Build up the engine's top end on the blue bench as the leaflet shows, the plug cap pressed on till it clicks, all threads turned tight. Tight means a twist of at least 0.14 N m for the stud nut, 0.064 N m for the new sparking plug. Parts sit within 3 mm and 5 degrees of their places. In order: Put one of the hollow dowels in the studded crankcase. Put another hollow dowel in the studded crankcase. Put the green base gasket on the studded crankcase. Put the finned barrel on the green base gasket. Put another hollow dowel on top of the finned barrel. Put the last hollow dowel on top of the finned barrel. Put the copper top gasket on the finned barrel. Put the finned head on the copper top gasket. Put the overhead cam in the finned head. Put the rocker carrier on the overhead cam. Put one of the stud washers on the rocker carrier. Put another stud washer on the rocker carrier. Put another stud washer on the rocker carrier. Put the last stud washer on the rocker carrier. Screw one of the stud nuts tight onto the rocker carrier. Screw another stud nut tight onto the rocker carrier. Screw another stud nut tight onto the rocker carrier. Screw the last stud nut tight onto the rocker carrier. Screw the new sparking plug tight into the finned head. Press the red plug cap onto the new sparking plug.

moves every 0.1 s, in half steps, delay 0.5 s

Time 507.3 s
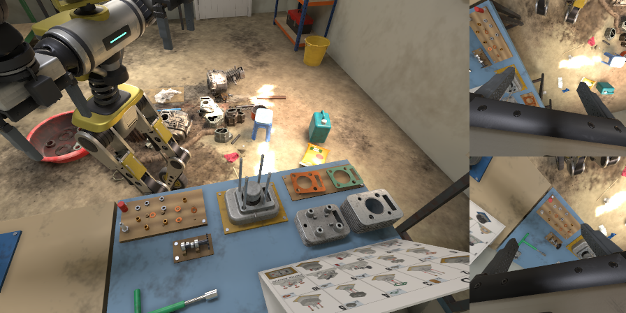C550 R419579331500600500534500594110e348535334 L465567409500600500534500594110e469525480

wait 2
R501500496497502497500
R507500490494504494500
R513498482491506489500
R515498473487508484500
R520496466484510479500
R525490460482512473500
R530484453479514470500
R532478450474514466500
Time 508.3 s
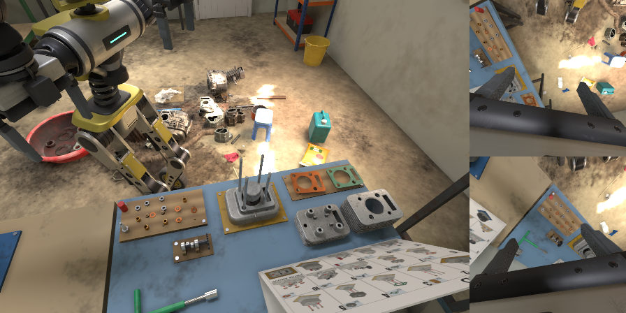C550 R421579329505600496536502593110e347535334 L465567409500600500534500594110e469525480

R535468448472514461500
R537458443472512455500
R537446443470510451500
R538434448469508449500
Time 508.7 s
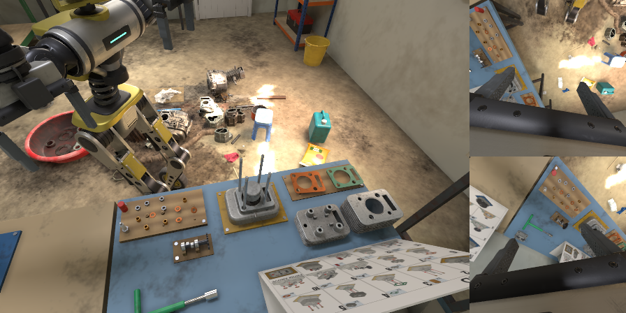C550 R426577320522596482545507589110e343538334 L465567409500600500534500594110e469525480

R537420455467506445500
R534408466466500441500
R530400479464494439500
R527400493466488441500
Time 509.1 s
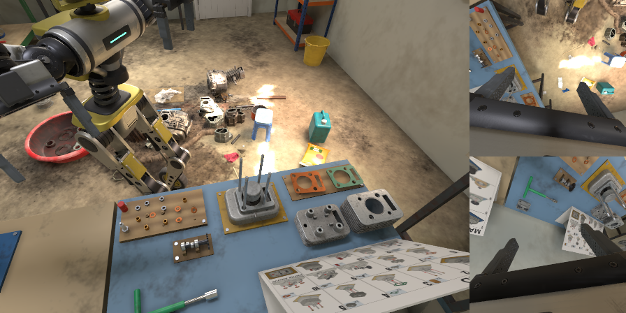C550 R434568308548578460556508583110e338544334 L465567409500600500534500594110e469525480

R528412506469482444500
R534438517473474451500e494544489
R540466525477468460500e500534489
R540486534482462468500e503536486
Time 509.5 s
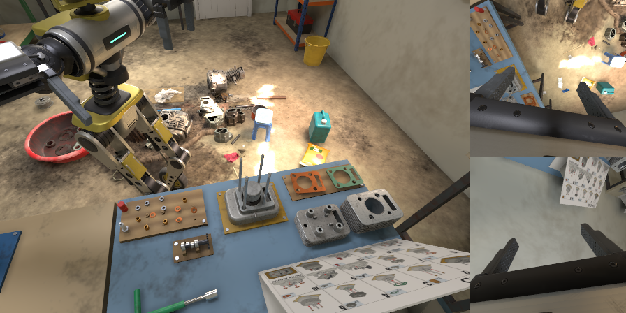C550 R441548301574539445559503581110e333552334 L464567409500600500534500594110e469525480

R534490545482458470500e508540483
R521482555479456468500e507544484
R510472566476452468500
R500472574474452472500
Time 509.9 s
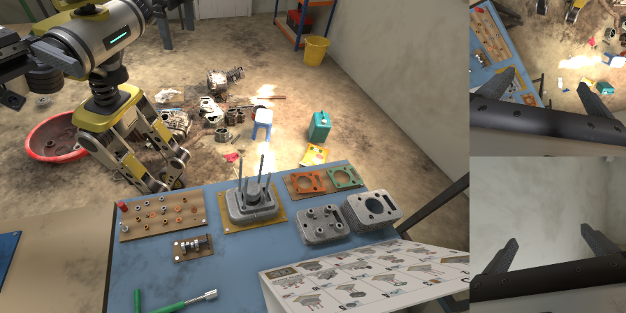C550 R447535303589501454546500589110e331559332 L465567409500600500534500594110e469525480

R496482578473452479500e521544479
R496500583470452487500e525540477
R496520586467452496500e528534480 Le499502499
R495538585465452502500e530528482 Le499498499
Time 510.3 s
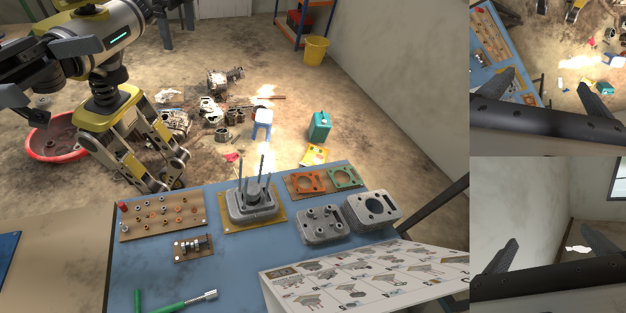C550 R454531316595471491512509599110e333570328 L465567409500600500534500594110e469525480

R496554581463454509500e531520483
R496568572462460519500e532514484
R495580562460464526500e532510484
R493590550461468528500e531504486
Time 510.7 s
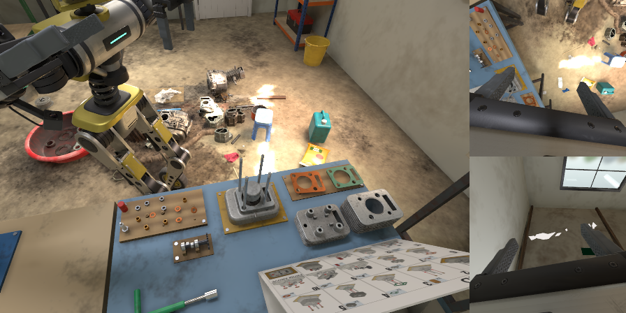C550 R453530333588464531479530593110e338579324 L465567409500600500534500594110e469526480

R492594534461472534500e530504487
R490592518461478537500e530498487
R487590504461484537500e524496490
R486588492463490537500e520492491
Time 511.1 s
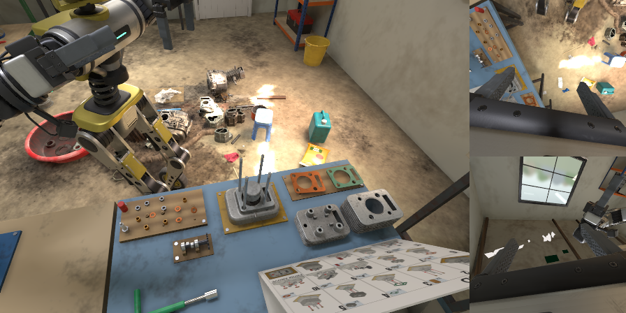C550 R451544349575488564448549570110e345582320 L465567409500600500534500594110e469525480

R486580480463494537500e518488493
R484572473465496535500e518488493
R483560469468500533500e517490494
R480552466472504531500e514490497
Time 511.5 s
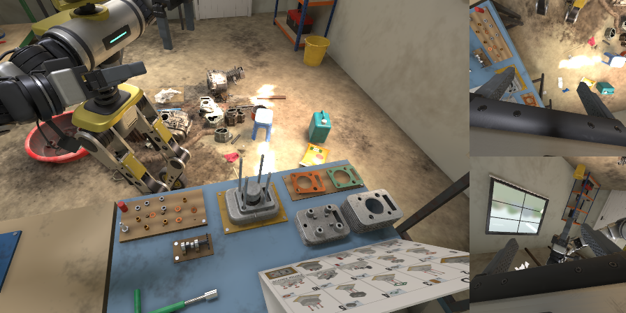C550 R449565354561527574425549545110e351582318 L465567409500600500534500594110e469525480

R481542465475506528500e513492496 Le500498500
R483534466476506524500
R486526469480506520500
R487522473486504517500
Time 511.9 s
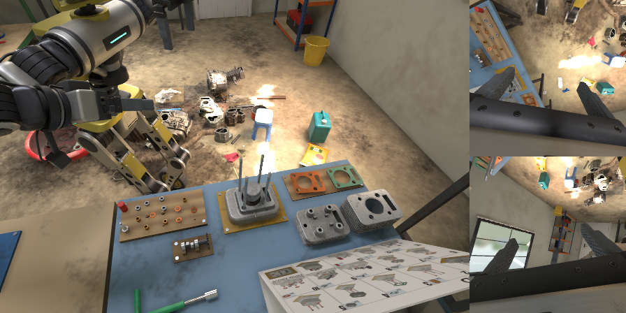C550 R446581348548559565412537531110e355580316 L465567409500600500534500594110e469526480

R489514480487504513500
R493508487492504509500
R496504493496502504500
hold
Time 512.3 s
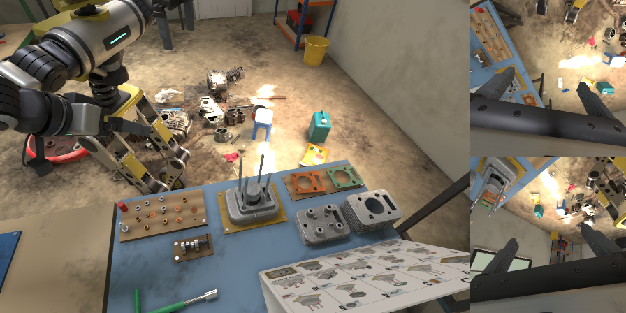C550 R442588341538577551408525530110e357578315 L465567409500600500534500594110e469525480

hold
L504504510503476497500
L510506521504448493500
L513508530506426491500
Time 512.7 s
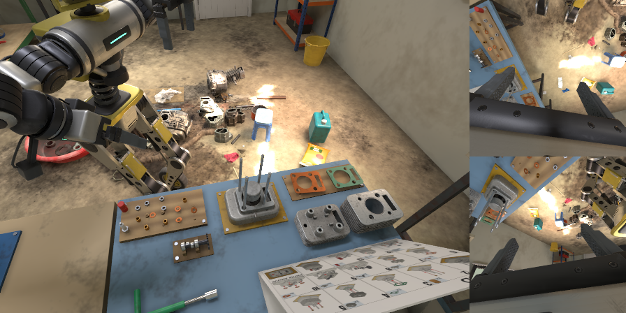C550 R440591338533583545407521531110e357577315 L465567409500600500534500594110e469525480

L516510535507412490500e473474521
L516512538507404490500e469472520
L514512537507404490500e470474516
L514512537508406491500e476478510
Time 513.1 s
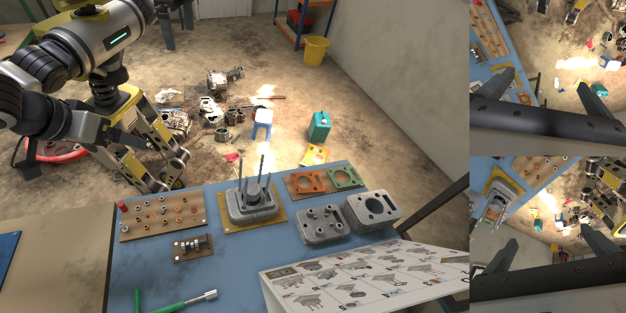C550 R440591338533583545407521531110e357577315 L466568411502600502516498599110e468524482

L514512537510406493500e477482506
L514512537513406496500e480488503
L514512537513408499500e486492503
L513512535511408500500e490492504
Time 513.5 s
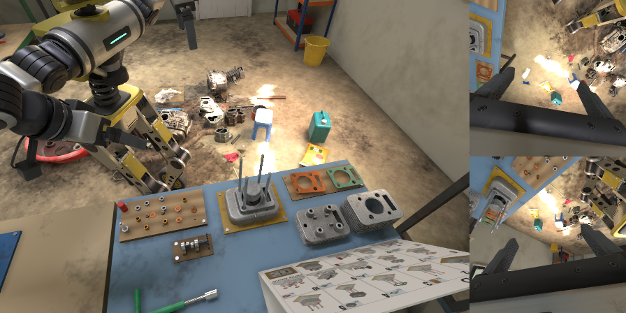C550 R440591338533583545407521531110e357577315 L469571419505599510449494586110e462519486

L513512535513408501500e504502510
L514512534511410503500e517510520
L516512532509412506500e528520531
L514512534509412508500e528522539
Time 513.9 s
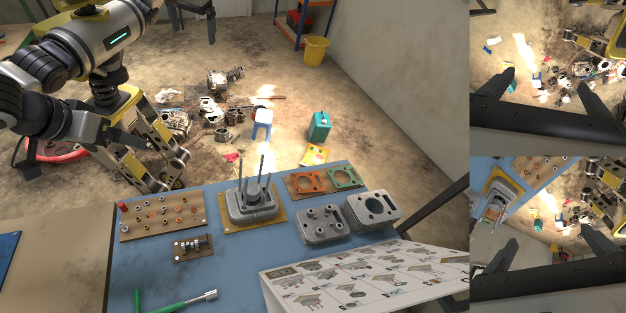C550 R440591338533583545407521531110e357577315 L472573427498598520405491531110e458516487

L514512534509412508500e528526548
L516512532507414510500e531530559
L517514534504416510500e529536571
L520516540501416510500e523542582
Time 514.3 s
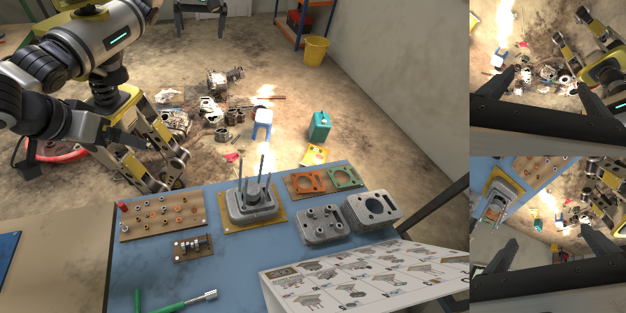C550 R440591338534583545407521531110e357577315 L475576435480596521408489463110e461518491

L523518545500418511500e514550593
L527520561499418510500e507564612
L531522579499420510500e493578623
L531522590496420510500e475586625
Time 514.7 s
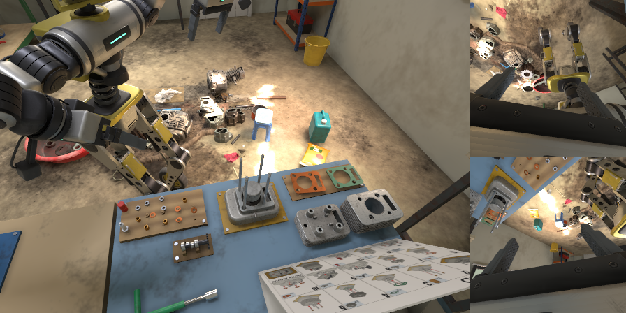C550 R440590338534583545407521531110e357577315 L478579442464593506450486414110e467524504

L530522595494422509500e457592620
L529520593493422507500e447600608
L527518589493424504500e440604592
L526516585493424504500e437598572
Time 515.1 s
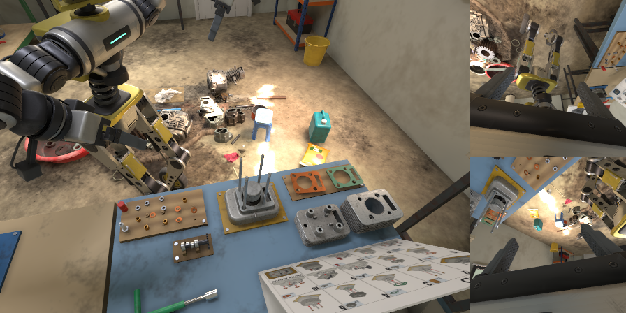C550 R440591338534583545407521531110e357577315 L484583455460590481510484402110e468538527

L524516578493428504500
L520514562494442503500
L514508545496458501500
L507504524497478500500
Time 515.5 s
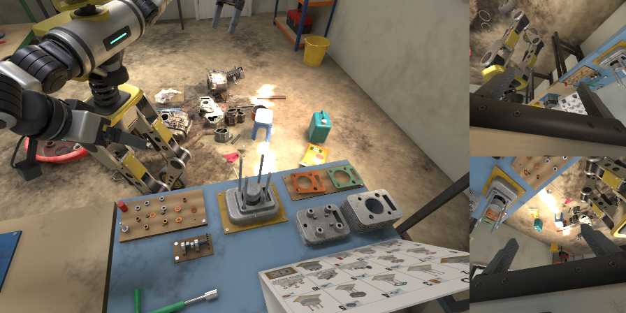C550 R440591338533583545407521531110e357577315 L490588475475586456564480426110e457559551

hold
hold
hold
B501500499
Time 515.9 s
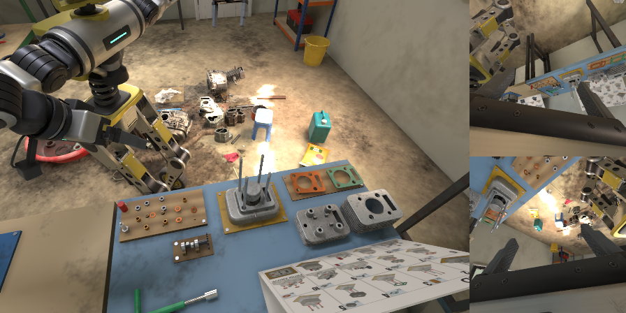C550 R440591338533583545407521531110e357577315 L494590489496583444590479462110e445576560

B506500492
B517500479
B530499464
R503502497 L504502496 B541498451
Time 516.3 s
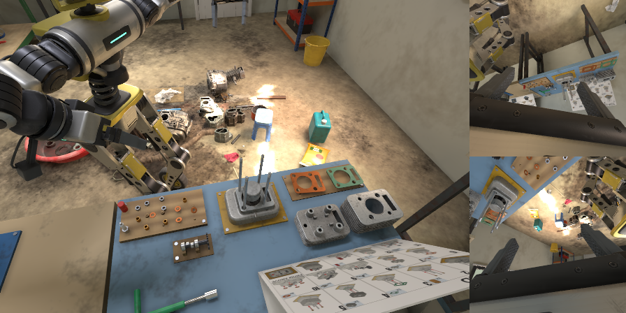C550 R440591338533583545407521531110e357577315 L495591490498583444591479465110e445577560

B550497440
B556497433
L502500497 B558496429
B558496429
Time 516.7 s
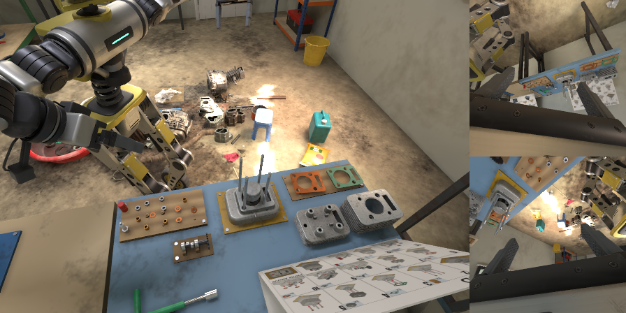C550 R440590334536583543409521534110e356577315 L501590484495583444589478461110e451577557

B556496432
B551497438
L499500502 B543498447
R497500501 B533499460
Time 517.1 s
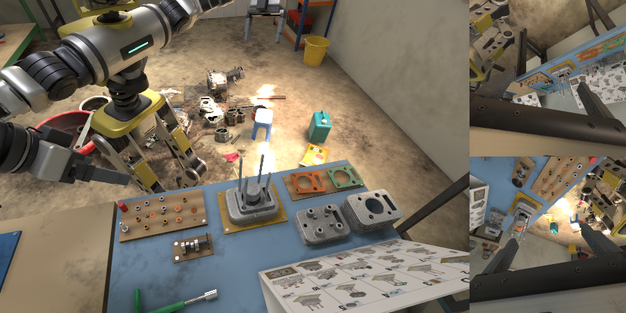C550 R439590314544583535418521553110e352577313 L530591447483583446579479442110e500577528

B521499474
L499500504 B509500488
R501498502 L498498506
hold
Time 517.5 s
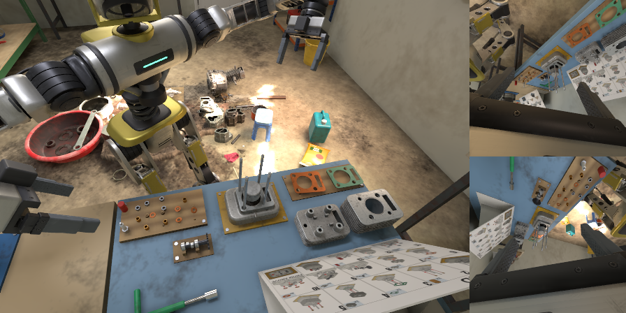C550 R434591296550583526429521568110e349577312 L549591410473583451567479428110e534577495

hold
hold
hold
hold
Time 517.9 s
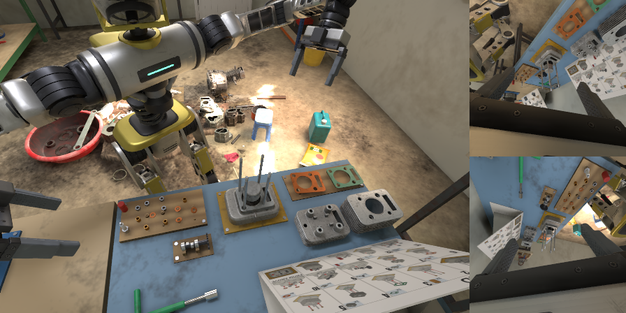C550 R432591292551583524433521571110e348577312 L552591401471583452563479425110e542577486

E501500
E517499
E545498
E578497
E601496
E606496
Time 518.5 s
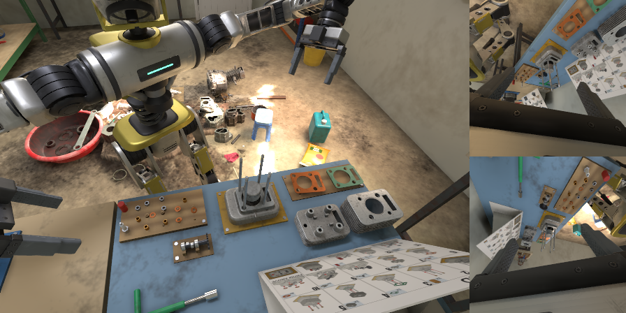C550 R432590293551583524433521571110e348577312 L552590401471583452563479425110e541577486

E589496
E557497
hold
hold
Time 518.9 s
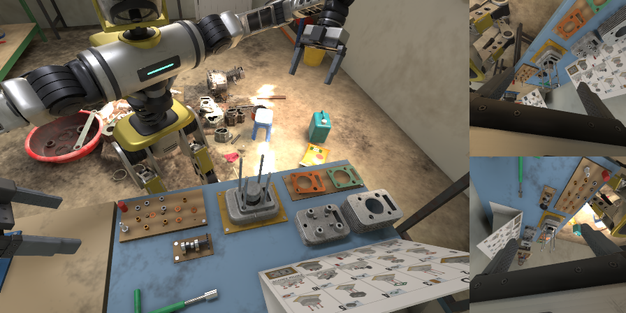C550 R432591293551583524433521571110e348577312 L552590401471583452563479425110e541577486

hold
hold
hold
hold
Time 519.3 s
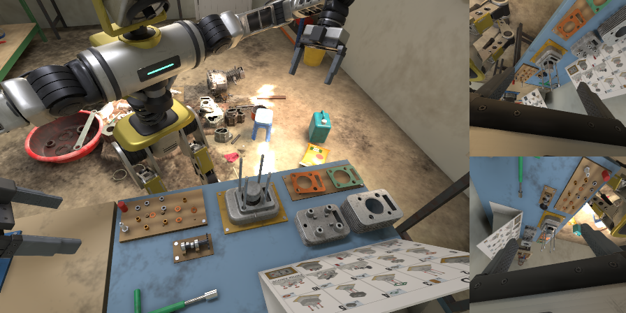C550 R432590293551583524433521571110e348577312 L552590401471583452563479425110e541577486

L478508480505518493500
L454518458511536485460
L435520437516552479460
L423518426517562473460
L416516421513566468460e528400396
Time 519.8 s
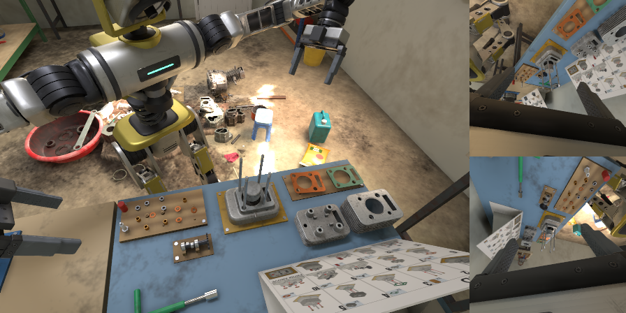C550 R432591293551583524433521571110e348577312 L552590401471583452563479425110e541577486

L416516421507570465460e516404388
L418516423503572463487e505416381
L415518423498574463500e494430377
L413522424492576462500e484442383
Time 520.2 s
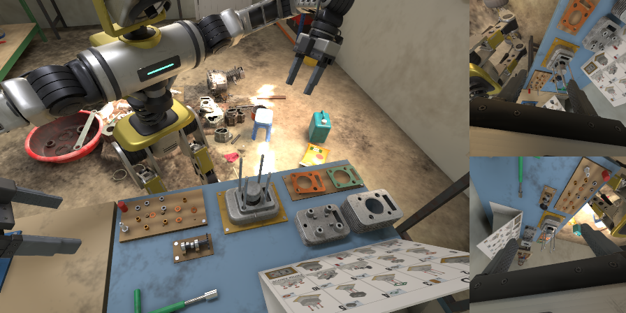C550 R432590293551583524433521571110e348577312 L539594389471591472529481406062e548561473

L414526428485578463500
L415532433479580465500
L418540436474578469500
L421546443470576473500
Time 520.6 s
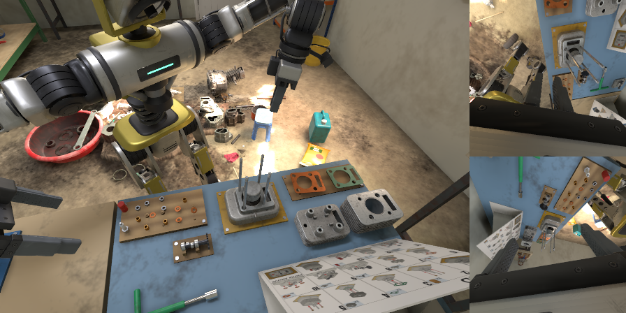C550 R432591293551583524433521571110e348577312 L521598372486598488472485405019e549543447

L422552450468576477500e482502434
L426560458465574483500e490516441
L430566462464572488500e501534445
L433572470465570495500e513558450
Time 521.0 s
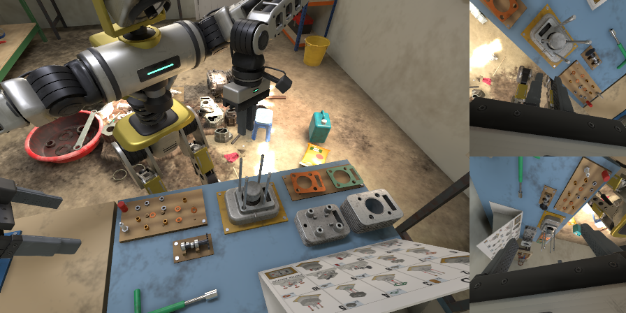C550 R432590293551583524433521571110e348577312 L503606357503598478421489440019e544536425

L435578479464568501500e522584458
L439582486464564504500
L441588492467564507500e539640488
L445592496469562510500e539666512
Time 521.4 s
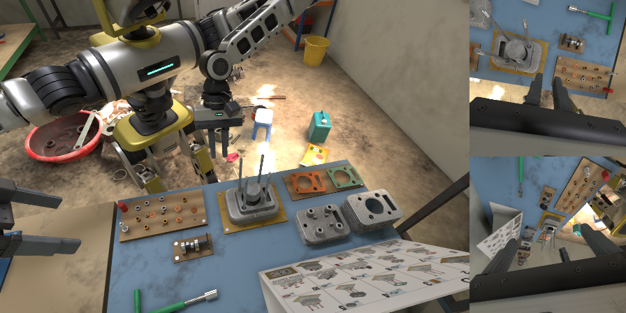C550 R432590293551583524433521571110e348577312 L487619348498589454400494493019e541539410

L452594501472556513500e528664531
L463582505478546511500e514626533
L475562505484534508500e502584524
L488532502491518505500
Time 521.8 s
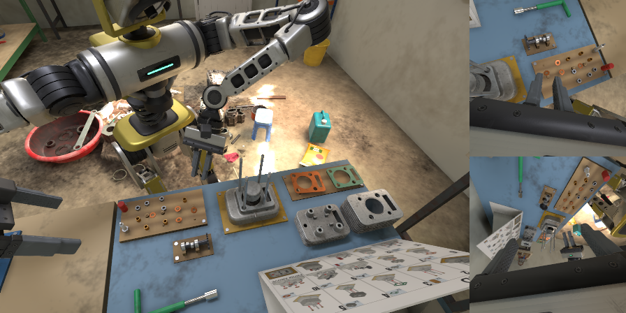C550 R432591293551583524433521571110e348577312 L473637344470576442410496543019e547562403

hold
hold
hold
L497514497
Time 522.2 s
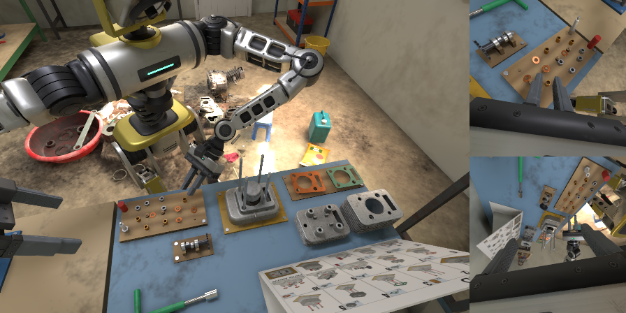C550 R432591293551583524433521571110e348577312 L463654345444563446430500572019e551589408

L495526494e494538505
L492528494
L495522494
hold
hold
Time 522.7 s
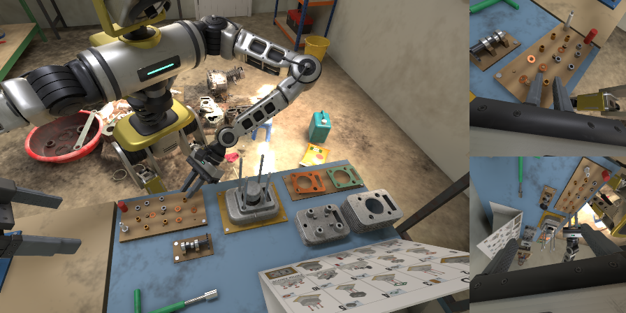C550 R432590293551583524433521571110e348577312 L463655345442562447432500574019e550592408

L498500501
L500500500500500500491
L500500500
hold
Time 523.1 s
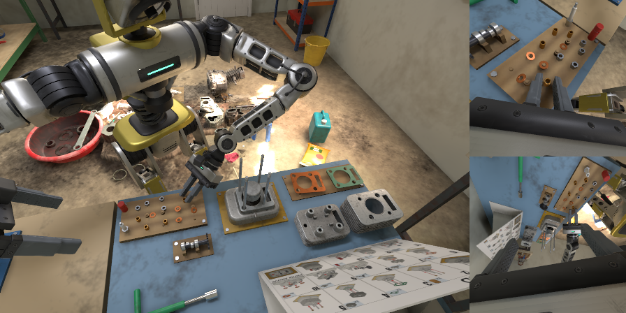C550 R432590293551583524433521571110e348577312 L462661344442562447432500573019e549598408

L500500500500500500497
hold
hold
L501478502e505496509
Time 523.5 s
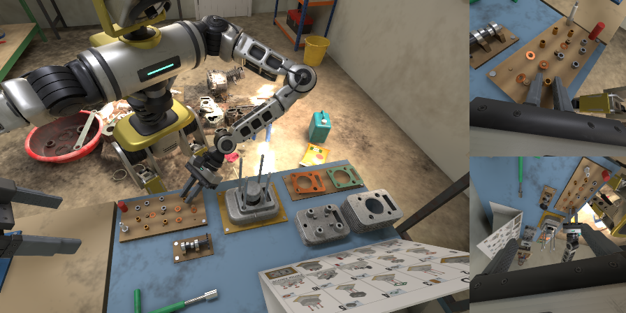C550 R432590293551583524433521571110e348577312 L462661344442562447432500573012e549598408

L505454503e513480515
L520432509500498500500e522464529
L534420516e529438538
L545412520500498500500e526406538
Re500500500 L552408519500496500500e522380542
L556410514
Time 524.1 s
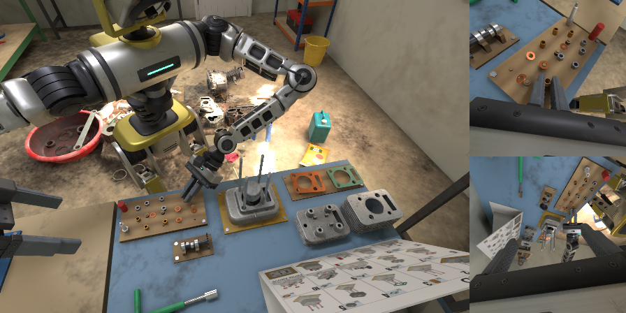C550 R432590293551583524433521571110e348577312 L462658344442562447432500573011e550596410

L556416511e492358543
L546432506500498500500e477368532
L540450498500496500500e488436536
L536462496e511510551
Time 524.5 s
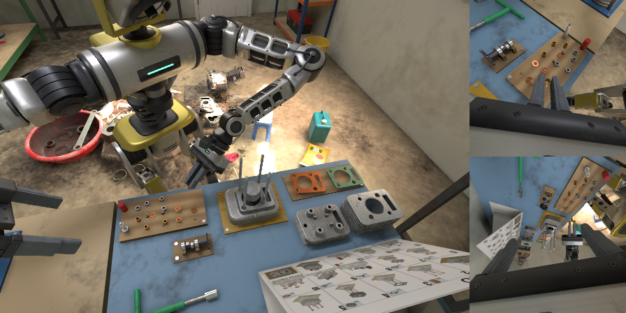C550 R432590293551583524433521571110e348577312 L470640347443562445431500572011e556577419

L534464500e519540557
L538460502500498500500e513538557
L557446497500496500500
L579436492500494500500
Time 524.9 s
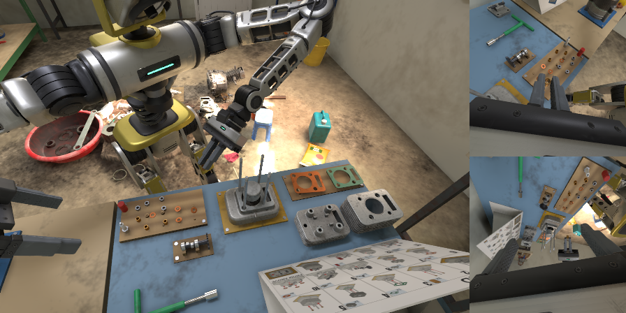C550 R432591293551583524433521571110e348577312 L481623350445562444429500571011e554553428

L593440490500492500500
L597458492500486500500
L592488498500478500500
L579512507500476500500
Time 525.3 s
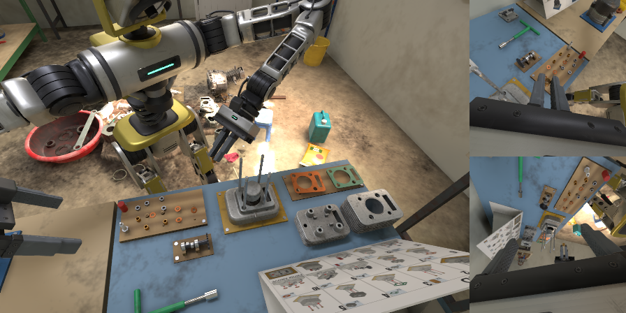C550 R432591293551583524433521571110e348577312 L489615349446562443428500569011e557561441

L549526509500482500500
L521528506500490500500
L505518503
L501504502500498500500
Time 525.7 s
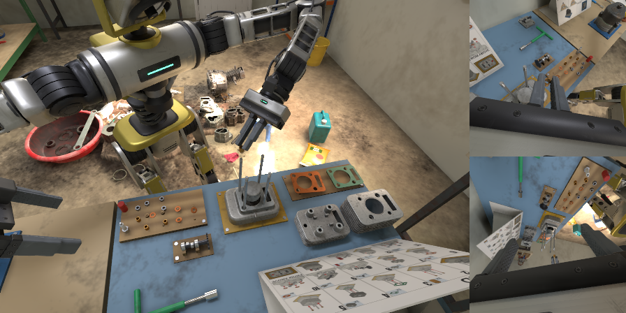C550 R432590293551583524433521571110e348577312 L507604348449562440424500564011e556564449

L500500500
hold
hold
L500508500
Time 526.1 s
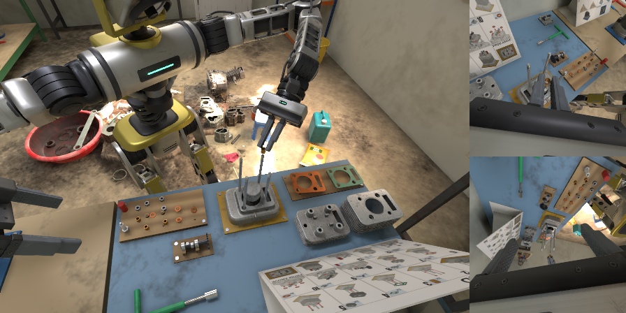C550 R432591293551583524433521571110e348577312 L518609349458562434416500554011e556567456

L500516500
L500522500
L500528500e501500492
L500544500
L502560499
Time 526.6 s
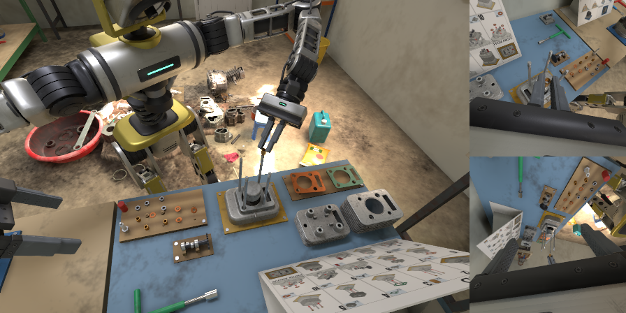C550 R432591293551583524433521571110e348577312 L518609349458562433415500553011e556568456

L500572500
L500574500
L500576500
L502576499
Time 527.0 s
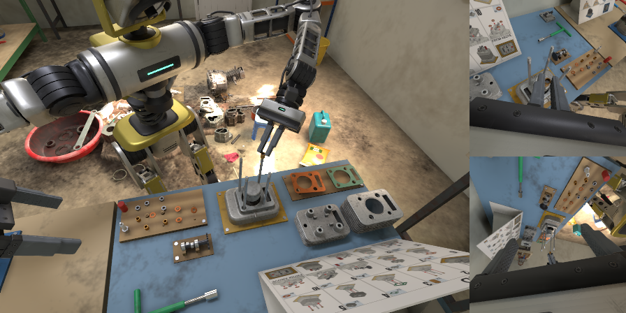C550 R432590293551583524433521571110e348577312 L518615349458562433415500553011e556569455

L502574499
L503568500
L500552500
L500534500
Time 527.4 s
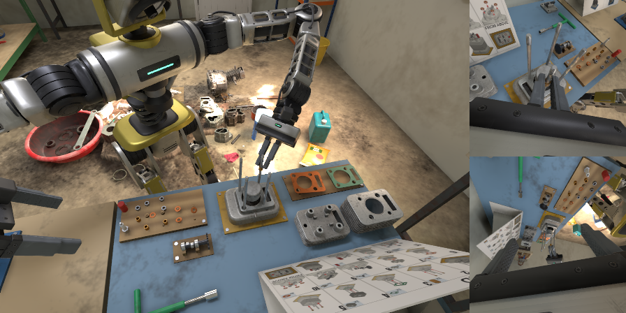C550 R432591293551583524433521571110e348577312 L518630349458562433415500553011e557575452

L500524500
L500520500
L501512502
L503512500502500499500
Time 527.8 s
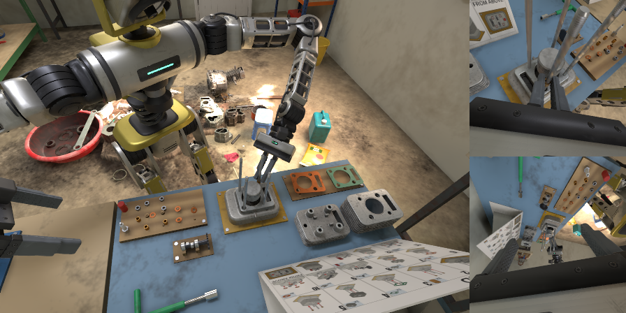C550 R432591293551583524433521571110e348577312 L518646349458562433415500553011e558582449

hold
hold
L502502499500500500506
hold
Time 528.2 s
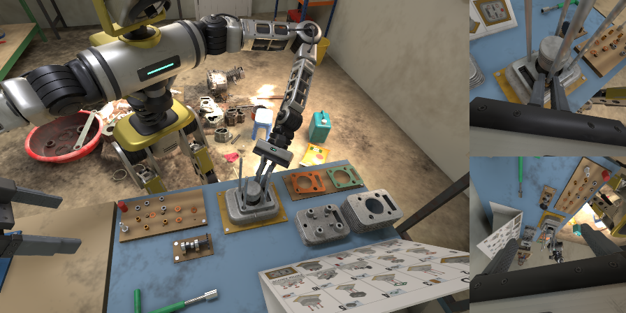C550 R432590293551583524433521571110e348577312 L518650349458561433415500553011e558584448

hold
hold
hold
hold
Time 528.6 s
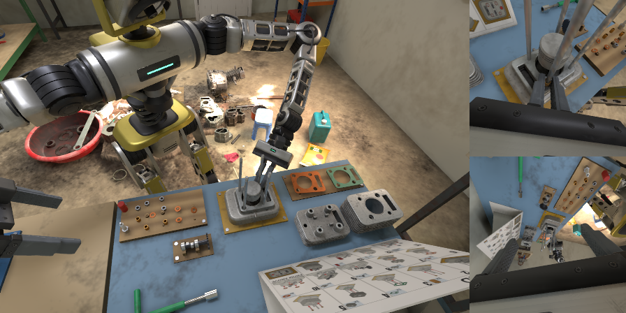C550 R432590293551583524433521571110e348577312 L518650349458562433416500554011e558584448

L512492521
L527482542
L533476548503496500500e489482559
L530476545506490498500e489472549
L527476532512480495500e492464538
L524478522517470496500e492466522
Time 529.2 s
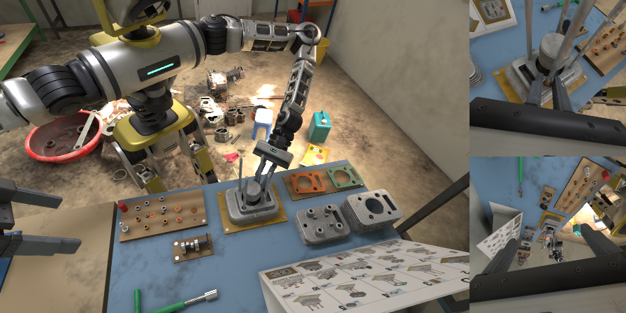C550 R432591292551583524433521571110e348577312 L519650351458562433416500554017e557584451

L521476516520464496500e494474518
L524472519523456496500e493486519
L529470523527450498500
L532466526530444501500
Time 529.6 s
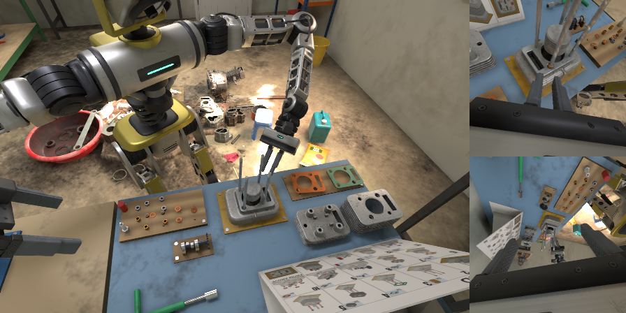C550 R432591293551583524433521571110e348577312 L526645360465565433411500546017e555579462

L532464528532440504500
L533462530535436507500
L530460533534434513500
L528458534534432519500e505462475
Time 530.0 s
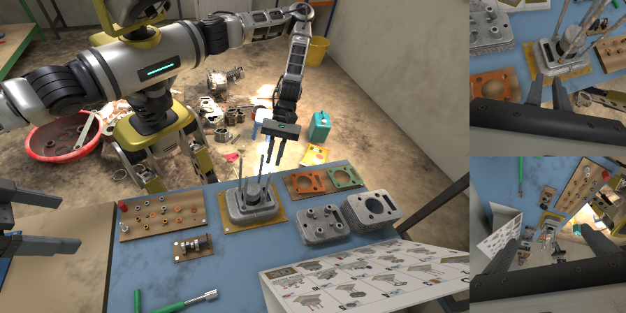C550 R432590293551583524433521571110e348577312 L531639365487577438401496516017e553575466

L525456536532430523500
L524454538529428528500
L519452539525428534500
L518448540521428537500
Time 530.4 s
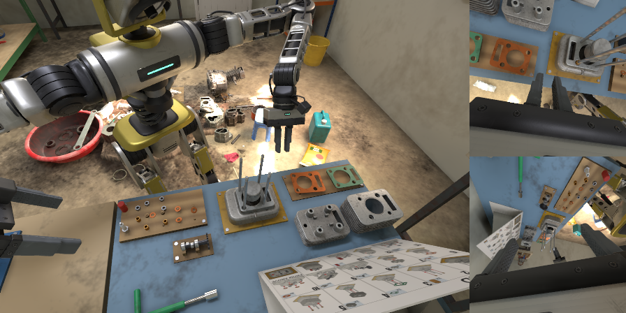C550 R432590293551583524433521571110e348577312 L538632370506589454403493475017e554572465

L518446540515426540500
L517444543509426542500
L516442541503426541500
L515442543498428541500
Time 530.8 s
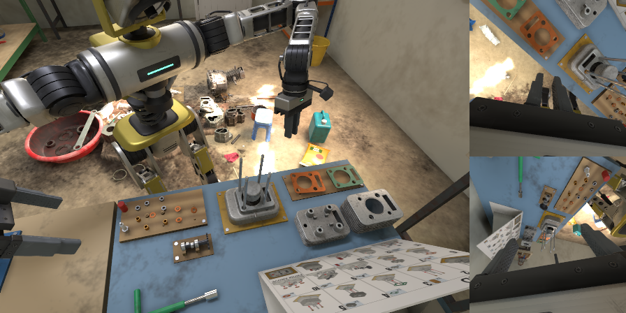C550 R432591293551583524433521571110e348577312 L544620380504598481437488423017e554564461

L516442541492430538500
L515444540487434534500
L514444538483436533500
L511452532485446526500
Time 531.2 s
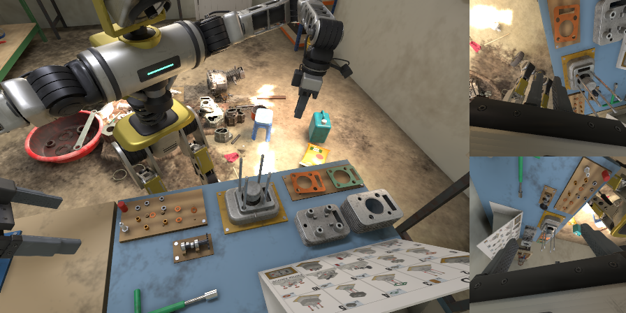C550 R432590293551583524433521571110e348577312 L548608389483597484492483402017e551566468

L511464525487460519500
L506482513492478509500
L503494503
L502500499500500500500
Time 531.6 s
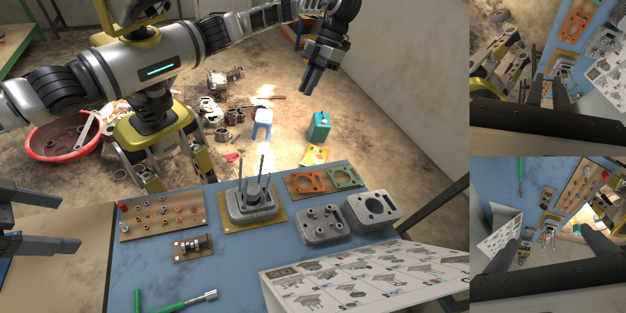C550 R432590293551583524433521571110e348577312 L551596398471588463546479414017e545573482

hold
L500500500
B499500498
B499500493
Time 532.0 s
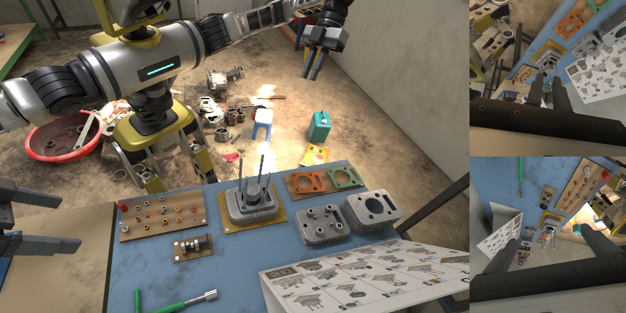C550 R432590293551583524433521571110e348577312 L552591401472583452564479426017e541577487

B500500487
B501500480
B500500474
B500500468
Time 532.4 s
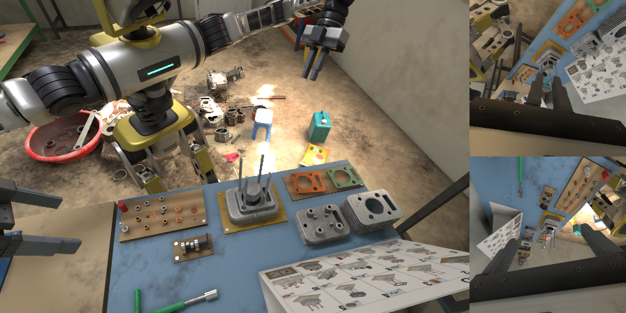C550 R432591293551583524433521571110e348577312 L552591401471583452563479426017e541577486

R497500500 B500500463
L499500499 B500500458
B500500452
R499500501 B500500447
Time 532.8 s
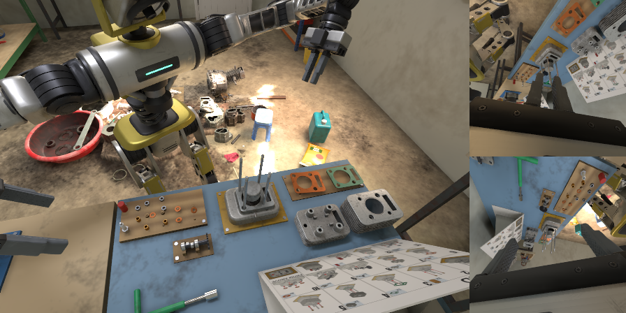C550 R425591293552583521437521575110e342577317 L552591394469583454559479422017e545577480

B500500443
B500500438
L501500498 B500500434
B500500430
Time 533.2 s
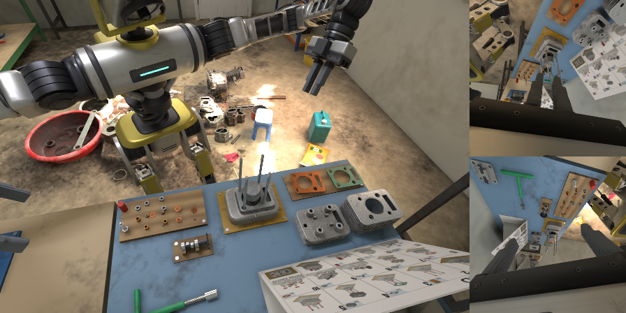C550 R410591295554583514447521582110e331577330 L548590379463583458549479415017e553576466

B500500427
B500500424
B500500421
B500500419
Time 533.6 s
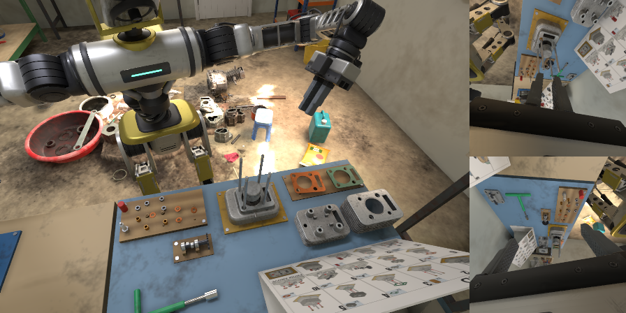C550 R392591301556583505461521590110e321577345 L542590362457583464534479409017e559576449

B500500418
B500500416
R500500502 B500500415
B500500415
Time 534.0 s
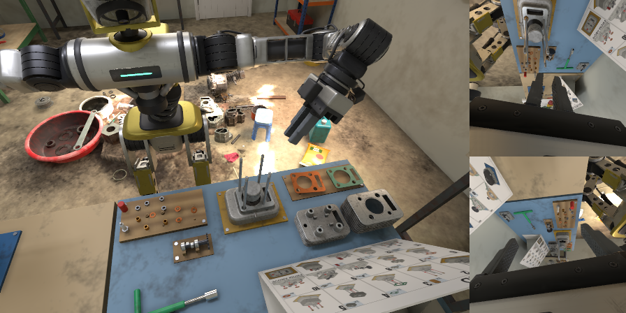C550 R365591315555583491485521597110e307577379 L526591336449583477510479403017e565576412

B500500415
B500500415
B500500416
B500500418
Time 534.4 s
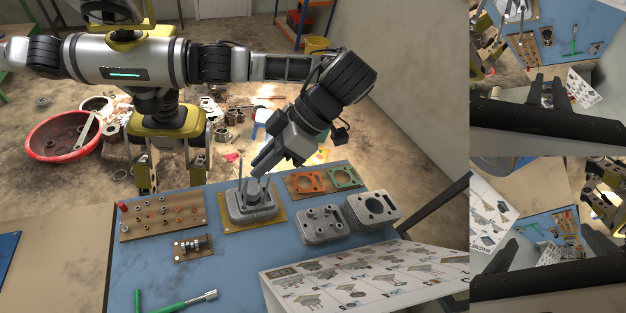C550 R345591333552583479507521598110e303577403 L507591317445583488488479403017e563576388

B500500419
B500500421
B500500424
B500500428
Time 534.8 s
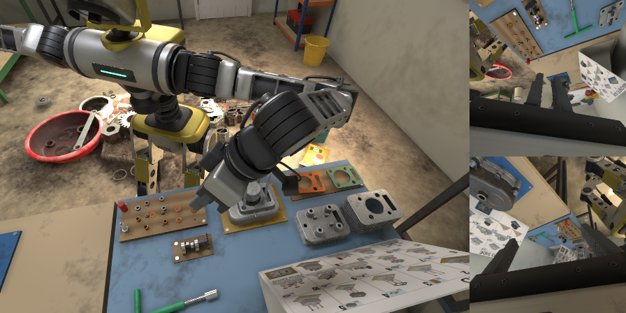C550 R327591362544583465534521592110e308578445 L477591300444583505461479410017e549576348

R499500498 B500500431
B500500434
B500500438
B500500443
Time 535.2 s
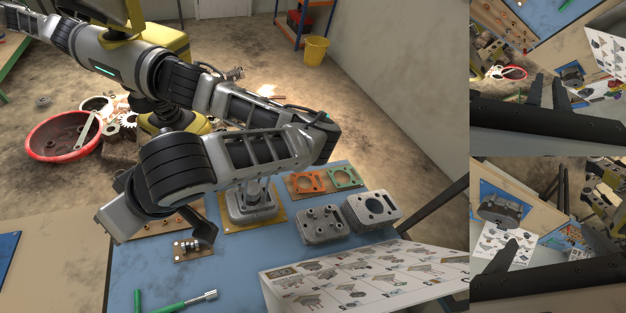C550 R318591389534583455555521581110e320578475 L449590293447583518441479422017e531576322

B500500448
B500500453
B500500458
L501500501 B500500463
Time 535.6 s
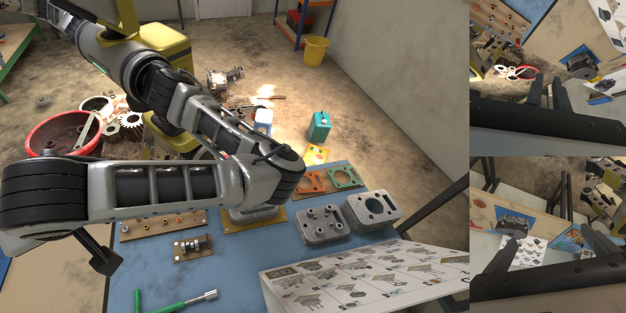C550 R316591412524583449570521568110e335577496 L425590293452583528426479436017e511576305

R501500499 B500500469
L501500498 B500500475
L501500498 B500500481
R498500499 B500500487
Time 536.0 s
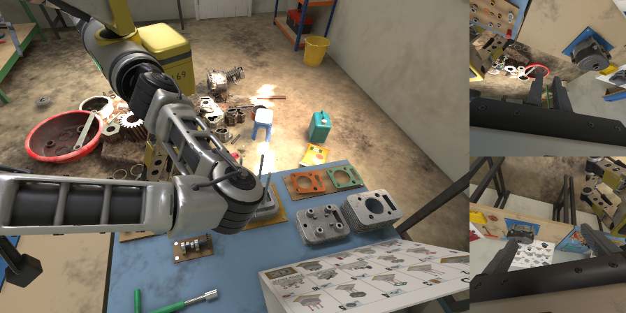C550 R317591430517583446579521557110e348577510 L408590295456583535418479447017e494576295

B500500493
B496500498
R501500498 B485500500
B470500500
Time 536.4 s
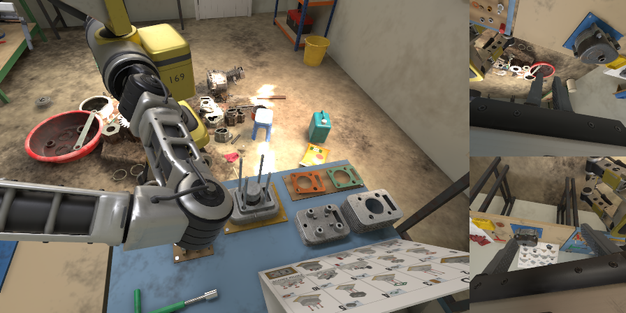C550 R319591439512583445584521550110e356577516 L399590298459583538414479454017e485576290

L506498502 B456500500
B447500500
B444500499
B447500499
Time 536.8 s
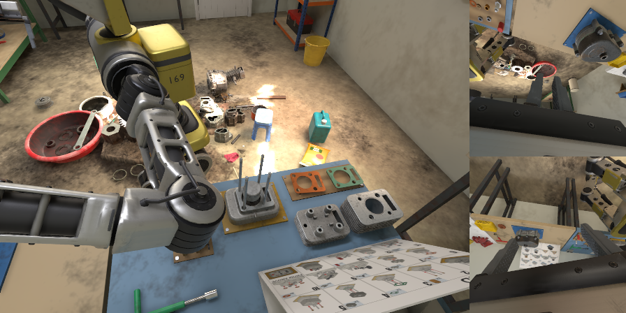C550 R321591441512583445584521550110e360577518 L399591299460583539413479455017e486576291

B455500499
B467500500
B483500500
B497500502
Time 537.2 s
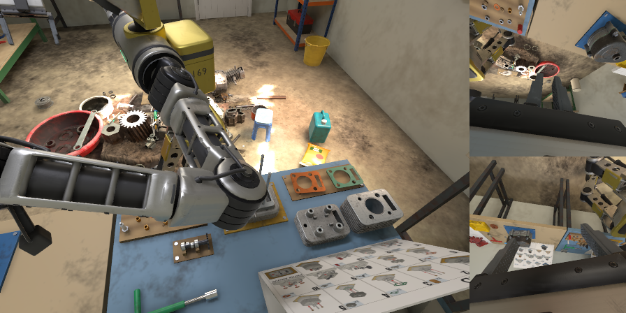C550 R341591452512583445584521549110e378577529 L419591310460583539413479455017e505577301

B502500508
B502500516
B500500524
B499500531
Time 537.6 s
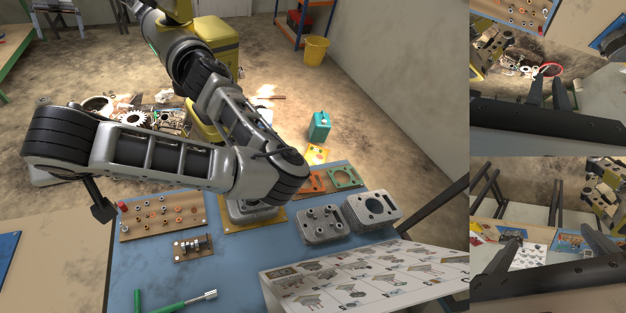C550 R354590459511583445584521549110e392577536 L433590318459583539413478455017e518577309

R498500499 L501500498 B499500539
B500500546
R500500497 B500500552
L500500500 B500500558
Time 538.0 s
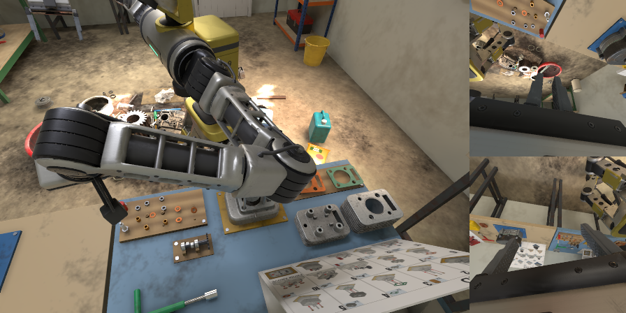C550 R352590454514583446582521553110e387577532 L436591315458583537415479451017e522577311

B500500564
B500500569
B499500573
B500500576
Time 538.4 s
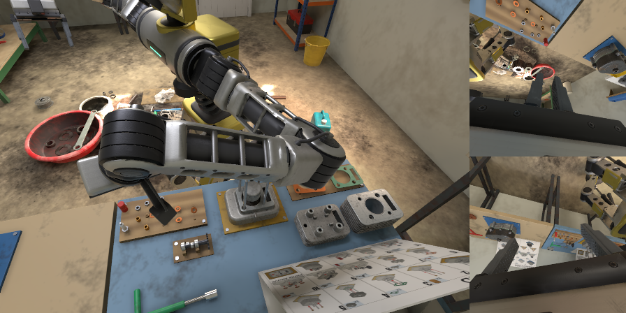C550 R350591438521583448574521564110e373577520 L452591312453583531423479440017e538577319

B500500579
L500500500 B500500581
B500500583
B500500583
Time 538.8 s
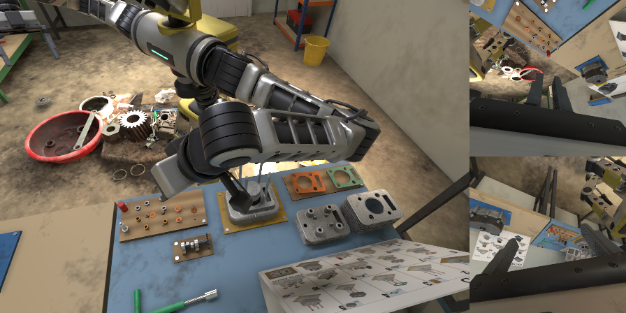C550 R351591413531583454560521578110e357577499 L477591312448583521437479426017e559577336

B500500583
B500500581
B500500580
B500500577
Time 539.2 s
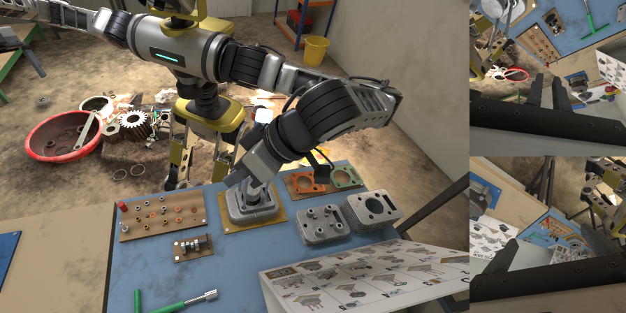C550 R357591389540583461542521588110e346577478 L502590316445583509454479414017e575577354

B500500574
B500500570
B500500565
B500500560
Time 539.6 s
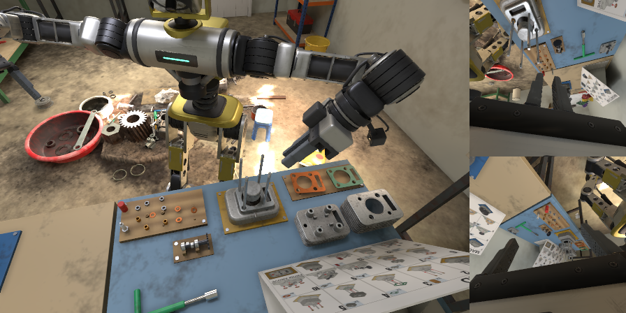C550 R373591359550583474516521597110e337577438 L532590330444583493479479405017e593577391

B500500554
B500500548
B500500541
B500500534
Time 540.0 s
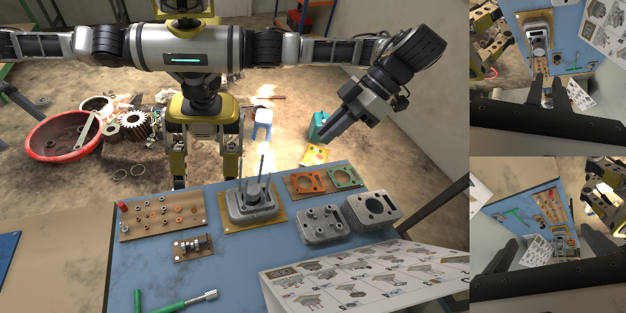C550 R390591341554583485495521598110e338577410 L552590346447583482500478402017e598577419

B500500526
R497500501 L499500497 B500500518
B500500510
hold
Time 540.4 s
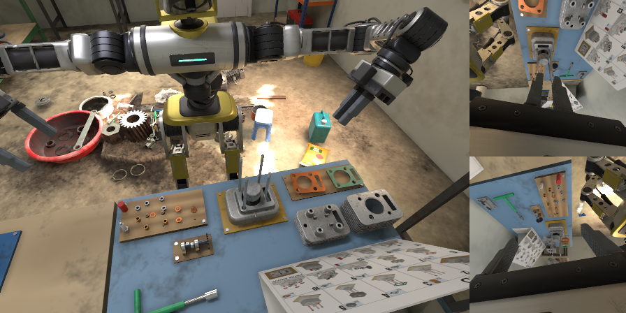C550 R404591330556583494480521596110e343577391 L563590359450583474515479403017e599577438

hold
R510516502497482507500
R523536503496462516460
R533550503494444521460
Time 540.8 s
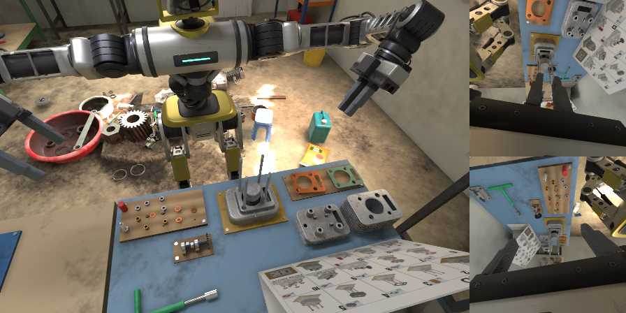C550 R410591327556583497475521594110e345577384 L567590365452583471521479405017e598577446

R540558501488432523460
R544560498484426524460
R544560498480424522464e538450442
R540558497475420520500e538460448
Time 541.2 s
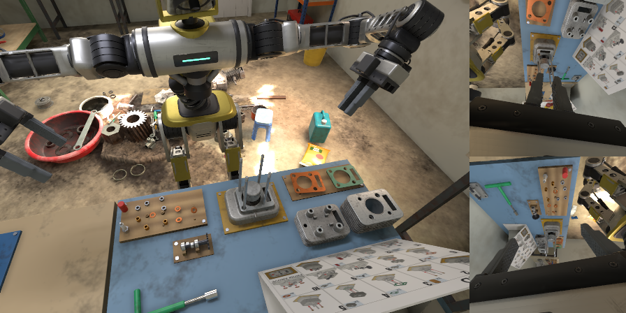C550 R412594327551586503461521590095e346574381 L567590365452583471521479405017e598577446

R539556494471418514500e535472456
R537554493468418509500e529484464
R535552493465418506500e522494472
R533550494466416499500e512506481
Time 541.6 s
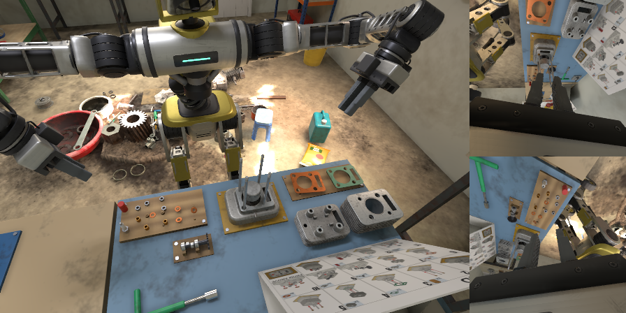C550 R421607327530594515417518553019e353562369 L567590365452583471521479404017e598576446

R533548494466414493500e501514492
R531548493468416489500
R530546495470418484500
R527544496474420479500
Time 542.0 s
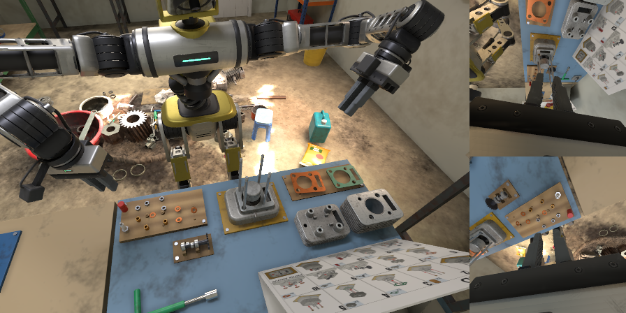C550 R429619326514599505402515490019e360558360 L567590365452583471521479404017e598577446

R525542497477420476500
R525540497483422474500
R525540497488424471500e497524497
R522538498490426470500e504522489
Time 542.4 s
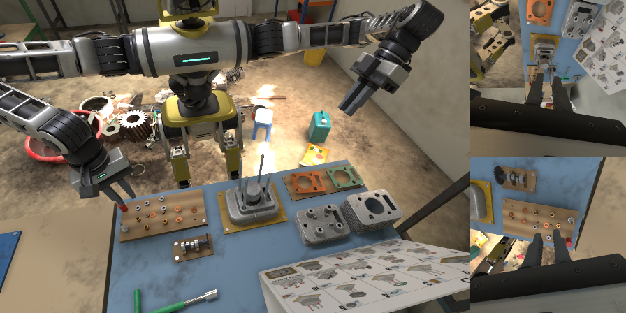C550 R436630324523597493429512431019e360563359 L567591365452583471521479404017e598577446

R520536499492428471500
R517534500499430471500
R516532502502432473500
R516532502506434474500
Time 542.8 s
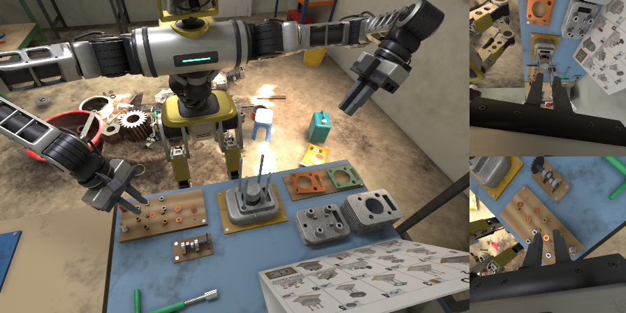C550 R441638324541591498474510404019e358569360 L567590365452583471521479405017e598577446

R514530503510436476500
R512530503512436477500
R510528502510440476500
R508524501507450481500e569532461
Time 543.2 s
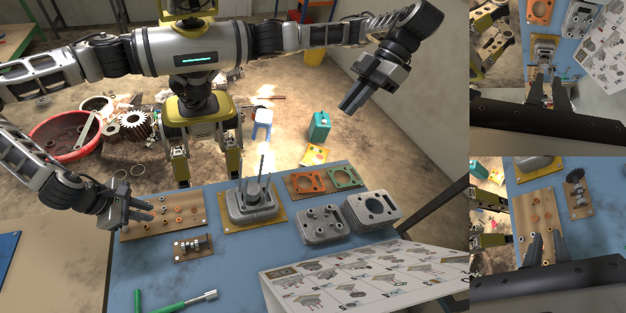C550 R446647324555579526534506406019e363576352 L567590365452583471521479405017e598577446

R504518500505464487500e557520471
R502508501503482493500
R500504500501494498500
hold
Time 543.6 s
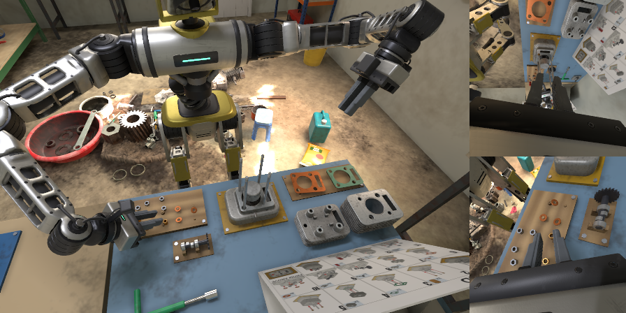C550 R448653324549566557574503433019e378586342 L567590365452583471521479405017e598577446

hold
R505512504
R508524507
R507526509
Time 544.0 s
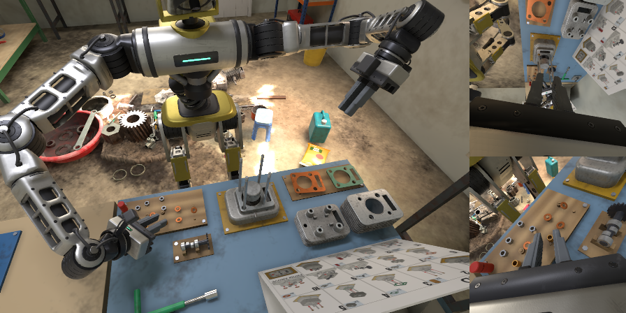C550 R449655325543561567584500446019e385589338 L567591365452583471521479404017e598577446

R505520509
R502512505
hold
hold
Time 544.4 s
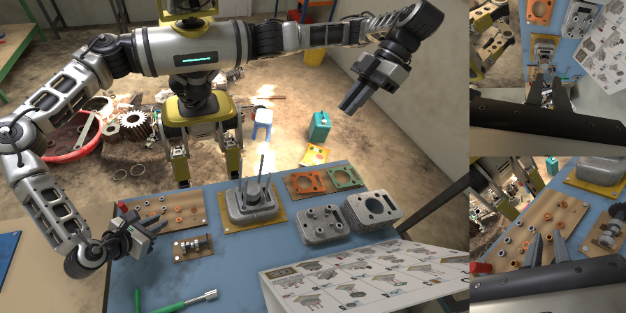C550 R450658325542561567584500446019e386590338 L567590365452583471521479405017e598577446

R501500498499500502490
hold
R500500500500500500500
hold
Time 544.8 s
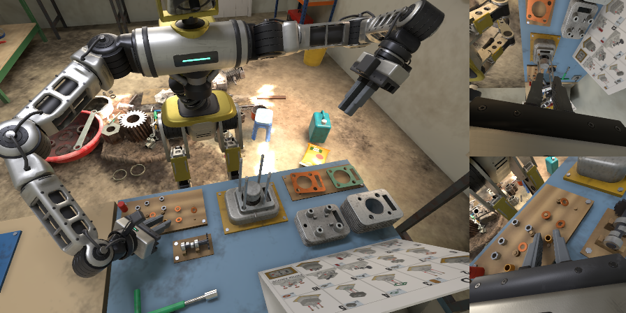C550 R451661326542561567584500446019e387592338 L567590365452583471521479405017e598577446

hold
hold
R504476501
R510452502500502500500
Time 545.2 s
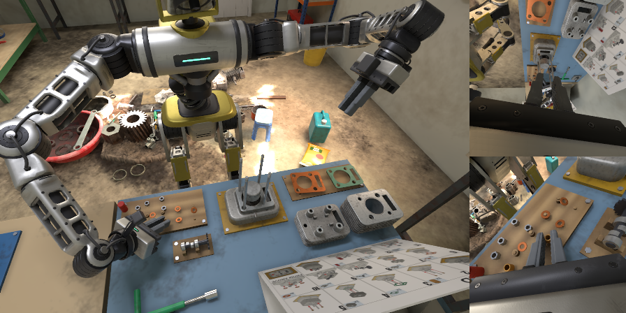C550 R451661326542562566584500446011e387592338 L567590365452583471521479404017e598577446

R530430506500504500500
R551420512500506500500
R566414513500508500500e505460493
R575412513500510500500e515456489
R579410512500510500500
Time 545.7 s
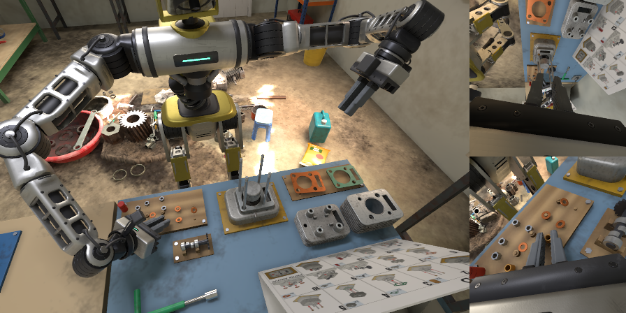C550 R451658326542562566584500446011e385589338 L567590365452583471521479404017e598577446

R580414510501510498500
R585418508501510498500
R588422507500512500500
R592426507500512500500e553462485
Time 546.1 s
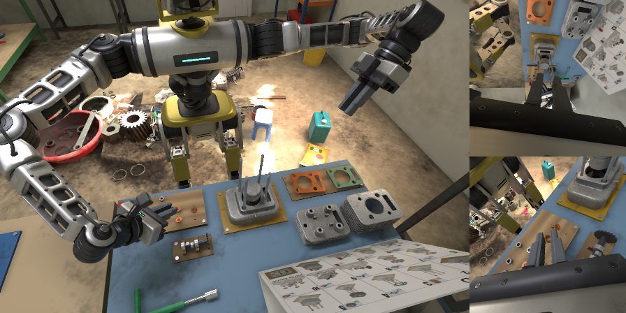C550 R461643328545562564582500443011e385583337 L567590365452583471521479404017e598576446

R595430506501512498500e559462487
R597446506501512498500e565468489
R590462506500514500500
R563488504500510500500
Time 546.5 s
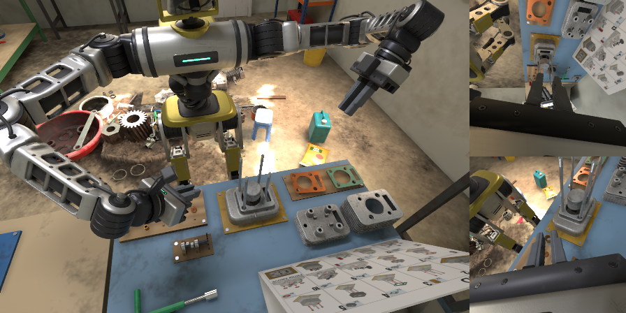C550 R478624331550562561577500437011e391575334 L567590365452583471521479404017e598577446

R532508500501506498500
R512512498
R503504499
hold
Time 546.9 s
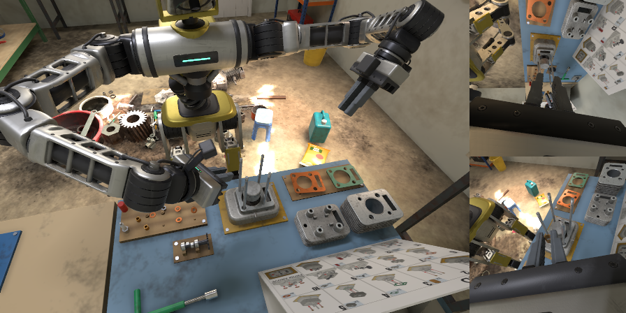C550 R501608333555562556571500429011e407566331 L567591365452583471521479404017e598577446

hold
R500502500
hold
hold
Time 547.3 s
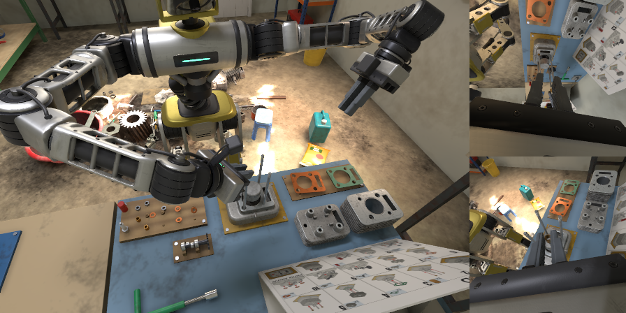C550 R508609333558561554568500426011e410567331 L567590365452583471521479404017e598577445

R500506500498500499500
R499516502496500499500
R499522502
R500528500
R500544500
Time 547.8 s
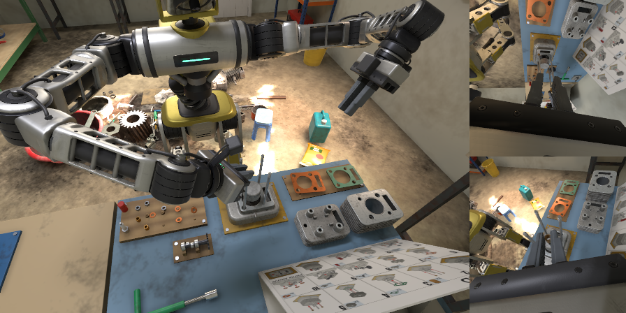C550 R508609333558561554568500426011e410567331 L567590365452583471521479404017e598577446

R500562500
R500574500
R501576498
R501574498e509534499
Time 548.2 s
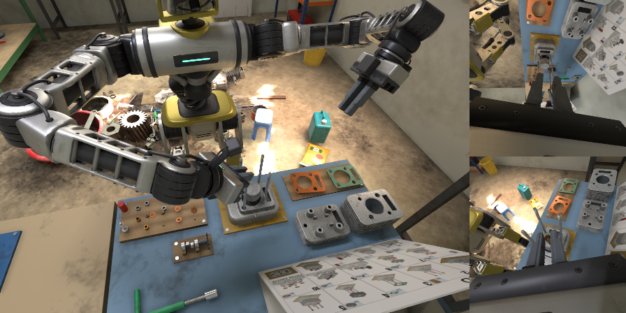C550 R508613333559562552568498426011e410569331 L567590365452583471521479405017e598577446

R500572500
R500572500
R500568500
R500554500
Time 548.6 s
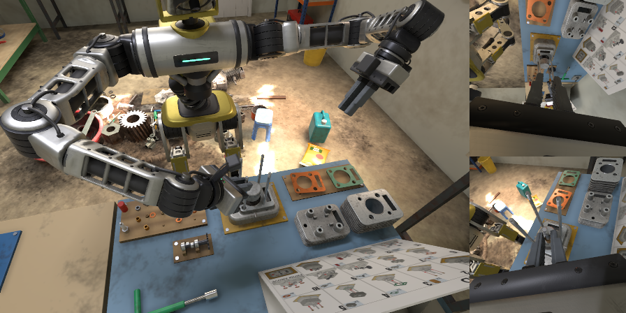C550 R508626333558562553568499427011e411578330 L567590365452583471521479405017e598577446

R500536500
R500524500
R500520500
R500512500
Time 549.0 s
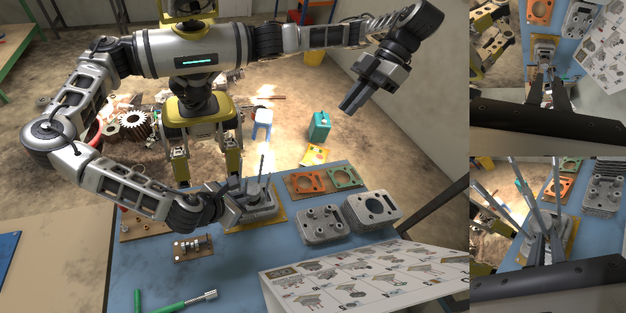C550 R508642333558562553568499427011e413586330 L567590365452583471521479405017e598577445

hold
hold
R500502500500500500505
hold
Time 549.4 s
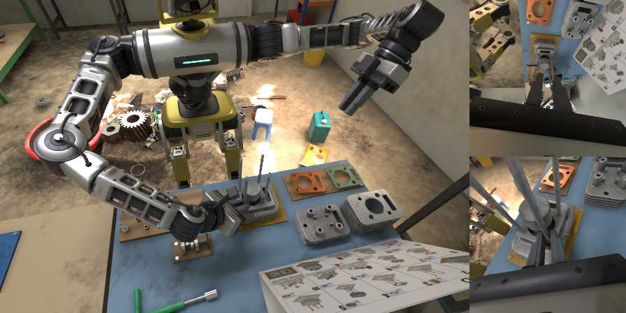C550 R508649333558562553568498427011e414590331 L567590365452583471521479405017e598577445

hold
hold
hold
R498502499
R500502500
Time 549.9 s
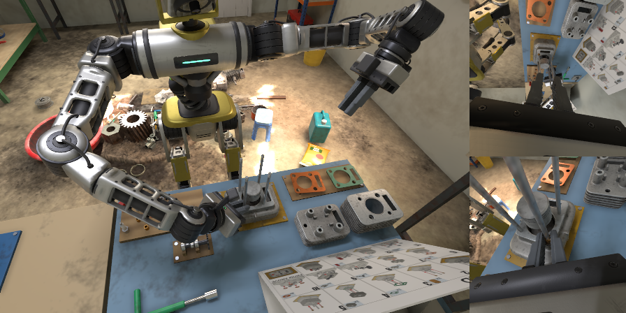C550 R508650333559562553568498426016e414591331 L567590365452583471521479404017e598577445

R498502499
hold
R488498491 L504508500501510496500
R471488475 L510520502503526488500
R459480462499502502500 L516534502502544479500
R459476462499506504500 L523544503502558473500
R466480471497520507500 L528550505499566470540
R473486483494538515500 L530552506496570466540
R474488490491552522500 L532554506490574466540
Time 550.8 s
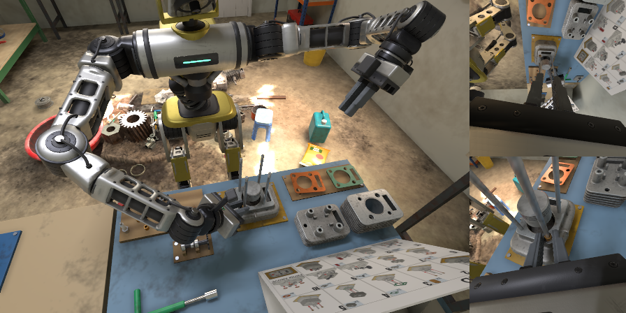C550 R505650331559562553568499426016e412590331 L568592365453585476511479403017e598576444

R474486490492560525500e468402509 L533554503485576468539
R470484490494562526500 L535556503480576470500
R465482490498564527500 L535556503474578473500
R464482492501560524500 L530552501474572479500
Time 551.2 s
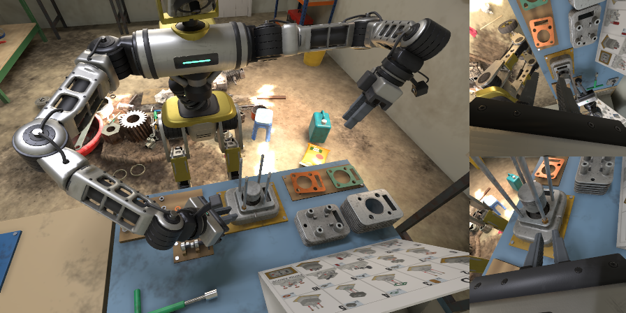C550 R498646324562567541555500417016e403584331 L574603366466594495461481410058e599574437

R466484493504550521500 L524542499476560484500
R466486493505544519500 L522536500478550489500
R465484495505544519500e535430531 L519536501478550491500
R460478497509550521500e510452528 L521542502474554494500e488522545
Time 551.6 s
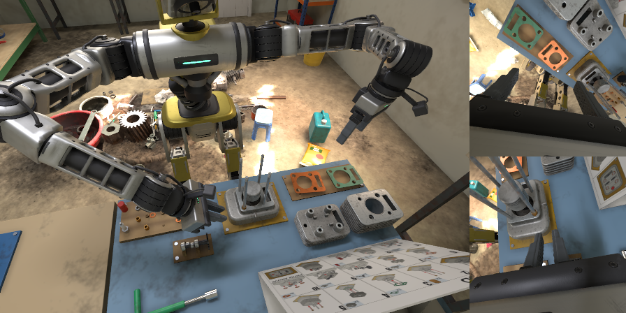C550 R491642322559580510512503401016e400559334 L581615367486599495415486450097e599576439

R454476497513556520500e498462527 L523546503473558498500e486526546
R443470497517566522500e489464528 L525550503470564501500e485524543
R434462499522574522500e474468528 L525554503469570503500e487518533
R424456502527578519500e446486522 L523556503469570507500
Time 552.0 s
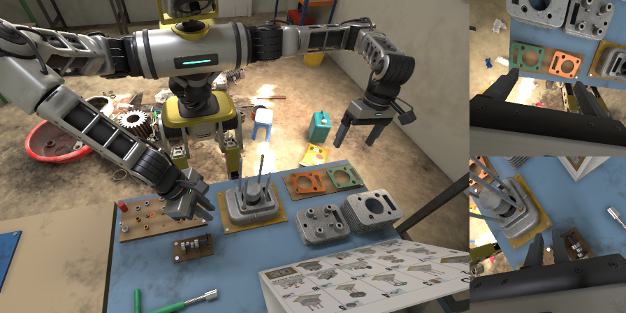C550 R484638321547588493476505403016e409539342 L586624367491598482401489491097e597580448

R419452504530580516500e421510514 L521556502470570512500
R414448504534582512500e402528513 L520556504473568515500
R411446507536582506500e395544516 L519556506475566518500
R409444511537582500500e387556524 L517556507479564520500
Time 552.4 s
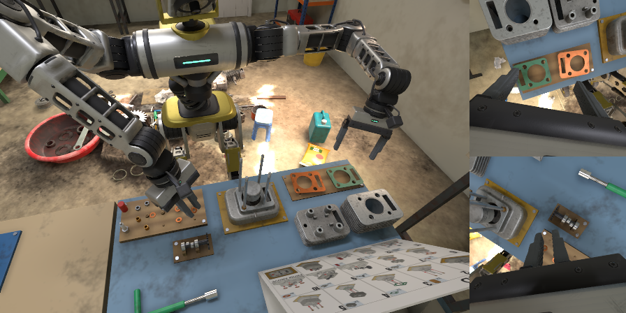C550 R473633320530594486439508421016e408533346 L591633367481593470406492533097e595584455

R409442511537582493500e385568534 L517554507483562521500e520480392
R411442512535582488500e388582543 L514544503484552517500e512502395
R413442513532580485500e397592553 L507540503487544516500e503522406
R413442513530578480500e409590565 L503524497492526510500e500520442
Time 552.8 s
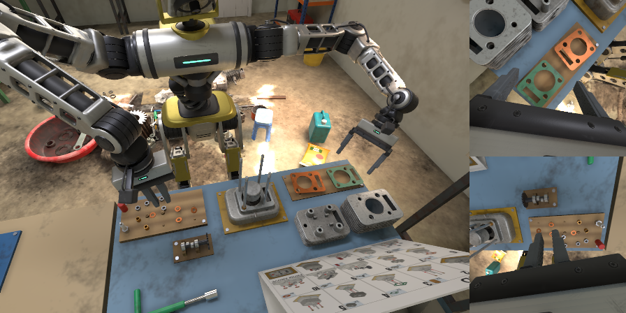C550 R453620321514599498403513480016e386536351 L596647368452582468440496580097e597583450

R413442513527576476500 L502508501
R419444513521574474500 L499500502500502500500
R425446511515572474500
R439454508512560477500
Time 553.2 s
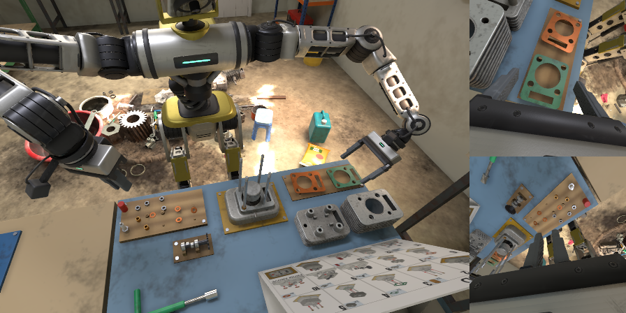C550 R434608324525596511411518543016e362553361 L598657369431571483475500597097e599582429

R453466505510544480500 L502500501
R473480502507526488500
R488492502 L502502501
R497498501500502500500
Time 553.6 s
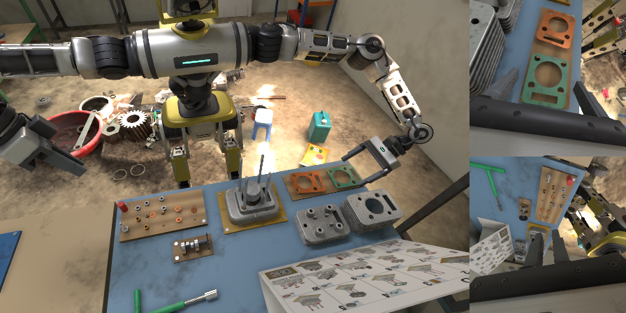C550 R416595326547588504452522585016e348570377 L599658369429569485480501598097e599583427

hold
hold
L498508499
L497520501
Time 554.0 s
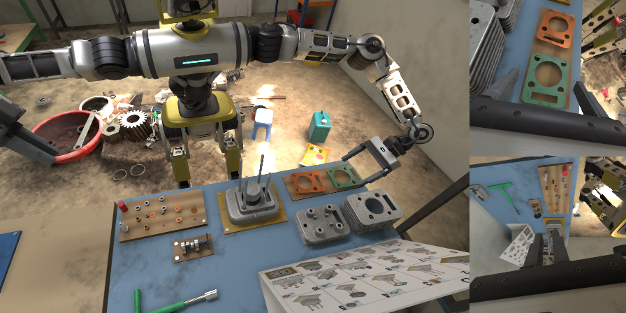C550 R410591327556583497474521594016e345578383 L599658369430569485479501598097e599583427

L499524502500498500500
L501520503
L499512502
hold
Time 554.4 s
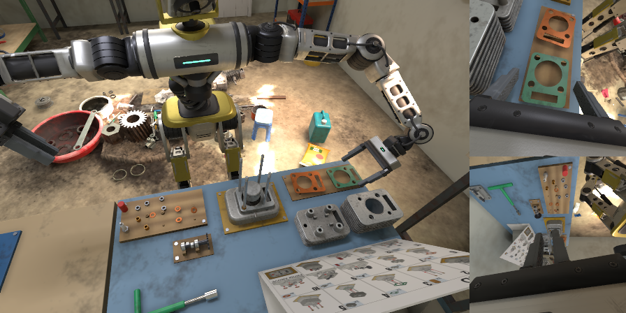C550 R409590327556583497474521594016e345578383 L599659369430569485479501598097e599584426

hold
L500500500500500500482
hold
hold
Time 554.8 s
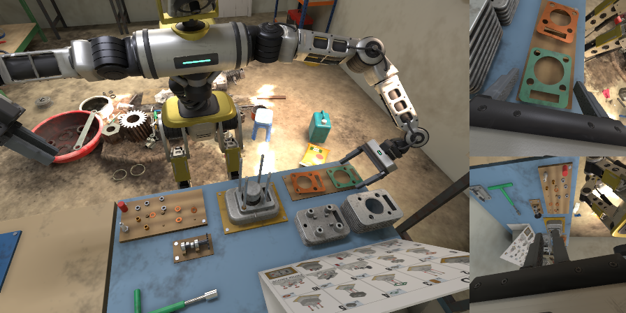C550 R410590327556583497474521594016e345578383 L599663370430569484479500598097e599585425

hold
hold
hold
L494476498
L483452493
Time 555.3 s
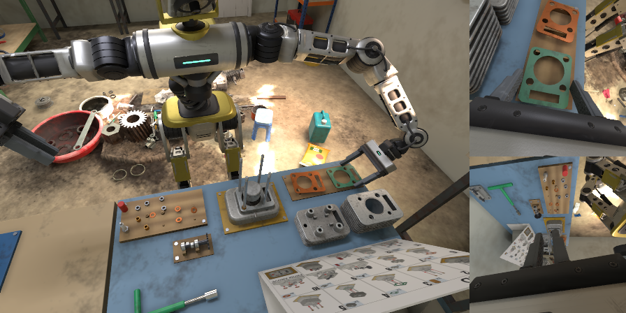C550 R410590327556583497474521594016e345578383 L598663370430569484479501598082e599585425

R500500500 L462432487
R500500500 L439422480
L428418475
L424416474
L422418475
L420420474
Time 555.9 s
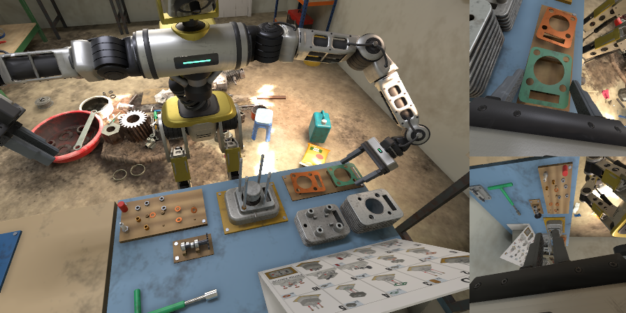C550 R410590327556583497474521594016e345578383 L596657369430570484478500598082e599582431

L417424471
L414428468
L411432469
L409436468
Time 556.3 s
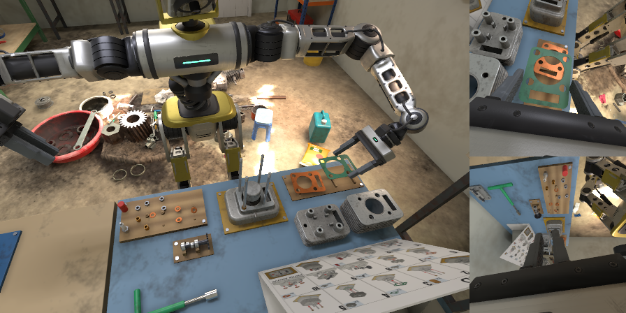C550 R410590327556583497474521594016e345578383 L580639363430570484479501598082e599580439

L406442467e499476459
L403448463
L399456462
L398468464
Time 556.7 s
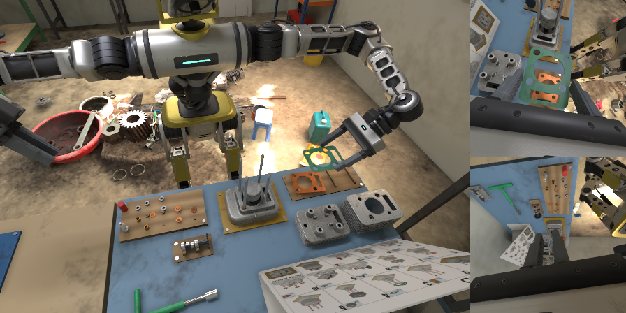C550 R410590327556583497474521594016e345578383 L564624358430570484479500598082e599578438

L402484465499498502500
L411500471e486476438
L438516482
L470522490
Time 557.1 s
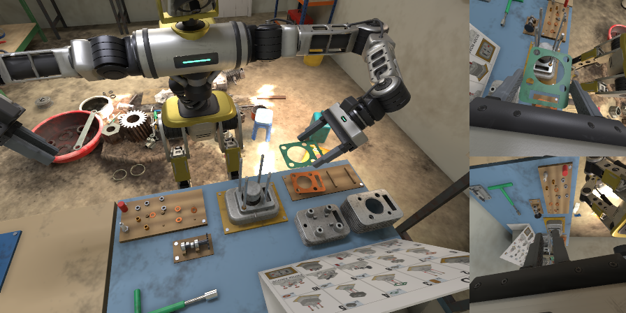C550 R410590327556583497474521594016e345577383 L541610349430570485479500598082e599573425

L491518496
L500508500
hold
hold
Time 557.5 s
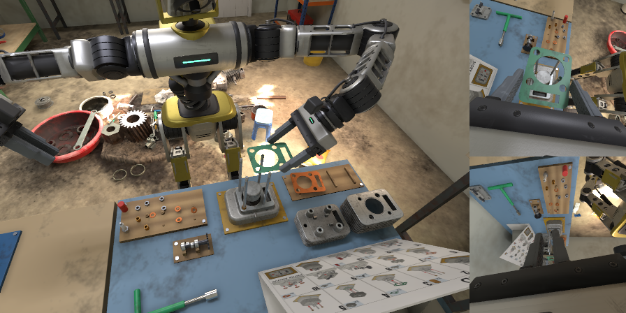C550 R410591327556583497474521594016e345578383 L521608343430570484478500598082e596568412

hold
hold
L498508499
L497516501500498500500
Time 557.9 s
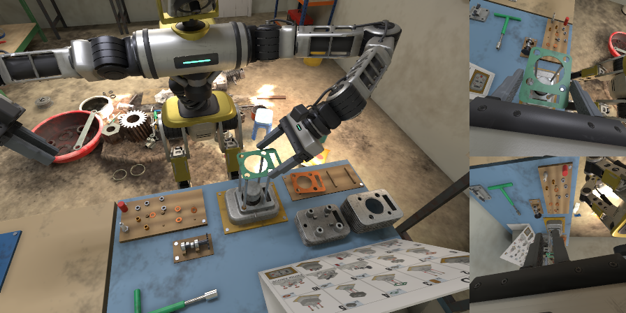C550 R410590327556583497474521594016e345578383 L518611342430569484478500598082e596569411

L499520502
L502522501
L500538500
L501556498
L500568500
L500572500
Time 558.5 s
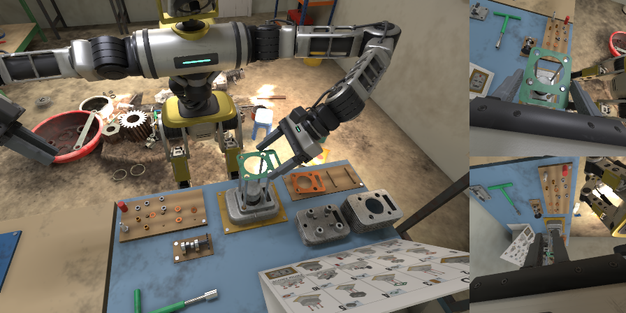C550 R410590327556583497474521594016e345578383 L518613342430569483477500597082e596570411

L500574500
L500574500e494518483
L500572500
L501566498
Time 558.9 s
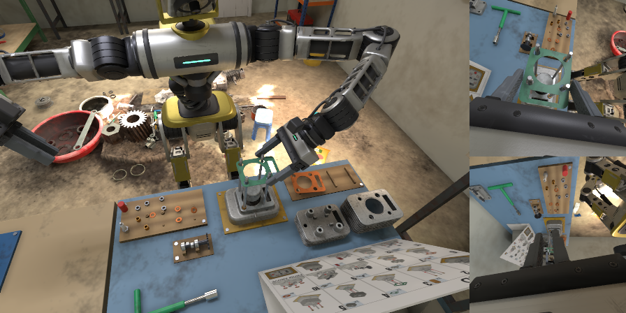C550 R410590327556583497474521594016e345578383 L518623342430569483477500597082e596573410

L500554500
L500536500
L500518500
L500506500
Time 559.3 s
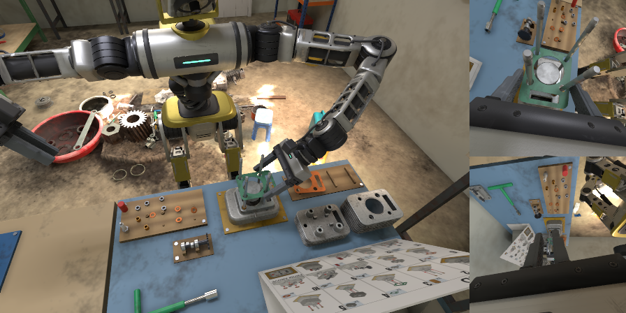C550 R410590327556583497474521594016e345578383 L518639342430569483477500597082e596578407

L498502499
L501500498500502500500
L503502499498500499500
hold
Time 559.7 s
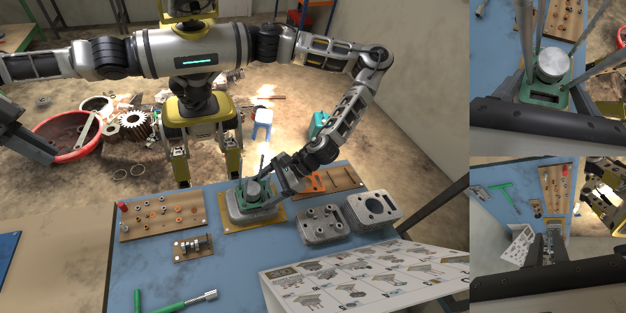C550 R410590327556583497474521594016e345578383 L518649342430569483477500597082e595582405

L501502503
hold
L500504504
L499504504
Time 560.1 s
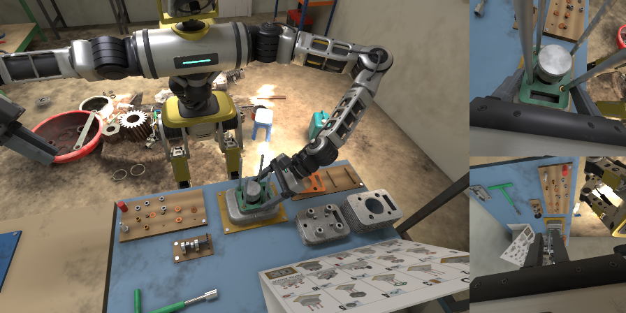C550 R410590327556583497474521594016e345578383 L518649342430569484478501597082e595582405

L499506502
L500510500
hold
L500508500501500498500
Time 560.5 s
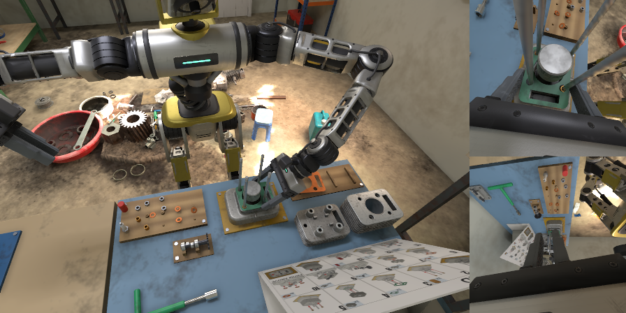C550 R410590327556583497474521594016e345578383 L518649342430569483477501597082e595582405

hold
hold
L500502500
L500500500
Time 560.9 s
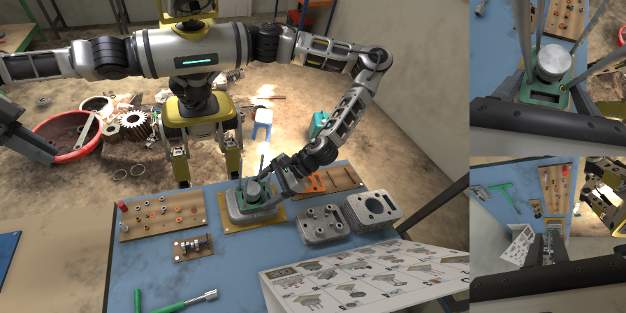C550 R410590327556583497474521594016e345578383 L518650342430569483477501597082e595583405

L498498499
hold
L500500500
L503500499500502500500
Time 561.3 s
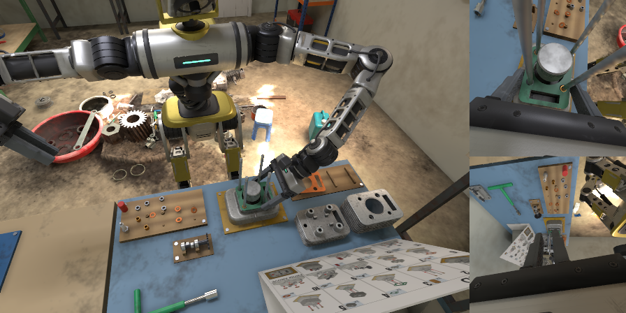C550 R410590327556583497474521594016e345578383 L518650342430569483477501597082e595582405

L503500499500500500500
hold
L499502502
L501502503500502500500
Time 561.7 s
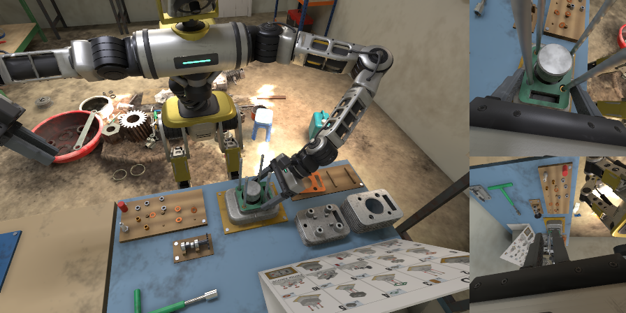C550 R410590327556583497474521594016e345578383 L518650342430570483477501597082e595582405

L499502502500500500500
hold
hold
L499502497501502498500
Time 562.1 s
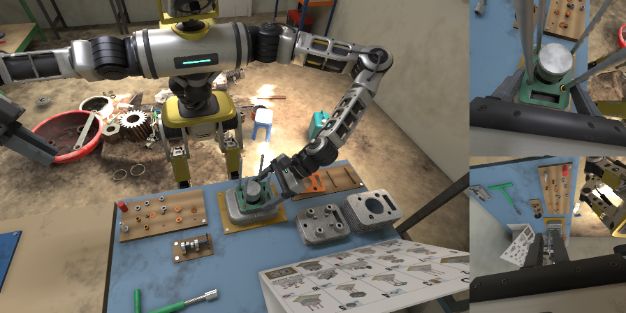C550 R410590327556583497474521594016e345578383 L518650342430570483477501597082e595582405

hold
L499502497500498500500
hold
hold
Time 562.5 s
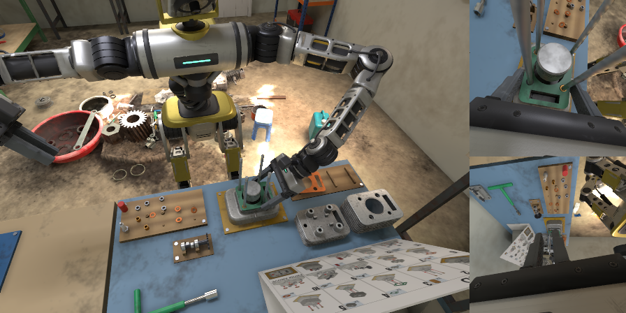C550 R410590327556583497474521594016e345578383 L518650342430569483477501597082e595582405

L500504500
L500506500498500499500
hold
hold
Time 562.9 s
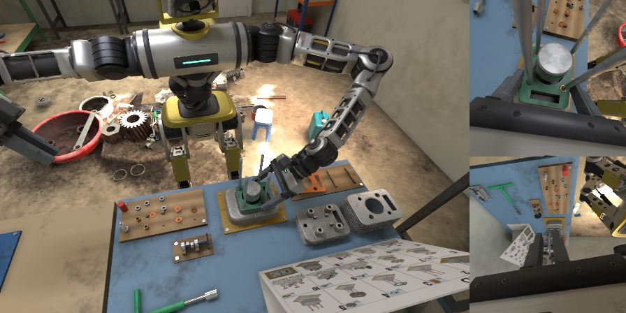C550 R410590327556583497474521594016e345578383 L518650342430570483477501597082e595582405

L500502500499500497500
L500498500
hold
L500500500501500498500
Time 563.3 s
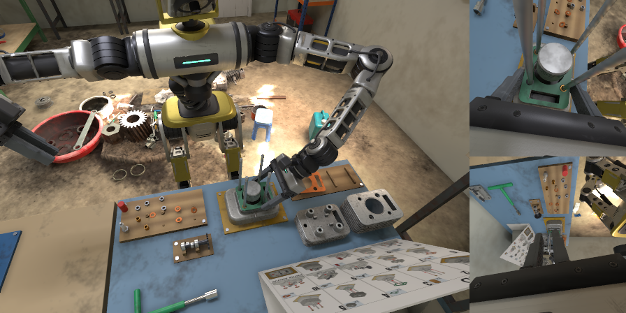C550 R410590327556583497474521594016e345578383 L518650342430570483477501597082e595582405

L498500499
hold
hold
L499500502500502500500
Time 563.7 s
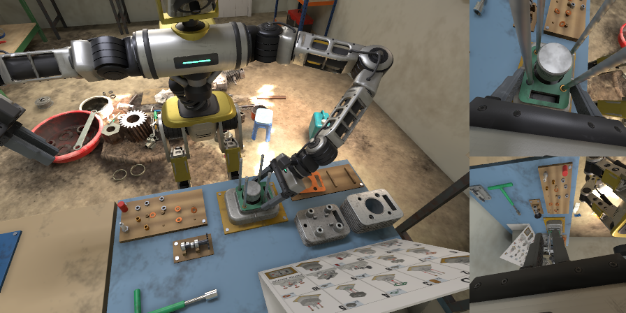C550 R410591327556583497474521594016e345578383 L518650342431570483477501597082e595582405

L501502503
L504502501500498500500
L503502499500498500500
L501500496500502500500
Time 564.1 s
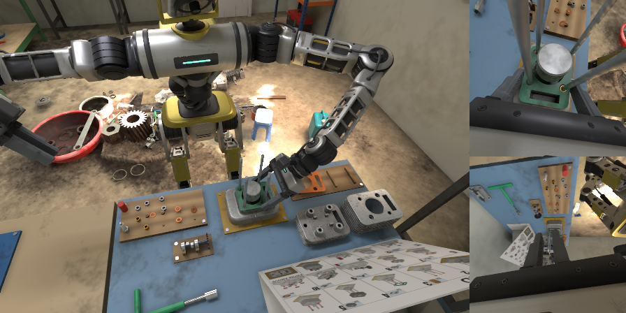C550 R410590327556583497474521594016e345578383 L518650342432571483477501597082e595582405

L500500496500502500500
L499500497500498500500
L499502497
L496502499500502500500
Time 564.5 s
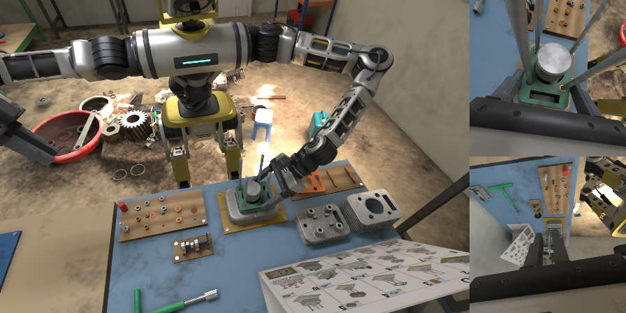C550 R410590327556583497474521594016e345578383 L518650342431571483477501597082e595582405

L498500499500500500500
L499500502500496500500
hold
hold
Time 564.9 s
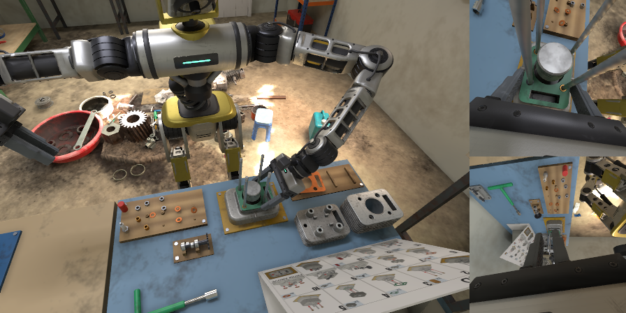C550 R410590327556583497474521594016e345578383 L518650342431571484478501597082e595582405

hold
L500504500
L503506499500502500500
hold
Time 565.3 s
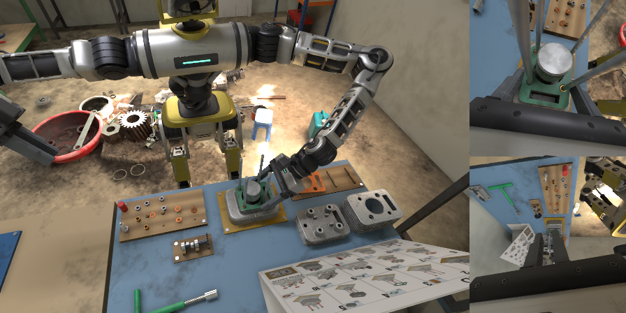C550 R410590327556583497474521594016e345578383 L518650342432571483476501597082e595582405

hold
hold
L501498498500500496500
L501496498499500491500
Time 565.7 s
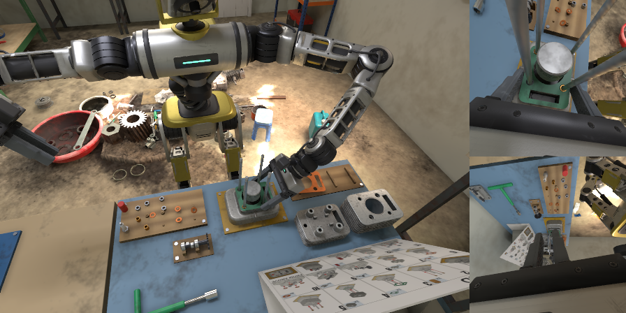C550 R410590327556583497474521594016e345578383 L518651342431571483477501597082e595582405

hold
L500498500500500496500
R500500500 L498498499
hold
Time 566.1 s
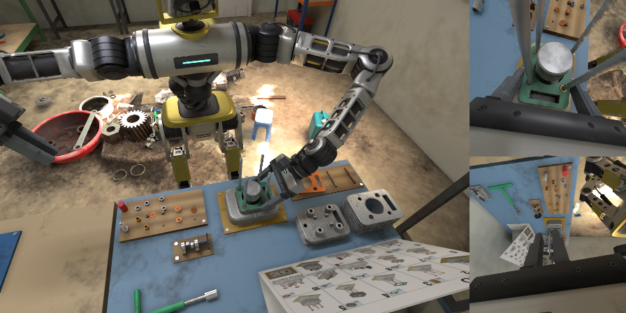C550 R410590327556583497474521594016e345578383 L518650342432571484477501597082e595582404

L499500497
L501500496500502500500
L501500496500500500500
L503502499500496500500
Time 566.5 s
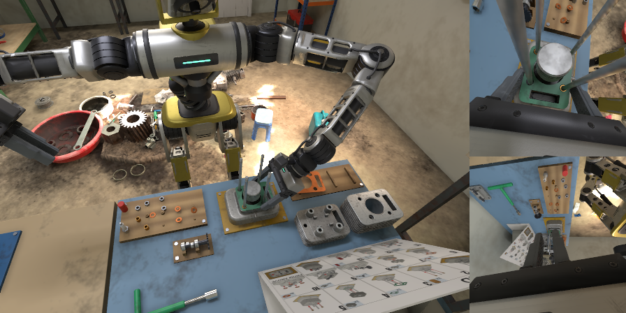C550 R410590327556583497474521594016e345578383 L518650342435574484477502597082e594580403

L502502501500498500500
L502502501500502500500
L499502502500500500500
L497502503500496500500
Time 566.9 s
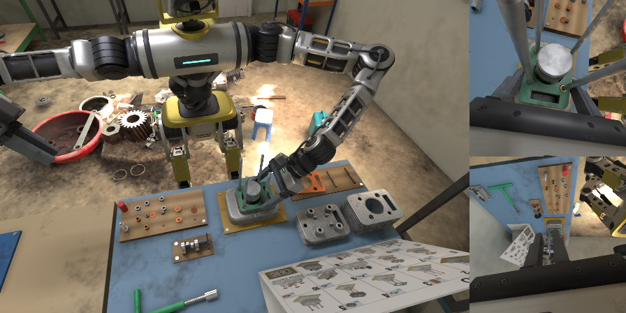C550 R410590327556583497474521594016e345578383 L518650342435574485479501598082e594580403

L497502501500498500500
L499502497500502500500
L500502496
L501500496500498500500
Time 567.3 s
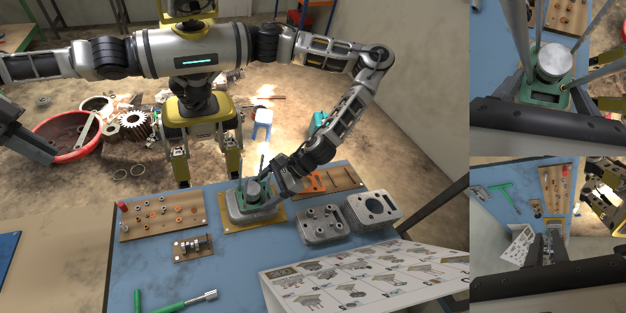C550 R410590327556583497474521594016e345578383 L518650342435574484478501598082e594580403

L500500496
hold
hold
L499502497
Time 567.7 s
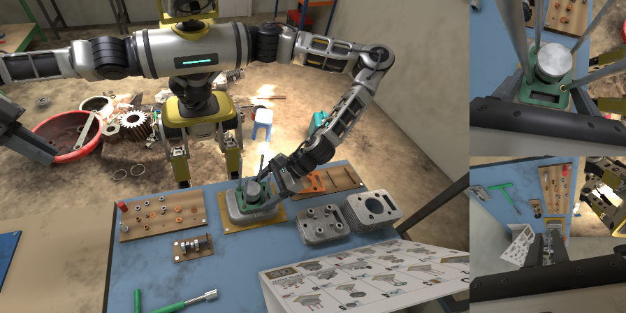C550 R410590327556583497474521594016e345578383 L518650342434574485478501598082e594581403

L501504498498500499500
L501504498
L501504498
hold
hold
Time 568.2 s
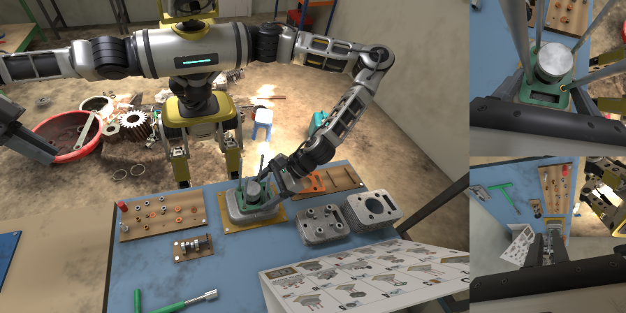C550 R410590327556583497474521594016e345578383 L518650342435574484477501597082e594581403

L501504498500500500510
hold
hold
hold
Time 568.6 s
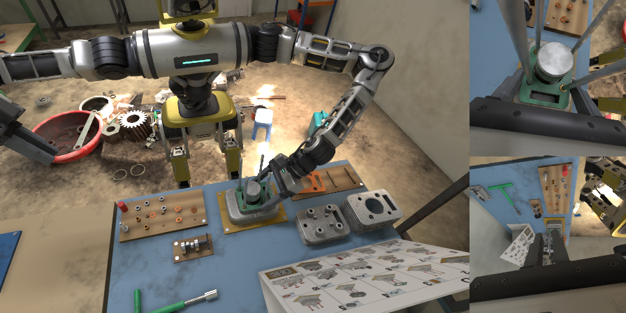C550 R409590327556583497474521594016e345578383 L518651342435574484478501597082e594581403

L499500502
hold
hold
hold
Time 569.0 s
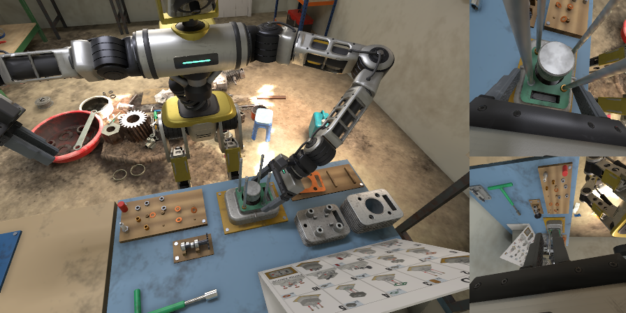C550 R410591327556583497474521594016e345578383 L518651342434574484478501597092e594581403

L518480503e509484516
L538460509
L548454509
L559462504501500498500
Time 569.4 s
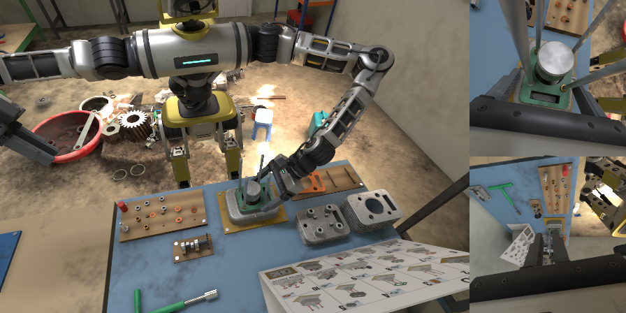C550 R410590327556583497474521594016e345578383 L518651342435574484478501597092e594581403

L584478490501500496500
L604492481500500494512
L617498478503500493500
L621498477504500491500
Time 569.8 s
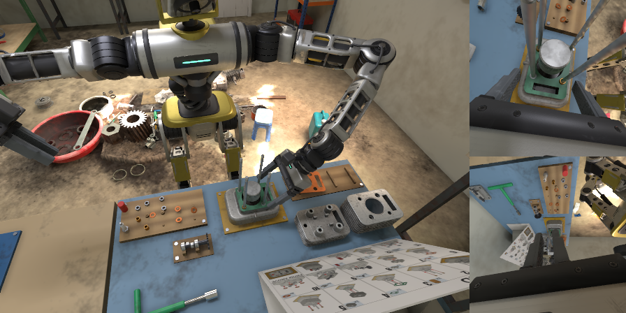C550 R410590327556583497474521594016e345578383 L525644343435574484478501597092e596578409

L622500480502500490500e498494495
L621500482502500490500
L621500482503500488500
L623504483503500486500
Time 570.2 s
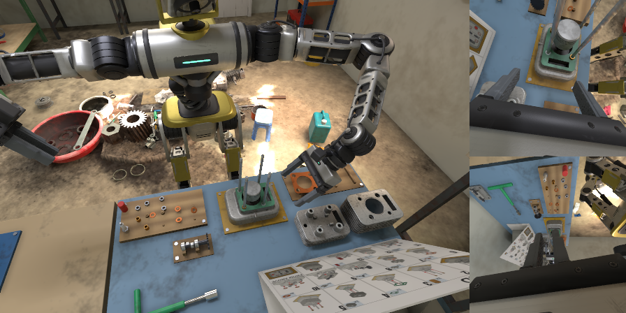C550 R410590327556583497474521594016e345578383 L546641340438577485477501597104e598578416

L623510483505500483500
L618516485506500479500
L595524489507500477500
L568528491506500479500
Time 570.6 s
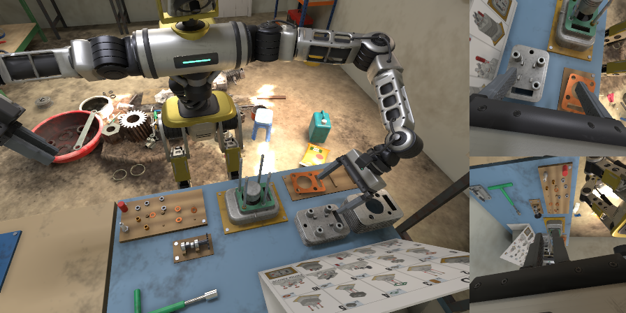C550 R410590327556583497474521594016e345578383 L573641336443581486477501597104e597577413

L535520494503500486500
hold
L503502499
L501502498
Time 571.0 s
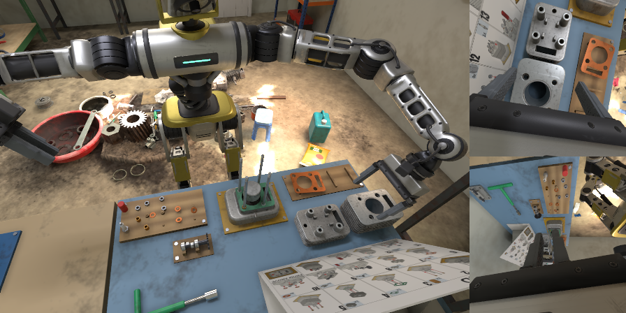C550 R410590327556583497474521594016e345578383 L597644334455589489478500597104e594579404

hold
L498500499
Le501492498
hold
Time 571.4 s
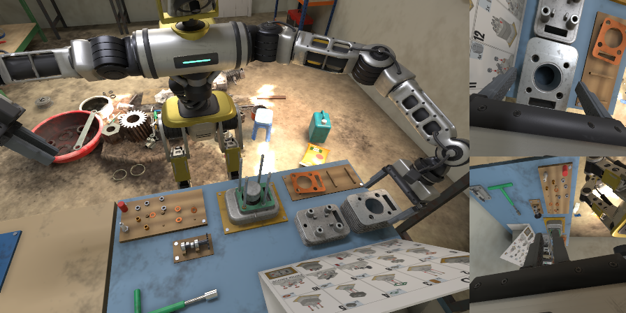C550 R410590327556583497474521594016e345578383 L602646333460591491478500598104e593579401

L500500500
L502510501
L500526500
L498536499
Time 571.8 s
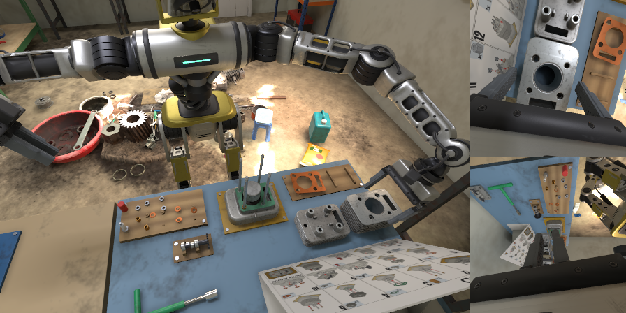C550 R410590327556583497474521594016e345577383 L602646333460591491478500597104e593579401

L500536500
L500530500
L499524502
L500514500
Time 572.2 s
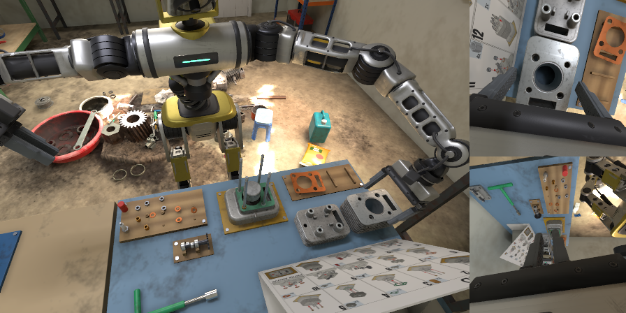C550 R410590327556583497474521594016e345577384 L602649333460591491478500597104e593580400

L500506500
hold
hold
L500500500500500500482
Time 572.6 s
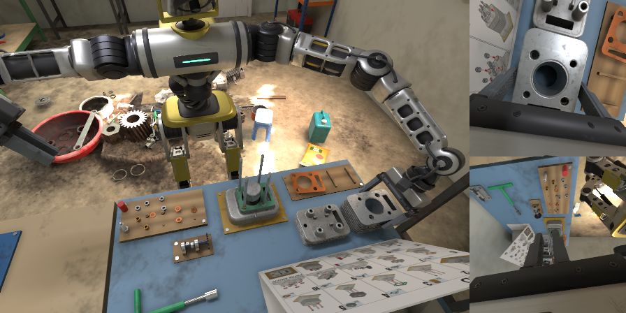C550 R410590327556583497474521594016e345577384 L602656333460591491478500597104e592583399

hold
hold
hold
hold
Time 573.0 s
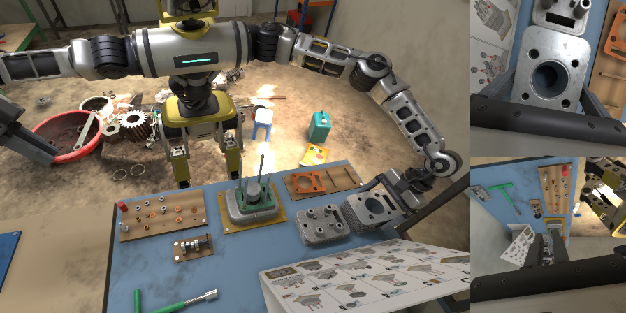C550 R410590327556583497474521594016e345577384 L602656333460591491478500597104e592583399

hold
L496476499
L487448499
L467416502
L447392509
L432392514
L428400514e512464541
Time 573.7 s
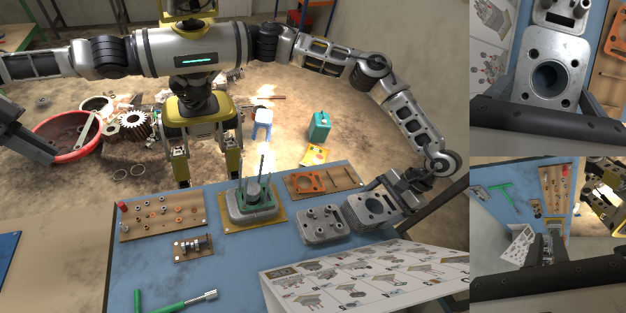C550 R410590327556583497474521594016e345577384 L602656333460591491478500598096e592583399

L427406516e507470535
L424406517e504472532
L422410518e503476525
L417414519e501476520
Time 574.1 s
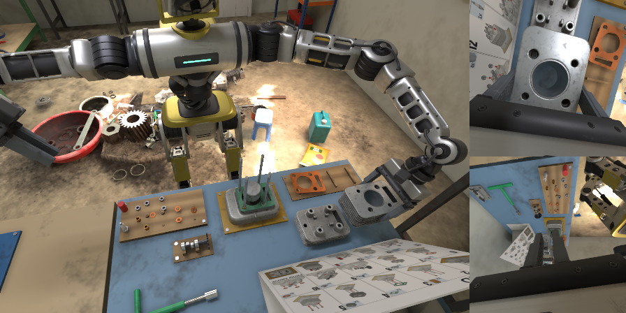C550 R410590327556583497474521594016e345577384 L594641334461592491478500597096e596574409

L415416518e498476510
L413420517e497478503
L410426516e494474498
L406432514
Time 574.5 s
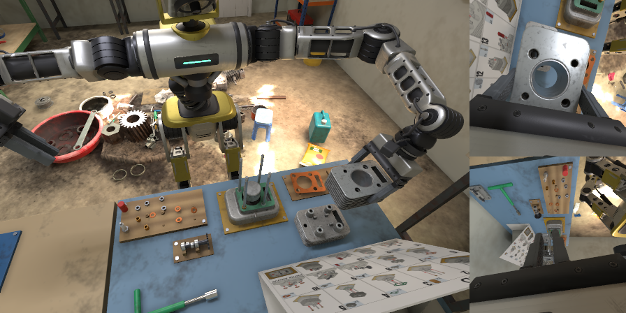C550 R410590327556583497474521594016e345578383 L578623338461592491477500597096e597569416

L402440513
L397450509
L395464503
L393478498e474464453
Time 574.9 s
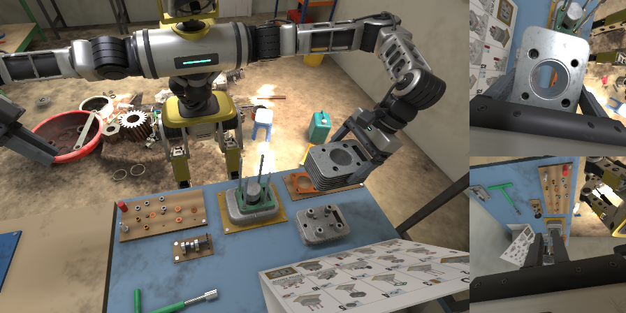C550 R410590327556583497474521594016e345578383 L559608342461592491477500597096e596564417

L400498492e470468447
L411514486e467478444
L439522486e475492455
L468520489e486500475
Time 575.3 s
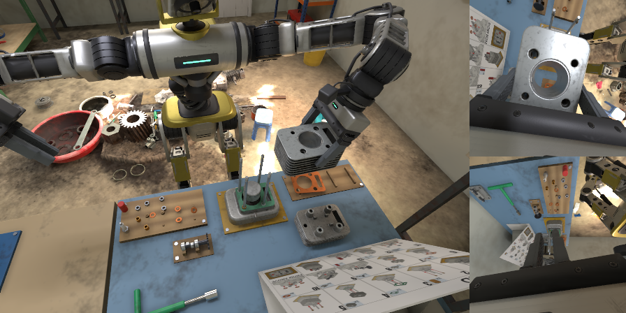C550 R410590327556583497474521594016e345578383 L537599344461592491478500597096e593557410

L491508494e497502492
Le500502500
L503490499
L500490500
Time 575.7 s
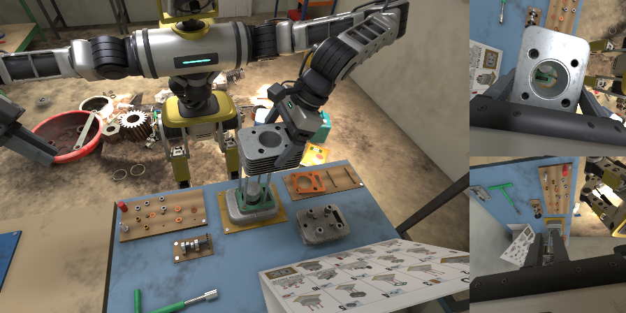C550 R410591327556583497474521594016e345578383 L517601342461592491478500598096e587552399

hold
hold
L500492500498500506500
L499496502497502507500
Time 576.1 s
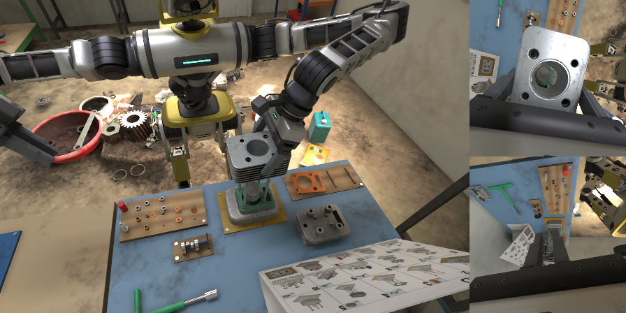C550 R410591327556583497474521594016e345578383 L514604341461592491478500598096e586553398

L501500503497502507500
L501502503
L501502503
L500504500
L500500500
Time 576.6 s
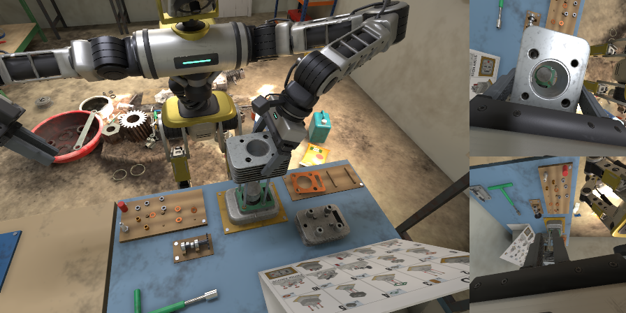C550 R410591327556583497474521594016e345578383 L514605341459591491478500598096e587554398

hold
hold
hold
hold
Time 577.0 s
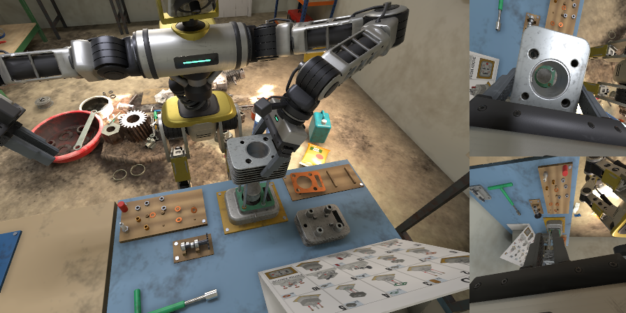C550 R410591327556583497474521594016e345578383 L514607341458590490479501598096e588555398

L499488502
hold
L501488503
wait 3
L499514502
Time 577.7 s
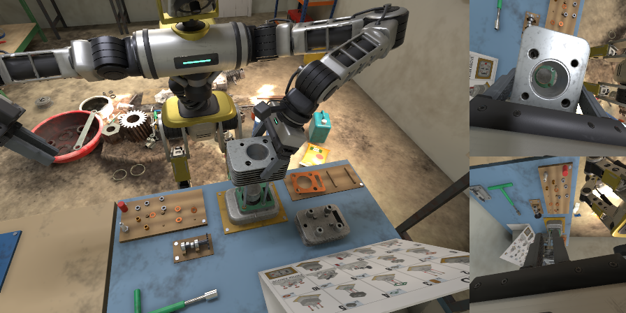C550 R410591327556583497474521594016e345578383 L514608341458590490479500598096e588555398

L499538502
L499552502501500503500e499516491
L500546500500500504500
L500528500497500514500
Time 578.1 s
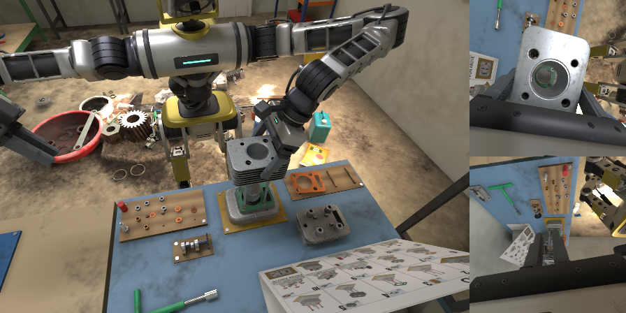C550 R410591327556583497474521594016e345578383 L514608341458590490479501598096e588555398

L498506499494500526500
L496496500492500531500
L496496500490500537500
L496496500491500539500
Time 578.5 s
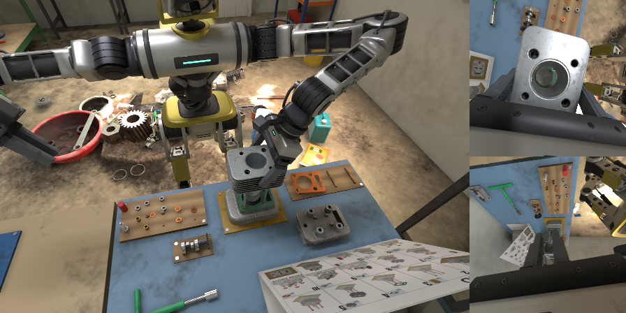C550 R410590327556583497474521594016e345578383 L514619341457590491478500598096e588559397

L497496501492500536500
L500496500493500527500
L502498501494500519500
L502500501496500509500
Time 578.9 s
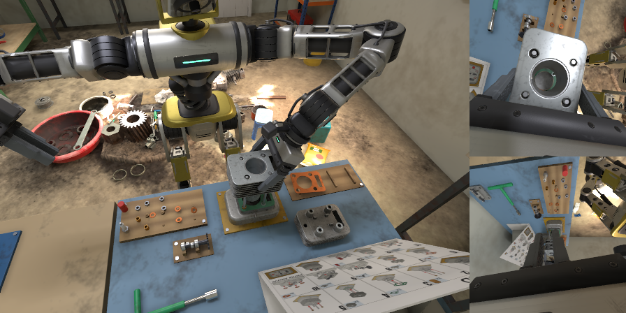C550 R410591327556583497474521594016e345578383 L513621341441580487478500598096e593567402

L502500501500500500500
hold
hold
L502490501
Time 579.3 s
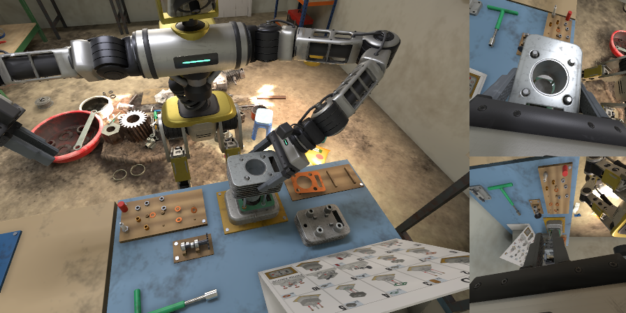C550 R409591327556583497474521594016e345578383 L513621341429569484478500598096e595572406

hold
L502492501
L500506500
L497522501
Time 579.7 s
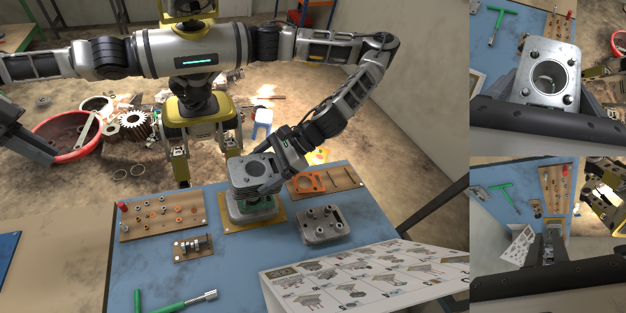C550 R410591327556583497474521594016e345578383 L513623341429569484478500598096e595573406

L497532501499500502500
L499534502
L500546500e497514492
L500548500
L500536500
L500520500
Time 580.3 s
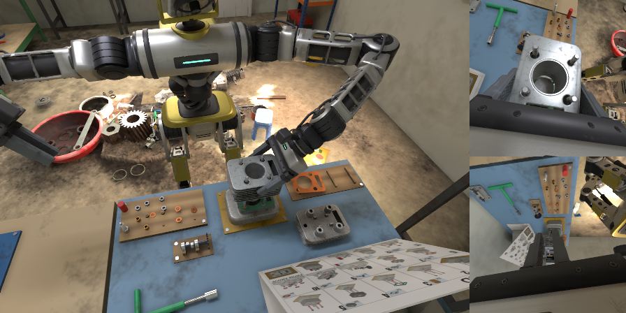C550 R410591327556583497474521594016e345578383 L513627341429569484478500598096e595575405

L497504501497496503500
L494494500499494504500
L497490497499502502500
L500490496499510504500
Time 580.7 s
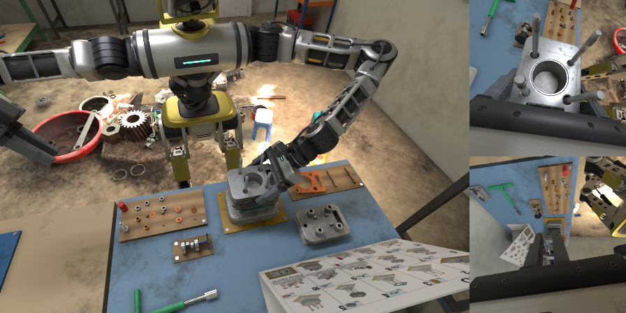C550 R410591327556583497474521594016e345578383 L513639341430569485478500598096e594579403

L501490496497500503500
L503490497499492504500
L502490501499500502500
L501490503497508501500
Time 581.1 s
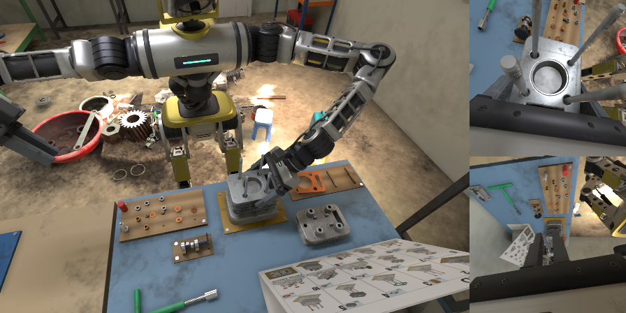C550 R410590327556583497474521594016e345578383 L513641341430569484477500597096e594579403

L500490504499500502500
L499490504499490502500
L495492502499498502500
L496490499499510504500
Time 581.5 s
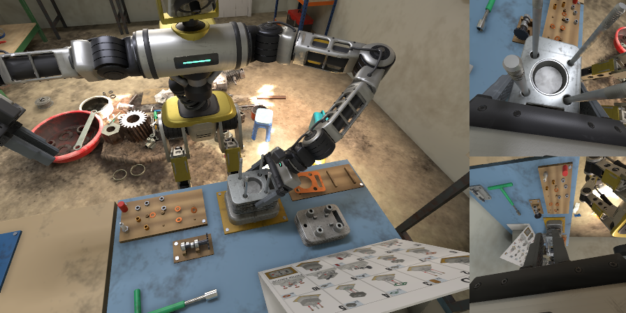C550 R410591327556583497474521594016e345578383 L513642341429569484478500597096e594580403

L499492497499502504500
L500492496499492504500
L499492497
L498494499499502502500
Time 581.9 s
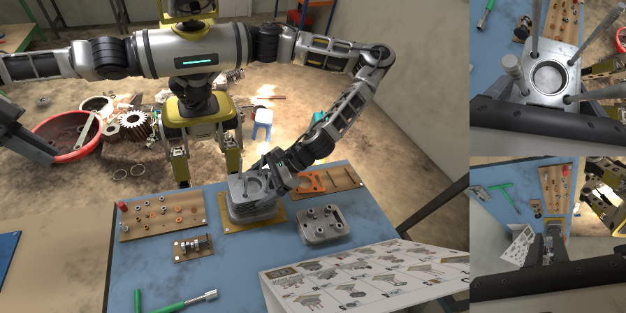C550 R410591327556583497474521594016e345578383 L513642341430569483477501597096e594580403

L497496501
L500498500
L500496500
hold
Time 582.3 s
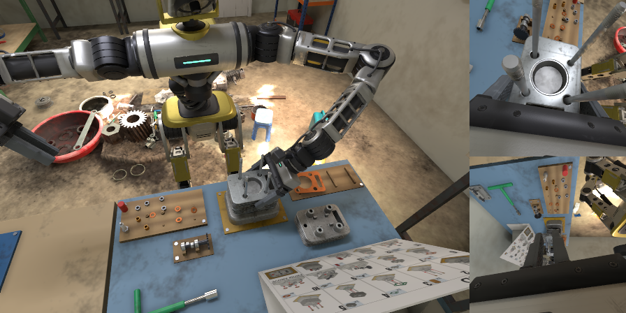C550 R410590327556583497474521594016e345578383 L513642341430569483477500597096e594580403

R500500500
hold
L498502499500500500510
L498502499500500500509
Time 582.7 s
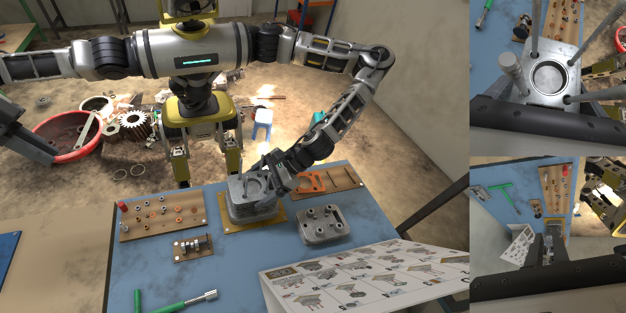C550 R410590327556583497474521594016e345578383 L513643341430569484478500598096e594580403

hold
L500506504
hold
L501502503500500500500
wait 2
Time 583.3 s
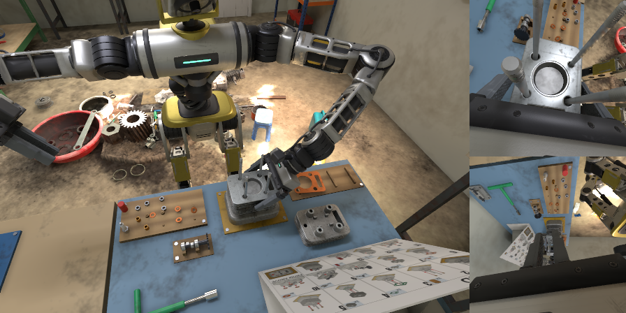C550 R410590327556583497474521594016e345578383 L512642341430569484478501598105e594580402

hold
hold
L502502501
hold
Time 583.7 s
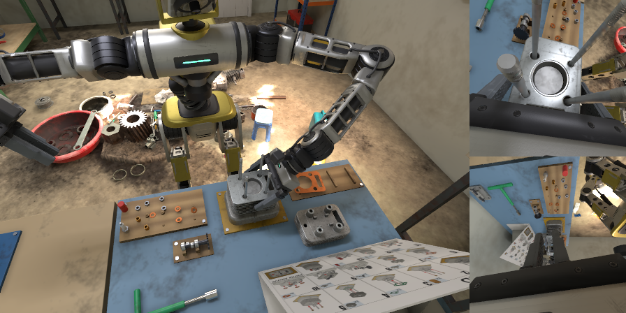C550 R410591327556583497474521594016e345578383 L512643341430569484478501598105e594581403

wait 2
R507526499498484510500 L518482503
R516556498494468519503 L538462509
R525578497491454527500 L548454510501494498500
R527586496487444533500 L547454512504486495500
R526578493480438535500 L548454515510468487500
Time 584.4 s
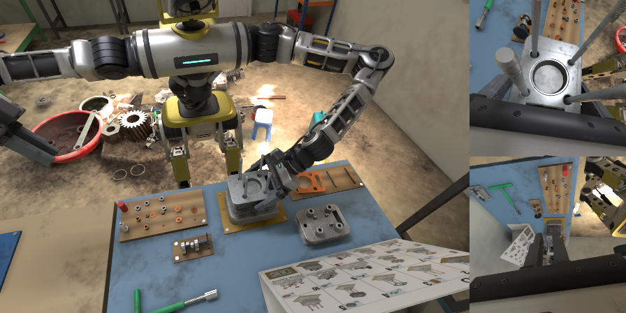C550 R410591327556583497474521594016e345578383 L513643341430569484478500598105e594581403

R524562494477436532500 L549454517513450479500
R518554499471434529500 L548456519518438477500e505468552
R515552500466434525500 L546458519522434478500e502470538
R514554501462434519500 L545462518525432482500
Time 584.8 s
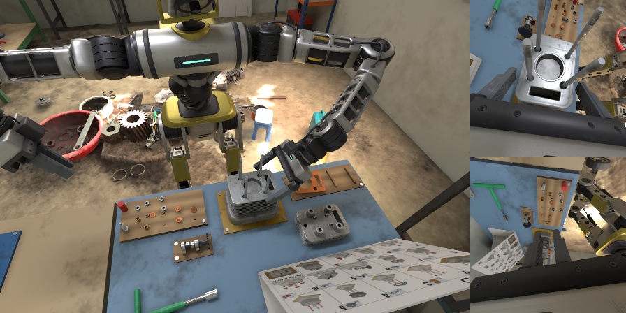C550 R414606326538592506442518579019e348571376 L522634343432571481473500596105e597578413

R514558503460434514500 L543466517528430483500
R516560502460434510500 L540468518533428487500
R516560502459434505500 L536470517534426490500
R516560502458436498500 L533474515536424495500e491462473
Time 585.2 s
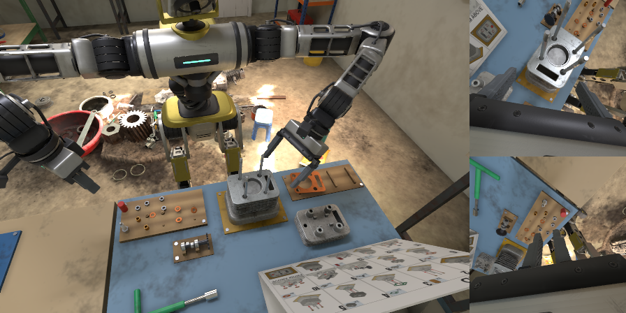C550 R419619325514599499408514537019e353566369 L532624347456583466435496576105e599571424

R516560504460438493500 L528474516538422502500e488462471
R516560504464440488500 L527474517538420509500
R516558504465442484500 L526476517538420513500
R516556504467444480500e484522552 L526478517536420519500
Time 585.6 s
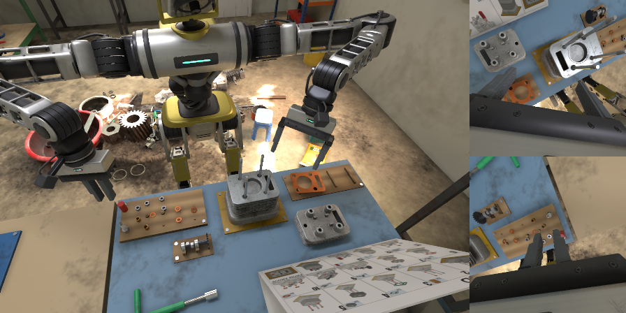C550 R422630326511597478401510491019e352569370 L540618351479593468408492537105e598568424

R513556505471448480500e491506529 L524476516532420523500
R510546506476456484500 L526474517526420527500
R505532504483468489500 L526472515520420530500
R502516501490484494500 L530466516515422532500
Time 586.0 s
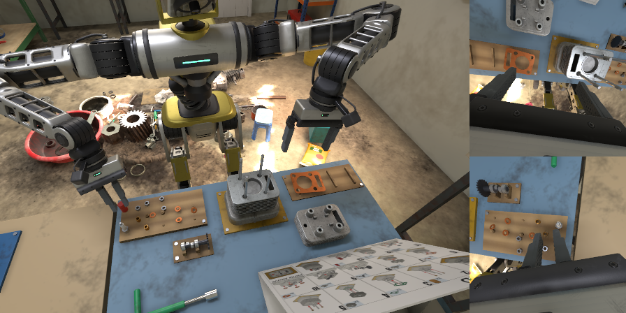C550 R426645327536585460420505440019e345581383 L548612355489599489406486469105e596560419

L536462519510424534500
L543454522506428535500
L549448522502432533500
L546452520499446525500
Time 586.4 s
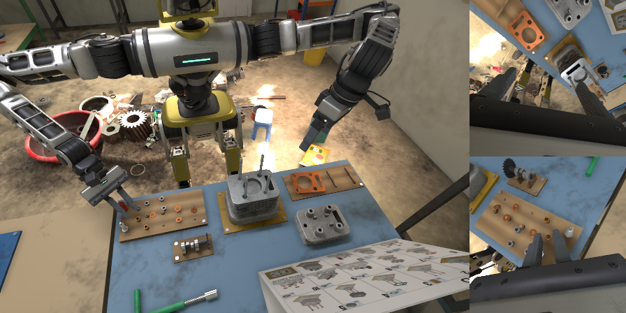C550 R429655328558572462445500417019e345582386 L553606358472596497445482419105e598563425

L535462516498462516500
L519478507499480508500
hold
hold
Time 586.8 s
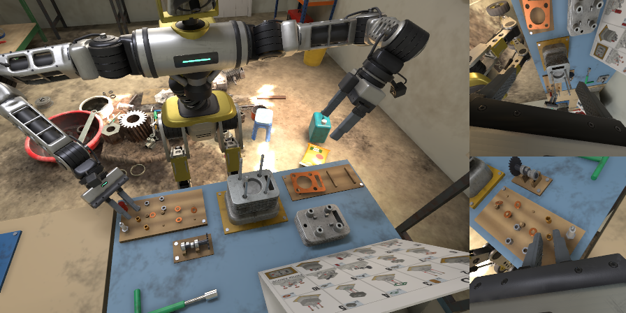C550 R429655328560570462447499415019e345582386 L562596363454587481501479402105e599573440

L500502500500500500500
hold
R503502499
R505514498
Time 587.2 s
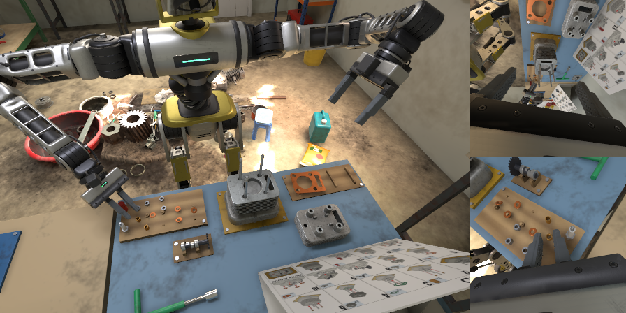C550 R429655328560571462446500416019e345582386 L567591365451582471521479404105e598577445

R509526495
R509526493
R508522497
hold
hold
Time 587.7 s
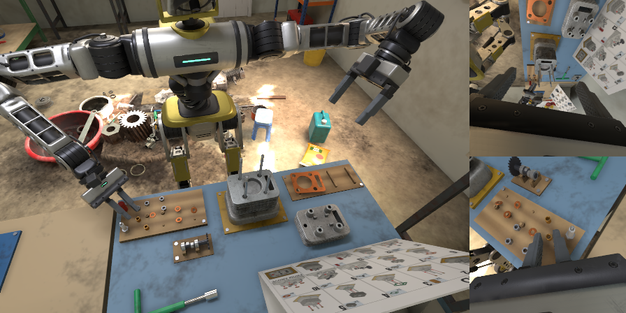C550 R429656328560571462446500416019e345582386 L567591365451582471521479405105e598577446

R500500500
R501500498500500500490
hold
R500500500
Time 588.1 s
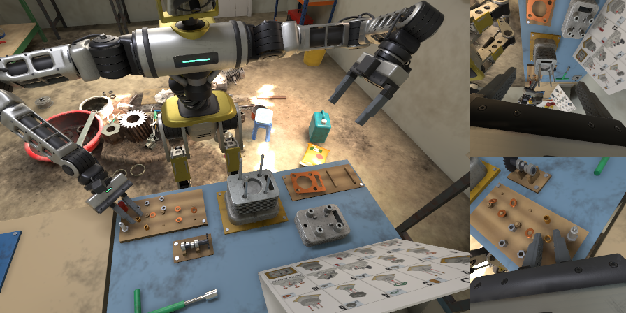C550 R430661327560571462446500416019e347581379 L567591365451582471521479404105e598577445

hold
hold
hold
R503476499
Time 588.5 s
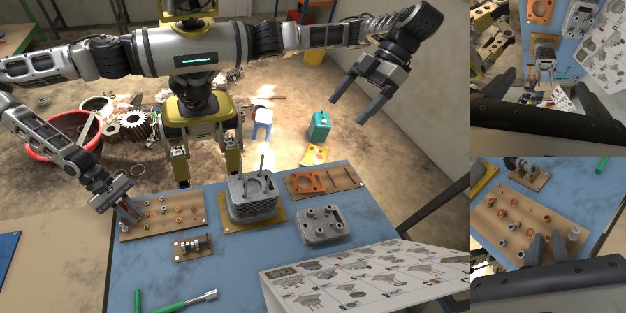C550 R431661327560571462446500416012e347581379 L567591365451582471521479404105e598577445

R511452500
R531432504500504500500
R551420501500508500500
R567414499500510500500e513496462 Le500498500
R577412496500510500500
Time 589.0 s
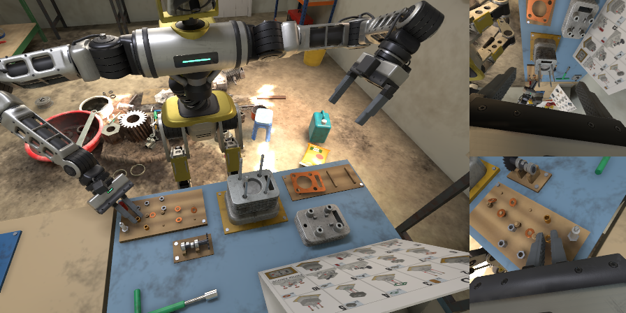C550 R431659327560571462446500416012e347581380 L567591365451582471521479404105e598577445

R581416496502512501500
R585416493500510500500
R588422496501510498500
R591426498498512499500e587460397
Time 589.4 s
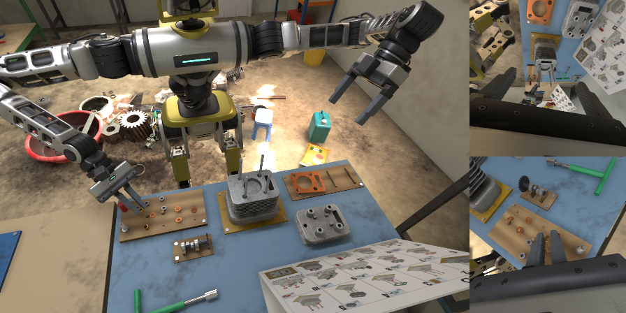C550 R441643327558571459442499418012e347580378 L567591365451582471521479405105e598577446

R596432502498514499500e603452399
R598438507500514500500e616450411
R600446514500514500500e629452425
R604454520498516499500e643452439
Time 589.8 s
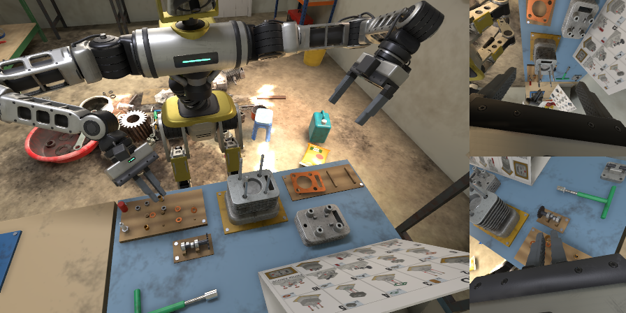C550 R459625326554571455436500423012e358576359 L567591365451583471521479404105e598577446

R605464529499518497500e651454457
R605472540501518498500
R601484549500520500500
R597496558500520500500
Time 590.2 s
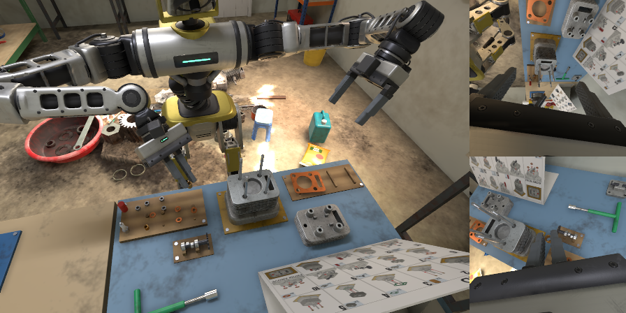C550 R480611328549571449428500430012e383565339 L567591365451583471521479404105e598577446

R587504563500520500500e645478526
R572512561500518500500e627480538
R547518545498512499500e585494530
R525520523
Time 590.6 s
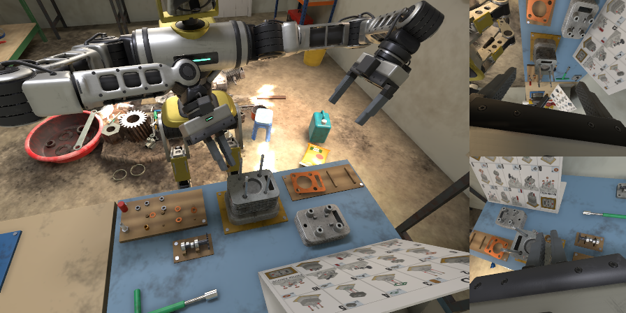C550 R502605336541571443419500442012e417557333 L567591365451583471521479404105e598577446

R508512507501502498500
R501506503
hold
hold
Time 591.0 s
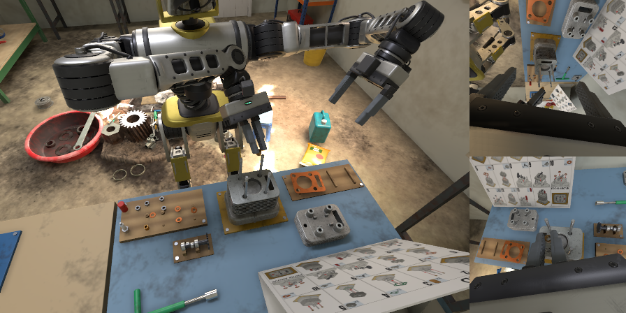C550 R518608348533571437412499453012e444554339 L567591365451582471521479404105e598577446

R500500500
hold
hold
R500508500
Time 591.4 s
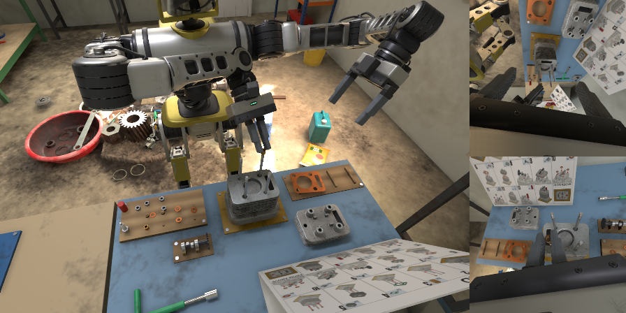C550 R519609349533570437411500454012e446555340 L567591365451582471521479404105e598577446

R501516498
R502522501
R502528501498500499500
R500546500
R500562500
R500570500
R500570500
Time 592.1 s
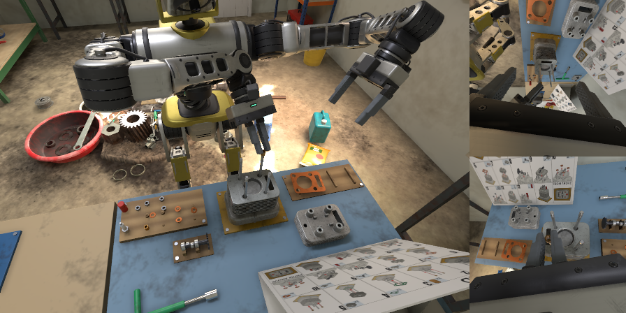C550 R519611349533571437411500454012e446556339 L567591365451582471521479404105e598577446

R500556500
R500536500
R498518499
hold
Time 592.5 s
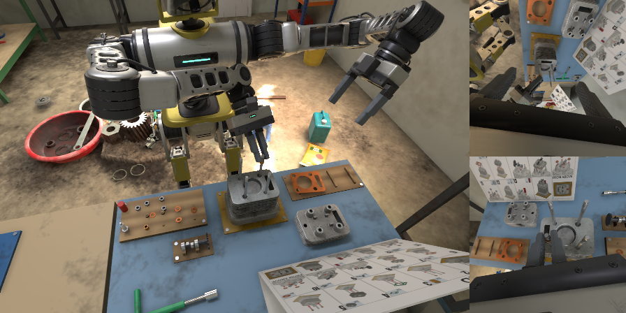C550 R519622349533570437411500454012e449563339 L567591365451582471521479404105e598577446

R500502500
hold
hold
R502500501
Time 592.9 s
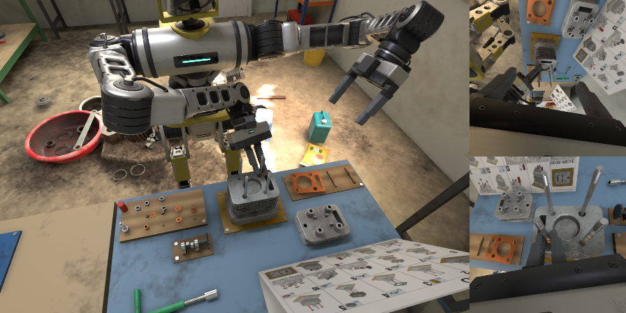C550 R519633349533570437411500454012e451568339 L567591365451582471521479404105e598577446

hold
R501502503
hold
R499502502
R499506502
R500510500
Re505496504
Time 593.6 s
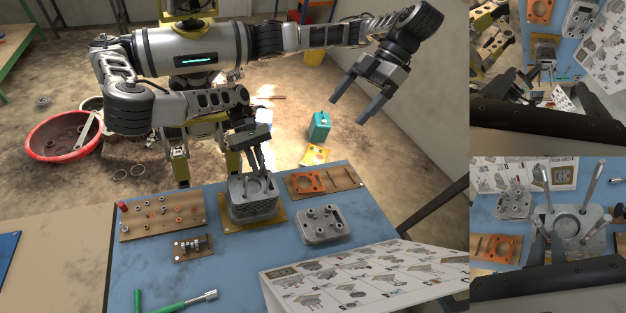C550 R519634349533570437411500454012e451569339 L567591365451582471521479404105e598577446

hold
hold
hold
R500502500502500501505
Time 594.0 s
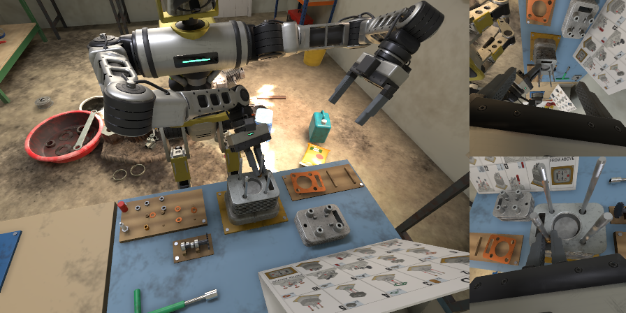C550 R519635349533570437411500454012e451569339 L567591365451582471521479404105e598577446

hold
hold
hold
hold
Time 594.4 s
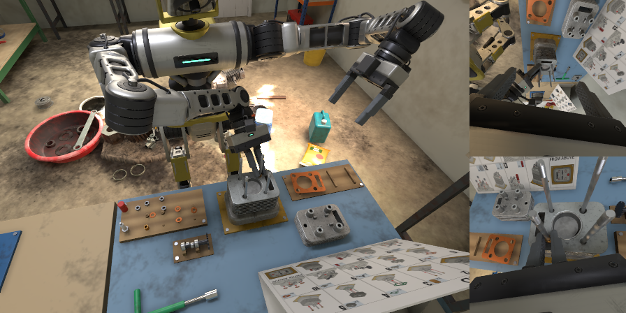C550 R519635349533570436411500454012e452568339 L567591365451582471521479404105e598577446

hold
R490490520
R478480539500498500500
R471476545502494501500
R466482536503490503503
R444494506509482506500
R422504475512474509500
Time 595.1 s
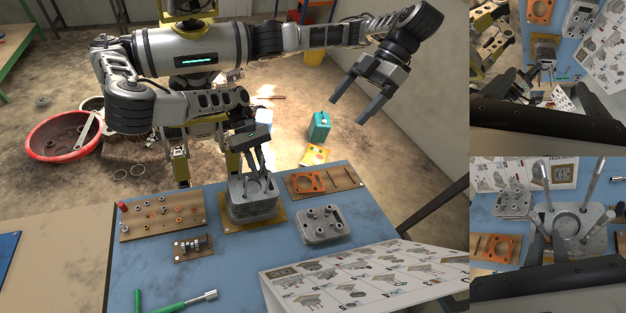C550 R519635349533570437411500454017e452568339 L567591365451582471521479404105e598577445

R406510456512474509500e356478462
R402512448509480506500e346480477
R403512446507484505500e341486494
R404514444506484507500e341492514
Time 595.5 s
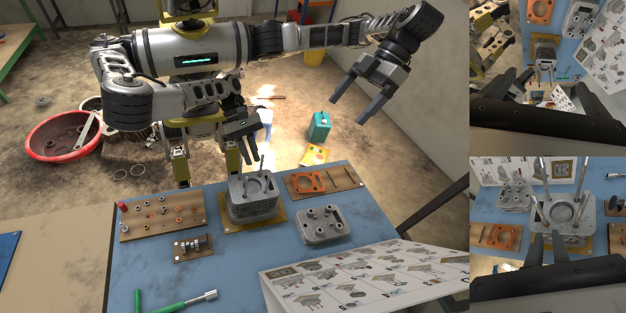C550 R512630358536572440414500448020e446565337 L567591365451582471521479404105e598577446

R405518442506486507500e344494530 L500498500
R402520444505488504500
R404522444505488504500e351532561
R403528446504488506500e359550573
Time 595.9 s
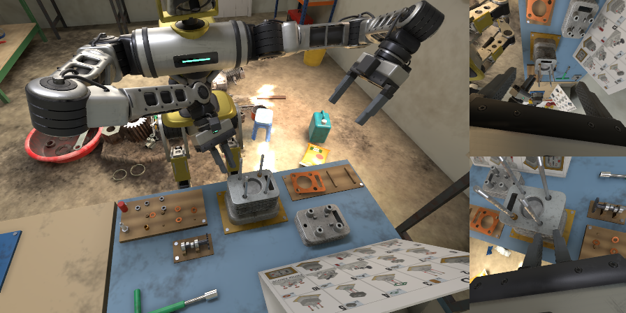C550 R492633348541578453425500434020e413561332 L567591365451582471521479405105e598577446

R402536448504488506500e384554581
R405542453504486506500e407550581
R408550461504486506500e430542573
R415558470503486508500e454534557
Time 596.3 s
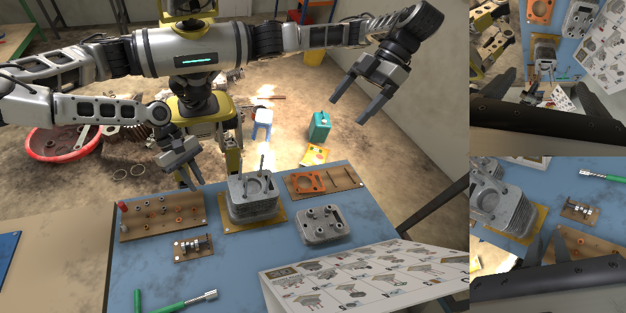C550 R473636337543581460431500427020e388561338 L567591365451582471521479404105e598577446

R432554481503488508500e469524539
R456544491502490505500e485520522
R480524496e496510511
R494508500e500504504
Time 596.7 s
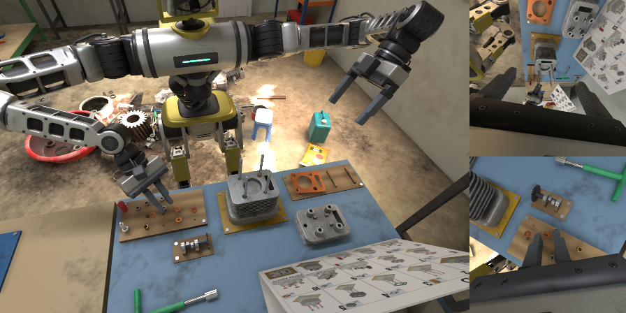C550 R450645325543584468440501420020e358575358 L567591365451582471521479404105e598577446

Re500500500
hold
R501504498
R505514498
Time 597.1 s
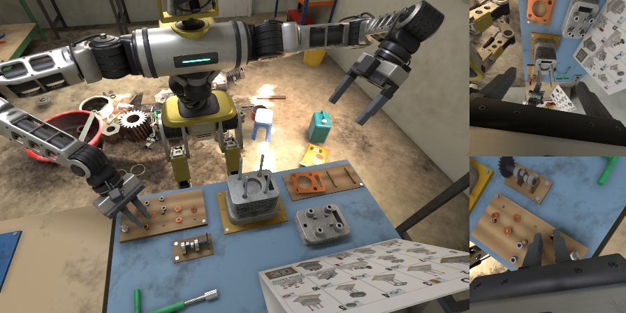C550 R437655322542586473446500416020e354579364 L567591365451582471521479404105e598578445

R507526499
R507528499
R505524498500498500500
hold
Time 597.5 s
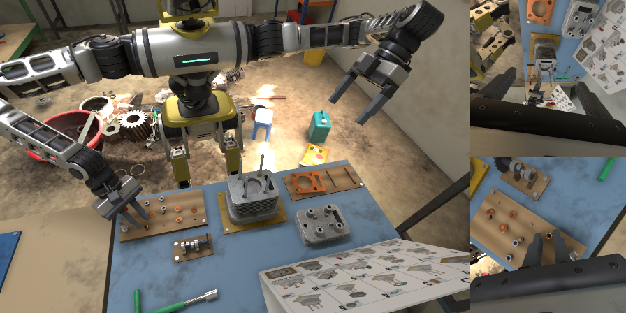C550 R437656322542586473446500416020e354579364 L567591365451582471521479404105e598577446

R500504500
hold
R500500500500500500490
hold
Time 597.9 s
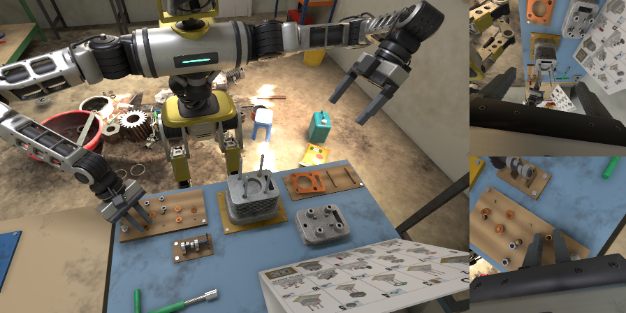C550 R438661321542587473446500416020e356580361 L567591365451582471521479404105e598577446

hold
hold
hold
hold
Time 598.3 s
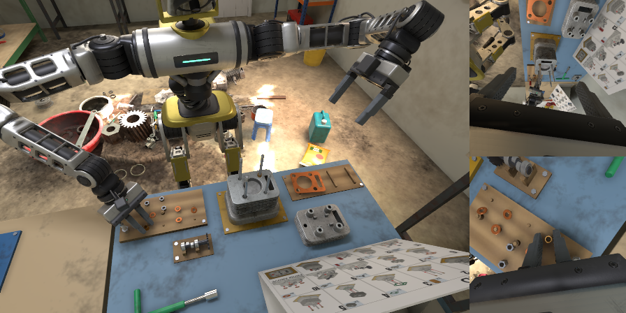C550 R439662321542587473447500415014e356581361 L567591365451582471521479404105e598577446

R504478501
R510452502500498500500
R531434508500490500500 L500500500
R557428514500480500500
R575422517502472501500
R581420517502470501500e543460451
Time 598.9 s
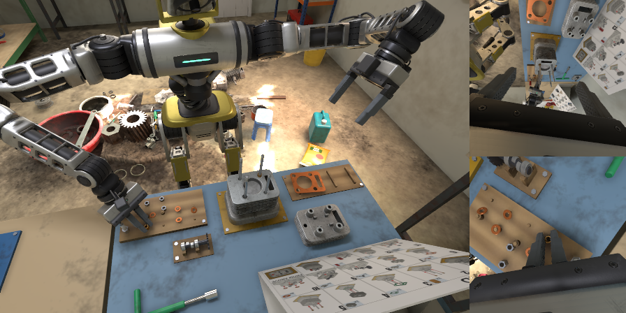C550 R439660321542587473447500415011e356580361 L567591365451582471521479404105e598577446

R584420516500468500500
R585422515500466500500
R587424515500464500500
R589426514500462500500
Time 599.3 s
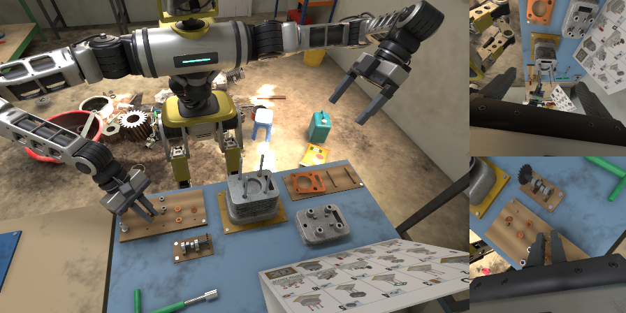C550 R450644324546587479459500409011e359575357 L567591365451582471521479404105e598577445

R594430514501460498500
R598434513501456498500e588470458
R600442514500454500500
R602450515500454500500
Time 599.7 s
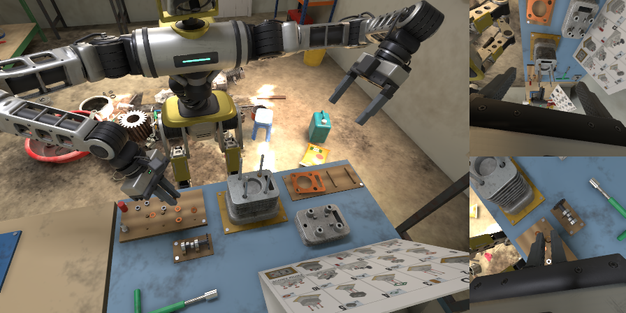C550 R468627327549587491483500401011e372567346 L567591365451582471521479404105e598577446

R600464514501454498500
R590480512501456498500
R561500509498470499500
R530512506498486499500
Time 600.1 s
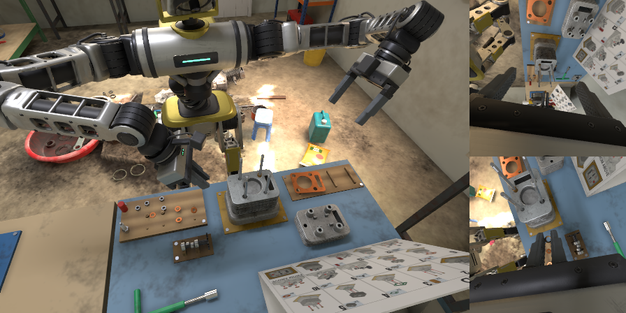C550 R486614330549587506511500401011e385562339 L567591365451583471521479404105e598577446

R511510500499494497500
hold
R500502500
hold
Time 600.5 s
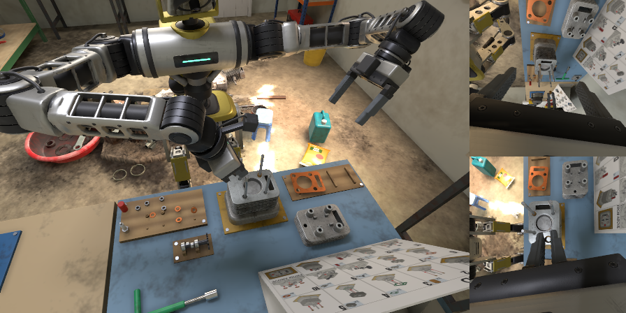C550 R508608333544587522544501410011e412562332 L567591365451582471521479404105e598577446

hold
R500500500
hold
R500508500
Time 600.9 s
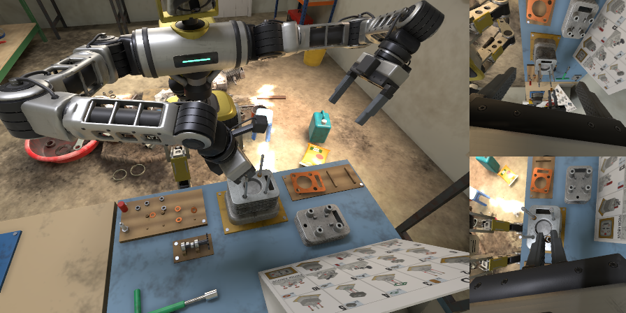C550 R509610333544586523547500412011e413563331 L567591365451582471521479404105e598577446

R499516497
R499522497
R500528500
R500546500
R500564500e501524496
R500572500
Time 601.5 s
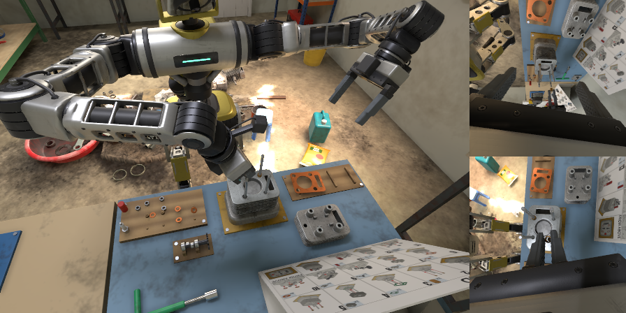C550 R509611333545586523547500412011e413564331 L567591365451582471521479404105e598577446

R500568500
R500554500
R500538500
R500520500
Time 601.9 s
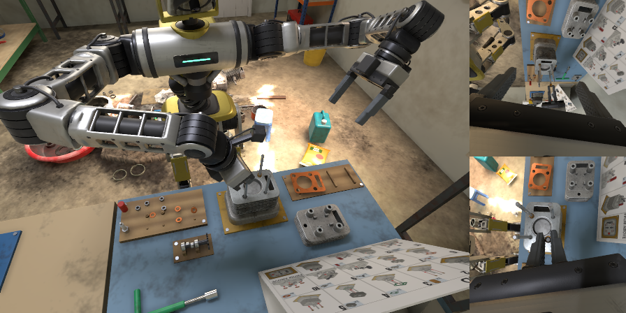C550 R509619333544587523547500412011e413568331 L567591365451582471521479404105e598577446

R498508499
hold
R501500498
R503500499
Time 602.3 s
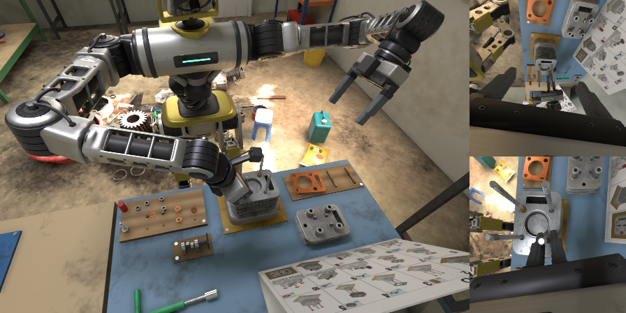C550 R509632333544587523547500412011e414574330 L567591365451582471521479404105e598577446

hold
R502500501500502500500
hold
R501502503
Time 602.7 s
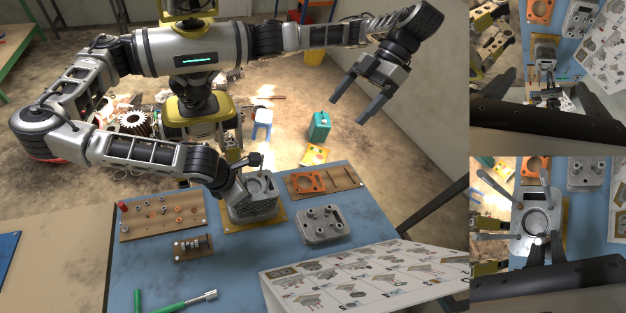C550 R509634333545586523547500412011e414575330 L567591365451582471521479404105e598577446

R499502502
R500506500
R500510500
hold
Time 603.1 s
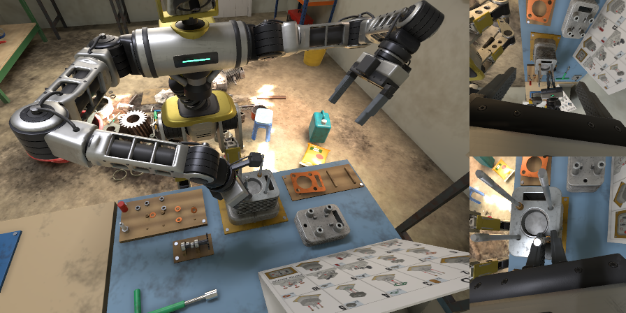C550 R509634333544587523546500411011e414575330 L567591365451582471521479404105e598577446

hold
hold
hold
R500502500500500500505
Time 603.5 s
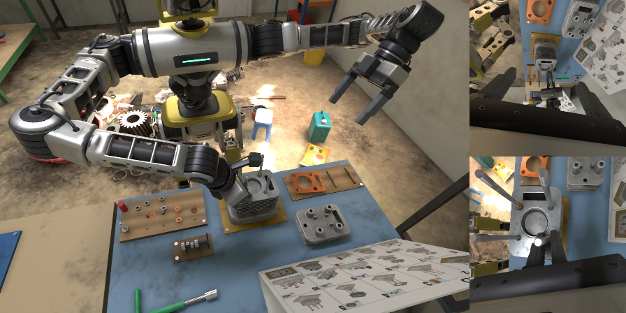C550 R509635333545587523546500411011e414575330 L567591365451582471521479404105e598577446

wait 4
R500502500
hold
hold
R482486491 L500512500502518494500
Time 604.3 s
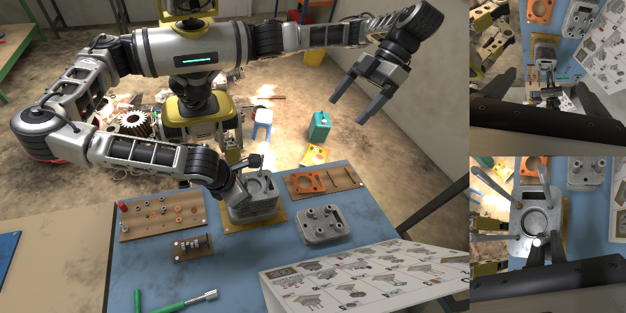C550 R509635333545586523546500411016e414575330 L567591365451582471521479404105e598577446

R464468481 L498528499503536486500
R451458478500512504500 L499542497503552482500
R445460482501528509500 L501552498501562477491
R431460483498548516500 L500558500497568475500e500476461
R418458484499564523500 L500562500495570474500e500476463
R410458488503574525500e446426532 L499564497491574473500
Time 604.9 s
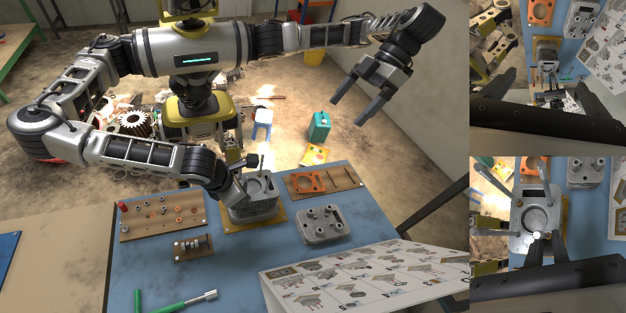C550 R505632331545587523546500411016e410574330 L567594365452585479507479402105e598575443

R407460491507578526500e452432535 L500568496489576474500
R406462493511580526500e458444535 L500570496484576476500
R406462493514580525500 L498572495478578480500
R405462496519582523500 L498572495476580484500
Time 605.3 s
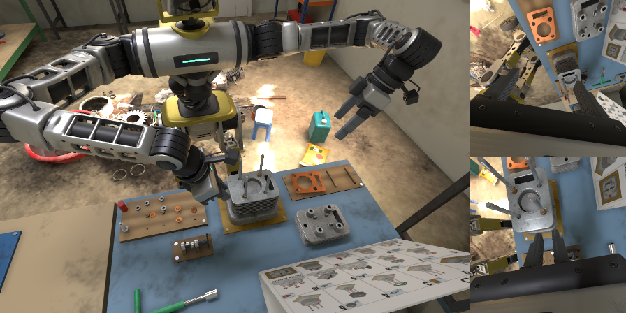C550 R490623327540591508514503401016e398563334 L567606365463593499456482412096e599570435

R404462498524584520500 L498568495474580485500
R406464499526584517500 L498566495471580491500
R408464500527584513500e452488539 L497562497470580494500
R410466503529586507500 L497558497470580499500
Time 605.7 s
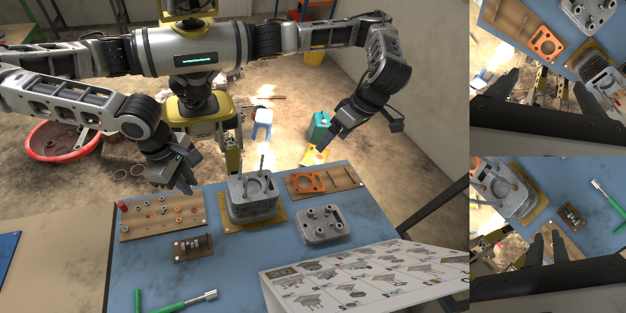C550 R473616326525597496462506408016e390552340 L567619364480598505417486447096e599569430

R415466503531586504500 L496556499471580503500
R417468503531584497500 L496552499472578510500
R421470503529582492500 L497548501473576513500
R426472503526580489500 L497544501476576516500
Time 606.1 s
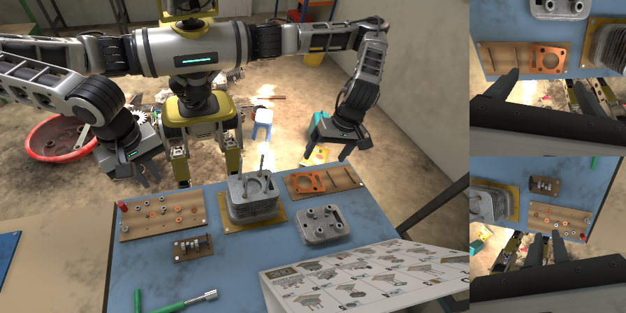C550 R450607325511599504411511456016e377547350 L566636363489599492402490515096e599574433

R432474503525578486500e443540557 L497542501480574518500
R438476503521576485500e445546562 L497540501482570519500
R445478502516574481500 L499536504486566520500
R449480503513572479500 L499528504489556517500
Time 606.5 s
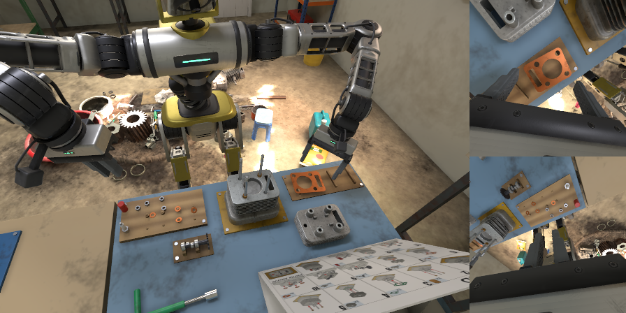C550 R432600326520597516404516521016e363552360 L565647362475595482427494568096e599578440

R454480501510566480500 L499518502491540512500
R465484501507554483500 L500508500495522507500
R476490501505540487500 L500502500
R489496500502520494500
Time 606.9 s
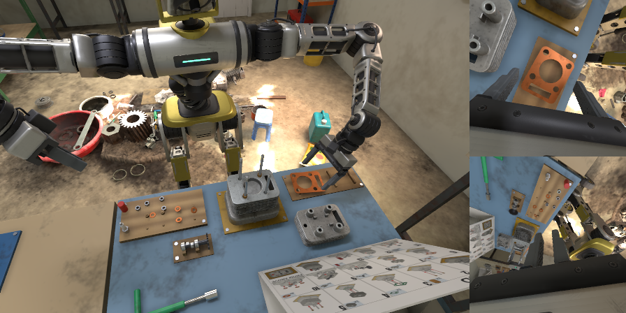C550 R418594326541590513434520572016e351563373 L565656363453588489472497596096e599579434

R496498499
R500500500500500500500
hold
hold
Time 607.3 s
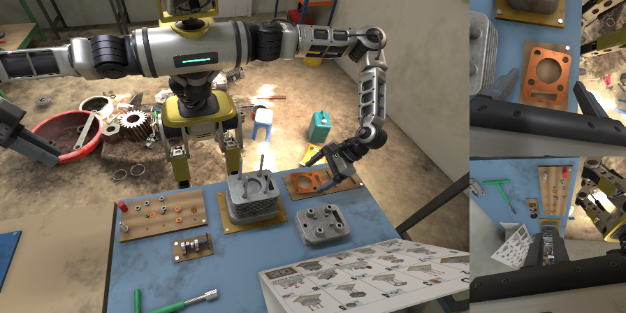C550 R410591327556583498472521594016e345577383 L565659363446584495491500600096e599579430

L499514502
L499526502
L499524502
L502516501
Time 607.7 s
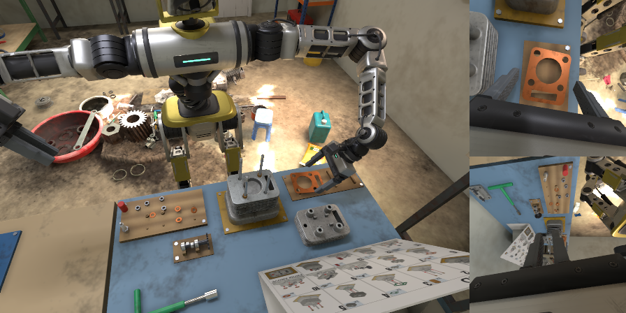C550 R410591327556583497475521594016e345578384 L565659363447584495491500600096e599579430

L502510501
L500504500
hold
L498500499501498498483
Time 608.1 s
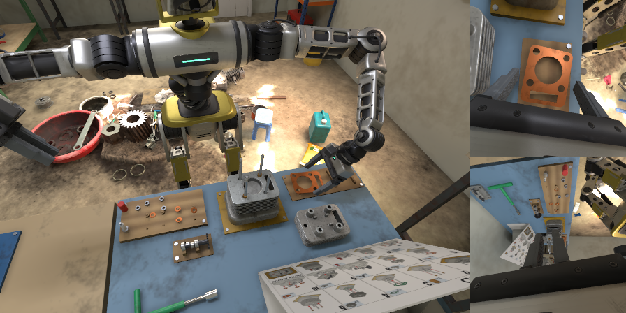C550 R410591327556583497474521594016e345577384 L564663363447584495491500600096e599580428

hold
L500500500500500500500
hold
hold
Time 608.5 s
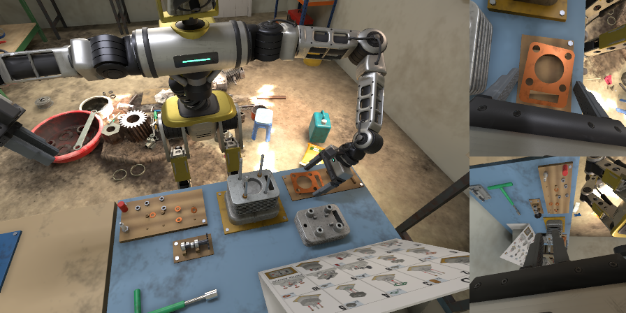C550 R410591327556583497474521594016e345577384 L565664364447584495491500600096e599580428

hold
L496474499
L490444498
L476416495500498500500
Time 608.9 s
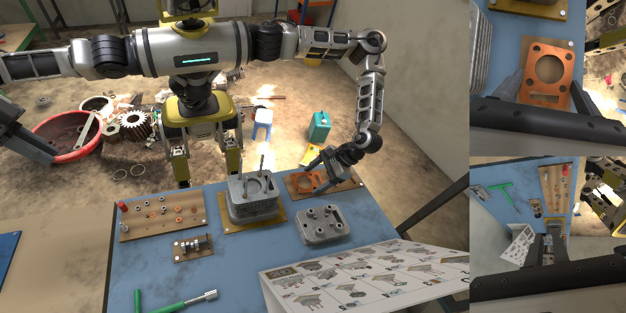C550 R410591327556583497474521594016e345577384 L565664363447585495491500600082e599580428

L462402493500496500500
L455394488500496500500
L452392485500494500500
L449394482500494500500
L445396476501496503500e498470473
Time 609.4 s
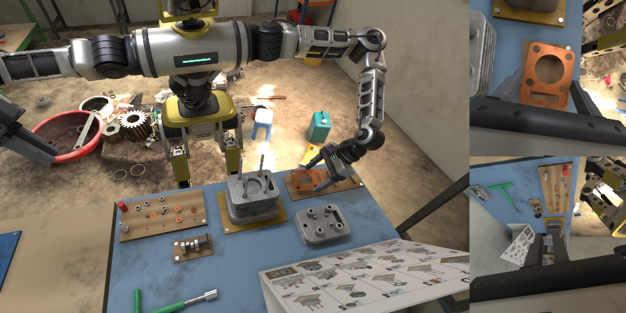C550 R410591327556583497474521594016e345577384 L563656363447585495490500600082e599579432

L439402469501496503500
L433408462500494500500
L421426455500492500500
L413446448499494502500
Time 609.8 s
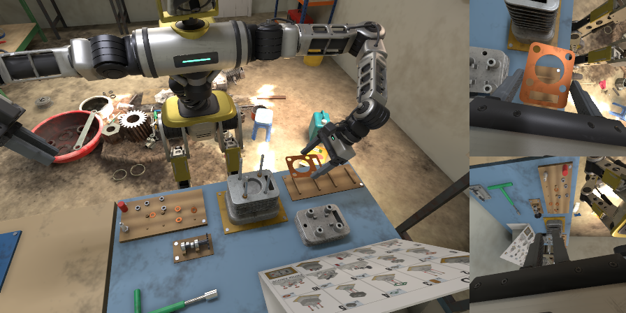C550 R410591327556583497474521594016e345577384 L554636361448585493487500599082e599577434

L408476450499494502500e476458419
L413502459
R500500500 L439518474499498502500
L468524487
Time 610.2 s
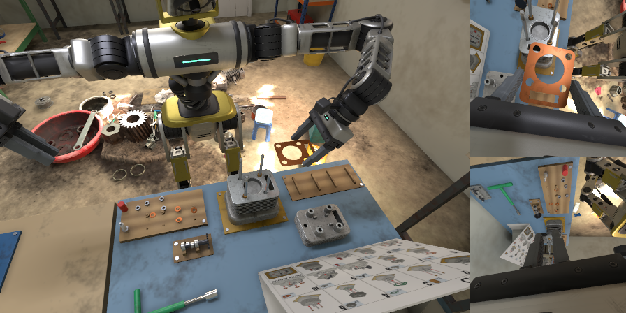C550 R410591327556583497474521594016e345578384 L539612353448585490482500598082e598567421

L489518496
hold
hold
hold
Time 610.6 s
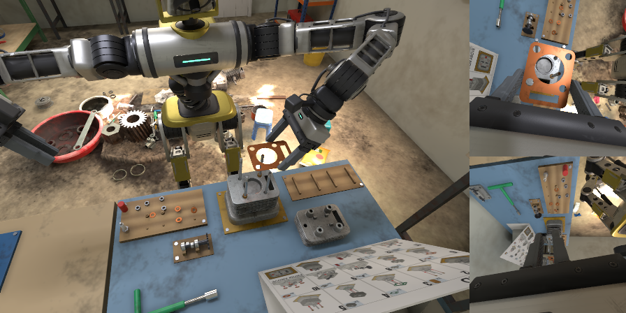C550 R409591327556583497474521594016e345577384 L520608344449585489479500598082e593561406

L500508500
L498516499501498498500
L498520499
L500524500
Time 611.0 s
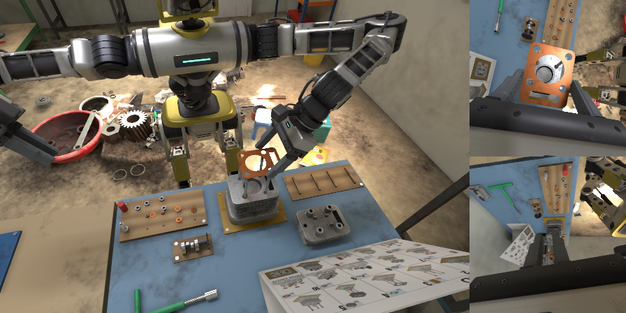C550 R410591327556583497474521594016e345577384 L518611342448585488478500598082e593561404

L502540501
L502556501
L500566500e501520492
L500568500e498518488
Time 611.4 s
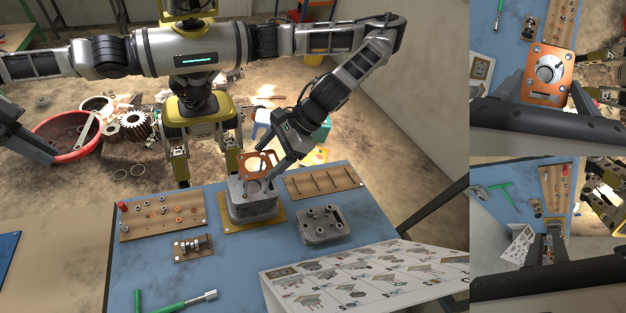C550 R410591327556583497474521594016e345577384 L518614342449585488478500597082e592562404

L500554500e497512490
L500536500e499512493
L500518500
L500506500
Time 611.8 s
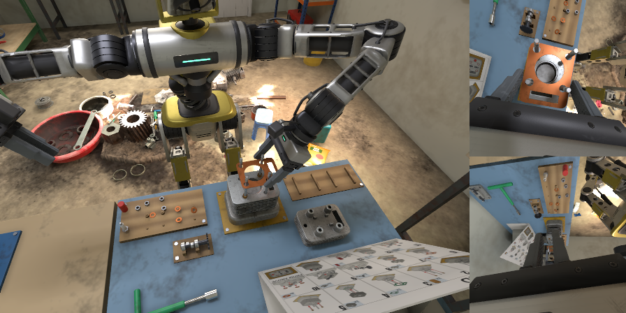C550 R410590327556583497474521594016e345577384 L518625342449585488478500597082e593566402

hold
L501500498
hold
L502500501
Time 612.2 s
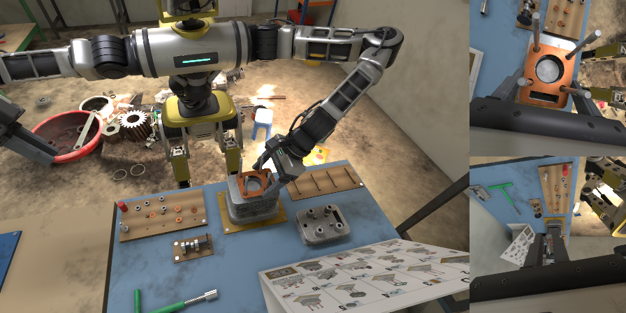C550 R410590327556583497474521594016e345577384 L518634342449585488478500597082e592568401

L501500503
hold
L499502502
hold
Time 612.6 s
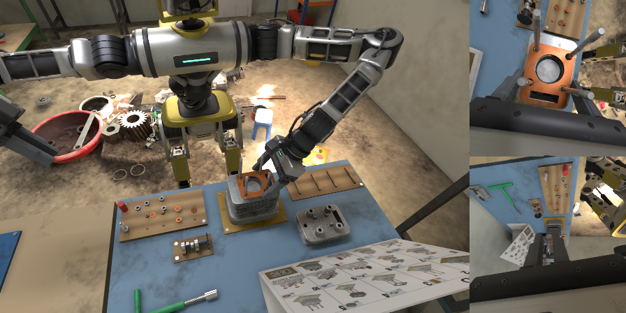C550 R410591327556583497474521594016e345577384 L518634342449585488478500597082e592569400

L500504500
L501504498
hold
L500500500
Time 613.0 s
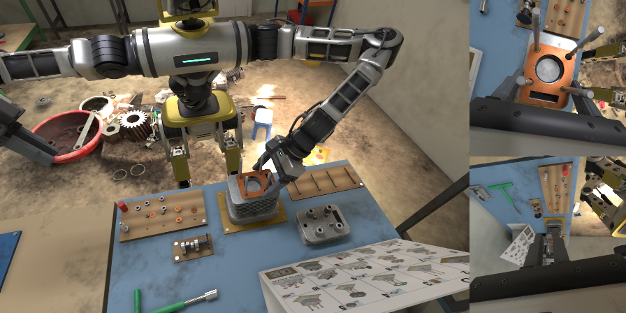C550 R410591327556583497474521594016e345577384 L518634342449585488478500597082e593569401

hold
L500500500
L500500500500500500510
hold
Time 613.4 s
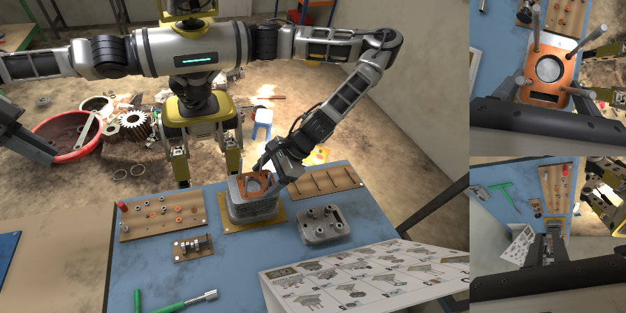C550 R410591327556583497474521594016e345577384 L518635342449585488478500597082e592569401

hold
hold
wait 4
L512480503
L524460505
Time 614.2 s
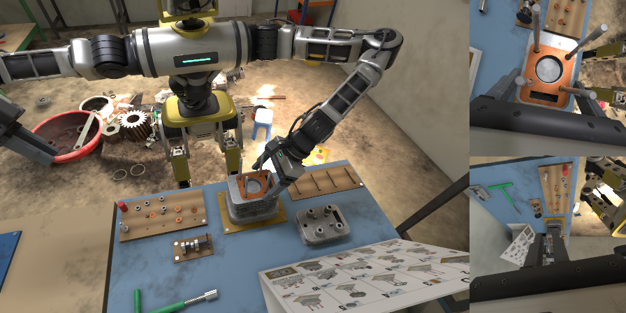C550 R410591327556583497474521594016e345577384 L518635342449585488478500597092e592569401

L530450506
L536456501501500498511
L556482484501500492500
L574510465503500488500
L582534457503500486500e495504485
L584548456503500486500e493504480
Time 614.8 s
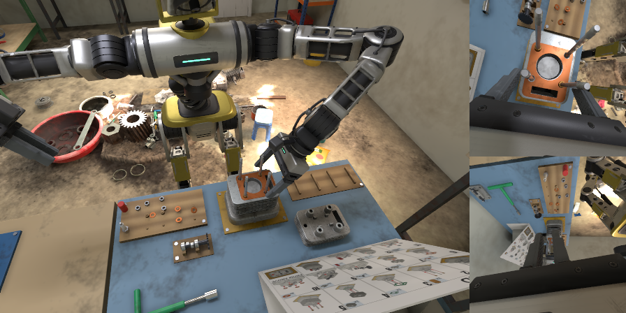C550 R410590327556583497474521594016e345577384 L521630343449585488478500597092e594568405

L584558458503500488500
L581564459503500488500
L576568461503500488500
L569566467502500490500
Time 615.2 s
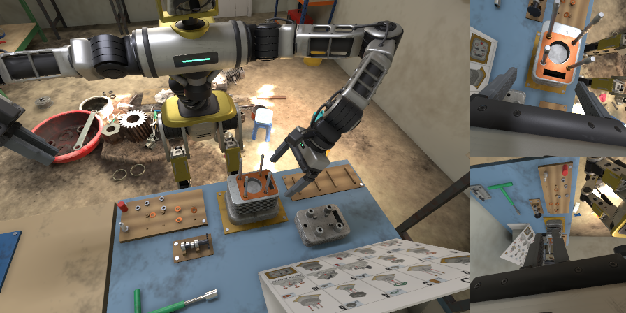C550 R410591327556583497474521594016e345577384 L534628338454588489477500597103e594568406

L553556474501500492500
L538540481
L519520490
L506506496499500497500
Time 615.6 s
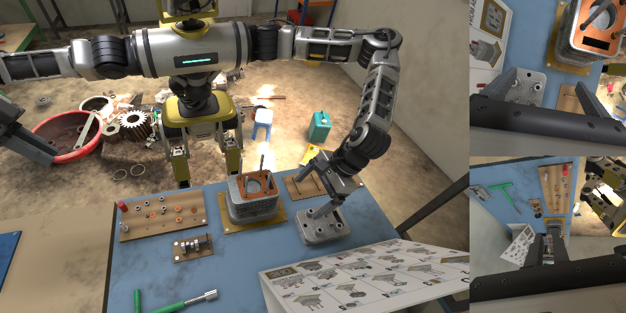C550 R410590327556583497474521594016e345578384 L552640329462592492478500598103e593572400

hold
hold
L498518499
L500538500
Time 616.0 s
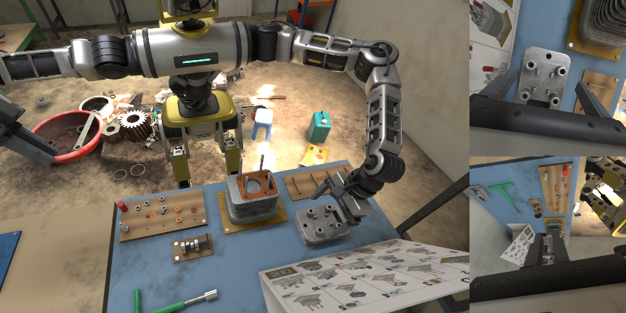C550 R410591327556583497474521594016e345578383 L563651324466594493478499598103e591576396

L500544500
L502540501
L499532502
L500522500
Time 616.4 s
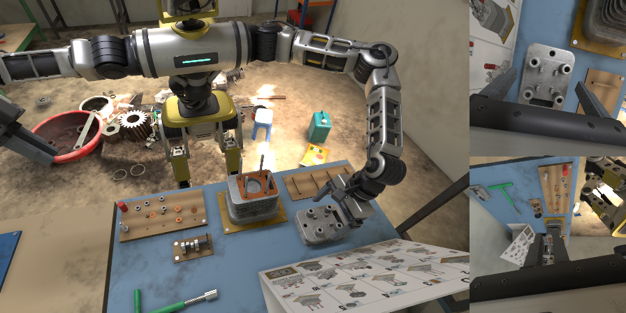C550 R410591327556583497474521594016e345578383 L563652324467594492478500598103e591576395

L500510500
hold
L500500500500500500482
hold
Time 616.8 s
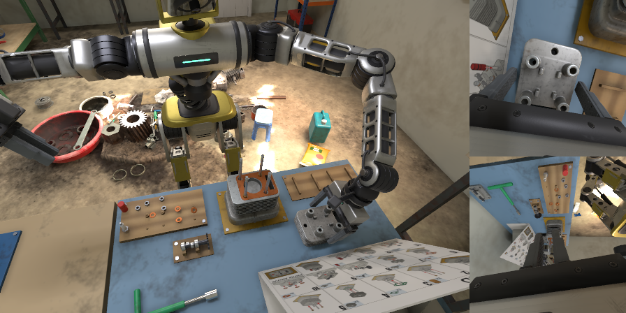C550 R410591327556583497474521594016e345578383 L563661324467594493478500598103e590580394

hold
L498500499
hold
hold
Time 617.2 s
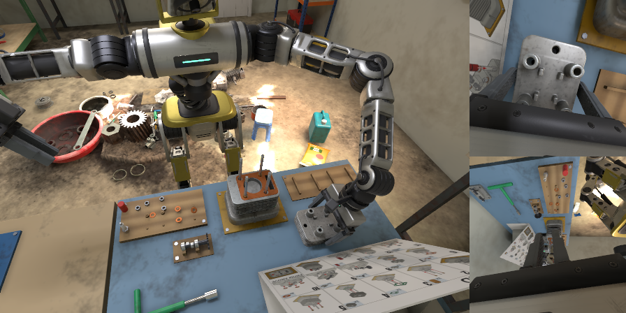C550 R410591327556583497474521594016e345578384 L563663324467594492478500598103e590581394

L497476501e503482503
L494450504e506468513
L488418508
L484396519
L480390524
L477392525
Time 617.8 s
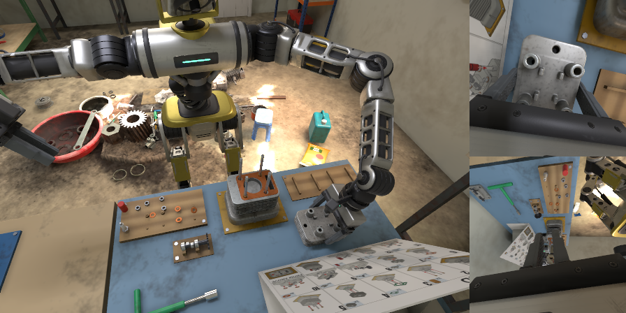C550 R410591327556583497474521594016e345578384 L563663324467594493478500598096e590580394

L473394524
L470392522e505464526
L463394522e501462520
L459398522e498462516
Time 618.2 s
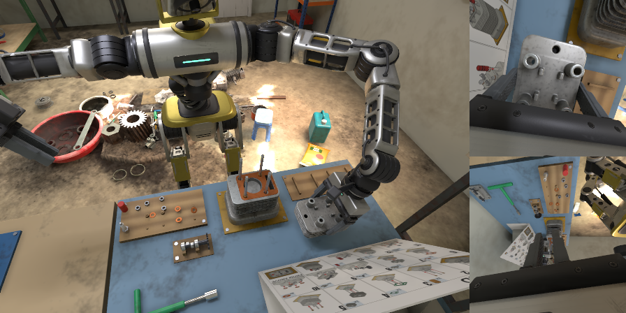C550 R410590327556583497474521594016e345577384 L560646328467594493478500598096e593571400

L452402522e496466511
L445406519e491466501
L431418516e485462490
L417436514e481462482
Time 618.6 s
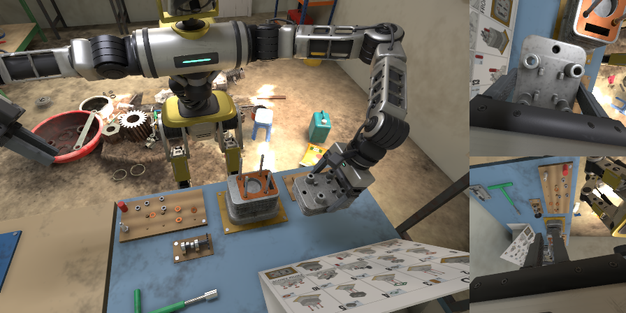C550 R410590327556583497474521594016e345577384 L555627332467594493478500598096e594566405

L407464512e477468471
L402488508e474474464
L406512510e473480461
L416524510e474486462
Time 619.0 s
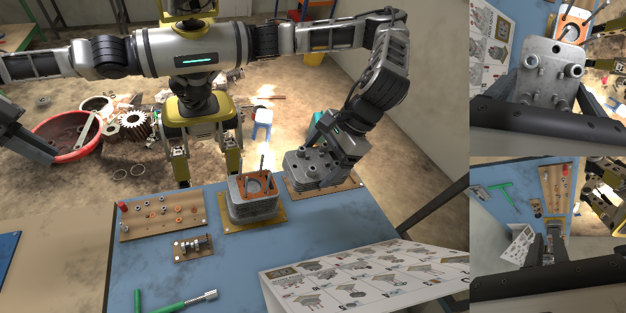C550 R410590327556583497474521594016e345577384 L543605337467594493478500598096e592556406

L443530507e481496471
L471526503e491502484
L491512501e498504495
Le500502500
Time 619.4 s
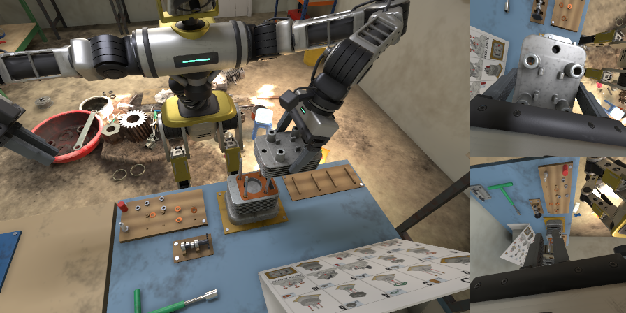C550 R410591327556583497474521594016e345577384 L526600340467594493478500598096e588551401

L500494500
hold
hold
hold
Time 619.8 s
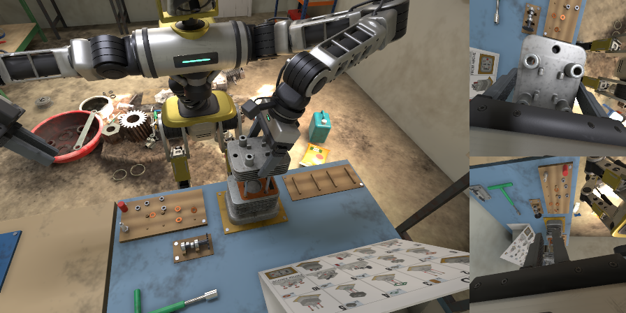C550 R410591327556583497474521594016e345577384 L512607341467594493478500598096e583550394

L499502502499500502500
L499510502
L501514503
L502510501
hold
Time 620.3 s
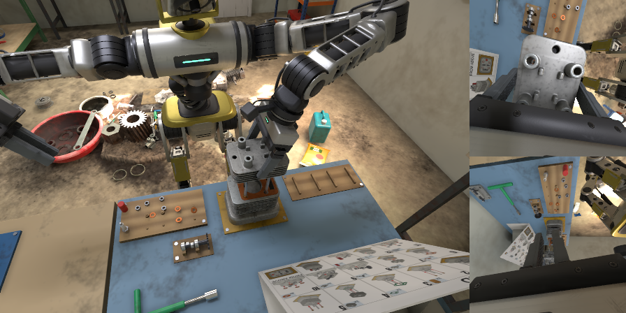C550 R410591327556583497474521594016e345577384 L512607341467594493478500598096e583550394

hold
hold
hold
L500516500
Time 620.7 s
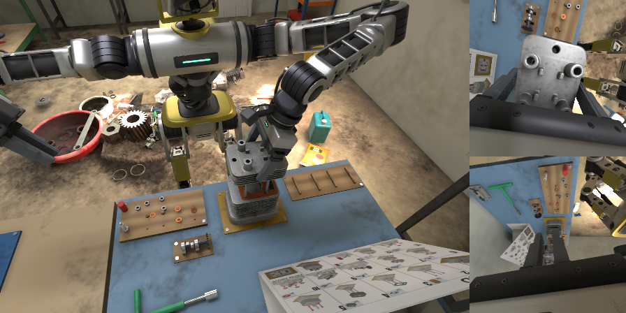C550 R410591327556583497474521594016e345577384 L512611341466594492478500598096e584552393

L500538500
L499552502e501514492
L500550500e499514491
L501544503e499516491
L499538502e499516491
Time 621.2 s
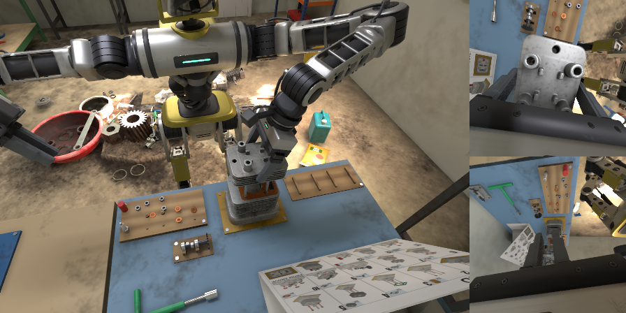C550 R410591327556583497474521594016e345577384 L512612341466594492478500598096e584553393

L500526500e499510493
L502516501
L498502499500496500500
L496496500500494500500
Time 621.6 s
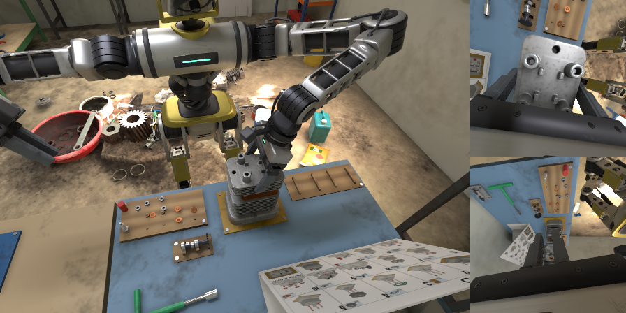C550 R410591327556583497474521594016e345577384 L512623341466594492478500598096e584556391

L496496499499502502500
L499496497499508502500
L503496497499502502500
L504498500499492502500
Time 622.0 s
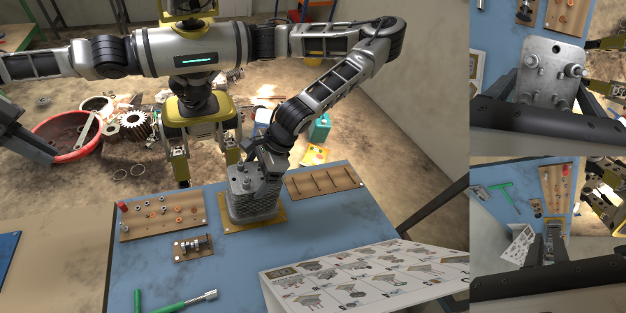C550 R410590327556583497474521594016e345577384 L512629341467594492477500597096e584558389

L504498501498498499500
L502498505500508500500
L498498506499502502500
L497498503500492500500
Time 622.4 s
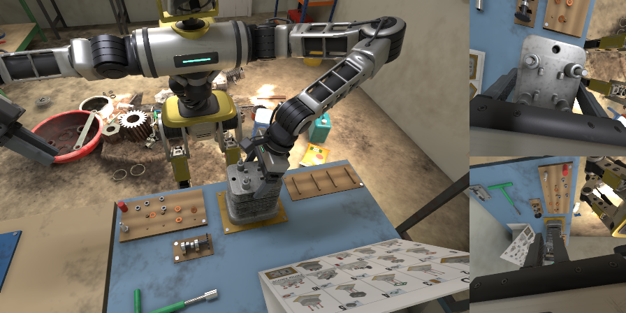C550 R410591327556583497474521594016e345577384 L512629341466594493479499598096e584559389

L496494500500498500500
L496494499500508500500
L497494497499502502500
L500494496499492502500
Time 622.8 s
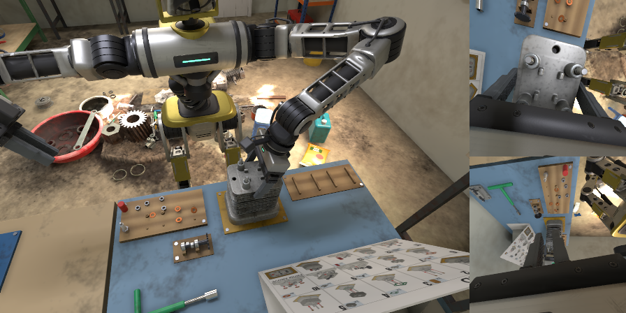C550 R410591327556583497474521594016e345577384 L512630341466594493479500598096e584559390

L501496498
L500498500497502501500
L500500500
L500500500500502500500
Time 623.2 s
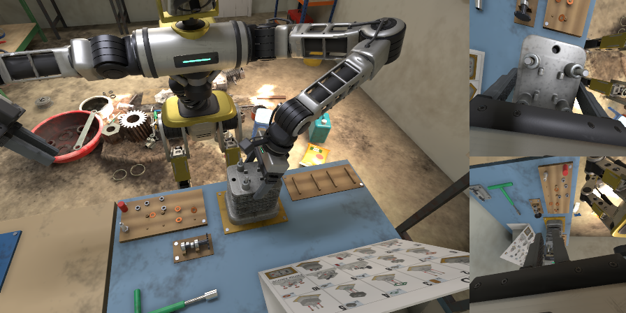C550 R410590327556583497474521594016e345577384 L512630341466594493478500598096e584559389

hold
hold
L501498503
hold
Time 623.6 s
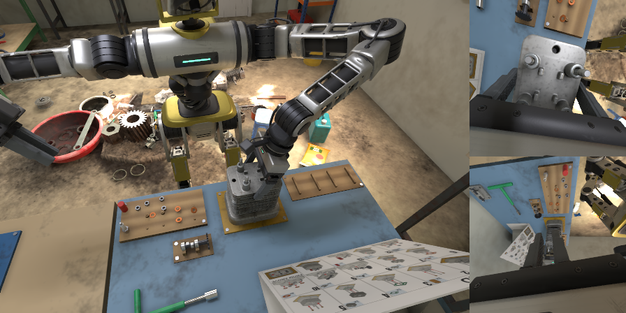C550 R410591327556583497474521594016e345577384 L512631341466594492478500597096e584559389

L499504502500500500510
L500504500499500502509
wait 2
L499500502
hold
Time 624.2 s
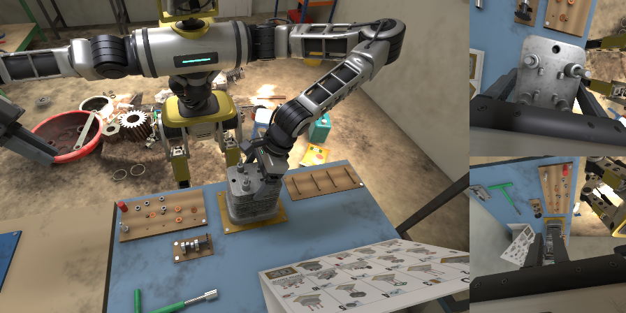C550 R410591327556583497474521594016e345577384 L512631341467594492478500598096e584559389

hold
hold
L500476500
L500450500e498474510
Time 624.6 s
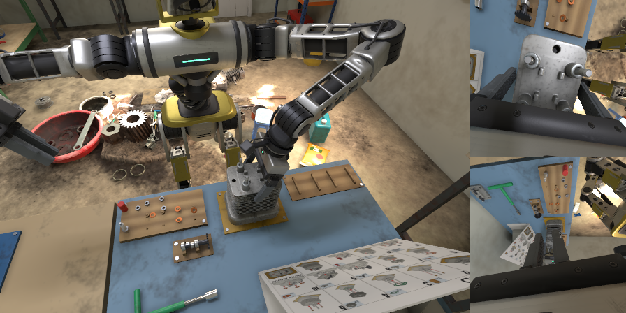C550 R410591327556583497474521594016e345577384 L512631341466594492478500598105e584560389

L500438500501500498500
L496436500500500496460
L479428494496498488460
L461426489493498480460
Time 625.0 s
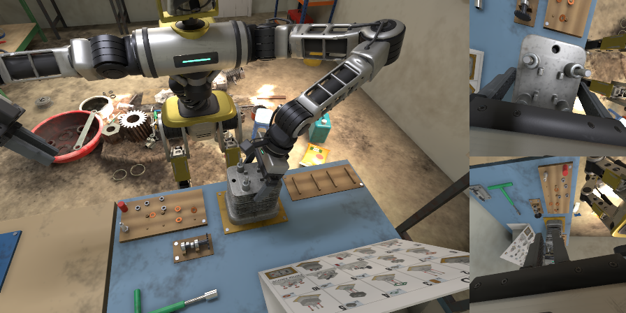C550 R410591327556583497474521594016e345577384 L512630341466594492478500598105e584559390

L439458475490498472461e419434450
L423500461488498470500e390444430
R498500499 L424538452491498473500e385472426
R500500500 L433562452493498480500
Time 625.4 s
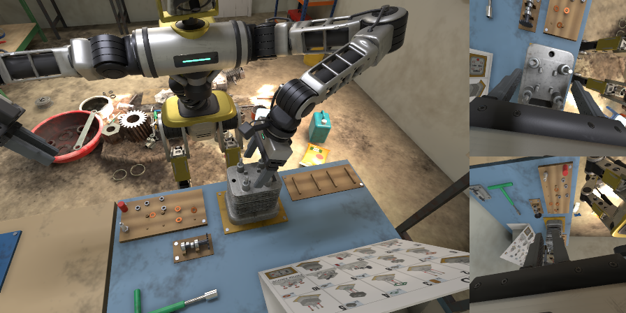C550 R410590327556583497474521594016e345577384 L510615341470595491477502597065e582551391

L444580452493498484500
L450586452494498489500
L458592453495498491500
L465596454496500494500
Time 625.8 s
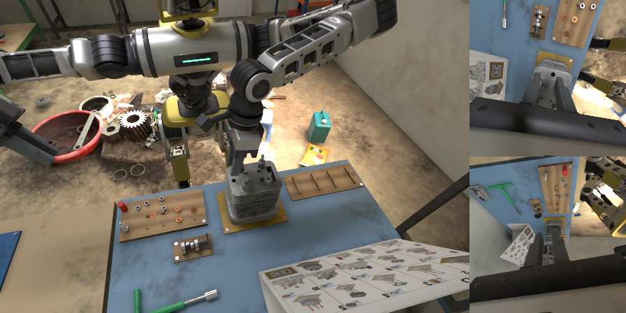C550 R410591327556583497474521594016e345577384 L497611334488598484478513597026e567541381

L471596454498500495500
L477594454497500497500
L484578464
L491556475498500499500
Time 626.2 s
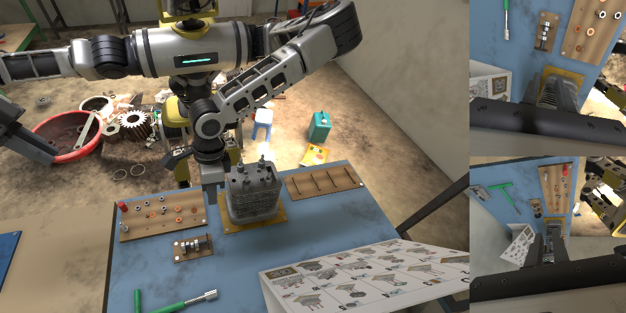C550 R410591327556583497474521594016e345578384 L484631323501598480478520596026e542548365

L497530486
hold
hold
hold
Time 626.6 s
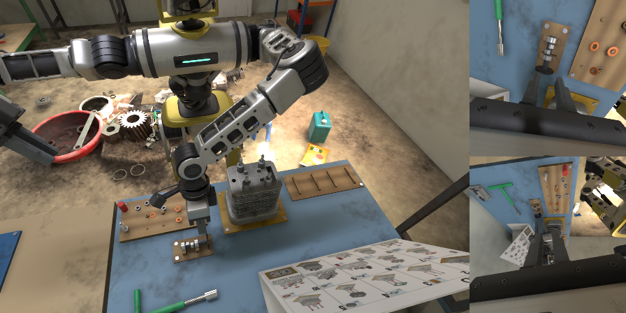C550 R410591327556583497474521594016e345578384 L479650314504598479478521595026e531562358

R498500499
hold
L501500498
R502500501 L503500499
hold
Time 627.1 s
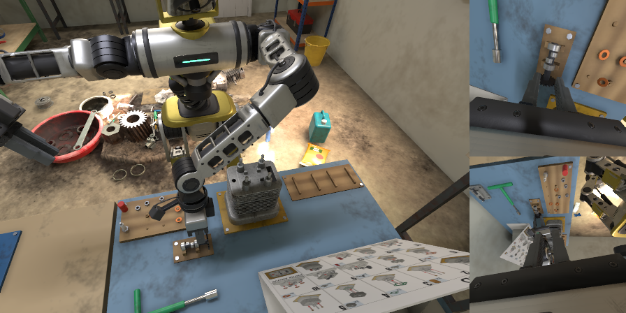C550 R410591327556583497474521594016e345578384 L478654312504598478479522595026e529565357

hold
hold
L502522494
L504542491
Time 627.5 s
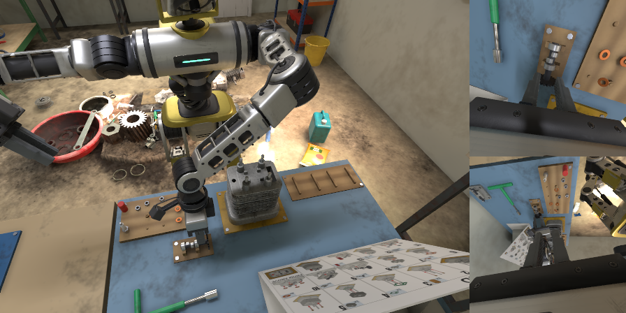C550 R409591327556583497474521594016e345578384 L478654312504598478479522595026e530565357

L503542493
L502528494
L499516497
hold
hold
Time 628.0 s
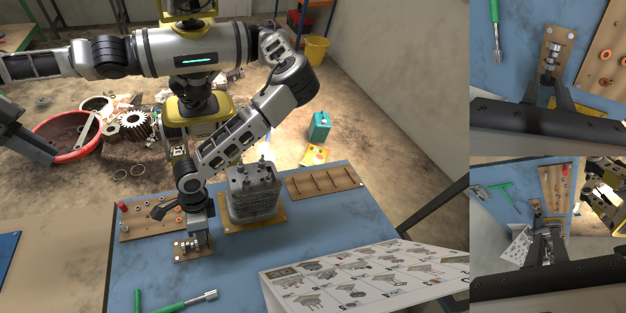C550 R410591327556583497474521594016e345578384 L479657311504598478478522595026e529568357

L502500501500500500483
hold
hold
hold
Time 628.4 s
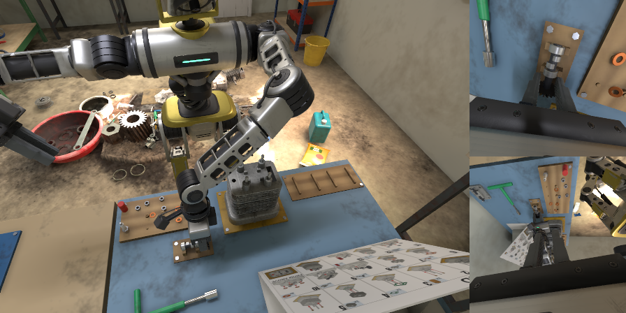C550 R410591327556583497474521594016e345578384 L479662310504598478478522595026e528571356

hold
hold
L500476500
L502450501
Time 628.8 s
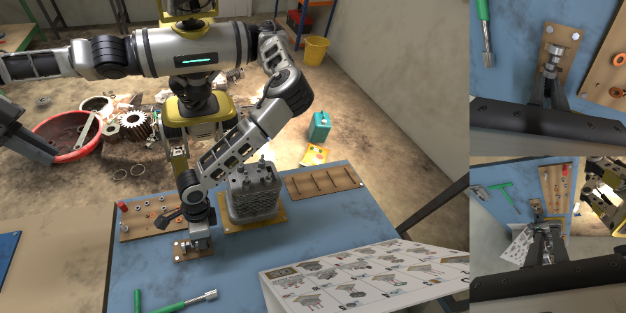C550 R410591327556583497474521594016e345578384 L479662310504598478479522595013e528571356

L510426506502500501500
L519414516
L527402519504500501500
L532396523504500500500
L538394530506500500500
L540394533506500500500
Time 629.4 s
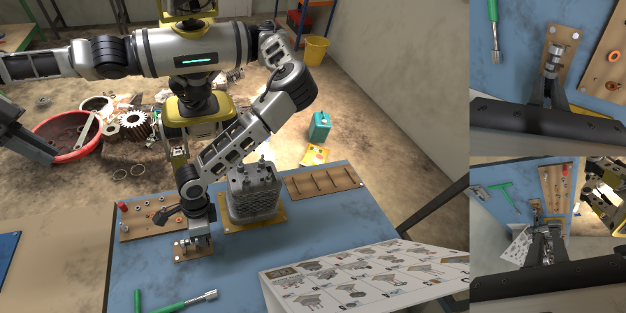C550 R410591327556583497474521594016e345578384 L480653311504598479479522595013e531565357

L545398538508500501500
L549404543508500501500
L559414552510500502500
L568426557512498503500e568466557
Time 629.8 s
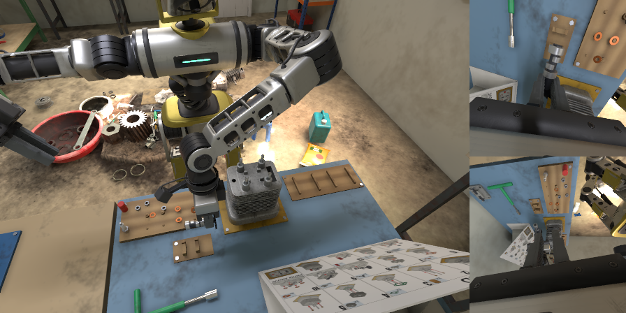C550 R410591327556583497474521594016e345578384 L486634315504598481479519596013e539555361

L578452564514498503500e573480559
L585480568514500503500e579498560
L581514561514500503500e574516551
L572536546512500503500
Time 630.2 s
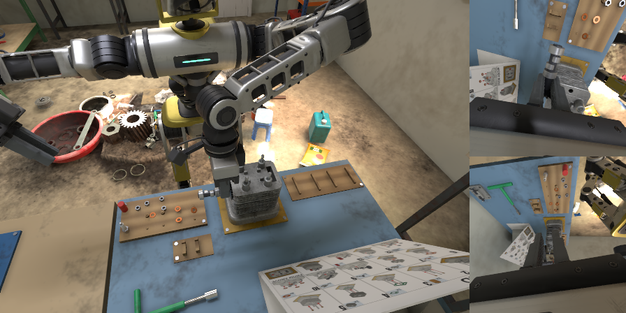C550 R410591327556583497474521594016e345578384 L498611325503599487479513597013e555542373

R498500499 L549542528
R498500499 L525534514503500499500
L507520505
hold
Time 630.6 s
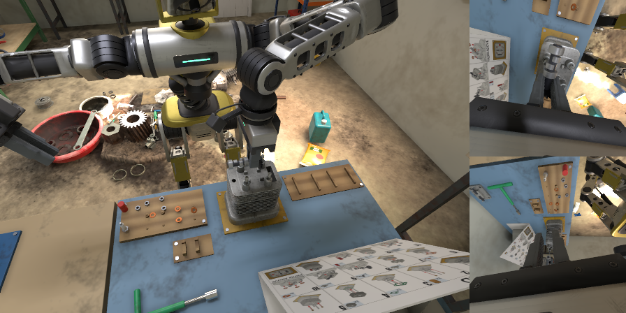C550 R410590327556583497474521594016e345577384 L515606339500600496478504597013e571541385

L500500500
hold
hold
hold
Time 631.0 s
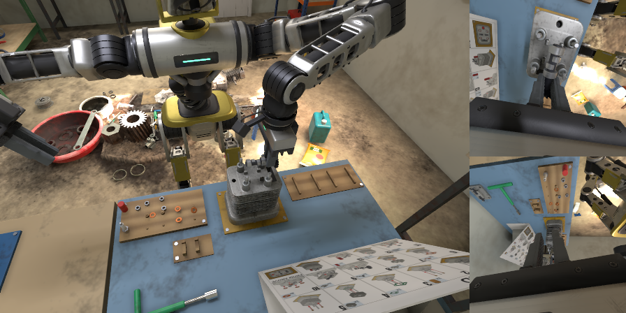C550 R409590327556583497474521594016e345577384 L522613343500600499478501598013e577545388

L500516500
L500536500
L500544500502500501500
L499540502
L499532502
L498520499
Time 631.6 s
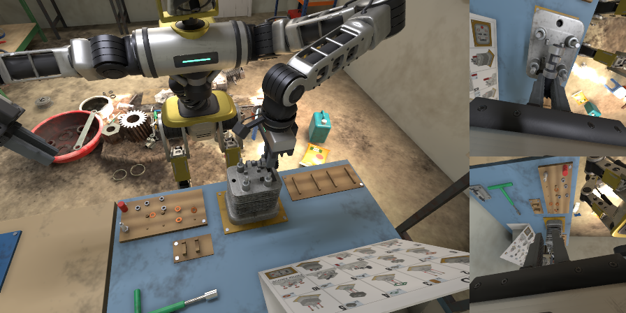C550 R409590327556583497474521594016e345577384 L522614343500600499478501598013e577546388

L500512500
L501506498
hold
hold
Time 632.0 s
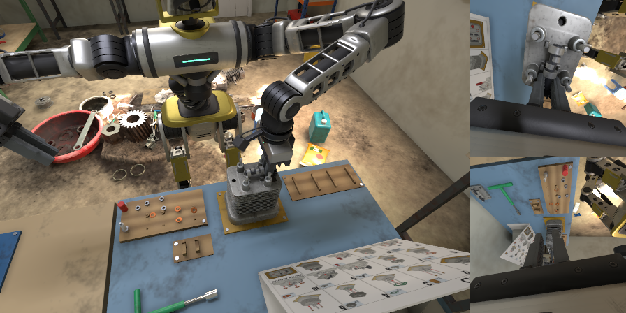C550 R409590327556583497474521594016e345577384 L522623343500600500478500598013e577549386

hold
L500502500500500500510
L500502500500500500504
L499500497
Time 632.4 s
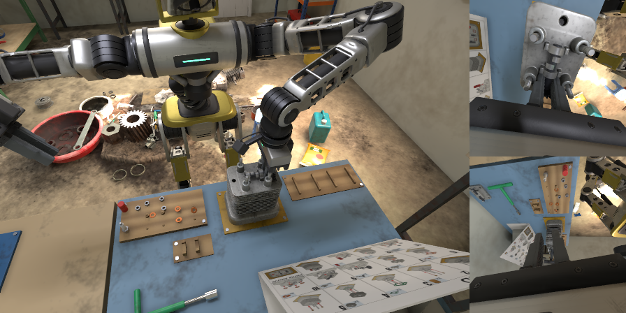C550 R409590327556583497474521594016e345577384 L522625343500600500478500598013e577550385

Le496492500
L500500500
hold
hold
L502474501
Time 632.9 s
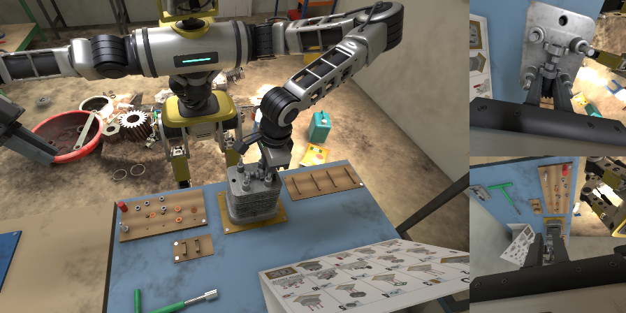C550 R409590327556583497474521594016e345577384 L522625343500600500478500598017e577550385

L502448501500498500500
L502438501501492498500
L504446501501480496500
L509460504507452494500
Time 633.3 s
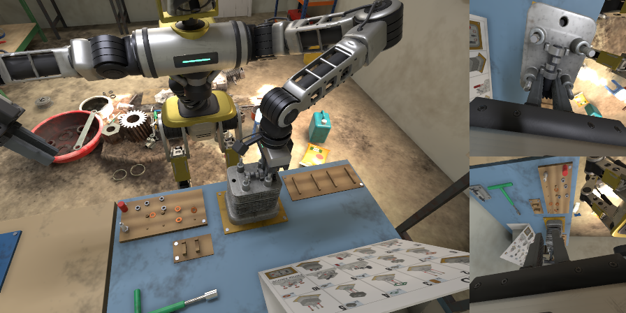C550 R409590327556583497474521594016e345578384 L521625343500600500478500598016e576549385

L519474507512426492500e483472504
L526480510514412491500
L531478514516408491500
L536476517517410494500
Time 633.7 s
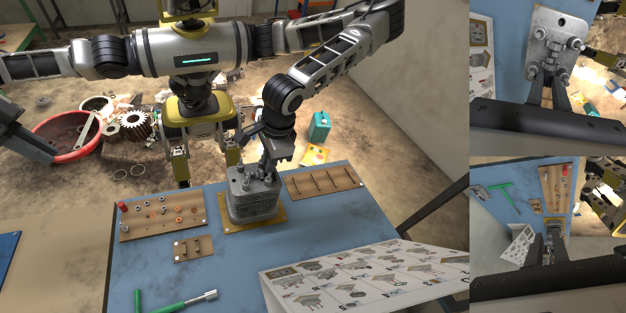C550 R409590327556583497474521594016e345578384 L522615343500600500474500596017e576545388

L542476519519410497500e515490527
L545476522519410501500e526496538
L549474524517412505500e540516544
L552474525515414506500e548526553
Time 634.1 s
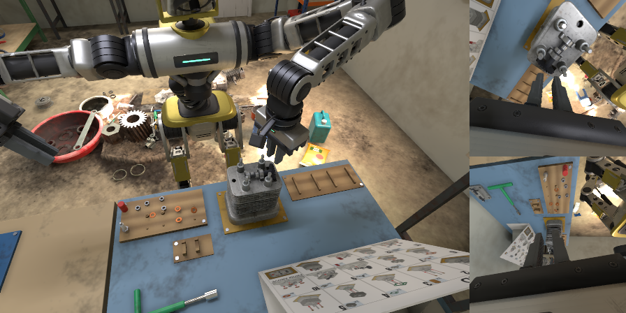C550 R409591327556583497474521594016e345578384 L526609344503600509433496574017e574541389

L552476525514416508500e551534561
L552476527513418512500e552542570
L552476525510418513500e547544577
L553478528509420514500e543552582
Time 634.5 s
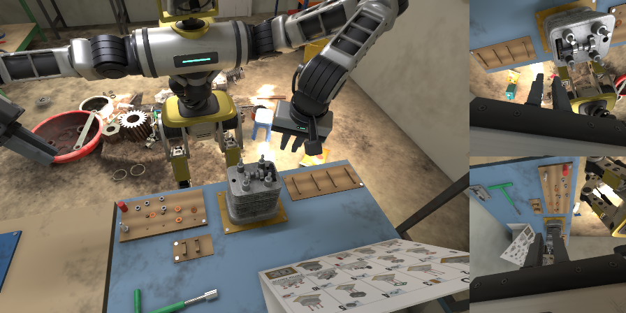C550 R409590327556583497474521594016e345577384 L535603349492597523401490505017e580541398

L552480527507420514500e537560584
L549482524503422514500e529562585
L545484522501424513500e520566584
L543486522500426515500e513574581
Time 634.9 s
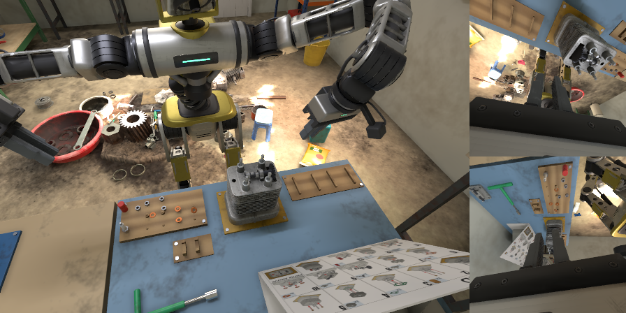C550 R409591327556583497474521594016e345578384 L547598355470593520418486444017e591549413

L541486521499430514500
L533490515498442510500
L524492510500458506500
L511496504499478504500
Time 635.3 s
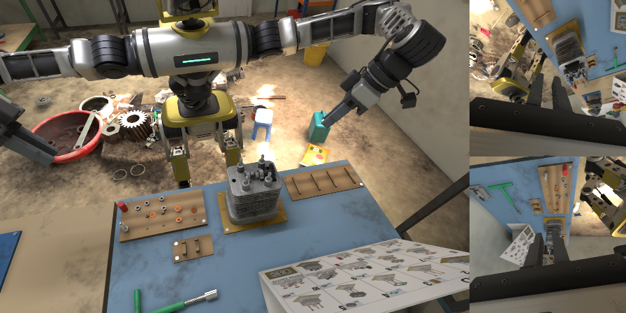C550 R409590327556583497474521594016e345578384 L558594360453588499466481408017e598563432

hold
L502500501
hold
L500500500 B501500501
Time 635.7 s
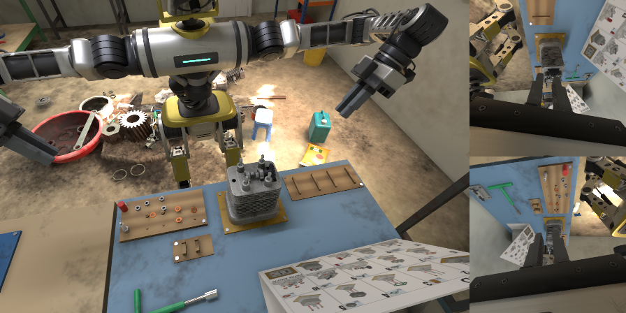C550 R410590327556583497474521594016e345578384 L566591365451583475515479403017e598576444

B509500501
B523500500
B533500500
B531500500
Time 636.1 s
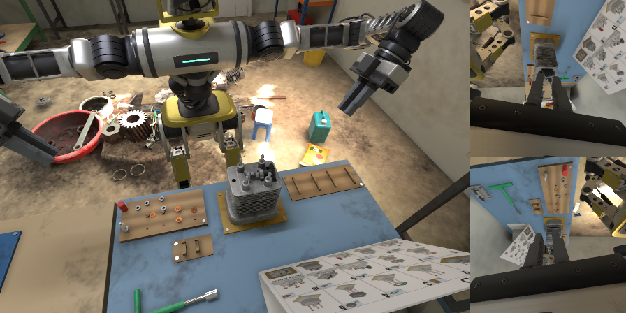C550 R409590327556583497474521594016e345578384 L567590365452583471521479404017e598578445

B518500500
L498498506 B505500505
B498500516
B498500531
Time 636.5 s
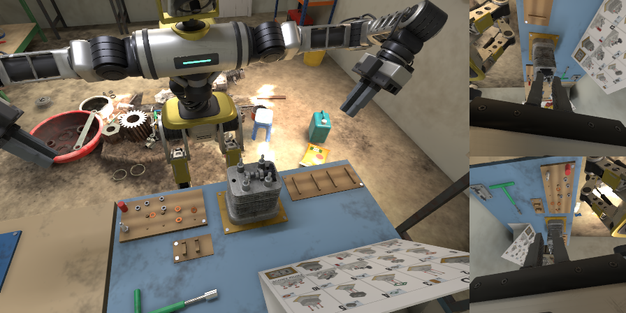C550 R411590321556583497474521594016e347578375 L568590359452583471520478405017e600578437

R503500499 B499500545
L502500501 B500500556
R503500499 L501500503500498500500 B500500564
L502500501 B501500570
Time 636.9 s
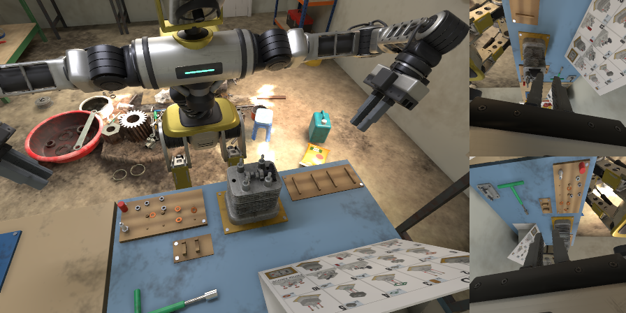C550 R414590313556583498473521594016e349577368 L571590353452583471521479405017e601577435

B501500573
B500500572
L499500502 B500500568
B500500561
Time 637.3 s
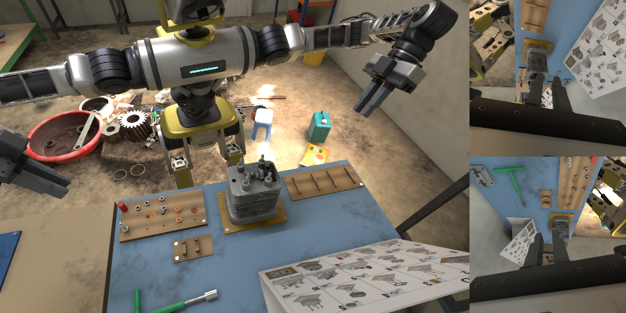C550 R429590307556583506460521589016e359577350 L579591369457583464535479409017e596578456

B500500552
B500500540
L499500498 B500500526
R497500500 L500500497 B500500511
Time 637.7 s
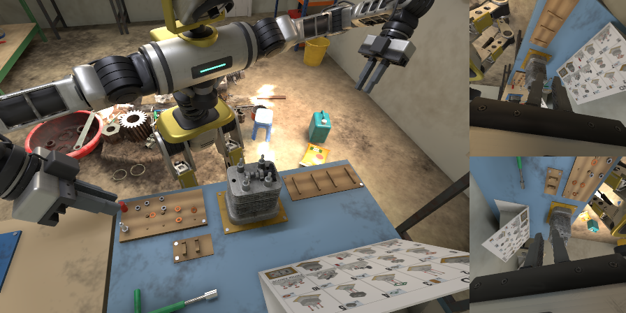C550 R455591300553583518441521578016e376577327 L587591394466583455555479419017e585578482

L500500497
R497500500
hold
hold
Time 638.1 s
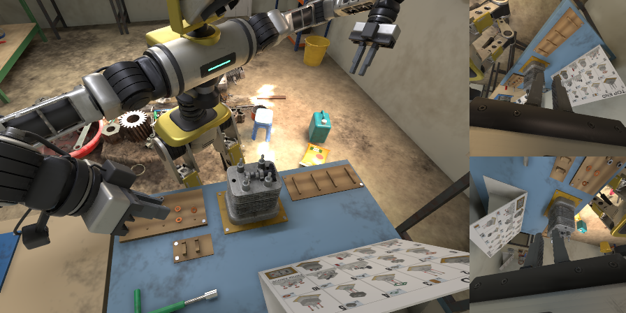C550 R472590299550583525431521569016e388577316 L589591411473583451566479428017e575578496

R494522476496506508500
R488546451491512515500
R483568432487518523500
R480578419484522528528
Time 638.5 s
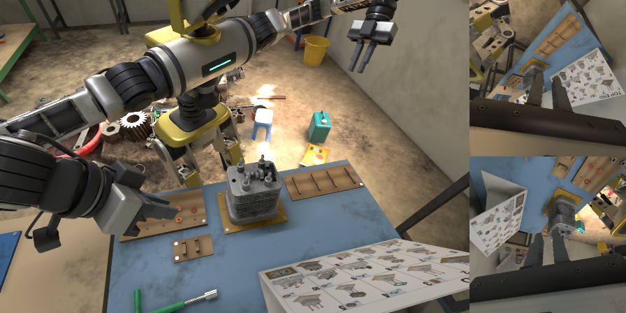C550 R472591299550583526430521569016e388578316 L589591411473583451566479428017e575578496

R478582413485524529500
R477584412486526531500
R475584413486526534500
R477582414486524534500
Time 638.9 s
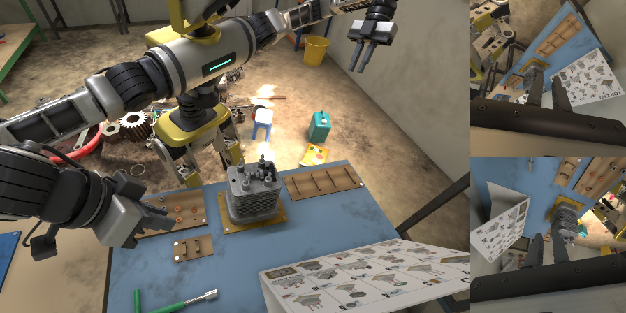C550 R471597292545587519433519572016e389577315 L589591411473583451566479428017e575578496

R478582413489524534500e550484466
R479584415489526534500
R480588419491526535500
R481584421491526535500e591506457
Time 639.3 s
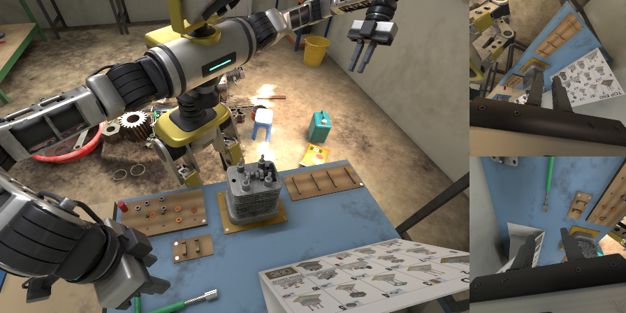C550 R466615273526597503443513581044e394572311 L589591411473583451566479428017e575578496

R485586425493524533500e601522460
R487586431495522532500
R491570446495520526500
R495550464498514520500
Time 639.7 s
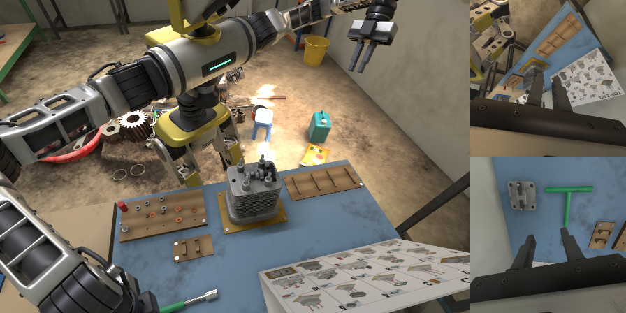C550 R461633255500600493456506590044e408569303 L589591411473583451566479428017e575578496

R498526481497508510500
hold
R499500498498500501500
R500500500
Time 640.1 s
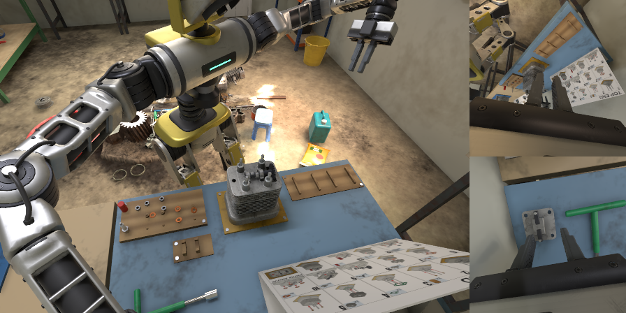C550 R458650241477597491470501595044e425574297 L589590411473583451566479428017e575578496

R502504499
R500520500
R500536500
R500536500
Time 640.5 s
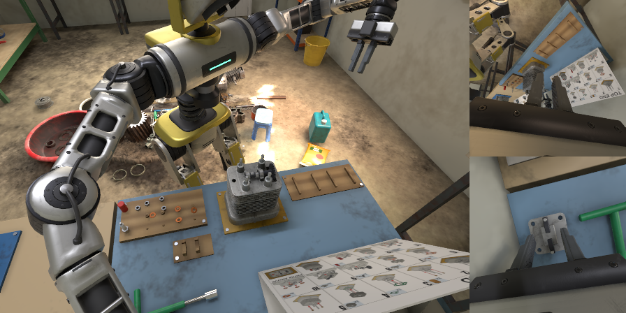C550 R457657236467594492477500597044e436579295 L589591411473583451566479428017e575578496

R500526500
R500512500
hold
R500500500
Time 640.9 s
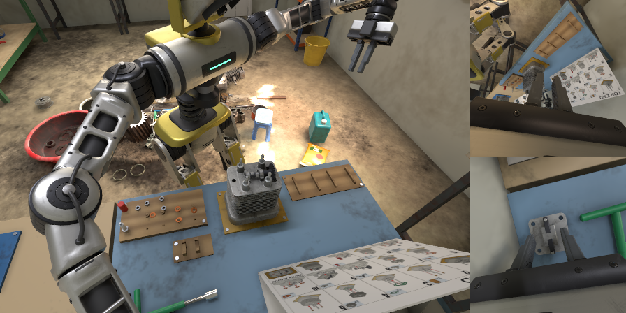C550 R457660236467594492476500597044e437581295 L589591411473583451566479428017e575578496

R500500500500500500478
hold
hold
hold
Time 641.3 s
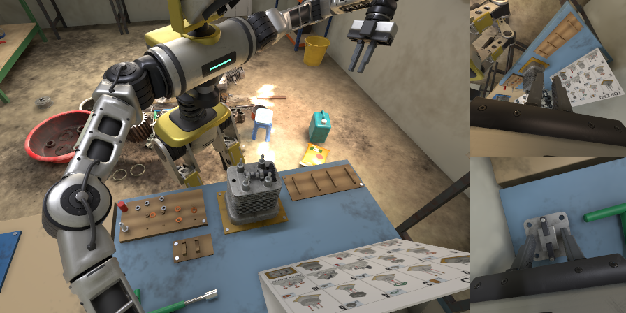C550 R457664236467594492476500597044e438583295 L589591411473583451566479428017e575578496

hold
hold
R501478502500494500500
R505458506500486500500
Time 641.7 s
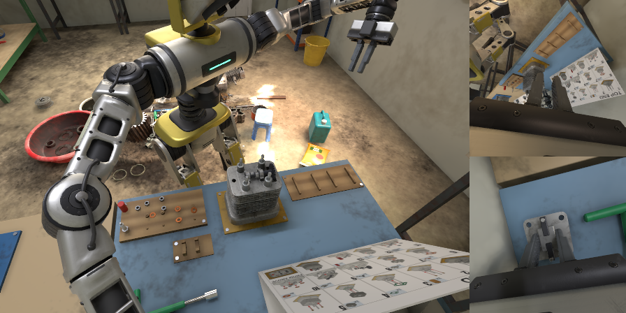C550 R457664236467594492476500597028e438583295 L589591411473583451566479428017e575578496

R512448516500460500500
R521452527500434500500
R527452535500420500500e423474515
R528452539500414500500e427484516
R530452542500412500500
R534452547502412499500
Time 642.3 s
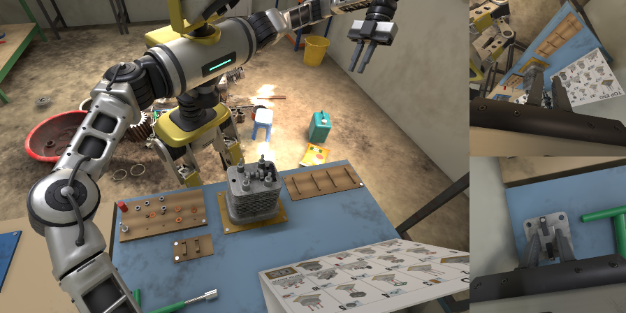C550 R458657238468594487462500592028e432577295 L589591411473583451566479428017e575578496

R535452551501414502500
R535454554500414500500
R535454559500412500500
R537454560500412500500
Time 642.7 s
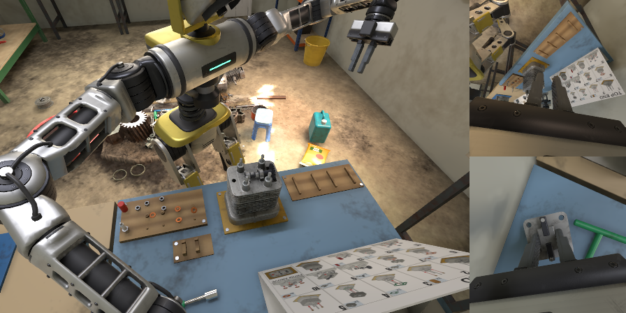C550 R463648245480594472419500559028e420573298 L589591411473583451566479428017e575578496

R536456563500412500500
R536456566501412502500
R537456567501412502500
R537456570502412499500e492492509
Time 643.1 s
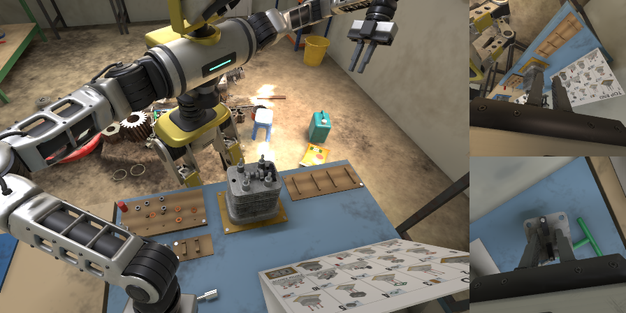C550 R472637258504594466401500488028e404573304 L589591411473583451566479428017e575578496

R538458572502412499500
R538458575500412500500
R539460579500412500500
R539460579500412500500
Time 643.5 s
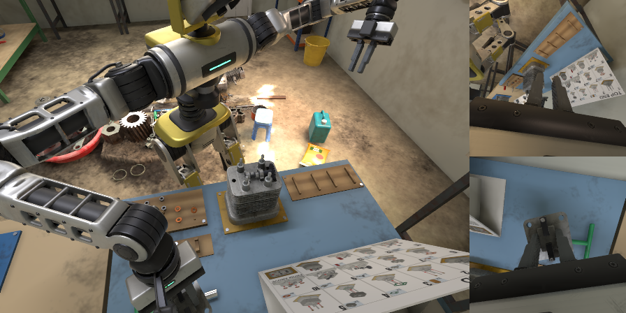C550 R480627272524594475429499430028e398574308 L589591411473583451566479428017e575578496

R539462579500412500500
R538464582500412500500e545468480
R539466583500412500500e554464478
R539468583500412500500e566464477
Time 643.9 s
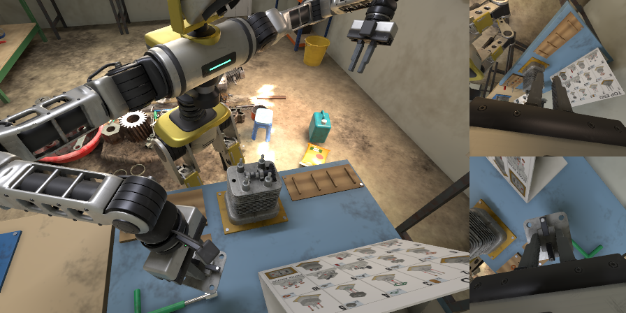C550 R487620286533594493479500402028e398572308 L589591411473583451566479428017e575578496

R539472586501412502500e576466477
R539474586503412500500e586466481
R540478588502412499500
R542484587499412498500
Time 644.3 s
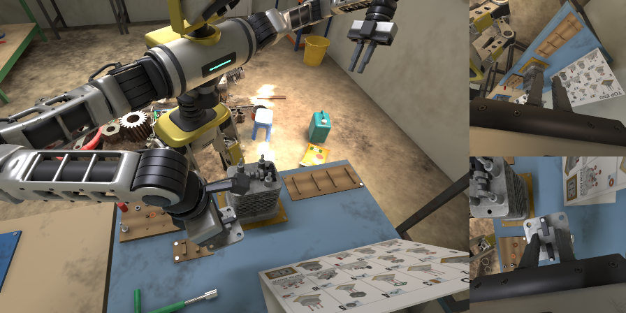C550 R496611306530594517551499414028e408565303 L589591411473583451566479428017e575578496

R541496585500416500500
R539506576502426499500
R528516552502450499500e572496505
R514520527500474500500
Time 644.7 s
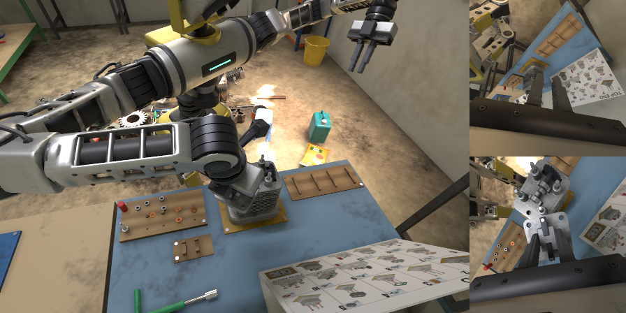C550 R504606323514594531590500457028e421560300 L589591411473583451566479428017e575578496

R505514509500490500500
hold
hold
hold
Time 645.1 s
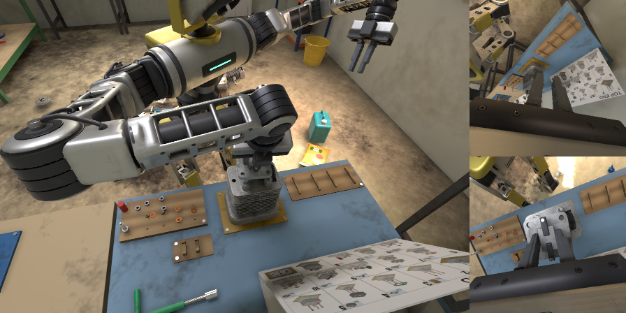C550 R513607341494594534598500517028e447556299 L589591411473583451566479428017e575578496

R499504498
R499512498
R500516500
R500516500
R500516500
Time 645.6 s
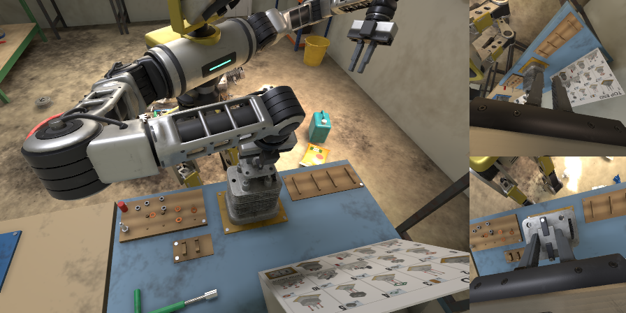C550 R513609342492594534598500522028e450556299 L589591411473583451566479428017e575578496

R500518500
R500518500
R500518500
R500510500
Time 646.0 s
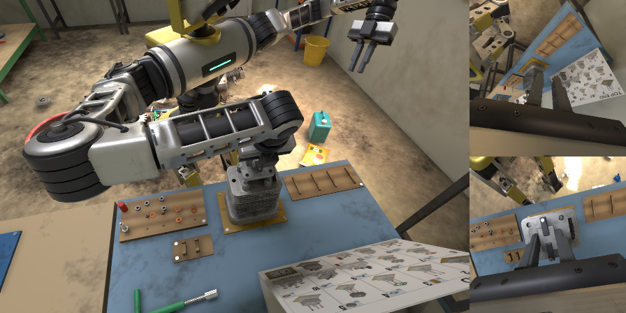C550 R513611342493594533598500522028e450558299 L589591411473583451566479428017e575578496

hold
R500500500
hold
R500502500500500500510
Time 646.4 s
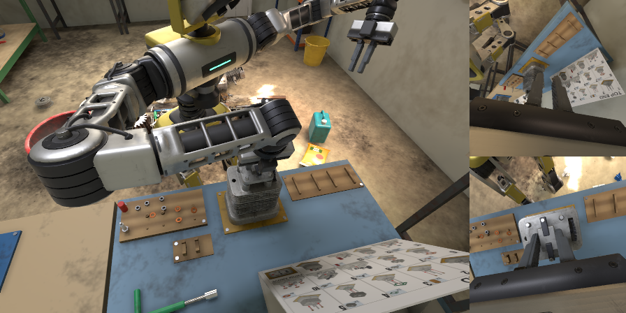C550 R513616342492594533598500522028e450560298 L589591411473583451566479428017e575578496

R500502500500500500508
hold
hold
hold
hold
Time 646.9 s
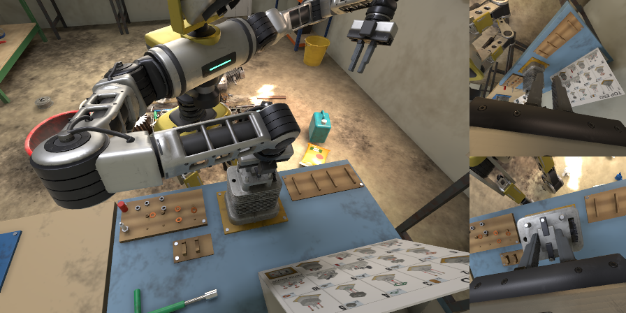C550 R513616342492594533598500522038e450560298 L589591411473583451566479428017e575578496

R500474500
R499450498498506501500
R495452494493530501500e478466507
R490468490487556503500e462466507
R485478484484574505500e456466509
R481480479483584508500e456466512
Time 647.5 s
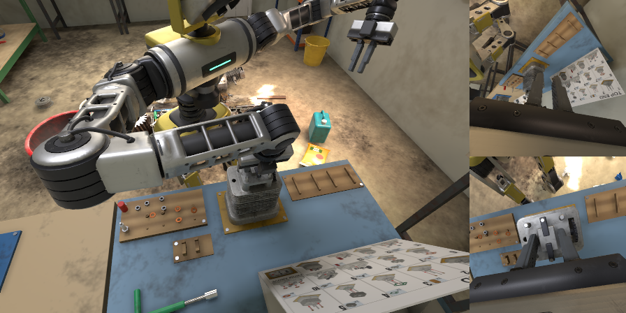C550 R513615342492594534598500522036e450560298 L589591411473583451566479428017e575578496

R479482476484588512500e460464513
R476484473485590514500e469464516
R472484471486592518500e471468515
R468484469490594520500e477472516
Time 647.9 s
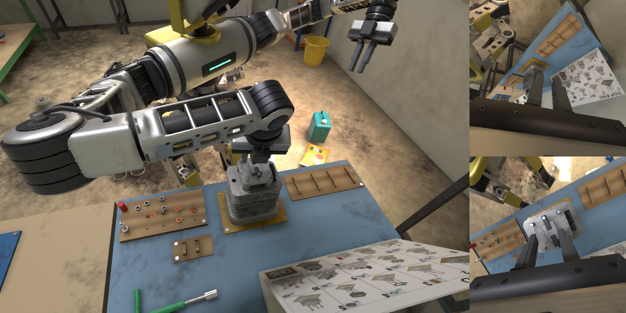C550 R511607340502596526599503485036e443552300 L589591411473583451566479428017e575578496

R467486467494594522500e478476514
R466486466497594522500e480482513
R466488466502594522500e477488510
R465488464506592521500e472496506
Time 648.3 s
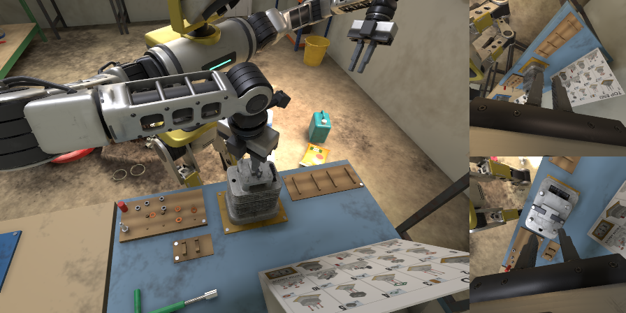C550 R506603334505599513567506426036e435545303 L589591411473583451566479428017e575578496

R463488465509592521500e468500505
R463488465512592519500e464506505
R464488467514590515500e453520501
R466488466515588513500e448538495
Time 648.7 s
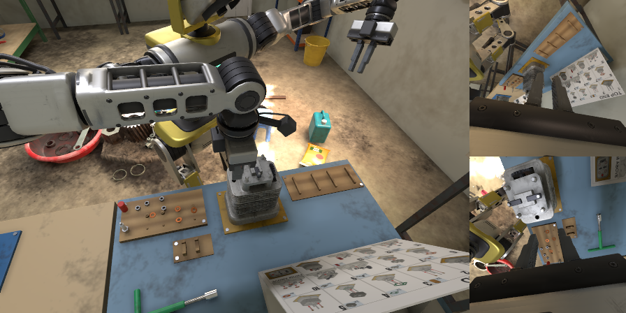C550 R499600327496599510501511401036e430541306 L589591411473583451566479428017e575578496

R465488464517586509500
R466488466519584505500e437552501
R466488466520582502500
R467490465518582501500
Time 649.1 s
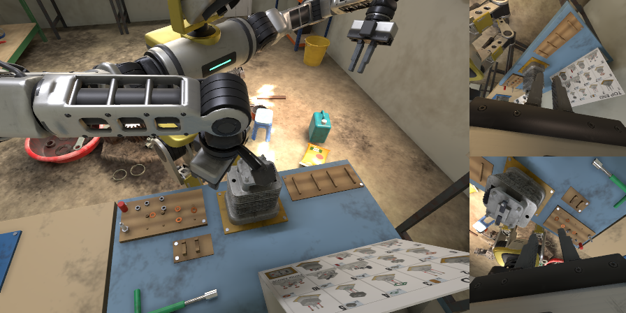C550 R491597319495597523436515424036e421543306 L589591412473583451566479428017e575578496

R470488465518580497500
R470488465516578495500
R470490465515576493500
R471490466514572492500
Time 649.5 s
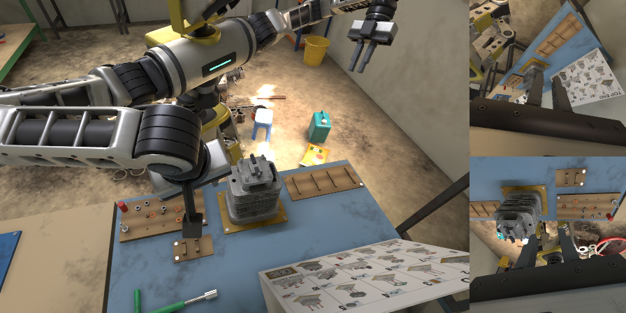C550 R483595311510593537404518480036e408554306 L589591411473583451566479428017e575578496

R475490471511560491500
R483492478508542494500
R491496489503522498500
hold
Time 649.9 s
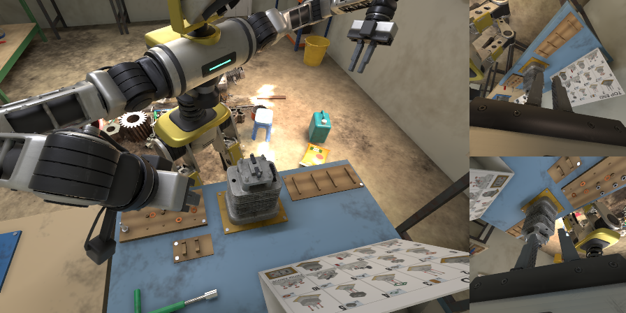C550 R476592304536587535411521540036e394568311 L589591411473583451566479428017e575578496

hold
B499500499
B491500490
B477500475
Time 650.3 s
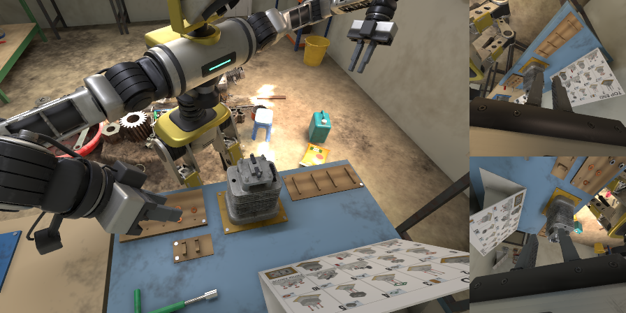C550 R472590299550583526430521568036e388577315 L589591411473583451566479428017e575578496

L496498501 B462501459
R493498504 B451502447
B446503442
R499500501500502500500 L500500500 B447503442
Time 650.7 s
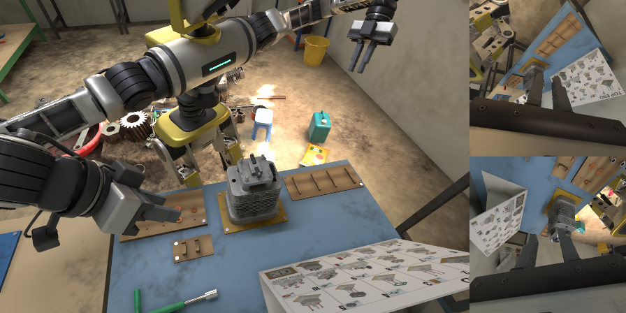C550 R471591299550583525431521569036e386577317 L589591411472583451566479428017e575578496

B453503449
R501500498500500500500 B465502461
R504500498 L503502500 B480501478
L504502498
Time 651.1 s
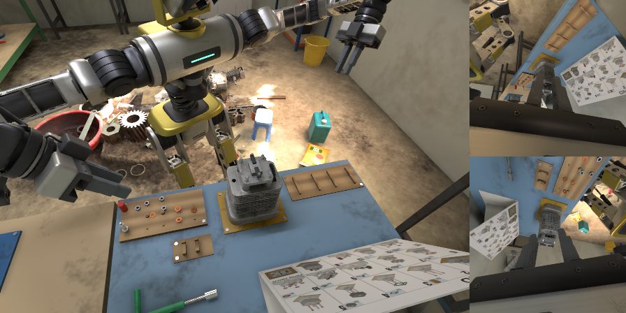C550 R440590316553583517442521578036e360578346 L573591409466583456554479419017e573577495

R506502495 L504502498
hold
hold
hold
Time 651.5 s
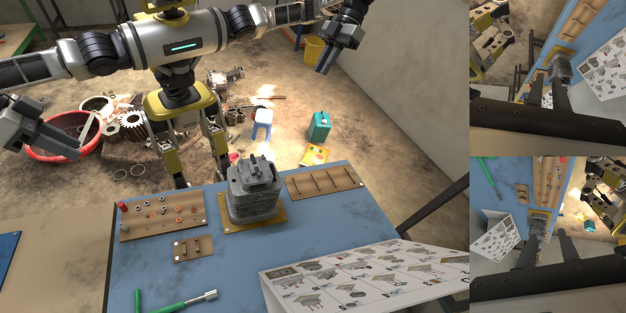C550 R418590333555583510452522585036e342578372 L561590409461583460544479413017e572577494

hold
hold
R514522498497488508500
R530546497494476518490
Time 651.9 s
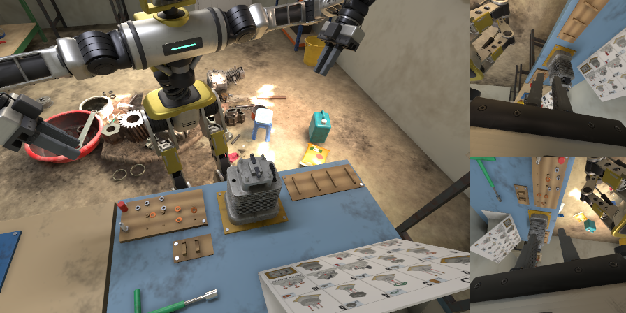C550 R419590332555583511452521585036e342577371 L562591409461583460544479413017e572578494

R544566495490464527500
R552578493485456531500
R554586495479452532500
R552588493476450532500
R552586493473450530500e575476438
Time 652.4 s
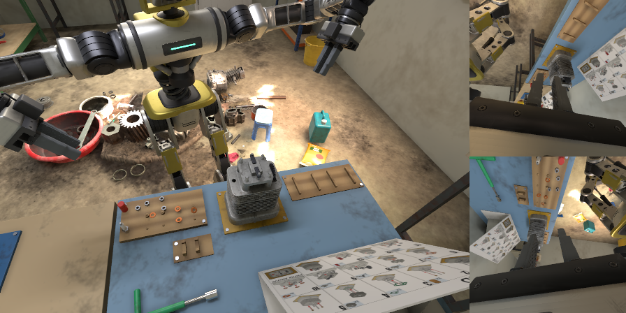C550 R420592332553584512449521583036e343576371 L562591409461583460544479413017e572578494

R552588493470450528500
R552588493466448522500
R552588493464448518500
R552590493461448516500
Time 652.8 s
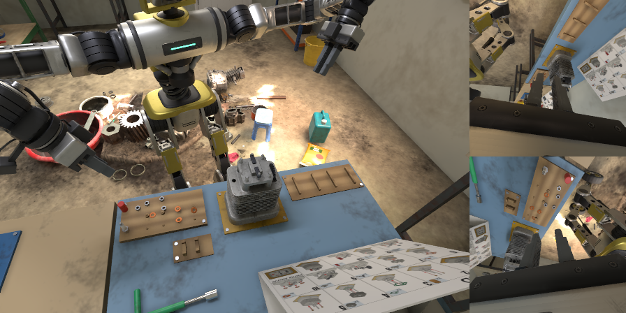C550 R430609331528595515422514561026e353563360 L562591409461583460544479413017e572578494

R552590493461450513500e578528461
R552588496461450509500e572542466
R551584495463452503500e562558473
R542568496468462499500e546554482
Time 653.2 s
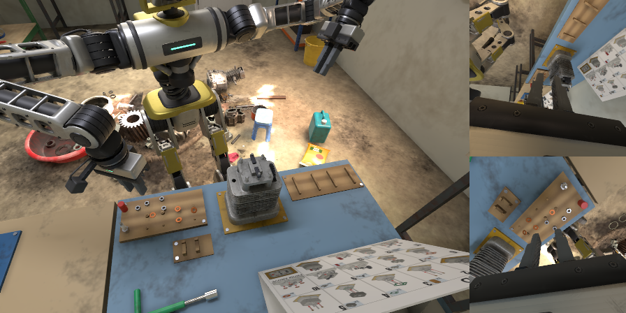C550 R443630330503600497402503520026e375558345 L562591409461583460544479413017e572578494

R530548497477474498500
R516524499487486498500
hold
hold
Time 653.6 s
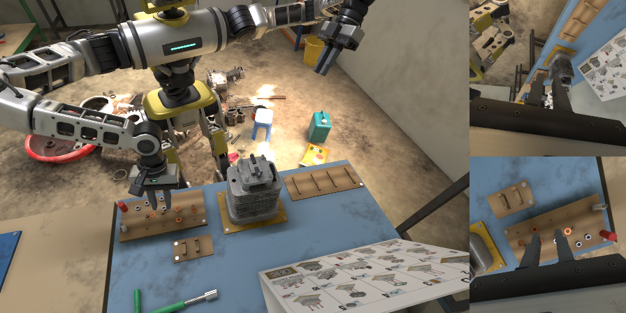C550 R454650329500595469402494482026e391567337 L562591409461583460544479413017e572578494

hold
hold
hold
R501498498
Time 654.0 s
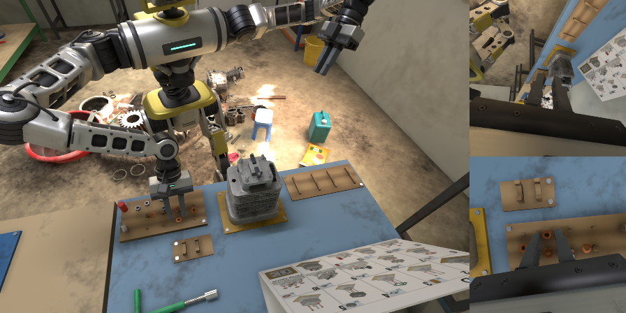C550 R459659328507590457406491467026e396572336 L562591409461583460544479413017e572578494

hold
R501500498
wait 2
R500502500507500500500
R500502500514498501500
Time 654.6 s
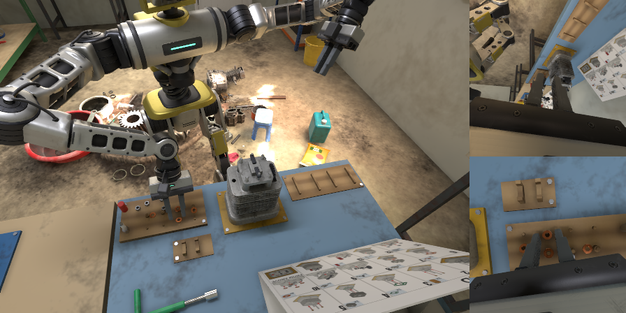C550 R459658328507590457406491467026e396572336 L562591409461583460544479413017e572578494

R498500499516498502500
R500502500516500502500
R501512498513500499500
R500522500
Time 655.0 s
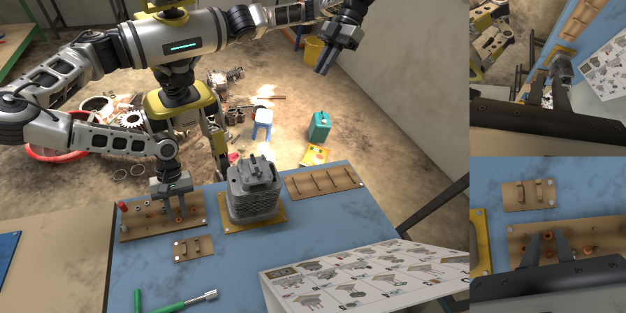C550 R459659328507591458406492467026e396572336 L562591409461583460544479413017e572578494

R499524502503500500500
R502520501
hold
hold
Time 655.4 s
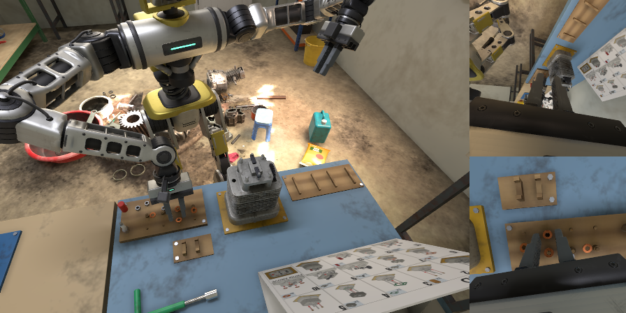C550 R460660328507595469406495465026e394572336 L562591409461583460544479413017e572578494

R500502500500500500490
hold
hold
R498502499
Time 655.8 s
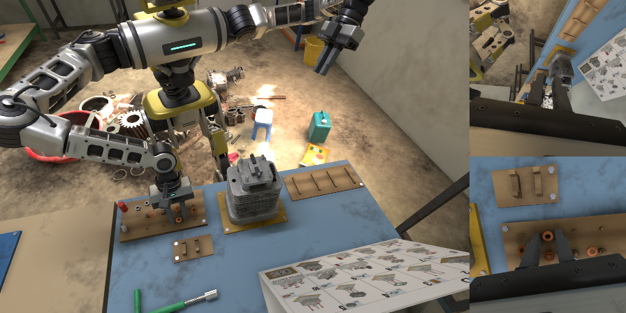C550 R460663328507595470406496465026e395574336 L562591409461583460544479413017e572578494

hold
hold
R502480501500498503500
R506454505502492501500e495468504
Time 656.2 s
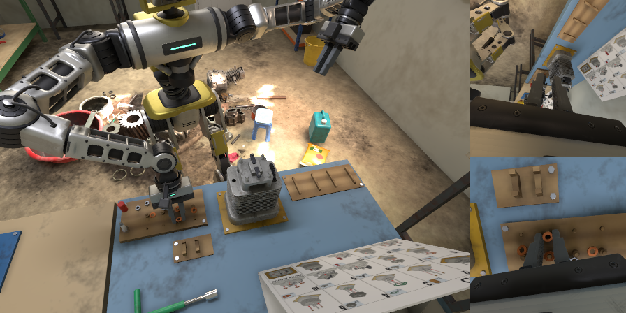C550 R460664328507595470406496465017e395574336 L562591409461583460544479413017e572578494

R523430517504480501500
R539418528508466503500
R552410533509456504500
R558406535509452504500
R564406535508450506500
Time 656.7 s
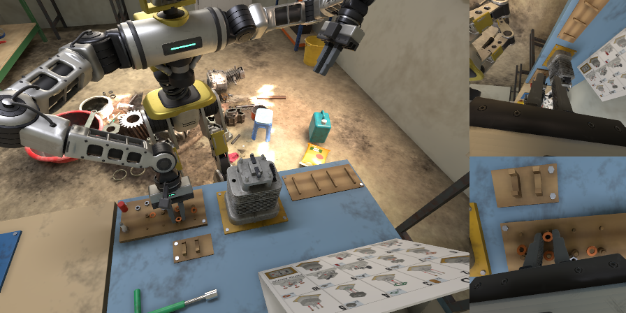C550 R460661328507595471407495464017e394571336 L562591409461583460544479413017e572578494

R566408531510450507500e547458507
R572412528508450509500e556460509
R574416527508448509500e565468510
R580422526507446510500
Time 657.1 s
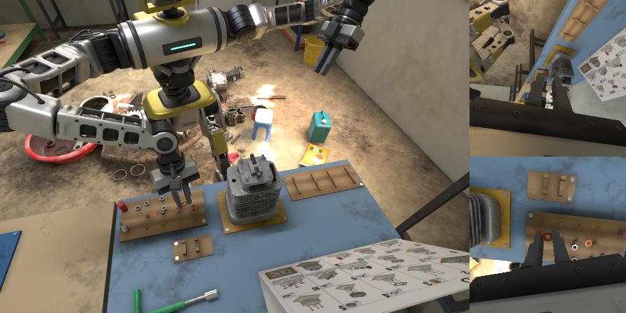C550 R469642334512597478420496440017e397561338 L562591409461583460544479413017e572578494

R585428525506444509500
R594442524505440511500
R598458522503438512500
R595488520503442512500
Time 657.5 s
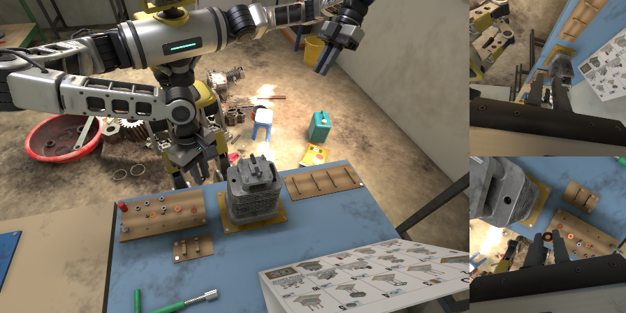C550 R484623341512599489448497415017e409553339 L562591409461583460544479413017e572578494

R584514517502450511500
R556530509500466507500
R528532503499484502500
R508520499
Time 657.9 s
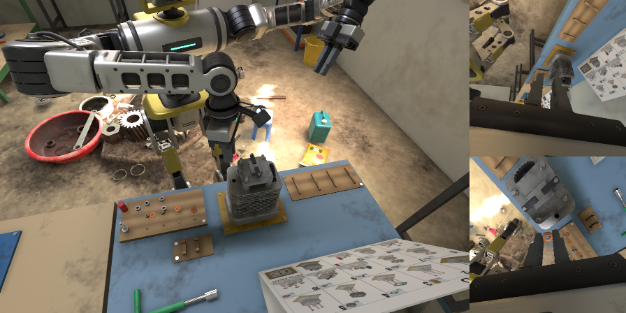C550 R503608347507600498489499401017e431551344 L562591409461583460544479413017e572578494

R501508498498498499500
hold
hold
hold
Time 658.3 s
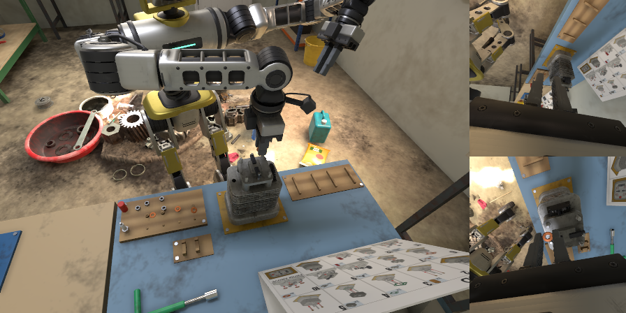C550 R518610350499600501520501402017e446555350 L562591409461583460544479413017e572578494

R501504498
R501510498
R500514500
R500514500
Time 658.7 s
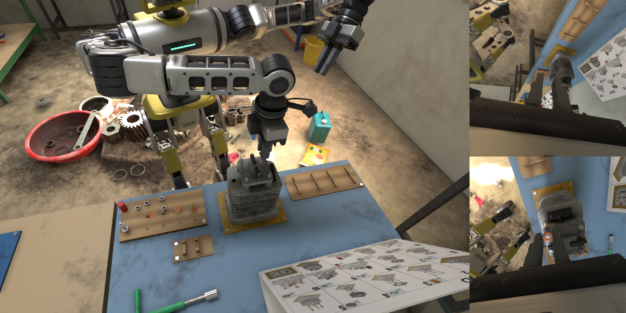C550 R519613350500600500522500403017e447557350 L562591409461583460544479413017e572578494

R500516500
R500516500
R500510500
hold
hold
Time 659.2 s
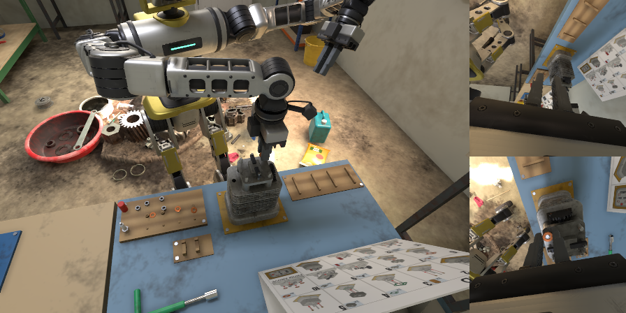C550 R519615350500600500522500403017e447558350 L562591409461583460544479413017e572578494

R500500500500500500506
hold
hold
hold
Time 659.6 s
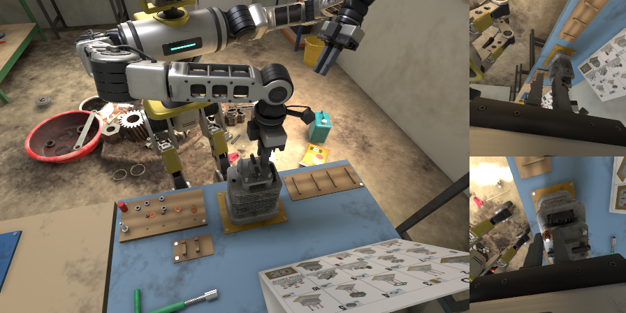C550 R519617350500600500522500403017e447559350 L562591409461583460544479413017e572578494

hold
hold
R494476498500504500500
R482452494499512504500
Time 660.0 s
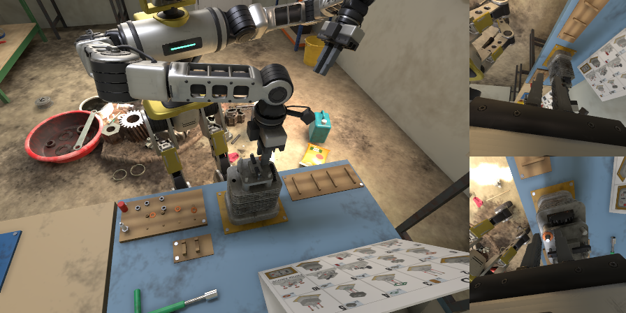C550 R519617350500600500522500403023e447559350 L562591409461583460544479413017e572578494

R447446488496534512500
R413458481496556519503
R393486474498568523500e438470479
R386516469499570524500e436486475
R394544469502564524500e438506472
R402566471505558521500
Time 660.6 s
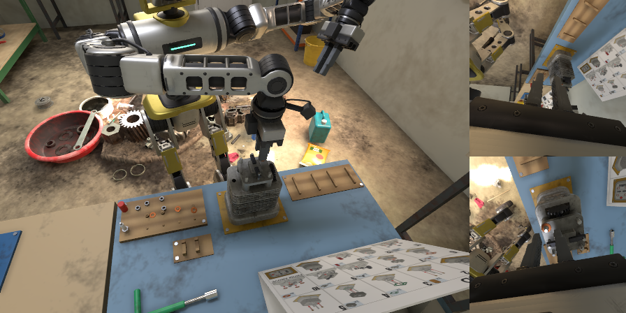C550 R513610349496600499510499401023e444554349 L562591409461583460544479413017e572578494

R416584476506556519500
R429594478509552519500
R443602480510550517500
R455606484509550514500
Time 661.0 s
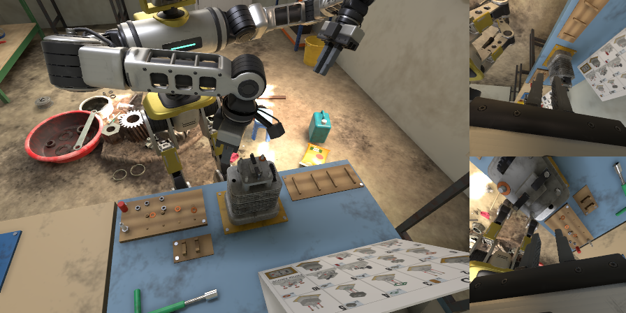C550 R490611342480598504462496408026e430551344 L562591409461583460544479413017e572578494

R468610489511550513500
R479608495512550514500
R491592498512544511500
R500566500508532506500
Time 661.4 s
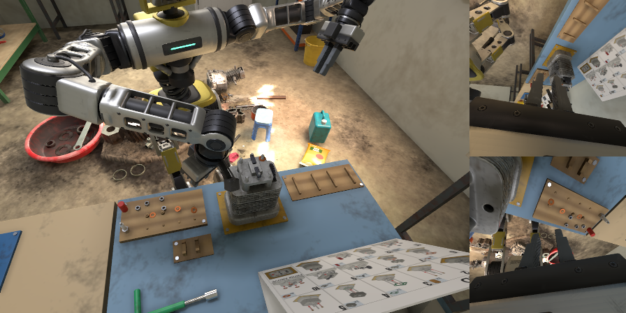C550 R475631337471594520429493430026e422561339 L562591409461583460544479413017e572578494

R502534501503516502500
hold
R500500500500500500500
R500500500
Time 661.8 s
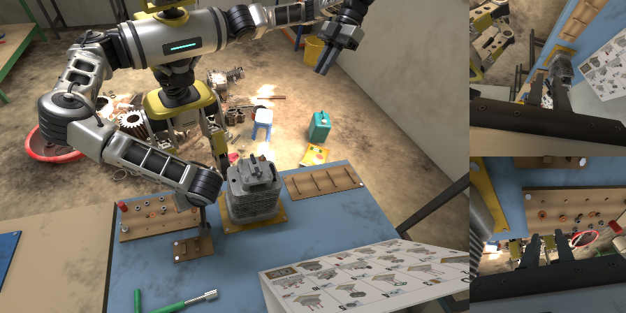C550 R470654336473588539409490459026e422576337 L562591409461583460544479413017e572578494

hold
hold
R500502500501492498500
R502506501504486498500
R502514501503490500500
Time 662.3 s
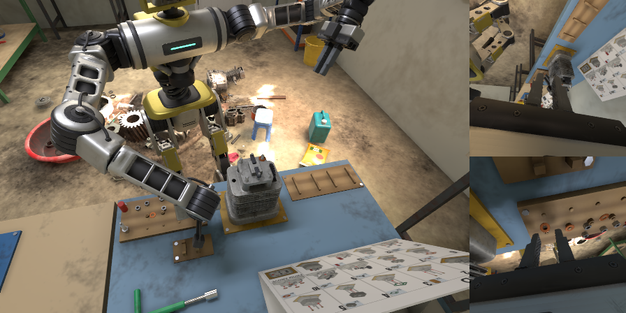C550 R470658336475587542407490466026e423580337 L562591409461583460544479413017e572578494

R500520500
R500522500
R500518500
hold
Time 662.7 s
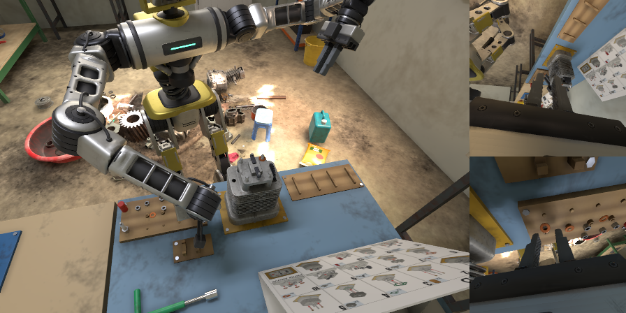C550 R470659336473587542408491461026e424581337 L562591409461583460544479413017e572578494

hold
R500506500500500500489
hold
hold
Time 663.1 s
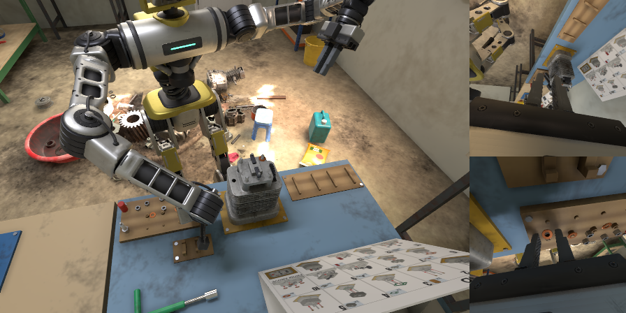C550 R470663336473586542409491459026e425583337 L562591409461583460544479413017e572578494

hold
hold
hold
R498482499
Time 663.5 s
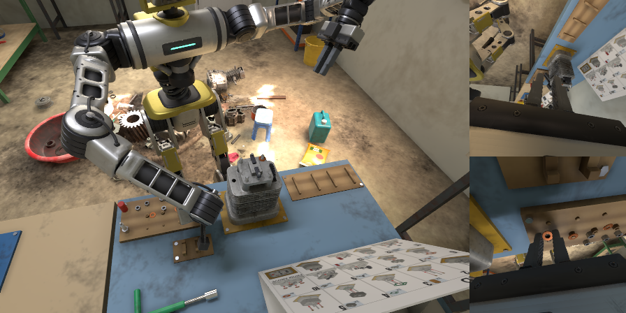C550 R470663336473586542409491459017e425583338 L562591409461583460544479413017e572578494

R500456497498496499500
R506428492494488495500e490444497 Le500500500
R509412487490482493500
R519402487489476492500
R529400487490474490500
R543400489488474489500
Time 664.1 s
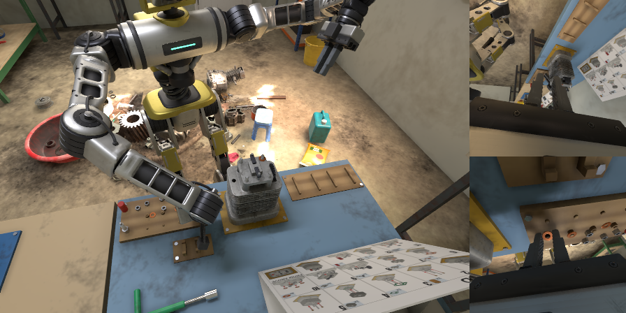C550 R470660336473587542409491459017e425583337 L562591409461583460544479413017e572578494

R553404492488474489500
R564410497489472487500
R573418499491470486500
R582426500491470486500
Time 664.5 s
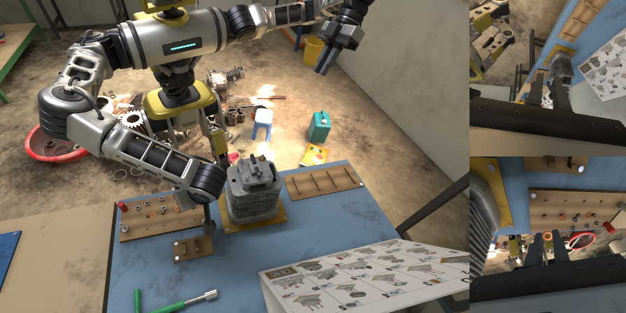C550 R473641333472591531416493446017e423570337 L562591409461583460544479413017e572578494

R589434503491470486500
R598450508491466481500
R603468511489462477500
R599494513491460476500
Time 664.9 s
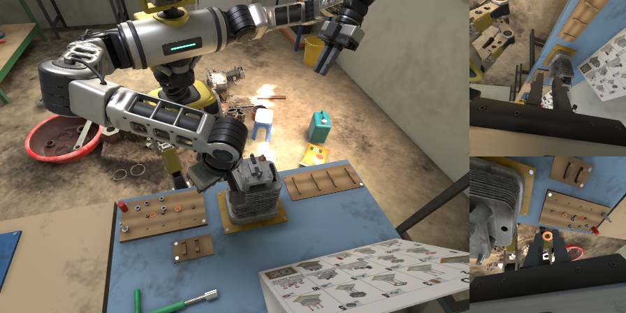C550 R488618332477596517430496429017e431558342 L562591409461583460544479413017e572578494

R588518512492460477500
R558530508496472482500
R529530504498486489500
R509520502
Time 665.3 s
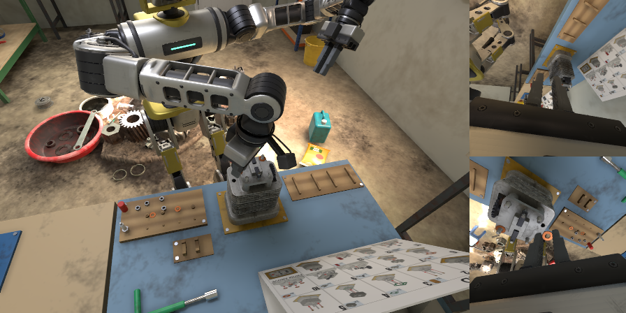C550 R508607333488599505450498413017e446555351 L562591409461583460544479413017e572578494

hold
R501502498500500500500
hold
hold
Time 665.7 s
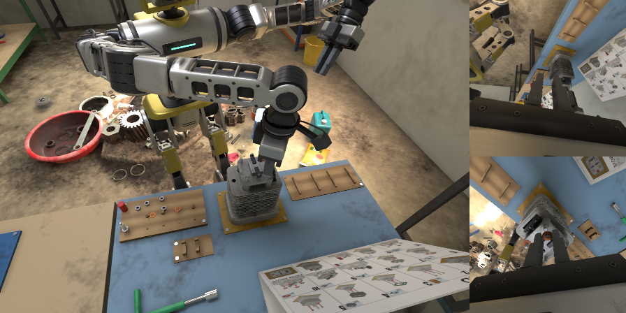C550 R522611336500600500470500405017e452559354 L562591409461583460544479413017e572578494

hold
hold
R499504502
R499510502
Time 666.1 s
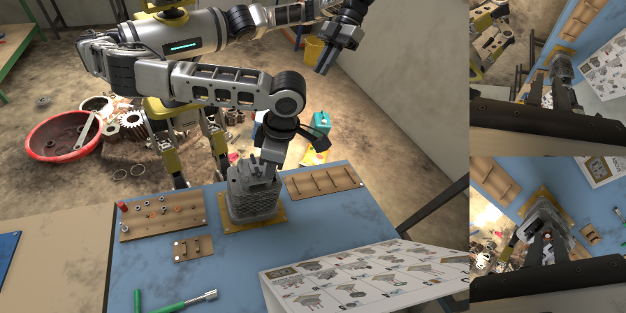C550 R522613336500600500470500405017e452559354 L562591409461583460544479413017e572578494

R498514499
R498514499
R500514500
R500514500
R500510500
hold
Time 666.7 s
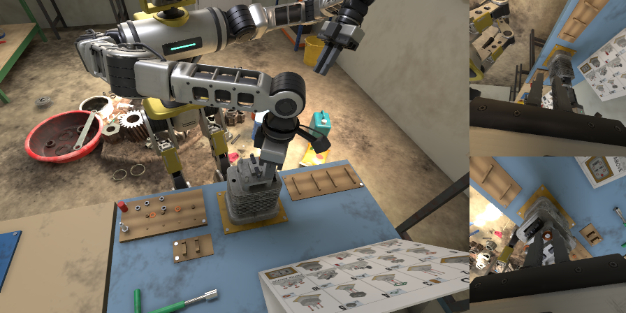C550 R522614336500600500470500405017e452560353 L562591409461583460544479413017e572578494

hold
hold
R500500500500500500506
hold
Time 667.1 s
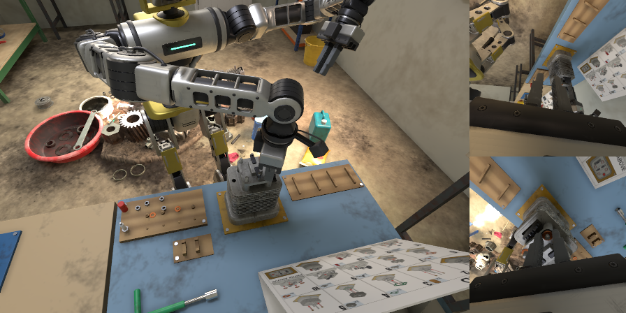C550 R522617336500600500470500405017e452561353 L562591409461583460544479413017e572578494

hold
hold
hold
hold
R496476499
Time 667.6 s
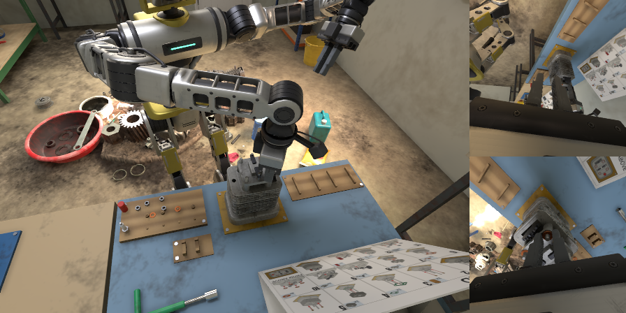C550 R522617336500600500470500405023e452561353 L562591409461583460544479413017e572578494

R487454498500496500500
R459450492500490500500e457458484
R428462487500484500503e423458466
R405486487500480500500
R395512490500480500500
R395534495500482500500
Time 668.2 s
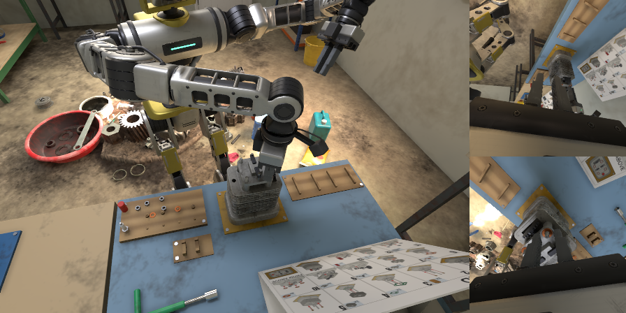C550 R521614335500600500470500404023e451560353 L562591409461583460544479413017e572578494

R397548499502482501500
R400556498502482501500
R404560499502484501500
R408564500502486501500
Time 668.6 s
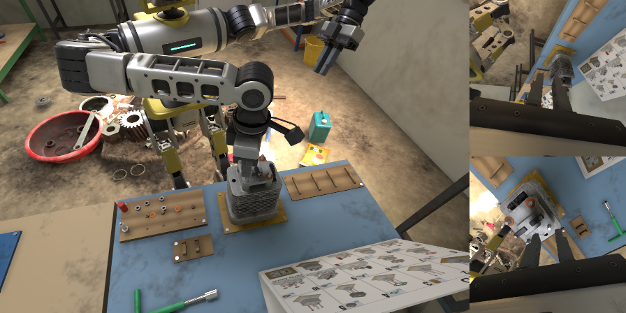C550 R502609333500600500484500401026e430552344 L562591409461583460544479413017e572578494

R411568499500486500500
R411572499500486500500e422526502
R413572501500486500500
R417574501499486502500
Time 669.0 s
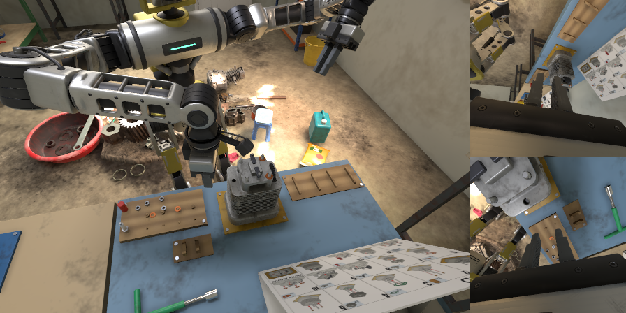C550 R480620332500600500497500400026e408556338 L562591409461583460544479413017e572578494

R420580501500486503500
R424580499502486501500
R430578498500486500500
R444564499500490500500
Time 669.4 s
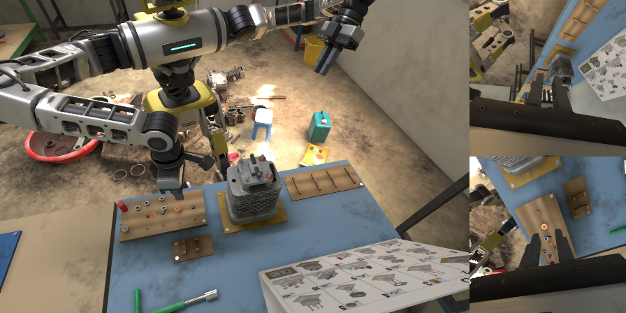C550 R461636332501600500508500400026e391563338 L562591409461583460544479413017e572578494

R460548500500492500500
R480526500
hold
hold
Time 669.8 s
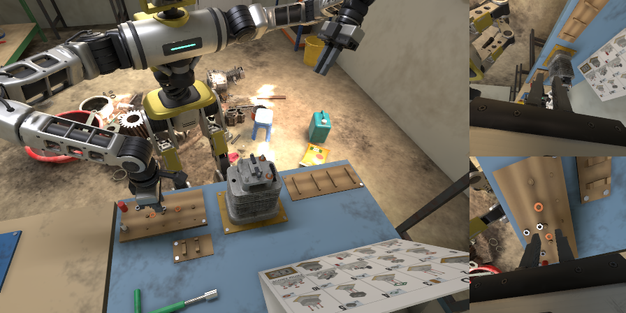C550 R444653332500600500519500402026e378571341 L562591409461583460544479413017e572578494

hold
R501512498
R501524498
R500526500e515504493
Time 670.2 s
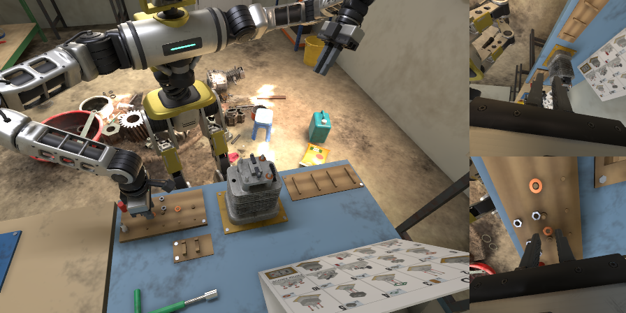C550 R439660332500600500522500402026e374574342 L562591409461583460544479413017e572578494

R500518500
R500510500
hold
R500502500500500500489
hold
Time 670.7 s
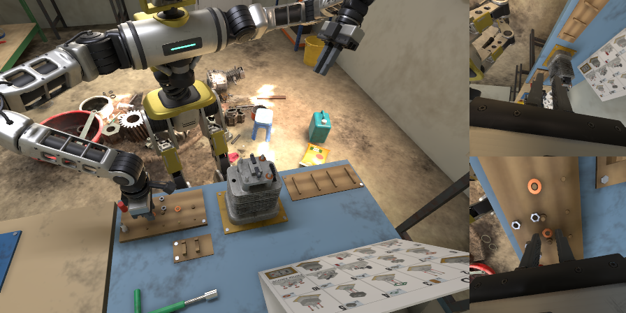C550 R439663332500600500522500402026e376575342 L562591409461583460544479413017e572577494

hold
hold
hold
hold
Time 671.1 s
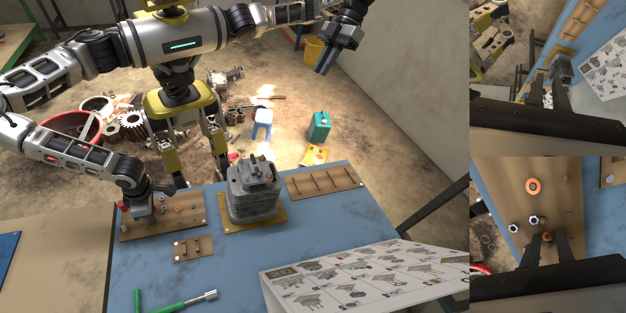C550 R439664332500600500522500402026e376575341 L562591409461583460544479413017e572577494

R503480502
R509458504
R534440508500504500500
R557434514500506500500
R574428517500508500500
R579424518500510500500e563462485
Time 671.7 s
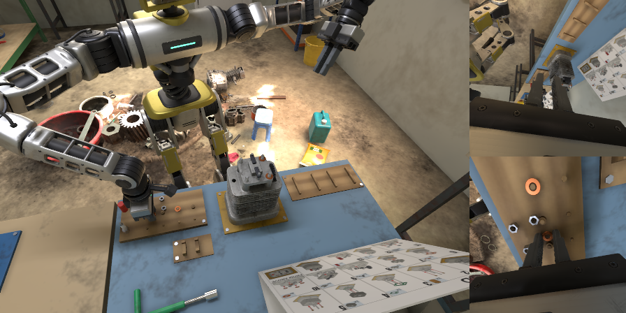C550 R439664332500600500522500402018e376575342 L562591409461583460544479413017e572577494

R581422518500512500500e568458488
R581422518500512500500e570460492
R581424518500512500500e572460496
R581426518500514500500
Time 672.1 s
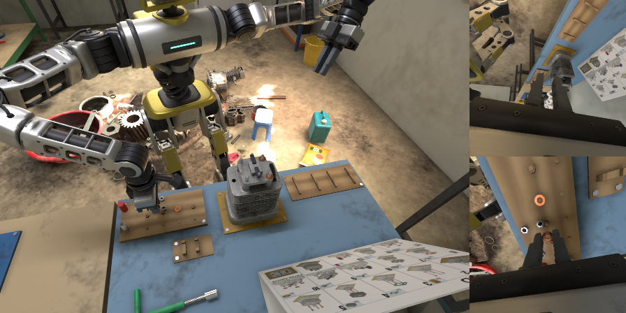C550 R448651334500600500519500402018e382569339 L562591409461583460544479413017e572577494

R583426516500518500500
R585428515500520500500
R588432515500522500500
R591438517501526498500
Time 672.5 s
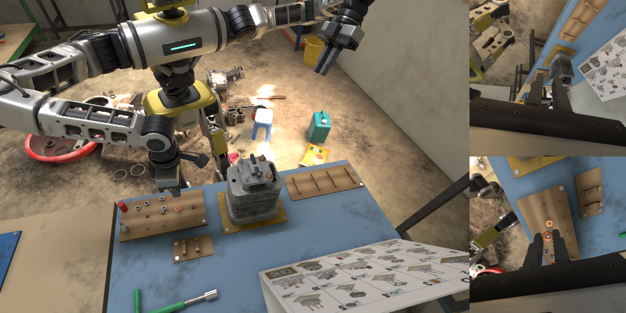C550 R466634338500600500510500401018e398560338 L562591409461583460544479413017e572578494

R590458519501532498500
R583478519500534500500
R557500514500524500500
R528516508498512499500
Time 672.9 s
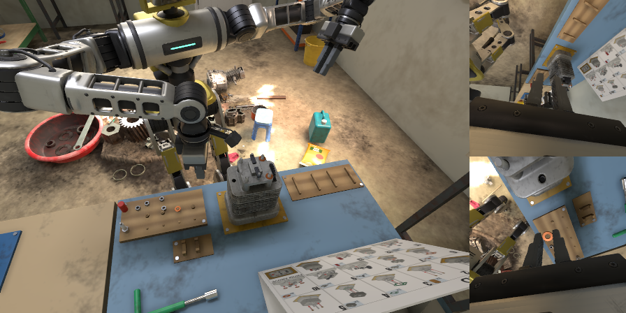C550 R484618342500600500496500400018e415553340 L562591409461583460544479413017e572578494

R510516503
R503506500500502500500
hold
hold
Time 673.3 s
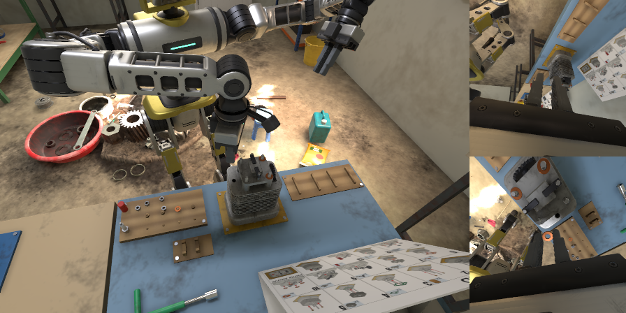C550 R502610346499600500474500403018e431551345 L562591409461583460544479413017e572578494

hold
hold
R500506500e499496502
R500512500
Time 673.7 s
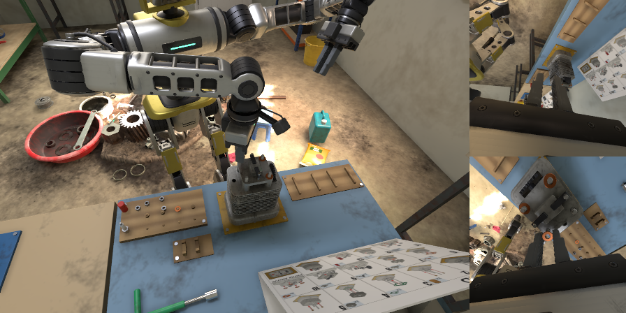C550 R505612347500600500470500405018e433552345 L562591409461583460544479413017e572578494

R499514502
R499514502
R500516500
R500516500
R500510500
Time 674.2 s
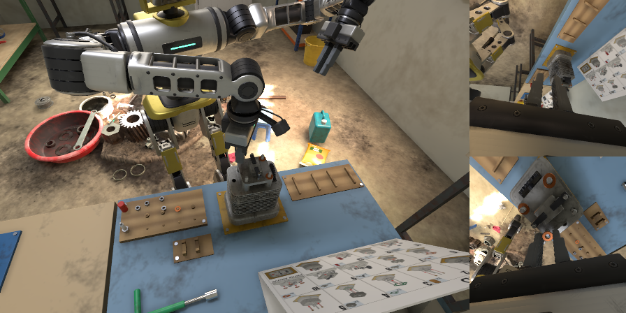C550 R505614347500600500470500405018e433552345 L562591409461583460544479413017e572578494

hold
hold
hold
R497500500
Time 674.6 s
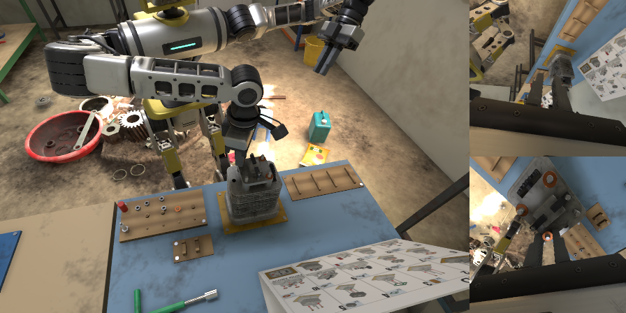C550 R504617347500600500470500405018e433553344 L562591409461583460544479413017e572578494

R497500500500498500500
hold
R497500500500500500500
R498500499500502500500
R500502500
R500502500500498500500
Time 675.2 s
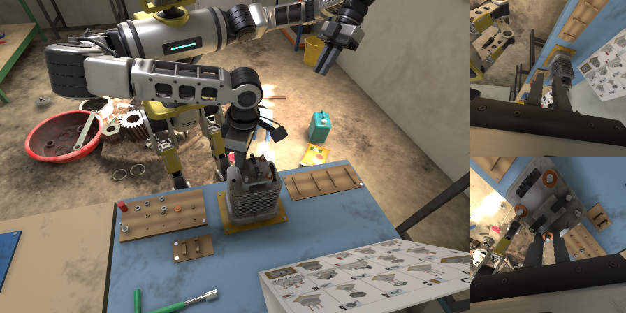C550 R504617347500600500471500404018e433553344 L562591409461583460544479413017e572578494

R499502502500500500500
hold
hold
R499502502500498500500
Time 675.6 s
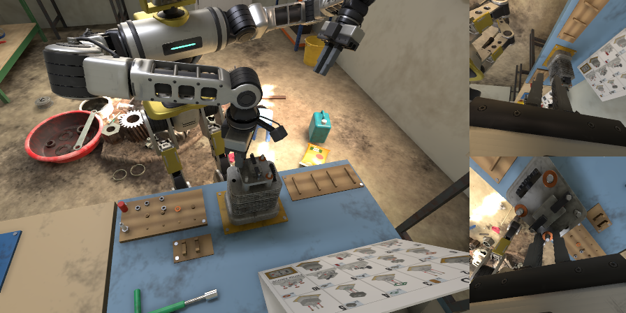C550 R504618347500600500470500405018e433553344 L562591409461583460544479413017e572578494

R499502502500500500500
R498502499
hold
R498502499502498501500
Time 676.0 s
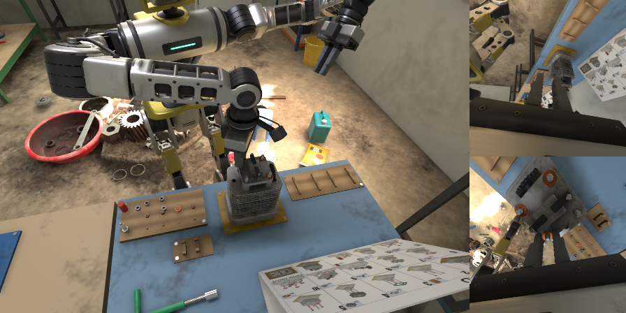C550 R504618347500600500470500405018e433553344 L562591409461583460544479413017e572578494

hold
hold
R500502500
hold
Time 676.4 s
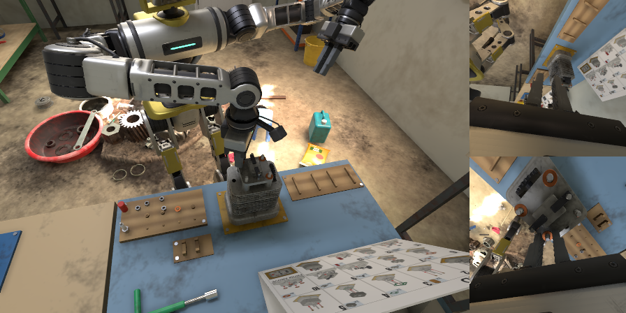C550 R504618347500600500470500405017e432553344 L562591409461583460544479413017e572578494

R500504500500502500500
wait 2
R500502500500500500506
hold
R500504500
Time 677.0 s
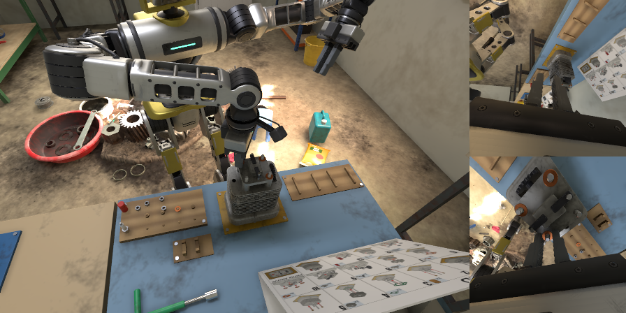C550 R504618347500600500471500404017e433553344 L562591409461583460544479413017e572578494

hold
hold
R494480501
R484464501500504500503
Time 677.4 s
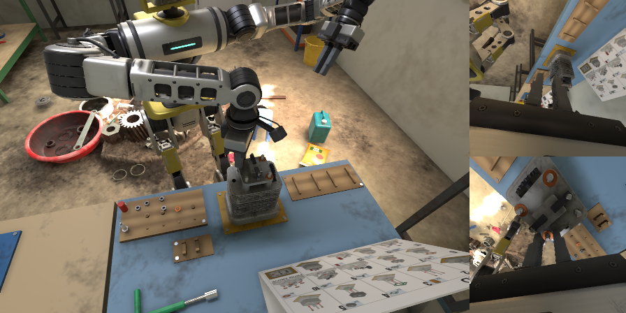C550 R504618347500600500470500405023e433553344 L562591409461583460544479413017e572578494

R454478501500516500500
R423512500500526500500
R412546492500528500500
R418572487500528500500
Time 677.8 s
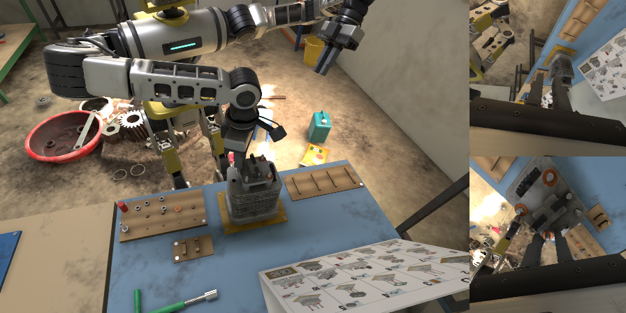C550 R504616347500600500470500405023e432553344 L562591409461583460544479413017e572578494

R426586483502526501500e440526483
R429590478502522501500
R431590479500522500500
R432590478500522500500
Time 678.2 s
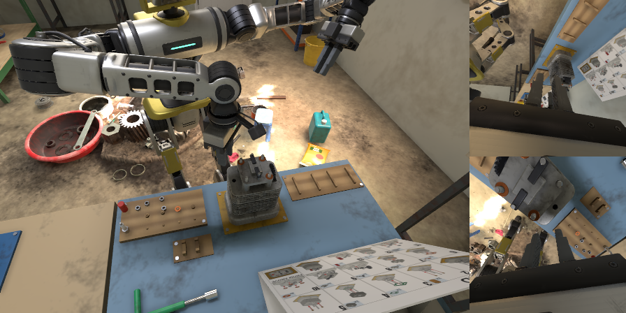C550 R490618346500600500455500411026e418551341 L562591409461583460544479413017e572578494

R432588478500522500500
R433584476500520500500
R445568480500516500500
R461548486499512502500e477516501
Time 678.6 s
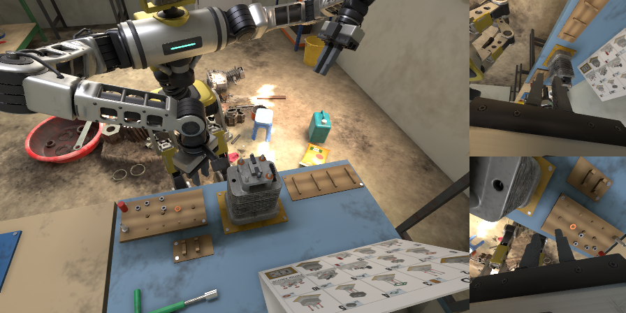C550 R474637342500600500440500420026e406558338 L562591409461583460544479413017e572578494

R479524492
R494506498500502500500
hold
R500500500
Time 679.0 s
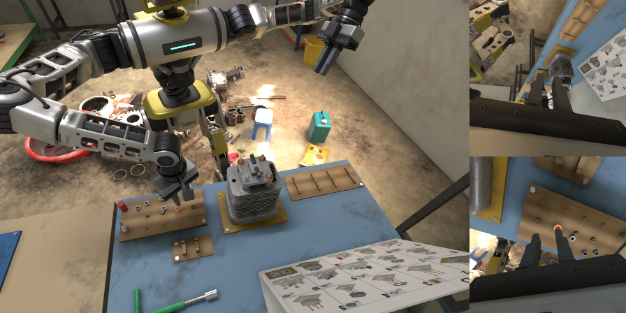C550 R460655337500600501429501430026e396567337 L562591409461583460544479413017e572578494

R500502500
R500512500
R503524500e505520496
R503524500e502524497
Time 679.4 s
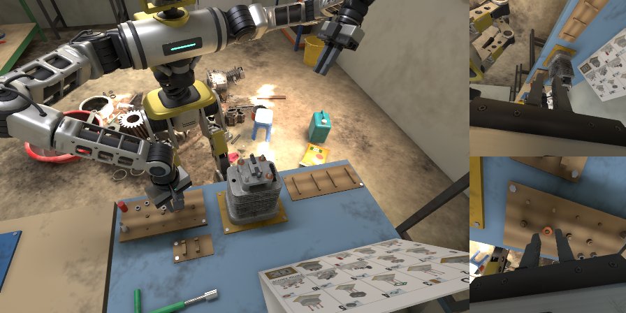C550 R457658336500600500427500432026e394568337 L562591409461583460544479413017e572578494

R500518500e501522498
R500508500e496514499
hold
R500500500
R500502500500500500489
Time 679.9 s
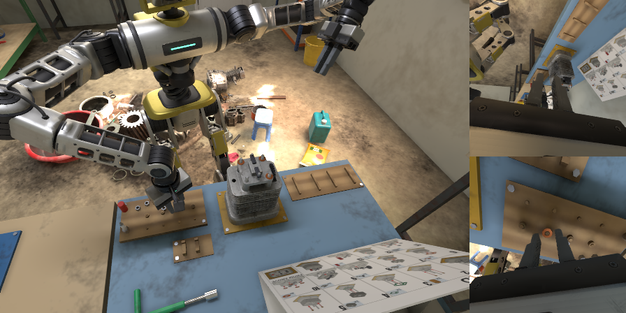C550 R458661336500600500427500432026e395571336 L562591409461583460544479413017e572578494

hold
hold
hold
hold
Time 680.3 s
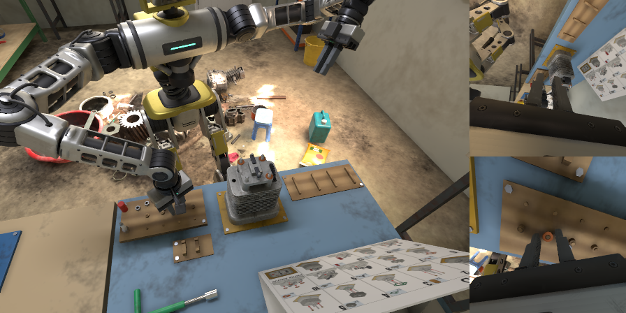C550 R458663336500600500427500432026e395573336 L562591409461583460544479413017e572578494

hold
R503478500
R509454502500496500500
R528434503500488500500
R545424503500478500500
R559414501500472500500
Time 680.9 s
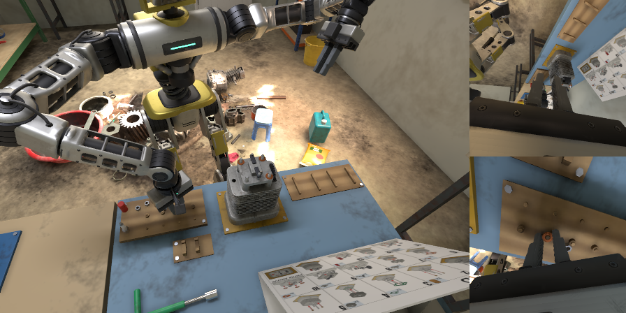C550 R458663336500600500427500432018e395573336 L562591409461583460544479413017e572578494

R565412503500468500500
R569410501500466500500
R568412498500464500500e556460509
R570414496500462500500
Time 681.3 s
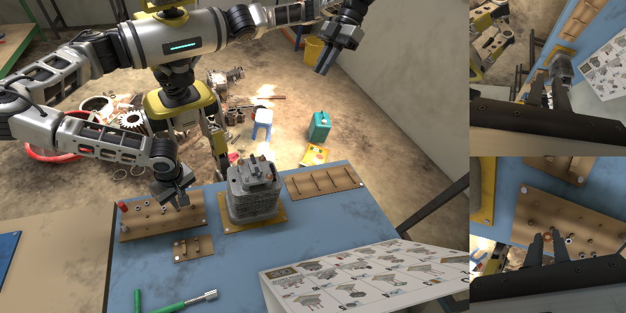C550 R462652337500600500431500428018e395569336 L562591409461583460544479413017e572578494

R574416494500458500500
R579420491500450500500
R584432487500444500500
R585454485500440500500
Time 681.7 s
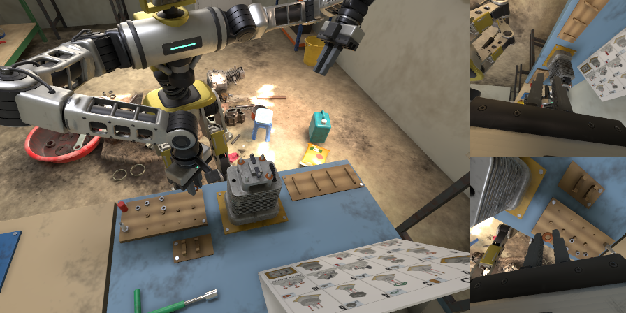C550 R478631337500600500454500411018e407559337 L562591409461583460544479413017e572578494

R581480485500440500500
R557504487498456499500
R530518492498476499500
R511514495
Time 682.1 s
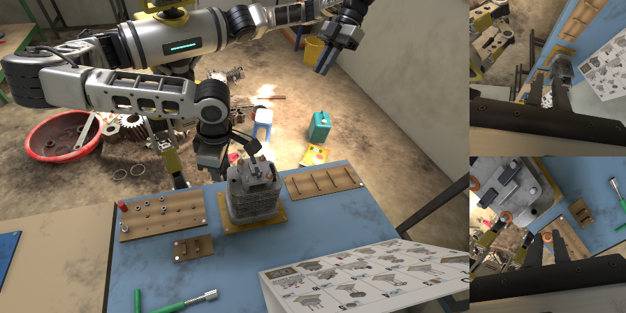C550 R492615335500600500483500401018e418555340 L562591409461583460544479413017e572578494

hold
hold
hold
hold
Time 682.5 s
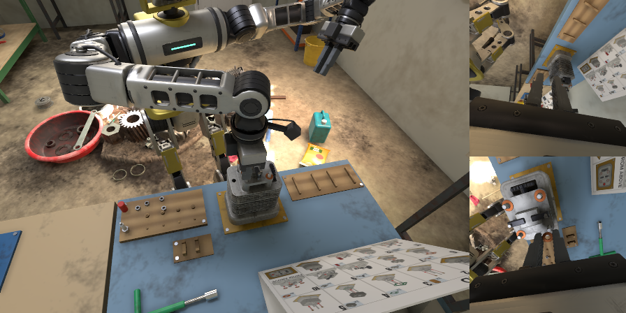C550 R507612333500600500521501402018e436558344 L562591409461583460544479413017e572578494

R500506500
R500512500
R500514500
R500512500
R500514500
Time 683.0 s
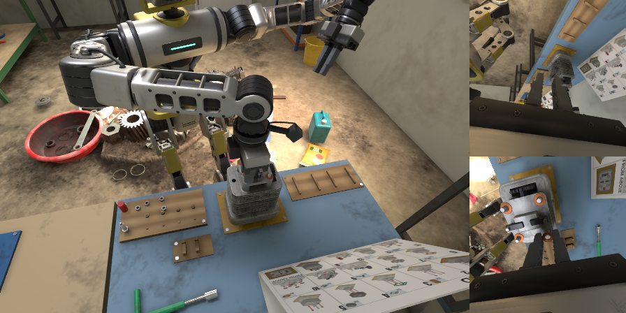C550 R508613333500600500522500402018e437558344 L562591409461583460544479413017e572578494

R500514500
R500508500
hold
hold
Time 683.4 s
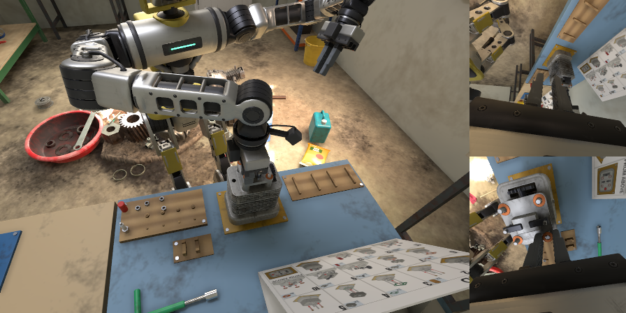C550 R508616333500600500522500402018e437559344 L562591409461583460544479413017e572578494

R500500500500500500505
hold
hold
hold
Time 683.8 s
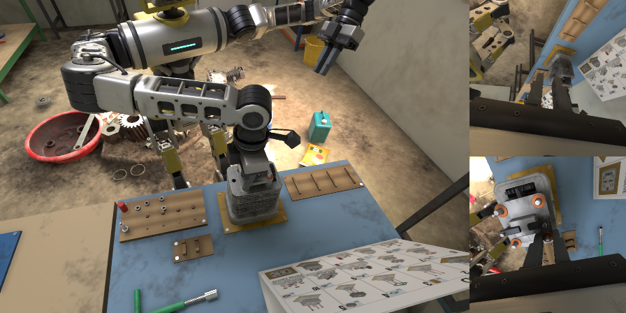C550 R508617333500600500522500402018e437560344 L562591409461583460544479413017e572578494

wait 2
R494480501500498500500
R482462501500492500500
R448472504500480500500
R414498506500466500500
R396526510500454500500
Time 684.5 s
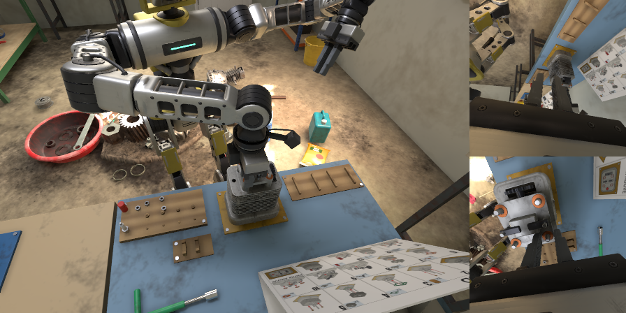C550 R508617332500600500522500402023e437560344 L562591409461583460544479413017e572578494

R397546516500448500500e394510479
R401562519502446501500
R406568520502444501500
R409576520502440501500
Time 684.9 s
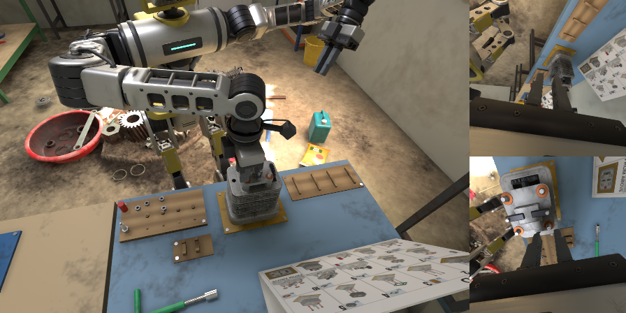C550 R500613333500600500532500405023e425557341 L562591409461583460544479413017e572578494

R413578521502438501500
R419580520502438501500
R421582519500434500500
R423586518500430500500
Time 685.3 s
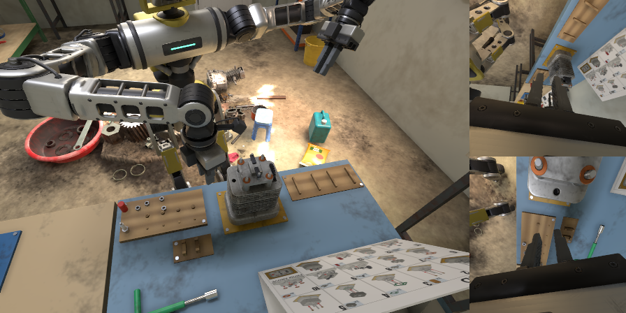C550 R478623337500600500566500425023e404561337 L562591409461583460544479413017e572578494

R427584516500430500500e445532517
R442568512499440502500e458518514
R460548508499454502500
R479526505500474500500
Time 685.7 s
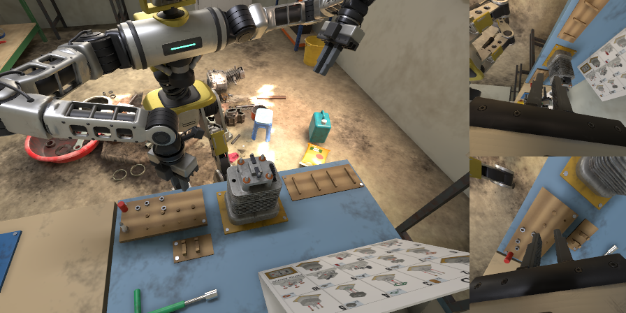C550 R460640341500600500593500463023e387571338 L562591409461583460544479413017e572578494

R493510500
hold
R500500500
R500502500
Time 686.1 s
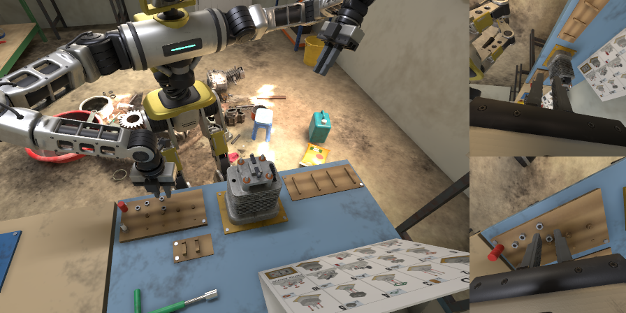C550 R445656344500600500600500510023e377576341 L562590409461583460544479413017e572578494

R502512501
R503522500500502500500
R501524498
R500518500
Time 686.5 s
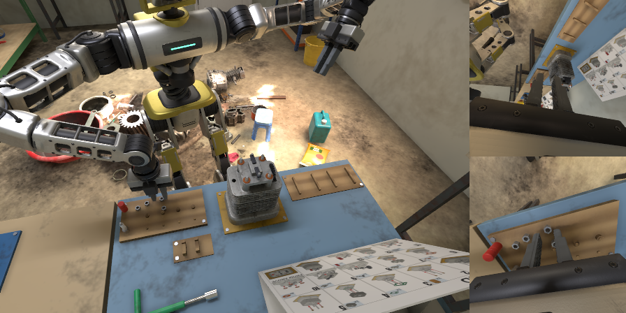C550 R444659344500600500599500517023e377577341 L562591409461583460544479413017e572578494

R500508500
hold
hold
R500500500500500500487
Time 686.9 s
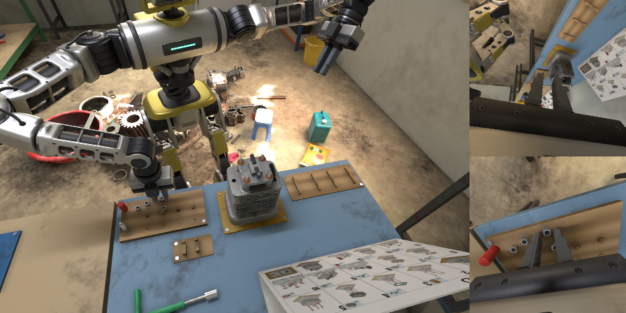C550 R444662344500600500599500516023e378578341 L562591409461583460544479413017e572578494

hold
hold
hold
hold
R500500500500500500497
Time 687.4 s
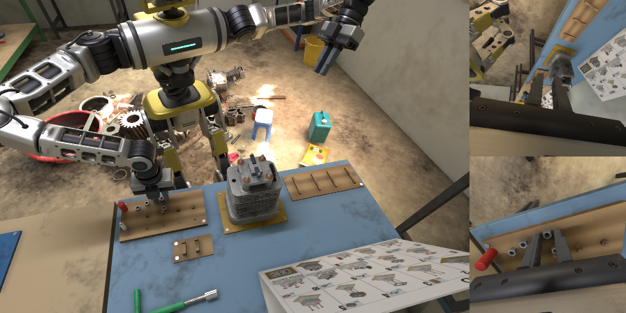C550 R444664344500600500599500516023e378579341 L562591409461583460544479413017e572578494

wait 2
R504476501500502500500
R510448503500508500500
R529426504500522500500
R549414504502536501500
R566408501502542501500e556454484
R574406500500542500500
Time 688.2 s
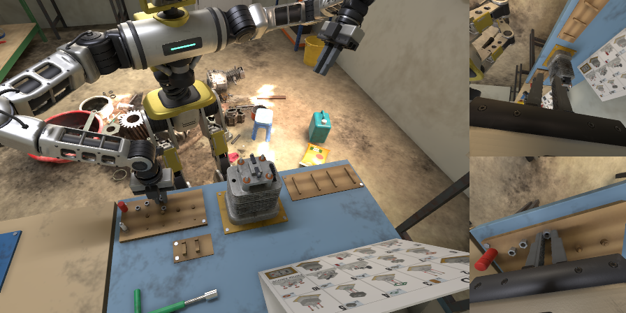C550 R444664344500600500599500516013e378579341 L562591409461583460544479413017e572578494

R580408499500540500500
R584412497500540500500
R588416495500540500500
R591422497500540500500
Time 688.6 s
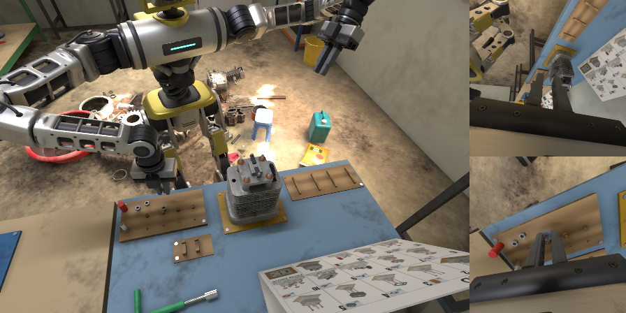C550 R452646345500600500600500497013e384571339 L562591409461583460544479413017e572578494

R597428499500542500500
R602436500498544499500e596462518
R602454506498546499500e598468525
R597472509498546499500
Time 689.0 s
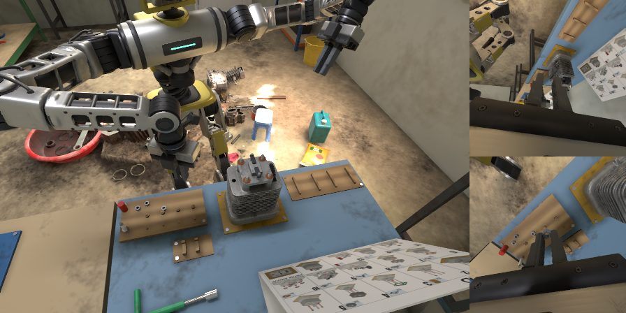C550 R470626344500600500594500466013e401561337 L562591409461583460544479413017e572578494

R568498508500534497500
R535514503500518497500
R512514501500508500500
R503506500500502500500
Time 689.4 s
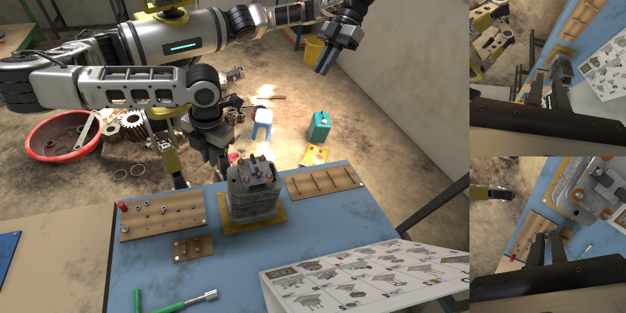C550 R488613344499600500581501441013e416555339 L562591409461583460544479413017e572578494

R500502500
hold
hold
hold
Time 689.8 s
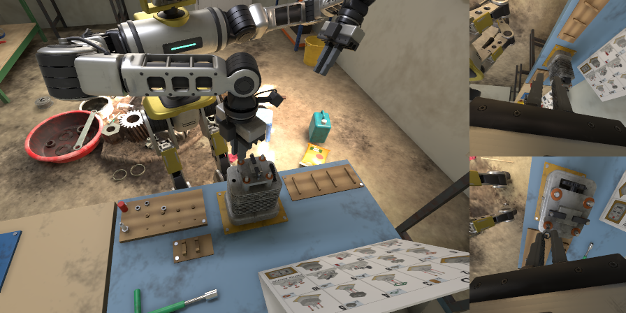C550 R503611346500600500563500423013e431554344 L562591409461583460544479413017e572578494

R500508500
R500516500
R498520499
R498518499
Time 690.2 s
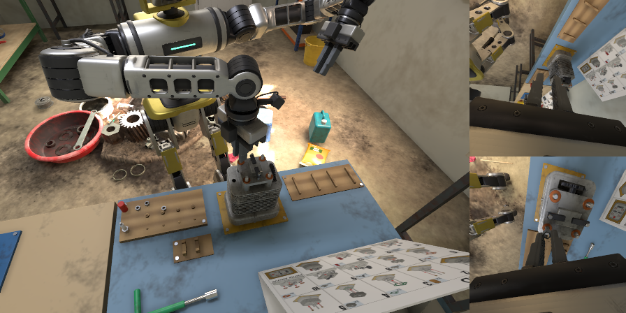C550 R504611346500600500563500422013e431554344 L562591409461583460544479413017e572578494

R500510500
hold
hold
R499502502500546500500
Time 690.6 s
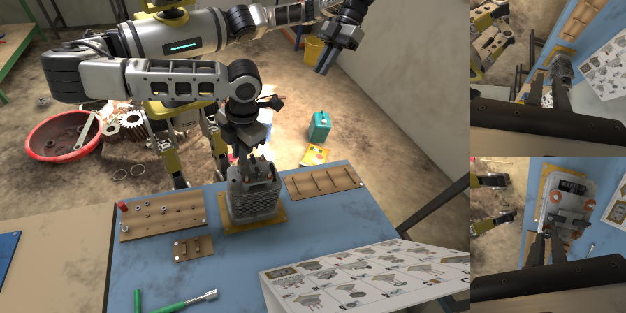C550 R504614346500600500563500422013e432555343 L562591409461583460544479413017e572578494

R498502503500594500500
R499500504500612500500
R499500504500614500500e503476510
R501500506500612500500
R502500504500612500500
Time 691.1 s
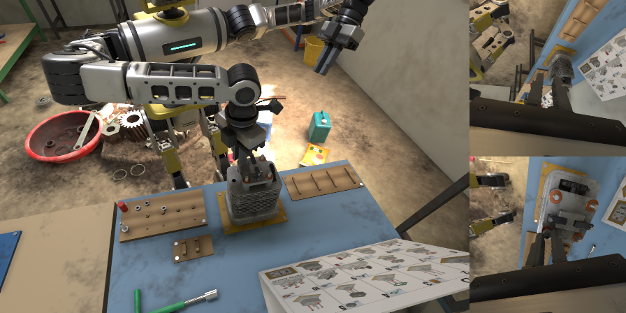C550 R504615346500600500559500420013e431555343 L562591409461583460544479413017e572578494

R502500504500612500500
R503500502500612500500
R503500502500612500500e511476515
R503500502500598500510
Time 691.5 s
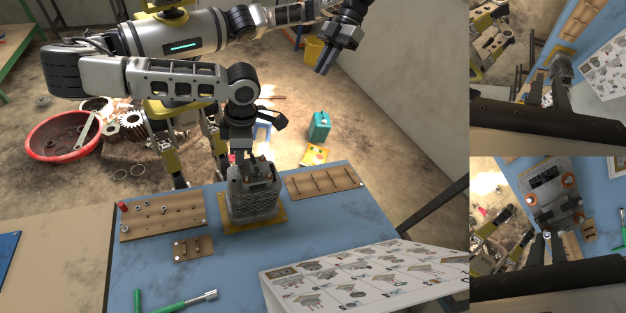C550 R503615347500600500481500402013e432551345 L562591409461583460544479413017e572578494

R500500500500518500504
R497500498500430500500
R495502496500388500500
R495500496500380500500
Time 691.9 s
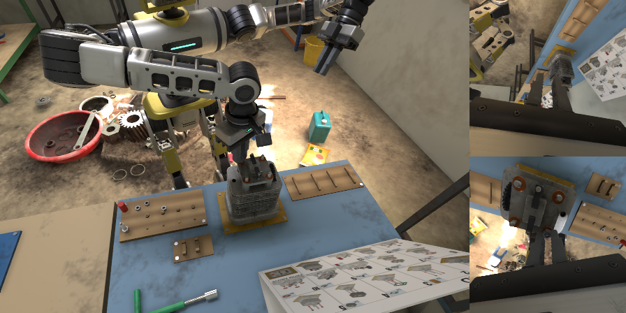C550 R504615348500600500414500449013e433547347 L562591409461583460544479413017e572578494

R498500496500380500500
R499500494500382500500e498514493
R499500494500382500500
R501500496500380500500
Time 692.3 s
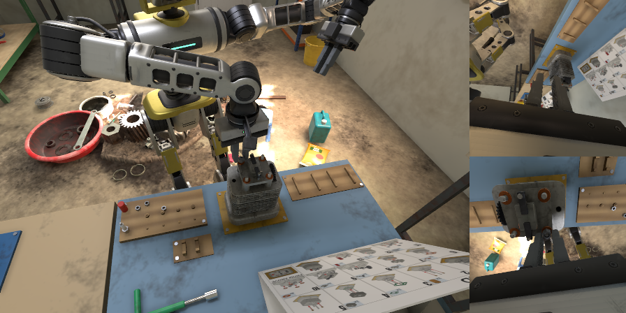C550 R504615348500600500418500443017e432549346 L562591409461583460544479413017e572578494

R502500494500380500500
R502500497500398500493
R500500500500480500500
R499500504500568500500
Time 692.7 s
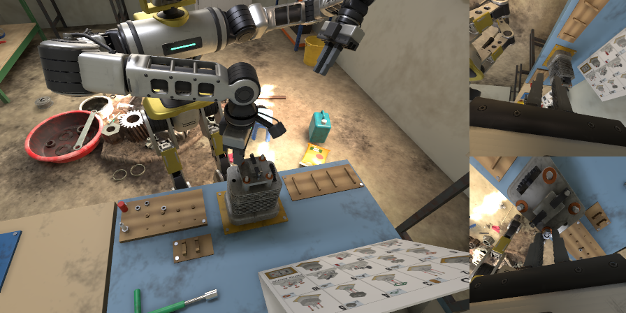C550 R503615347500600500493500400017e431553344 L562591409461583460544479413017e572578494

R499500504500610500500
R499500504500618500500e501478508
R501500506500618500500
R501500506500618500500
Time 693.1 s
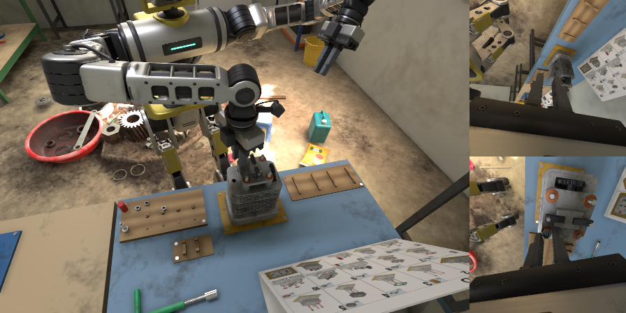C550 R503615346500600500562500421013e432556343 L562591409461583460544479413017e572578494

R502500504500618500500e506476512
R504500505500618500500
R505500504500618500500
R504500501500610500500
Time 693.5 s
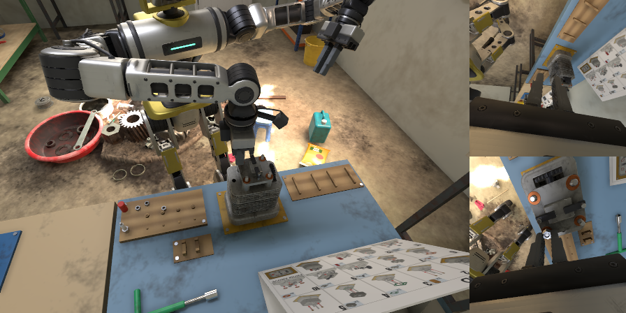C550 R503615347500600500489500401013e432552344 L562591409461583460544479413017e572578494

R502500501500570500500
R500500500
hold
hold
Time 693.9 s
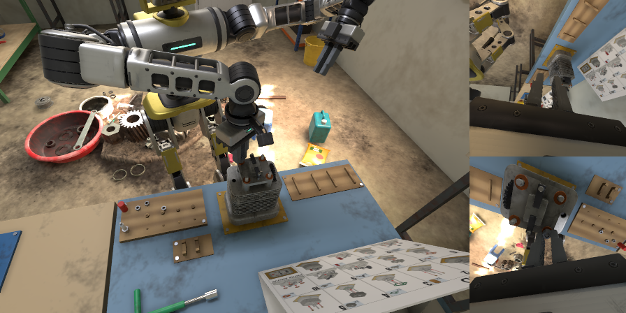C550 R504615348500600500423500437013e432548346 L562591409461583460544479413017e572578494

hold
hold
hold
R499502502
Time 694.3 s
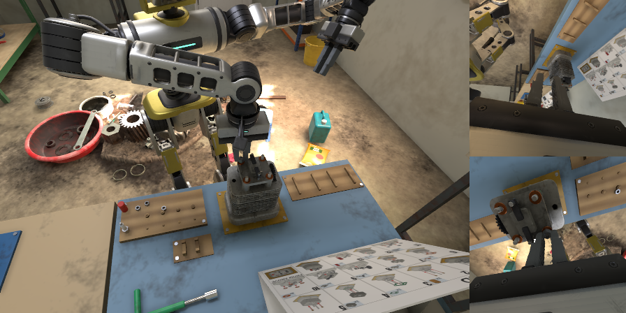C550 R504615348500600500401500485013e433546348 L562591409461583460544479413017e572578494

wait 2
R496502499500452500510
R494502498500402500504
R495500496500384500500e495518489
R497500498499382502500
R498498496500382500500
R499500494500382500500
R499500494500382500500
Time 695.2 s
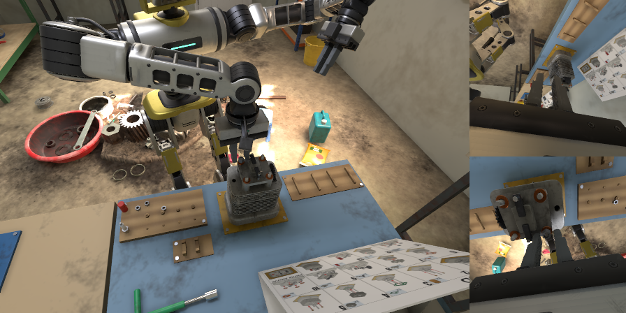C550 R504616348500600500413500451021e432548346 L562591409461583460544479413017e572578494

R501500496500382500500
R502500494500382500500e501514496
R501500496500398500493
R500500500500480500500
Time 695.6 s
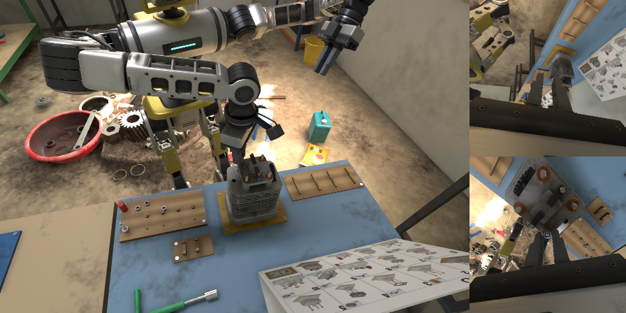C550 R503616347500600500483500402017e431552344 L562591409461583460544479413017e572578494

R499500504500568500500
R500500507500612500500
R500500507500620500500
R502500507500618500500e503476510
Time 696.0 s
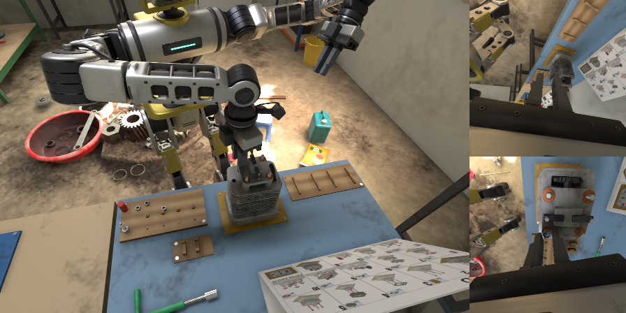C550 R503616346500600500562500421013e431556343 L562591409461583460544479413017e572578494

R502500507500618500500
R504500505500620500500
R505500504500620500500
R506500502500620500500e508476516
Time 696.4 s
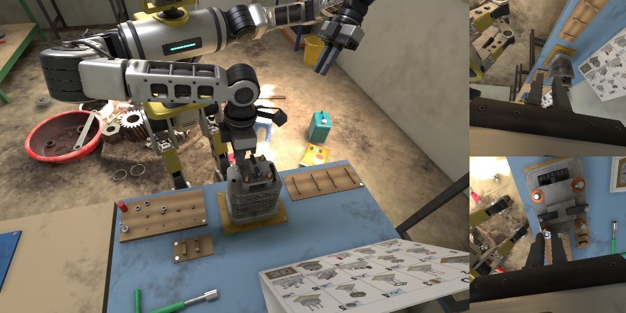C550 R503616346500600500510500401012e431554343 L562591409461583460544479413017e572578494

R504500501500602500504
R501500498500520500500
R497500498500432500500
R495500496500390500500
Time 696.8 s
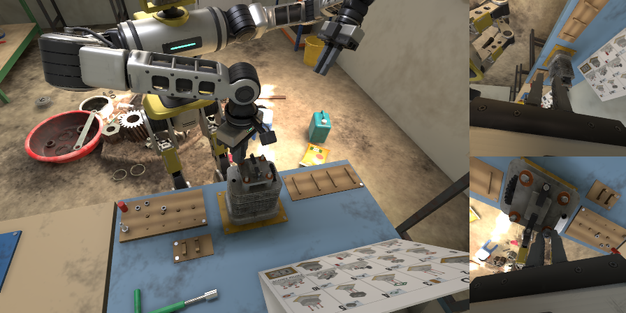C550 R504616348500600500422500438012e433549346 L562591409461583460544479413017e572578494

R495500496500380500500
R496500495500380500500
R496502495500380500500e494516491
R499500494500382500500
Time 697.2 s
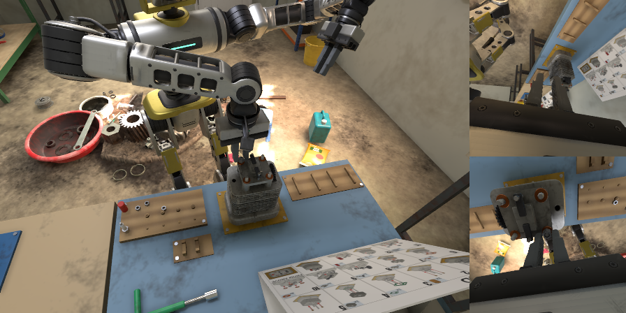C550 R504616348500600500412500453016e433548347 L562591409461583460544479413017e572578494

R501500496500382500500
R502500494500380500500
R502500497500396500493
R500500500500480500500
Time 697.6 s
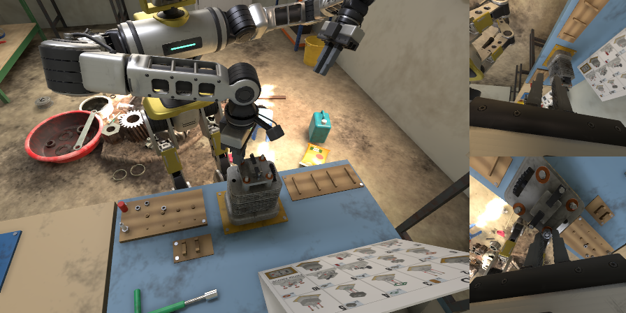C550 R503616347500600500482500402016e432552344 L562591409461583460544479413017e572578494

R499502504500568500500e499488504
R498502506500610500500
R498502506500618500500
R500502507500618500500e500476510
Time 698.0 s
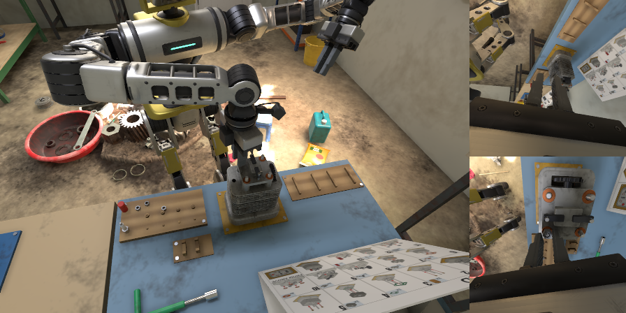C550 R503616346500600500562500421013e431557343 L562591409461583460544479413017e572578494

R501502506500618500500
R502502504500618500500
R502500504500618500500
R503500502500618500500
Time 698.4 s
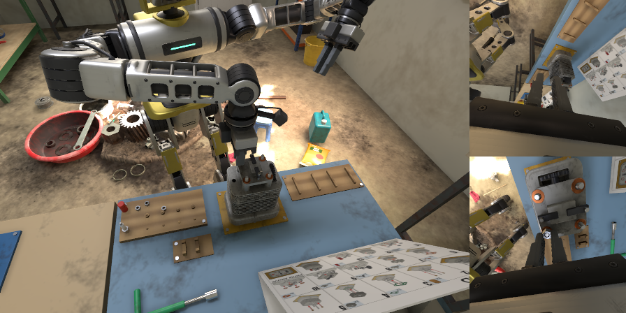C550 R503616346500600500511500401013e431554343 L562591409461583460544479413017e572578494

R503500502500610500500
R502500501500570500500
R500500500500526500500
hold
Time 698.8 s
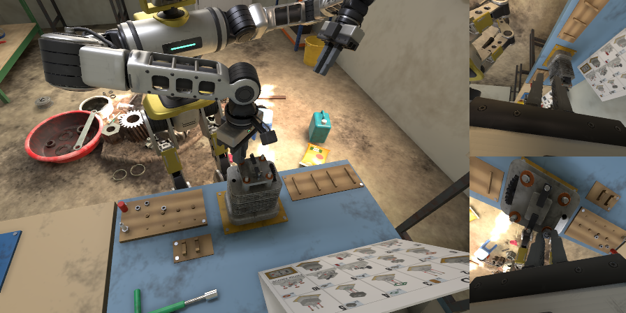C550 R504616348500600500423500437013e432549346 L562591409461583460544479413017e572578494

hold
R497500498500450500510e498504496
R494500498500400500504
R495500496500382500500
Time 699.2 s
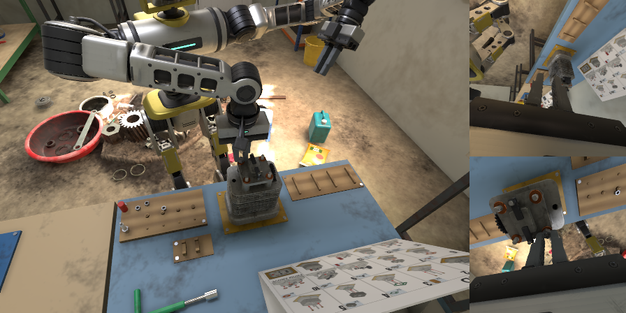C550 R504616348500600500401500485013e433546348 L562591409461583460544479413017e572578494

R496500495500382500500
R498500496500382500500
R498500496500382500500
R499500494500382500500e498516493
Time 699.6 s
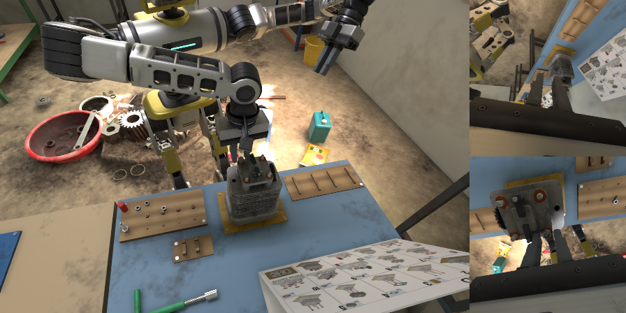C550 R504616348500600500408500461023e433547347 L562591409461583460544479413017e572578494

R501500496500382500500
R502500497500382500500
R504500495500398500493
R501500498500480500500
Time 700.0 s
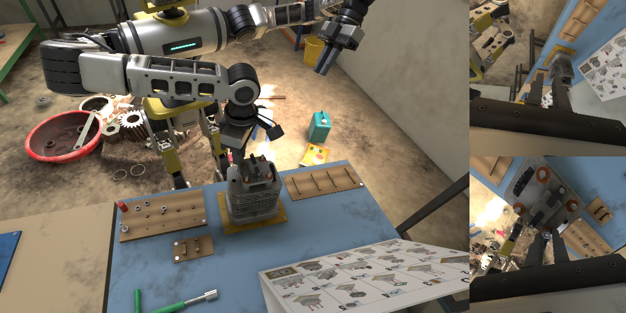C550 R503616347500600500483500401017e431553344 L562591409461583460544479413017e572578494

R498502503500570500500
R498502506500612500500e500478507
R498502506500618500497
R500502507500618500497
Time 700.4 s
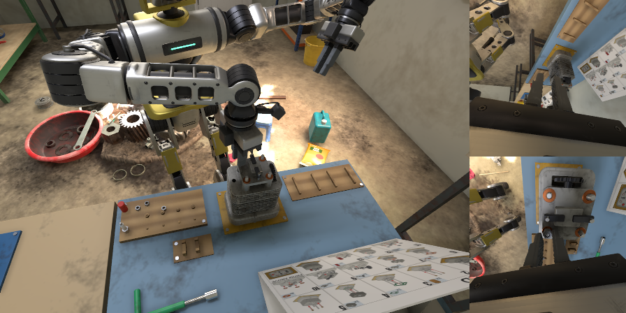C550 R503616346500600500562500421013e431557343 L562591409461583460544479413017e572578494

R501502506500620500497
R502502504500620500497
R502502504500620500500e507474515
R503502502500620500500
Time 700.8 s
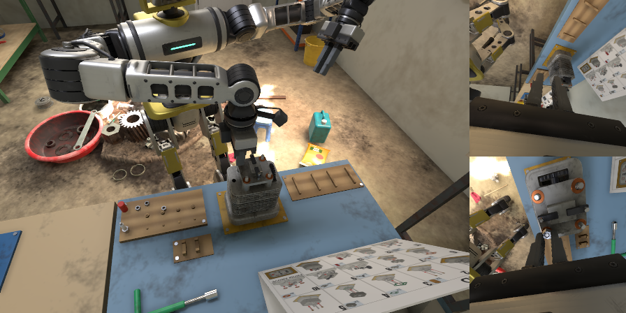C550 R503616347500600500510500401013e431555343 L562591409461583460544479413017e572578494

R503502502500602500504
R500502500502520501500
R497500498500432500500
R495498496500388500500
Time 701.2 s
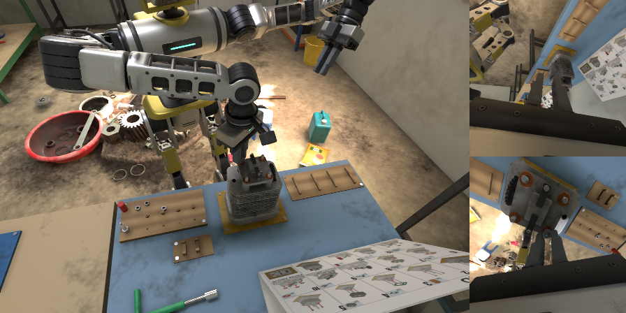C550 R504616348500600500421500438013e432549346 L562591409461583460544479413017e572578494

R495498496500380500500
R498500496500380500500
R499502494500382500500e496516492
R499500494500382500500
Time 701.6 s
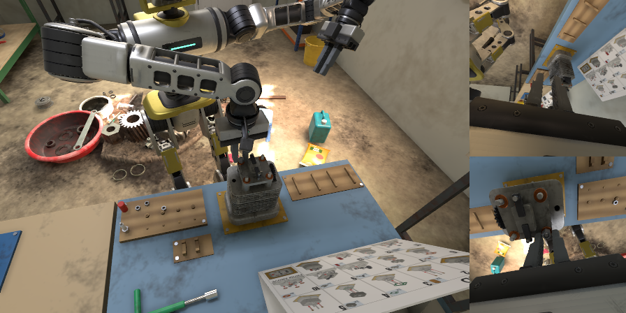C550 R504616348500600500412500453017e433548347 L562591409461583460544479413017e572578494

R501498496500380500500
R502500494500380500500
R504502495500398500493
R501500498500480500500
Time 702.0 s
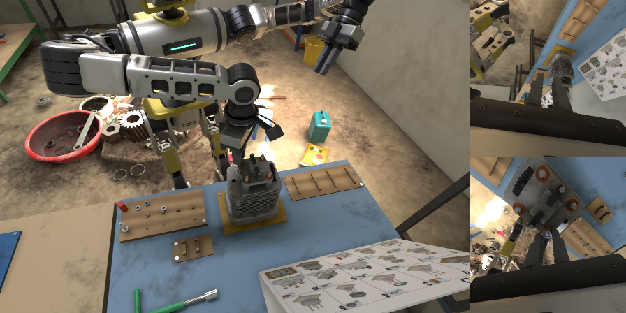C550 R503616347500600500482500402017e431553344 L562591409461583460544479413017e572578494

R498500503500568500500e499484504
R498500506500610500500
R498500506500618500500
R500500507500618500496
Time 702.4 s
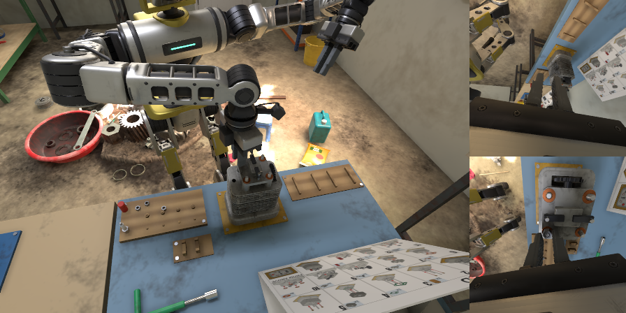C550 R503616346500600500562500421015e431557342 L562591409461583460544479413017e572578494

R501500506500618500500
R502500504500618500500e506476512
R502500504500618500500
R503500502500618500500
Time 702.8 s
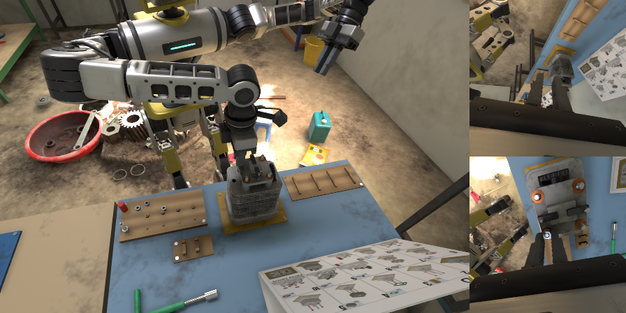C550 R503616347500600500500500400013e431554344 L562591409461583460544479413017e572578494

R503500502500610500500
R502500501500570500500
R500500500
hold
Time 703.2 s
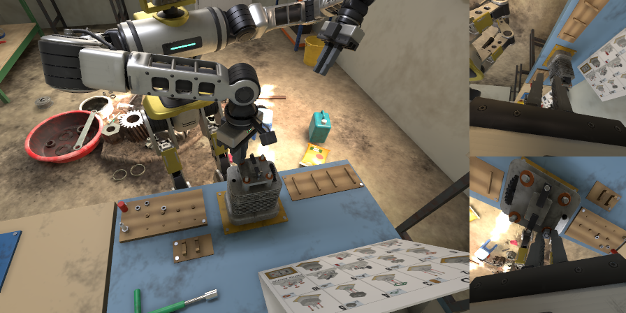C550 R504616348500600500430500429013e432550345 L562591409461583460544479413017e572578494

hold
R497500498499452502510
R494500498499402502504
R495500496502384501500e493518490
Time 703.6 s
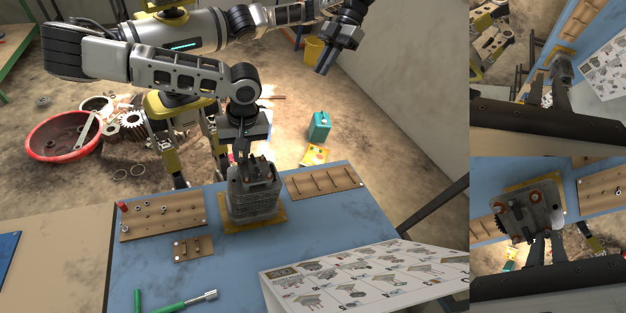C550 R504616348501600500401501485013e433547347 L562591409461583460544479413017e572578494

R497500498502382501500
R498500496500382500500
R498500496500382500500
R499500494500382500500
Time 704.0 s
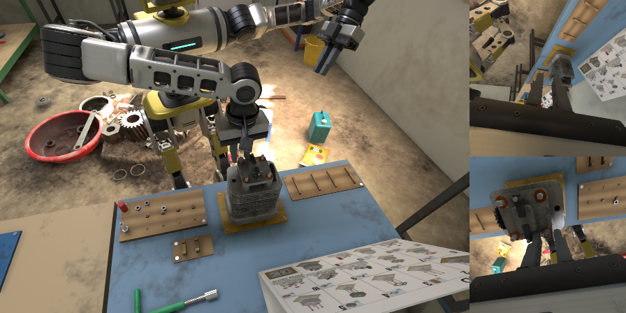C550 R504616348500600500413500451016e433549346 L562591409461583460544479413017e572578494

R502500494500382500500
R502500494500382500500
R501500496500398500493e500510497
R500500500500480500500
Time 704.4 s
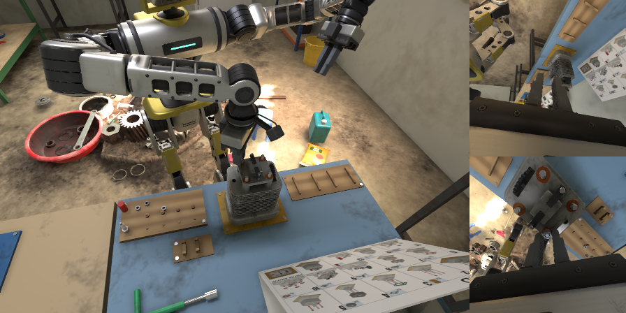C550 R503616347500600500482500402017e432553344 L562591409461583460544479413017e572578494

R499500504500568500500
R498500506500610500500
R500500507500620500500
R501500506500620500500e503476510
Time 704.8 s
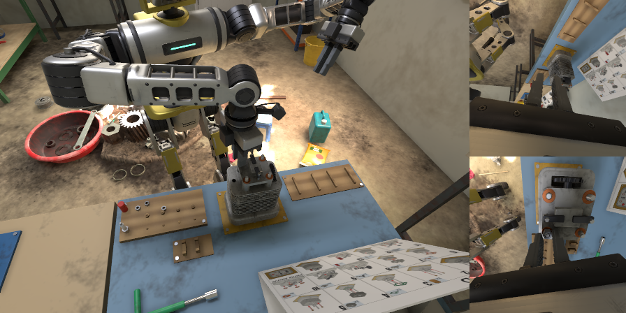C550 R503616346500600500555500417015e431557343 L562591409461583460544479413017e572578494

R502500507500618500500
R504500505500620500500
R505500504500620500500
R503500502500618500500
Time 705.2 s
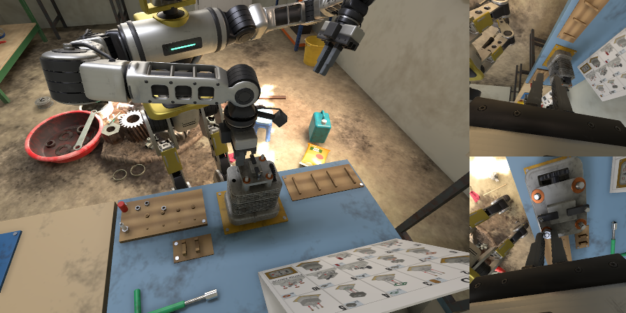C550 R503616347500600500499500400012e431554344 L562591409461583460544479413017e572578494

R504500501498602499504
R501500498500520500500
R497500498500432500500e496508495
R495500496500390500500
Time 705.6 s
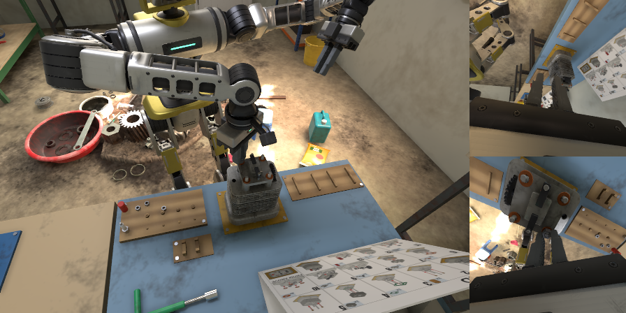C550 R503616348500600500429500430012e432551345 L562591409461583460544479413017e572578494

R495500496500382500500
R495500496500380500500
R498500496500380500500
R499500494500380500500
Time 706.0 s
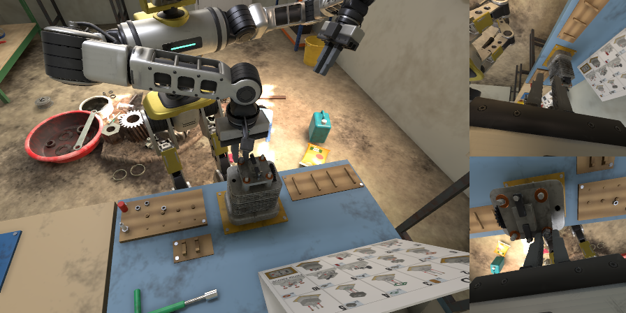C550 R504616348500600500412500452016e433549346 L562591409461583460544479413017e572578494

R502500494500382500500e499514494
R502500494500382500500
R502500497500396500493
R500502500500478500500
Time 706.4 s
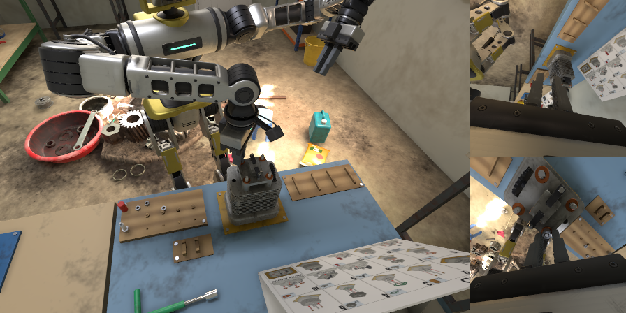C550 R503616347500600500482500402016e431554344 L562591409461583460544479413017e572578494

R498502503500568500500
R498502506500612500500
R498502506500618500500e501478508
R501500506500618500500
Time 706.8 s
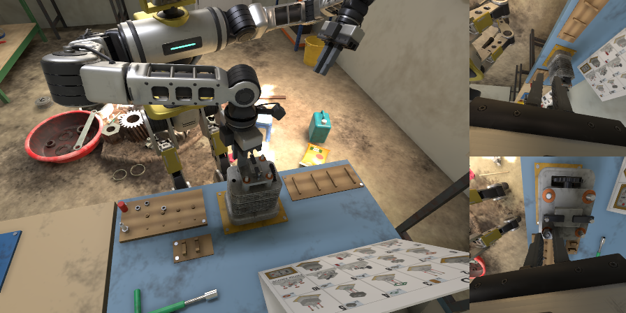C550 R503616346500600500555500417016e431556343 L562591409461583460544479413017e572578494

R501500506500618500500
R502500504500618500500
R504500505500618500500
R503500502500618500500e507474515
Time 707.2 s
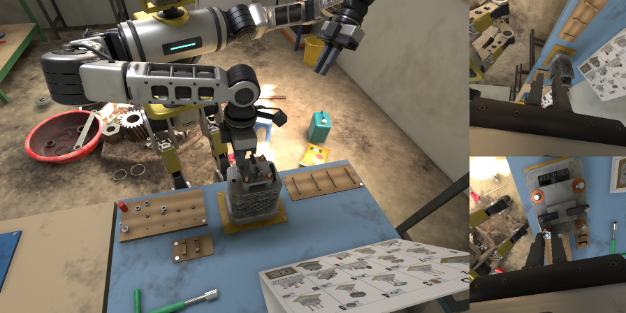C550 R503616347500600500500500400013e431554343 L562591409461583460544479413017e572578494

R504500501500610500500
R503500500500570500500
R500500500500526500500
hold
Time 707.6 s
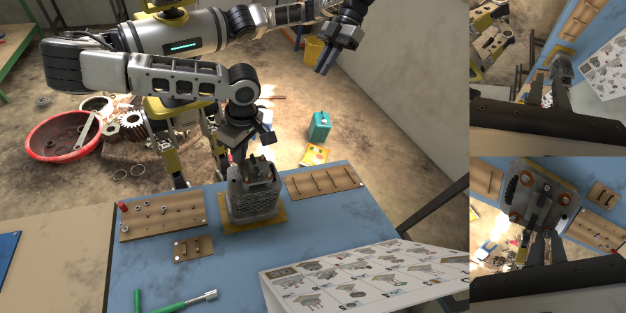C550 R504616348500600500423500437013e432550345 L562591409461583460544479413017e572578494

hold
R497500498500450500510
R494500498500400500504
R495500496500384500500
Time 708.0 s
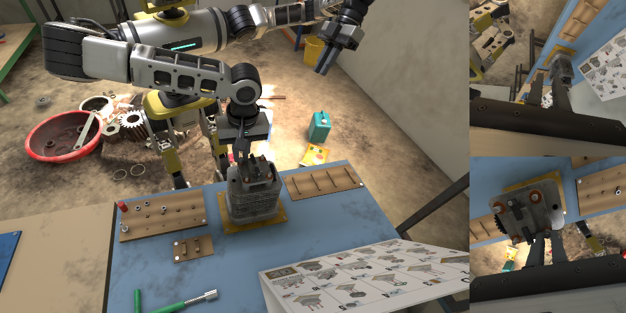C550 R504616348500600500401500485013e433547347 L562591409461583460544479413017e572578494

R497502498500382500500
R498502496500382500500
R498500496500382500500e498514493
R499500494500382500500
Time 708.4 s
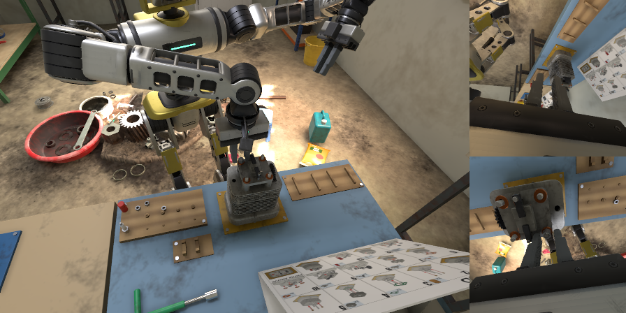C550 R504616348500600500408500461020e433548347 L562591409461583460544479413017e572578494

R501500496500382500500
R502500494500382500500
R502500497500398500493
R500500500500480500500
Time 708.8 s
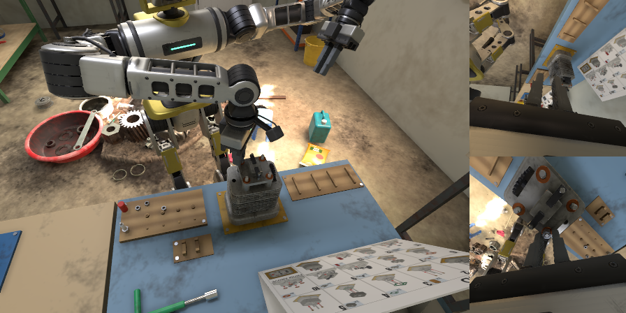C550 R503616347500600500483500402017e431553344 L562591409461583460544479413017e572578494

R498500503500568500500
R498500506500612500500e500478507
R498500506500620500497
R500500507500618500497
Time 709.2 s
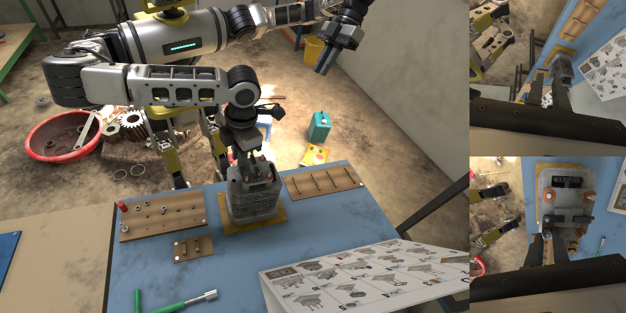C550 R503616346500600500562500421014e431557342 L562591409461583460544479413017e572578494

R501500506500618500497
R502500504500620500497
R502500504500620500497e508474513
R503500502500620500497
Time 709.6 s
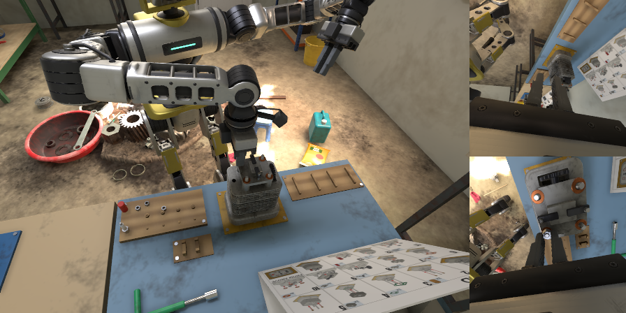C550 R503616347500600500499500400013e431554343 L562591409461583460544479413017e572578494

R503500502500602500504
R500500500500520500500
R497500498500432500500
R495500496500390500500
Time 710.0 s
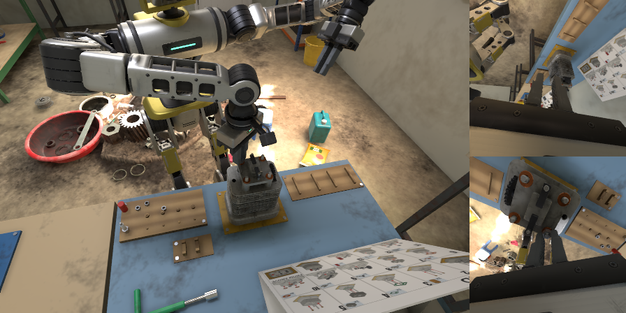C550 R504616348500600500422500438013e432550346 L562591409461583460544479413017e572578494

R497500498500380500500
R498500496500380500500
R498500493500380500500e498516493
R499500494500380500500
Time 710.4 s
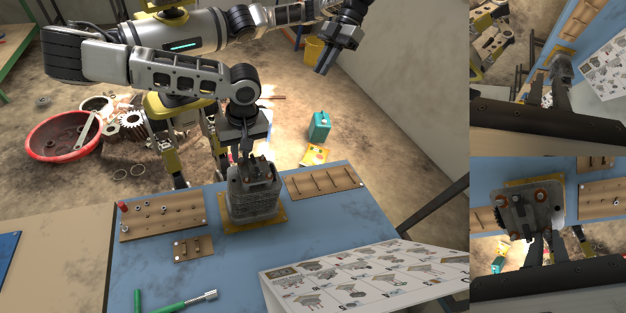C550 R504616348500600500407500462017e433548347 L562591409461583460544479413017e572578494

R501500496500382500500
R502500494500382500500
R501500496500398500493
R500500500500480500500
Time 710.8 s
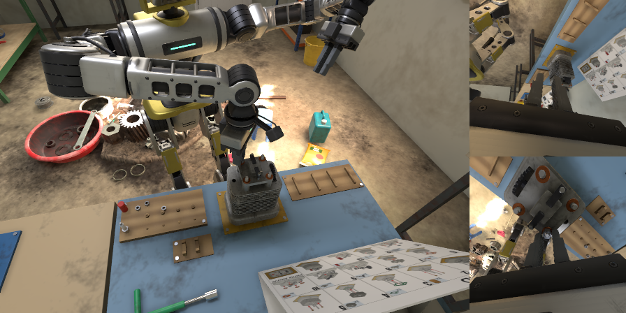C550 R503616347500600500482500402017e431554344 L562591409461583460544479413017e572578494

R499500504500568500500
R498500506500610500500e500478507
R500500507500618500496
R501500506500618500500
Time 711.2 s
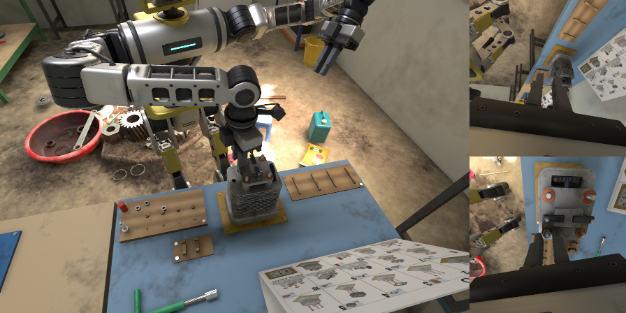C550 R503616346500600500561500421014e431558342 L562591409461583460544479413017e572578494

R501500506500618500500
R504500505500618500500
R504500505500618500500e506476512
R503500502500618500500
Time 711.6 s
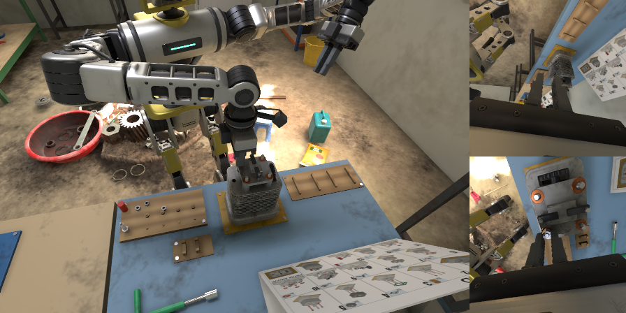C550 R503616347500600500500500400013e431554343 L562591409461583460544479413017e572578494

R504500501500610500500
R503500500500568500500
R500500500500524500500
hold
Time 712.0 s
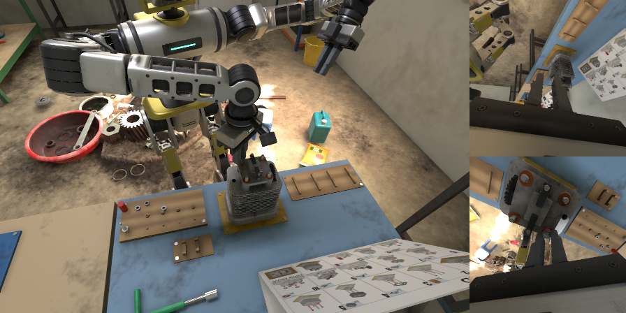C550 R504616348500600500422500437012e432550345 L562591409461583460544479413017e572578494

R498500499
R498500499499492502510
R497500498499452502504
R497500498500408500500
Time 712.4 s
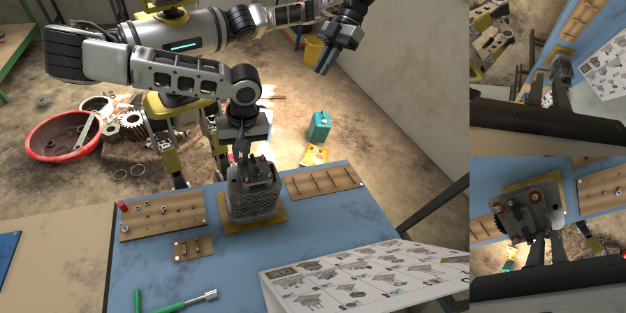C550 R504616348500600500401500484012e433548347 L562591409461583460544479413017e572578494

R497500498501386498500
R495500496500382500500
R498500496500382500500e498514493
R498500496500382500500
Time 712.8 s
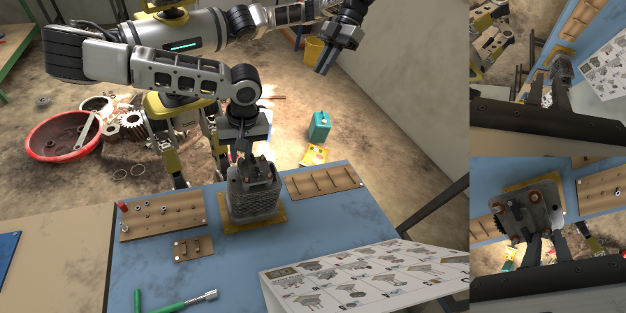C550 R504616348500600500405500470016e433548347 L562591409461583460544479413017e572578494

R499500494500382500500
R499500494500382500500
R504500495500382500500
R502500497500398500493
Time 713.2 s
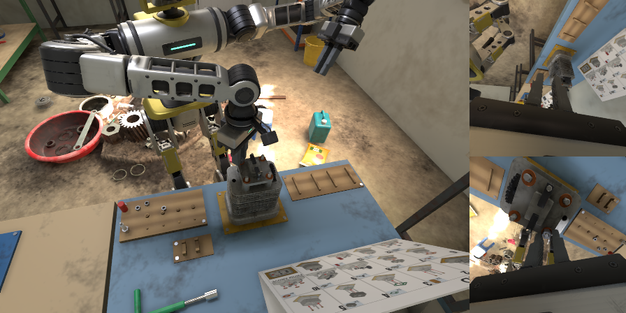C550 R503616347500600500461500408016e432553344 L562591409461583460544479413017e572578494

R500500500500480500500
R499500502500568500500e499486504
R496500505500610500500
R498500506500620500500
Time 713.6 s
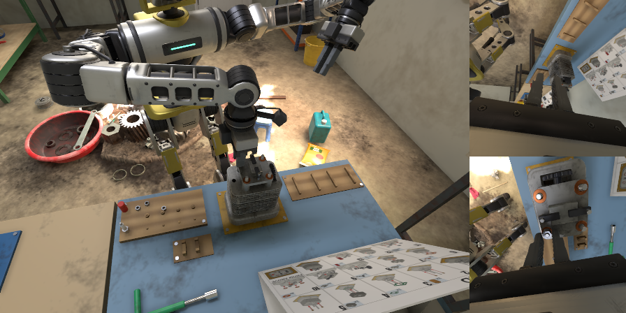C550 R503616346500600500547500412016e431557342 L562591409461583460544479413017e572578494

R498500506500620500500
R501500506500620500500
R501500506500618500500e506476512
R502500504500618500500
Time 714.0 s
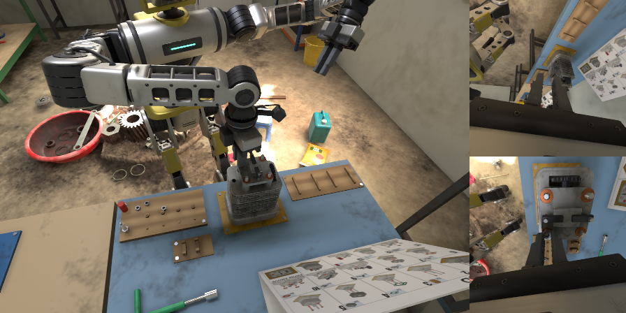C550 R503616346500600500522500402013e431556343 L562591409461583460544479413017e572578494

R502500504502620501500
R503500502502604501510
R500500500500520500504
R496500499500430500500
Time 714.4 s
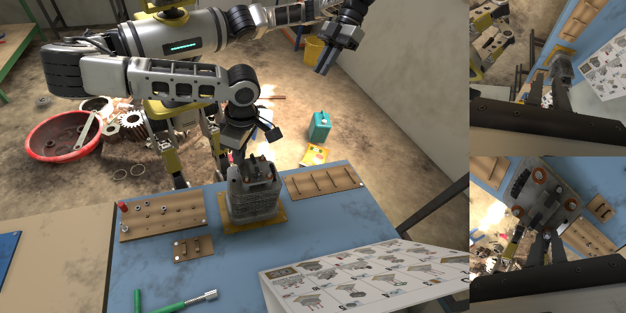C550 R504616347500600500437500422013e432551345 L562591409461583460544479413017e572578494

R495500496500388500500
R495500496500382500500e494516491
R498500496500382500500
R498500496500380500500
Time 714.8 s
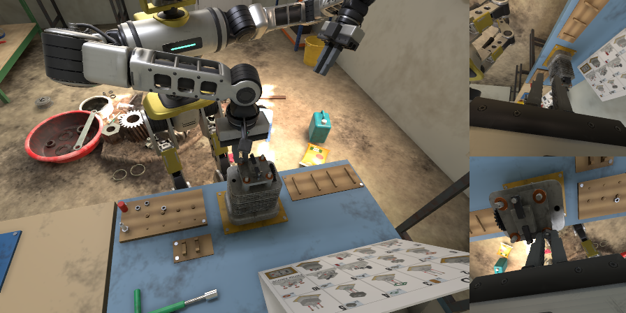C550 R504616348500600500405500470016e433549346 L562591409461583460544479413017e572578494

R499502494500380500500
R499500494500382500500
R502500494500382500500
R504500495500396500493e501506498
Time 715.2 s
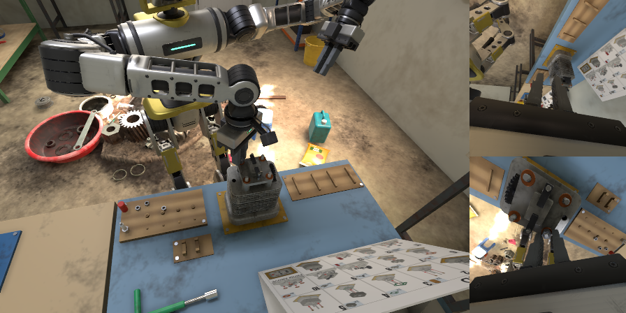C550 R503616347500600500450500413017e432552345 L562591409461583460544479413017e572578494

R503500500500478500500
R499500504500568500500
R498500506500610500500
R500500507500618500497
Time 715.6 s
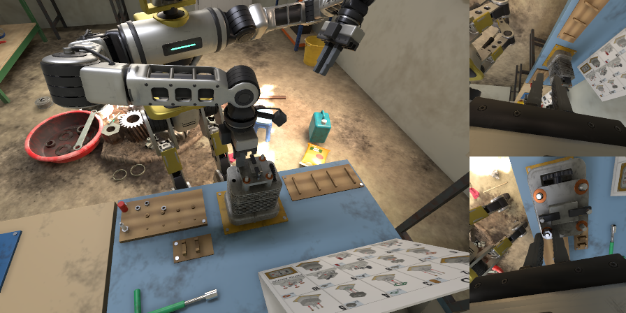C550 R503616346500600500536500407017e431556343 L562591409461583460544479413017e572578494

R501500506500620500497
R501500506500618500497
R504500505500618500500
R504500505500618500500e508474513
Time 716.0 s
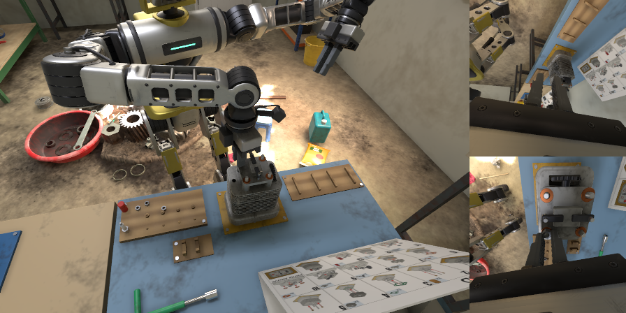C550 R503617346500600500533500406013e431556343 L562591409461583460544479413017e572578494

R503500502500618500500
R504500501499610502500
R503500500499570502500
R500500500500526500500
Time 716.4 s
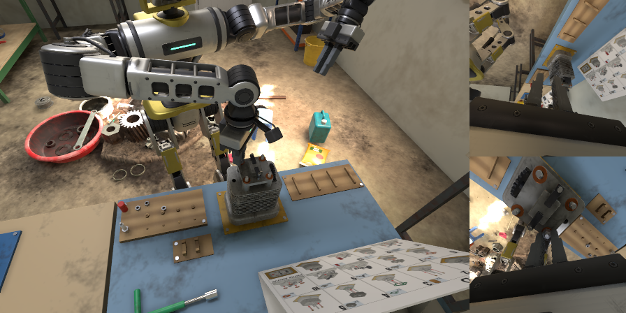C550 R503617348500600500438500421013e432552344 L562591409461583460544479413017e572578494

hold
hold
R497500498500452500504
R495500496500406500500
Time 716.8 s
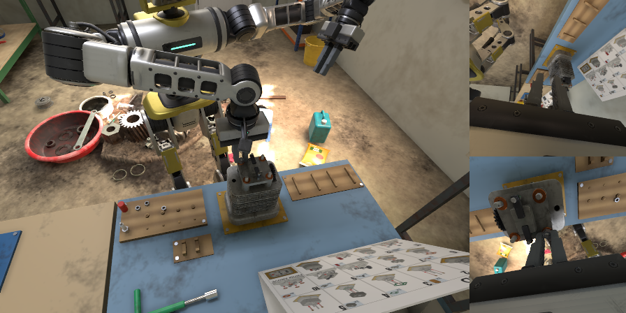C550 R504617348500600500401500483013e434548347 L562591409461583460544479413017e572578494

R495500496500390500500
R497500498500388500500
R497500498500386500500
R498500496500386500500
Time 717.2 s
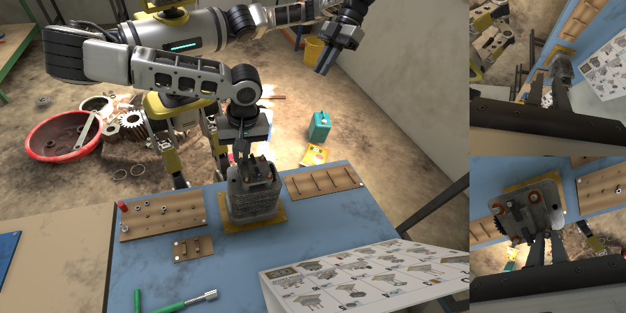C550 R504617348500600500404500471017e433549346 L562591409461583460544479413017e572578494

R499500494500388500500e496512495
R501500496500388500500
R501498496500388500500
R501500496500394500483
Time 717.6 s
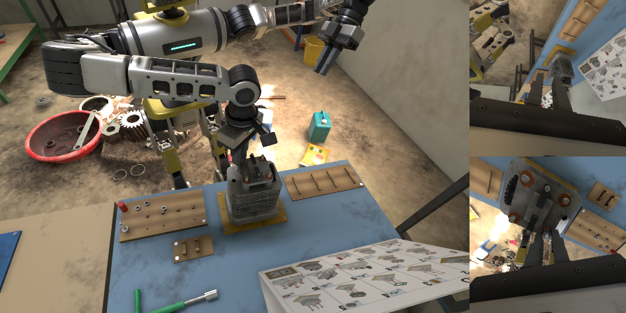C550 R503617347500600500457500410017e432553344 L562591409461583460544479413017e572578494

R502500497500434500500
R502500501500476500500
hold
R500500503501508498500
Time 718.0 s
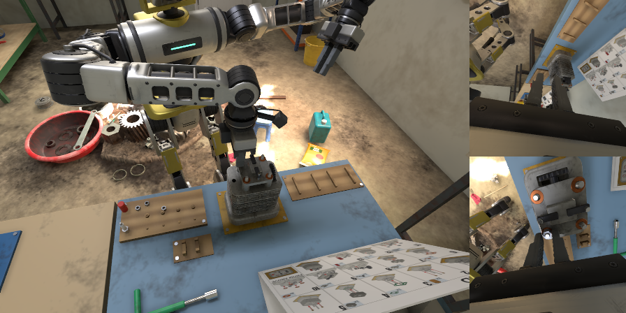C550 R503616346500600500539500408017e431557343 L562591409461583460544479413017e572578494

R499500504501548498500
R498500506502590501500
R500500507502608501500e502482507
R500500507500612500500
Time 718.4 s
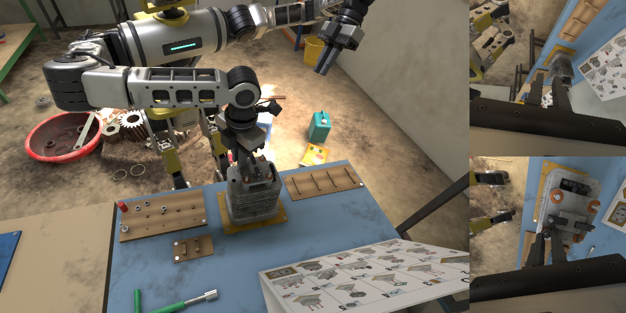C550 R503616346500600499565500424012e431558342 L562591409461583460544479413017e572578494

R502500507500612500500
R504500505500604500500
R502500504500566500500
R502500501500526500500
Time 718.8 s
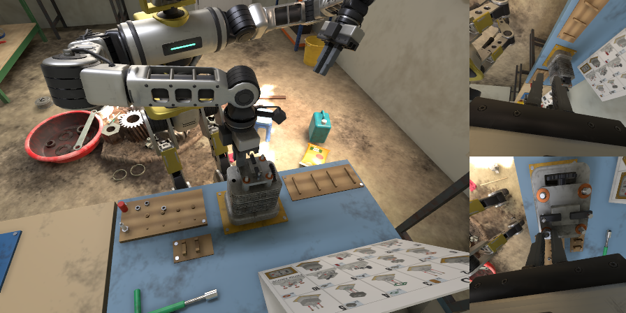C550 R503616346500600500515500401012e431556343 L562591409461583460544479413017e572578494

hold
hold
R502500501500548500500e502486507
R503500502500586500500
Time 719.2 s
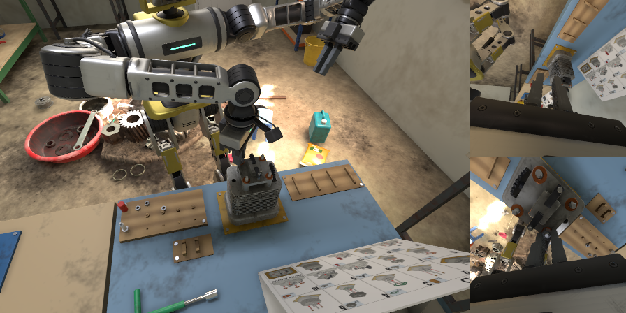C550 R503616347500600500449500414012e432553344 L562591409461583460544479413017e572578494

R502500501500566500500
R501500498
hold
hold
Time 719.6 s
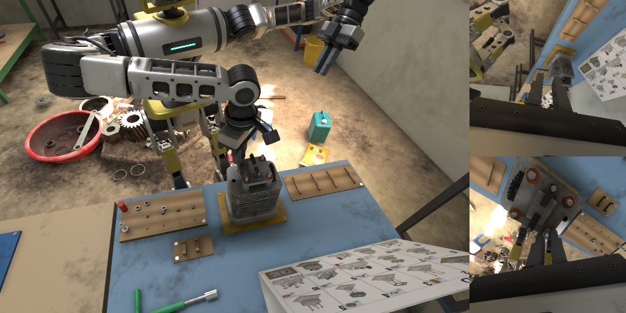C550 R503616348500600500437500423012e432552345 L562591409461583460544479413017e572578494

R503500500498550499500
R503500500498588499500
R504500498500566500500
R502500494499526502500
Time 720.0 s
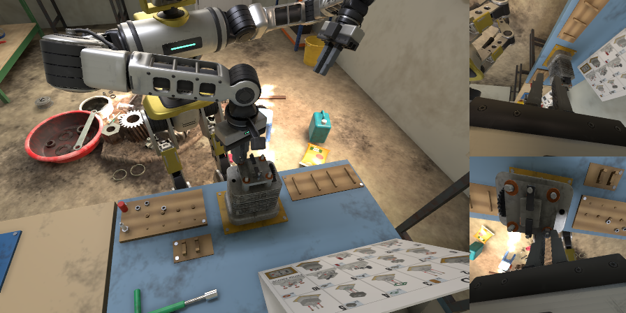C550 R504616348500600501418500443012e432550345 L562591409461583460544479413017e572578494

hold
R500500493
R500500493498502499510
R500500493498502499503
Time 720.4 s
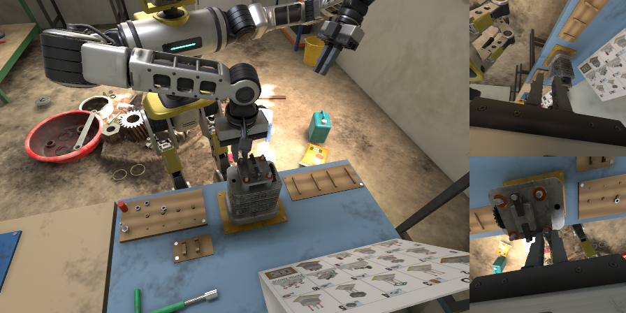C550 R504616349500600501402500480014e433549346 L562591409461583460544479413017e572578494

hold
hold
hold
hold
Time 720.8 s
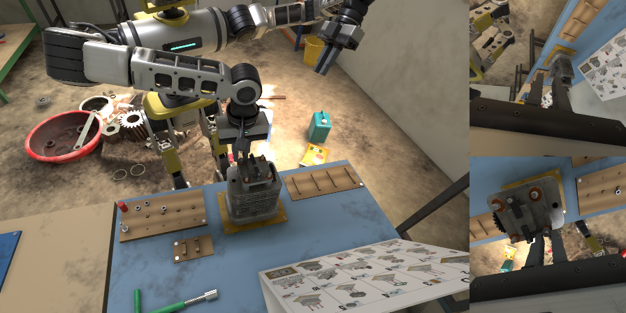C550 R504616349500600501402500482015e433548347 L562591409461583460544479413017e572578494

hold
hold
hold
R490480500500494500500
R476464499500484500506
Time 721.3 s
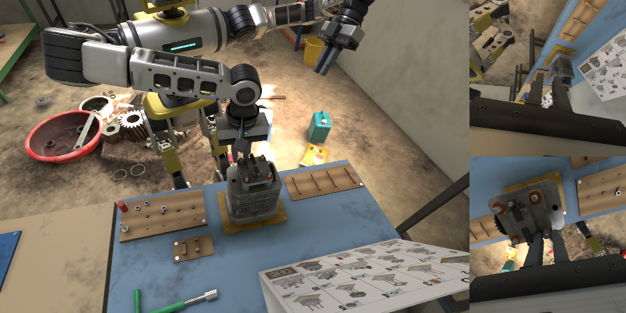C550 R504616348500600500402500483016e433548347 L562591409461583460544479413017e572578494

R436474495499464502500
R403502493500446500500
R393536491500444500500e400512474
R395556490502450501500e404522479
R400566491502458501500
R403572491500462500500
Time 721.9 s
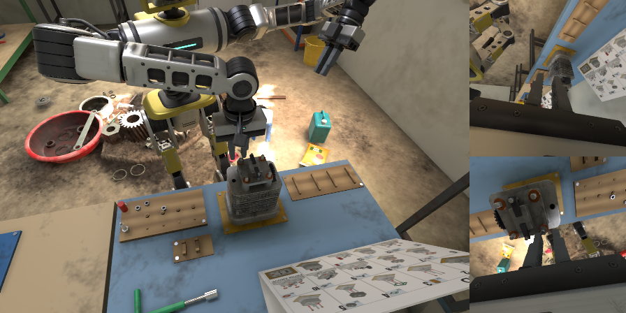C550 R498612348500600500405500469022e426546345 L562591409461583460544479413017e572578494

R405576490500464500500
R407578491502464501500
R408580490499466502500
R411580489499466502500e427540511
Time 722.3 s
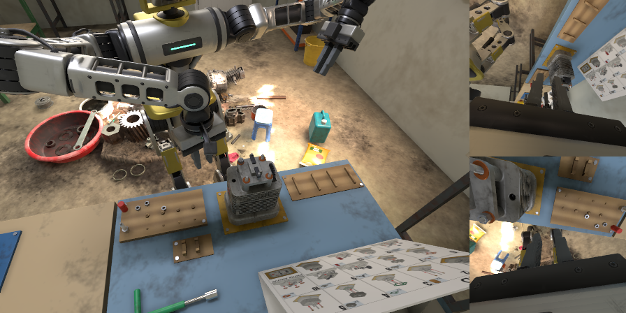C550 R475622346500600500423500436022e405551340 L562591409461583460544479413017e572578494

R413580491500464500500e425544517
R415578490500464500500e425556522
R430564491500470500500e435562524
R450546493500478500500e455546521
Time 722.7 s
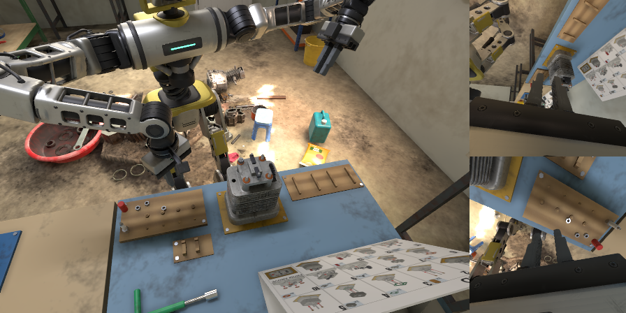C550 R455639343500600500443500418022e387561340 L562591409461583460544479413017e572578494

R474524495
hold
R500500500499500502500
hold
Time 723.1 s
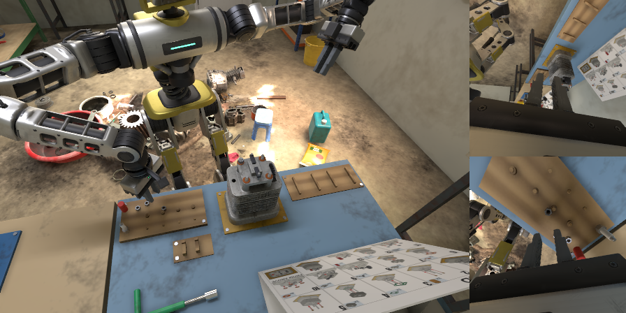C550 R437656341500600500466500406022e371572344 L562591409461583460544479413017e572578494

hold
R500512500
R500524500
R500526500
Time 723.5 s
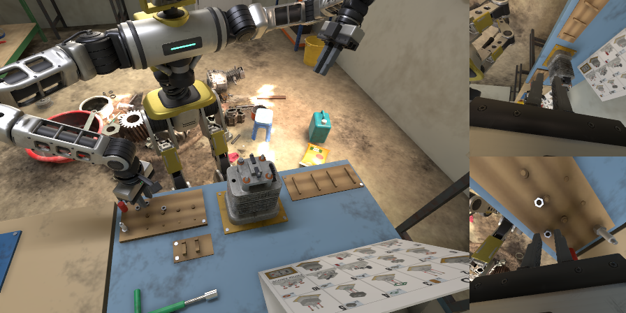C550 R434659341500600500471500404022e368575346 L562591409461583460544479413017e572578494

R503518500
R502508501
R500502500
hold
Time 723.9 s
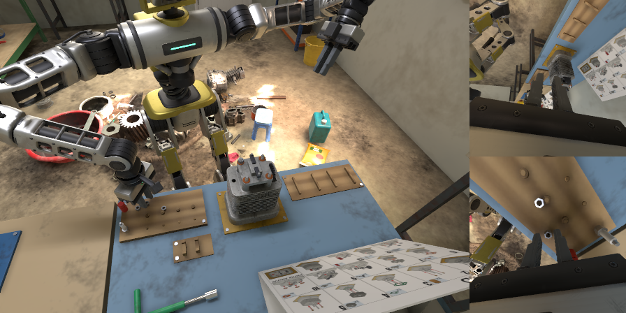C550 R434660341500600500471500404022e368575345 L562591409461583460544479413017e572578494

R500500500500500500487
hold
hold
hold
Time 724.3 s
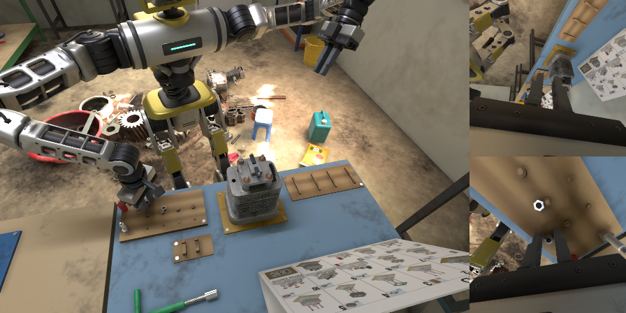C550 R434664341500600500471500404022e370577345 L562591409461583460544479413017e572578494

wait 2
R504476498
R514452498500498500500
R541436498500494500500
R568430498500488500500e555464476
R585424495502486501500e571460470
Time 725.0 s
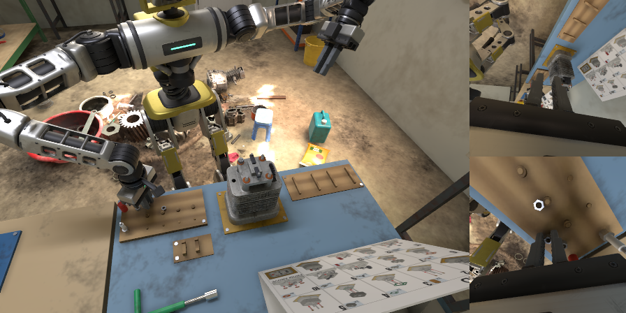C550 R434664341500600500471500404012e370577345 L562591409461583460544479413017e572578494

R591420495502486501500e576460474
R592420496501484498500e583456481
R594422494500482500500e579462486
R595424493500480500500e583466491
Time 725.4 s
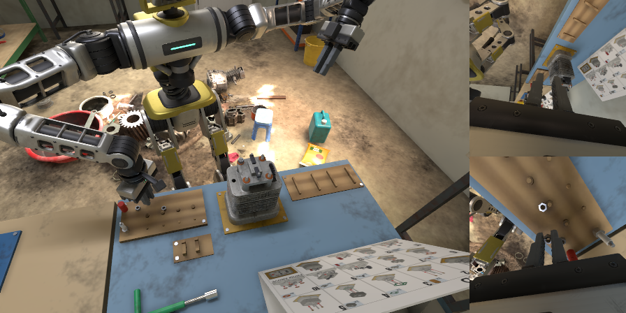C550 R438655340500600499473499404013e371574344 L561591409461583460544479413017e572578494

R596426494500478500500
R599428493498476499500
R599432493498474499500
R602436493500472500500
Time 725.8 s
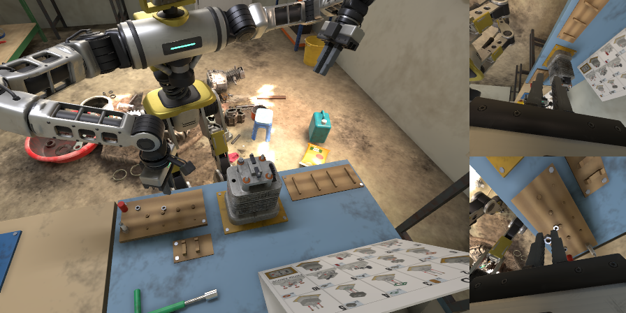C550 R460636339500600500485500401013e392562338 L562591409461583460544479413017e572578494

R605440492501468498500
R609448493500460497500
R612462493498454499500
R610486496498446499500
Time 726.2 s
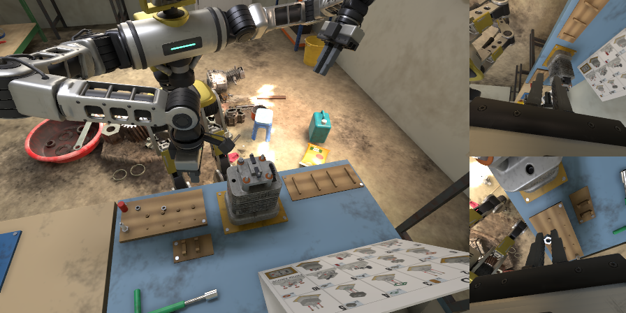C550 R481620338500600500503500400013e412556338 L562591409461583460544479413017e572578494

R598512498498442499500
R564528497498456499500
R531532498498476499500
R511522495
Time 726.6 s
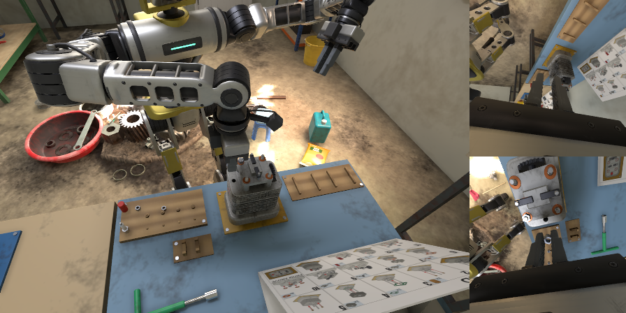C550 R504607337500600501530501404013e436555345 L562591409461583460544479413017e572578494

hold
hold
hold
R500508500
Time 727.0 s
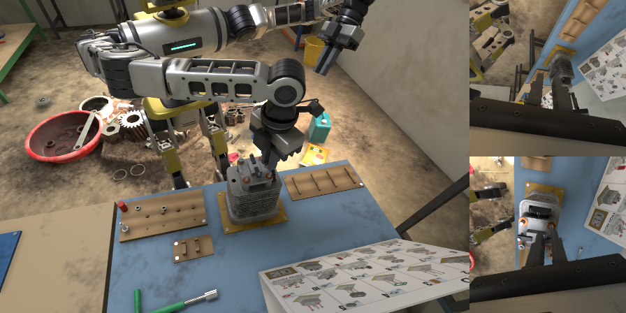C550 R522610337500600501561501421013e452561353 L562591409461583460544479413017e572578494

R500516500
R498520499
R498518499
R500512500
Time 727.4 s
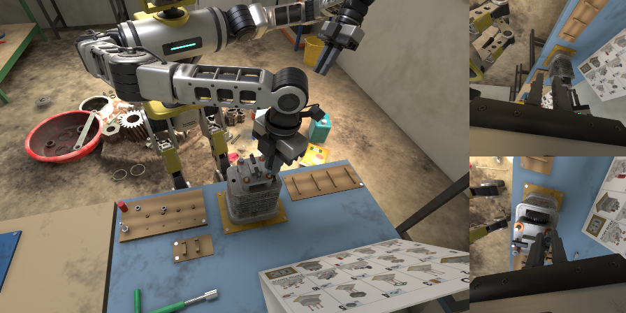C550 R523612337500600500562500422013e453561353 L562591409461583460544479413017e572578494

hold
hold
R500502500500546500500
R501500498500592500500
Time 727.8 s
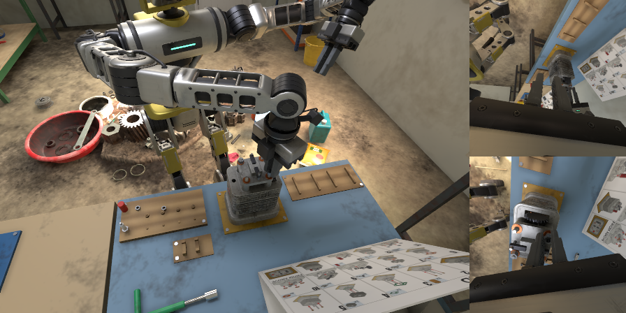C550 R523615336500600500562500422013e452563353 L562591409461583460544479413017e572578494

R501500496500612500500
R500500497500614500500
R498500496500612500500
R498500496500612500500e502490504
R497500498500612500500
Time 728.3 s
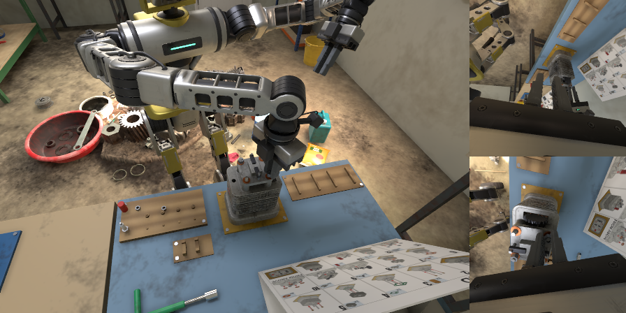C550 R523615336500600500543500410013e453563353 L562591409461583460544479413017e572578494

R497500498500612500500
R495500496502612501500
R496500499500598500510
R498500499500516500504
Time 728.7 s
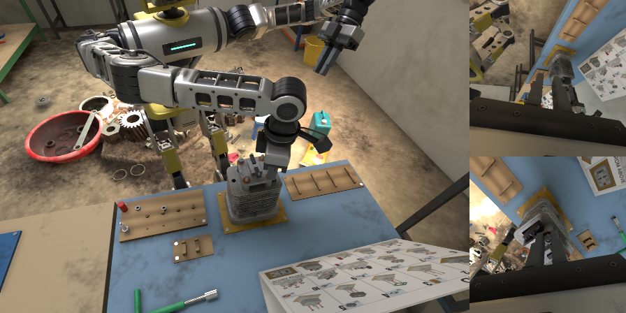C550 R523615335500600500471500404013e453562353 L562591409461583460544479413017e572578494

R502500501500430500500
R503500502500390500500
R505500504500380500500
R504500505500380500500
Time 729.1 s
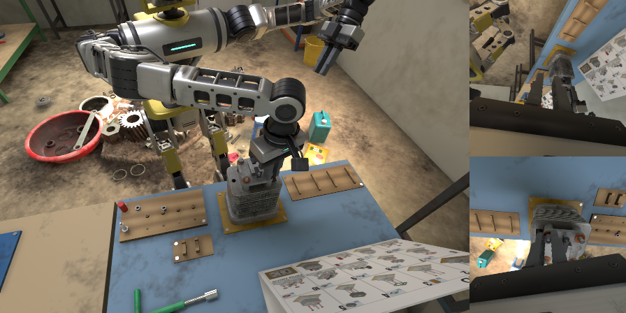C550 R522615335500600500406500467013e452560354 L562591409461583460544479413017e572578494

R502500504500380500500
R499500504500380500500
R499500504500382500500
R499500504500382500500
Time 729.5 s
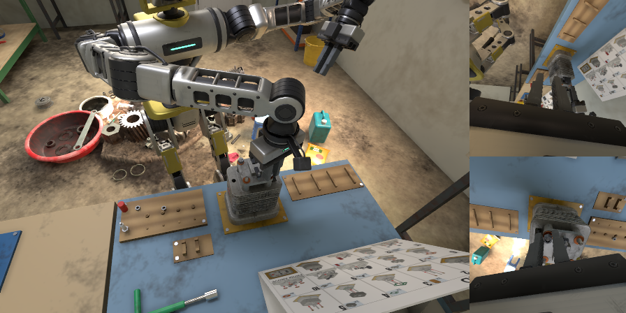C550 R522615335500600500432500427017e453562353 L562591409461583460544479413017e572578494

R498502503500398500493
R500502500500480500500
R502500497500568500500e504490505
R502500497500610500500
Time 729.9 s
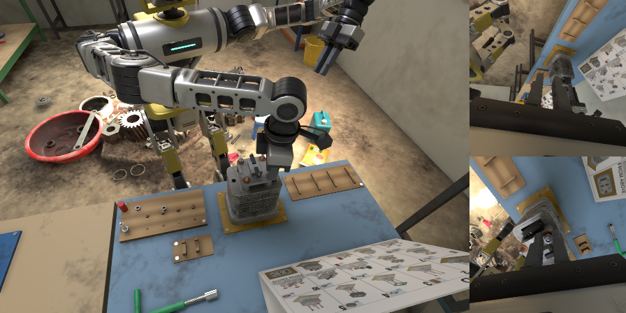C550 R523615336500600500515500401017e453563353 L562591409461583460544479413017e572578494

R501500496500618500500
R500500497500618500500
R498500496499618502500
R498500496499618502500
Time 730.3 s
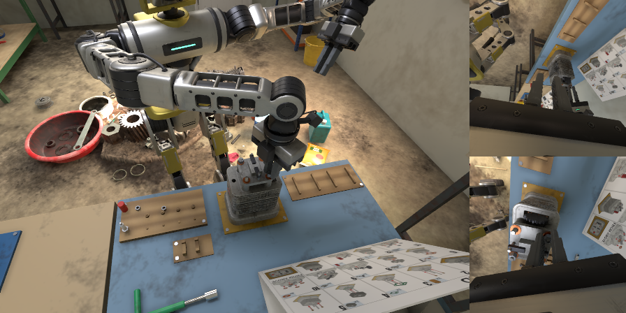C550 R523616336500600500552500414013e453563353 L562591409461583460544479413017e572578494

R498500496500618500500
R495500496500618500500
R495500496500610500500
R497500498500570500500
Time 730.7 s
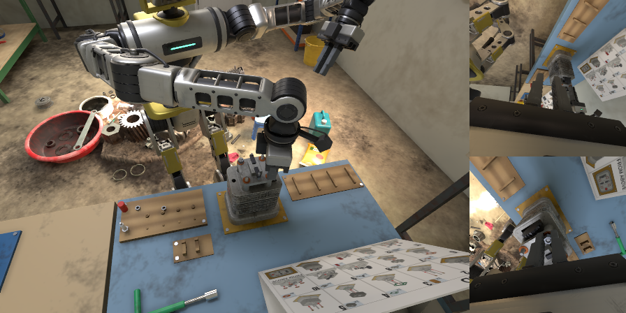C550 R523616335500600500478500402013e453562353 L562591409461583460544479413017e572578494

hold
R498500499499504502500
hold
hold
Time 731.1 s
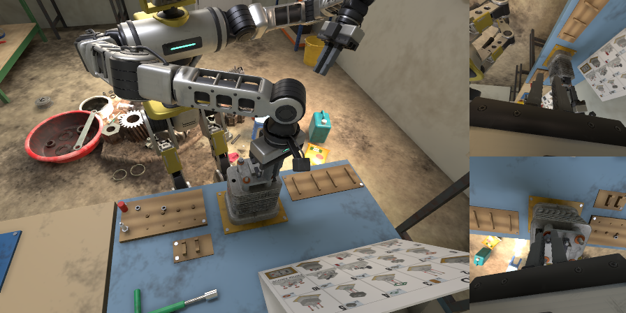C550 R522616335500600500411500455013e453561354 L562591409461583460544479413017e572578494

R500500500500450500504
R503500500500402500500
R503500502500382500500
R504500505500382500500
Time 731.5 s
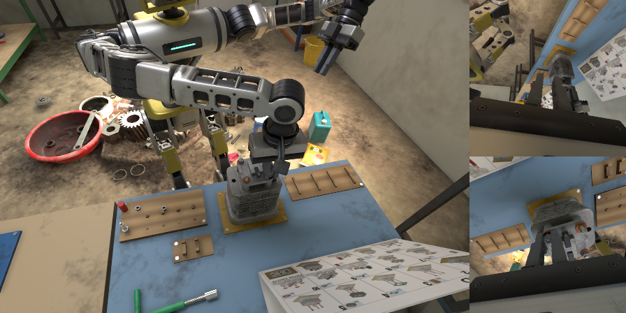C550 R522616335500600500401500485013e452560354 L562591409461583460544479413017e572578494

R504500505500382500500
R502500504500382500500
R501500506500382500500
R499500504500382500500
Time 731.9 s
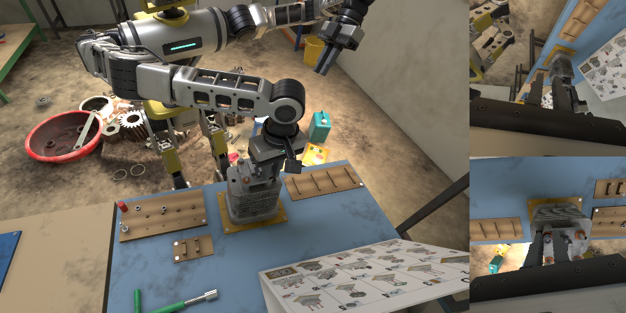C550 R522616335500600500418500442017e453561354 L562591409461583460544479413017e572578494

R499500504500380500500
R498500503500398500493
R500500500500480500500
R501500498500570500500e504492505
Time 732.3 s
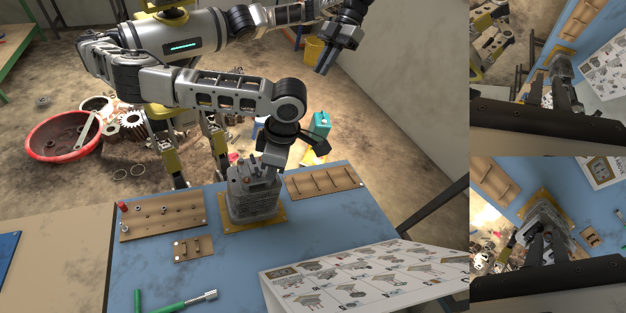C550 R523616336500600500482500402017e453563353 L562591409461583460544479413017e572578494

R502500497500612500500
R501500496500618500497
R501500496500618500497
R498500496500620500497
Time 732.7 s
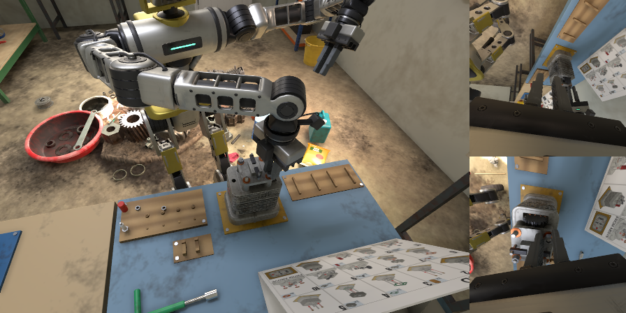C550 R523616336500600500563500422013e452564353 L562591409461583460544479413017e572578494

R498500496500620500497
R498500496500620500497
R497500498500620500497
R497500498500602500504
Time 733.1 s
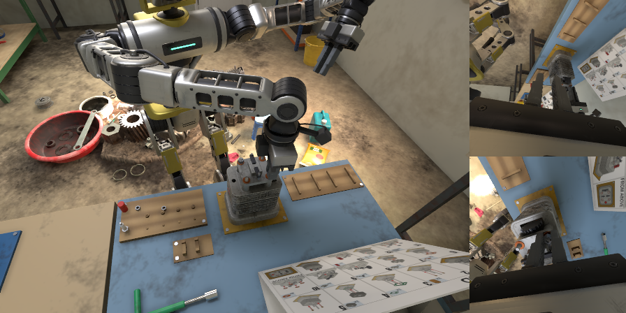C550 R523616336500600500499500400013e453562353 L562591409461583460544479413017e572578494

R498500499500520500500
R502500501500432500500
R503500502500388500500
R505500504500380500500
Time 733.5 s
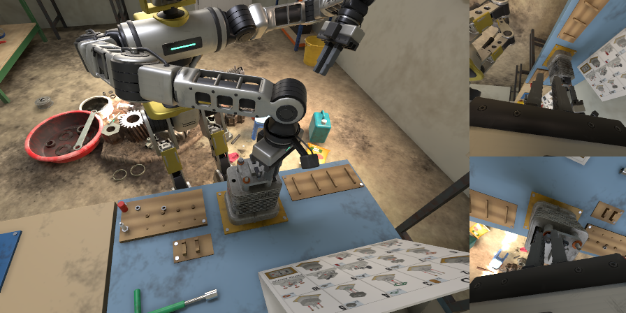C550 R522616335500600500415500447013e453561353 L562591409461583460544479413017e572578494

R502500504498380499500
R502500504500382500500
R500500503500382500500e502498501
R501502506500380500500
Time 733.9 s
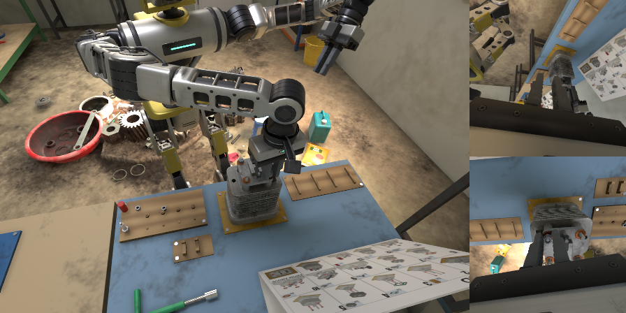C550 R522616335500600501418500443017e453562353 L562591409461583460544479413017e572578494

R499500504500380500500
R498500503500398500493
R499500502500480500500
R501500498500568500500
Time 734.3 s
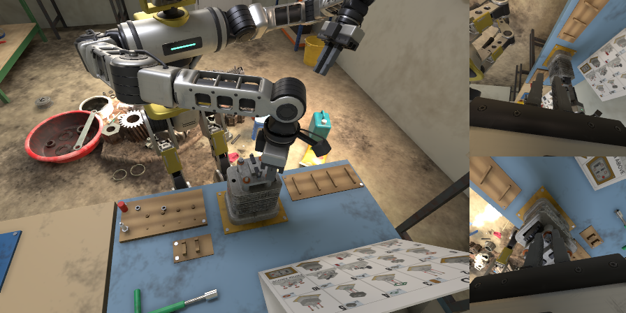C550 R523616336500600500492500400017e453563354 L562591409461583460544479413017e572578494

R502500497500610500500
R501500496500618500496
R500500497500618500500
R498500496500618500500
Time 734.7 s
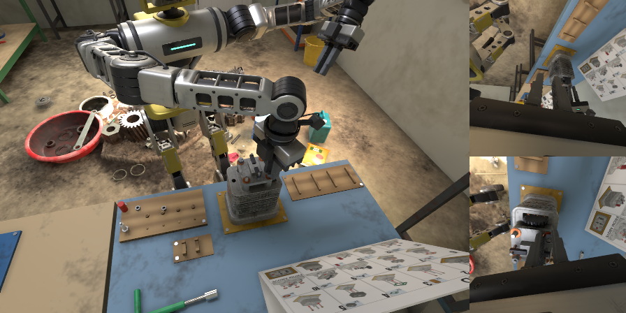C550 R523616336500600500563500422013e452563353 L562591409461583460544479413017e572578494

R498500496500618500500
R497500498500618500500
R495500496500618500500
R494500498500610500500
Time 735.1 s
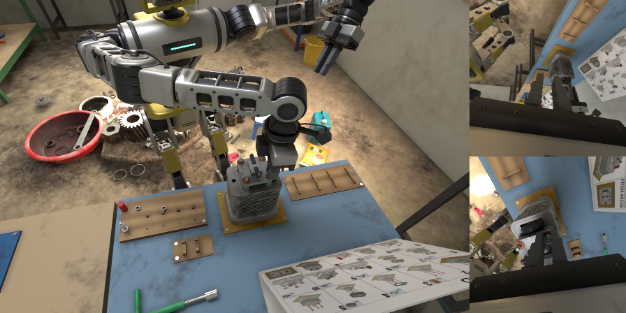C550 R523616336500600500489500401013e453562354 L562591409461583460544479413017e572578494

R496500499500570500500
hold
R498500499500504500500
hold
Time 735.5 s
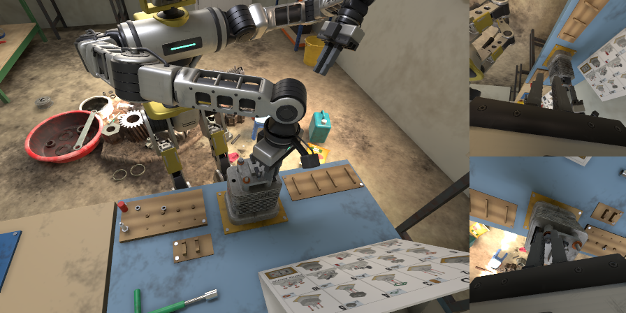C550 R522616335500600500416500446013e453561353 L562591409461583460544479413017e572578494

hold
R500500500499450502510
R502500501499402502504
R503500502500382500500
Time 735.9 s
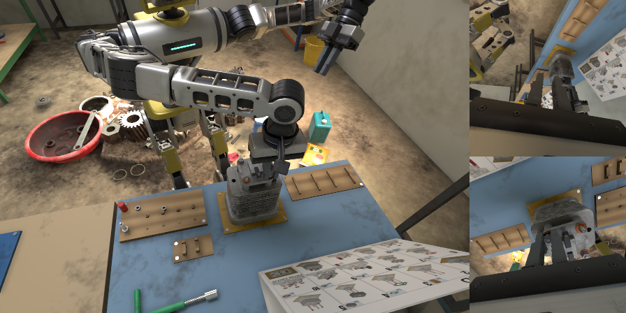C550 R522616335500600500401500485012e452561353 L562591409461583460544479413017e572578494

R505500504500380500500
R504500505500382500500e503500502
R501500506500382500500
R501500506500382500500
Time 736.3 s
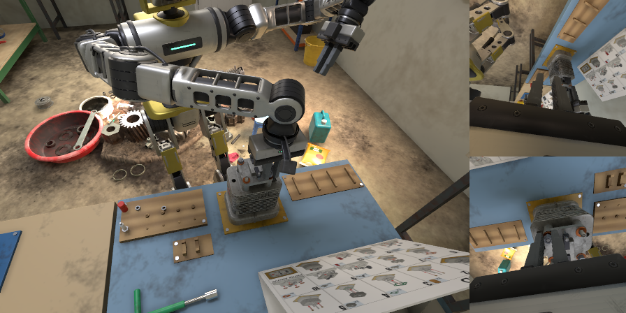C550 R522616335500600500412500452017e452561353 L562591409461583460544479413017e572578494

R499500504500382500500
R499500504500382500500
R498500503500398500493
R500500500500480500500
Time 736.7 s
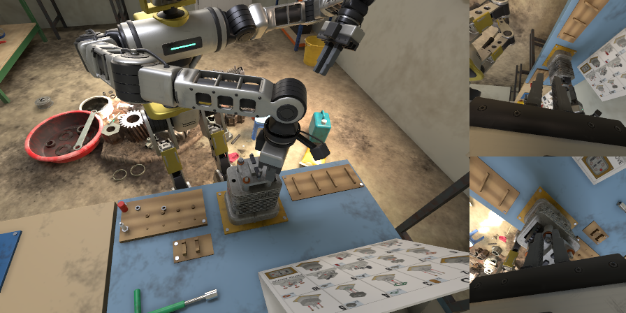C550 R523616336500600500482500402017e453562353 L562591409461583460544479413017e572578494

R501500498500568500500
R502500497500612500500
R501500496501620498500
R501500496500620500496
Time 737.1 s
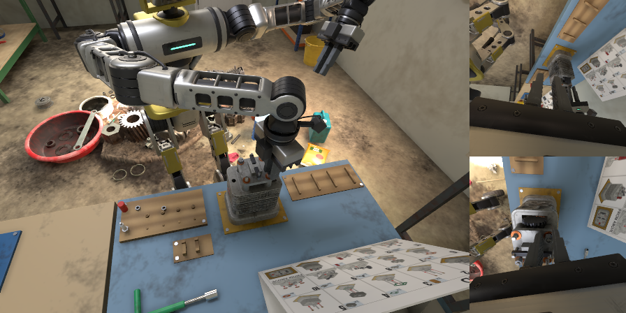C550 R523616336500600499562500421015e452563353 L562591409461583460544479413017e572578494

R498500496500620500500
R498500496500618500500
R497500498500618500500e496488502
R495500496500620500500
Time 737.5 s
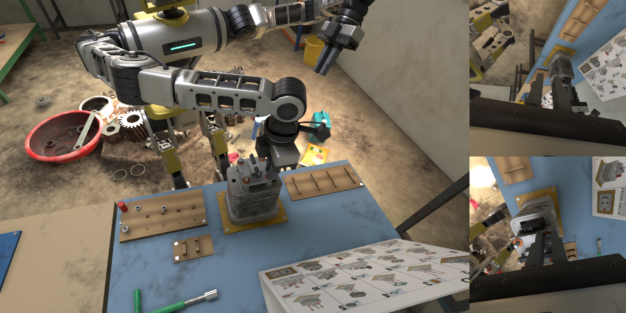C550 R523616336500600500499500400013e453563353 L562591409461583460544479413017e572578494

R497500498500604500510
R498500499500520500504
R502500501500430500500
R503500502500388500500
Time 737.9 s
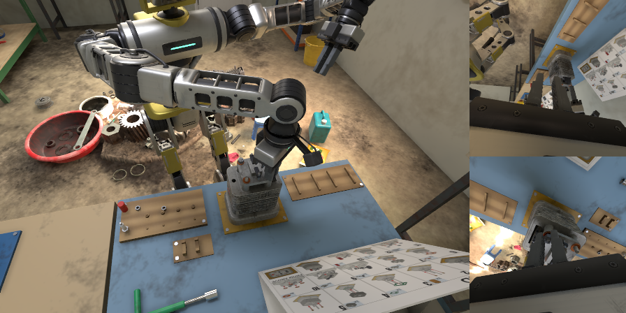C550 R523616335500600500429500429012e453562353 L562591409461583460544479413017e572578494

R505500504500382500500
R504500505500382500500
R502500504500380500500
R499500504500380500500
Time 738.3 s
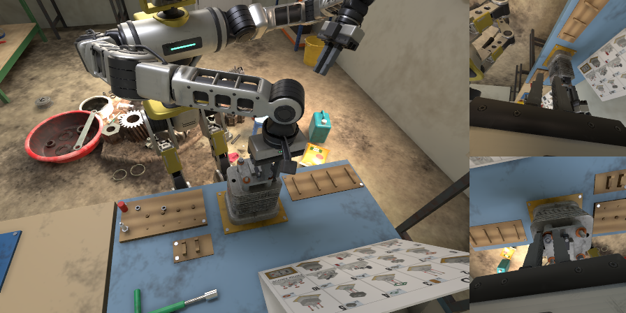C550 R522616335500600500412500453016e452561353 L562591409461583460544479413017e572578494

R499502504500380500500
R499500504500380500500
R498500503500398500493
R500500500500480500500
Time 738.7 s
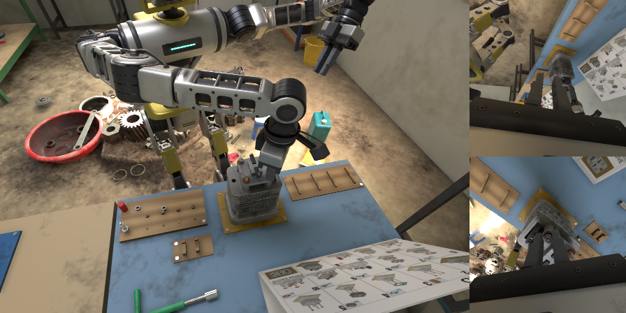C550 R523616336500600500482500402016e453563353 L562591409461583460544479413017e572578494

R501500498500568500500
R502500497500610500500
R501500496500618500500e504488505
R501500496500618500500
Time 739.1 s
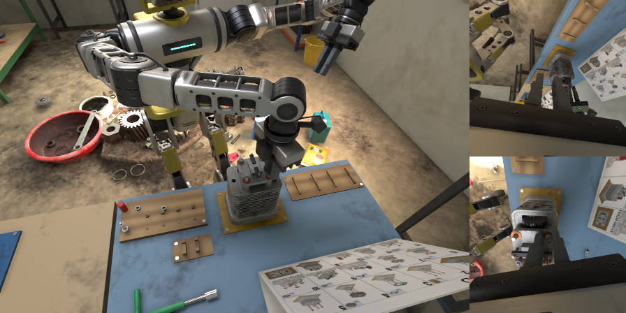C550 R523616336500600500562500421015e452564353 L562591409461583460544479413017e572578494

R498500496500620500500
R498500496500620500500
R498500496500618500500
R497500498500618500500
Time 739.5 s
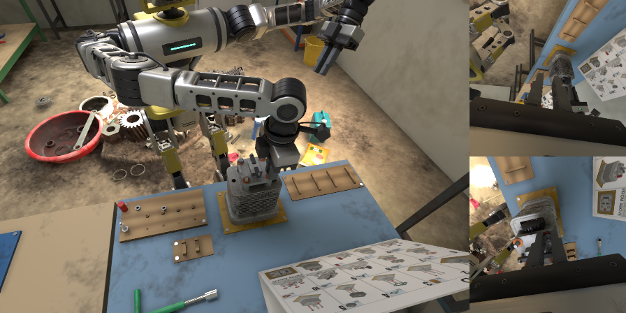C550 R523616336500600500500500400013e453563353 L562591409461583460544479413017e572578494

R497500498500610500500
R497500498499568502500
R498500499499524502500
hold
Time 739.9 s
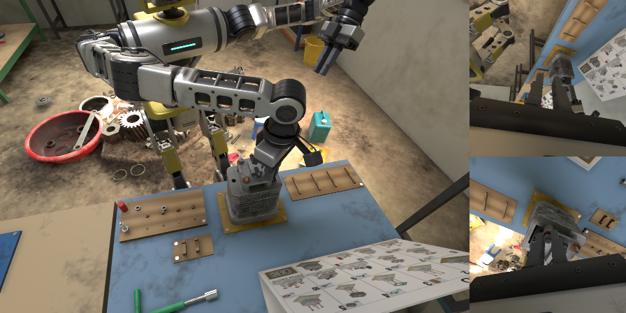C550 R523616335500600500430500429013e453561353 L562591409461583460544479413017e572578494

R498500499500500500500
hold
hold
R501500498500452500510
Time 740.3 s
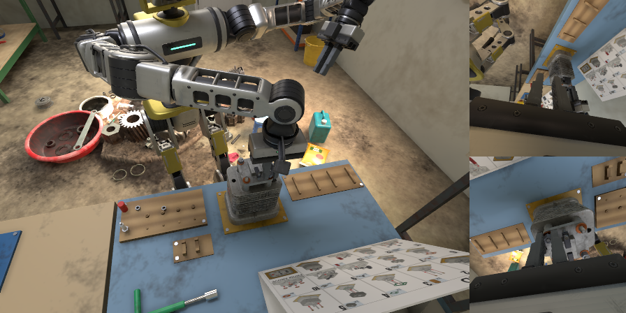C550 R522616335500600500401500484013e452560353 L562591409461583460544479413017e572578494

R503500500500402500504
R503500502500382500500
R504500505500382500500
R504500505500382500500
R502500504500382500500
R501500506500382500500
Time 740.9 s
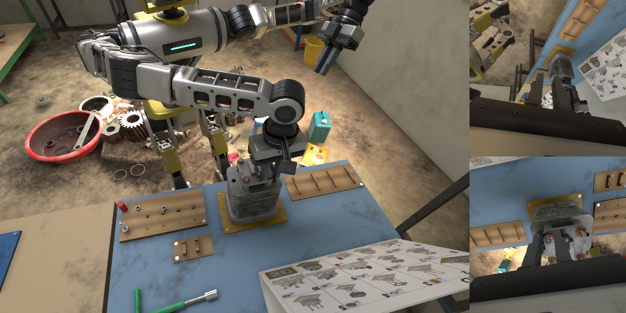C550 R522616335500600500413500452017e453561353 L562591409461583460544479413017e572578494

R499502504500382500500
R499500504500382500500
R498500503500398500493
R500500500500480500500
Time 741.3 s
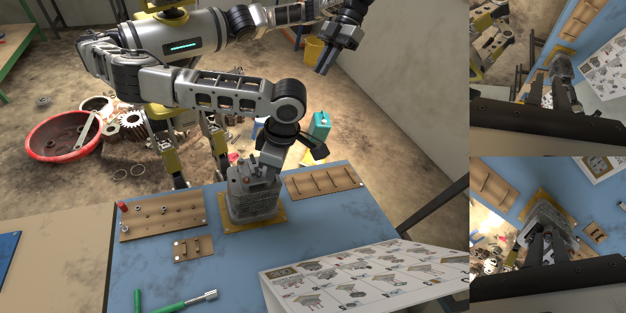C550 R523616335500600500482500402017e453563353 L562591409461583460544479413017e572578494

R501500498500568500500
R502500497500610500500
R501500496500620500496e501490506
R500500497500620500500
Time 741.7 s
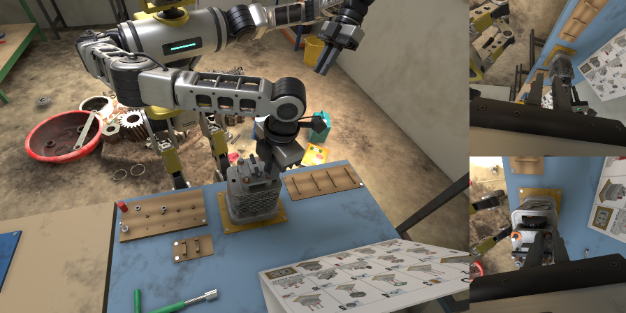C550 R523616336500600500555500416017e453564353 L562591409461583460544479413017e572578494

R498500496500618500500
R498500496500618500500
R497500498500620500500
R495500496500620500500
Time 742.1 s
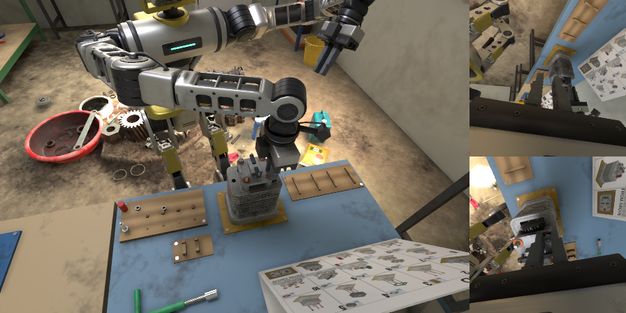C550 R523616336500600500499500400013e453563353 L562591409461583460544479413017e572578494

R497500498500602500510
R498500499500520500503
R502500501500432500500
R503502502500390500500
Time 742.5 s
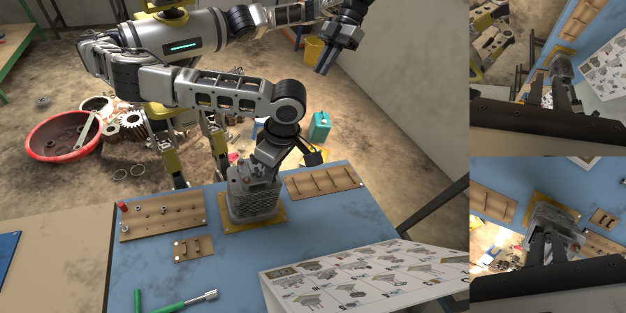C550 R523616335500600500422500438013e453561353 L562591409461583460544479413017e572578494

R505500504500380500500
R502500504500380500500
R501500506500380500500
R499500504500382500500
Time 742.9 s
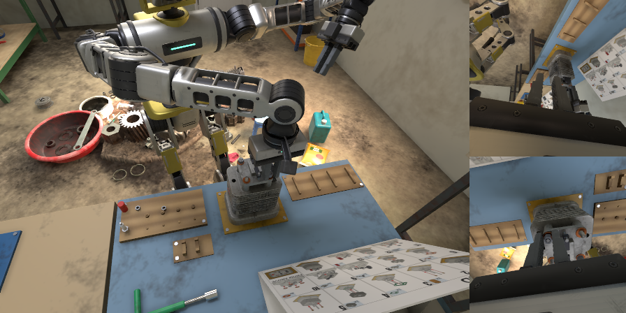C550 R522616335500600500412500453016e452561353 L562591409461583460544479413017e572578494

R499500504500382500500
R499500504500380500500
R499500504500396500493
R500500500500480500500e499494502
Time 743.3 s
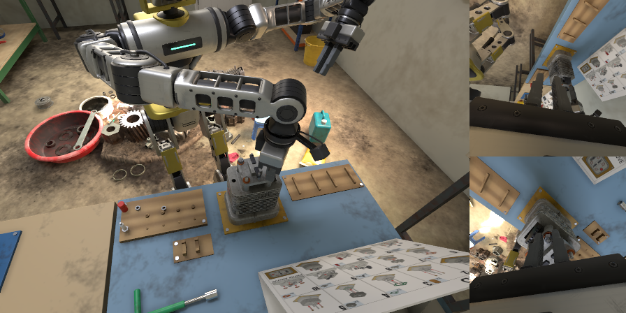C550 R523616335500600500471500404016e453563353 L562591409461583460544479413017e572578494

R501500498500568500500
R502500497500610500500
R501500496500618500500
R501500496500618500500
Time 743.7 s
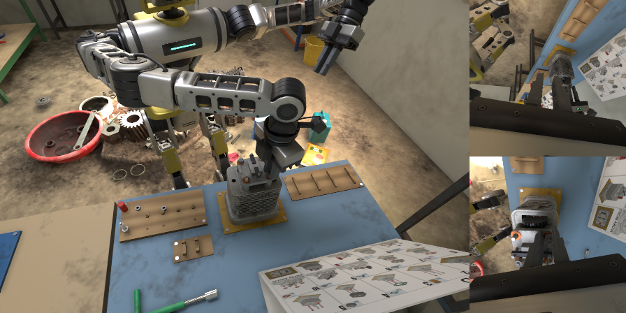C550 R523616336500600500562500421014e452564353 L562591409461583460544479413017e572578494

R498500496500618500500
R498500496500618500500
R498500496500618500500
R497500498500620500500
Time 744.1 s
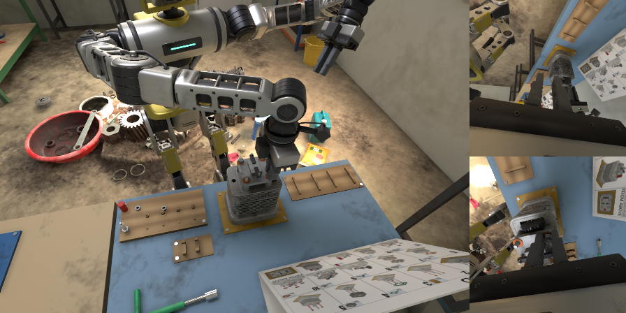C550 R523616336500600500500500400014e453563353 L562591409461583460544479413017e572578494

R497500498500612500500
R497500498500568500500
R498500499500524500500
hold
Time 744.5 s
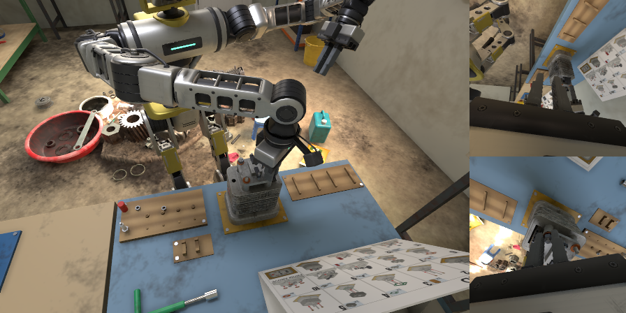C550 R522616335500600500423500437014e453562353 L562591409461583460544479413017e572578494

hold
R501500498500450500510
R503500500500402500503
R503500502500384500500
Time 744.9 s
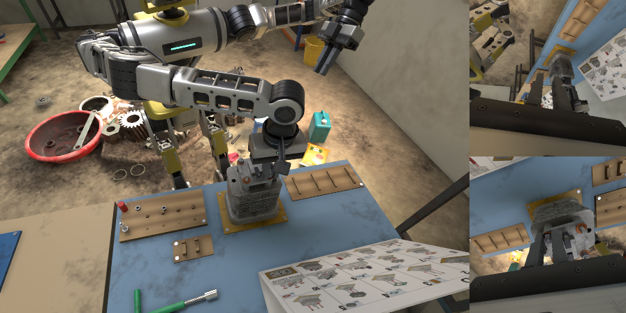C550 R522616335500600500401500485014e452561353 L562591409461583460544479413017e572578494

R504500505500382500500
R504500505500380500500
R502500504500382500500
R499502504500382500500
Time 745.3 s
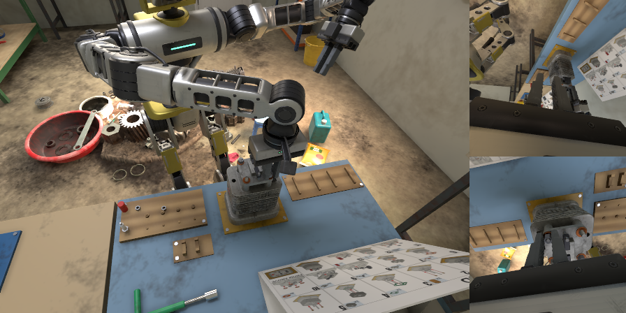C550 R522616334500600500413500452017e453562353 L562591409461583460544479413017e572578494

R499500504500382500500
R499500504500382500500e496496499
R499500504500398500492
R500500500500480500500
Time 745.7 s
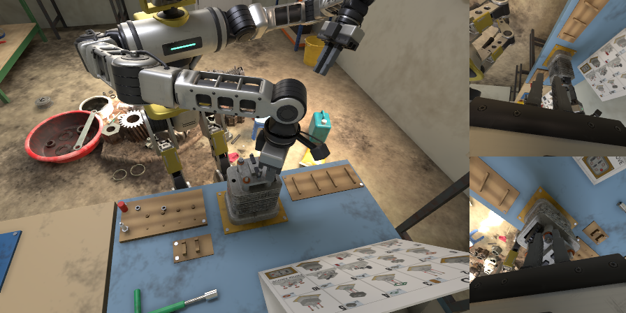C550 R523616336500600500482500402017e453563353 L562591409461583460544479413017e572578494

R501500498501568498500
R502500497500612500500
R501500496500620500500
R498500496500620500500
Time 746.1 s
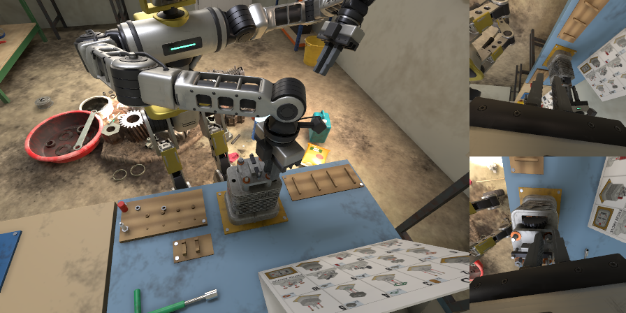C550 R523616336500600500555500417015e453563353 L562591409461583460544479413017e572578494

R498500496500618500500
R498500496500618500500
R497500498500620500500
R495500496500620500500
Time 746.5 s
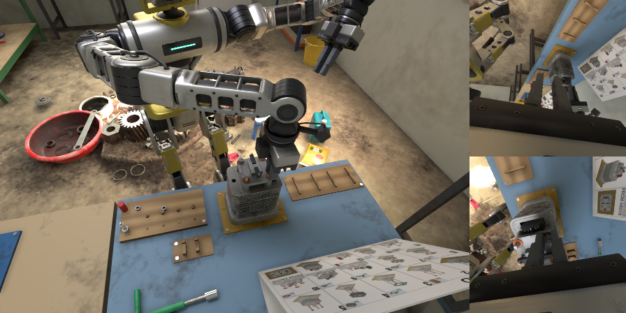C550 R523616336500600500499500400013e453563353 L562591409461583460544479413017e572578494

R496500499500602500510
R498500499500520500504
R502500501500432500500
R503500502500388500500
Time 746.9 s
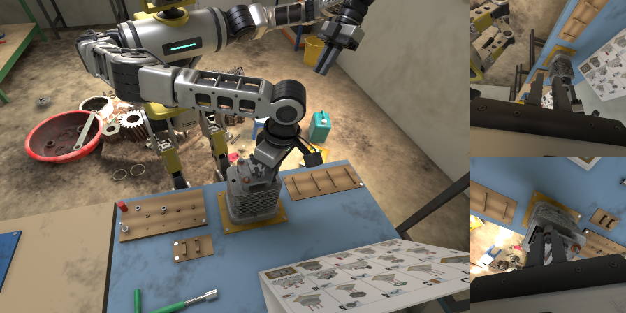C550 R523616335500600500421500438012e453562353 L562591409461583460544479413017e572578494

R505500504500380500500
R505500504500382500500
R502500504500382500500
R499500504500380500500
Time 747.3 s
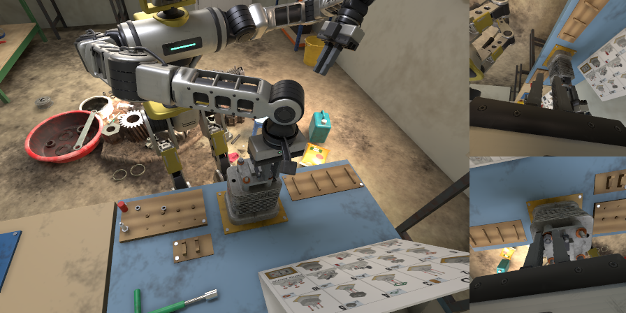C550 R522616335500600500412500453016e452561353 L562591409461583460544479413017e572578494

R499500504500380500500
R499500504500380500500
R498500503500398500493
R500500500500480500500e499494502
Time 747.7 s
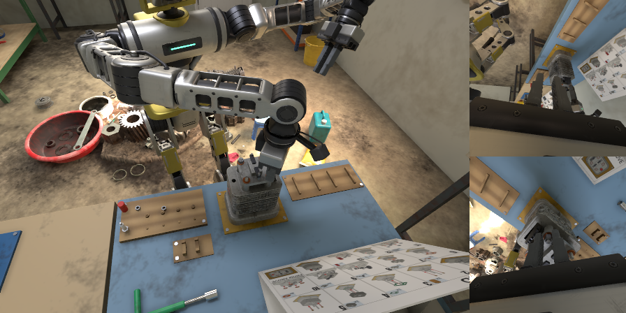C550 R523616336500600500481500402016e453563353 L562591409461583460544479413017e572578494

R501500498500568500500
R501500496500610500500
R501500496500618500500
R500500497500618500500
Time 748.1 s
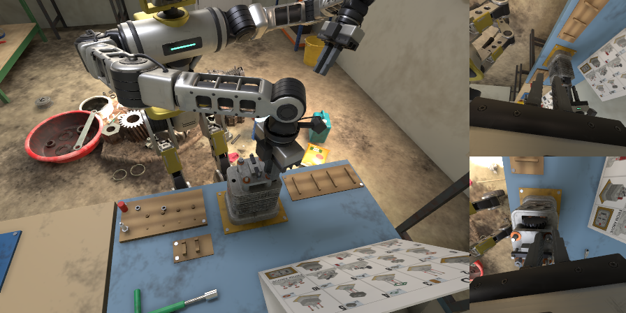C550 R523616336500600500562500421014e452564352 L562591409461583460544479413017e572578494

R498500496500618500500
R498500496500618500500
R498500496500618500500
R495500496500618500500
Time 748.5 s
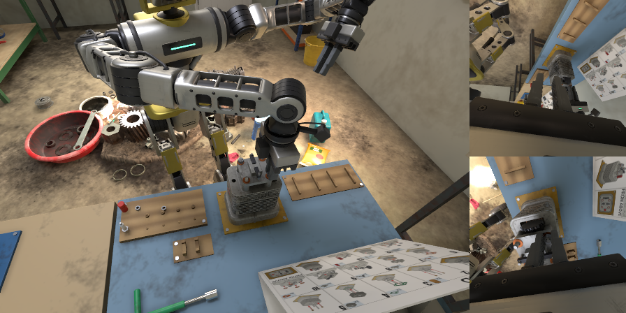C550 R523616336500600500500500400013e453563353 L562591409461583460544479413017e572578494

R495500496500610500500
R497500498499570502500
R498500499499526502500
hold
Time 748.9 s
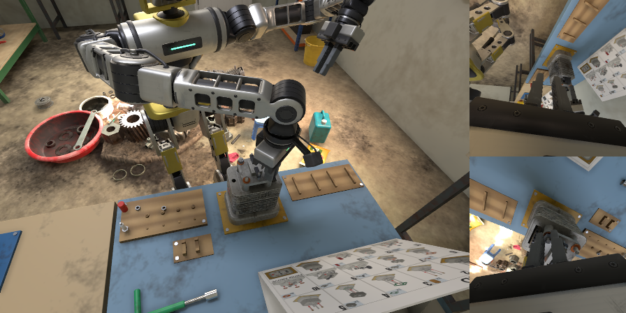C550 R522616335500600500423500437013e453562353 L562591409461583460544479413017e572578494

R498500499500500500500
hold
R498500499500492500510
R501500498500450500504
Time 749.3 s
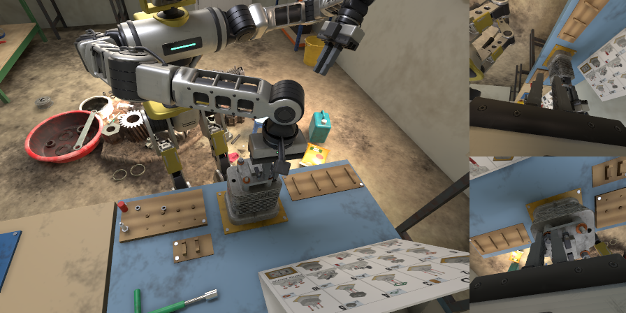C550 R522616335500600500401500485013e452561353 L562591409461583460544479413017e572578494

R503500500500406500500
R505500504500386500500
R504500505500382500500
R502500507500382500500
R502502504500382500500
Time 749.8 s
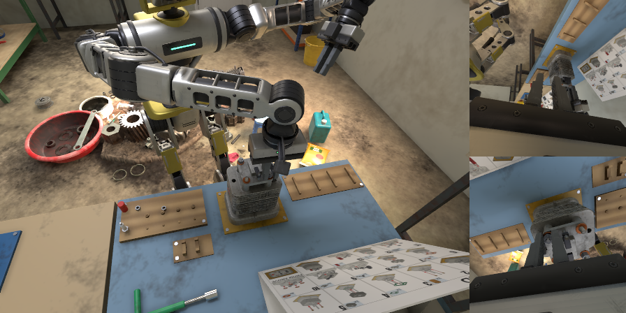C550 R522616334500600500405500470016e452561353 L562591409461583460544479413017e572578494

R501502506500382500500
R499500504500382500500
R499498504500382500500
R498500503500398500493e497496498
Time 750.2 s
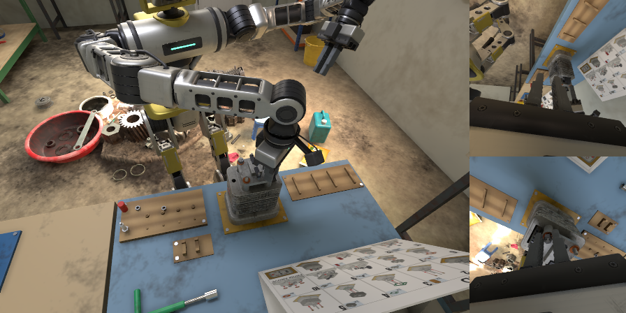C550 R523616335500600500461500408017e453563353 L562591409461583460544479413017e572578494

R500500500500480500500
R501500498500568500500
R502500497500610500500
R502500497500620500500
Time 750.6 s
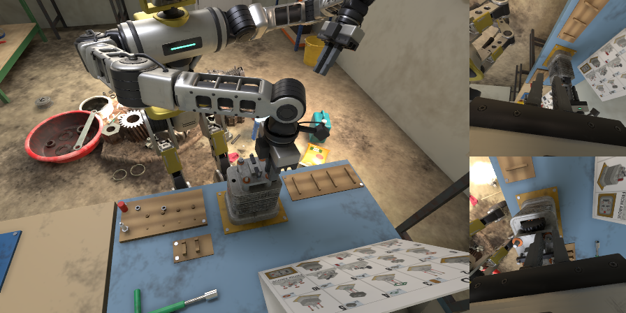C550 R523616336500600500547500412017e453564353 L562591409461583460544479413017e572578494

R501500496500620500500
R500500497500620500500
R498500496500620500500
R498500496500618500500
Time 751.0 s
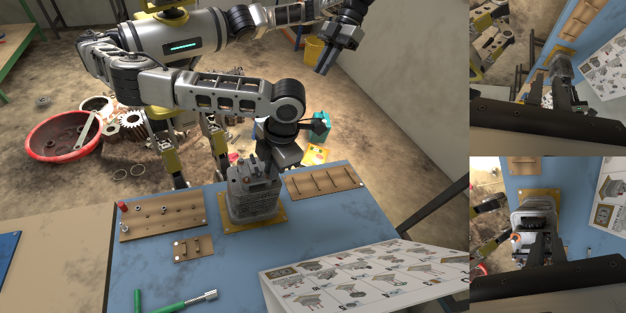C550 R523617336500600500522500402013e453563353 L562591409461583460544479413017e572578494

R497500498500618500500
R497500498500604500504
R498500499500520500500
R502500501500430500500
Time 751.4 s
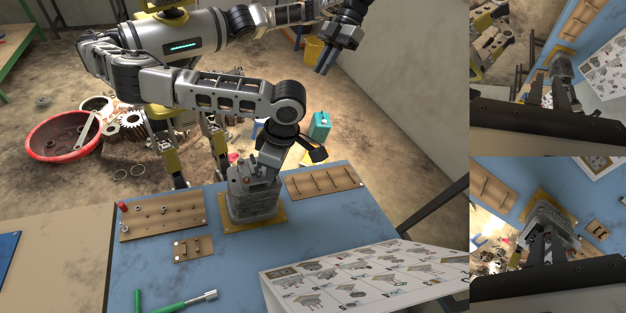C550 R523617335500600500437500422013e453562353 L562591409461583460544479413017e572578494

R503500502500390500500
R503500502500382500500
R502500504500380500500
R502500504498380499500
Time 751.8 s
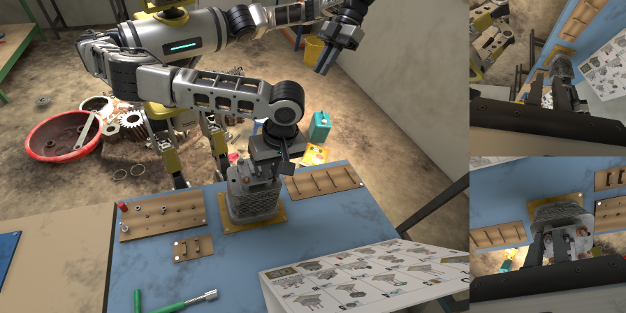C550 R522617335500600500405500470017e452561353 L562591409461583460544479413017e572578494

R501500506498380499500
R499500504500380500500
R499500504500382500500
R500500503500398500493
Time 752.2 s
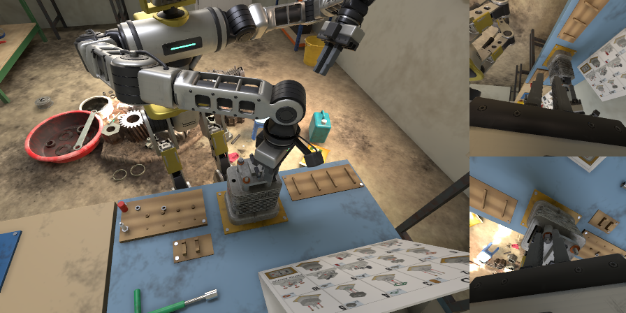C550 R523616335500600500460500408017e453563353 L562591409461583460544479413017e572578494

R500500500500480500500e500492503
R501500498500568500500
R501500496500610500500
R501500496500618500497
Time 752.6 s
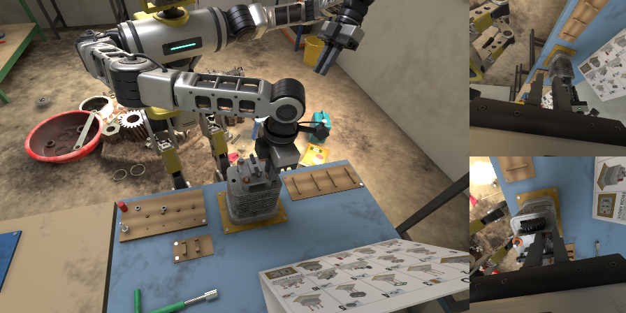C550 R523616336500600500547500412017e452564352 L562591409461583460544479413017e572578494

R498500496500618500497
R498500496500618500497
R498500496500618500497
R497500498500618500497
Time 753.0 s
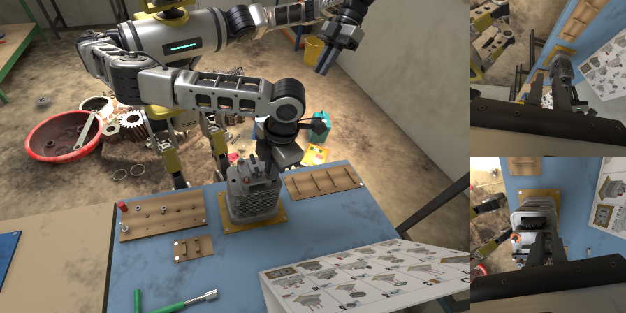C550 R523616336500600500522500402013e453563353 L562591409461583460544479413017e572578494

R495500496500618500497
R494500498500610500497
R496500499500570500497
R498500499500526500500
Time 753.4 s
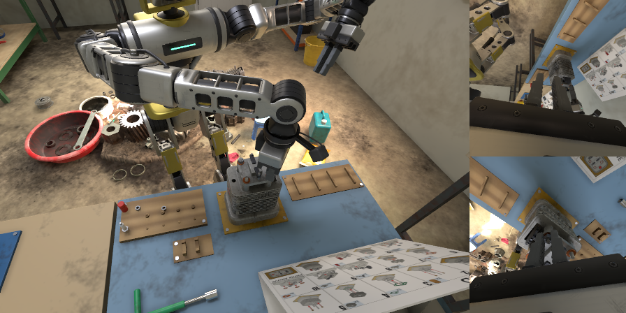C550 R523617335500600500438500421013e453562353 L562591409461583460544479413017e572578494

hold
hold
R500500500500452500504
R502500501500406500500
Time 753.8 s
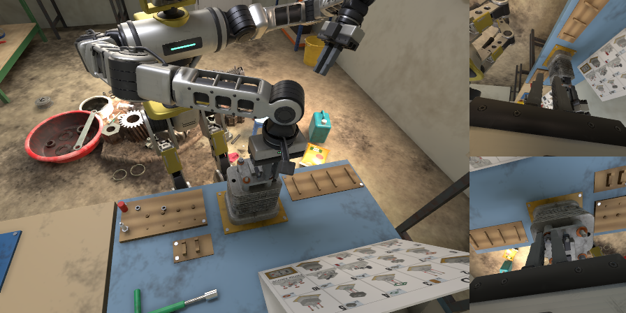C550 R522617335500600500401500483013e452561353 L562591409461583460544479413017e572578494

R503500502500390500500
R505500504500388500500
R504500505500388500500
R502500504500388500500
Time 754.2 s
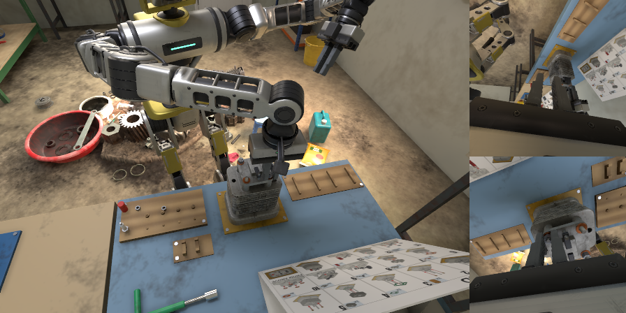C550 R522617335500600500404500472017e452561353 L562591409461583460544479413017e572578494

R501500506500388500500
R499500504500388500500
R499500504500388500500
R498500503500396500483
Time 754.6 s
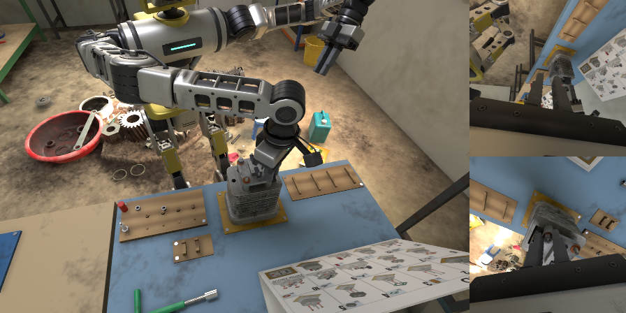C550 R523616335500600500456500410017e453563353 L562591409461583460544479413017e572578494

R499500502500434500500
R500500503500476500500
hold
R502500501500508500500
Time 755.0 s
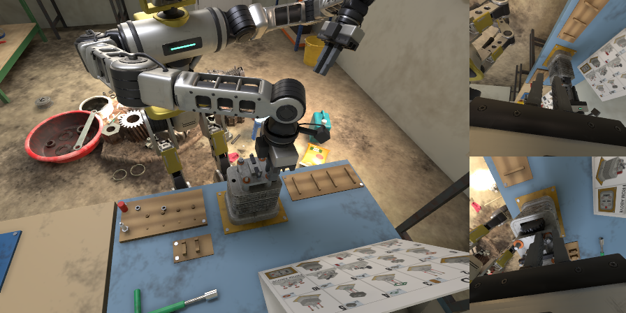C550 R523617336500600500538500407017e453564353 L562591409461583460544479413017e572578494

R500500500500546500500
R501500498500588500500
R502500497500608500500e504492505
R501500496500612500500
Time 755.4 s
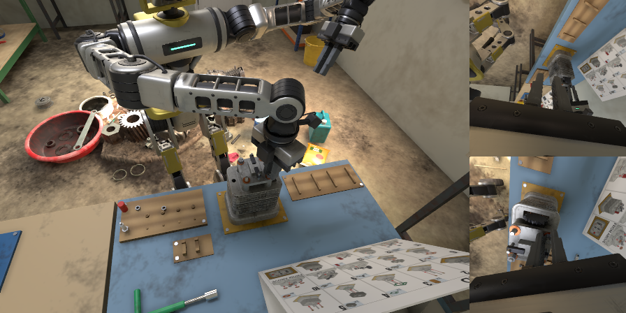C550 R523617336500600500563500423012e452564352 L562591409461583460544479413017e572578494

R501500496500614500500
R500500497500606500500
R500500497500566500500
R500500500500526500500
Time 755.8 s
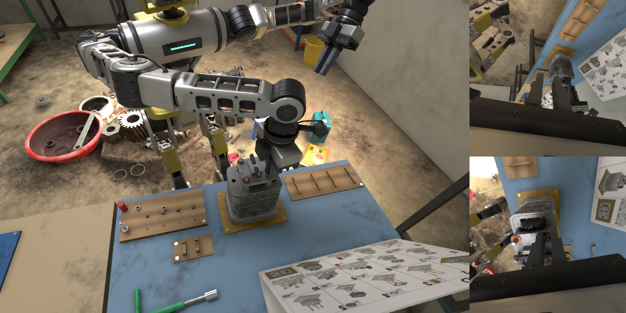C550 R523617336500600500514500401012e453564353 L562591409461583460544479413017e572578494

R500500500
hold
R500500500500508500500
R500500497500546500500
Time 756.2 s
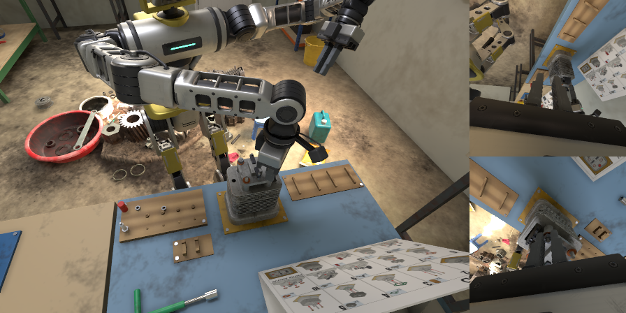C550 R523617335500600500448500415012e453563353 L562591409461583460544479413017e572578494

R498500496500580500500
R500500497500562500500
R498500499500526500500
hold
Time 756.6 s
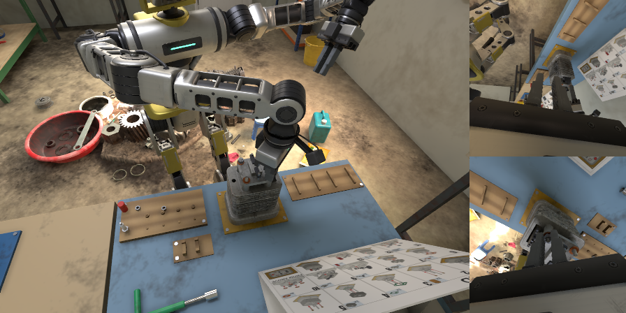C550 R523617335500600500444500417012e453563353 L562591409461583460544479413017e572578494

hold
R498500499500548500500
R497500498500586500500
R497500498500564500500
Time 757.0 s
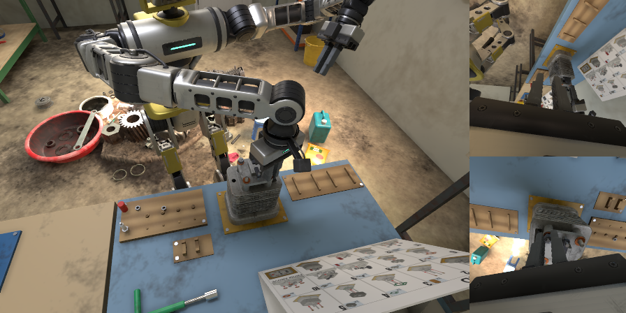C550 R522617335500600500417500445012e453562353 L562591409461583460544479413017e572578494

R498500499500526500500
hold
hold
R501500498500460500510
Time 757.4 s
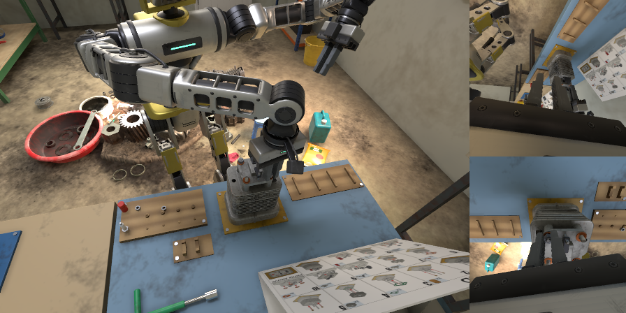C550 R522617335500600500406500465012e452562353 L562591409461583460544479413017e572578494

R503500500500418500505
R503500502500402500500
R504500505500400500500
R502500504500400500500
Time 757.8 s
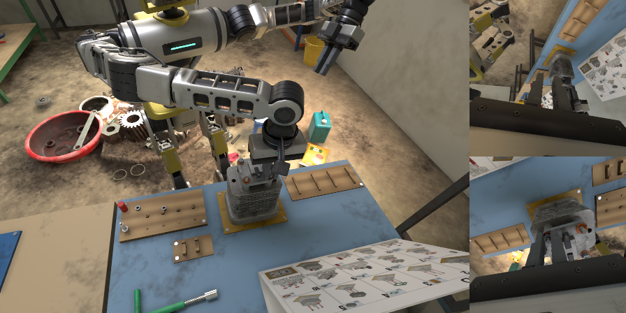C550 R522617335500600500401500484012e452561353 L562591409461583460544479413017e572578494

R502500504500408500483
R502500501500442500500
R500500500500486500500e499496502
R500500497498544499500
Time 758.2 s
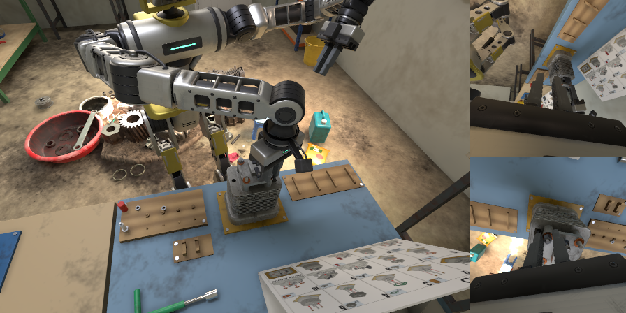C550 R523617335500600500433500426017e453563353 L562591409461583460544479413017e572578494

R500500497500582500500
R500500497500564500500
hold
hold
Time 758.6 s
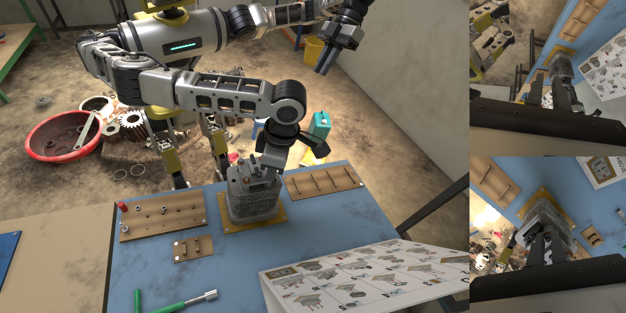C550 R523617335500600500470500405012e453563353 L562591409461583460544479413017e572578494

hold
R500500500500502500510
R500500500500502500504
hold
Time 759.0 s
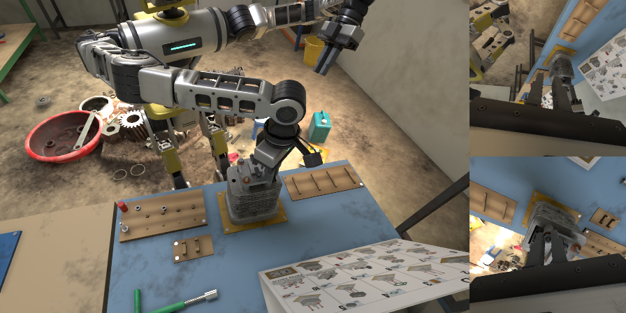C550 R523617335500600500436500423012e453562353 L562591409461583460544479413017e572578494

R500500500
hold
hold
R493476500
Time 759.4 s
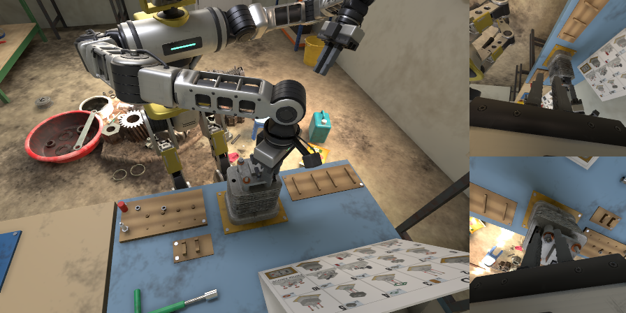C550 R523617335500600500435500424021e453562353 L562591409461583460544479413017e572578494

R480454500500498500506
R447452501500492500500
R413468503500486500500
R392498505500484500500e383472449
R389526510500484500500
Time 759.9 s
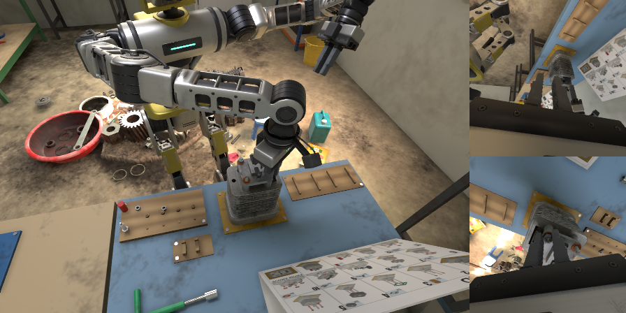C550 R522615335500600500435500424017e452561353 L562591409461583460544479413017e572578494

R391548510502488501500
R395560508502490501500
R398566507502490501500
R401568507502490501500
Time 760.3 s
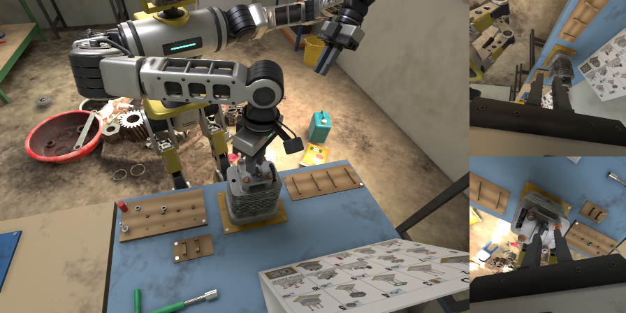C550 R506608336501600500442500419022e434554344 L562591409461583460544479413017e572578494

R402570505502492501500
R403570503502492501500
R403570501500492500500e417524508
R403570501499494502500e415524515
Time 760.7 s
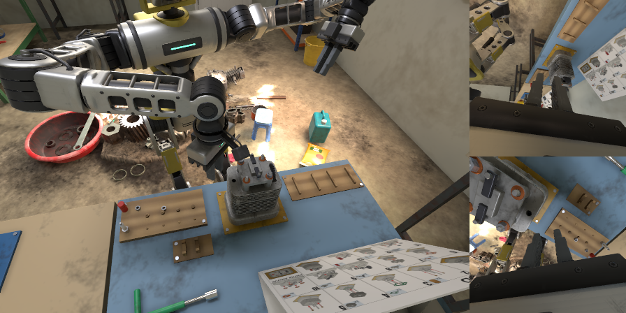C550 R483620337501600500449500414022e411557338 L562591409461583460544479413017e572578494

R404568499500494500500
R402568498502494501500
R402566495500494500500
R406562496500496500500
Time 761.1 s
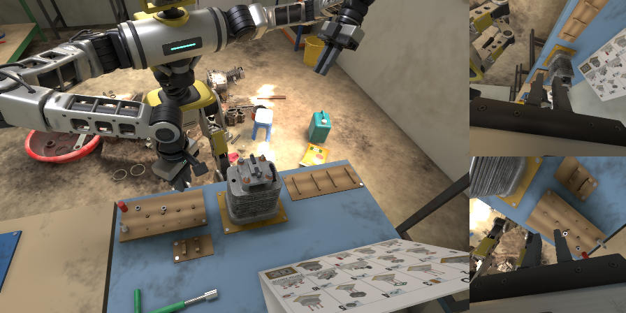C550 R462636338500600500455500411022e391564338 L562591409461583460544479413017e572578494

R424550496500496500500
R445536497
R470520498
hold
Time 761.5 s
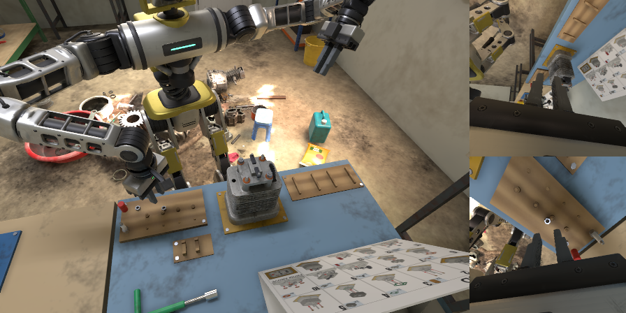C550 R440650337501600500459500409022e372572344 L562591409461583460544479413017e572578494

hold
hold
hold
hold
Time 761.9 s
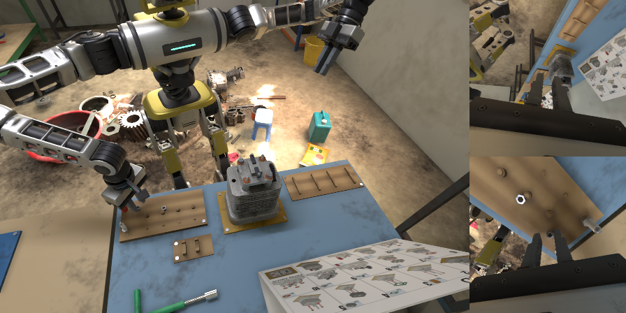C550 R428659337501600500460500408022e362576350 L562591409461583460544479413017e572578494

R501500498
hold
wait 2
R503512500
R503524500499498502500
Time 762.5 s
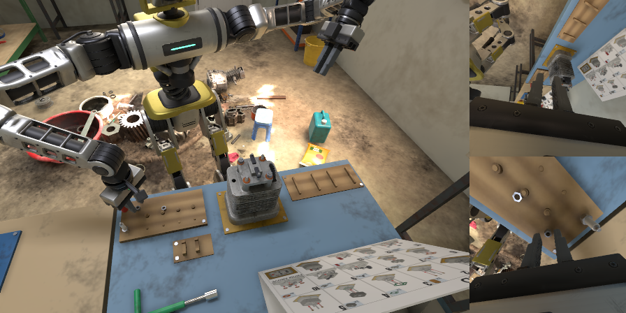C550 R428659337501600500460500408022e362576350 L562591409461583460544479413017e572578494

R502524501
R499516502
R500508500
R500504500
Re504492498
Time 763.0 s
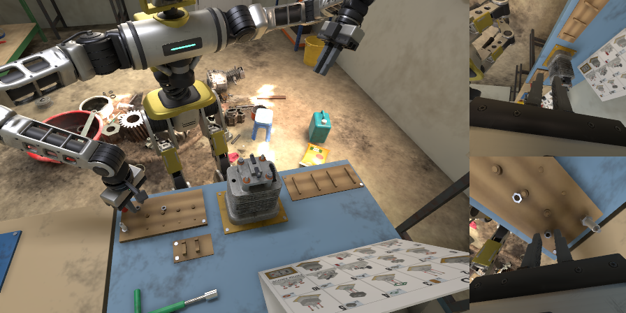C550 R428660336500600500460500408022e364577349 L562591409461583460544479413017e572578494

R500500500501500498487
hold
hold
hold
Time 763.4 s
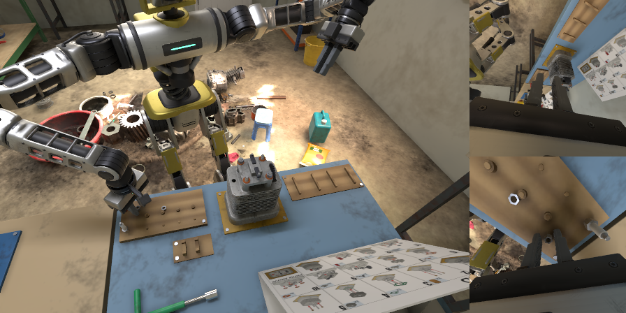C550 R428663337500600500461499408022e364577348 L562591409461583460544479413017e572578494

hold
hold
hold
R502478501500498500500
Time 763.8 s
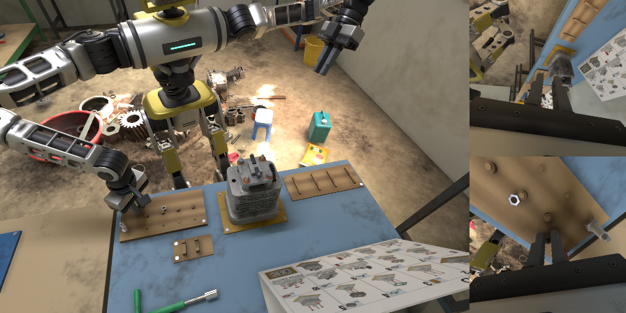C550 R428664336501600500461500408013e364576348 L562591409461583460544479413017e572578494

R509456502500492500500
R534438505499474502500
R557430510500456503500
R572426513502448501500
R578424515500444500500
R581424515500442500500e569458474
R584426514501444498500e575456478
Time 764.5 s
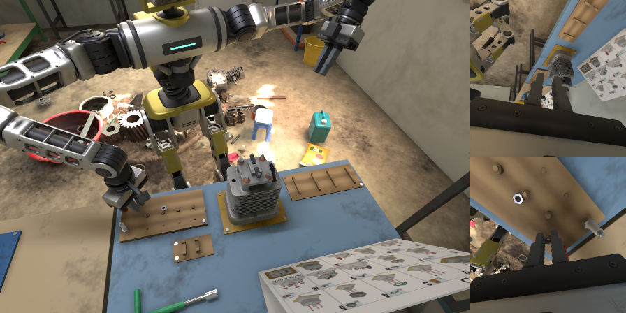C550 R429659337501600500464500407013e364575349 L562591409461583460544479413017e572578494

R585426515501444498500
R587428517500442500500
R590432516500442500500
R590436516500440500500
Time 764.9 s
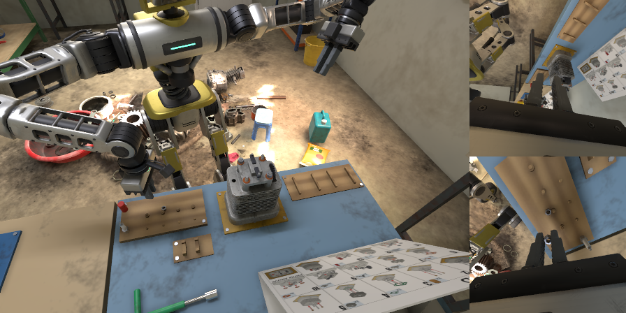C550 R446641340500600499505499400013e378566342 L562591409461583460544479413017e572578494

R593438516500438500500
R595442515500436500500
R597448517500432500500e595480513
R600456516501428498500e597486519
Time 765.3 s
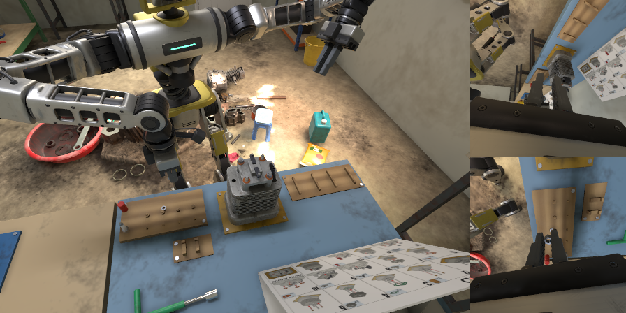C550 R464625343500600500547500412013e396558339 L562591409461583460544479413017e572578494

R605468515500424497500
R607482514498420499500
R602502510500422500500
R587520507500428500500
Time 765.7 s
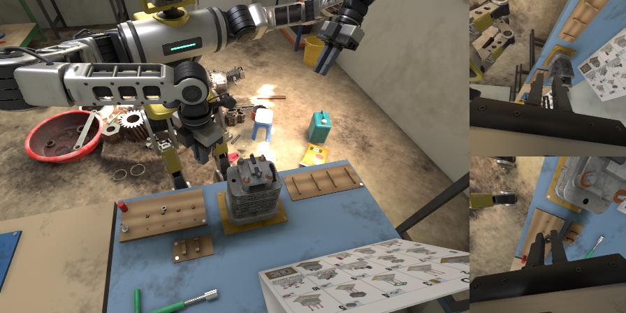C550 R485612347499600500582501443013e416554340 L562591409461583460544479413017e572578494

R558530503500450497500
R527528500500476497500
R510518497498492499500
hold
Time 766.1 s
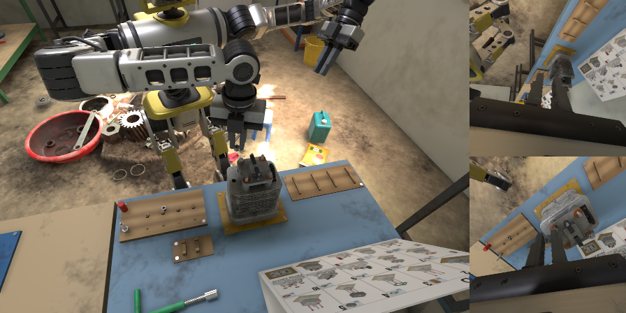C550 R505606350500600500600500490013e433554344 L562591409461583460544479413017e572578494

R500502500
R498502499500500500500
R498500499
R500500500
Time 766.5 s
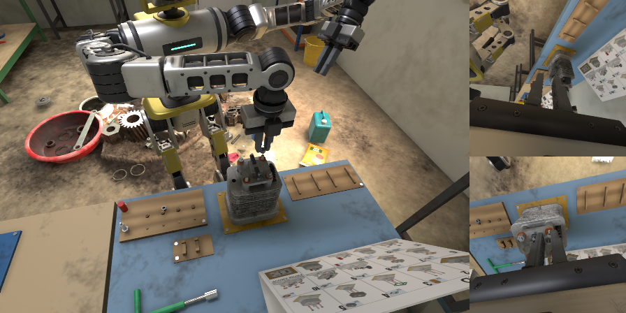C550 R518611351500600501596500528013e446559349 L562591409461583460544479413017e572578494

hold
hold
hold
R499500502
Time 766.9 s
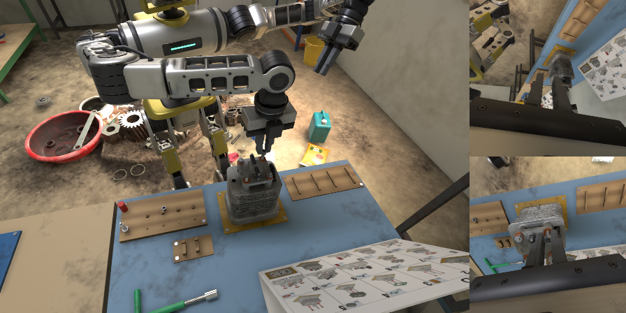C550 R518612351500600500596500529013e446560349 L562591409461583460544479413017e572578494

hold
R500500500
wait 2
R500508500
R500516500
R500520500
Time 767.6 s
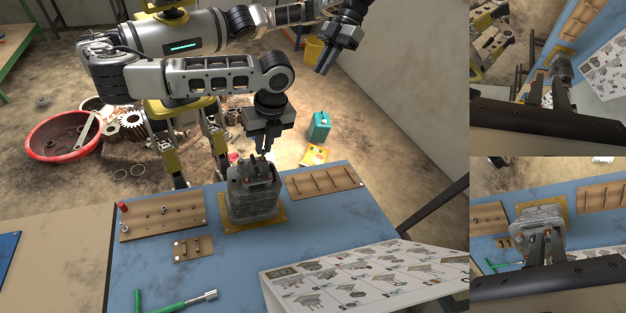C550 R518611351500600500596500528013e446560349 L562591409461583460544479413017e572578494

R500516500
R500510500
hold
hold
R503502500500546500500
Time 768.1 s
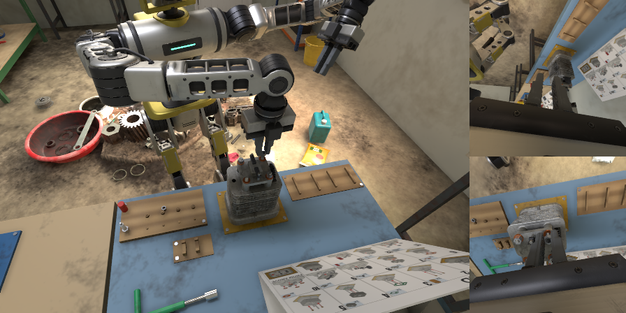C550 R518614351500600500596500528013e446561349 L562591409461583460544479413017e572578494

R504502501500592500500
R506502499500612500500
R506502499500612500500e504484508
R505502496500612500500
R505502496500612500500
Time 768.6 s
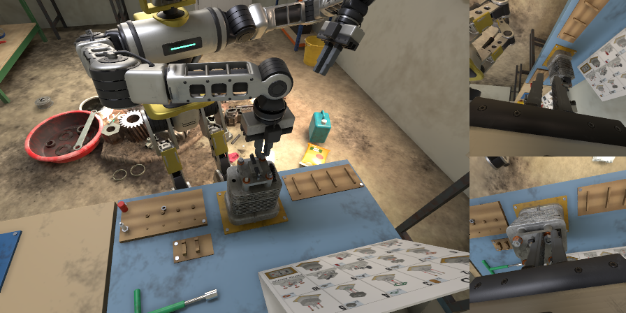C550 R518615351500600500597500525013e446561349 L562591409461583460544479413017e572578494

R504502495500612500500
R502502494500612500500
R502502494500614500500
R501502496500598500510
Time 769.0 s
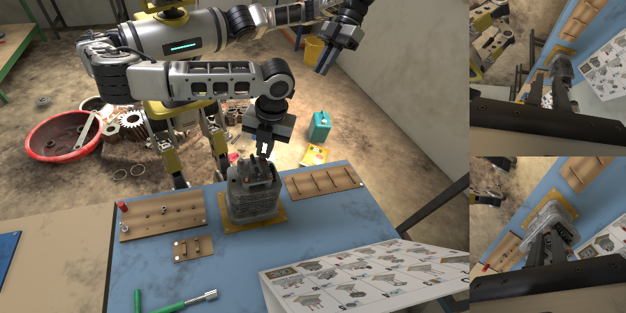C550 R520615351500600500584500446013e448558350 L562591409461583460544479413017e572578494

R500502500500516500504
R500502503500428500500
R499500504500388500500
R496498505500382500500
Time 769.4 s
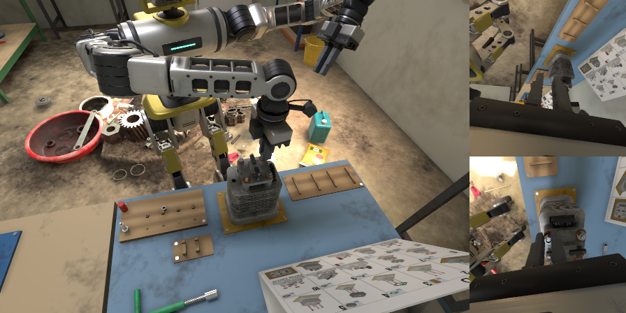C550 R520615350500600500515500401013e448557351 L562591409461583460544479413017e572578494

R496500505500382500500e498506496
R496500505500380500500
R496500502500380500500
R494500501500380500500
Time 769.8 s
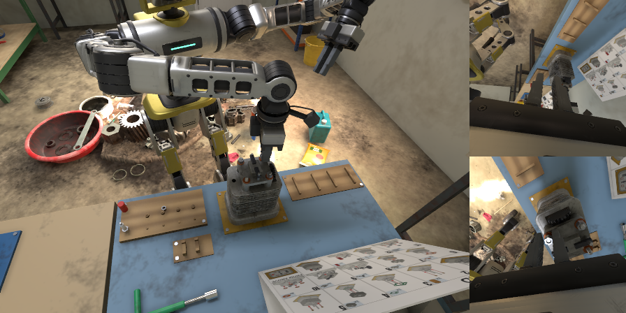C550 R520616350500600500522500402017e448558351 L562591409461583460544479413017e572578494

R493500500500382500500
R494500501500398500493
R500500500500480500500
R503500500500568500500
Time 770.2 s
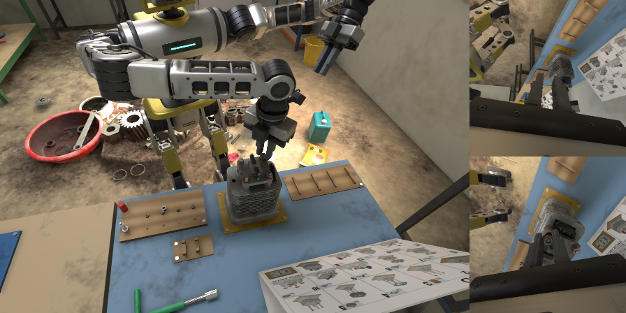C550 R519615351500600500590500456017e447560350 L562591409461583460544479413017e572578494

R506500499500610500500e504484508
R507500498500618500500
R505500496500618500500
R505500496500618500500
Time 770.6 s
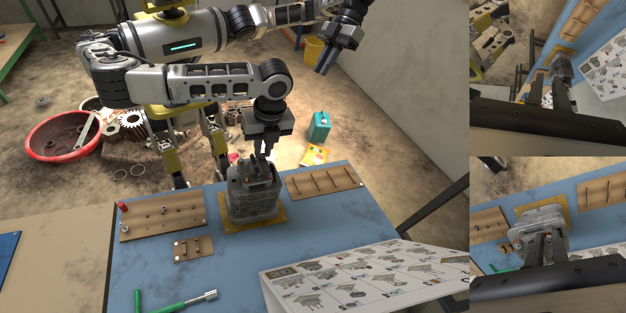C550 R518615351500600500596500528013e446562349 L562591409461583460544479413017e572578494

R504500495500618500500
R502500494500618500500
R502500494500618500500
R499500494499610502500
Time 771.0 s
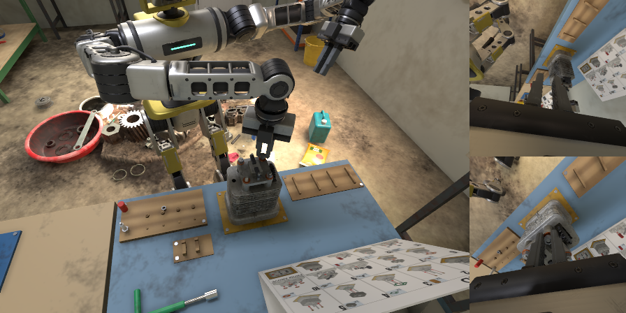C550 R519615351500600500588500452013e447559350 L562591409461583460544479413017e572578494

R500500497499570502500
hold
R500500500
R500500500500500500500
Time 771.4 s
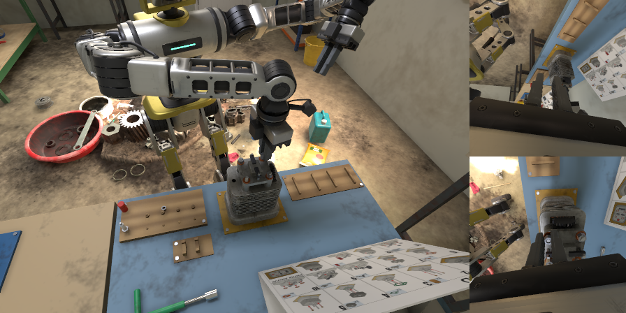C550 R520615350500600501519500402013e448557351 L562591409461583460544479413017e572578494

hold
R500500500500492500510
R500500503500450500504
R499500504500406500500e500504497
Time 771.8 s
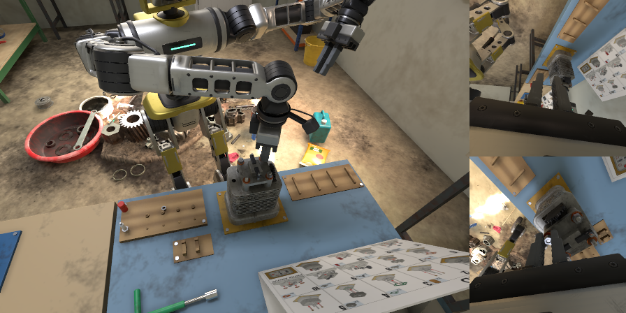C550 R520615349500600500477500403013e448556352 L562591409461583460544479413017e572578494

R499500504500386500500
R498500506500382500500
R496500505500382500500
R495500504500382500500
R494500501500382500500
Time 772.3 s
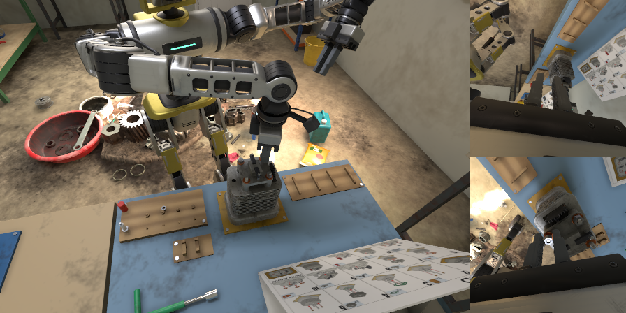C550 R520615350500600500502500400017e448557351 L562591409461583460544479413017e572578494

R494500501500382500500
R494502501500382500500
R496500499500398500493
R500500500502480501500
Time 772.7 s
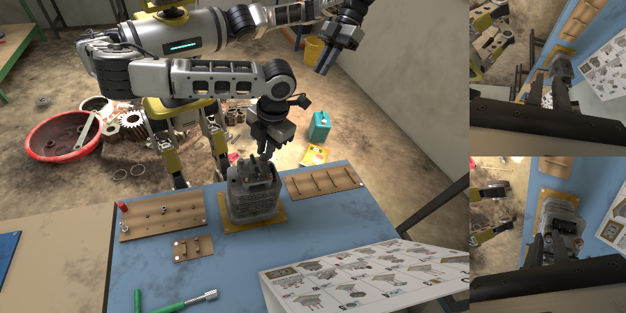C550 R520615351500600500578500438017e447559350 L562591409461583460544479413017e572578494

R504500501500570500500e505488506
R506500499500612500500
R506500499500618500500
R505500496500620500500
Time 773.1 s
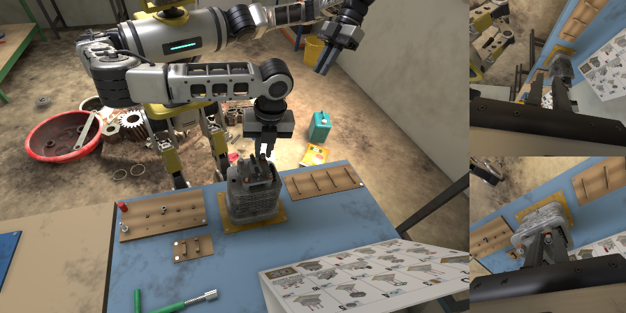C550 R518616351500600500598500520016e446562348 L562591409461583460544479413017e572578494

R505500496500620500500
R504500495500618500500
R504500495500618500500
R502500494500620500500e501482508
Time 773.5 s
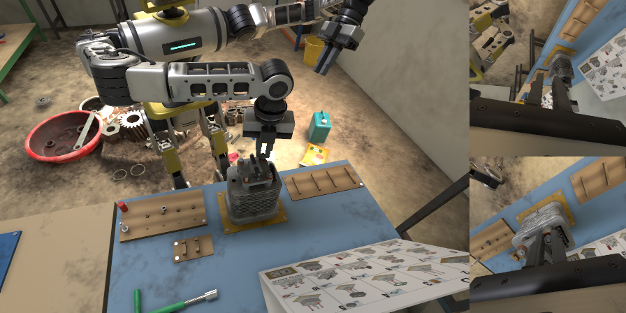C550 R519616351500600500596500473013e447560350 L562591409461583460544479413017e572578494

R501500496500604500510
R501500498499520502504
R500500503500430500500
R498500506500388500500
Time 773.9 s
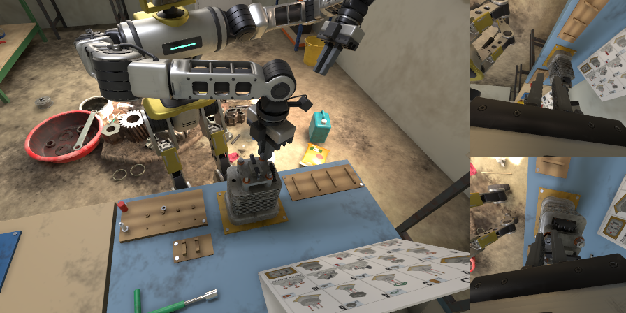C550 R520616350500600500549500413013e448559351 L562591409461583460544479413017e572578494

R496500505498380499500
R496500505500380500500
R495500504500382500500
R496500502500382500500
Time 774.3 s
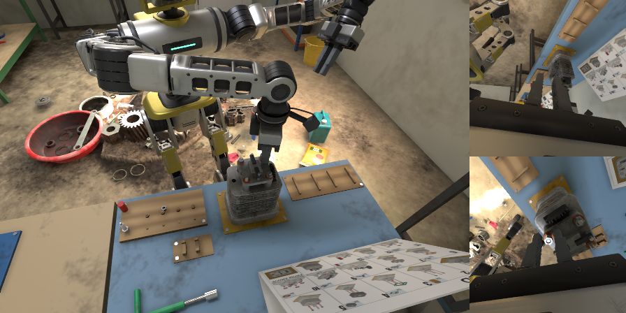C550 R520616350500600500501500400017e448557352 L562591409461583460544479413017e572578494

R494500501500380500500
R494502501500380500500
R496500499500398500493
R499500502500480500500e502496501
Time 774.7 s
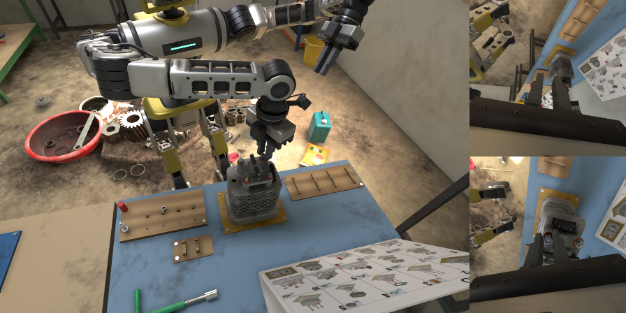C550 R520616351500600500578500437017e447560350 L562591409461583460544479413017e572578494

R504500501500568500500
R506500499500610500500
R506500499500618500496
R506500499500618500505
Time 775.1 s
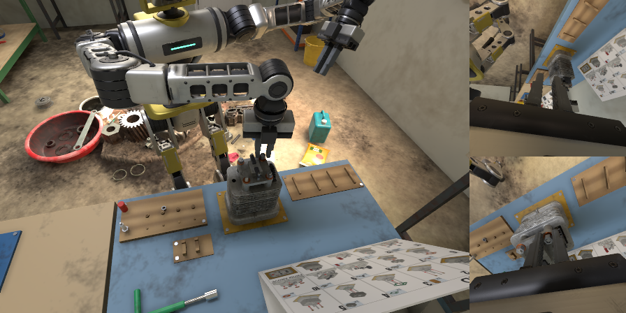C550 R518616351500600500598500520015e446562348 L562591409461583460544479413017e572578494

R505500496500618500500
R504500495500618500500e504484508
R504500495500618500500
R502500494500618500500
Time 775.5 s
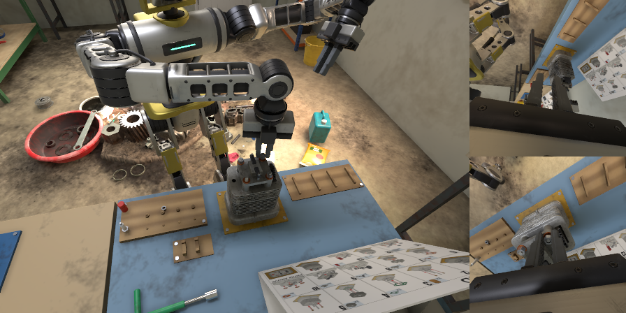C550 R519616351500600500596500473014e447560350 L562591409461583460544479413017e572578494

R502500494500610500500
R501500496500570500500
hold
R500500500498504499500
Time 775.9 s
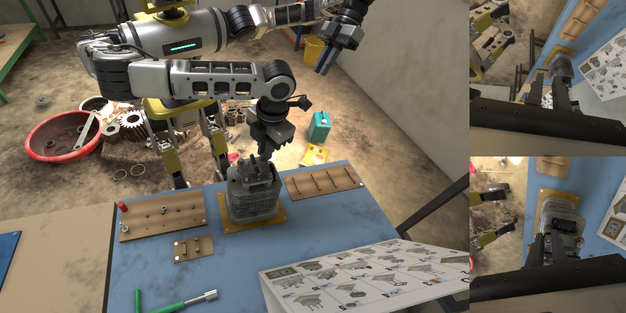C550 R520616350500600500540500408014e448557351 L562591409461583460544479413017e572578494

hold
hold
R500500503500450500510
R502500504500402500503
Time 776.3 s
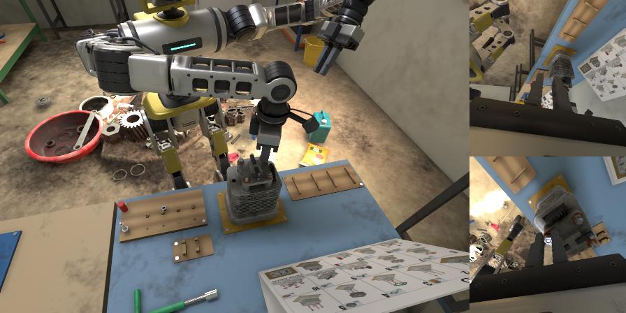C550 R520616350500600500477500403014e448556352 L562591409461583460544479413017e572578494

R499500504500384500500
R496500505500382500500
R496500505500380500500
R496500505500382500500
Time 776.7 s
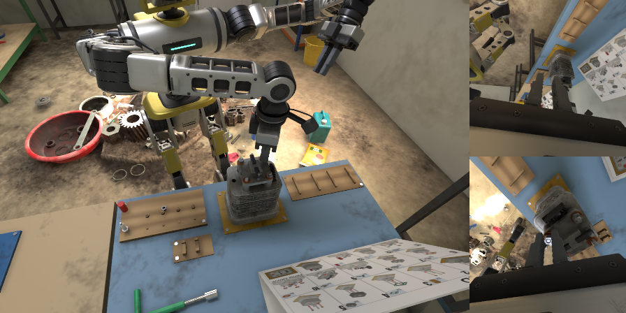C550 R520616350500600500481500402014e448556351 L562591409461583460544479413017e572578494

R495500504500382500500e498504496
R494500501500382500500
R496500499500382500500
R496502499500398500493
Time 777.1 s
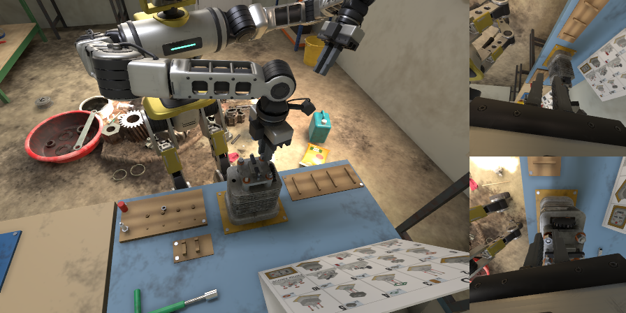C550 R520616351500600500563500422017e447560350 L562591409461583460544479413017e572578494

R500500500500480500500
R502500501499570502500
R504500501499612502500
R506500499500618500500
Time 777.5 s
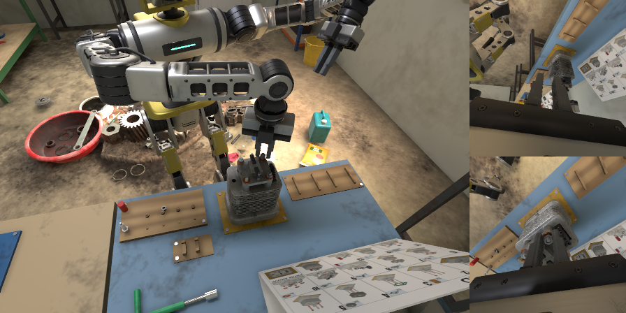C550 R519616351500600500600500499017e446561349 L562591409461583460544479413017e572578494

R506500499500618500495
R505500496500620500500e504484508
R505500496500620500500
R504500495500620500500
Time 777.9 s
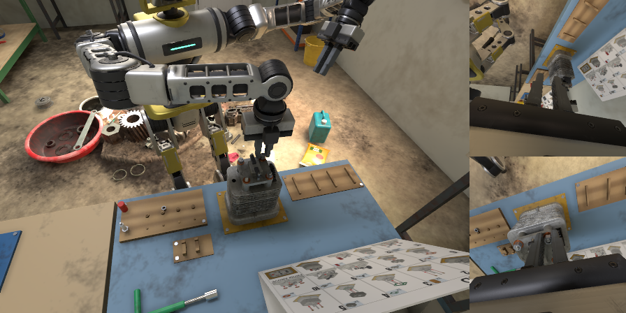C550 R519616351500600500600500494014e447561349 L562591409461583460544479413017e572578494

R502500494498618499500
R501500496498602499510
R501500498500520500503
R500500503500432500500
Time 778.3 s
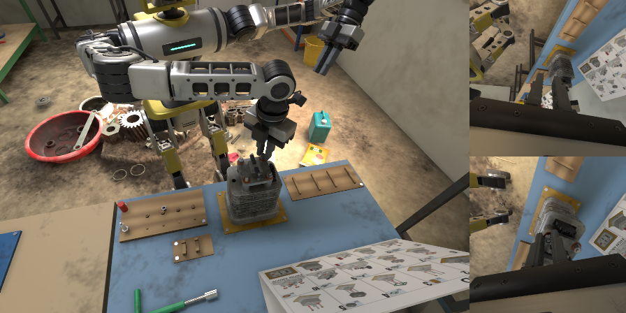C550 R520616351500600500558500419014e448558351 L562591409461583460544479413017e572578494

R499500504500388500500
R496500505500380500500
R496500505500382500500
R496500505500382500500e495504496
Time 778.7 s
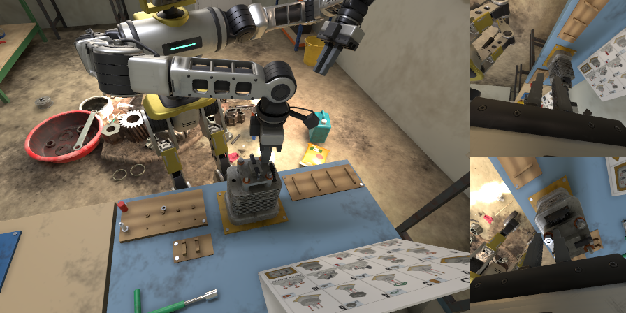C550 R520616350500600500487500401024e448557351 L562591409461583460544479413017e572578494

R495500504500380500500
R494500501500380500500
R494500498500382500500
R496500499500398500493
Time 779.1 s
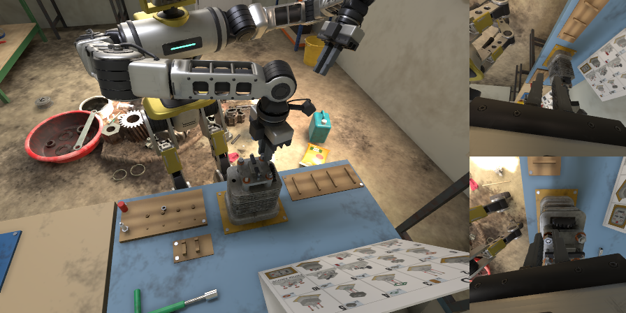C550 R520616351500600500562500422017e448560350 L562591409461583460544479413017e572578494

R500500500500480500500
R503502502502568501500
R504500501500610500500
R506500499500616500500
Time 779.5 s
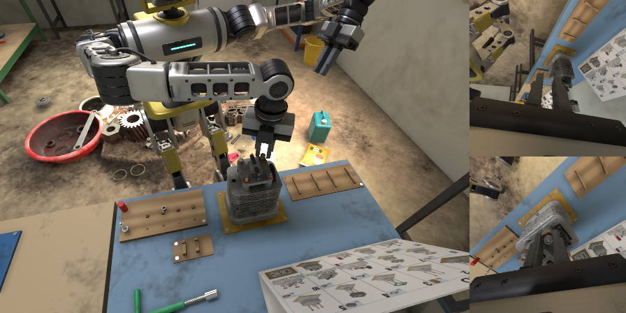C550 R519616351500600500599500488017e447561349 L562591409461583460544479413017e572578494

R507500498500618500500e506484509
R505500496500618500500
R504500495498618499500
R504500495500618500497
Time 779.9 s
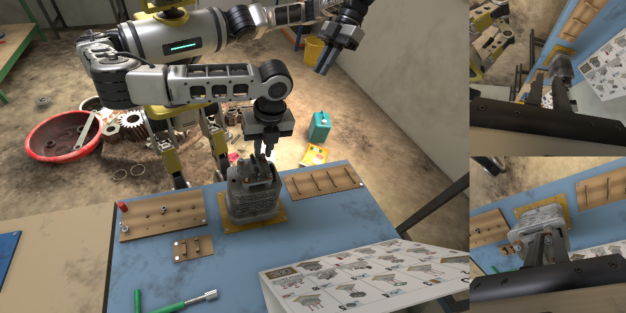C550 R519616351500600500600500494017e447561349 L562591409461583460544479413017e572578494

R502500494500618500497
R501500496500610500497
R501500496498570499497
R501500498500524500497
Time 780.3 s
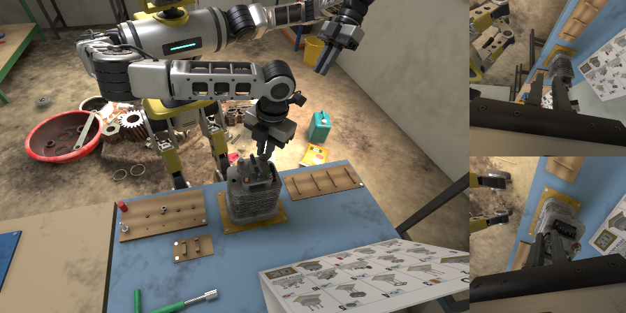C550 R520616351500600500559500419013e448558351 L562591409461583460544479413017e572578494

R500500500500504500497
R500500500500500500497
R500500500500498500497
hold
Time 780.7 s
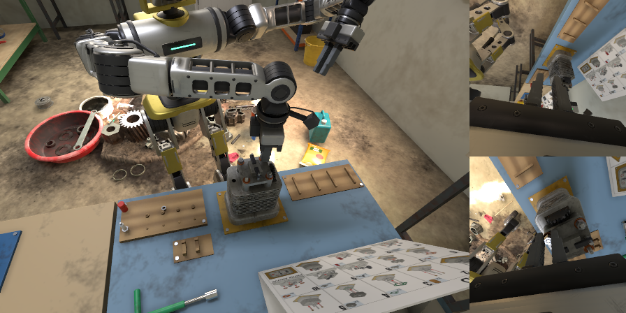C550 R520616350500600501481501402013e448557351 L562591409461583460544479413017e572578494

hold
R500500503500452500504
R501500506500402500500
R499500504500384500500
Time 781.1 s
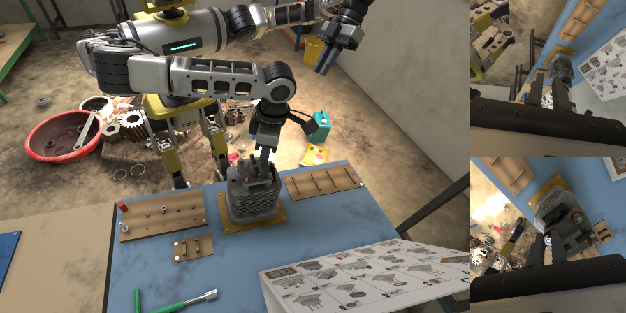C550 R520616350500600501477501403013e448557351 L562591409461583460544479413017e572578494

R498500503500382500500
R496500505500382500500e495504496
R495500504500382500500
R495500504500382500500
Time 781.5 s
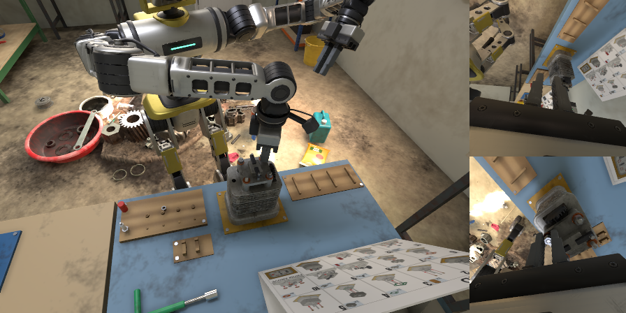C550 R520616350500600500502500400017e448558351 L562591409461583460544479413017e572578494

R494500501500382500500
R496500499500382500500
R496500499500398500493
R499500502500480500500
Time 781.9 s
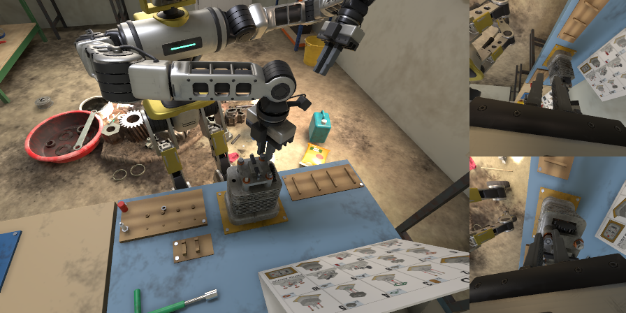C550 R520616351500600500578500438017e447560350 L562591409461583460544479413017e572578494

R503500502500568500500
R504500501500612500500
R506500499500620500500e504484508
R506500499500618500500
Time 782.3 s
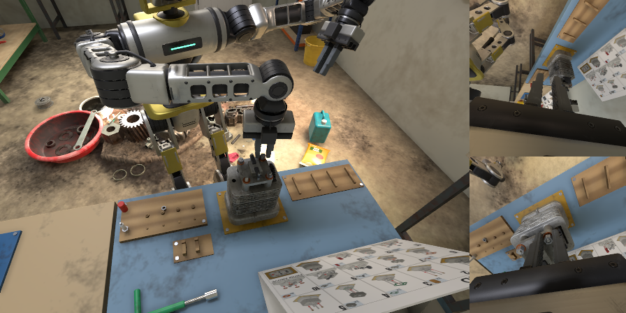C550 R519616351500600500598500520015e446562349 L562591409461583460544479413017e572578494

R505500496500618500500
R505500496500620500500
R504500495500620500500
R502500494500618500500
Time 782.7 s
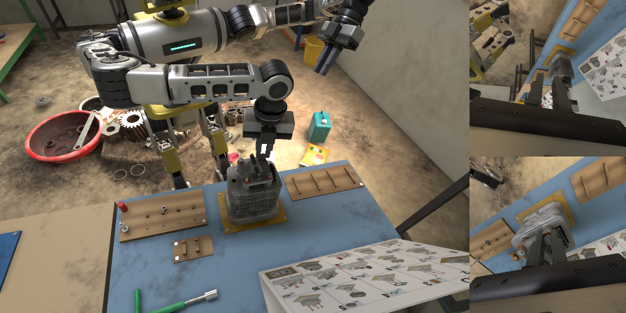C550 R519616351500600500599500483013e447561349 L562591409461583460544479413017e572578494

R501500496500602500504
R501500498498520499500
R500500503498432499500
R498500506500390500500
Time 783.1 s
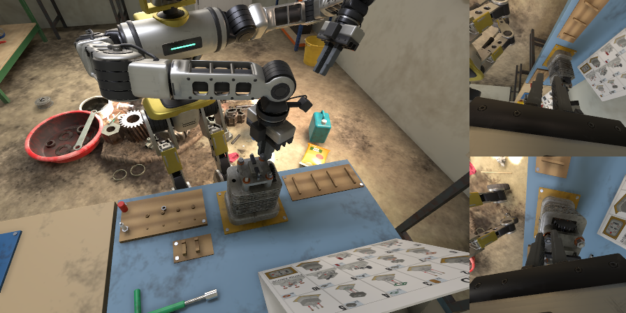C550 R520616350500600500539500408013e448558351 L562591409461583460544479413017e572578494

R496500505500380500500e501508496
R498502503500380500500
R498500503500382500500
R495500504500382500500
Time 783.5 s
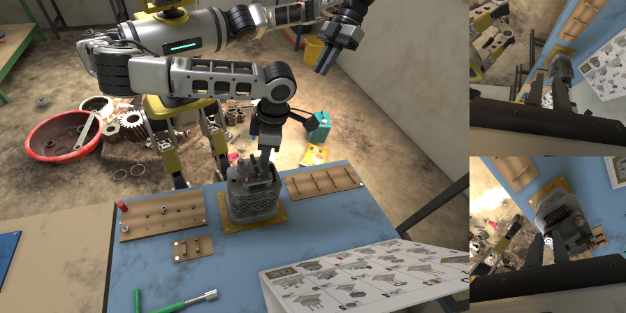C550 R520616350500600500501500400017e448558351 L562591409461583460544479413017e572578494

R493500502500380500500
R493500500500380500500
R496500499500396500493
R500502500500480500500
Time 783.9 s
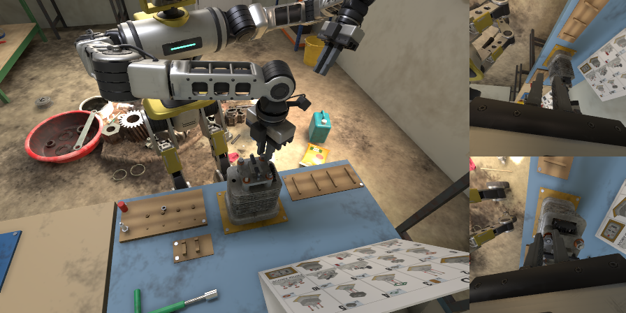C550 R520616351500600500578500437017e447560350 L562591409461583460544479413017e572578494

R503500500500568500500e506490505
R506500499500610500500
R506500499500618500500
R505500496500620500500
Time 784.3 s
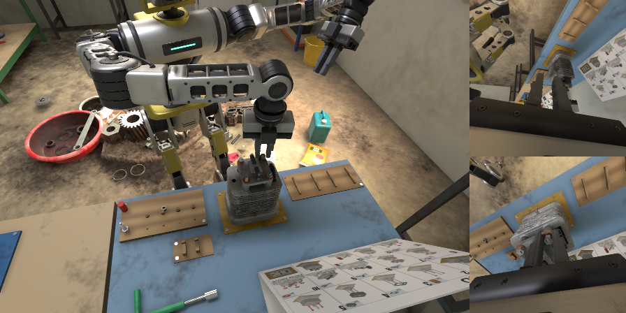C550 R518616351500600500598500520017e446563348 L562591409461583460544479413017e572578494

R505500496500618500500
R504500495500618500500
R504500495500618500500e504484508
R502500494500618500500
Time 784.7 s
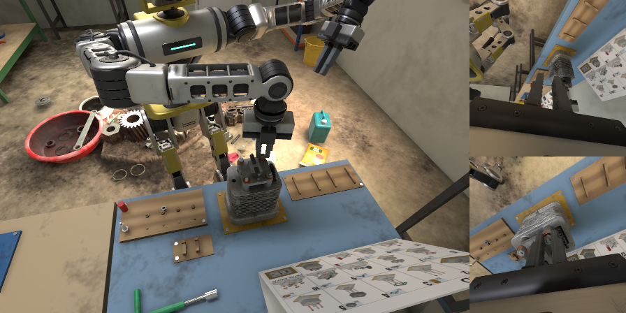C550 R519616351500600500596500473013e447561349 L562591409461583460544479413017e572578494

R501500496500610500500
R501500496500570500500
hold
hold
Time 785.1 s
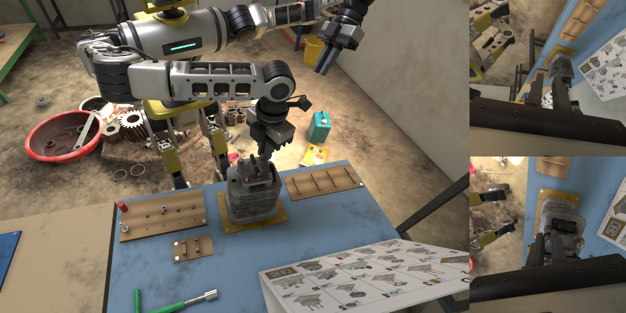C550 R520616350500600500540500408013e448558351 L562591409461583460544479413017e572578494

R500500500500500500500
hold
hold
R500500503500450500510
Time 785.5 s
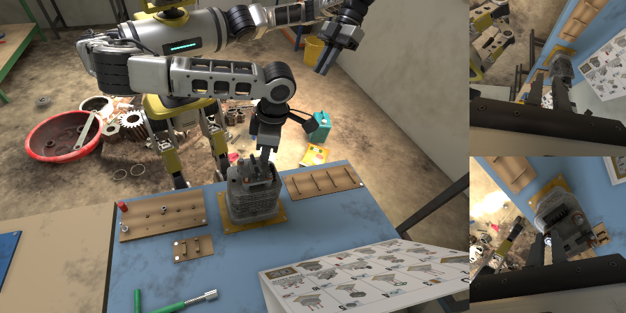C550 R520616350500600500479500402013e448557351 L562591409461583460544479413017e572578494

R501500506500402500504
R499500504500384500500
R496500505500382500500
R496502505500382500500
R495500504500382500500
R495500504500382500500e494504495
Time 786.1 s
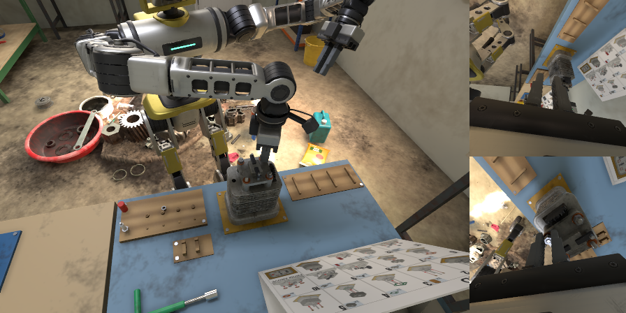C550 R520616350500600500502500400023e448558351 L562591409461583460544479413017e572578494

R496500502500382500500
R496500499500382500500
R496500499500398500493
R498500499500480500500
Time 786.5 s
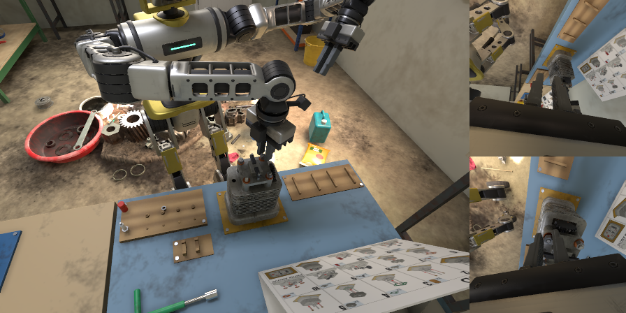C550 R520616351500600500578500438017e447561350 L562591409461583460544479413017e572578494

R502502501500568500500
R504502501500612500500
R506502499500620500500
R506502499502618501500e508486509
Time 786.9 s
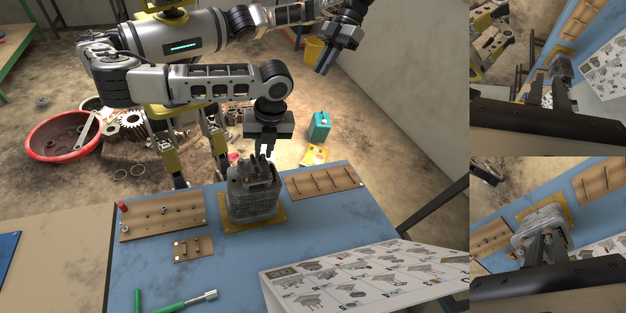C550 R519616351500600500598500520017e446562349 L562591409461583460544479413017e572578494

R505502496500618500500
R505502496500620500500
R504500495500620500500
R502500494500618500500
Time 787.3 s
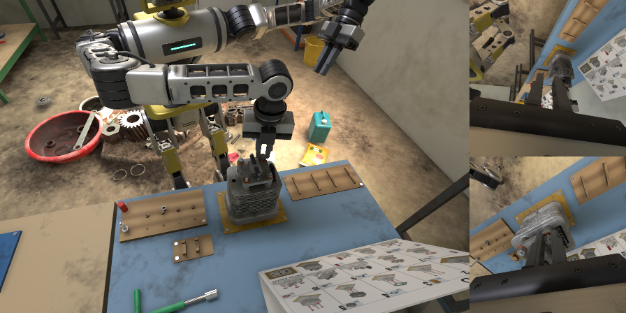C550 R519616351500600500596500472013e447561349 L562591409461583460544479413017e572578494

R501500496500602500510
R501500498500520500504
R500500503500432500500
R501500506500390500500
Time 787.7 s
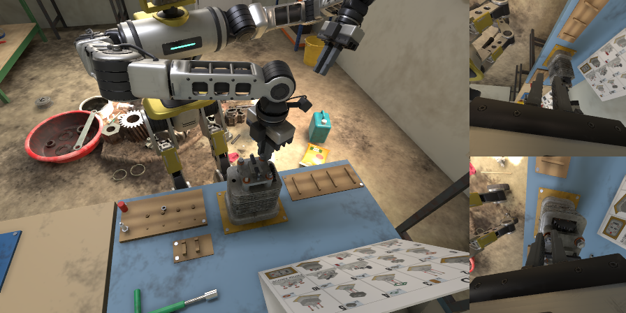C550 R520616350500600500549500413013e448559351 L562591409461583460544479413017e572578494

R499500504500380500500
R498500506501380498500
R495502504500380500500e494504495
R494502501500380500500
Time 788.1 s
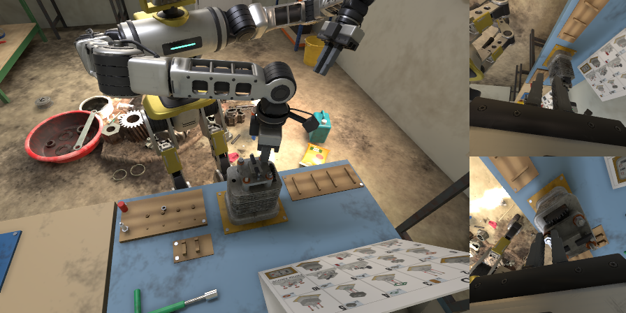C550 R520616350500600500501500400013e448558351 L562591409461583460544479413017e572578494

R494500501500382500500
R494500501500382500500
R496500499500396500493
R499500502500478500500
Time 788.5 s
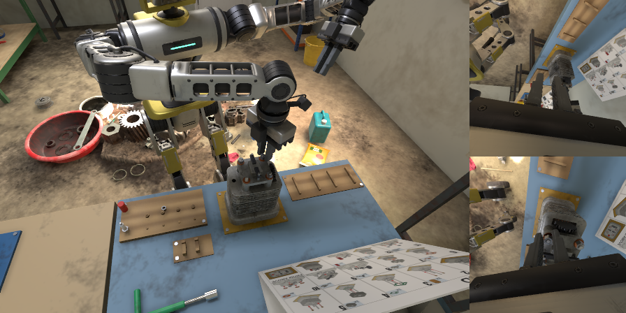C550 R520616351500600500578500437017e447560350 L562591409461583460544479413017e572578494

R504500501500568500500
R504500501500612500500
R506500499500618500496
R506500499500618500504
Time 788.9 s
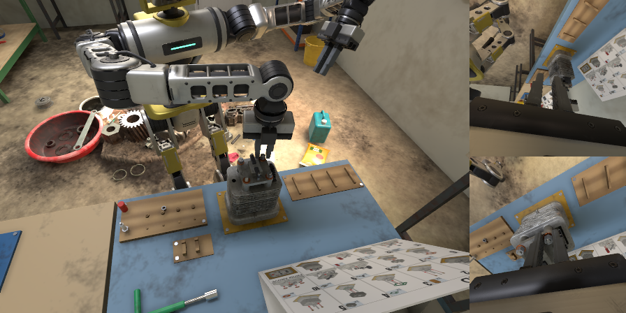C550 R519616351500600500598500520015e446562349 L562591409461583460544479413017e572578494

R505500496500618500500e504484508
R505500496500618500500
R504500495500618500500
R502500494500618500500
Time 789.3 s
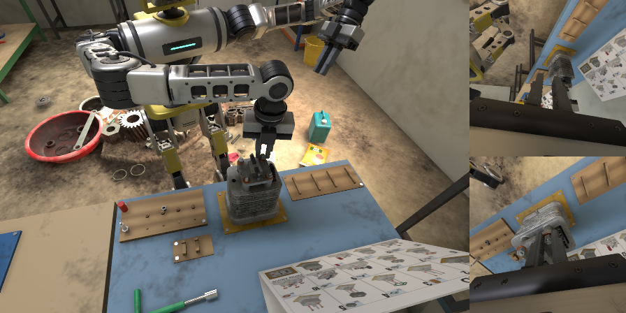C550 R519616351500600500596500473014e447561349 L562591409461583460544479413017e572578494

R502500494498610499500
R501500496498570499500
hold
R500500500500504500500
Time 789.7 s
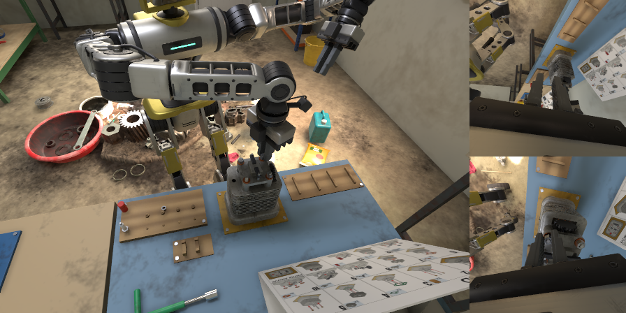C550 R520616350500600500540500408014e448558351 L562591409461583460544479413017e572578494

hold
R500500500500492500510
R502500501500450500503
R502500504500406500500
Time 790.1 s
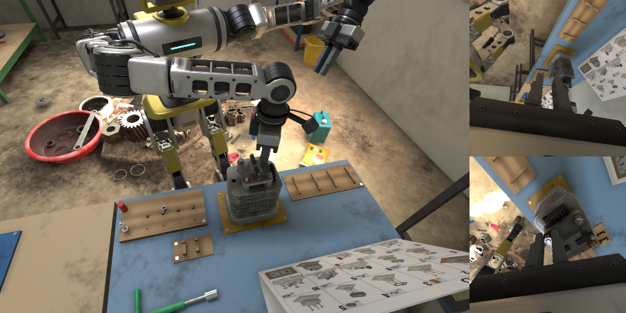C550 R520616350500600500477500403014e448557351 L562591409461583460544479413017e572578494

R498500506500386500500
R495500506500382500500
R496500505500382500500
R496502505500382500500
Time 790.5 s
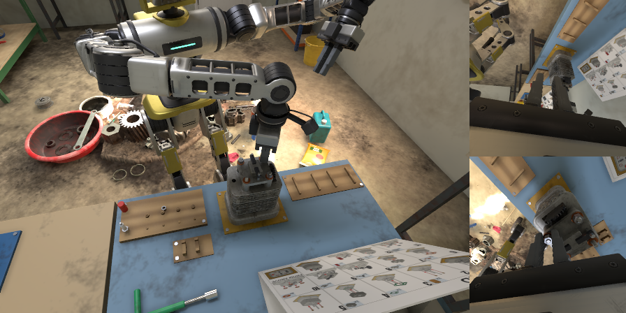C550 R520616350500600500484500401024e448558351 L562591409461583460544479413017e572578494

R496502502500382500500e495504496
R494500501500382500500
R494498501500382500500
R496500499500398500493
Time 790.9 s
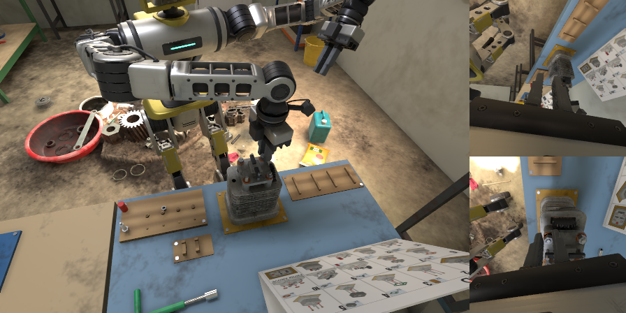C550 R520616351500600500554500416017e448560350 L562591409461583460544479413017e572578494

R498500499500480500500
R503502500500568500500
R506502499500612500500
R506502499500620500497
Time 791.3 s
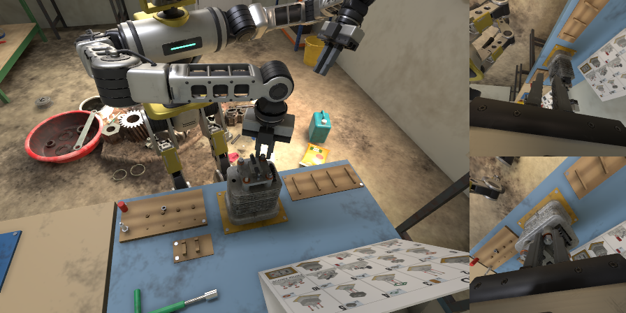C550 R519616351500600500600500499017e446562349 L562591409461583460544479413017e572578494

R507502498500620500497
R505502496500620500497e507488508
R504502495500618500497
R504502495500618500497
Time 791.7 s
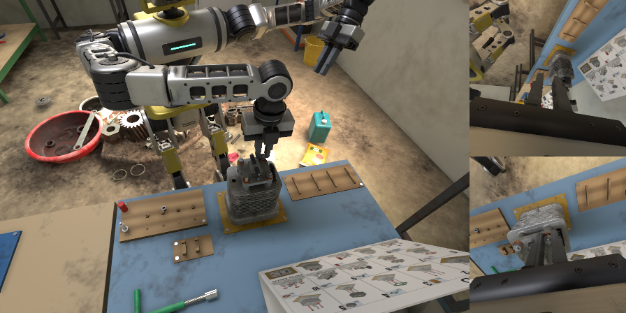C550 R519616351500600500600500495013e447561349 L562591409461583460544479413017e572578494

R502502494500620500497
R501502496500604500504
R501502498500520500500
R500500503500430500500
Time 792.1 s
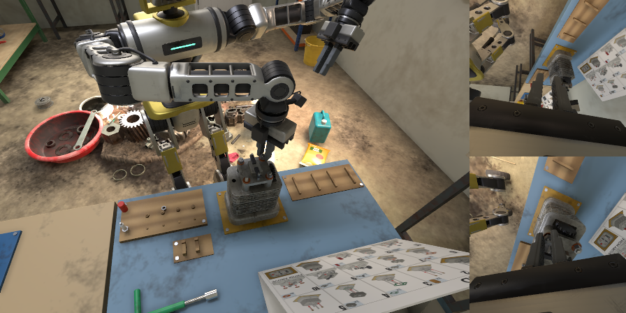C550 R520616351500600500558500419013e448559350 L562591409461583460544479413017e572578494

R498498506500388500500e497502498
R498500506500380500500
R498500503500380500500
R495500504500382500500
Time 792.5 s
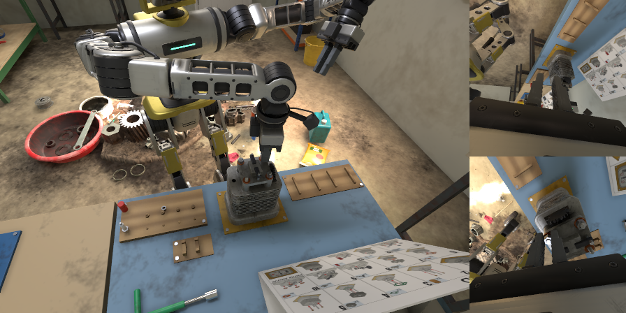C550 R520616350500600500486500401017e448558351 L562591409461583460544479413017e572578494

R493500502500382500500
R494500501500380500500
R496500499500380500500
R497500500500398500493
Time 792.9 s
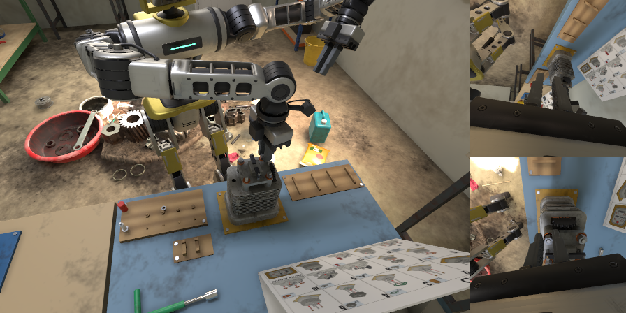C550 R520616351500600500553500415017e448559351 L562591409461583460544479413017e572578494

R499502502500480500500
R503500500500568500500
R506500499500610500500
R506500499500618500500e506482509
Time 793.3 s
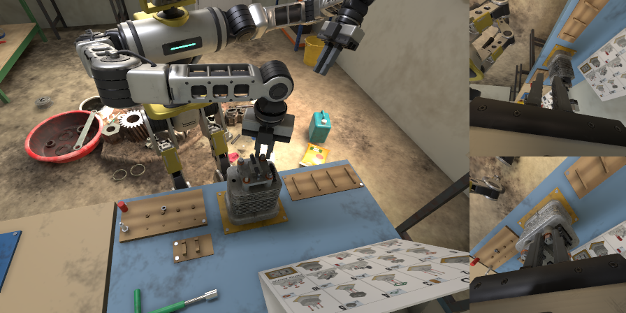C550 R519616351500600500600500499017e446562349 L562591409461583460544479413017e572578494

R506500499500618500500
R505500496500618500500
R505500496500618500500
R504500495500618500495
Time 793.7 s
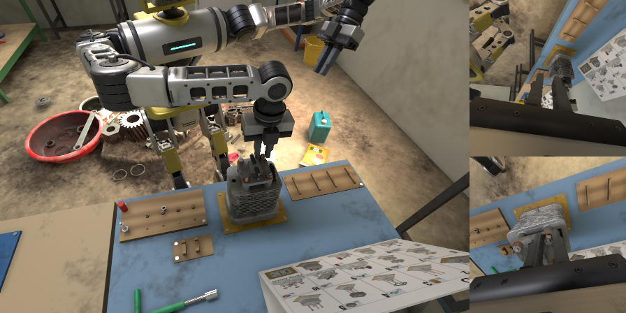C550 R519617351500600500600500506017e447562349 L562591409461583460544479413017e572578494

R504500495498618499500
R502500494498610499500
R501500496498568499500
R501500498500524500500
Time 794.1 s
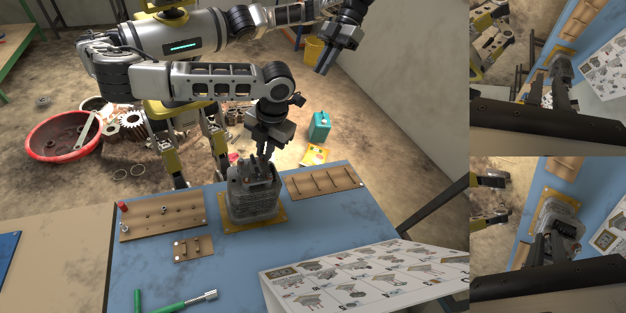C550 R520617351500600500559500419014e448559351 L562591409461583460544479413017e572578494

R501500498500504500500
hold
R503500500500492500510
R502500501500458500503
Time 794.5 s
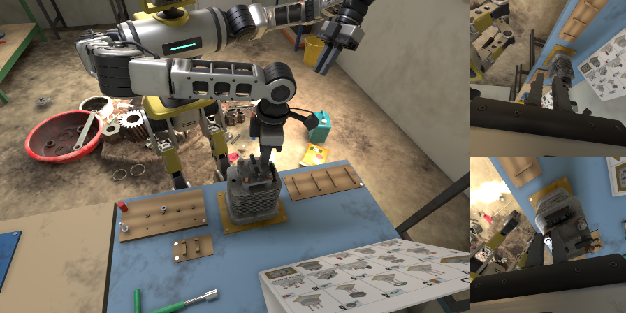C550 R520617350500600500482500402014e448557351 L562591409461583460544479413017e572578494

R499500504500418500500
R498500506500400500500
R498500506500398500500
R498500503501398498500
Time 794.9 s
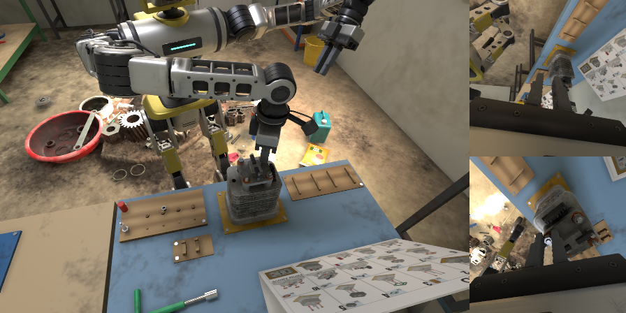C550 R520617350500600500478500403015e448557351 L562591409461583460544479413017e572578494

R498500503501398498500
R496500502500398500500
R496500502500404500483
R497500500500440500500
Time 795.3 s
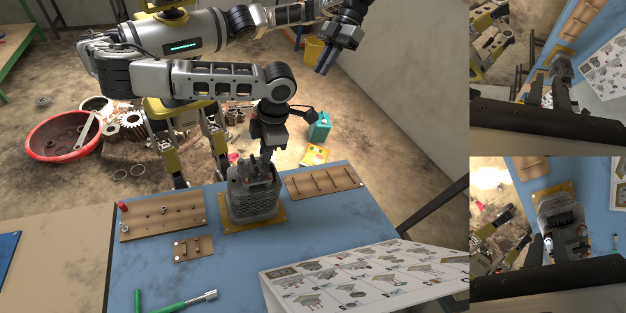C550 R520616350500600500527500404017e448559351 L562591409461583460544479413017e572578494

hold
hold
R500500500500508500500e503492502
R503500500500546500500e504488505
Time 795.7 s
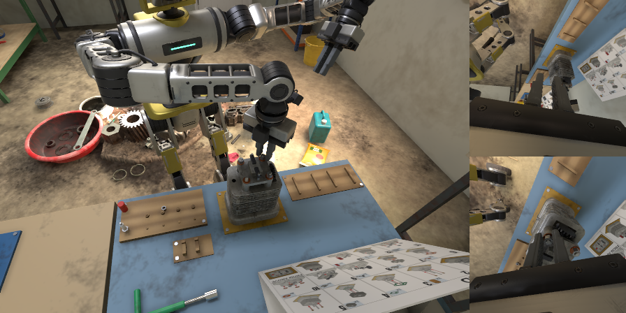C550 R519616351500600500590500457017e447562349 L562591409461583460544479413017e572578494

R504500498500588500500
R505500496500608500500
R504500495500604500500
R502500497500566500500
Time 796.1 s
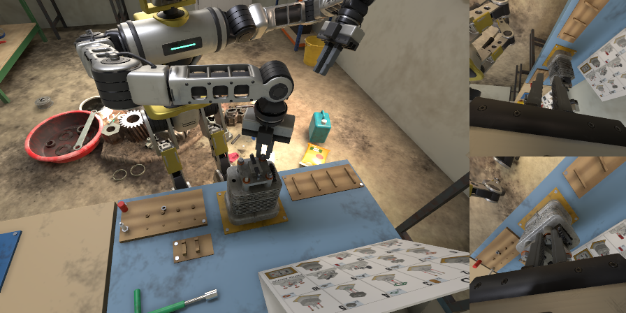C550 R519616351500600500596500473013e447561349 L562591409461583460544479413017e572578494

hold
hold
R500500500500500500500
hold
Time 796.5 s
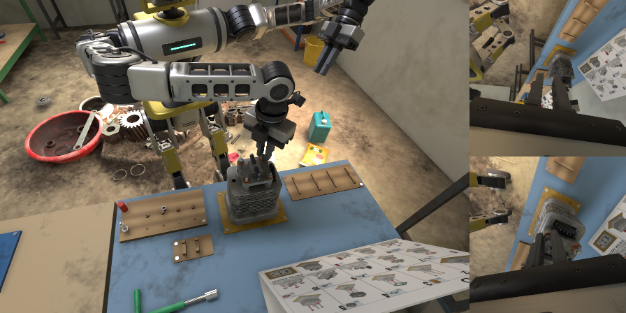C550 R520616351500600500561500421013e448559350 L562591409461583460544479413017e572578494

hold
R501500498500542500500
R501500496500584500500
R501500496500600500500
R501500496500596500500
R500500497500560500500
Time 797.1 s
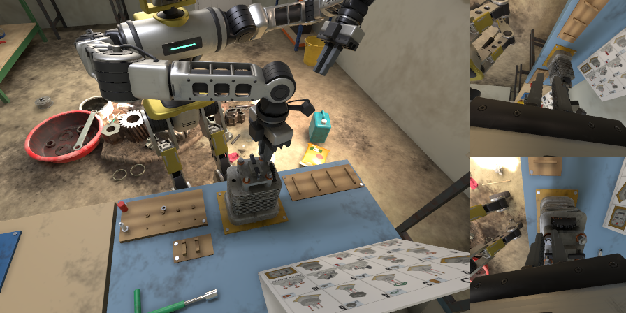C550 R520616350500600500545500411013e448559350 L562591409461583460544479413017e572578494

R501500498500522500500
hold
hold
R500500503500452500510
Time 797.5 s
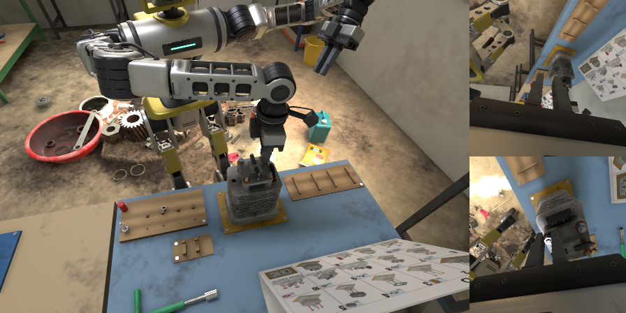C550 R520616350500600500488500401013e448558351 L562591409461583460544479413017e572578494

R502500504500404500504
R499500504500388500500
R498500506500388500500e497502498
R496500505500386500500
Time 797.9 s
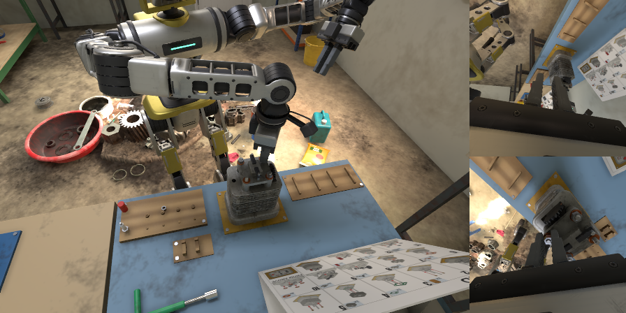C550 R520617349500600500470500405013e448557351 L562591409461583460544479413017e572578494

R498500503500394500483
R499500502500434500500
R498500499500484500500
R500500497500542500500
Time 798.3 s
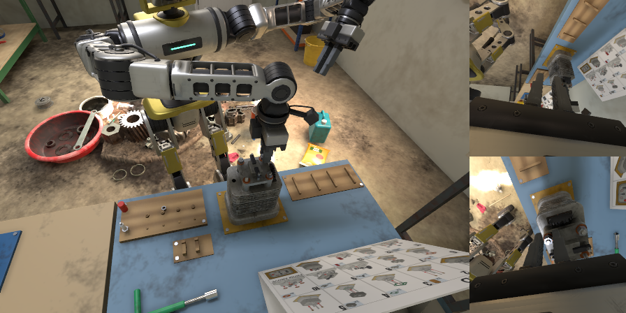C550 R520617350500600500535500406017e448559351 L562591409461583460544479413017e572578494

R504500495500588500500
R502500494500610500500
R502500494500606500500
R501500496500566500500
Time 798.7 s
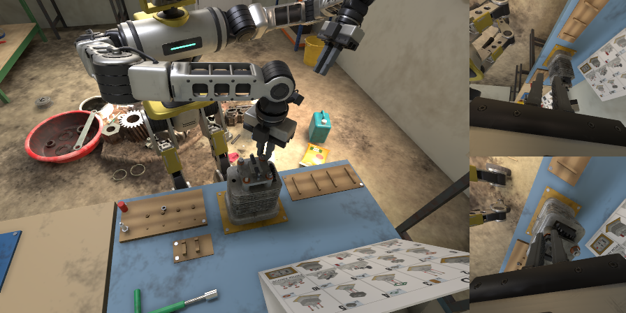C550 R520616351500600500582500443012e447560350 L562591409461583460544479413017e572578494

hold
hold
R498500499500500500500
hold
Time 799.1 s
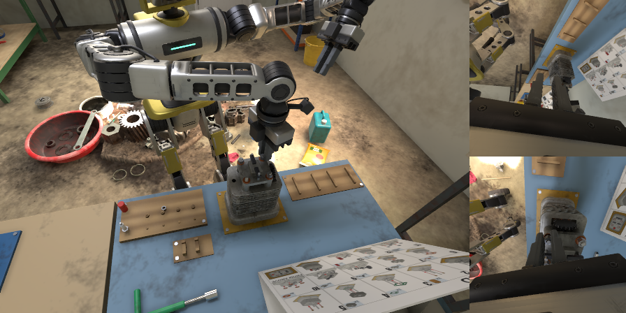C550 R520616350500600500532500405012e448559351 L562591409461583460544479413017e572578494

R498500499500508500500
R500500497500548500500
R498500496500584500500
R498500496500564500500
R498500499
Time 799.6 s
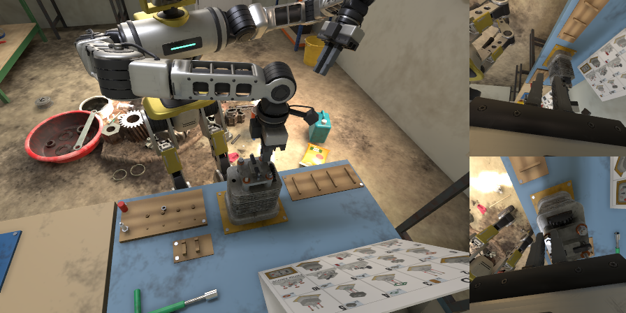C550 R520616350500600500513500401012e448559351 L562591409461583460544479413017e572578494

hold
hold
R499500502502454501510
R499500504500406500505
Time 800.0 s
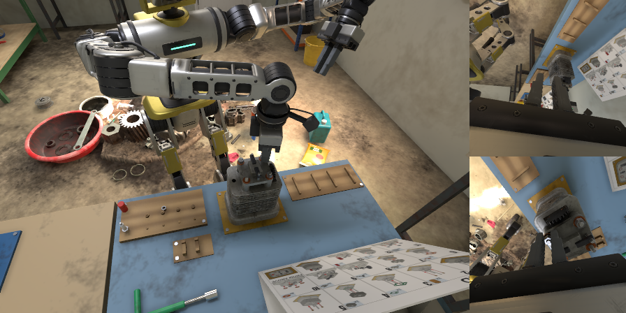C550 R520616349500600500474500403012e448557351 L562591409461583460544479413017e572578494

R498500506500388500500
R498500506500388500500e500504497
R499500504500388500500
R496500505500388500500
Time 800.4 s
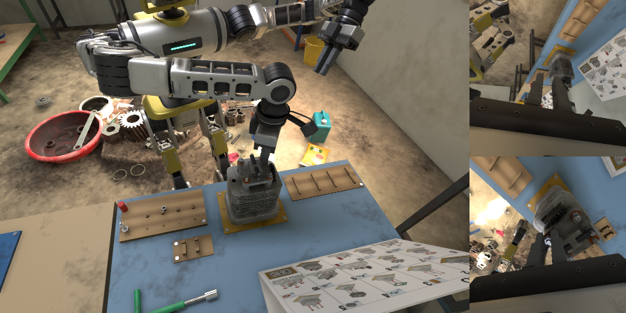C550 R520616349500600500474500403012e448558351 L562591409461583460544479413017e572578494

R495500504500388500500
R496500502500388500500
R496500502500388500500
R494500501500396500483
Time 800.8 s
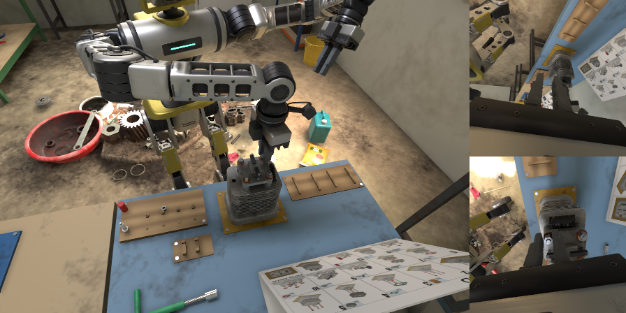C550 R520616350500600500544500410017e448559350 L562591409461583460544479413017e572578494

R497502500500434500500
R500502500500476500500
hold
R500502500500508500500
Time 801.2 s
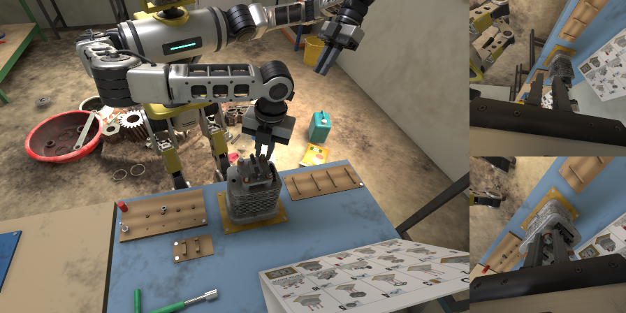C550 R519616351500600500596500473017e447561349 L562591409461583460544479413017e572578494

R503502500500548500500
R504502501500590500500
R506502499500608500500
R506500499500604500500e507488508
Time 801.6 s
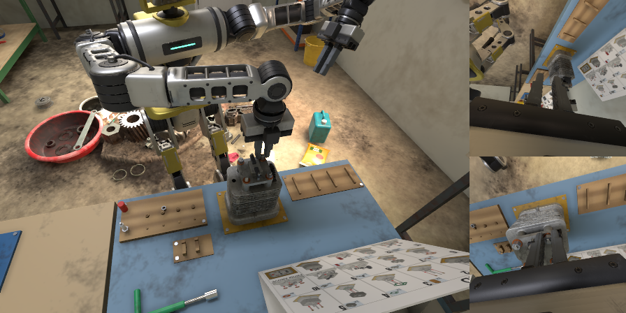C550 R518616351500600500597500523013e446563348 L562591409461583460544479413017e572578494

R504500498500566500500
hold
hold
R500500500500500500500
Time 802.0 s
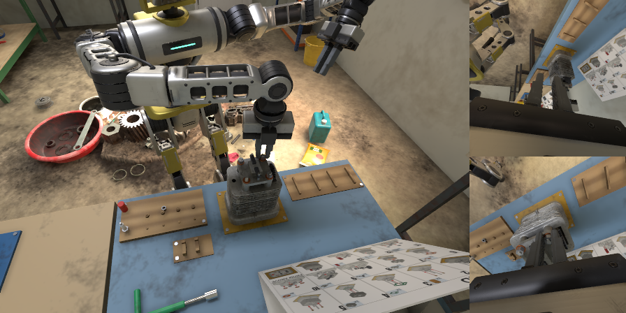C550 R519616351500600500598500479013e447562349 L562591409461583460544479413017e572578494

hold
hold
R501500498500546500500
R502500497500592500500
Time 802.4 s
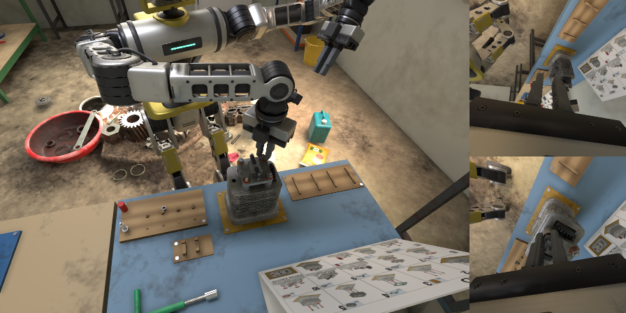C550 R520616351500600500582500443013e447561350 L562591409461583460544479413017e572578494

R504500495500610500500
R504500495500604500500
R502500497500566500500
R501500498500526500500
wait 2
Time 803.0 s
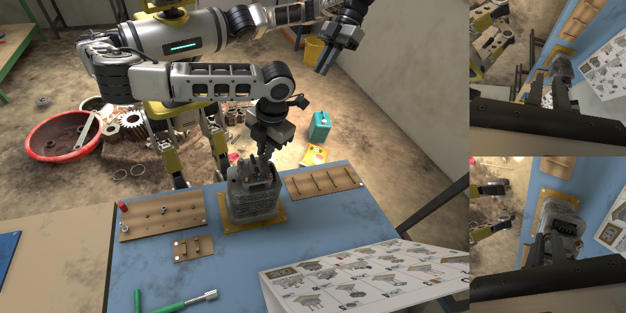C550 R520616351500600500550500414013e448560350 L562591409461583460544479413017e572578494

R500500500500500500510
R500500500500500500504
hold
hold
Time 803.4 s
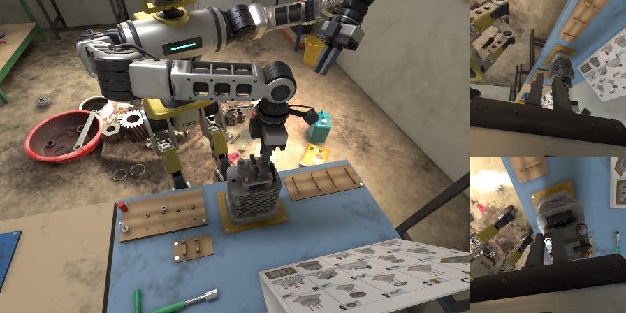C550 R520616350500600500513500401013e448559351 L562591409461583460544479413017e572578494

hold
hold
R494478498500502500500
R482456494500508500500
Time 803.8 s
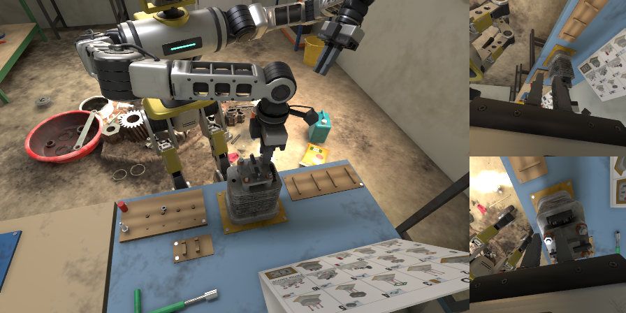C550 R520616350500600500513500401017e448559351 L562591409461583460544479413017e572578494

R451450486500524500500e450460483
R418464480500540500505e420460471
R401494477500552500500e400474464
R394524479502558501500e397492464
R397548484502560501500e402502471
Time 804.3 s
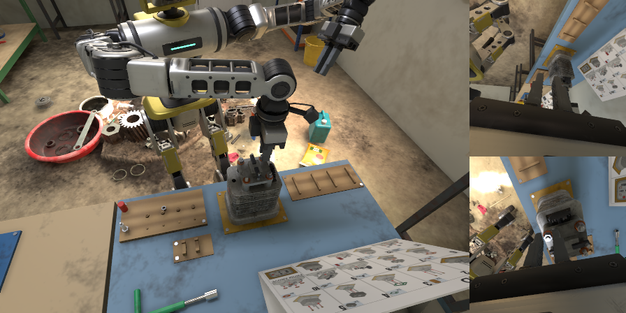C550 R519612349500600500510500401017e446556350 L562591409461583460544479413017e572578494

R402564488500558500500
R408574490500556500500
R413578491502554501500
R417582491502554501500
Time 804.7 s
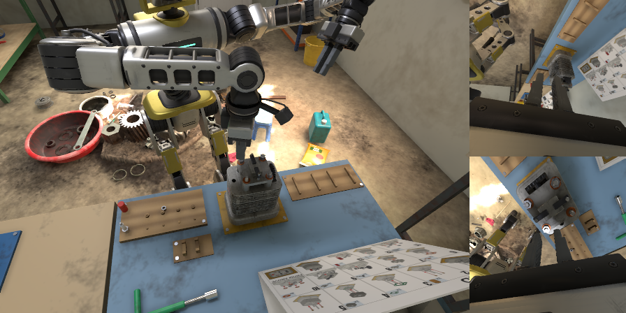C550 R499610345500600500474500403022e427551343 L562591409461583460544479413017e572578494

R419584492500552500500
R420584491500552500500
R421584489502552501500e443530500
R421584489500550503500
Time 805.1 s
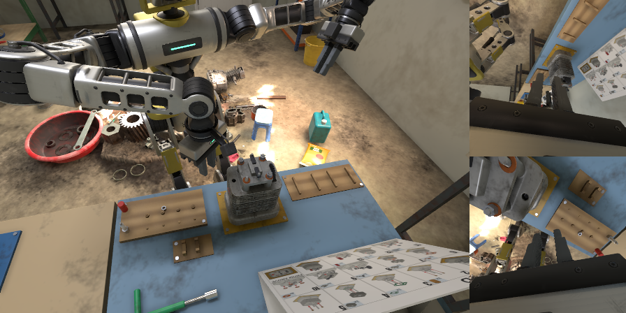C550 R481623343501600500440500420022e412553340 L562591409461583460544479413017e572578494

R425580490499548502500e445544504
R439564492500540500500e444550506
R455546494500528500500
R476524495500514500500
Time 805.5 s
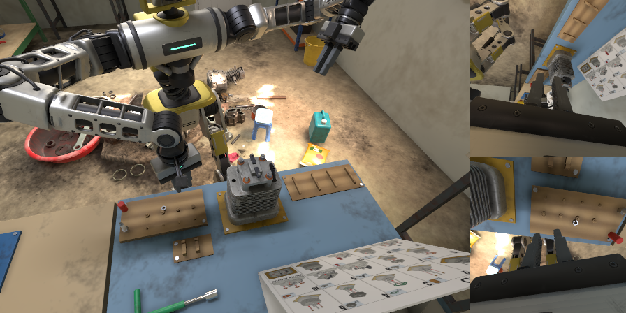C550 R461643340500600500411501454022e394561338 L562591409461583460544479413017e572578494

hold
hold
R500500500
R500502500
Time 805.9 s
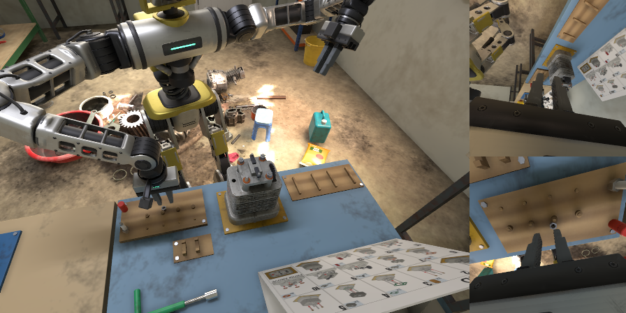C550 R447658339500600500402500482022e383570339 L562590409461583460544479413017e572577494

R502512501
R502522501500498500500
R500524500
R500518500
hold
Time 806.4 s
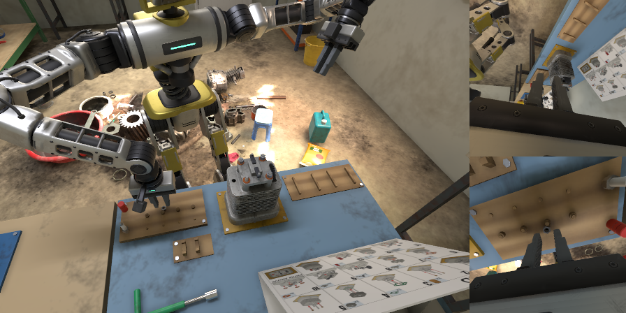C550 R447659338500600500401500483022e382571339 L562591409461583460544479413017e572578494

R500502500
R501500498500500500487
hold
R500500500
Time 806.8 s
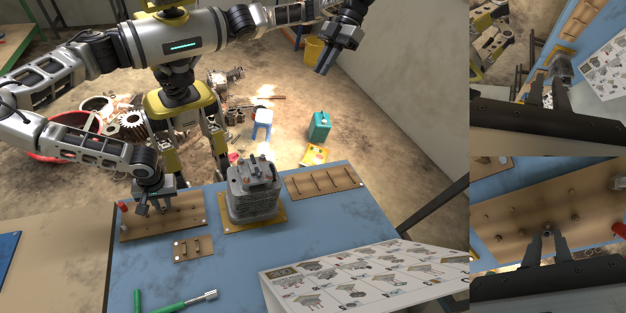C550 R447663338500600501402500482022e384573339 L562591409461583460544479413017e572577494

hold
hold
hold
hold
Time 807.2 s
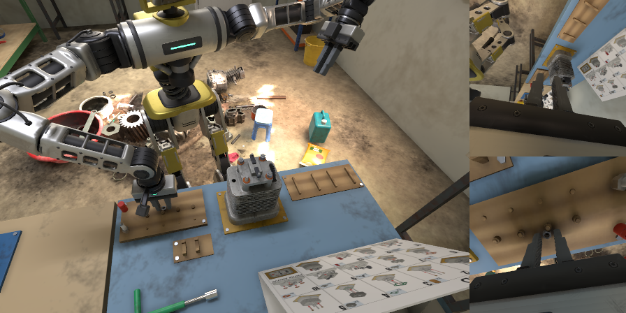C550 R447664338500600501402500482022e384573339 L562591409461583460544479413017e572577494

hold
hold
hold
R503476500500496500500
R508452499500486500500
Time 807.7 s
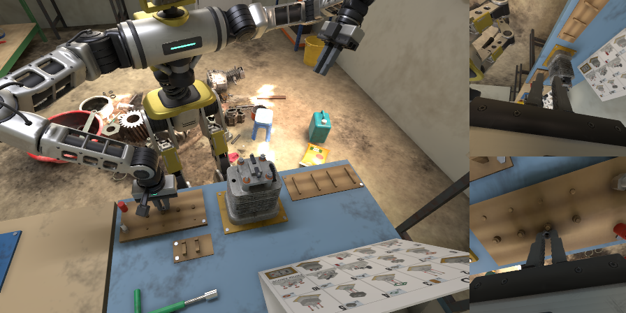C550 R447664338500600501402500482012e384573339 L562591409461583460544479413017e572577494

R526434495500458500500
R543426492499430502500
R557420490499414502500e544458495
R563418489500408500500
R564418490501404498500
R566424491500404500500
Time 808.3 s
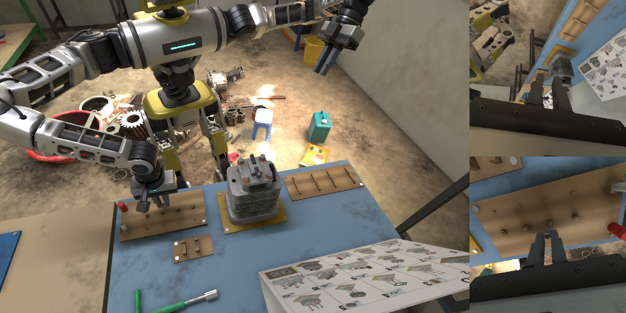C550 R449655338500600500405500468012e384569339 L562591409461583460544479413017e572577494

R569430491500404500500
R570434492500404500500
R569438494500404500500e563480502
R569444494500404500500e565480506
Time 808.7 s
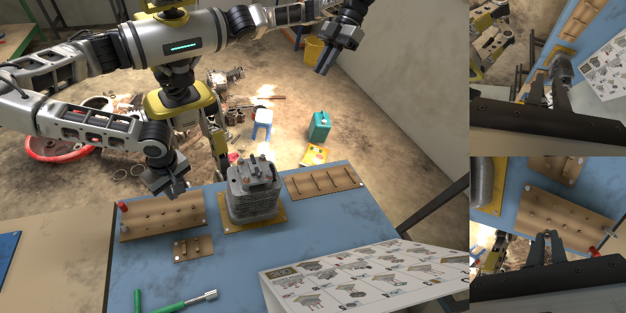C550 R462637336500600500446500416012e393562338 L562591409461583460544479413017e572578494

R571450495500404500500
R569456494500404500500
R566462494500404500500
R564470495500404500500
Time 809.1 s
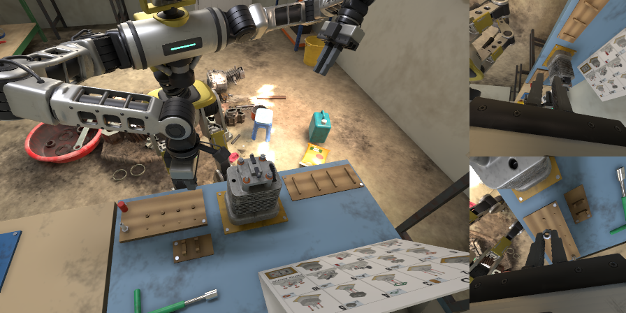C550 R477622334500600500515500401012e406557338 L562591409461583460544479413017e572578494

R561478495500402500500
R556486494501404498500
R548494495500410497500
R538504496498420499500
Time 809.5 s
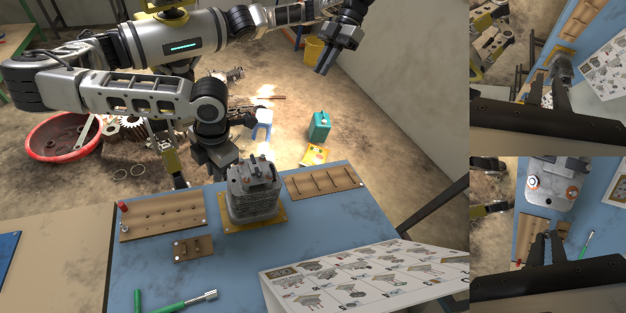C550 R492612333499600500577501436012e421556340 L562591409461583460544479413017e572578494

R525512496498444499500
R514518498500470500500
R506512499500488500500
R500504500
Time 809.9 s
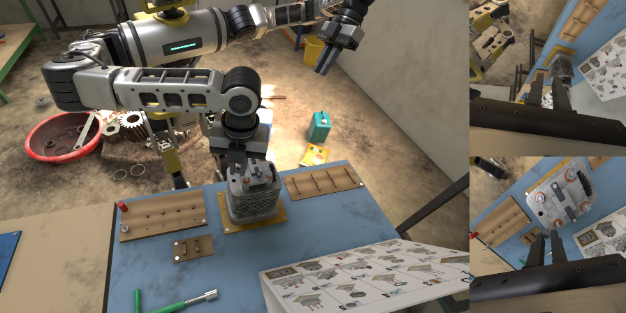C550 R503609332500600501600500493012e431558342 L562591409461583460544479413017e572578494

hold
hold
hold
R500508500
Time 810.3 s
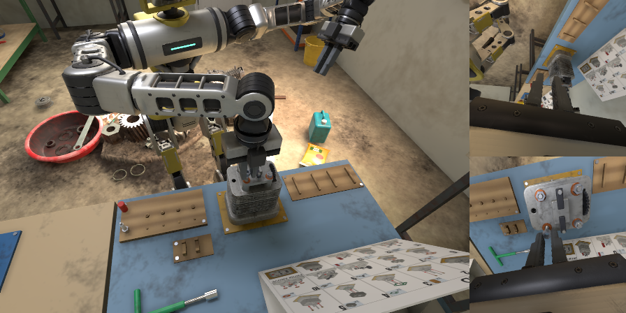C550 R508612331500600500596500529012e438561344 L562591409461583460544479413017e572578494

R501514498
R501520498
R500518500
R499512502
hold
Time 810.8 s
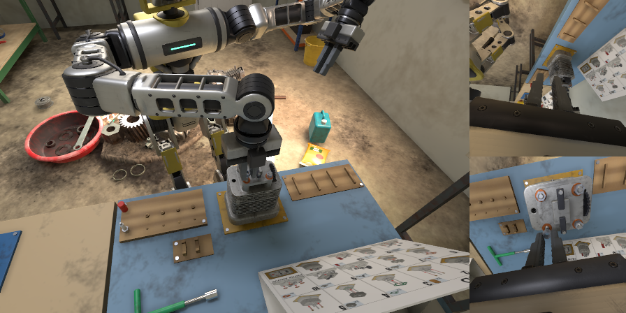C550 R508612331500600500596500529012e437561344 L562591409461583460544479413017e572578494

R500502500
hold
R500502500500508500500
R497502500500546500500e500492500
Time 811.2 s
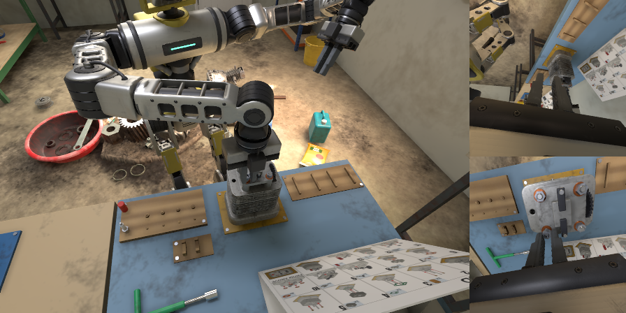C550 R508615331500600500596500529013e437563343 L562591409461583460544479413017e572578494

R496500499500588500500
R494500501500610500500
R496500502500612500500
R496500502500612500500
R498500503500612500500e495484504
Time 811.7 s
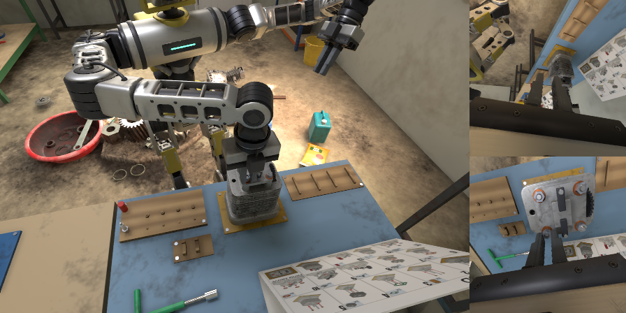C550 R508615331500600500599500515012e437562343 L562591409461583460544479413017e572578494

R498500503500612500500
R499500504500612500500
R499500504500614500500
R499500504500598500510
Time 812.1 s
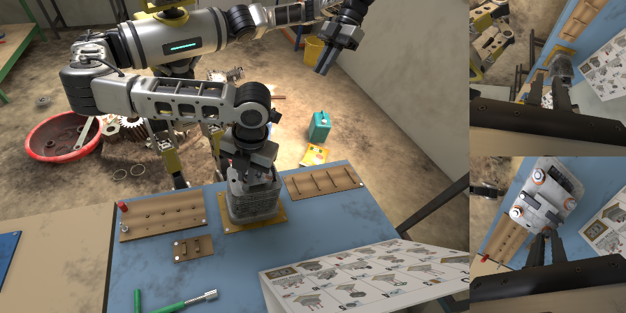C550 R507615331500600500578500437012e436560343 L562591409461583460544479413017e572578494

R502500501500516500504
R501500496500430500500
R501500496500388500500
R501500496500382500500
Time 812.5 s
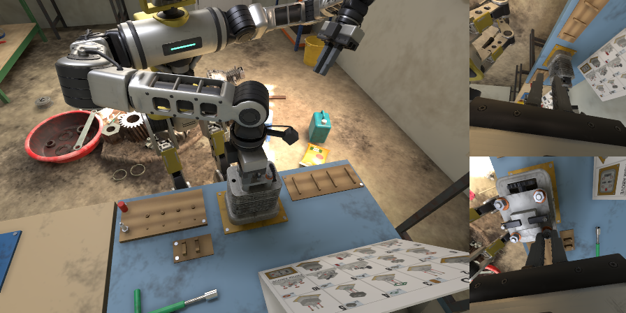C550 R506615332500600500505500400012e435557344 L562591409461583460544479413017e572578494

R502502494500382500500e503506500
R504500495500380500500
R507500498500380500500
R506500499500380500500
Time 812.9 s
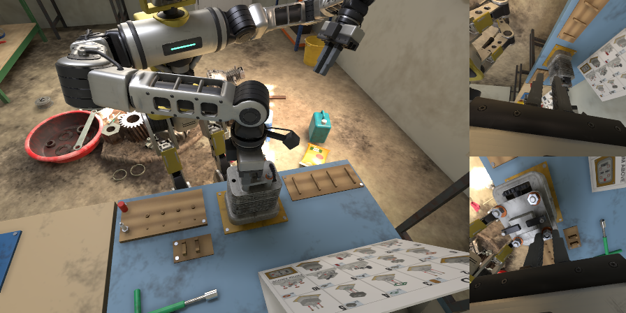C550 R507615332500600500533500406016e435559344 L562591409461583460544479413017e572578494

R504500501500380500500
R504500501500398500493
R502502501500480500500
R498500499500568500500
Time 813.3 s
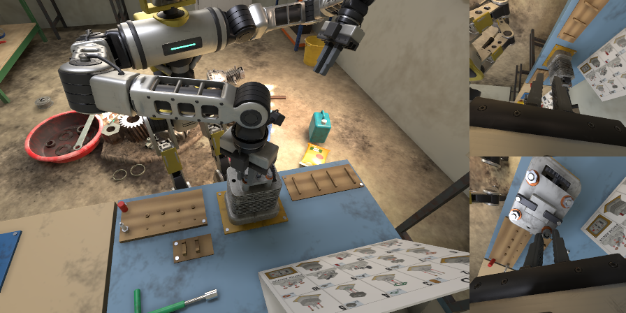C550 R507615331500600500590500456016e436560343 L562591409461583460544479413017e572578494

R496500499500610500500
R496500499500618500500
R494500501500618500500e494484501
R496500502500618500500
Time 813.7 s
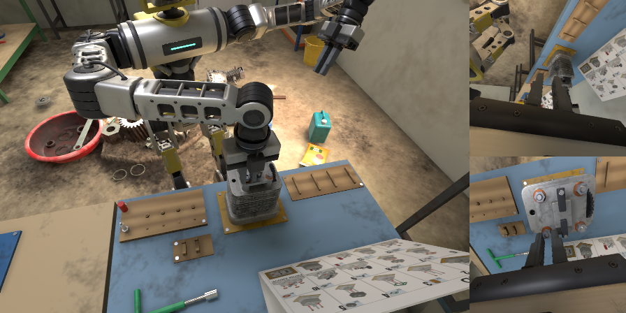C550 R508615331500600500597500524013e437563343 L562591409461583460544479413017e572578494

R498500503500620500500
R498500503500620500500
R499500504500618500500
R499500504500610500500
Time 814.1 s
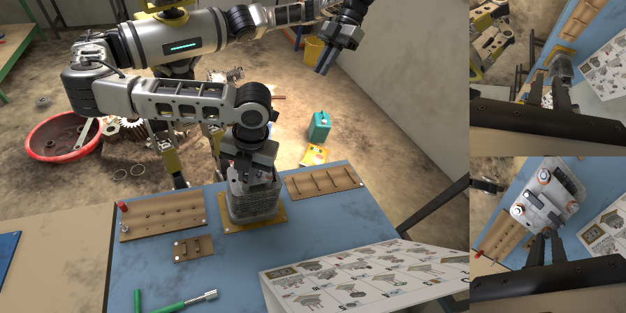C550 R507615332500600500582500443013e436561343 L562591409461583460544479413017e572578494

R500500503500568500500
R499500502500524500500e502488504
hold
hold
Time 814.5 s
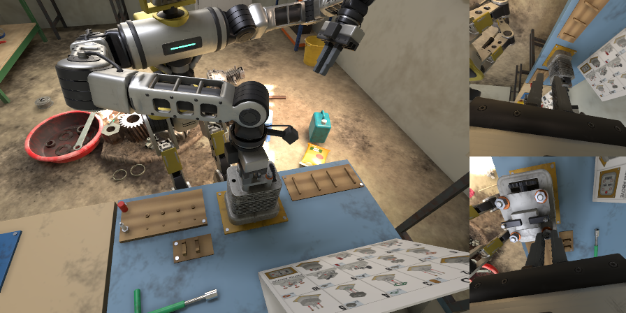C550 R507615332500600500508500400013e435558344 L562591409461583460544479413017e572578494

R500500497500450500510
R499500494499402502504
R501500496500384500500
R502500497500382500500
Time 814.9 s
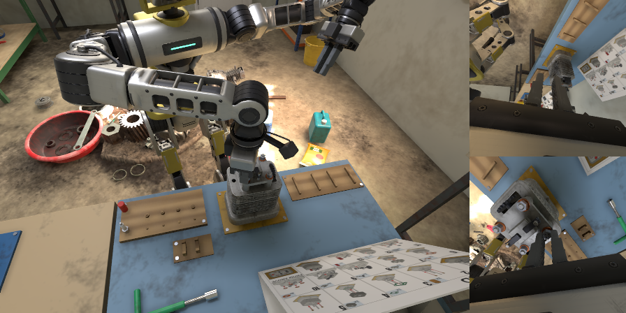C550 R507615333500600500477500403013e435556344 L562591409461583460544479413017e572578494

R504502495500382500500
R504500495500382500500
R504500498500382500500
R506500499500382500500
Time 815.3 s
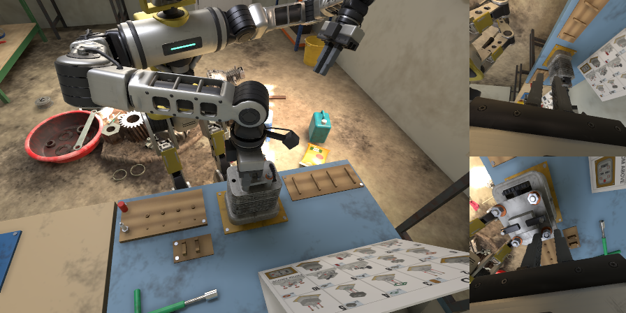C550 R507615332500600500534500406017e435558344 L562591409461583460544479413017e572578494

R506500499500382500500
R504502501500398500493
R502500501500480500500e500492503
R497500500500568500500
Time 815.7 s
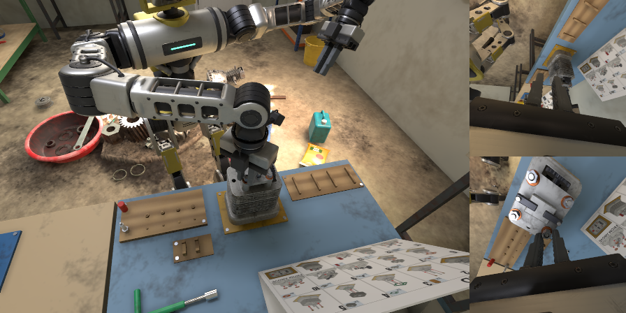C550 R507616331500600500594500467017e436562343 L562591409461583460544479413017e572578494

R496500499500610500500
R494500501500620500500
R496500502500620500500
R496500502500620500500
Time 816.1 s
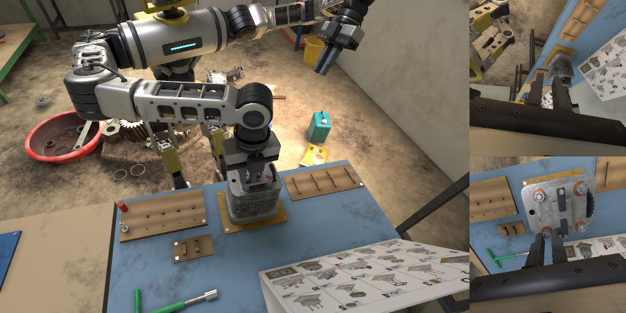C550 R508616331500600500597500524013e437562343 L562591409461583460544479413017e572578494

R496500505500620500500
R498500506500618500500
R499500504500618500500
R499500504500602500510
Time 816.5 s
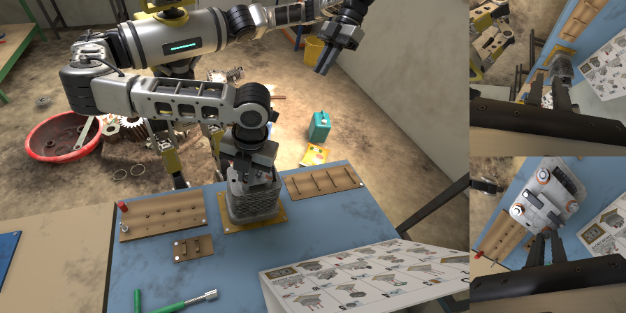C550 R507616331500600500582500442013e436560343 L562591409461583460544479413017e572578494

R500500500500520500504
R501500496500432500500e503502500
R501500496500390500500
R502500497500382500500
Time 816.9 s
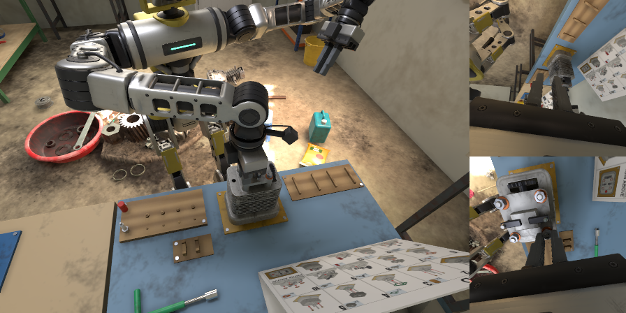C550 R506616332500600500506500400013e435558344 L562591409461583460544479413017e572578494

R504500495500380500500
R504500495500380500500
R504500498500380500500
R506500499500380500500
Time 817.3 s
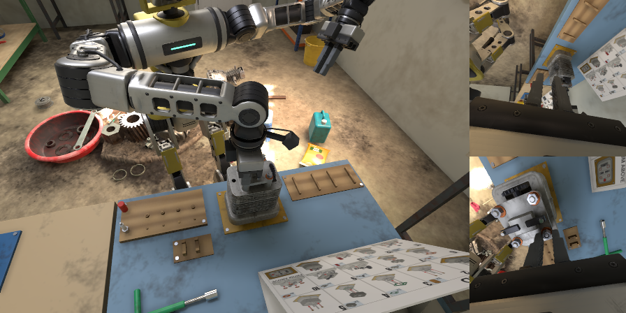C550 R507616332500600500533500405017e435558344 L562591409461583460544479413017e572578494

R506500499500382500500
R504502501500398500493
R500500500500480500500
R497500500499568502500e498488503
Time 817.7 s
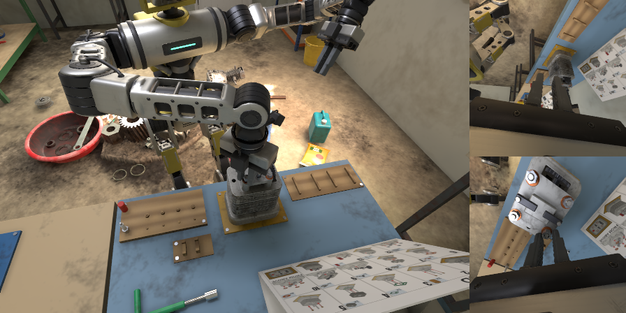C550 R507616331500600500594500466017e436562343 L562591409461583460544479413017e572578494

R496500499499610502500
R494500501500618500500
R496500502500618500497
R496500502500618500497
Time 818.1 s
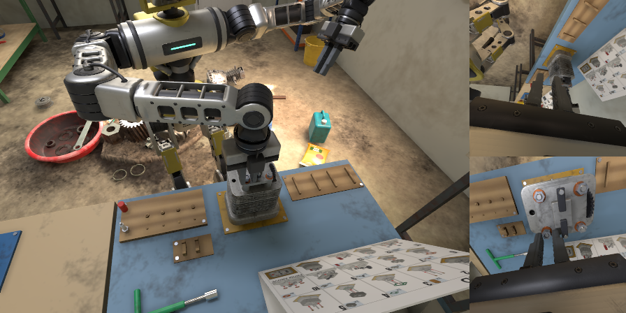C550 R508616331500600501597500524013e437563343 L562591409461583460544479413017e572578494

R498500503500618500497
R498500503500618500497e498482503
R499500504500618500500
R499500504500612500500
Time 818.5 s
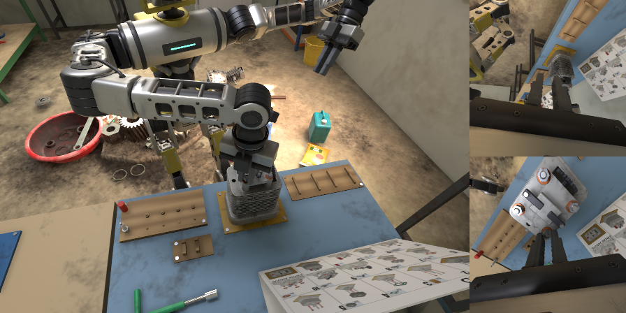C550 R507616331500600500582500443013e436561343 L562591409461583460544479413017e572578494

R500500503500570500500
R500500500499524502500
R500500500
R500500500500500500500
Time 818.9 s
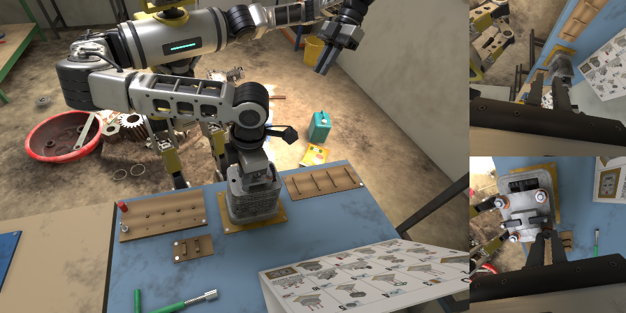C550 R506616332500600500508500400013e435558344 L562591409461583460544479413017e572578494

hold
hold
R500500497500450500504
R501500496500402500500
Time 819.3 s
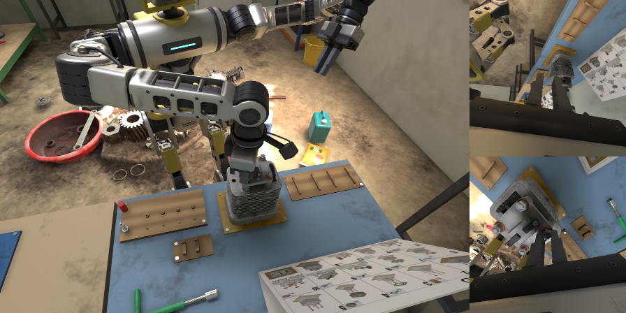C550 R507616333500600500477500403013e436557344 L562591409461583460544479413017e572578494

R501500496500384500500
R501500496500382500500
R504500495500382500500
R504500495500382500500
R506500499500382500500
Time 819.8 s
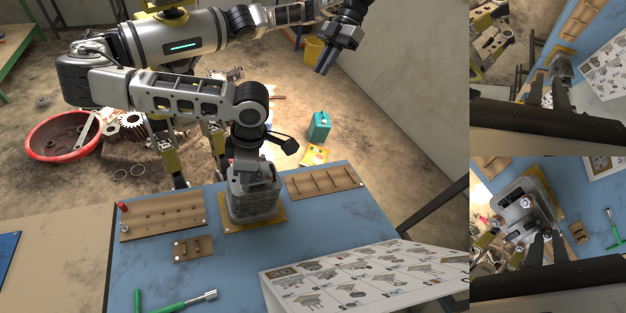C550 R507616332500600500513500401017e435558344 L562591409461583460544479413017e572578494

R506500499500382500500e506504502
R506500499500382500500
R504500501500398500493
R500502500500480500500
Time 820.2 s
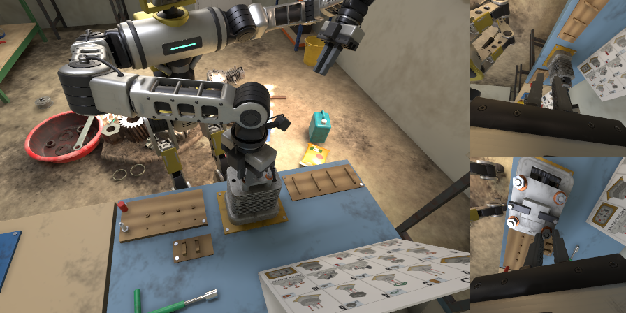C550 R507616331500600500585500447017e436561343 L562591409461583460544479413017e572578494

R498500499500568500500
R496500499500610500500
R494500501500620500500
R496500502500620500500
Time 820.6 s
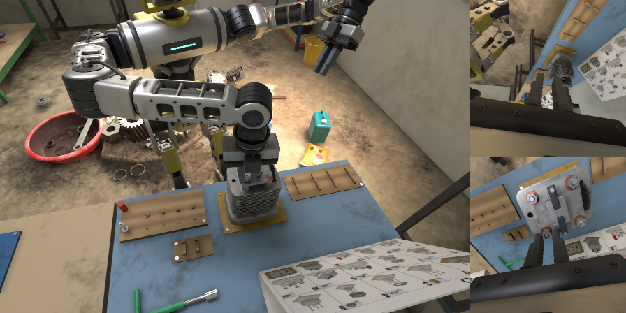C550 R508616331500600500596500527013e437563343 L562591409461583460544479413017e572578494

R496500502500618500500e496484502
R496500505500618500500
R498500506500620500500
R499500504500620500500
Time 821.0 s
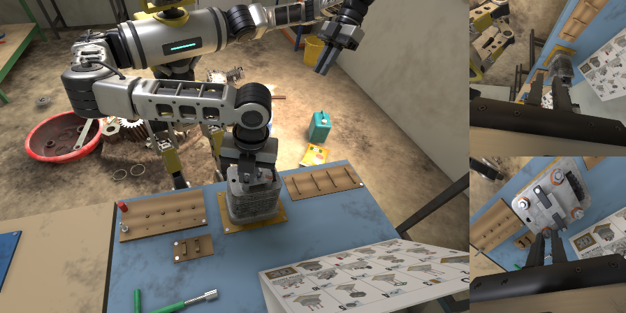C550 R507616331500600500592500462013e436562343 L562591409461583460544479413017e572578494

R499500504500604500510
R500500500500520500504
R500500497500430500500
R501502496500390500500e501508498
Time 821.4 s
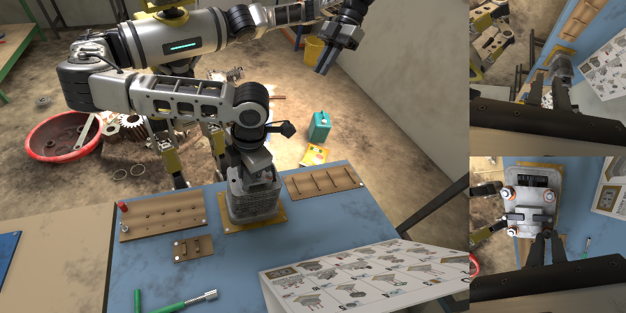C550 R506616332500600500528500404013e435559343 L562591409461583460544479413017e572578494

R502500494500382500500
R504498495500380500500
R505500496500380500500
R504502498500380500500
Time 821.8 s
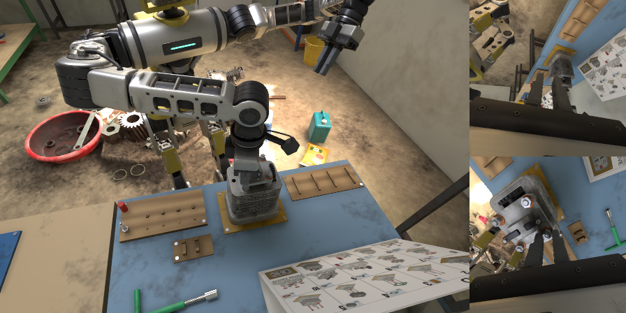C550 R506616332500600500511500401017e435559343 L562591409461583460544479413017e572578494

R506500499500380500500
R506500499500382500500
R504502501500398500493
R500500500500480500500
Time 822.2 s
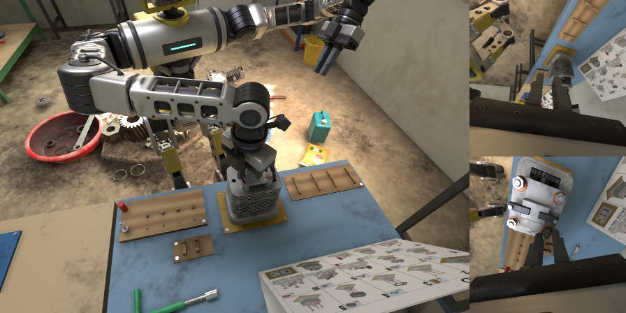C550 R507616331500600500578500437017e436560343 L562591409461583460544479413017e572578494

R497500500500568500500e499488502
R494500501500610500500
R494500501500618500496
R496500502500618500505
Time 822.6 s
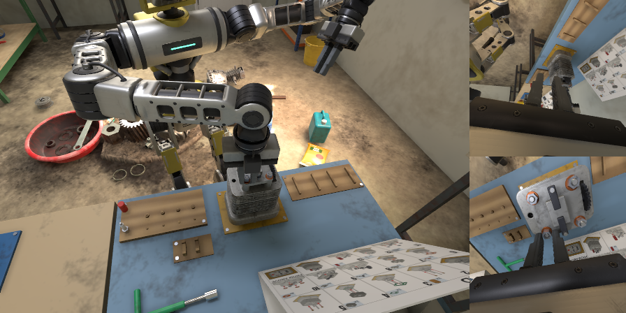C550 R508616331500600500596500527014e437564343 L562591409461583460544479413017e572578494

R498500503500618500500
R496500505500618500500
R498500506500618500500
R499500504500618500500e499482504
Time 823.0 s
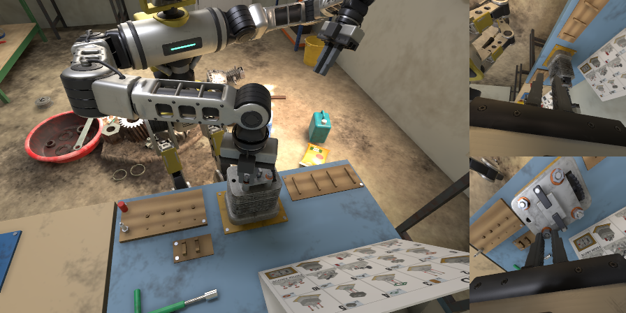C550 R507616331500600500593500462014e436561343 L562591409461583460544479413017e572578494

R501500506500610500500
R500500503500570500500
hold
R500500500500504500500
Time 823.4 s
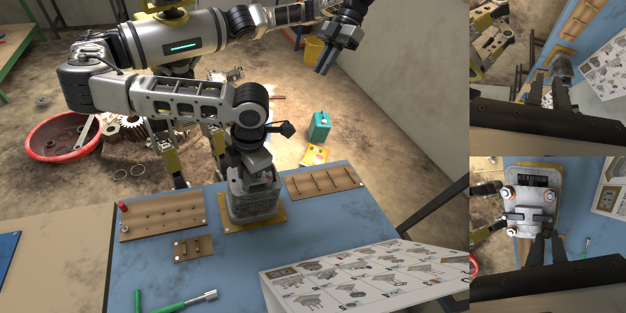C550 R506616332500600500529500404014e435559343 L562591409461583460544479413017e572578494

hold
hold
R500500497500450500510
R501500496500400500503
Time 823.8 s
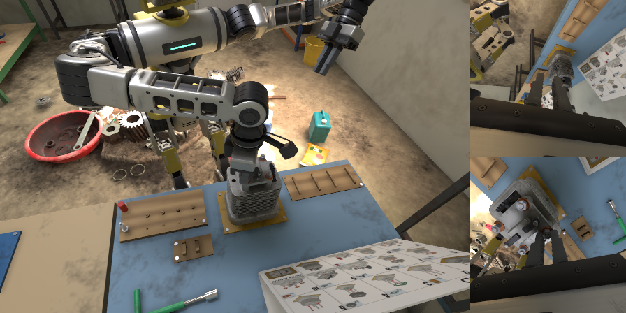C550 R506616333500600500477500403014e435557344 L562591409461583460544479413017e572578494

R502500494500384500500
R502500494500382500500
R502500497500382500500
R502500497500382500500
R505500496500382500500
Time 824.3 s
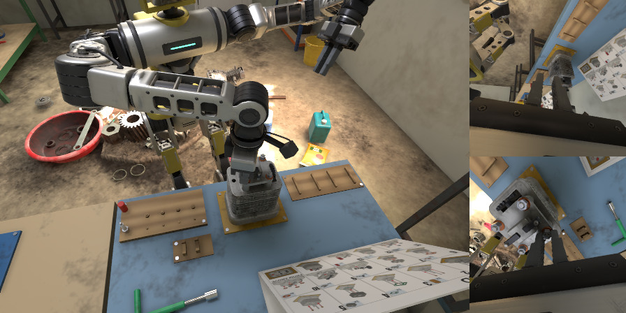C550 R506616332500600500502500400023e435558344 L562591409461583460544479413017e572578494

R506500499500382500500
R504500501500382500500e506502502
R504500501500398500493
R503500500500480500500
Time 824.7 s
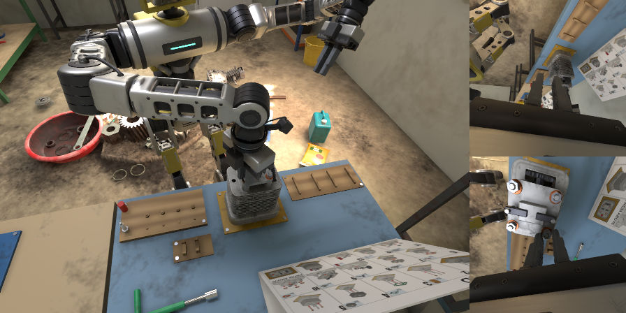C550 R507616332500600500578500438017e436562343 L562591409461583460544479413017e572578494

R497502500500568500500
R496502499500612500500
R494502501500620500500
R496500502500620500496
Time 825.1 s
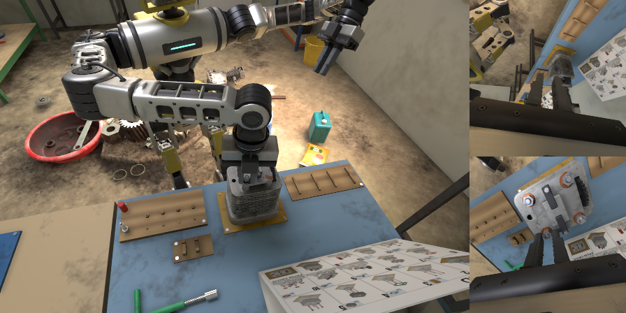C550 R508616331500600500598500520017e437563343 L562591409461583460544479413017e572578494

R496500502502618501504
R496500505500618500500
R498500506500620500500e499480504
R499500504500620500500
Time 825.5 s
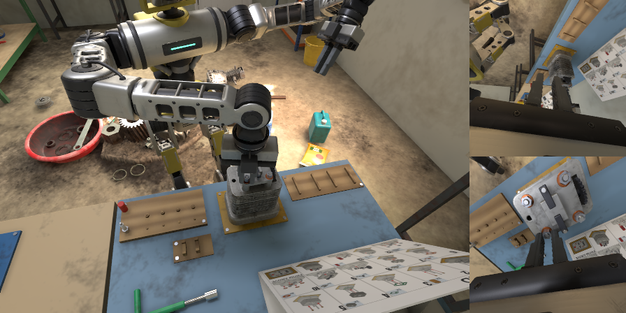C550 R507616331500600500596500472014e436562343 L562591409461583460544479413017e572578494

R499500504500602500510
R500500500500520500503
R500500497500432500500
R501500496500390500500
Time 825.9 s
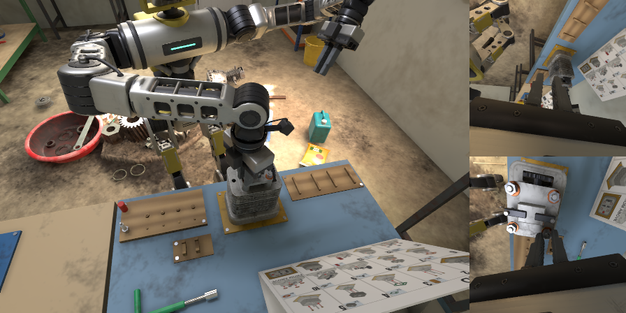C550 R507616332500600500539500408014e435559343 L562591409461583460544479413017e572578494

R502502494500380500500
R504500495500380500500
R505500496500380500500
R507500498500380500500
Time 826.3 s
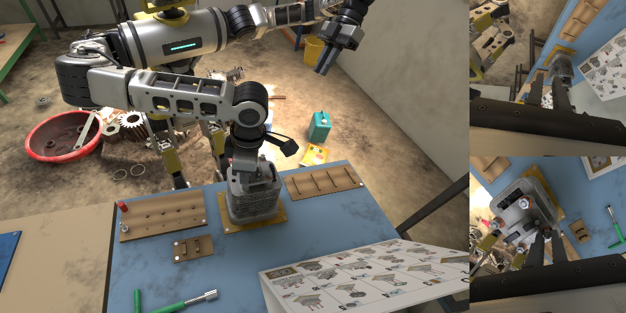C550 R506616332500600500501500400014e435558344 L562591409461583460544479413017e572578494

R504500498500382500500
R504500501500382500500
R504500501500396500493e506502502
R502500501500478500500
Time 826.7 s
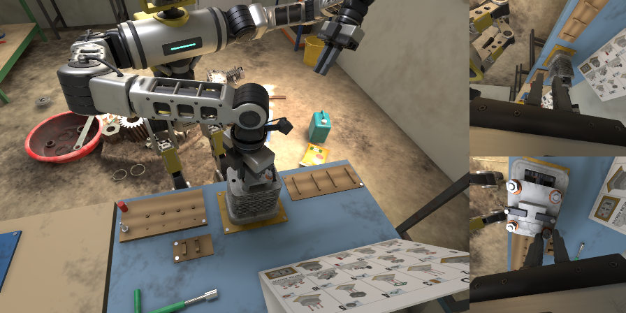C550 R507616331500600500578500437017e436562343 L562591409461583460544479413017e572578494

R498500499500568500500
R496500499500610500500
R494500501500618500496
R496500502500620500504
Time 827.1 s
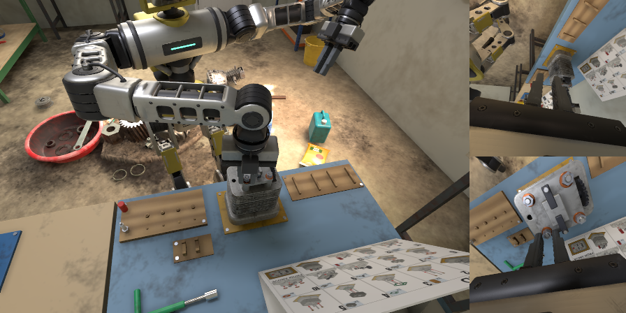C550 R508616331500600500598500520016e437563343 L562591409461583460544479413017e572578494

R496500502499620502500
R498500503499618502500e496482505
R498500503500618500500
R499500504500618500500
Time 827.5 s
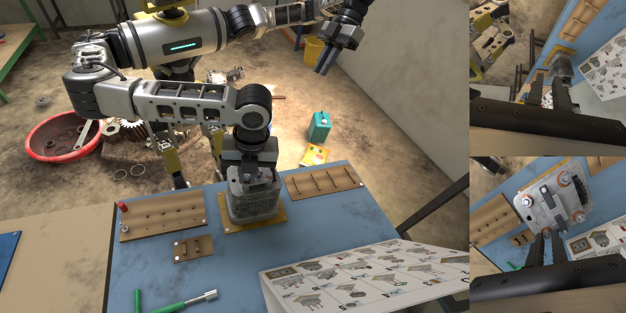C550 R507616331500600500596500473014e436562343 L562591409461583460544479413017e572578494

R499500504500610500500
R500500503500568500500
R500500500500526500500
R500500500
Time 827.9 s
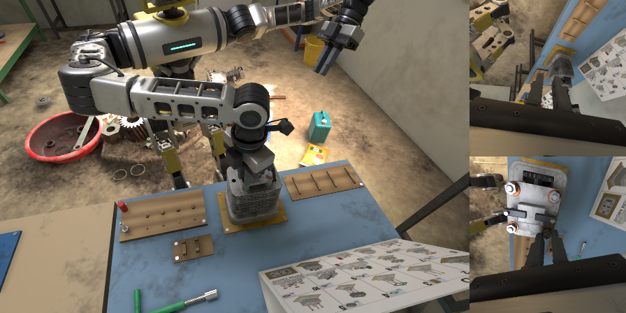C550 R507616332500600500540500408014e435559343 L562591409461583460544479413017e572578494

hold
R500500500500490500510
R500500497500450500503
R501500496500406500500
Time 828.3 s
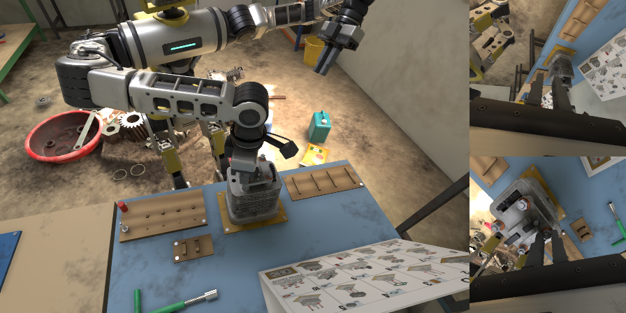C550 R507616333500600500479500402014e435558344 L562591409461583460544479413017e572578494

R501502496500386500500
R502500494500382500500
R502500494500382500500
R504500498500382500500e504504501
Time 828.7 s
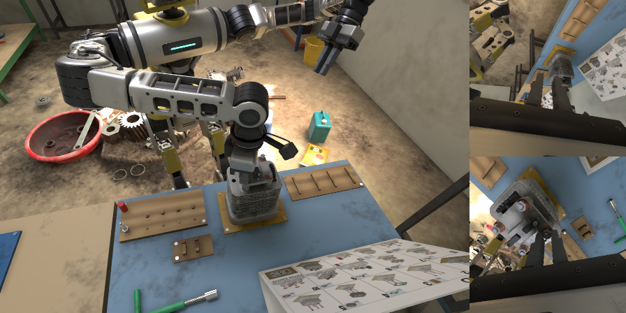C550 R507616333500600500484500401021e435558344 L562591409461583460544479413017e572578494

R504500498500382500500
R506500499500382500500
R506502499500382500500
R504500501500398500493
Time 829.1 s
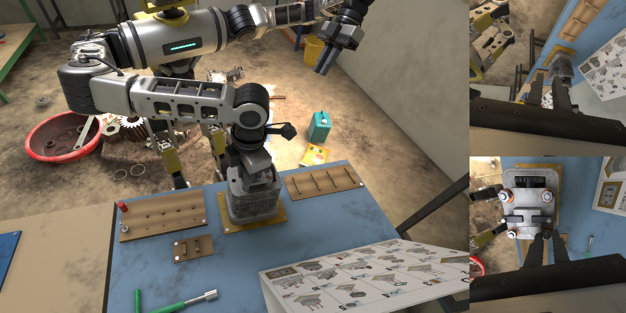C550 R507616331500600500563500422017e436561343 L562591409461583460544479413017e572578494

R502500501500480500500
R497500500500568500500
R494500501500612500500
R494500501500620500500
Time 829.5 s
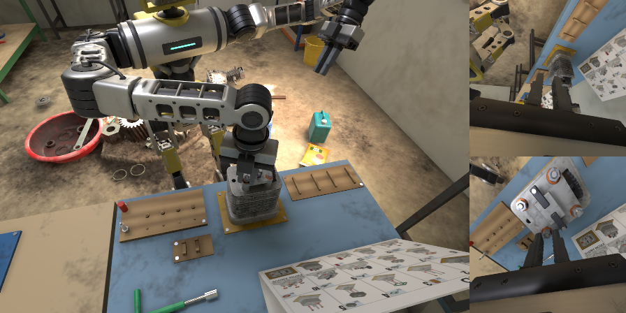C550 R508616331500600500600500499017e437563343 L562591409461583460544479413017e572578494

R496500502500620500496e496484502
R496500502500618500505
R496500505500618500500
R498500506500620500500
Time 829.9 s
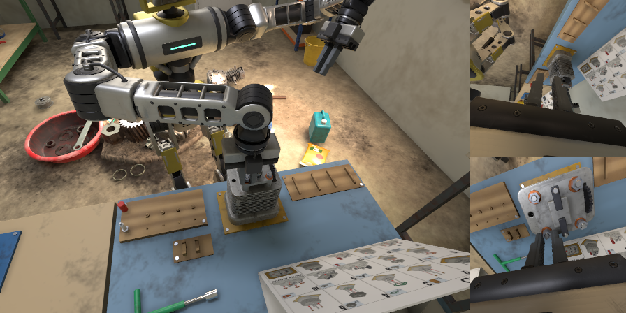C550 R508616331500600500600500495014e436563343 L562591409461583460544479413017e572578494

R499500504500620500500
R501500506500602500510
R502500501500520500504
R501500496500432500500
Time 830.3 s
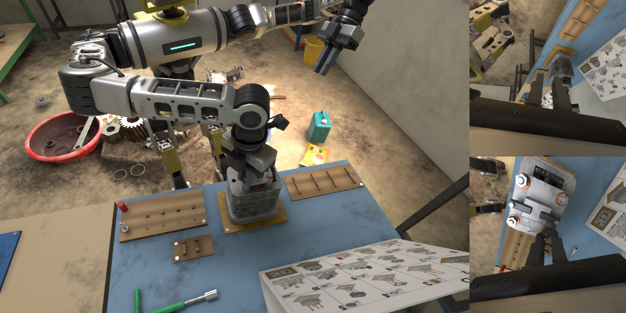C550 R507616332500600500567500426013e436560343 L562591409461583460544479413017e572578494

R500500493500390500500
R501500496500380500500e503506500
R502502497500380500500
R505500496500380500500
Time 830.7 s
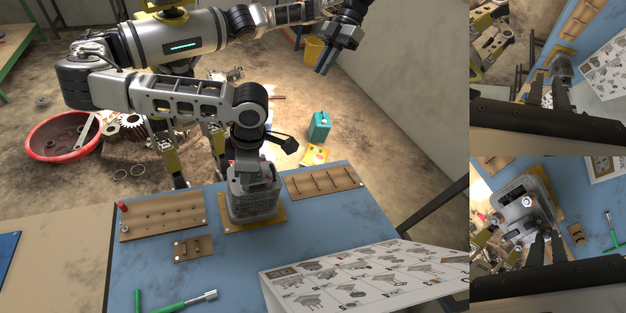C550 R507616333500600500489500401023e435558343 L562591409461583460544479413017e572578494

R505500496500382500500
R504500498500382500500
R504500501500380500500
R504500501500396500493
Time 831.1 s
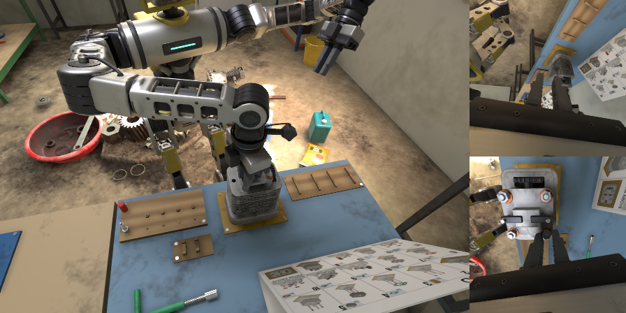C550 R507616332500600500562500422016e436561343 L562591409461583460544479413017e572578494

R502500501500480500500
R497500500500568500500
R496500499500610500500e494486501
R494500501500618500500
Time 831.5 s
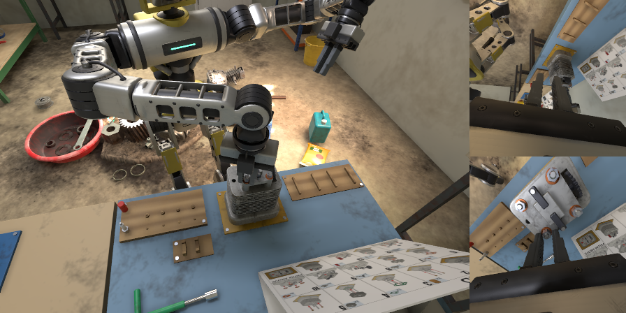C550 R508616331500600500600500499016e437563343 L562591409461583460544479413017e572578494

R496500502500618500500
R496500502500618500500
R498500503500618500500
R498500503500618500500
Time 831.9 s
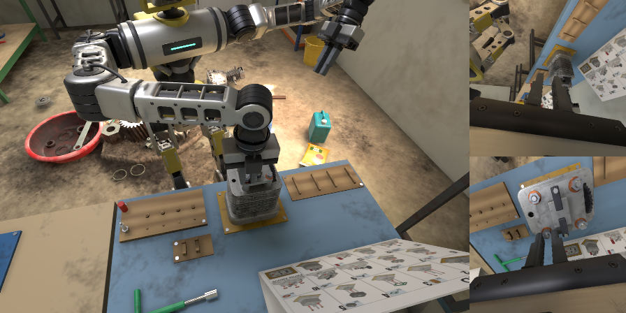C550 R508616331500600500600500495013e436563343 L562591409461583460544479413017e572578494

R499500504500618500500
R499500504499612502500e500480507
R500500503499570502500
R499500502500524500500
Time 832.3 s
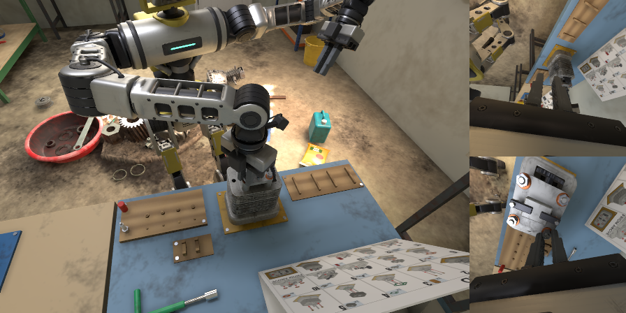C550 R507616332500600500559500419013e435560343 L562591409461583460544479413017e572578494

R500500500500504500500
hold
hold
R500500497500450500510
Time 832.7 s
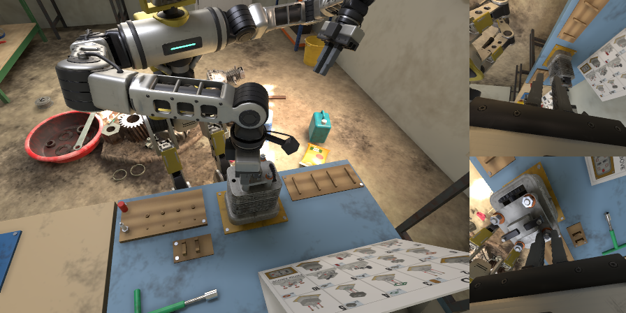C550 R507616333500600500481500402013e435557344 L562591409461583460544479413017e572578494

R499500494500402500504
R501500496500384500500
R502500497500382500500
R504500495500380500500
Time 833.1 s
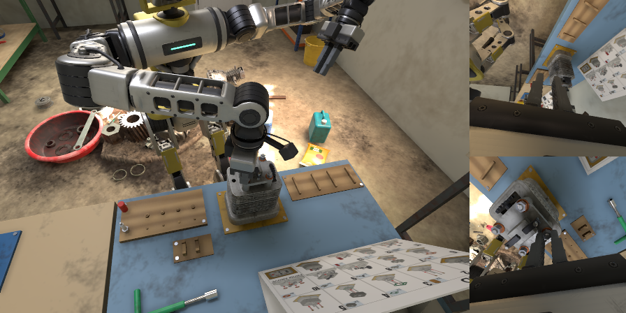C550 R507616333500600500477500403013e435557344 L562591409461583460544479413017e572578494

R504502495500382500500
R504500498500382500500
R506500499500382500500
R506500499500382500500
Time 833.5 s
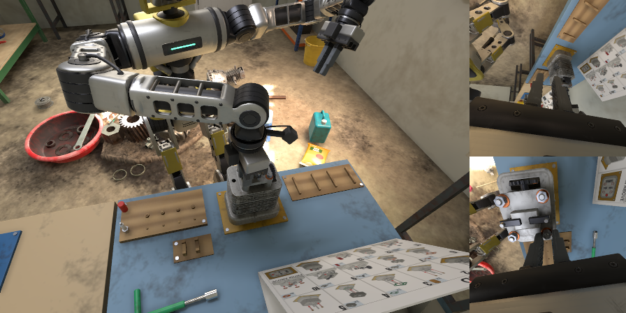C550 R507616332500600500554500416017e435560343 L562591409461583460544479413017e572578494

R504500501500398500493
R502500501500480500500
R497500500500568500500e499488502
R494500501500612500500
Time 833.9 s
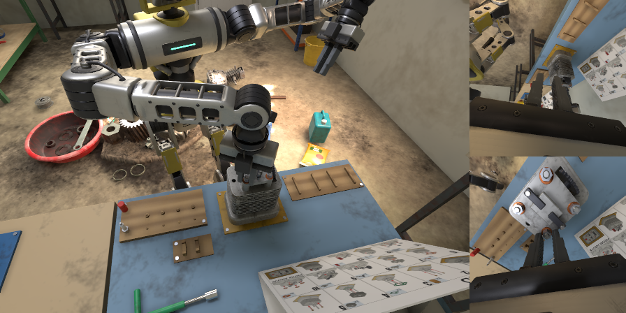C550 R508616331500600500599500488017e436563343 L562591409461583460544479413017e572578494

R494500501500620500497
R496500502500618500497
R495500504500618500497
R496500505500620500500
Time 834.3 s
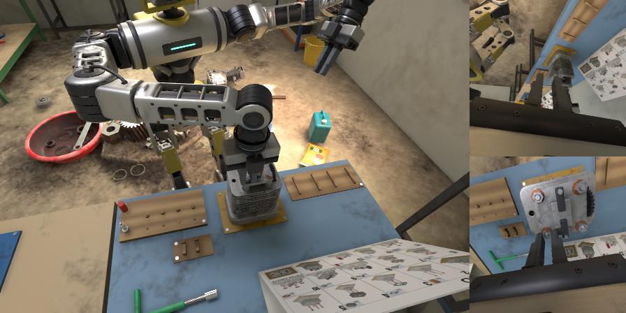C550 R508616331500600500600500506013e437563343 L562591409461583460544479413017e572578494

R498500506500620500500
R499500504500620500500e502484504
R501500506500602500504
R502500501500520500500
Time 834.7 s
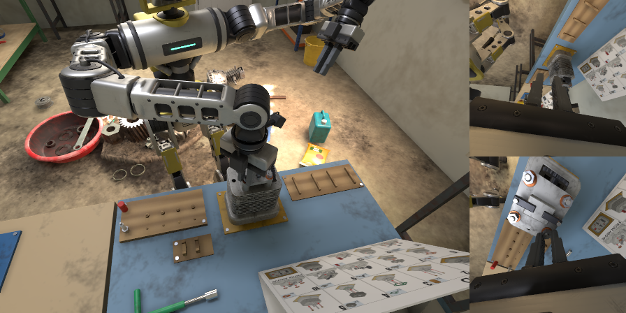C550 R507616332500600500567500426013e435561343 L562591409461583460544479413017e572578494

R501500496500432500500
R500502493500390500500
R501500496500380500500
R502500497500380500500
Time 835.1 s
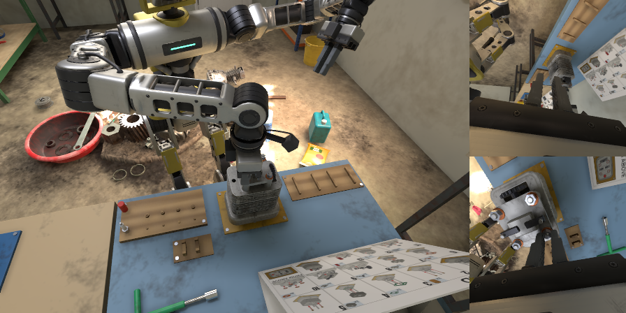C550 R506616333500600500489500401013e435558344 L562591409461583460544479413017e572578494

R504500495500382500500
R505500496500382500500
R506500499500380500500e506504502
R506500499500380500500
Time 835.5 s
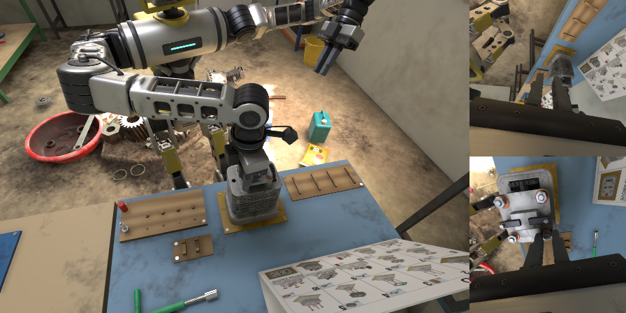C550 R507616332500600500553500415017e435561343 L562591409461583460544479413017e572578494

R504500501500396500493
R502502501500480500500
R497500500500568500500
R496500499500610500500
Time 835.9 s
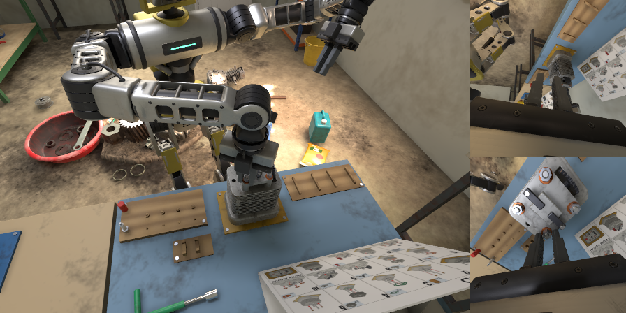C550 R508617331500600500599500488017e436563343 L562591409461583460544479413017e572578494

R494500501500618500500
R496500502500618500500
R496500502500618500500e496484502
R496500505500618500500
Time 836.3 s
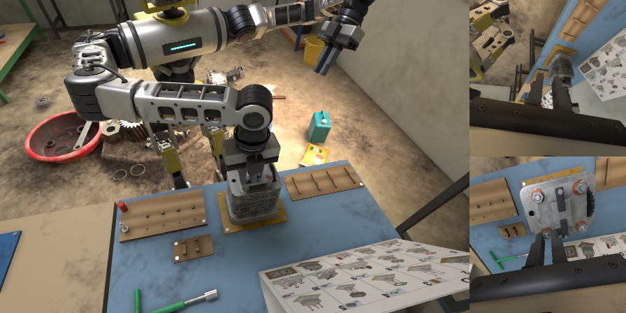C550 R508616331500600500600500506013e437563343 L562591409461583460544479413017e572578494

R496500505500620500500
R499500504500618500500
R499500504500610500500
R500500503500570500500
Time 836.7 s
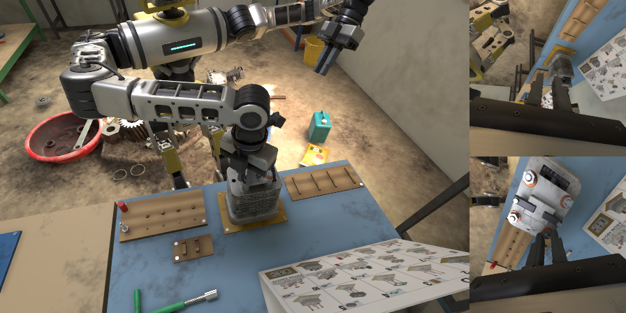C550 R507616332500600500568500427013e436561343 L562591409461583460544479413017e572578494

hold
hold
hold
R500500497500454500510
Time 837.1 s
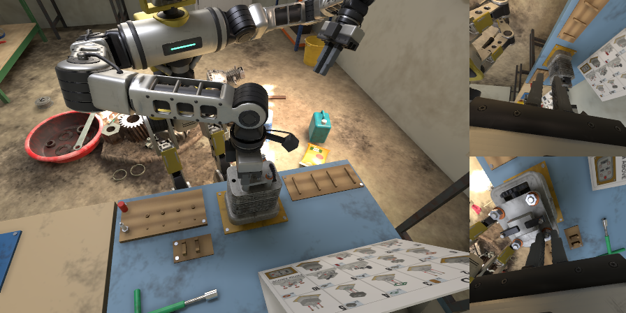C550 R506617333500600500488500401013e435559343 L562591409461583460544479413017e572578494

R501500496500408500504
R501500496500390500500
R502500497500388500500
R502500494500388500500e504504501
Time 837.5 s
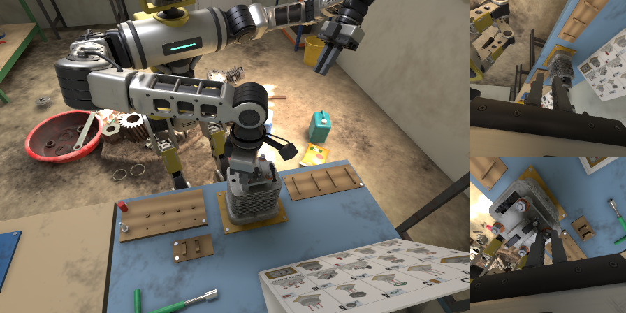C550 R506617333500600500477500403013e435558344 L562591409461583460544479413017e572578494

R504500495500388500500
R504500498500388500500
R506500499500388500500
R506500499500388500500
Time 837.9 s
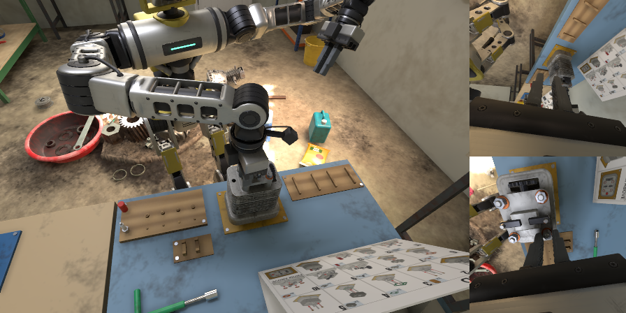C550 R507617332500600500550500413017e435561343 L562591409461583460544479413017e572578494

R504500501500396500483
R503500500500434500500
R502500501500476500500
R500500500
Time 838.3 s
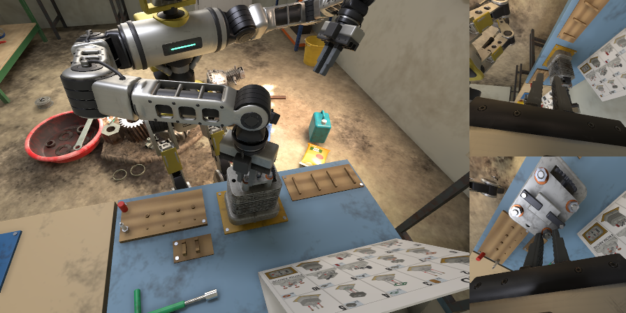C550 R508616331500600500598500479017e436563343 L562591409461583460544479413017e572578494

R500500500500508500500
R498500499500546500500
R496500499500588500500
R494500501500608500500
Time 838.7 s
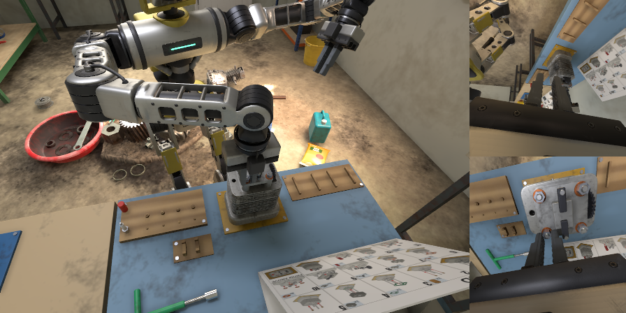C550 R508617331500600500596500529013e437564343 L562591409461583460544479413017e572578494

R496500502500604500500
R497500500500566500500e499486502
R500500500500524500500
R500500500
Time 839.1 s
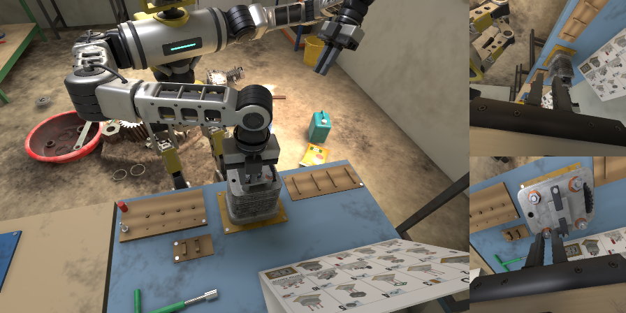C550 R508617331500600500600500496013e437564343 L562591409461583460544479413017e572578494

hold
R500500500500506500500
R499500502500546500500
R498500503500588500500
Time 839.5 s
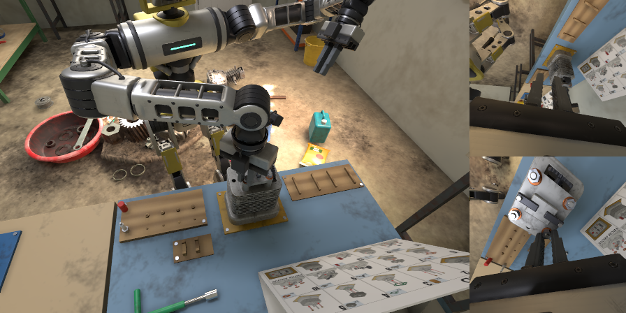C550 R507617331500600500586500448013e436561343 L562591409461583460544479413017e572578494

R498500503500608500500
R499500504500604500500
R500500503500566500500
hold
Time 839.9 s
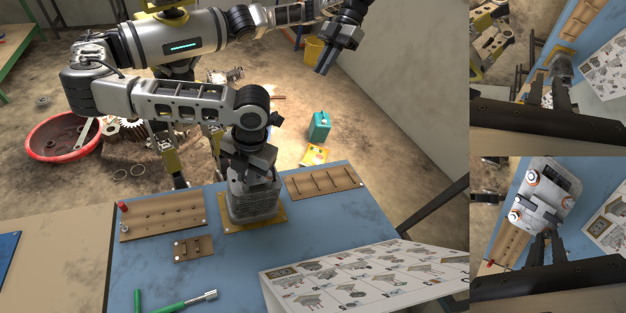C550 R507617331500600500577500437013e436561343 L562591409461583460544479413017e572578494

R500500500
hold
R500500500500504500500
R500500500500528500500
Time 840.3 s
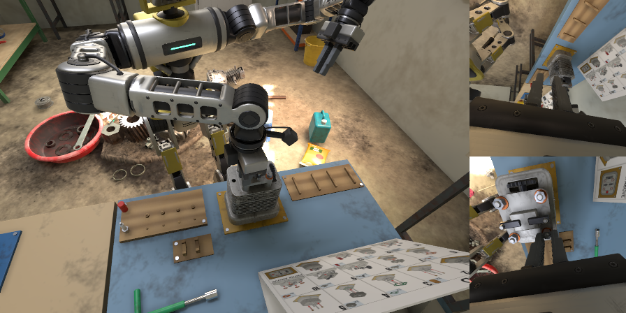C550 R506617332500600500520500402013e435560343 L562591409461583460544479413017e572578494

R500500503500552500500
R500500503500564500500
R500500503500560500500
R499500502500538500500
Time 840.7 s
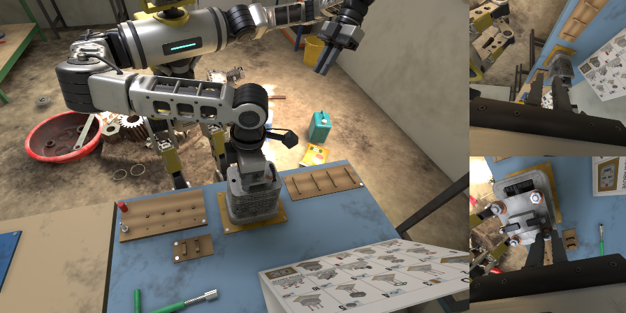C550 R506617332500600500518500402013e435559343 L562591409461583460544479413017e572578494

R500500500
hold
R500500500500502500500
hold
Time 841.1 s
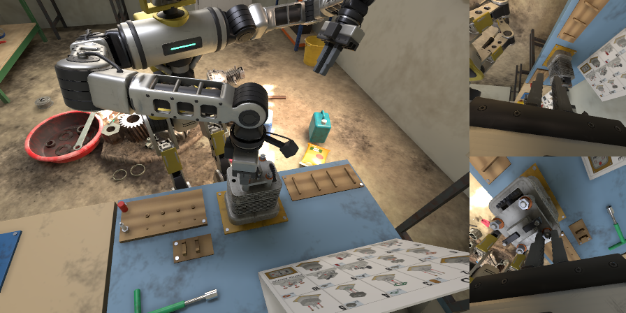C550 R507617333500600500477500403014e435558344 L562591409461583460544479413017e572578494

hold
R500500497500458500510
R501500496500416500503
R501500496500400500500
R501500496500398500500
R501500496500398500500
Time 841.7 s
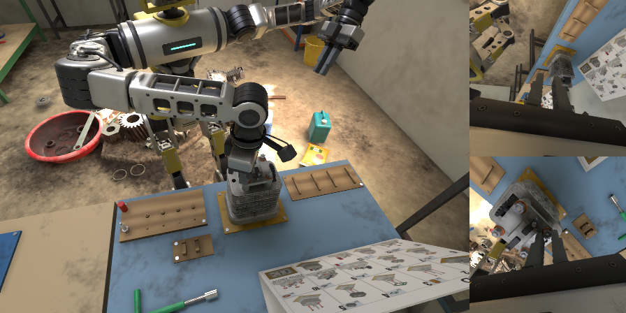C550 R507617333500600500471500404014e435558344 L562591409461583460544479413017e572578494

R502500497500398500500
R504500498500398500500e506502502
R504500498500404500483
R501500498500440500500
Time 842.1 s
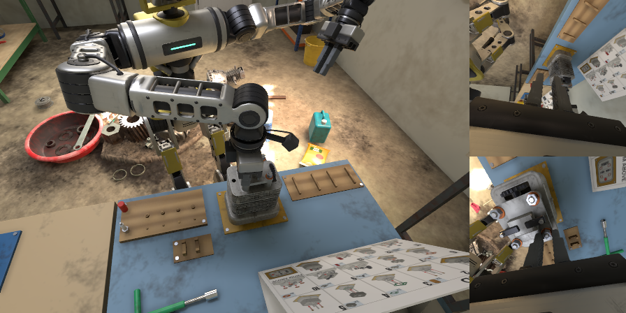C550 R507616332500600500529500404017e435561343 L562591409461583460544479413017e572578494

R501500498500478500500
hold
R500500500500508500500
R499500502500548500500
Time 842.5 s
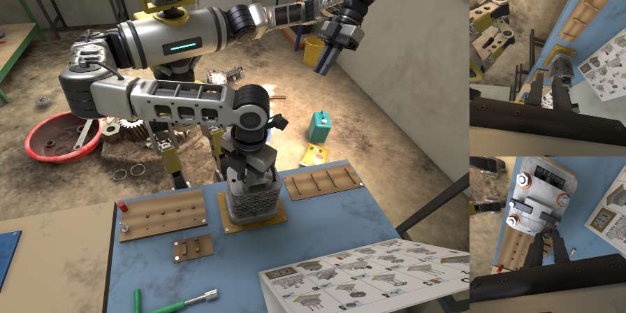C550 R507617331500600500587500451017e436562343 L562591409461583460544479413017e572578494

R496500502500584500500
R497500500500564500500
hold
R500500500500506500500
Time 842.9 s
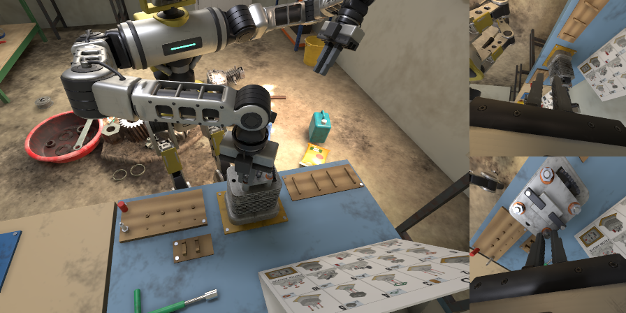C550 R507617331500600500594500467012e436562343 L562591409461583460544479413017e572578494

hold
hold
R500500500500502500510
R500500500500502500503
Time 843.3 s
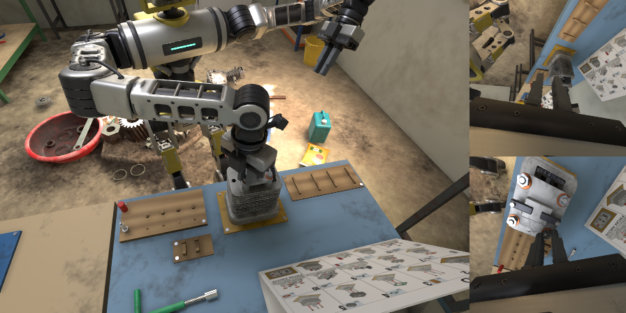C550 R507617332500600500574500433014e436562343 L562591409461583460544479413017e572578494

hold
hold
hold
hold
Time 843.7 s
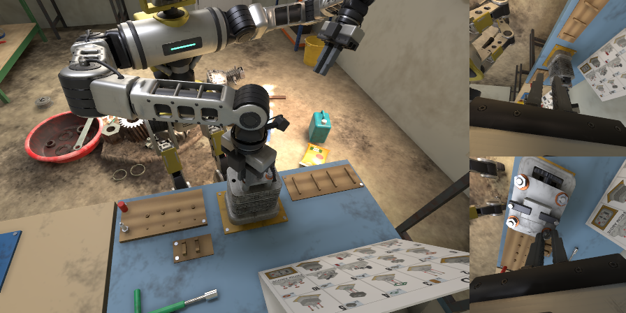C550 R507617332500600500573500432014e436561343 L562591409461583460544479413017e572578494

hold
R504476501500504500500
R515454503500512500503
R548452513500528500500
R575472523500542500500
R572500523499544502500
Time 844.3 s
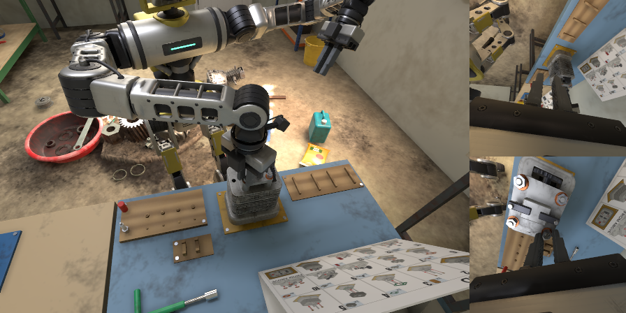C550 R507617332500600500573500431017e436561343 L562591409461583460544479413017e572578494

R551522515499538502500
R525520506498522499500
hold
hold
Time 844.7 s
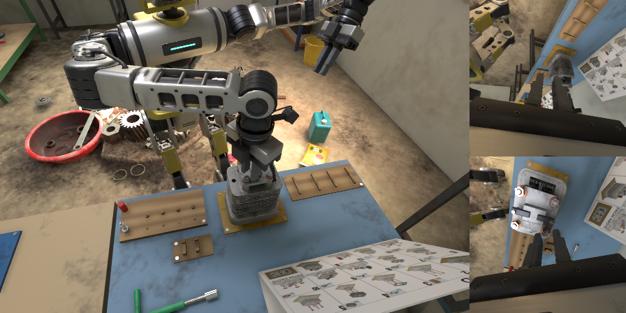C550 R514608333500600501561500421020e446559349 L561591409461583460544479413017e572578494

R500500500
R500502500
R500512500
R500524500500502500500
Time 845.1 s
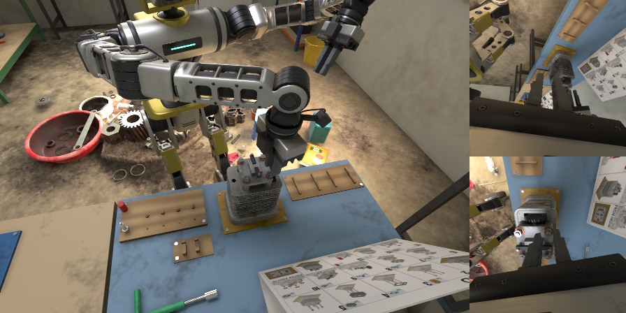C550 R523611336500600500542500409020e453561354 L562591409461583460544479413017e572578494

R500526500
R500520500
R500512500
R500504500
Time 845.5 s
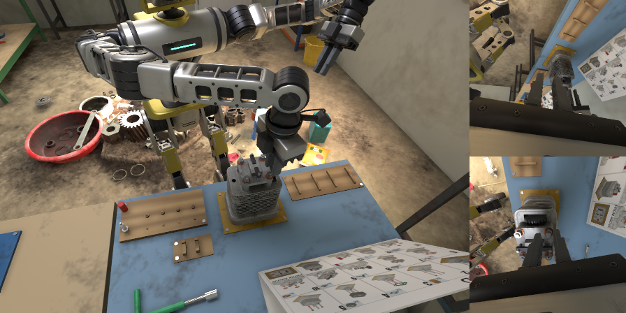C550 R523611336500600500542500409020e453561354 L562591409461583460544479413017e572578494

hold
R500498500500500500480
hold
hold
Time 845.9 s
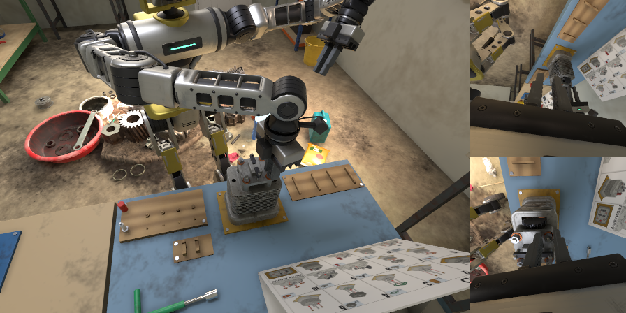C550 R523616336500600500542500409020e453563353 L562591409461583460544479413017e572578494

hold
hold
hold
R500500500500528500500
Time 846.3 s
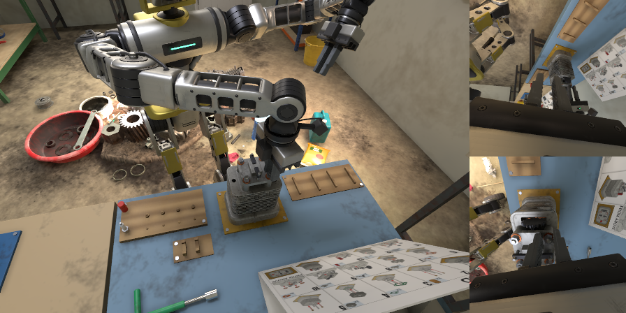C550 R523617336500600500542500409012e453563353 L562591409461583460544479413017e572578494

R501500498500558500500
R500500497500572500500
R500500497500568500500
R500500497500542500500
R500500500500516500500
hold
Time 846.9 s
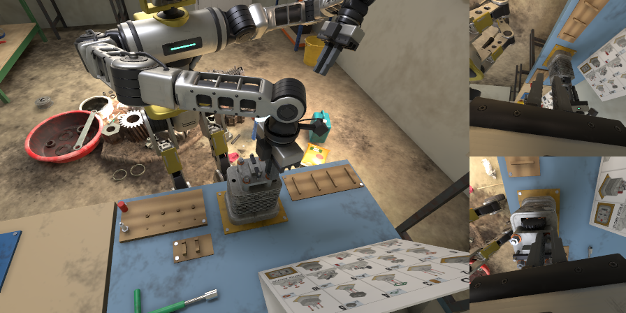C550 R523617336500600500529500404013e453563353 L562591409461583460544479413017e572578494

hold
R500500500500500500510
R500500500500500500503
hold
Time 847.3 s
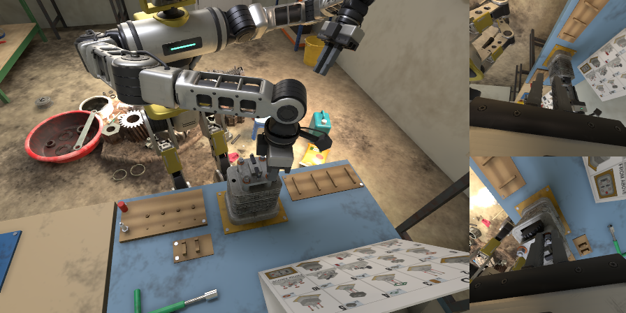C550 R523617336500600500492500400014e453563353 L562591409461583460544479413017e572578494

hold
hold
hold
R497478500
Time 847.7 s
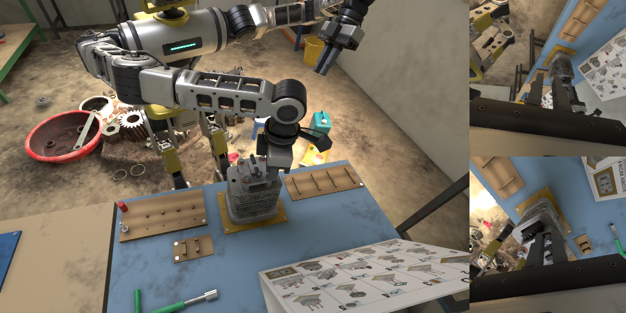C550 R523616336500600500491500400019e453563353 L562591409461583460544479413017e572578494

R492458504500498500503
R469454515500492500500
R444462529500486500500
R427480538500482500500e417462461
R425502544502482501500
R441520536502484501500
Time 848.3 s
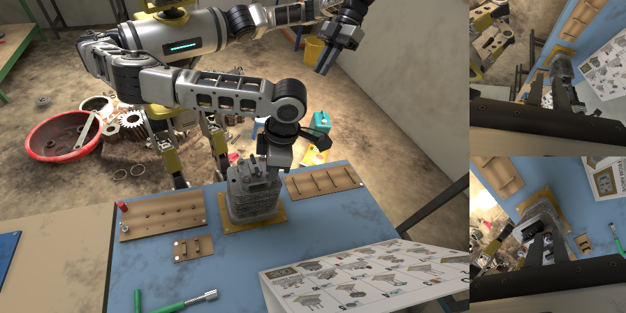C550 R523613336500600500491500400018e452561353 L562591409461583460544479413017e572578494

R462524522502484501500
R480518510
hold
R499502502500500500500
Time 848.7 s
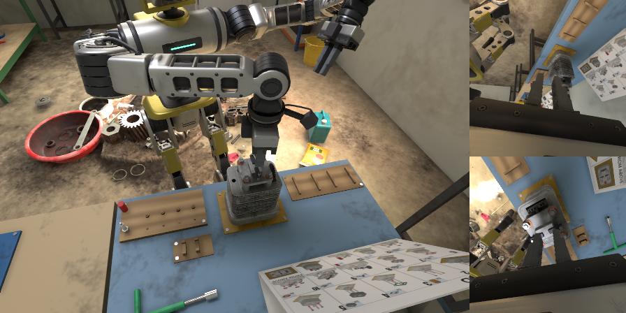C550 R510607342500600499502499400020e436554346 L562591409461583460544479413017e572578494

R500500500
R500502500
R500512500
R502522501
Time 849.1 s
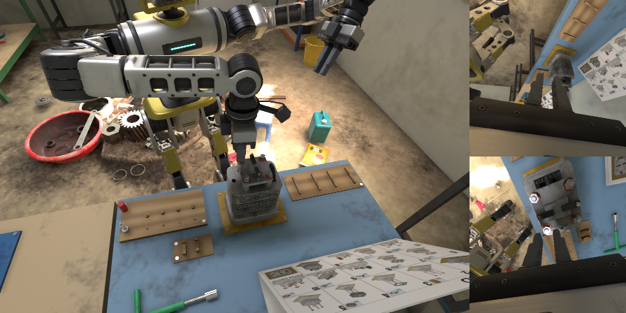C550 R503611346500600500511500401020e431554343 L562591409461583460544479413017e572578494

R500524500
R500520500
R500512500500502500500
hold
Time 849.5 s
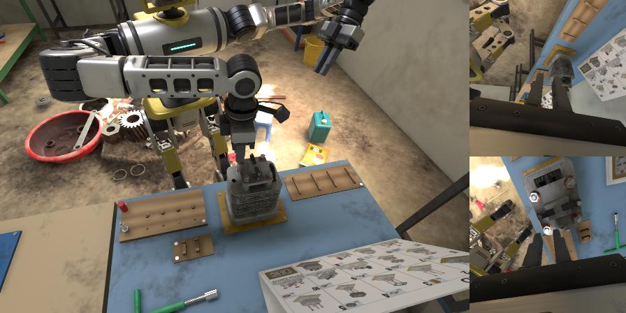C550 R503612347500600500511500401020e431555343 L562591409461583460544479413017e572578494

hold
R500500500500500500480
hold
hold
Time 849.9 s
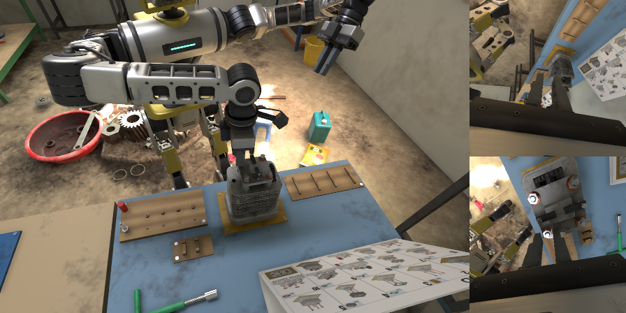C550 R503616347500600500511500401020e431556343 L562591409461583460544479413017e572578494

hold
hold
hold
R500500503500528500500
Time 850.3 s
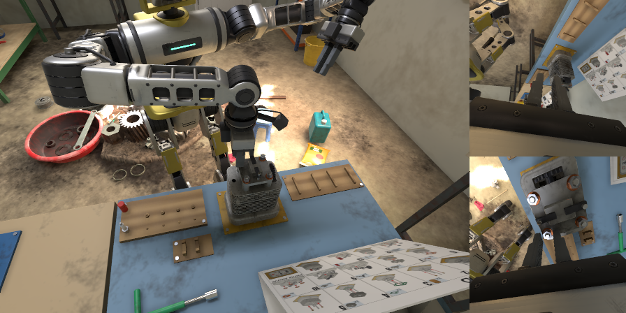C550 R503616347500600500510500400012e432557343 L562591409461583460544479413017e572578494

R500500503500558500500
R500500503500572500500
R500500503500568500500
R500500503500542500500
R499500502500516500500
hold
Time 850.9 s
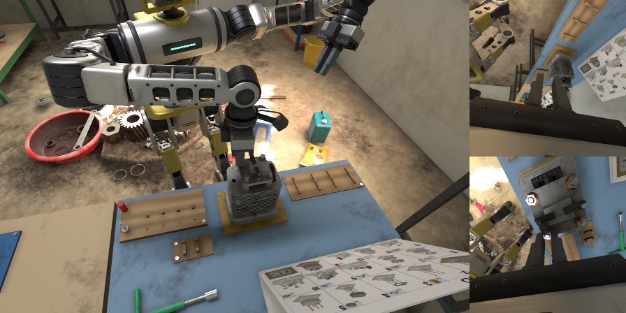C550 R503616347500600500497500400013e432556343 L562591409461583460544479413017e572578494

hold
R500500500500500500510
R500500500500500500503
hold
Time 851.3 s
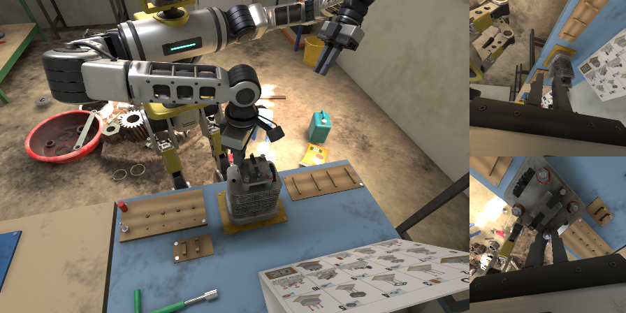C550 R503616347500600500460500409014e432555343 L562591409461583460544479413017e572578494

hold
hold
hold
R500480500500494500500
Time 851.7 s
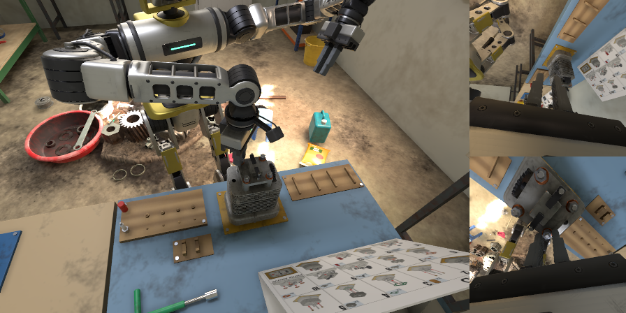C550 R503616347500600500459500409024e432555343 L562591409461583460544479413017e572578494

R500462497500484500500
R503462490500458500500
R505474484500428500503
R505484476500412500500
R507488470500408500500e507506500
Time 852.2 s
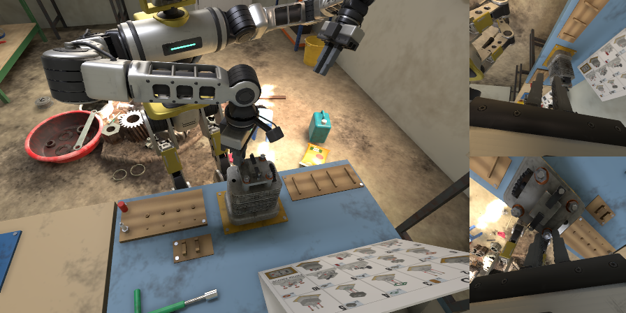C550 R503616347500600500460500409017e432554344 L562591409461583460544479413017e572578494

R509492464500408500500
R510498463500406500500
R510508460500408500500
R508516462500412500500
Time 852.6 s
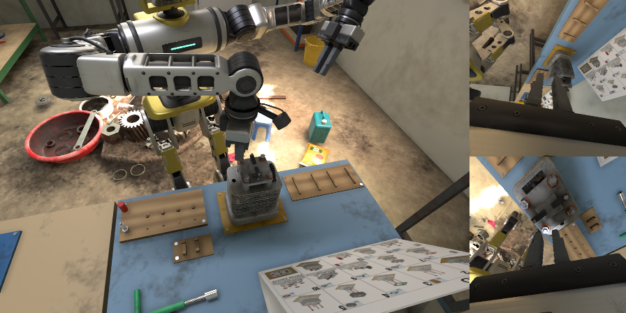C550 R504609345500600500498500400020e432554344 L562591409461583460544479413017e572578494

R508516472500428500500
R505514484500448500500
R502508491498470499500
hold
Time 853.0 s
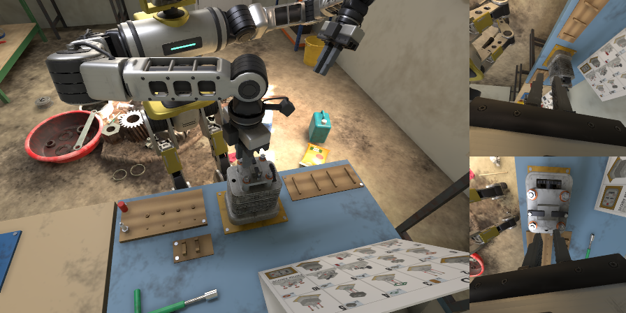C550 R506608337500600500562500422020e435558344 L562591409461583460544479413017e572578494

R500500500
hold
R500502500
R500512500
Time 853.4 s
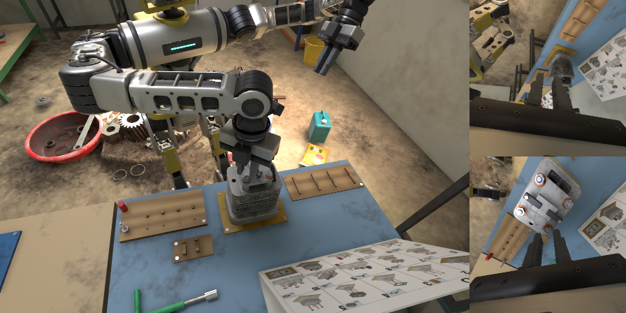C550 R507611332500600501591500459020e436561343 L562591409461583460544479413017e572578494

R500524500500498500500
R500526500
R500520500
R500512500
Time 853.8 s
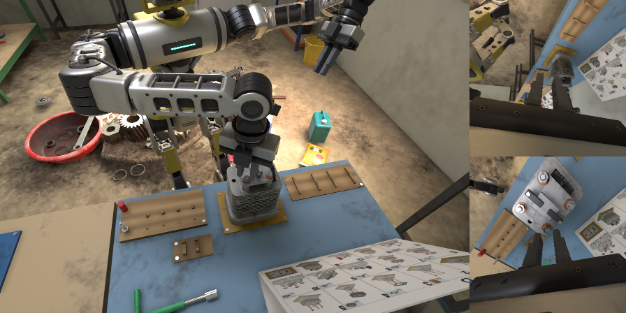C550 R507611331500600500592500461020e436561343 L562591409461583460544479413017e572578494

hold
hold
R500498500500500500480
hold
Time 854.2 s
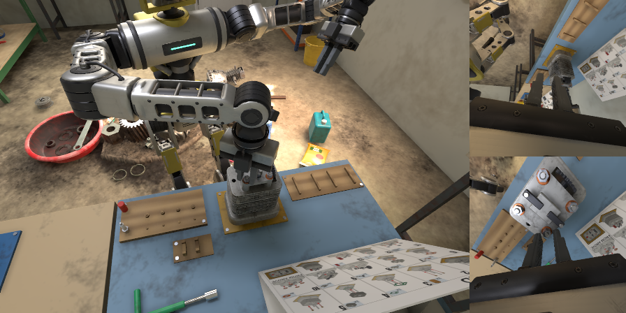C550 R507616331500600500593500462020e436563343 L562591409461583460544479413017e572578494

hold
hold
hold
hold
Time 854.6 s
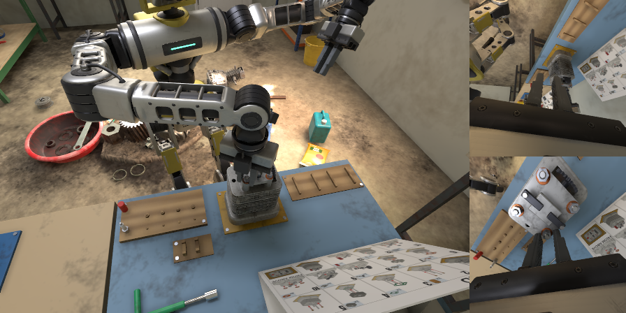C550 R507617331500600500593500462017e436563343 L562591409461583460544479413017e572578494

R500498500500530500500
R499498502500558500500
R499498502500570500500
R499498502500568500500
R499498502500544500500
hold
R498500499500504500500
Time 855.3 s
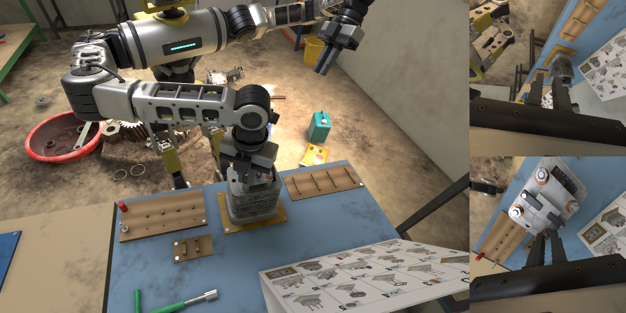C550 R507617331500600500586500450013e436563343 L562591409461583460544479413017e572578494

hold
R498500499500502500510
R498500499500500500503
R500500500
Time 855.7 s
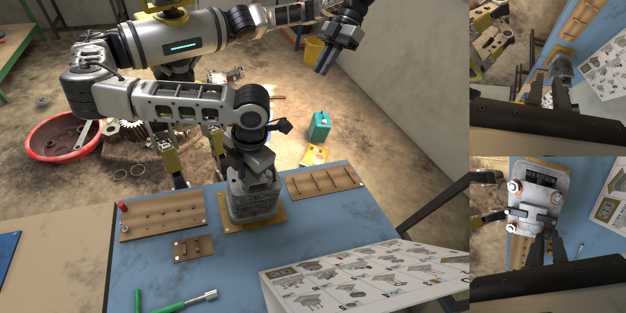C550 R507617332500600500562500421014e436562343 L562591409461583460544479413017e572578494

hold
hold
hold
hold
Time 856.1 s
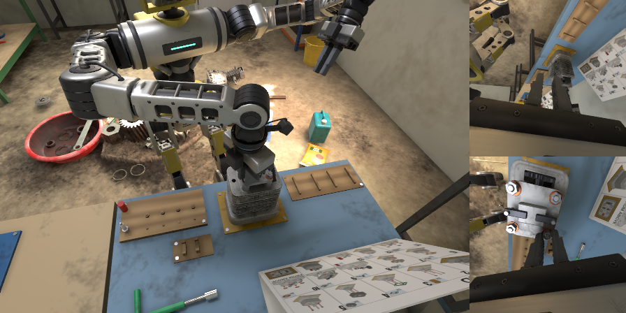C550 R507617332500600500561500421024e435562343 L562591409461583460544479413017e572578494

hold
R500478503500496500500
R506456509500488500503
R520448527500464500500
R535456550500436500500
R545482570500422500500
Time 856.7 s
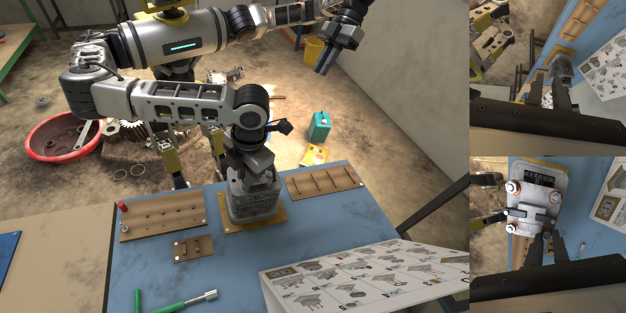C550 R507617332500600500561500421017e435562343 L562591409461583460544479413017e572578494

R547506574500422500500e544498525
R536522559500436500500
R522526538500454500500
R509520519500476500500
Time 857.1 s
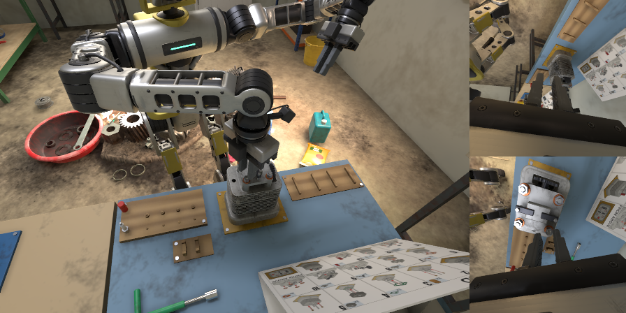C550 R510608336500600500575500434020e439558346 L562591409461583460544479413017e572578494

R504508505500492500500
hold
hold
R500512500
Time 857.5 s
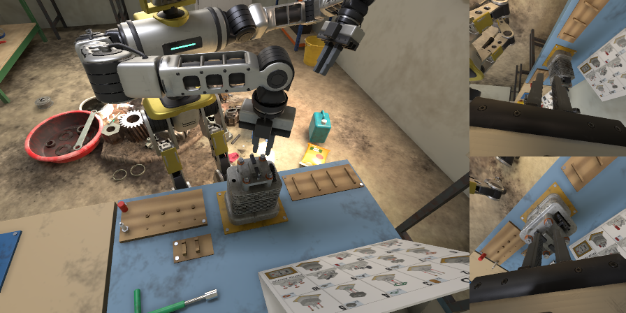C550 R518609350500600500598500481020e447560349 L562591409461583460544479413017e572578494

R500524500
R500526500500498500500
R500520500
R500512500
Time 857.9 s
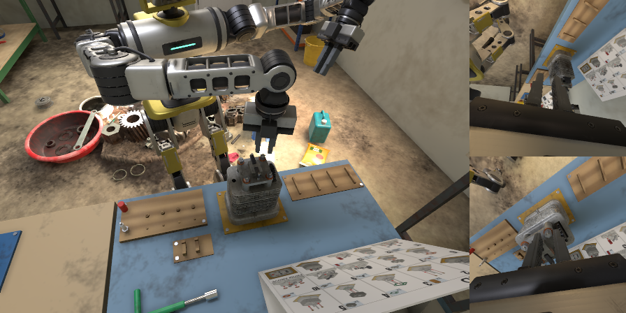C550 R519611351500600500599500488020e447560350 L562591409461583460544479413017e572578494

hold
hold
R500498500500500500480
hold
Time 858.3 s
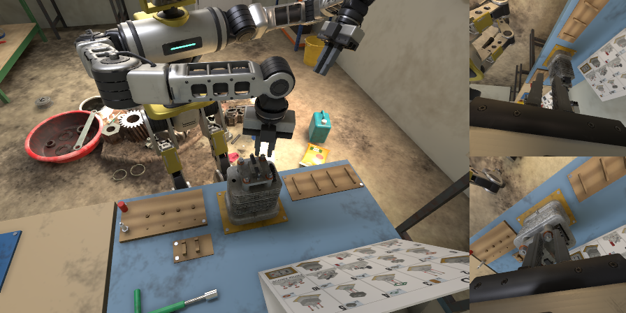C550 R519615351500600500599500488020e447562349 L562591409461583460544479413017e572578494

hold
hold
hold
hold
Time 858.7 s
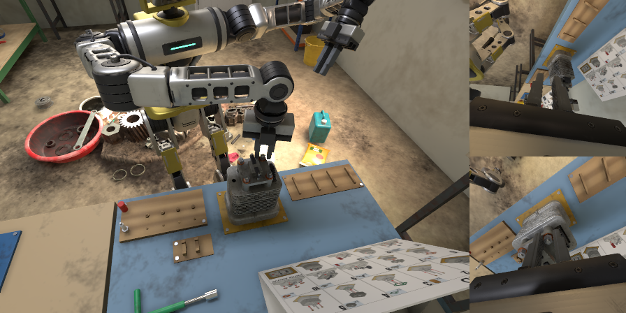C550 R519617351500600500599500489019e447563349 L562591409461583460544479413017e572578494

hold
R501498498500530500500
R503498500500558500500
R503498500500572500500
R504500498500568500500
R501500498500542500500
R500500500498516499500
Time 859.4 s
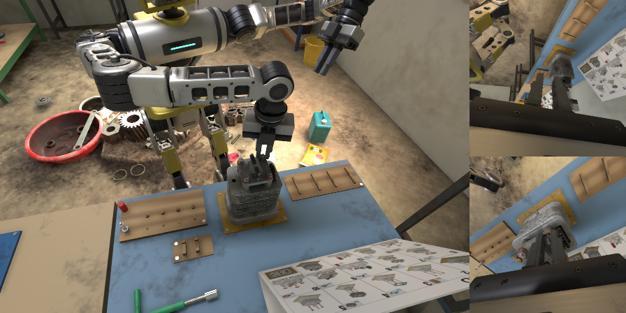C550 R519617351500600500598500481013e447563349 L562591409461583460544479413017e572578494

hold
hold
R500500500500500500510
R500500500500500500503
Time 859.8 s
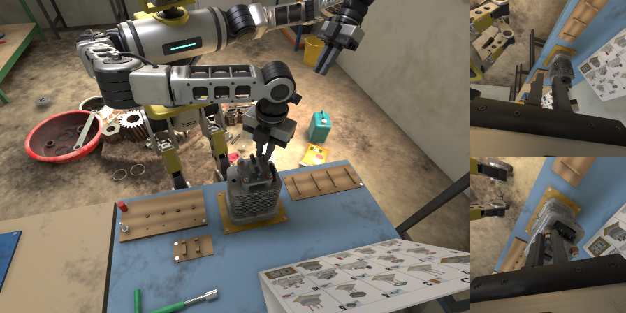C550 R519617351499600500581501442014e448562349 L562591409461583460544479413017e572578494

hold
hold
hold
hold
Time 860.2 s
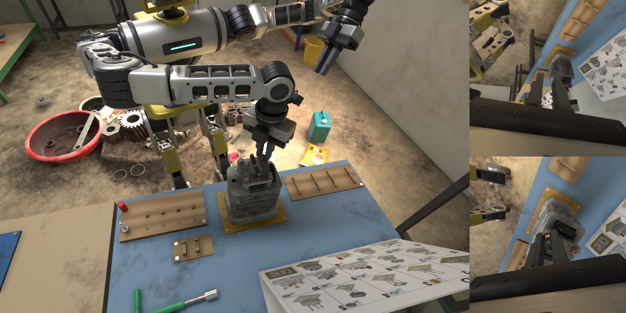C550 R519617351500600500580500440024e447562349 L562591409461583460544479413017e572578494

R495474496500504500500
R483450493500508500505
R449448478500520500500
R417464464500534500500
R396486456501540498500
R389506458502540501500
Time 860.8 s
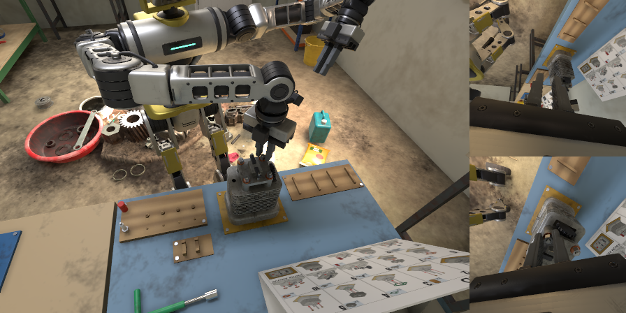C550 R519616351500600500580500440017e447561349 L562591409461583460544479413017e572578494

R388522460502540501500e388498473
R390532461500540500500
R390540461500538500500
R392546465502538501500
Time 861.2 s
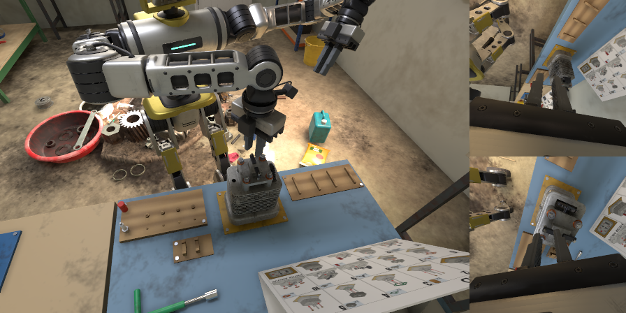C550 R509607346500600499570500429022e437556345 L562591409461583460544479413017e572578494

R393552466500536503500
R395554468500536503500
R396558469500536500500
R400560471500536500500
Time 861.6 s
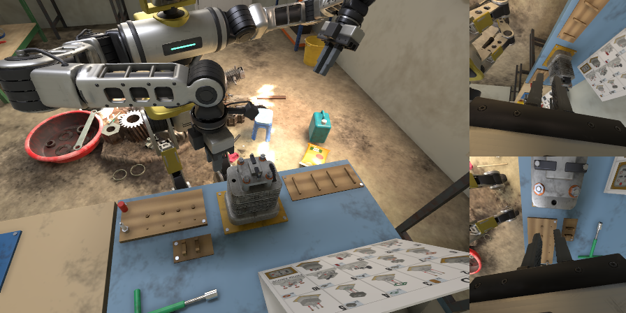C550 R482612336501600500543499410022e407558338 L562591409461583460544479413017e572578494

R401564472500536500500e421528526
R403566473500536503500
R405570477500534503500
R409570478500532500500
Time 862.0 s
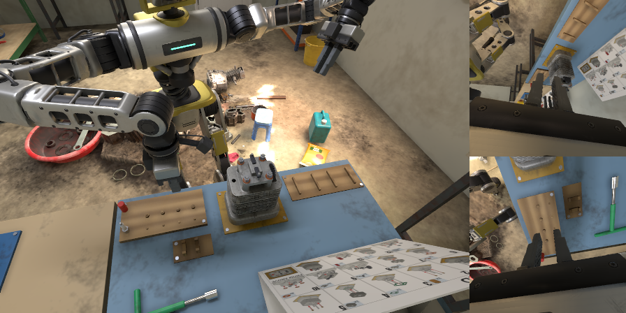C550 R459623329500600500516500401022e385565339 L562591409461583460544479413017e572578494

R426558483500528500500
R447542488500520500500
R474524495499510502500
R491508498499504502500
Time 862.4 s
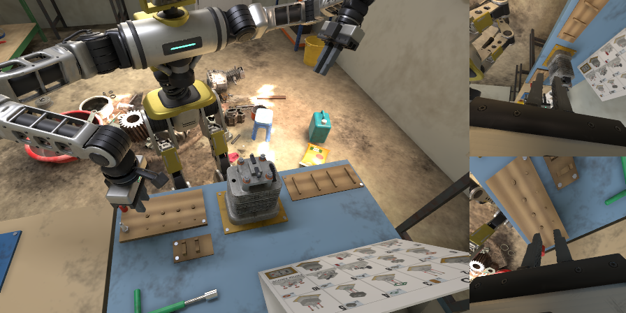C550 R438637323500600500489500401022e368571346 L562591409461583460544479413017e572578494

hold
R501498498
R501502498
R503516500
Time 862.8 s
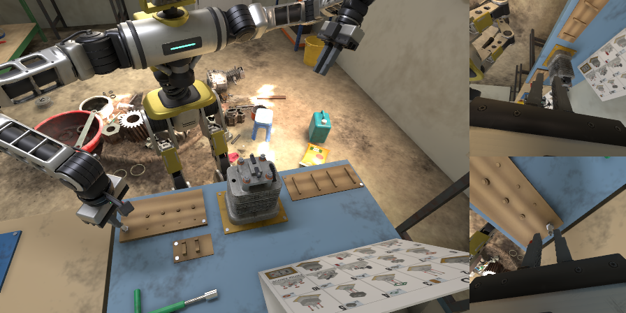C550 R423649320500600501471501404022e361575351 L562591409461583460544479413017e572578494

R502530501
R500530500
R500522500
hold
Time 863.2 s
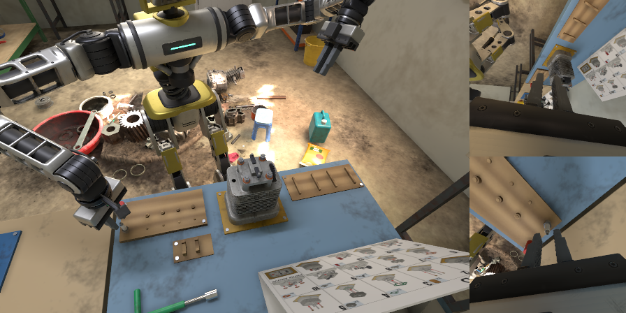C550 R423649319500600500470500405022e361575351 L562591409461583460544479413017e572578494

R500504500
R500500500
R500500500500500500478
hold
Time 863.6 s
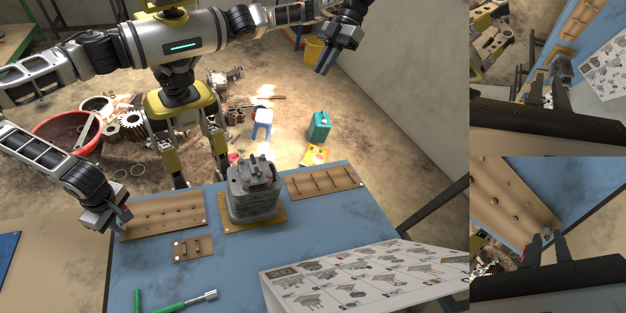C550 R423655320499600500470500405022e362577350 L562591409461583460544479413017e572578494

hold
hold
hold
hold
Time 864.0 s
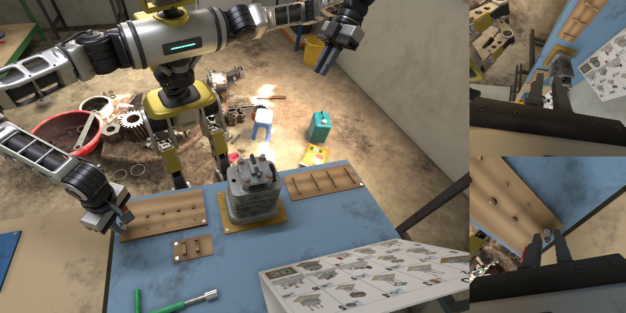C550 R423655320499600500470500405009e362577350 L562591409461583460544479413017e572578494

R502478501500496500500
R507454500500488500500
R526442505500462500500e509478494
R545440506500434500500e525476483
R561436508500416500500e537472477
R569432511501408498500
R574430514500404500500
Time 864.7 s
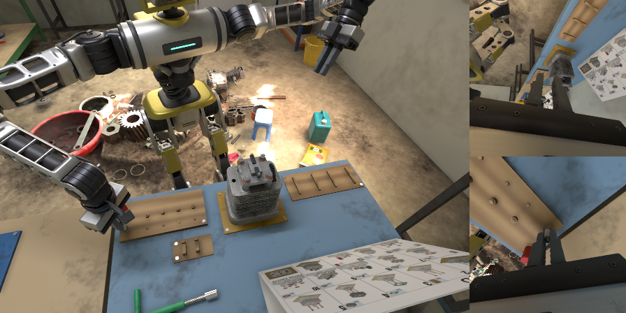C550 R423652320499600500472500404009e362576350 L562591409461583460544479413017e572578494

R577432517500404500500
R580434519500404500500
R583434521500404500500e571466478
R588436525500404500500e579464481
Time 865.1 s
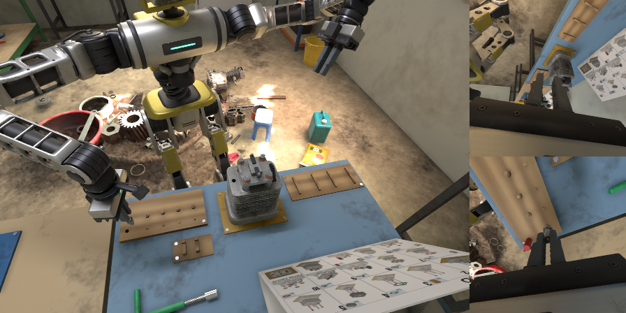C550 R432641321500600500514500401009e366572347 L562591409461583460544479413017e572578494

R593440526500404500500e586470484
R596448528500404500500e593476489
R600456529500404500500e596480494
R605466530500404500500
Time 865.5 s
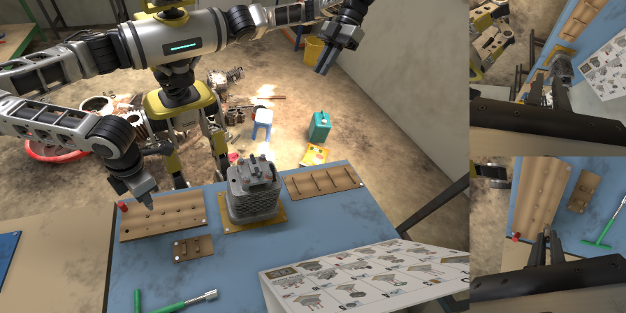C550 R451624325500600500582500443009e383564340 L562591409461583460544479413017e572578494

R606476528500406500500
R603490526501410498500
R592502520501420498500
R562514511498444499500
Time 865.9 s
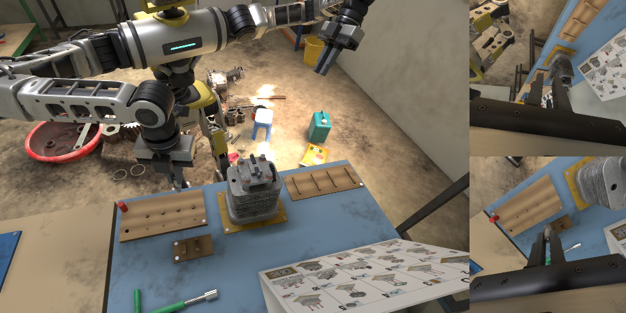C550 R471611331500600500599500511009e403558338 L562591409461583460544479413017e572578494

R531518505498470499500
R510514500
hold
hold
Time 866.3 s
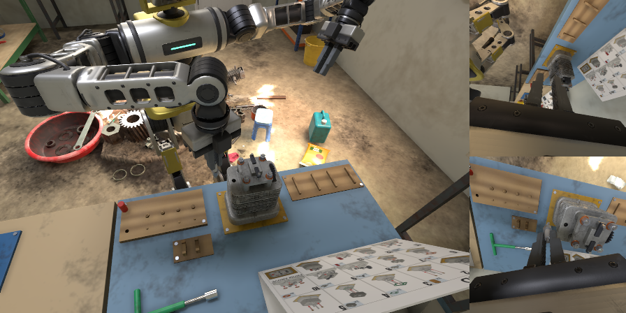C550 R494607337500600501569500572009e425559340 L562591409461583460544479413017e572578494

R500500500500500500500
hold
hold
R499510502
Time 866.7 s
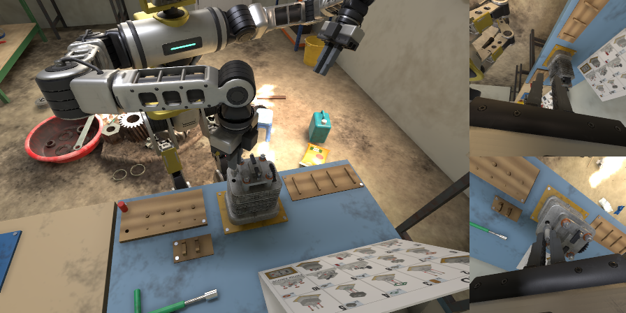C550 R500610338500600500554500584009e429561341 L562591409461583460544479413017e572578494

R499520502
R499520502
R500514500
R500512500
R500512500
R500510500
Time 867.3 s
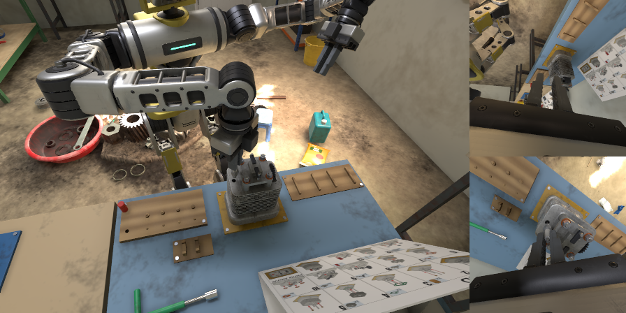C550 R500612338500600500553500584009e428562340 L562591409461583460544479413017e572578494

R500510500
hold
hold
hold
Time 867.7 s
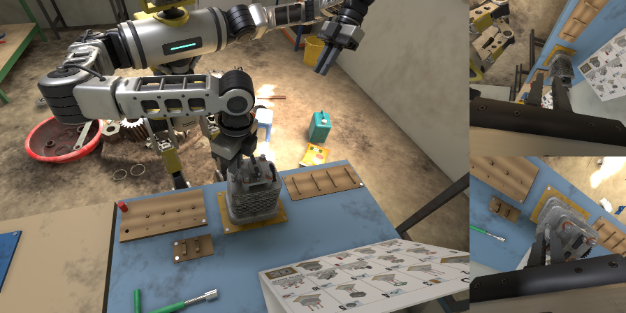C550 R500615338500600500554500584009e428563340 L562591409461583460544479413017e572578494

R502500501500548500500e500490503
R502500501500598500500
R502498501500618500500
R502498501500620500500
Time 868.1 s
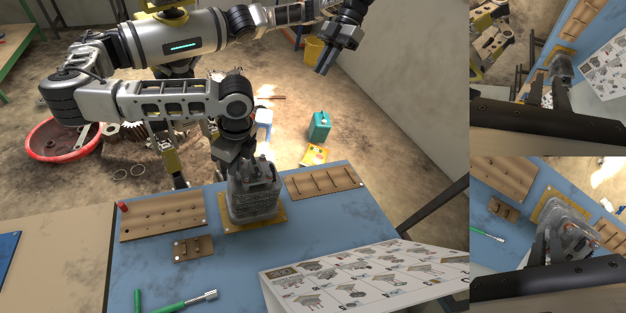C550 R500616338500600500554500584009e428564340 L562591409461583460544479413017e572578494

R502498501500620500500
R503498500500618500500e504482505
R503498500500618500500
R503498500500620500500
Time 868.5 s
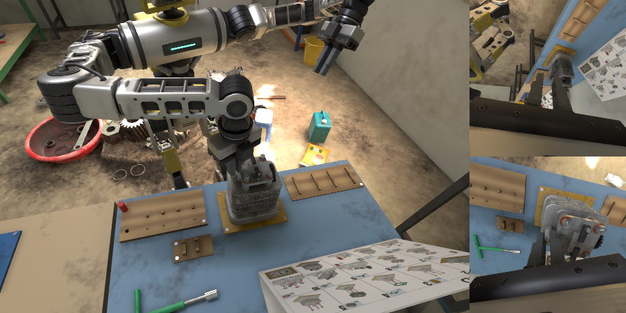C550 R500616338500600500591500541009e428562340 L562591409461583460544479413017e572578494

R503498500500620500500
R503498500498620499500
R503498500498620499500
R501498498500620500500e504478508
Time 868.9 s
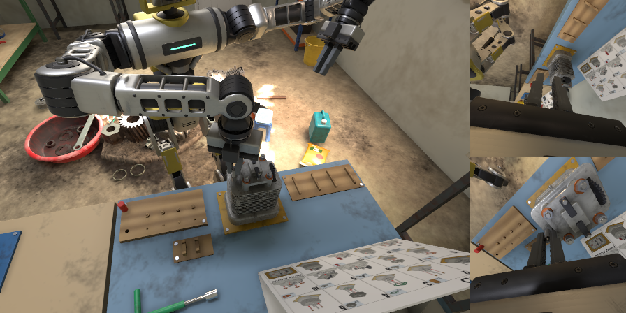C550 R500616338500600500589500455009e428559341 L562590409461583460544479413017e572578494

R501498498500618500500
R501498498500618500500
R501498498500620500500
R500500500499620502500
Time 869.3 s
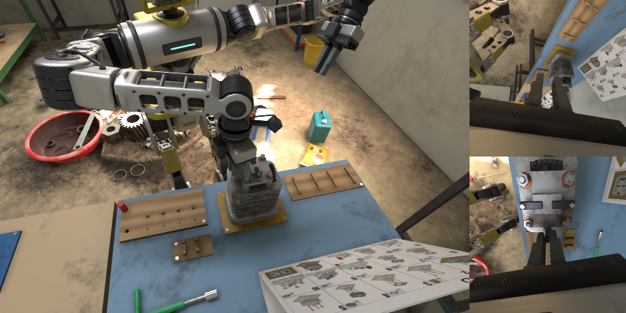C550 R500616338500600500531500405009e428557341 L562591409461583460544479413017e572578494

R500498500499620502500
R500498500500620500500e505474514
R500498500500620500500
R500500500500620500500
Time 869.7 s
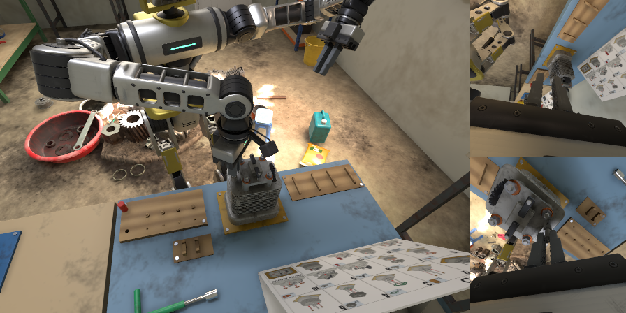C550 R500616338500600500446500416009e429553343 L562591409461583460544479413017e572578494

R500500500500618500500
R500500500500618500500
R500500500500620500500
R500500500500612500500
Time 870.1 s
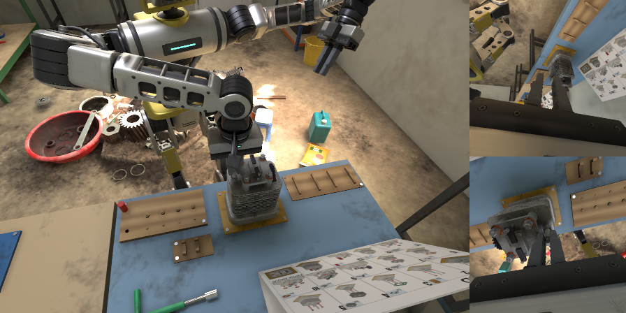C550 R500616338500600500400500502009e430547346 L562591409461583460544479413017e572578494

R500500500500570500500
hold
hold
R500498500500500500500
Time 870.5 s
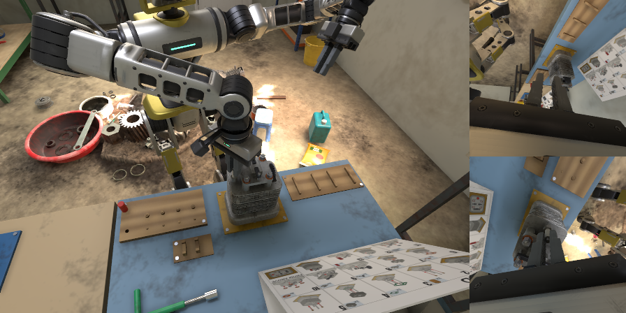C550 R500616338500600500439500579009e431543349 L562591409461583460544479413017e572578494

R500500500500500500510
R500500500500500500506
hold
hold
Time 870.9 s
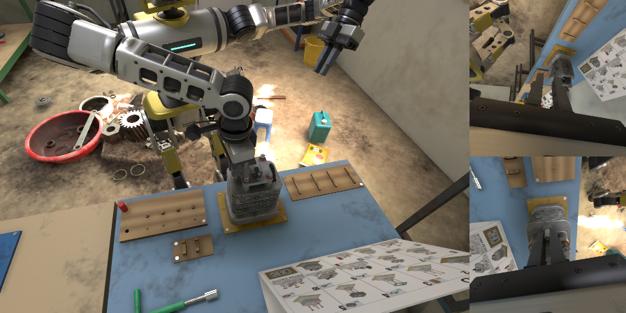C550 R500616338500600500466500594009e432541350 L562591409461583460544479413017e572578494

R500500500500492500500
R500500500500450500500
R500500500500406500500
R500500500500386500500e494516488
R500500500500382500500
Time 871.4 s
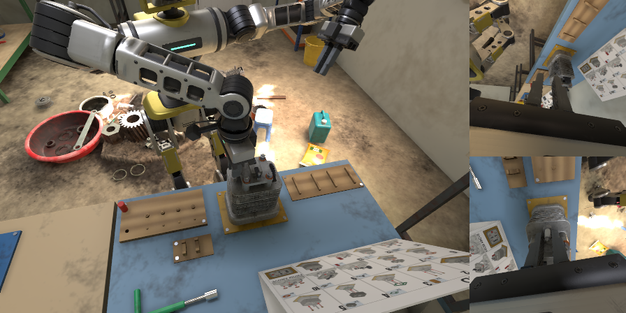C550 R500616338500600500466500594015e432541350 L562591409461583460544479413017e572578494

R500500500500380500500
R498500499500380500500
R500500500500380500500
R500500500500380500500
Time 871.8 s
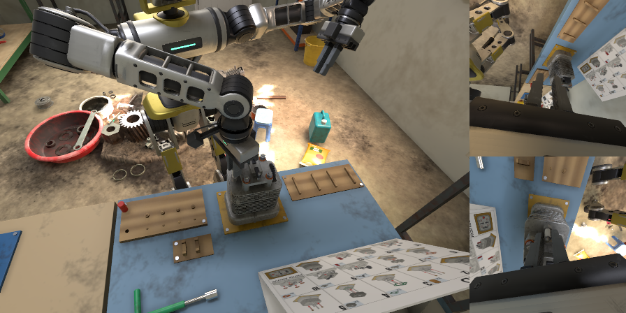C550 R500616338500600500427500568015e431544348 L562591409461583460544479413017e572578494

R501500498500382500500
R501500498500382500500
R500500500498380499500e499512494
R500502500500380500500
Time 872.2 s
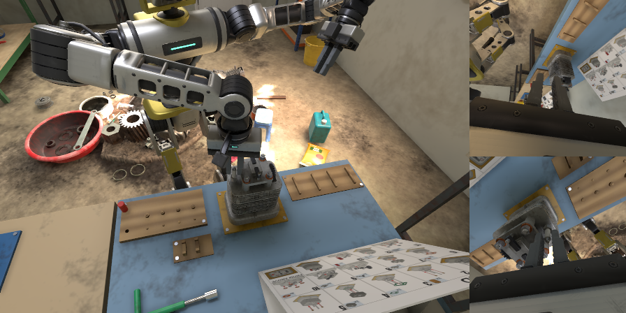C550 R500616338500600500401500485015e429549345 L562591409461583460544479413017e572578494

R502500501500380500500
R502500501500382500500
R500500500500382500500
R500500500500380500500
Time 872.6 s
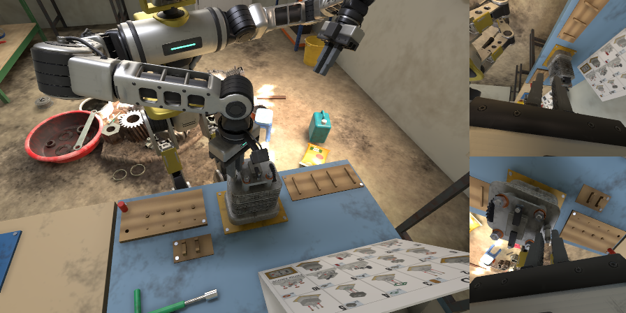C550 R500616338500600500449500414015e429553343 L562591409461583460544479413017e572578494

R500500500500380500500e500508497
R500500500500380500500
R502500501500382500500
R499502502500382500500
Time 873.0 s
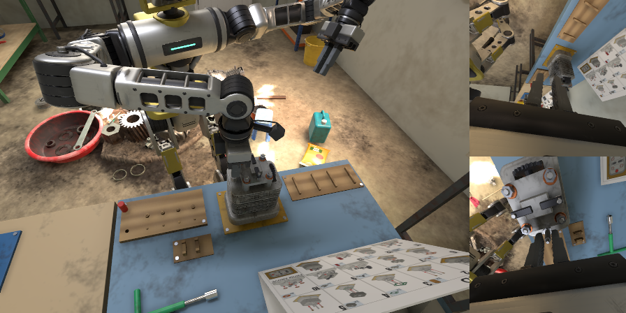C550 R501616338500600500536500407015e429557341 L562591409461583460544479413017e572578494

R499500502500380500500
R500500500502380501500
R500500500500380500500
R499502502500388500485e501506498
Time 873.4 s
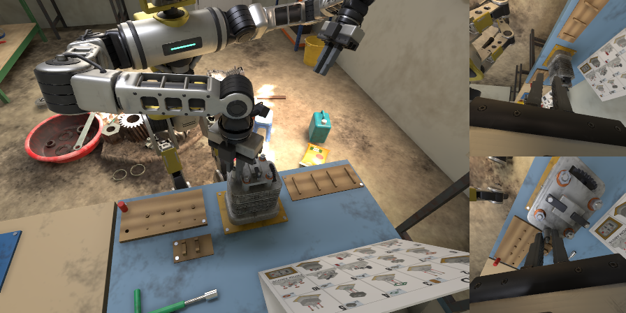C550 R501616338500600500595500470015e428560341 L562591409461583460544479413017e572578494

R500500500500430500500
hold
hold
hold
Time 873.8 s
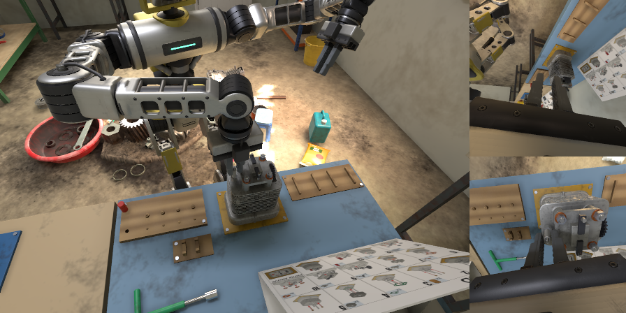C550 R500616338500600500589500546015e428562340 L562591409461583460544479413017e572578494

R502498501500500500500
hold
hold
R502498501500550500500
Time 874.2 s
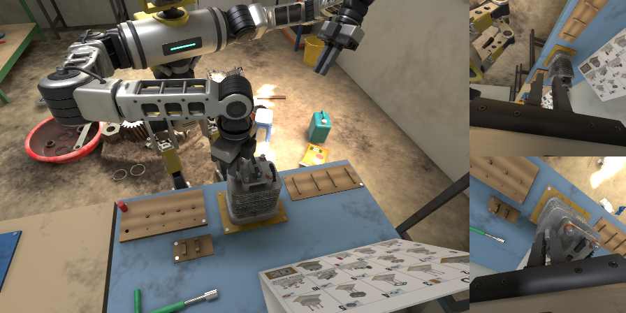C550 R500616338500600500553500585009e428563340 L562591409461583460544479413017e572578494

R502500501500600500500
R503500500500618500500
R503498500500620500500
R503498500500620500500e504482505
R503500500500620500500
R503500500500620500500
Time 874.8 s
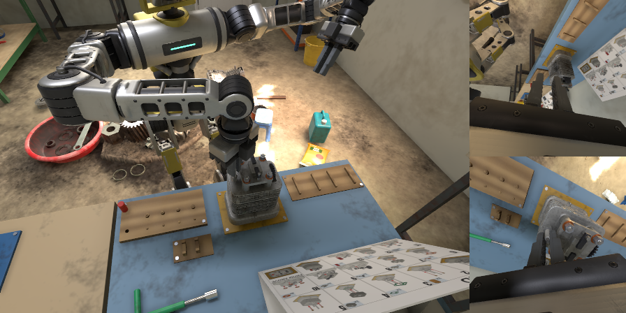C550 R500617338500600500580500560009e428563340 L562591409461583460544479413017e572578494

R501500498500618500500
R501500498500618500500
R501500498500620500500e502480507
R501500498500620500500
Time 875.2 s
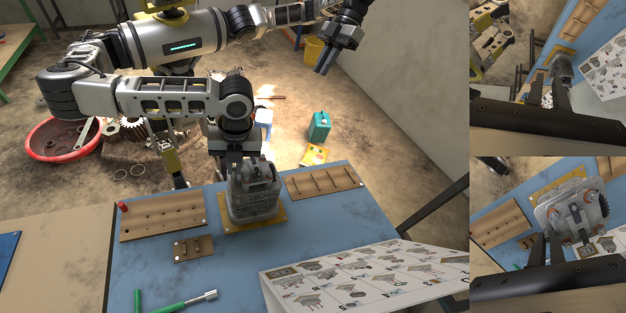C550 R500617338500600500597500475009e428560341 L562591409461583460544479413017e572578494

R501500498500620500500
R501500498500620500500
R500500500499620502500
R500500500500620500500
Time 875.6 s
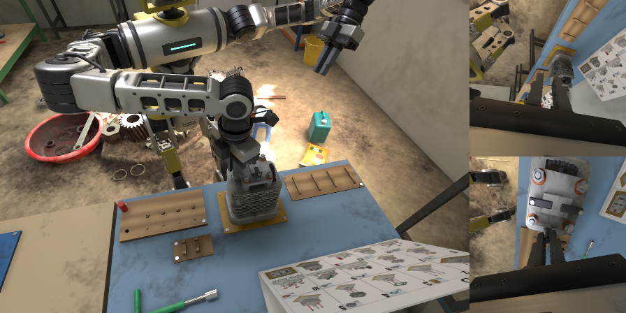C550 R500617338500600500542500409009e428557342 L562591409461583460544479413017e572578494

R500500500500618500500
R500500500500618500500e505476511
R500500500500620500500
R499500502500620500500
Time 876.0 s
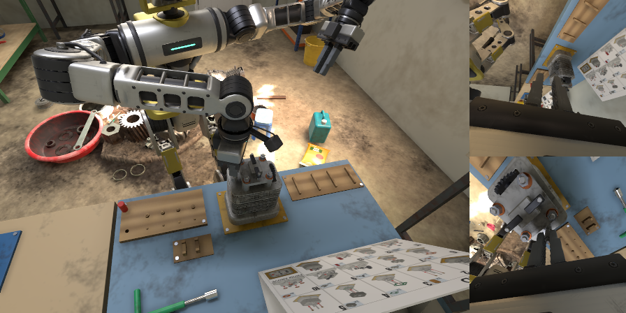C550 R500617338500600500455500411009e429554343 L562591409461583460544479413017e572578494

R499500502500620500500
R499500502500620500500
R500500503500618500500
R500500503502618501500e511474518
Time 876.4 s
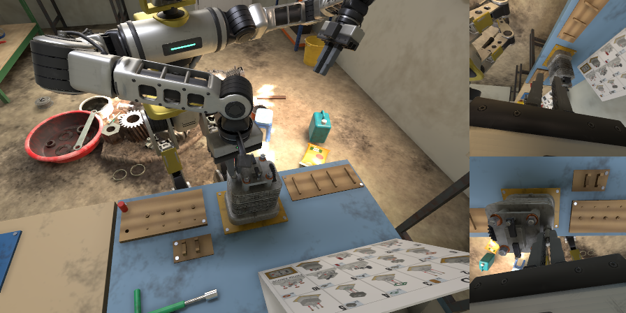C550 R500617338500600500402500479009e429549345 L562591409461583460544479413017e572578494

R500500503500612500500
R500500503500570500500
hold
R502500501500504500500
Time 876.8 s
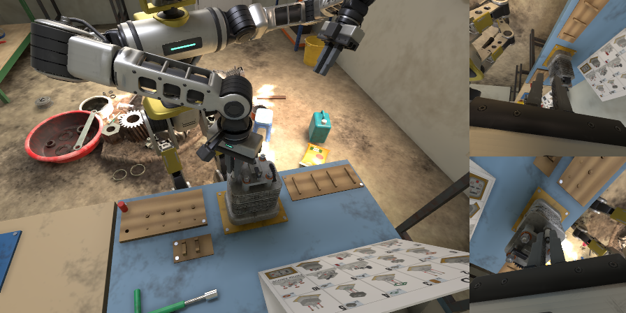C550 R500617338500600500423500563009e430545347 L562591409461583460544479413017e572578494

hold
hold
R502500501500498500510
R502500501500498500506
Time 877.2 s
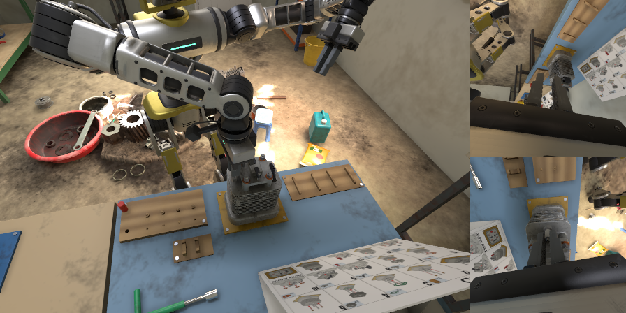C550 R500617338500600499466500594009e432541350 L562591409461583460544479413017e572578494

hold
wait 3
R498498499500492500500
R498498499500450500500
R500500500502404501500
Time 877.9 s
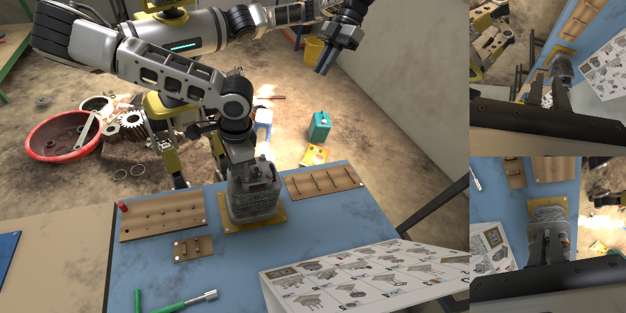C550 R500617338500600499466500594010e432541350 L562591409461583460544479413017e572578494

R500502500502384501500
R500500497500382500500
R498500499500382500500
R500500500500380500500
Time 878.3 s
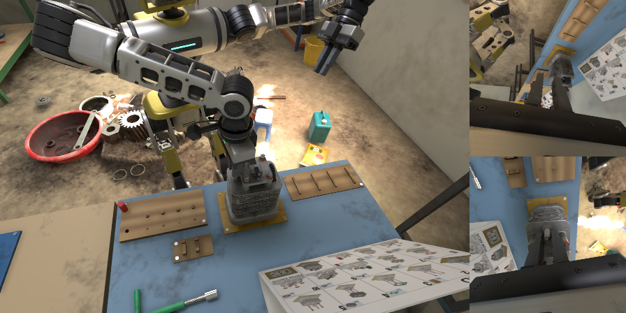C550 R500616338500600499460501591015e431542349 L562591409461583460544479413017e572578494

R500500500500380500500
R501500498500382500500e496516492
R501500498500382500500
R502500501501380498500
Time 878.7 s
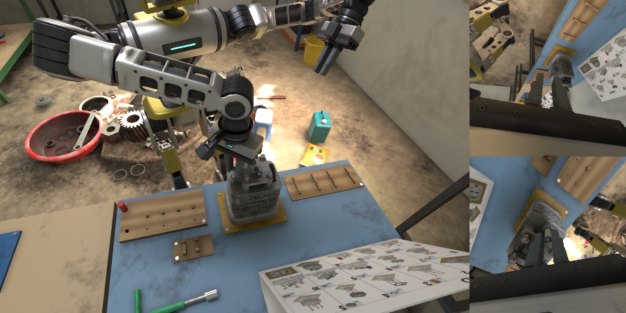C550 R500616338500600500405500530015e430548346 L562591409461583460544479413017e572578494

R500500500500380500500
R500502500500380500500
R502500501500380500500e501512496
R502500501500382500500
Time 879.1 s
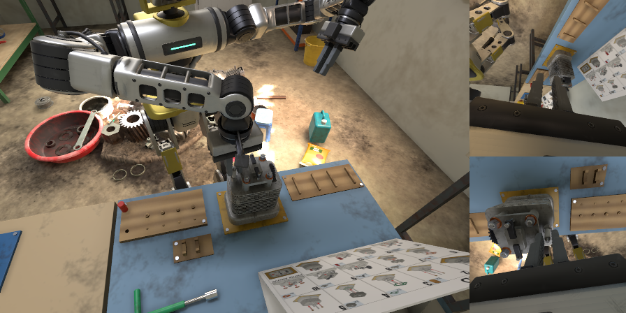C550 R500617338500600500417500444015e429552344 L562591409461583460544479413017e572578494

R500500500500382500500
R500502500500380500500
R500500500500380500500
R500500500500380500500
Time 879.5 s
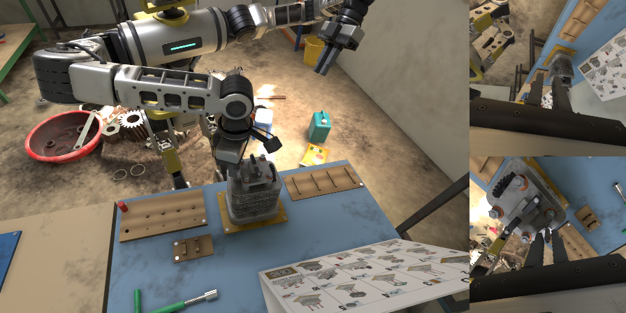C550 R500617338500600500492500400015e429556342 L562591409461583460544479413017e572578494

R500500500500382500500
R500500500500382500500e501506498
R499500502500380500500
R499500502500380500500
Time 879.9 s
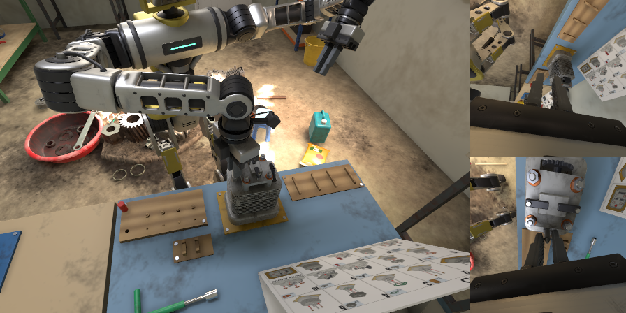C550 R501617338500600500573500431015e428559341 L562591409461583460544479413017e572578494

R500500500500380500500
R500500500499388502485
R500500500499430502500
hold
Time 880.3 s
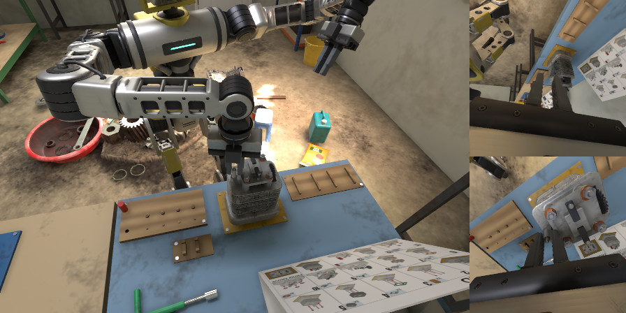C550 R500617338500600500599500513015e428561340 L562591409461583460544479413017e572578494

hold
hold
hold
R502500501500550500500
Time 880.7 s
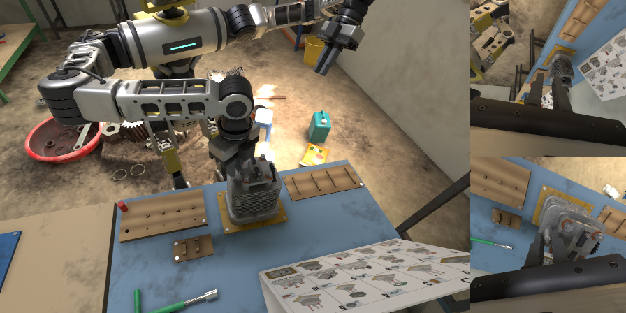C550 R500617338500600500557500582009e428564340 L562591409461583460544479413017e572578494

R502500501500598500500e498488503
R502500501500616500500
R502500501500618500500
R502500501500620500500
R502500501500620500500e502486504
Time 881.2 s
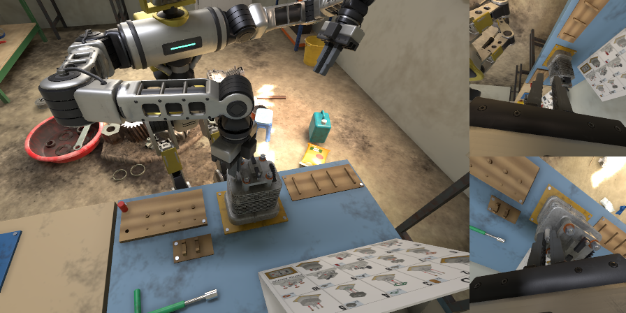C550 R500617338500600500557500582009e428564340 L562591409461583460544479413017e572578494

R503500500500620500500
R503500500500620500500
R503500500498620499500
R503500500498620499500e501482506
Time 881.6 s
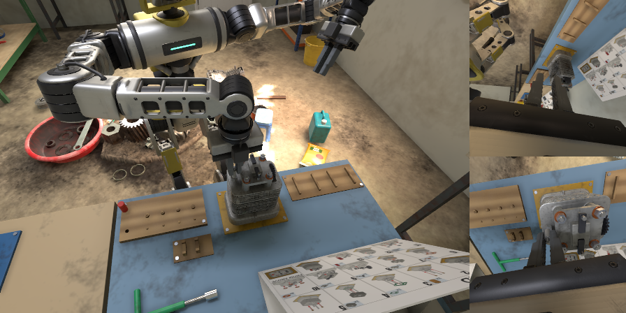C550 R500617338500600500600500509009e428561340 L562591409461583460544479413017e572578494

R503500500498620499500
R501500498498618499500
R501500498500618500500
R501500498500620500500e501480508
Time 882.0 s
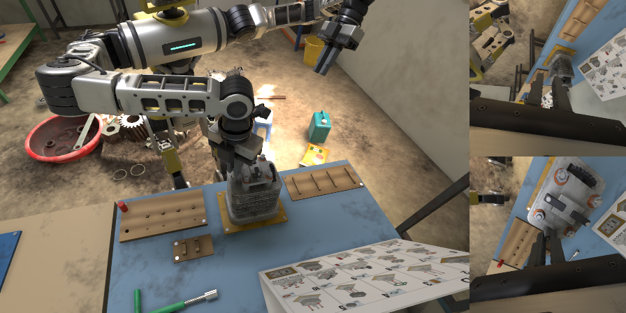C550 R500617338499600500577501436009e429559341 L562591409461583460544479413017e572578494

R501500498498620499500
R501500498498620499500
R500500500498620499500
R500500500500620500500
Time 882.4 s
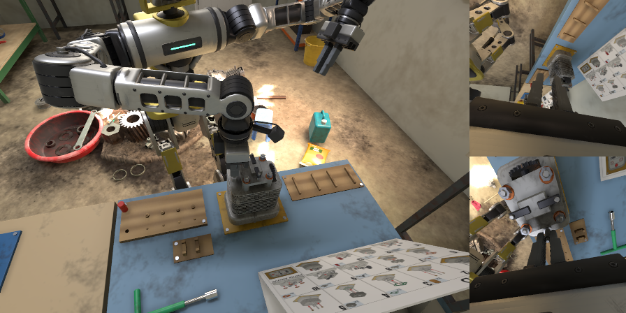C550 R500617338500600500498500400009e429556342 L562591409461583460544479413017e572578494

R500500500500618500500
R500500500499618502500e508476513
R500500500500620500500
R500500500500620500500
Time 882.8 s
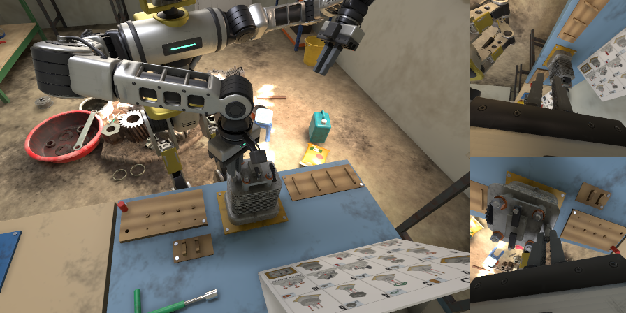C550 R500617338500600500414500448009e429551344 L562591409461583460544479413017e572578494

R500500500500620500500
R500500500500612500500e511474518
R500500500500570500500
hold
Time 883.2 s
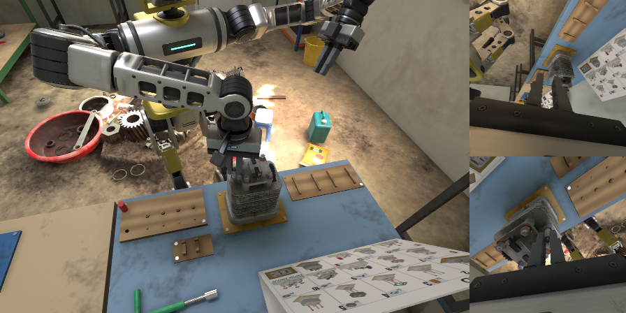C550 R500617338500600500406500534009e430546346 L562591409461583460544479413017e572578494

hold
hold
R499500502500500500510
R499500502500500500506
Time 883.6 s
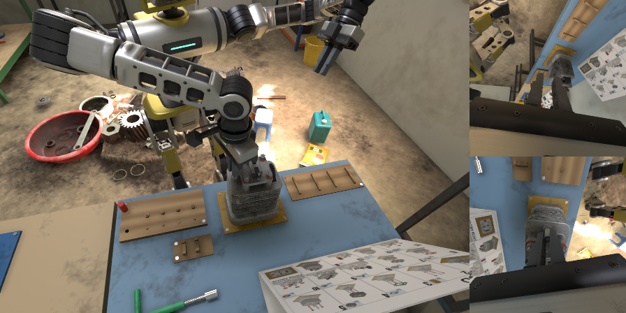C550 R500617338500600500462500592009e432542349 L562591409461583460544479413017e572578494

hold
R501500498
R501500498500474500500
R500500500502426501500
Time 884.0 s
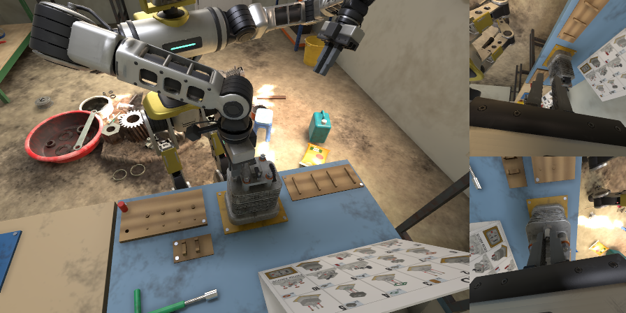C550 R500617338501600500466500594009e431542349 L562591409461583460544479413017e572578494

R498500499500392500500
R500502500500382500500
R500502500500380500500
R501500498500380500500
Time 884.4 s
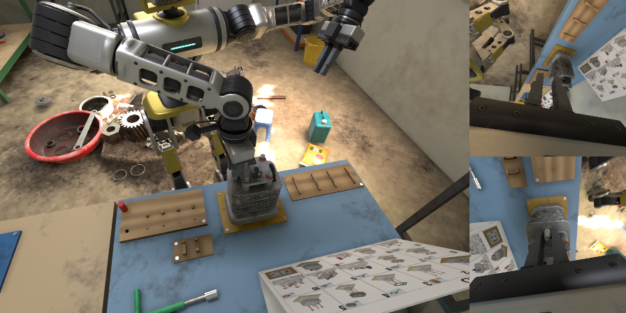C550 R500617338500600500459500591015e431542349 L562591409461583460544479413017e572578494

R501500498500382500500
R500500500500382500500
R500500500500380500500e498514493
R500500500500380500500
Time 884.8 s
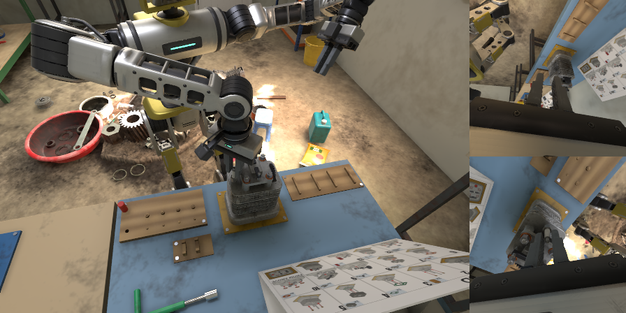C550 R500617338500600500404500529015e430547346 L562591409461583460544479413017e572578494

R500500500500382500500
R502500501500382500500
R502500501500380500500
R500500500500380500500
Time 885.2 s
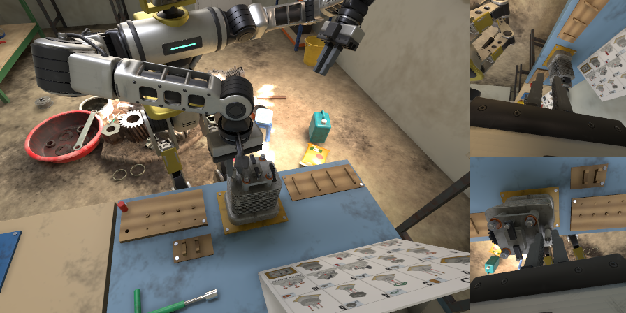C550 R500617338500600500417500444015e429552343 L562591409461583460544479413017e572578494

R500500500501380498500
R500500500501380498500e500508497
R500500500500382500500
R502500501500382500500
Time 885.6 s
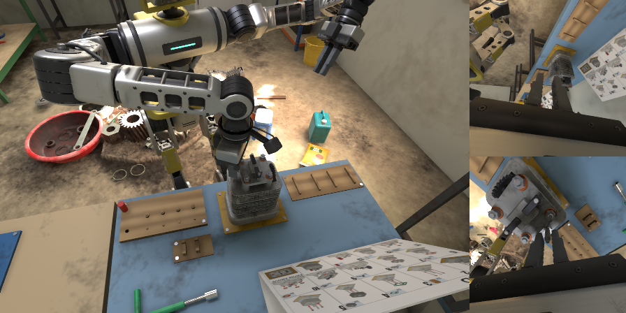C550 R500617338500600500492500400015e429556342 L562591409461583460544479413017e572578494

R500502500500380500500
R500500500500380500500
R499500502500380500500
R500500503500382500500
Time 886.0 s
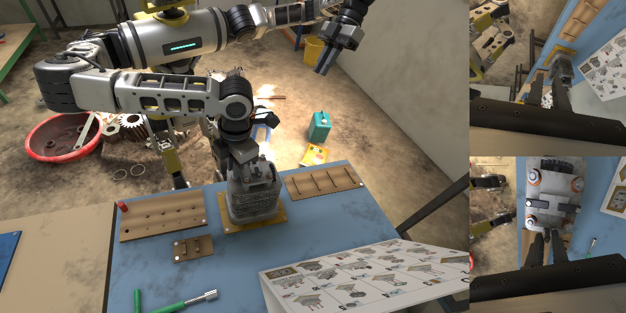C550 R500617338500600500573500431015e428558341 L562591409461583460544479413017e572578494

R500500500500382500500
R500500500500380500500e503502500
R500500500500406500485
R500500500500454500500
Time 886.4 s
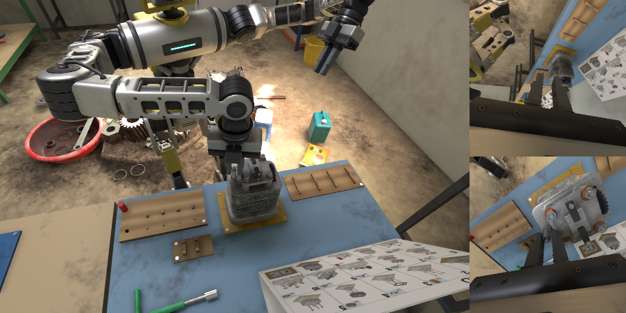C550 R500617338500600500599500514015e428562340 L562591409461583460544479413017e572578494

hold
hold
hold
hold
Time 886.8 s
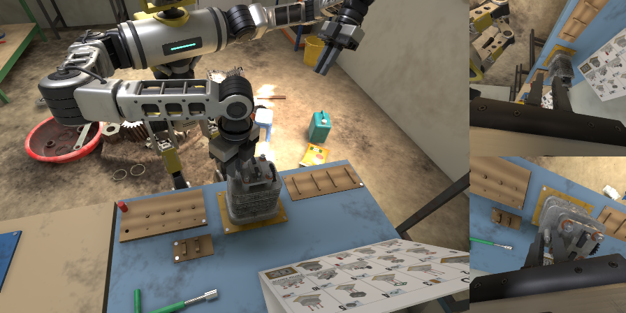C550 R500617338500600500557500582013e428563340 L562591409461583460544479413017e572578494

R502500501500550500500
R502500501500600500500
R502500501500618500500
R502500501500618500500
R502500501500620500500
R502500501500620500500
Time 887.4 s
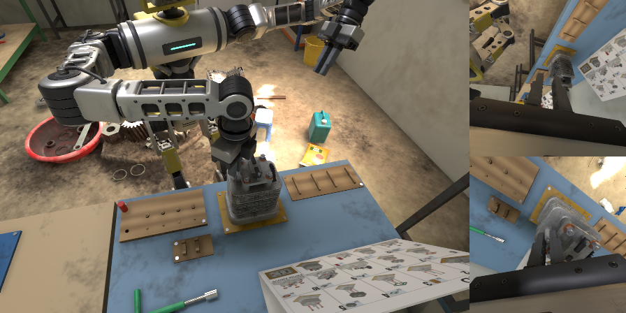C550 R500617338500600500557500582009e428563340 L562591409461583460544479413017e572578494

R503500500500618500500e501482506
R503500500500618500500
R503500500500620500500
R503500500500620500500
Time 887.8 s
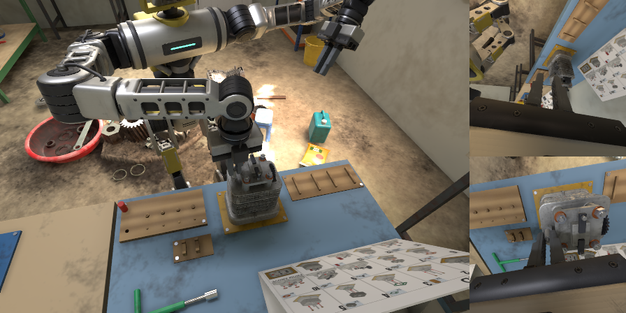C550 R500617338500600500600500509009e428561340 L562591409461583460544479413017e572578494

R501500498500620500500
R501500498500620500500
R501500498500620500500e502480507
R501500498500620500500
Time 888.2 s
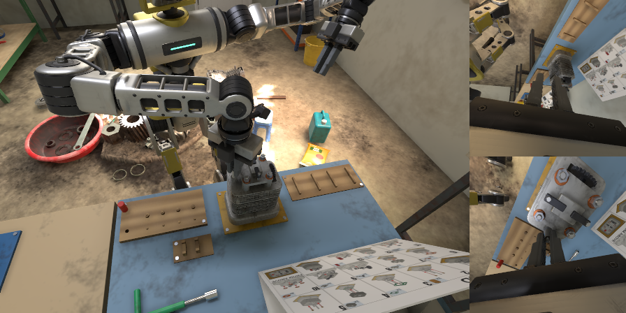C550 R500617338500600500570500428009e428558341 L562591409461583460544479413017e572578494

R501500498500620500500
R500502500500620500500
R500500500500620500500
R500500500500618500500e506476512
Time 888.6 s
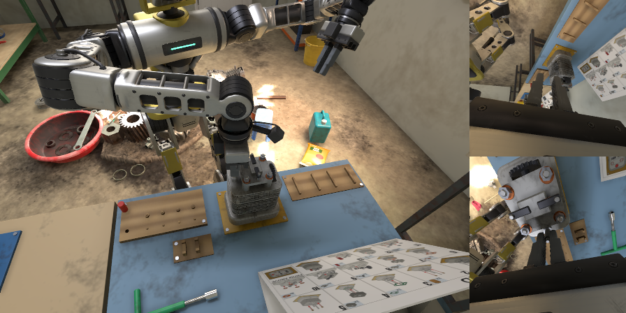C550 R500617338500600500487500401009e429555342 L562591409461583460544479413017e572578494

R500500500499618502500
R500500500500620500500
R500502500500620500500
R500502500500620500500
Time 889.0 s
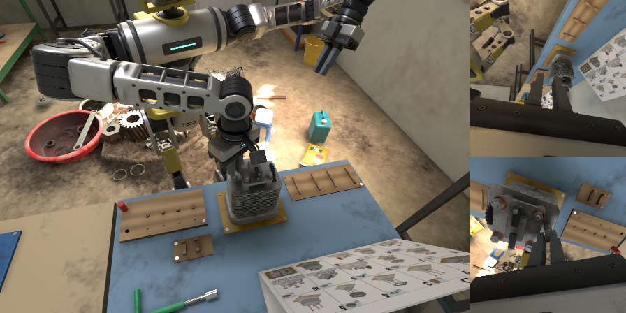C550 R500617338500600500414500448009e429552343 L562591409461583460544479413017e572578494

R500502500500620500500
R500502500500610500500
R499502502500570500500
hold
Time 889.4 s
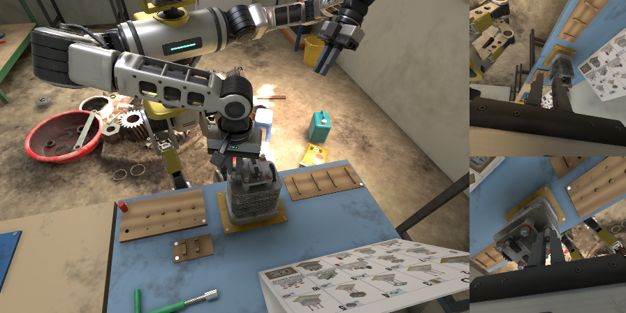C550 R500617338500600500406500534009e430547346 L562591409461583460544479413017e572578494

hold
hold
R500500500502500501510
R500500500502500501506
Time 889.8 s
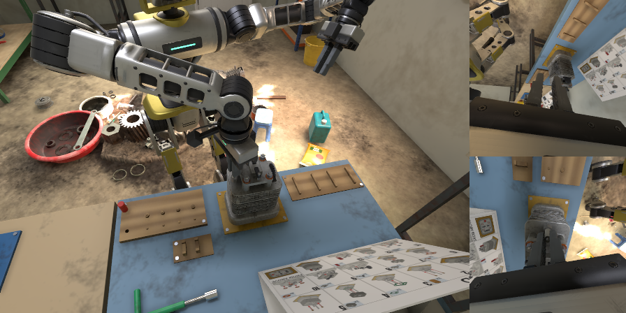C550 R500617338500600500461500592009e431543349 L562591409461583460544479413017e572578494

hold
R500500500
R500500500500474500500
R500500500500430500500
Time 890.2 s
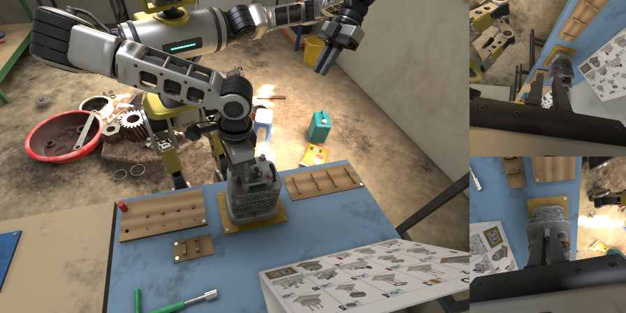C550 R500617338500600500466500594009e431543349 L562591409461583460544479413017e572578494

R500500500500402500500
R498500499500392500500e494514491
R498500499500390500500
R500500500500390500500
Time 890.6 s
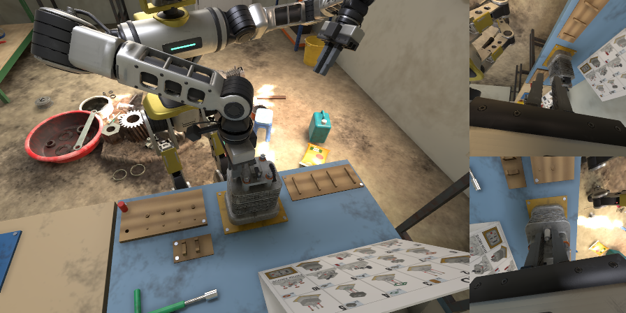C550 R500617338500600500464500593015e431543349 L562591409461583460544479413017e572578494

R501502498500392500500
R501500498500392500500
R501500498500390500500
R500500500500390500500
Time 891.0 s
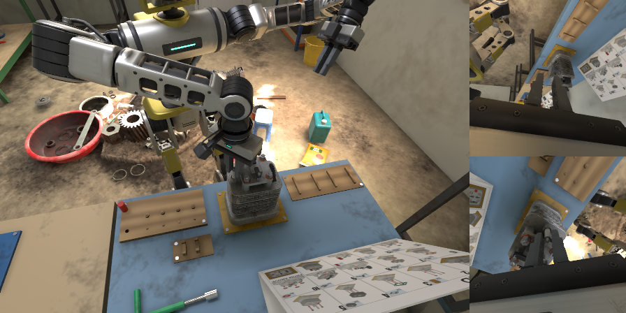C550 R500617338500600500407500537015e430547346 L562591409461583460544479413017e572578494

R500500500501392498500
R502500501501392498500e496510495
R500500500500390500500
R502500501500390500500
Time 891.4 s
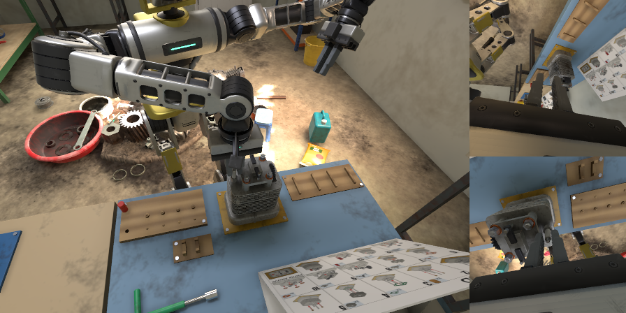C550 R500617338500600500410500457015e429552344 L562591409461583460544479413017e572578494

R500502500500390500500
R501500498500390500500
R500500500500392500500
R502500501500392500500
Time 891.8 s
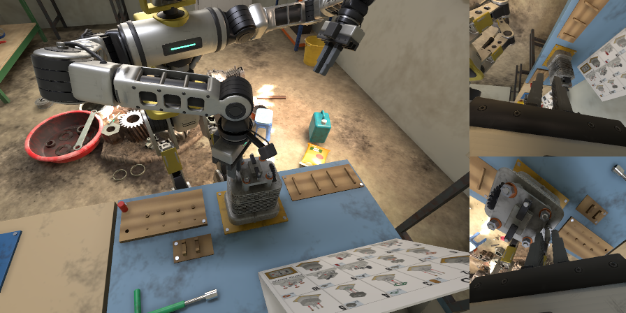C550 R500617338500600500470500405015e429555342 L562591409461583460544479413017e572578494

R500500500500390500500
R500500500500390500500e501506498
R500500500500392500500
R500500503500390500500
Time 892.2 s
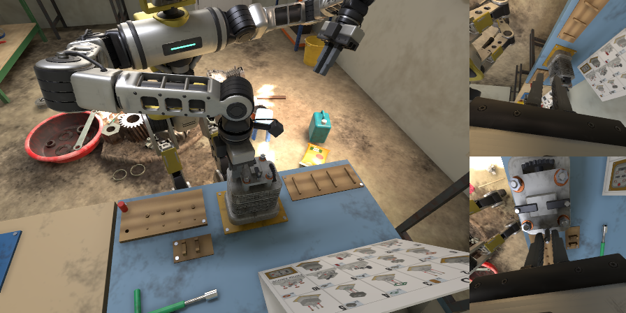C550 R500617338500600500540500408015e429558341 L562591409461583460544479413017e572578494

R499500502500414500485
R500500500500458500500
R503500500
hold
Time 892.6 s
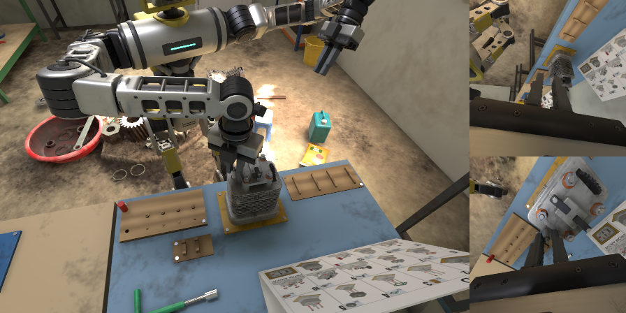C550 R501617338500600500597500477015e428561340 L562591409461583460544479413017e572578494

hold
hold
R503500500500546500500
R503500500500592500500
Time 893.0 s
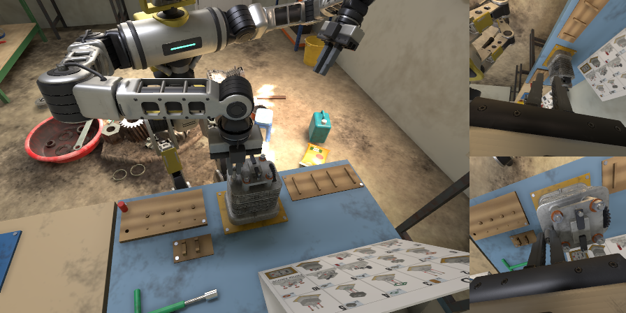C550 R500617338500600500599500516009e428562340 L562591409461583460544479413017e572578494

R501500498500610500500
R501500498500612500500e499482504
R501500498500610500500
R501500498500610500500
R501500498500610500500
R500500497500610500500
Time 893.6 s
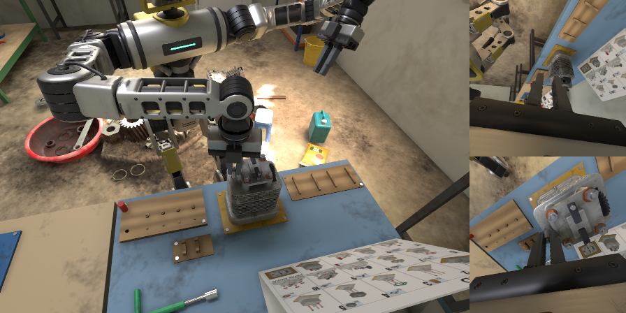C550 R500617338500600500596500473009e428561340 L562591409461583460544479413017e572578494

R498500499500610500500
R498500499499610502500e501478508
R498500499499608502500
R498500499500608500500
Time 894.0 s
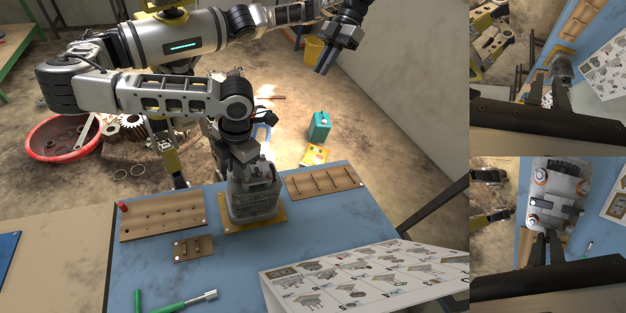C550 R500617338500600500545500411009e429558341 L562591409461583460544479413017e572578494

R498500499500610500500
R499500502499610502500
R499500502499610502500
R499500502500608500500
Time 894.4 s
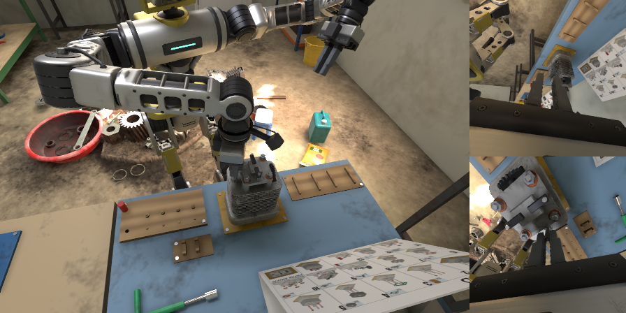C550 R500617338500600500475500403009e429555342 L562591409461583460544479413017e572578494

R499500502500608500500
R499500502502610501500e508476513
R500500503502610501500
R500500503500610500500
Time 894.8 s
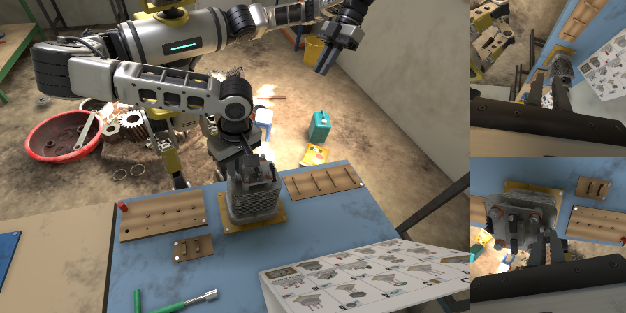C550 R500617338500600500408500461009e429551344 L562591409461583460544479413017e572578494

R500500503500610500500
R500500503500602500510
R500500500502564501506
R500500500500524500500
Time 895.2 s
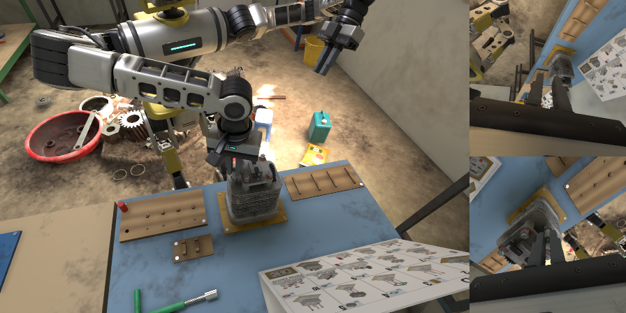C550 R500617338500600500409500541009e430546346 L562591409461583460544479413017e572578494

hold
hold
hold
R498500499500484500500
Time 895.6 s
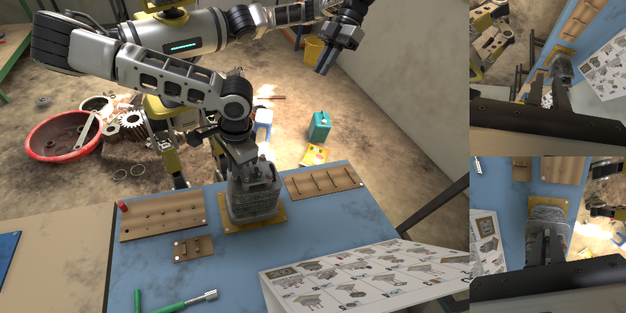C550 R500617338500600500456500590018e431543348 L562591409461583460544479413017e572578494

R498500499502472497504
R498500499509478482500
R500504497519492464503
R497512498522498457500
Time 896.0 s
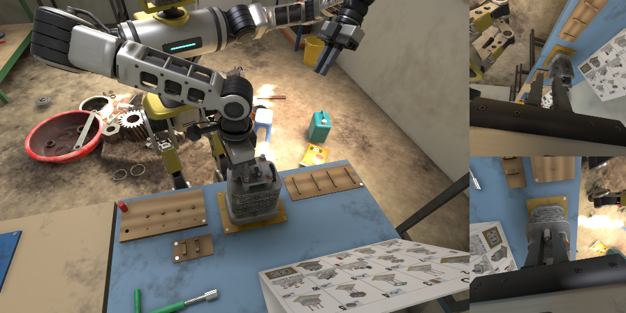C550 R500617338500600500466500594015e431543349 L562591409461583460544479413017e572578494

R498520499520500460500
R502524501515500473500
R502526501508500486500
R500520500
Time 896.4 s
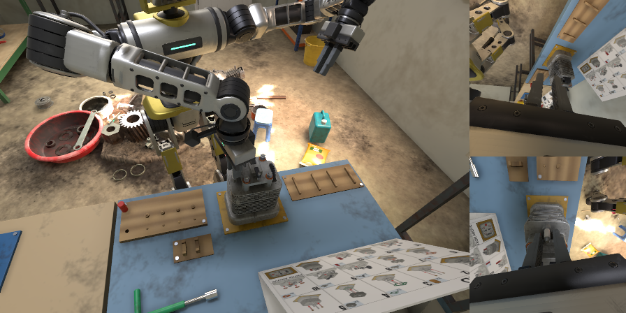C550 R500617338509599505453500588022e423546344 L562591409461583460544479413017e572578494

R500512500501500498489
R500506500
hold
hold
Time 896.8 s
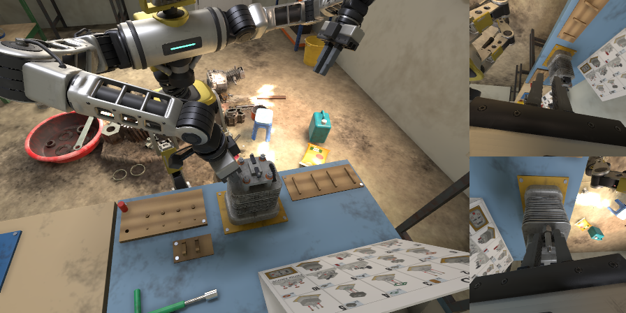C550 R500622338533593517453500588022e412554339 L562591409461583460544479413017e572578494

hold
hold
R500504500500504500500
R500504500500524500500
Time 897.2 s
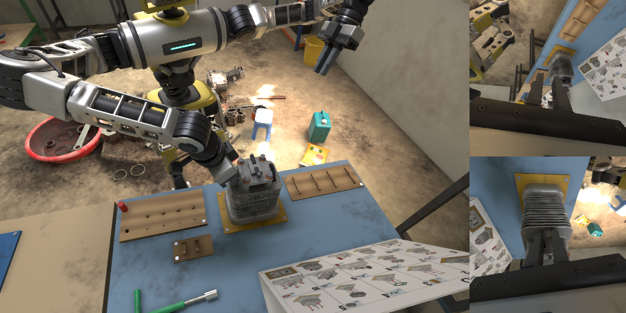C550 R500624338535592518453500588015e412555339 L562591409461583460544479413017e572578494

R500504500502542501500
R498504499502532501500
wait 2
R498502499500502503510
R498502499500502503504
R500500500500502500500
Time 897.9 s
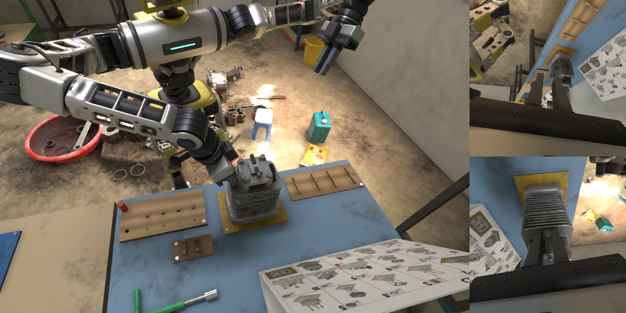C550 R500624338538592512470500595016e411551340 L562591409461583460544479413017e572578494

hold
hold
hold
R490474497
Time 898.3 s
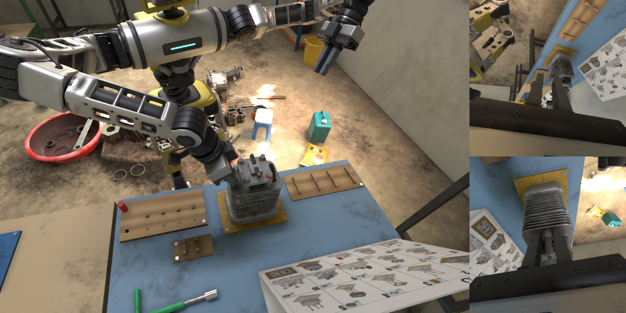C550 R500624338537592511472500596026e411551340 L562591409461583460544479413017e572578494

R479450495
R470442493500498500500
R461454496500494503500
R432482498497486508500
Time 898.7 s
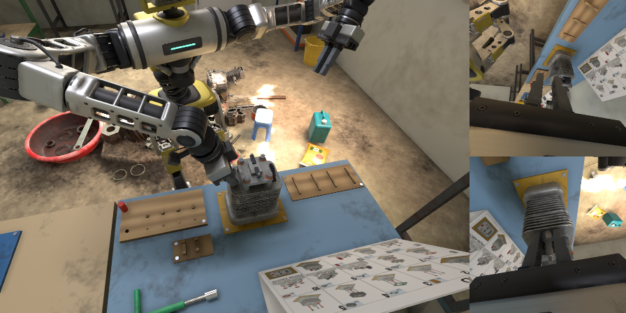C550 R500624338538592511472500596020e411551340 L562591409461583460544479413017e572578494

R403514501495476514509
R386534503494472515500
R383542504495472514500e422514512
R383550504493474512500
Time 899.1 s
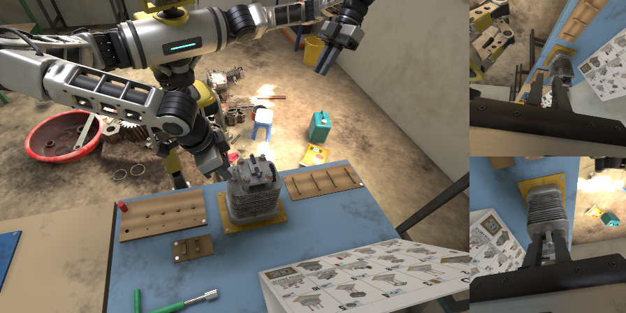C550 R493613337537592511471500596020e404547342 L562591409461583460544479413017e572578494

R384554502492474514500e419542512
R388558500492474514500e419562512
R390562498493474512500e421568519
R391566500491474513500e425568527
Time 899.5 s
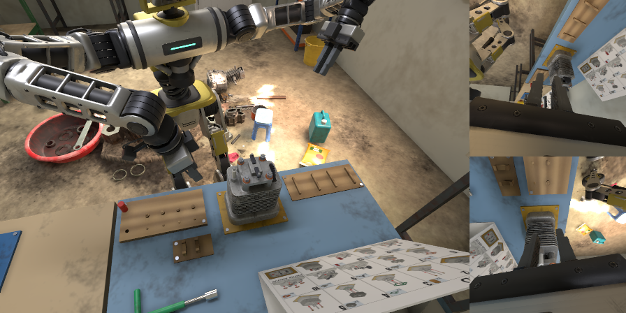C550 R470619337526596513453500588029e388549344 L562591409461583460544479413017e572578494

R394568499489472512500e432558535
R400572498488470513500e437554538
R406572496486470512500
R425562494487472511500
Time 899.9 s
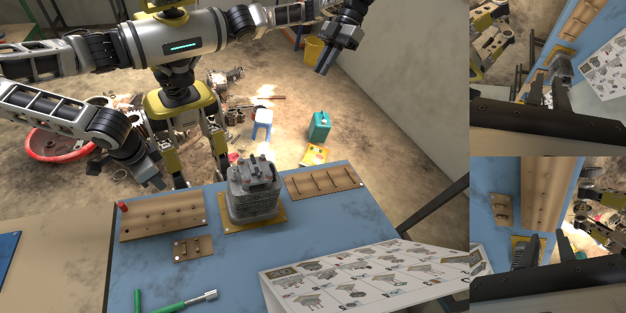C550 R446631337514598512437500578029e370561347 L562591409461583460544479413017e572578494

R448546497491478508500e473526523
R474526498495488504500
hold
R500500500
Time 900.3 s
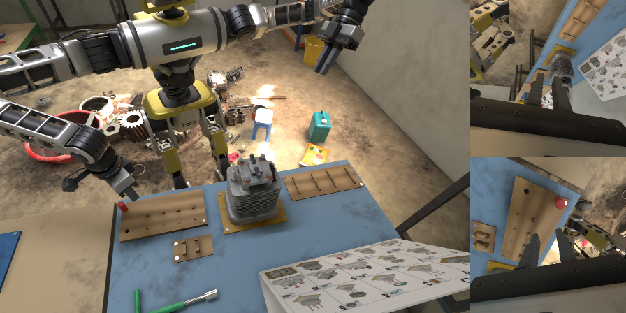C550 R424647337504600504421501562029e355573356 L562591409461583460544479413017e572578494

hold
R500502500
R502518501
R502532501
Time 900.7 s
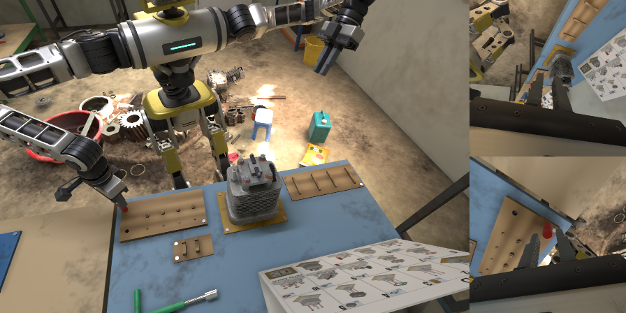C550 R416653336500600500415500553029e351576359 L562591409461583460544479413017e572578494

R502532501
R500522500
R500512500
R500504500
hold
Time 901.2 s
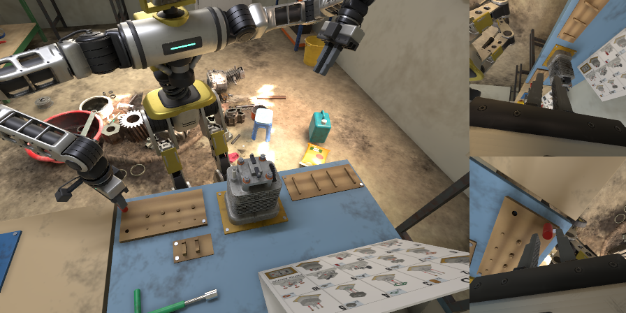C550 R417656337500600500415500553029e352577358 L562591409461583460544479413017e572578494

R500498500500500500471
hold
R500500500
hold
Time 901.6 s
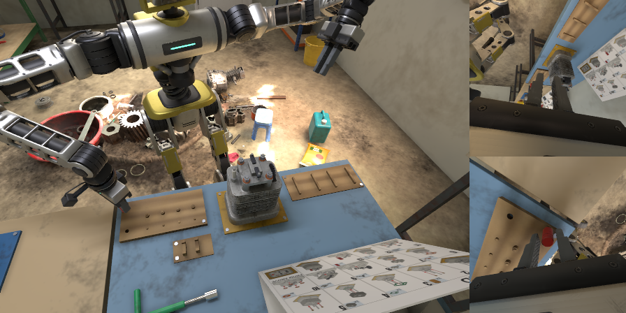C550 R417660336500600500415500553029e353577357 L562591409461583460544479413017e572578494

hold
hold
R503478500
R512456501
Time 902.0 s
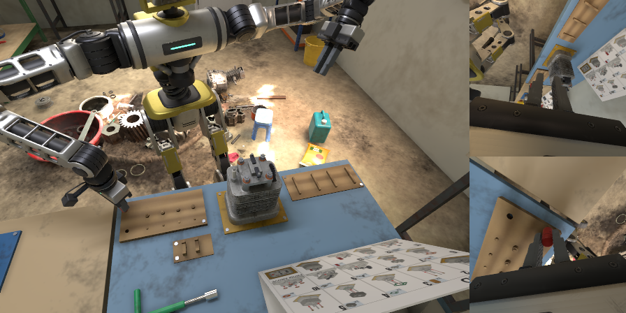C550 R417660336500600500415500553018e353577357 L562591409461583460544479413017e572578494

R536440504500498500500
R562434506
R580430506500496503500e555462451
R587430507500494500500e571456450
R590430506500494500500
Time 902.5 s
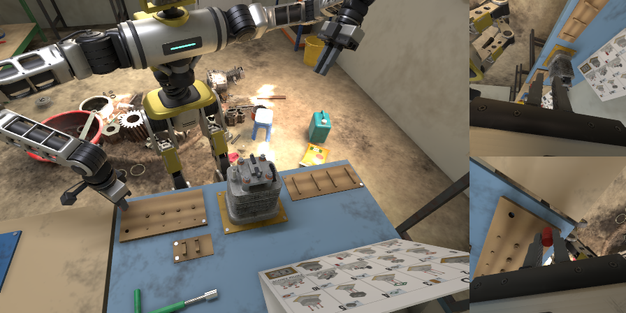C550 R417657336501600500415500553018e353577358 L562591409461583460544479413017e572578494

R591430505500494500500
R592432503500494500500
R592436503501494498500
R593436501501494498500
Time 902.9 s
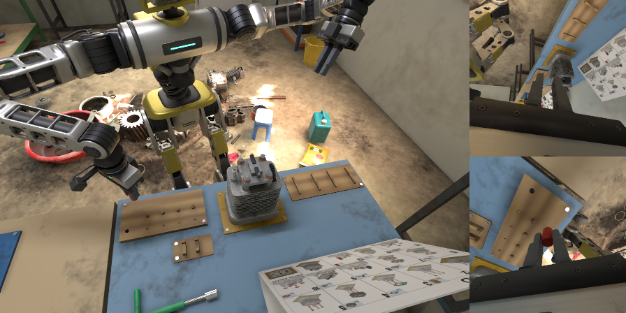C550 R434640338500600500414500551018e364569349 L562591409461583460544479413017e572578494

R596438501500492500500
R599440501500492500500e595462493
R600444499498492499500
R601446497498490499500
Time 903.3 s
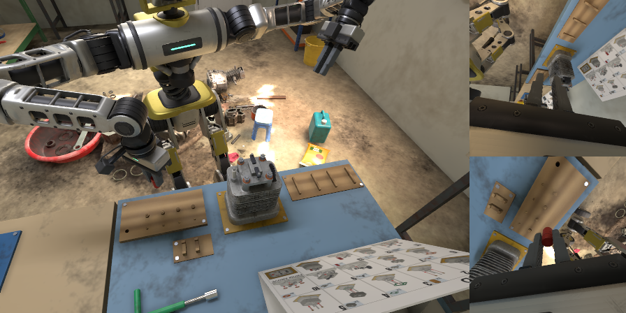C550 R454625339500600500412500547018e382561341 L562591409461583460544479413017e572578494

R601452497500488500500
R600462496501486498500
R590476496500486497500
R560494497498490499500
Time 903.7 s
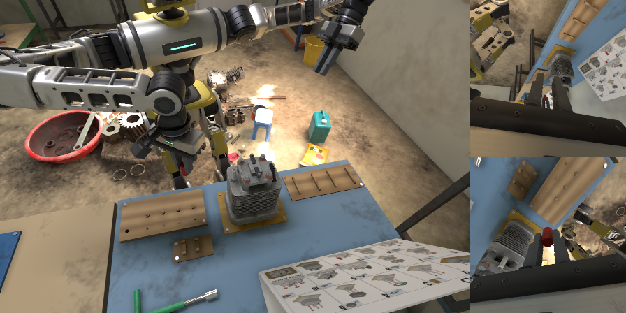C550 R475612339499600500409500541018e403553339 L562591409461583460544479413017e572578494

R530510497498494499500
R510512497
hold
hold
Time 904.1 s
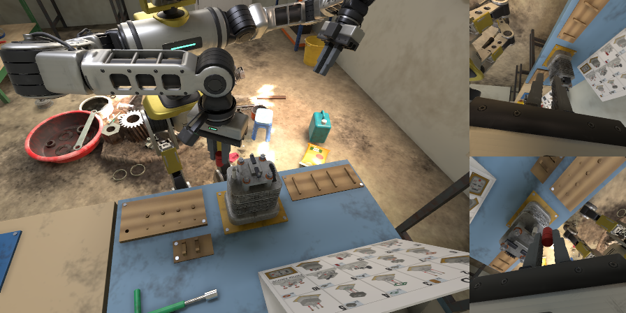C550 R496604339500600501405499532018e424551342 L562591409461583460544479413017e572578494

R500500500
hold
hold
R500510500
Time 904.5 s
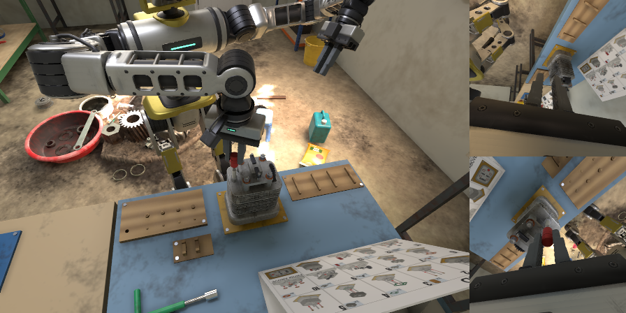C550 R500605338500600500404500530018e428552343 L562591409461583460544479413017e572578494

R500520500
R500522500
R500518500
R500524500
R498530499
R500528500
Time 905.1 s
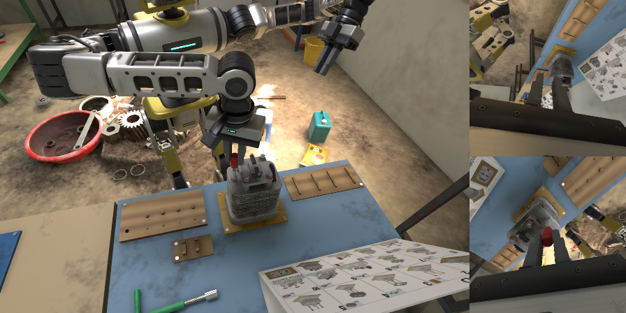C550 R500607338500600500405500530018e428553343 L562591409461583460544479413017e572578494

R500520500
R500516500
R500518500
R500518500
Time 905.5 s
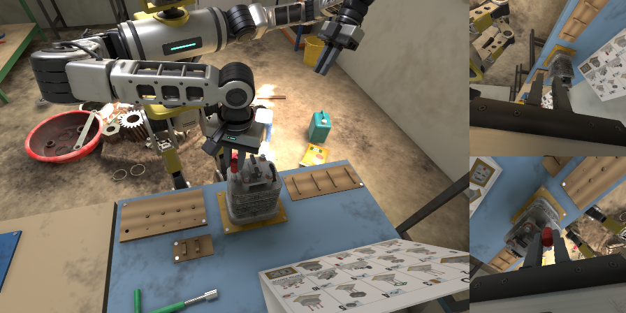C550 R500611338500600500405500530018e428554342 L562591409461583460544479413017e572578494

hold
hold
R500512500
R500506500
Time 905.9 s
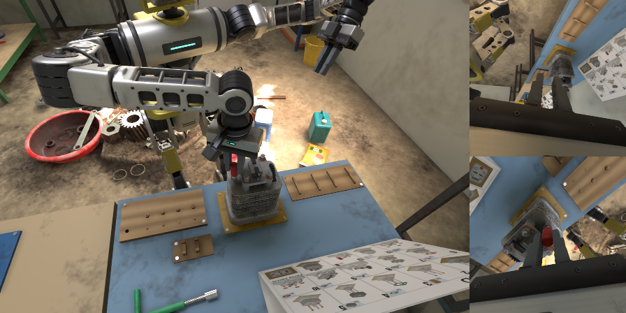C550 R500615338500600500405500530018e428556342 L561591409461583460544479413017e572578494

R500500500
R500494500
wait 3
R500496500
R500500500
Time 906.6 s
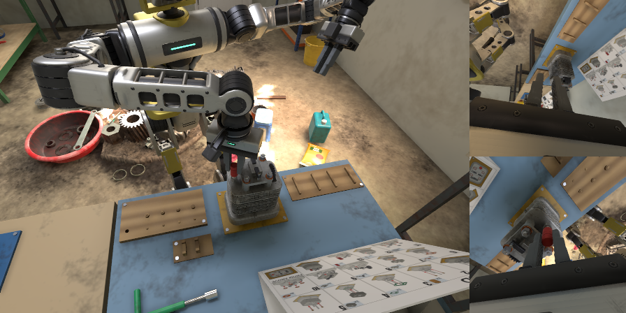C550 R500615338500600500405500530018e428556342 L562591409461583460544479413017e572578494

hold
hold
R500500500500500500510
R500500500500500500509
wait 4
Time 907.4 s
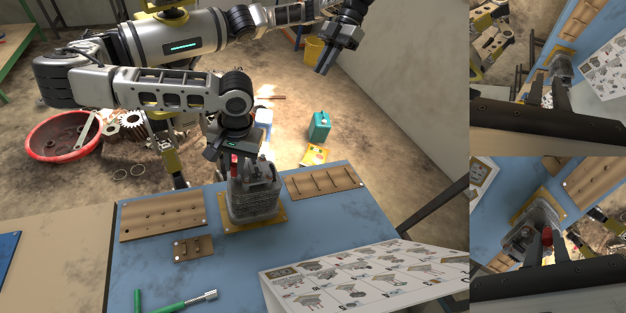C550 R500614338500600500405500530026e428556342 L562591409461583460544479413017e572578494

R500476500
R494452501501502498500
R471446499508512493500
R444454496514522488500
R419462492517528483500
R403468493517528483500e372500493
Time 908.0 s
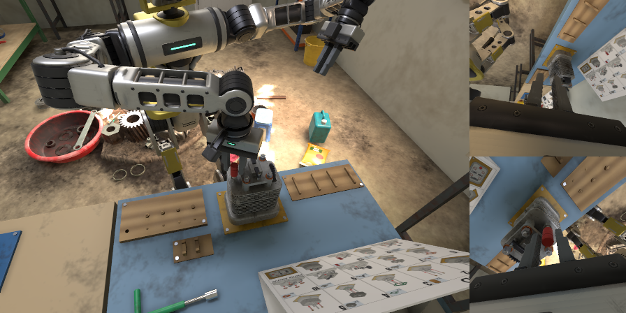C550 R500614338500600500405500530027e428556342 L562591409461583460544479413017e572578494

R396474496516524485500e369506503
R395480498513522485500
R394482496511522485500
R392484495509520487500
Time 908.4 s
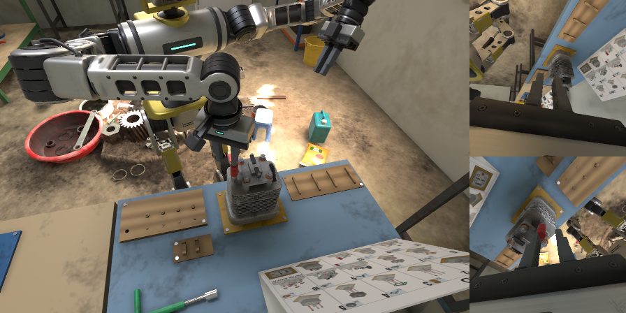C550 R492603338507600506409504540027e412553340 L562591409461583460544479413017e572578494

R393484494509520487500
R393486494508520486500
R393486494509520484500
R394486492509522482500
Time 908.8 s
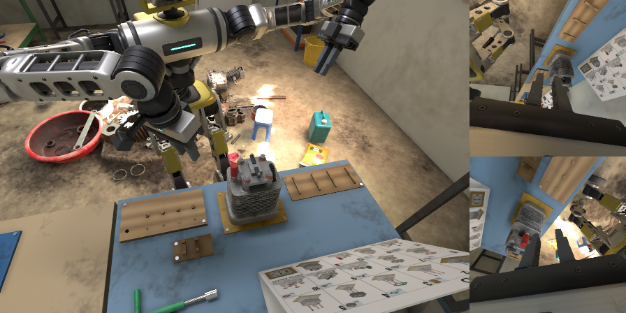C550 R472599337520597514417509556027e391555341 L562591409461583460544479413017e572578494

R395486490507524480500
R400486491506524482500
R419488492506520485500
R445490494504516488500
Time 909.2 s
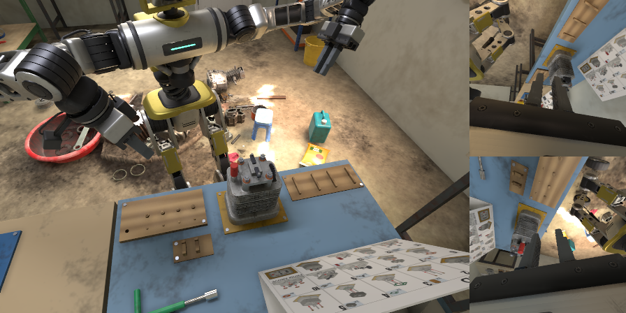C550 R446595335535592516430515570027e359565353 L562591409461583460544479413017e572578494

R472494494502508494500
hold
hold
R500502500
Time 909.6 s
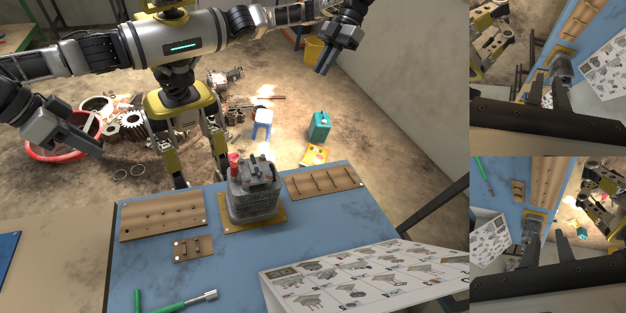C550 R424591333551585512446520582027e344575369 L562591409461583460544479413017e572578494

hold
hold
hold
hold
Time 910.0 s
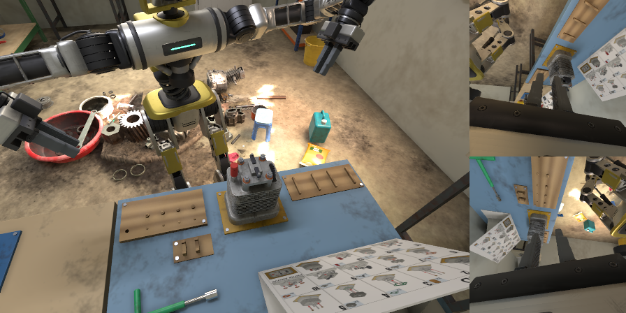C550 R419590332555583511451521585027e342577372 L562591409461583460544479413017e572578494

hold
hold
hold
hold
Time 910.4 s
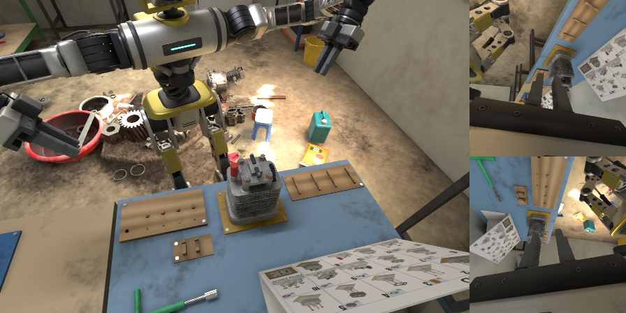C550 R419591332555583511451521585027e342577372 L562591409461583460544479413017e572578494

hold
hold
hold
hold
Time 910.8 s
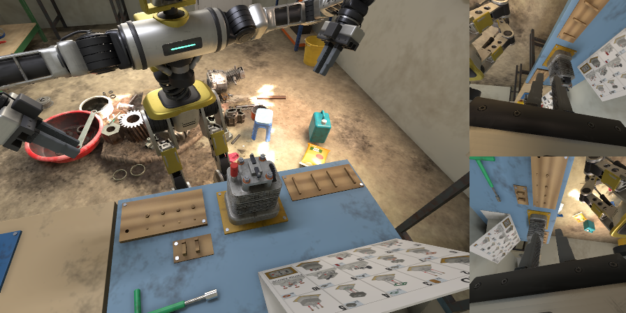C550 R419591332555583511451521585027e342577372 L562591409461583460544479413017e572578494

done
